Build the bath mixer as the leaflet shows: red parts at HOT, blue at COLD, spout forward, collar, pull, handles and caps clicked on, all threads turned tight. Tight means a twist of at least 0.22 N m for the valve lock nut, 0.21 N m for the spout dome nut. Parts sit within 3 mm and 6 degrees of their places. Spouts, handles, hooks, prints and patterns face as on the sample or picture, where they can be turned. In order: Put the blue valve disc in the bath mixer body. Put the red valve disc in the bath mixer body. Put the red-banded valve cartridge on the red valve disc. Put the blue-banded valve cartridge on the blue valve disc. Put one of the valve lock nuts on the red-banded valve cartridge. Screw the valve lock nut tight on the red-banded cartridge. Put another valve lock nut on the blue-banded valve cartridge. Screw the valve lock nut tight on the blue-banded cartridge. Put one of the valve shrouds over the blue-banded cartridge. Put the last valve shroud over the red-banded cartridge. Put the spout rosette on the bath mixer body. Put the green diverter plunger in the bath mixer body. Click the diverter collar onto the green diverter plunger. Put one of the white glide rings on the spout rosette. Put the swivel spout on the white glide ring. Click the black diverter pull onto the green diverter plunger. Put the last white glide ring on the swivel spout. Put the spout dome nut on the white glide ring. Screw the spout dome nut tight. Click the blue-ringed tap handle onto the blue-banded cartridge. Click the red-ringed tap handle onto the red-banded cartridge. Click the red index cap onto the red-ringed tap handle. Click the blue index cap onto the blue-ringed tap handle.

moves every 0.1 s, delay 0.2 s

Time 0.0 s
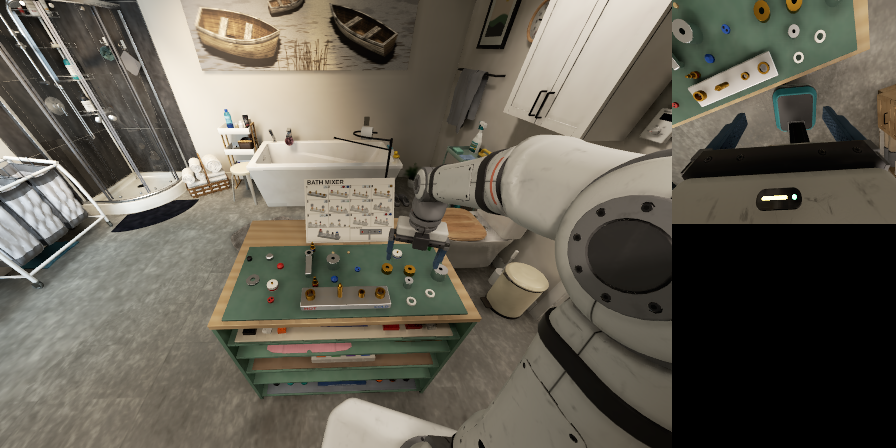C539 R553614355500600499597500474110e548518270

hold
B500500504
B501500515
B502500532
R499500500 B503500552
B503501570
R498500500 B504501585
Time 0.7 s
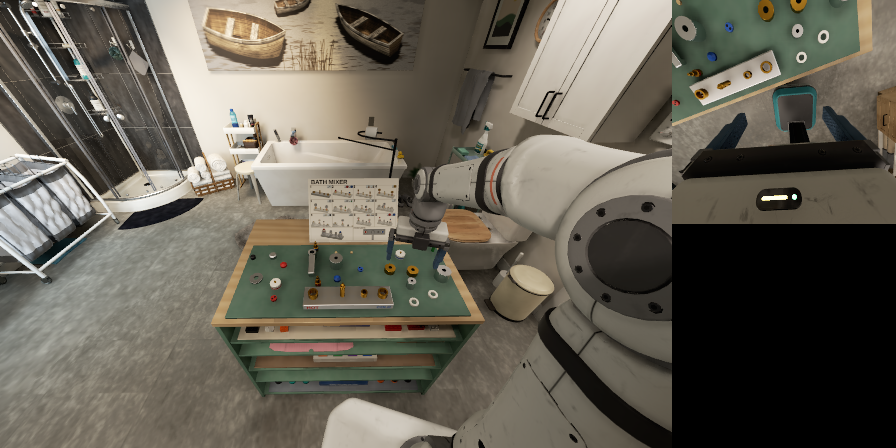C539 R553614355500600499597500474110e548518270

B505502596
R499500500 B506503604
B507503609
B506503606
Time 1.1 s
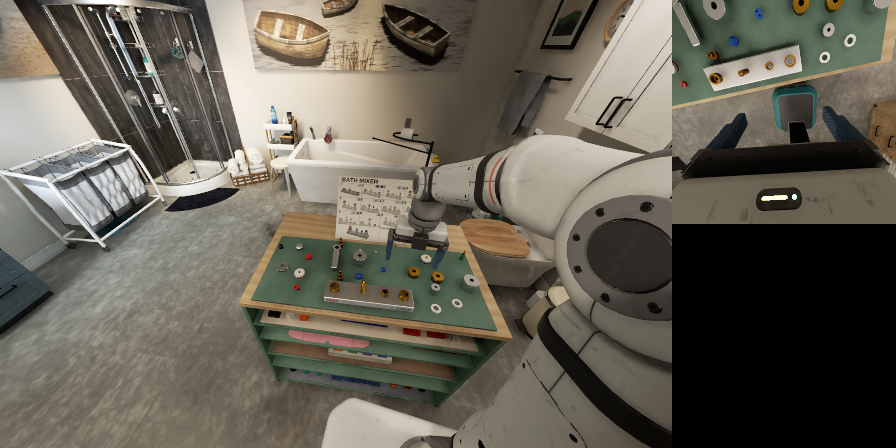C539 R553614355500600499597500474110e549518270

B506505598
B504505585
B503506568
B501507546
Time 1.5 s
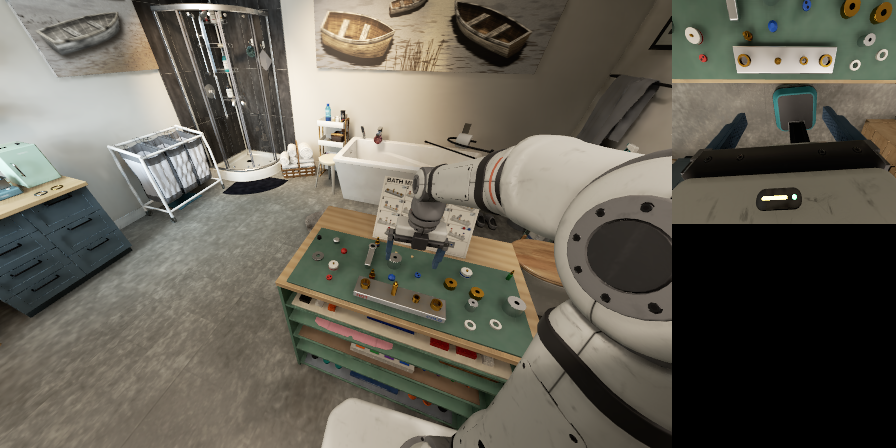C539 R553614355500600499597500474110e549518270

R501500500 B500508527
B505508508
R502500499 B516508491
B528507471
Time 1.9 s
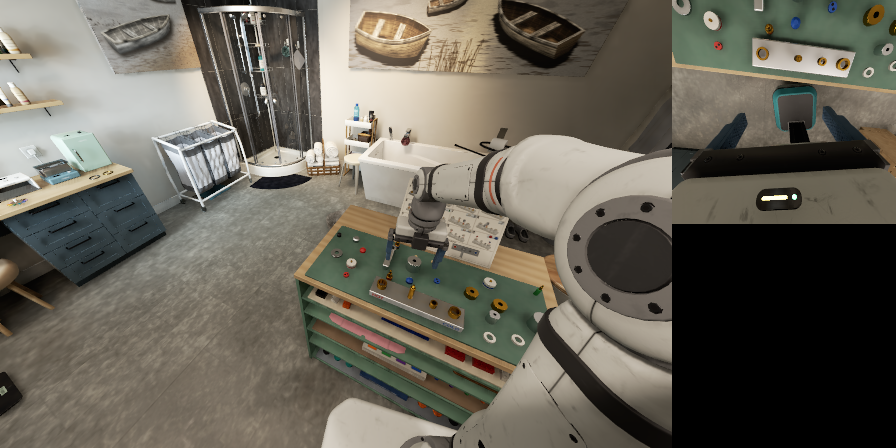C539 R553614355500600499597500474110e548518270

R502501504 B537505449
R503500502 B542503432
B544502422
B543500420
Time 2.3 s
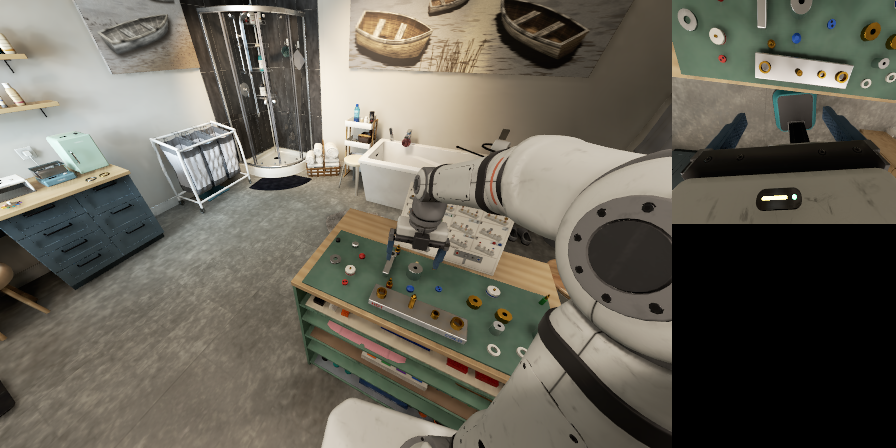C539 R554614355500600499597500474110e547518268

B537500424
B529499434
B517498451
hold
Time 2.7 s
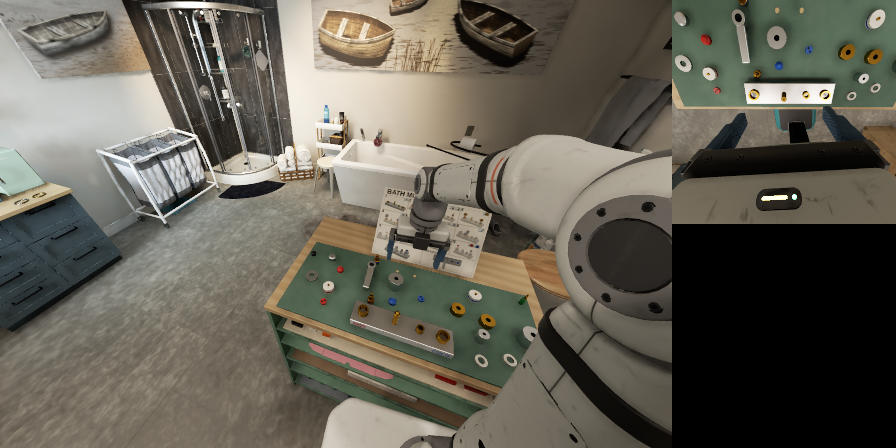C539 R554614355500600499597500474110e547518268

hold
hold
R499500500
hold
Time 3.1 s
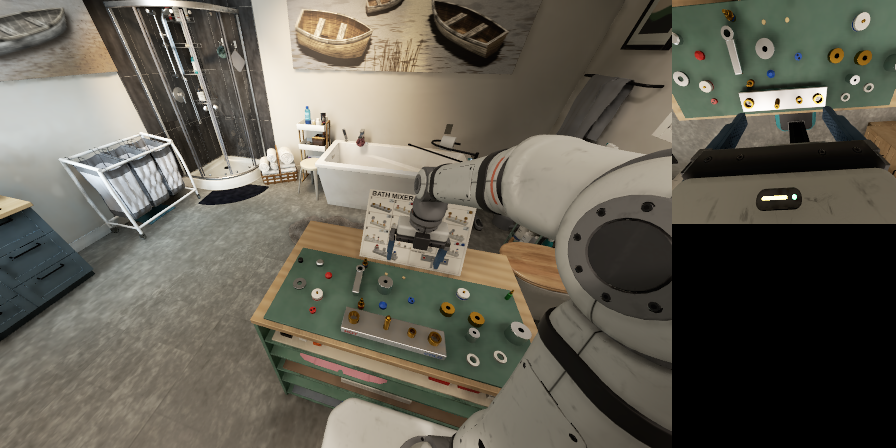C539 R554614355500600499597500474110e548518270

hold
hold
R502505501500502500460 B500500500
R505513504500505500460
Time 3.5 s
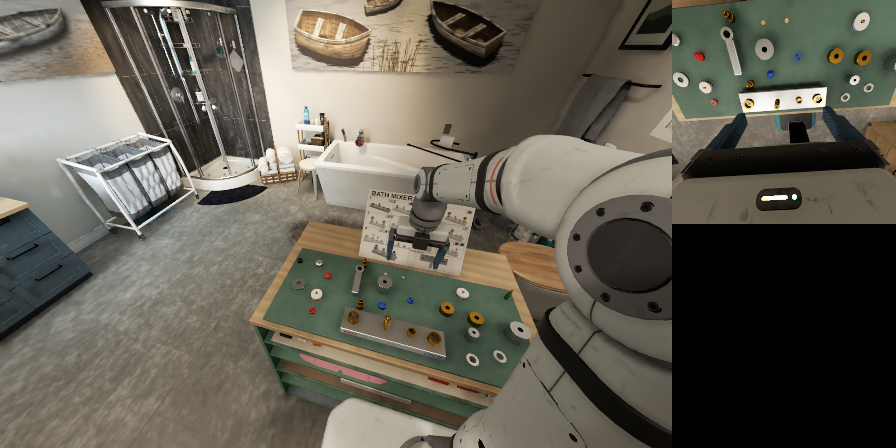C539 R553614355500600499597500474110e548518270

R509525508500511500460
R513535511501518500460
R516544514501525500460
R518548515501530500460
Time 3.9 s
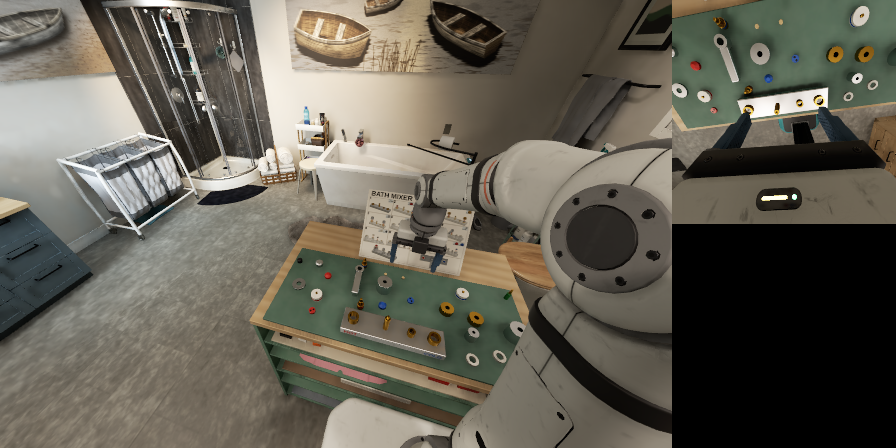C539 R556620357500600499594500465093e549518274

R519550515500533500460
R518550515500534500500
R517551514501534500500
R515551513501533500500
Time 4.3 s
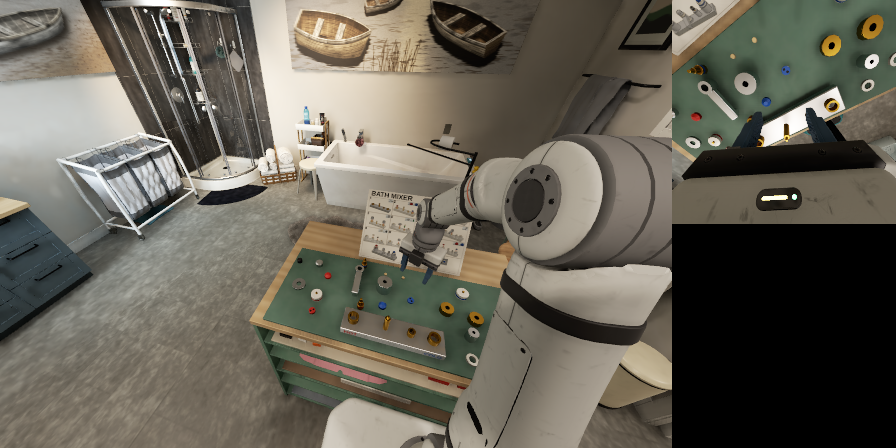C539 R563640363500600499571500430057e552523289

R514552510500531500500
R512551509500527500500
R508546506501519500500
R505538504501512500500
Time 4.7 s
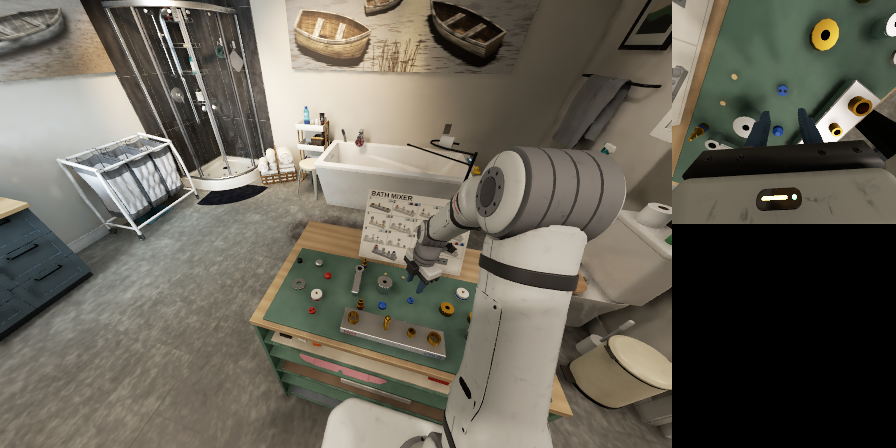C539 R569663368500600499530499405039e558533309

R502526501
R500516501
R500507500
R500503500
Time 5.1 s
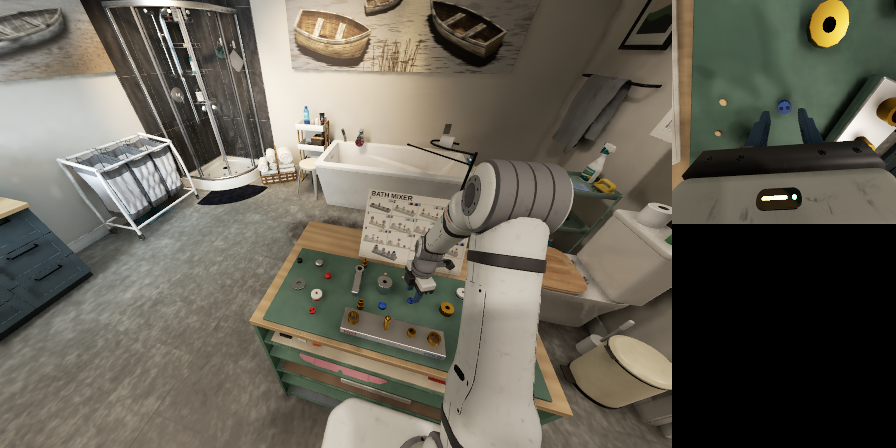C539 R571674369500600500519500402039e560539316

hold
hold
hold
R500505499
R500511498
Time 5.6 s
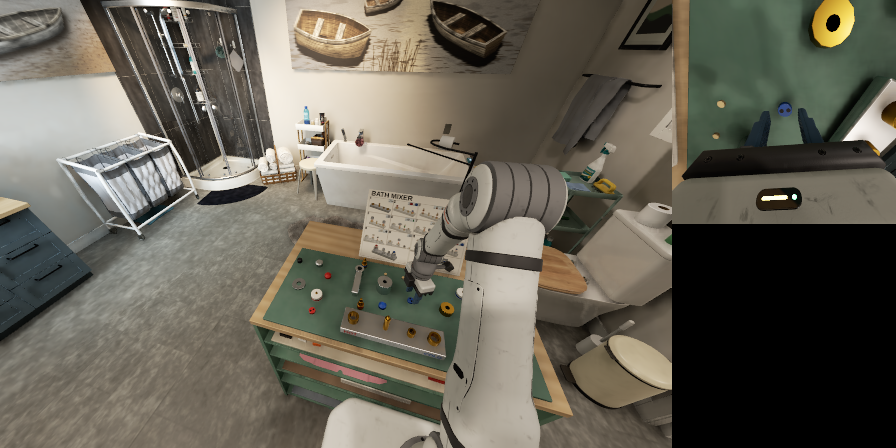C539 R571676369500600500520500402039e560540318

R500517498
R500519499
R500515500
R500510500
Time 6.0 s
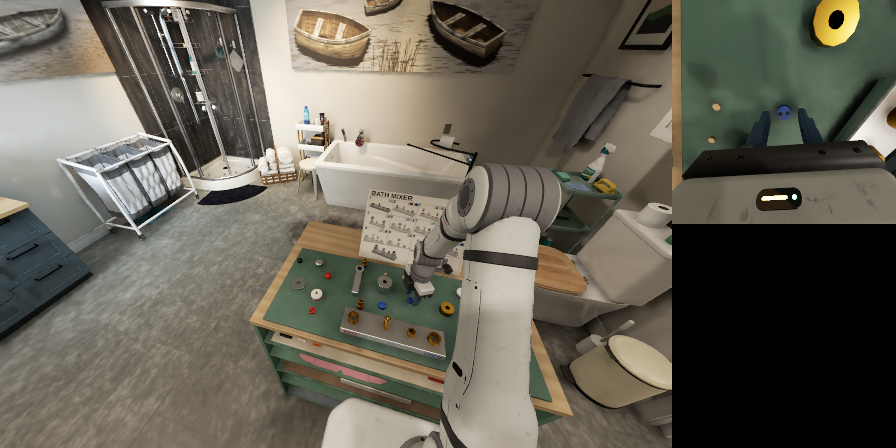C539 R571680369500600500520500402039e561542320

R500506500
hold
hold
R500501500
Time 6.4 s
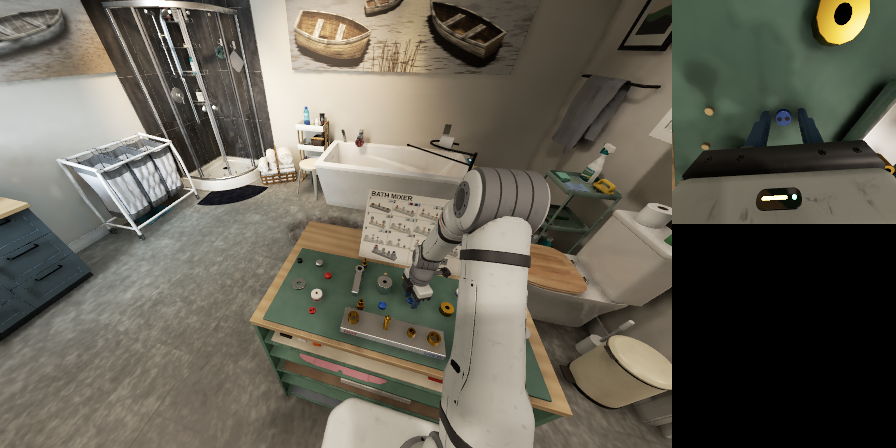C539 R571683369500600500520500402039e561544323

R500496500501501500473
R500495500
hold
hold
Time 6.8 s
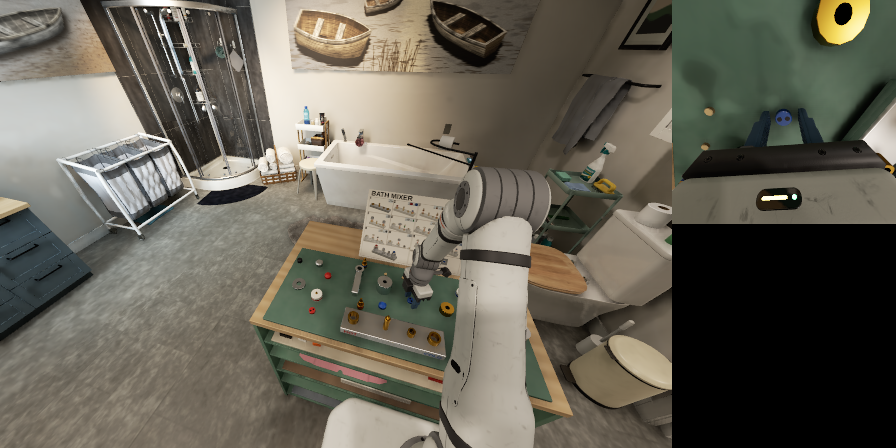C539 R571682369500600499519499402039e561544322

hold
hold
hold
hold
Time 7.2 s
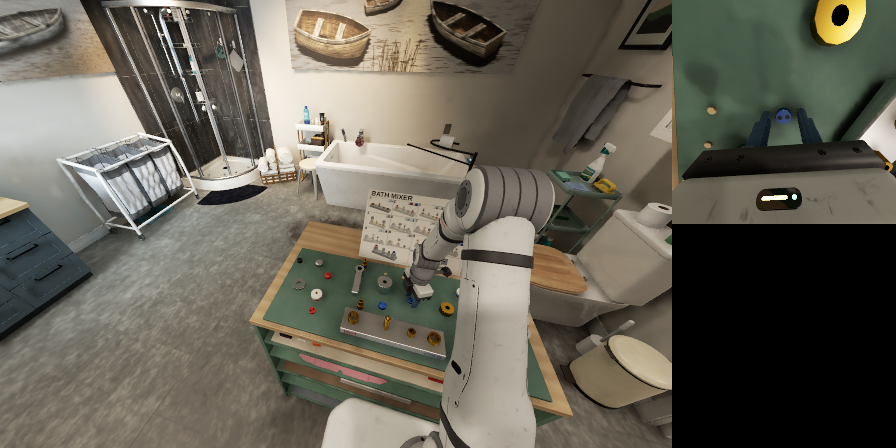C539 R571682369500600500519500402033e561543321

hold
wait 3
R500494499500499500500
R501487496500497500500
R502477487500489500500
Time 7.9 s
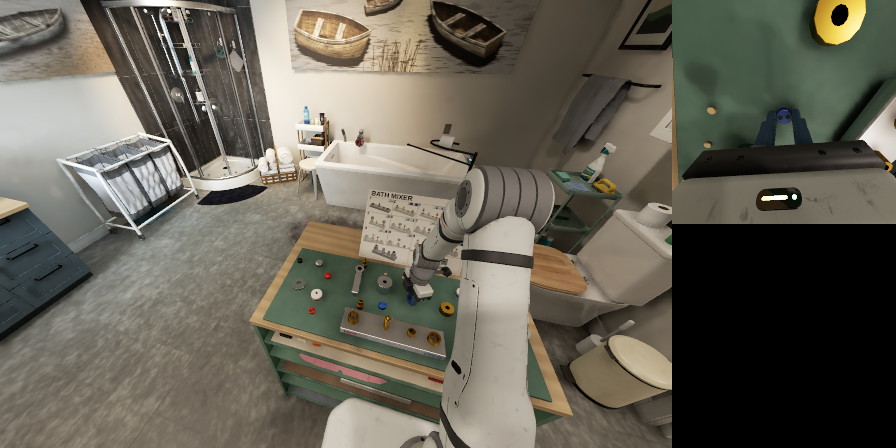C539 R571681369500600500519500402022e561543321

R504472476500479500500
R506471466500469500500
R507475459500463499500
R507479455499459499500
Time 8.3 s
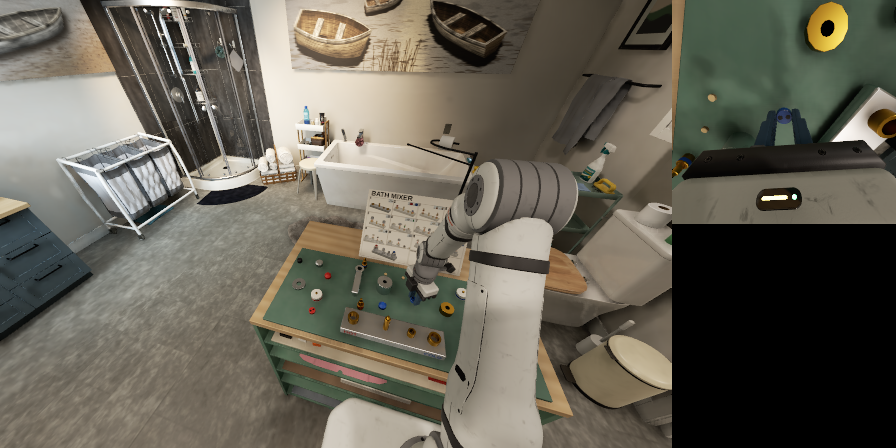C539 R571674364500600500533500406022e560537314

R507483454499459499500
R507485454499461500500
R507488455499465500500
R506495463499474500500
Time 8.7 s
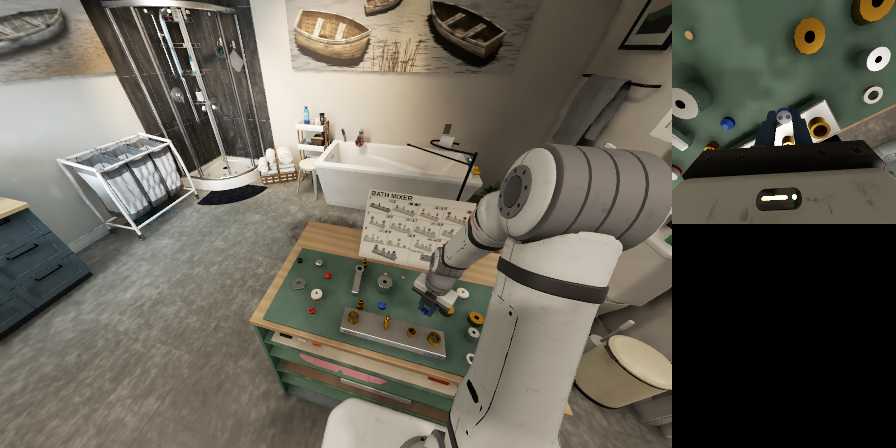C539 R574665347500600500577500436022e560528299

R504503473500483499500
R503509486
R501510495
R500508499
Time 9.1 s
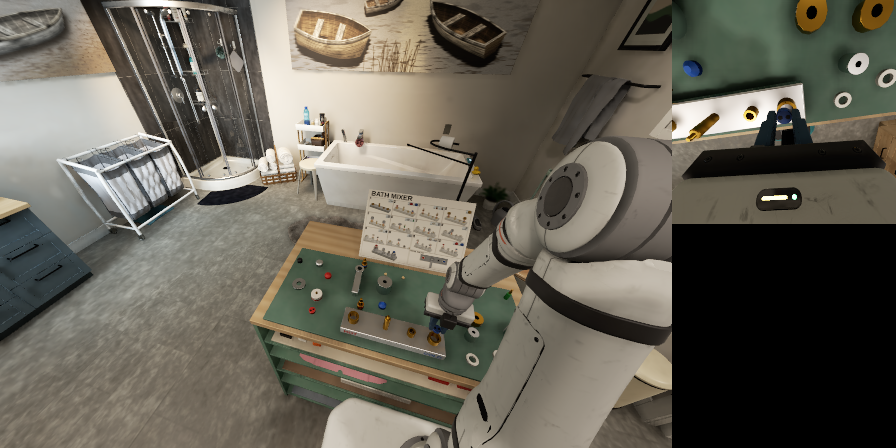C539 R576663332500600500595500468022e560523289

hold
hold
hold
hold
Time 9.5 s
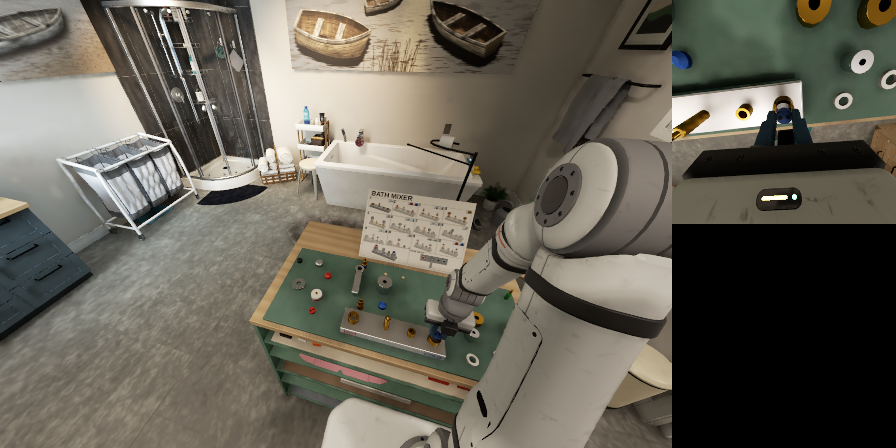C539 R577666330500600500595500470022e561524291

R500503501
R500506501
R500509501
R500510500
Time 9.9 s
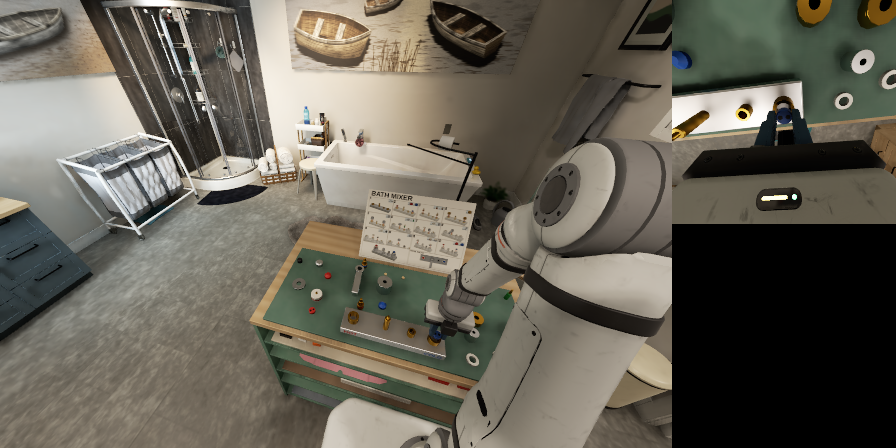C539 R577666331500600500595500470022e561524291

R499509499
R500507500
hold
R500502500
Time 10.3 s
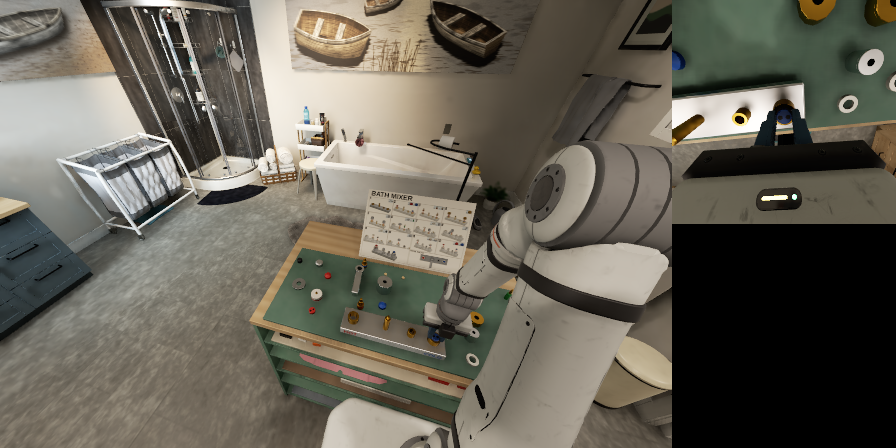C539 R576670331500600500595500470022e563526295

hold
hold
R500502500500500500513
hold
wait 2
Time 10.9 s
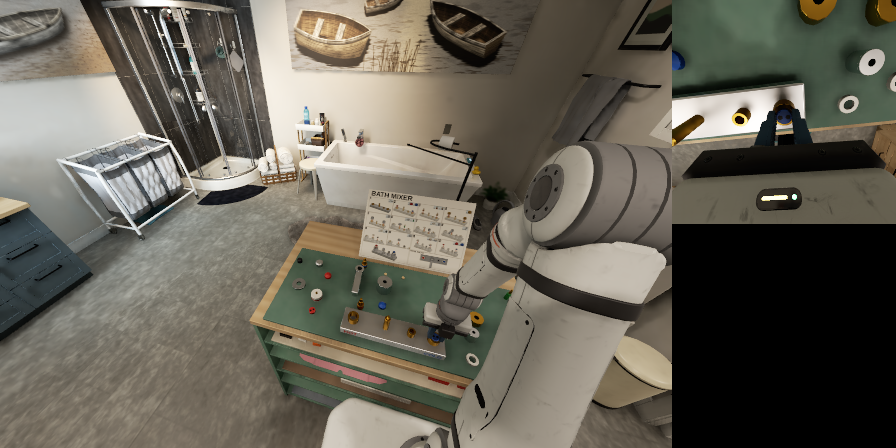C539 R576670331500600500595500470022e563526295

hold
hold
R500499500
R499492500
R493481502500499500505
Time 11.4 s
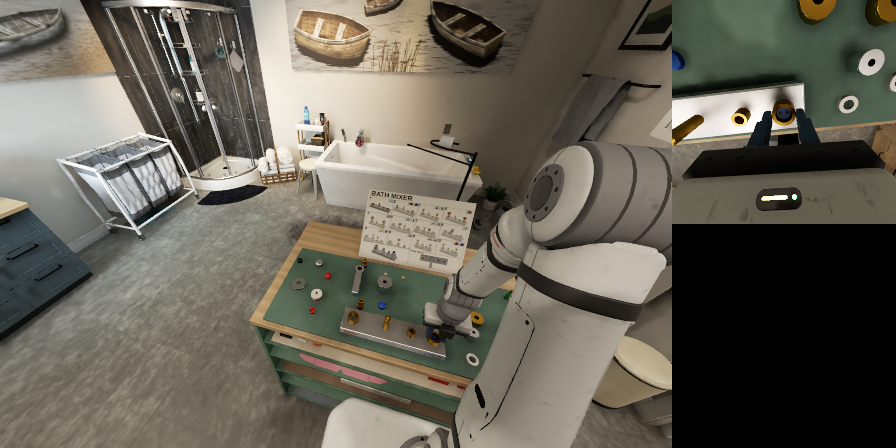C539 R577670331500600500595500470034e563527295

R482469505500497500500
R468467509500494500500
R456472513500492500500
R448481515500490501500
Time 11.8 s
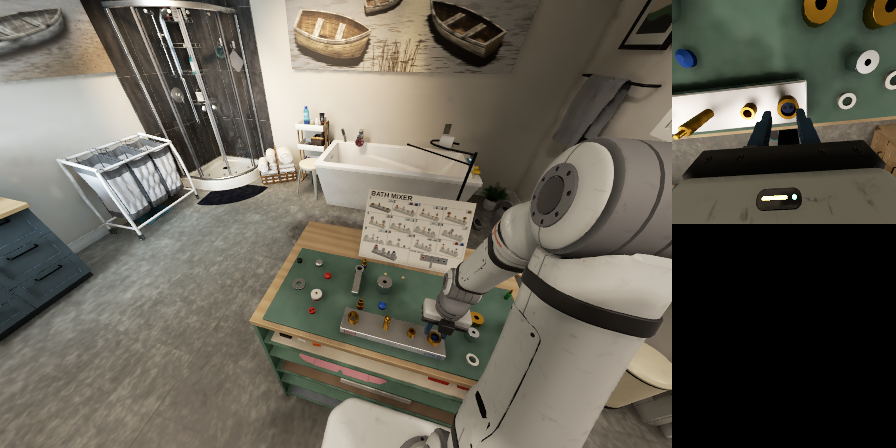C539 R573664332500600500596500472035e559523289

R444487516500488501500
R442492516500487501500
R442496517500486500500
R442498517500486501500
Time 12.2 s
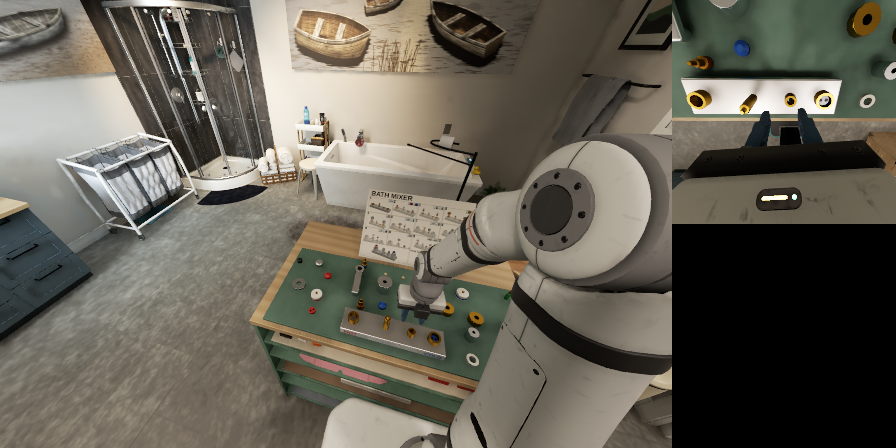C539 R552654338500600500599500487040e548521283

R442500517500486501500
R441500516500486501500
R441501516500485501500
R441502517500485501500
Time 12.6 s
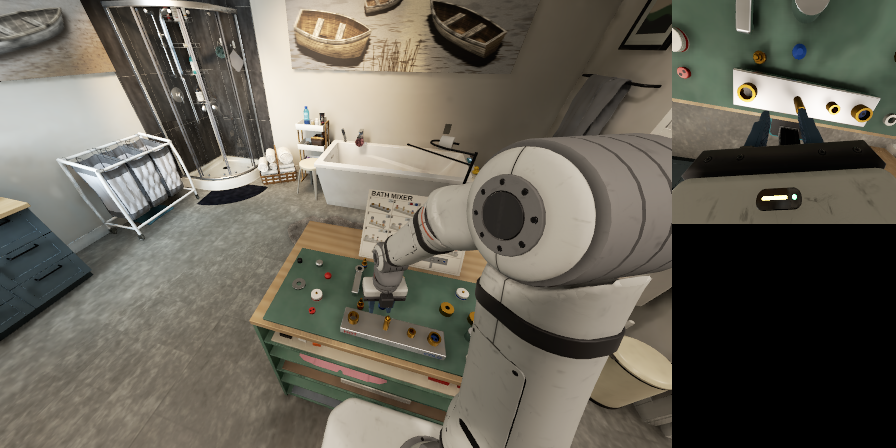C539 R532653344500600500600500504040e542522286

R442504517500486501500
R442508517500487500500
R443513516500487500500
R446521516500488501500
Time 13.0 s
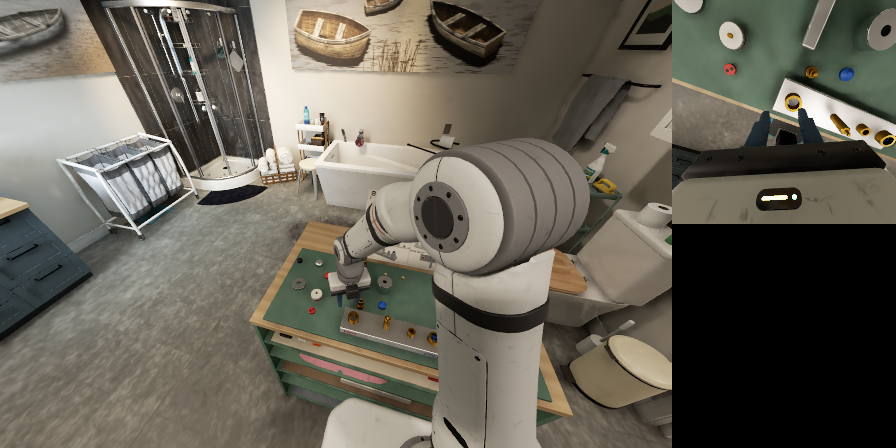C539 R509654350500600500597500523040e532525293

R451529515500489501500
R461535512500491501500
R473539508
R486535504500497501500
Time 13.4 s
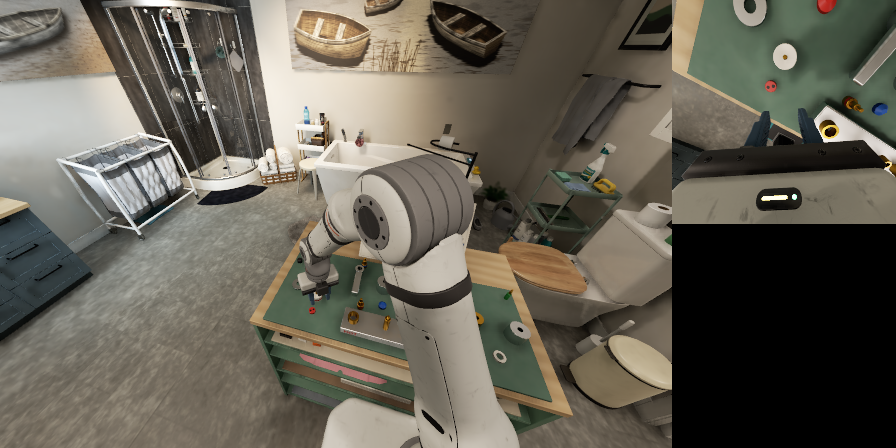C539 R488661356501600500592500539040e519533303

R495525502
R499513501
R501506500
hold
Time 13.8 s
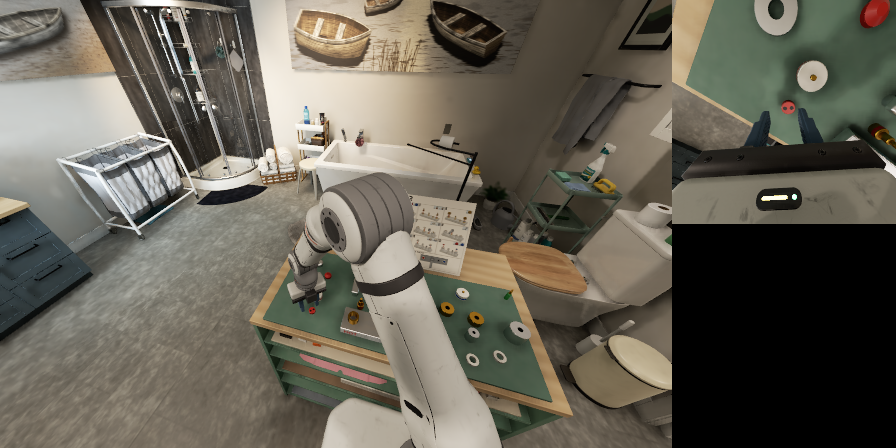C539 R480674358500600499590500544040e511542311

hold
hold
R503505500
R506510501
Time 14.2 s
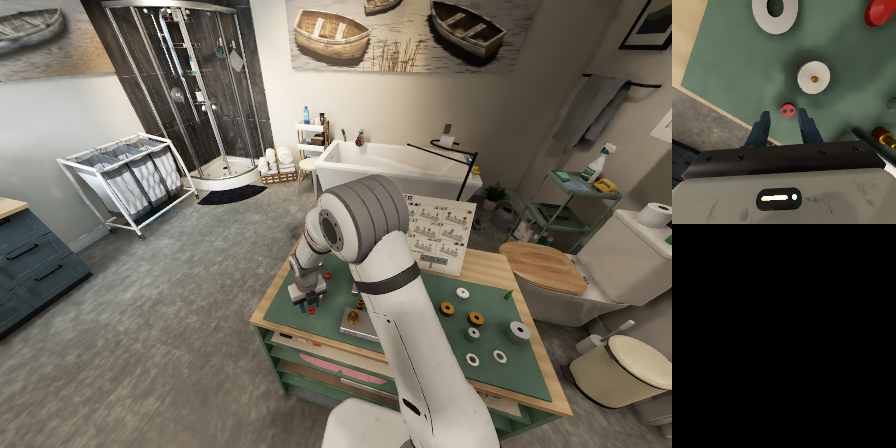C539 R480676359500600500590500544040e511543312

R506514501
R503512501
R501508499
hold
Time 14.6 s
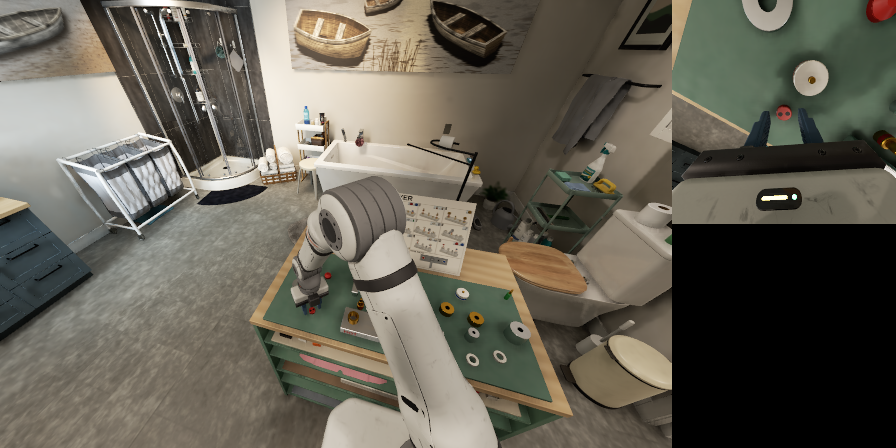C539 R482680359500600500590500544040e510545313

hold
R500499500501500500472
hold
hold
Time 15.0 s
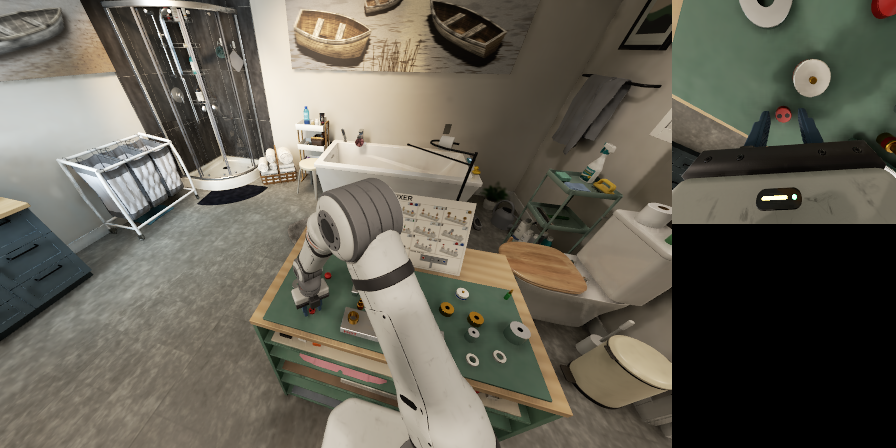C539 R482681359500600500590500544040e510546315

hold
hold
hold
hold
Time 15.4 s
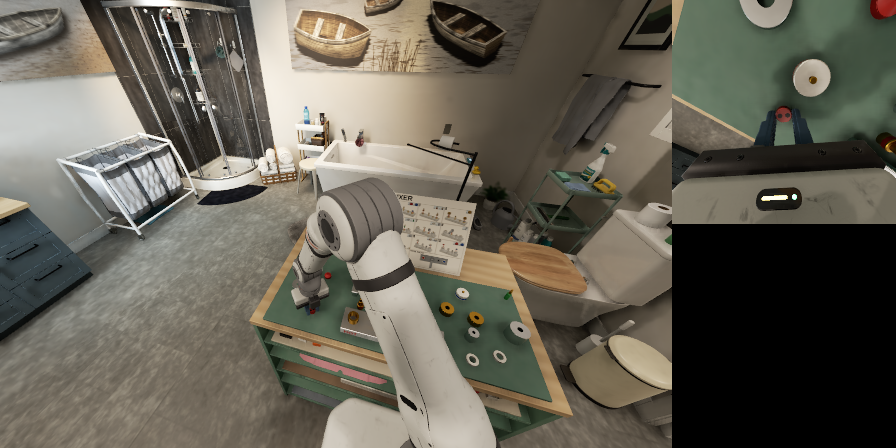C539 R482681359500600500590500544022e510545314

hold
R501493500500501500500
R505485499500503500500
R516474495500510500500
R529468490499519500500
R541468485499528500500
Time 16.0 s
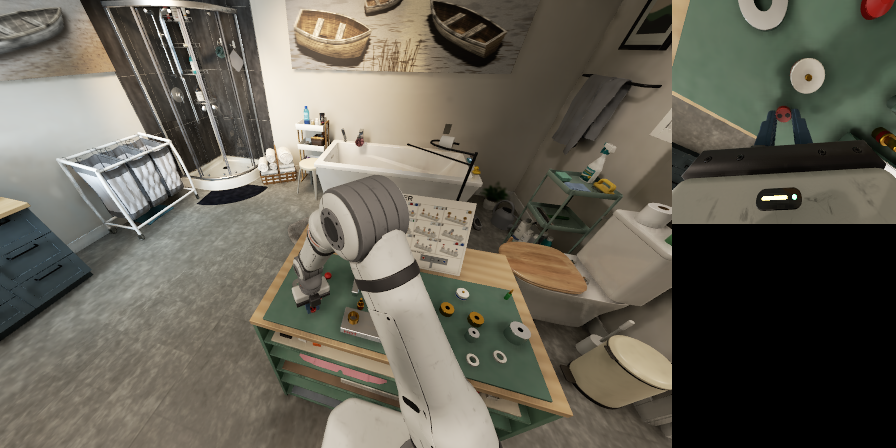C539 R484678359500600501591500541021e511544313

R548472483499533500500
R552478482500534500500
R551482483500531499500
R544491485500524499500
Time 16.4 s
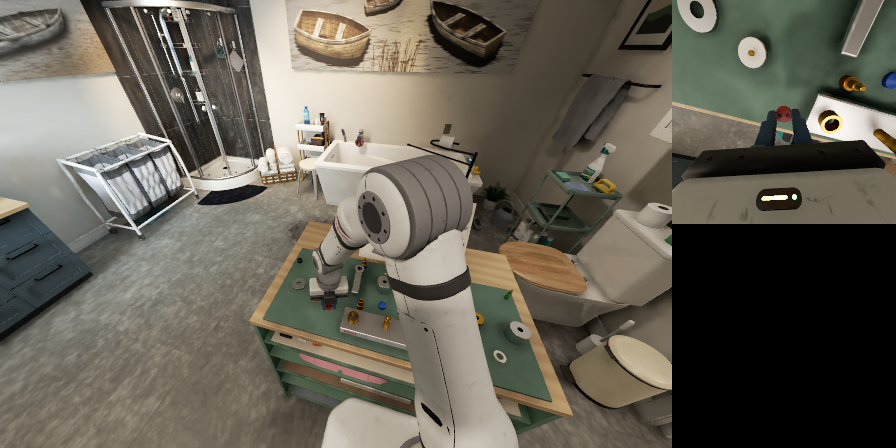C539 R500666353499600500600501504021e522533304

R533499488499516499500
R518507493499508500500
R507510498
R501509500
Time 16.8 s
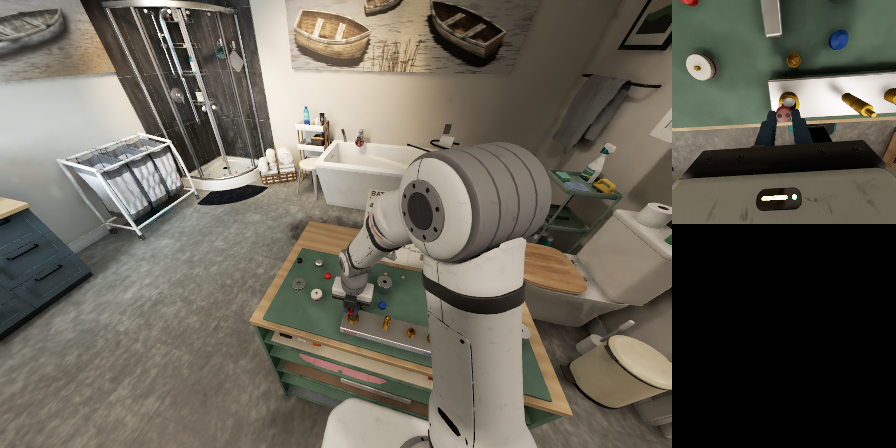C539 R516663347500600500596500474021e532527297

hold
hold
hold
hold
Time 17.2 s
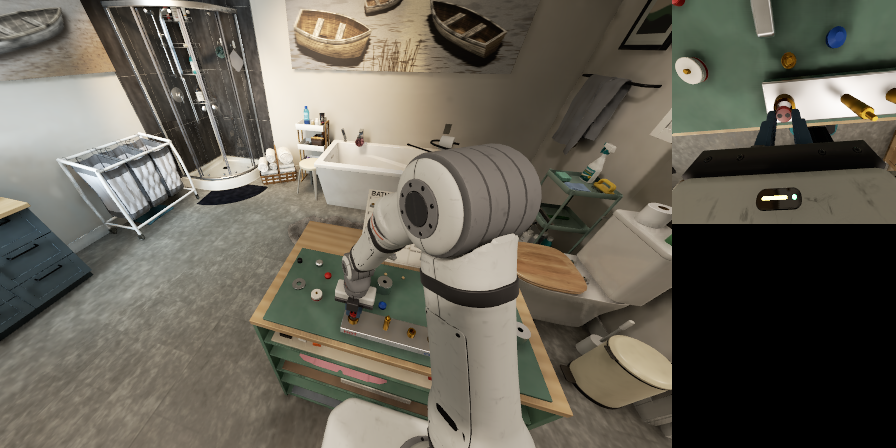C539 R516666347500600500596500473021e532528300

R500503501
R501505501
R501508501
R501508500
R500509499
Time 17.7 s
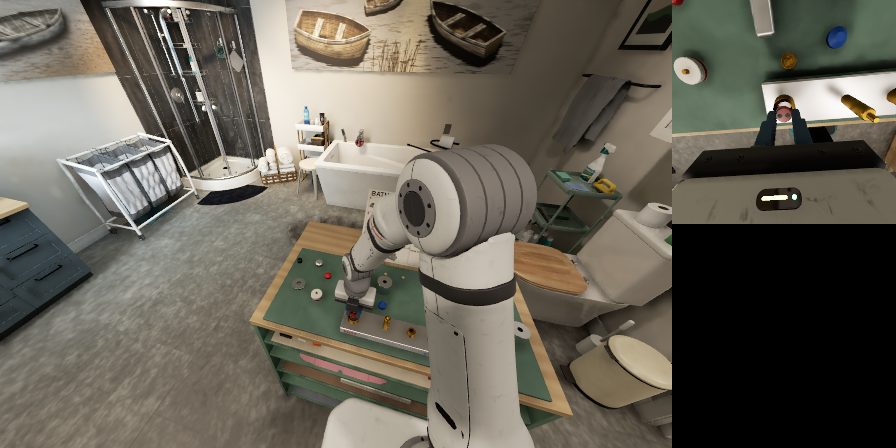C539 R517667347500600500596500473021e532529301

R500508500
R500506500
hold
R500502500501499500500
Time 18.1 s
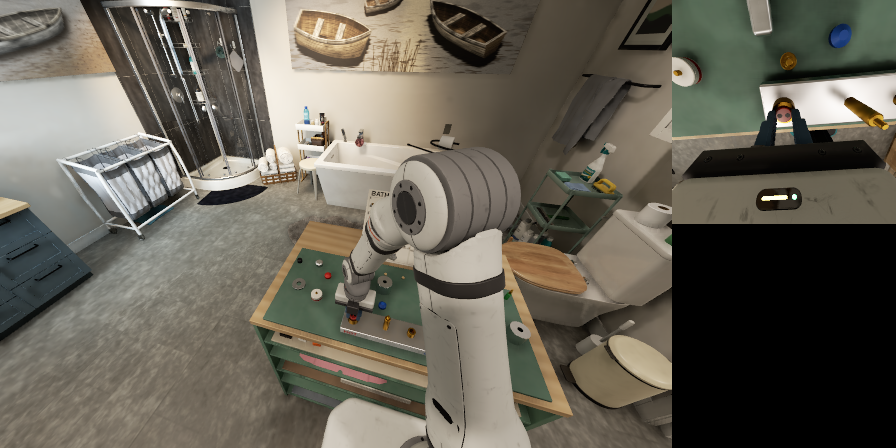C539 R517670347500600500596500473021e531531303

hold
hold
hold
R500502500500500500513
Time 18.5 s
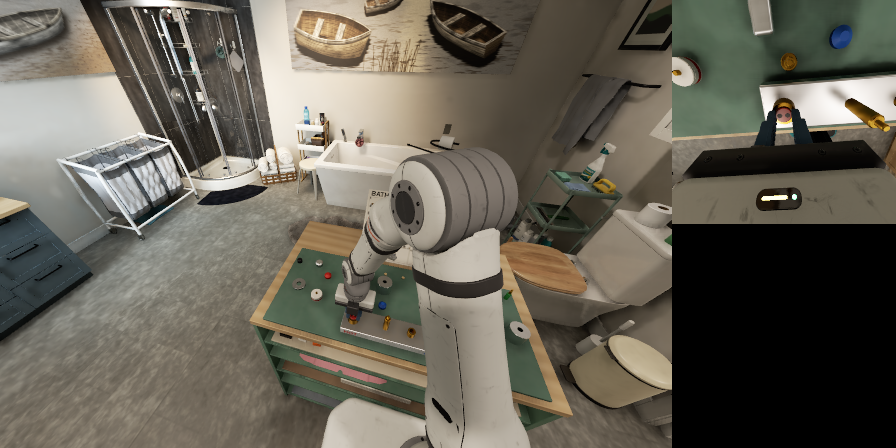C539 R517670347500600500597500474021e531531303

hold
hold
hold
hold
hold
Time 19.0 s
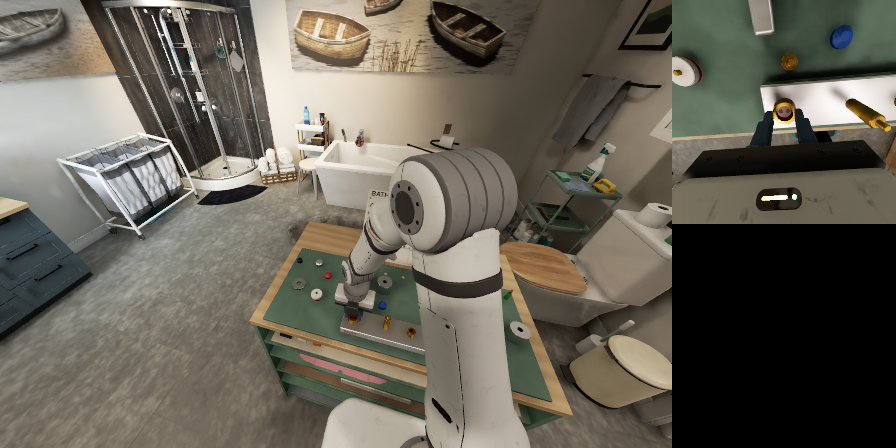C539 R516670347500600500597500474034e531531303

R501499500
R501494500
R502486505500500500505
R505478511
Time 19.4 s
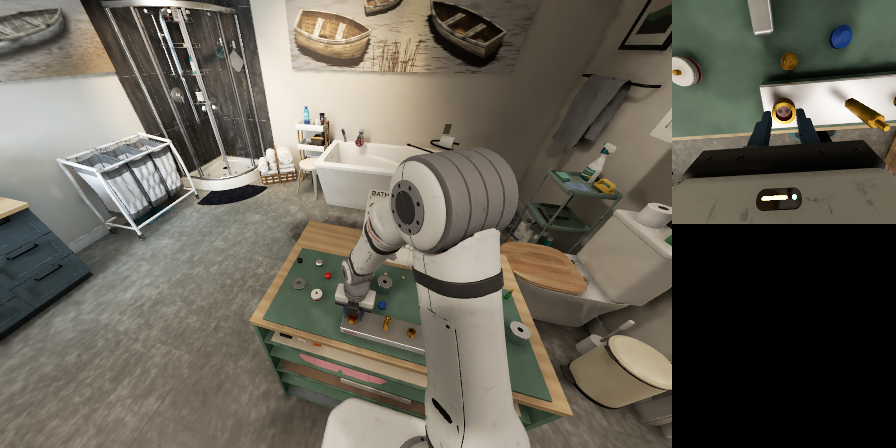C539 R517670347500600500597500474034e531531303

R510477520
R515483530
R516494533
R514504530
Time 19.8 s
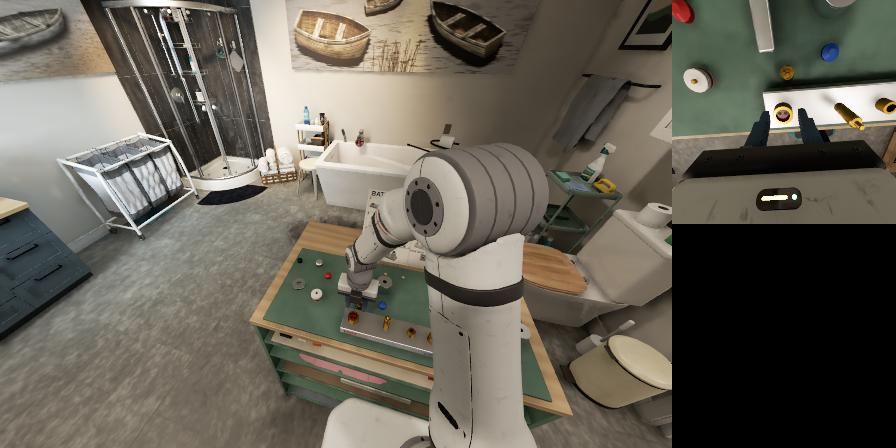C539 R519662353500600500597500474039e534528300

R509509519
R504510509
R501508502
hold
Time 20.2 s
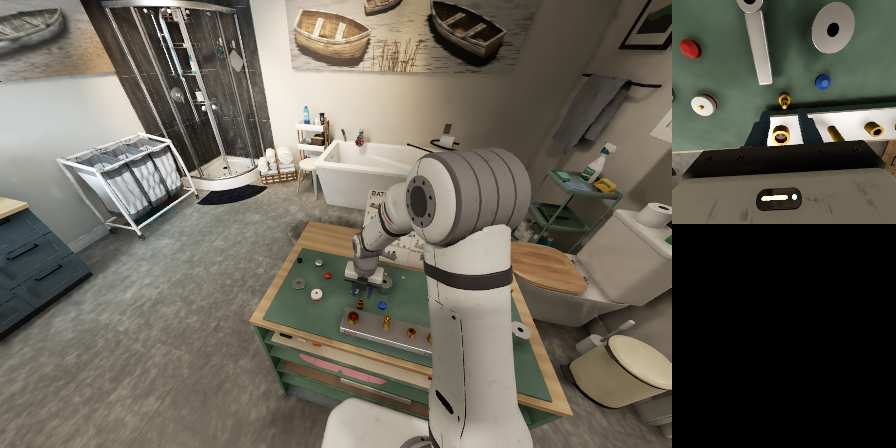C539 R524663363500600500597500474039e536531306

hold
hold
R500505499
R500511499
R500520499
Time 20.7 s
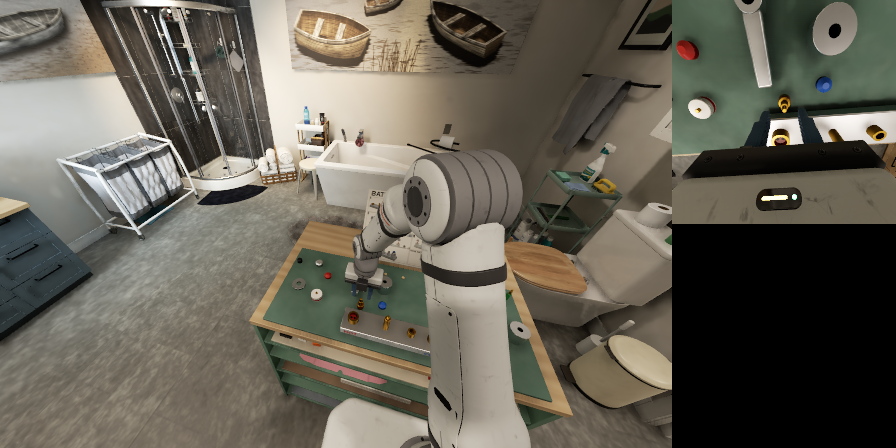C539 R524665363500600500597500474039e536533308

R500526499
R500527499
R500523500
R500515500
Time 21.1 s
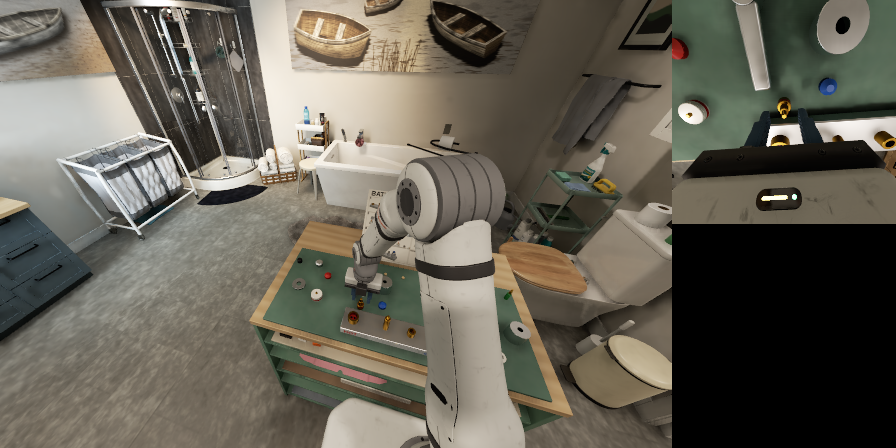C539 R524672363500600500597500474039e535536312

R500509500
R500504500
hold
hold
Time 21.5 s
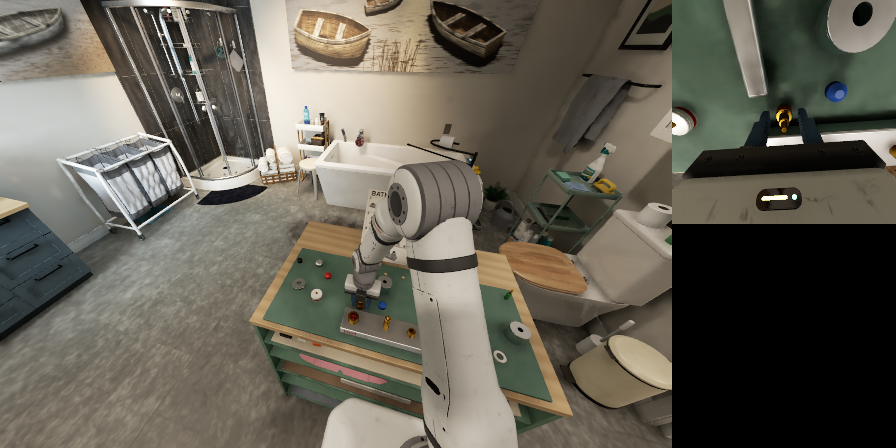C539 R524679363500600500597500474039e534540317

R500500500500500500473
hold
hold
hold
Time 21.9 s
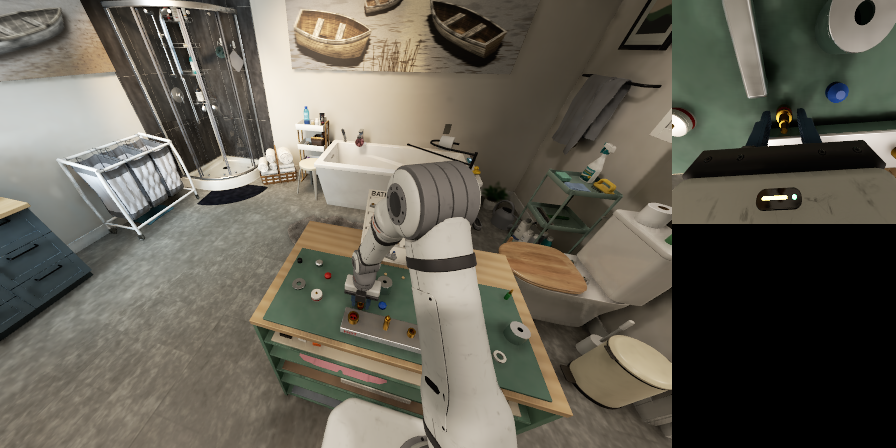C539 R524680363500600500597500474032e534540318

hold
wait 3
R500492499
R500483498
R498468494
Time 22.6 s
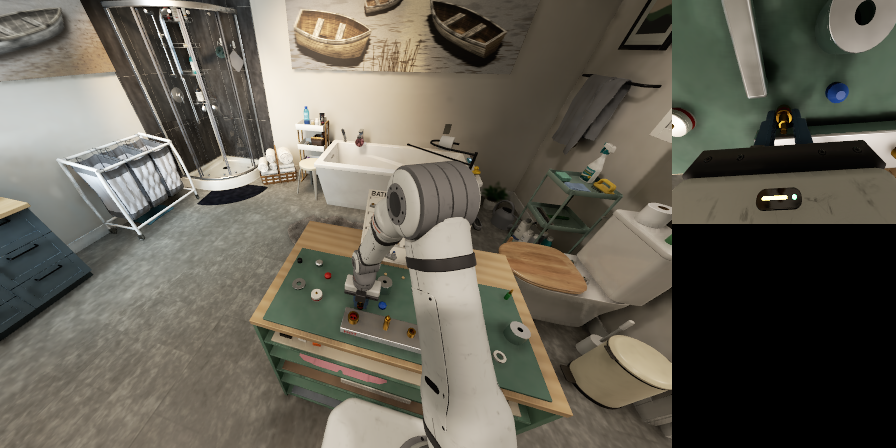C539 R524679363500600500597500474022e534540318

R494458488
R488457477
R484466467
R484483467
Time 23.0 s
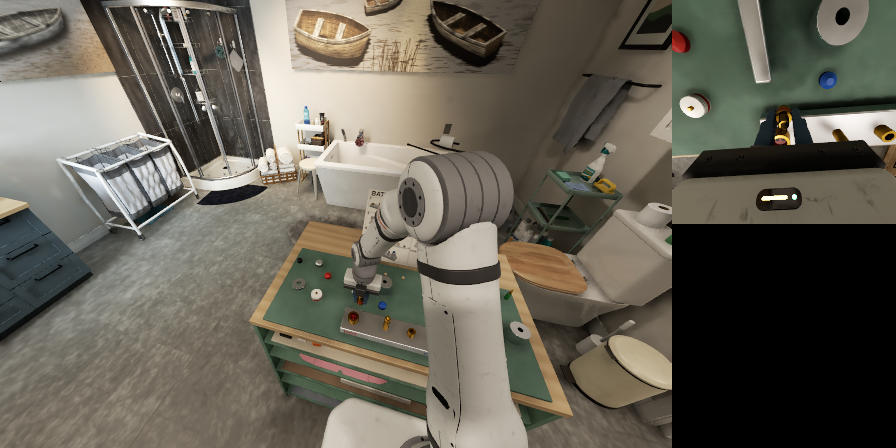C539 R523666360500600500597500474022e535533309

R487498474
R493509486
R497512495
R500509499
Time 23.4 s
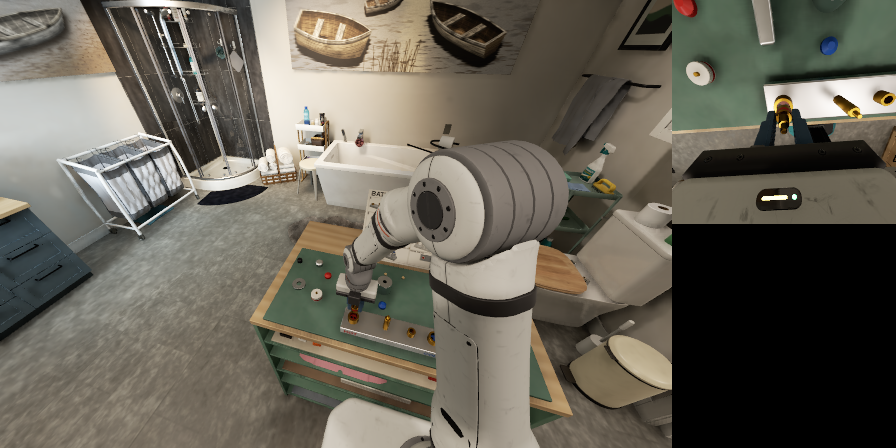C539 R517661348500600500597500474022e533527296

hold
R500500500
hold
hold
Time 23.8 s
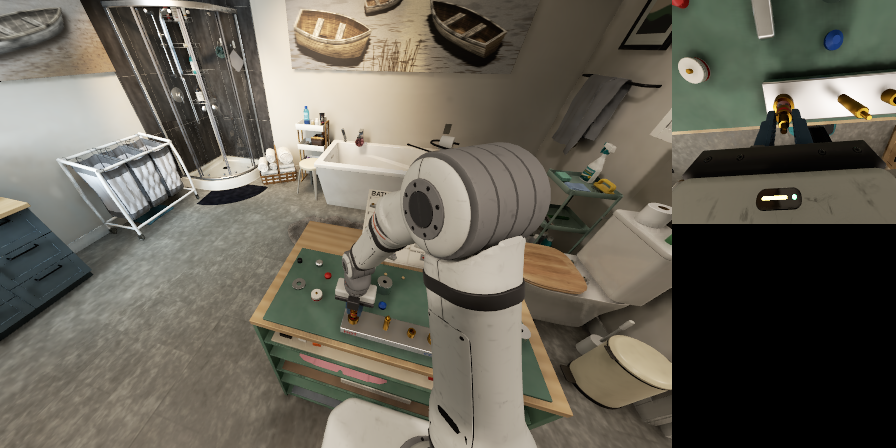C539 R517664347500600500597500474022e533528298

R500503500
R500506500
R500509500
R500510500
R500511499
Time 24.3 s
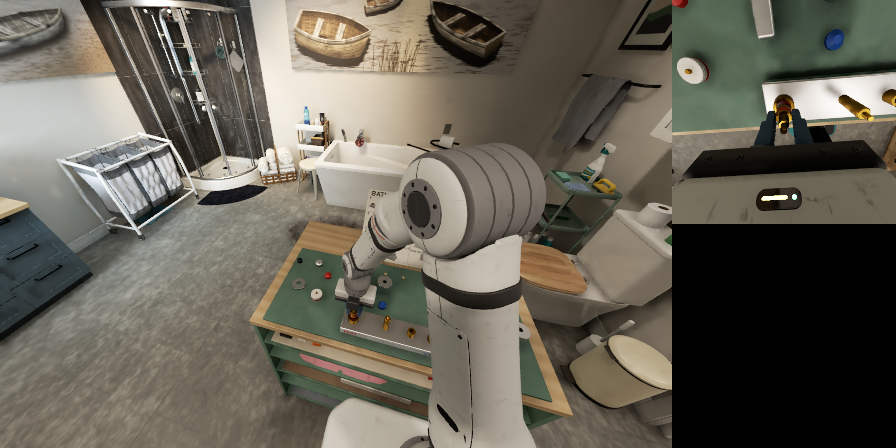C539 R517665347500600500597500474022e532528299

R500510500
R500509500
R500509500
hold
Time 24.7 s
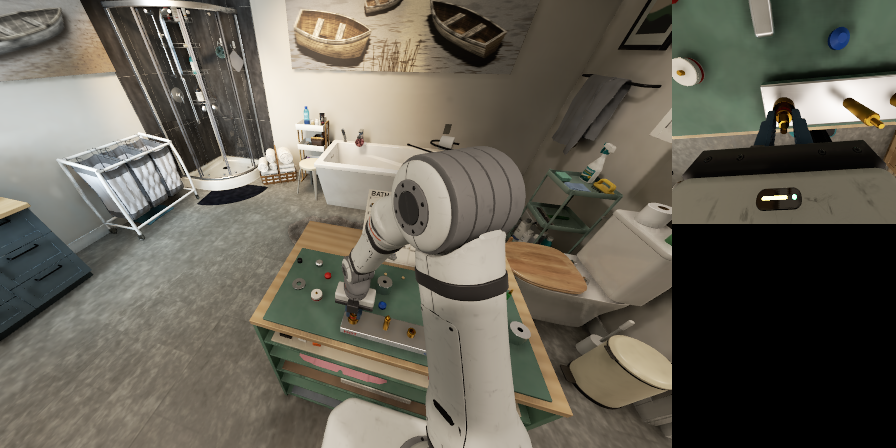C539 R517669348500600500597500474022e531530303

hold
R500503500
R500501499
R500500499
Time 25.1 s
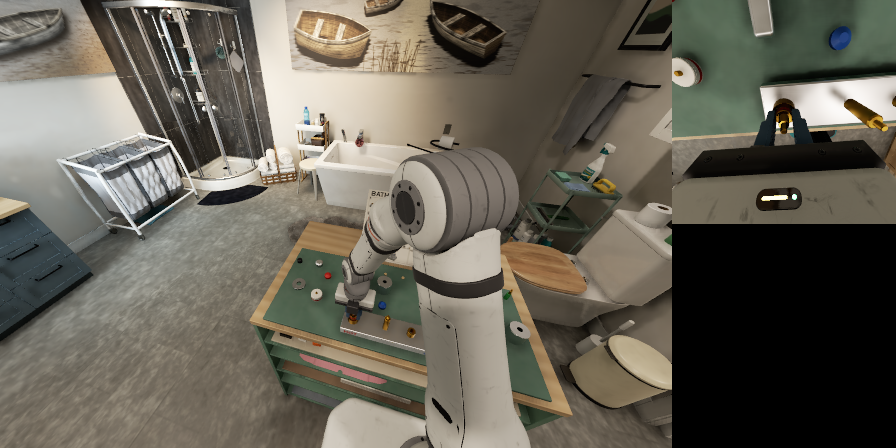C539 R517670348500600500597500474022e531531304

hold
hold
R500501500500500500512
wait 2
R500500500
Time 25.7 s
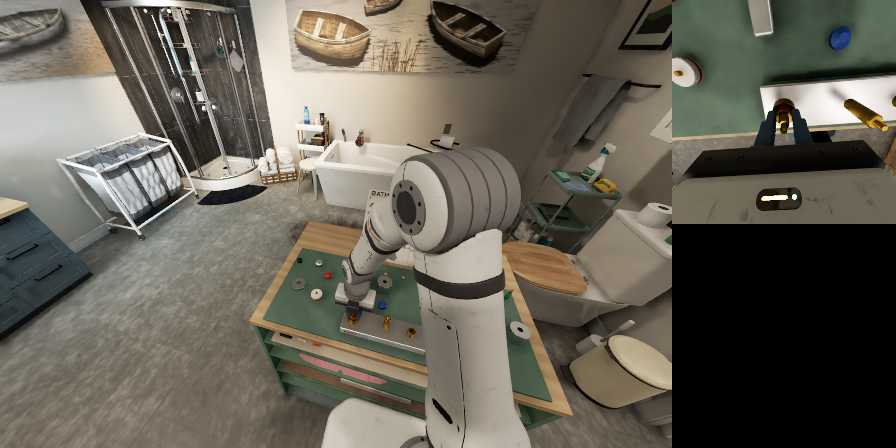C539 R517670347500600500597500474022e531530303

hold
hold
R500497500
R500491500
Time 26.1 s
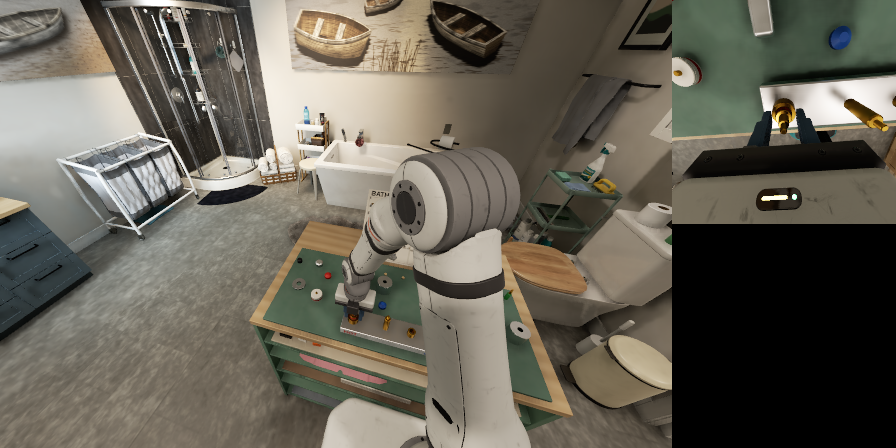C539 R517670347500600500597500474034e531530303

R501483503
R502477510
R506476523
R509481537
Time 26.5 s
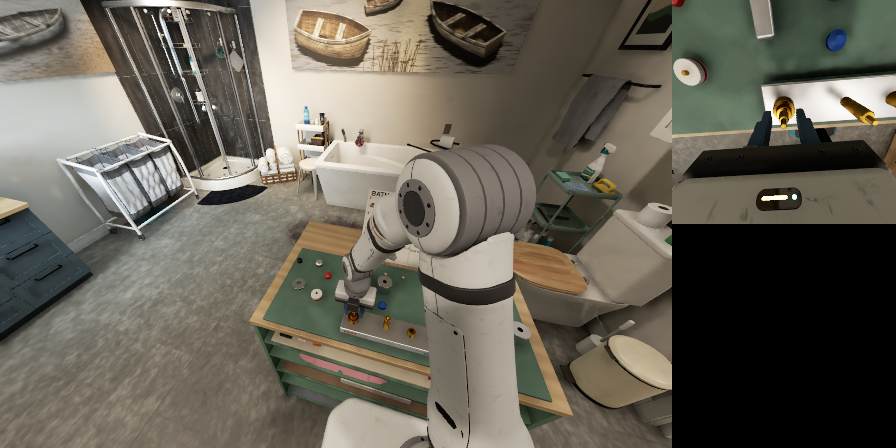C539 R517664349500600501597500474034e533528299

R512488548
R513495553
R514498554500500500505
R513500553
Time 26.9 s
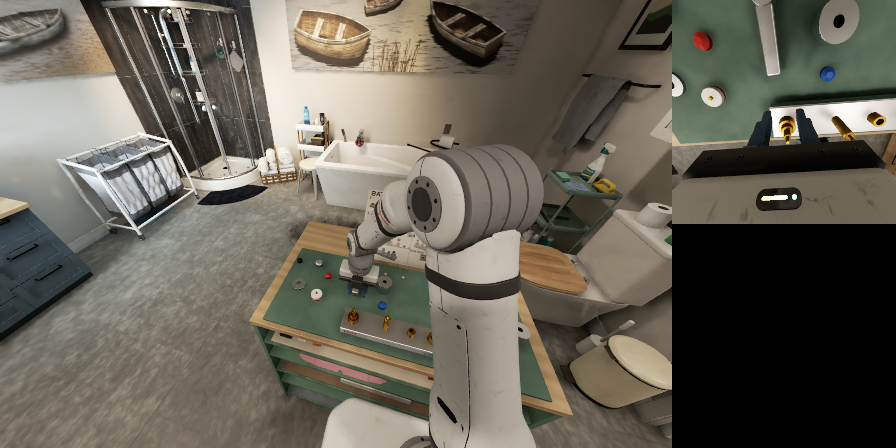C539 R521658363500600500597500474034e535529302

R513502553
R513503554
R513504554
R513505553
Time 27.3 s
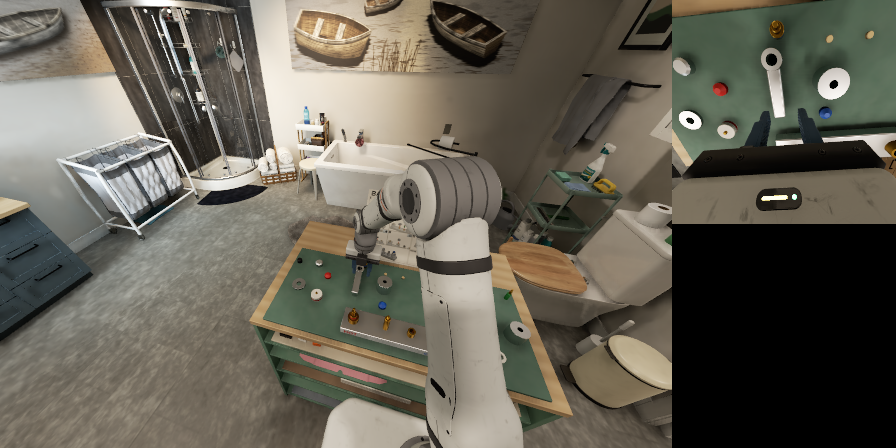C539 R526659385500600500597500474039e537537314

R512507548
R511508541
R507509528
R503510515
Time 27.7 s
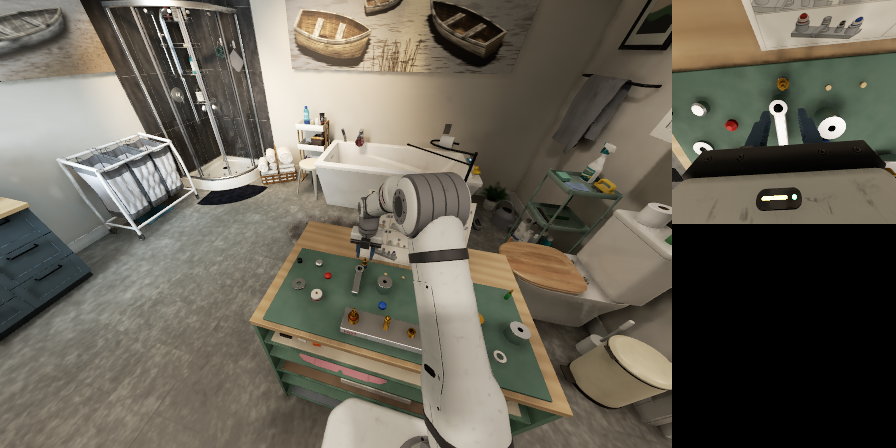C539 R532662407500600500597500474039e539551330

R501508505
R501505501
hold
hold
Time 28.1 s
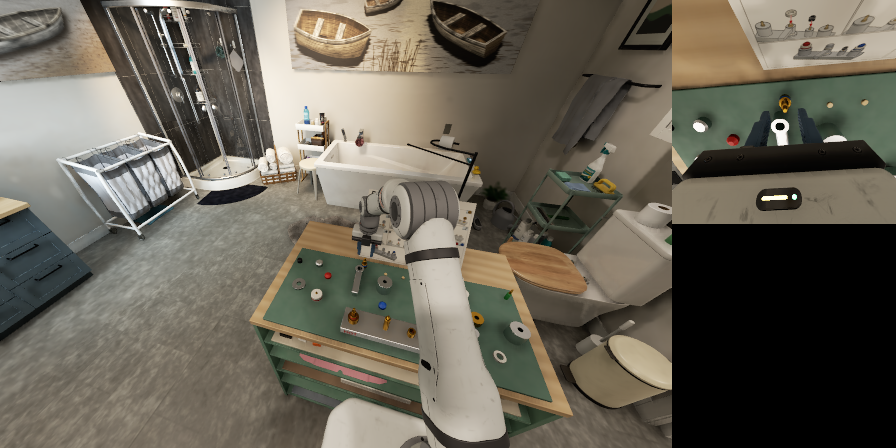C539 R532665411500600500597500474039e540555333

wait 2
R500504499
R500511498
R500520498
R500526499
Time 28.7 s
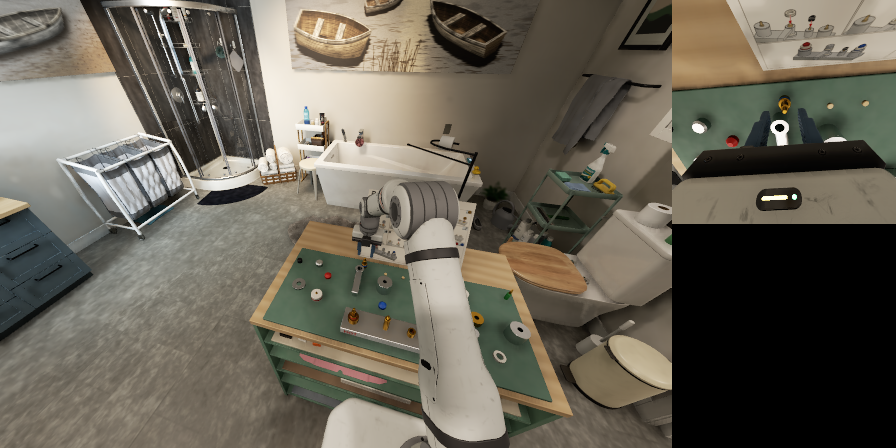C539 R533666411500600500597500474039e540555333

R500527499
R500523499
R500516499
R500510500
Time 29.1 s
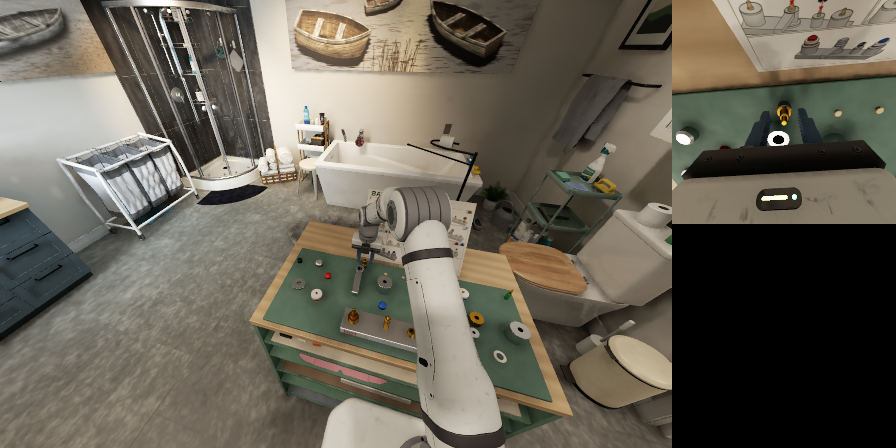C539 R533676410500600500597500474039e539559336

hold
R500501500
hold
R500500500500500500473
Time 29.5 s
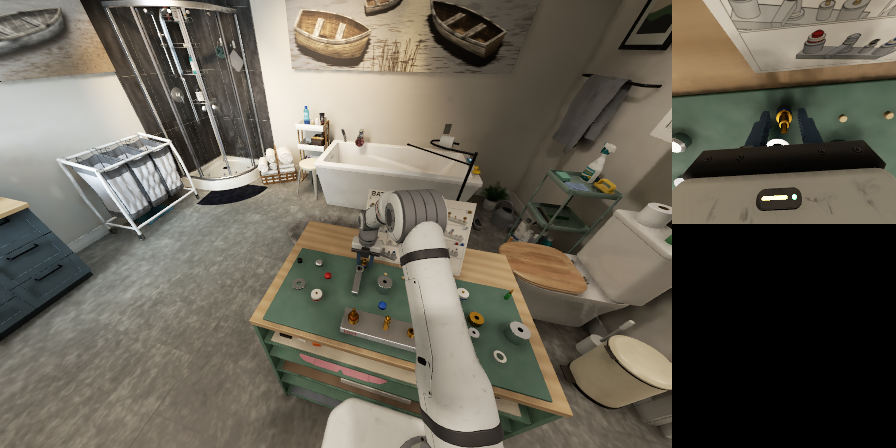C539 R532679410500600500597500474039e539562338

hold
hold
hold
hold
hold
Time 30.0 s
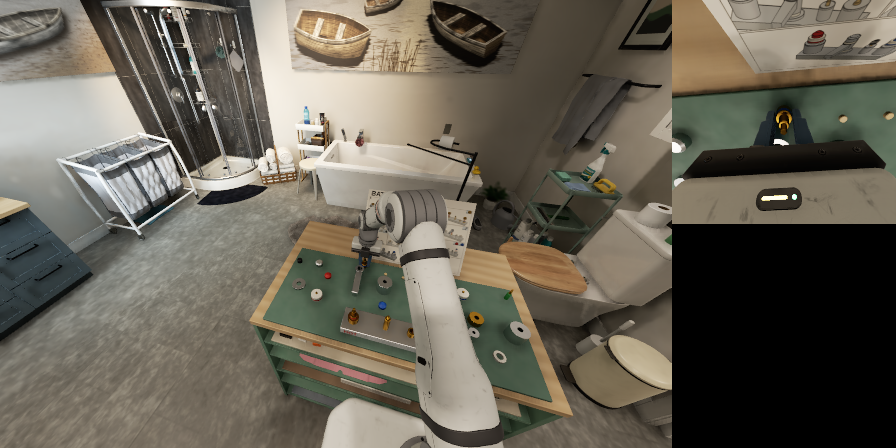C539 R533679410500600500597500474023e539562338

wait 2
R500493499
R500485499
R500475499
R501470497
R507472487
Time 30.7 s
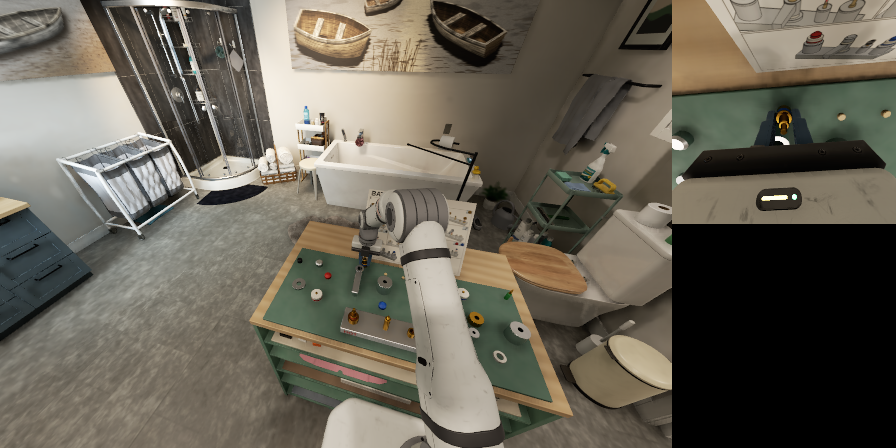C539 R533677410500600500597500474022e539561337

R515478475
R522484462
R525486455
R527488451
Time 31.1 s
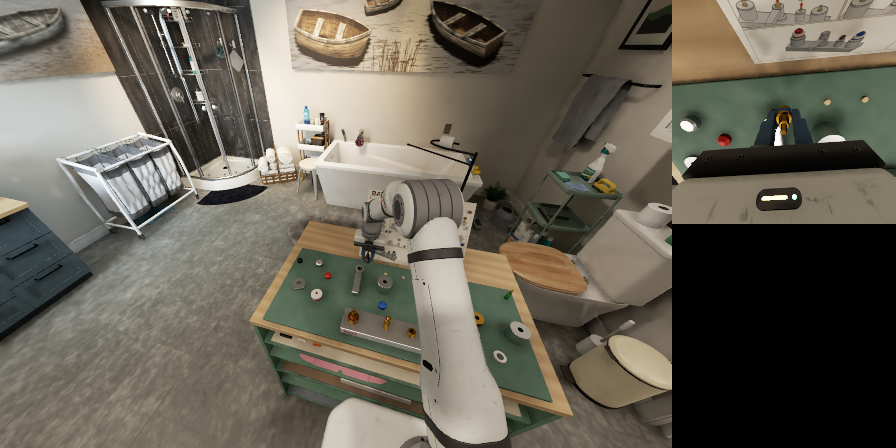C539 R536666404500600501597500474022e542549328

R528489450
R528491450
R528491450
R528492450
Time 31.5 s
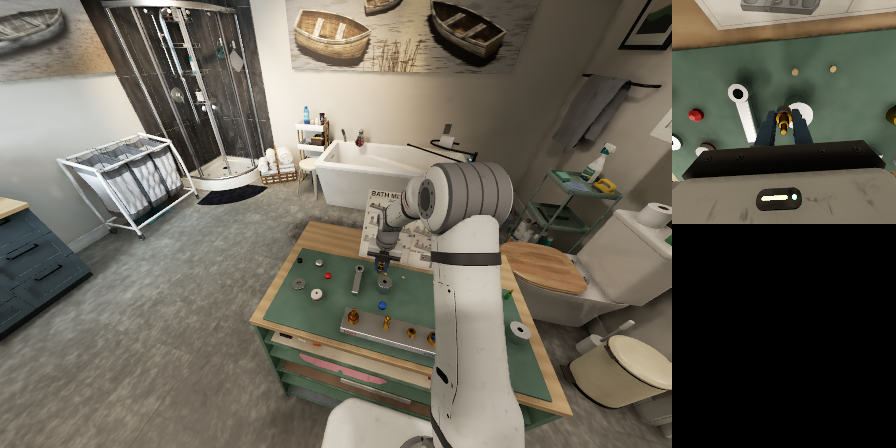C539 R546662387500600501597501474022e546540319

R528492450
R527493450
R528493450
R528494450
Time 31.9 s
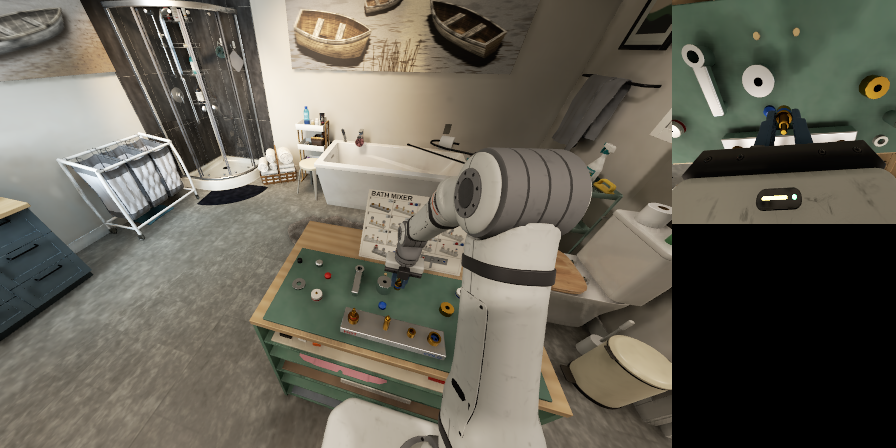C539 R557659367499600501597501474022e552530305

R528496450
R527500451
R526503454
R521509464
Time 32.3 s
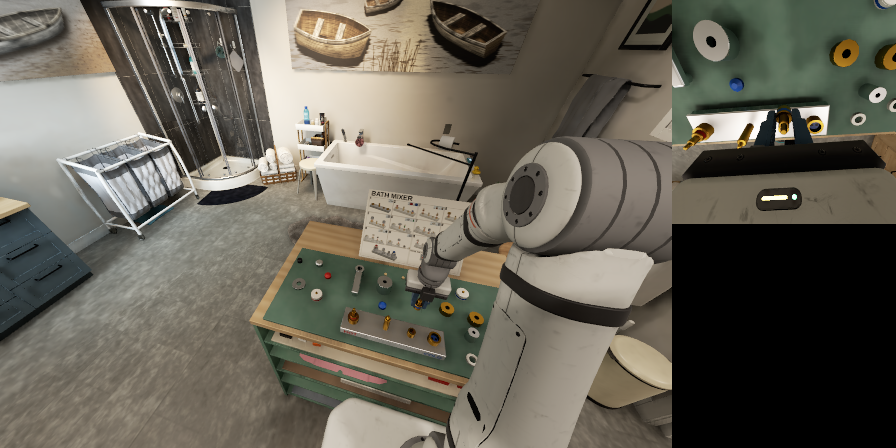C539 R568657347499600501597501474022e555524291

R514514475
R507517488499500499500
R503514496
R501508500
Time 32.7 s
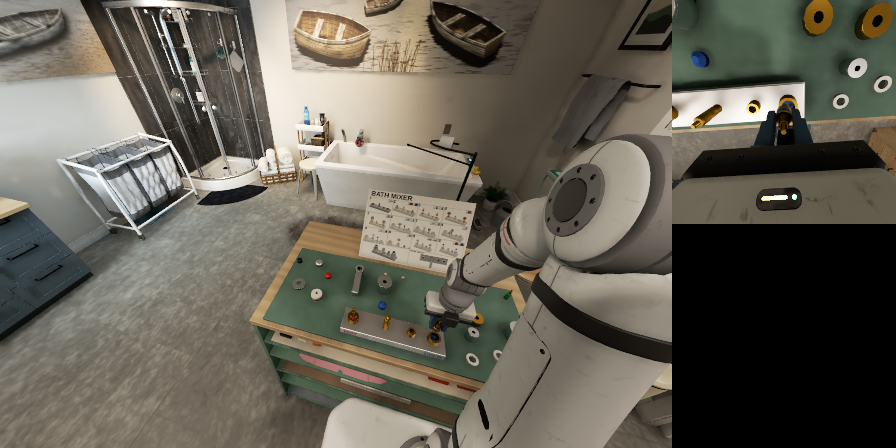C539 R576660332499600501597501474022e559522286

hold
hold
hold
hold
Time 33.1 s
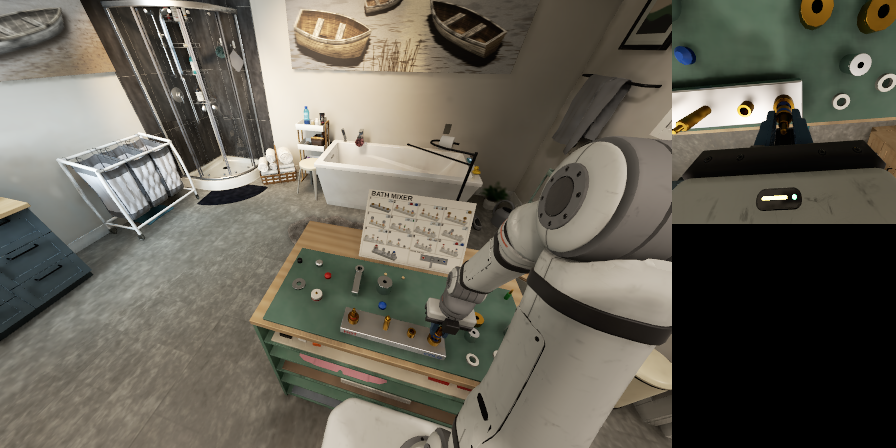C539 R577664331500600500597500474022e560524289

R500503500
R500506500
R500510500
R500511500
R500511500
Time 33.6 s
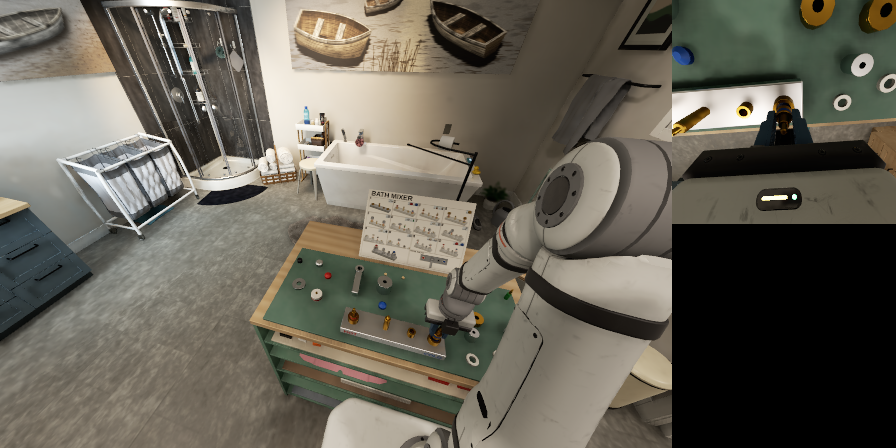C539 R577665331500600500597500474022e561524290

R500510500
R500510500
R500509500
R500507500
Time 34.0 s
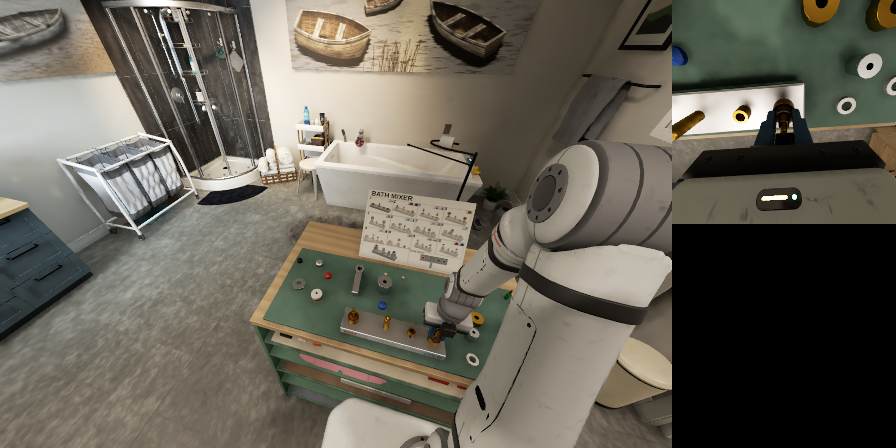C539 R577669331500600500597500474022e563526294

hold
R500504500500500500500
R500502500
R500501500
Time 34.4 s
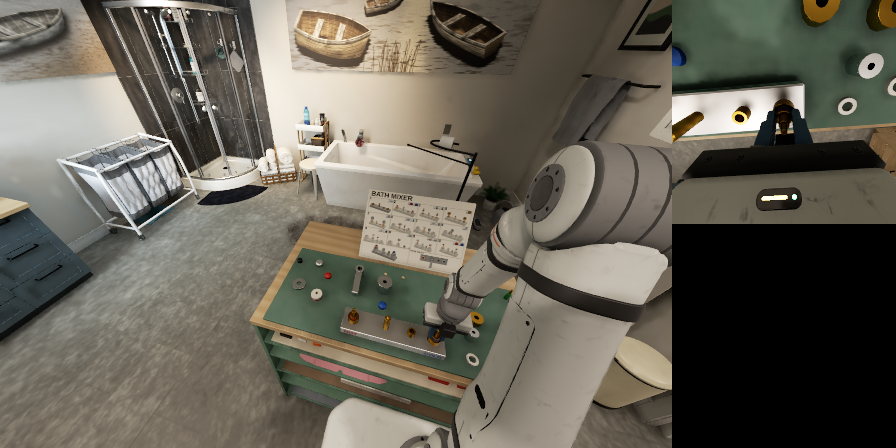C539 R577670331500600500596500474022e563526295

hold
hold
R500501500500500500512
hold
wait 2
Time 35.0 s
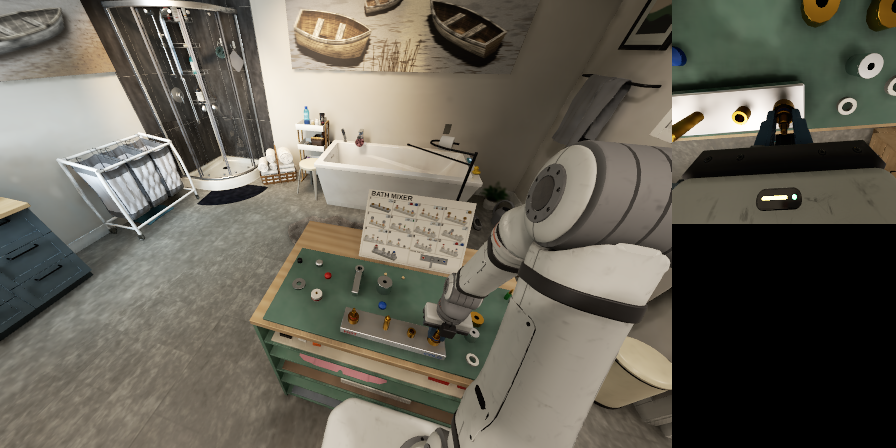C539 R577670331500600500596500474024e563526295

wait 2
R500497500
R500492500
R500481500
R501469501
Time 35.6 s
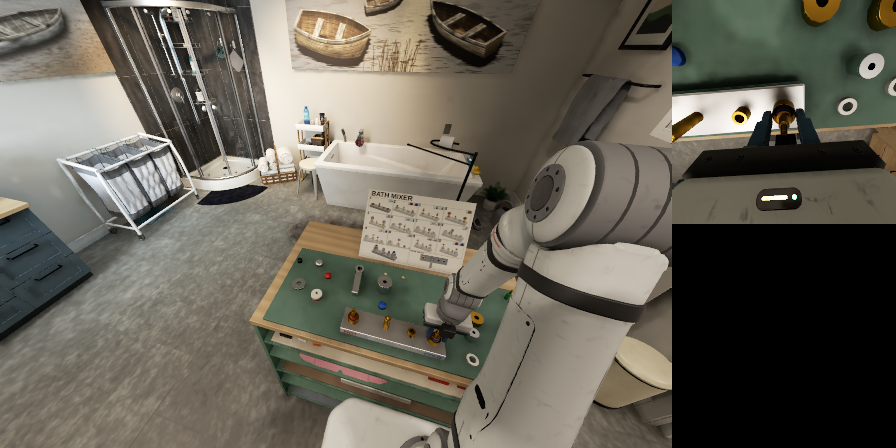C539 R577670331500600500596500474034e563526295

R506462506
R513464515
R521475526500500500526
R529489535
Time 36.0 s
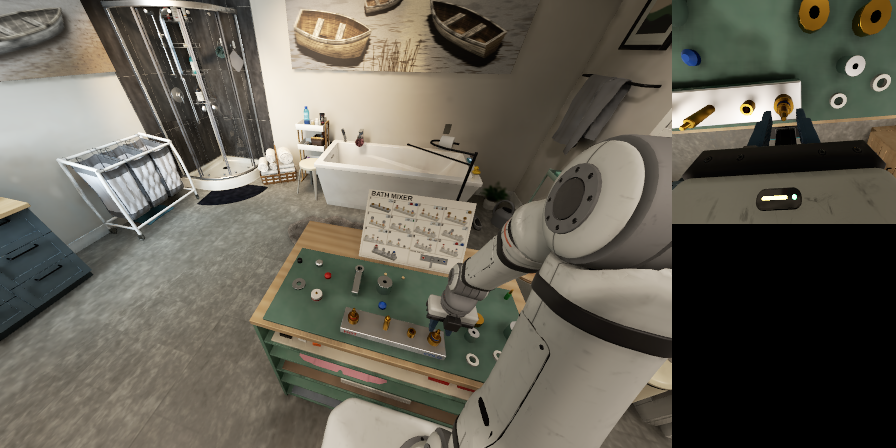C539 R577659332500600500596500474034e559522285

R533503539
R534513539
R531522536
R527529533
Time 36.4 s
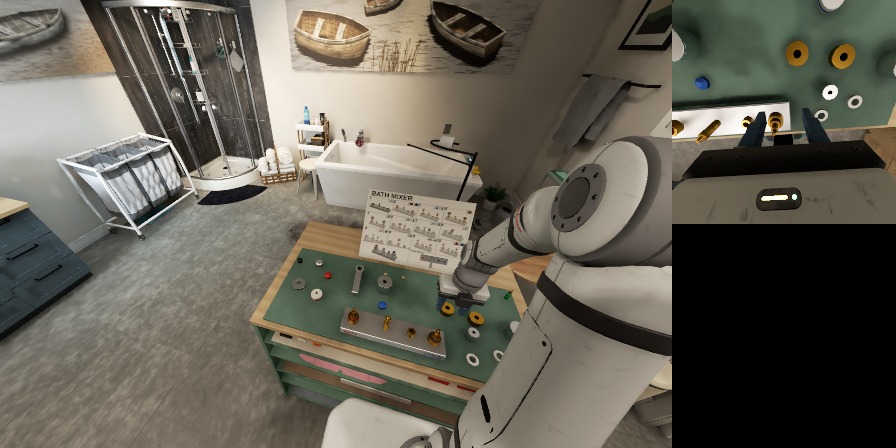C539 R588653344500600500596500474055e563524289

R521534525
R513535516
R506529507
R502520502
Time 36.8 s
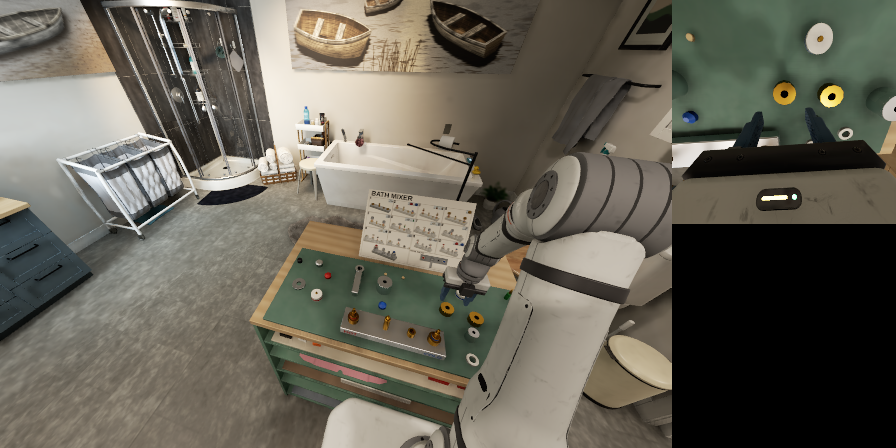C539 R599665358500600500596500474060e573535307

R500511500
hold
R500501500
hold
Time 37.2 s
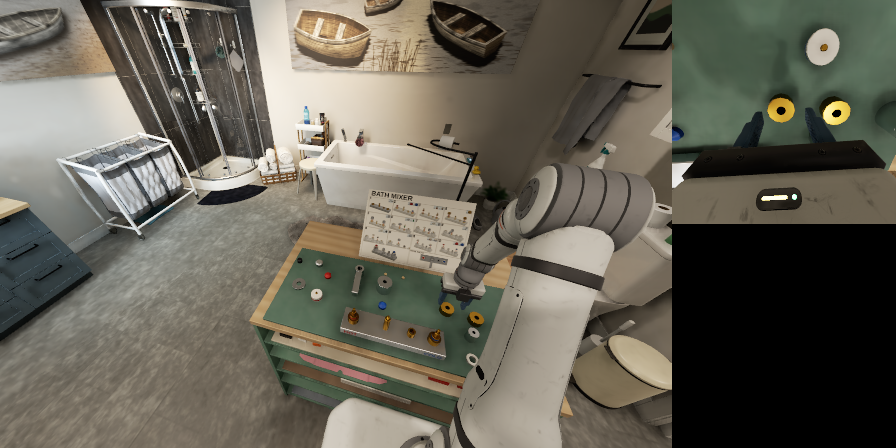C539 R600673359500600500596500474060e575538310

hold
hold
R498505500
R497510500
R497516500
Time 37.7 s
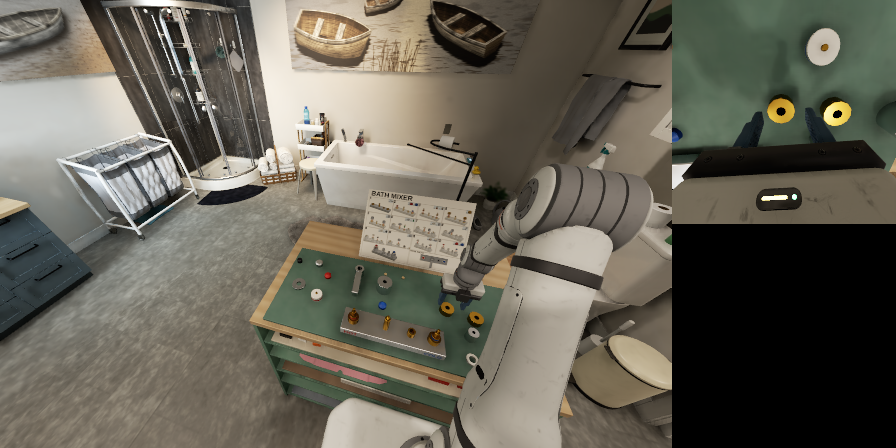C539 R600673359500600500596500474060e576538311

R498518501
R498516500
R499510500
R500504500
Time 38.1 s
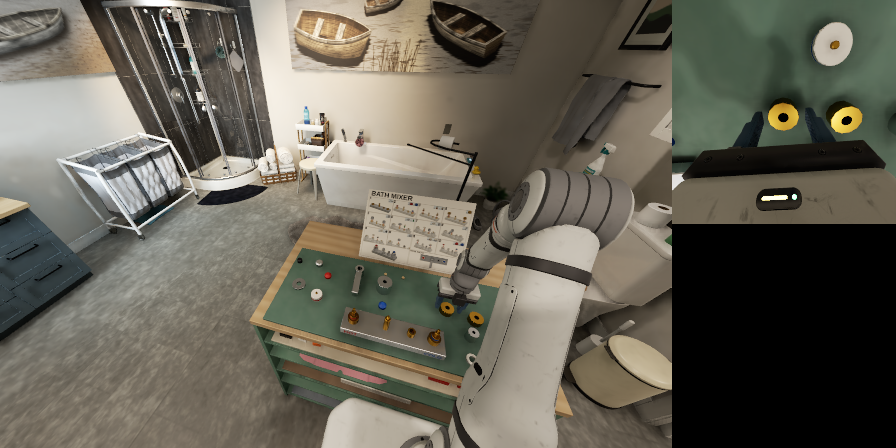C539 R599679359500600500596500474060e577541314

hold
hold
R500500500500500500472
hold
hold
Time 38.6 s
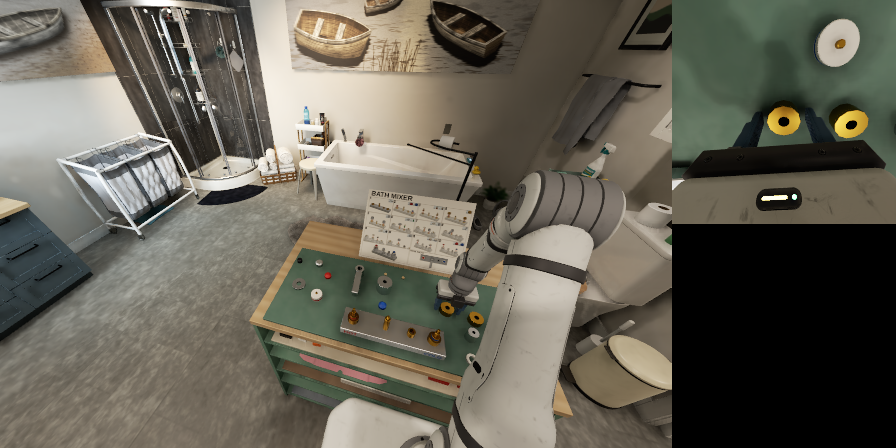C539 R599681359500600500596500474060e577543316

hold
hold
hold
hold
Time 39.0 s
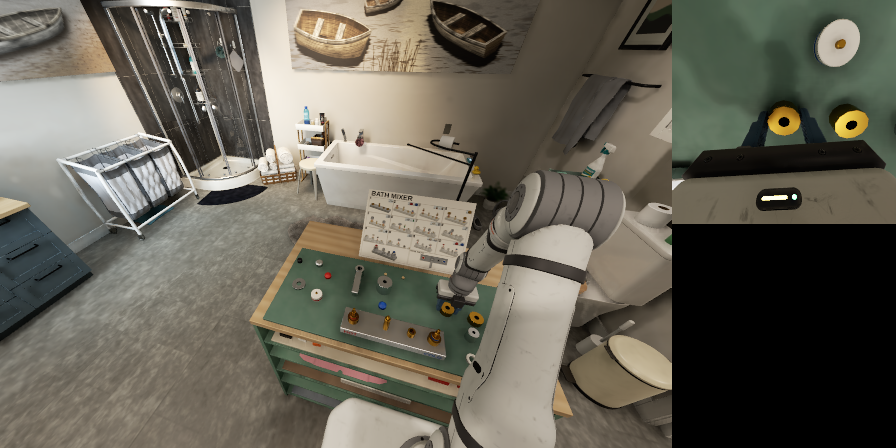C539 R599681359500600500596500474044e577543316

hold
R497493499500499500500
R493486499500496500500
R482478497500483500500
R472474496500470500500
R465474495499461500500
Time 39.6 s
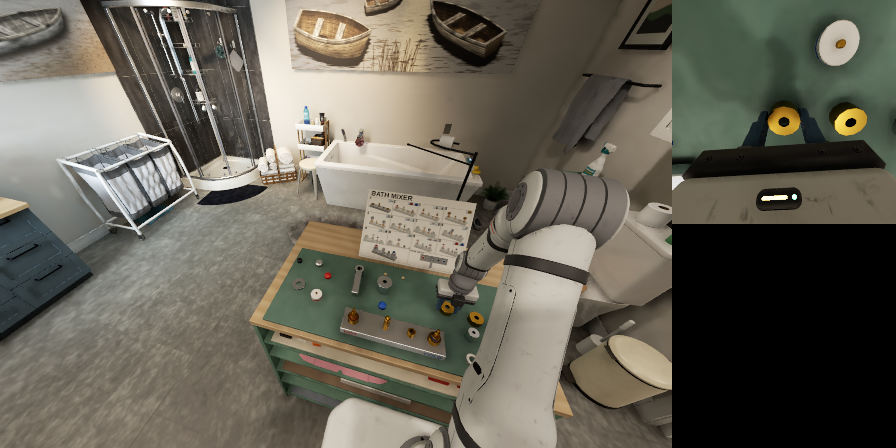C539 R598679359500600500597500476044e576541314

R463478494499457500500
R464482495500455500500
R465484495500455500500
R466485495500456500500
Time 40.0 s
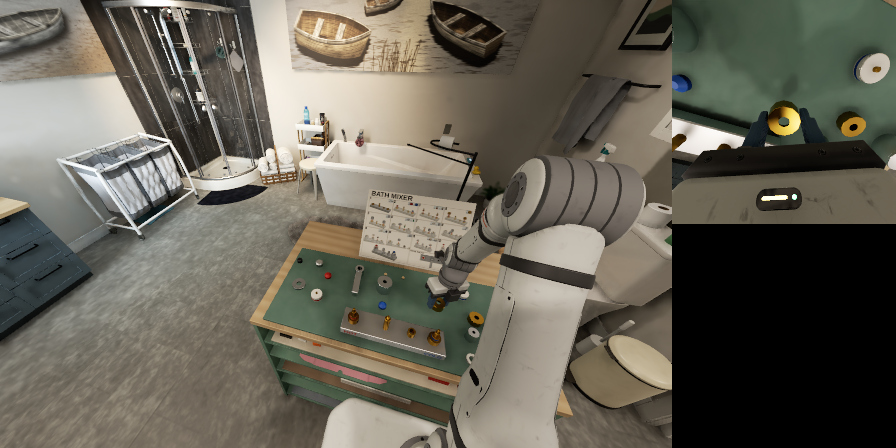C539 R586669357500600500597500524044e567534308

R467486495500456500500
R468488496500455500500
R469488495500455500500
R469489495500455500500
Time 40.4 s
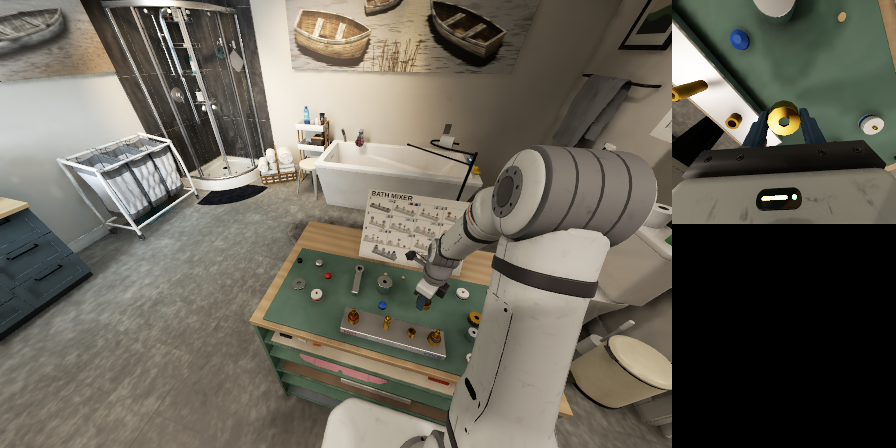C539 R572663355500600500566500576044e559529302

R469488495500455500500
R469489495500455500500
R469489496500456500500
R469490496500456500500
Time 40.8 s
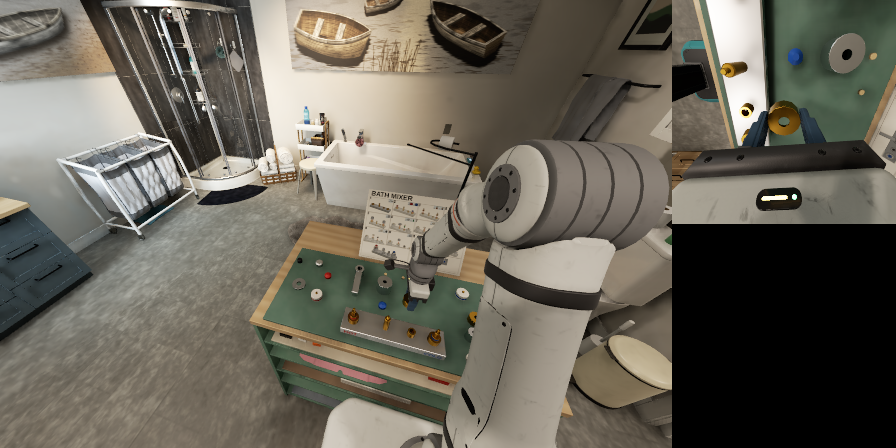C539 R560659353500600500509500600044e552526297

R468489495500455500500
R467489495500455500500
R465489495500455500500
R464490495500455500500
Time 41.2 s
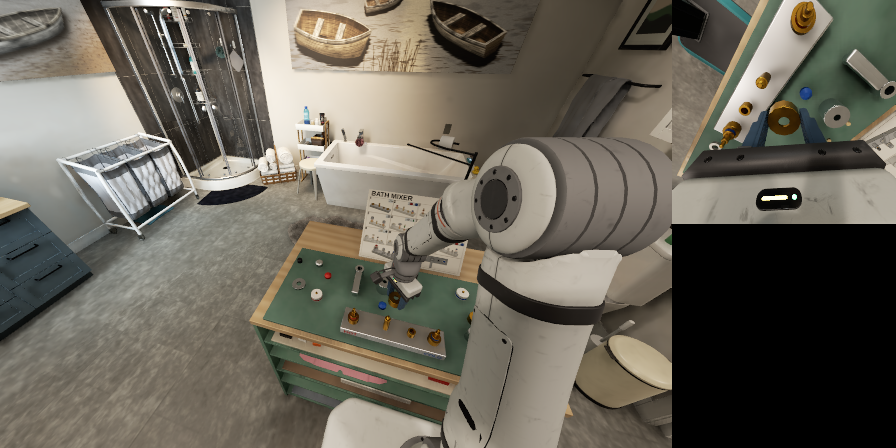C539 R547655352500600500450500586044e547524292

R462490494500456500500
R459492494500457500500
R458494494500459500500
R463502495499468500500
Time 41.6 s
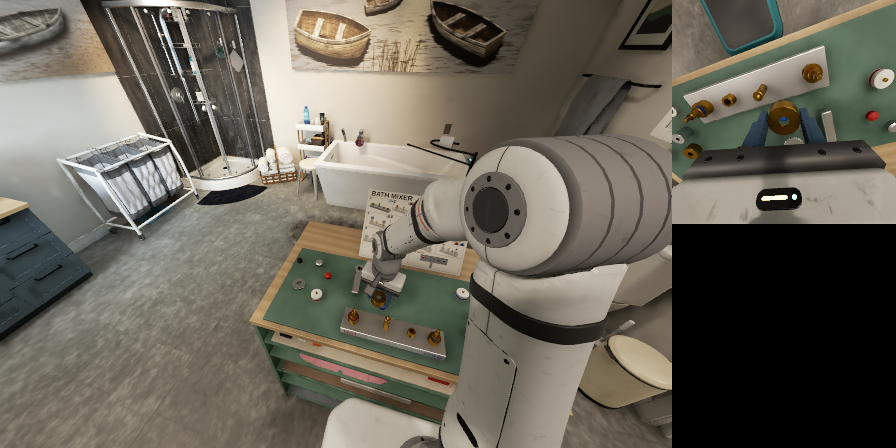C539 R533651350500600500409500541044e542522288

R471508496500479501500
R484513498500490501500
R494513499
R500509500
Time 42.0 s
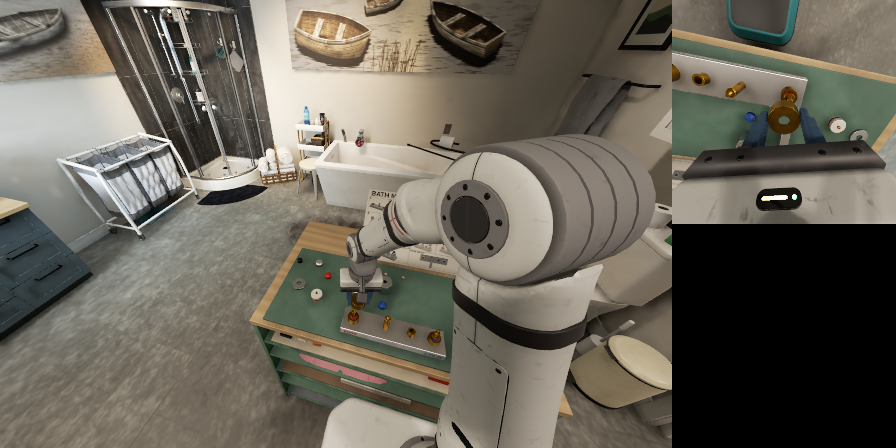C539 R518651348501600500400501497044e537523288

hold
hold
hold
hold
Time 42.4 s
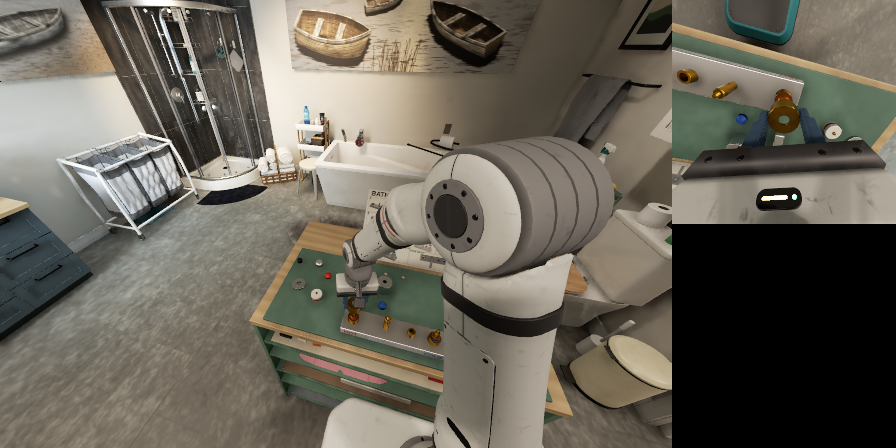C539 R517655347500600500400500494044e535524291

R500504500
R500508500
R500516500
R500521500
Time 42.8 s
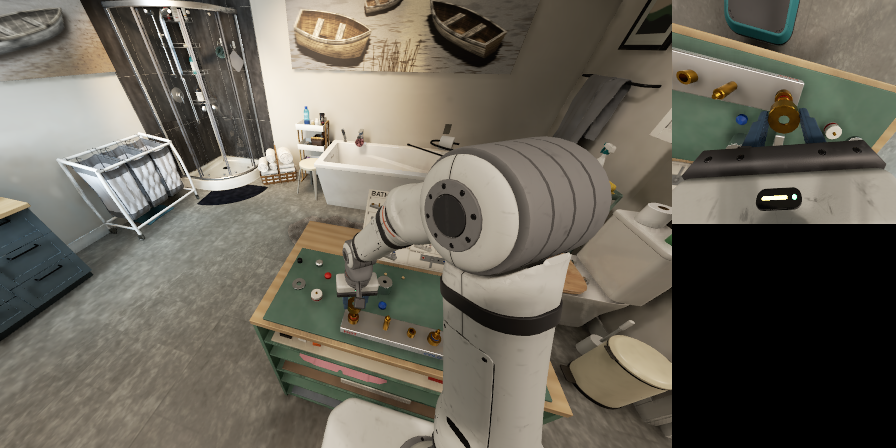C539 R517655347500600500400500494044e535524291

R500522500
R500519500
R501515499
R501513499
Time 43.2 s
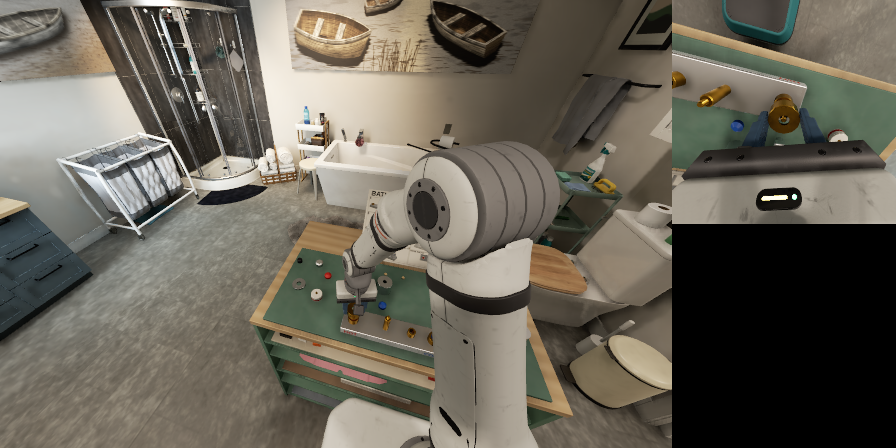C539 R517663347500600500400500494044e533527297

R500511500
R500508501
R500507500
hold
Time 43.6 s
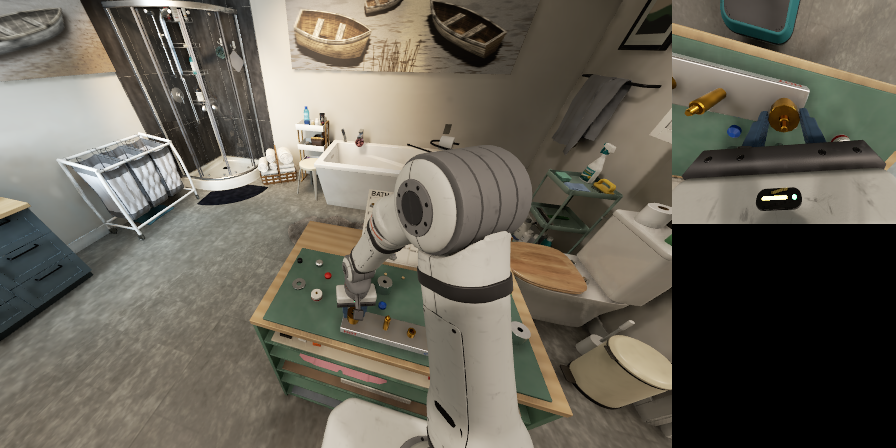C539 R517668348500600500400500494044e532529302

hold
R500507500499521500500
R500506500499542500500
R500506500499556500500
R500505500499560501500
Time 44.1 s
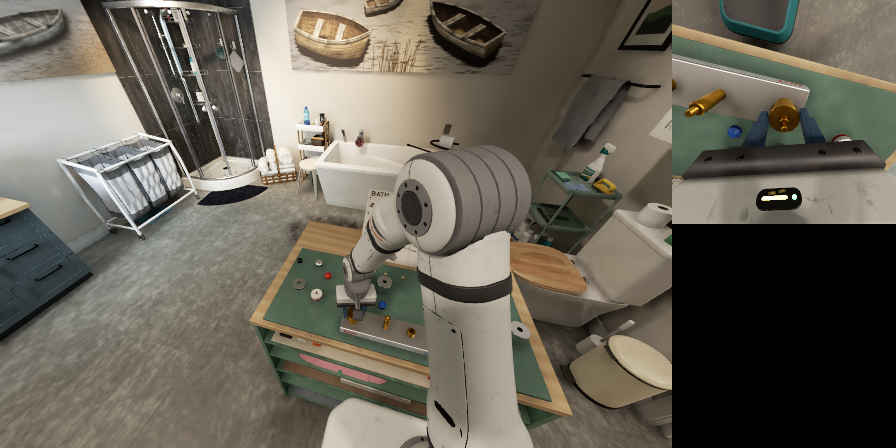C539 R517668348500600501400500502044e532529302

R500505500499561501500
R501504500499562501500
R501504500500562500500
R501503500500562500500
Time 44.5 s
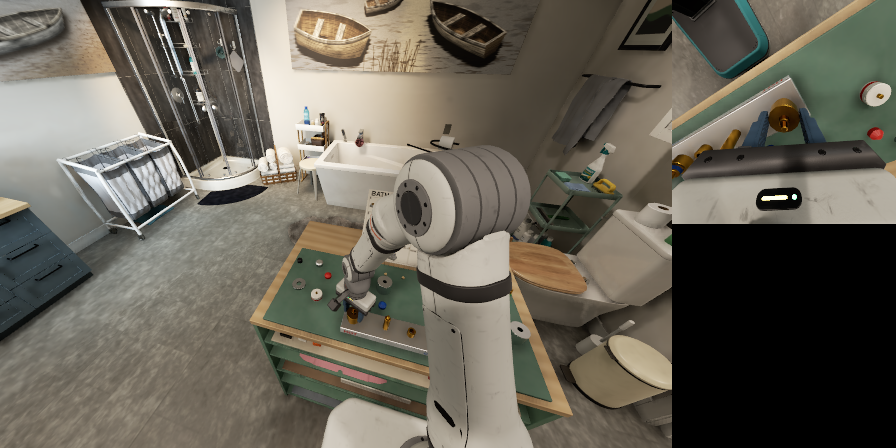C539 R517668348500600500431500572044e532529302

R501503500499561500500
R501503500499561501500
R501503500500562501500
R501503500499562501500
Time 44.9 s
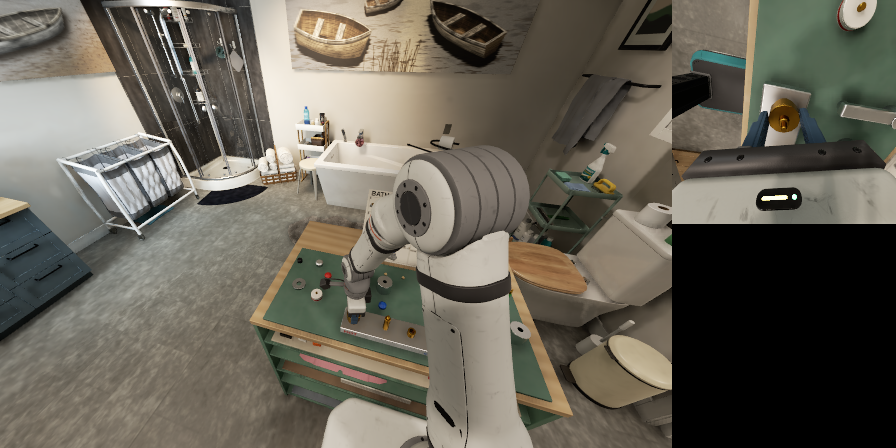C539 R517668348500600500507500600044e532530302

R501503499499562501500
R501503499499562501500
R501503499499562501500
R501502499499561501500
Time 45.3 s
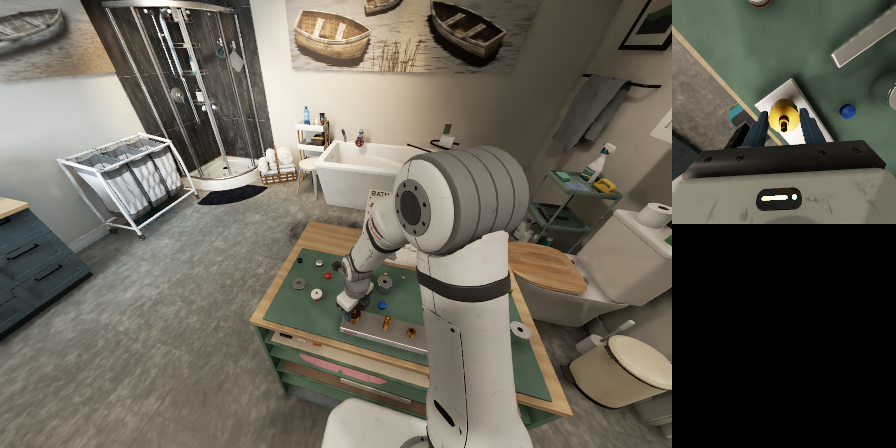C539 R517668348500600501579500561044e532530302

R501502499499561501500
R501502498499561501500
R500502498499562502500
R500502498500562502500
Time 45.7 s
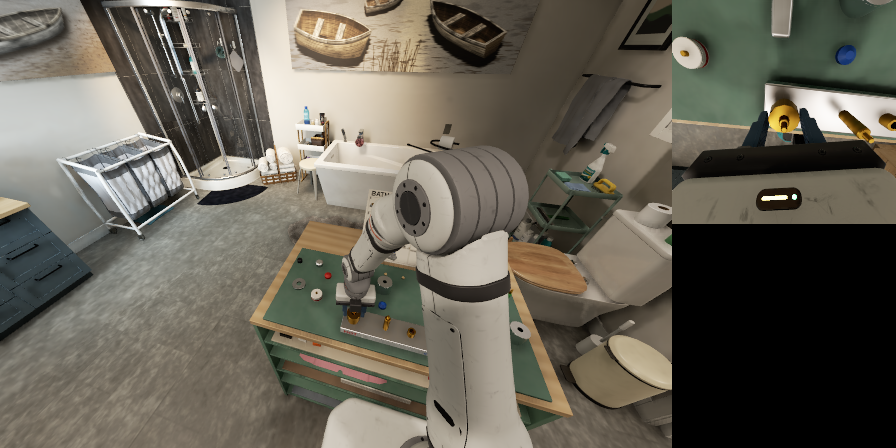C539 R517668348501600500596499473044e532530302

R500502498500562501500
R500502499500562501500
R499501499500561501500
R499501499500561501500
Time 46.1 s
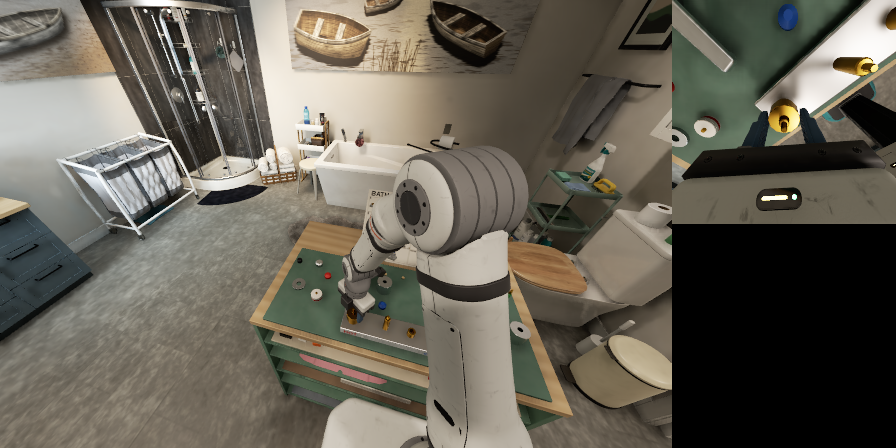C539 R517668348501600500553500415044e532530302

R499501499500562501500
R499500499500562501500
R499500499500559501500
R499500500500553501500
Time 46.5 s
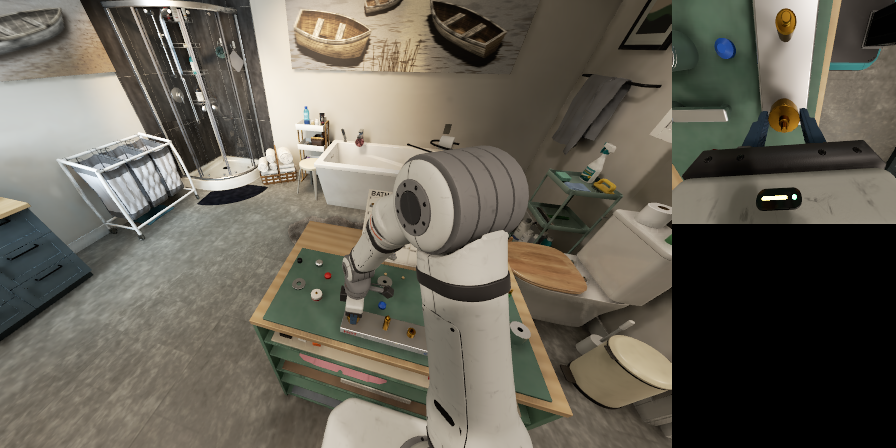C539 R517668348500600500473500404044e532530302

R499500500500535501500
hold
hold
hold
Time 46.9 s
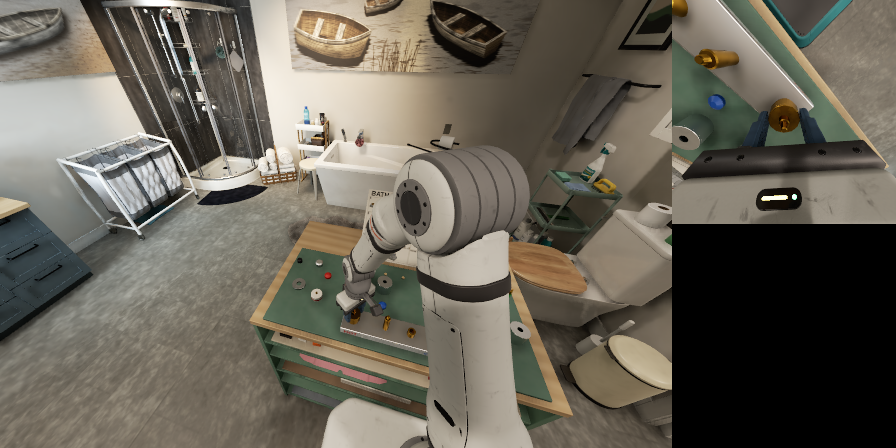C539 R517668347500600500417500444044e532530302

R500500500500500500511
hold
hold
hold
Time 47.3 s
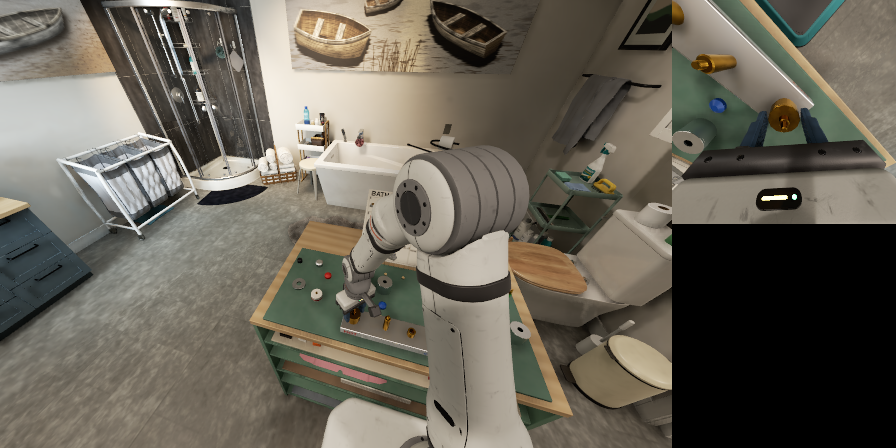C539 R517668347501600500416501446052e532530302

R500502500
R499505500
R499506501500487500500
R500504501500465500500
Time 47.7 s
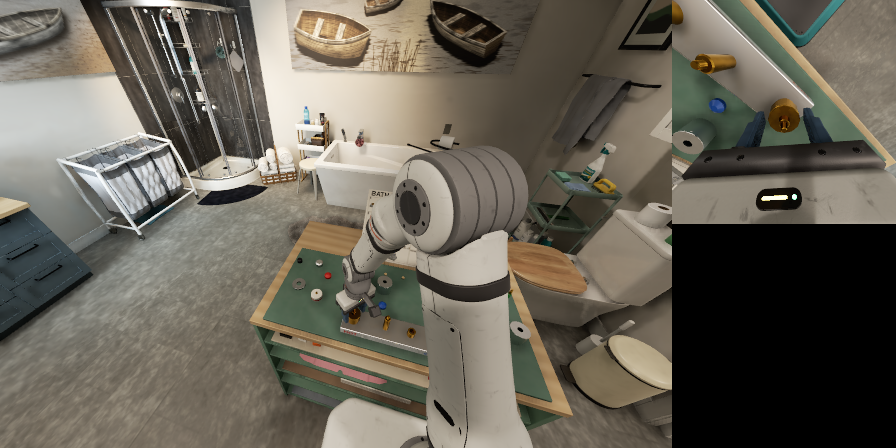C539 R517669348500600500416500446055e532530302

R500501500500447500500
R500499500500441500500
R500499500500440500500
R500500500500439500500
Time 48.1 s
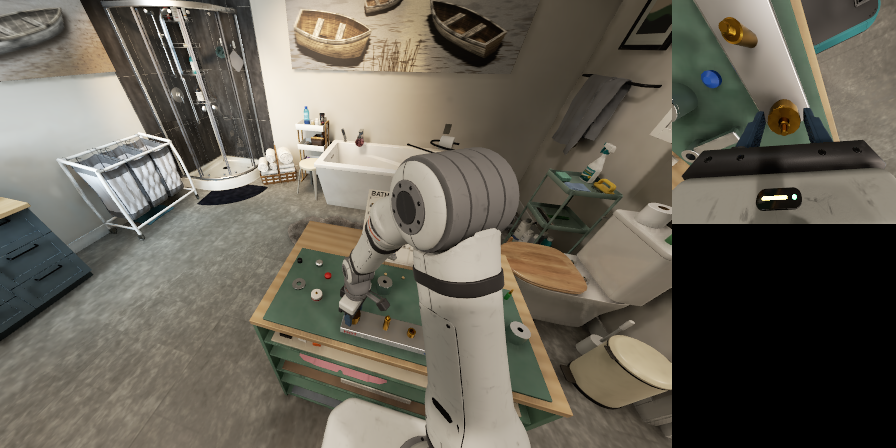C539 R517670348500600500453500412055e531531303

R500500500501439500500
R500500500501439499500
R500500500500439499500
R500500500500439499500
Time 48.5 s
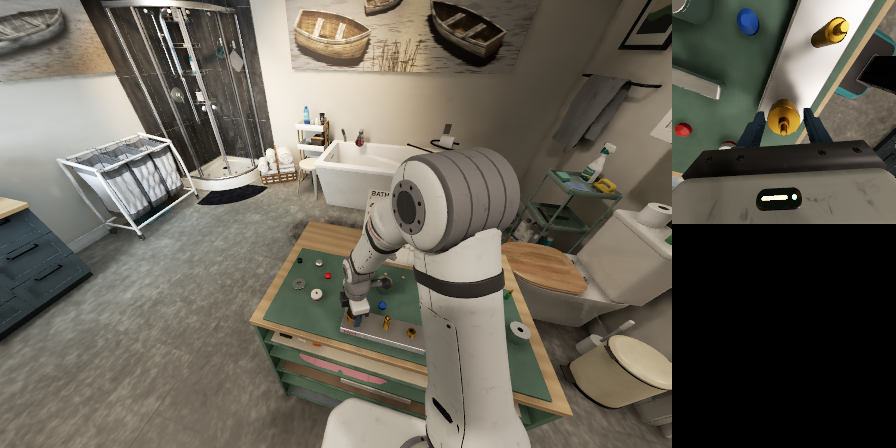C539 R517670348500600500533500406055e531531303

R500500500500439500500
R500499499500439500500
R500499500500439500500
R500500500500439499500
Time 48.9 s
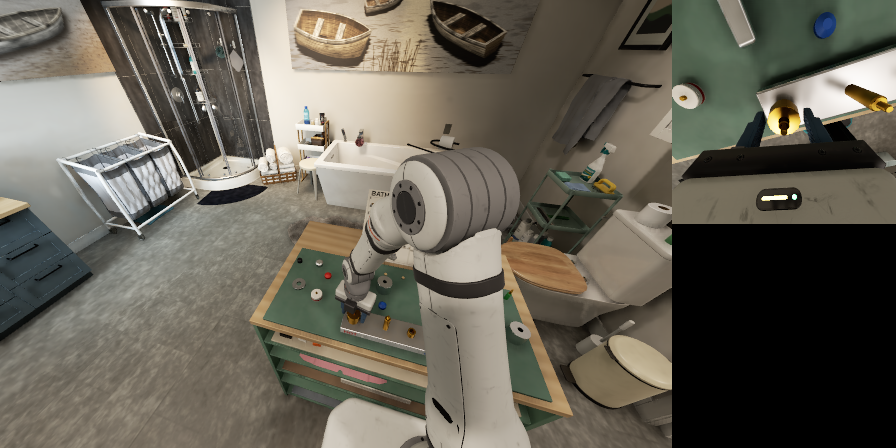C539 R517670348500600500592500462055e531531303

R500500500500439499500
R500500500500439499500
R500500500500440500500
R500500500500440500500
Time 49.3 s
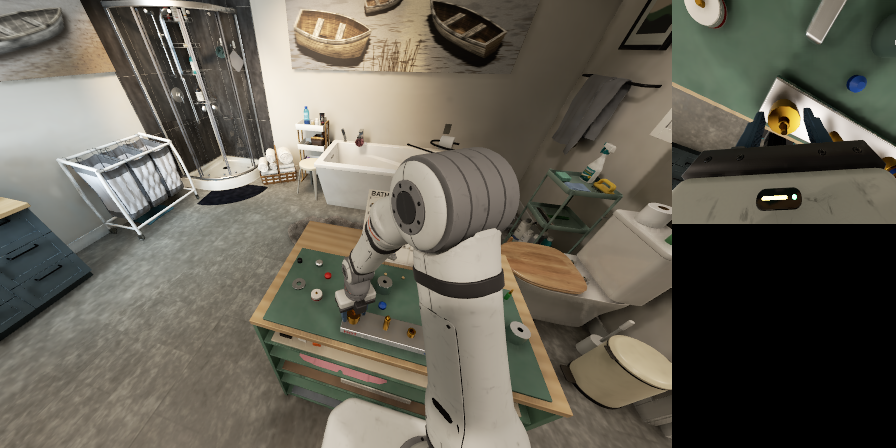C539 R517670348500600500585500552055e531531303

R500500500500439500500
R500500500501439500500
R500500500501439500500
R501500500501439499500
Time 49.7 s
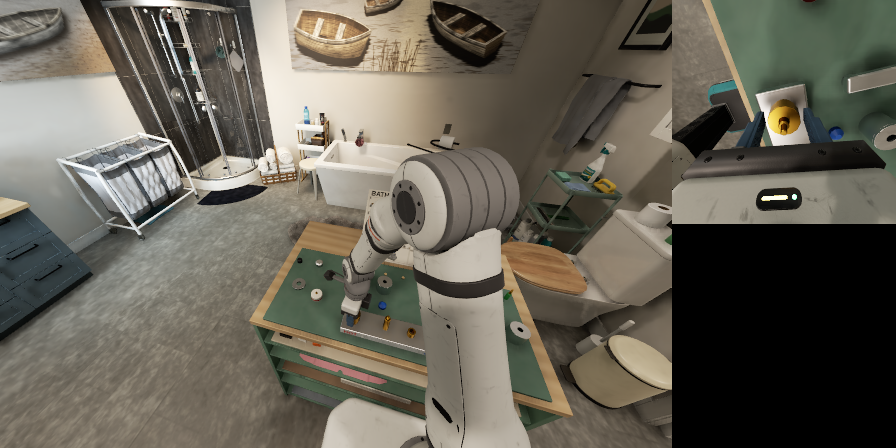C539 R517670348500600500519500598055e531531303

R500499500500439499500
R500500500500439499500
R500500500500452500500
R500500499500474500500
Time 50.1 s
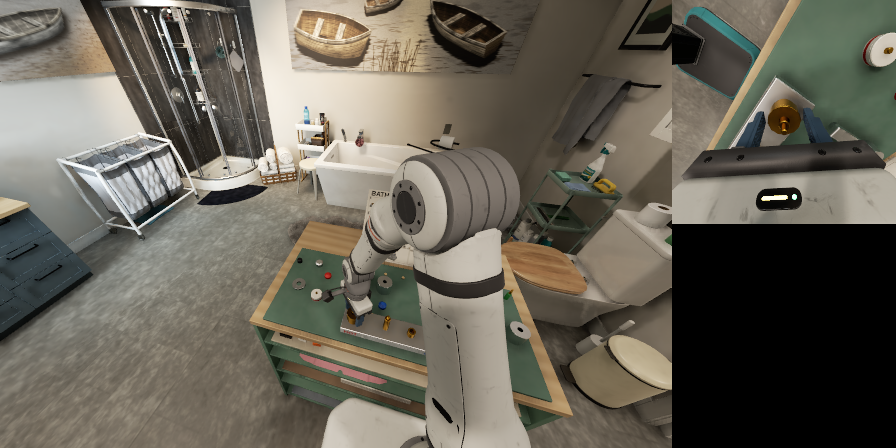C539 R517670348500600500439500580055e531531303

hold
hold
R500500500500500500478
hold
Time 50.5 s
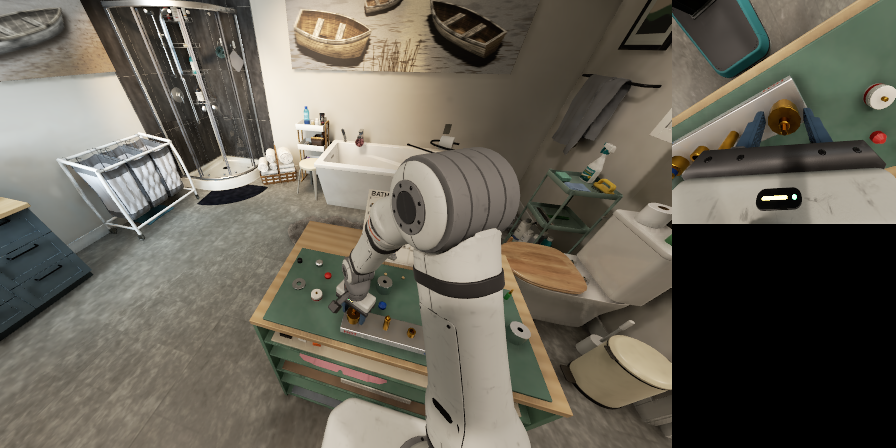C539 R517670348500600500423500564055e531531303

hold
hold
hold
hold
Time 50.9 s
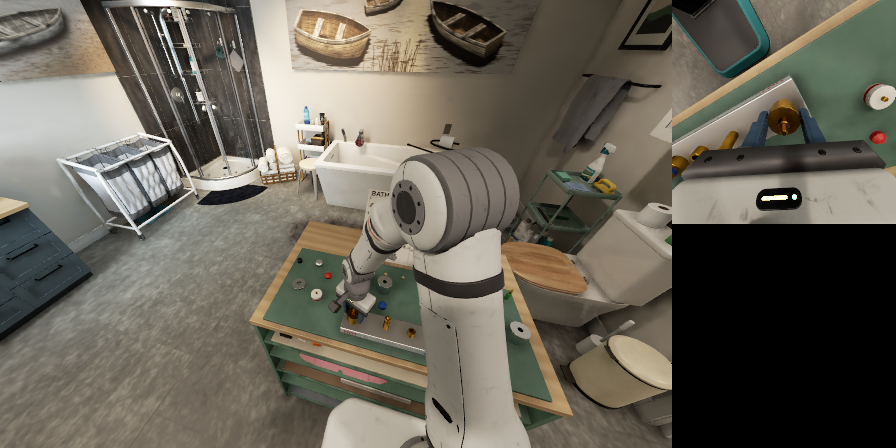C539 R517670348500600500423500563044e531531303

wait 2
R500500500500523500500
R500500500500546500500
R500500500500560501500
R500500500500561501500
R500500500500561501500
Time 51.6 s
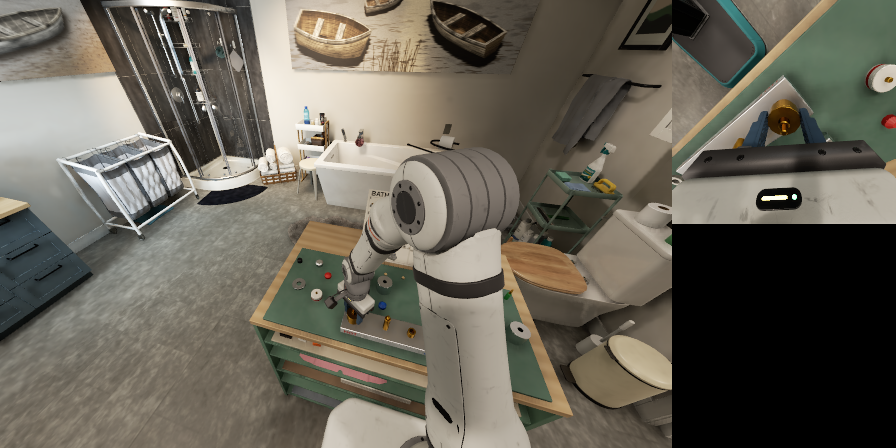C539 R517670348500600500444500583044e531531303

R501500500500561501500
R501500500500561501500
R501500499500561501500
R501500499500561500500
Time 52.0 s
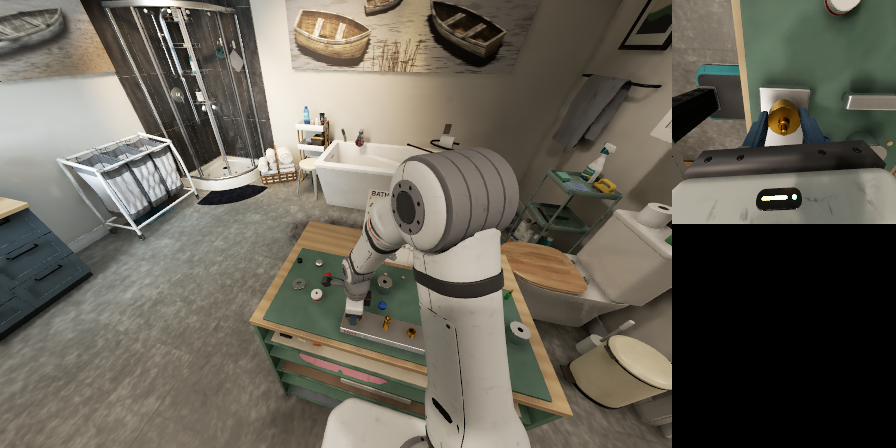C539 R517670348500600500524500597044e531531303

R500500499500561501500
R500500499500561501500
R500500499499561501500
R500500499499561501500
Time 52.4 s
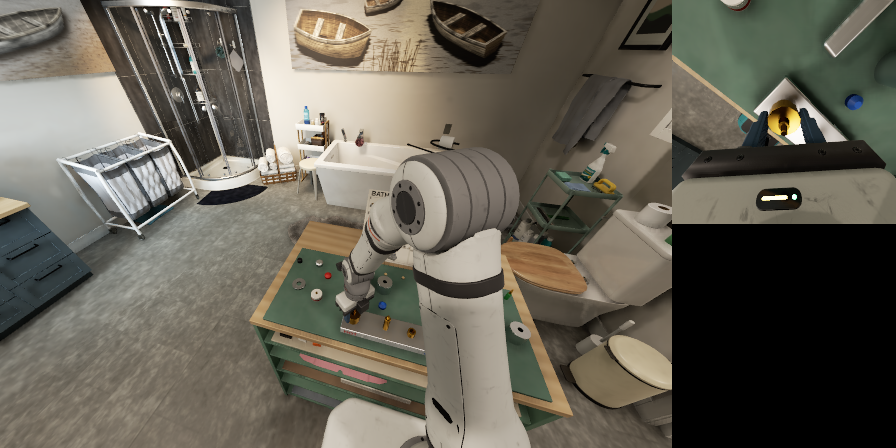C539 R517670348500600500588500547044e531531303

R500500499499561501500
R500500499500561501500
R500500499500561502500
R500500499500561502500
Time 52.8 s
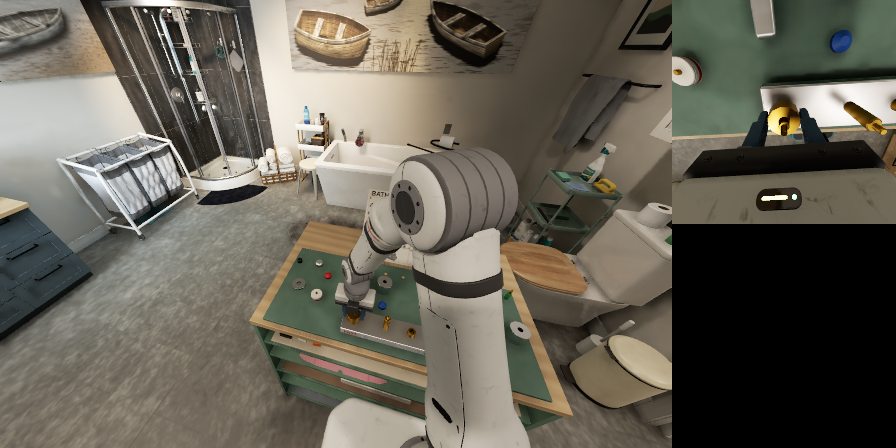C539 R517670348501600500594499466044e531531303

R500500499500561501500
R500500499501561501500
R500500500501561501500
R500500500501561501500
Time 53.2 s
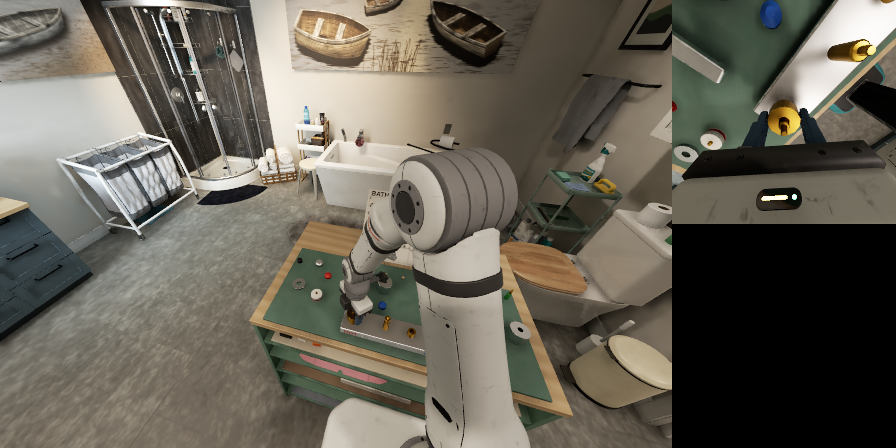C539 R517670348501600499538499407044e531531303

R500500500501561501500
R500500500501560501500
R500500500500556500500
R500500500500537500500
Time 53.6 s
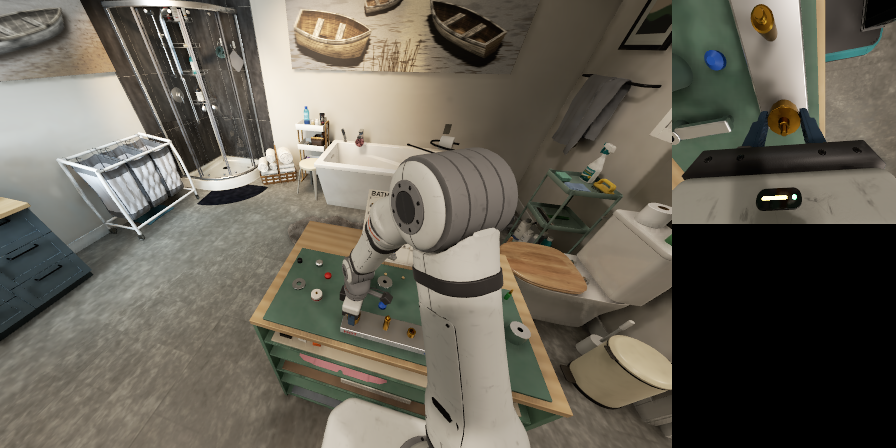C539 R517670348500600499457500410044e531531304

R500500500500516500500
hold
hold
R500500500500500500511
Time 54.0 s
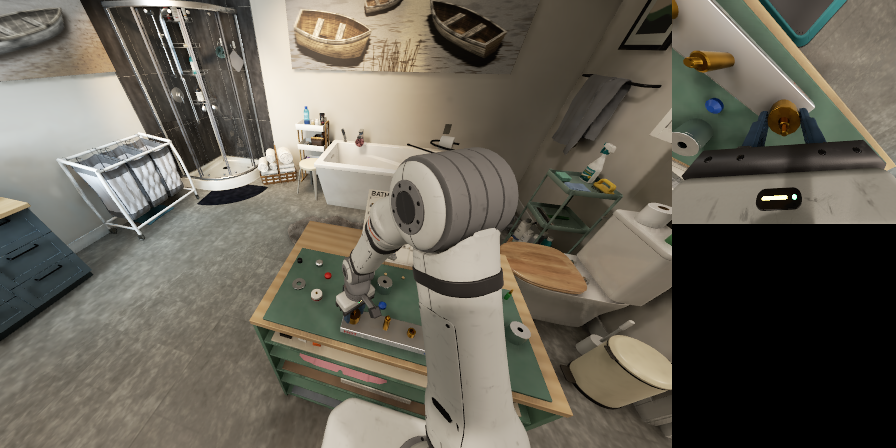C539 R517670348500600500417500444044e531531303

hold
hold
hold
R500500500500496500500
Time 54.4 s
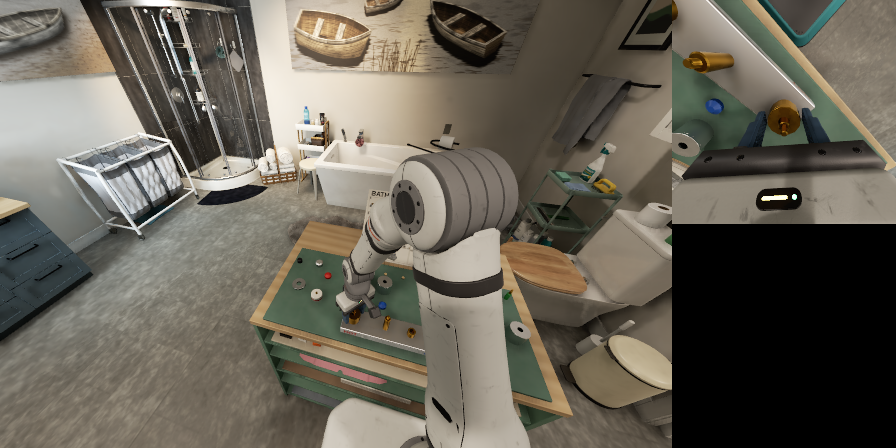C539 R517670348500600500417500445054e531531303

R500500500500477500500
R500500500500455500500
R500500500500442500500
R500500500501440500500
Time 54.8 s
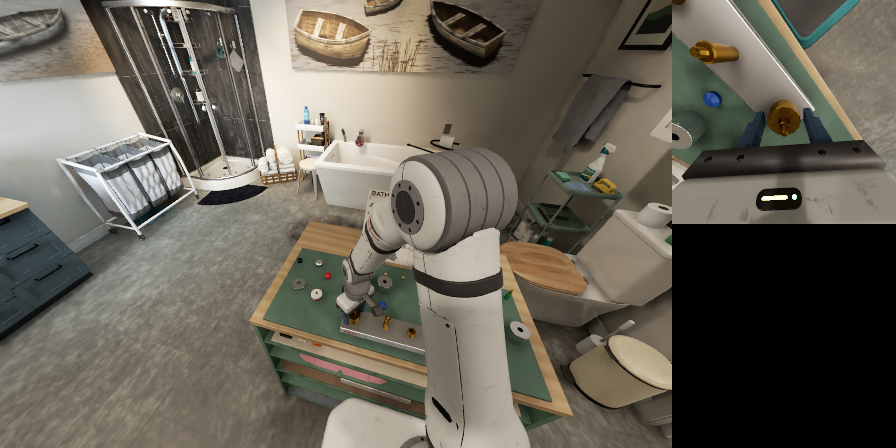C539 R517670348500600500429500430055e531531304

R500499500501439500500
R500499500500439499500
R500499500500439499500
R500500500500439499500
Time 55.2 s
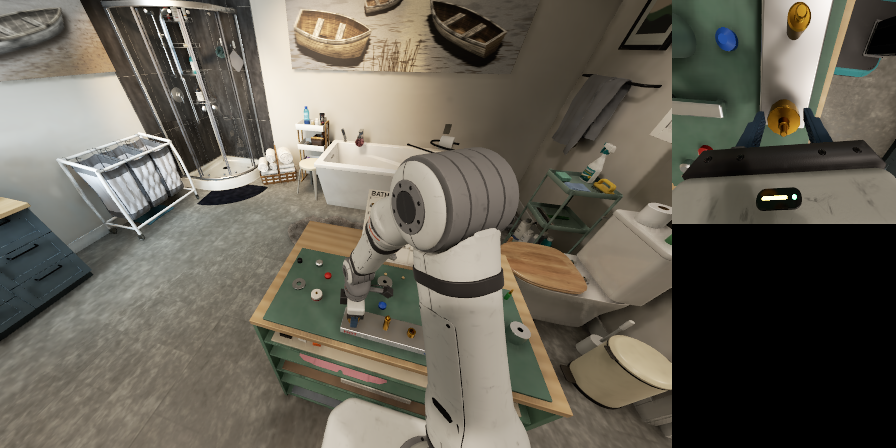C539 R517670348500600500504500400055e531531303

R500500499500439500500
R500500499500439500500
R500500500500440500500
R500500501500440499500
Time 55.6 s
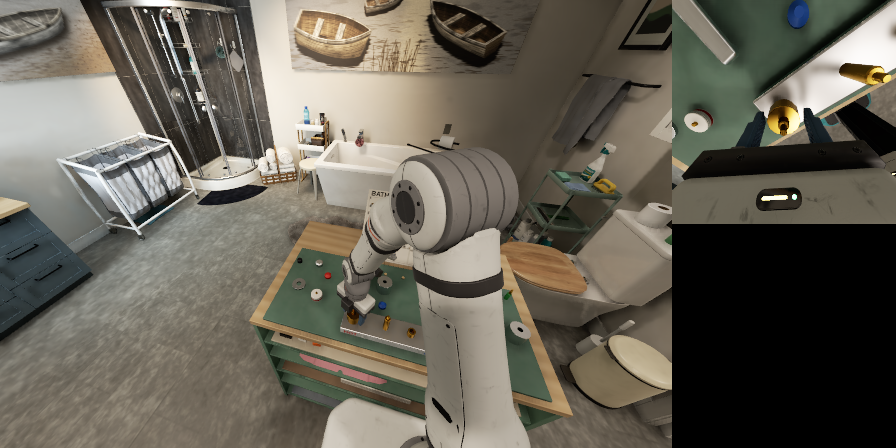C539 R517670348500600500577500436055e531531303

R500500500500439499500
R500500500500439500500
R500500500500439500500
R500499500501439500500
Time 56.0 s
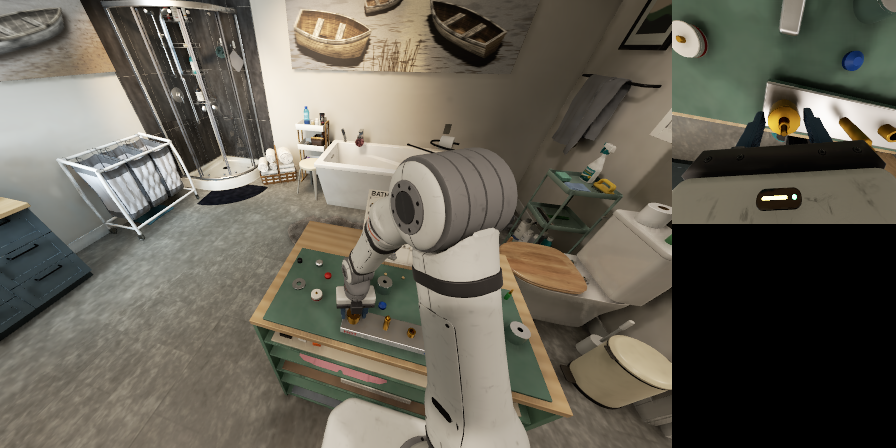C539 R517670348500600500599500514055e531531304

R500500500501439499500
R500500499500439499500
R500500500500439499500
R500499500500439500500
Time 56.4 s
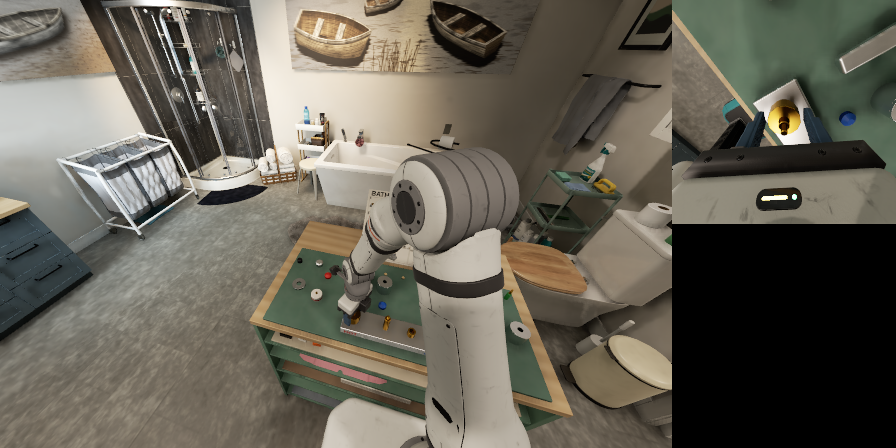C539 R517670348500600500556500583055e531531303

R500499500500440500500
R500500500500440500500
R500500500501439499500
R500500500501443500500
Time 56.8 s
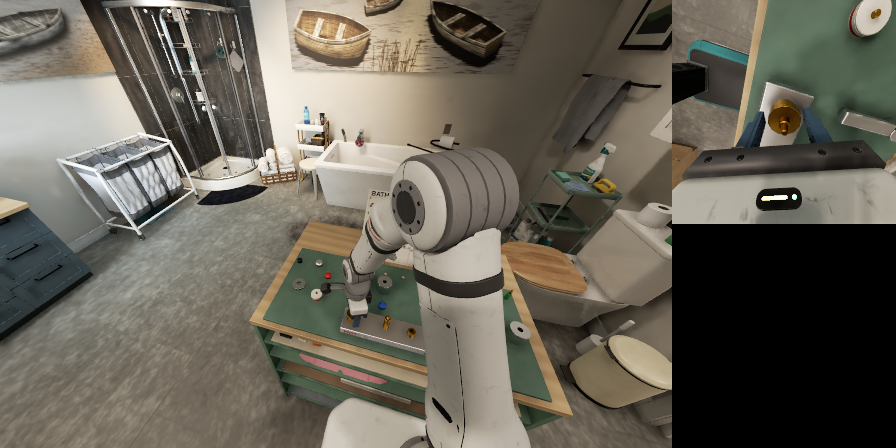C539 R517670348500600500477500597055e531531303

R500500499500462500500
R500500500500484500500
hold
R500499500500500500478
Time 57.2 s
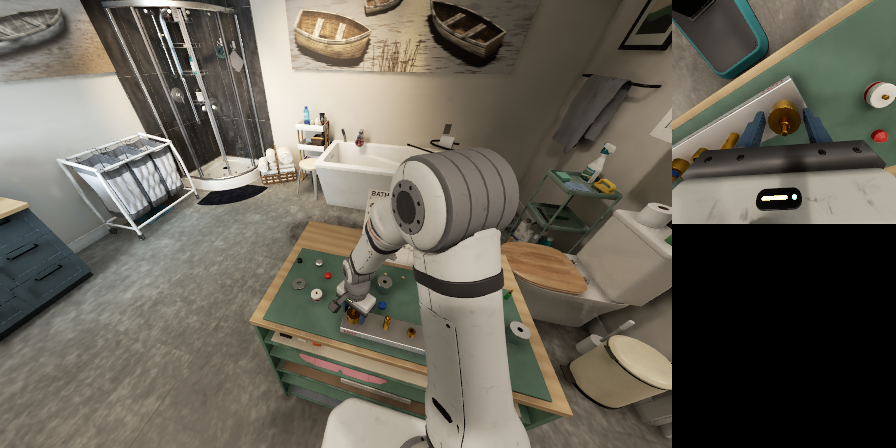C539 R517670348500600500423500564055e531531303

hold
hold
hold
hold
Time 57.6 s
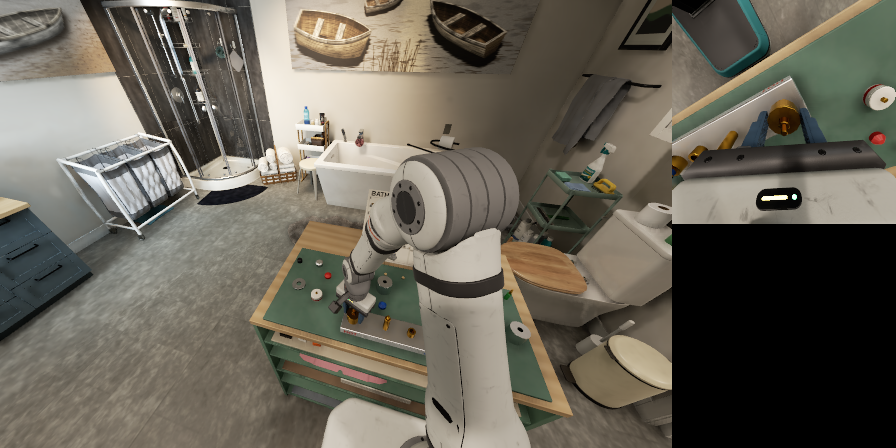C539 R517670348500600500422500563044e531531303

hold
R500500500500512500500
R500501500500526500500
R500501500500542500500
R500501500500553500500
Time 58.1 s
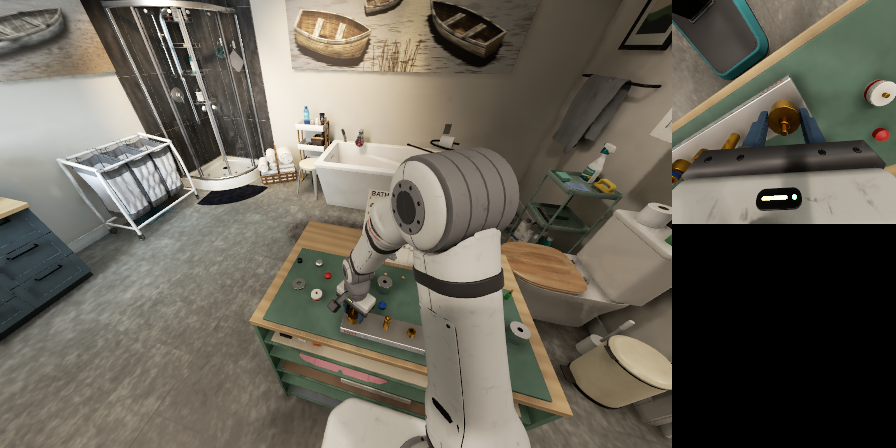C539 R517670348500600500429500570044e531531303

R500501500500559501500
R500501500500561501500
R500501500500561501500
R501501500500561500500
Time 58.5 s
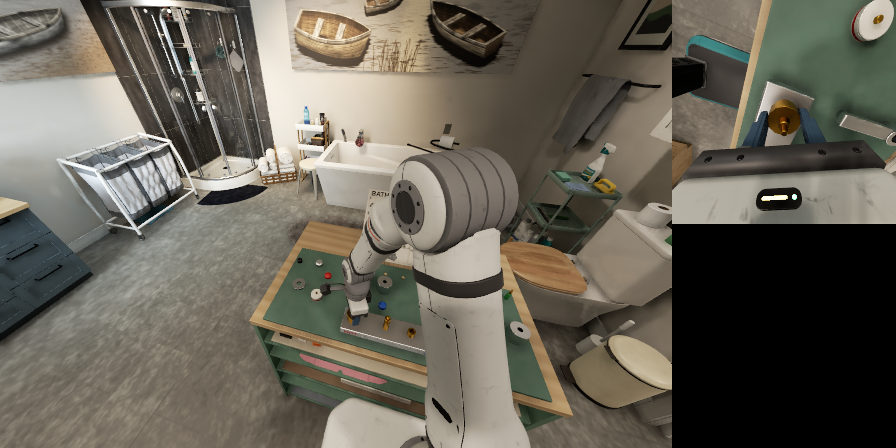C539 R517670348500600500492500600044e531531303

R500501500500561501500
R500501499500561501500
R500501499499561501500
R500501499499561501500
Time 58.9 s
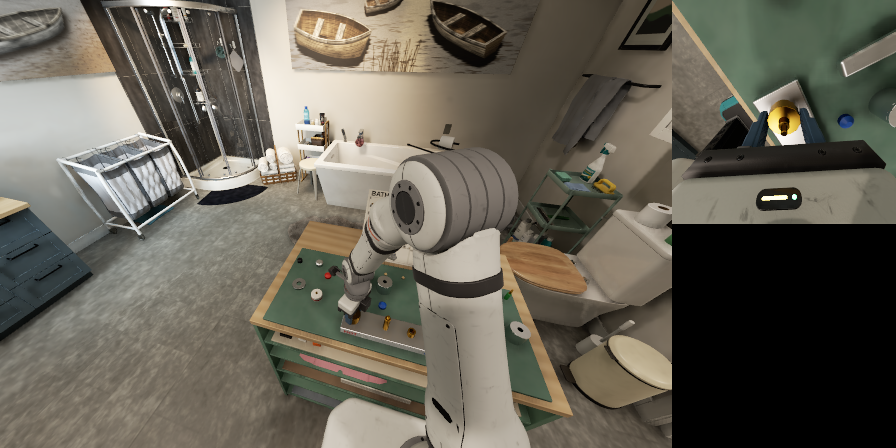C539 R517670348500600501576499565044e531531303

R500501499499561501500
R500501499500561501500
R500501499500561502500
R500501499500561502500
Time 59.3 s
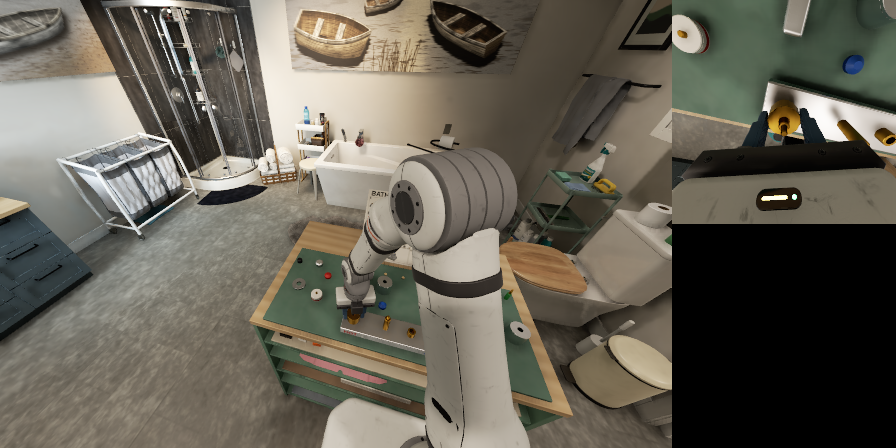C539 R517670348501600500600499497044e531531303

R500501499500561502500
R500501499500561501500
R500501499500561501500
R500501499500561501500
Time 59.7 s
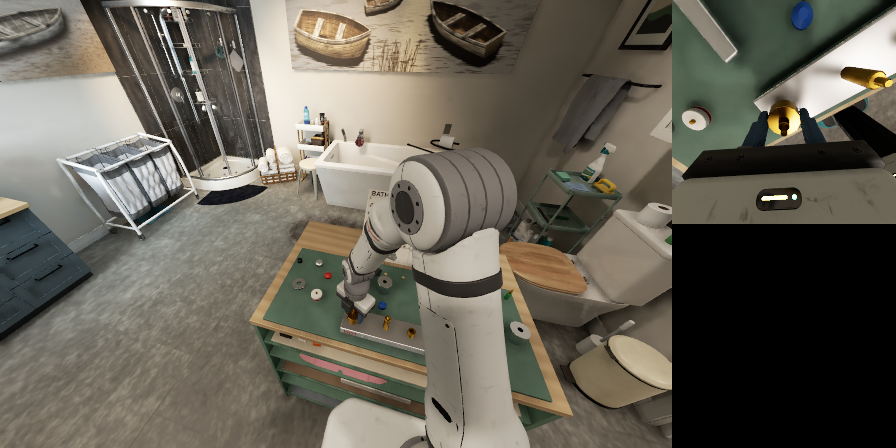C539 R517670348501600500565499424044e531531304

R500501500500561501500
R500501500500561501500
R500501500500561501500
R500501500500560501500
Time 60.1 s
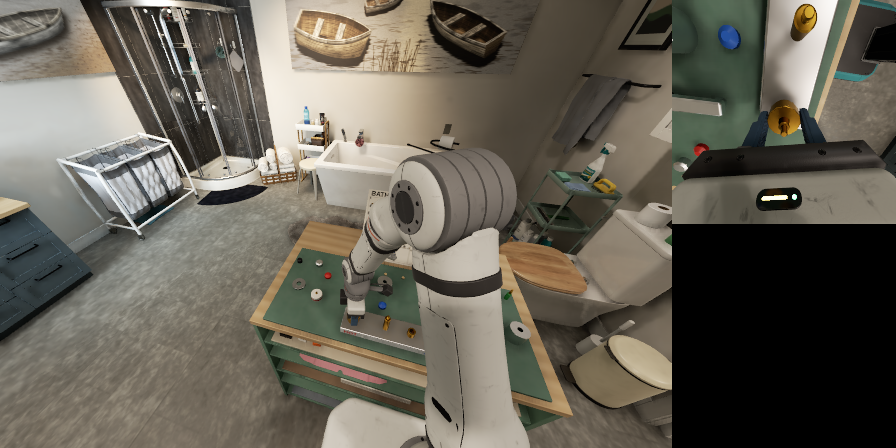C539 R517670348500600500487500401044e531531304

R500501500500550501500
R500501500500537500500
R500500500500521500500
hold
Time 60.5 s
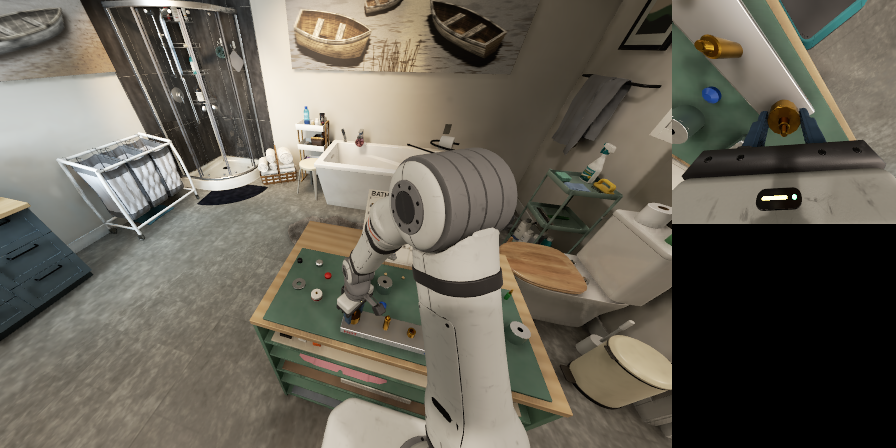C539 R517670348500600500424500436044e531531304

hold
hold
R500500500500500500511
hold
hold
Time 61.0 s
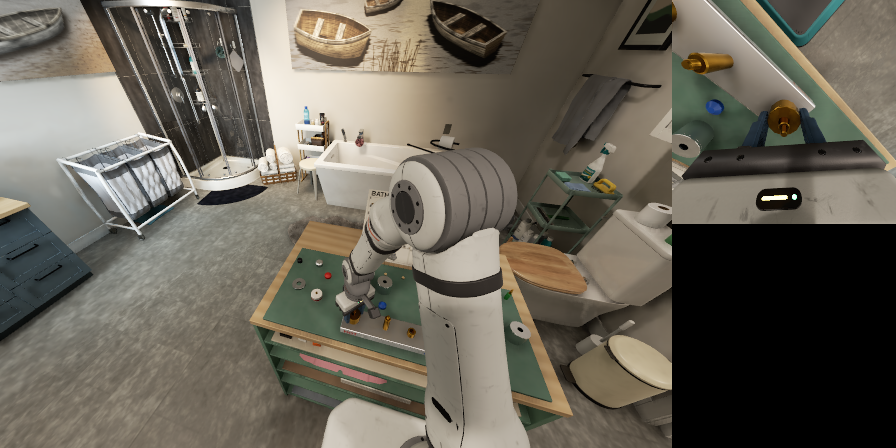C539 R517670348500600500416500446044e531531304

hold
R500500500500487500500
R500500500500465500500
R500500500500447500500
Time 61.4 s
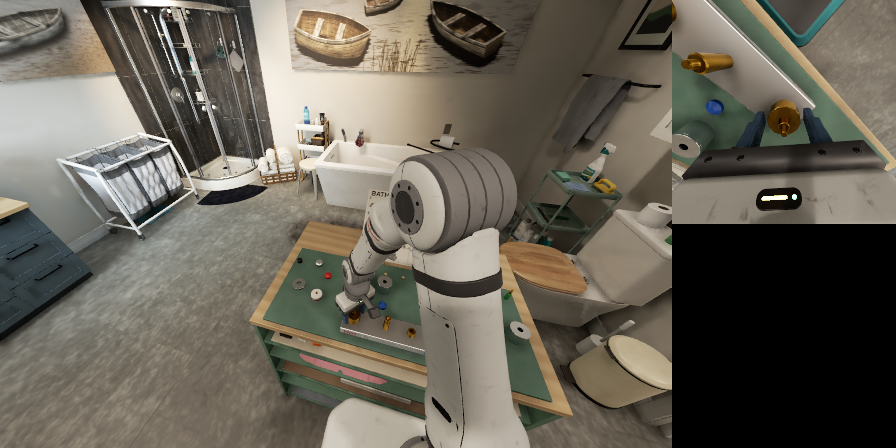C539 R517670348500600500416500446055e531531304

R500500500500440500500
R500500500500439500500
R500500500500439500500
R500500500501440500500
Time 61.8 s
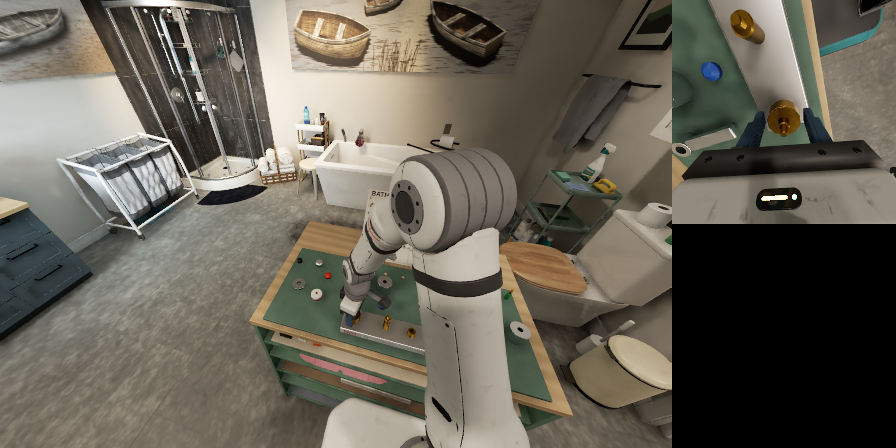C539 R517670348500600500462500407055e531531304

R500500500501440499500
R500499500500439499500
R500499500500439499500
R500500500500439500500
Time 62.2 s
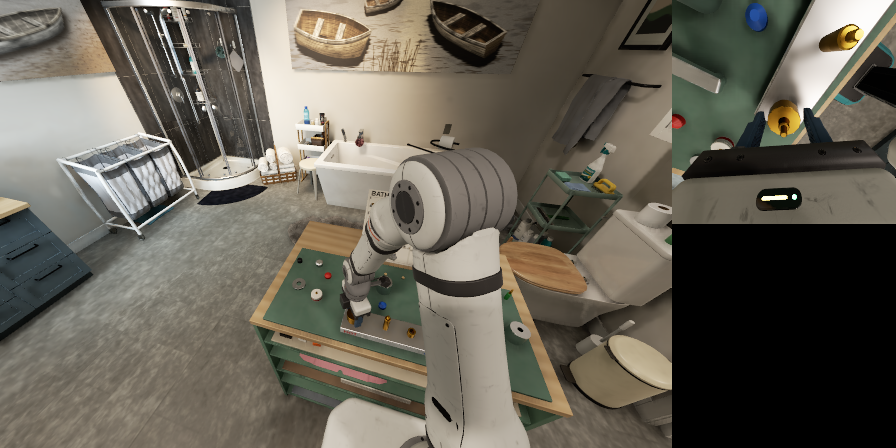C539 R517670348500600500543500410055e531531304

R500500499500439500500
R500500499500439499500
R500500500500439499500
R500500500500439500500
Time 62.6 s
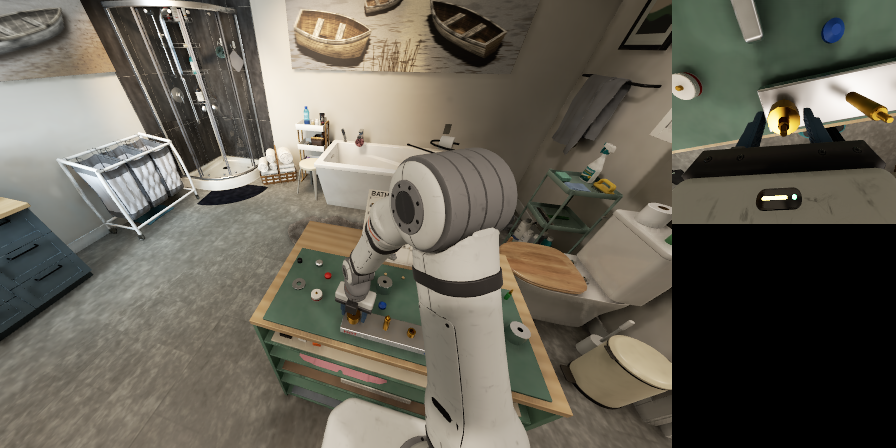C539 R517670348500600500596500472055e531531304

R500500500500439500500
R500500500500439500500
R500499500501439499500
R500499500501440499500
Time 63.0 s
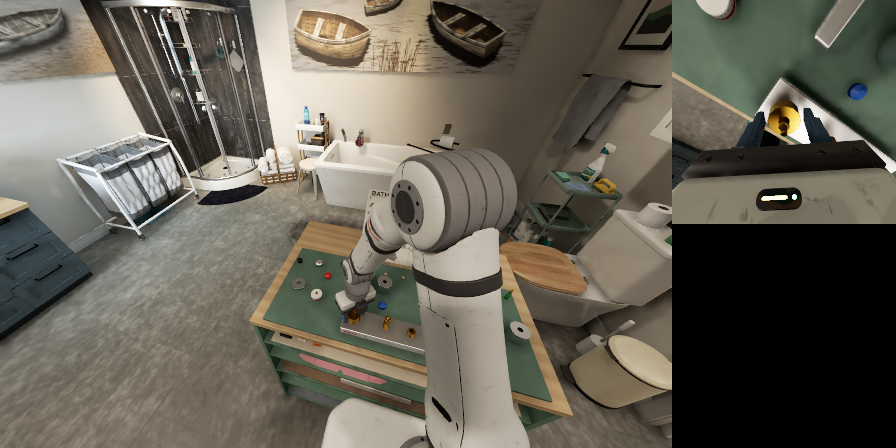C539 R517670348500600500585500552055e531531304

R500500500500440499500
R500500500500439500500
R500500500500439500500
R500500500500452500500
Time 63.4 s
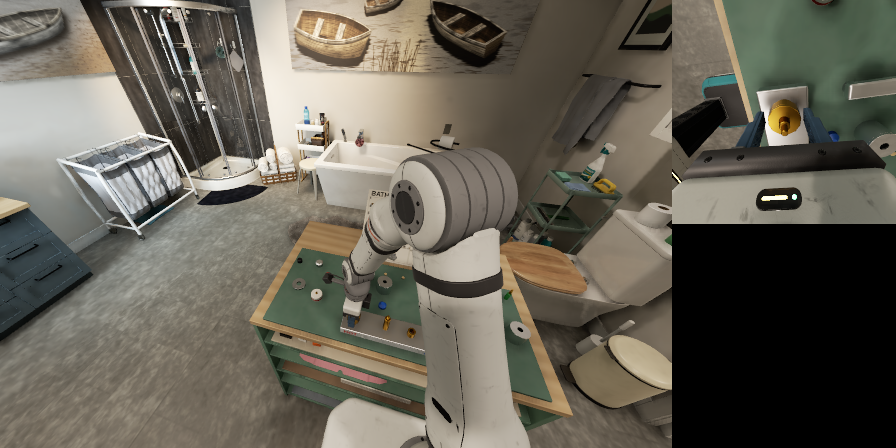C539 R517670348500600500519500598055e531531304

R500500500500474499500
hold
R500500500500499500500
R500499499500500501478
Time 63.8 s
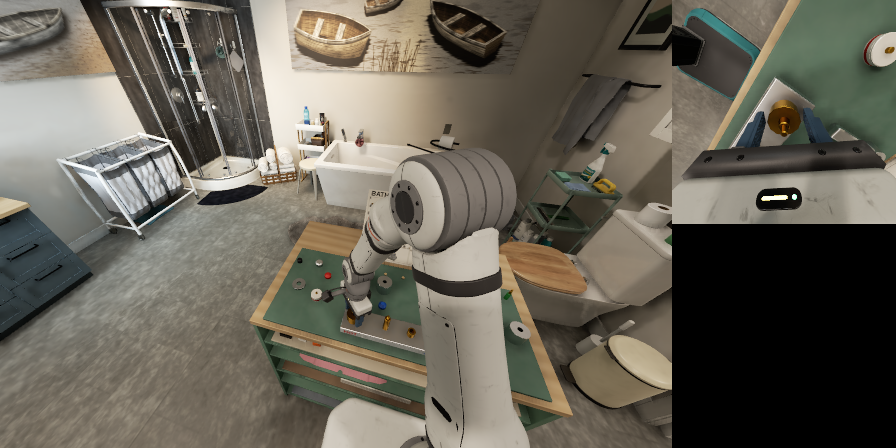C539 R517670348500600500456500590055e531531304

hold
hold
hold
hold
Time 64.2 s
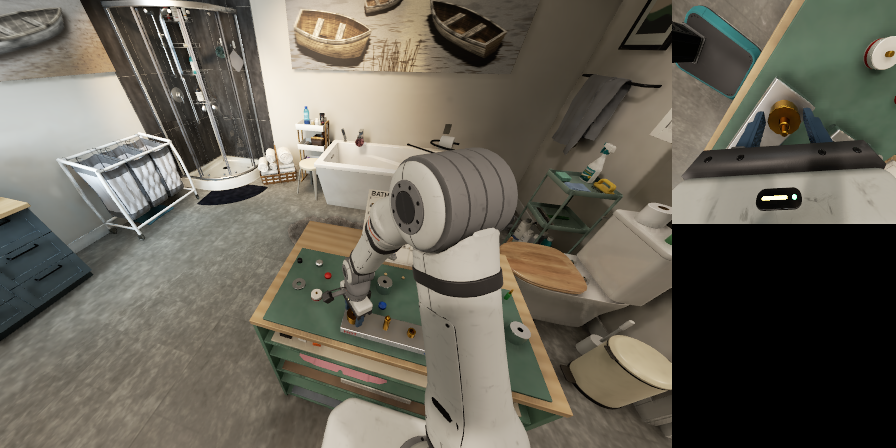C539 R517670348500600500455500589050e531531304

hold
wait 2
R501500500500519500500
R501501500500539500500
R501501500500553500500
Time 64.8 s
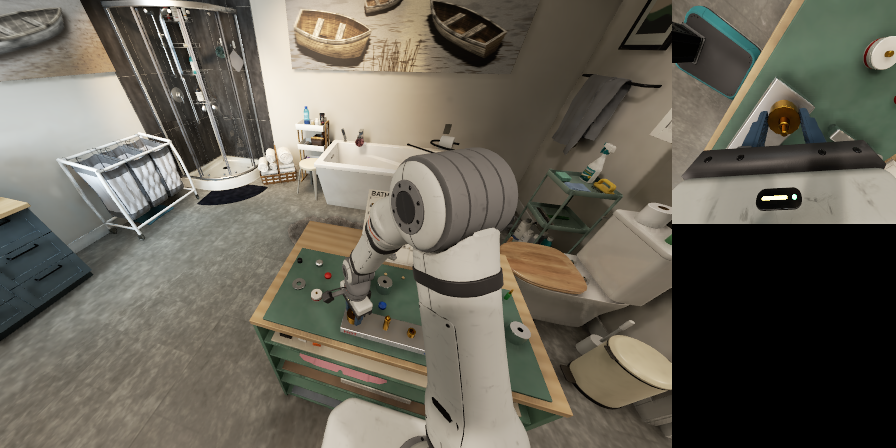C539 R517670348499600500456500590044e531531304

R501501500500558500500
R501501500500561500500
R501501500500561501500
R501501499500561501500
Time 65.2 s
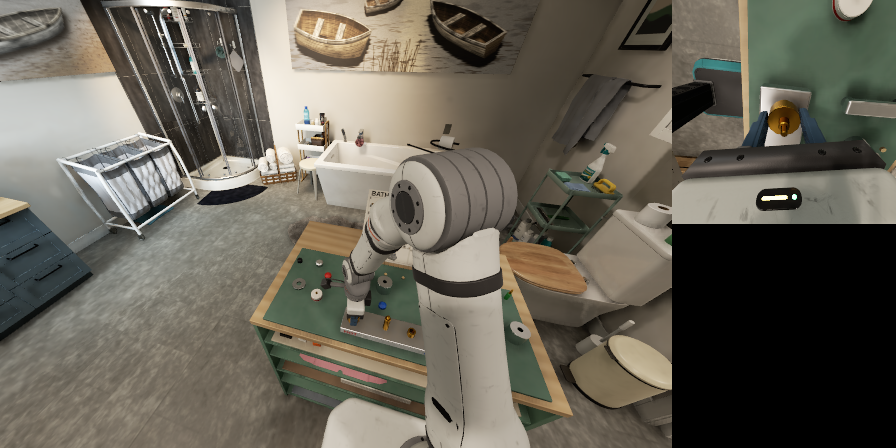C539 R517670348500600500516500599044e531531304

R500501499499562501500
R500501499499562501500
R500501499499562501500
R500501499499561501500
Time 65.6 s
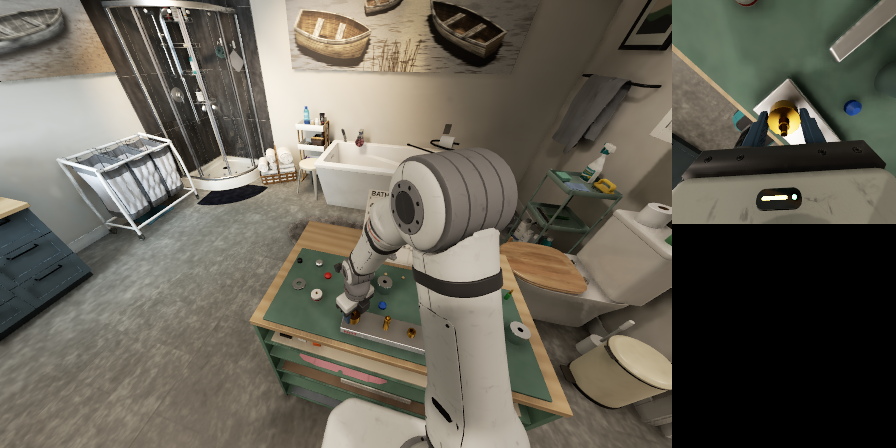C539 R517670348500600501589499545044e531531304

R500501499499561501500
R500501499500561502500
R500501499500561502500
R500501499500561502500
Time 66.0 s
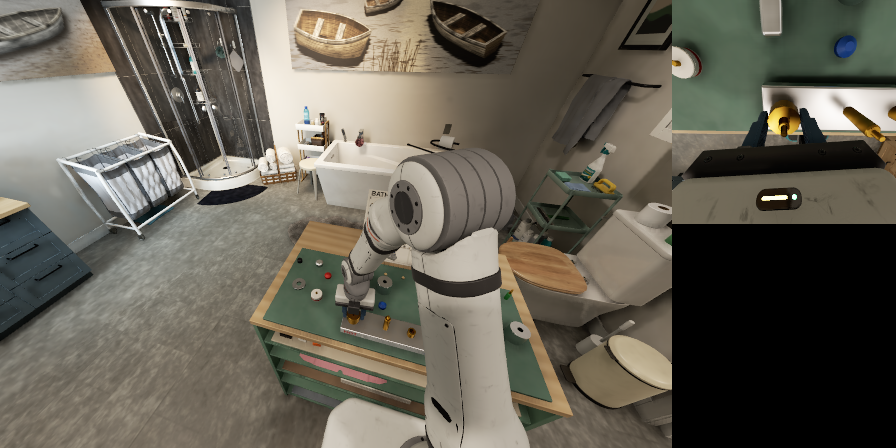C539 R517670348501600500596499474044e531531304

R500501499500561501500
R500500499500561501500
R500500499500561501500
R500500500500559501500
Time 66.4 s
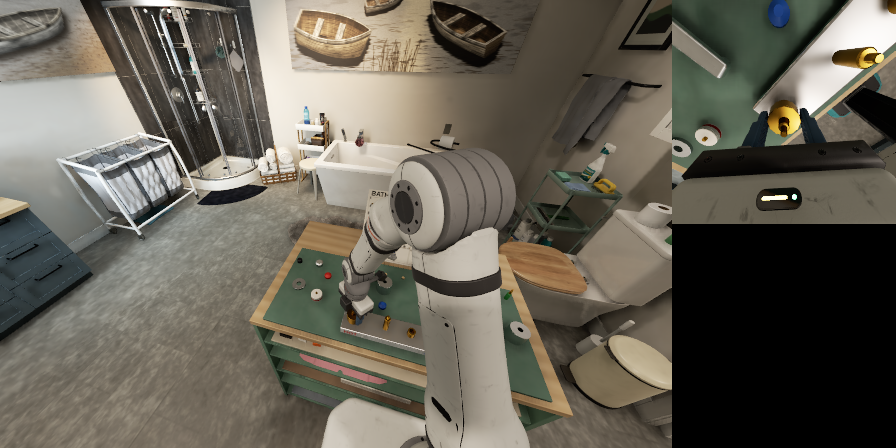C539 R517670348500600500545499411044e531531304

R500500500500551500500
R500500500500533500500
R500500500500515500500
hold
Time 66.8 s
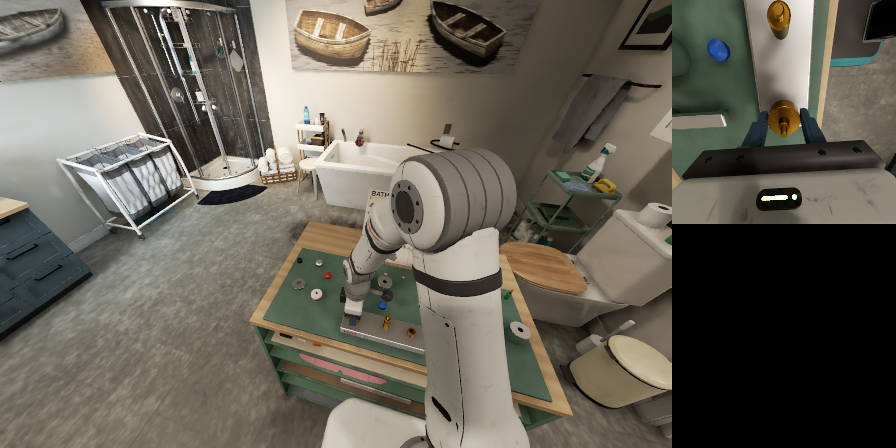C539 R517670348500600500471500404045e531531304

hold
R500500500500501500511
hold
hold
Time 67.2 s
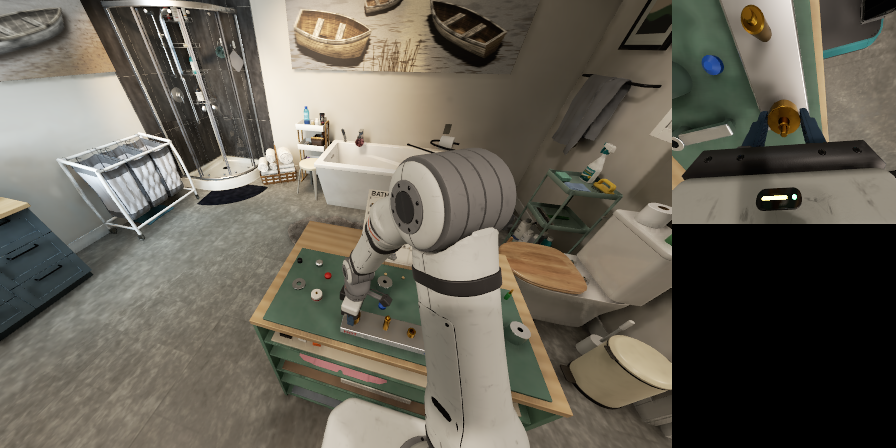C539 R517670348500600500460500408044e531531304

hold
R500499500
R500493500
R501485500
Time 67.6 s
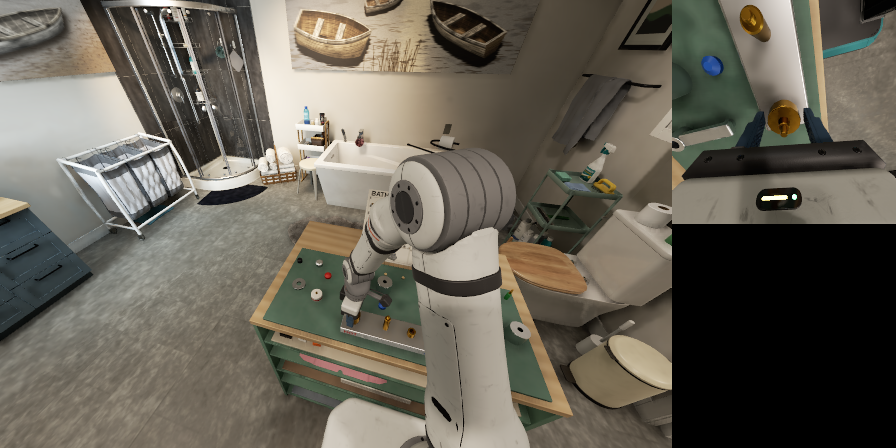C539 R517671348500600500459500409055e531531304

R509473500501497500500
R519465500500493500500
R536467500500487500500
R548476501500481499505
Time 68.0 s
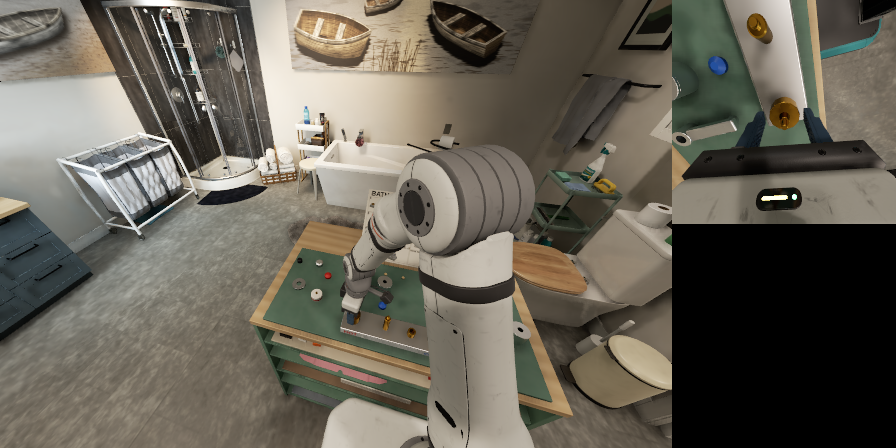C539 R518665348500600500460500408055e533528299

R557486501500476499500
R560492502500473499500
R561497501500471499500
R561500502500469499500
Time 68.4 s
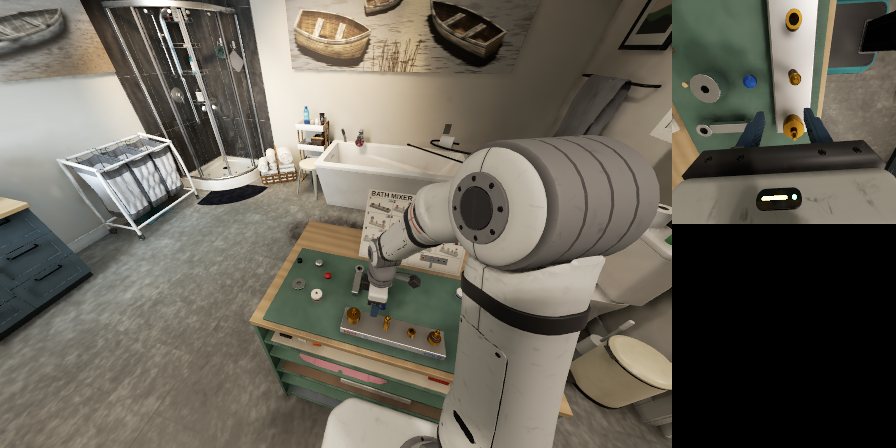C539 R535655348500600500483500401059e543523290

R561502502500468499500
R561504502500467499500
R561505502500466499500
R561505502500466499500
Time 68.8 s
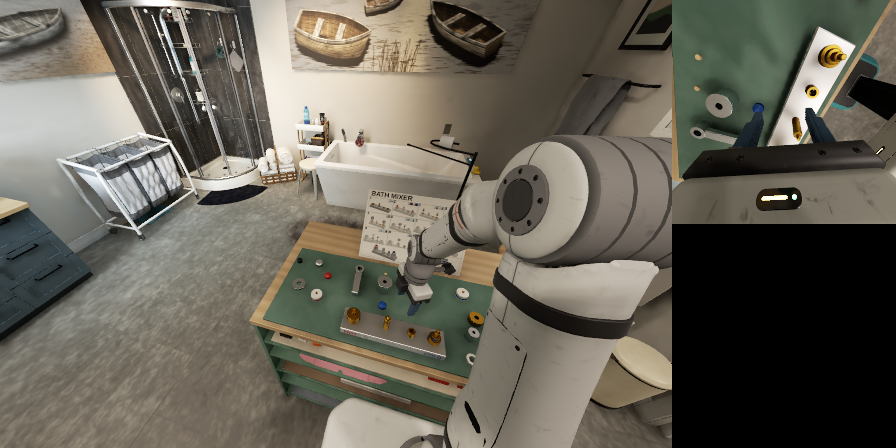C539 R559654349499600500524500403060e552523290

R561505501500467499500
R561506501500468498500
R561508502500469498500
R560512502500470499500
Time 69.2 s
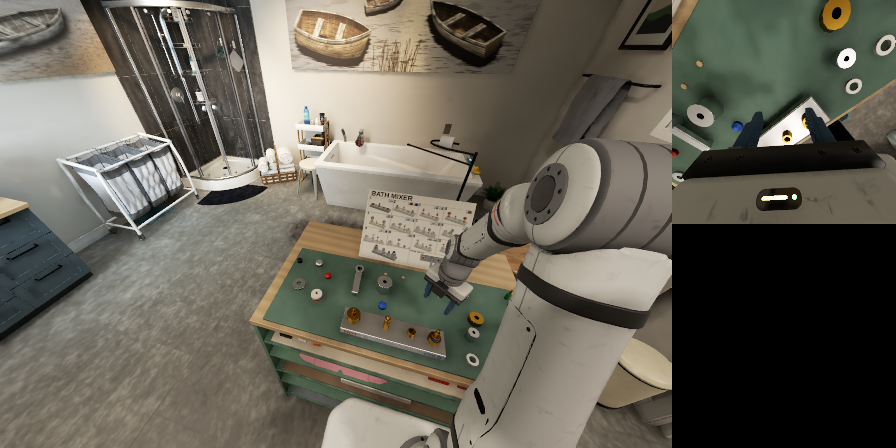C539 R583656349499600500565501424060e562525293

R558517502500473499500
R555522502500476499500
R544527502500482499500
R532531501500488499500
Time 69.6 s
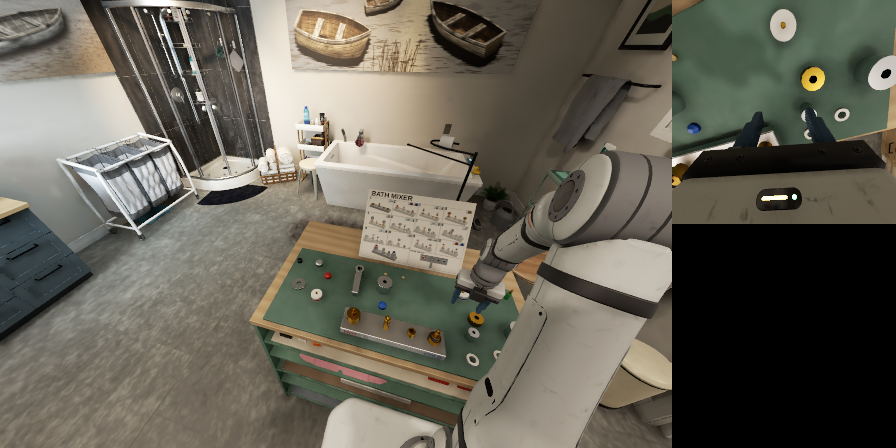C539 R606660350499600500590501456060e574531298

R517526501500494499500
R506518500
R501508500
R500504500
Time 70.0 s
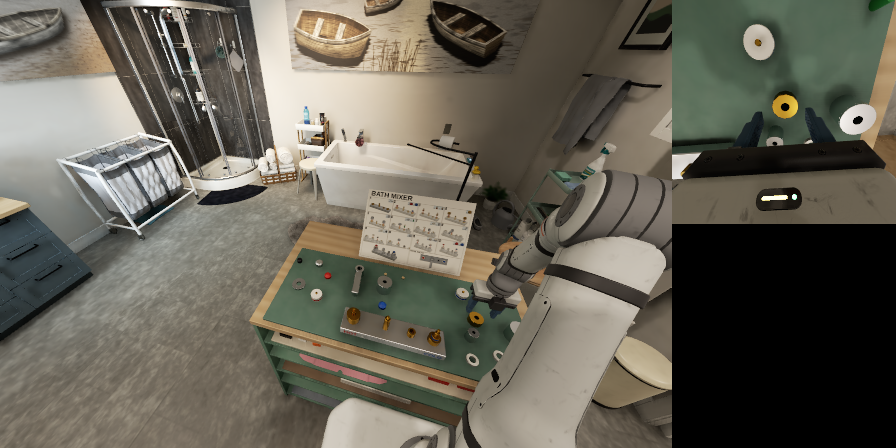C539 R620671350499600500596501473060e585539304

R500501501
hold
hold
hold
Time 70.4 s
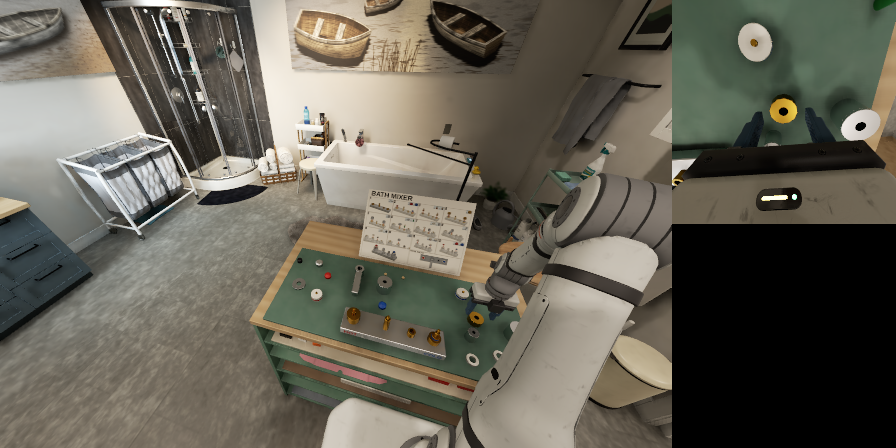C539 R620673350500600500596500473060e586540306

R500505499
R499510499
R499516499
R499518500
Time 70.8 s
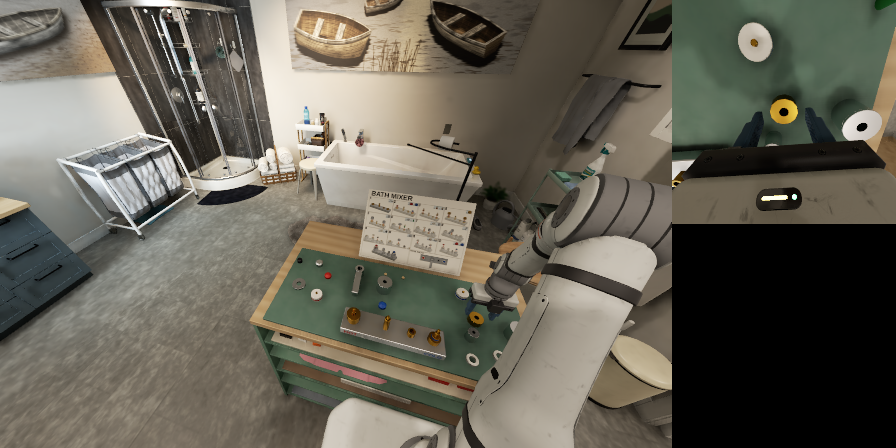C539 R620674350500600500596500473060e586540306

R499515500
R500510500
R500504500
hold
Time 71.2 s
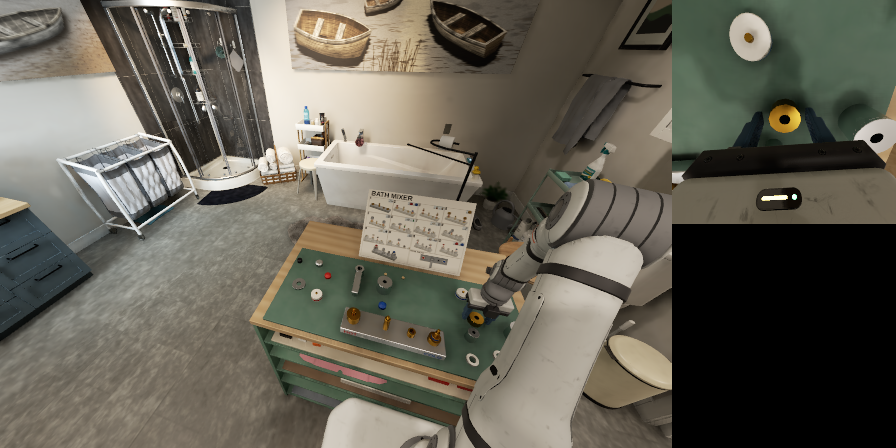C539 R619680350500600500596500473060e589544309

hold
R500500500500500500472
hold
hold
hold
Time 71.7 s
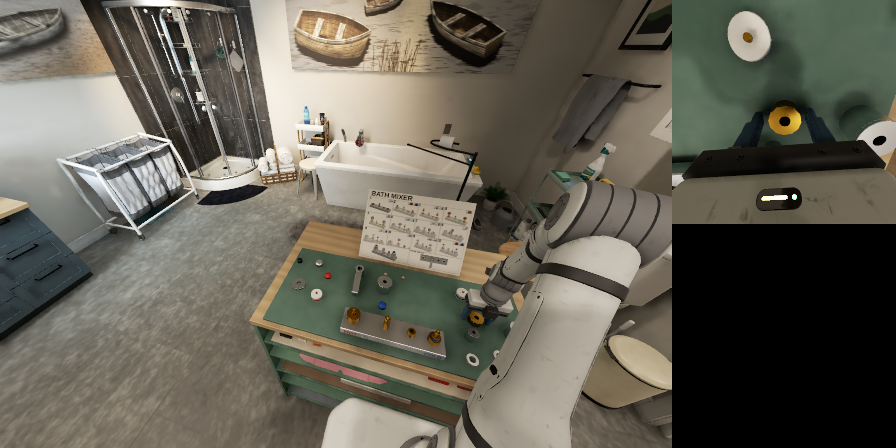C539 R620681350500600500596500473056e589544310

hold
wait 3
R499493499
R498485499500498500500
R494475497500487500500
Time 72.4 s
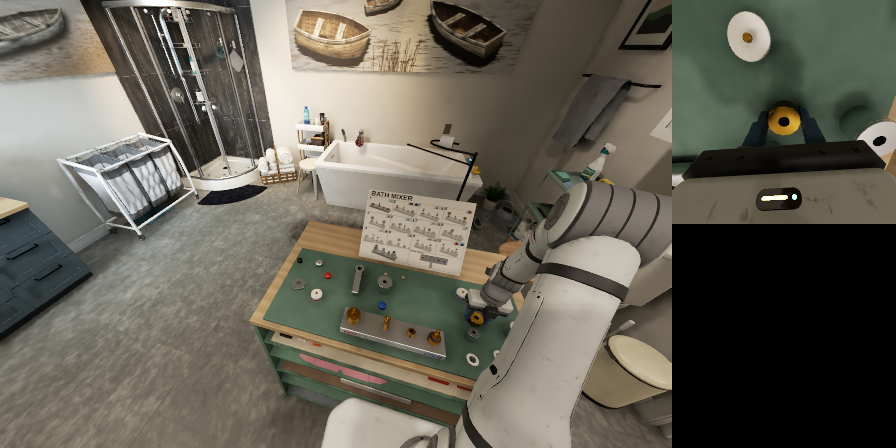C539 R620681350500600500596500473044e589544310

R489470495500474500500
R484470493500464500500
R482473492500459499500
R480478490499457500500
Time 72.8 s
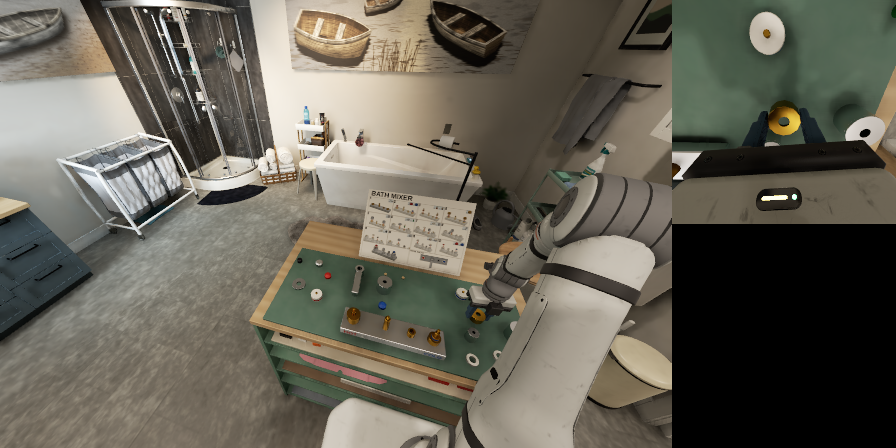C539 R617673349500600500599500490044e585539305

R480481490499456500500
R479485491500456500500
R479487491500456500500
R479488490500456500500
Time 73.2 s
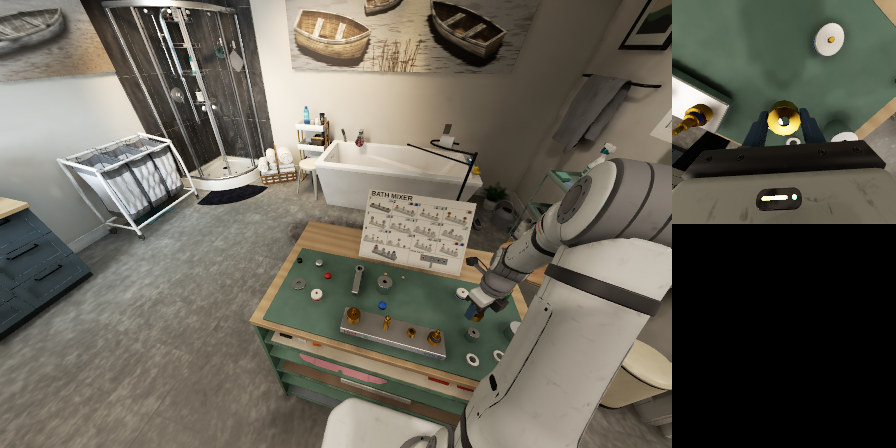C539 R610664346500600500589500546044e577532298

R479488490500456500500
R479489490500456500500
R479490490500456500500
R478491490500456500500
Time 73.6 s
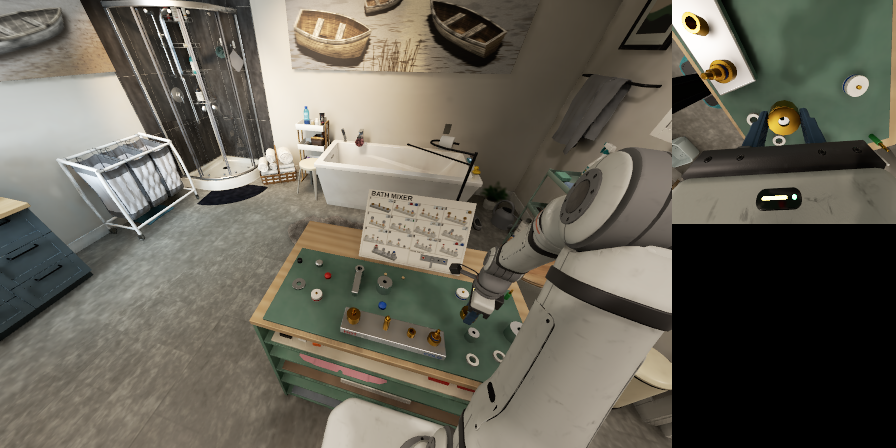C539 R601659342500600500546500589044e571527293

R477491490500456500500
R476490490500456499500
R475490489500456499500
R473491487499457500500
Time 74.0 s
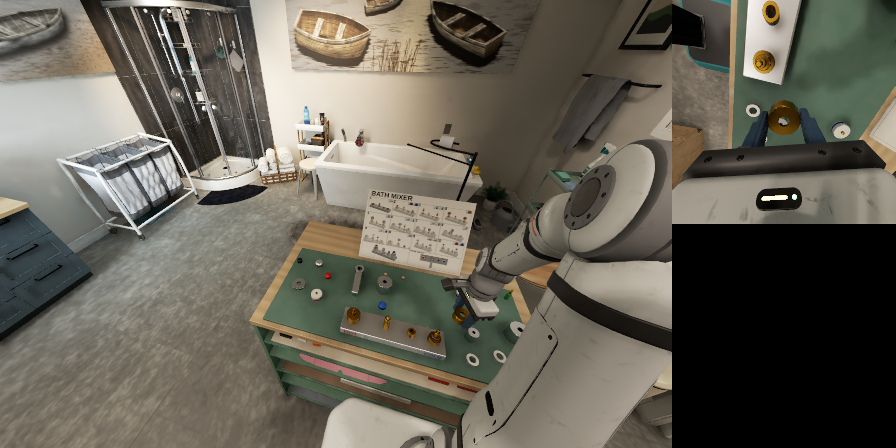C539 R593655338500600500487500599044e565524287

R472492487499459500500
R474497489500466500500
R478502490500475500500
R487507493500487501500
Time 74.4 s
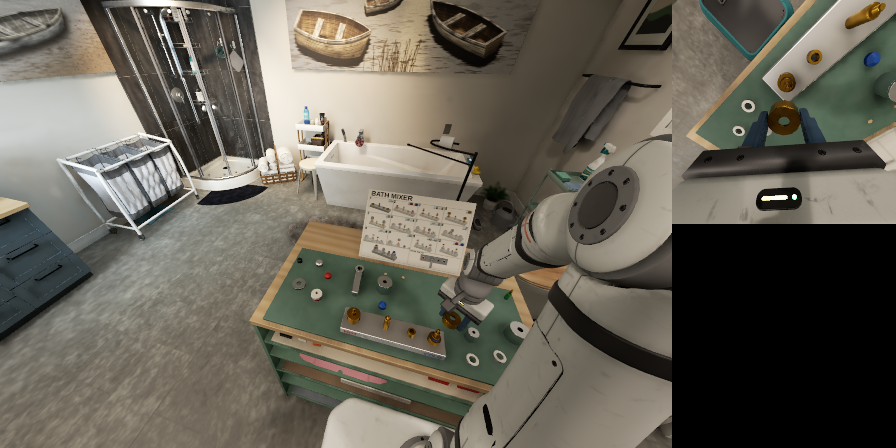C539 R582652333500600500434501575044e558520280

R496509498
R500508500
hold
hold
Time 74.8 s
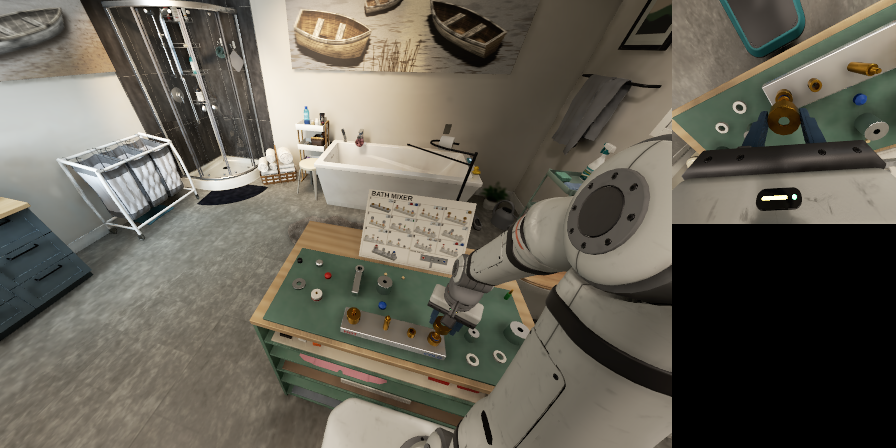C539 R576654330500600500419500558044e557520279

hold
hold
R500504501
R500509501
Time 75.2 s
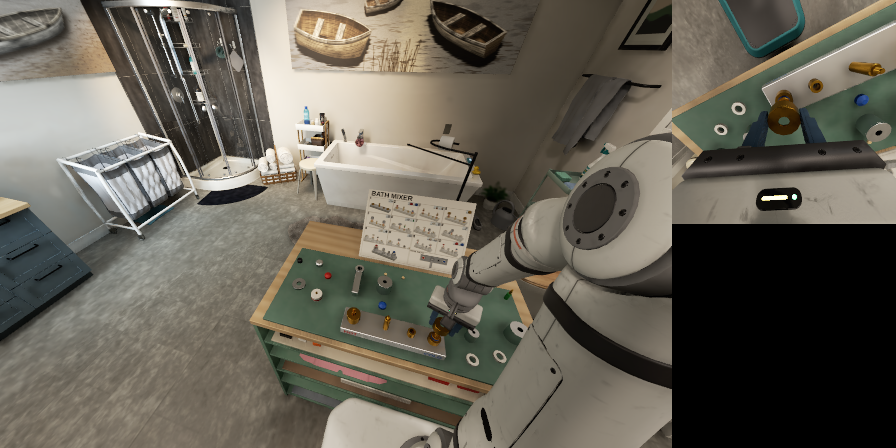C539 R576655330500600500419500558044e557520280

R500517500
R500523500
R500524500
R500520500
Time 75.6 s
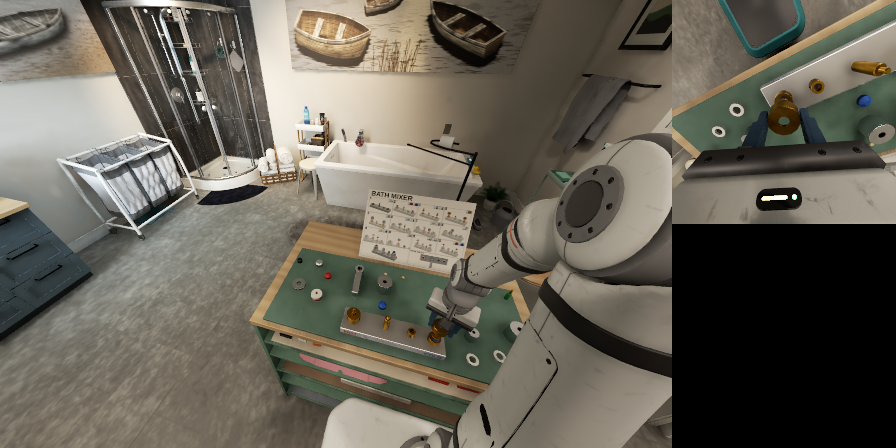C539 R576658331500600500419500558044e558521283

R500516500
R500514499
R500511500
R500508500
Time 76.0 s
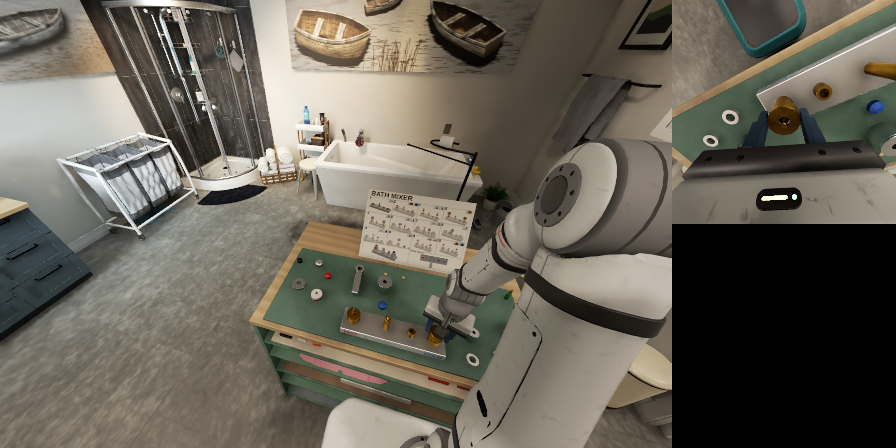C539 R576667331500600500419500558044e562525293

R500504500
hold
hold
R500503500500521500500
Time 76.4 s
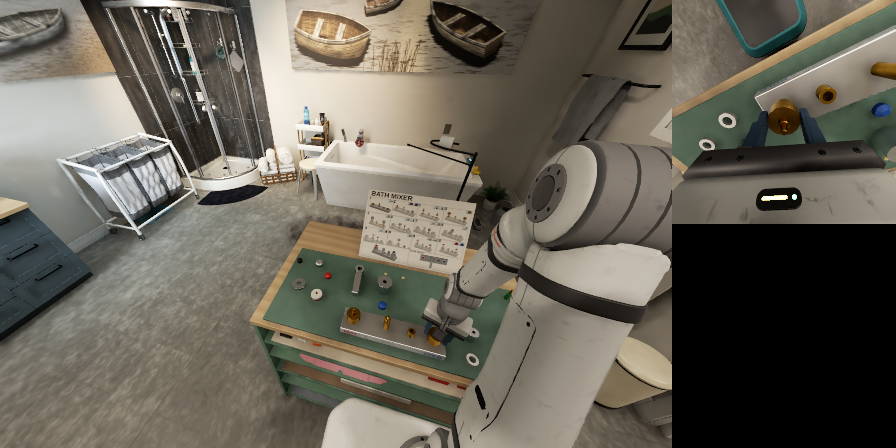C539 R577669331500600500419500558044e563526295

R500503500500542500500
R500503500500556500500
R500503500500560501500
R500503500500561501500
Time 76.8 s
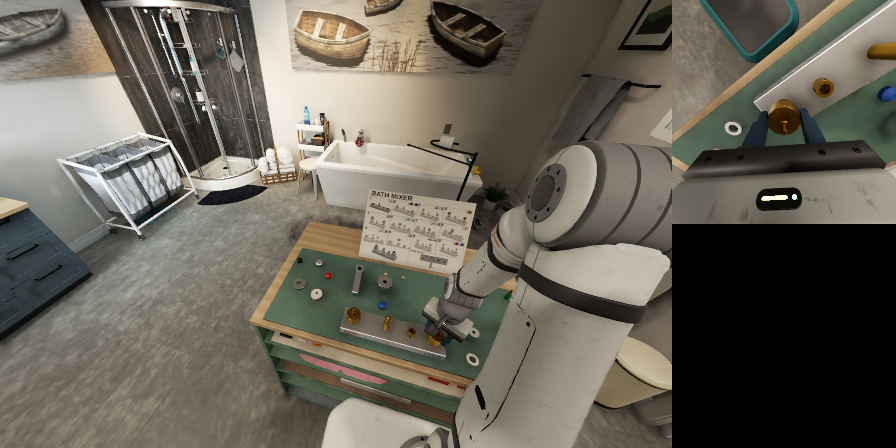C539 R577669331500600500437500577044e563526295

R500503500500562501500
R500503500500562501500
R500503500500562501500
R500503500500561500500
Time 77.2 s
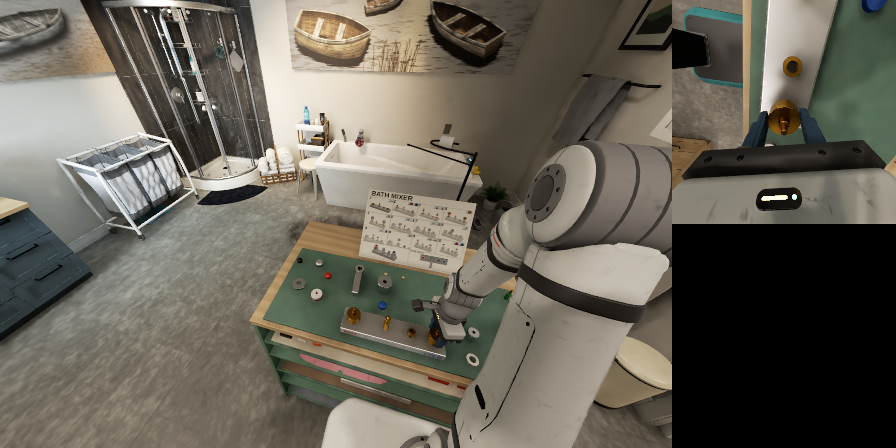C539 R577669331500600500513500599044e563526295

R500503500500561500500
R500503500500562501500
R500503500501562501500
R500503500501562501500
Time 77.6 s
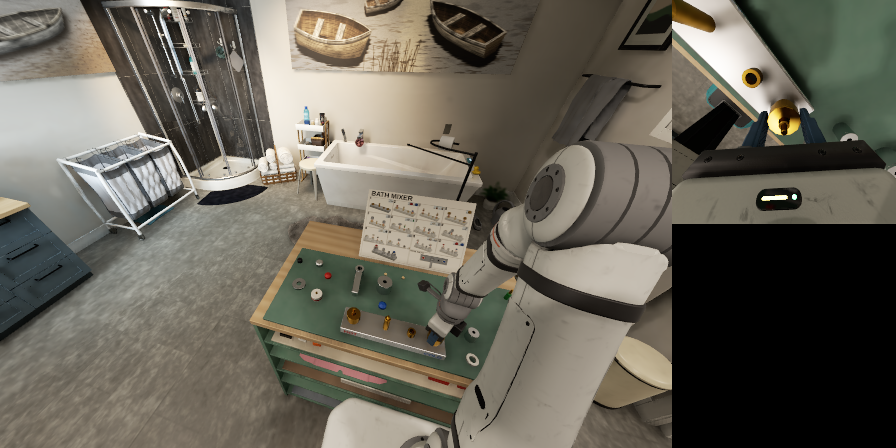C539 R577670331500600500582500557044e563526295

R500503499500562501500
R500503499500562501500
R500503499500561501500
R500503499500561501500
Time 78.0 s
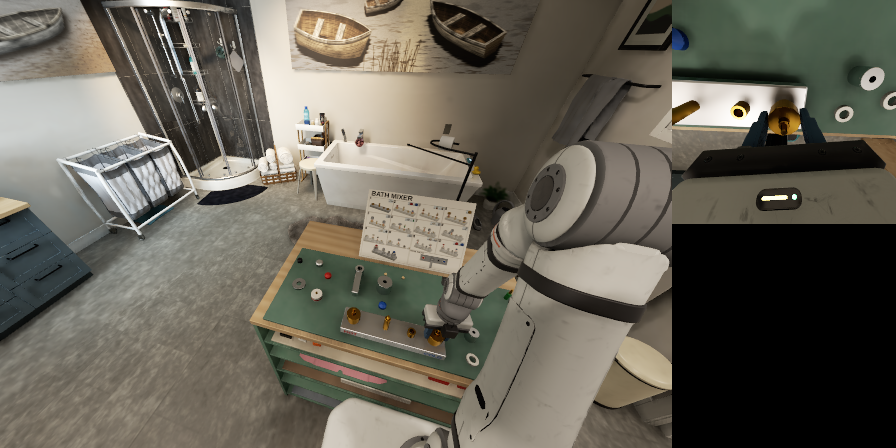C539 R577670331500600500597500477044e563526295

R500503499500561501500
R500503499500562501500
R500503499501562501500
R500503499501562501500
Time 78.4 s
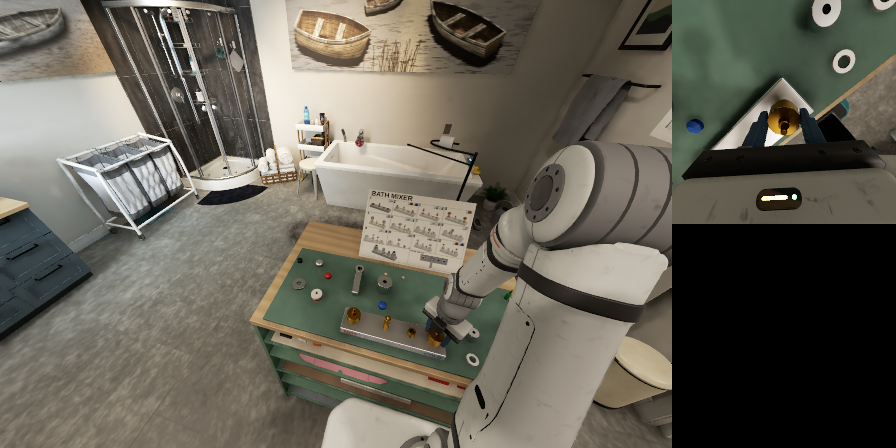C539 R577670331501600500548500413044e563526295

R500502499501561501500
R500502499501561501500
R499502499501562501500
R499501499500562501500
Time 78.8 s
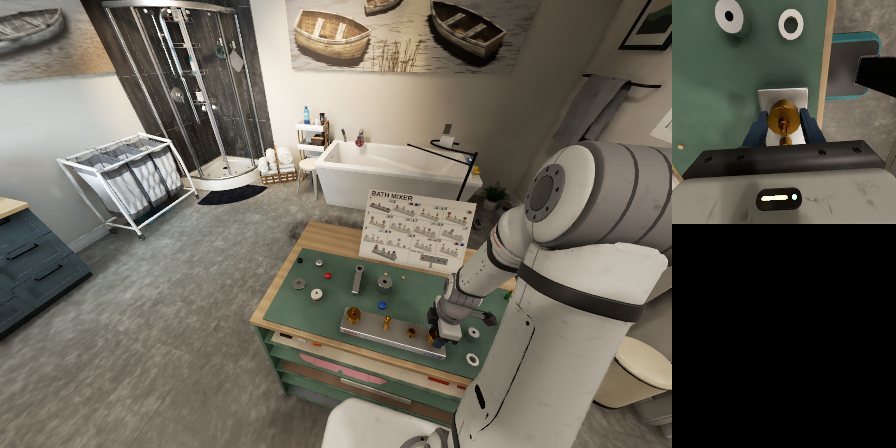C539 R577670331500600500467500405044e563526295

R499501499500562500500
R499501499500559500500
R499500499500554501500
R499500500500535501500
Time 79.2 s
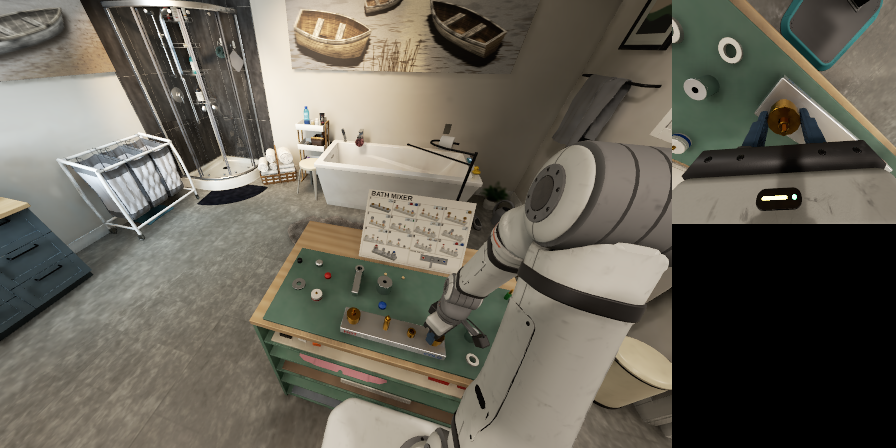C539 R577670331500600500408500461044e563526295

hold
R500500500500503500500
hold
hold
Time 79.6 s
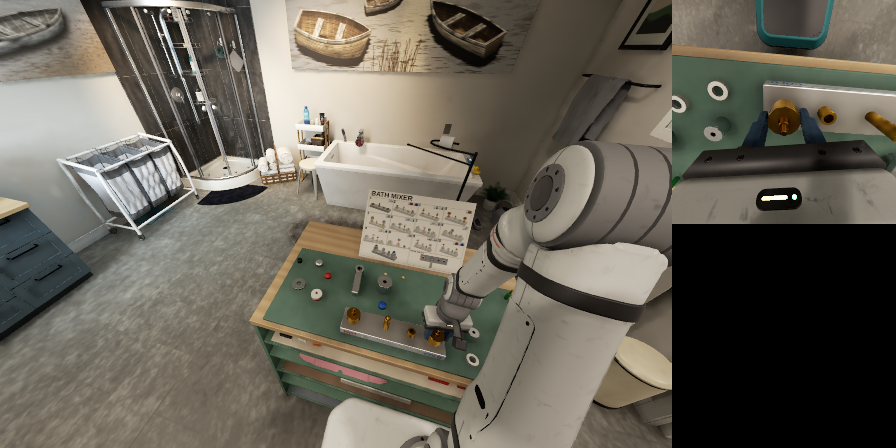C539 R577670331500600500401500510044e563526295

hold
R500500500500500501511
hold
hold
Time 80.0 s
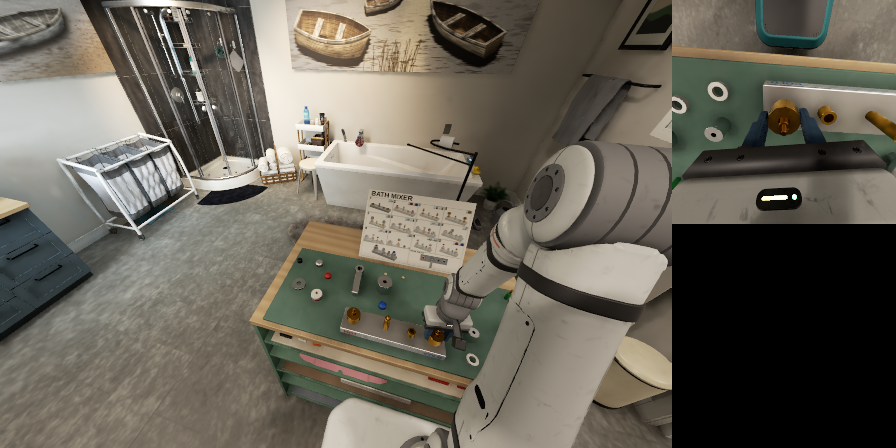C539 R577670331500600500401500511044e563526295

hold
R500500500500488500500
R500500500500465499500
R500500500500447499500
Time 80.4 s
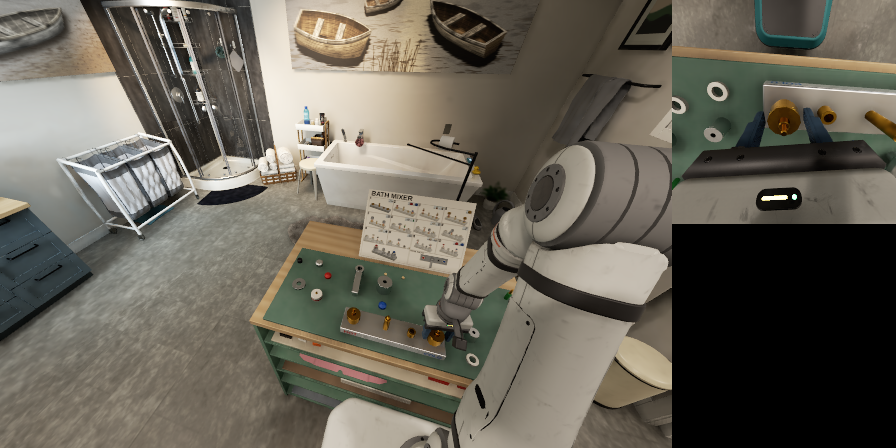C539 R577670331500600500401500510055e563526295

R499500500500440500500
R500500500500439500500
R500500500500439500500
R500500499500439500500
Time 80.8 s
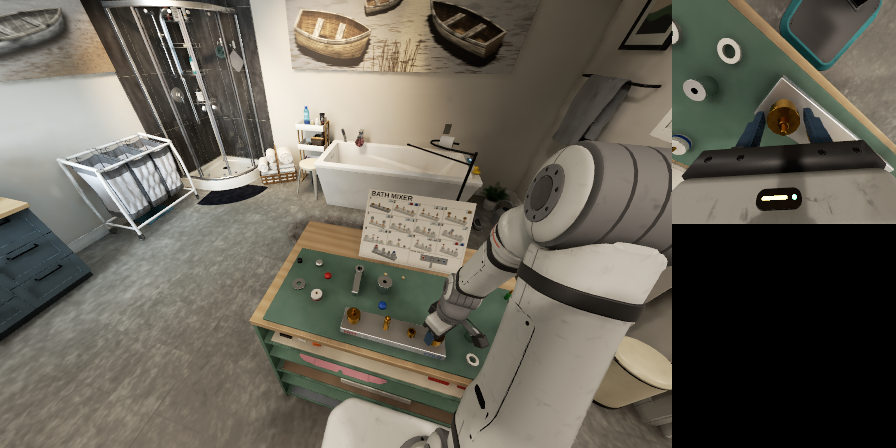C539 R576670331500600500418500443055e563526295

R500499499500440500500
R500499500500440499500
R500499500500439499500
R500500500500439499500
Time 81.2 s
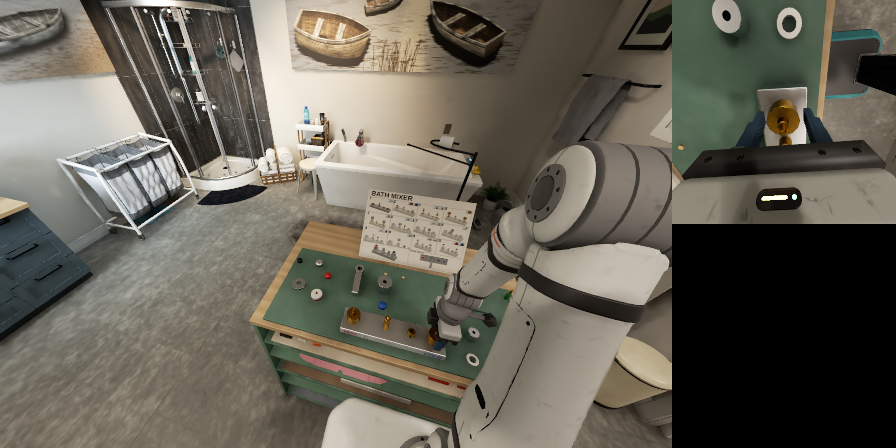C539 R576670331500600500497500400055e563526295

R500500500500439500500
R500500500499439500500
R500500500499439499500
R500500500500439499500
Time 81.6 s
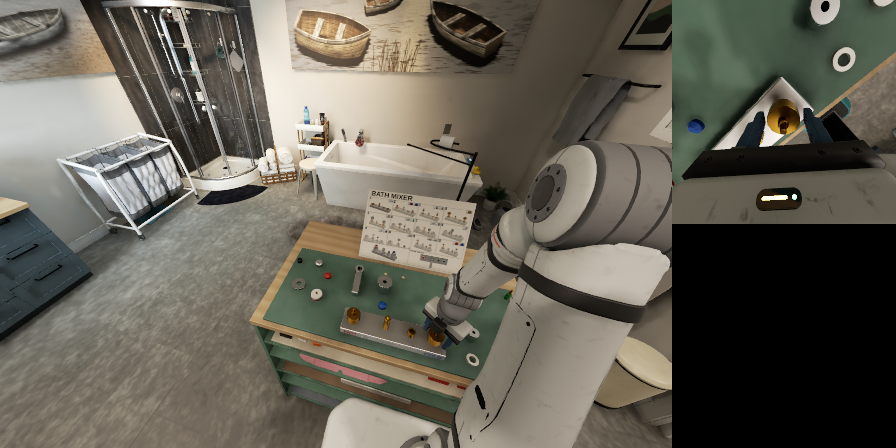C539 R576670331500600500564500424055e563526295

R500500500500439500500
R500500500500439500500
R500500500500439500500
R500500500500439499500
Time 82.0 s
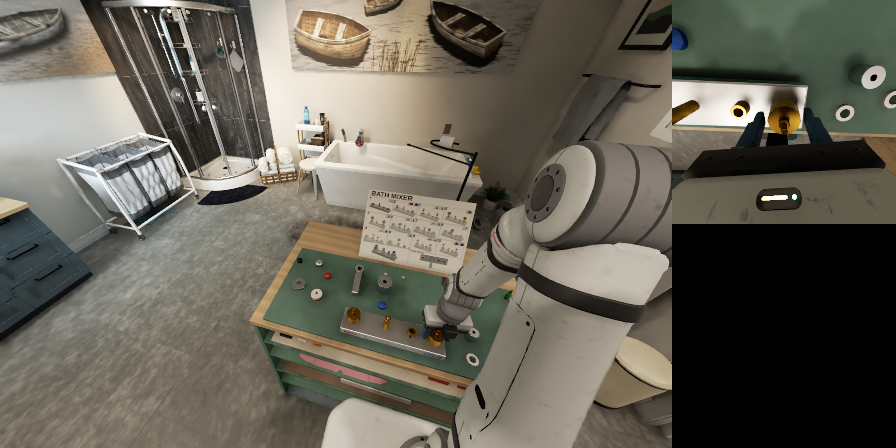C539 R576670331500600500600500497055e563526295

R500499500500439499500
R500499500500439499500
R500500500500440500500
R500500500500440500500
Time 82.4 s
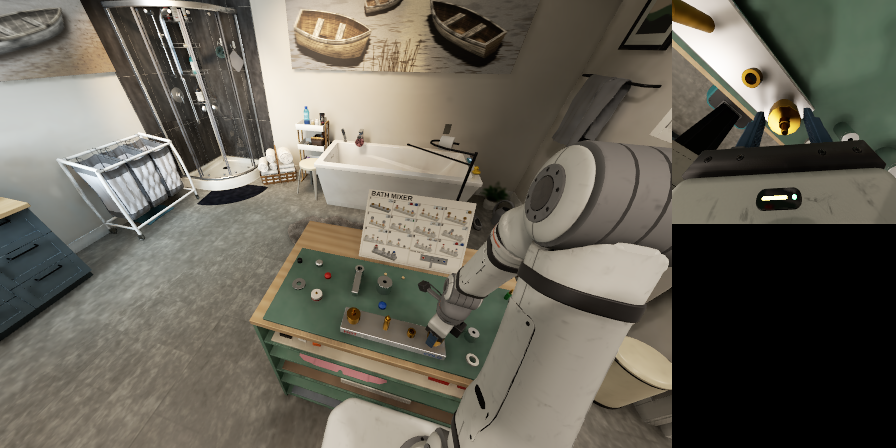C539 R576670331500600500569500572055e563526295

R500500500500439499500
R500500500500451499500
R500500500500474500500
hold
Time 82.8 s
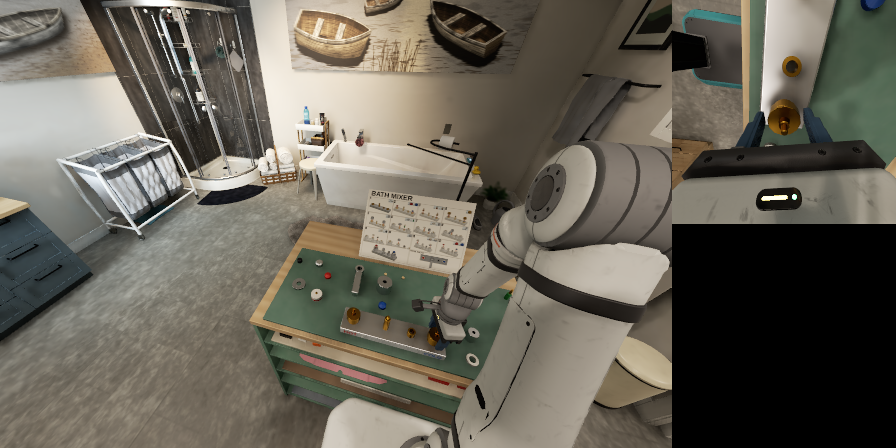C539 R576670331500600500494500600055e563526295

hold
R500500499500500500477
hold
hold
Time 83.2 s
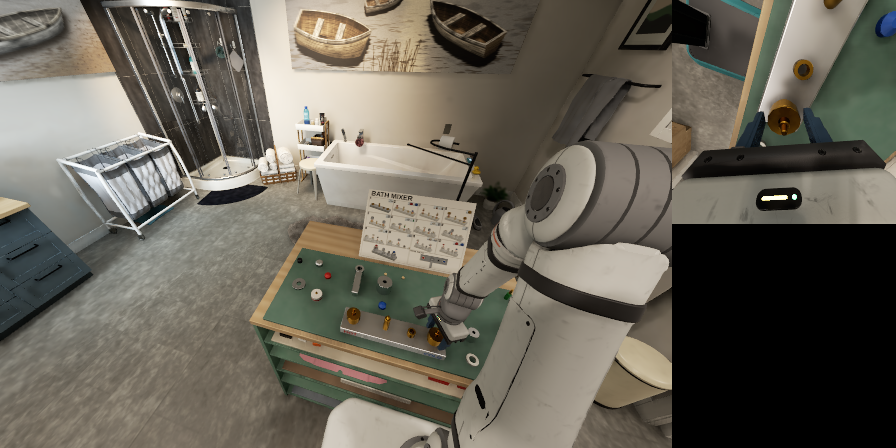C539 R576670331500600500481500598055e563526295

hold
hold
hold
hold
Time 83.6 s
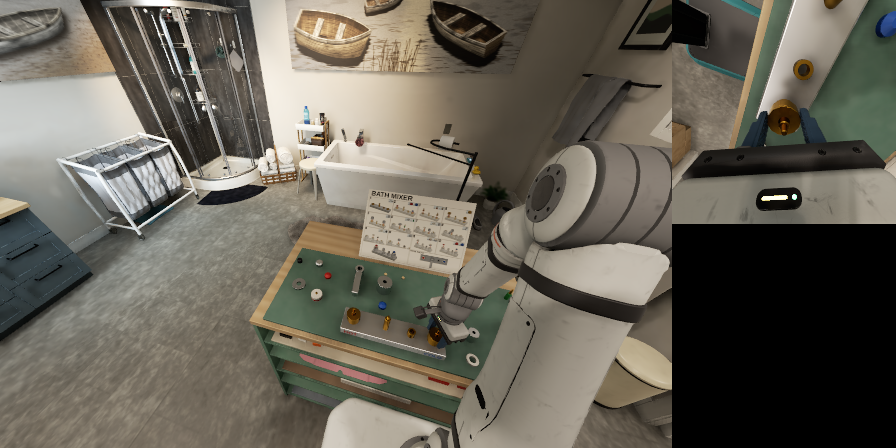C539 R577670331500600500481500598044e563526295

hold
R500500500500523500500
R500500500500545500500
R500500500500559500500
R500500500500560500500
R500500499500561501500
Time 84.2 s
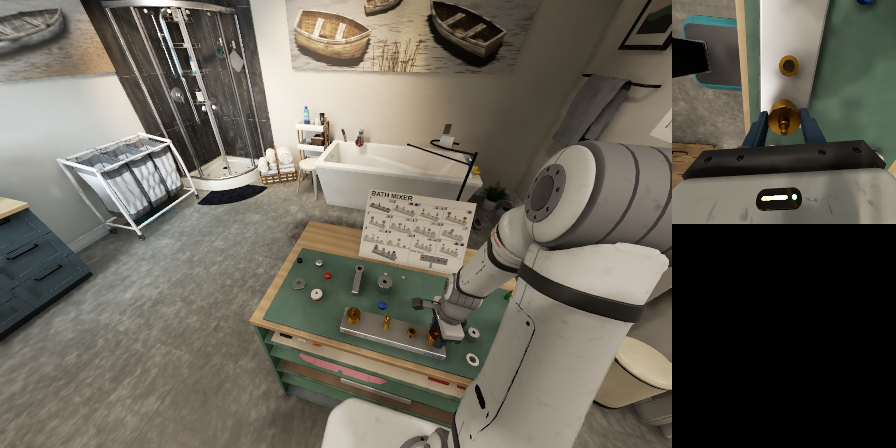C539 R577670331500600500519500598044e563526295

R500500499500561501500
R500500499500561501500
R500500499500561501500
R500500499500561501500
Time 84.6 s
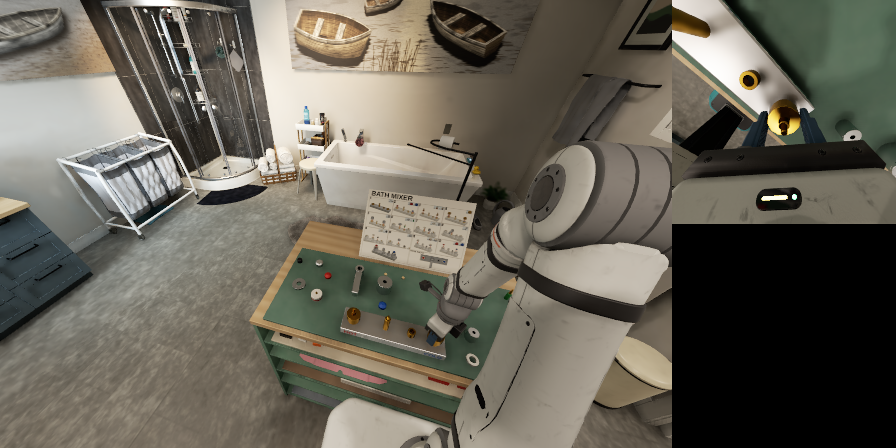C539 R577670331500600500590500543044e563526295

R500500499500561501500
R500500499500561501500
R500500499500561501500
R500500500501561501500
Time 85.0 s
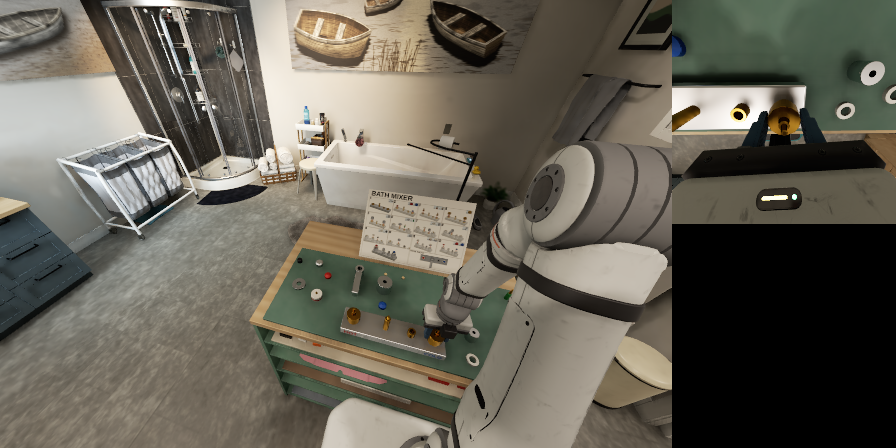C539 R577670331501600500596499471044e563526295

R500500500501561501500
R500500500501561501500
R500500500501561501500
R500500500501561501500
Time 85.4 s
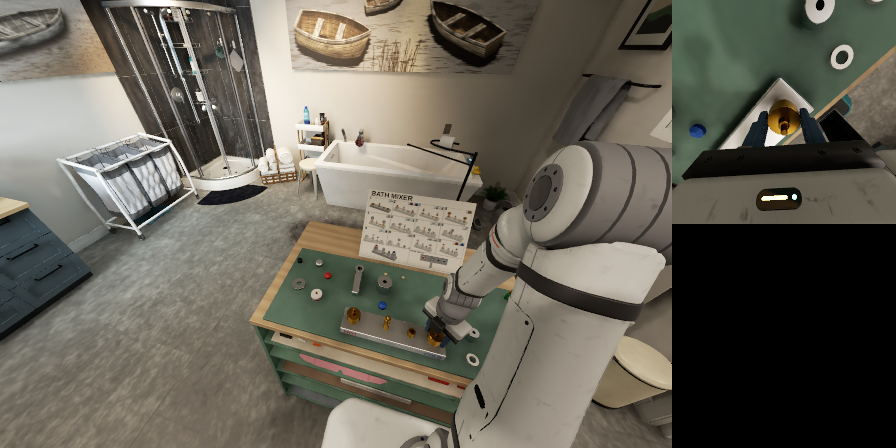C539 R577670331501600499543499410044e563526295

R500500500501561501500
R500500500502561501500
R500500500501561500500
R500500500501561500500
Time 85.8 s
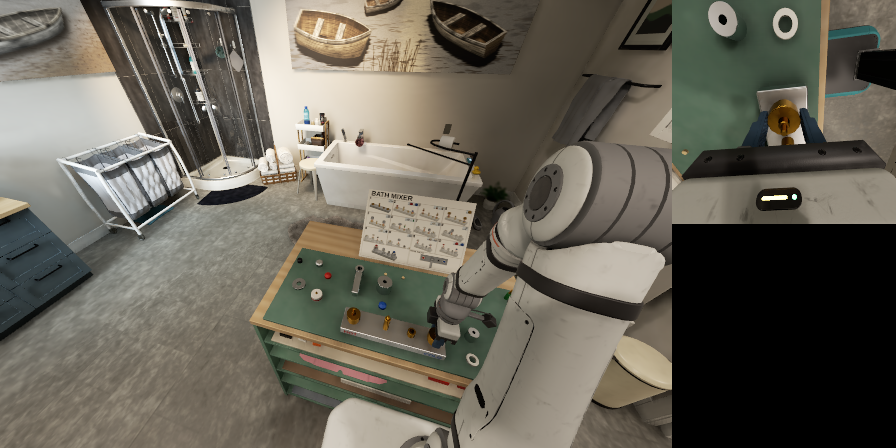C539 R577670331500600499462499408044e563527295

R500500500501560500500
R500500500501560500500
R500500500500556500500
R500500500500537500500
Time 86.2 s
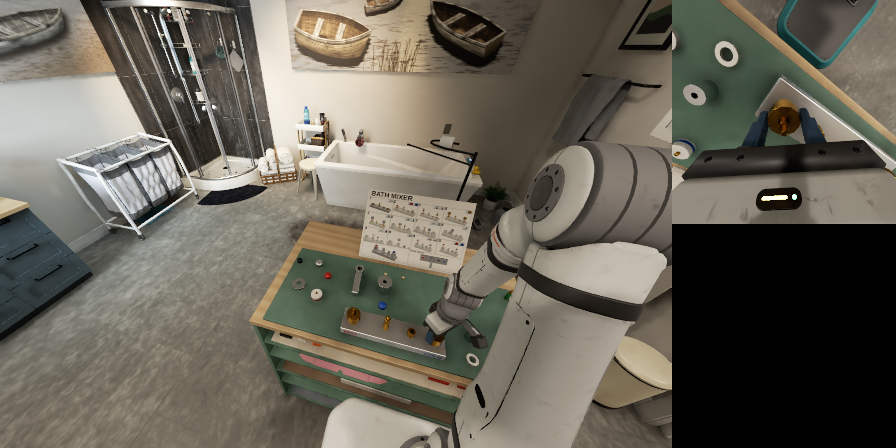C539 R577670331499600500406499466044e563527295

hold
hold
R500500500500500500500
hold
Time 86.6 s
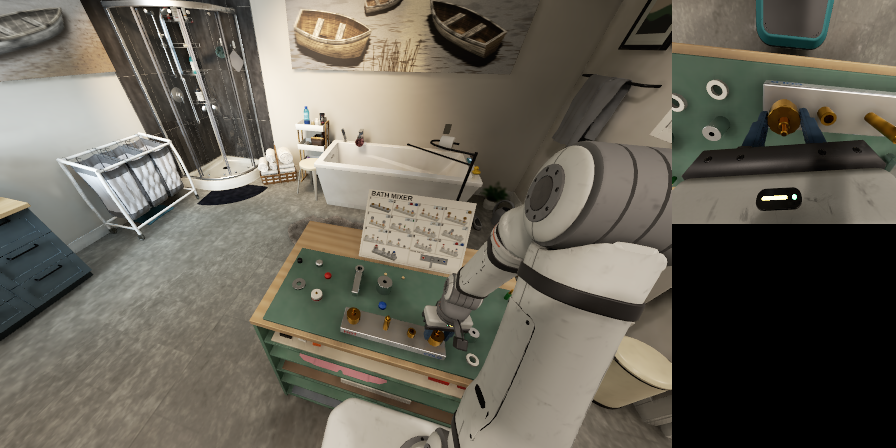C539 R577670331500600500400500509044e563526295

R500500500500500500511
hold
hold
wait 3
R500500499500488500500
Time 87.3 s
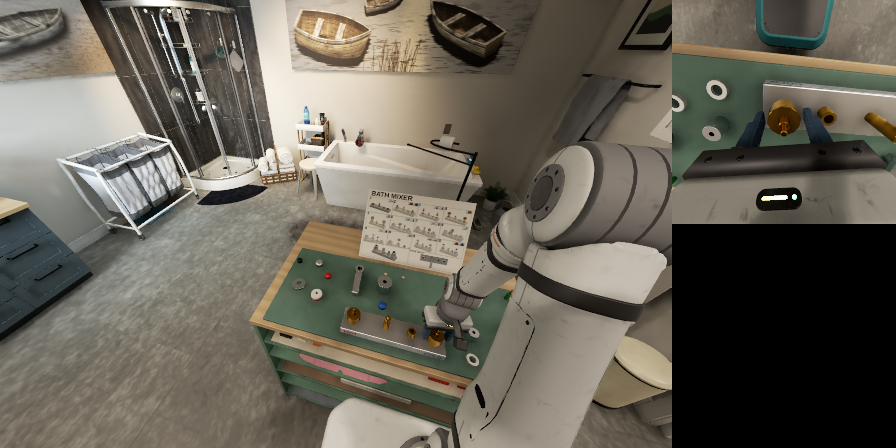C539 R577670331500600500400500509055e563526295

R500500500500466499500
R500500500500447499500
R500499500500440500500
R500499500500439500500
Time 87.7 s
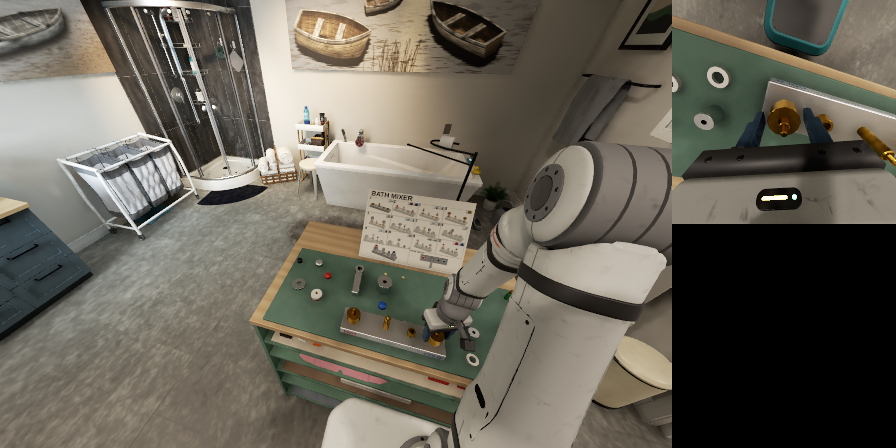C539 R577670331500600500402500480055e563527295

R500500500500439500500
R500500500500439499500
R500500500500439499500
R500499500500439499500
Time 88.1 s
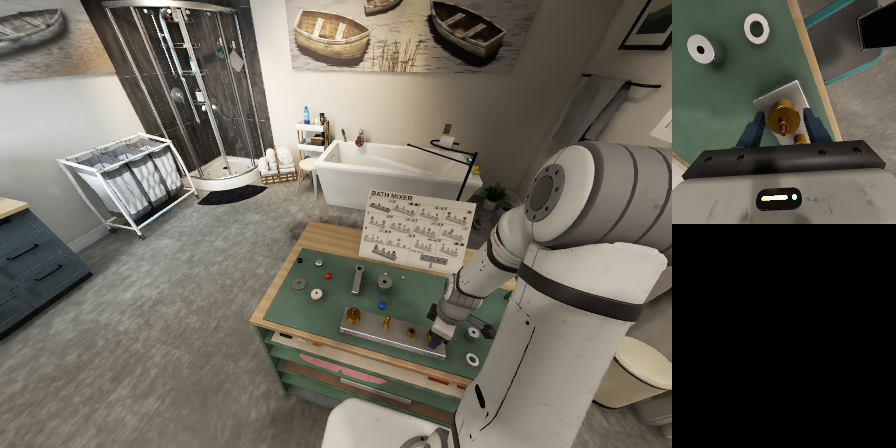C539 R577670331500600500450500414055e563526295

R500500500499439500500
R500500500499440500500
R500500500500440500500
R500500499500439500500
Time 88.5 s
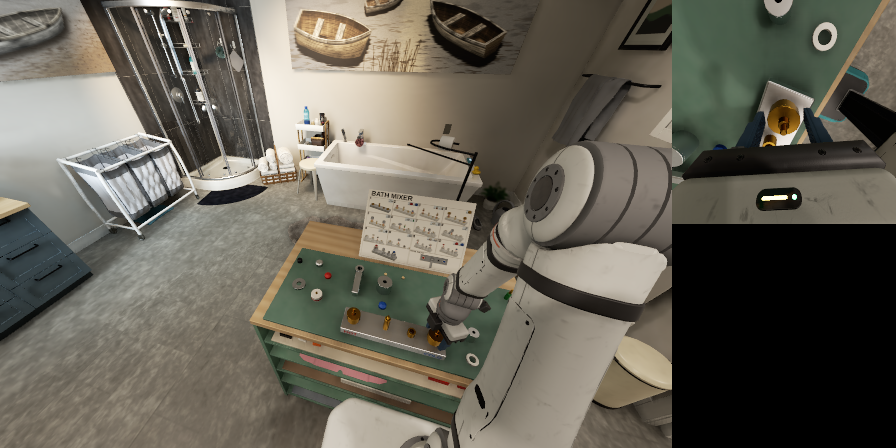C539 R577670331500600500540500408055e563527295

R500500499500439499500
R500500500500439499500
R500499500500439499500
R500499500500439500500
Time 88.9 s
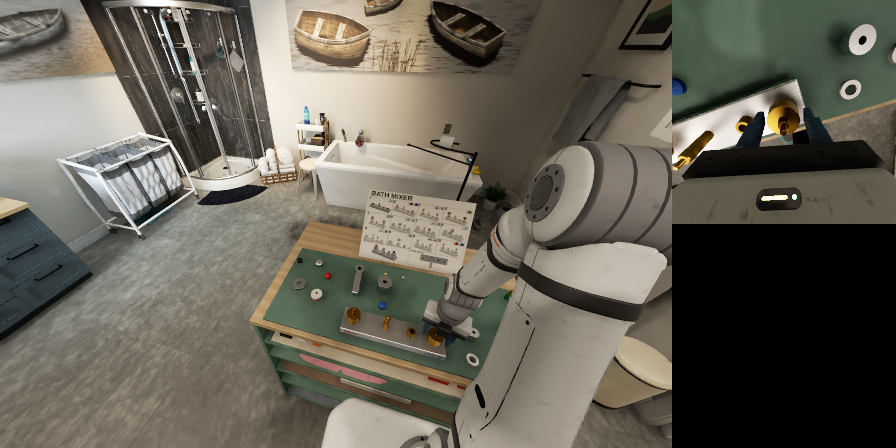C539 R577670331500600500591500458055e563526295

R500500500500439500500
R500500500500439500500
R500500500500439499500
R500500500500439499500
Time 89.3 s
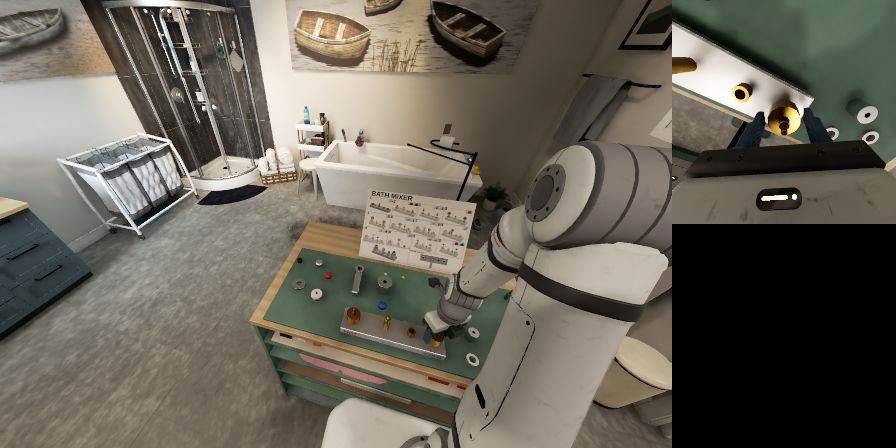C539 R577670331500600500592500540055e563526295

R500500500500439499500
R500500500500440499500
R500500500500440499500
R500500500500452500500
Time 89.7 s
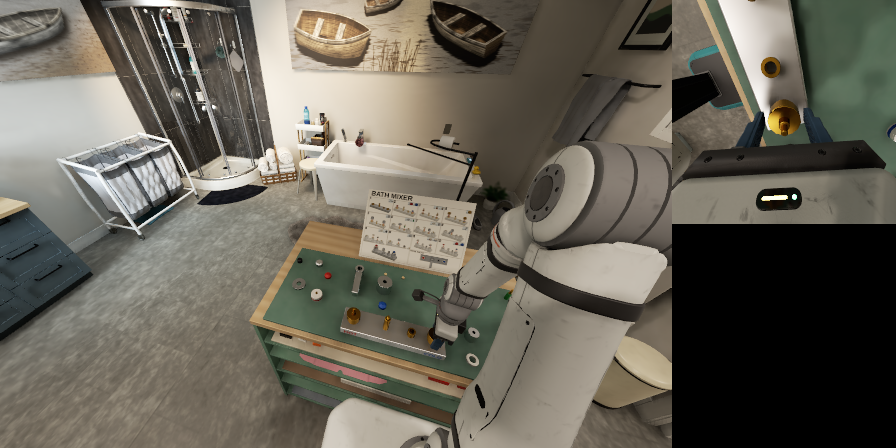C539 R577670331500600500532500595055e563526295

R500499500500473500500
hold
hold
R500500500500501500477
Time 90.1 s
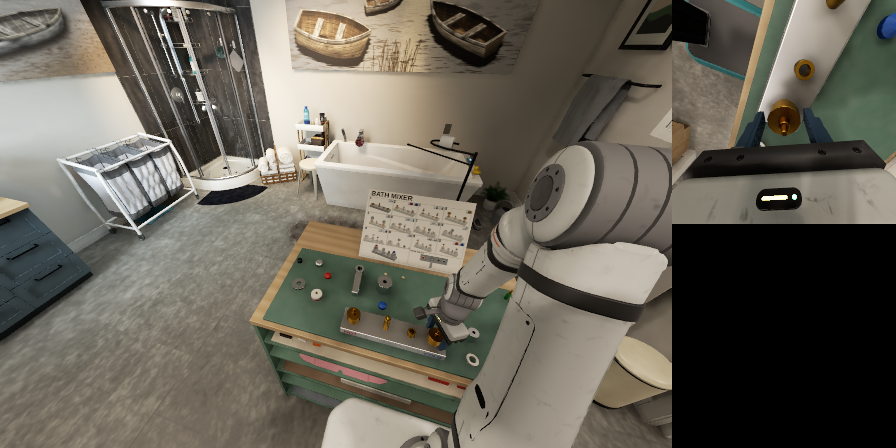C539 R576670331500600500478500598055e563526295

hold
hold
hold
hold
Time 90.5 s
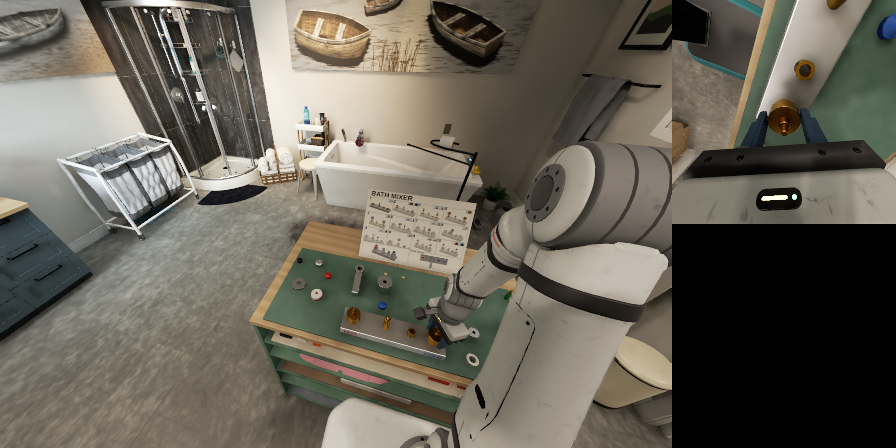C539 R577670331500600500479500598044e563526295

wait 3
R500500500500512500500
R500500500500526500500
R500501500500543500500
R500501500500553501500
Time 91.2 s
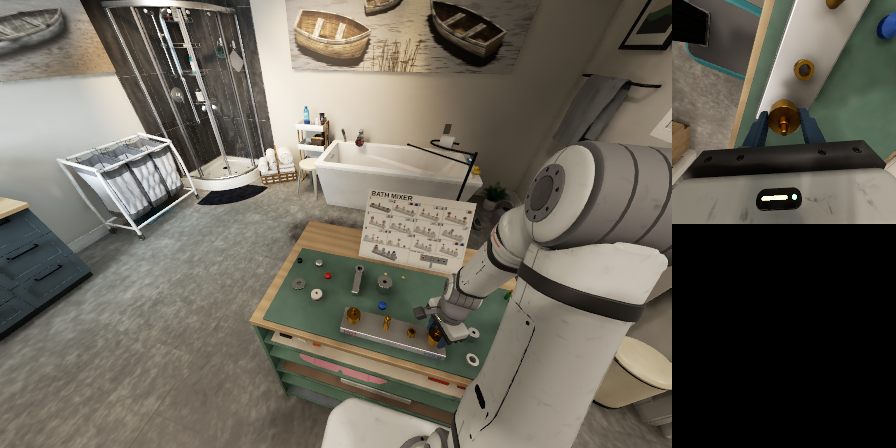C539 R577670331500600500483500599043e563526295

R500501500500559501500
R500501500500561501500
R500501500500561501500
R500501500500561501500
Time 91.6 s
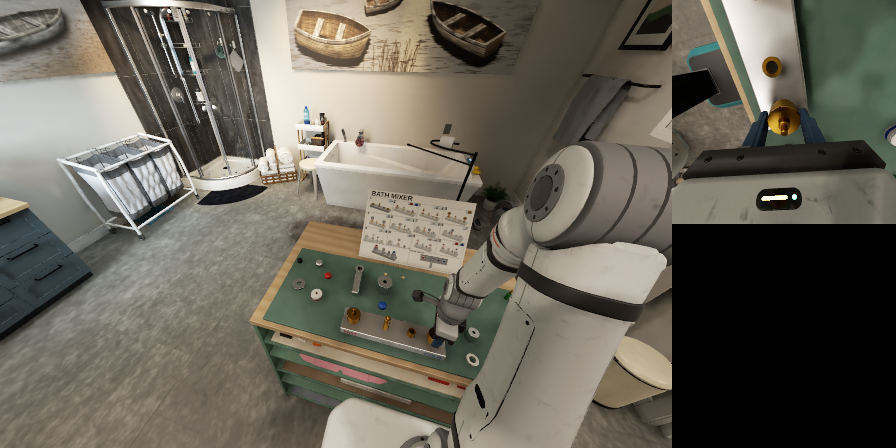C539 R577670331500600500548500588043e563526295

R500501500500561501500
R500501500501561501500
R500501500501561501500
R500501500501561501500
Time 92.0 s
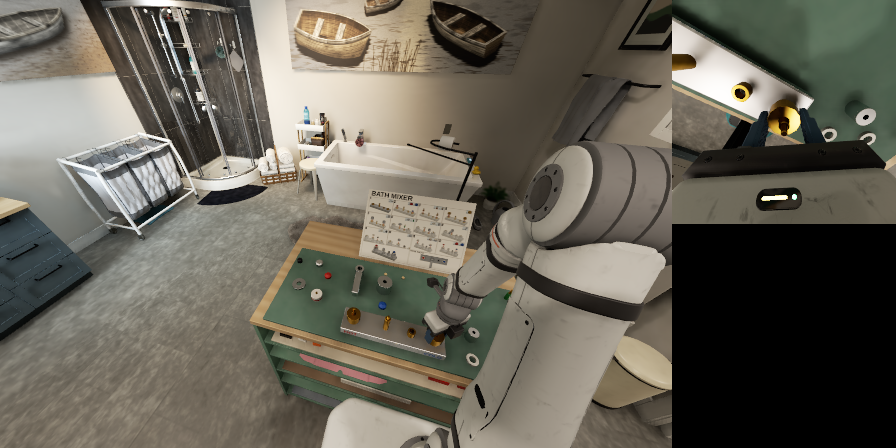C539 R577670331501600500597500523043e563526295

R500501500500561501500
R500501500501561501500
R500501500501561501500
R500501500501561501500
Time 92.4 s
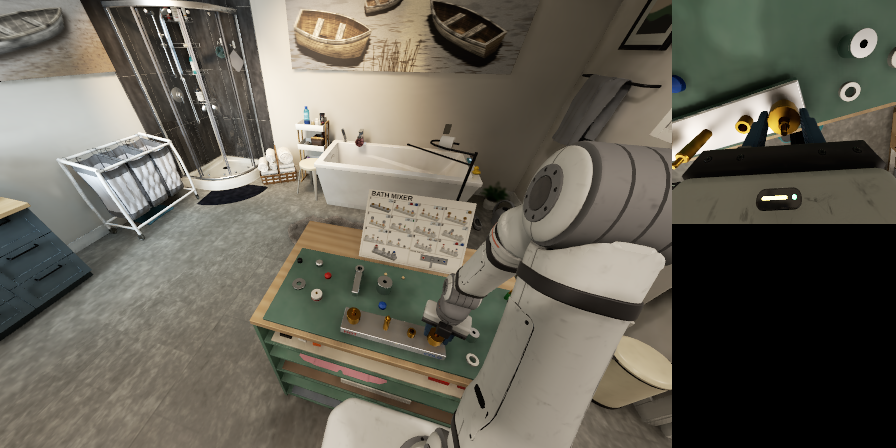C539 R577670331501600500582499443043e563526295

R500501500501561501500
R500501500501561501500
R500501500502561501500
R500501500502561501500
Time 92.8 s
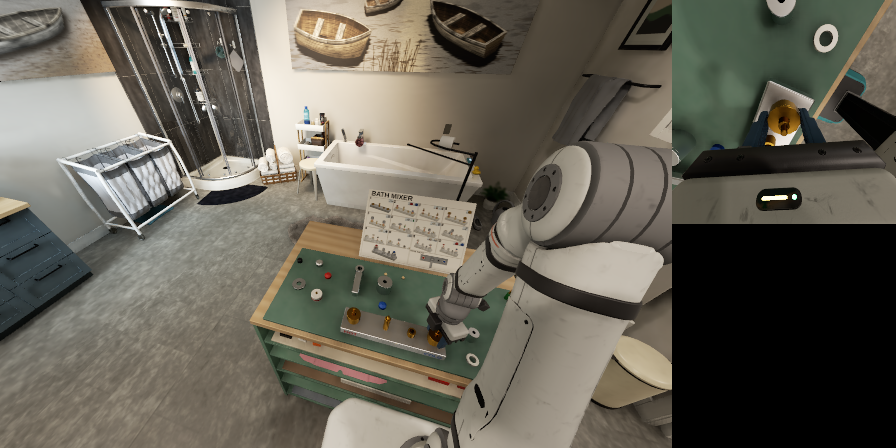C539 R577670331501600499513499401043e563527296

R500501500502561500500
R500501500501561500500
R500501500501561500500
R500501500501559500500
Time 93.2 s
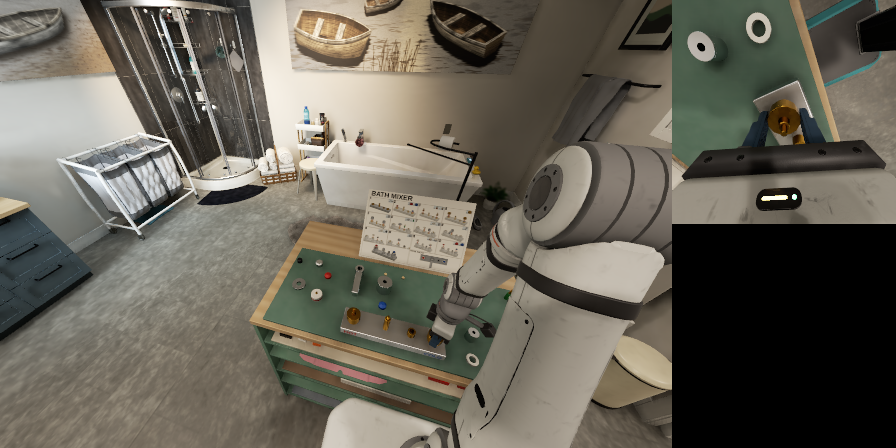C539 R577670331500600499435499424043e563527296

R500501500501550500500
R500500500501538500500
R500500500501522500500
hold
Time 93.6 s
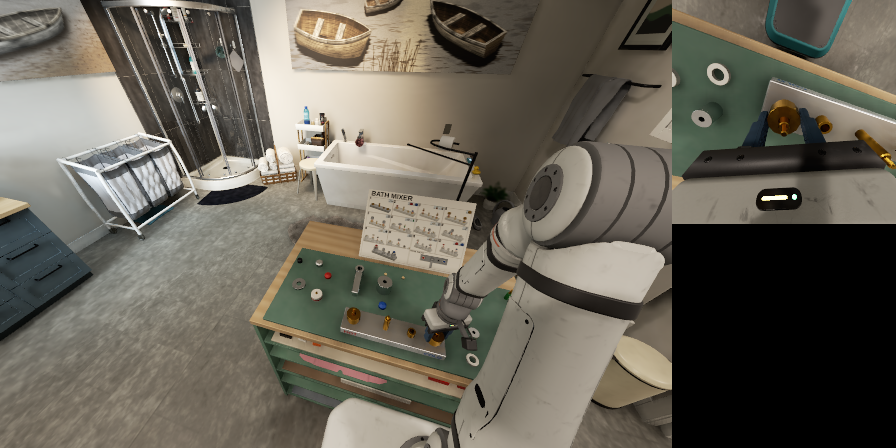C539 R577670331500600499400499492043e563527296

hold
hold
R500500500500500499511
hold
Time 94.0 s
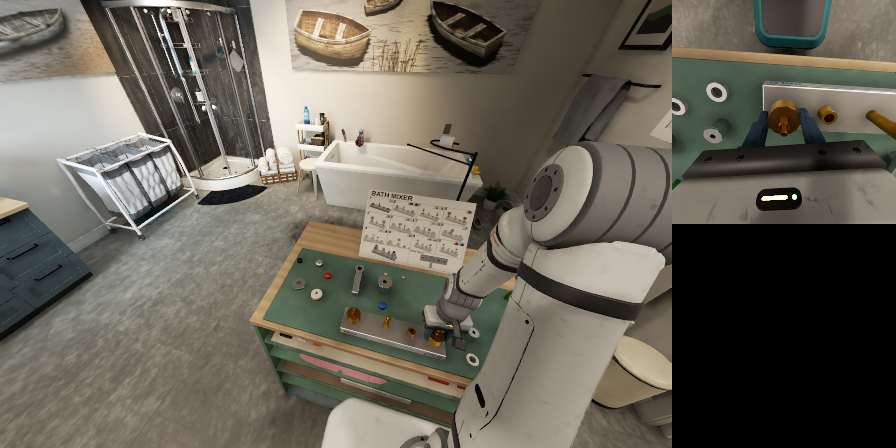C539 R577670331500600500401500512043e563527296

hold
hold
hold
hold
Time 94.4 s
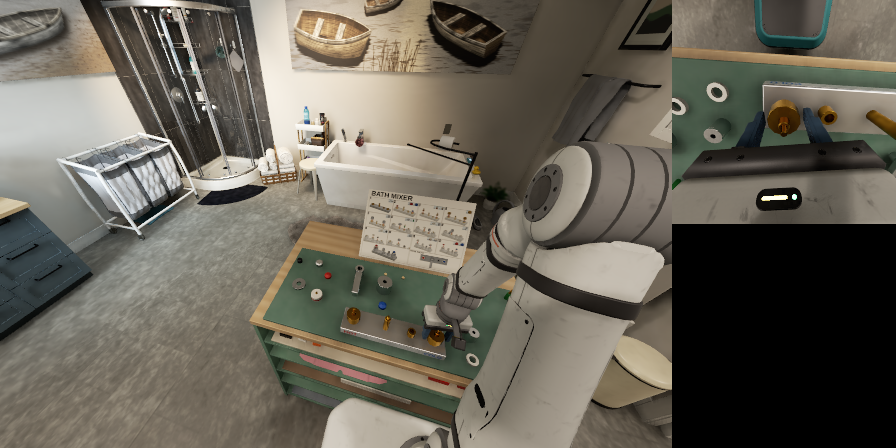C539 R577670331500600499401500512054e563527296

R500500500500487500500
R500500499500465500500
R500500499500447500500
R500500500500440500500
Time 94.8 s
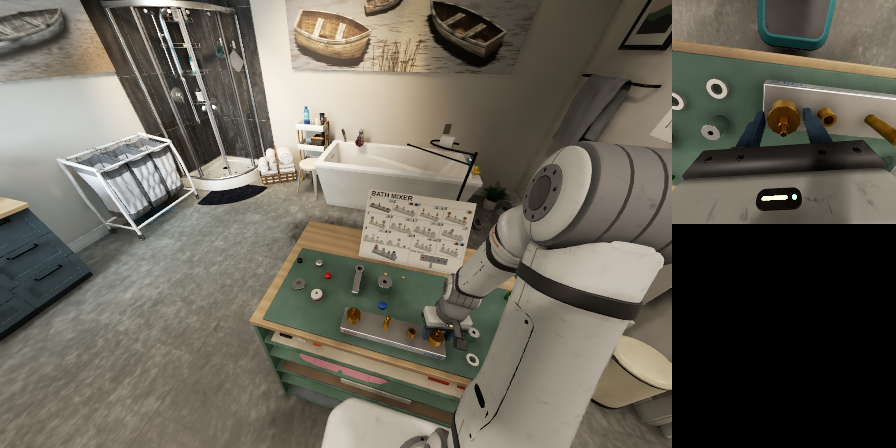C539 R577670331500600500400500501054e563527296

R500500500500439500500
R500500500500439500500
R500500500500440500500
R500499500500440500500
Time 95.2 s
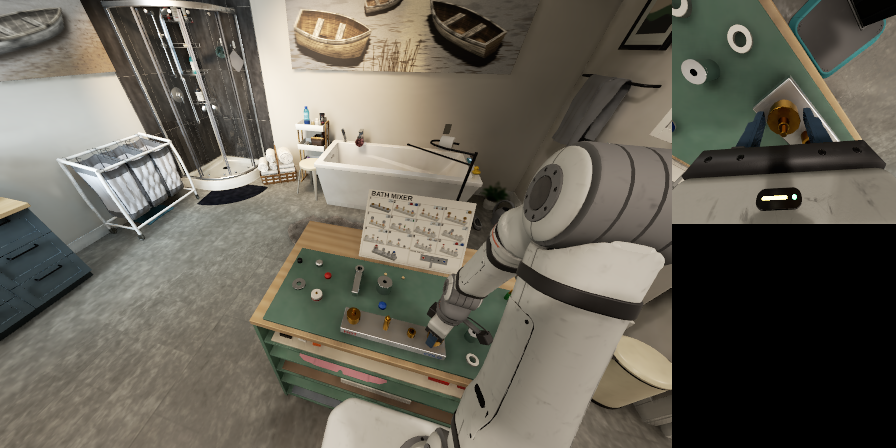C539 R577670331500600500431500428054e563527296

R500500500500439499500
R500500500500439499500
R500500500500439499500
R500499500500439500500
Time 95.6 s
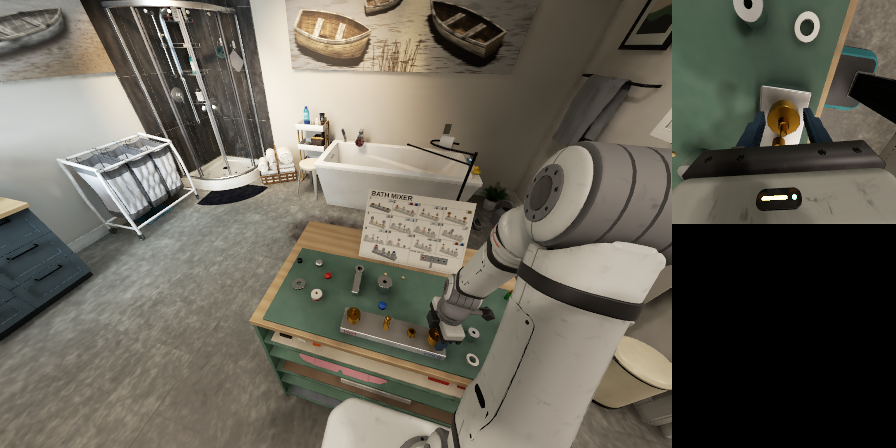C539 R577670331500600500507500400054e563527295

R500499500500439500500
R500500500499439500500
R500500500500439499500
R500500500500439499500
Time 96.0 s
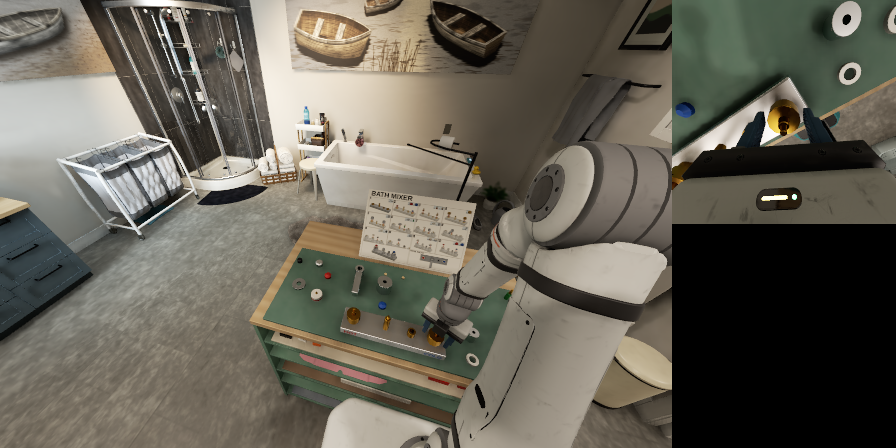C539 R576670331500600500579500438054e563526295

R500500499500439499500
R500500500500439499500
R500500500500440500500
R500500500500440500500
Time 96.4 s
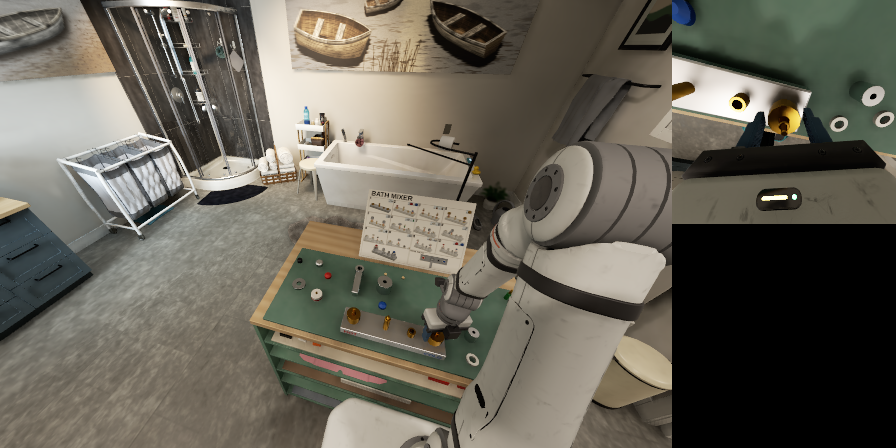C539 R577670331500600500598500517054e563527295

R500500500500439499500
R500500500500439499500
R500499500500451499500
R500499500500474500500
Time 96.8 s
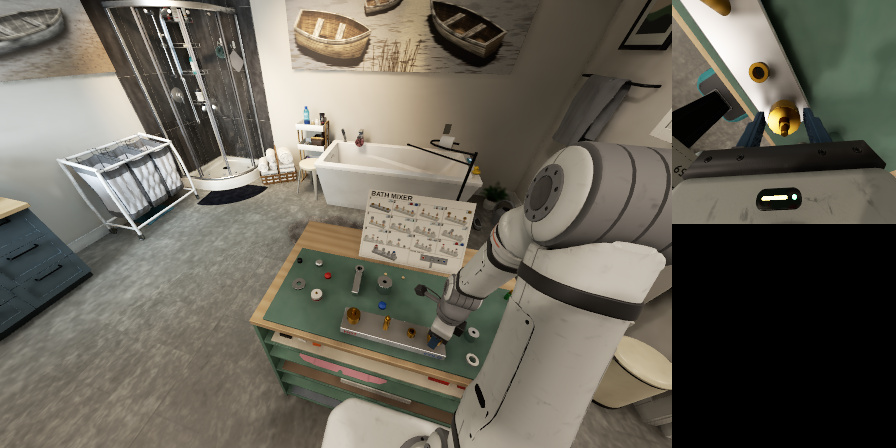C539 R576670331500600500553500584054e563527295

hold
hold
R500500500500500500478
hold
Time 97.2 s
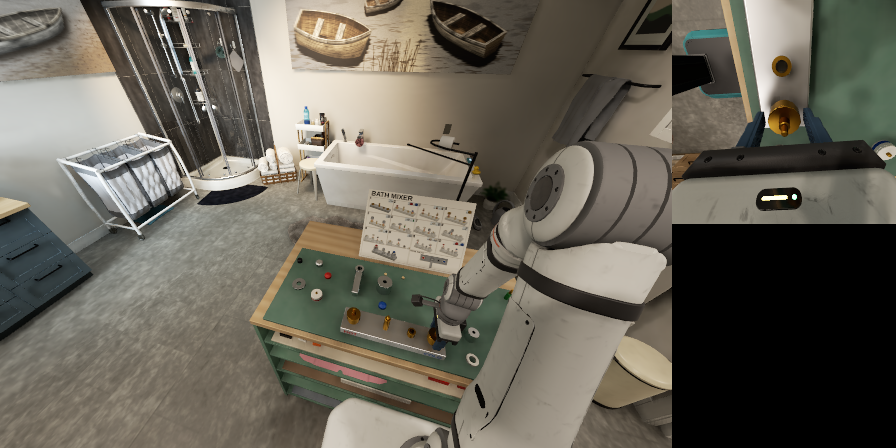C539 R576670331500600500523500597054e563526295

hold
hold
hold
hold
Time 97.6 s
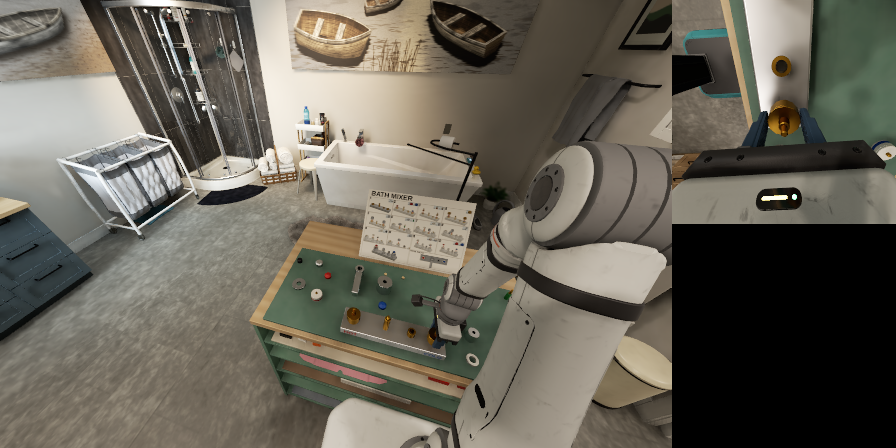C539 R576670331500600500523500597044e563527295

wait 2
R500500499500519500500
R500501499500538500500
R500501499500553500500
R500501499500558501500
R500501499500561501500
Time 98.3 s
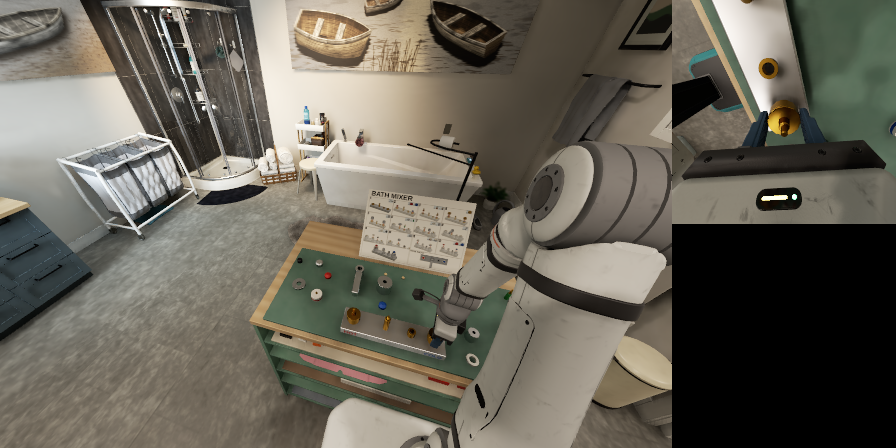C539 R577670331500600500552500585044e563527295

R500501499500561501500
R500501499500561501500
R500501499500561501500
R500501499500561501500
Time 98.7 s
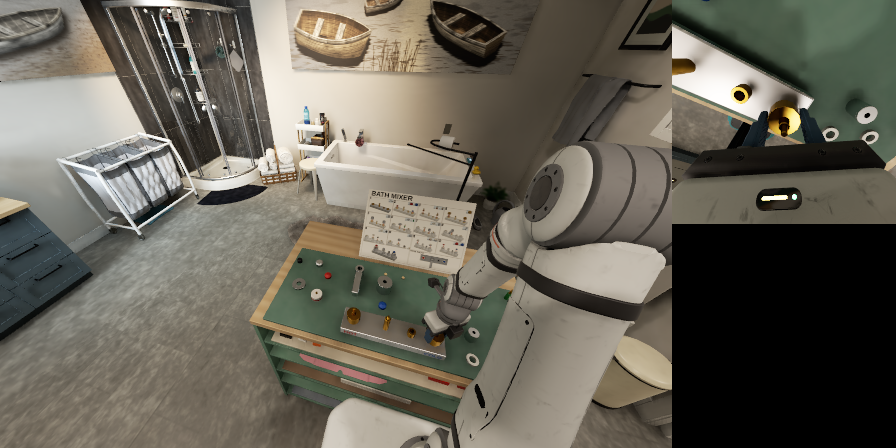C539 R577670331501600500598499519044e563526295

R500501499500561502500
R499501499500562502500
R499501499500562501500
R499501499500561501500
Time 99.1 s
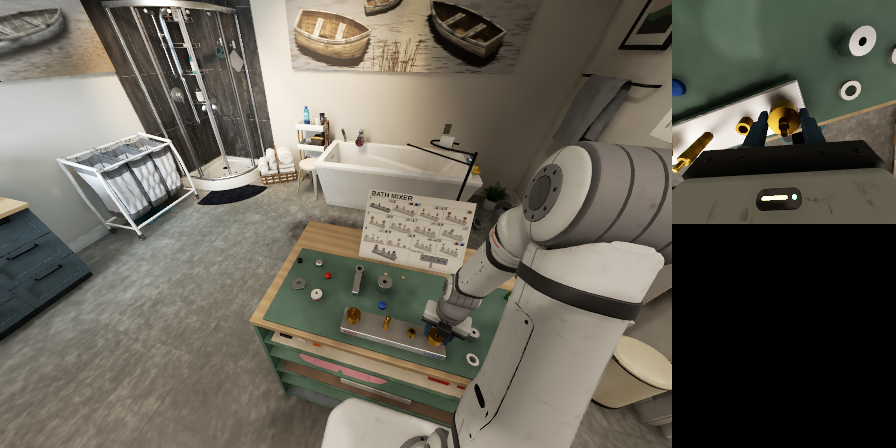C539 R577670331500600500580500440044e563527295

R499500499501561501500
R499500499501561501500
R499500500501561501500
R499500500501561501500
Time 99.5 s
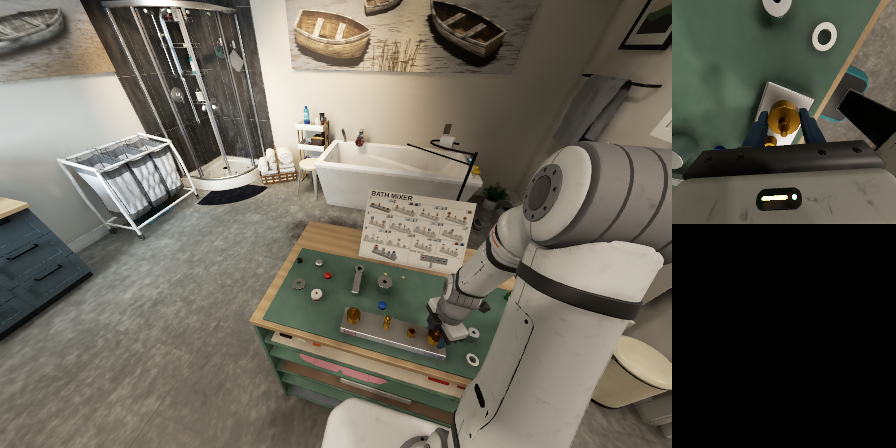C539 R577670331500600499509499400044e563527296

R499500500501561500500
R499500500501558500500
R500500499501551500500
R500500499501533500500
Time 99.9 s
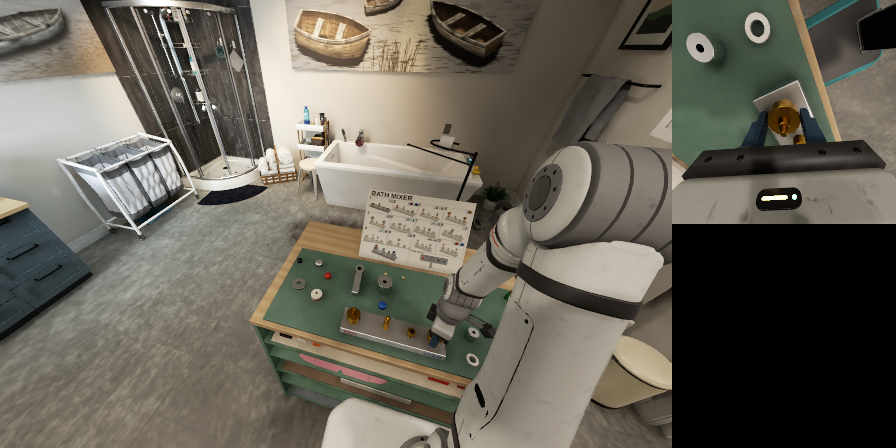C539 R576670331500600499434499425044e563527296

R500500499
hold
hold
R500500500500501500511
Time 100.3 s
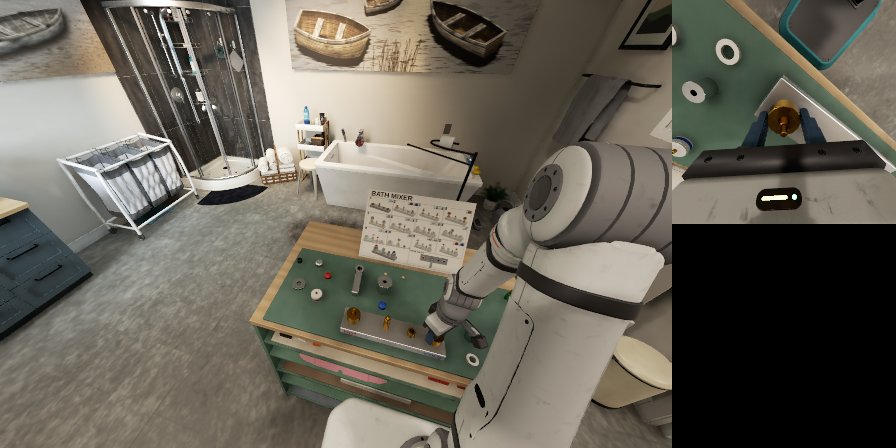C539 R577671331500600500411500454044e563527296

hold
hold
R500500500500501500500
R500497500
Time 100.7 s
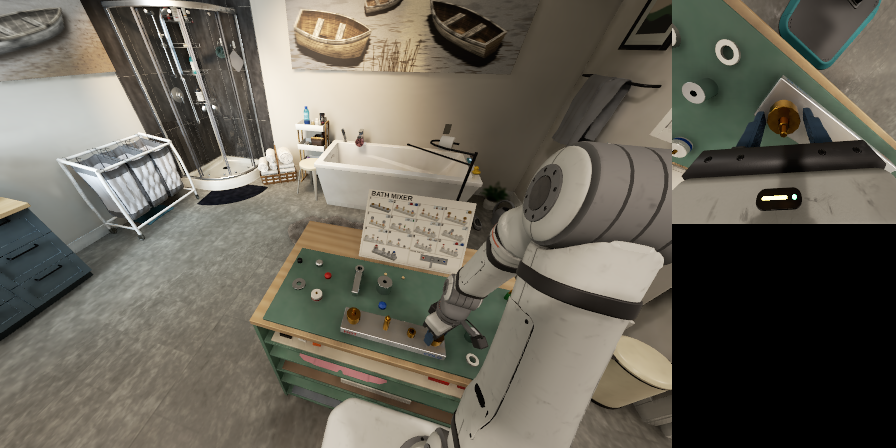C539 R577671331500600500411500454055e563527296

R500491500
R500479500
R501466500
R508460500500494500500
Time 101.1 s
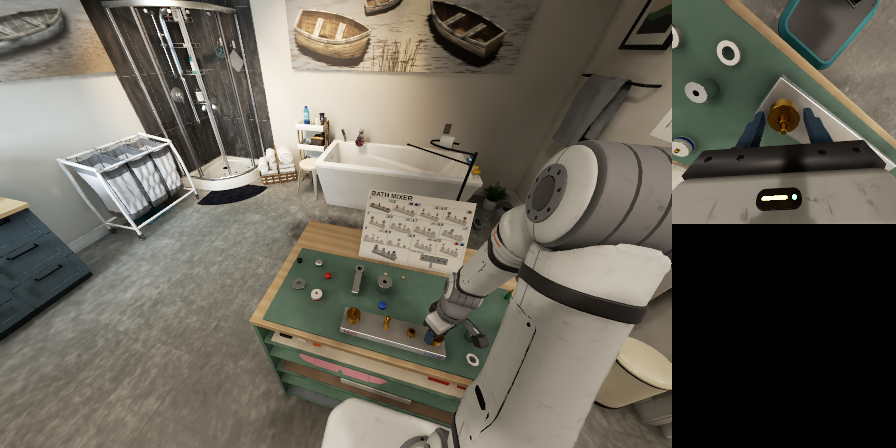C539 R576668331500600500411500455055e562526294

R521462501500483500500
R533471503500472500516
R541482505500464500500
R543492505500459499500
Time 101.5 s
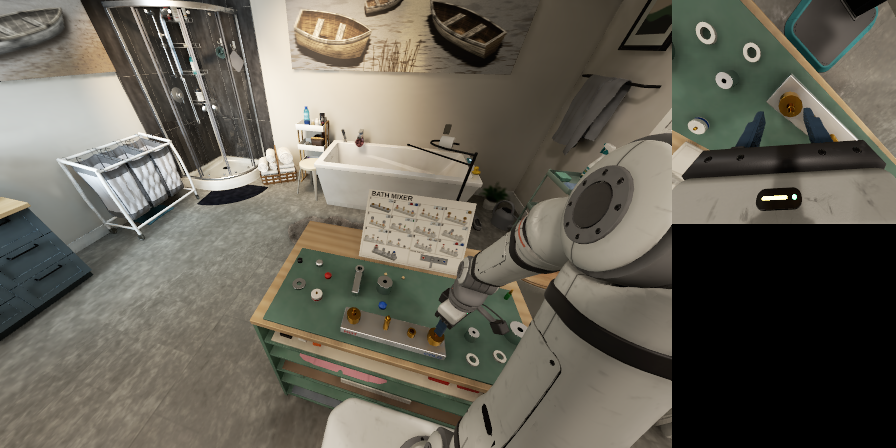C539 R584653331500600500422500438058e559520280

R543499504499457499500
R541502503499457499500
R539504504500457499500
R537505504500457499500
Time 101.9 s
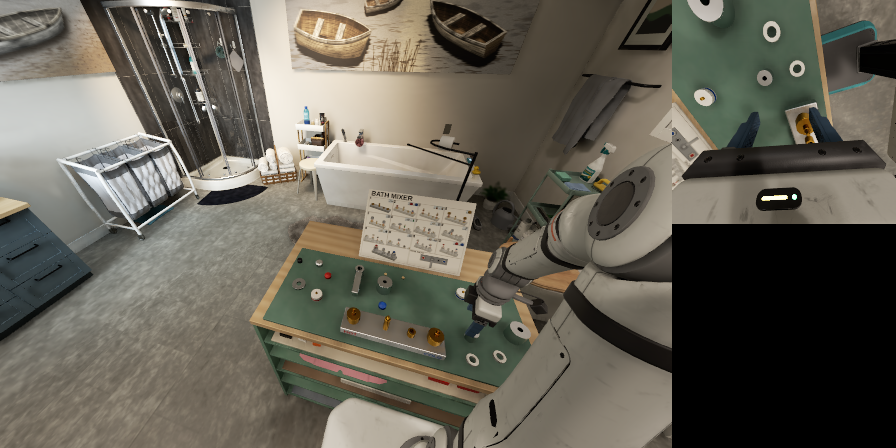C539 R598651333500600500461500408071e564521281

R536506504500457499500
R536506503500457499500
R536507503500457499500
R537508503500457499500
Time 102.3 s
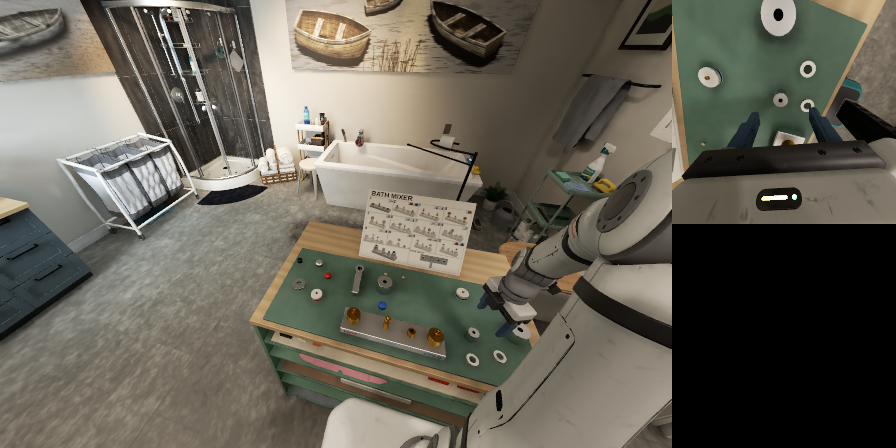C539 R613653334500600500518500402071e572525285

R538509504500458499500
R540511504499458499500
R542513504499458499500
R540517504500462500500
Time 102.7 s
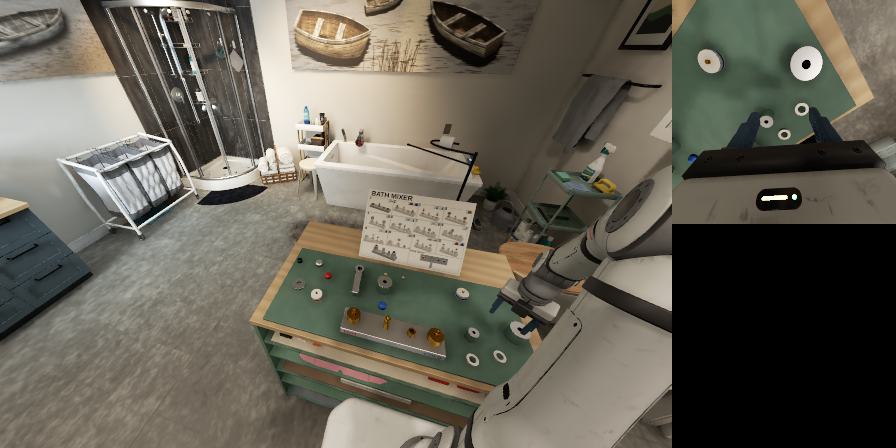C539 R628656336500600500569500428071e581529290

R535521503500469500500
R524521502500479499500
R512517501500490499500
R503510501
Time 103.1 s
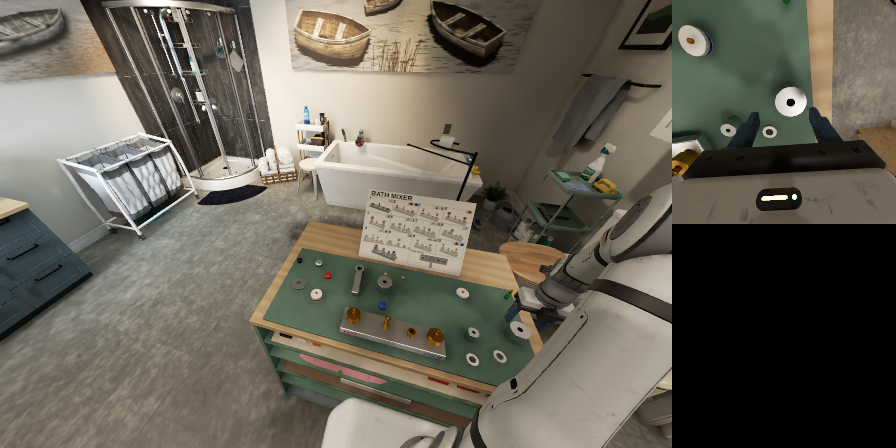C539 R643663337499600500595501469071e593537294

R500505500
hold
hold
hold
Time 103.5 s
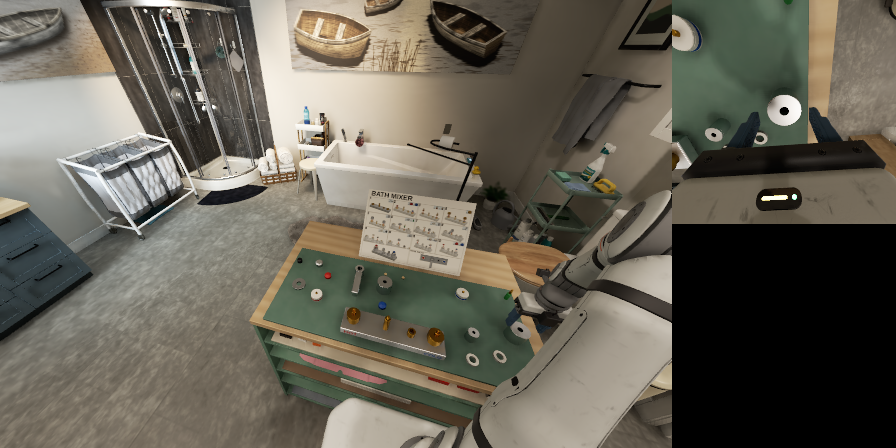C539 R645667337500600500596500474071e597540297

R500505499
R500512499
R500519499
R500521499
R500517499
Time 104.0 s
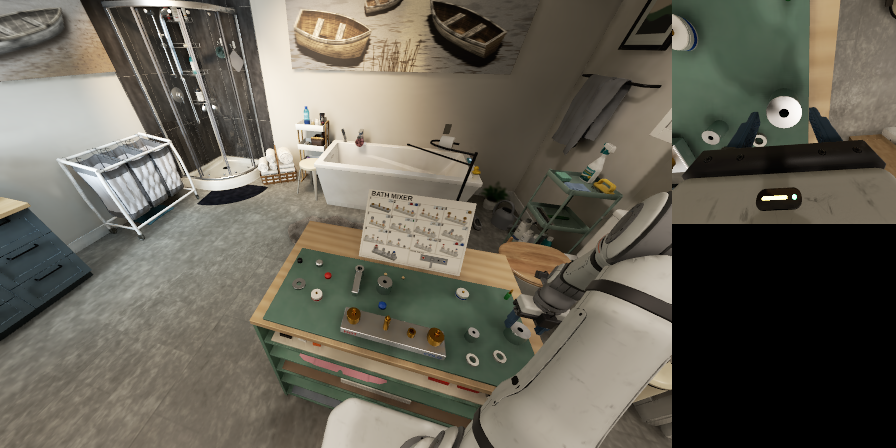C539 R645670337500600500596500473071e598541297

R500511499
R500505500
hold
hold
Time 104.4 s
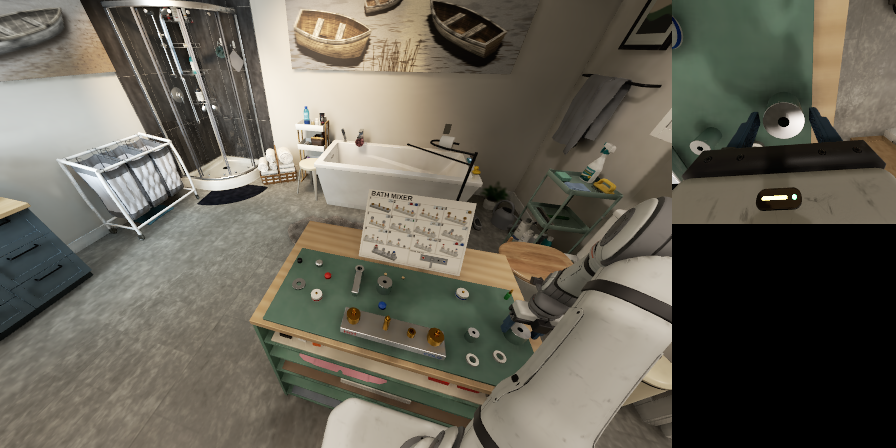C539 R645676337500600500596500473071e600545300

R500500500500500500472
hold
hold
R500499500
hold
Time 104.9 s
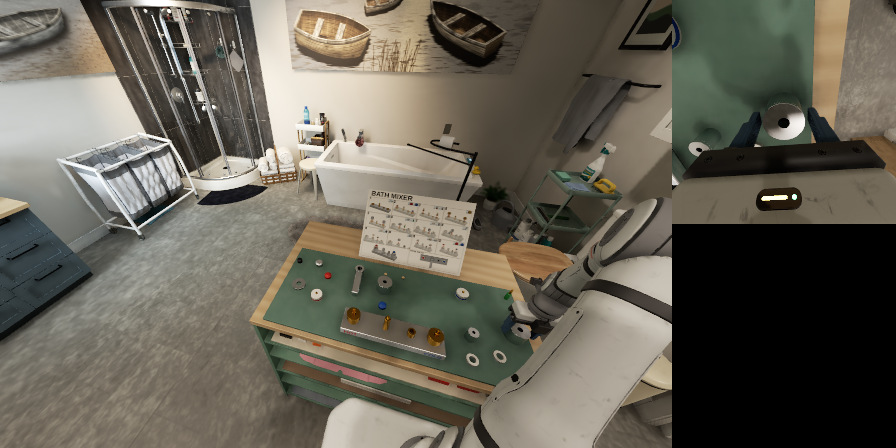C539 R645677337500600500596500473058e601545300

hold
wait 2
R498494500
R494486499
R482477498
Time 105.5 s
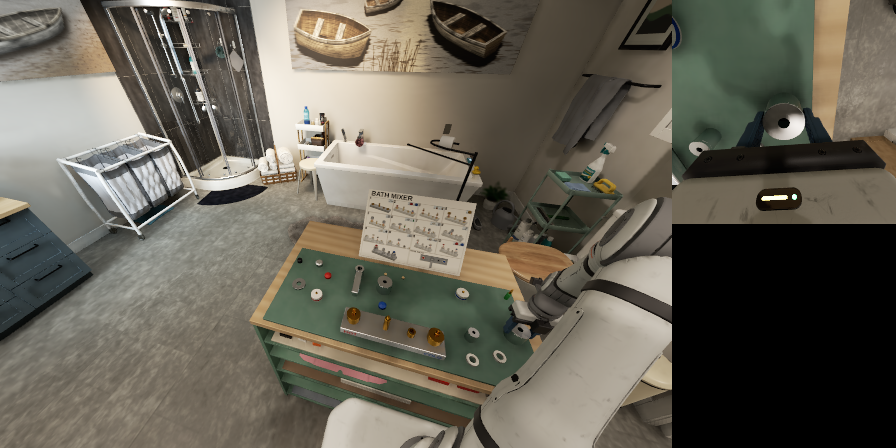C539 R645677337500600500596500473054e601545300

R469471497
R457470496
R451471495
R448475495
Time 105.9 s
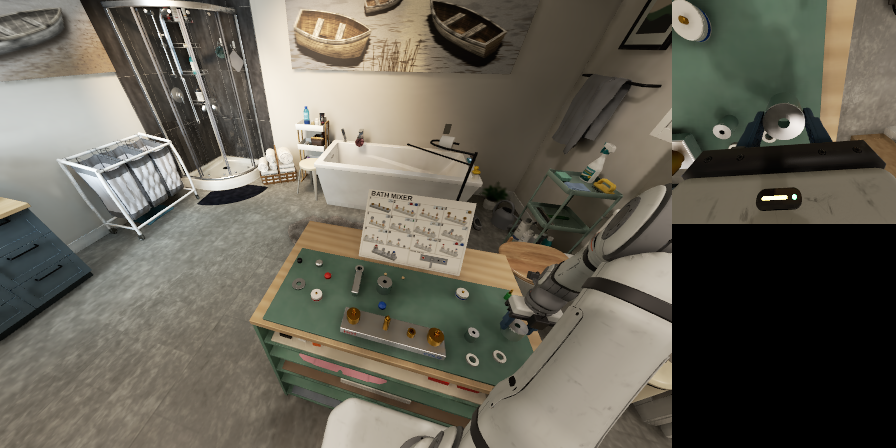C539 R636668336500600500596500473054e594539297

R446477495
R445479495
R444479495
R444480495
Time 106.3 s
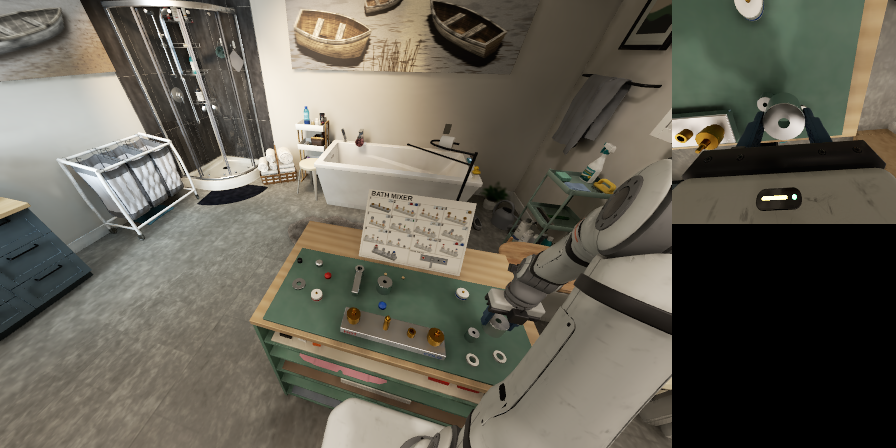C539 R616658334501600500596499473054e579528290

R444481494
R445483494
R447485495
R455491496
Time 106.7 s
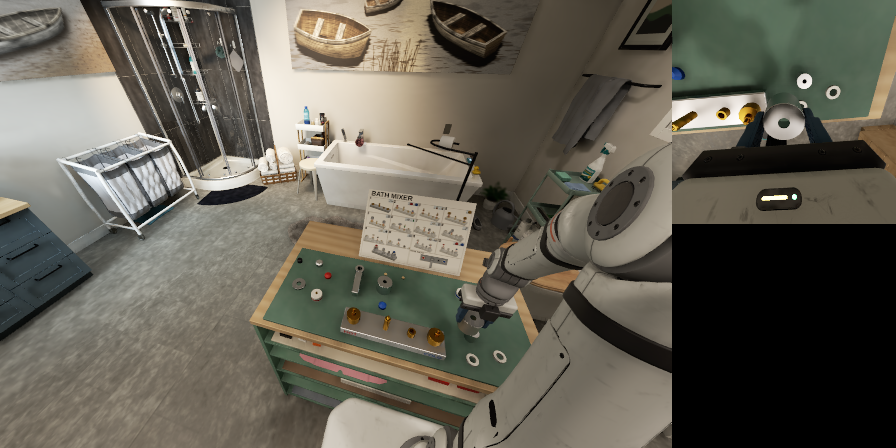C539 R594650332501600500596499473054e564521281

R465498497
R480506498
R492510500500500501500
R499508501
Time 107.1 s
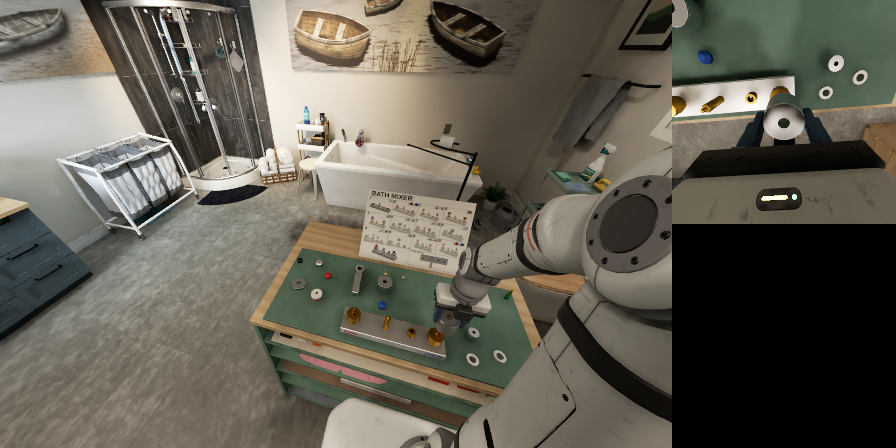C539 R577647330501600500596499473054e555519273

hold
R500500500
hold
hold
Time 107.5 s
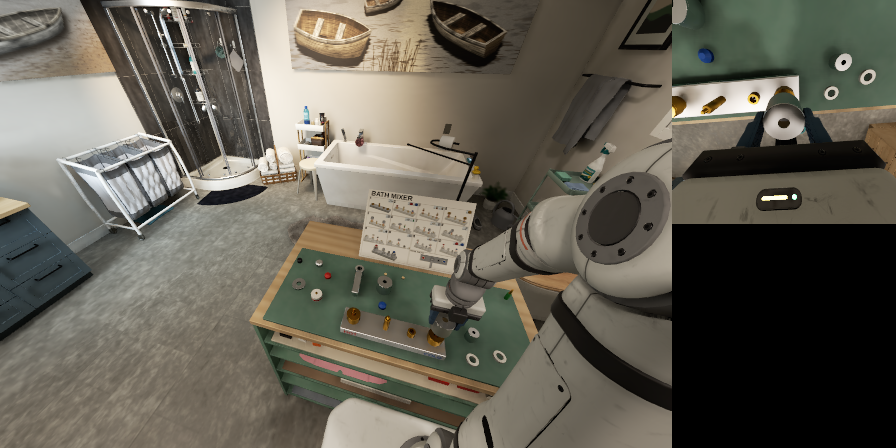C539 R576650330500600500596500473054e555519276

hold
R500504500
R500508500
R501516500
R500522500
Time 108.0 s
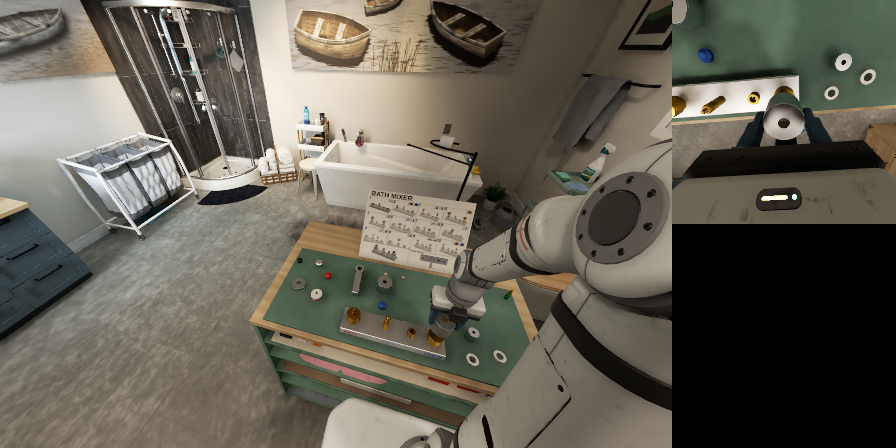C539 R576651331500600500596500473054e556519277

R500522500
R500519500
R500517500
R500519500
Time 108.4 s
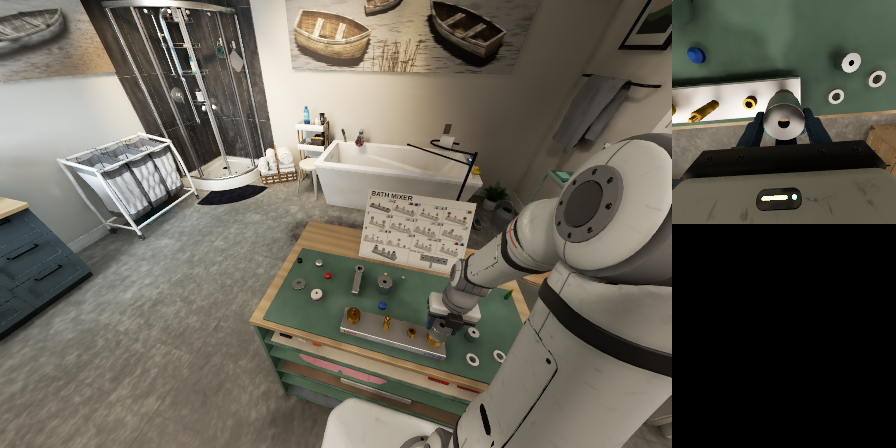C539 R576658330500600500596500473054e558521283

R500519500
R500517499
R500512499
R500508500
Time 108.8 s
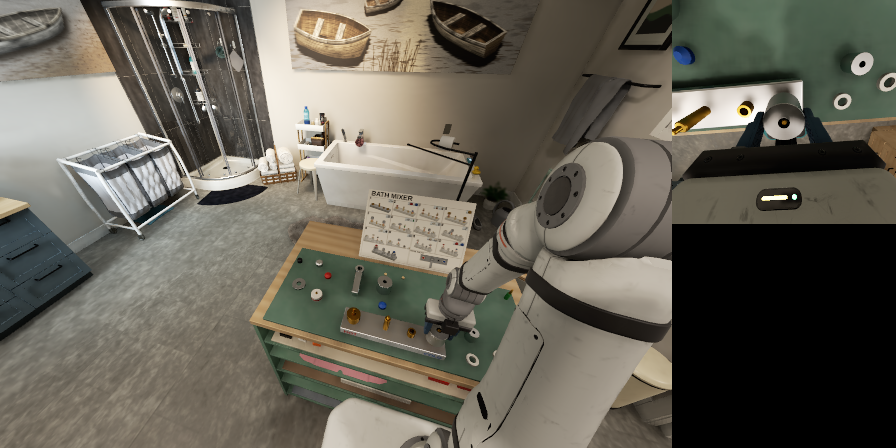C539 R576666330500600500596500473054e561524290

R500505500
hold
hold
R500501500500500500512
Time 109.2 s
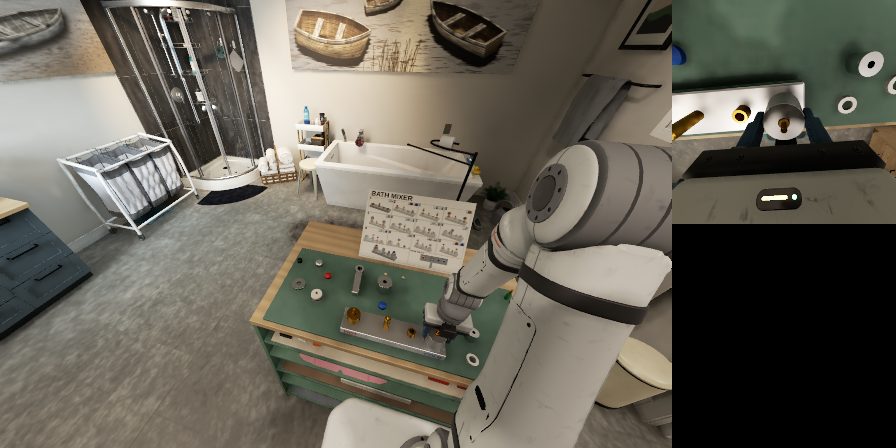C539 R576669330500600500596500473054e562526294

hold
hold
hold
R500498500
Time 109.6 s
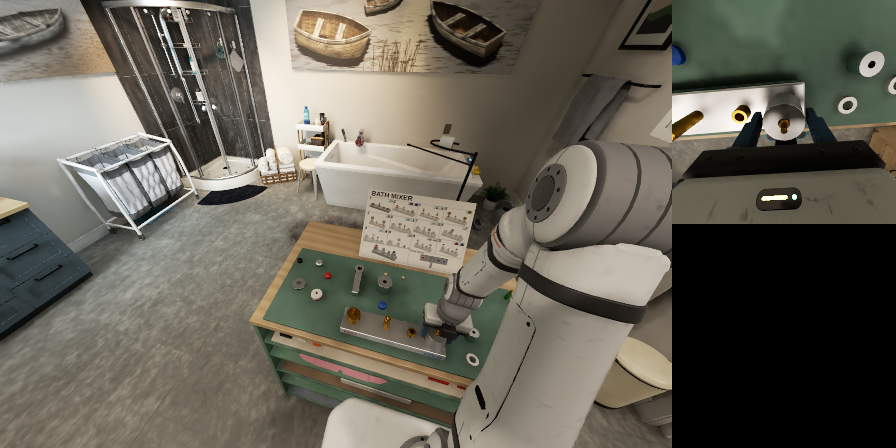C539 R576670330500600500596500473066e563526295

R500493500
R500486500
R499474502
R497465505500500500505
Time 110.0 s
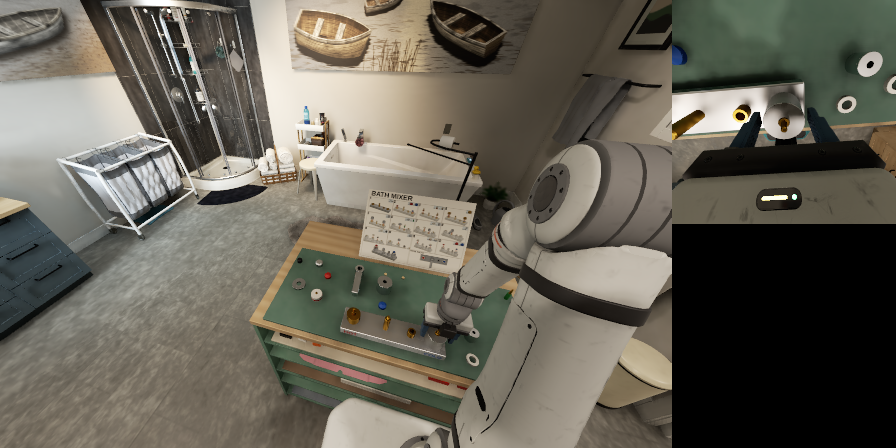C539 R576668330500600500596500473066e562526294

R490465517
R483473529
R478486541
R475496546
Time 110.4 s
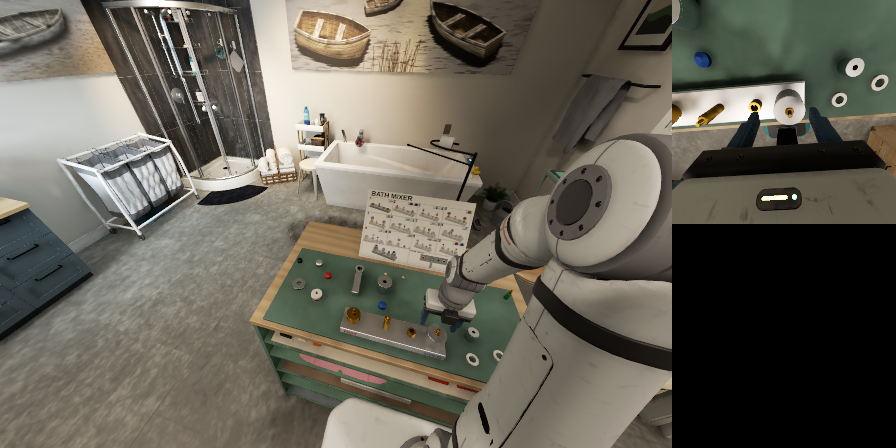C539 R574656335500600500596500473071e557521284

R473504548
R473509549
R474512548
R475514547
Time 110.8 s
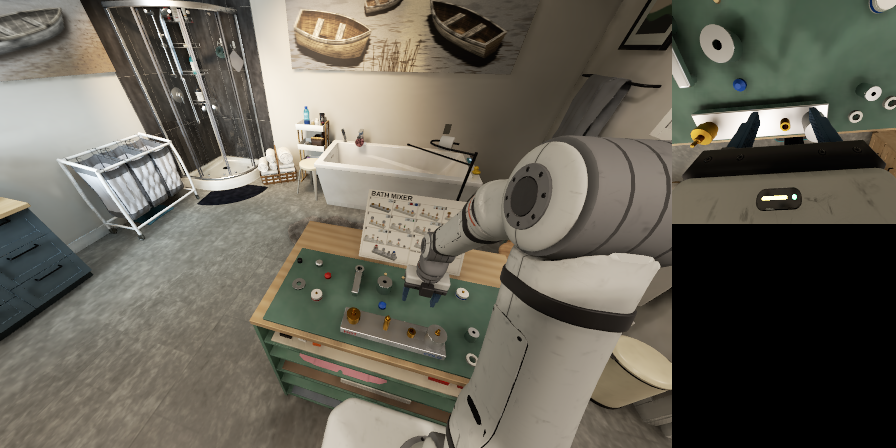C539 R563655355501600499596499473071e553525296

R475515546
R475516545
R478516540
R482516531
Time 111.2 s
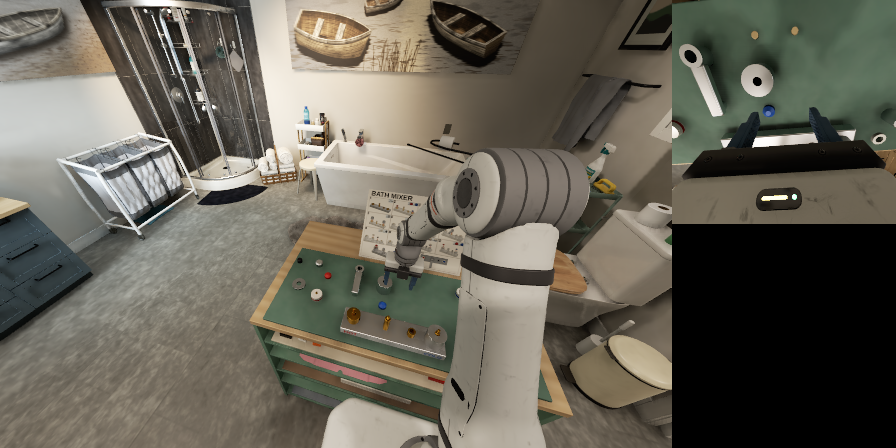C539 R554660372501600499596499473071e551531307

R490514518
R496511508
R500507501
hold
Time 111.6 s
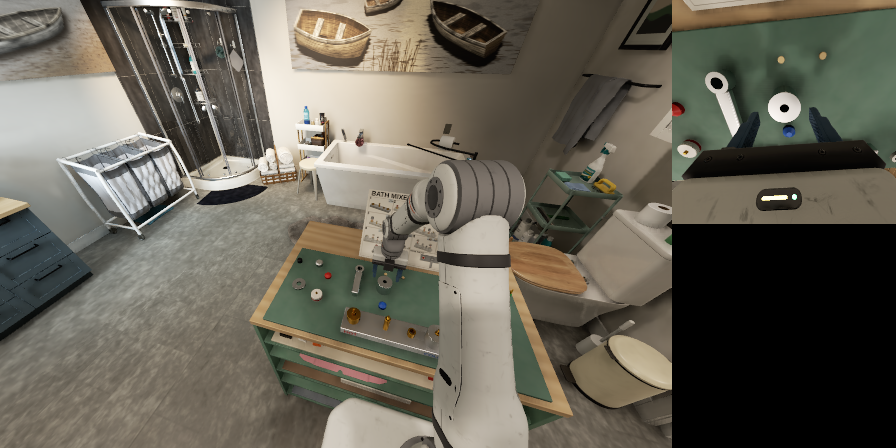C539 R548666382501600499596499473071e547539318

hold
R500500500
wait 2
R501505499
R501511499
R501519499
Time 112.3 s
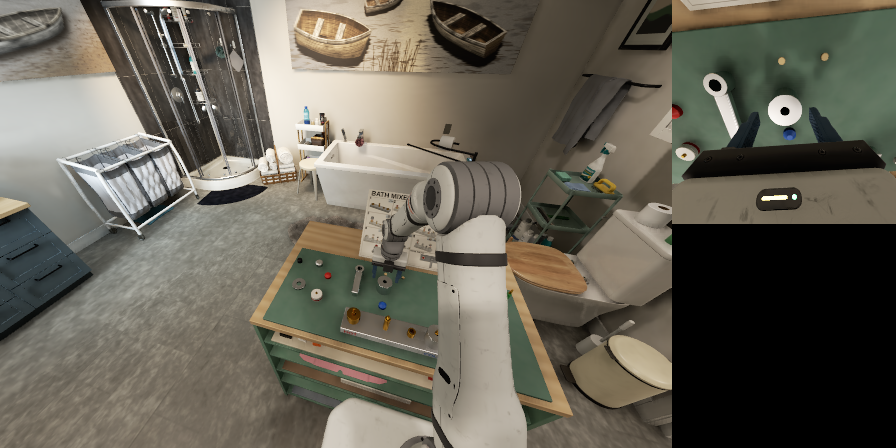C539 R548667383500600500596500473071e547540319

R500521499
R500518499
R500511500
R500505500
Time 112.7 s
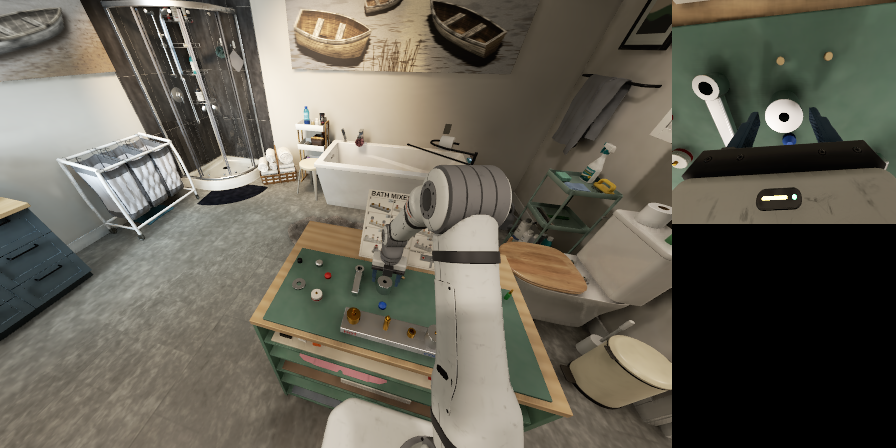C539 R548674382500600500596500473071e548543323

hold
hold
R500500500500500500472
hold
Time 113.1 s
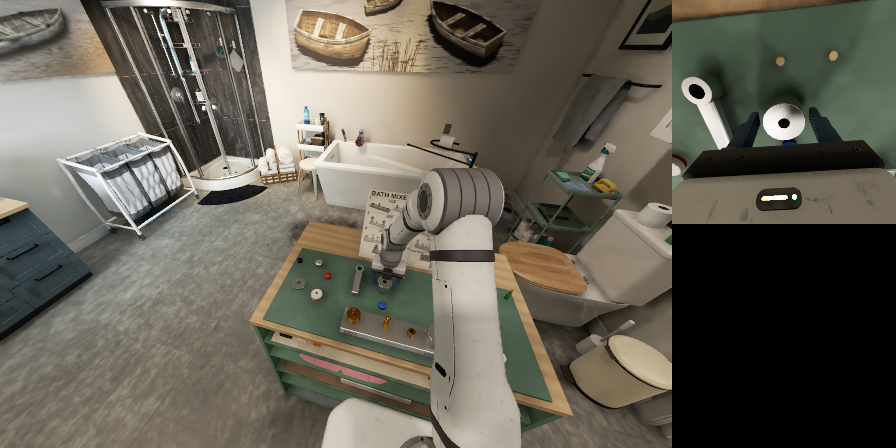C539 R548677382500600500596500473071e548545325

hold
hold
R500499500
hold
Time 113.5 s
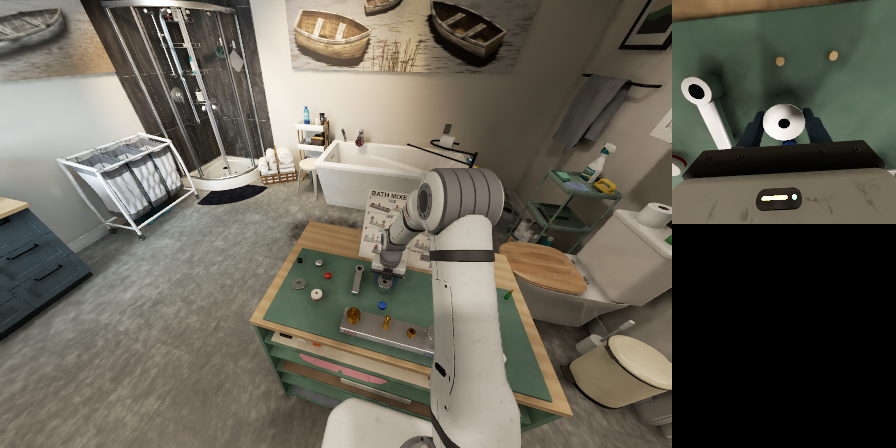C539 R548677382500600500596500473054e548545325

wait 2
R498494497
R494486493
R486476484
R478469476
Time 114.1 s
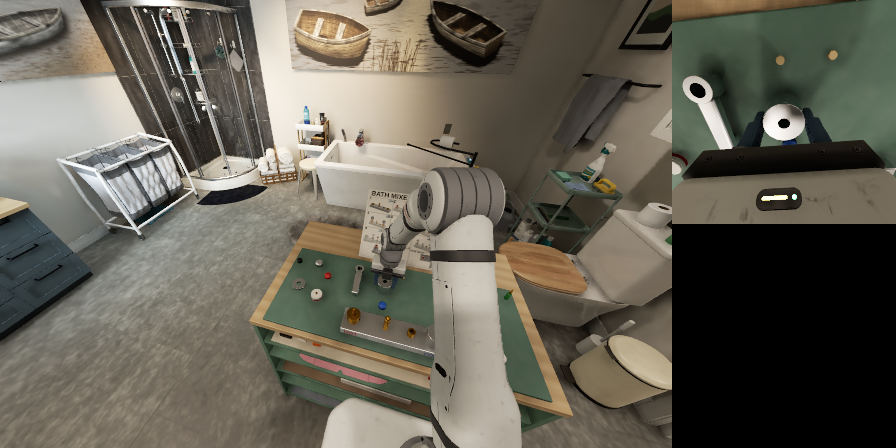C539 R548676381500600500596500473053e547545324

R471466468
R467466464
R466467461
R465468461
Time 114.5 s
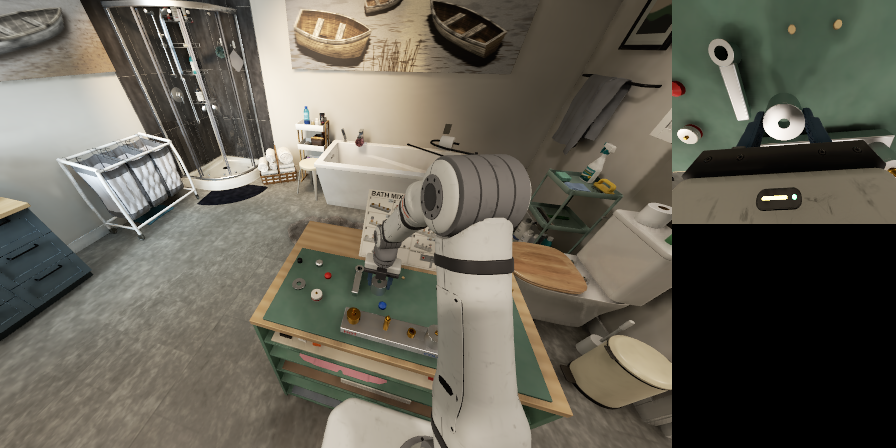C539 R539664372501600500596500473053e544536313

R465470461
R466473462499500501500
R470480467
R476489474
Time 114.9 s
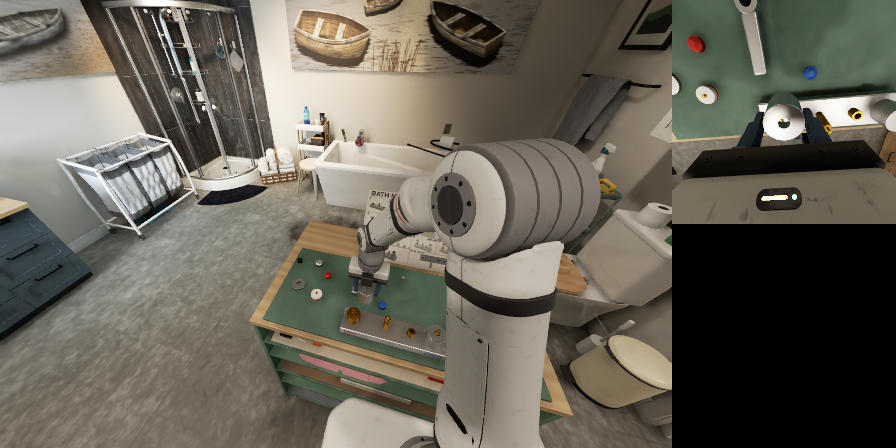C539 R525651356501600500596499473053e539526296

R486501485
R495509495
R500509500
hold
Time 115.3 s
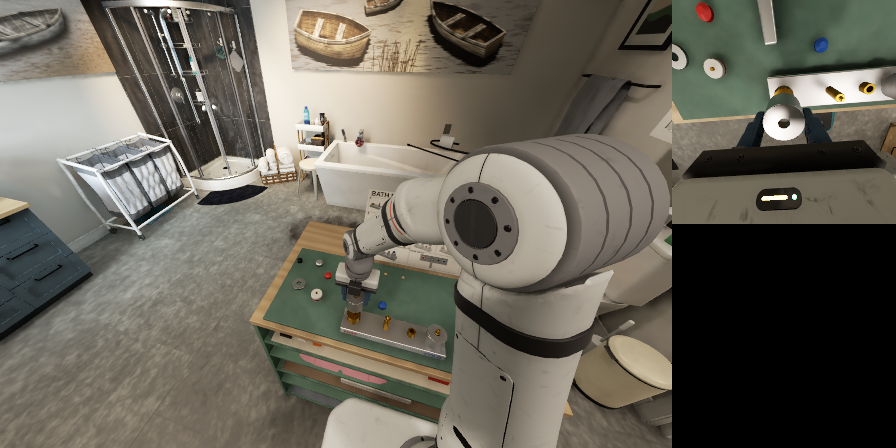C539 R517648348500600500596500473053e537522286

hold
hold
hold
R500504500
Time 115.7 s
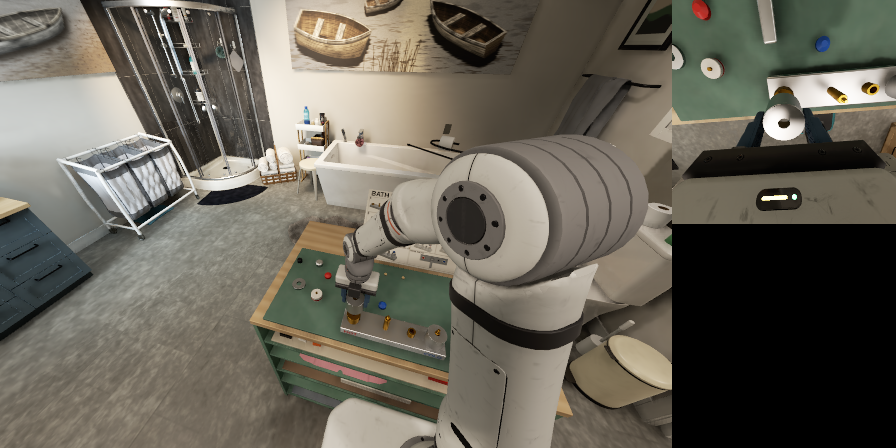C539 R517650348500600500596500473053e536523288

R499508500
R499516500
R500522500
R500522500
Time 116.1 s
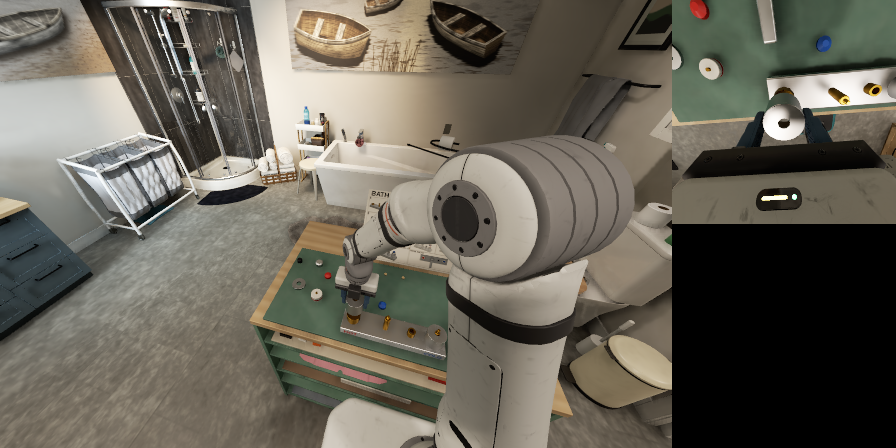C539 R517652348500600500596500473053e536523289

R500519500
R500518500
R500519500
R500518500
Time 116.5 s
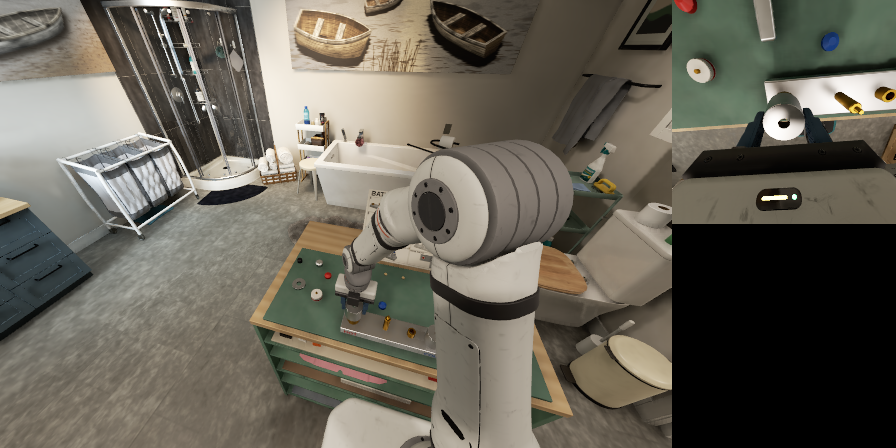C539 R517661348500600500596500473053e534526295

R500516499
R500513499
R500509500
hold
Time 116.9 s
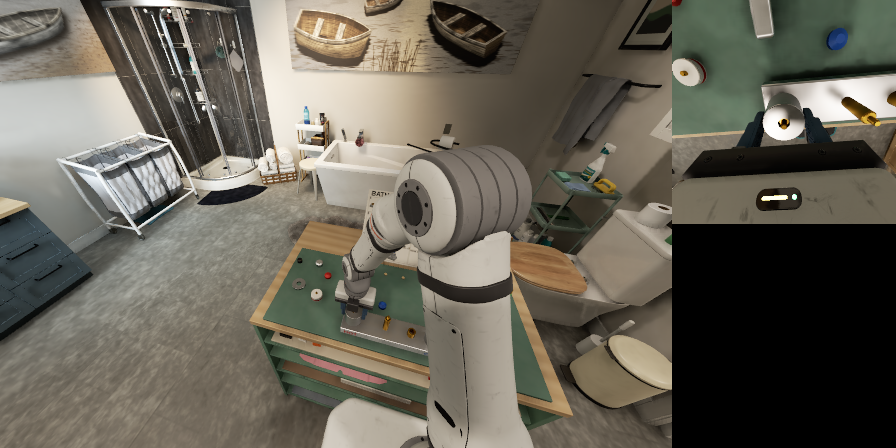C539 R517668347500600500596500473053e532529301

R500501500
hold
hold
R500501500500500500512
hold
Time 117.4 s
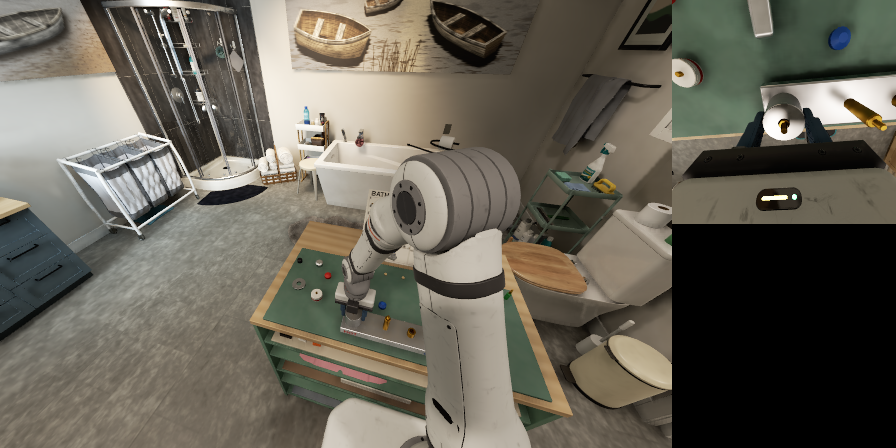C539 R517669348500600500596500473053e531530303

hold
hold
R500496500
R500491500
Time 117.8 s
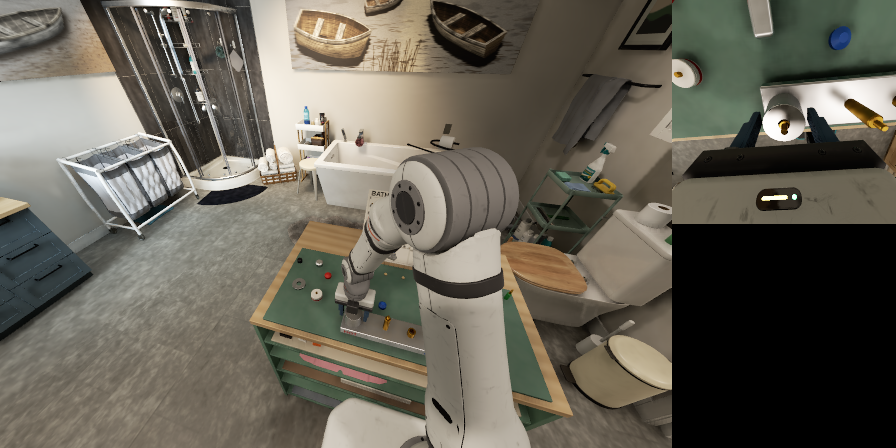C539 R517670348500600500596500473065e531531303

R499480501
R497469502
R489464508500500500503
R478468516
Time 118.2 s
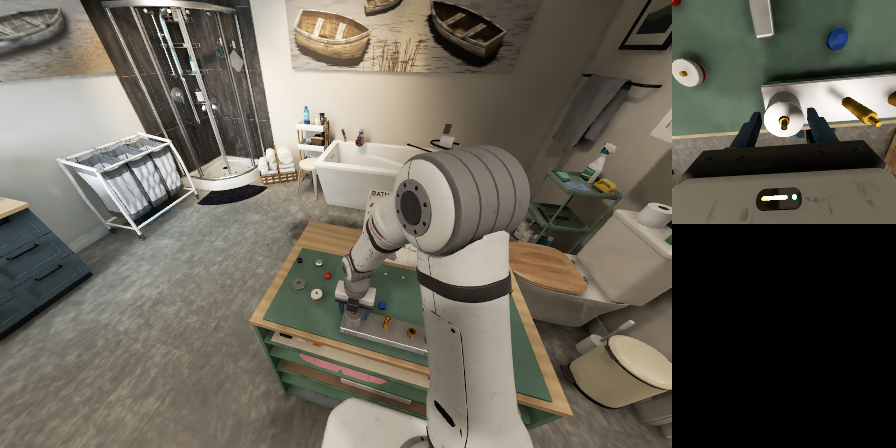C539 R517666348500600500596500473065e532529300

R466478526
R459490531
R456499533
R456505534
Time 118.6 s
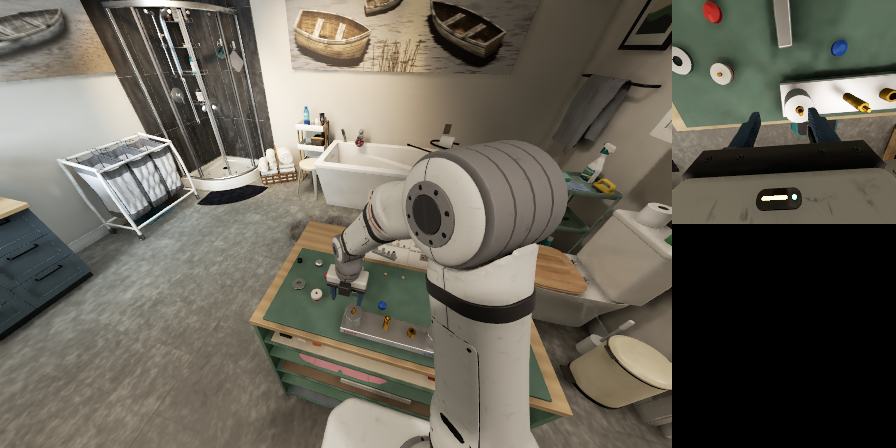C539 R509654354500600500596500473068e531526295

R456509534
R457512533
R457514533
R458516533501500501500
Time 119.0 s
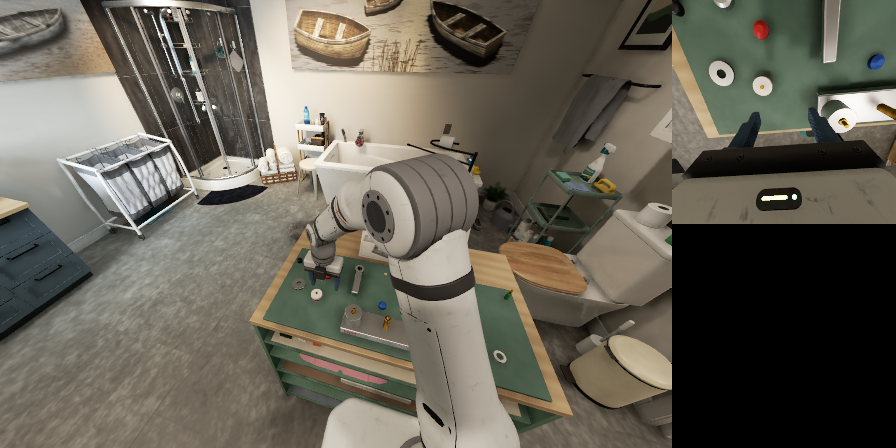C539 R492655367501600499596499473068e522534305

R459521531
R462527529
R469531524
R478533517
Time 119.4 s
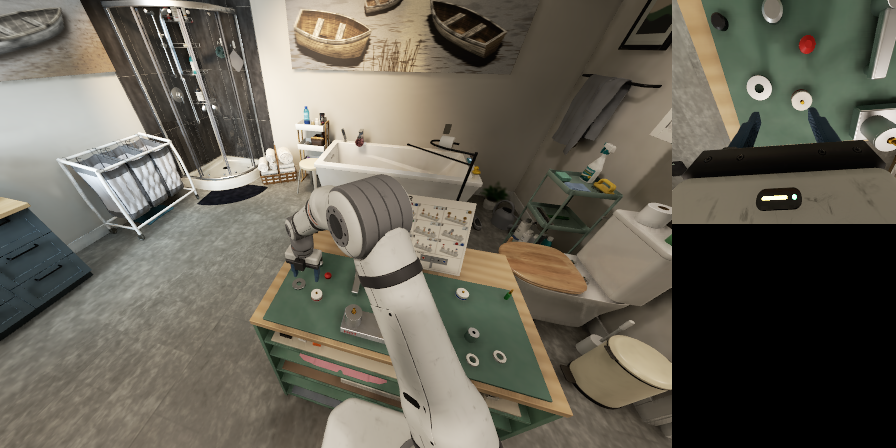C539 R475661380501600500596499473068e511546316

R488528509
R495520503
R499511501
R501505500
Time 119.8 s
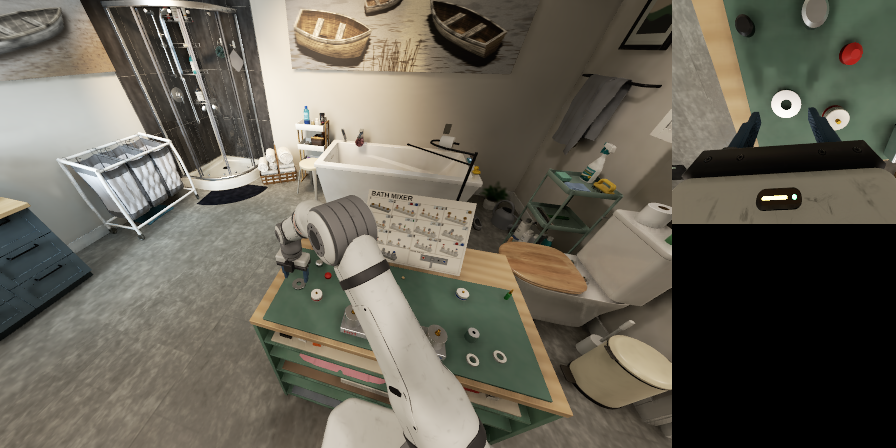C539 R465674387501600500596499473068e504559324

R501502500
hold
hold
hold
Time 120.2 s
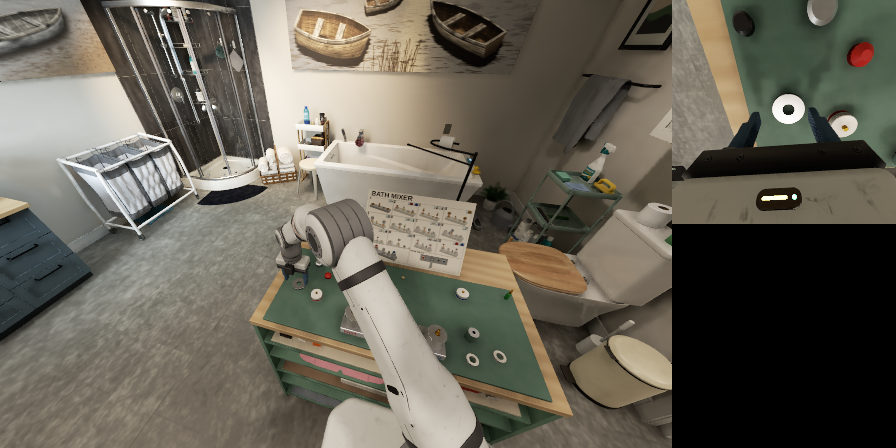C539 R465677388500600500596500473068e503561325

R503504499
R506509499
R506513499
R503512500
R500508500
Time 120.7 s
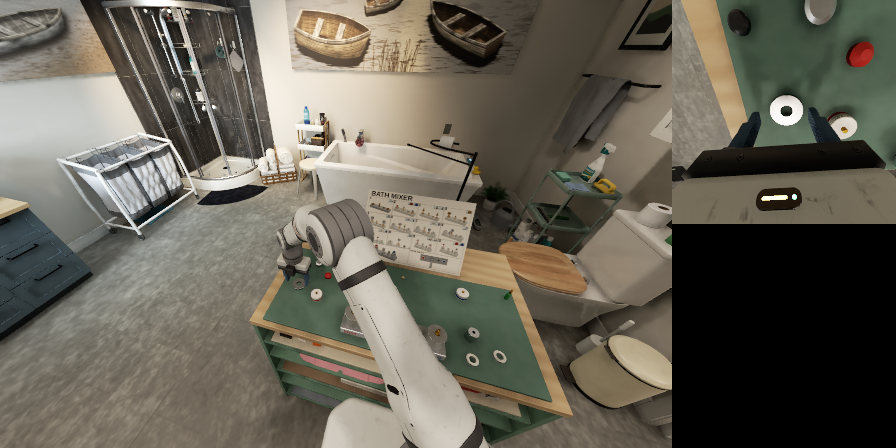C539 R466679387500600500596500473068e504562326

R500503500
hold
R500499499500500500472
hold
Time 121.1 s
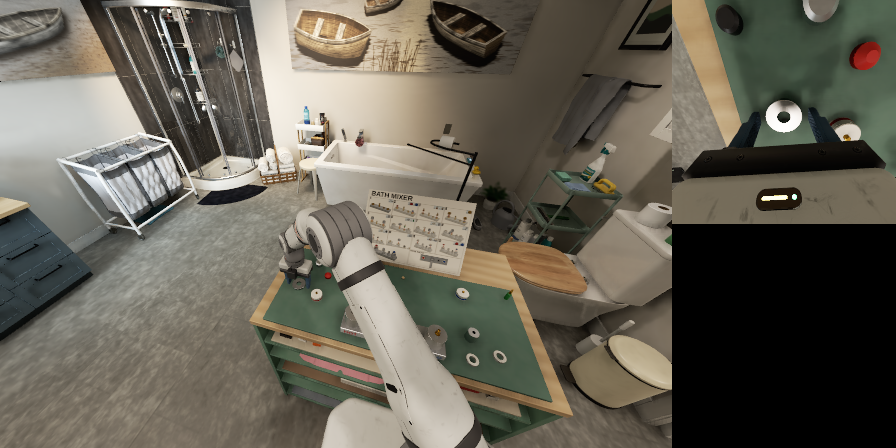C539 R467682387500600500596500473068e503563327

hold
hold
hold
hold
hold
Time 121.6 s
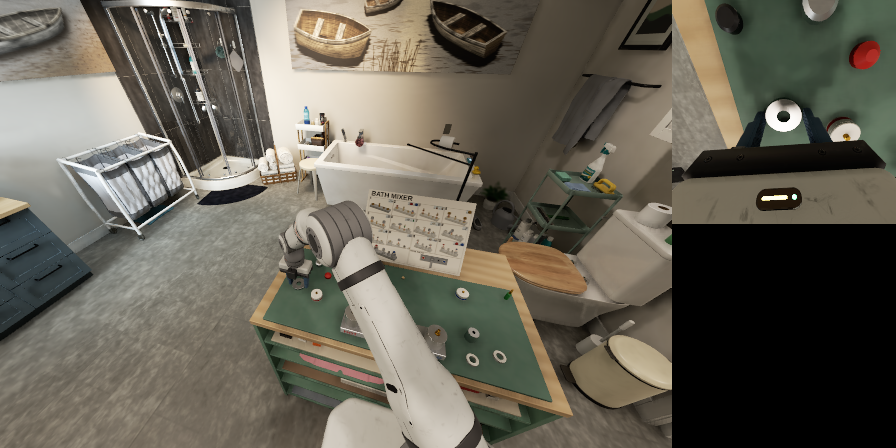C539 R467682387500600500596500473051e503563327

hold
R501494500
R503486498
R511474493
R520467487
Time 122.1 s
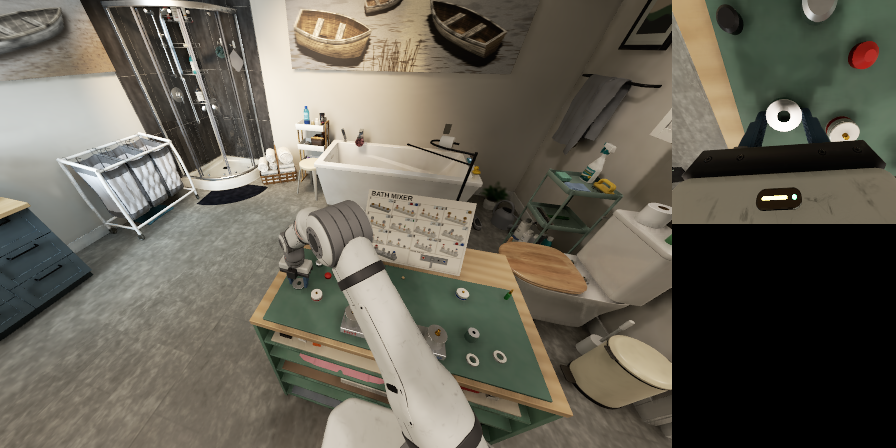C539 R467681387500600500596500473050e503562326

R531465481
R539469476
R544475473
R546478471
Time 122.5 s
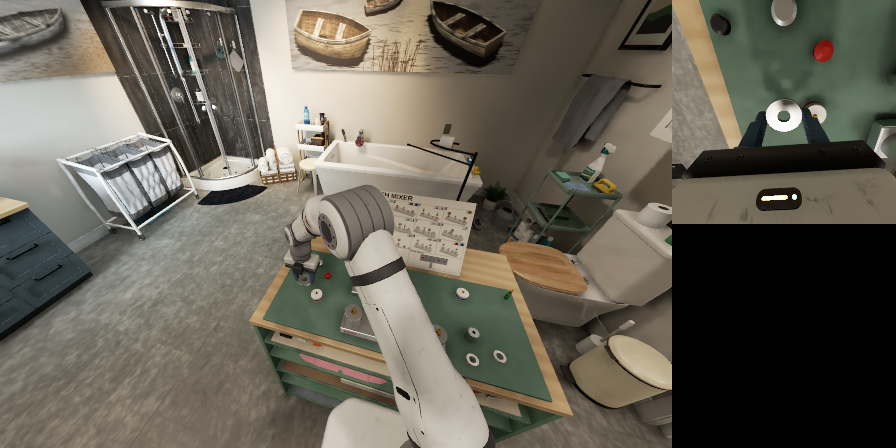C539 R476669382500600501596500473050e509552321

R547482471
R547484471
R547486471
R547487470
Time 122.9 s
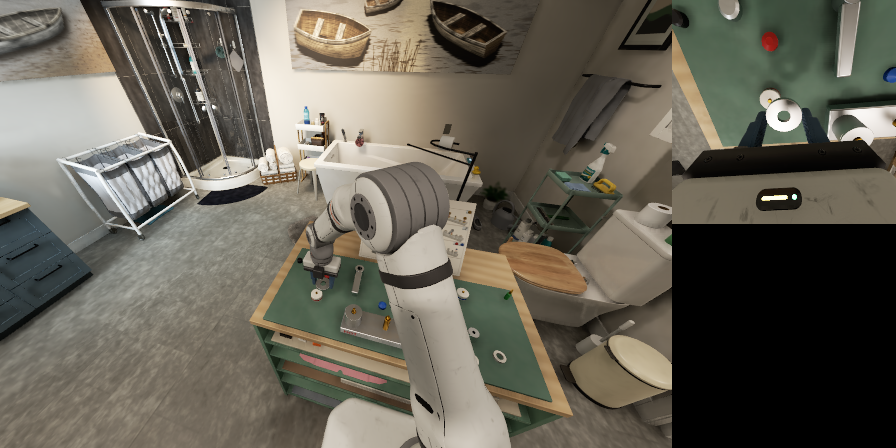C539 R494660370500600501596501473050e521538311

R548487470
R548488470
R548488470
R548489470
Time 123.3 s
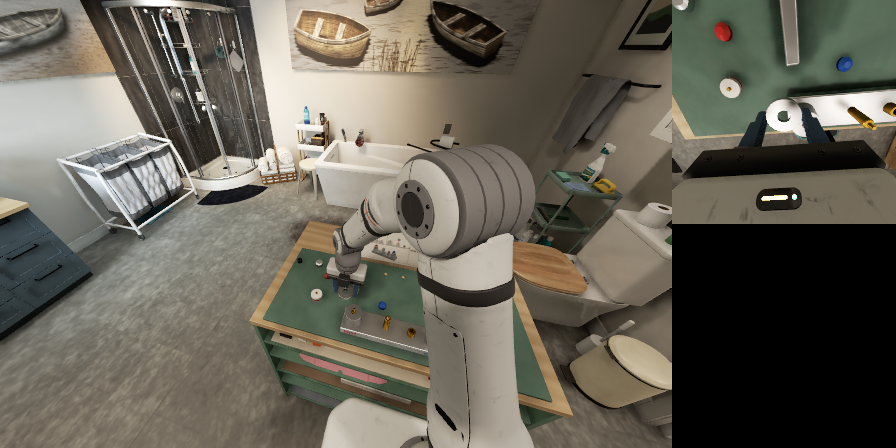C539 R515655357499600500596501473050e534527297

R548490471
R546493472
R538498477
R528503482
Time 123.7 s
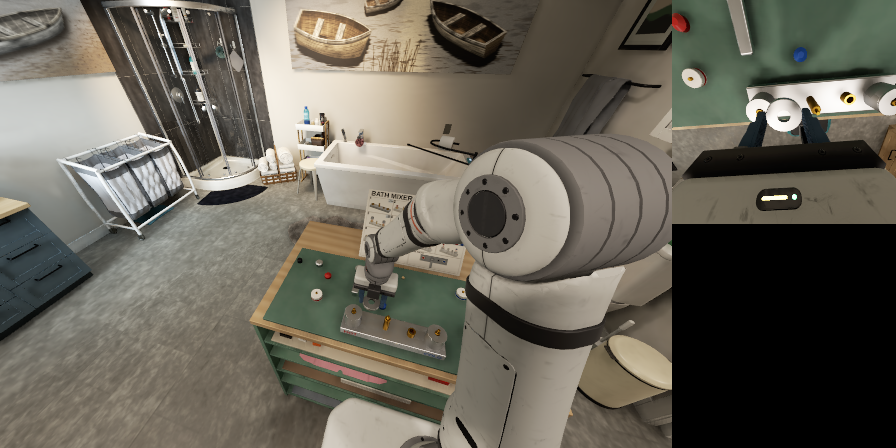C539 R532651346499600500596501473050e541522288

R515508491
R506510497
R501507500
R500503501
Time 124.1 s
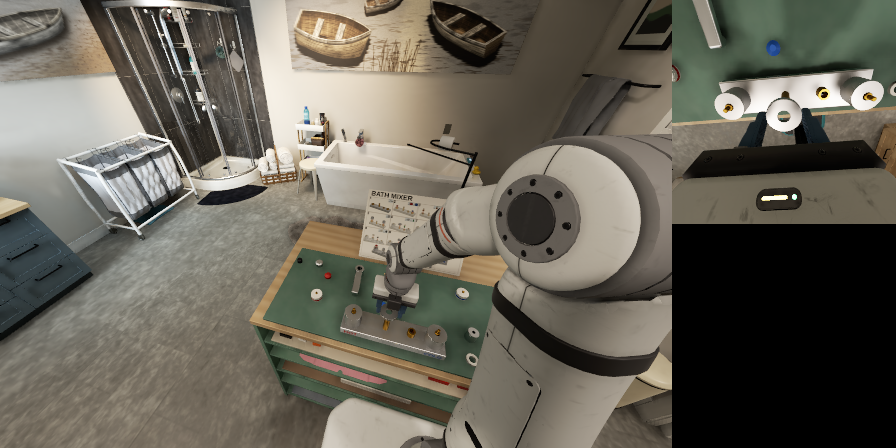C539 R541653340500600500596500473050e545521283

hold
R500500500
hold
R500500500
hold
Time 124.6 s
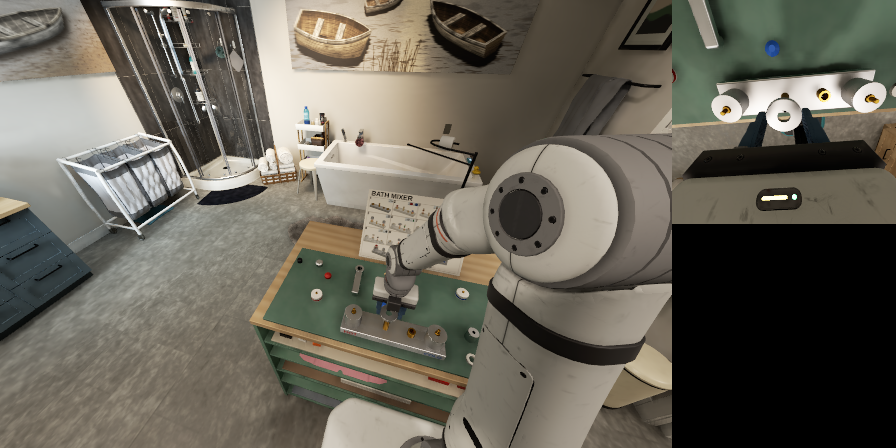C539 R542654340500600500596500473050e545521284

hold
R501505500
R501510499
R501516499
R501518500
R500522500
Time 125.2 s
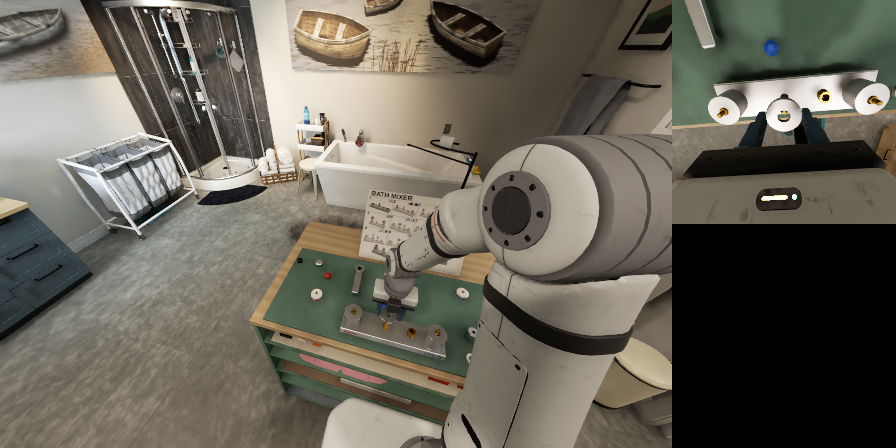C539 R542658340500600500596500473050e545522288

R500525500
R500529500
R500530500
R500524500
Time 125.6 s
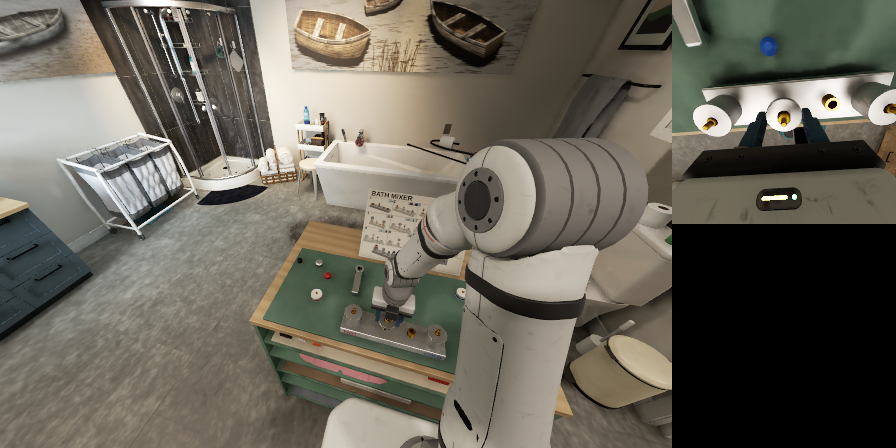C539 R542666340500600500596500473050e545525295

R500515500
R500507499
hold
hold
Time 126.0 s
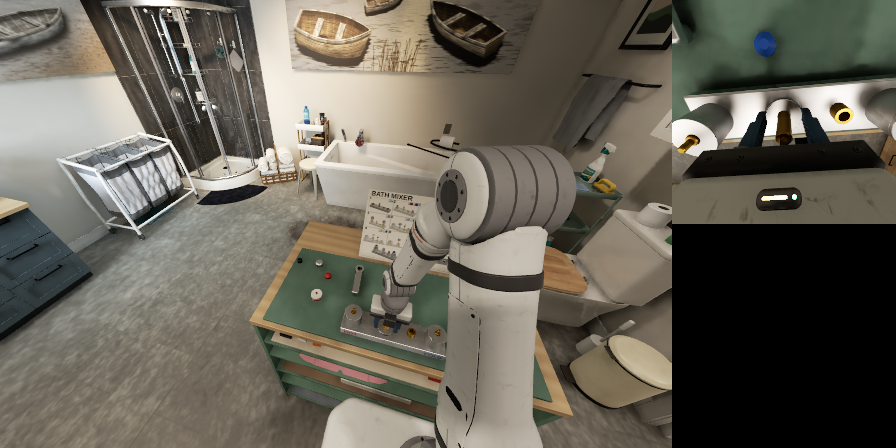C539 R542675340500600500596500473050e544530304

R500502499499500500513
hold
hold
hold
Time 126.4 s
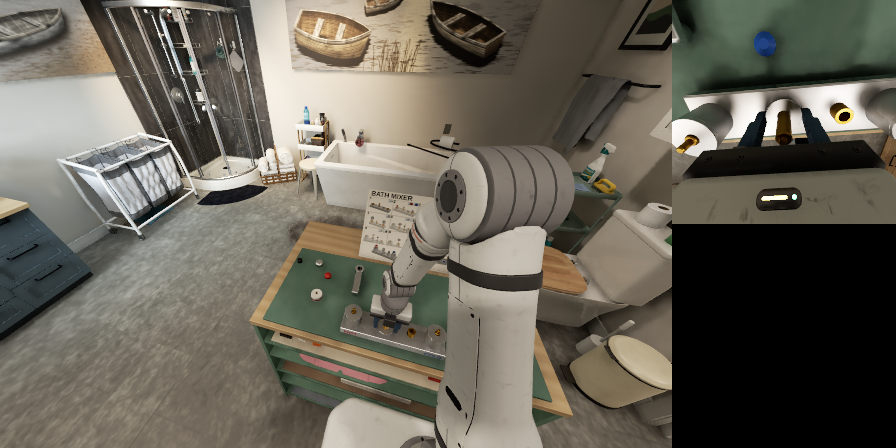C539 R542675340500600500596500473056e544530305

R500498500
R500493500
R500484500
R500470500
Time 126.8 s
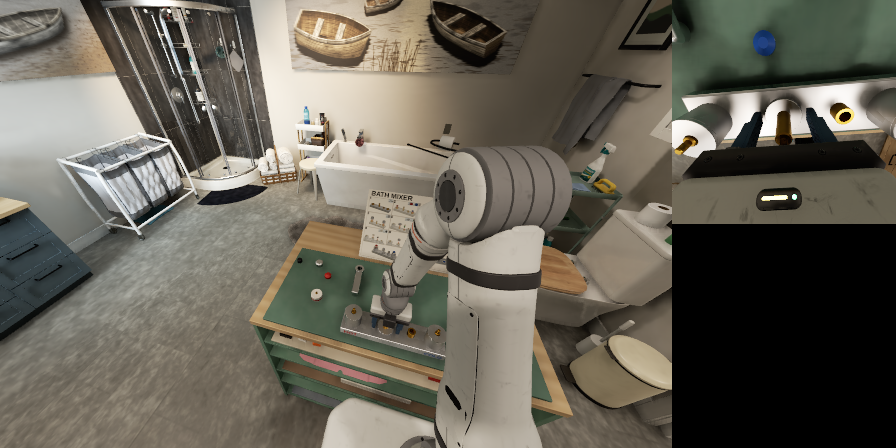C539 R542675340500600500596500473063e544530305

R501459500
R503456501
R508462502500500500466
R523472507
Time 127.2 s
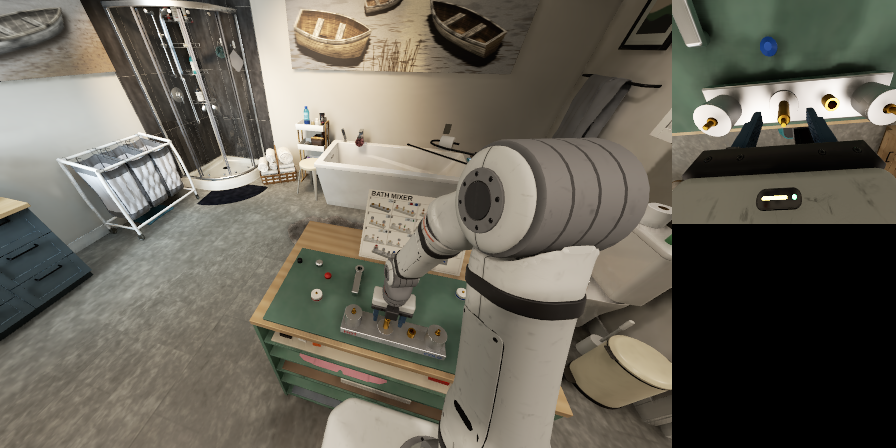C539 R542662340500600500596500473063e545525295

R540480510
R553488514
R557493515
R558498515500500499500
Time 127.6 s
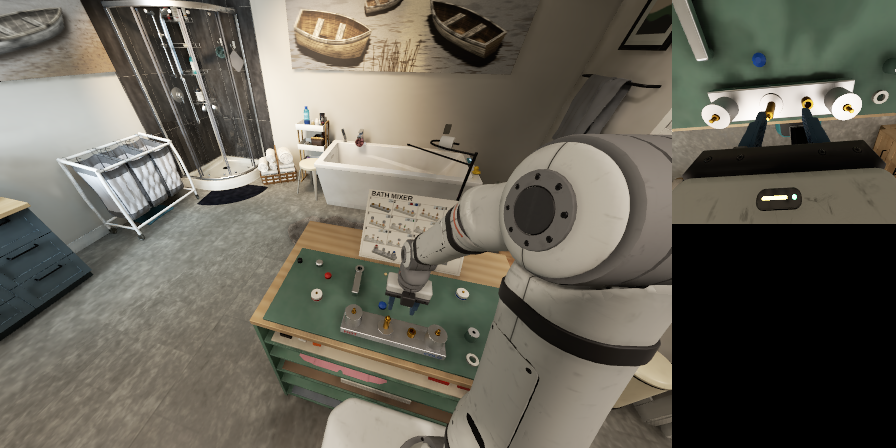C539 R553651343499600500596501473046e548521284

R558500516
R559502515
R559502516
R559503516
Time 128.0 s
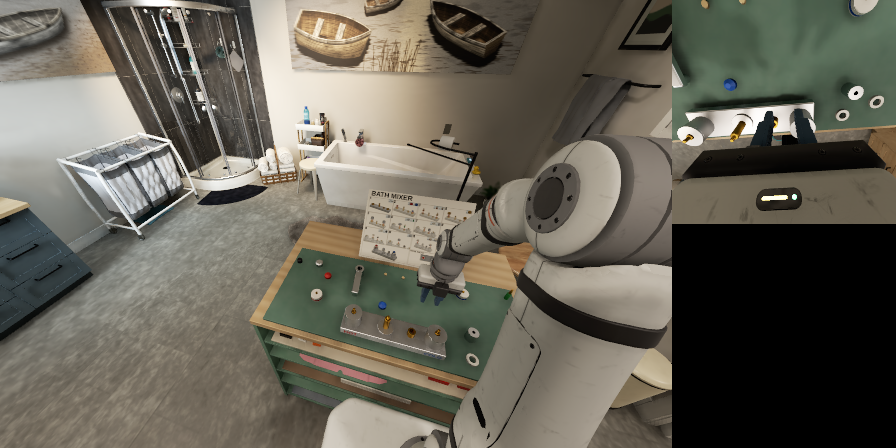C539 R576650349499600500596501473029e556523288

R558504516
R558504515
R558503515
R558503515
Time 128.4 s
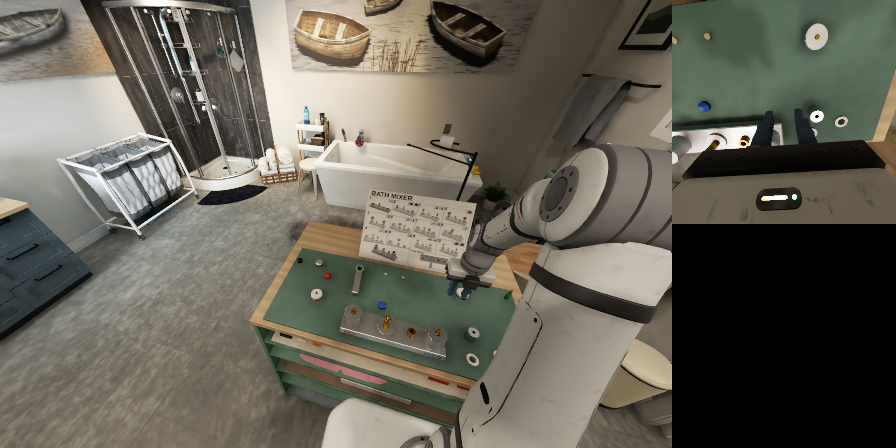C539 R599651355499600500596501473029e567527295

R558503516
R558504516
R558504515
R558505515
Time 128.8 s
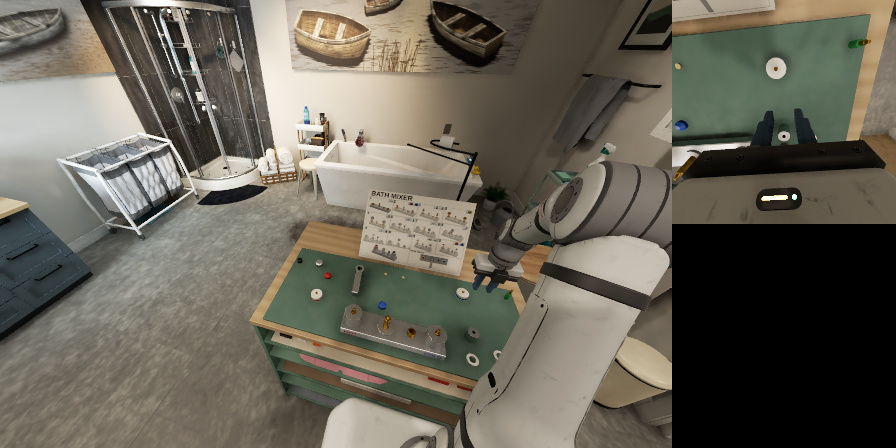C539 R622652362499600500596501473029e579534302

R557506515
R556510515
R554513514
R544517512
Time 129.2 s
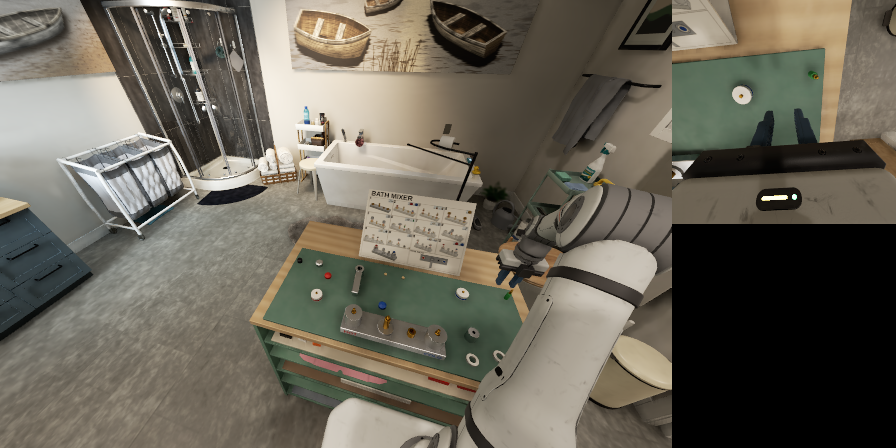C539 R645655367499600500596501473029e592544308

R531520509
R515519504
R505515501
R500508500
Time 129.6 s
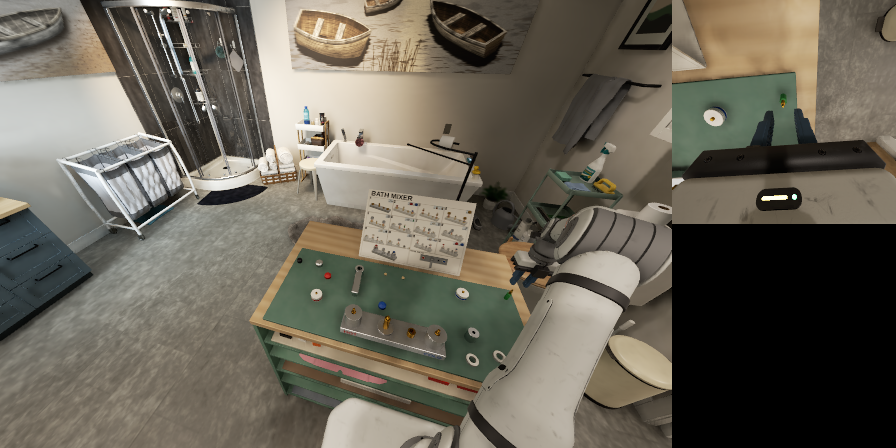C539 R661662372499600500596501473029e603558313

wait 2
R500500500
hold
R500500500
hold
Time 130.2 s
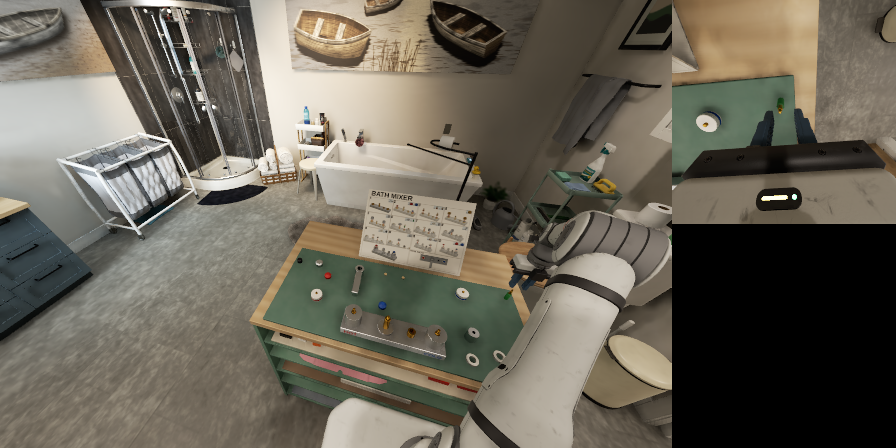C539 R661665372500600500596500473029e605560314

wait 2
R498505500
R496512500
R495522499
R496528499
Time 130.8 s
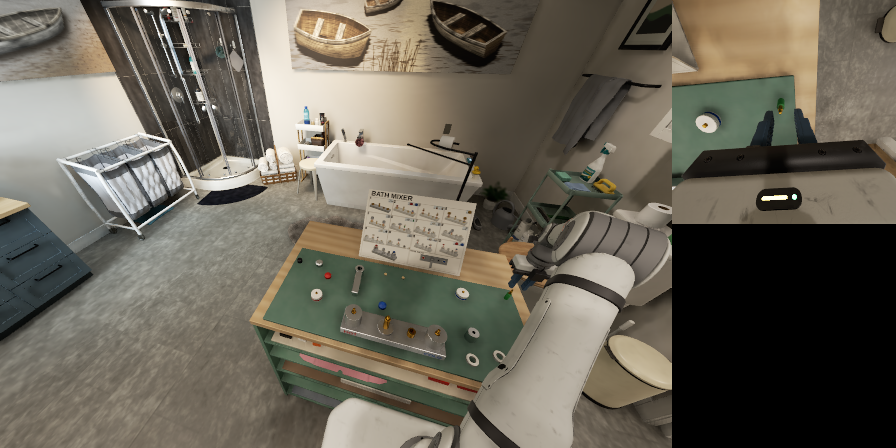C539 R661666372500600500596500473029e605560314

R497525499
R499517500
R499507500
hold
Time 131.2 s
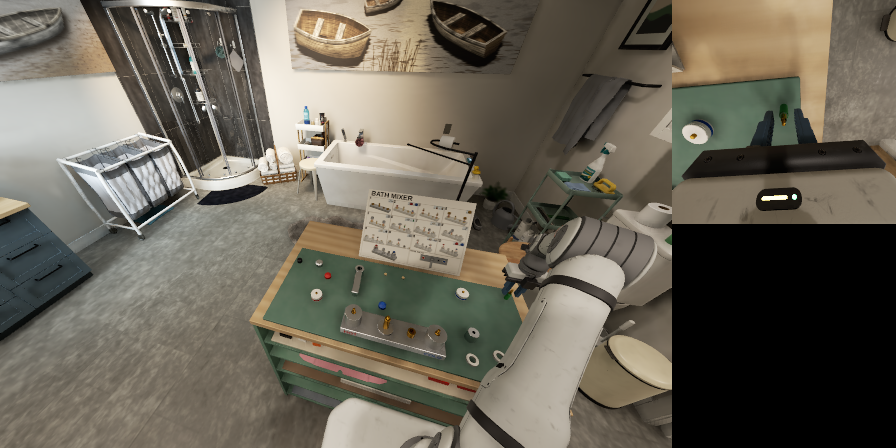C539 R659676372500600500596500473029e606564316

hold
R500499500500500499477
hold
R500500500
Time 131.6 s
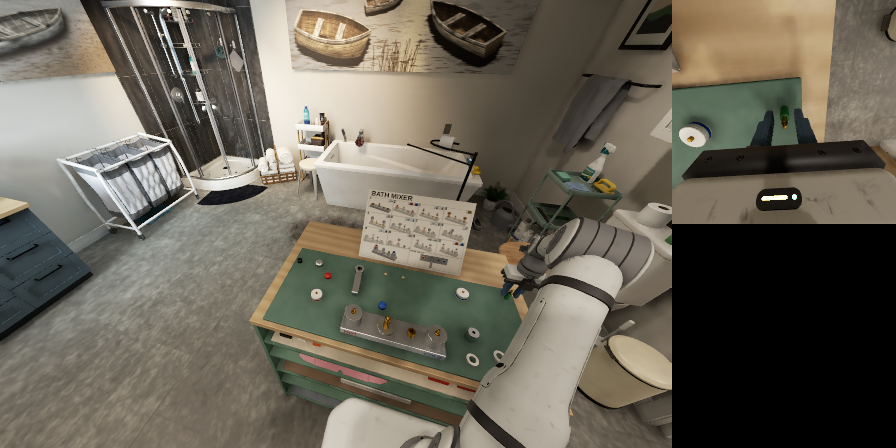C539 R659677372500600500596500473029e607565317

hold
hold
hold
hold
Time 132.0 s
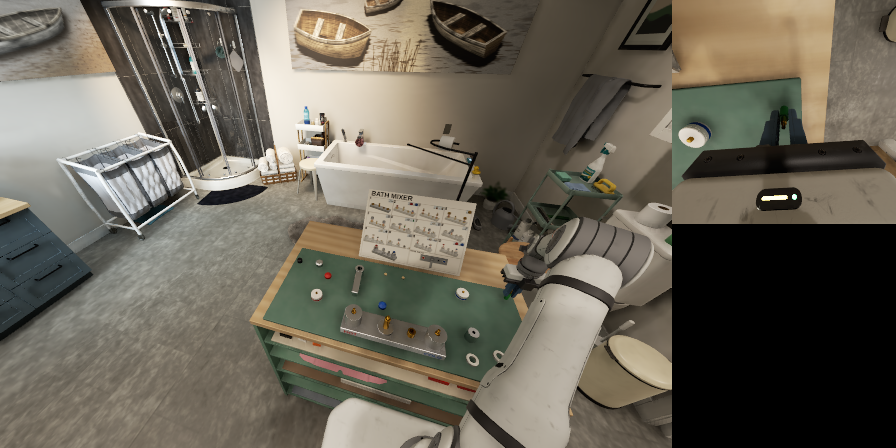C539 R659677372500600500596500473012e606565317

hold
R497494499
R493487497
R480479492
R466475487
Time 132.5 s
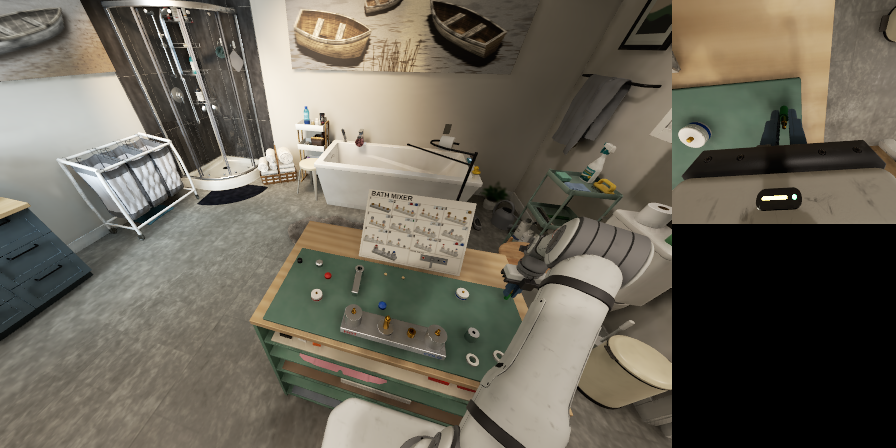C539 R659677372500600500596500473012e606564317

R454476483
R449479482
R446483480
R445485480
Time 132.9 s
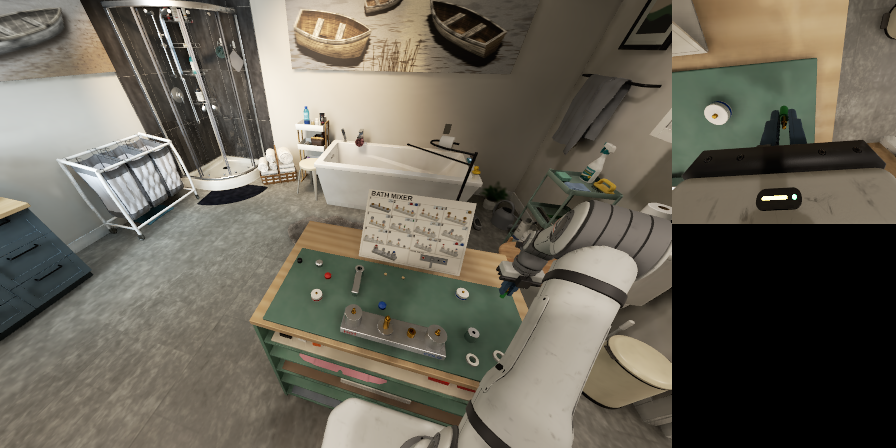C539 R647668367501600500596499473012e598552312

R445487479
R445488479
R445489480
R444489480
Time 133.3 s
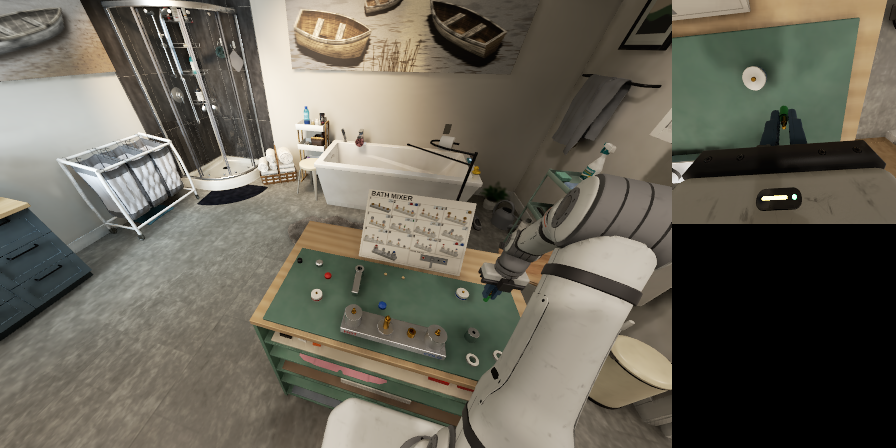C539 R626662359501600500596499473012e585539305

R444489479
R444489479
R444489479
R444490480
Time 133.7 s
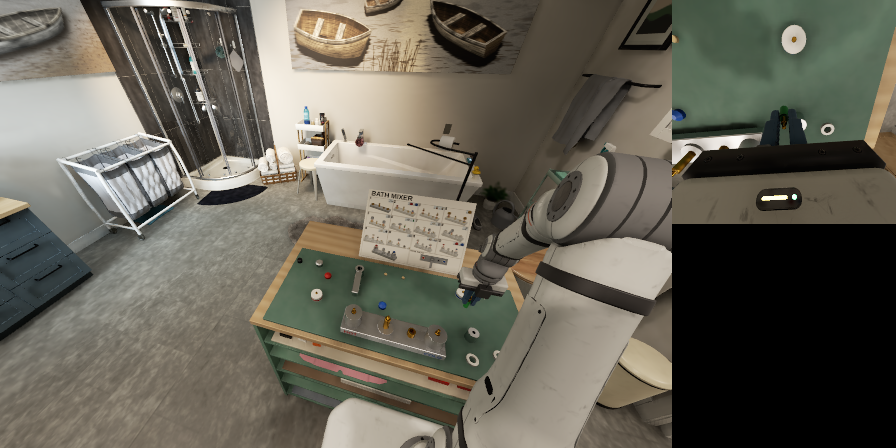C539 R604657351501600500596499473012e572529297

R444492480500500502500
R445494480
R447498481
R452503483
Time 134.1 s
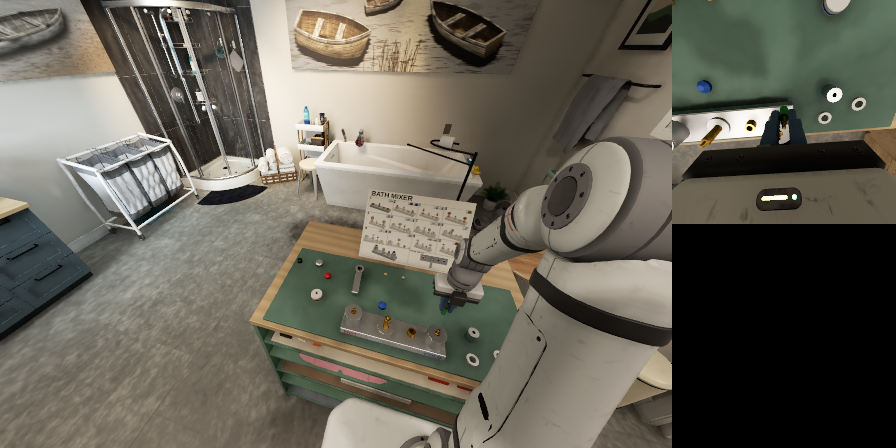C539 R581654343501600500596499473012e560523288

R465512488
R479519493
R491520498
R497516500
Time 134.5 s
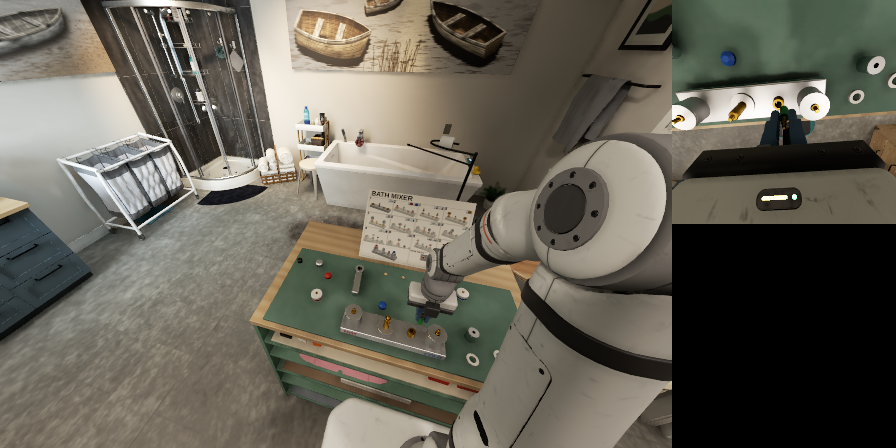C539 R563655336500600500596500473012e553521283

R500509500
hold
hold
hold
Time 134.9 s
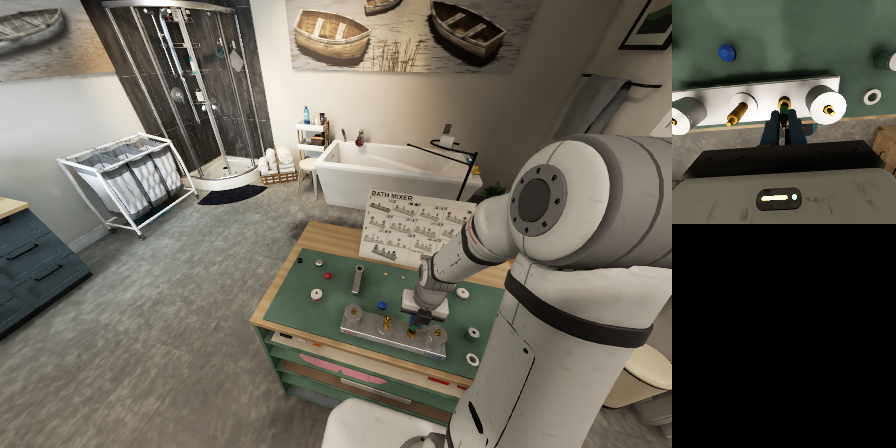C539 R561661335500600500596500473012e553523288

hold
R500503500
R500507500
R500512500
R500514500
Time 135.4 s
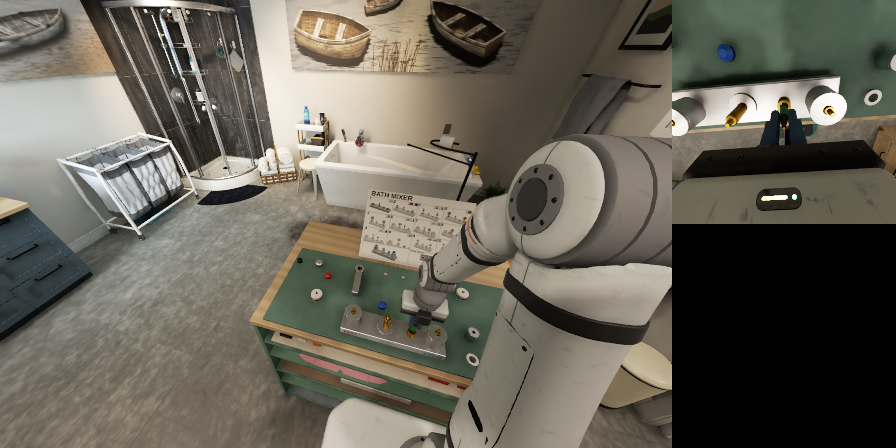C539 R561662335500600500596500473012e553523289

R500515500
R500514500
R500513500
R500511500
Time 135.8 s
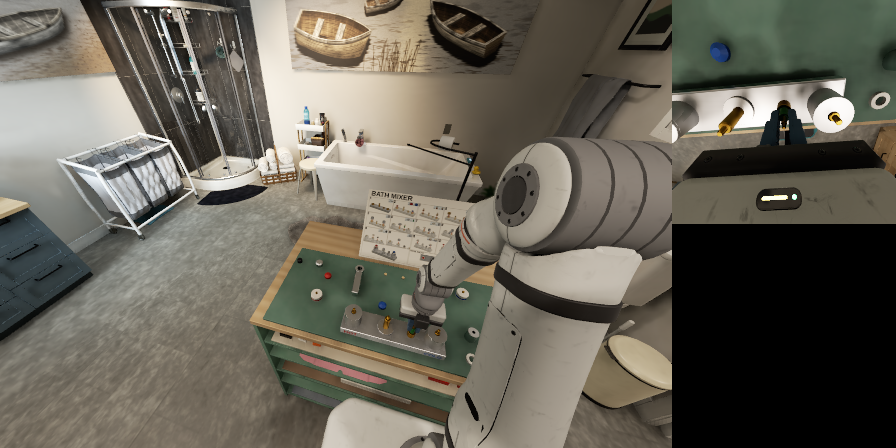C539 R561667335500600500596500473012e554525294

R500507500
hold
R500503500
R500502500
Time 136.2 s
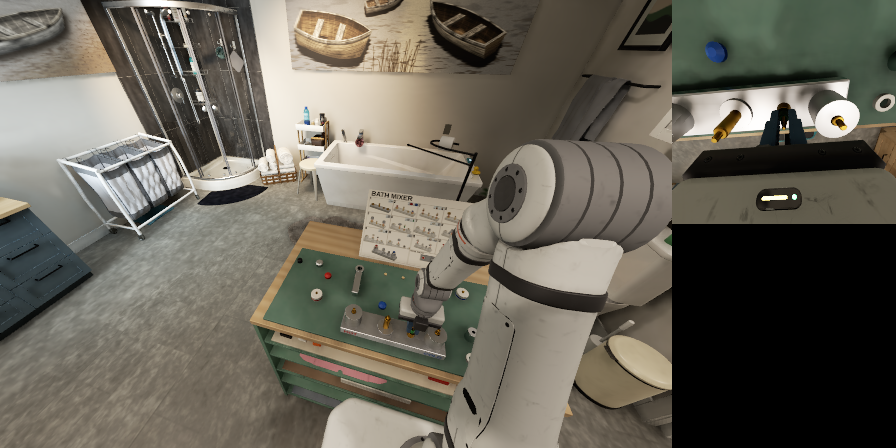C539 R561670336500600500596500473012e554526298

R500501500
hold
hold
R500501500500500500512
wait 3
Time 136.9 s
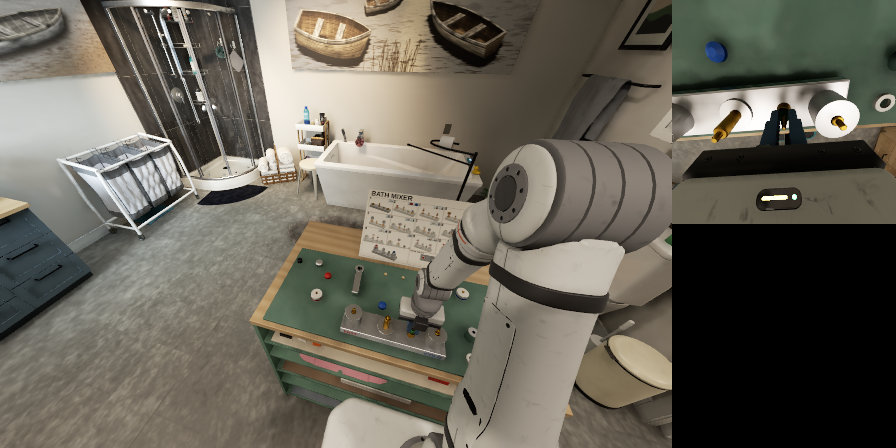C539 R561669335500600500596500473012e554526297

hold
hold
R500495500
R500486500
R500477500
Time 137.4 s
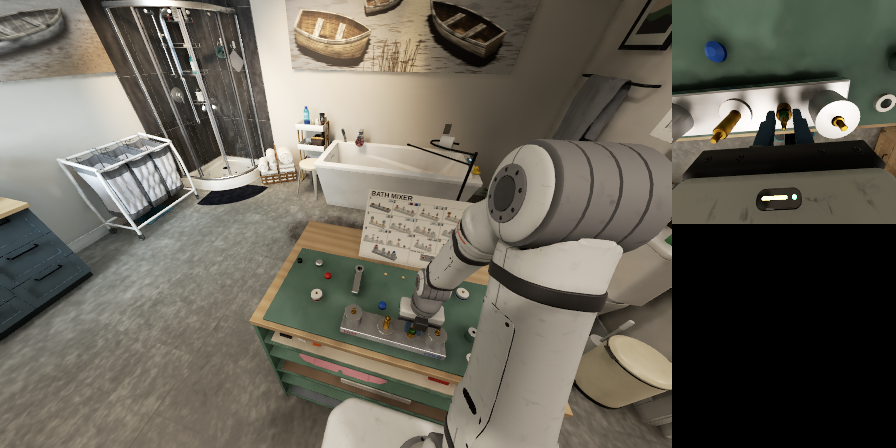C539 R561670335500600500596500473024e554526297

R500474499
R500480499
hold
R500498500
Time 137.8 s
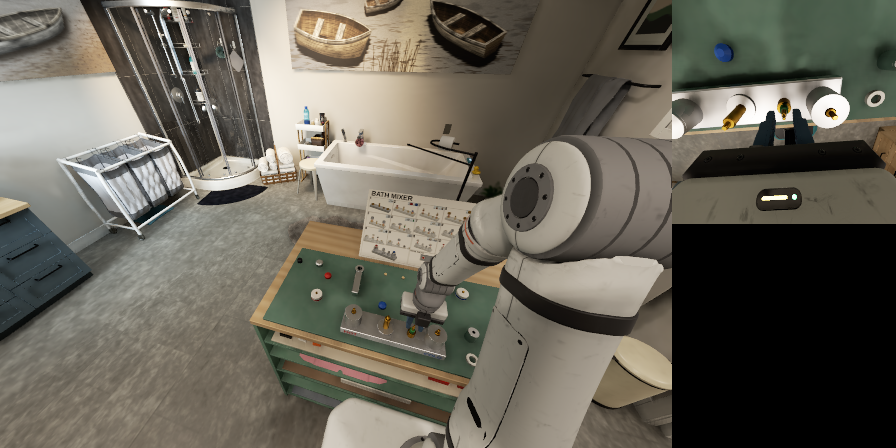C539 R561662335500600500596500473024e553523290

hold
R500500500500500500476
hold
hold
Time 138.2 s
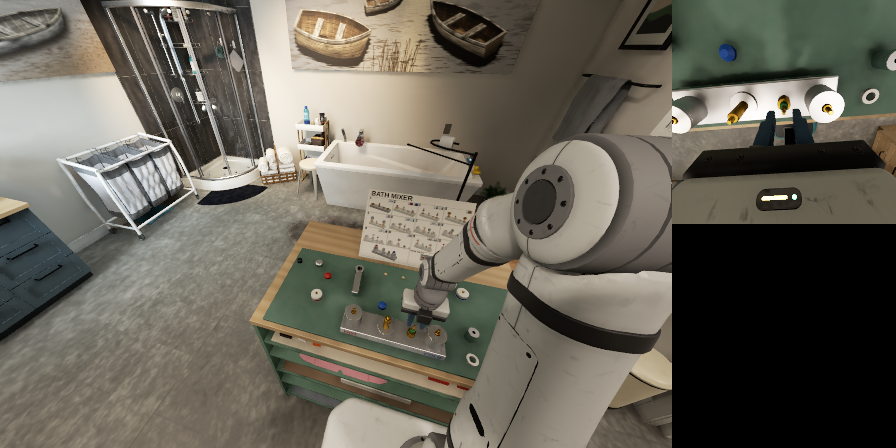C539 R561660335500600500596500473024e553522287

hold
hold
hold
R500501500
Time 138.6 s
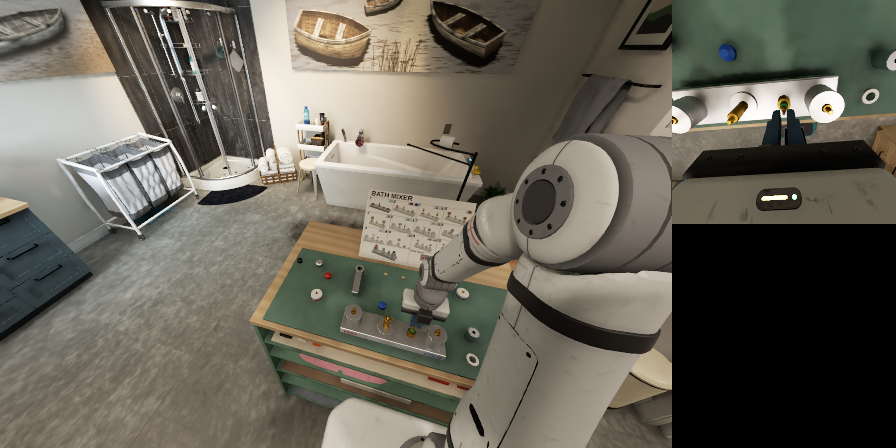C539 R561660335500600500596500473003e553522287

R500504500
R500507500
R500510500
R500511500
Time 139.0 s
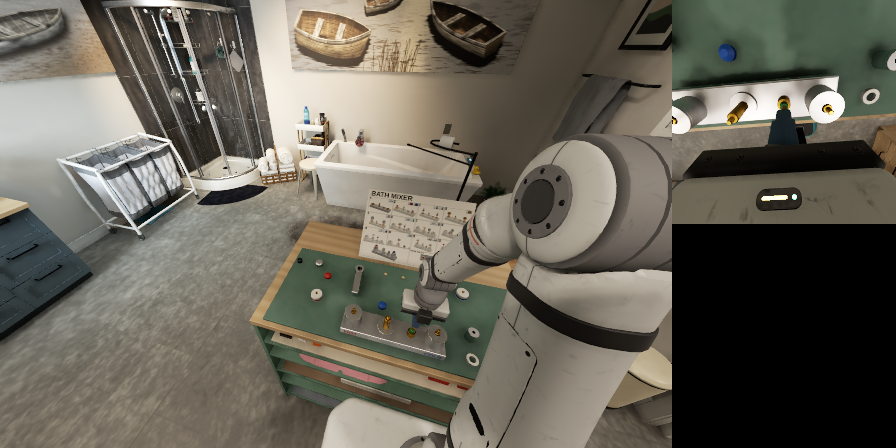C539 R561661335500600500596500473000e553522288

R500514500
R500515500
R500516499
R500501502500500500510
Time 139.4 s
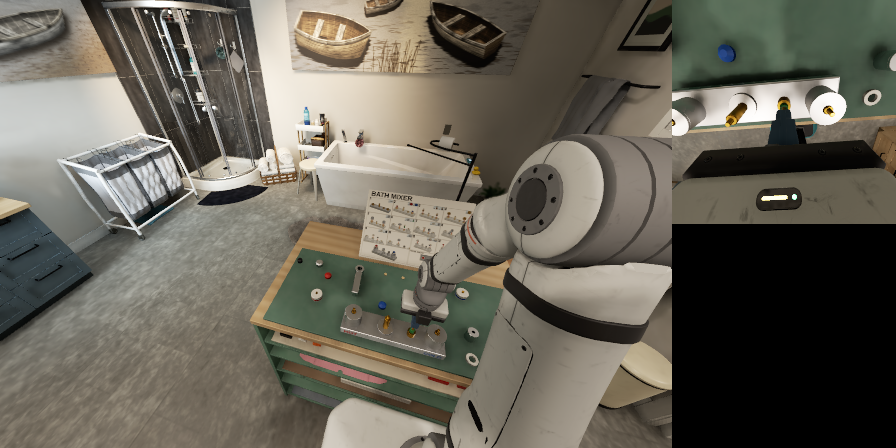C539 R561662336500600501596500473000e553523290

R500501501500500500505
R500501502500500500500
hold
hold
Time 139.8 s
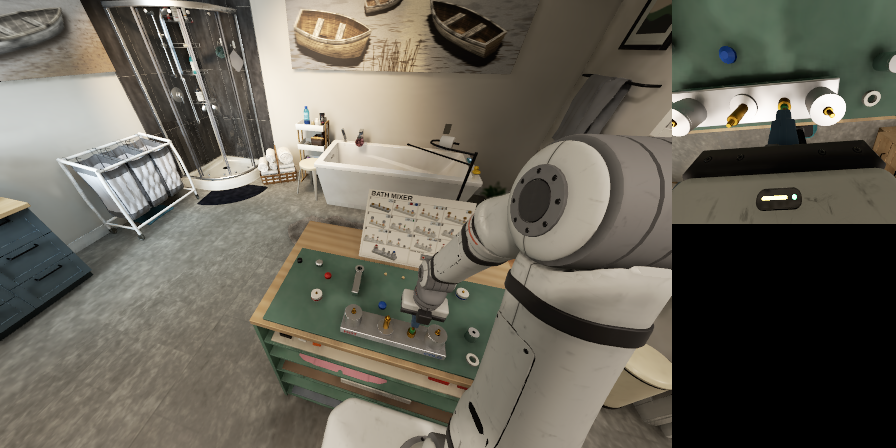C539 R561661336500600501596500473000e553522288

R503495500
R507489500500500500540
R522484500499500500540
R537484500499500500540
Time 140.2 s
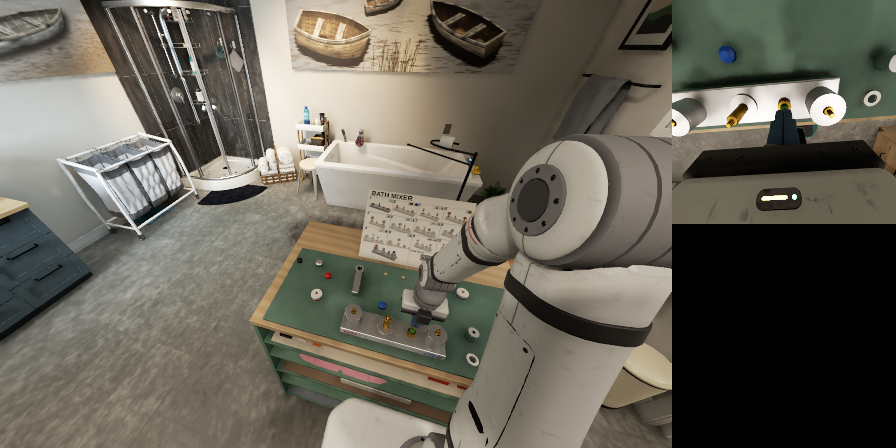C539 R561661336500600501596500473000e553522288

R551490501499500500540
R557498500499500500540
R559504500499500499537
R560508501500500499500
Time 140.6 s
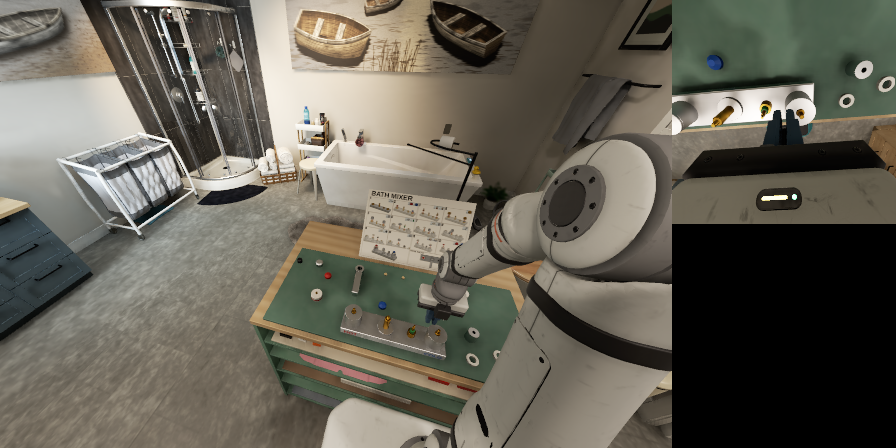C539 R574655336499600500596501473010e557521284

R558512501
R555517500
R543523500
R529527500
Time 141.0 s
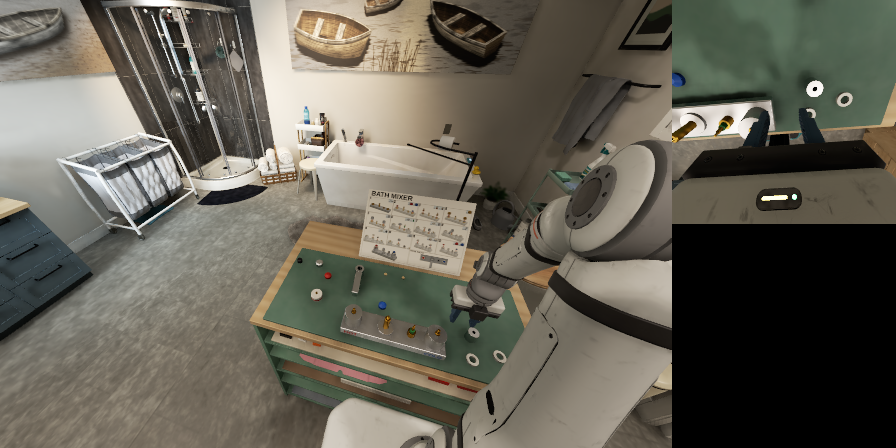C539 R597658336499600500596501473046e568525289

R514524500
R505517500
R501509500
hold
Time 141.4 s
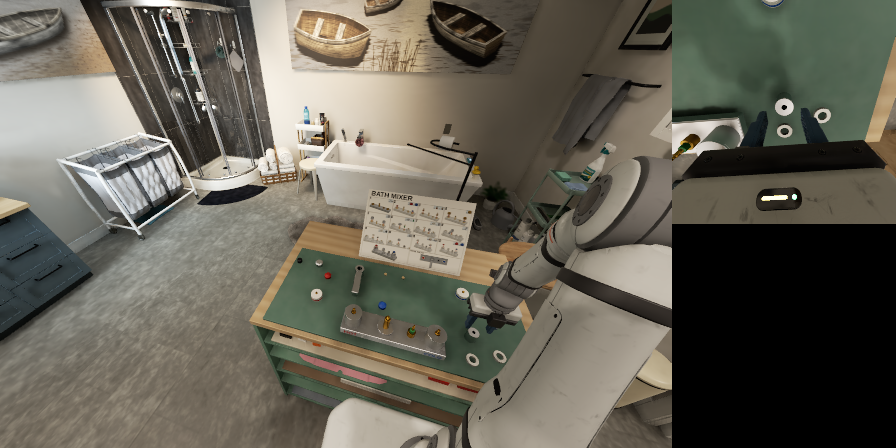C539 R609667336499600500596501473047e579531296

hold
R500500500
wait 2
R499505500
R499510500
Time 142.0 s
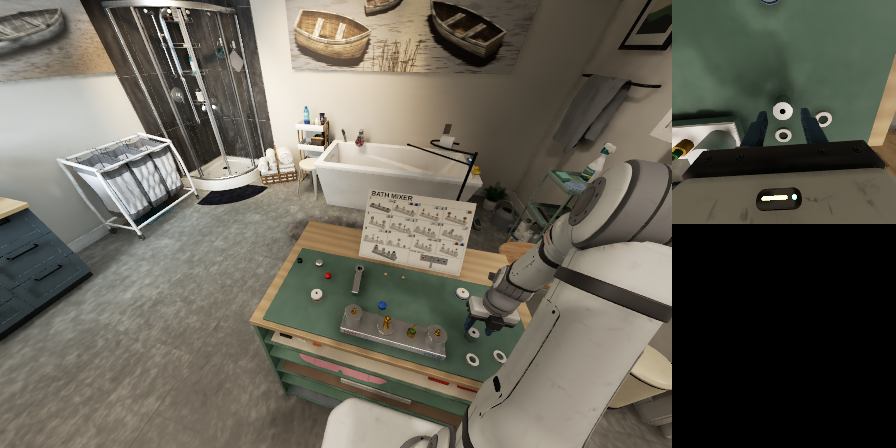C539 R610670336500600500596500473047e580532297

R499517500
R499519500
R499516500
R500510500
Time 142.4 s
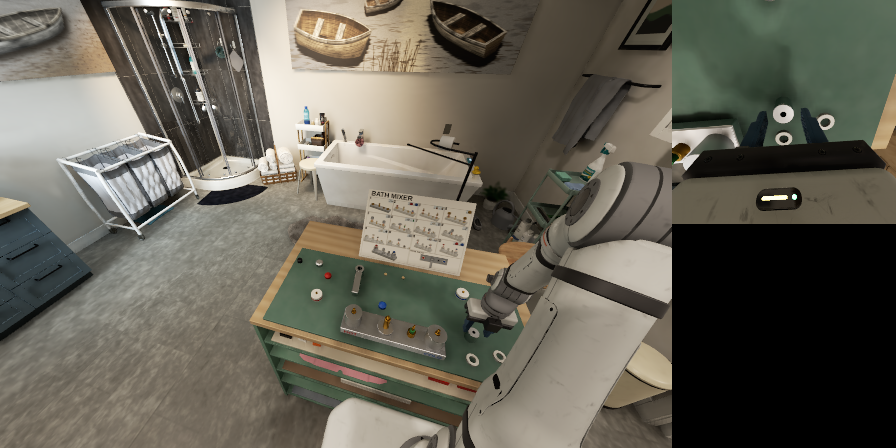C539 R610673336500600500596500473047e582534300

R500505500
R500502500
hold
R500499500500500500473
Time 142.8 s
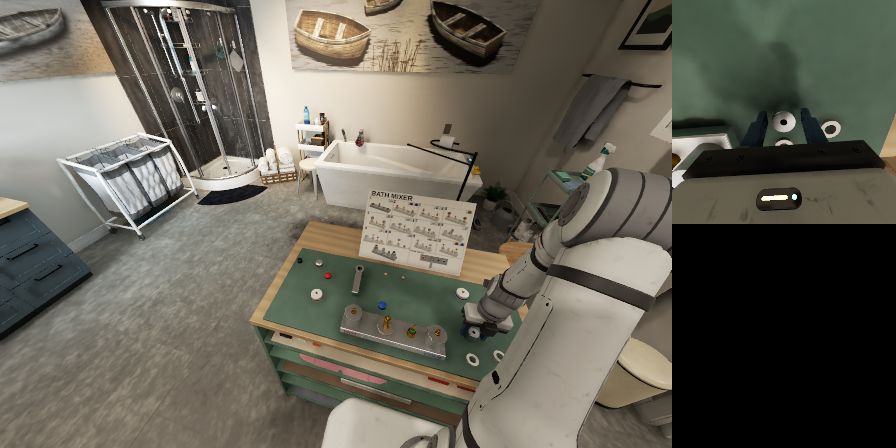C539 R609678336500600500596500473047e584537303

hold
hold
hold
hold
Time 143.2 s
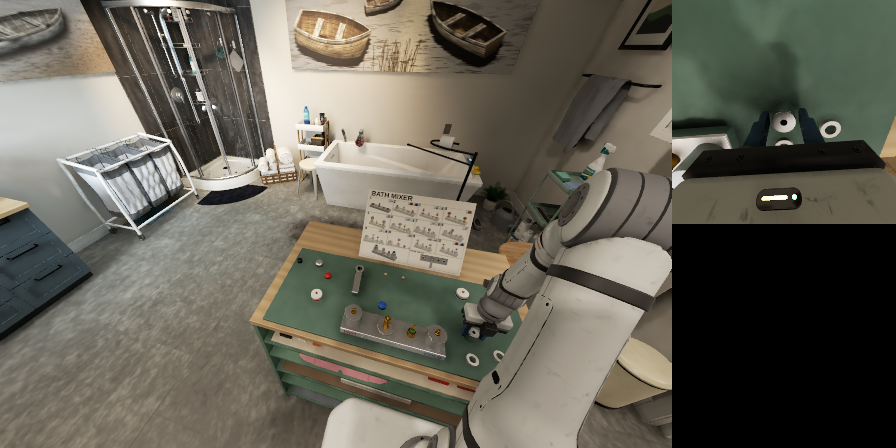C539 R609678336500600500596500473037e584537303

hold
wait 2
R500494500
R499485500
R493471500
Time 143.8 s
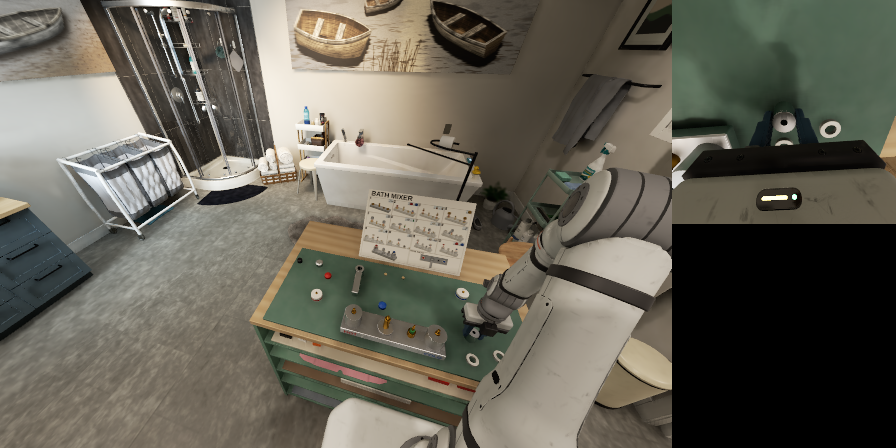C539 R609678336500600500596500473031e584537303

R485461500
R472457499
R461460499
R453466499
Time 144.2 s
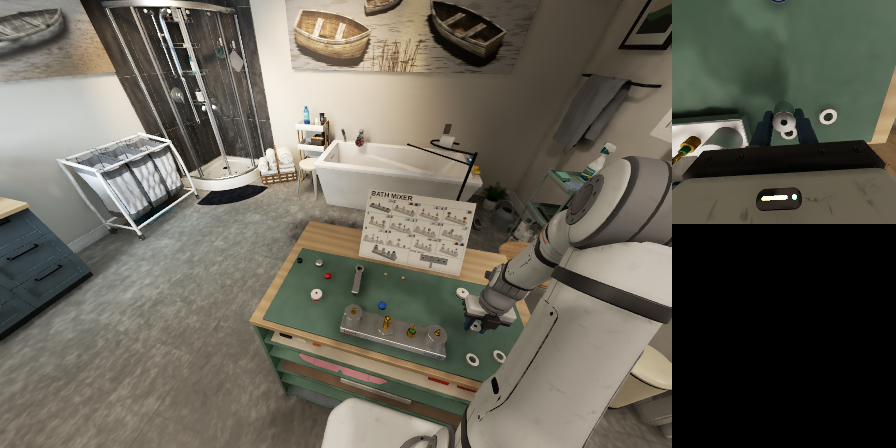C539 R606666336500600500596500473031e578531296

R448472499
R446477499
R444481499
R445486499
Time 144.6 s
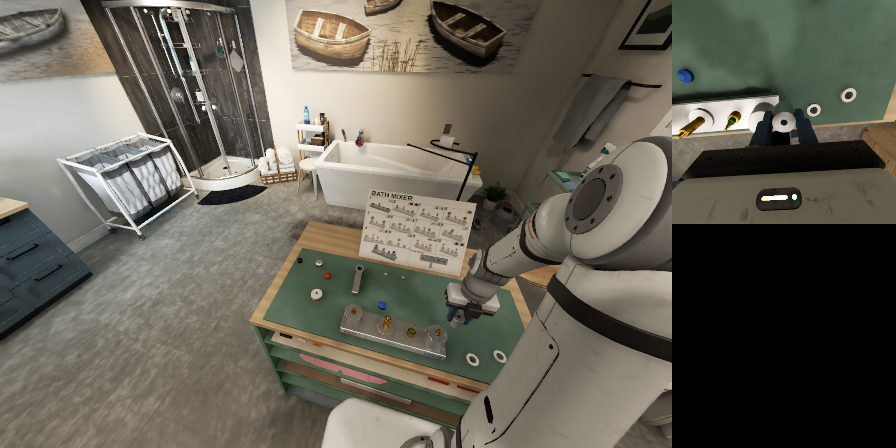C539 R587653336501600500596499473031e563522285

R448491499
R459502500
R471512500
R486516500
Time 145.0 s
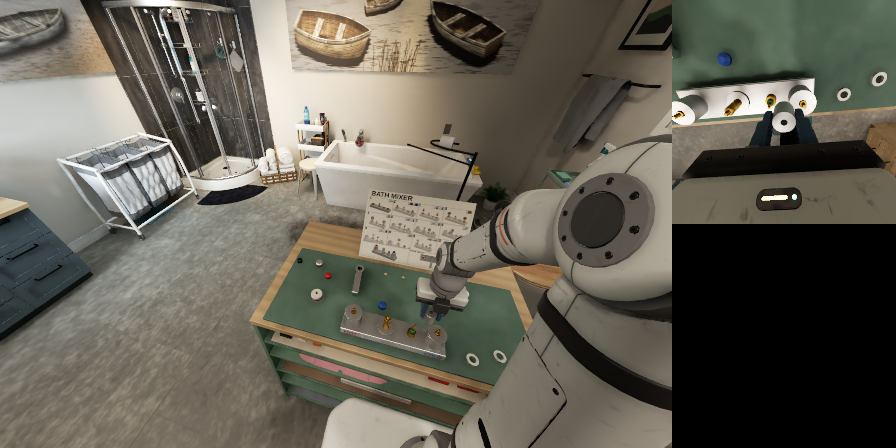C539 R566648335501600500596499473031e553519277

R495514500
R500508499
R500504500
hold
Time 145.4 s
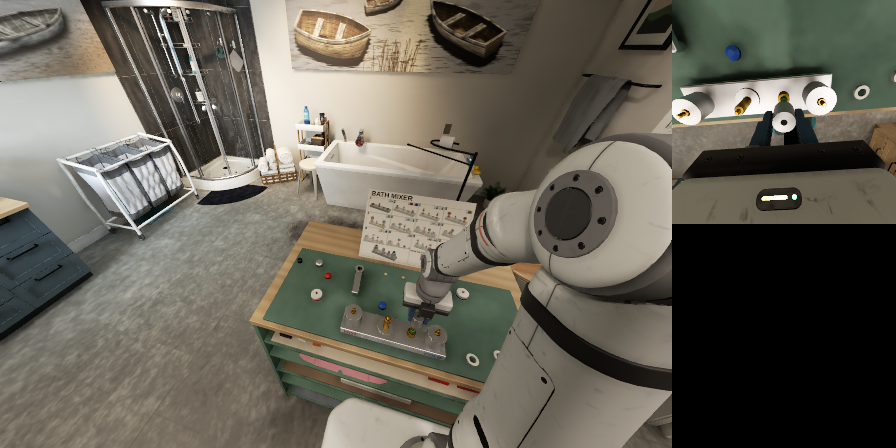C539 R561654335500600499596500473031e551520280

hold
hold
R500504500
R500509500
R500518500
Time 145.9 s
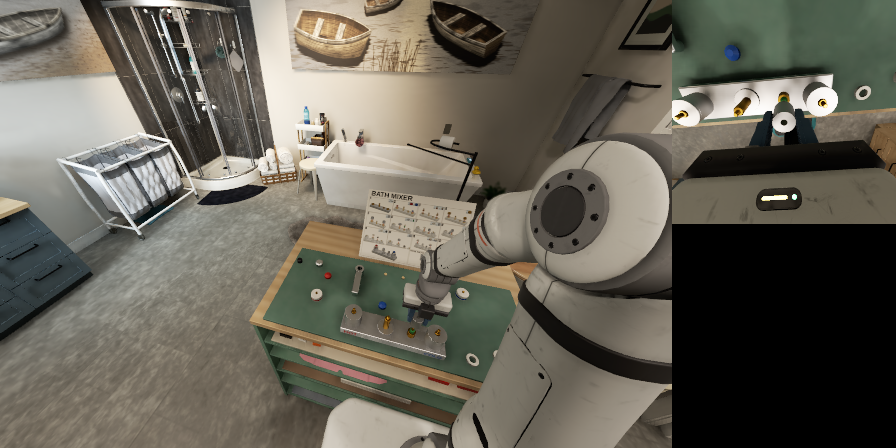C539 R561654335500600500596500473031e552520281

R501524500
R500525500
R500521500
R500516500
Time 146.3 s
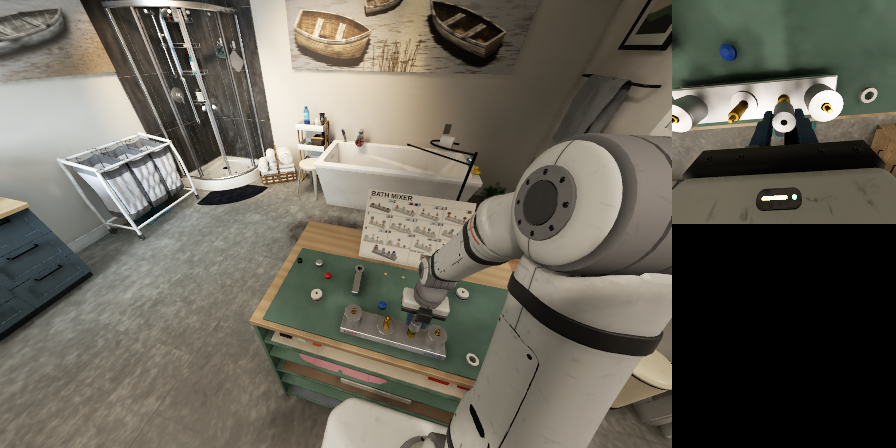C539 R561660335500600499596500473031e553522288

R500514499
R500513500
R500513500
R500511500
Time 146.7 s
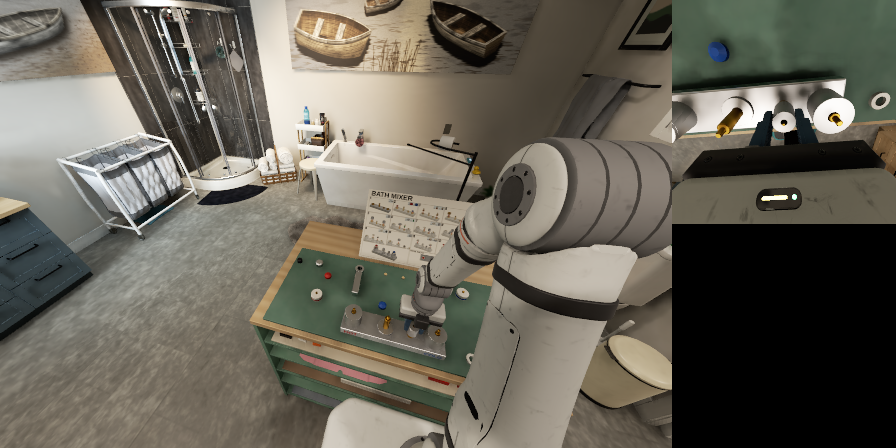C539 R561668335500600499596500473031e554525295

R500509500
R500509500500500500500
R500508500
R500502499
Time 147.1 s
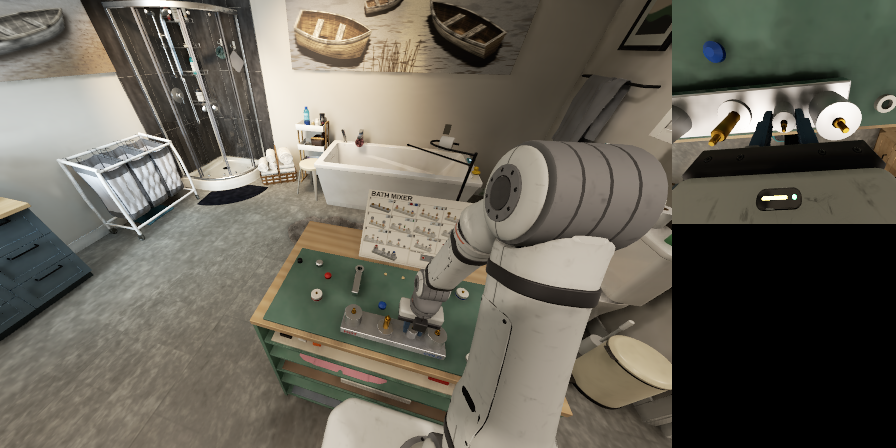C539 R561671336500600500596500473031e555527299

R500497499
hold
R500497500
hold
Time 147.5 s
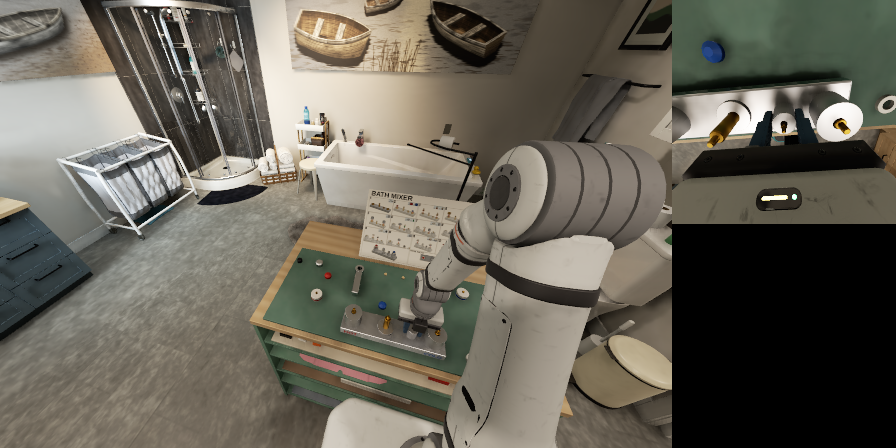C539 R561671335500600500596500473031e554527298

R500499500
hold
R500499500500500500510
R500500500500500500508
hold
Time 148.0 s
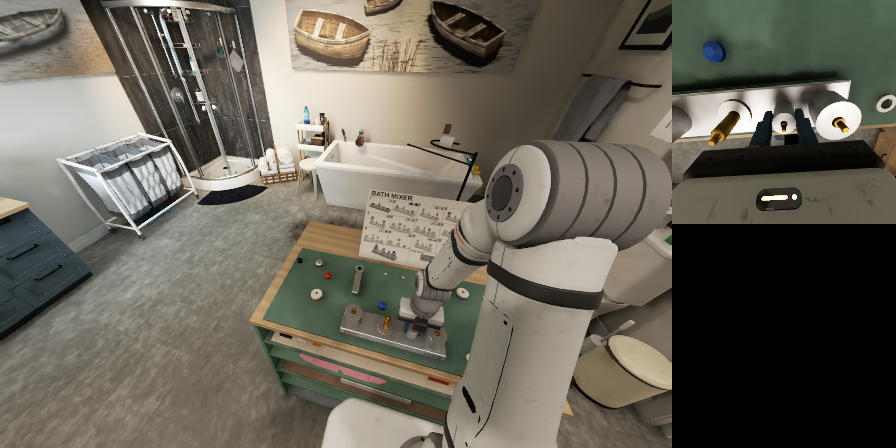C539 R561670335500600500596500473031e554527298

hold
R500496500
R500490500
R500485500
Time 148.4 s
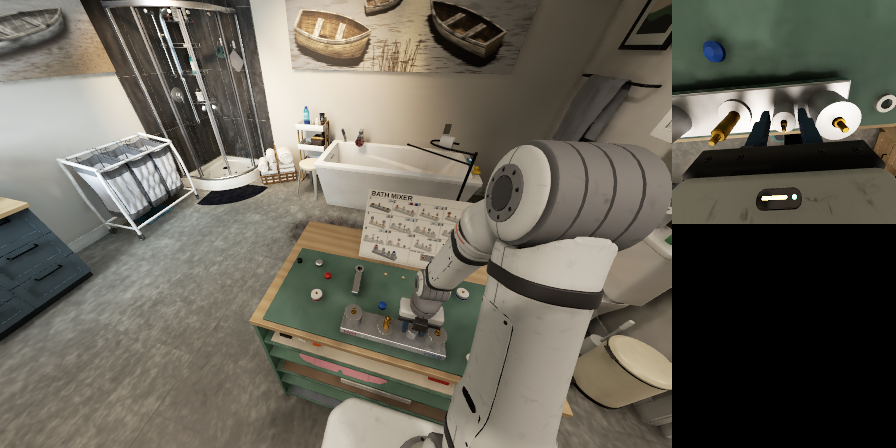C539 R561671335500600500596500473039e554527298

R500484500
R500487500
hold
hold
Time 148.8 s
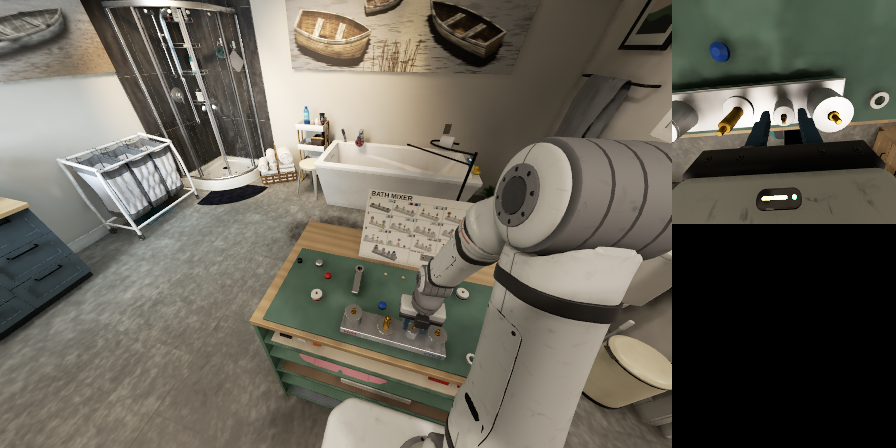C539 R561666335500600500596500473039e554524293

hold
R500500500500500500475
hold
hold
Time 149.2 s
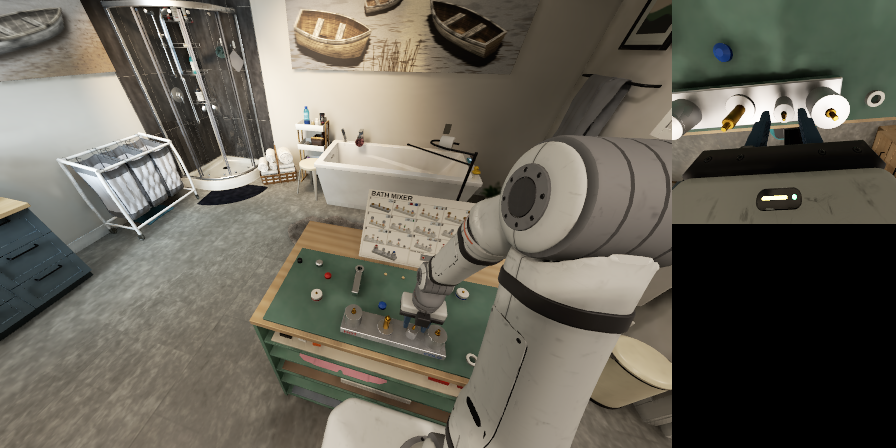C539 R561664335500600500596500473039e553524291

hold
hold
hold
R500502500
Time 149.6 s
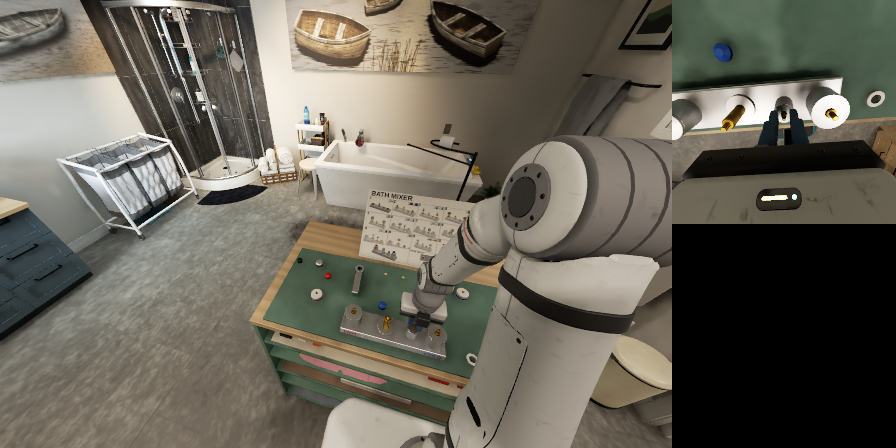C539 R561664335500600500596500473014e553524291

R500505500
R500508500
R500511500
R500512500
R500515500
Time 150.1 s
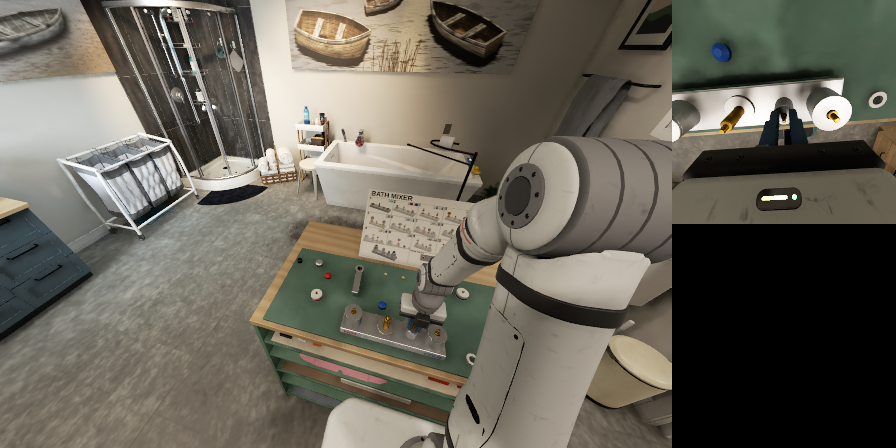C539 R561666335500600500596500473014e554524293

R500517500
hold
R500501502
hold
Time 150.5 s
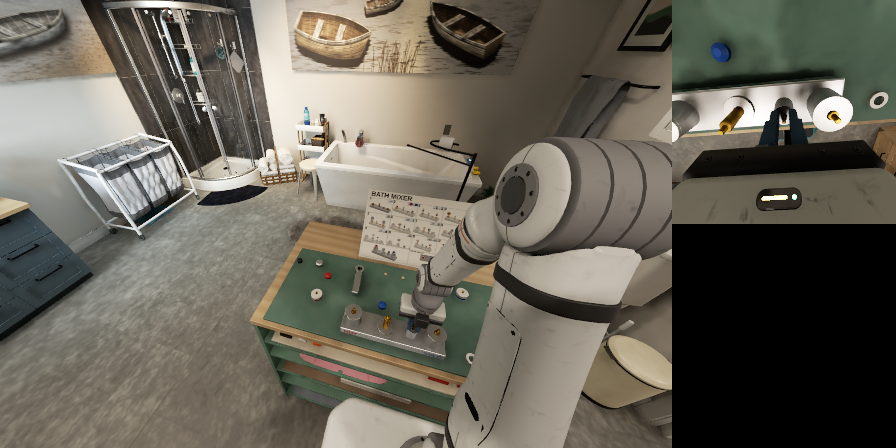C539 R561666336500600500596500473014e554525295

hold
hold
hold
R500494499
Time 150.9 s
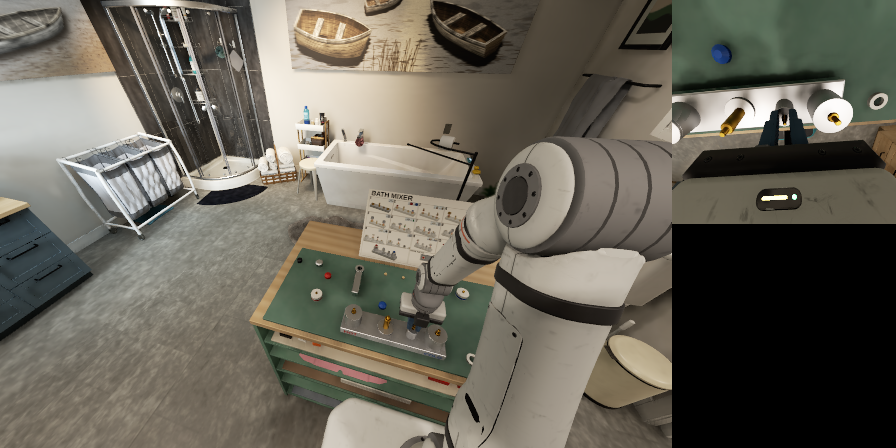C539 R561666336500600500596500473014e554525293

R501486499
R507474498
R516468496500500500536
R532473493
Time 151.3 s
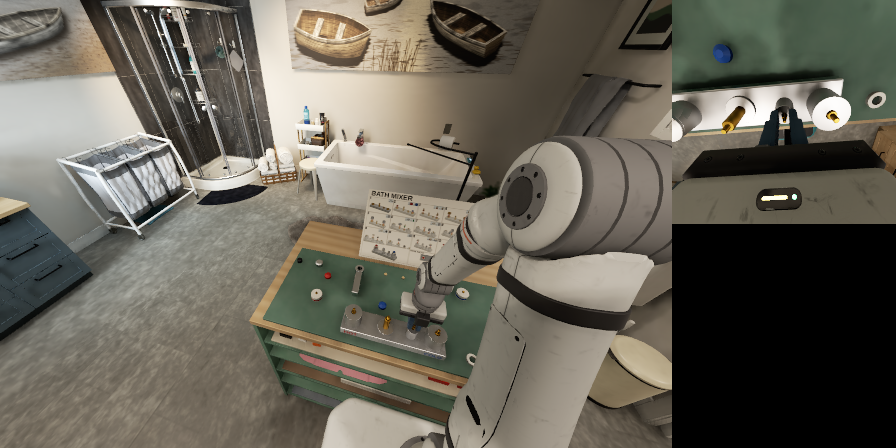C539 R561664336500600500596500473014e553524291

R546485490
R556499489
R558508488
R558514487
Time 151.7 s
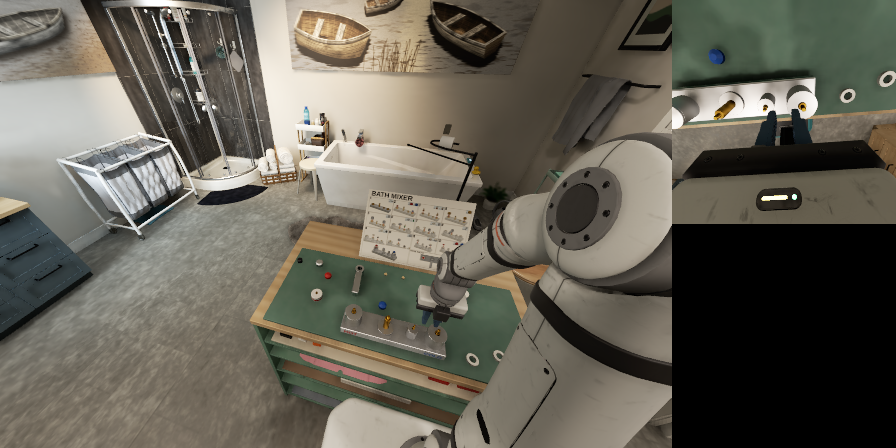C539 R572654333500600500596500473025e556520281

R557517487500500499500
R556519487
R556521488
R555524488
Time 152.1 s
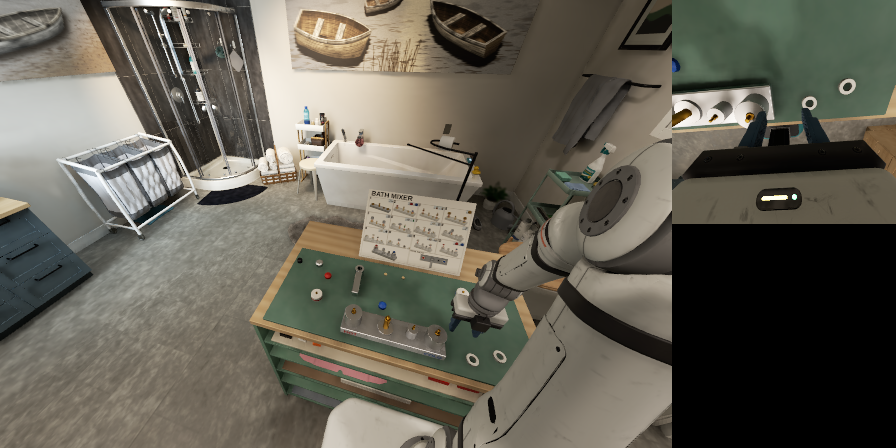C539 R594658328499600500596501473050e566523284

R553526488
R544528490
R534528493
R519523496
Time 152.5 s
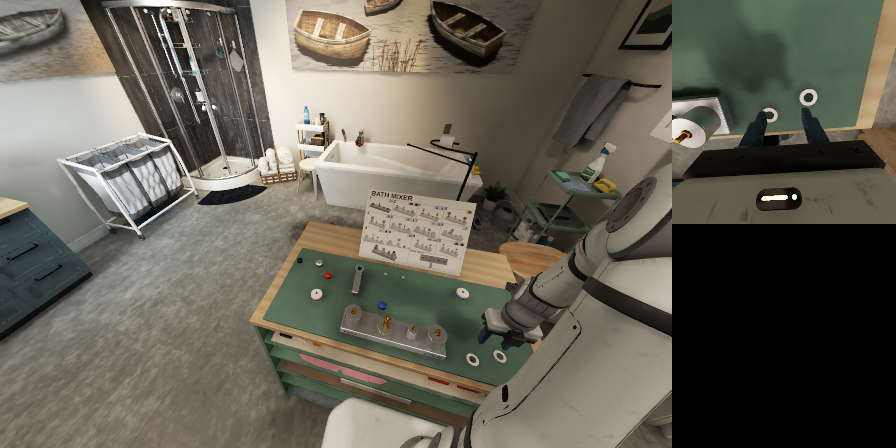C539 R616667323499600500596501473050e581529289

R509516498
R502509499
hold
hold
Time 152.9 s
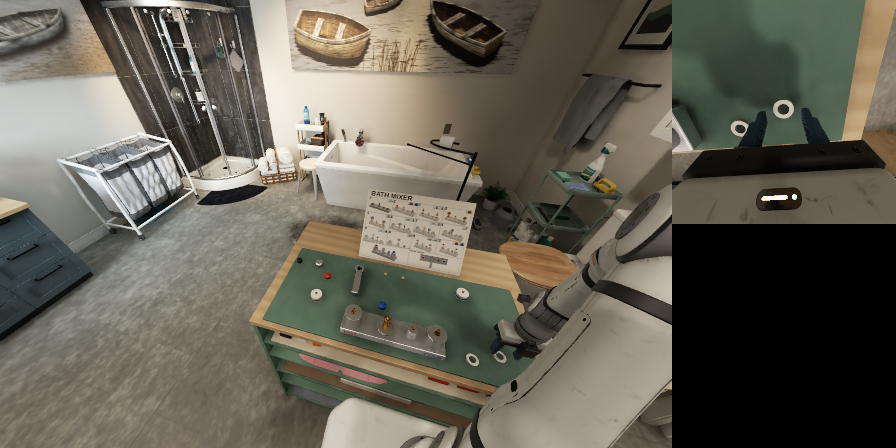C539 R625676321499600500596501473050e591535293

hold
R499506500
R499512500
R499514500
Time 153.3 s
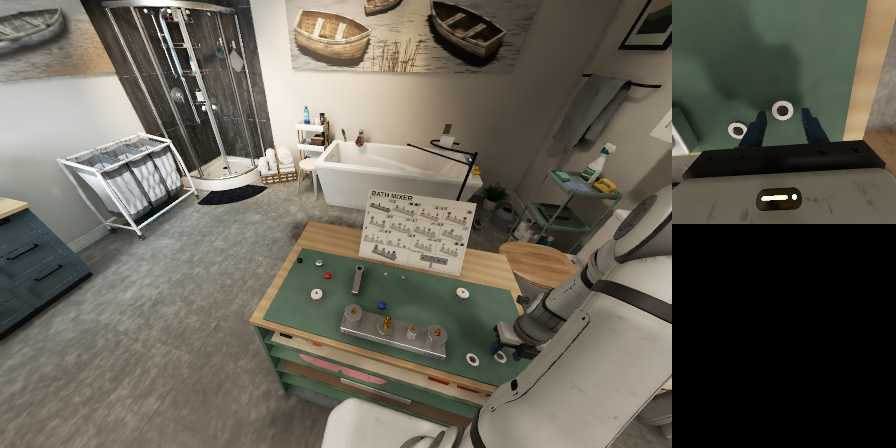C539 R625677321500600500596500473050e592536293

R499511500
R499506500
hold
hold
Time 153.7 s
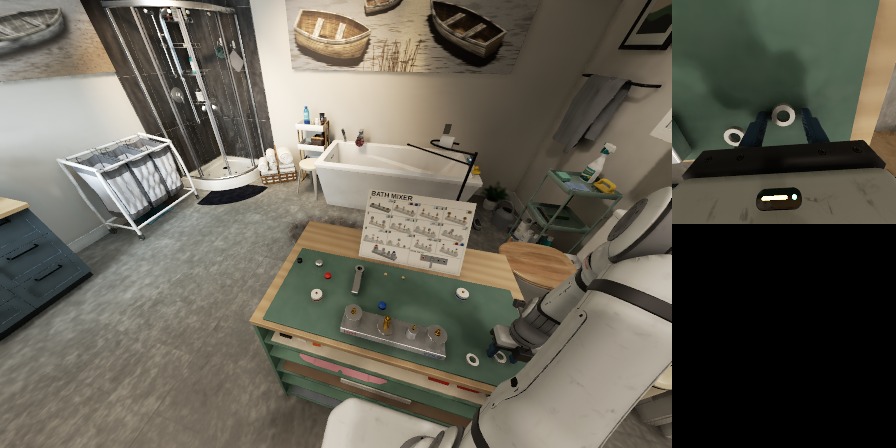C539 R625682321500600500596500473050e595539296

R500500500500500500473
hold
hold
hold
hold
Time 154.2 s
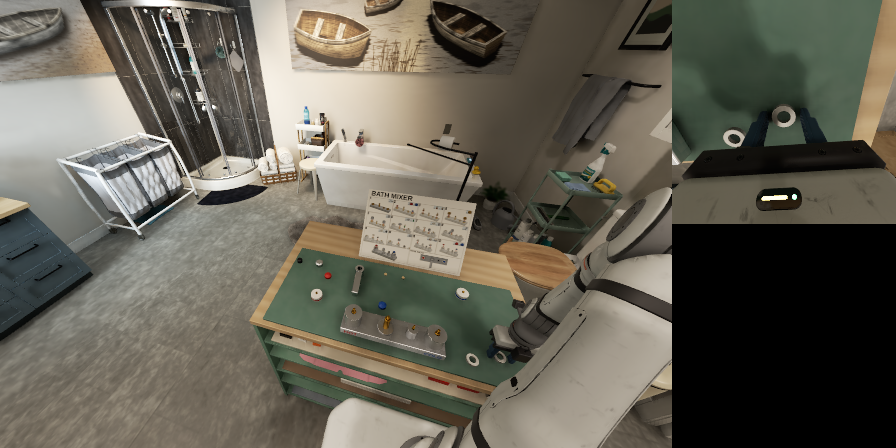C539 R625682322500600500596500473041e595539296

hold
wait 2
R500493500
R499485500
R491473502
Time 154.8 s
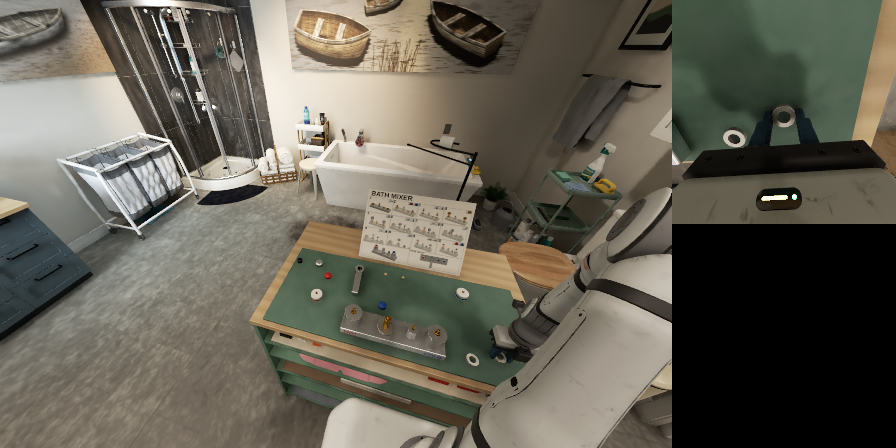C539 R625682321500600500596500473032e595539296

R481465504
R468463507
R458466509
R451471510
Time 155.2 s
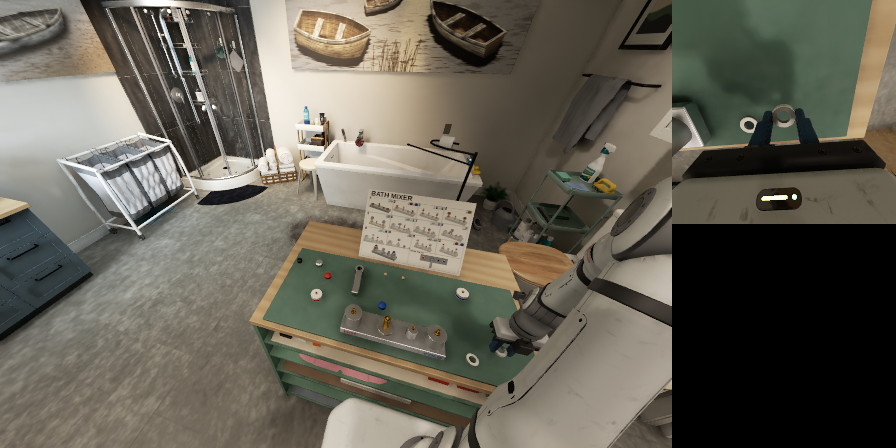C539 R620671323500600500596500473032e588533292

R448475511
R447480512
R446482512
R445484513
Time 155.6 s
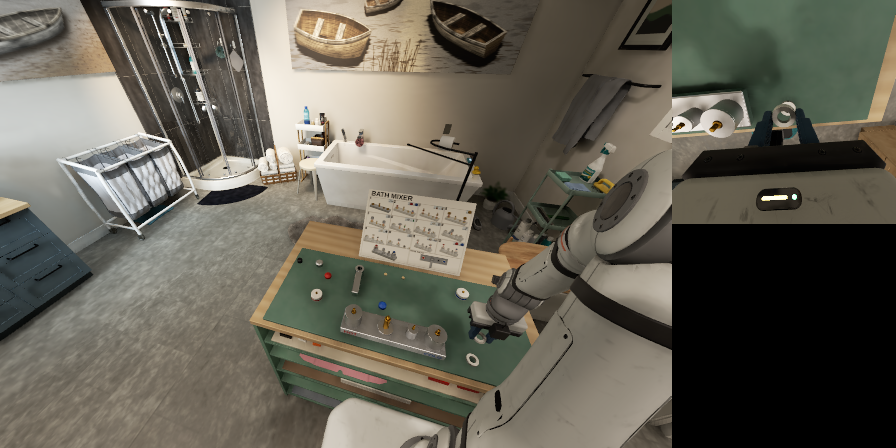C539 R601660327501600500596499473032e571525286

R444485512
R444487512
R444488513
R444489513
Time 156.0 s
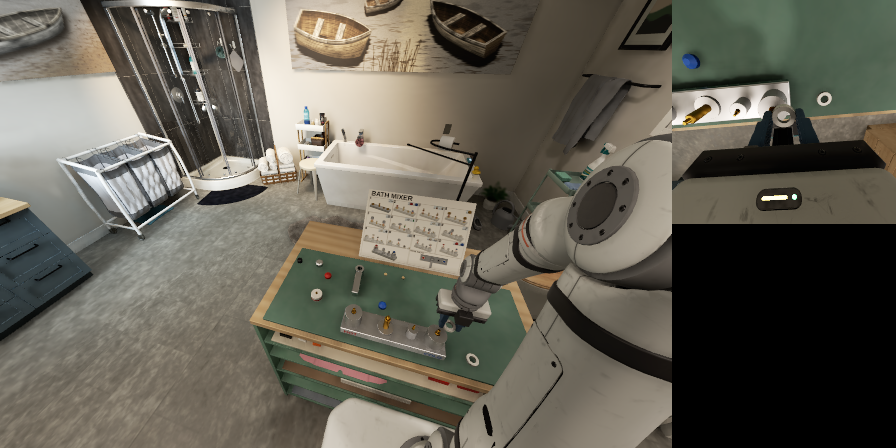C539 R579654331501600500596499473032e559521281

R444490513
R445493512
R448497512
R458505510
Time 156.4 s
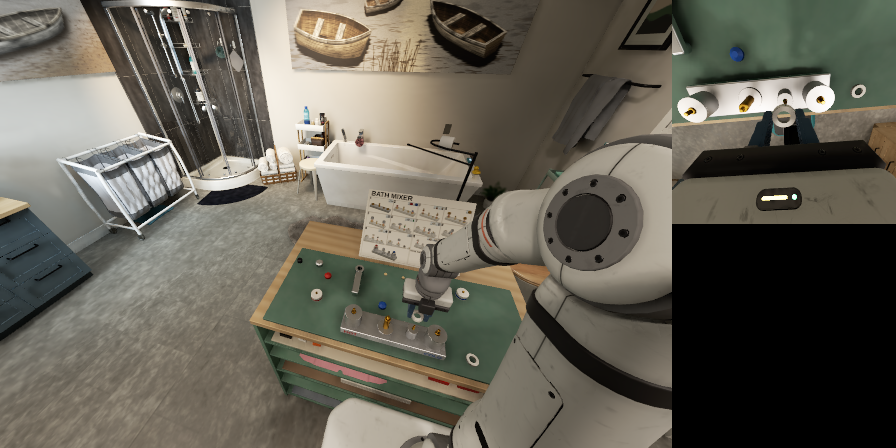C539 R555649337501600500596499473032e549519277

R470512507
R485516504
R495514502
R500508500
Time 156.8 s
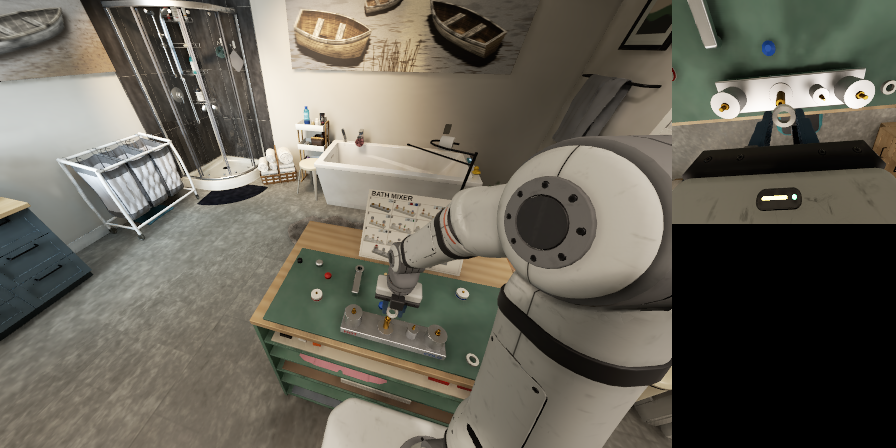C539 R542652340501600500596499473032e545521282

R500503500
hold
hold
hold
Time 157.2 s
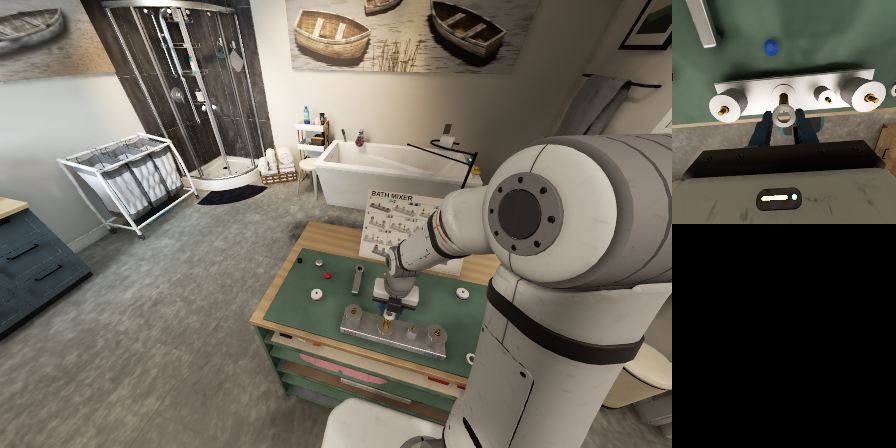C539 R542655340501600500596500473032e545521285

R500505500
R500510500
R501515500
R501517501
R500520500
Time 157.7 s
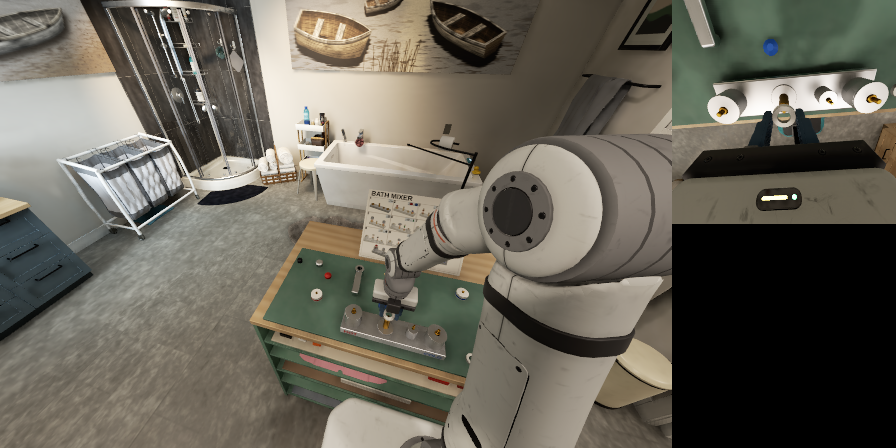C539 R542657340501600500596499473032e545522287

R500522500
R500525500
R500527499
R500522500
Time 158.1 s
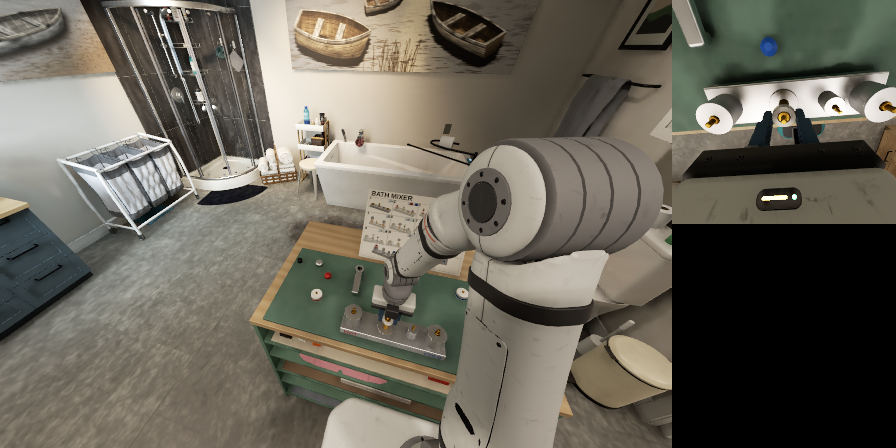C539 R542664340501600500596499473032e545525294

R500514500
R500506500
hold
hold
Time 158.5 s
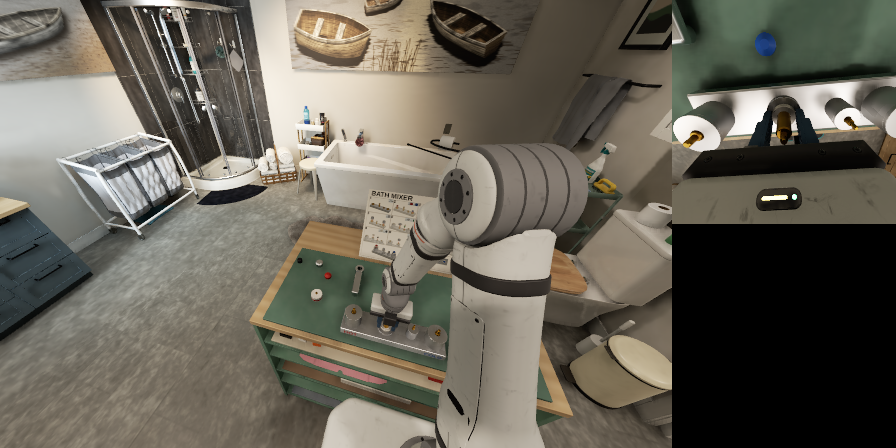C539 R542673340501600500596499473032e544529303

R500502499500500501513
hold
hold
hold
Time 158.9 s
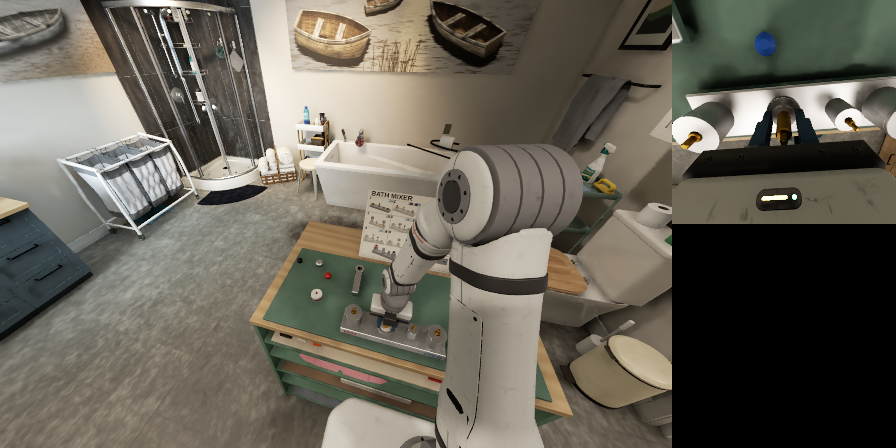C539 R542673340500600500596500473032e544529303

R500501500
hold
R500497500
R500491500
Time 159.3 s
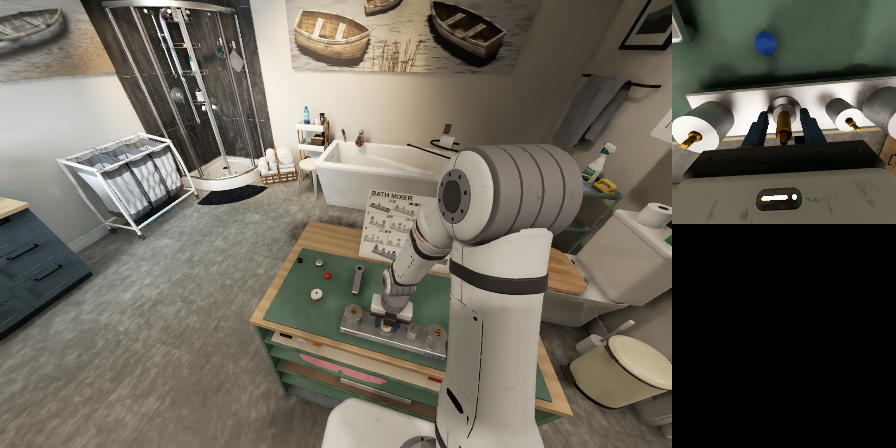C539 R542673340500600500596500473045e544529303

R500479500
R500466500
R499457504
R497456511
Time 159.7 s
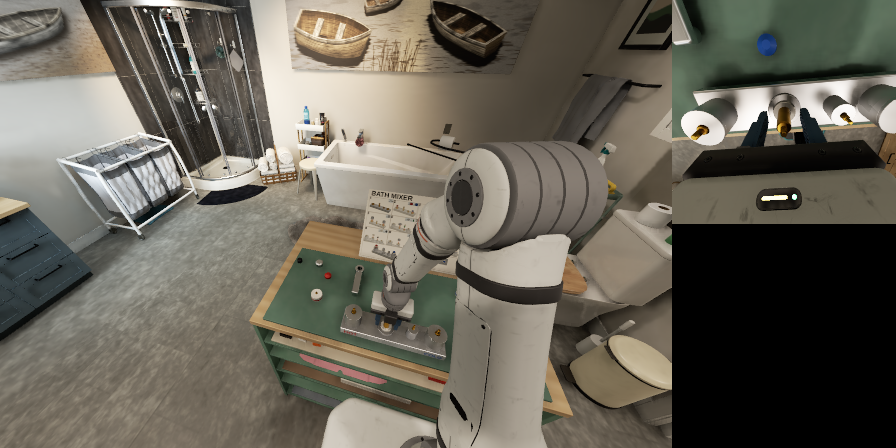C539 R542666340500600500596500473045e545525296

R494464524500499500506
R490477538
R487491549
R485501554499499500500
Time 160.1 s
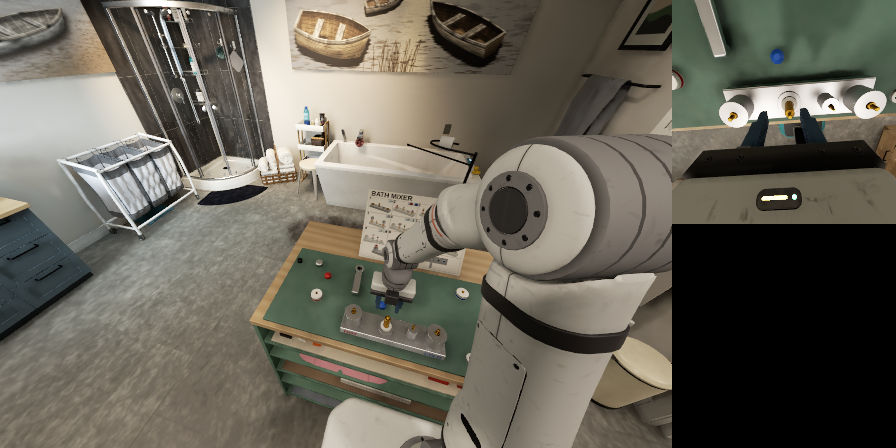C539 R540652347500600500597500474045e545522287

R485508554
R486511553500499500500
R486514553501499500500
R486515553
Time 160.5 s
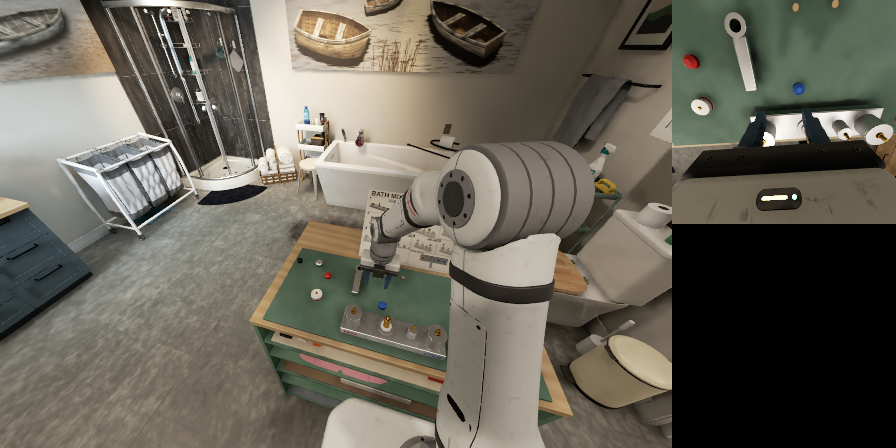C539 R534653370500600499597500475051e541530304

R486518551501499500500
R487520550
R488523544
R491525536501499500500
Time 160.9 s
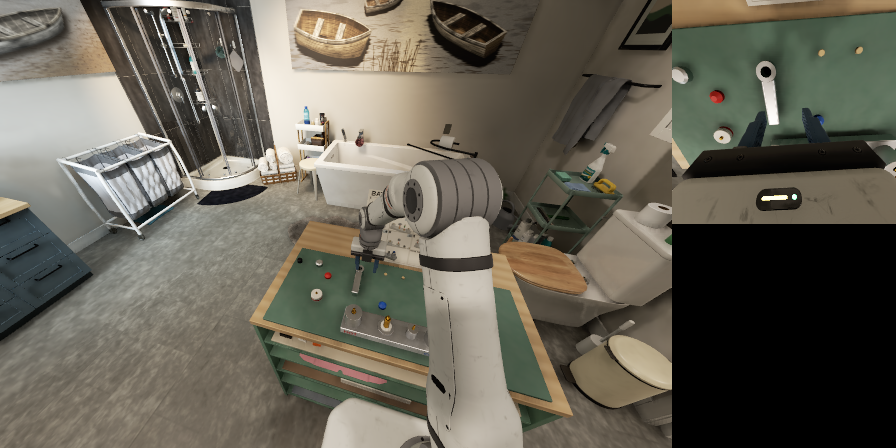C539 R529659388500600499597500476051e539538316

R494522523
R497517510
R499510502
R500505500
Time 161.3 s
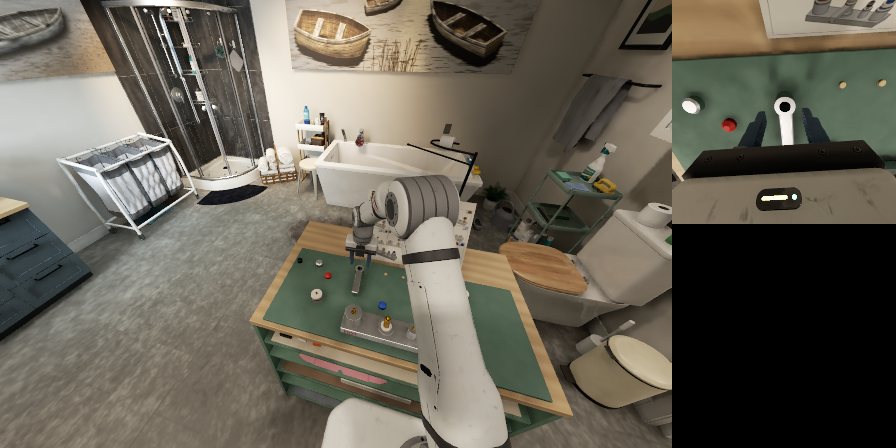C539 R526668401501600500597499477051e536550329

hold
hold
hold
hold
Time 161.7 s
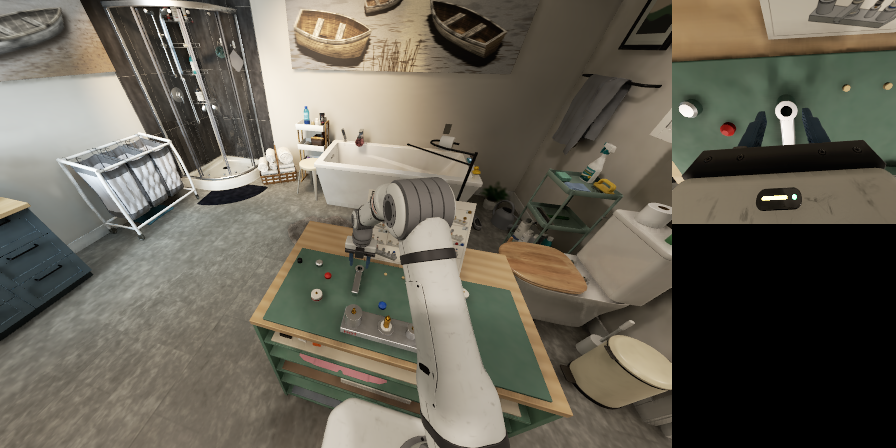C539 R526670401500600500597500477051e536552330

hold
R501506499
R503512498500501501500
R503520498
R502522499
R500519499
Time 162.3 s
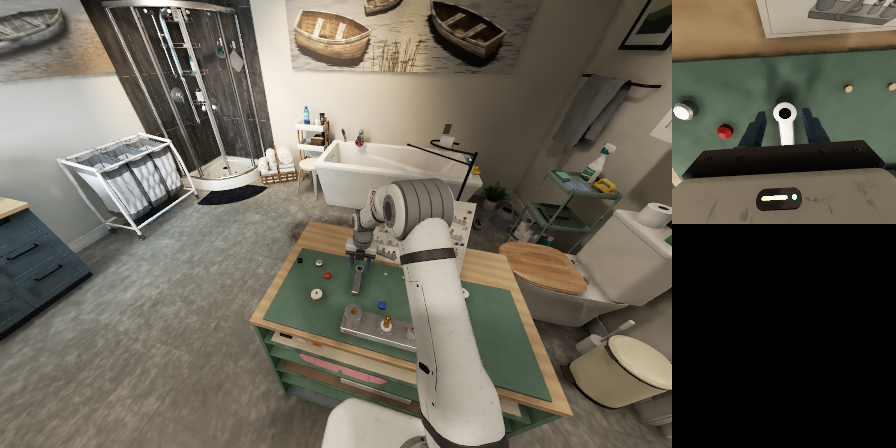C539 R527673401500600500597500476051e536553331

R500512500
R500505500
hold
hold
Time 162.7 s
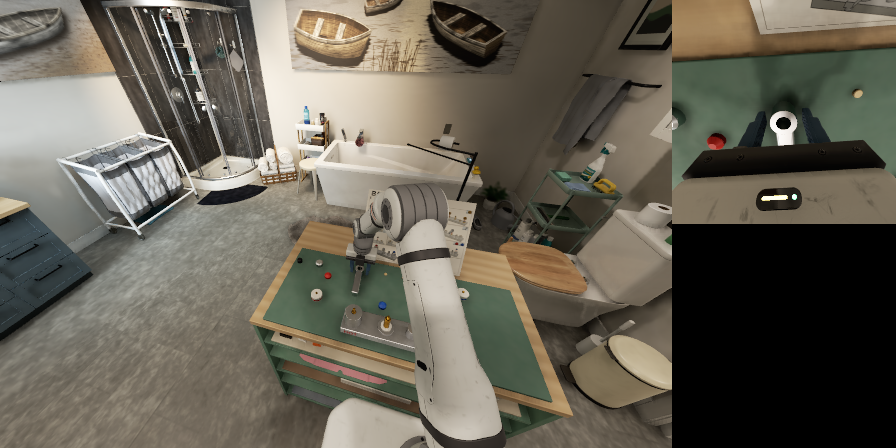C539 R527680401499600500597501476051e536557334

R500500500500500500473
hold
hold
hold
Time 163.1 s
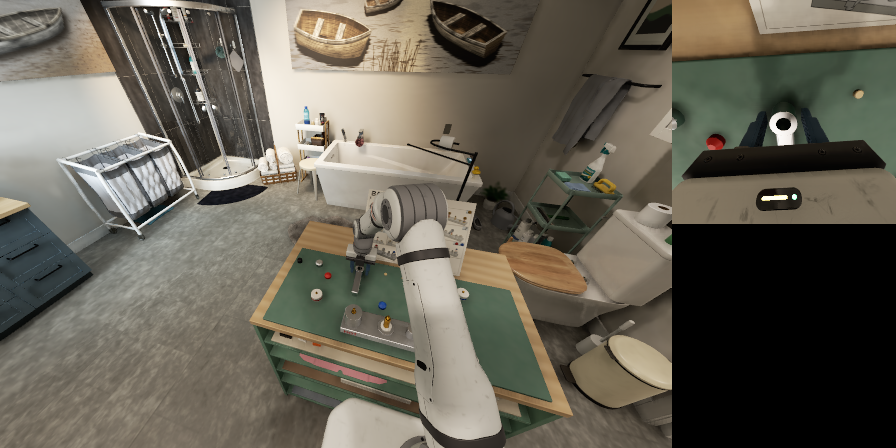C539 R527680401499600500597501476044e536557334

hold
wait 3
R500492499
R500484498
R502470491
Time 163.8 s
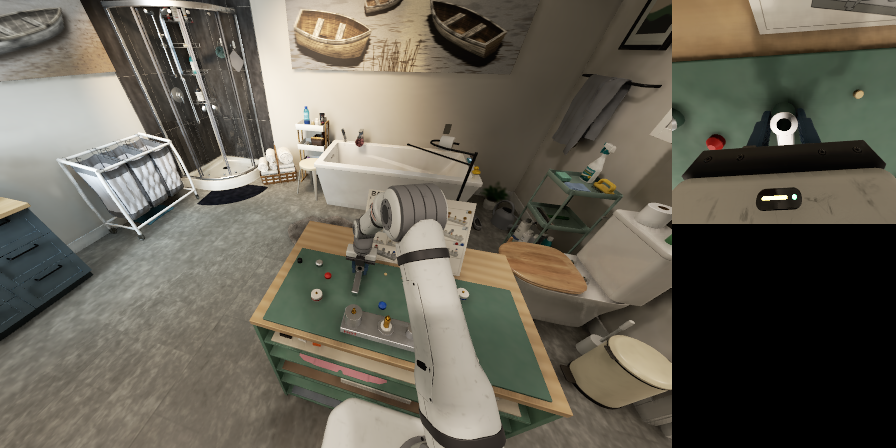C539 R527680401500600500597500476035e536557334

R504460482
R508456470
R510460460499501500500
R512467453
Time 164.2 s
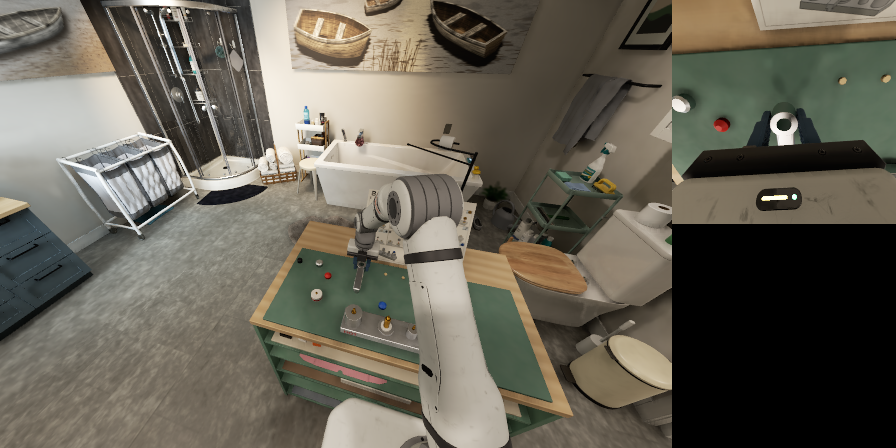C539 R528668396500600501597501476035e537550328

R513471450
R514475447
R514478445499501500500
R514481444
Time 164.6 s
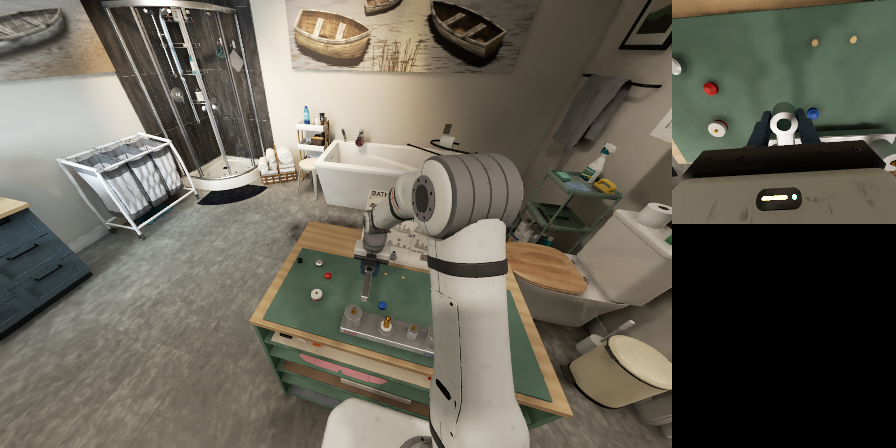C539 R533654375499600501597501476035e541532307

R514483444
R514486445
R514491448499501499500
R511501459
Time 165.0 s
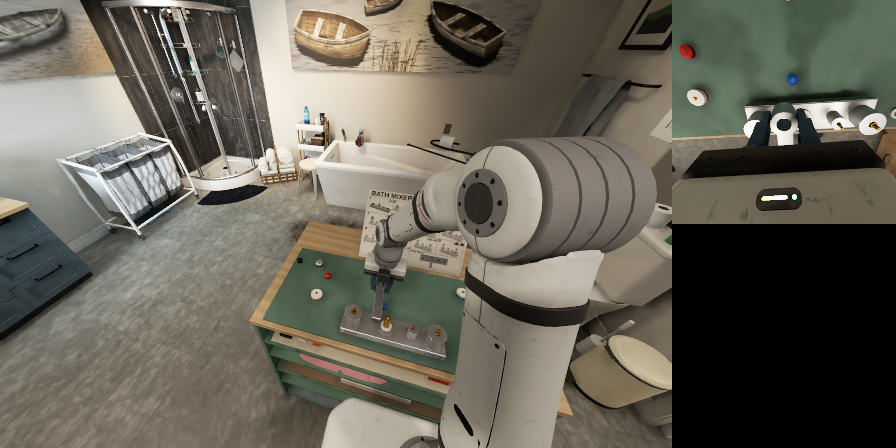C539 R538648356499600501597501475035e544524293

R507510471
R503515486
R502513495
R501508499
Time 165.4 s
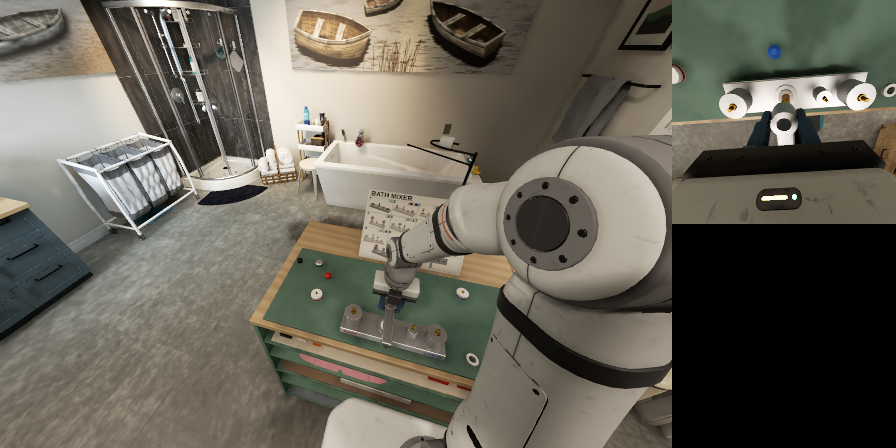C539 R542650341500600500597500474035e546520281

R500503500
hold
hold
hold
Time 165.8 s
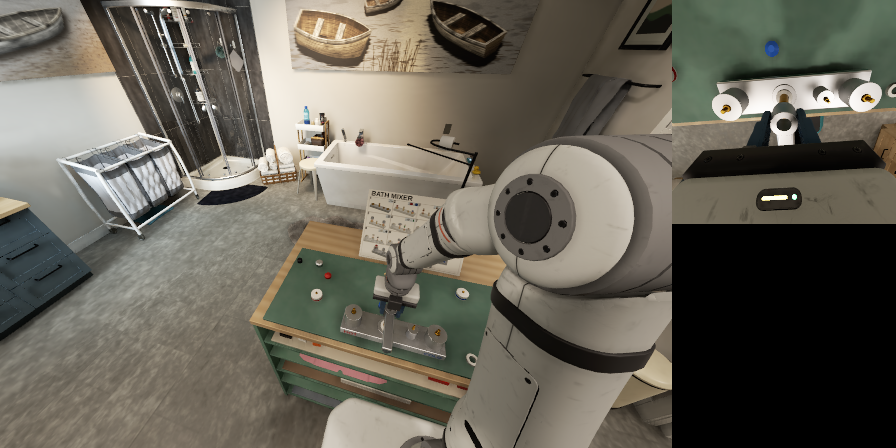C539 R542653340500600500597500474035e545521283

R500503500
R500507500
R500513500
R500516500
R500517500
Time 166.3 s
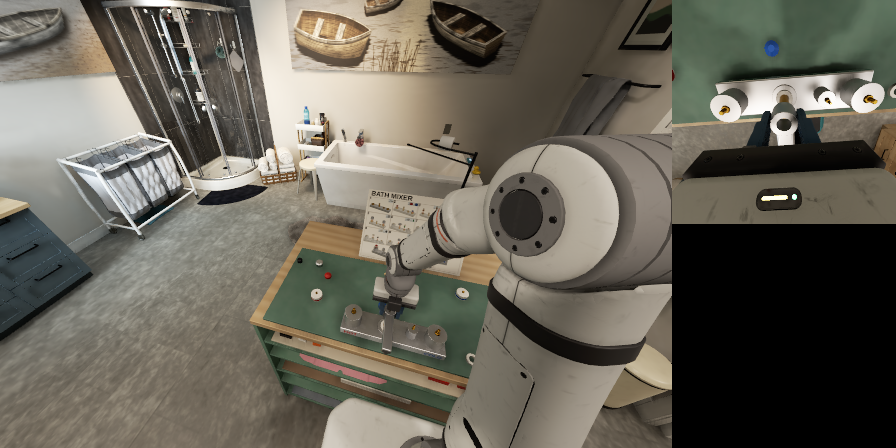C539 R542655340500600500597500474035e545521284

R500517500
R500520500
R500524499
R500525499
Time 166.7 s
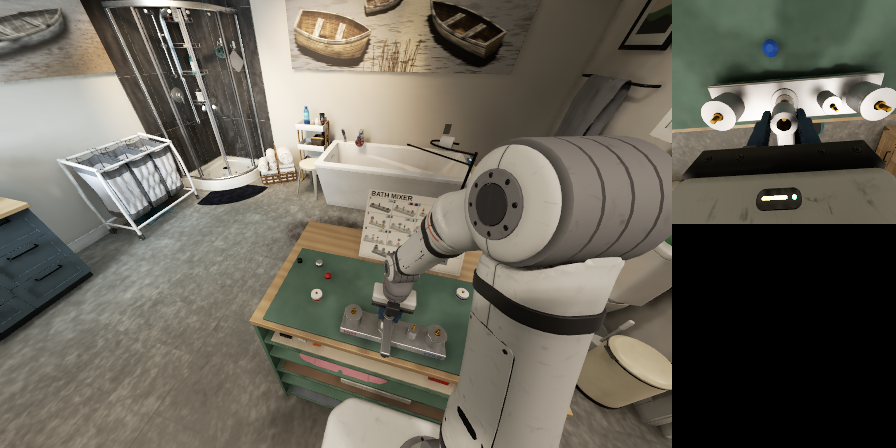C539 R542661341500600500597500474035e545523291

R500521499
R500516499
R500513499
R500510499
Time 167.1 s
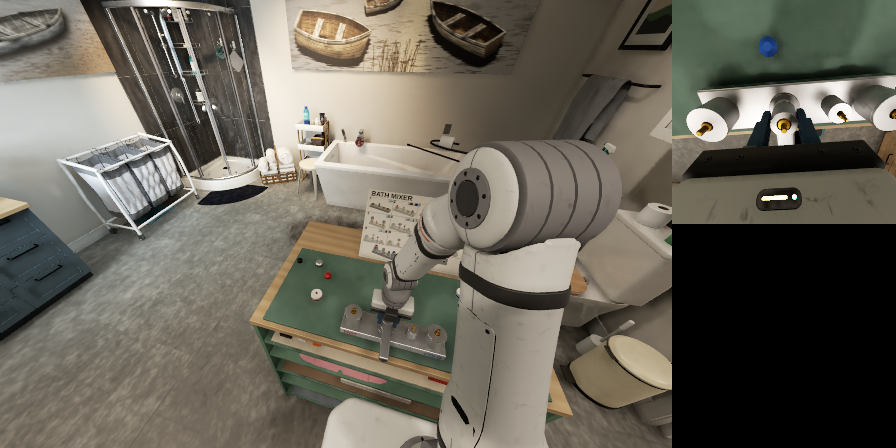C539 R542668341500600500597500474035e544526298

R500508499
R500505499
R500502499
R500501499
hold
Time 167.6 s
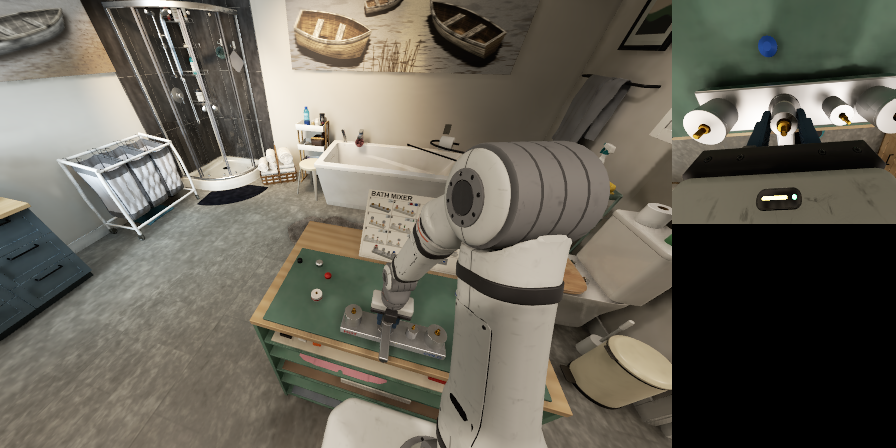C539 R542669341500600500597500474035e544527299

hold
R500502499500500501512
hold
hold
hold
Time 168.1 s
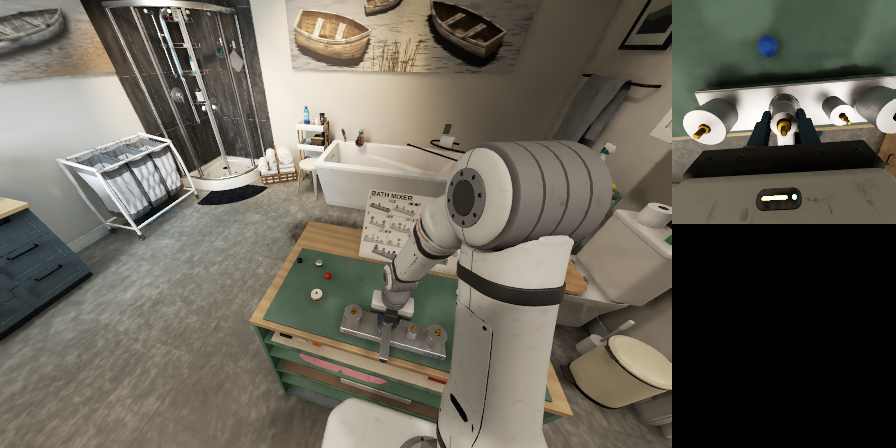C539 R542669341500600500597500474035e544527299

R500496500
R500489500
R500479500
R500468500
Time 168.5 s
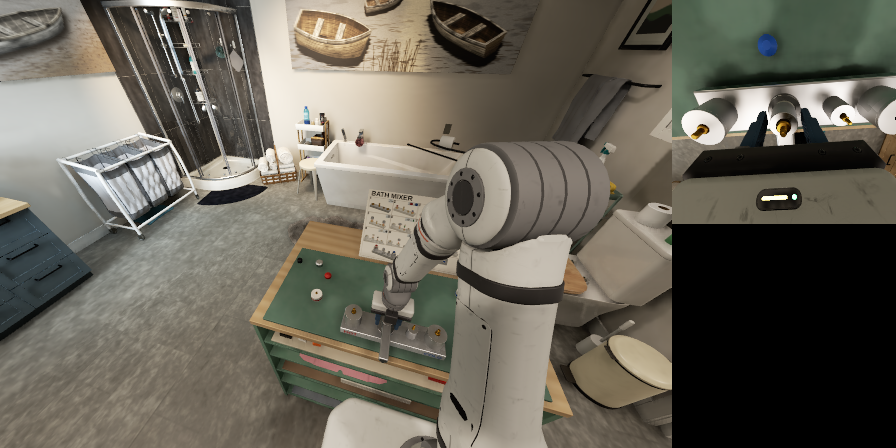C539 R542669340499600500597501474047e545527299

R497464502
R492467507
R482477517499500500491
R471487529
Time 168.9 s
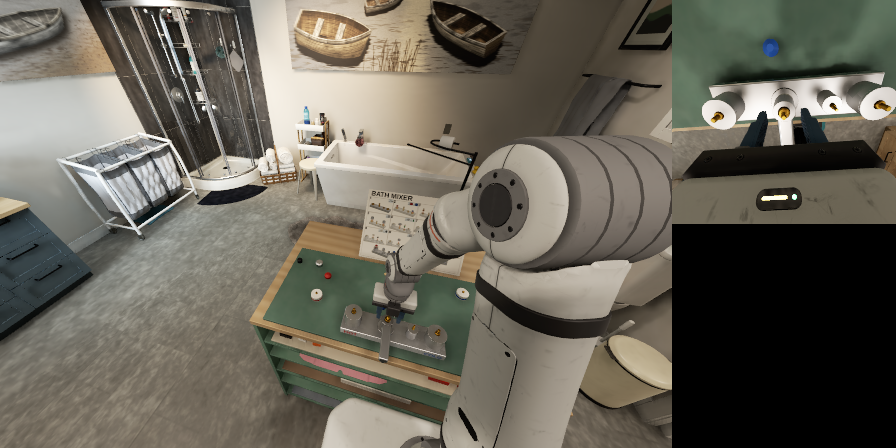C539 R542658341499600501597501474047e545522288

R463495536
R459500539
R458504540
R458506540
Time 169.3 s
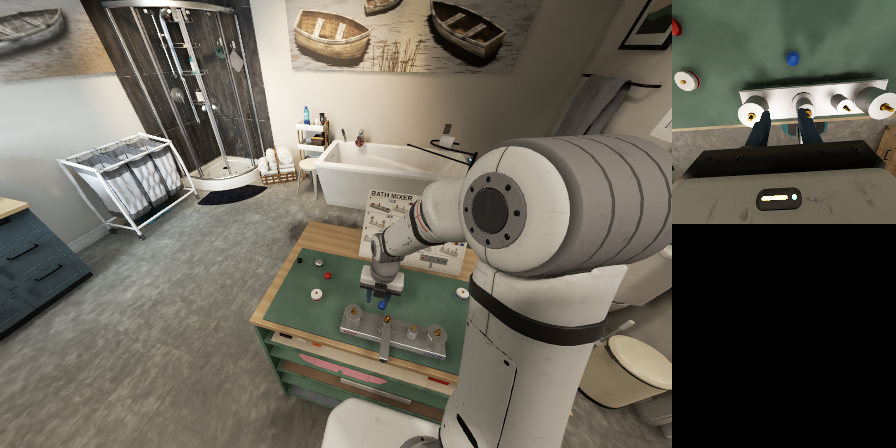C539 R532652350500600500597500474038e542523290

R459508540
R459508540
R459509540
R459509540
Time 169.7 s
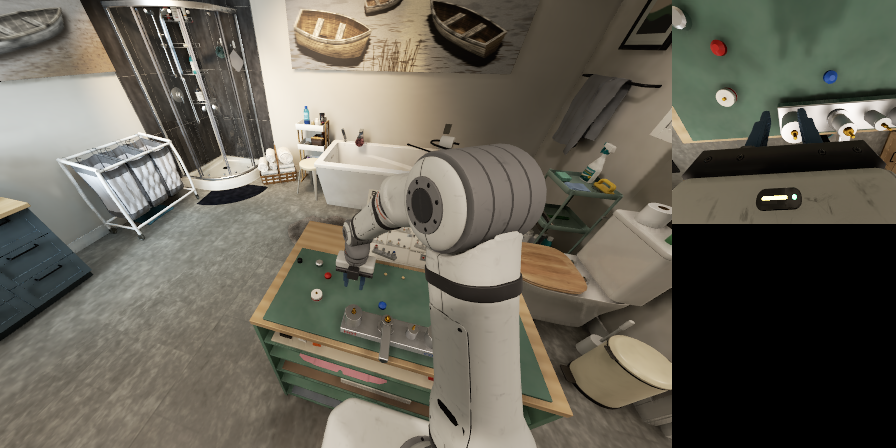C539 R515654366500600499597500474038e534530303

R459509539
R459509539
R459510539
R459510540
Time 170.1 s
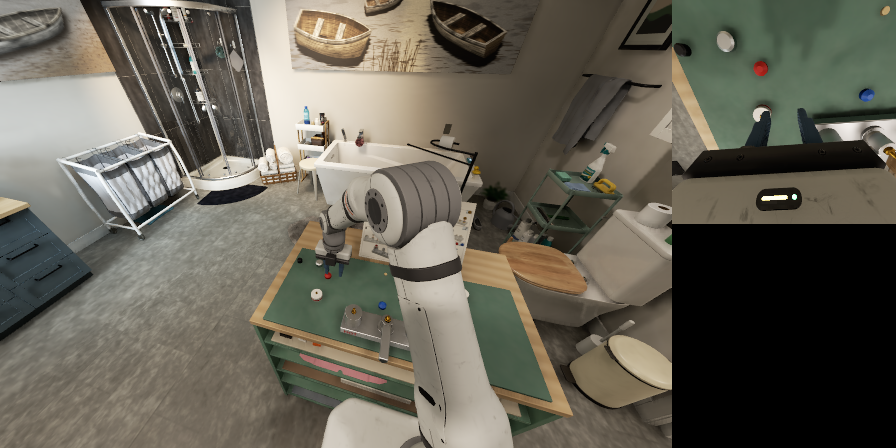C539 R499657382500600499597500474038e524540315

R459511539
R460511539
R460513539
R461516539
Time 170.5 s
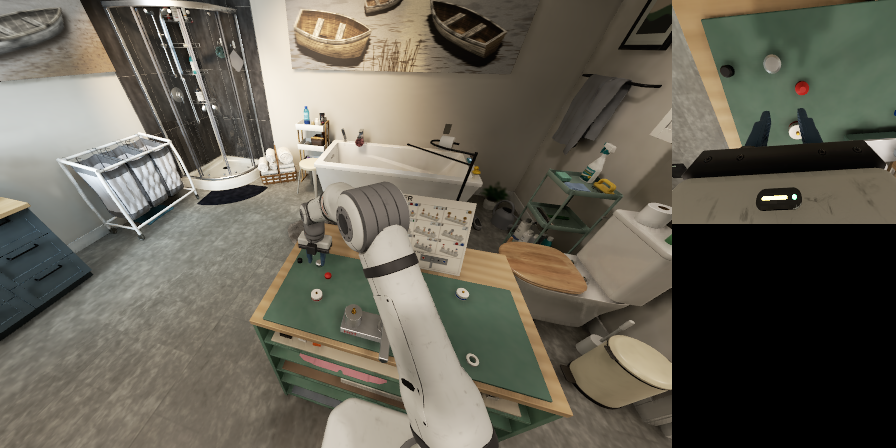C539 R483661398500600499597500474038e515554326

R464519535
R470521528
R480520519
R491516510
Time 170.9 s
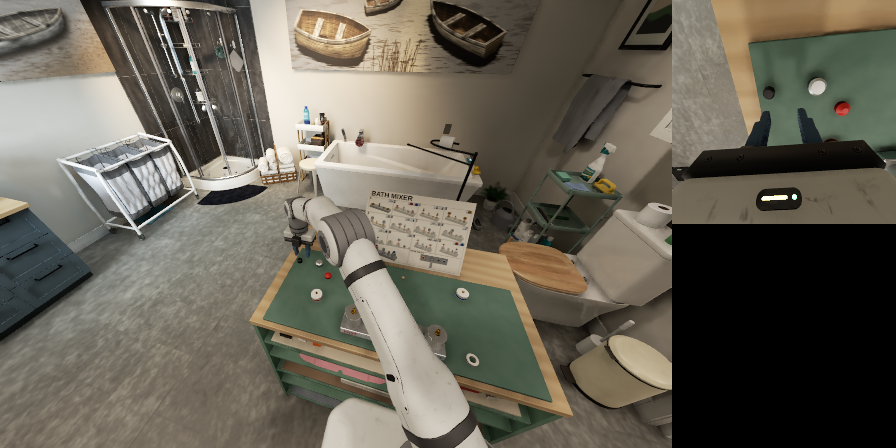C539 R467667413500600499597500474038e506575336

R498510504
R500504501
R500502500
hold
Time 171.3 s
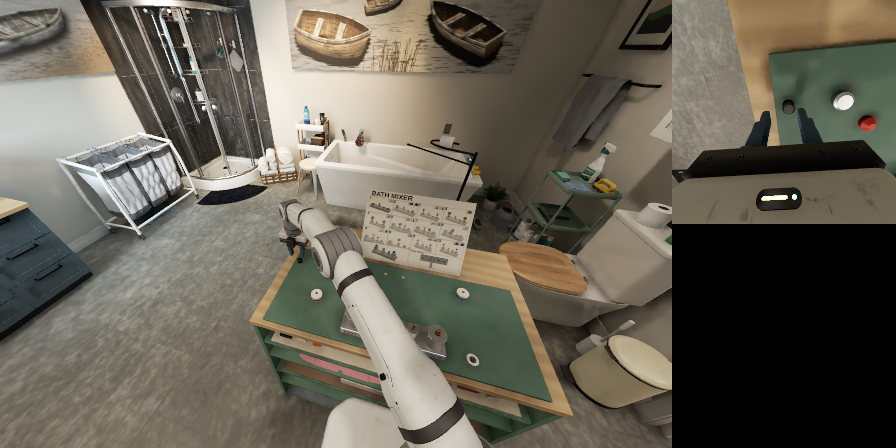C539 R462674418500600500597500474038e503588340

hold
hold
R503501498
R505504497
R505511498
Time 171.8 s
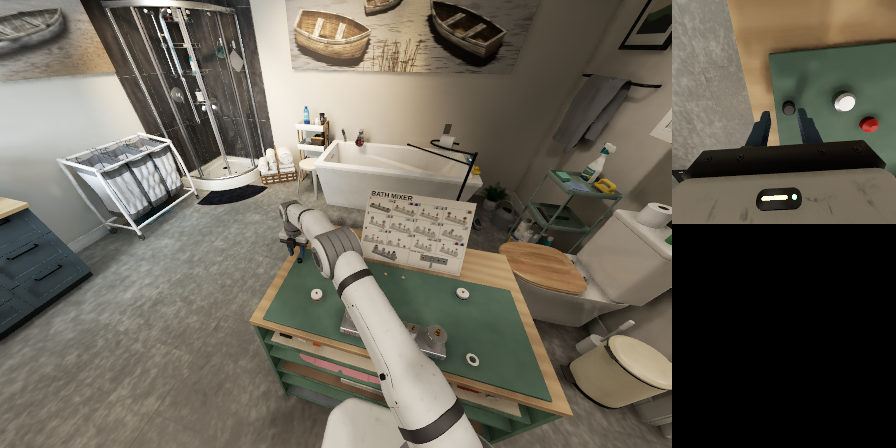C539 R462675418500600500597500474038e503588340

R503518499
R501518500
R501512500
R500504500
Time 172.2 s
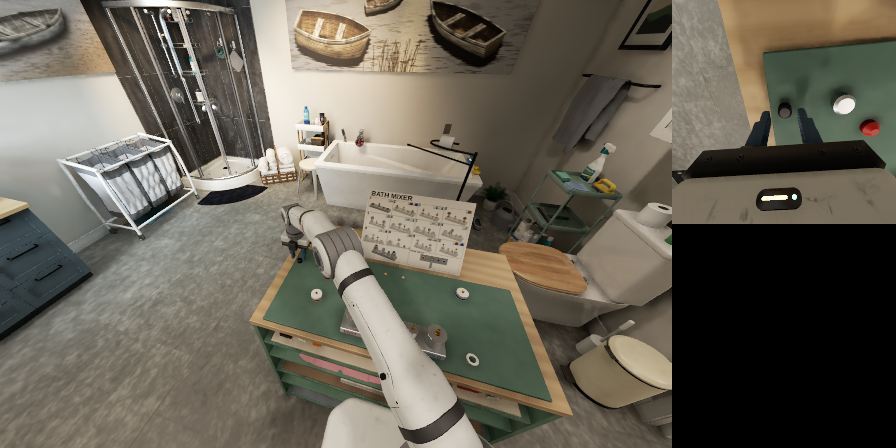C539 R463679418500600500597500474038e503588340

hold
hold
R500500500500500500472
hold
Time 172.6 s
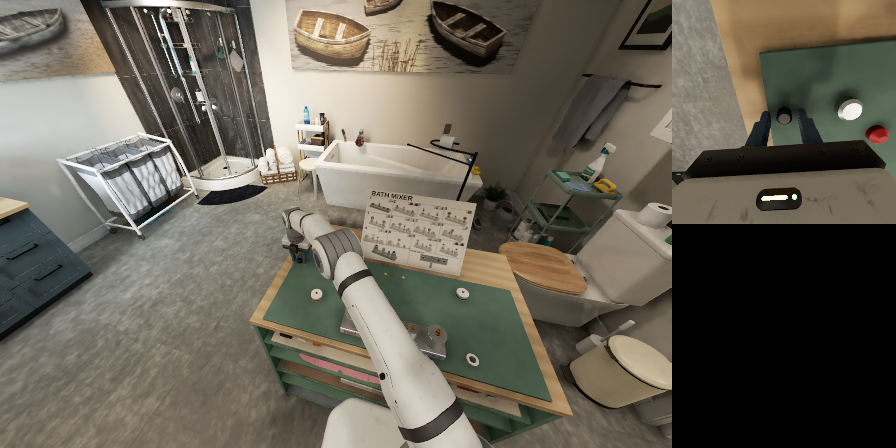C539 R463682418500600500597500474038e503589340

hold
hold
hold
hold
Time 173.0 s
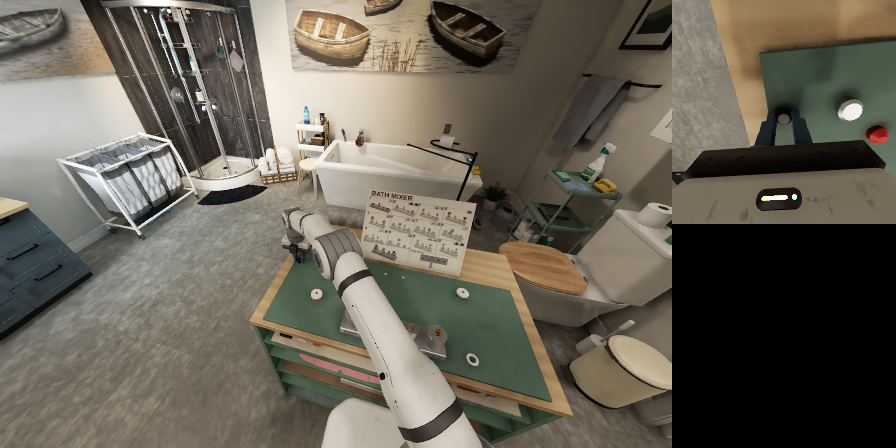C539 R464682418500600500597500474021e503590340

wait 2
R502494498
R506487495
R516479487
R526476478
R535475470
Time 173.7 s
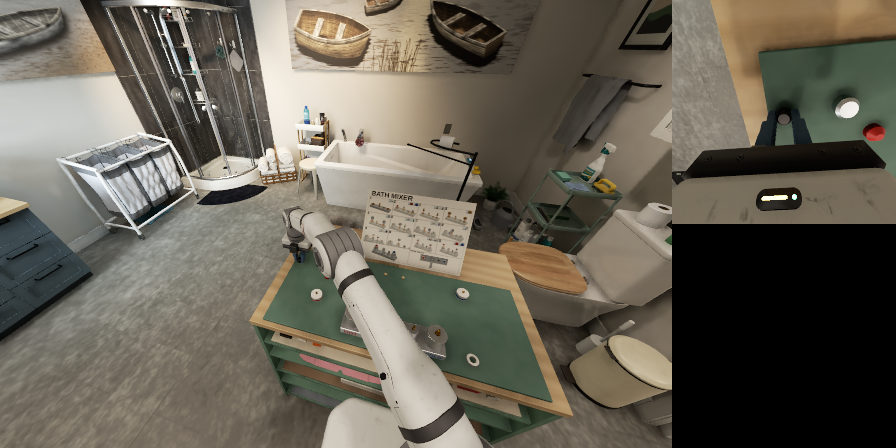C539 R464680417500600500597500474020e504587340

R540478466
R542482464
R543485464
R543486463
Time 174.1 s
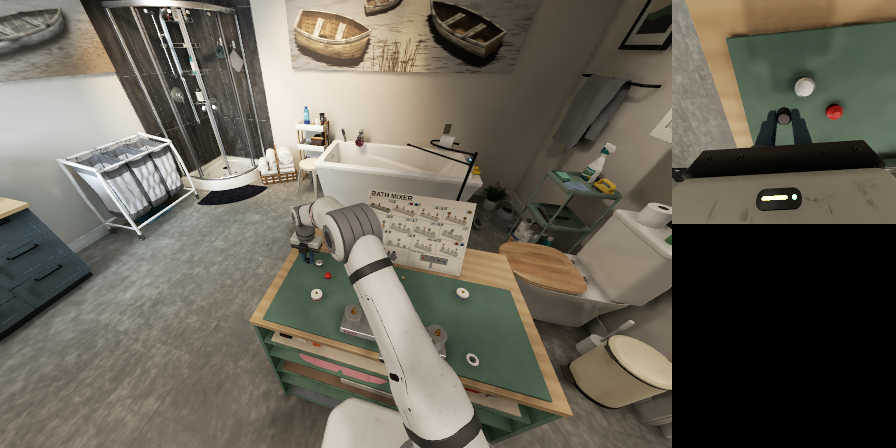C539 R477671406499600500597501474020e511566333

R544487463
R544488463
R544488463
R544488463
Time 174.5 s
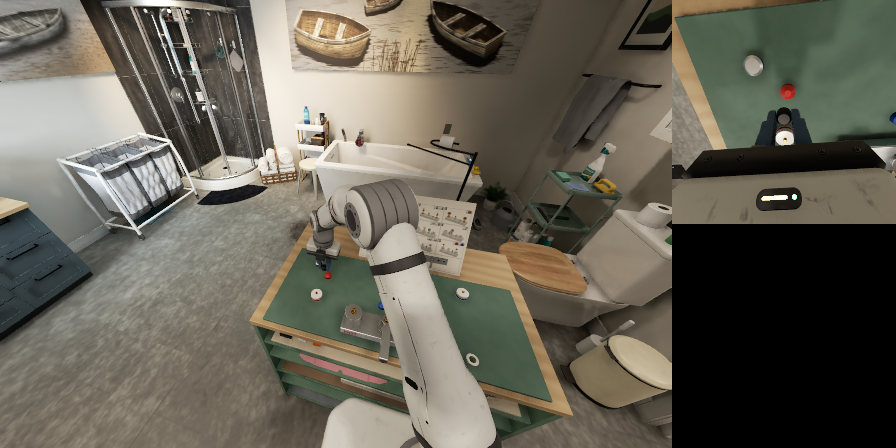C539 R494665392499600500597501474020e521549323

R544488463
R544488463500501499500
R543488463
R543488463
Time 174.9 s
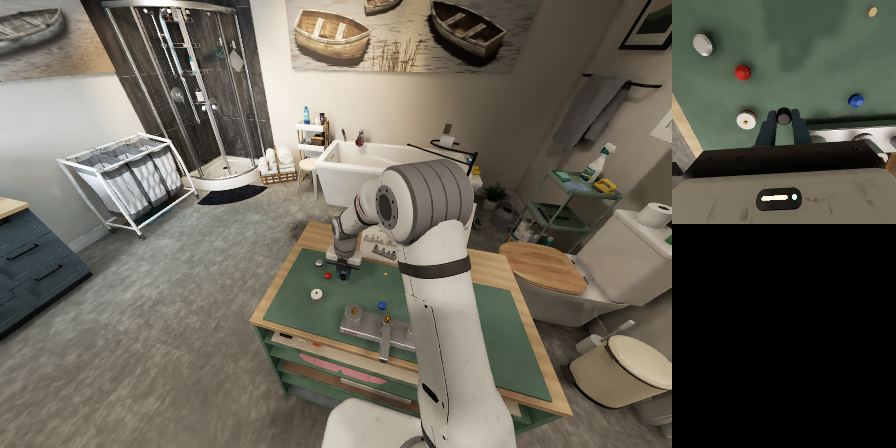C539 R511660377499600500597501474020e530537313

R544488463
R544489463
R544490463
R544491463
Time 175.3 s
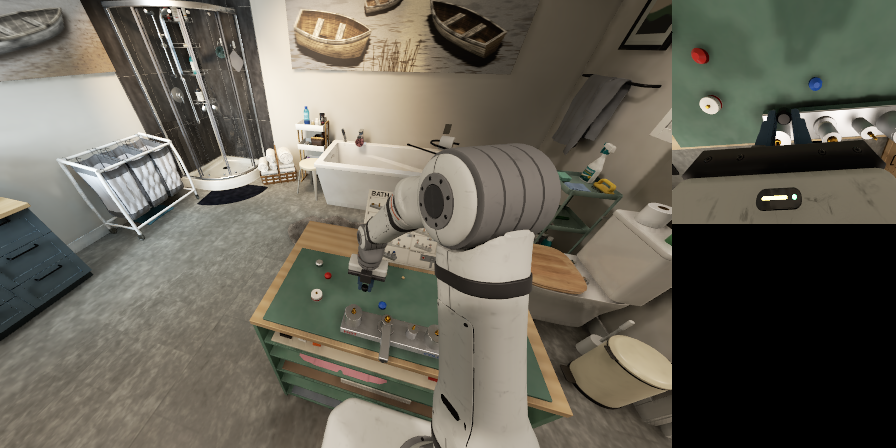C539 R529656362500600501596501473020e539528300

R544492463
R544495464
R541499466
R533506473
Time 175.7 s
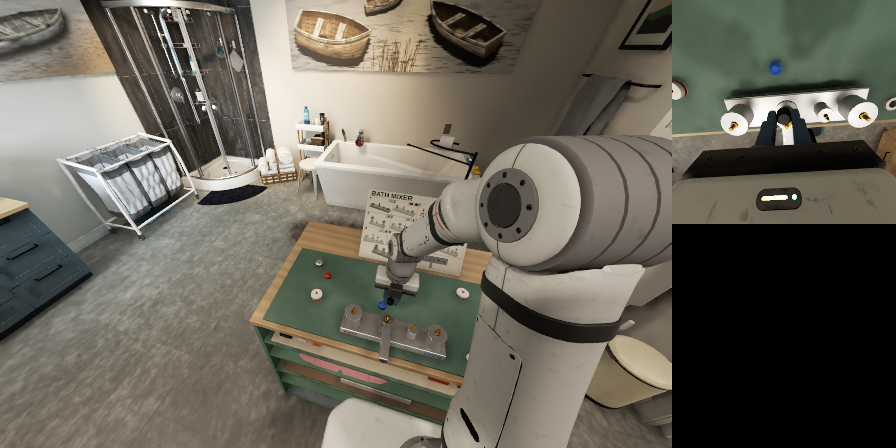C539 R548652345499600501596501473020e548521284

R523512481
R512515491
R505514497
R501508501
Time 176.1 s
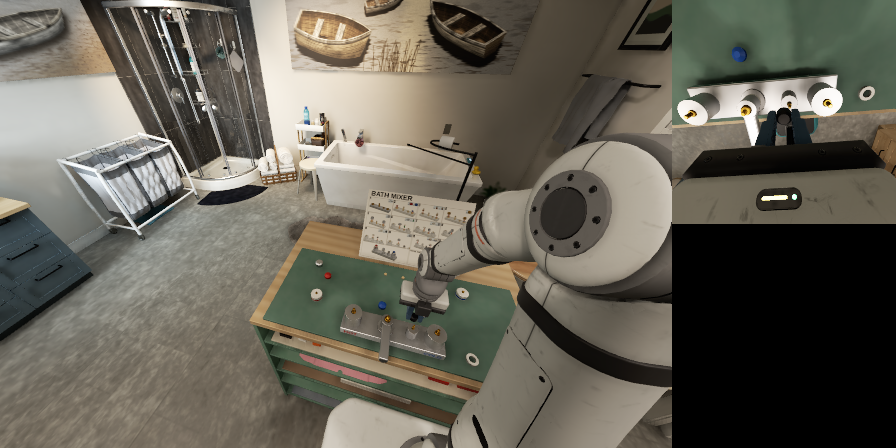C539 R559654336499600501596501473020e551520281

hold
R500500500
R500500500
hold
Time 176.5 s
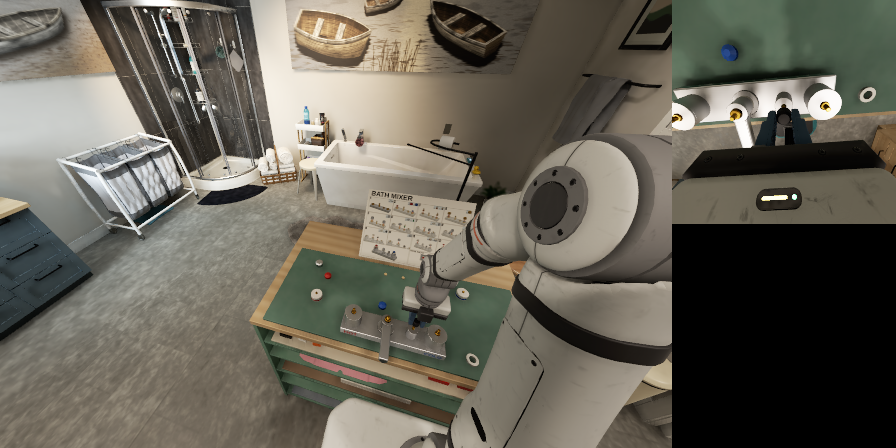C539 R561658335500600500596500473020e552521285

hold
R500504500
R500508500
R500512500
R500513500
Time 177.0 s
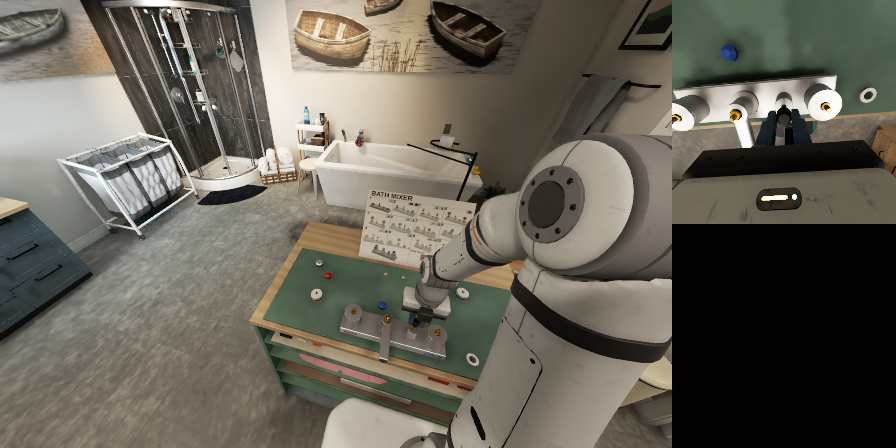C539 R561659335500600500596500473020e553522286

R500512499
R500510499
R500507499
R500506500
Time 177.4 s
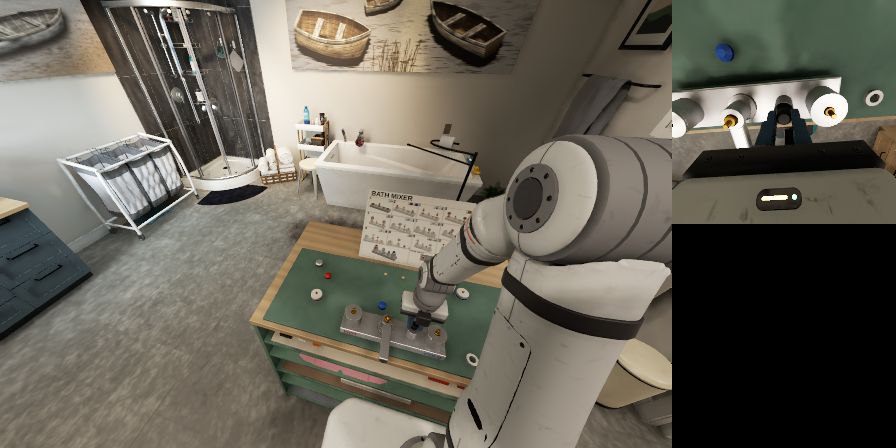C539 R561663335500600500596500473020e553523290

R500504500
R500502500
hold
hold
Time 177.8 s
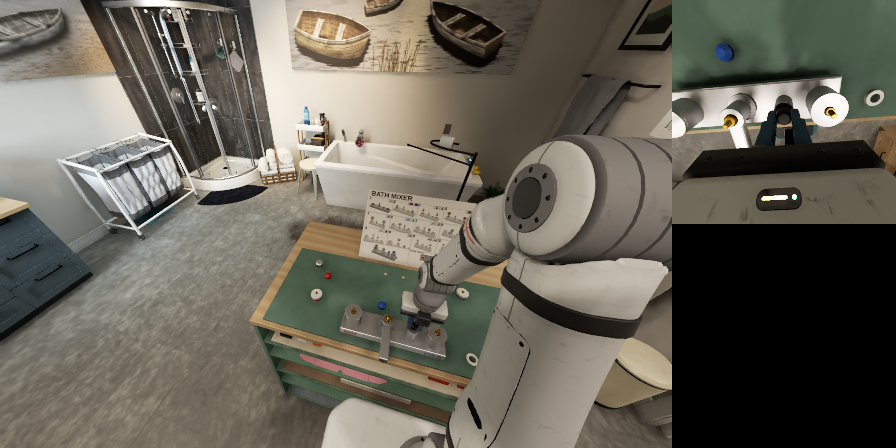C539 R561663335500600500596500473020e553523290

R500502500500500500512
hold
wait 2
R500499499
R500495499
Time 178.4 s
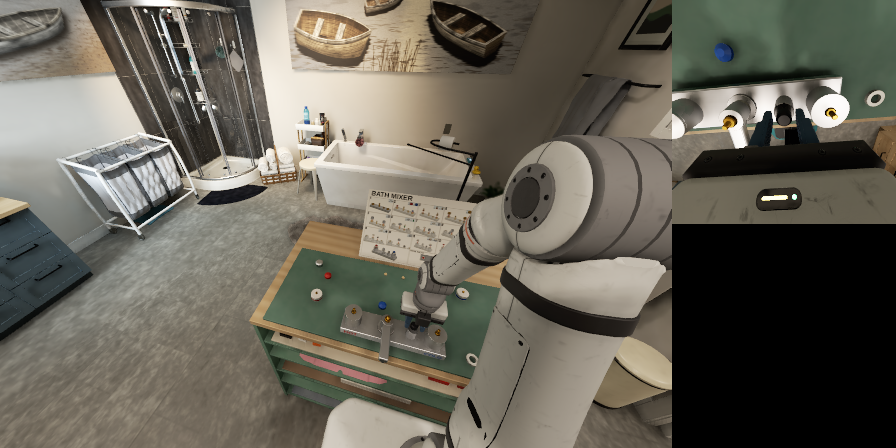C539 R561663335500600500596500473032e553523290

R500490500
R500488500
R500488500
R500492500
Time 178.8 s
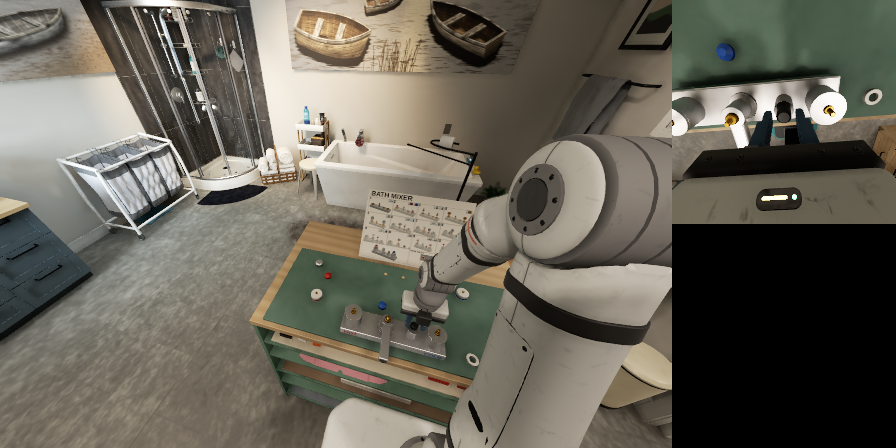C539 R561661335500600500596500473032e553523289

hold
hold
R500500500500500500474
hold
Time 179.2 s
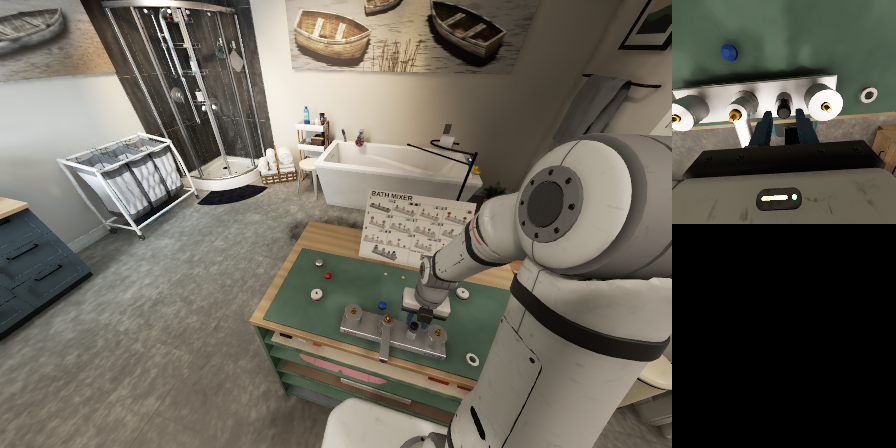C539 R561658335500600500596500473032e552521285

hold
hold
hold
hold
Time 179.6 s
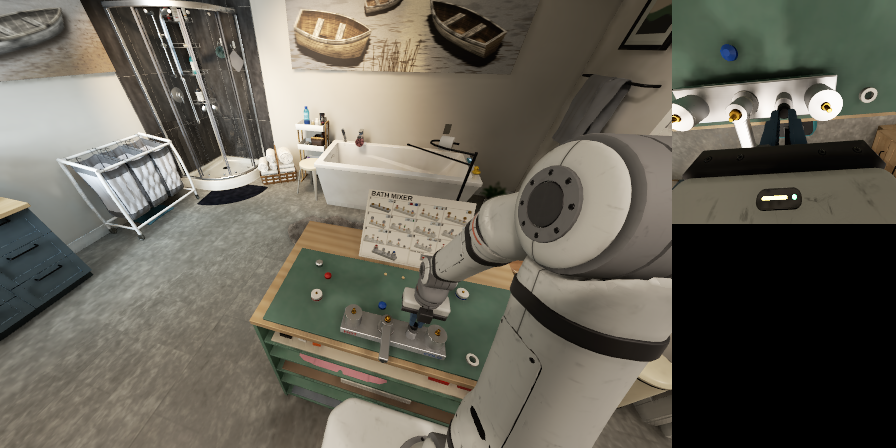C539 R561658335500600500596500473007e552521285

R500501500
R500503500
R500506500
R500509500
R500510500
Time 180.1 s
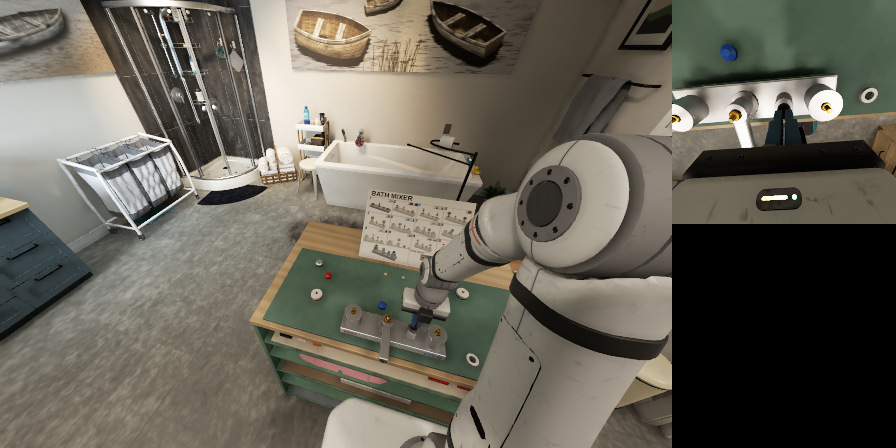C539 R561659335500600500596500473003e552522286

R500513500
R500516500
R500517500
hold
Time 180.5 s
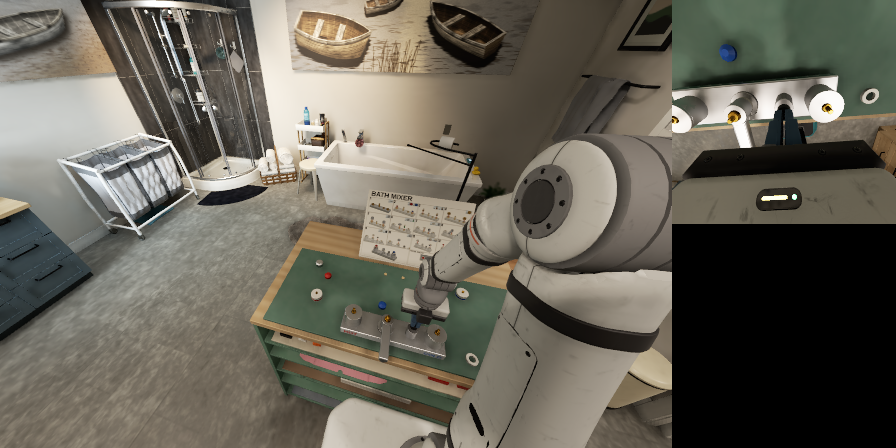C539 R561660336500600501596500473003e553522288

R500501502
hold
hold
hold
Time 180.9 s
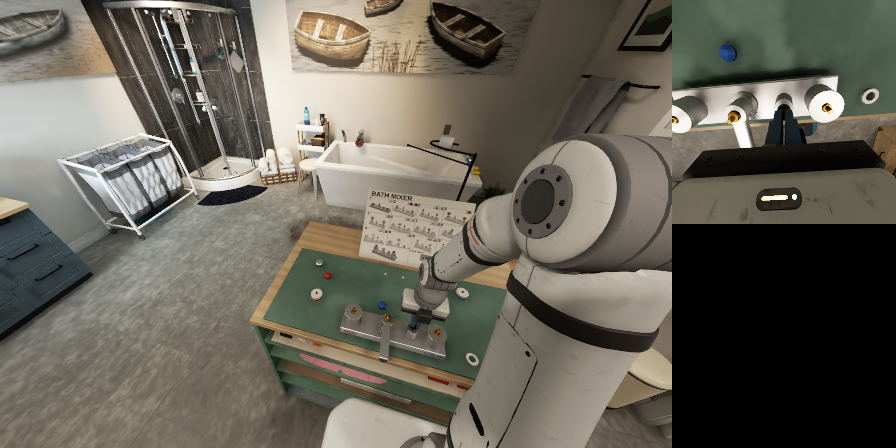C539 R561660336500600500596500473003e553522287

hold
hold
R505496498
R511492495500500500540
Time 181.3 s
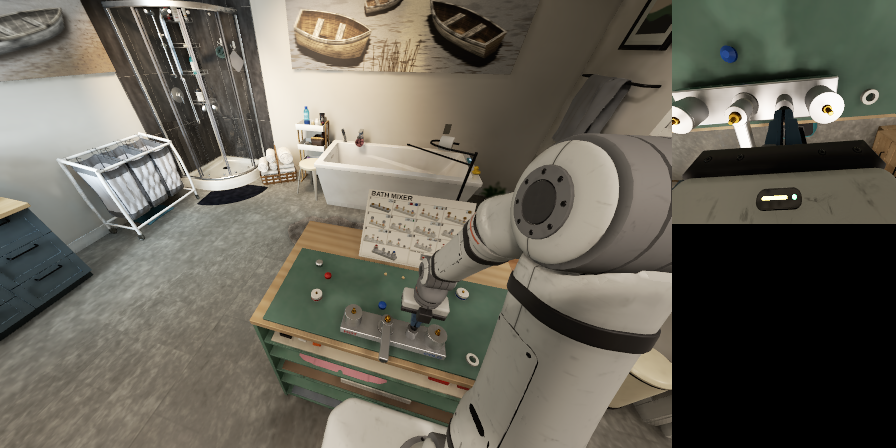C539 R561660336500600500596500473003e553522287

R526489490500500500540
R540489484500500499540
R551492480500500499539
R555496479
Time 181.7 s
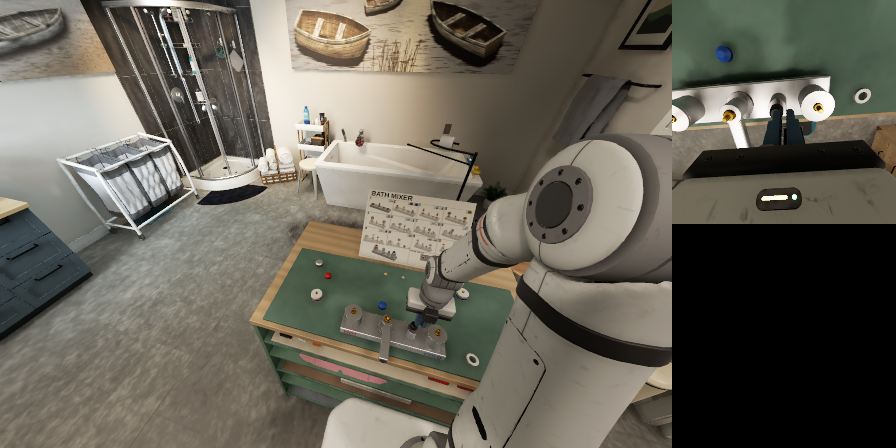C539 R565657334500600500596500473011e554521283

R556503478
R555510479
R549523481
R541535485
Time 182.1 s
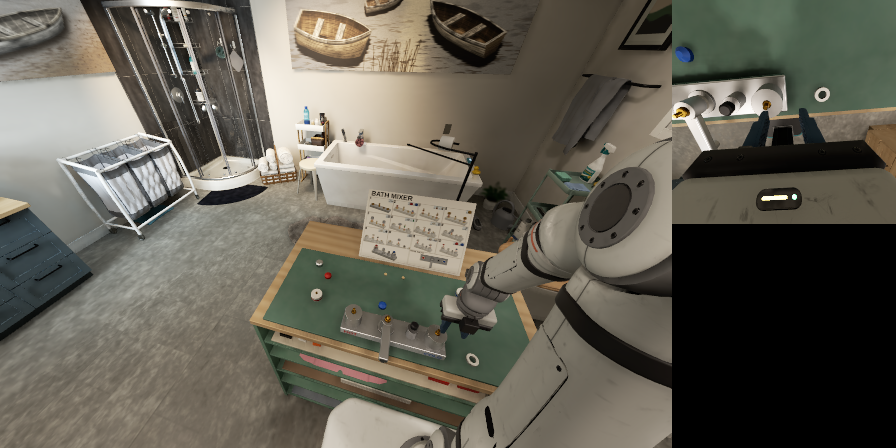C539 R588656325500600501596501473050e563521280

R528543490
R516542495
R506531498
R502519499
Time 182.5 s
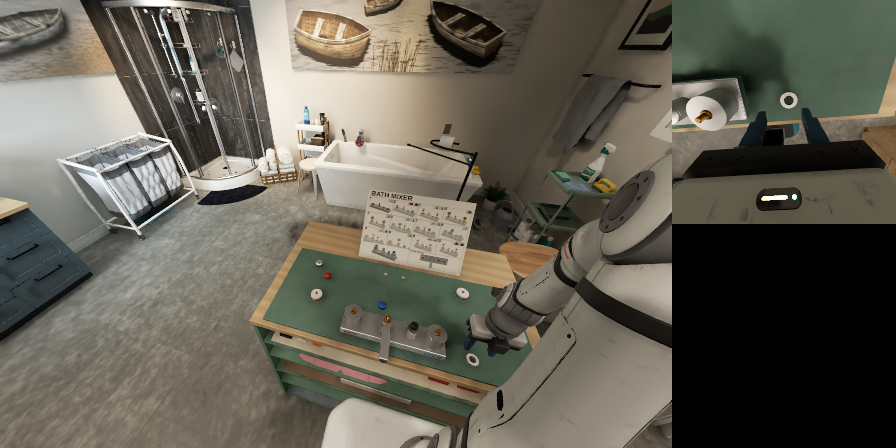C539 R603670319499600501596501473050e578528290

R500509499
R500504499
hold
hold
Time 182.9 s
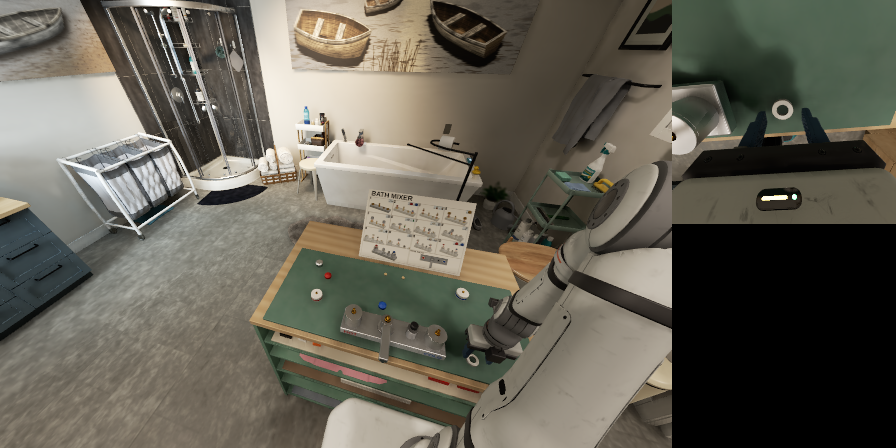C539 R604677319500600501596500473050e582531294

R500500500
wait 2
R499506501
R499512501
R499514501
R500511501
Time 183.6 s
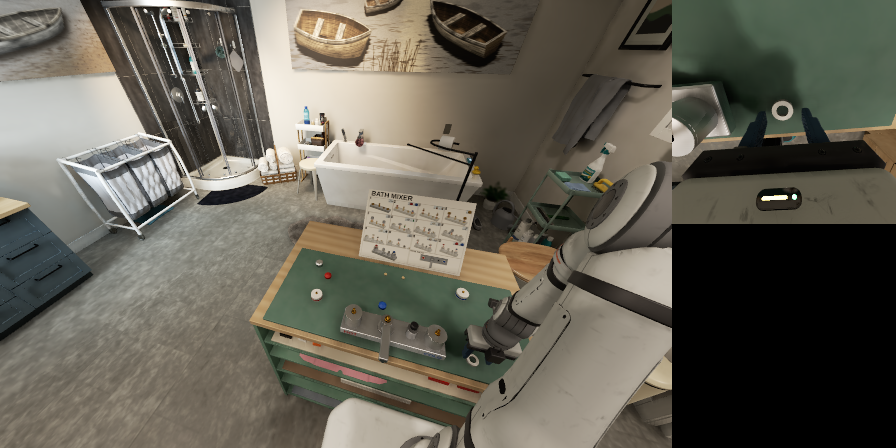C539 R604678319500600501596500473050e582532295

R499506500
hold
R500501500
R500500500500500500472
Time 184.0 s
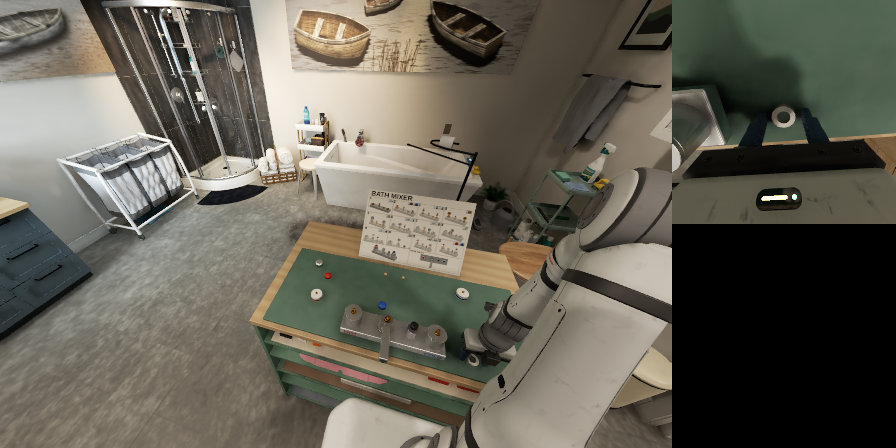C539 R603682320500600501596500473050e585535298

hold
hold
hold
hold
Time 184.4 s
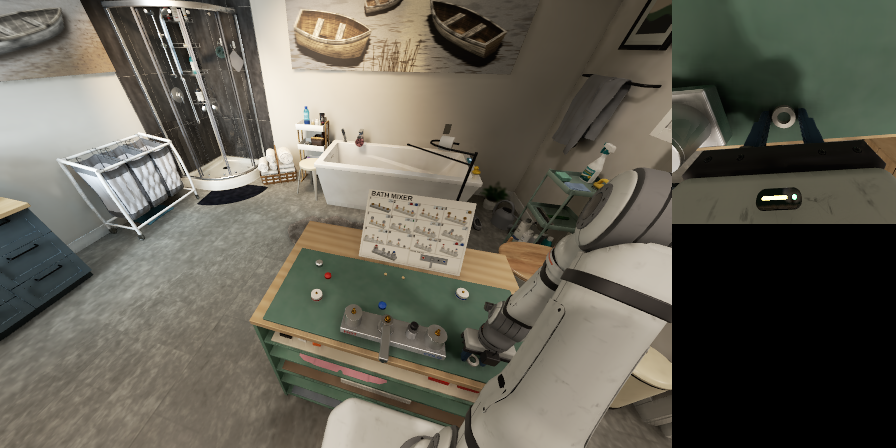C539 R603682320500600501596500473036e585535298

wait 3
R500494500
R500486500
R499471500
R496460500
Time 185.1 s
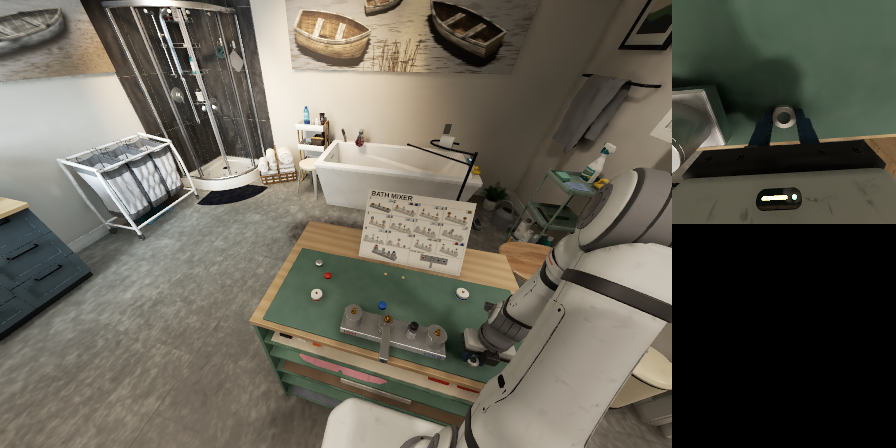C539 R603682319500600500596500473033e585534298

R487454504
R475455508
R463462513
R455469515
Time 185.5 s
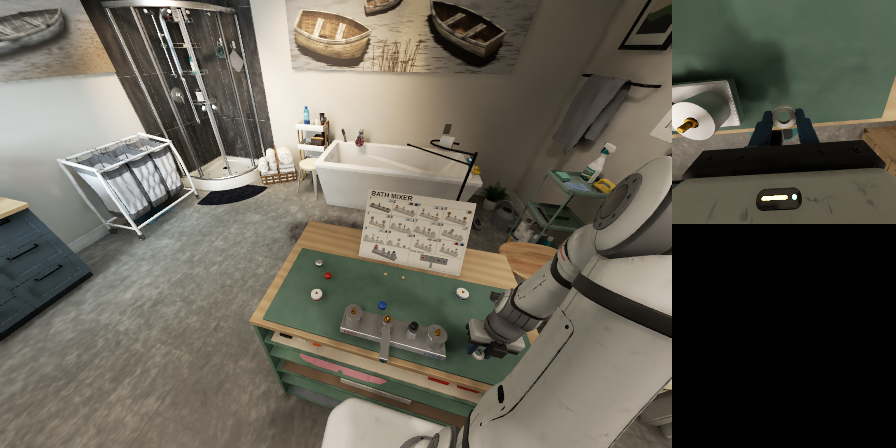C539 R601668320500600501596500473033e574526288

R451477517
R449481517
R447486518
R446488518
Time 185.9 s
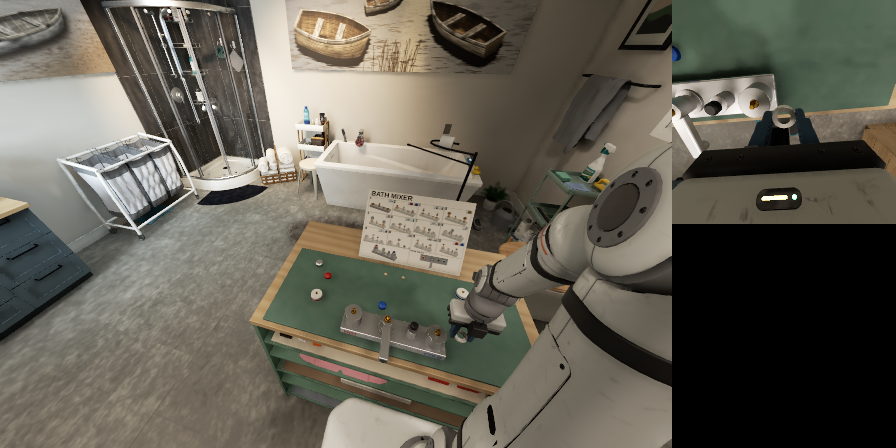C539 R585655326501600500596499473033e559520278

R446490519
R446492518
R447495518
R450500517500500502500
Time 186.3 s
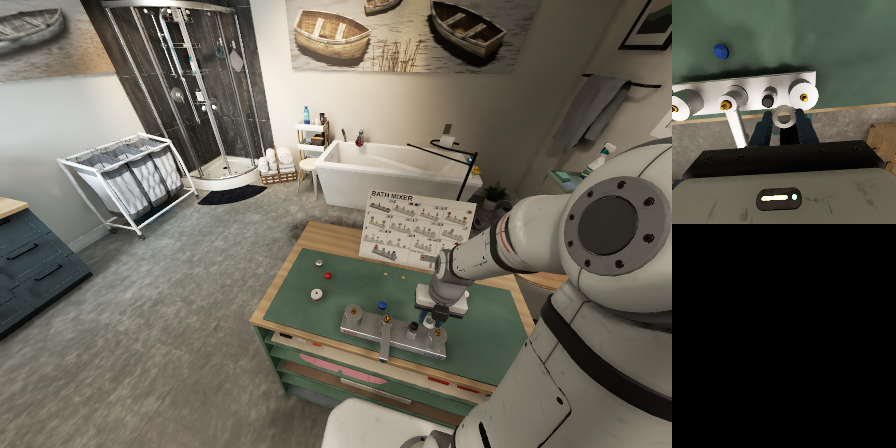C539 R564649333501600500596499473033e551519275

R460508514
R473515510
R487518505
R495515502
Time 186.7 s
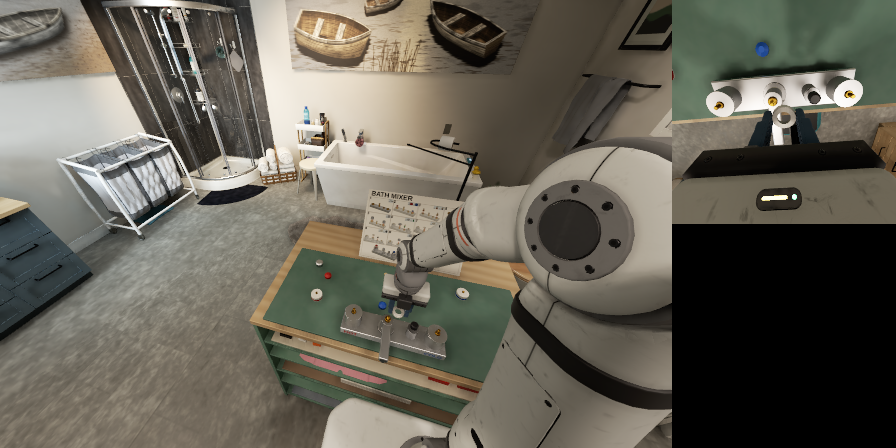C539 R545649339501600500596499473033e547519278

hold
R500503500
hold
hold
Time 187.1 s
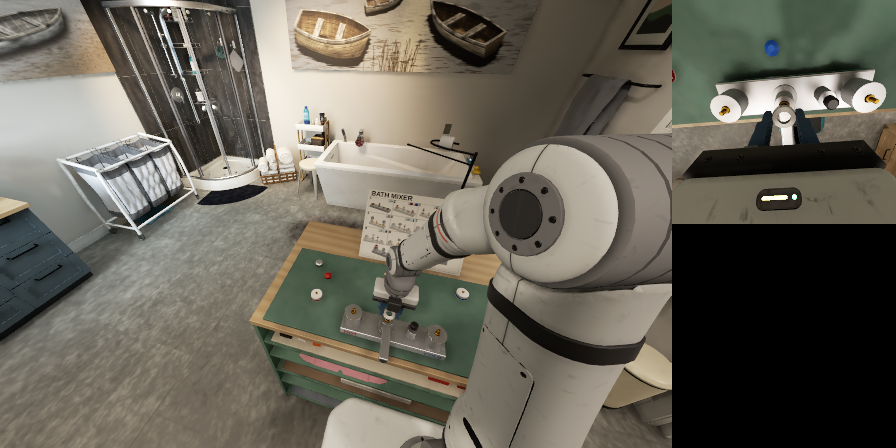C539 R542655340500600500596500473033e545521284

hold
R501505500
R501510500
R500515501
R500517501
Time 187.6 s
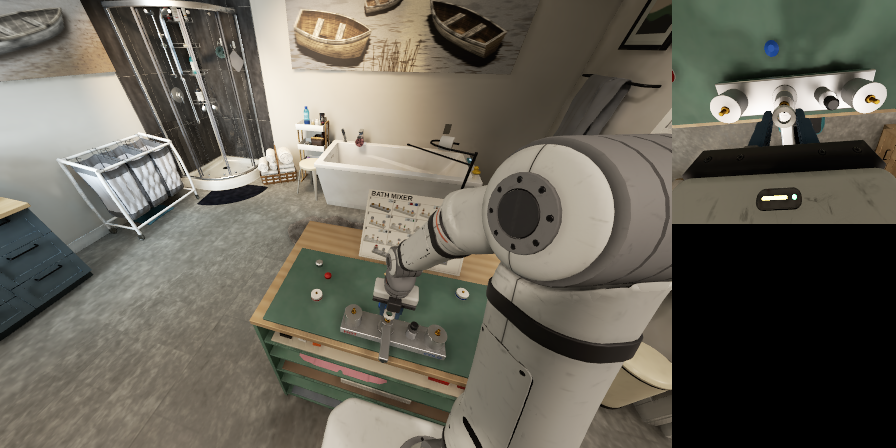C539 R542655340500600500596500473033e545521285

R500515500
R500511500
R500506500
hold
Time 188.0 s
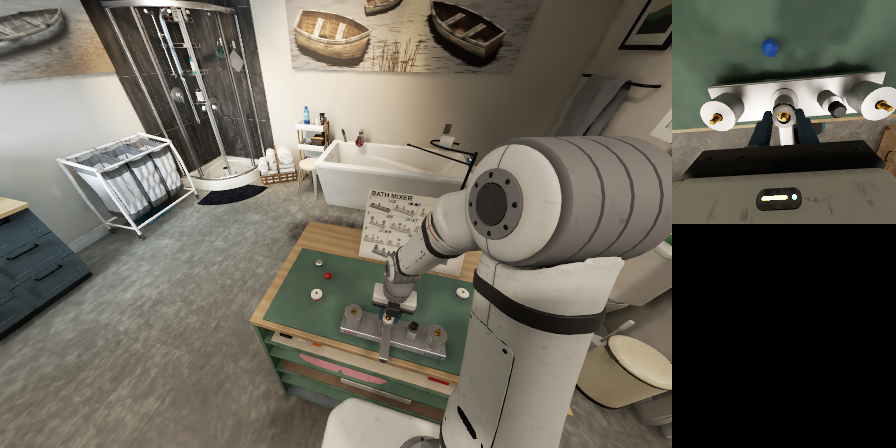C539 R542662340500600500596500473033e545524292

hold
R500502499500500500512
hold
hold
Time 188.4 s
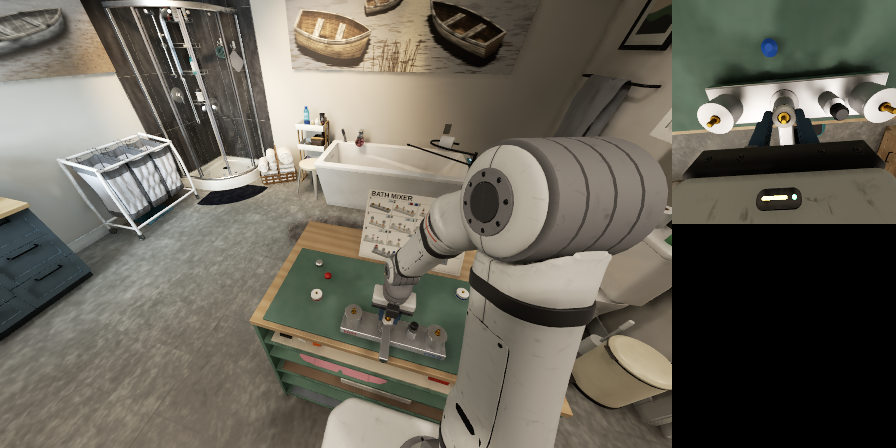C539 R542663341500600500596500473033e545524293

hold
R500498501
R500492501
R498485502
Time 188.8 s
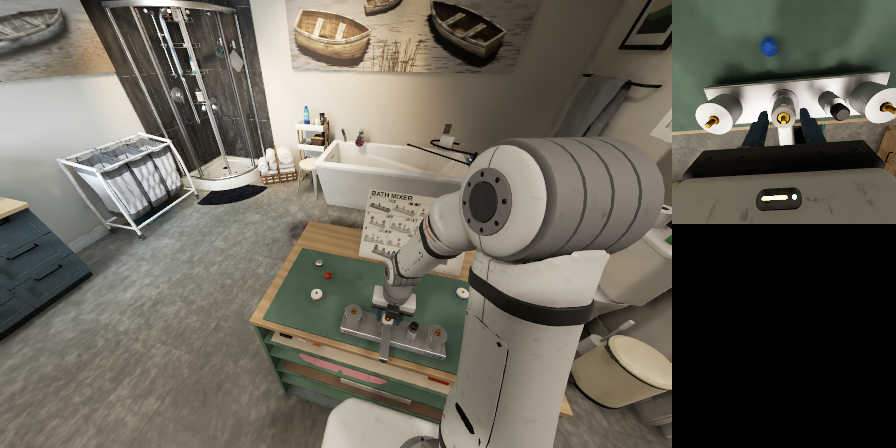C539 R542663340500600500596500473045e545524293

R492477509
R485472519500500500503
R475477531
R468487540
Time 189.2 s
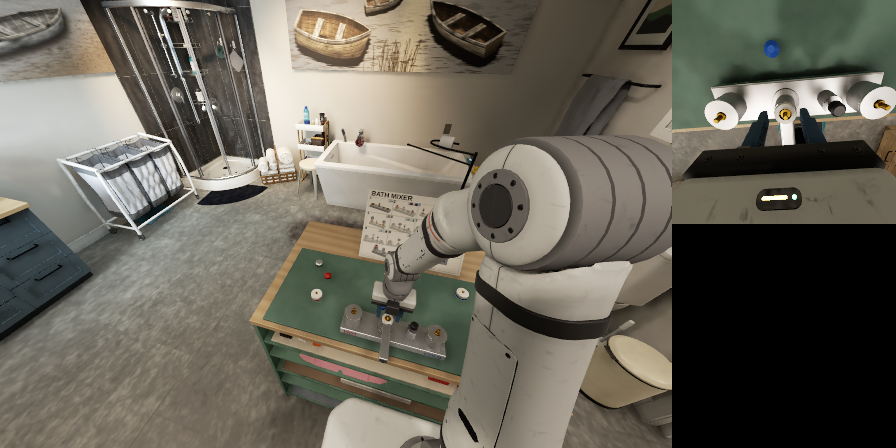C539 R541658342500600500596500473045e545523289

R464497545
R464503546
R464507545
R464509545
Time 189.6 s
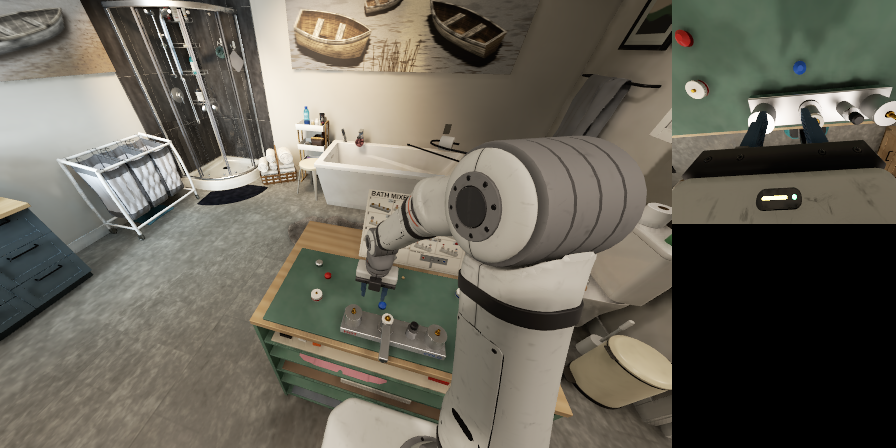C539 R530652356500600500596500473048e540525294

R464510546
R464511546
R465512545
R465513545
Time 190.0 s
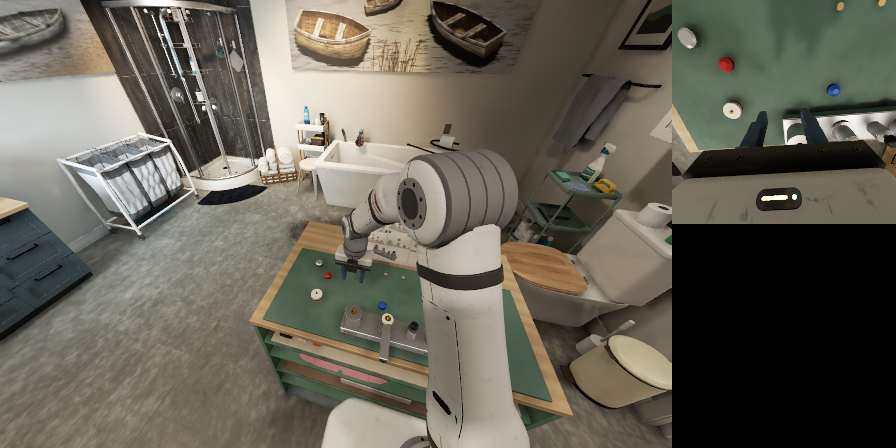C539 R515655374501600500596499473048e533533308

R465514545
R465515544
R465517543
R467519542
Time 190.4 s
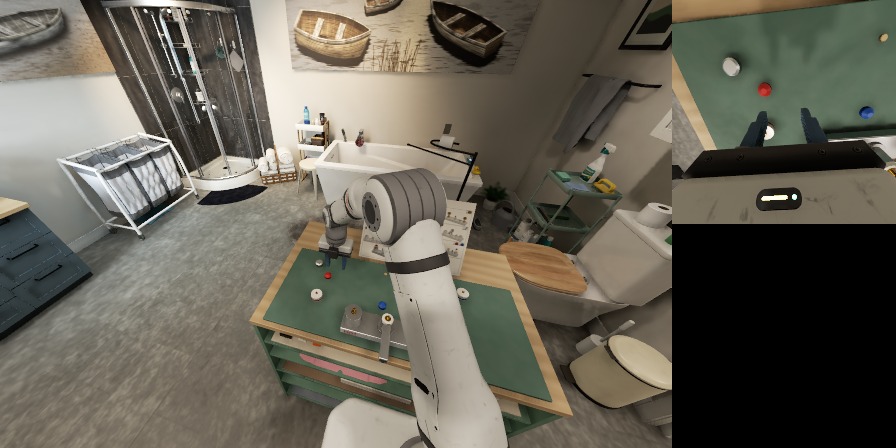C539 R501660392501600500596499473048e525546322

R472522536
R478523528
R487519516
R495514507
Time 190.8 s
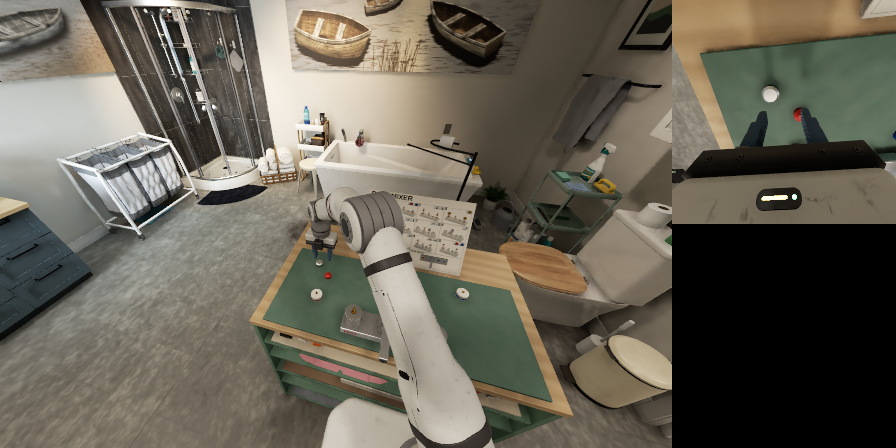C539 R487669410501600500596499473048e516566335

R500507501
R501503500
R500501500
hold
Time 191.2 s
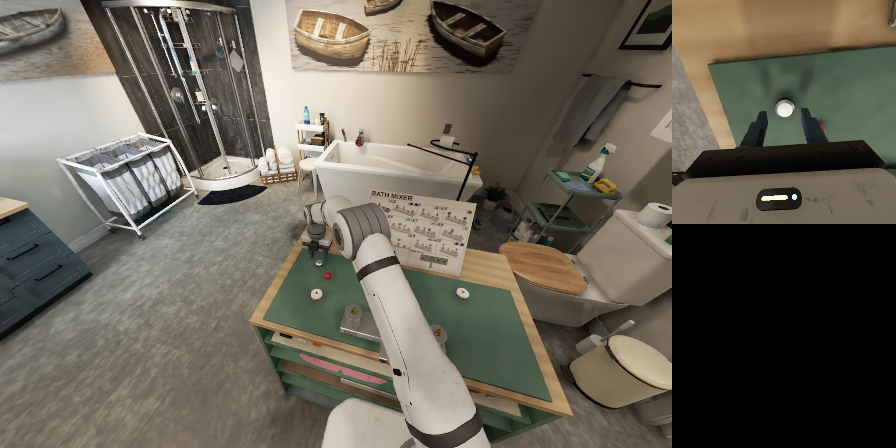C539 R485674413500600500596500473048e514570337

R500500500500499500500
hold
hold
hold
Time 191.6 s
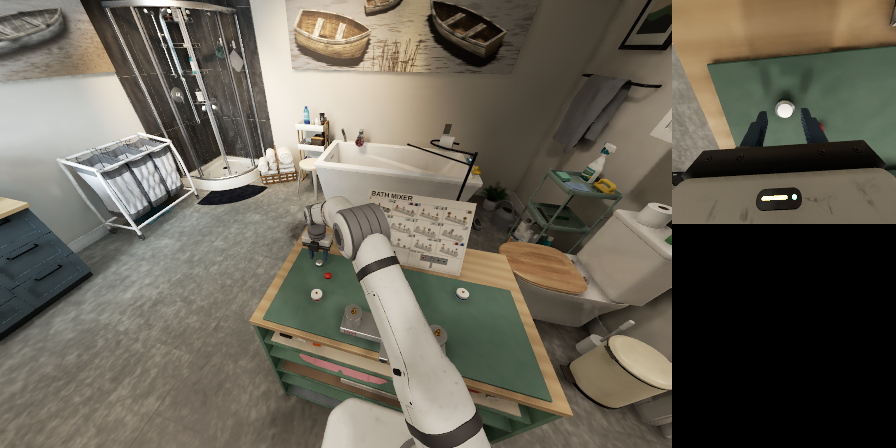C539 R485674413500600500596500474048e514570337

R501504499
R501509499
R501516500
R500518500
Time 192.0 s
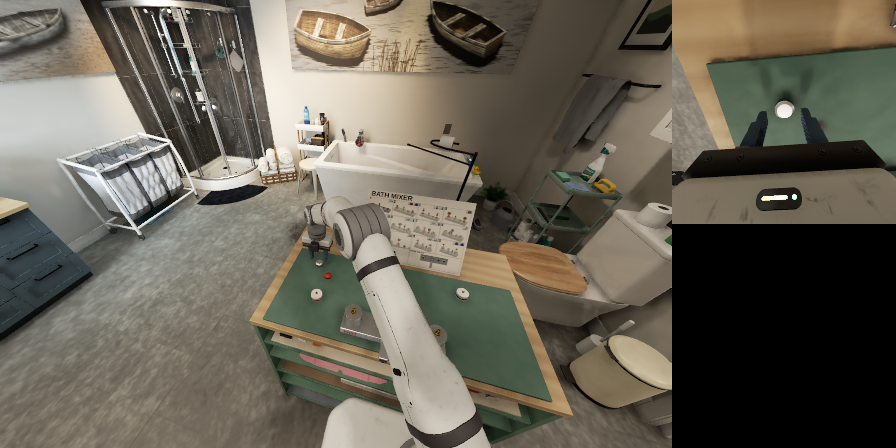C539 R485675413500600500597500474048e514571337

R500515500
R500509500
R500504500
hold
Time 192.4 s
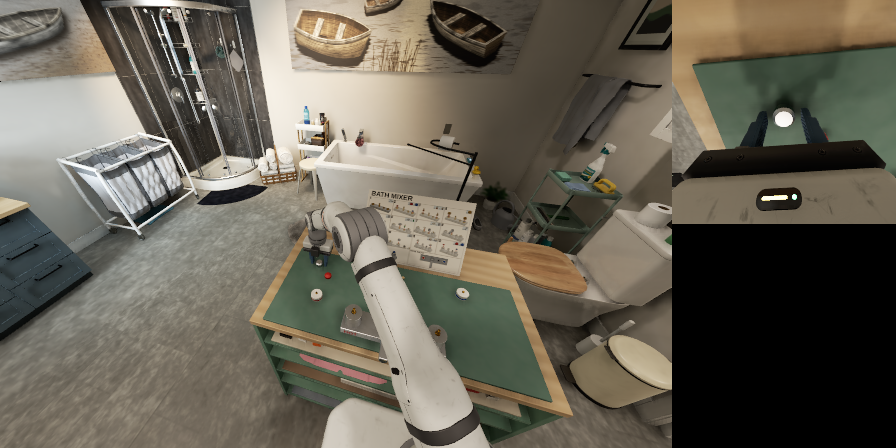C539 R485681413500600500597500474048e514574339

hold
R500499500500500500473
hold
hold
hold
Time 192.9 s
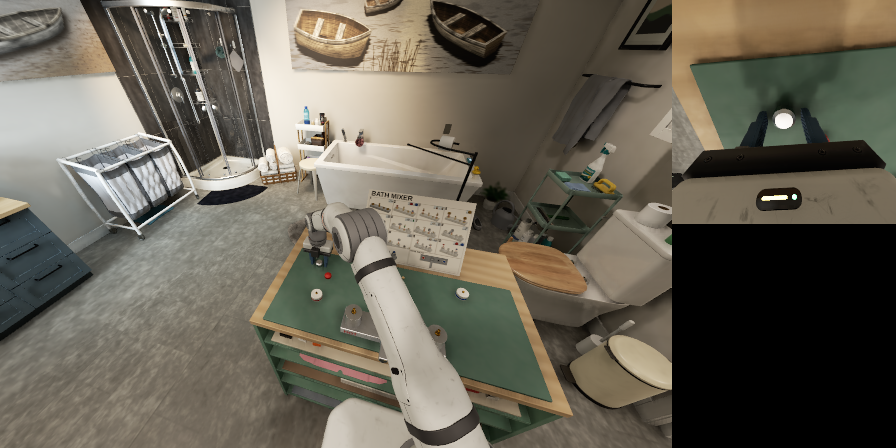C539 R485682413500600500597500474047e514574339

hold
hold
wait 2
R502493498500499500500
R505486494500496500500
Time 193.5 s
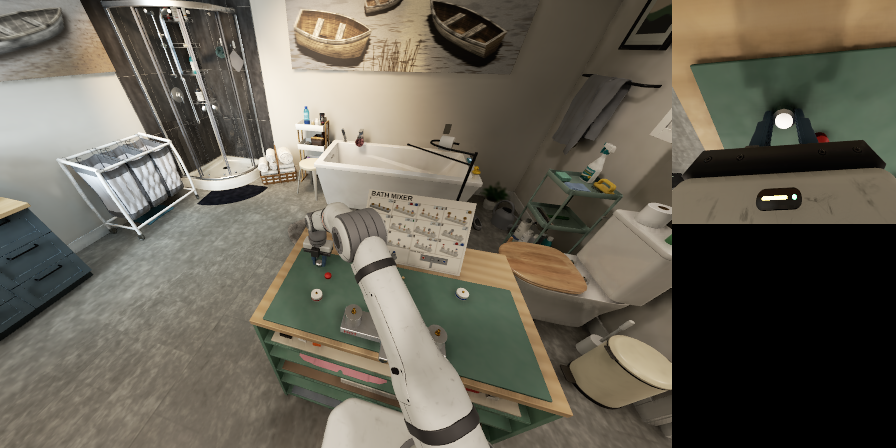C539 R485682413500600500597500474031e514574339

R513477484500484500500
R521474472500472500500
R526474466500462500500
R528477463500457500500
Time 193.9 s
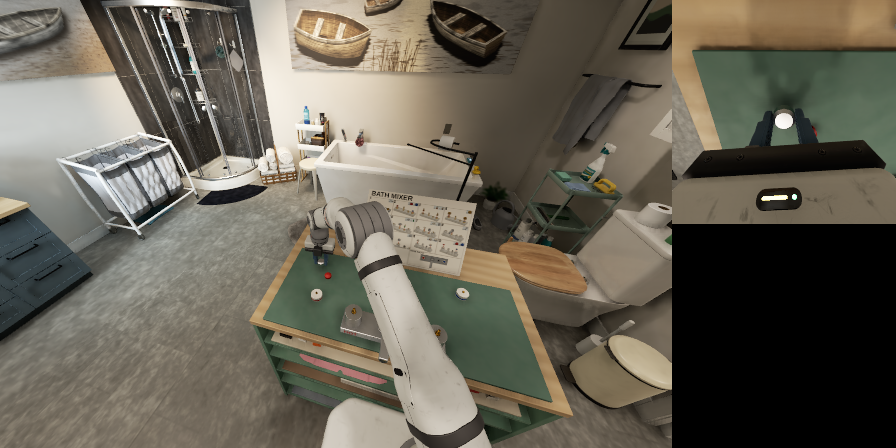C539 R489676409500600500599500488031e516569337

R527482465500455499500
R527484466500455499500
R525486468500454499500
R524487468499454499500
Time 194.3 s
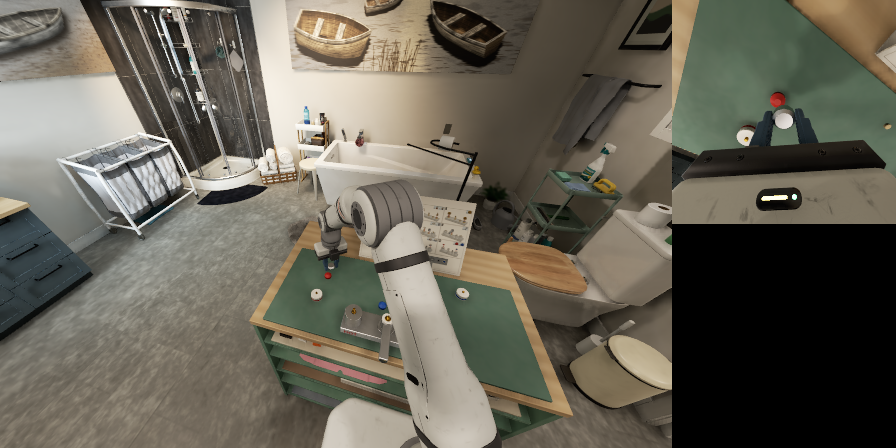C539 R500667393500600501586500551031e524549325

R524488469499454499500
R524488470500455499500
R524489470500455499500
R524489470500454499500
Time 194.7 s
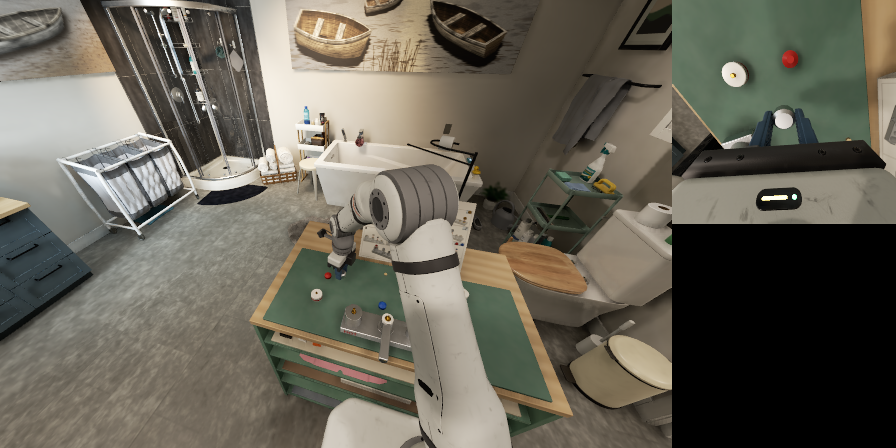C539 R509663383500600500546500589031e528542318

R524489470500454499500
R524489470500454500500
R524489469500455500500
R525489468500455499500
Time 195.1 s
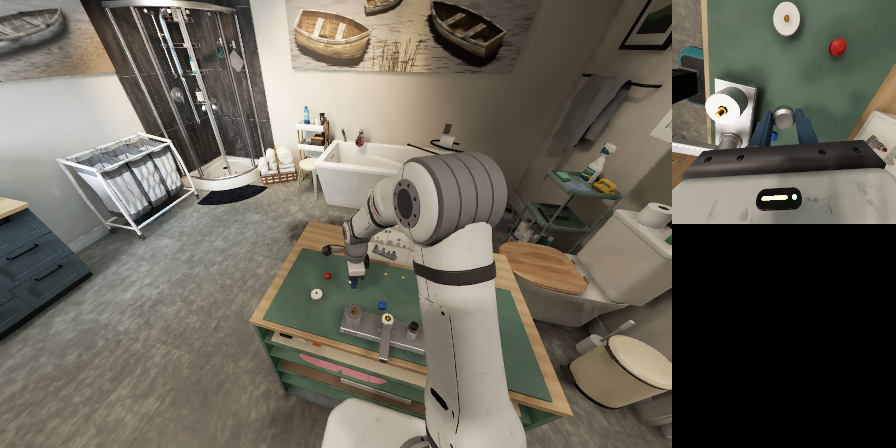C539 R518658371500600501485499599031e533534309

R526489466500454499500
R527489464500454499500
R530489462500455499500
R531490461500458499500
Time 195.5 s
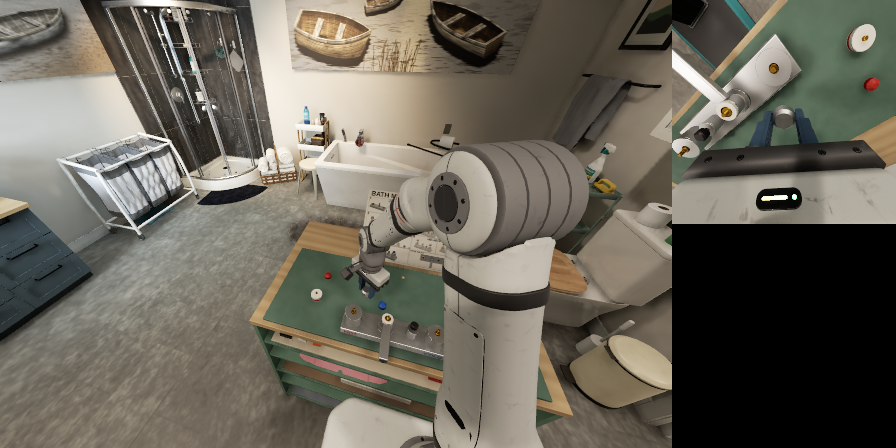C539 R528654357500600500430499571031e539527298

R528494465500466499500
R522500472499475500500
R513507484499486500500
R505510494
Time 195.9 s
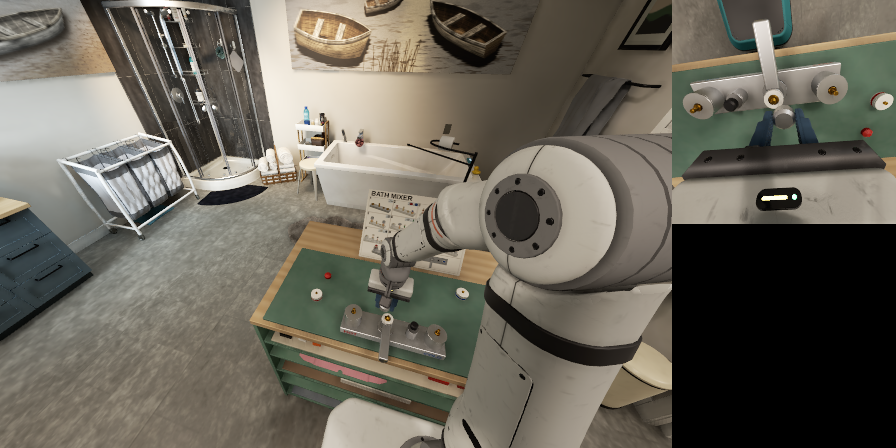C539 R540651343500600501404500527031e544521285

R500508499
hold
R500501500
hold
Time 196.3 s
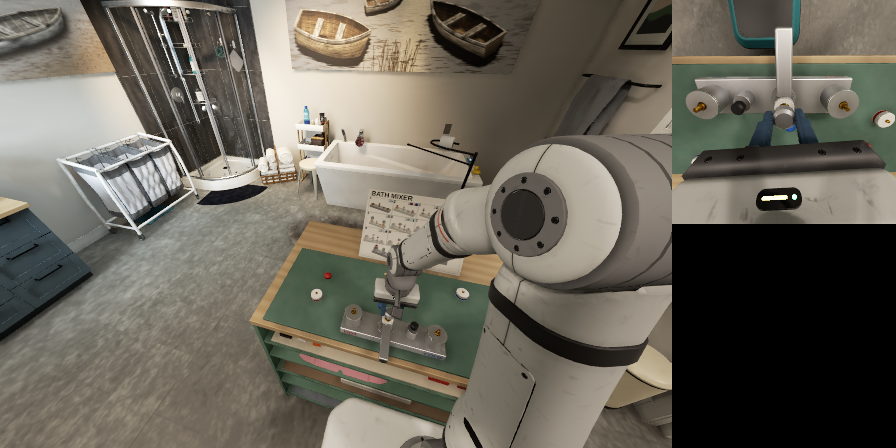C539 R542654340500600500402500519031e546521284

hold
hold
hold
R500503500
R500506501
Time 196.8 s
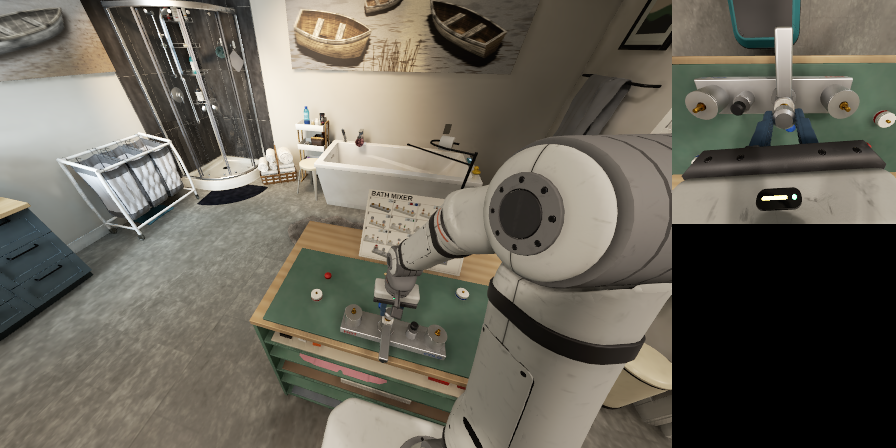C539 R542654340500600500402500519031e545521285

R500510501
R500511501
R500511500
R500508499
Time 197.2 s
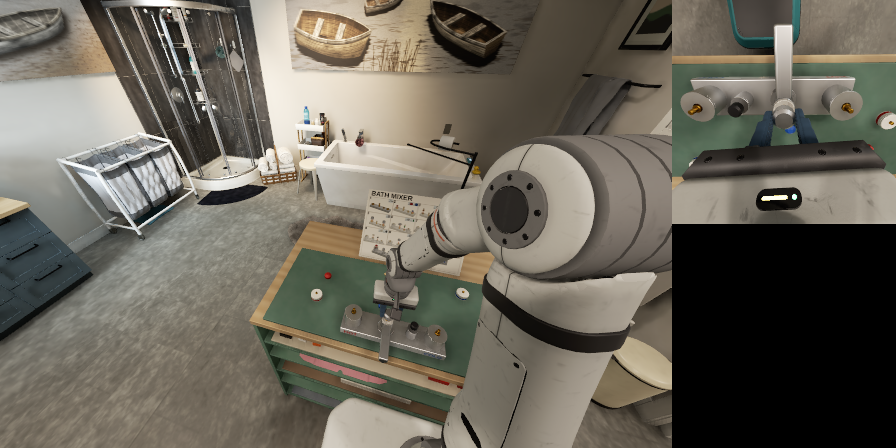C539 R542657341500600500402500519031e545522287

R500504500
hold
hold
R500504500500521500500
R500504500500543500500
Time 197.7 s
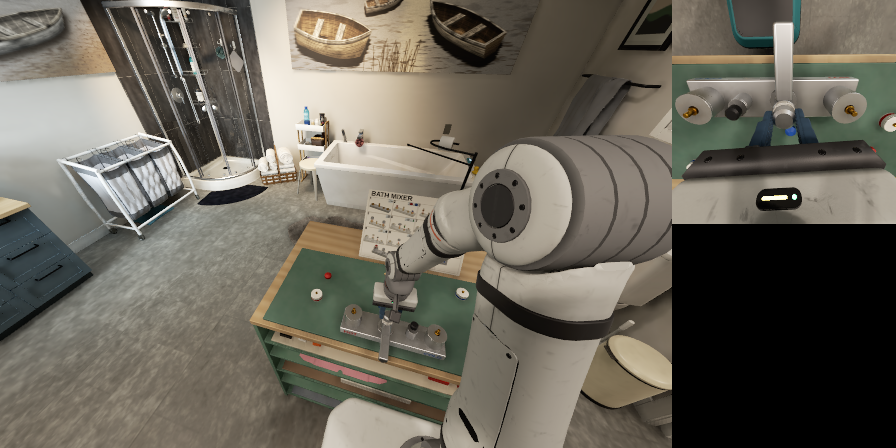C539 R542659341500600500402500519031e545523290

R500504500500557500500
R500503500500560501500
R500503500500561501500
R500503500500561501500
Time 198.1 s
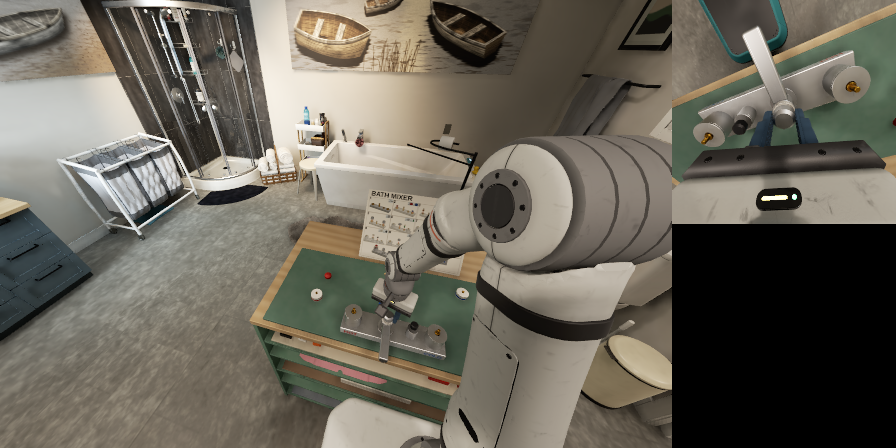C539 R542659341500600500420500561031e545523290

R500503500500561501500
R500503500500562501500
R500503500500562501500
R500503500500562501500
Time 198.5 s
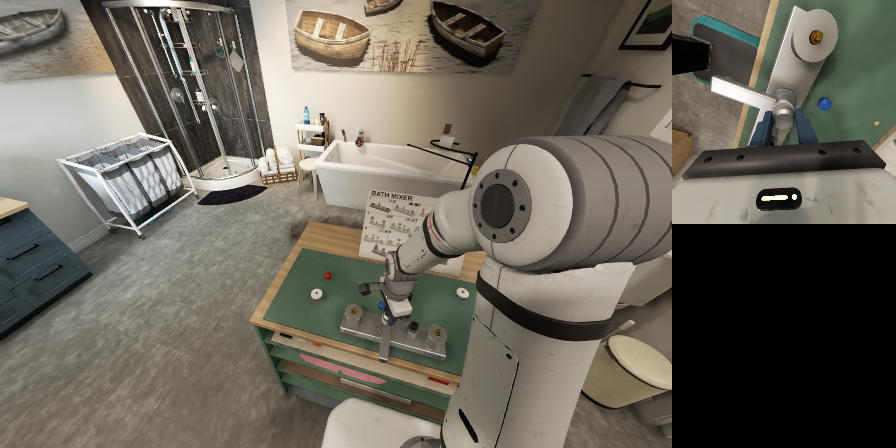C539 R542659341500600500491500600031e545523290

R500503500500562501500
R500503500500562501500
R500503500500561501500
R500503500500561501500
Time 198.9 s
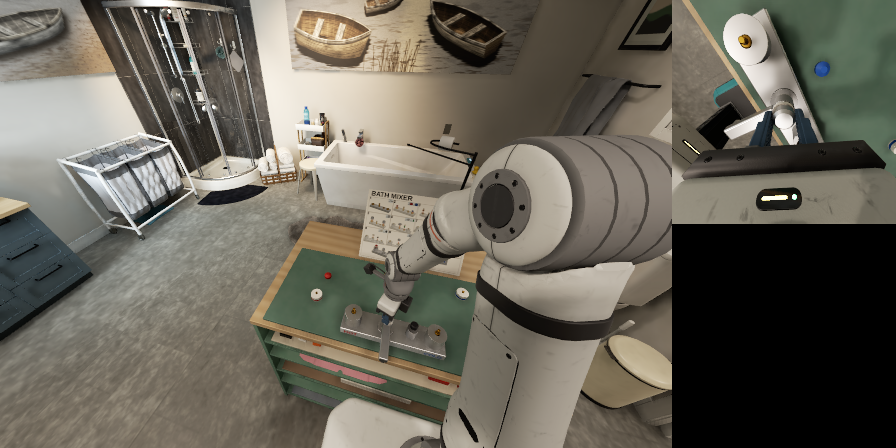C539 R542659341500600500568500573031e545523290

R500503500500562501500
R500503500500562501500
R500503500500562501500
R500503500500561501500
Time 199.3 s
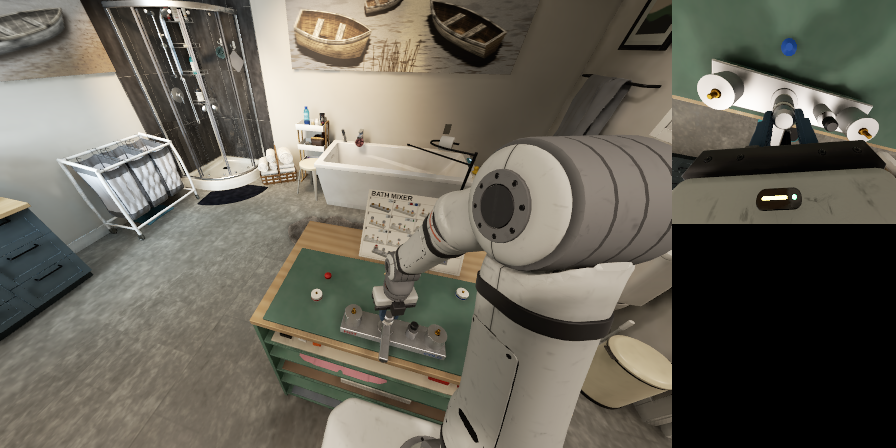C539 R542659341500600501600500499031e545523290

R500503500500561501500
R500503500500561502500
R500503500500562502500
R500503500500562501500
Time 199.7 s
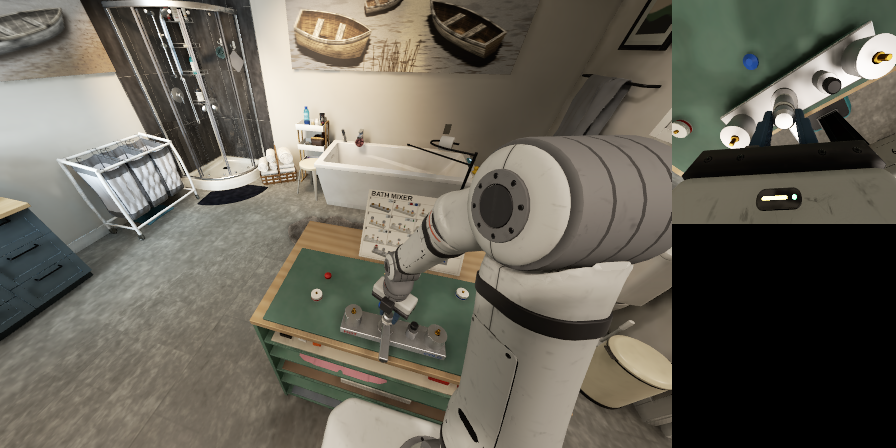C539 R542659341501600500566500425031e545523290

R500502500500562501500
R500502500500562501500
R500502500500562501500
R500501500500561500500
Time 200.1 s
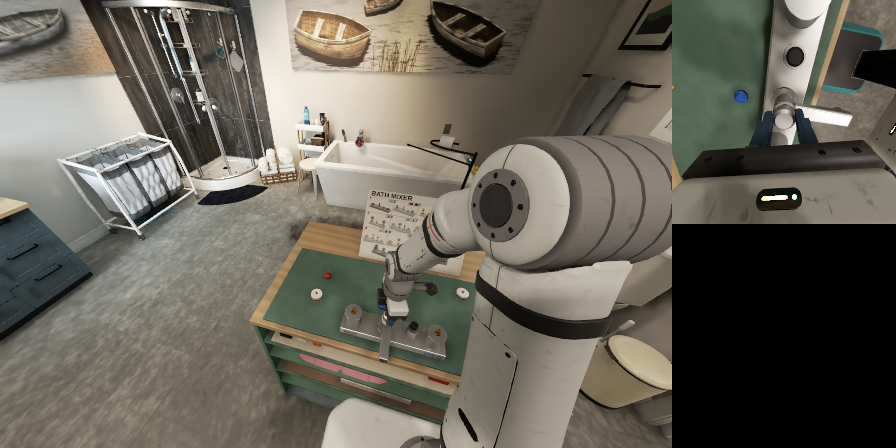C539 R542659341500600500489500401031e545523290

R500501500500559500500
R500501500500554501500
R500501500500536501500
hold
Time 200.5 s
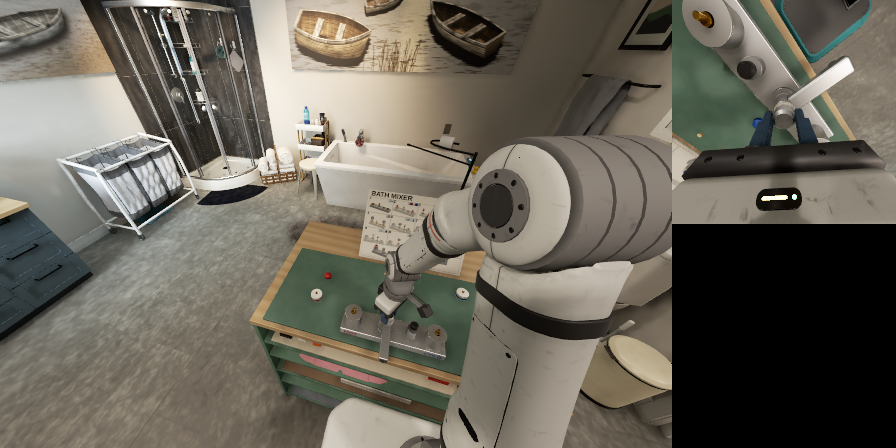C539 R542659341500600500419500441031e545523290

R500500500500503500500
hold
hold
hold
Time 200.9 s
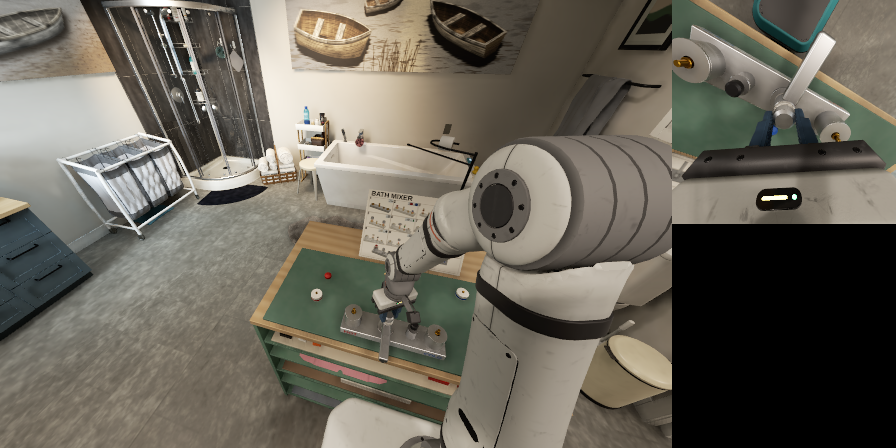C539 R542659341500600500405500468031e545523290

R500501500500500500512
hold
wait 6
R500499499500488500500
R500499500500466500500
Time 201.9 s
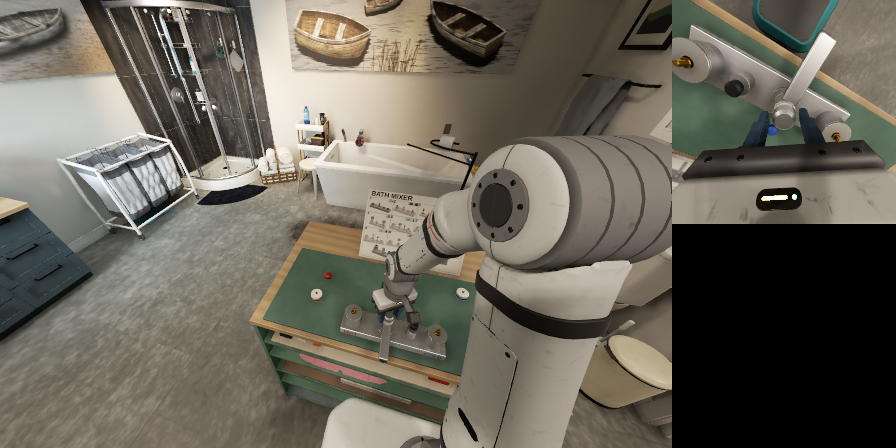C539 R542660341500600500405500468043e545523290

R500500500500447500500
R500500500500440499500
R500500500500439499500
R500500500500439500500
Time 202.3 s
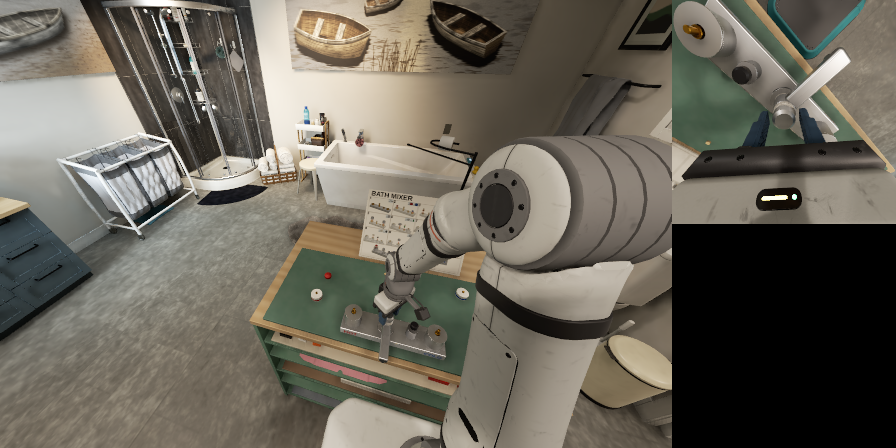C539 R542660341500600500424500435043e545523290

R500500500500439500500
R500500500500439500500
R500500500500439499500
R500500500500440499500
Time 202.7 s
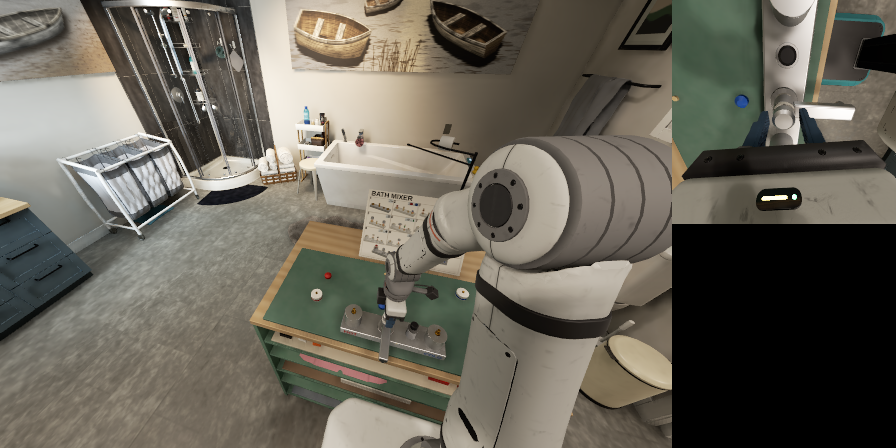C539 R542660340500600500498500400043e545523290

R500500500500440500500
R500499500500439500500
R500499500500439500500
R500500500500439499500
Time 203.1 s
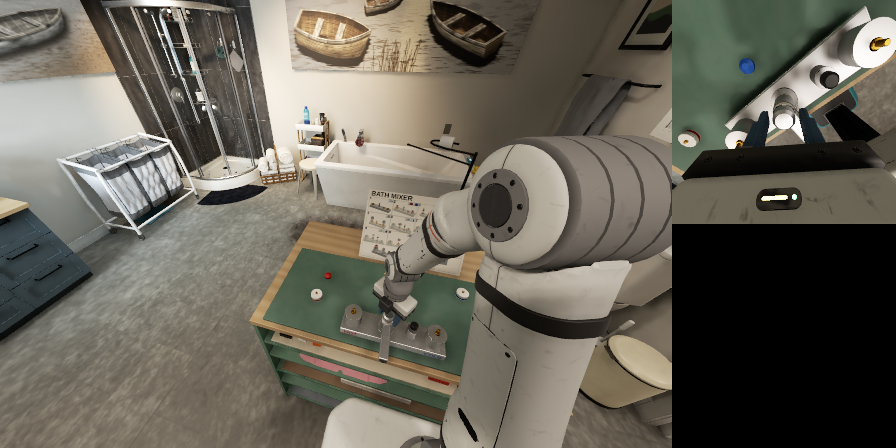C539 R542660340500600500573500431043e545523290

R500500500500439499500
R500500500500439499500
R500500500500439500500
R500500500500439500500
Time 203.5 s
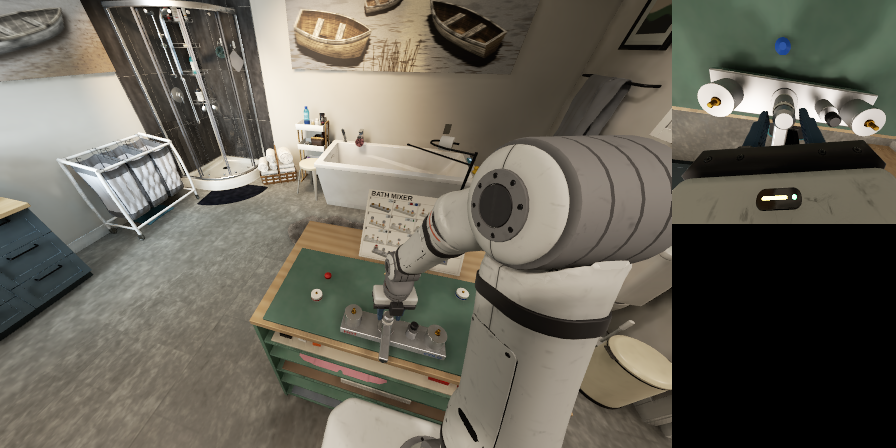C539 R542660341500600500600500508043e545523290

R500500500500439500500
R500500500500439499500
R500500500501439499500
R500500500501439500500
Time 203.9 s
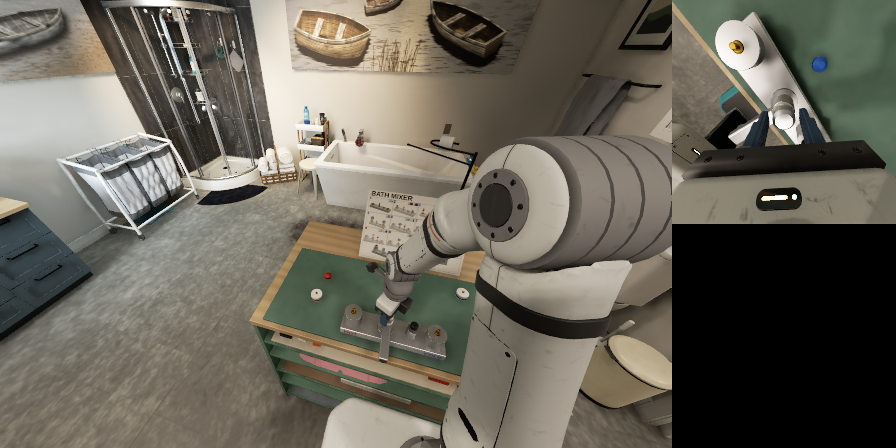C539 R542660341500600500561500579043e545523290

R500500499500440500500
R500499500500440499500
R500500500500452499500
R500500500500473500500
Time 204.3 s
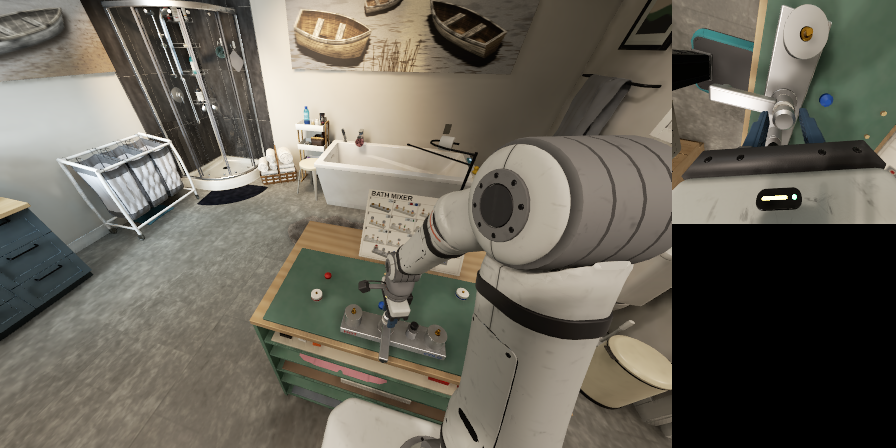C539 R542660341500600500482500598043e545523290

hold
hold
R500499500500501500477
hold
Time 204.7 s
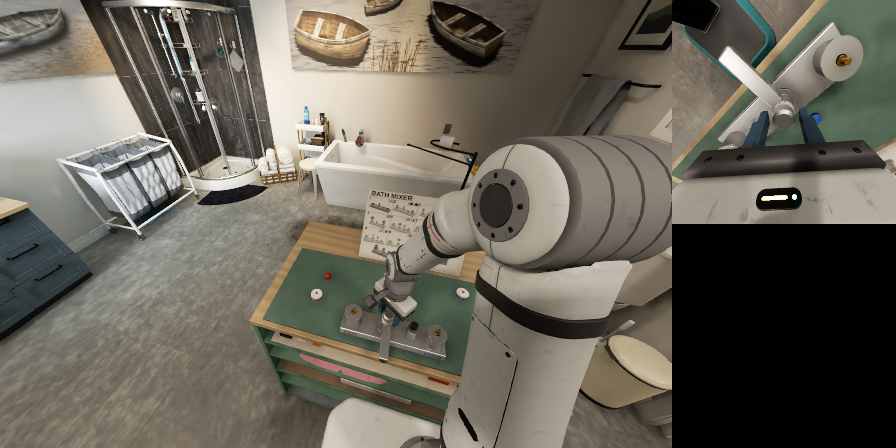C539 R542660341500600500441500581043e545523290

hold
hold
hold
hold
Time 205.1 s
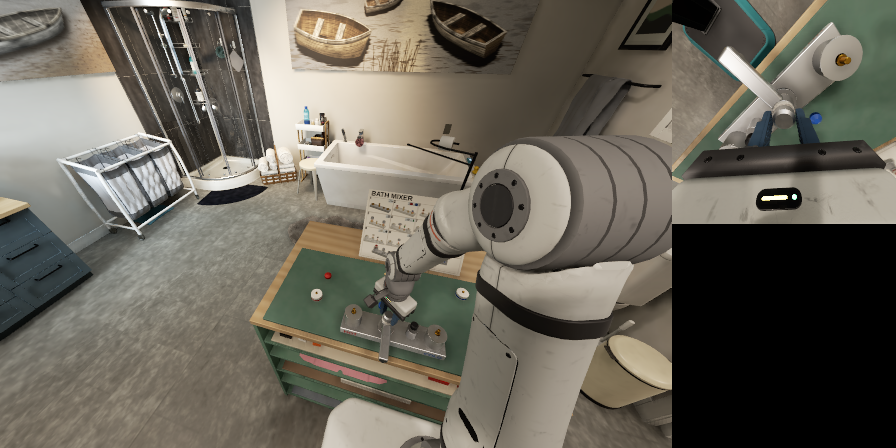C539 R542659341500600500442500581031e545523290

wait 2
R500501500500523500500
R500501500500546500500
R500501500500560500500
R500501500500561500500
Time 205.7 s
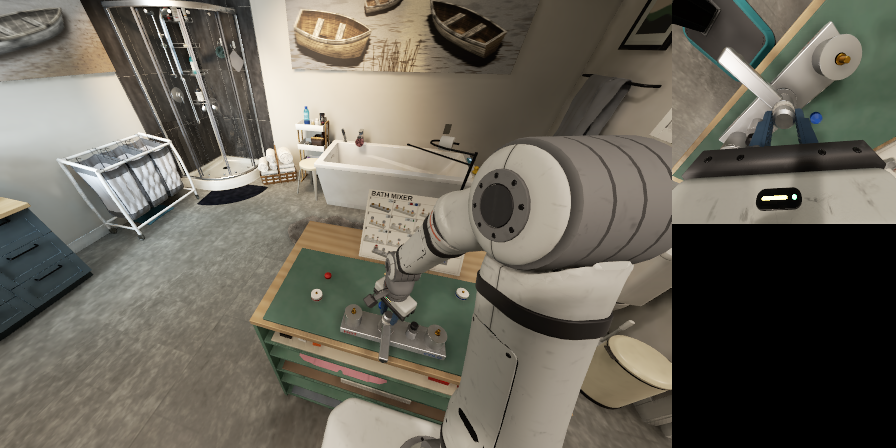C539 R542659341500600500449500586030e545523290

R500501500500561501500
R500501500500561501500
R500501500500562501500
R500501500500562501500
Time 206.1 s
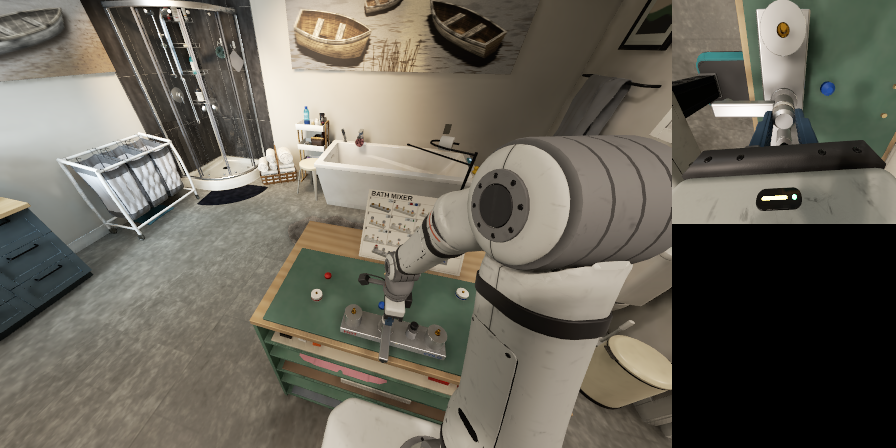C539 R542659341500600500528500596030e545523290

R500501500500561501500
R500501500500561501500
R500501500499561501500
R500501500500562501500
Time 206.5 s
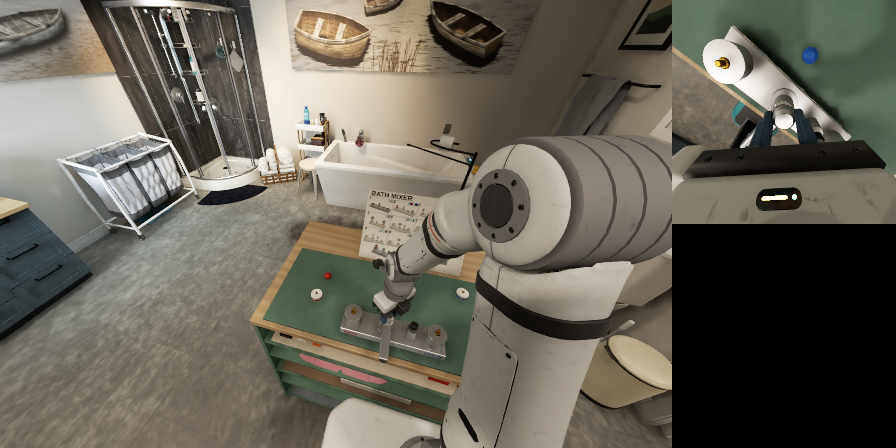C539 R542660341501600501594499534030e545523290

R500501500500562501500
R500501500500561501500
R500501500500561502500
R500501500501561501500
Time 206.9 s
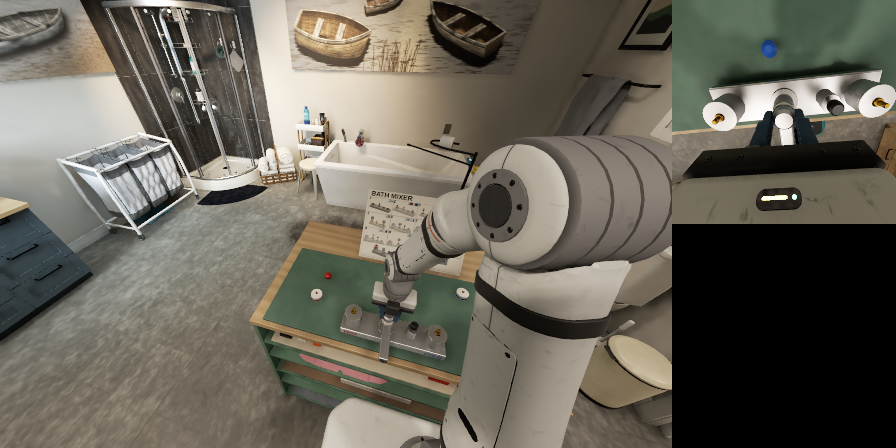C539 R542660341501600500592499462030e545523290

R500501500501562501500
R500501500501561501500
R500501500501561501500
R500501500500561501500
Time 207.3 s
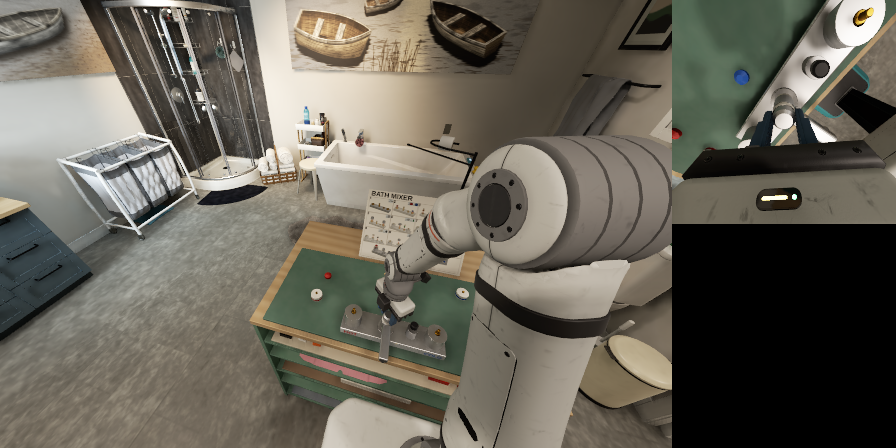C539 R542660341500600500523500403030e545523290

R500501500500562501500
R500501500500561500500
R500501500500561500500
R500501500500557500500
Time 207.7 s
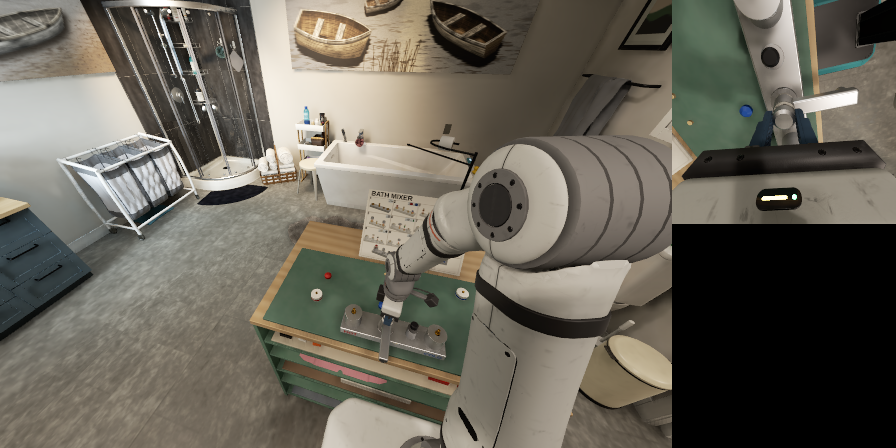C539 R542660341500600500452500412030e545523290

R500501500500538501500
hold
R500501500500503500500
hold
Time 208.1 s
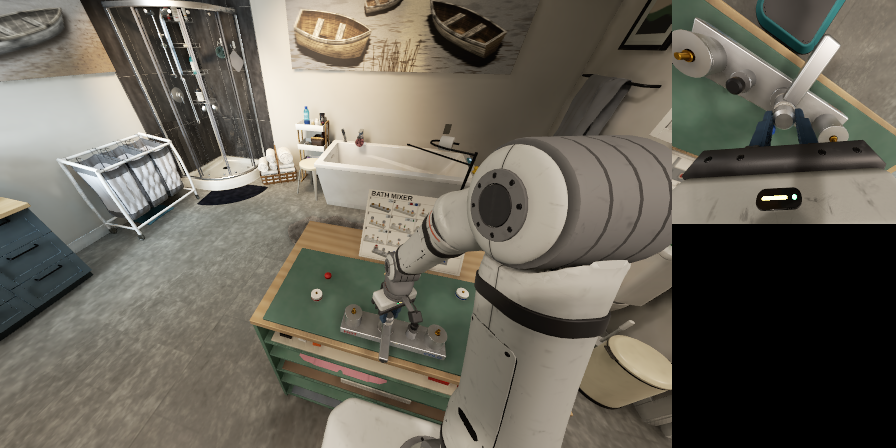C539 R542660341500600500406500466030e545523290

hold
hold
R500501500500499500513
hold
hold
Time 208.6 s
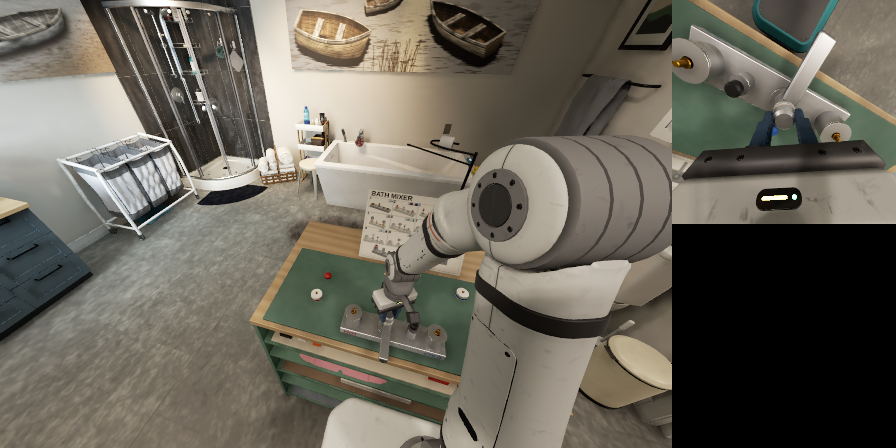C539 R542660341500600500405500469030e545523290

R500500500500500500500
hold
hold
R500500500500487500500
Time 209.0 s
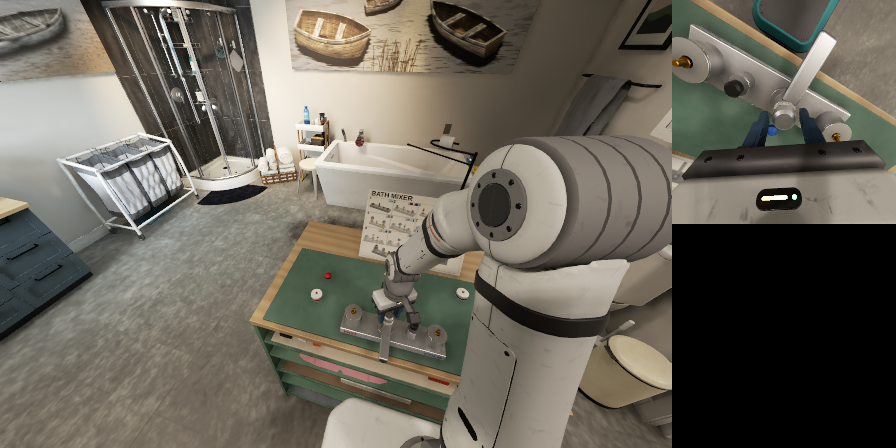C539 R542660341500600500405500469043e545523290

R500500500500465500500
R500500500500447500500
R500500500500440499500
R500500500500439499500
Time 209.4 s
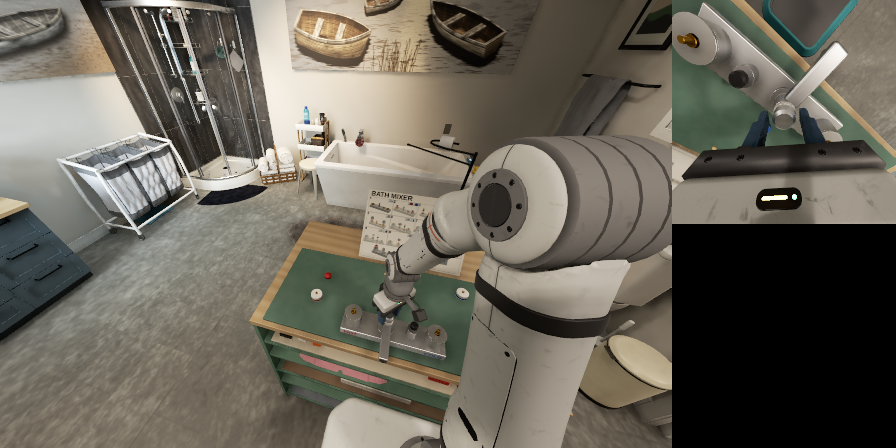C539 R542660341500600500418500442043e545523290

R500500500500439500500
R500500500500439500500
R500500500500440500500
R500500499500439499500
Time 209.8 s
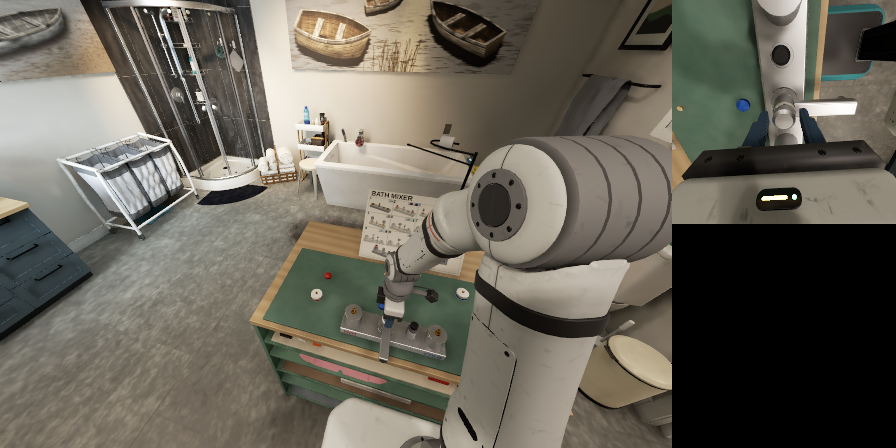C539 R542660341500600500488500401043e545523290

R500499500500439499500
R500499500500439500500
R500500500500439500500
R500500500500439500500
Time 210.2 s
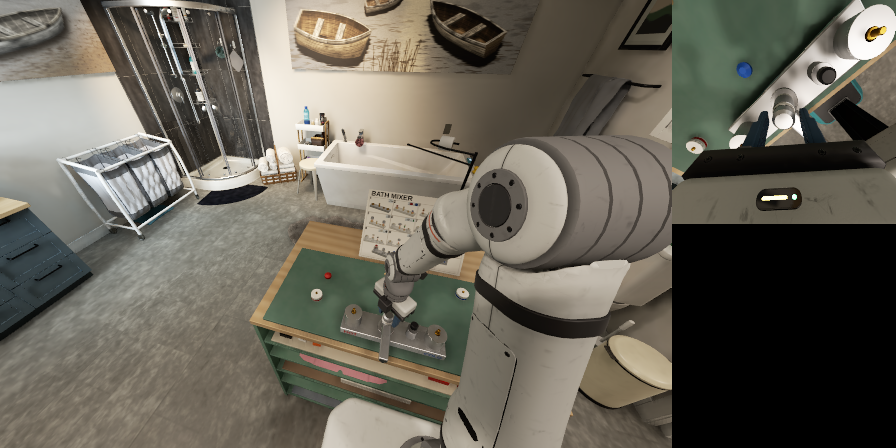C539 R542660341500600500566500425043e545523290

R500500500500439499500
R500500500500440499500
R500500500500439499500
R500500500500439500500
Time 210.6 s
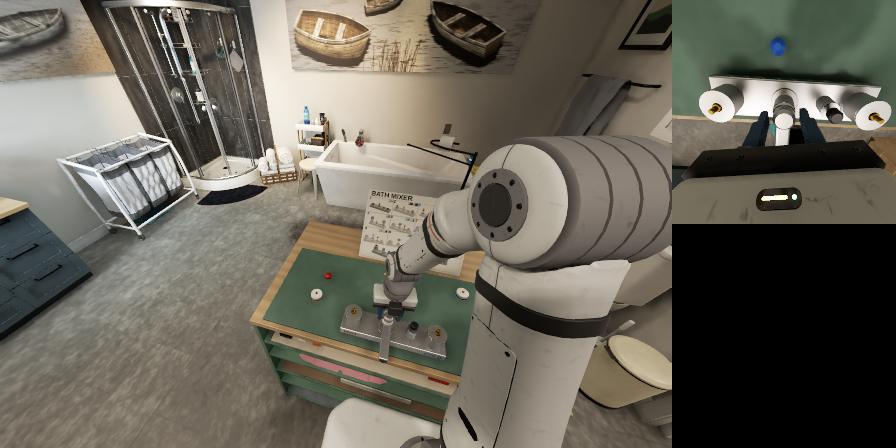C539 R542660341500600500600500498043e545523290

R500500500500439500500
R500500499500440500500
R500500500500439499500
R500499500501439499500
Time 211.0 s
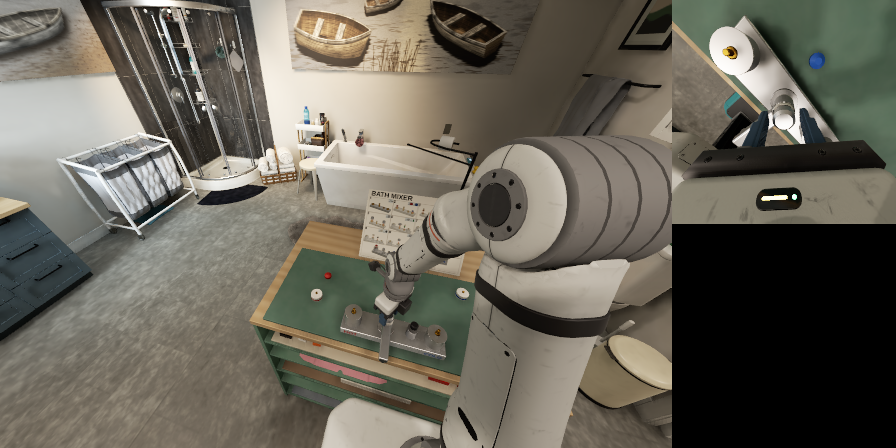C539 R542660341500600500568500573043e545523290

R500499500501439499500
R500500499500439500500
R500500500500439500500
R500500501500452500500
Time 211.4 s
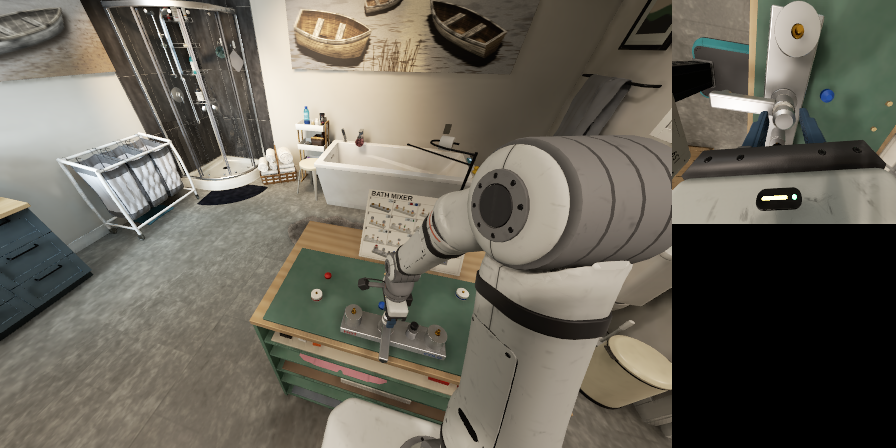C539 R542660340500600500481500598043e545523290

R500500500500474499500
hold
R500500500
R501499500500500500477
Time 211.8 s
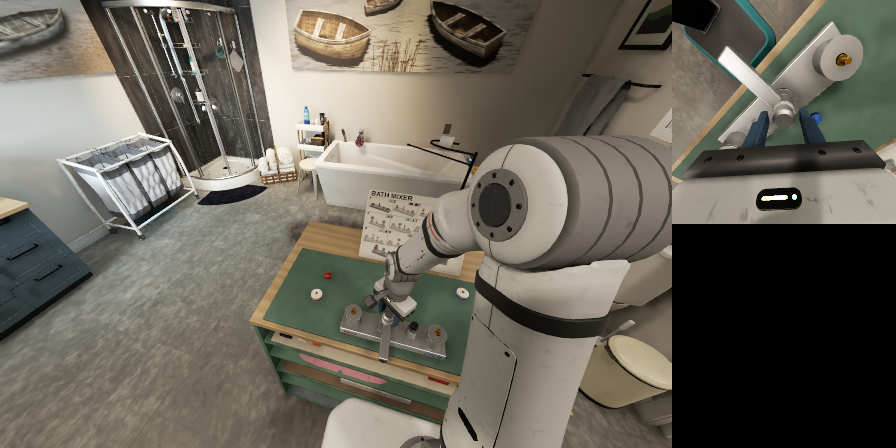C539 R542660341500600500441500581043e545523290

hold
R500500500
hold
hold
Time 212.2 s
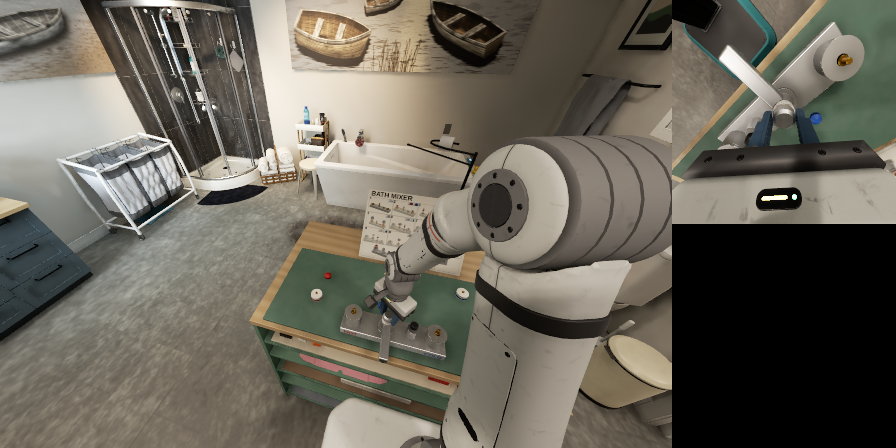C539 R542660341500600500441500581032e545523290

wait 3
R500501500500523501500
R500501500500546501500
R500501500500560501500
R500501500500561501500
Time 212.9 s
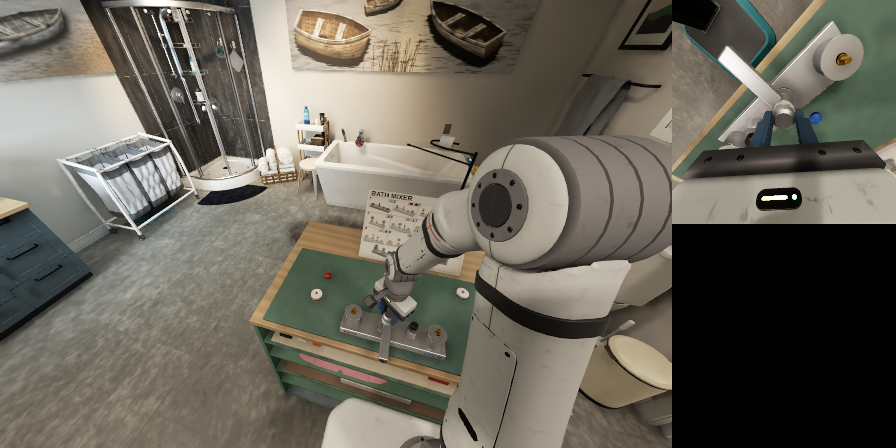C539 R542660341500600500448500586031e545523290

R500501500500562501500
R500501500500562501500
R500501500500562500500
R500501500500562501500
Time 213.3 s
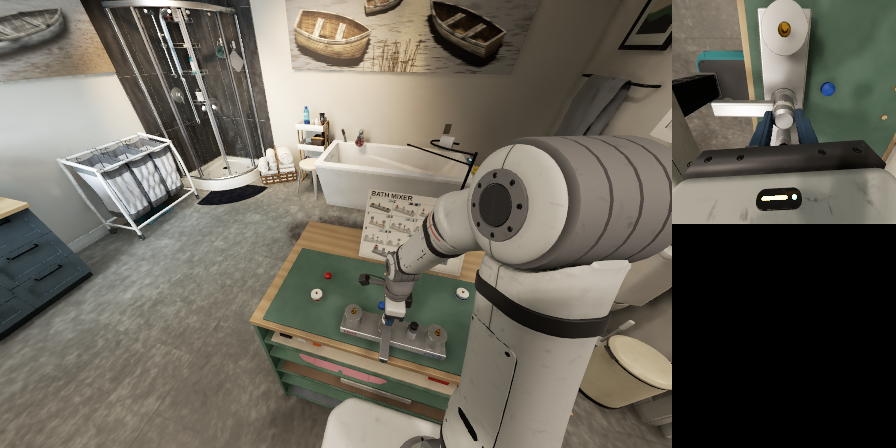C539 R542660341500600500527500596031e545523290

R500501500500562501500
R500501500500561501500
R500501500500561501500
R500501500500562501500
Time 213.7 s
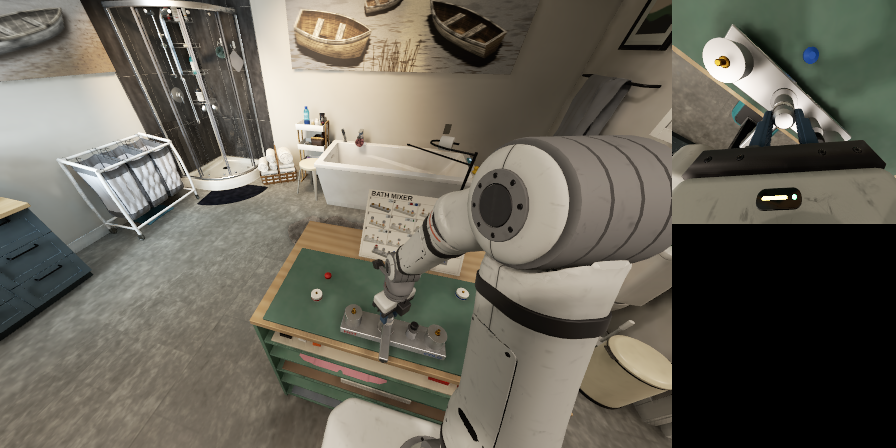C539 R542660341500600500590500544031e545523290

R500501500500562501500
R500501500500562501500
R500501500500561501500
R500501500500561502500
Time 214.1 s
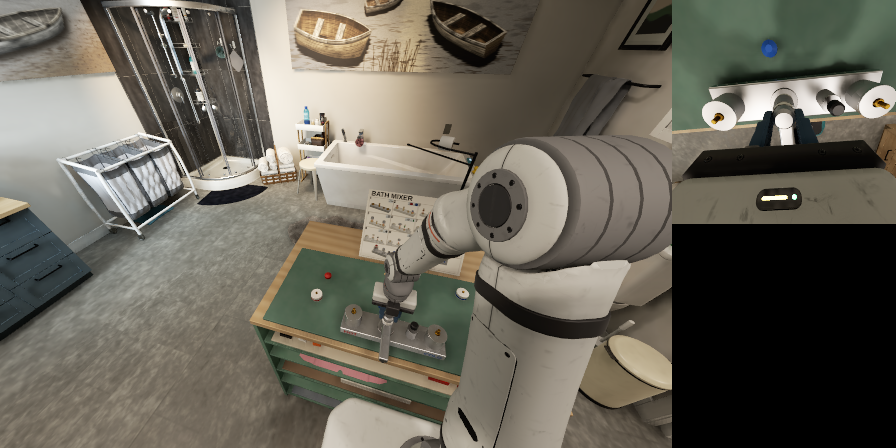C539 R542660341501600500588499453031e545523290

R500501500501561502500
R500501500501562501500
R500501500501562500500
R500501500500562501500
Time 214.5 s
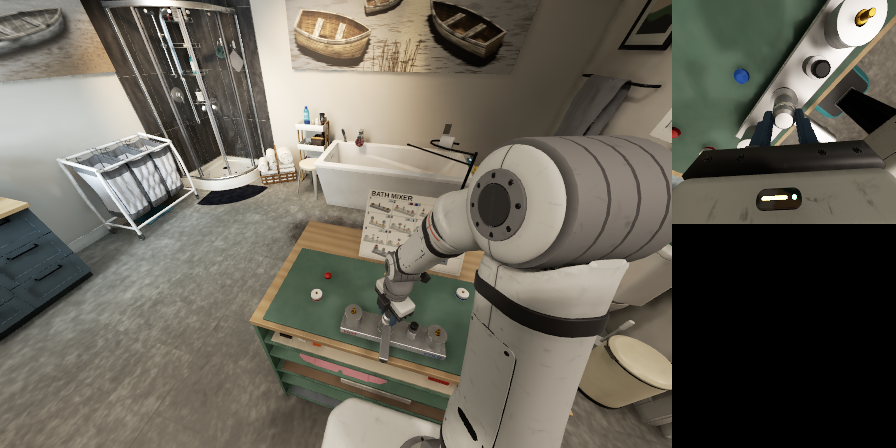C539 R542660340500600500535500406031e545523290

R500501500500562501500
R500501500500562501500
R500501500500561500500
R500501500500557500500
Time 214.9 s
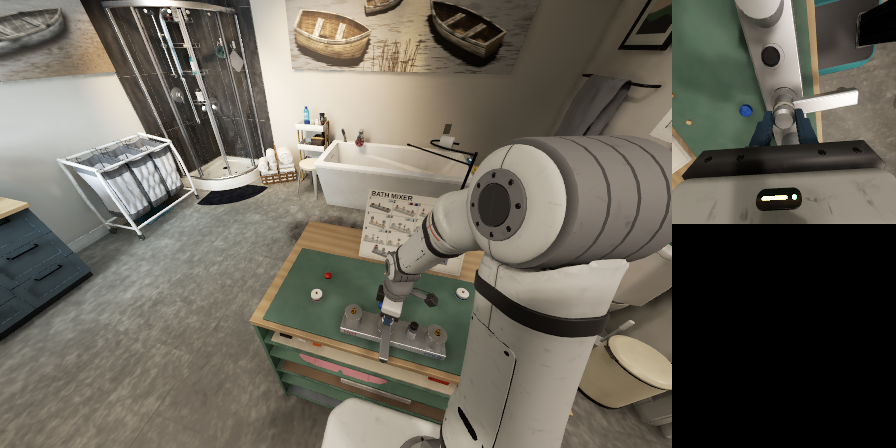C539 R542660341500600500453500412031e545523290

R500501500500538500500
hold
hold
hold
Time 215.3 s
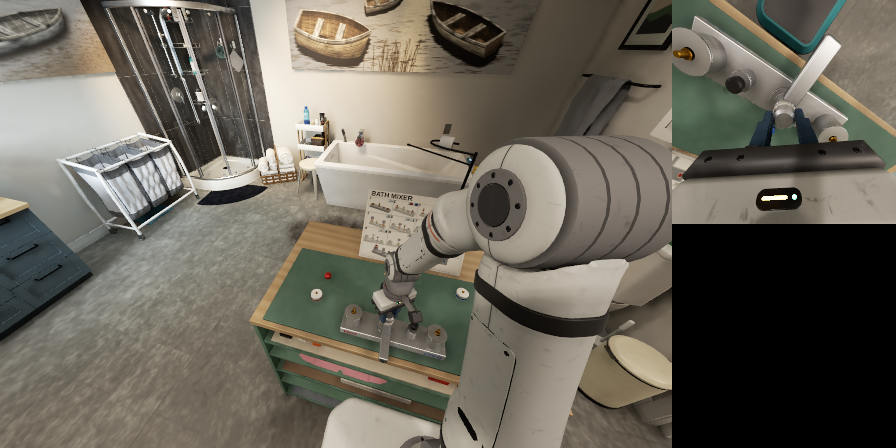C539 R542660341500600500406500465031e545523290

R500501500500500500512
hold
hold
hold
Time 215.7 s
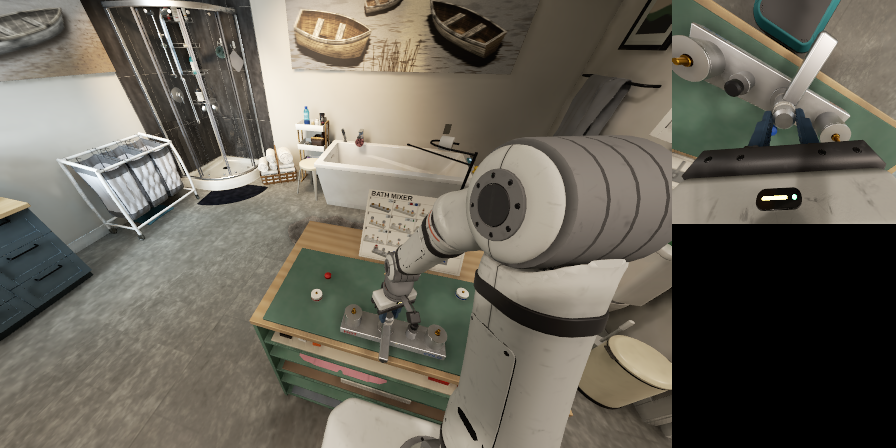C539 R542660341500600500406500467037e545523290

R500499499500488500500
R500499499500466500500
R500500500500447500500
R500500500500440500500
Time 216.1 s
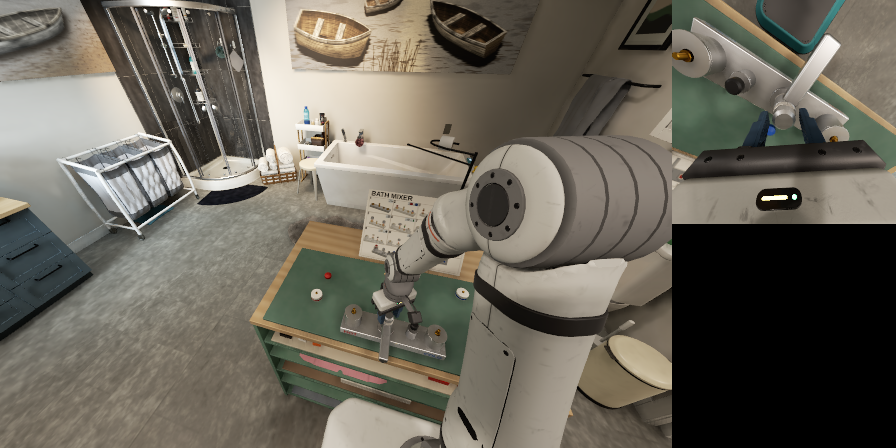C539 R542660340500600500409500457043e545523290

R500500500500439500500
R500499500500439500500
R500500500500439499500
R500500500501439499500
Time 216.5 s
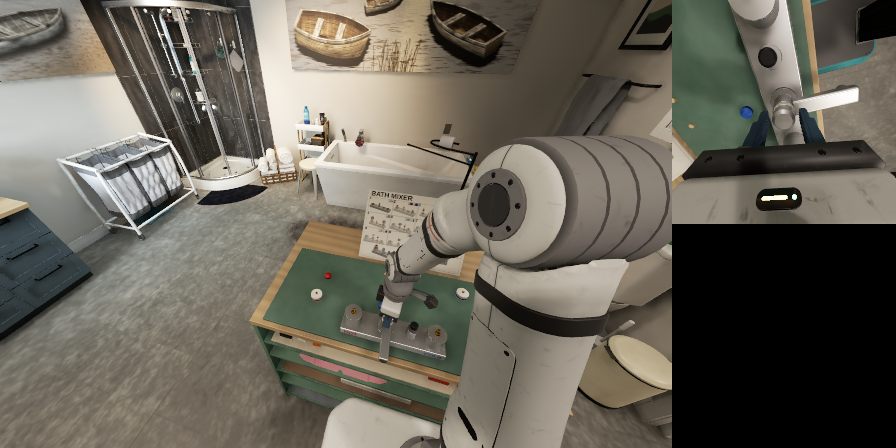C539 R542660340500600500469500405043e545523290

R500500500500439500500
R500499500500440500500
R500500500500440499500
R500500500500439499500
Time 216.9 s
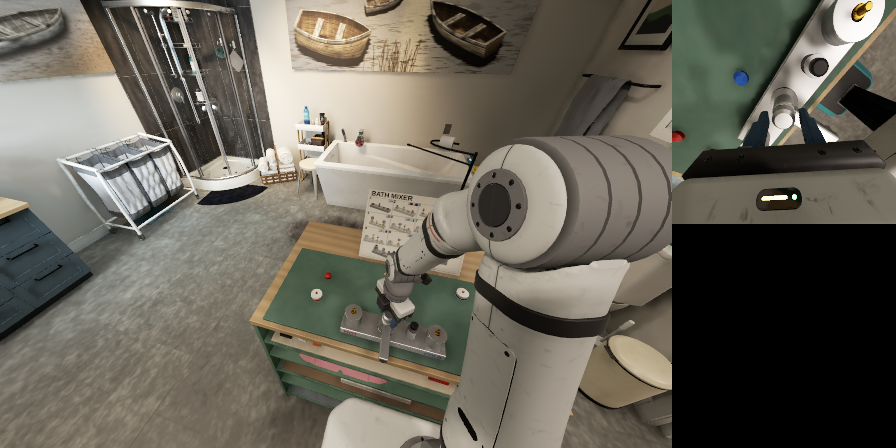C539 R542660341500600500550500413043e545523290

R500500500500439499500
R500500500500439500500
R500500500500439500500
R500500500500439499500
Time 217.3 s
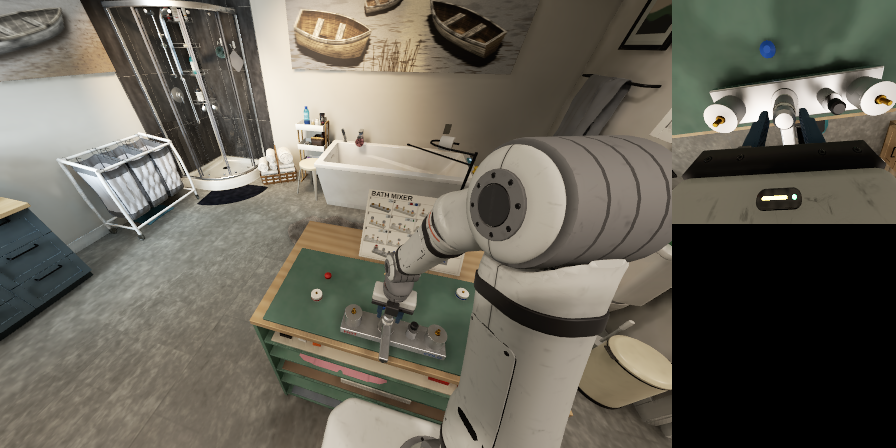C539 R542660341500600500598500478043e545523290

R500500500500439499500
R500500500500439499500
R500499500500439500500
R501499500500439500500
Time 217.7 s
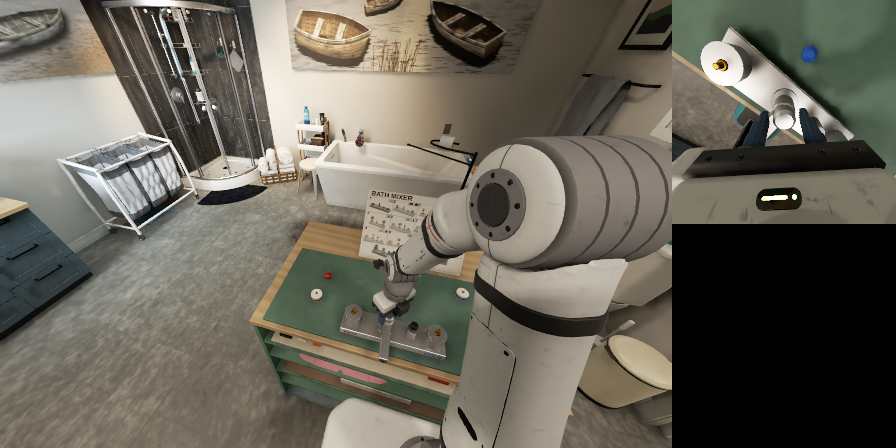C539 R542660341500600500581500558043e545523290

R500500500500440499500
R500500500500440499500
R500500500500439499500
R500500500500439500500
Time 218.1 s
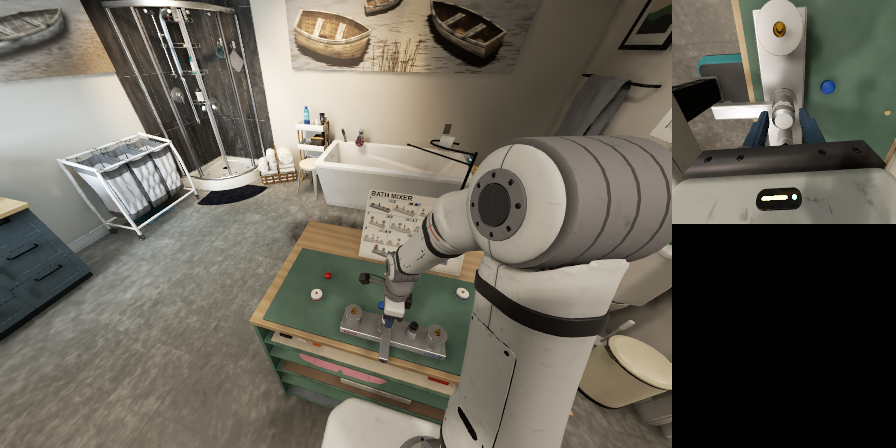C539 R542660341500600500512500599043e545523290

R500500500500451500500
R500500499500474500500
hold
hold
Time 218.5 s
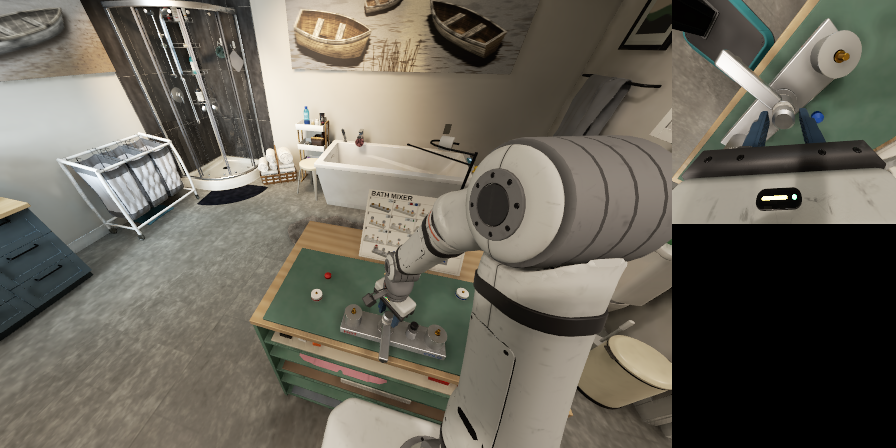C539 R542660341500600500442500582043e545523290

R500500500500500500477
hold
hold
hold
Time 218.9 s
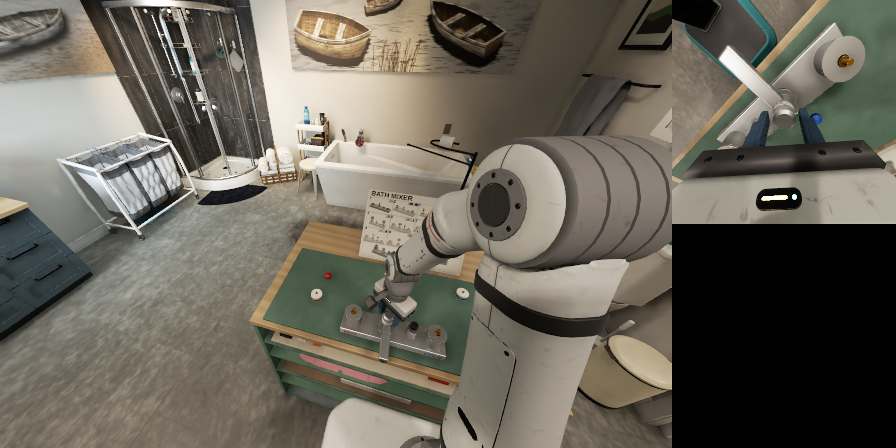C539 R542660340500600500440500580033e545523290

hold
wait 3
R500500500500517500500
R500500500500536500500
R500500500500551501500
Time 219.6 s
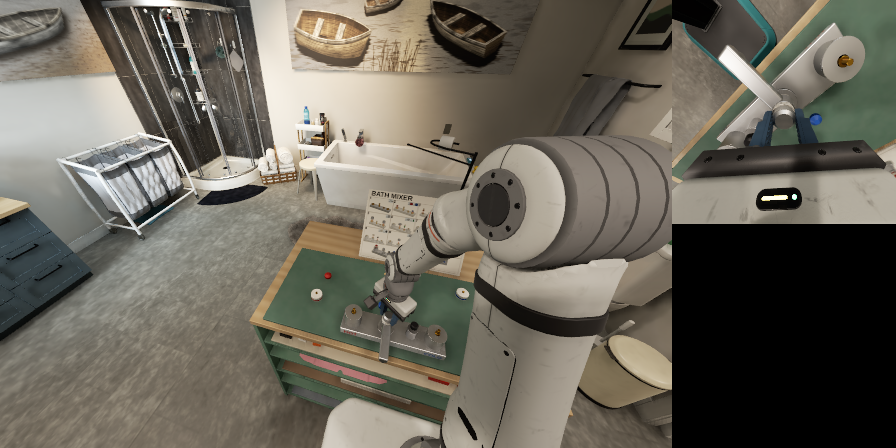C539 R542660340500600500440500580030e545523290

R500500500500556501500
R500500500500560501500
R500500500500561500500
R500500500500561500500
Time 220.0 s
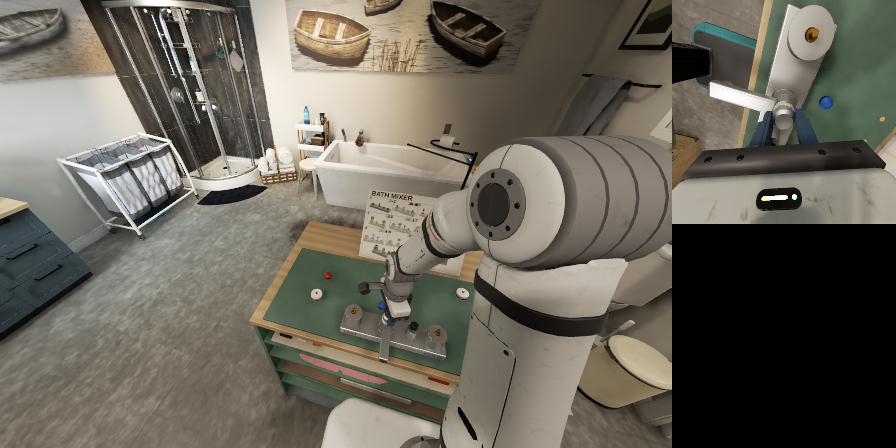C539 R542660341500600500497500600030e545523290

R500500500500561500500
R500500500500561501500
R500500500500561501500
R500500500500561501500
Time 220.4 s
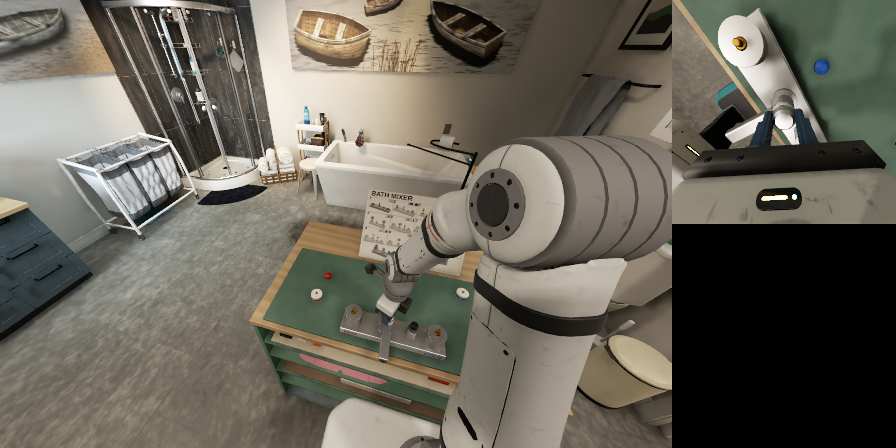C539 R542660341500600500572500570030e545523290

R500500500500561501500
R500500500500561501500
R500500500500561501500
R500500500500561501500
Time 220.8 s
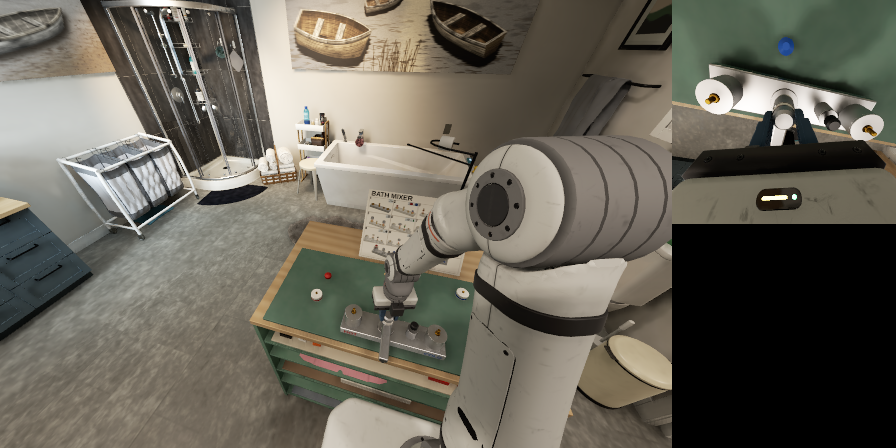C539 R542660341500600500600500493030e545523290

R500500500500561501500
R500500500500561501500
R500500500501562501500
R500500500501562501500
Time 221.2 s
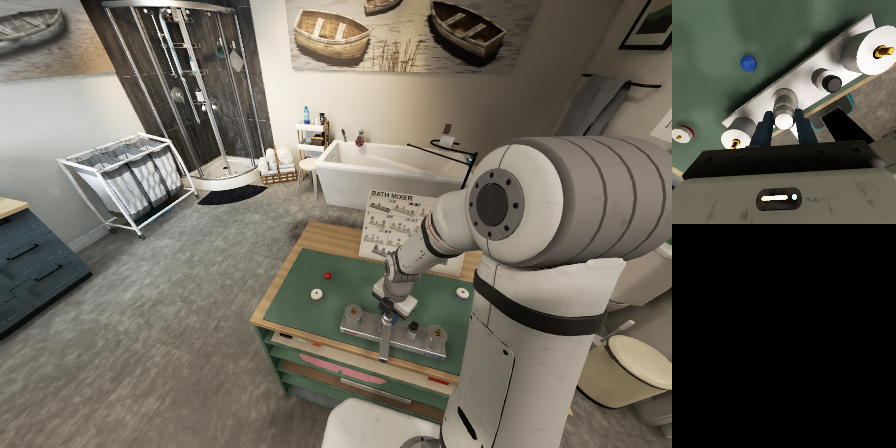C539 R542660341500600500562499422030e545523291

R499500500501562501500
R500500500500556501500
R500500500500548501500
R500500500501530500500
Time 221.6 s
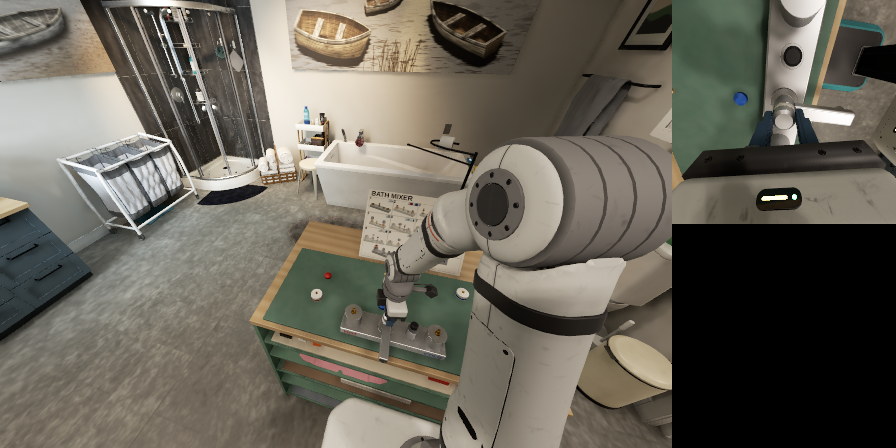C539 R542660341500600500485500401031e545523291

R500500500501513500500
hold
hold
R500500500500501500512
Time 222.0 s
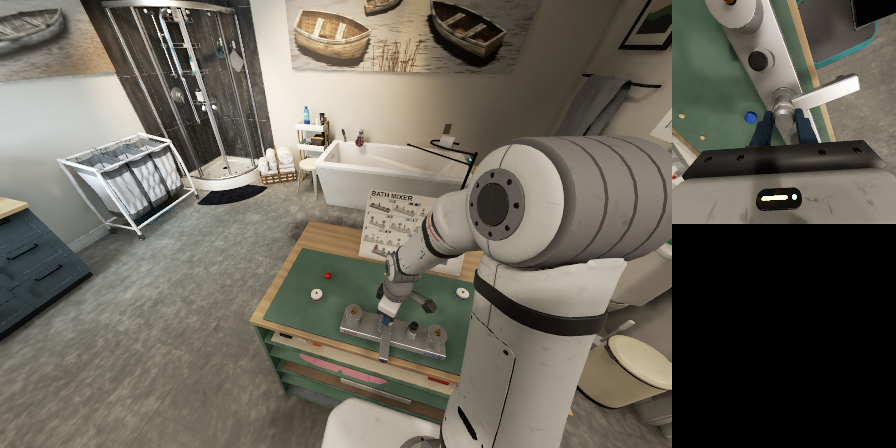C539 R542660341500600500444500417031e545523290

hold
hold
hold
R500498500
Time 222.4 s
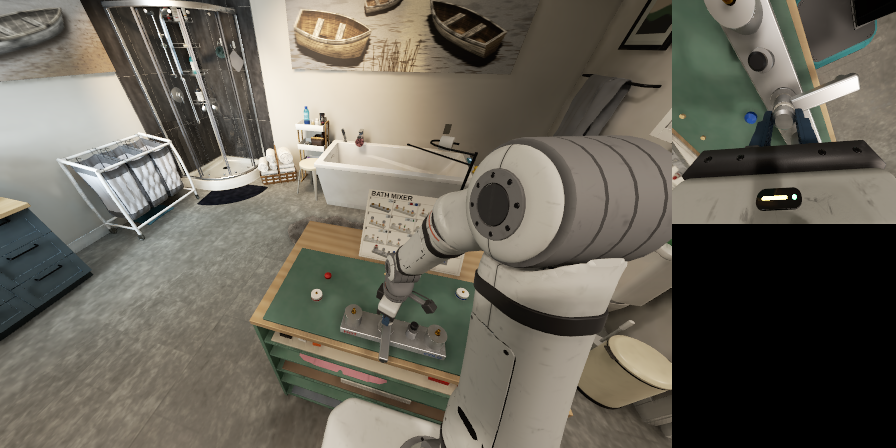C539 R542660341500600500444500417035e545523291

R500493500
R501487500
R504481501500499500500
R510479504500496500515
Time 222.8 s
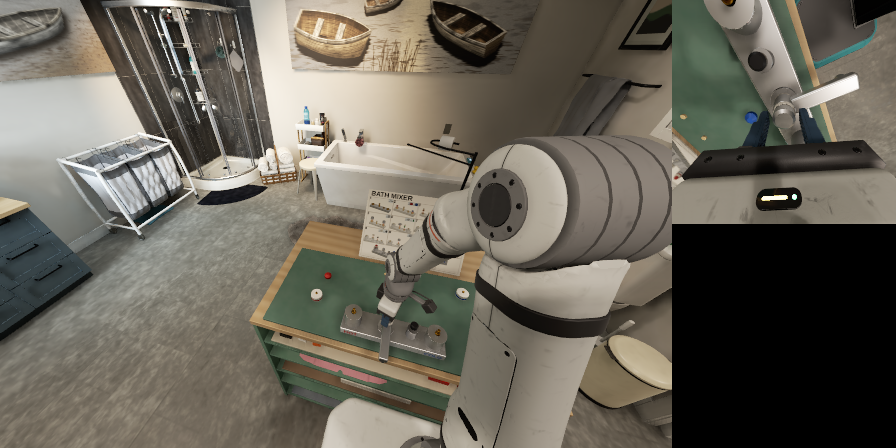C539 R542659341500600500443500418043e545523289

R524485510500489499500
R538494517500481499500
R548502521500473499500
R552505523500467500500
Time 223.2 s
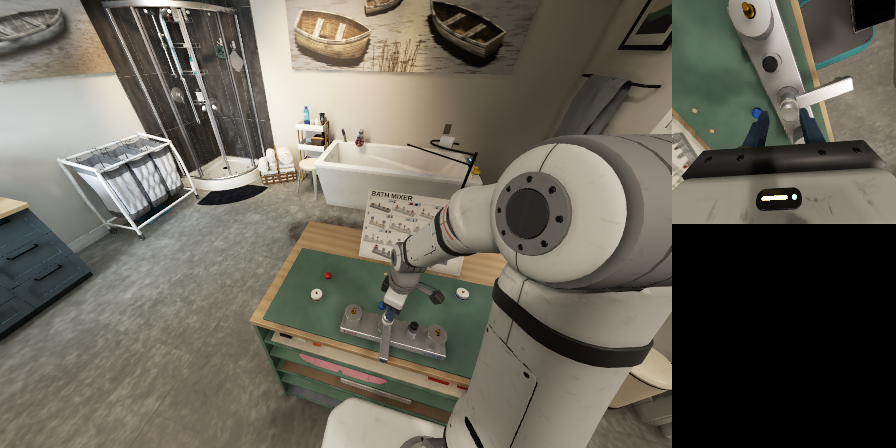C539 R548652343500600501452501412052e549521286

R553507523500463499500
R553508523500460499500
R553508523500458499500
R553508523500457499500
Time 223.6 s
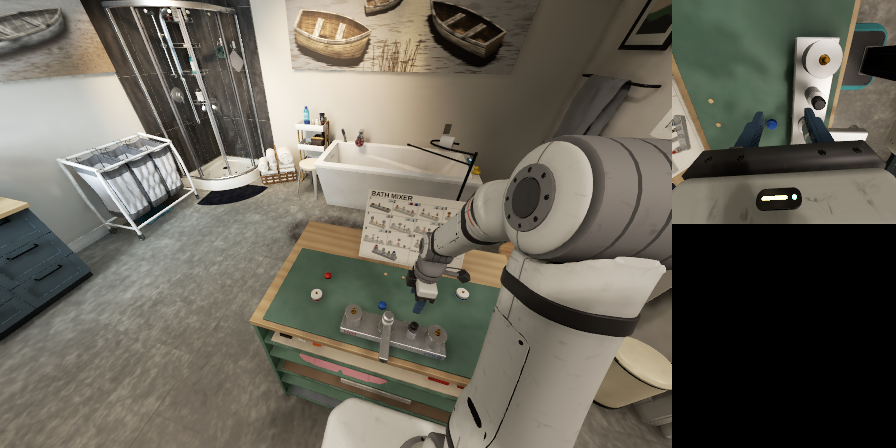C539 R566654351499600500489500401058e555524292

R553509523500456499500
R552511523500457499500
R552512523500458499500
R551512522500460499500
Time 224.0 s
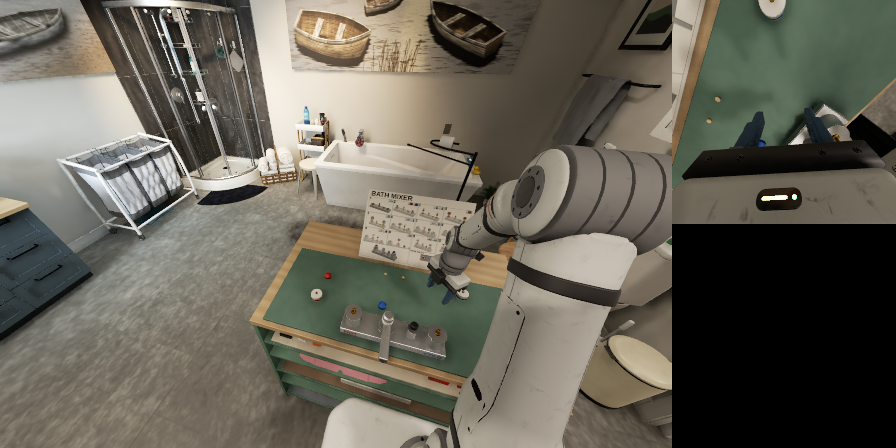C539 R589658361499600500552500415058e568532304

R551514522501463499500
R549516521501467499500
R542520518500474499500
R532521514500481499500
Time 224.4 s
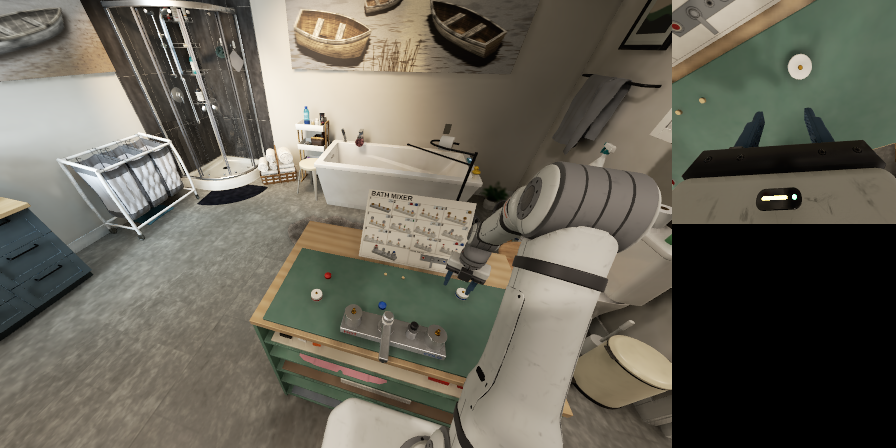C539 R607662369499600500585500448058e576539310

R518519508500490499500
R507513504
R500507501
R499503500
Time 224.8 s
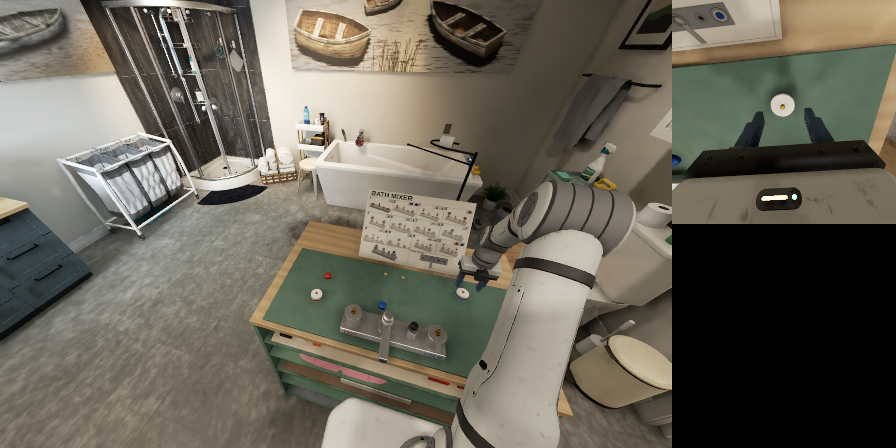C539 R621670375500600500596500473058e585548317

hold
hold
hold
R498505499
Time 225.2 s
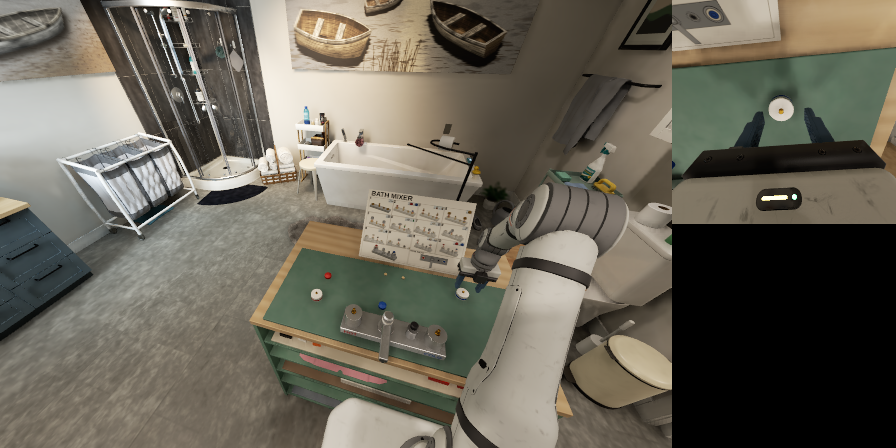C539 R621672375500600500596500474058e586549318

R496512499
R496519499
R498521499
R500518500
R500512499
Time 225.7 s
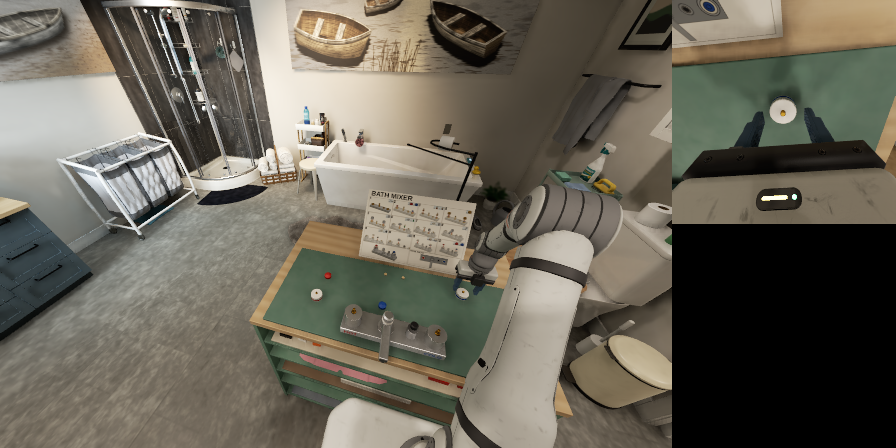C539 R620677375500600500596500474058e587552320

R500505500
hold
R500500500
R500500500500500500473
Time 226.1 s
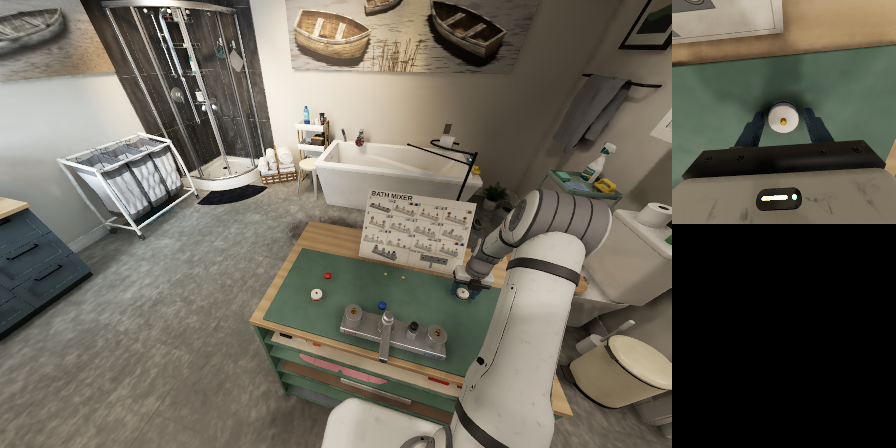C539 R620682375500600500596500474058e587554321

hold
hold
hold
hold
hold
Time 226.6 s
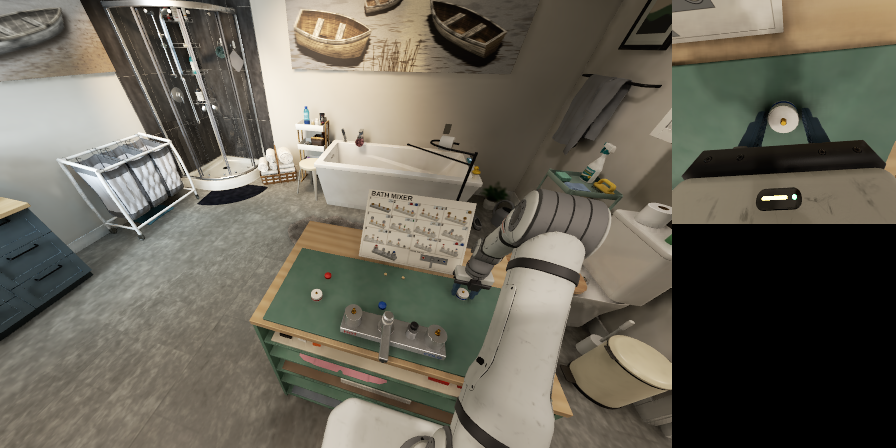C539 R620682375500600500596500474046e588554322

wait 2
R497494497
R493487493
R483478483
R474473473
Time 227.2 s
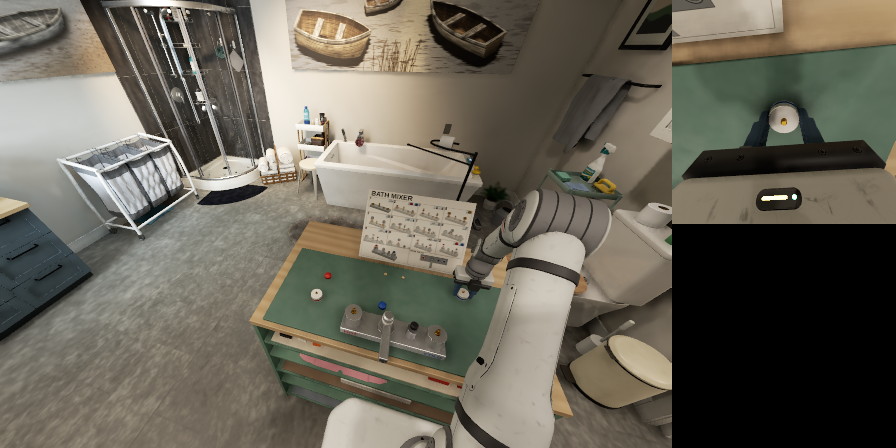C539 R620681374500600500596500473041e587553321

R467471465
R464471462
R461472461
R461473461
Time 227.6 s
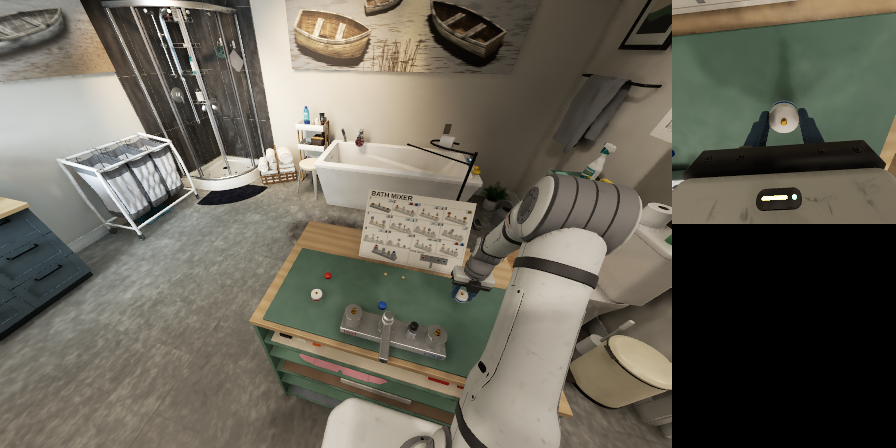C539 R611672365501600500596499473041e580542313

R461474460
R461475459
R461476459500500501500
R461478461
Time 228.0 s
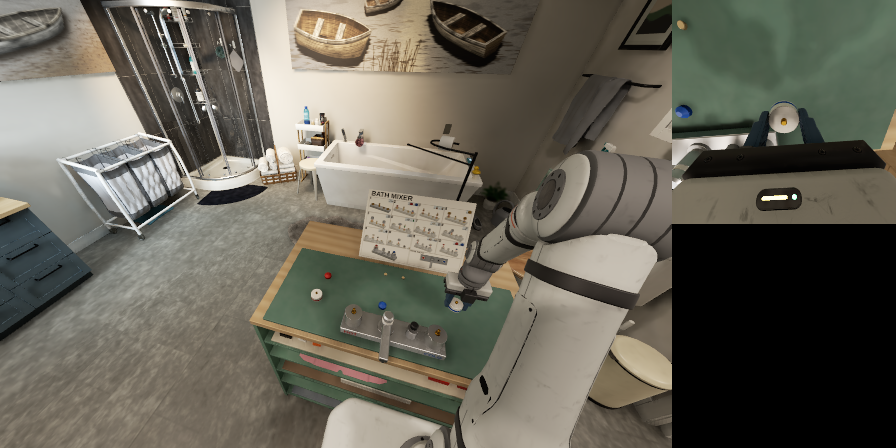C539 R595661350501600500596499473041e569529298

R466485466
R473493473
R485503484
R494509494
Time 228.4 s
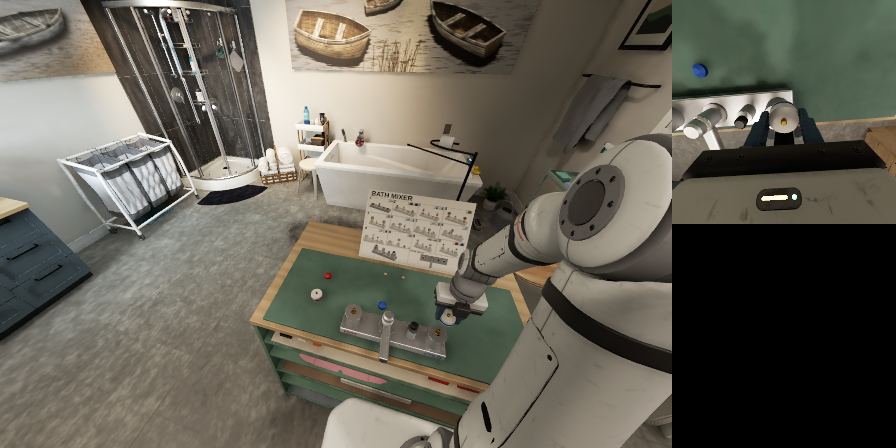C539 R581653334500600501596500473041e558521281

R499508500
R500504501
hold
hold
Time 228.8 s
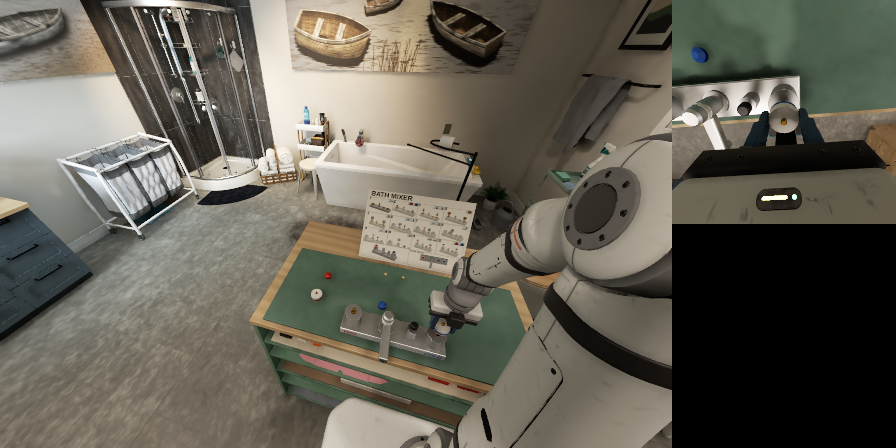C539 R576655330500600500596500473041e557520280

hold
R500503500
R500507500
R500511500
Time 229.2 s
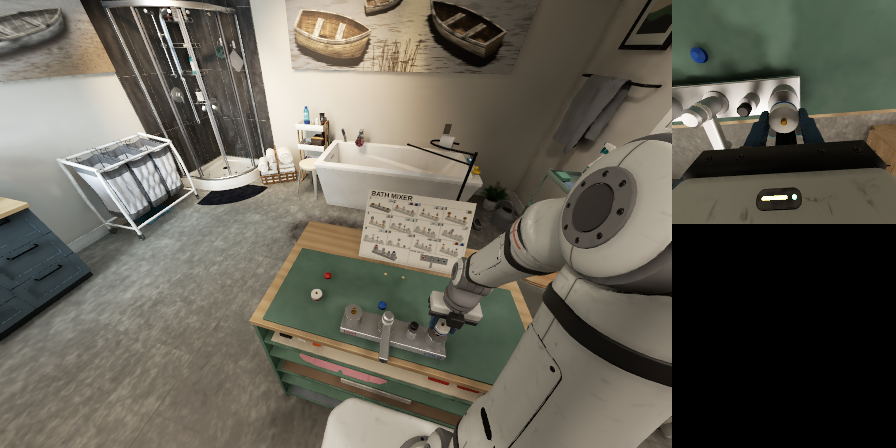C539 R576655330500600500596500473041e557520280

R501513500
R500513500
R500513500
R500511500
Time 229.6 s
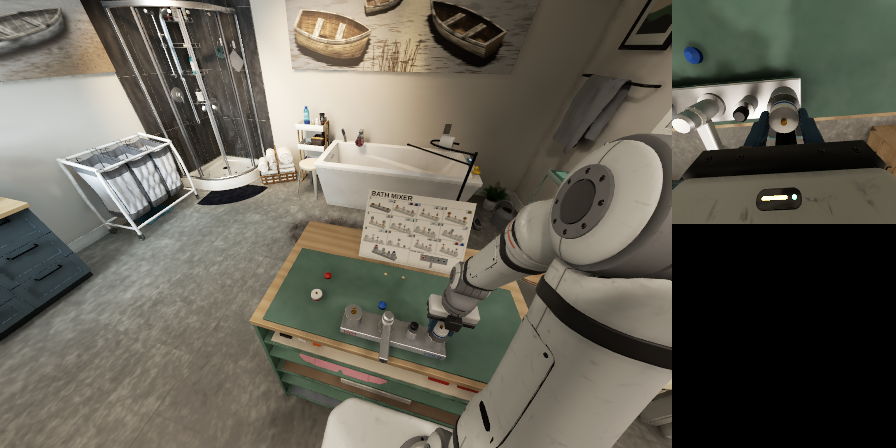C539 R577660330500600500596500473041e559522285

R500508500
R500508499
R500507499
R500503499
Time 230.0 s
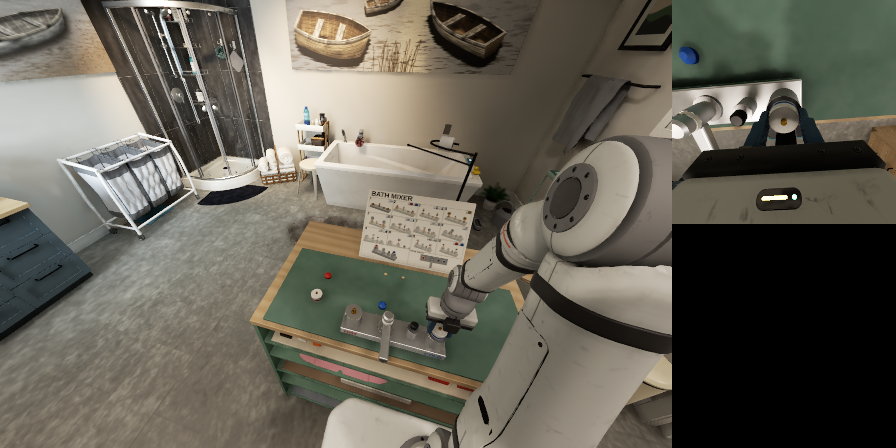C539 R577662331500600501596500474041e560523288

R500499499
R500498499
hold
hold
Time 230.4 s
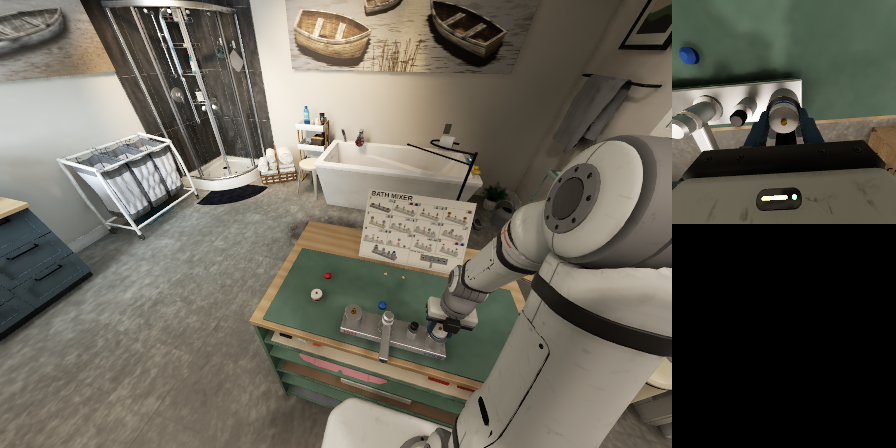C539 R576662330500600501596500474041e560523286

R500498499499500500512
hold
hold
hold
R500496500
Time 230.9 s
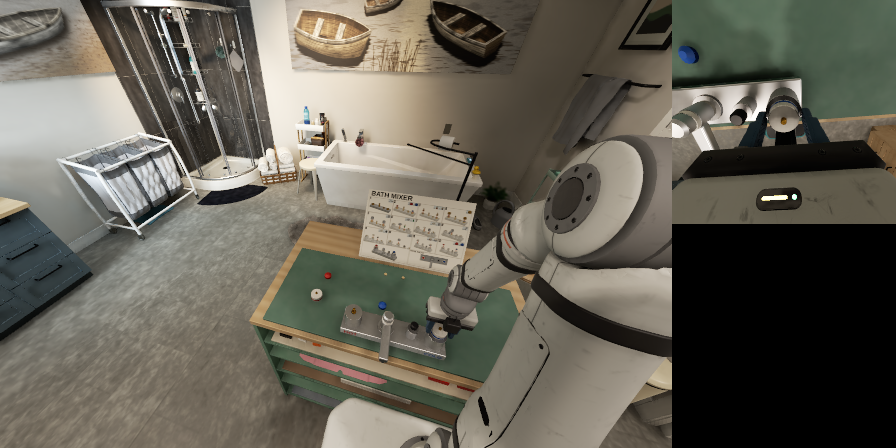C539 R576662330500600500596500474053e560523287

R500490500
R496480502
R490471505
R477469511500500500505
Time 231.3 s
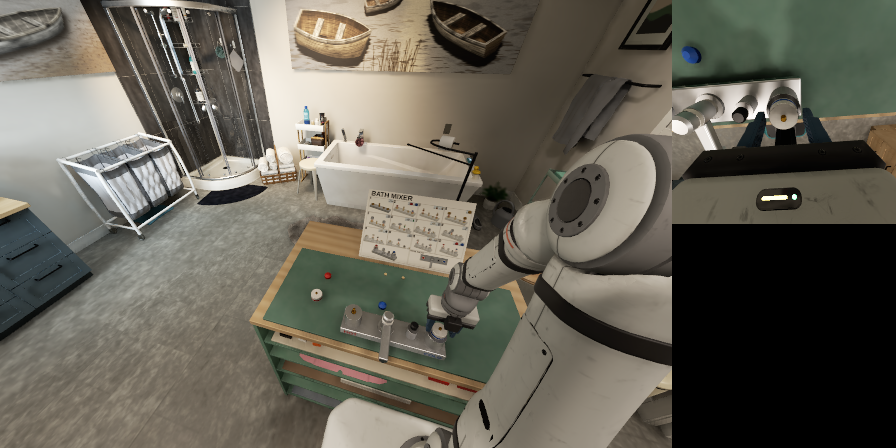C539 R576658330500600500596500473053e558521283

R463476517
R452488522
R448497525
R447503526
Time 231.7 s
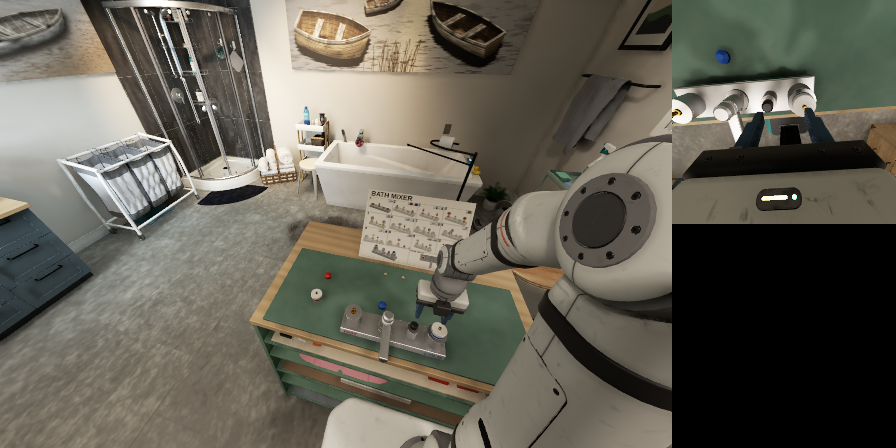C539 R563648337501600500596499473058e552519277

R446507526
R446510525
R447511525
R448512525
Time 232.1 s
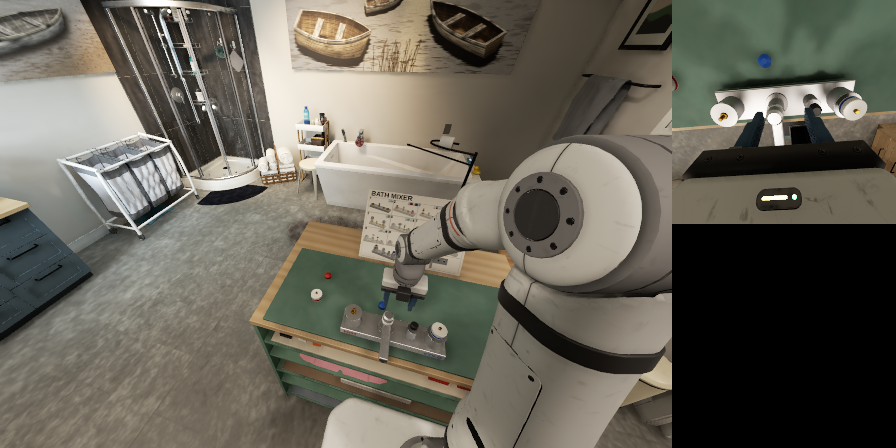C539 R545650345501600500596499473058e547521283

R447513525
R447513525
R447513525
R448514525
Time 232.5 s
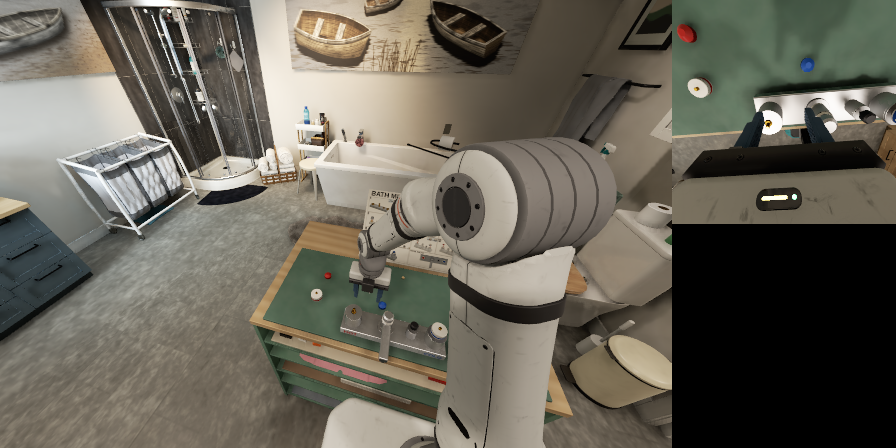C539 R524654355501600500596499473058e539525294

R448515526
R449517525
R450519524
R455521522501500501500
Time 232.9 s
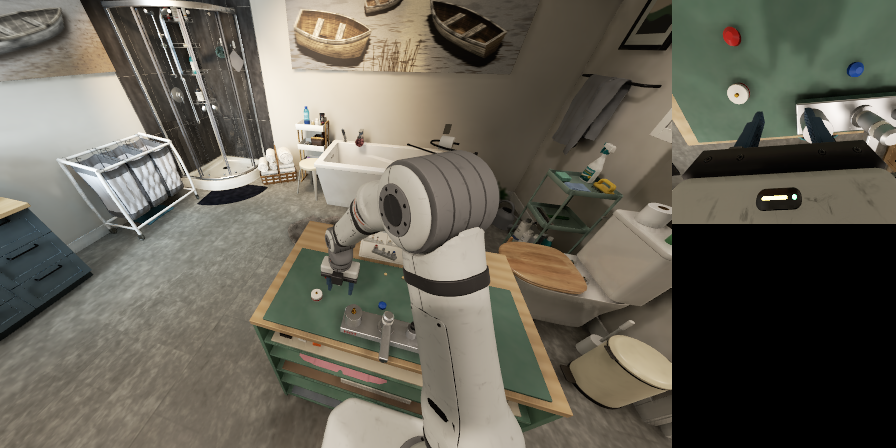C539 R504659365501600500596499473058e528532305

R462523519
R474522512
R487518506500500501500
R497511502
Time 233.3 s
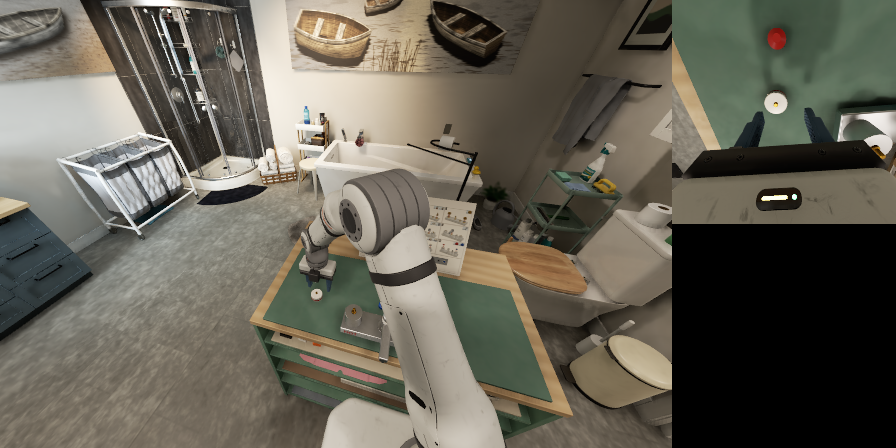C539 R487668373501600500596499473058e517542314

R501506500
R500502500
hold
hold
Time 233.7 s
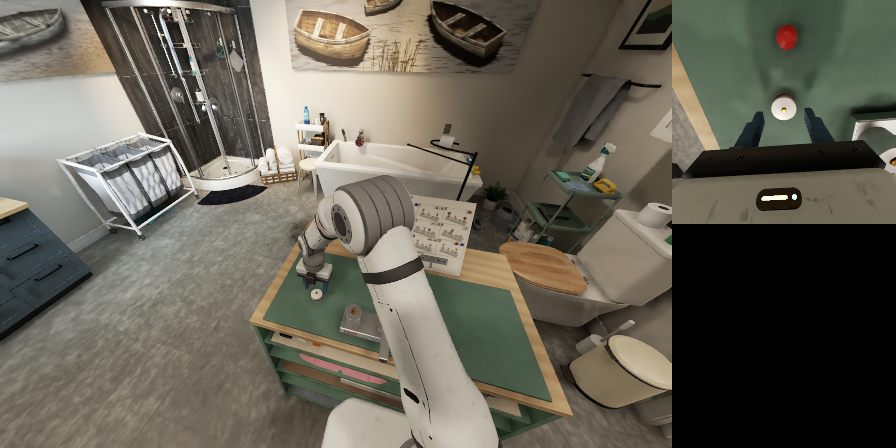C539 R485672374500600500596500473058e514546317

hold
R500506499
R500512499
R500519499
R500521500
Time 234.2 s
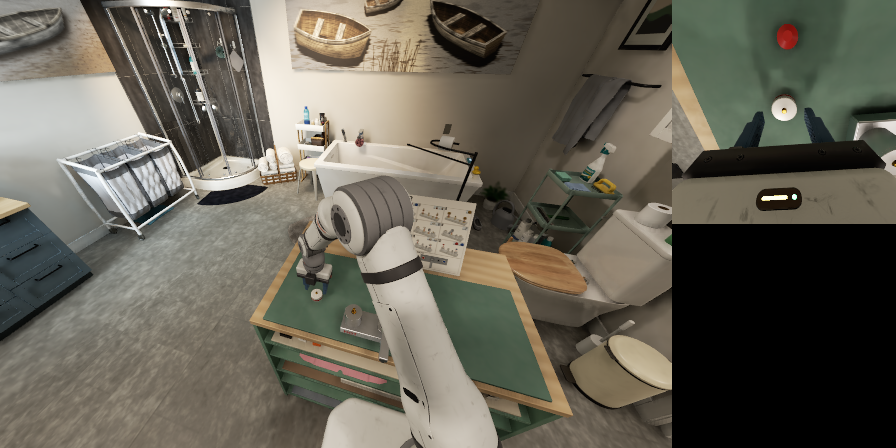C539 R485674374500600500596500473058e514546318

R500518500
R500512500
hold
R500502499
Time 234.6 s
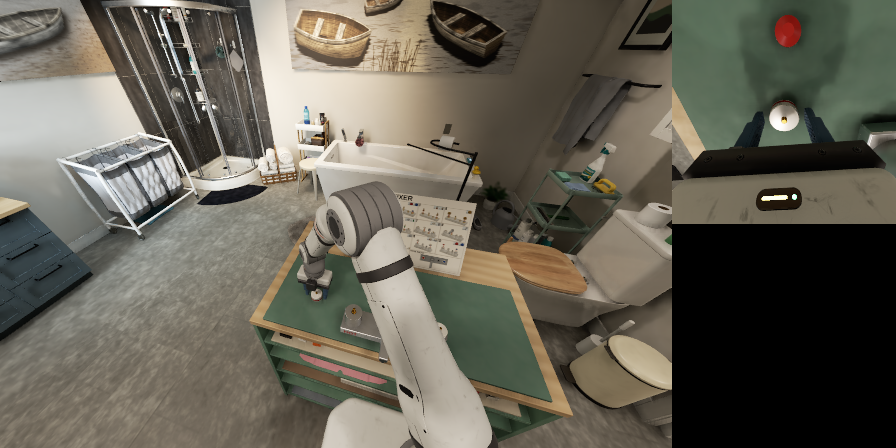C539 R485681374500600500596500473058e512550321

hold
R500500500500500500473
hold
hold
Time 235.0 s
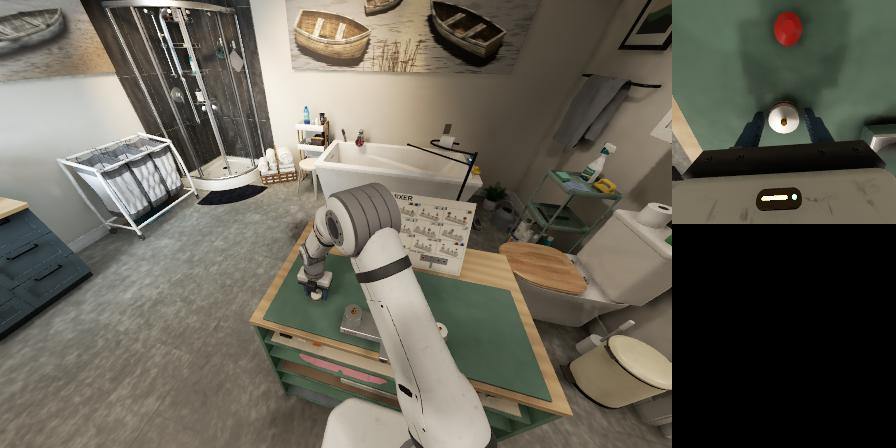C539 R485682374500600500596500473058e512551322

hold
hold
hold
hold
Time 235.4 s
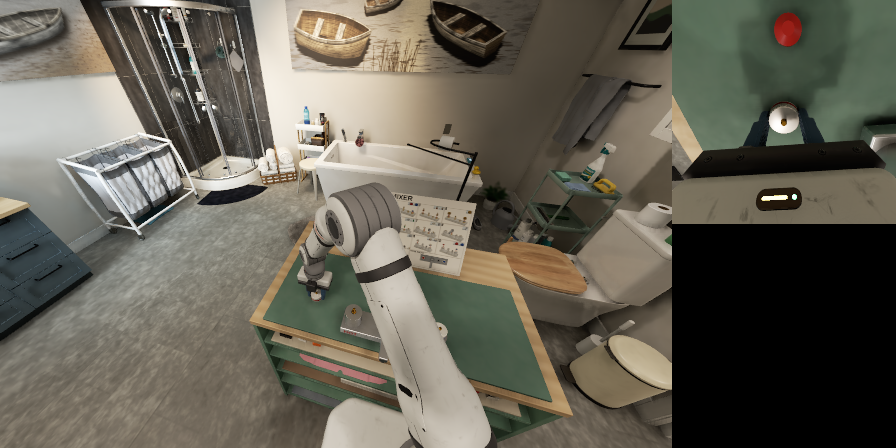C539 R485682374500600500596500473041e512551322

hold
R501493499
R503485497
R511474491
R519466484
R528462477
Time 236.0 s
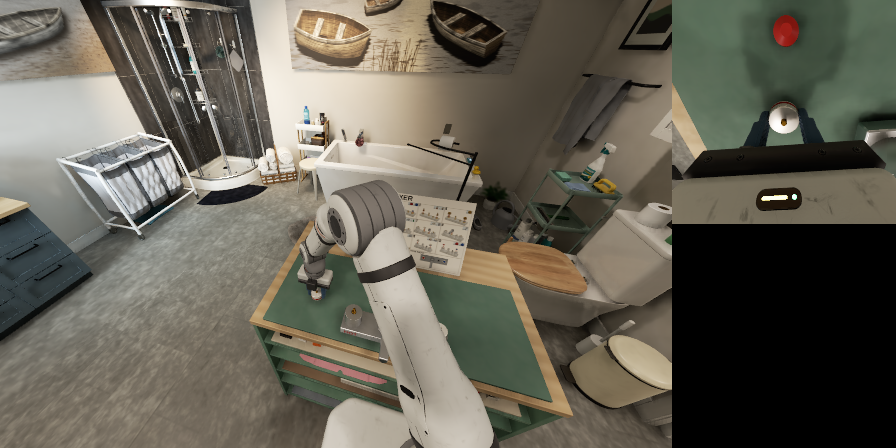C539 R487677373500600500596500473040e514547319

R534463472
R537467469
R538469468
R539472468
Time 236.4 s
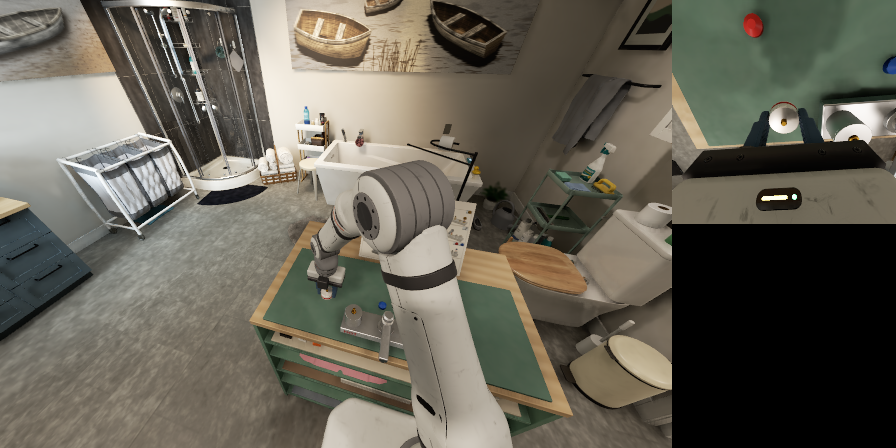C539 R497664364500600500596500473040e521537310

R538475469
R532484474
R524493480
R514503489
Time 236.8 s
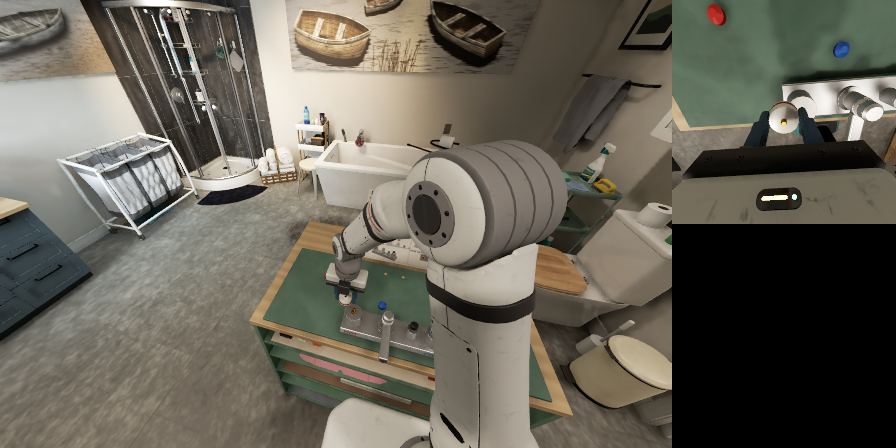C539 R513653350499600500596501473040e534525292

R506509496
R501508500
hold
hold
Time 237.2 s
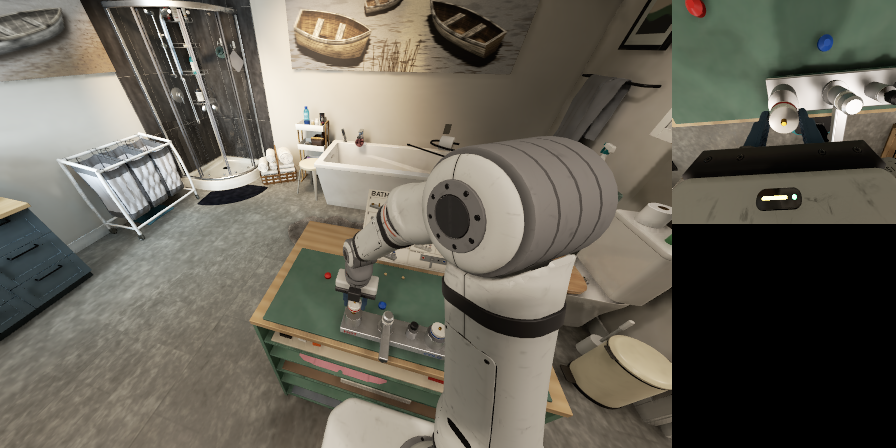C539 R517655347500600500596500473040e536524291

hold
R500500500
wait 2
R500504500
R499508500
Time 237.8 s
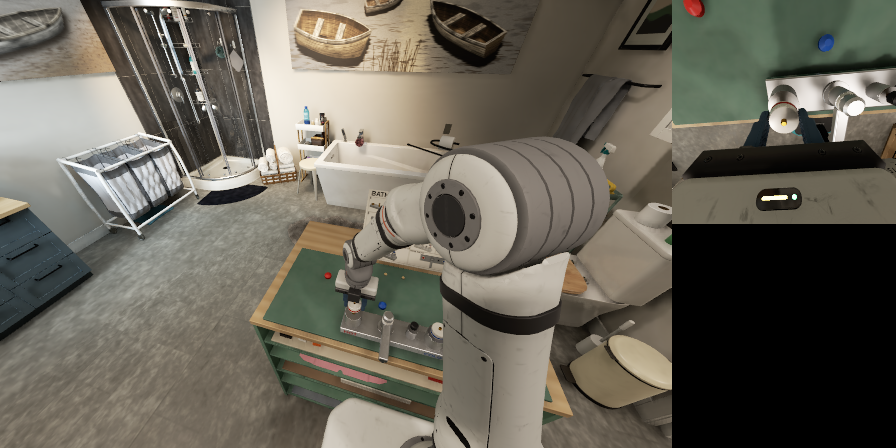C539 R517655347500600500596500473040e535524291

R499511500
R500512500
R500513500
R500513500
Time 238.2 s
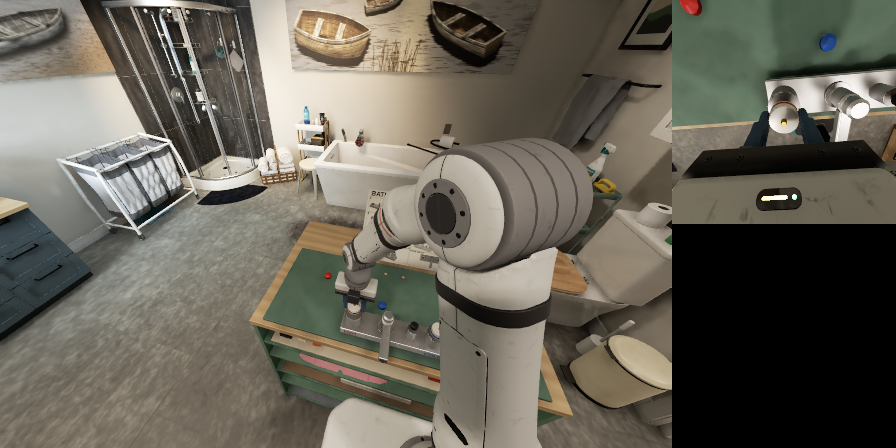C539 R517658347500600500596500473040e534525293

R500510500
R500508499
R500508499
R500507499
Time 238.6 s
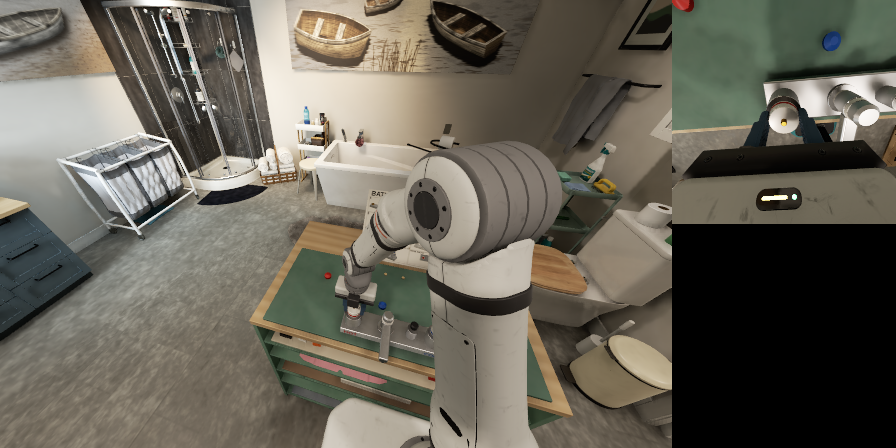C539 R517662348500600500596500473040e533527297

R500503499
R500499499
R500498499
hold
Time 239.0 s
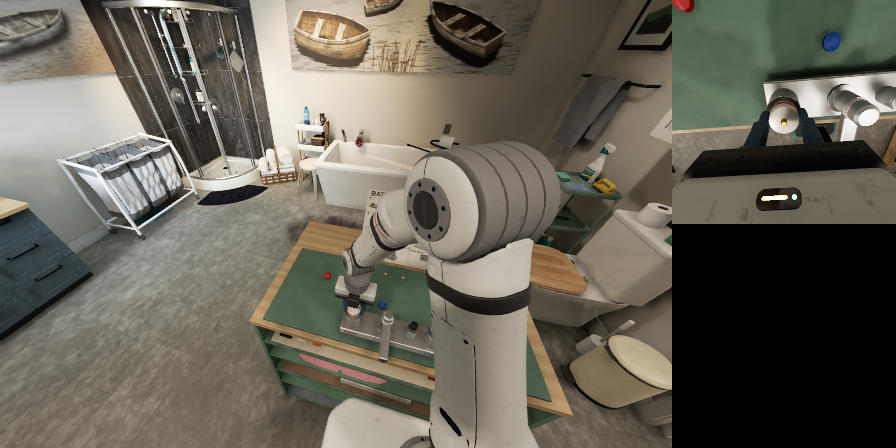C539 R517662348500600500596500474040e533527297

hold
R500498499500500500512
hold
hold
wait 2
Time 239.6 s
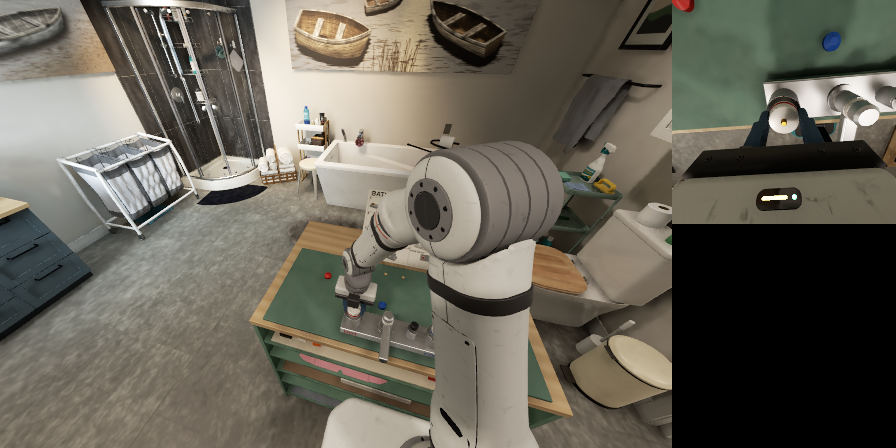C539 R517662347500600500596500474041e533527296

hold
R500496500
R500490500
R498481505
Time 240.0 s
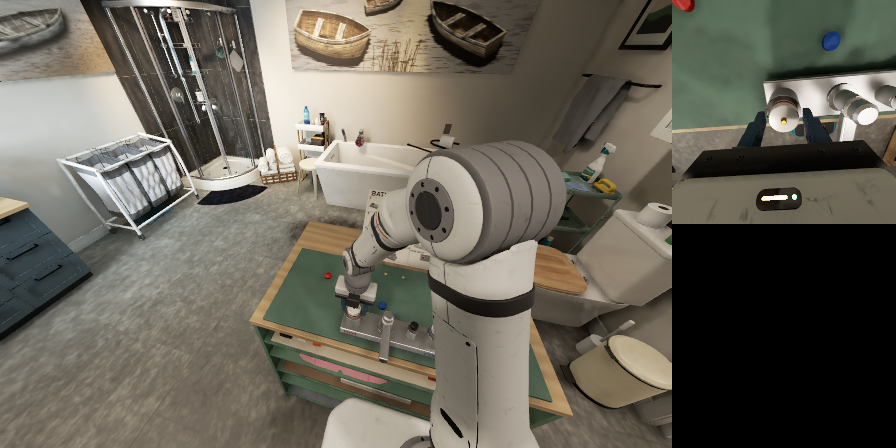C539 R517661347500600500596500474052e534527296

R494473513
R488475526500500500491
R482486540
R478501550
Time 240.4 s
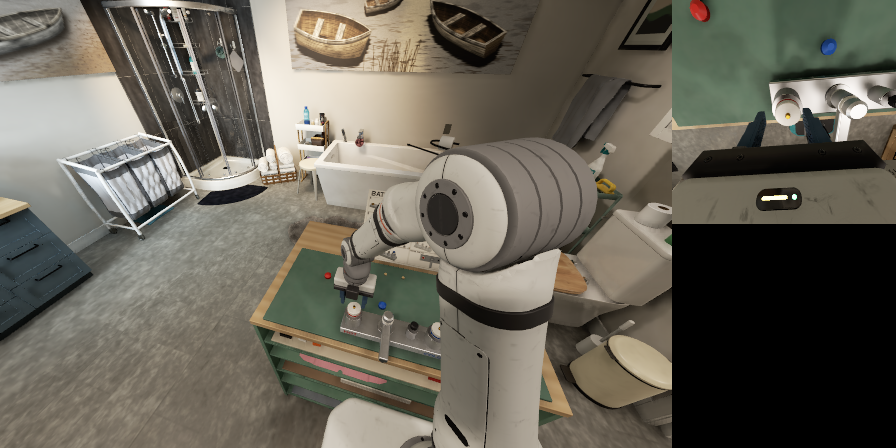C539 R515653351500600500596500473052e535525293

R477512553
R478518552
R478521550
R478524550
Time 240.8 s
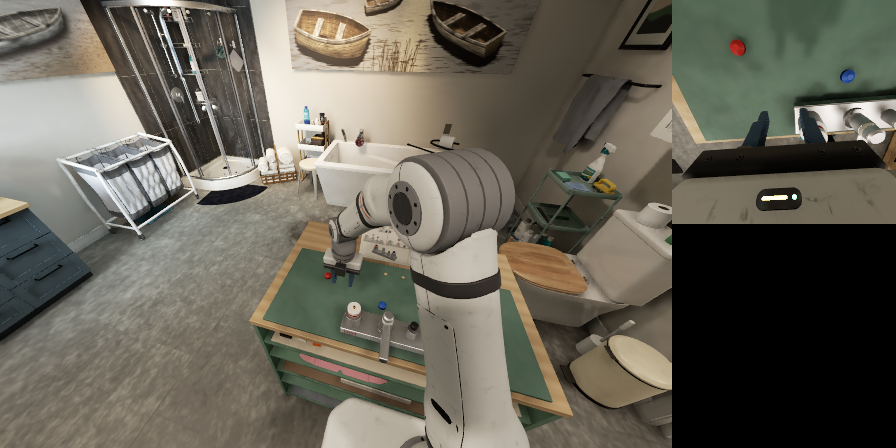C539 R506655372500600500596500473043e529534308

R479527548
R481529543
R485530535
R490527523
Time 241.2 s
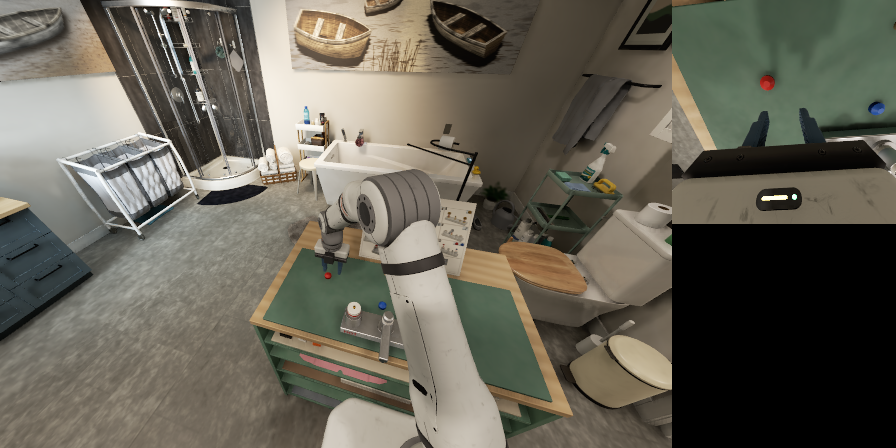C539 R499664389500600499596500474043e524544320

R496520511
R499512503
R500505500
hold
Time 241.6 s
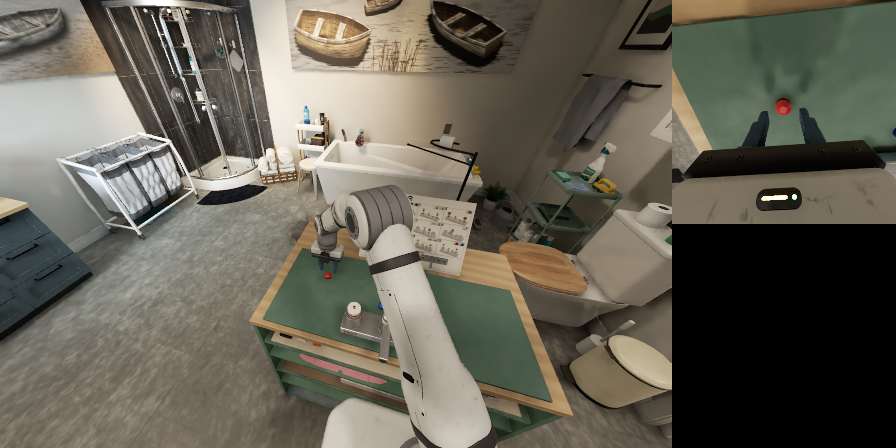C539 R495673397500600500596500473043e520556329

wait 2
R500500500
R500501500
R500505500
R499509499
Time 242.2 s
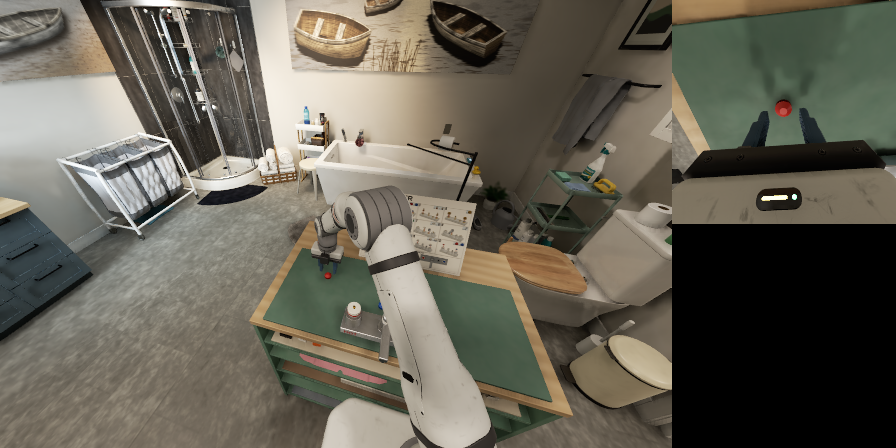C539 R495674398500600500596500473043e520556330

R499515499
R499517499
R500515499
R500510500
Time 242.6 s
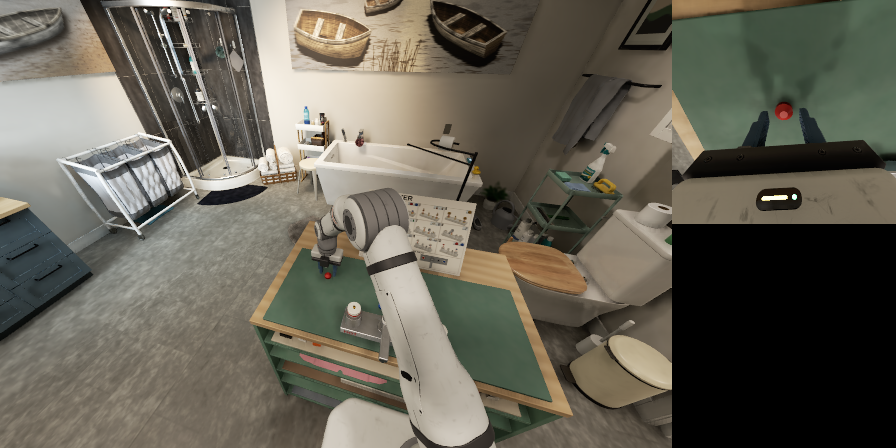C539 R495680397500600500596500473043e519559332

hold
R500501500
hold
R500500500500500500473
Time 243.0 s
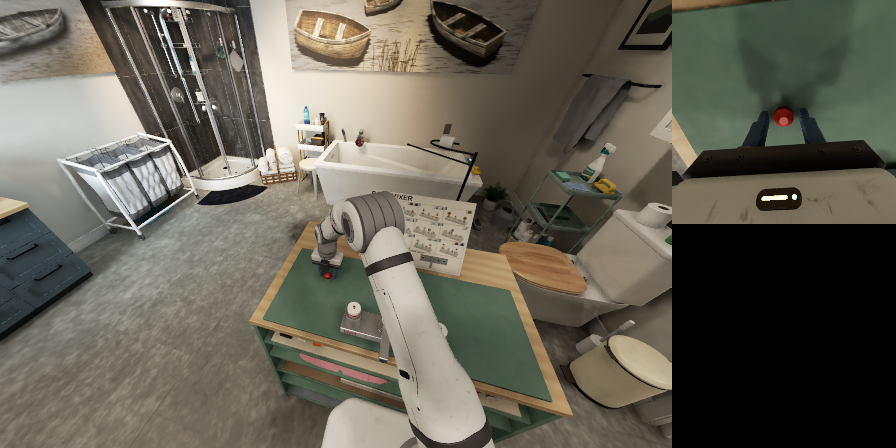C539 R495682397500600500596500473043e518561333

R500499500
hold
hold
hold
hold
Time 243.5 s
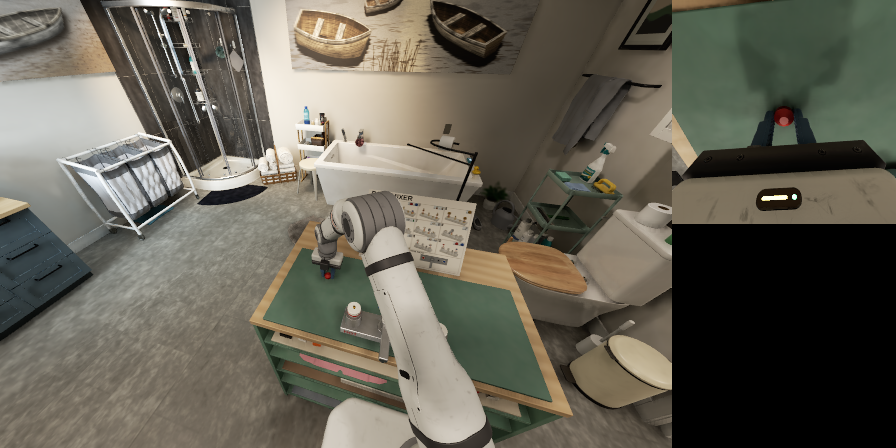C539 R495682397500600500596500473027e518561333

R500500500
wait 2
R501493498
R502486495
R506475486
R511468475
R516464465
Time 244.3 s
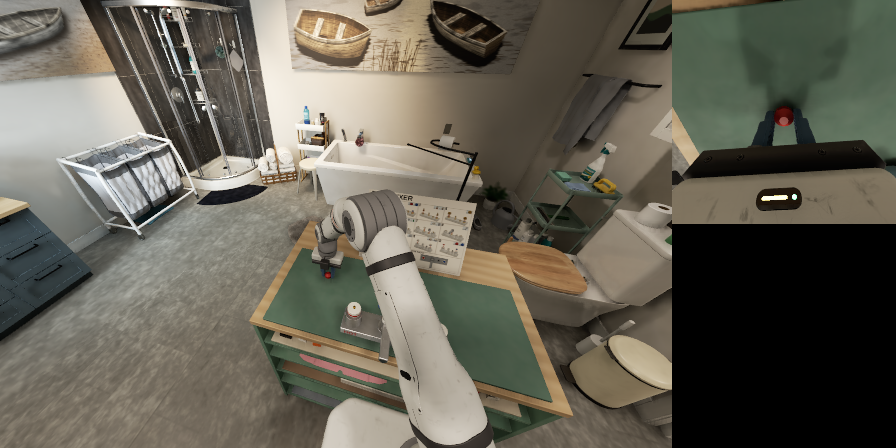C539 R495679396500600500596500473026e520556330

R519466457
R520469454
R521471453
R522472452
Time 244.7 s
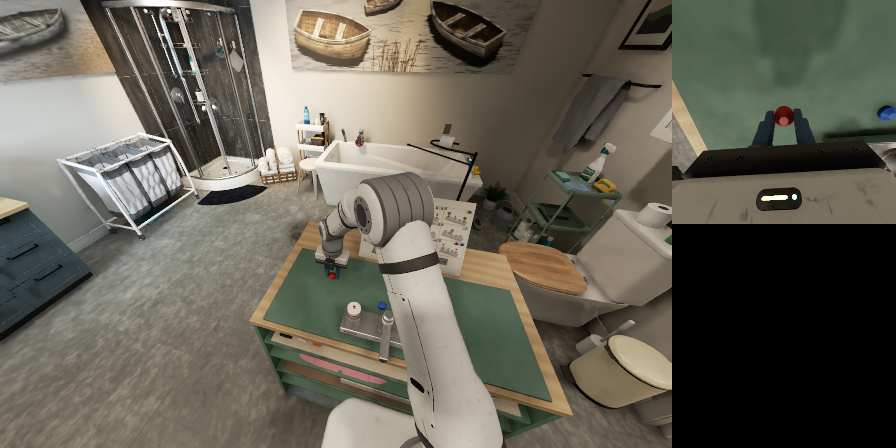C539 R501667384500600501596500474026e524544320

R522474451
R521475452
R520478454
R518485460
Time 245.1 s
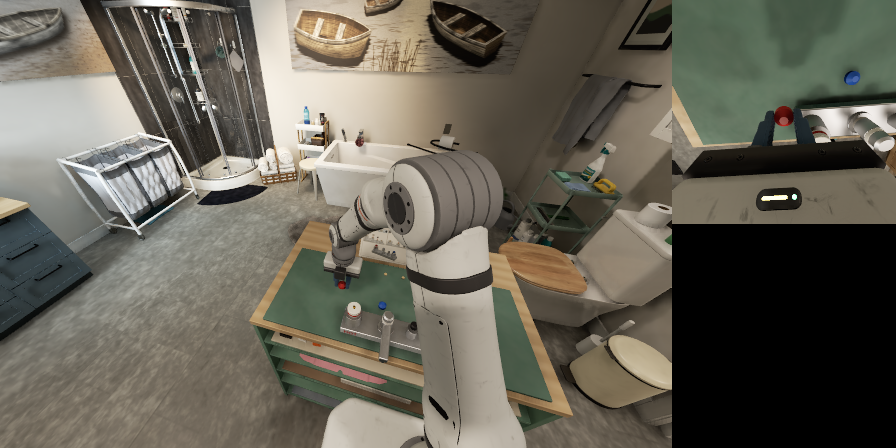C539 R509656365500600501596500473026e530531303

R514494469
R508504483
R503509494
R500509499
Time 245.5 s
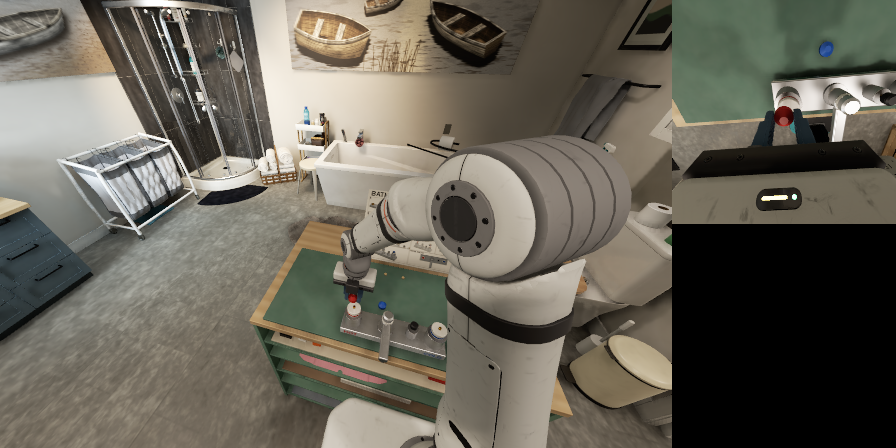C539 R516649349500600501596500474026e536523289

hold
hold
hold
R500500501
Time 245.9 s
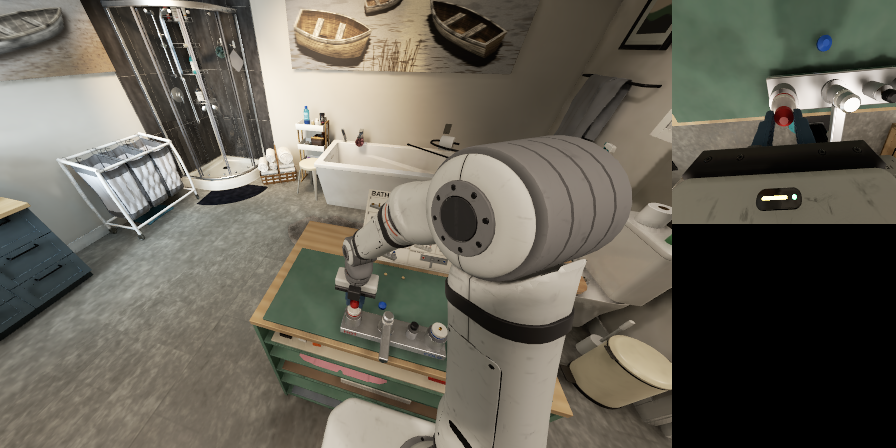C539 R517652347500600500596500473026e536523289

hold
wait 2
R500504500
R500509500
R500513500
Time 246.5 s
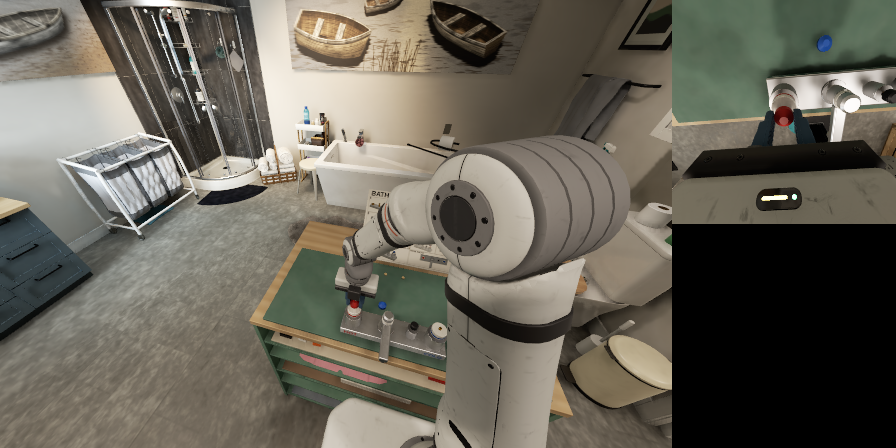C539 R517652347500600500596500474026e536523289

R500513500
R500512500
R500509500
R500509500
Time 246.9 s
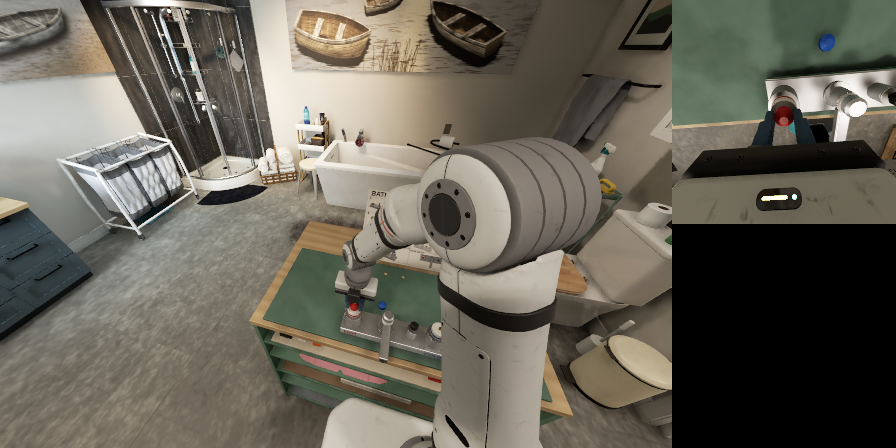C539 R517657348500600500596500474026e535525293

R500508500
R500504500
R500499500
R500498500
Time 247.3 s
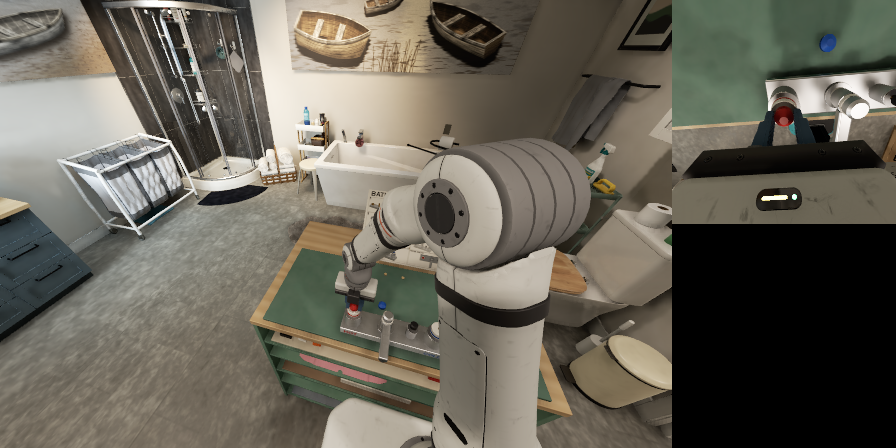C539 R517657348500600500596500474026e534525293

hold
hold
R500498500500500500512
hold
hold
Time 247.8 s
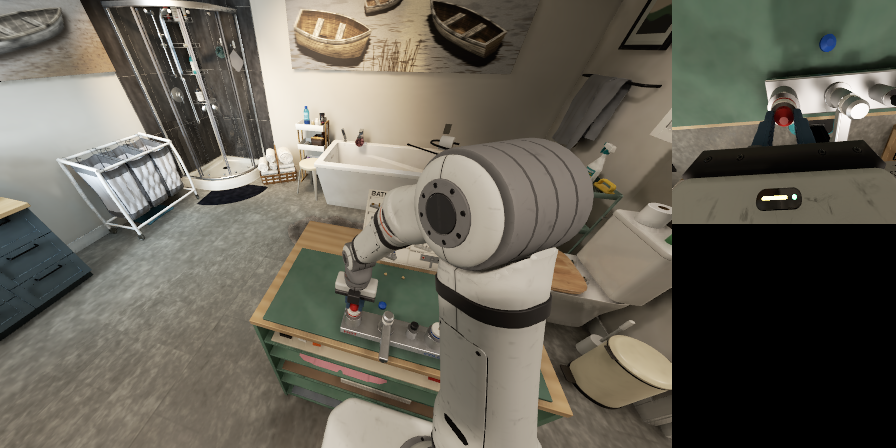C539 R517657348500600500596500474026e535525293

hold
R500497500
R501491500
R504483502
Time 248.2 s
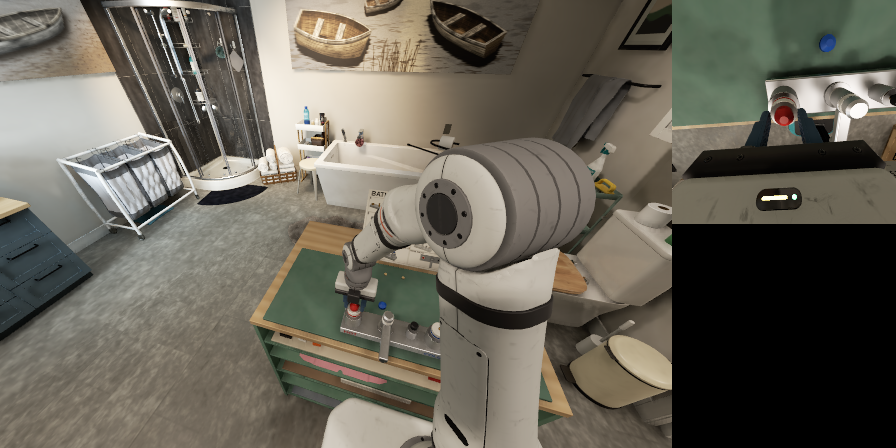C539 R517657348500600500596500474038e535525293

R510477505
R519482511500500500505
R530496517
R537513522
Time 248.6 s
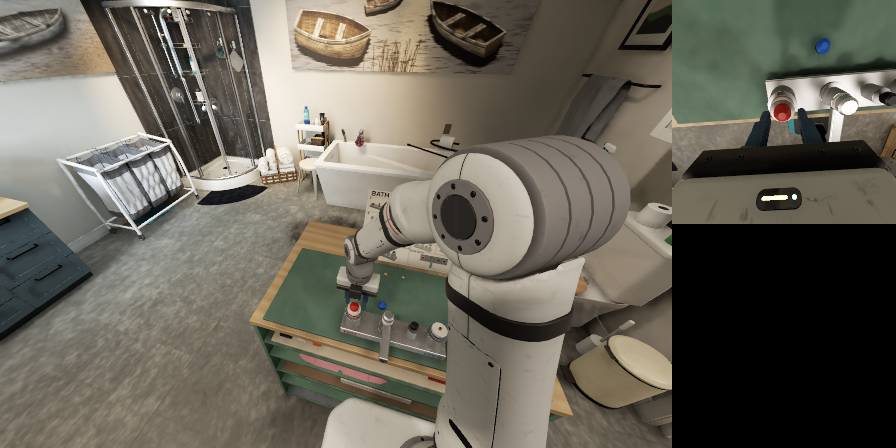C539 R519651349500600500596500474038e537523289

R539525524
R538532523
R536536521
R529537517
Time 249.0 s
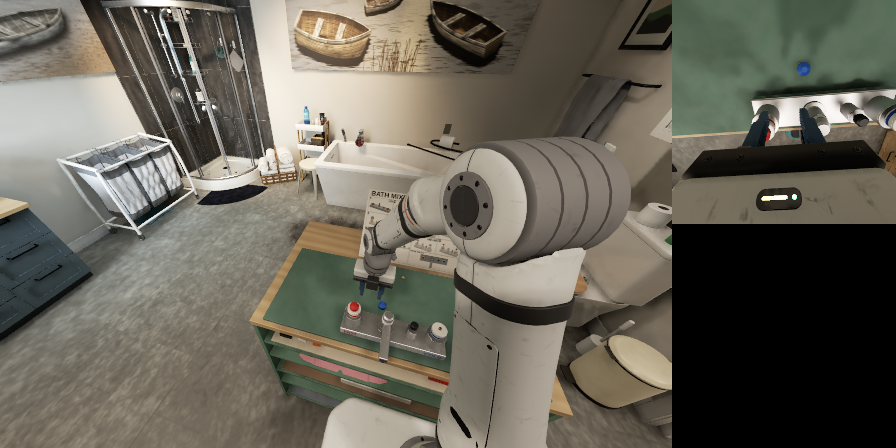C539 R532654356500600500596500474043e541525295

R519537512
R510530506
R504521502
R501511500
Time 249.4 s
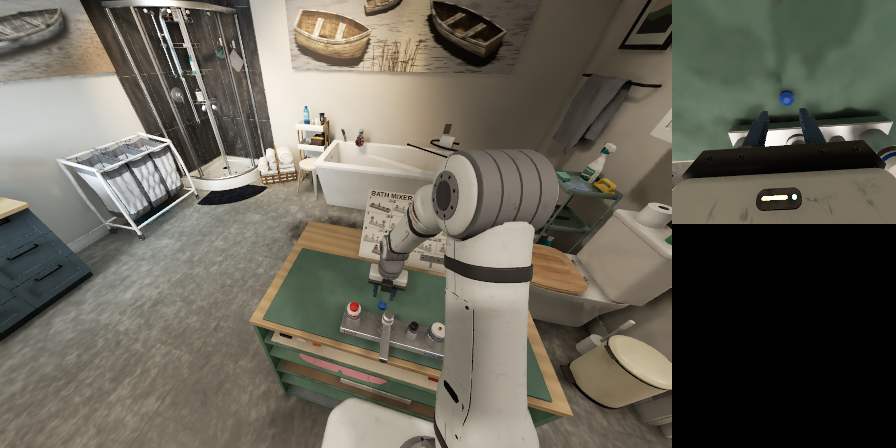C539 R543668363499600500596500474043e545533310

R500505500
hold
R500500500
hold
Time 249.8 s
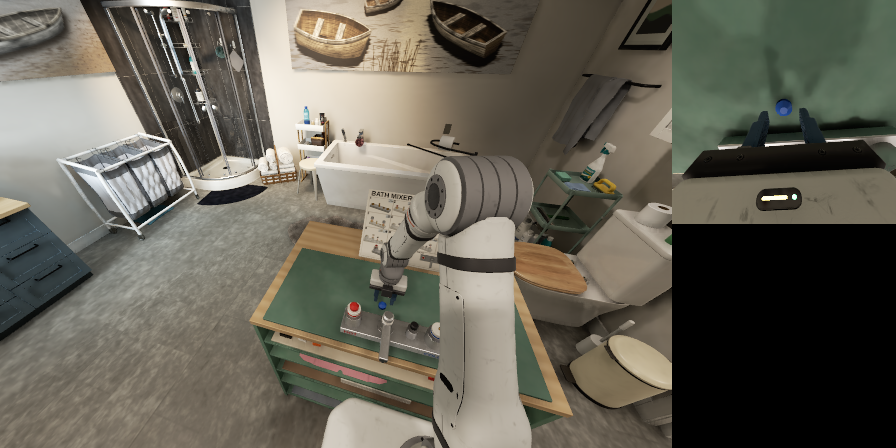C539 R544674364500600500596500474043e546537315

hold
R500505500
R500510500
R500516500
R500517500
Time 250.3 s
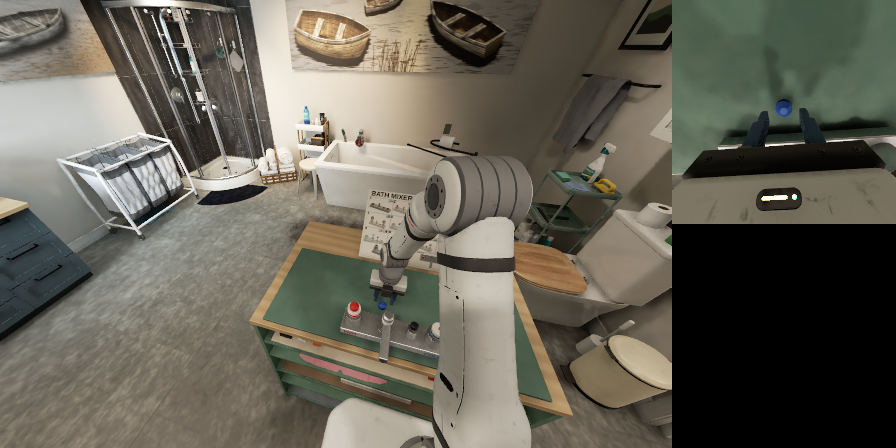C539 R544676364500600500596500474043e546538316

R500514500
R500509500
R500504500
hold
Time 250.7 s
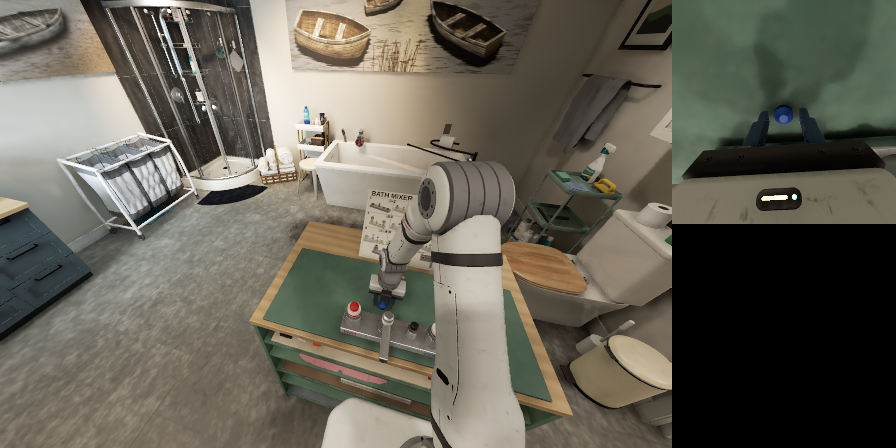C539 R544681364500600500596500474043e545540320

R500500500
R500500500500500500473
hold
hold
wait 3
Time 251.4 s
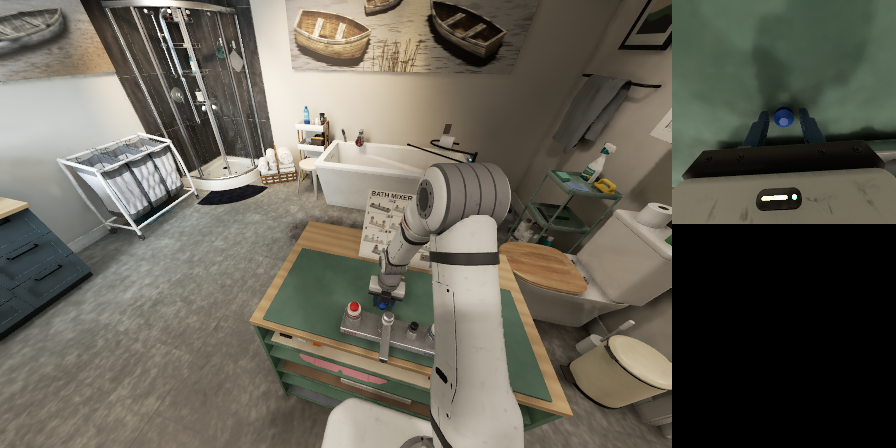C539 R544682364500600500596500474043e545541321

hold
hold
hold
hold
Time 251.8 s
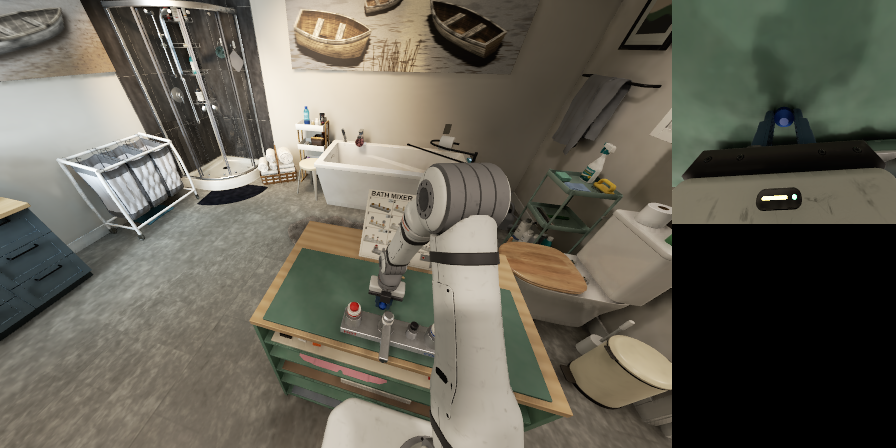C539 R544682364500600500596500474027e545541321

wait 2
R502494498
R505487495
R512477487
R518470480
R525465474
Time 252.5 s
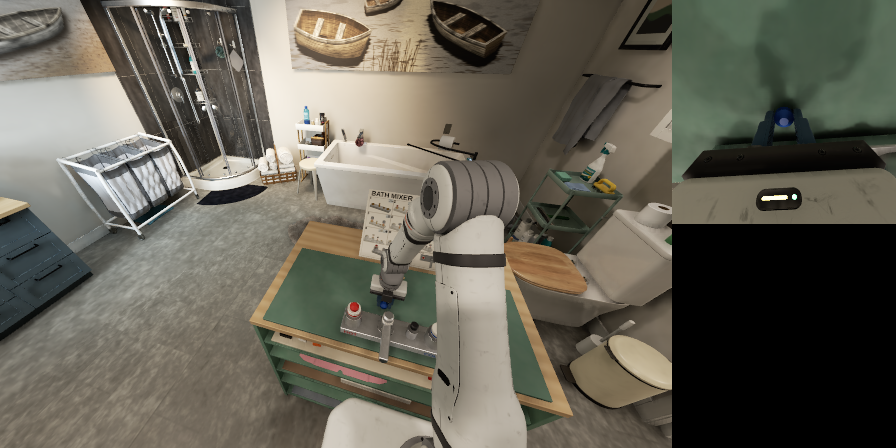C539 R546679363500600500596500474027e546540319

R529464471
R531464469
R531465468
R532466467
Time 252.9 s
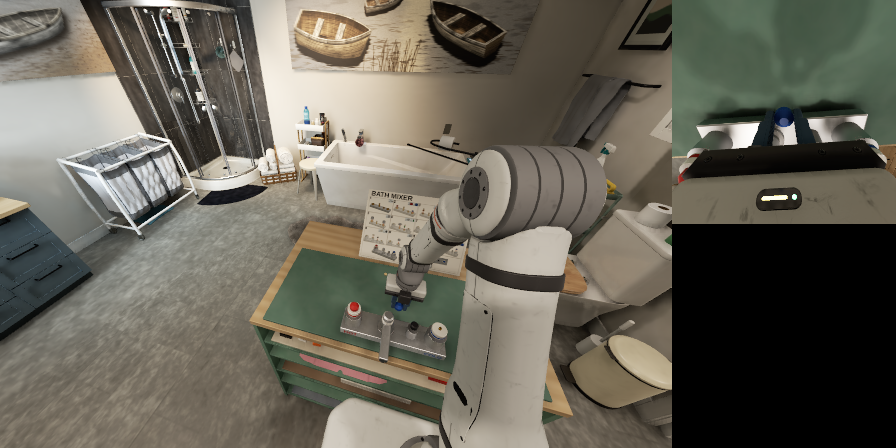C539 R555666352499600501596501474027e551530304

R532467467
R531471468
R529478470
R524491476
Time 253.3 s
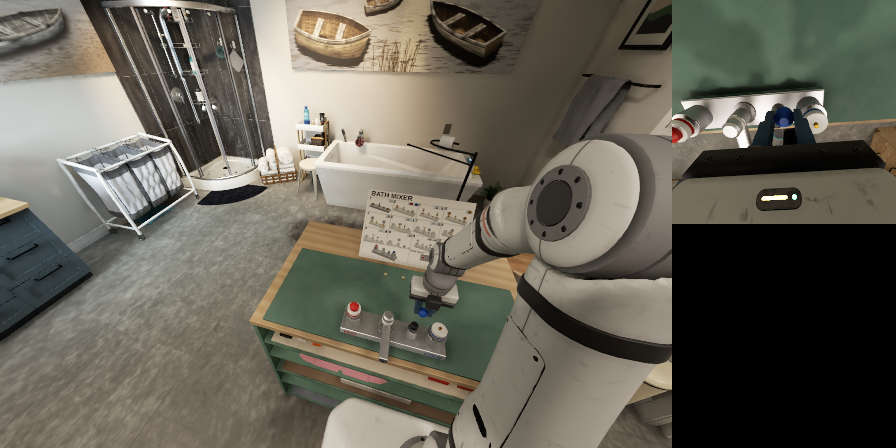C539 R568652340499600501596501474027e554522285

R517504484499500499500
R509511492
R503512498
R500508500
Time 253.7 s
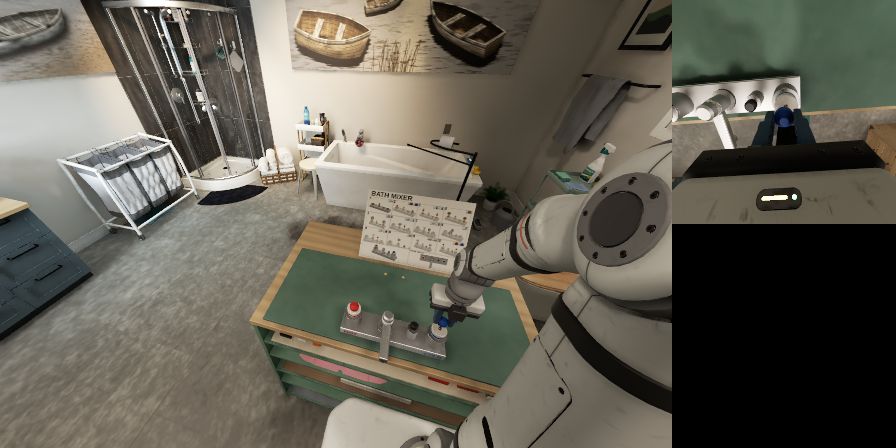C539 R576650331500600500596500474027e555519275

hold
hold
hold
hold
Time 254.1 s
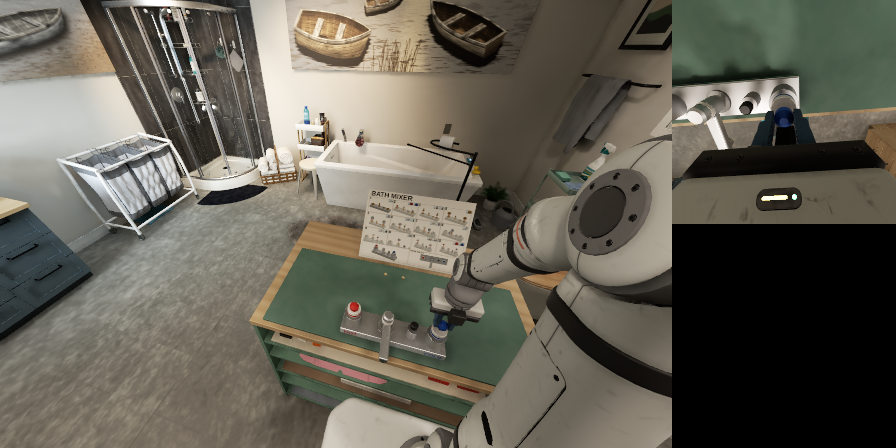C539 R577652331500600500596500474027e556520278

R500504500
R500509500
R500513500
R500513500
R500512500
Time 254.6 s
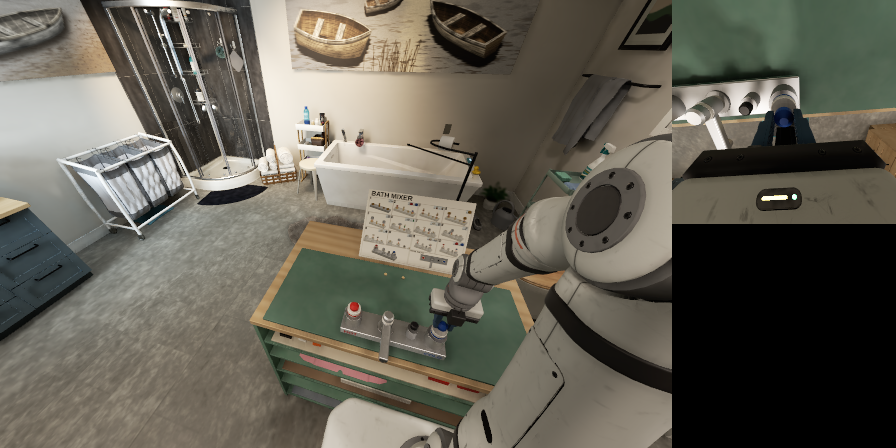C539 R577654331500600500596500474027e557520279

R500510500
R500508499
R500507499
R500503499
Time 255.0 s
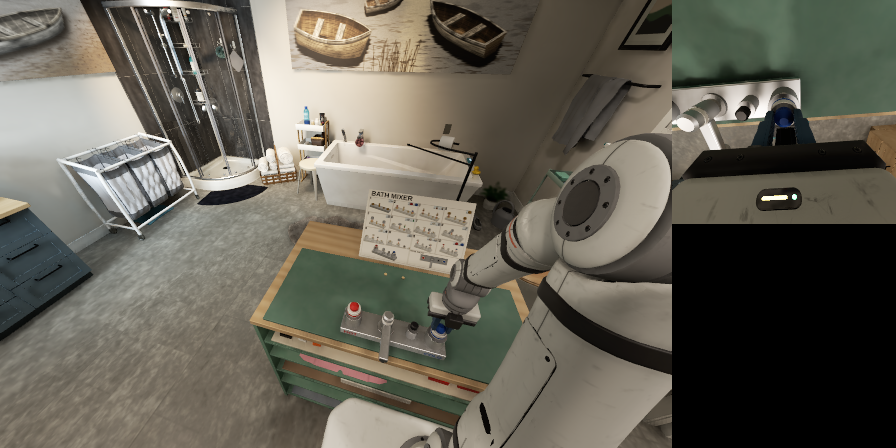C539 R577657331500600500596500474027e558521283

R500499499
R500498499
hold
hold
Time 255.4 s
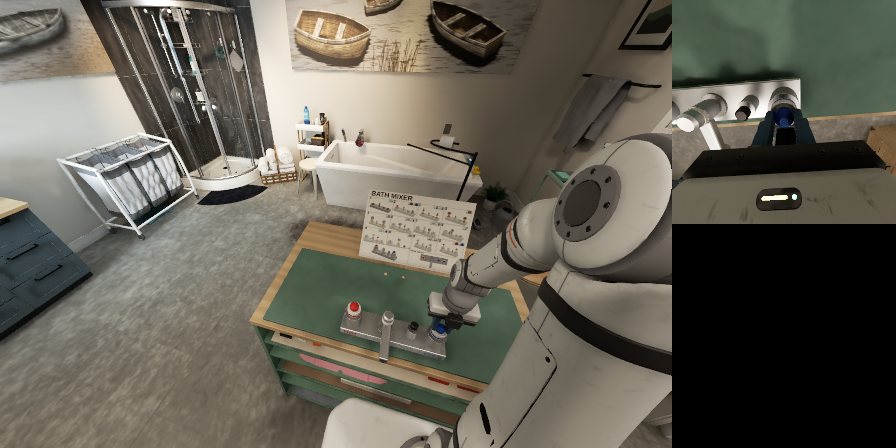C539 R577657331500600500596500474027e558521282

R500498499500500500512
hold
hold
hold
R500497501
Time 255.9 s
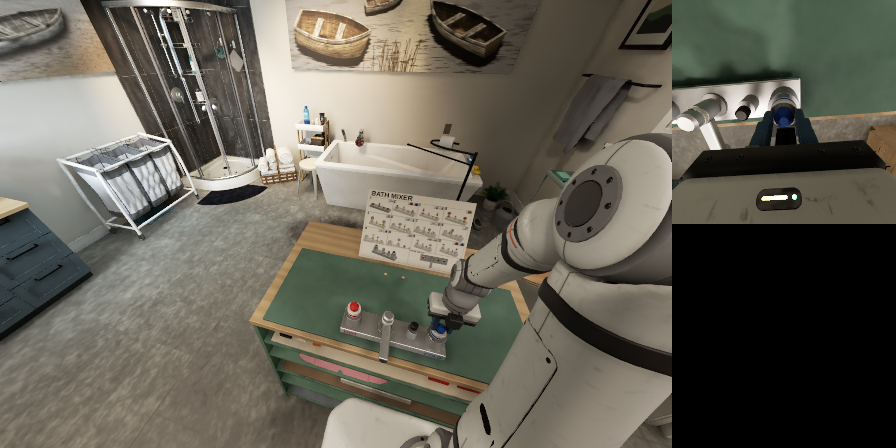C539 R577657331500600500596500474039e558521282

R500491500
R500481500500500500540
R500469499500500500540
R499459498500500500540
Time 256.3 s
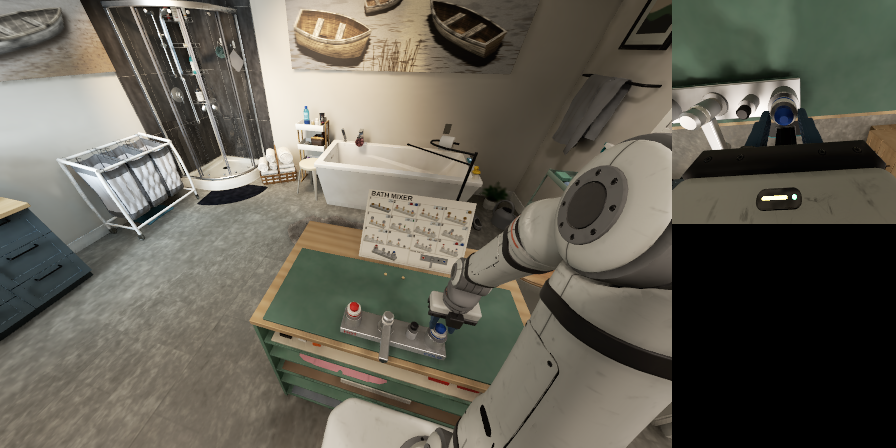C539 R577656331500600500596500474039e557521281

R498453493500500500540
R498454491500500500540
R498460491500500500536
R498470494
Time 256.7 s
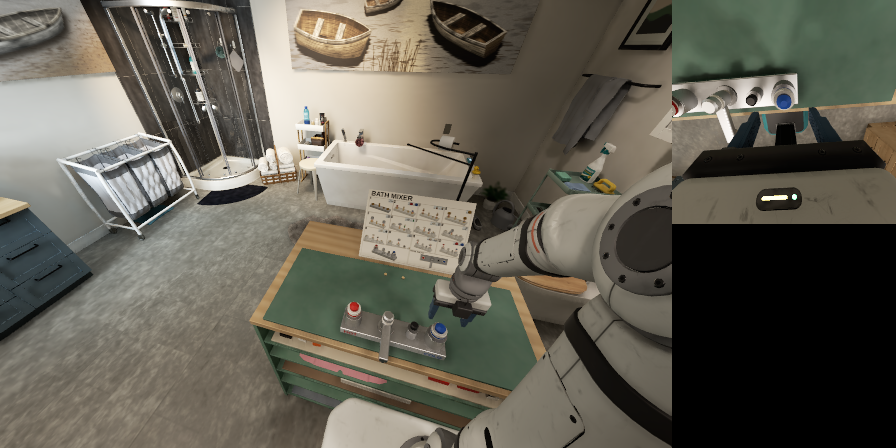C539 R576638329500600500596500474079e550517263

R499480497
R500489499
hold
hold
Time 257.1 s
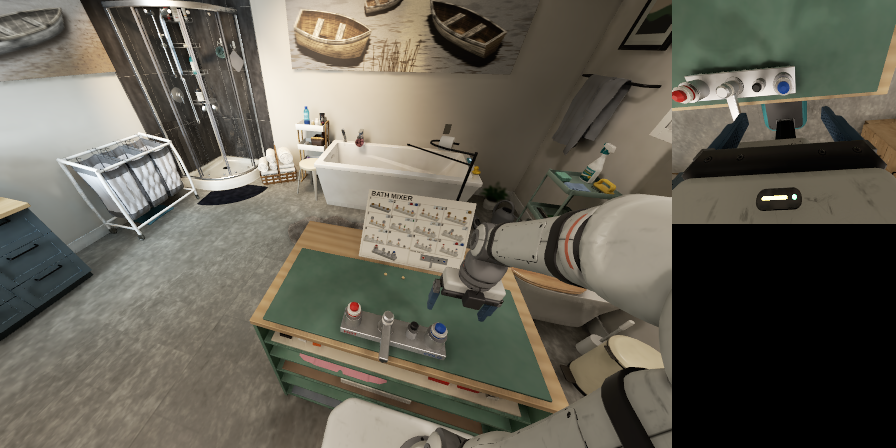C539 R576628327500600501596500474110e548517255

hold
hold
hold
hold
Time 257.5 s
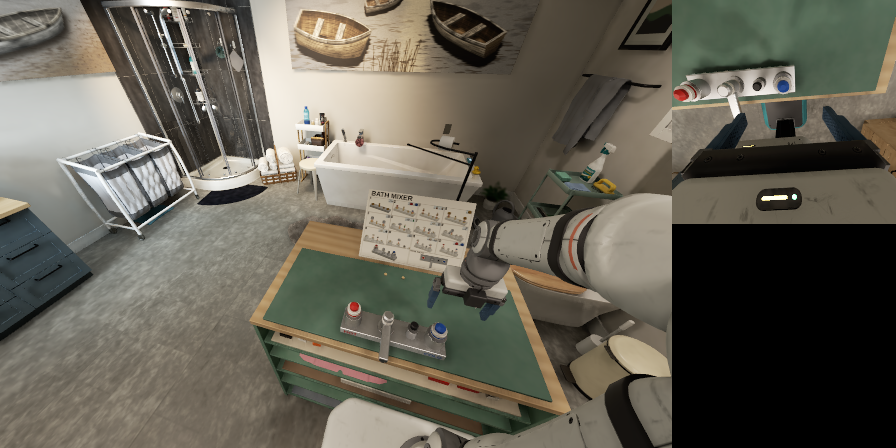C539 R576627327500600500596500474110e547517255

hold
hold
hold
hold
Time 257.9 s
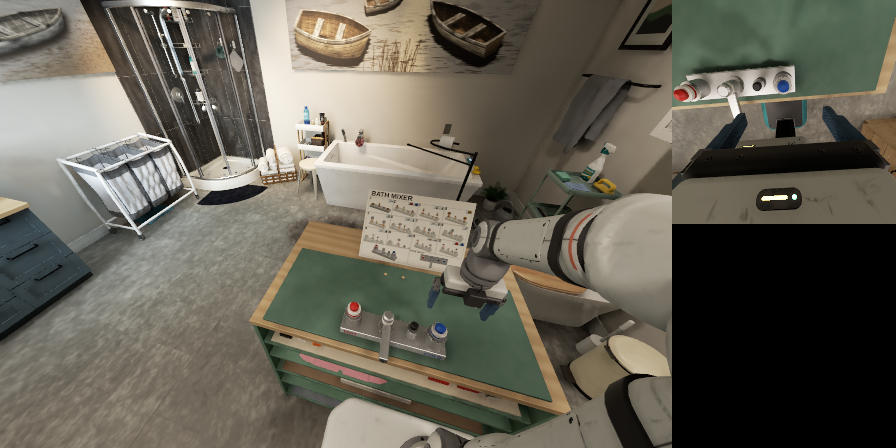C539 R576627327500600500596500474110e547517255

hold
hold
hold
hold
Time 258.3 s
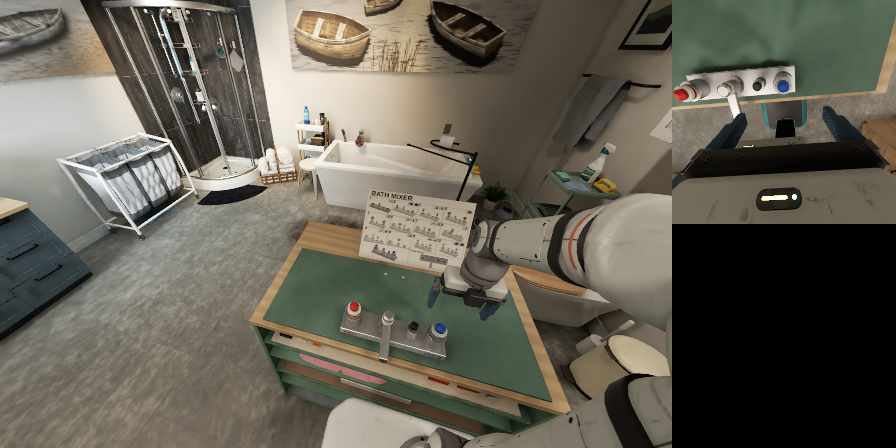C539 R576627327500600500596500474110e547517255

done
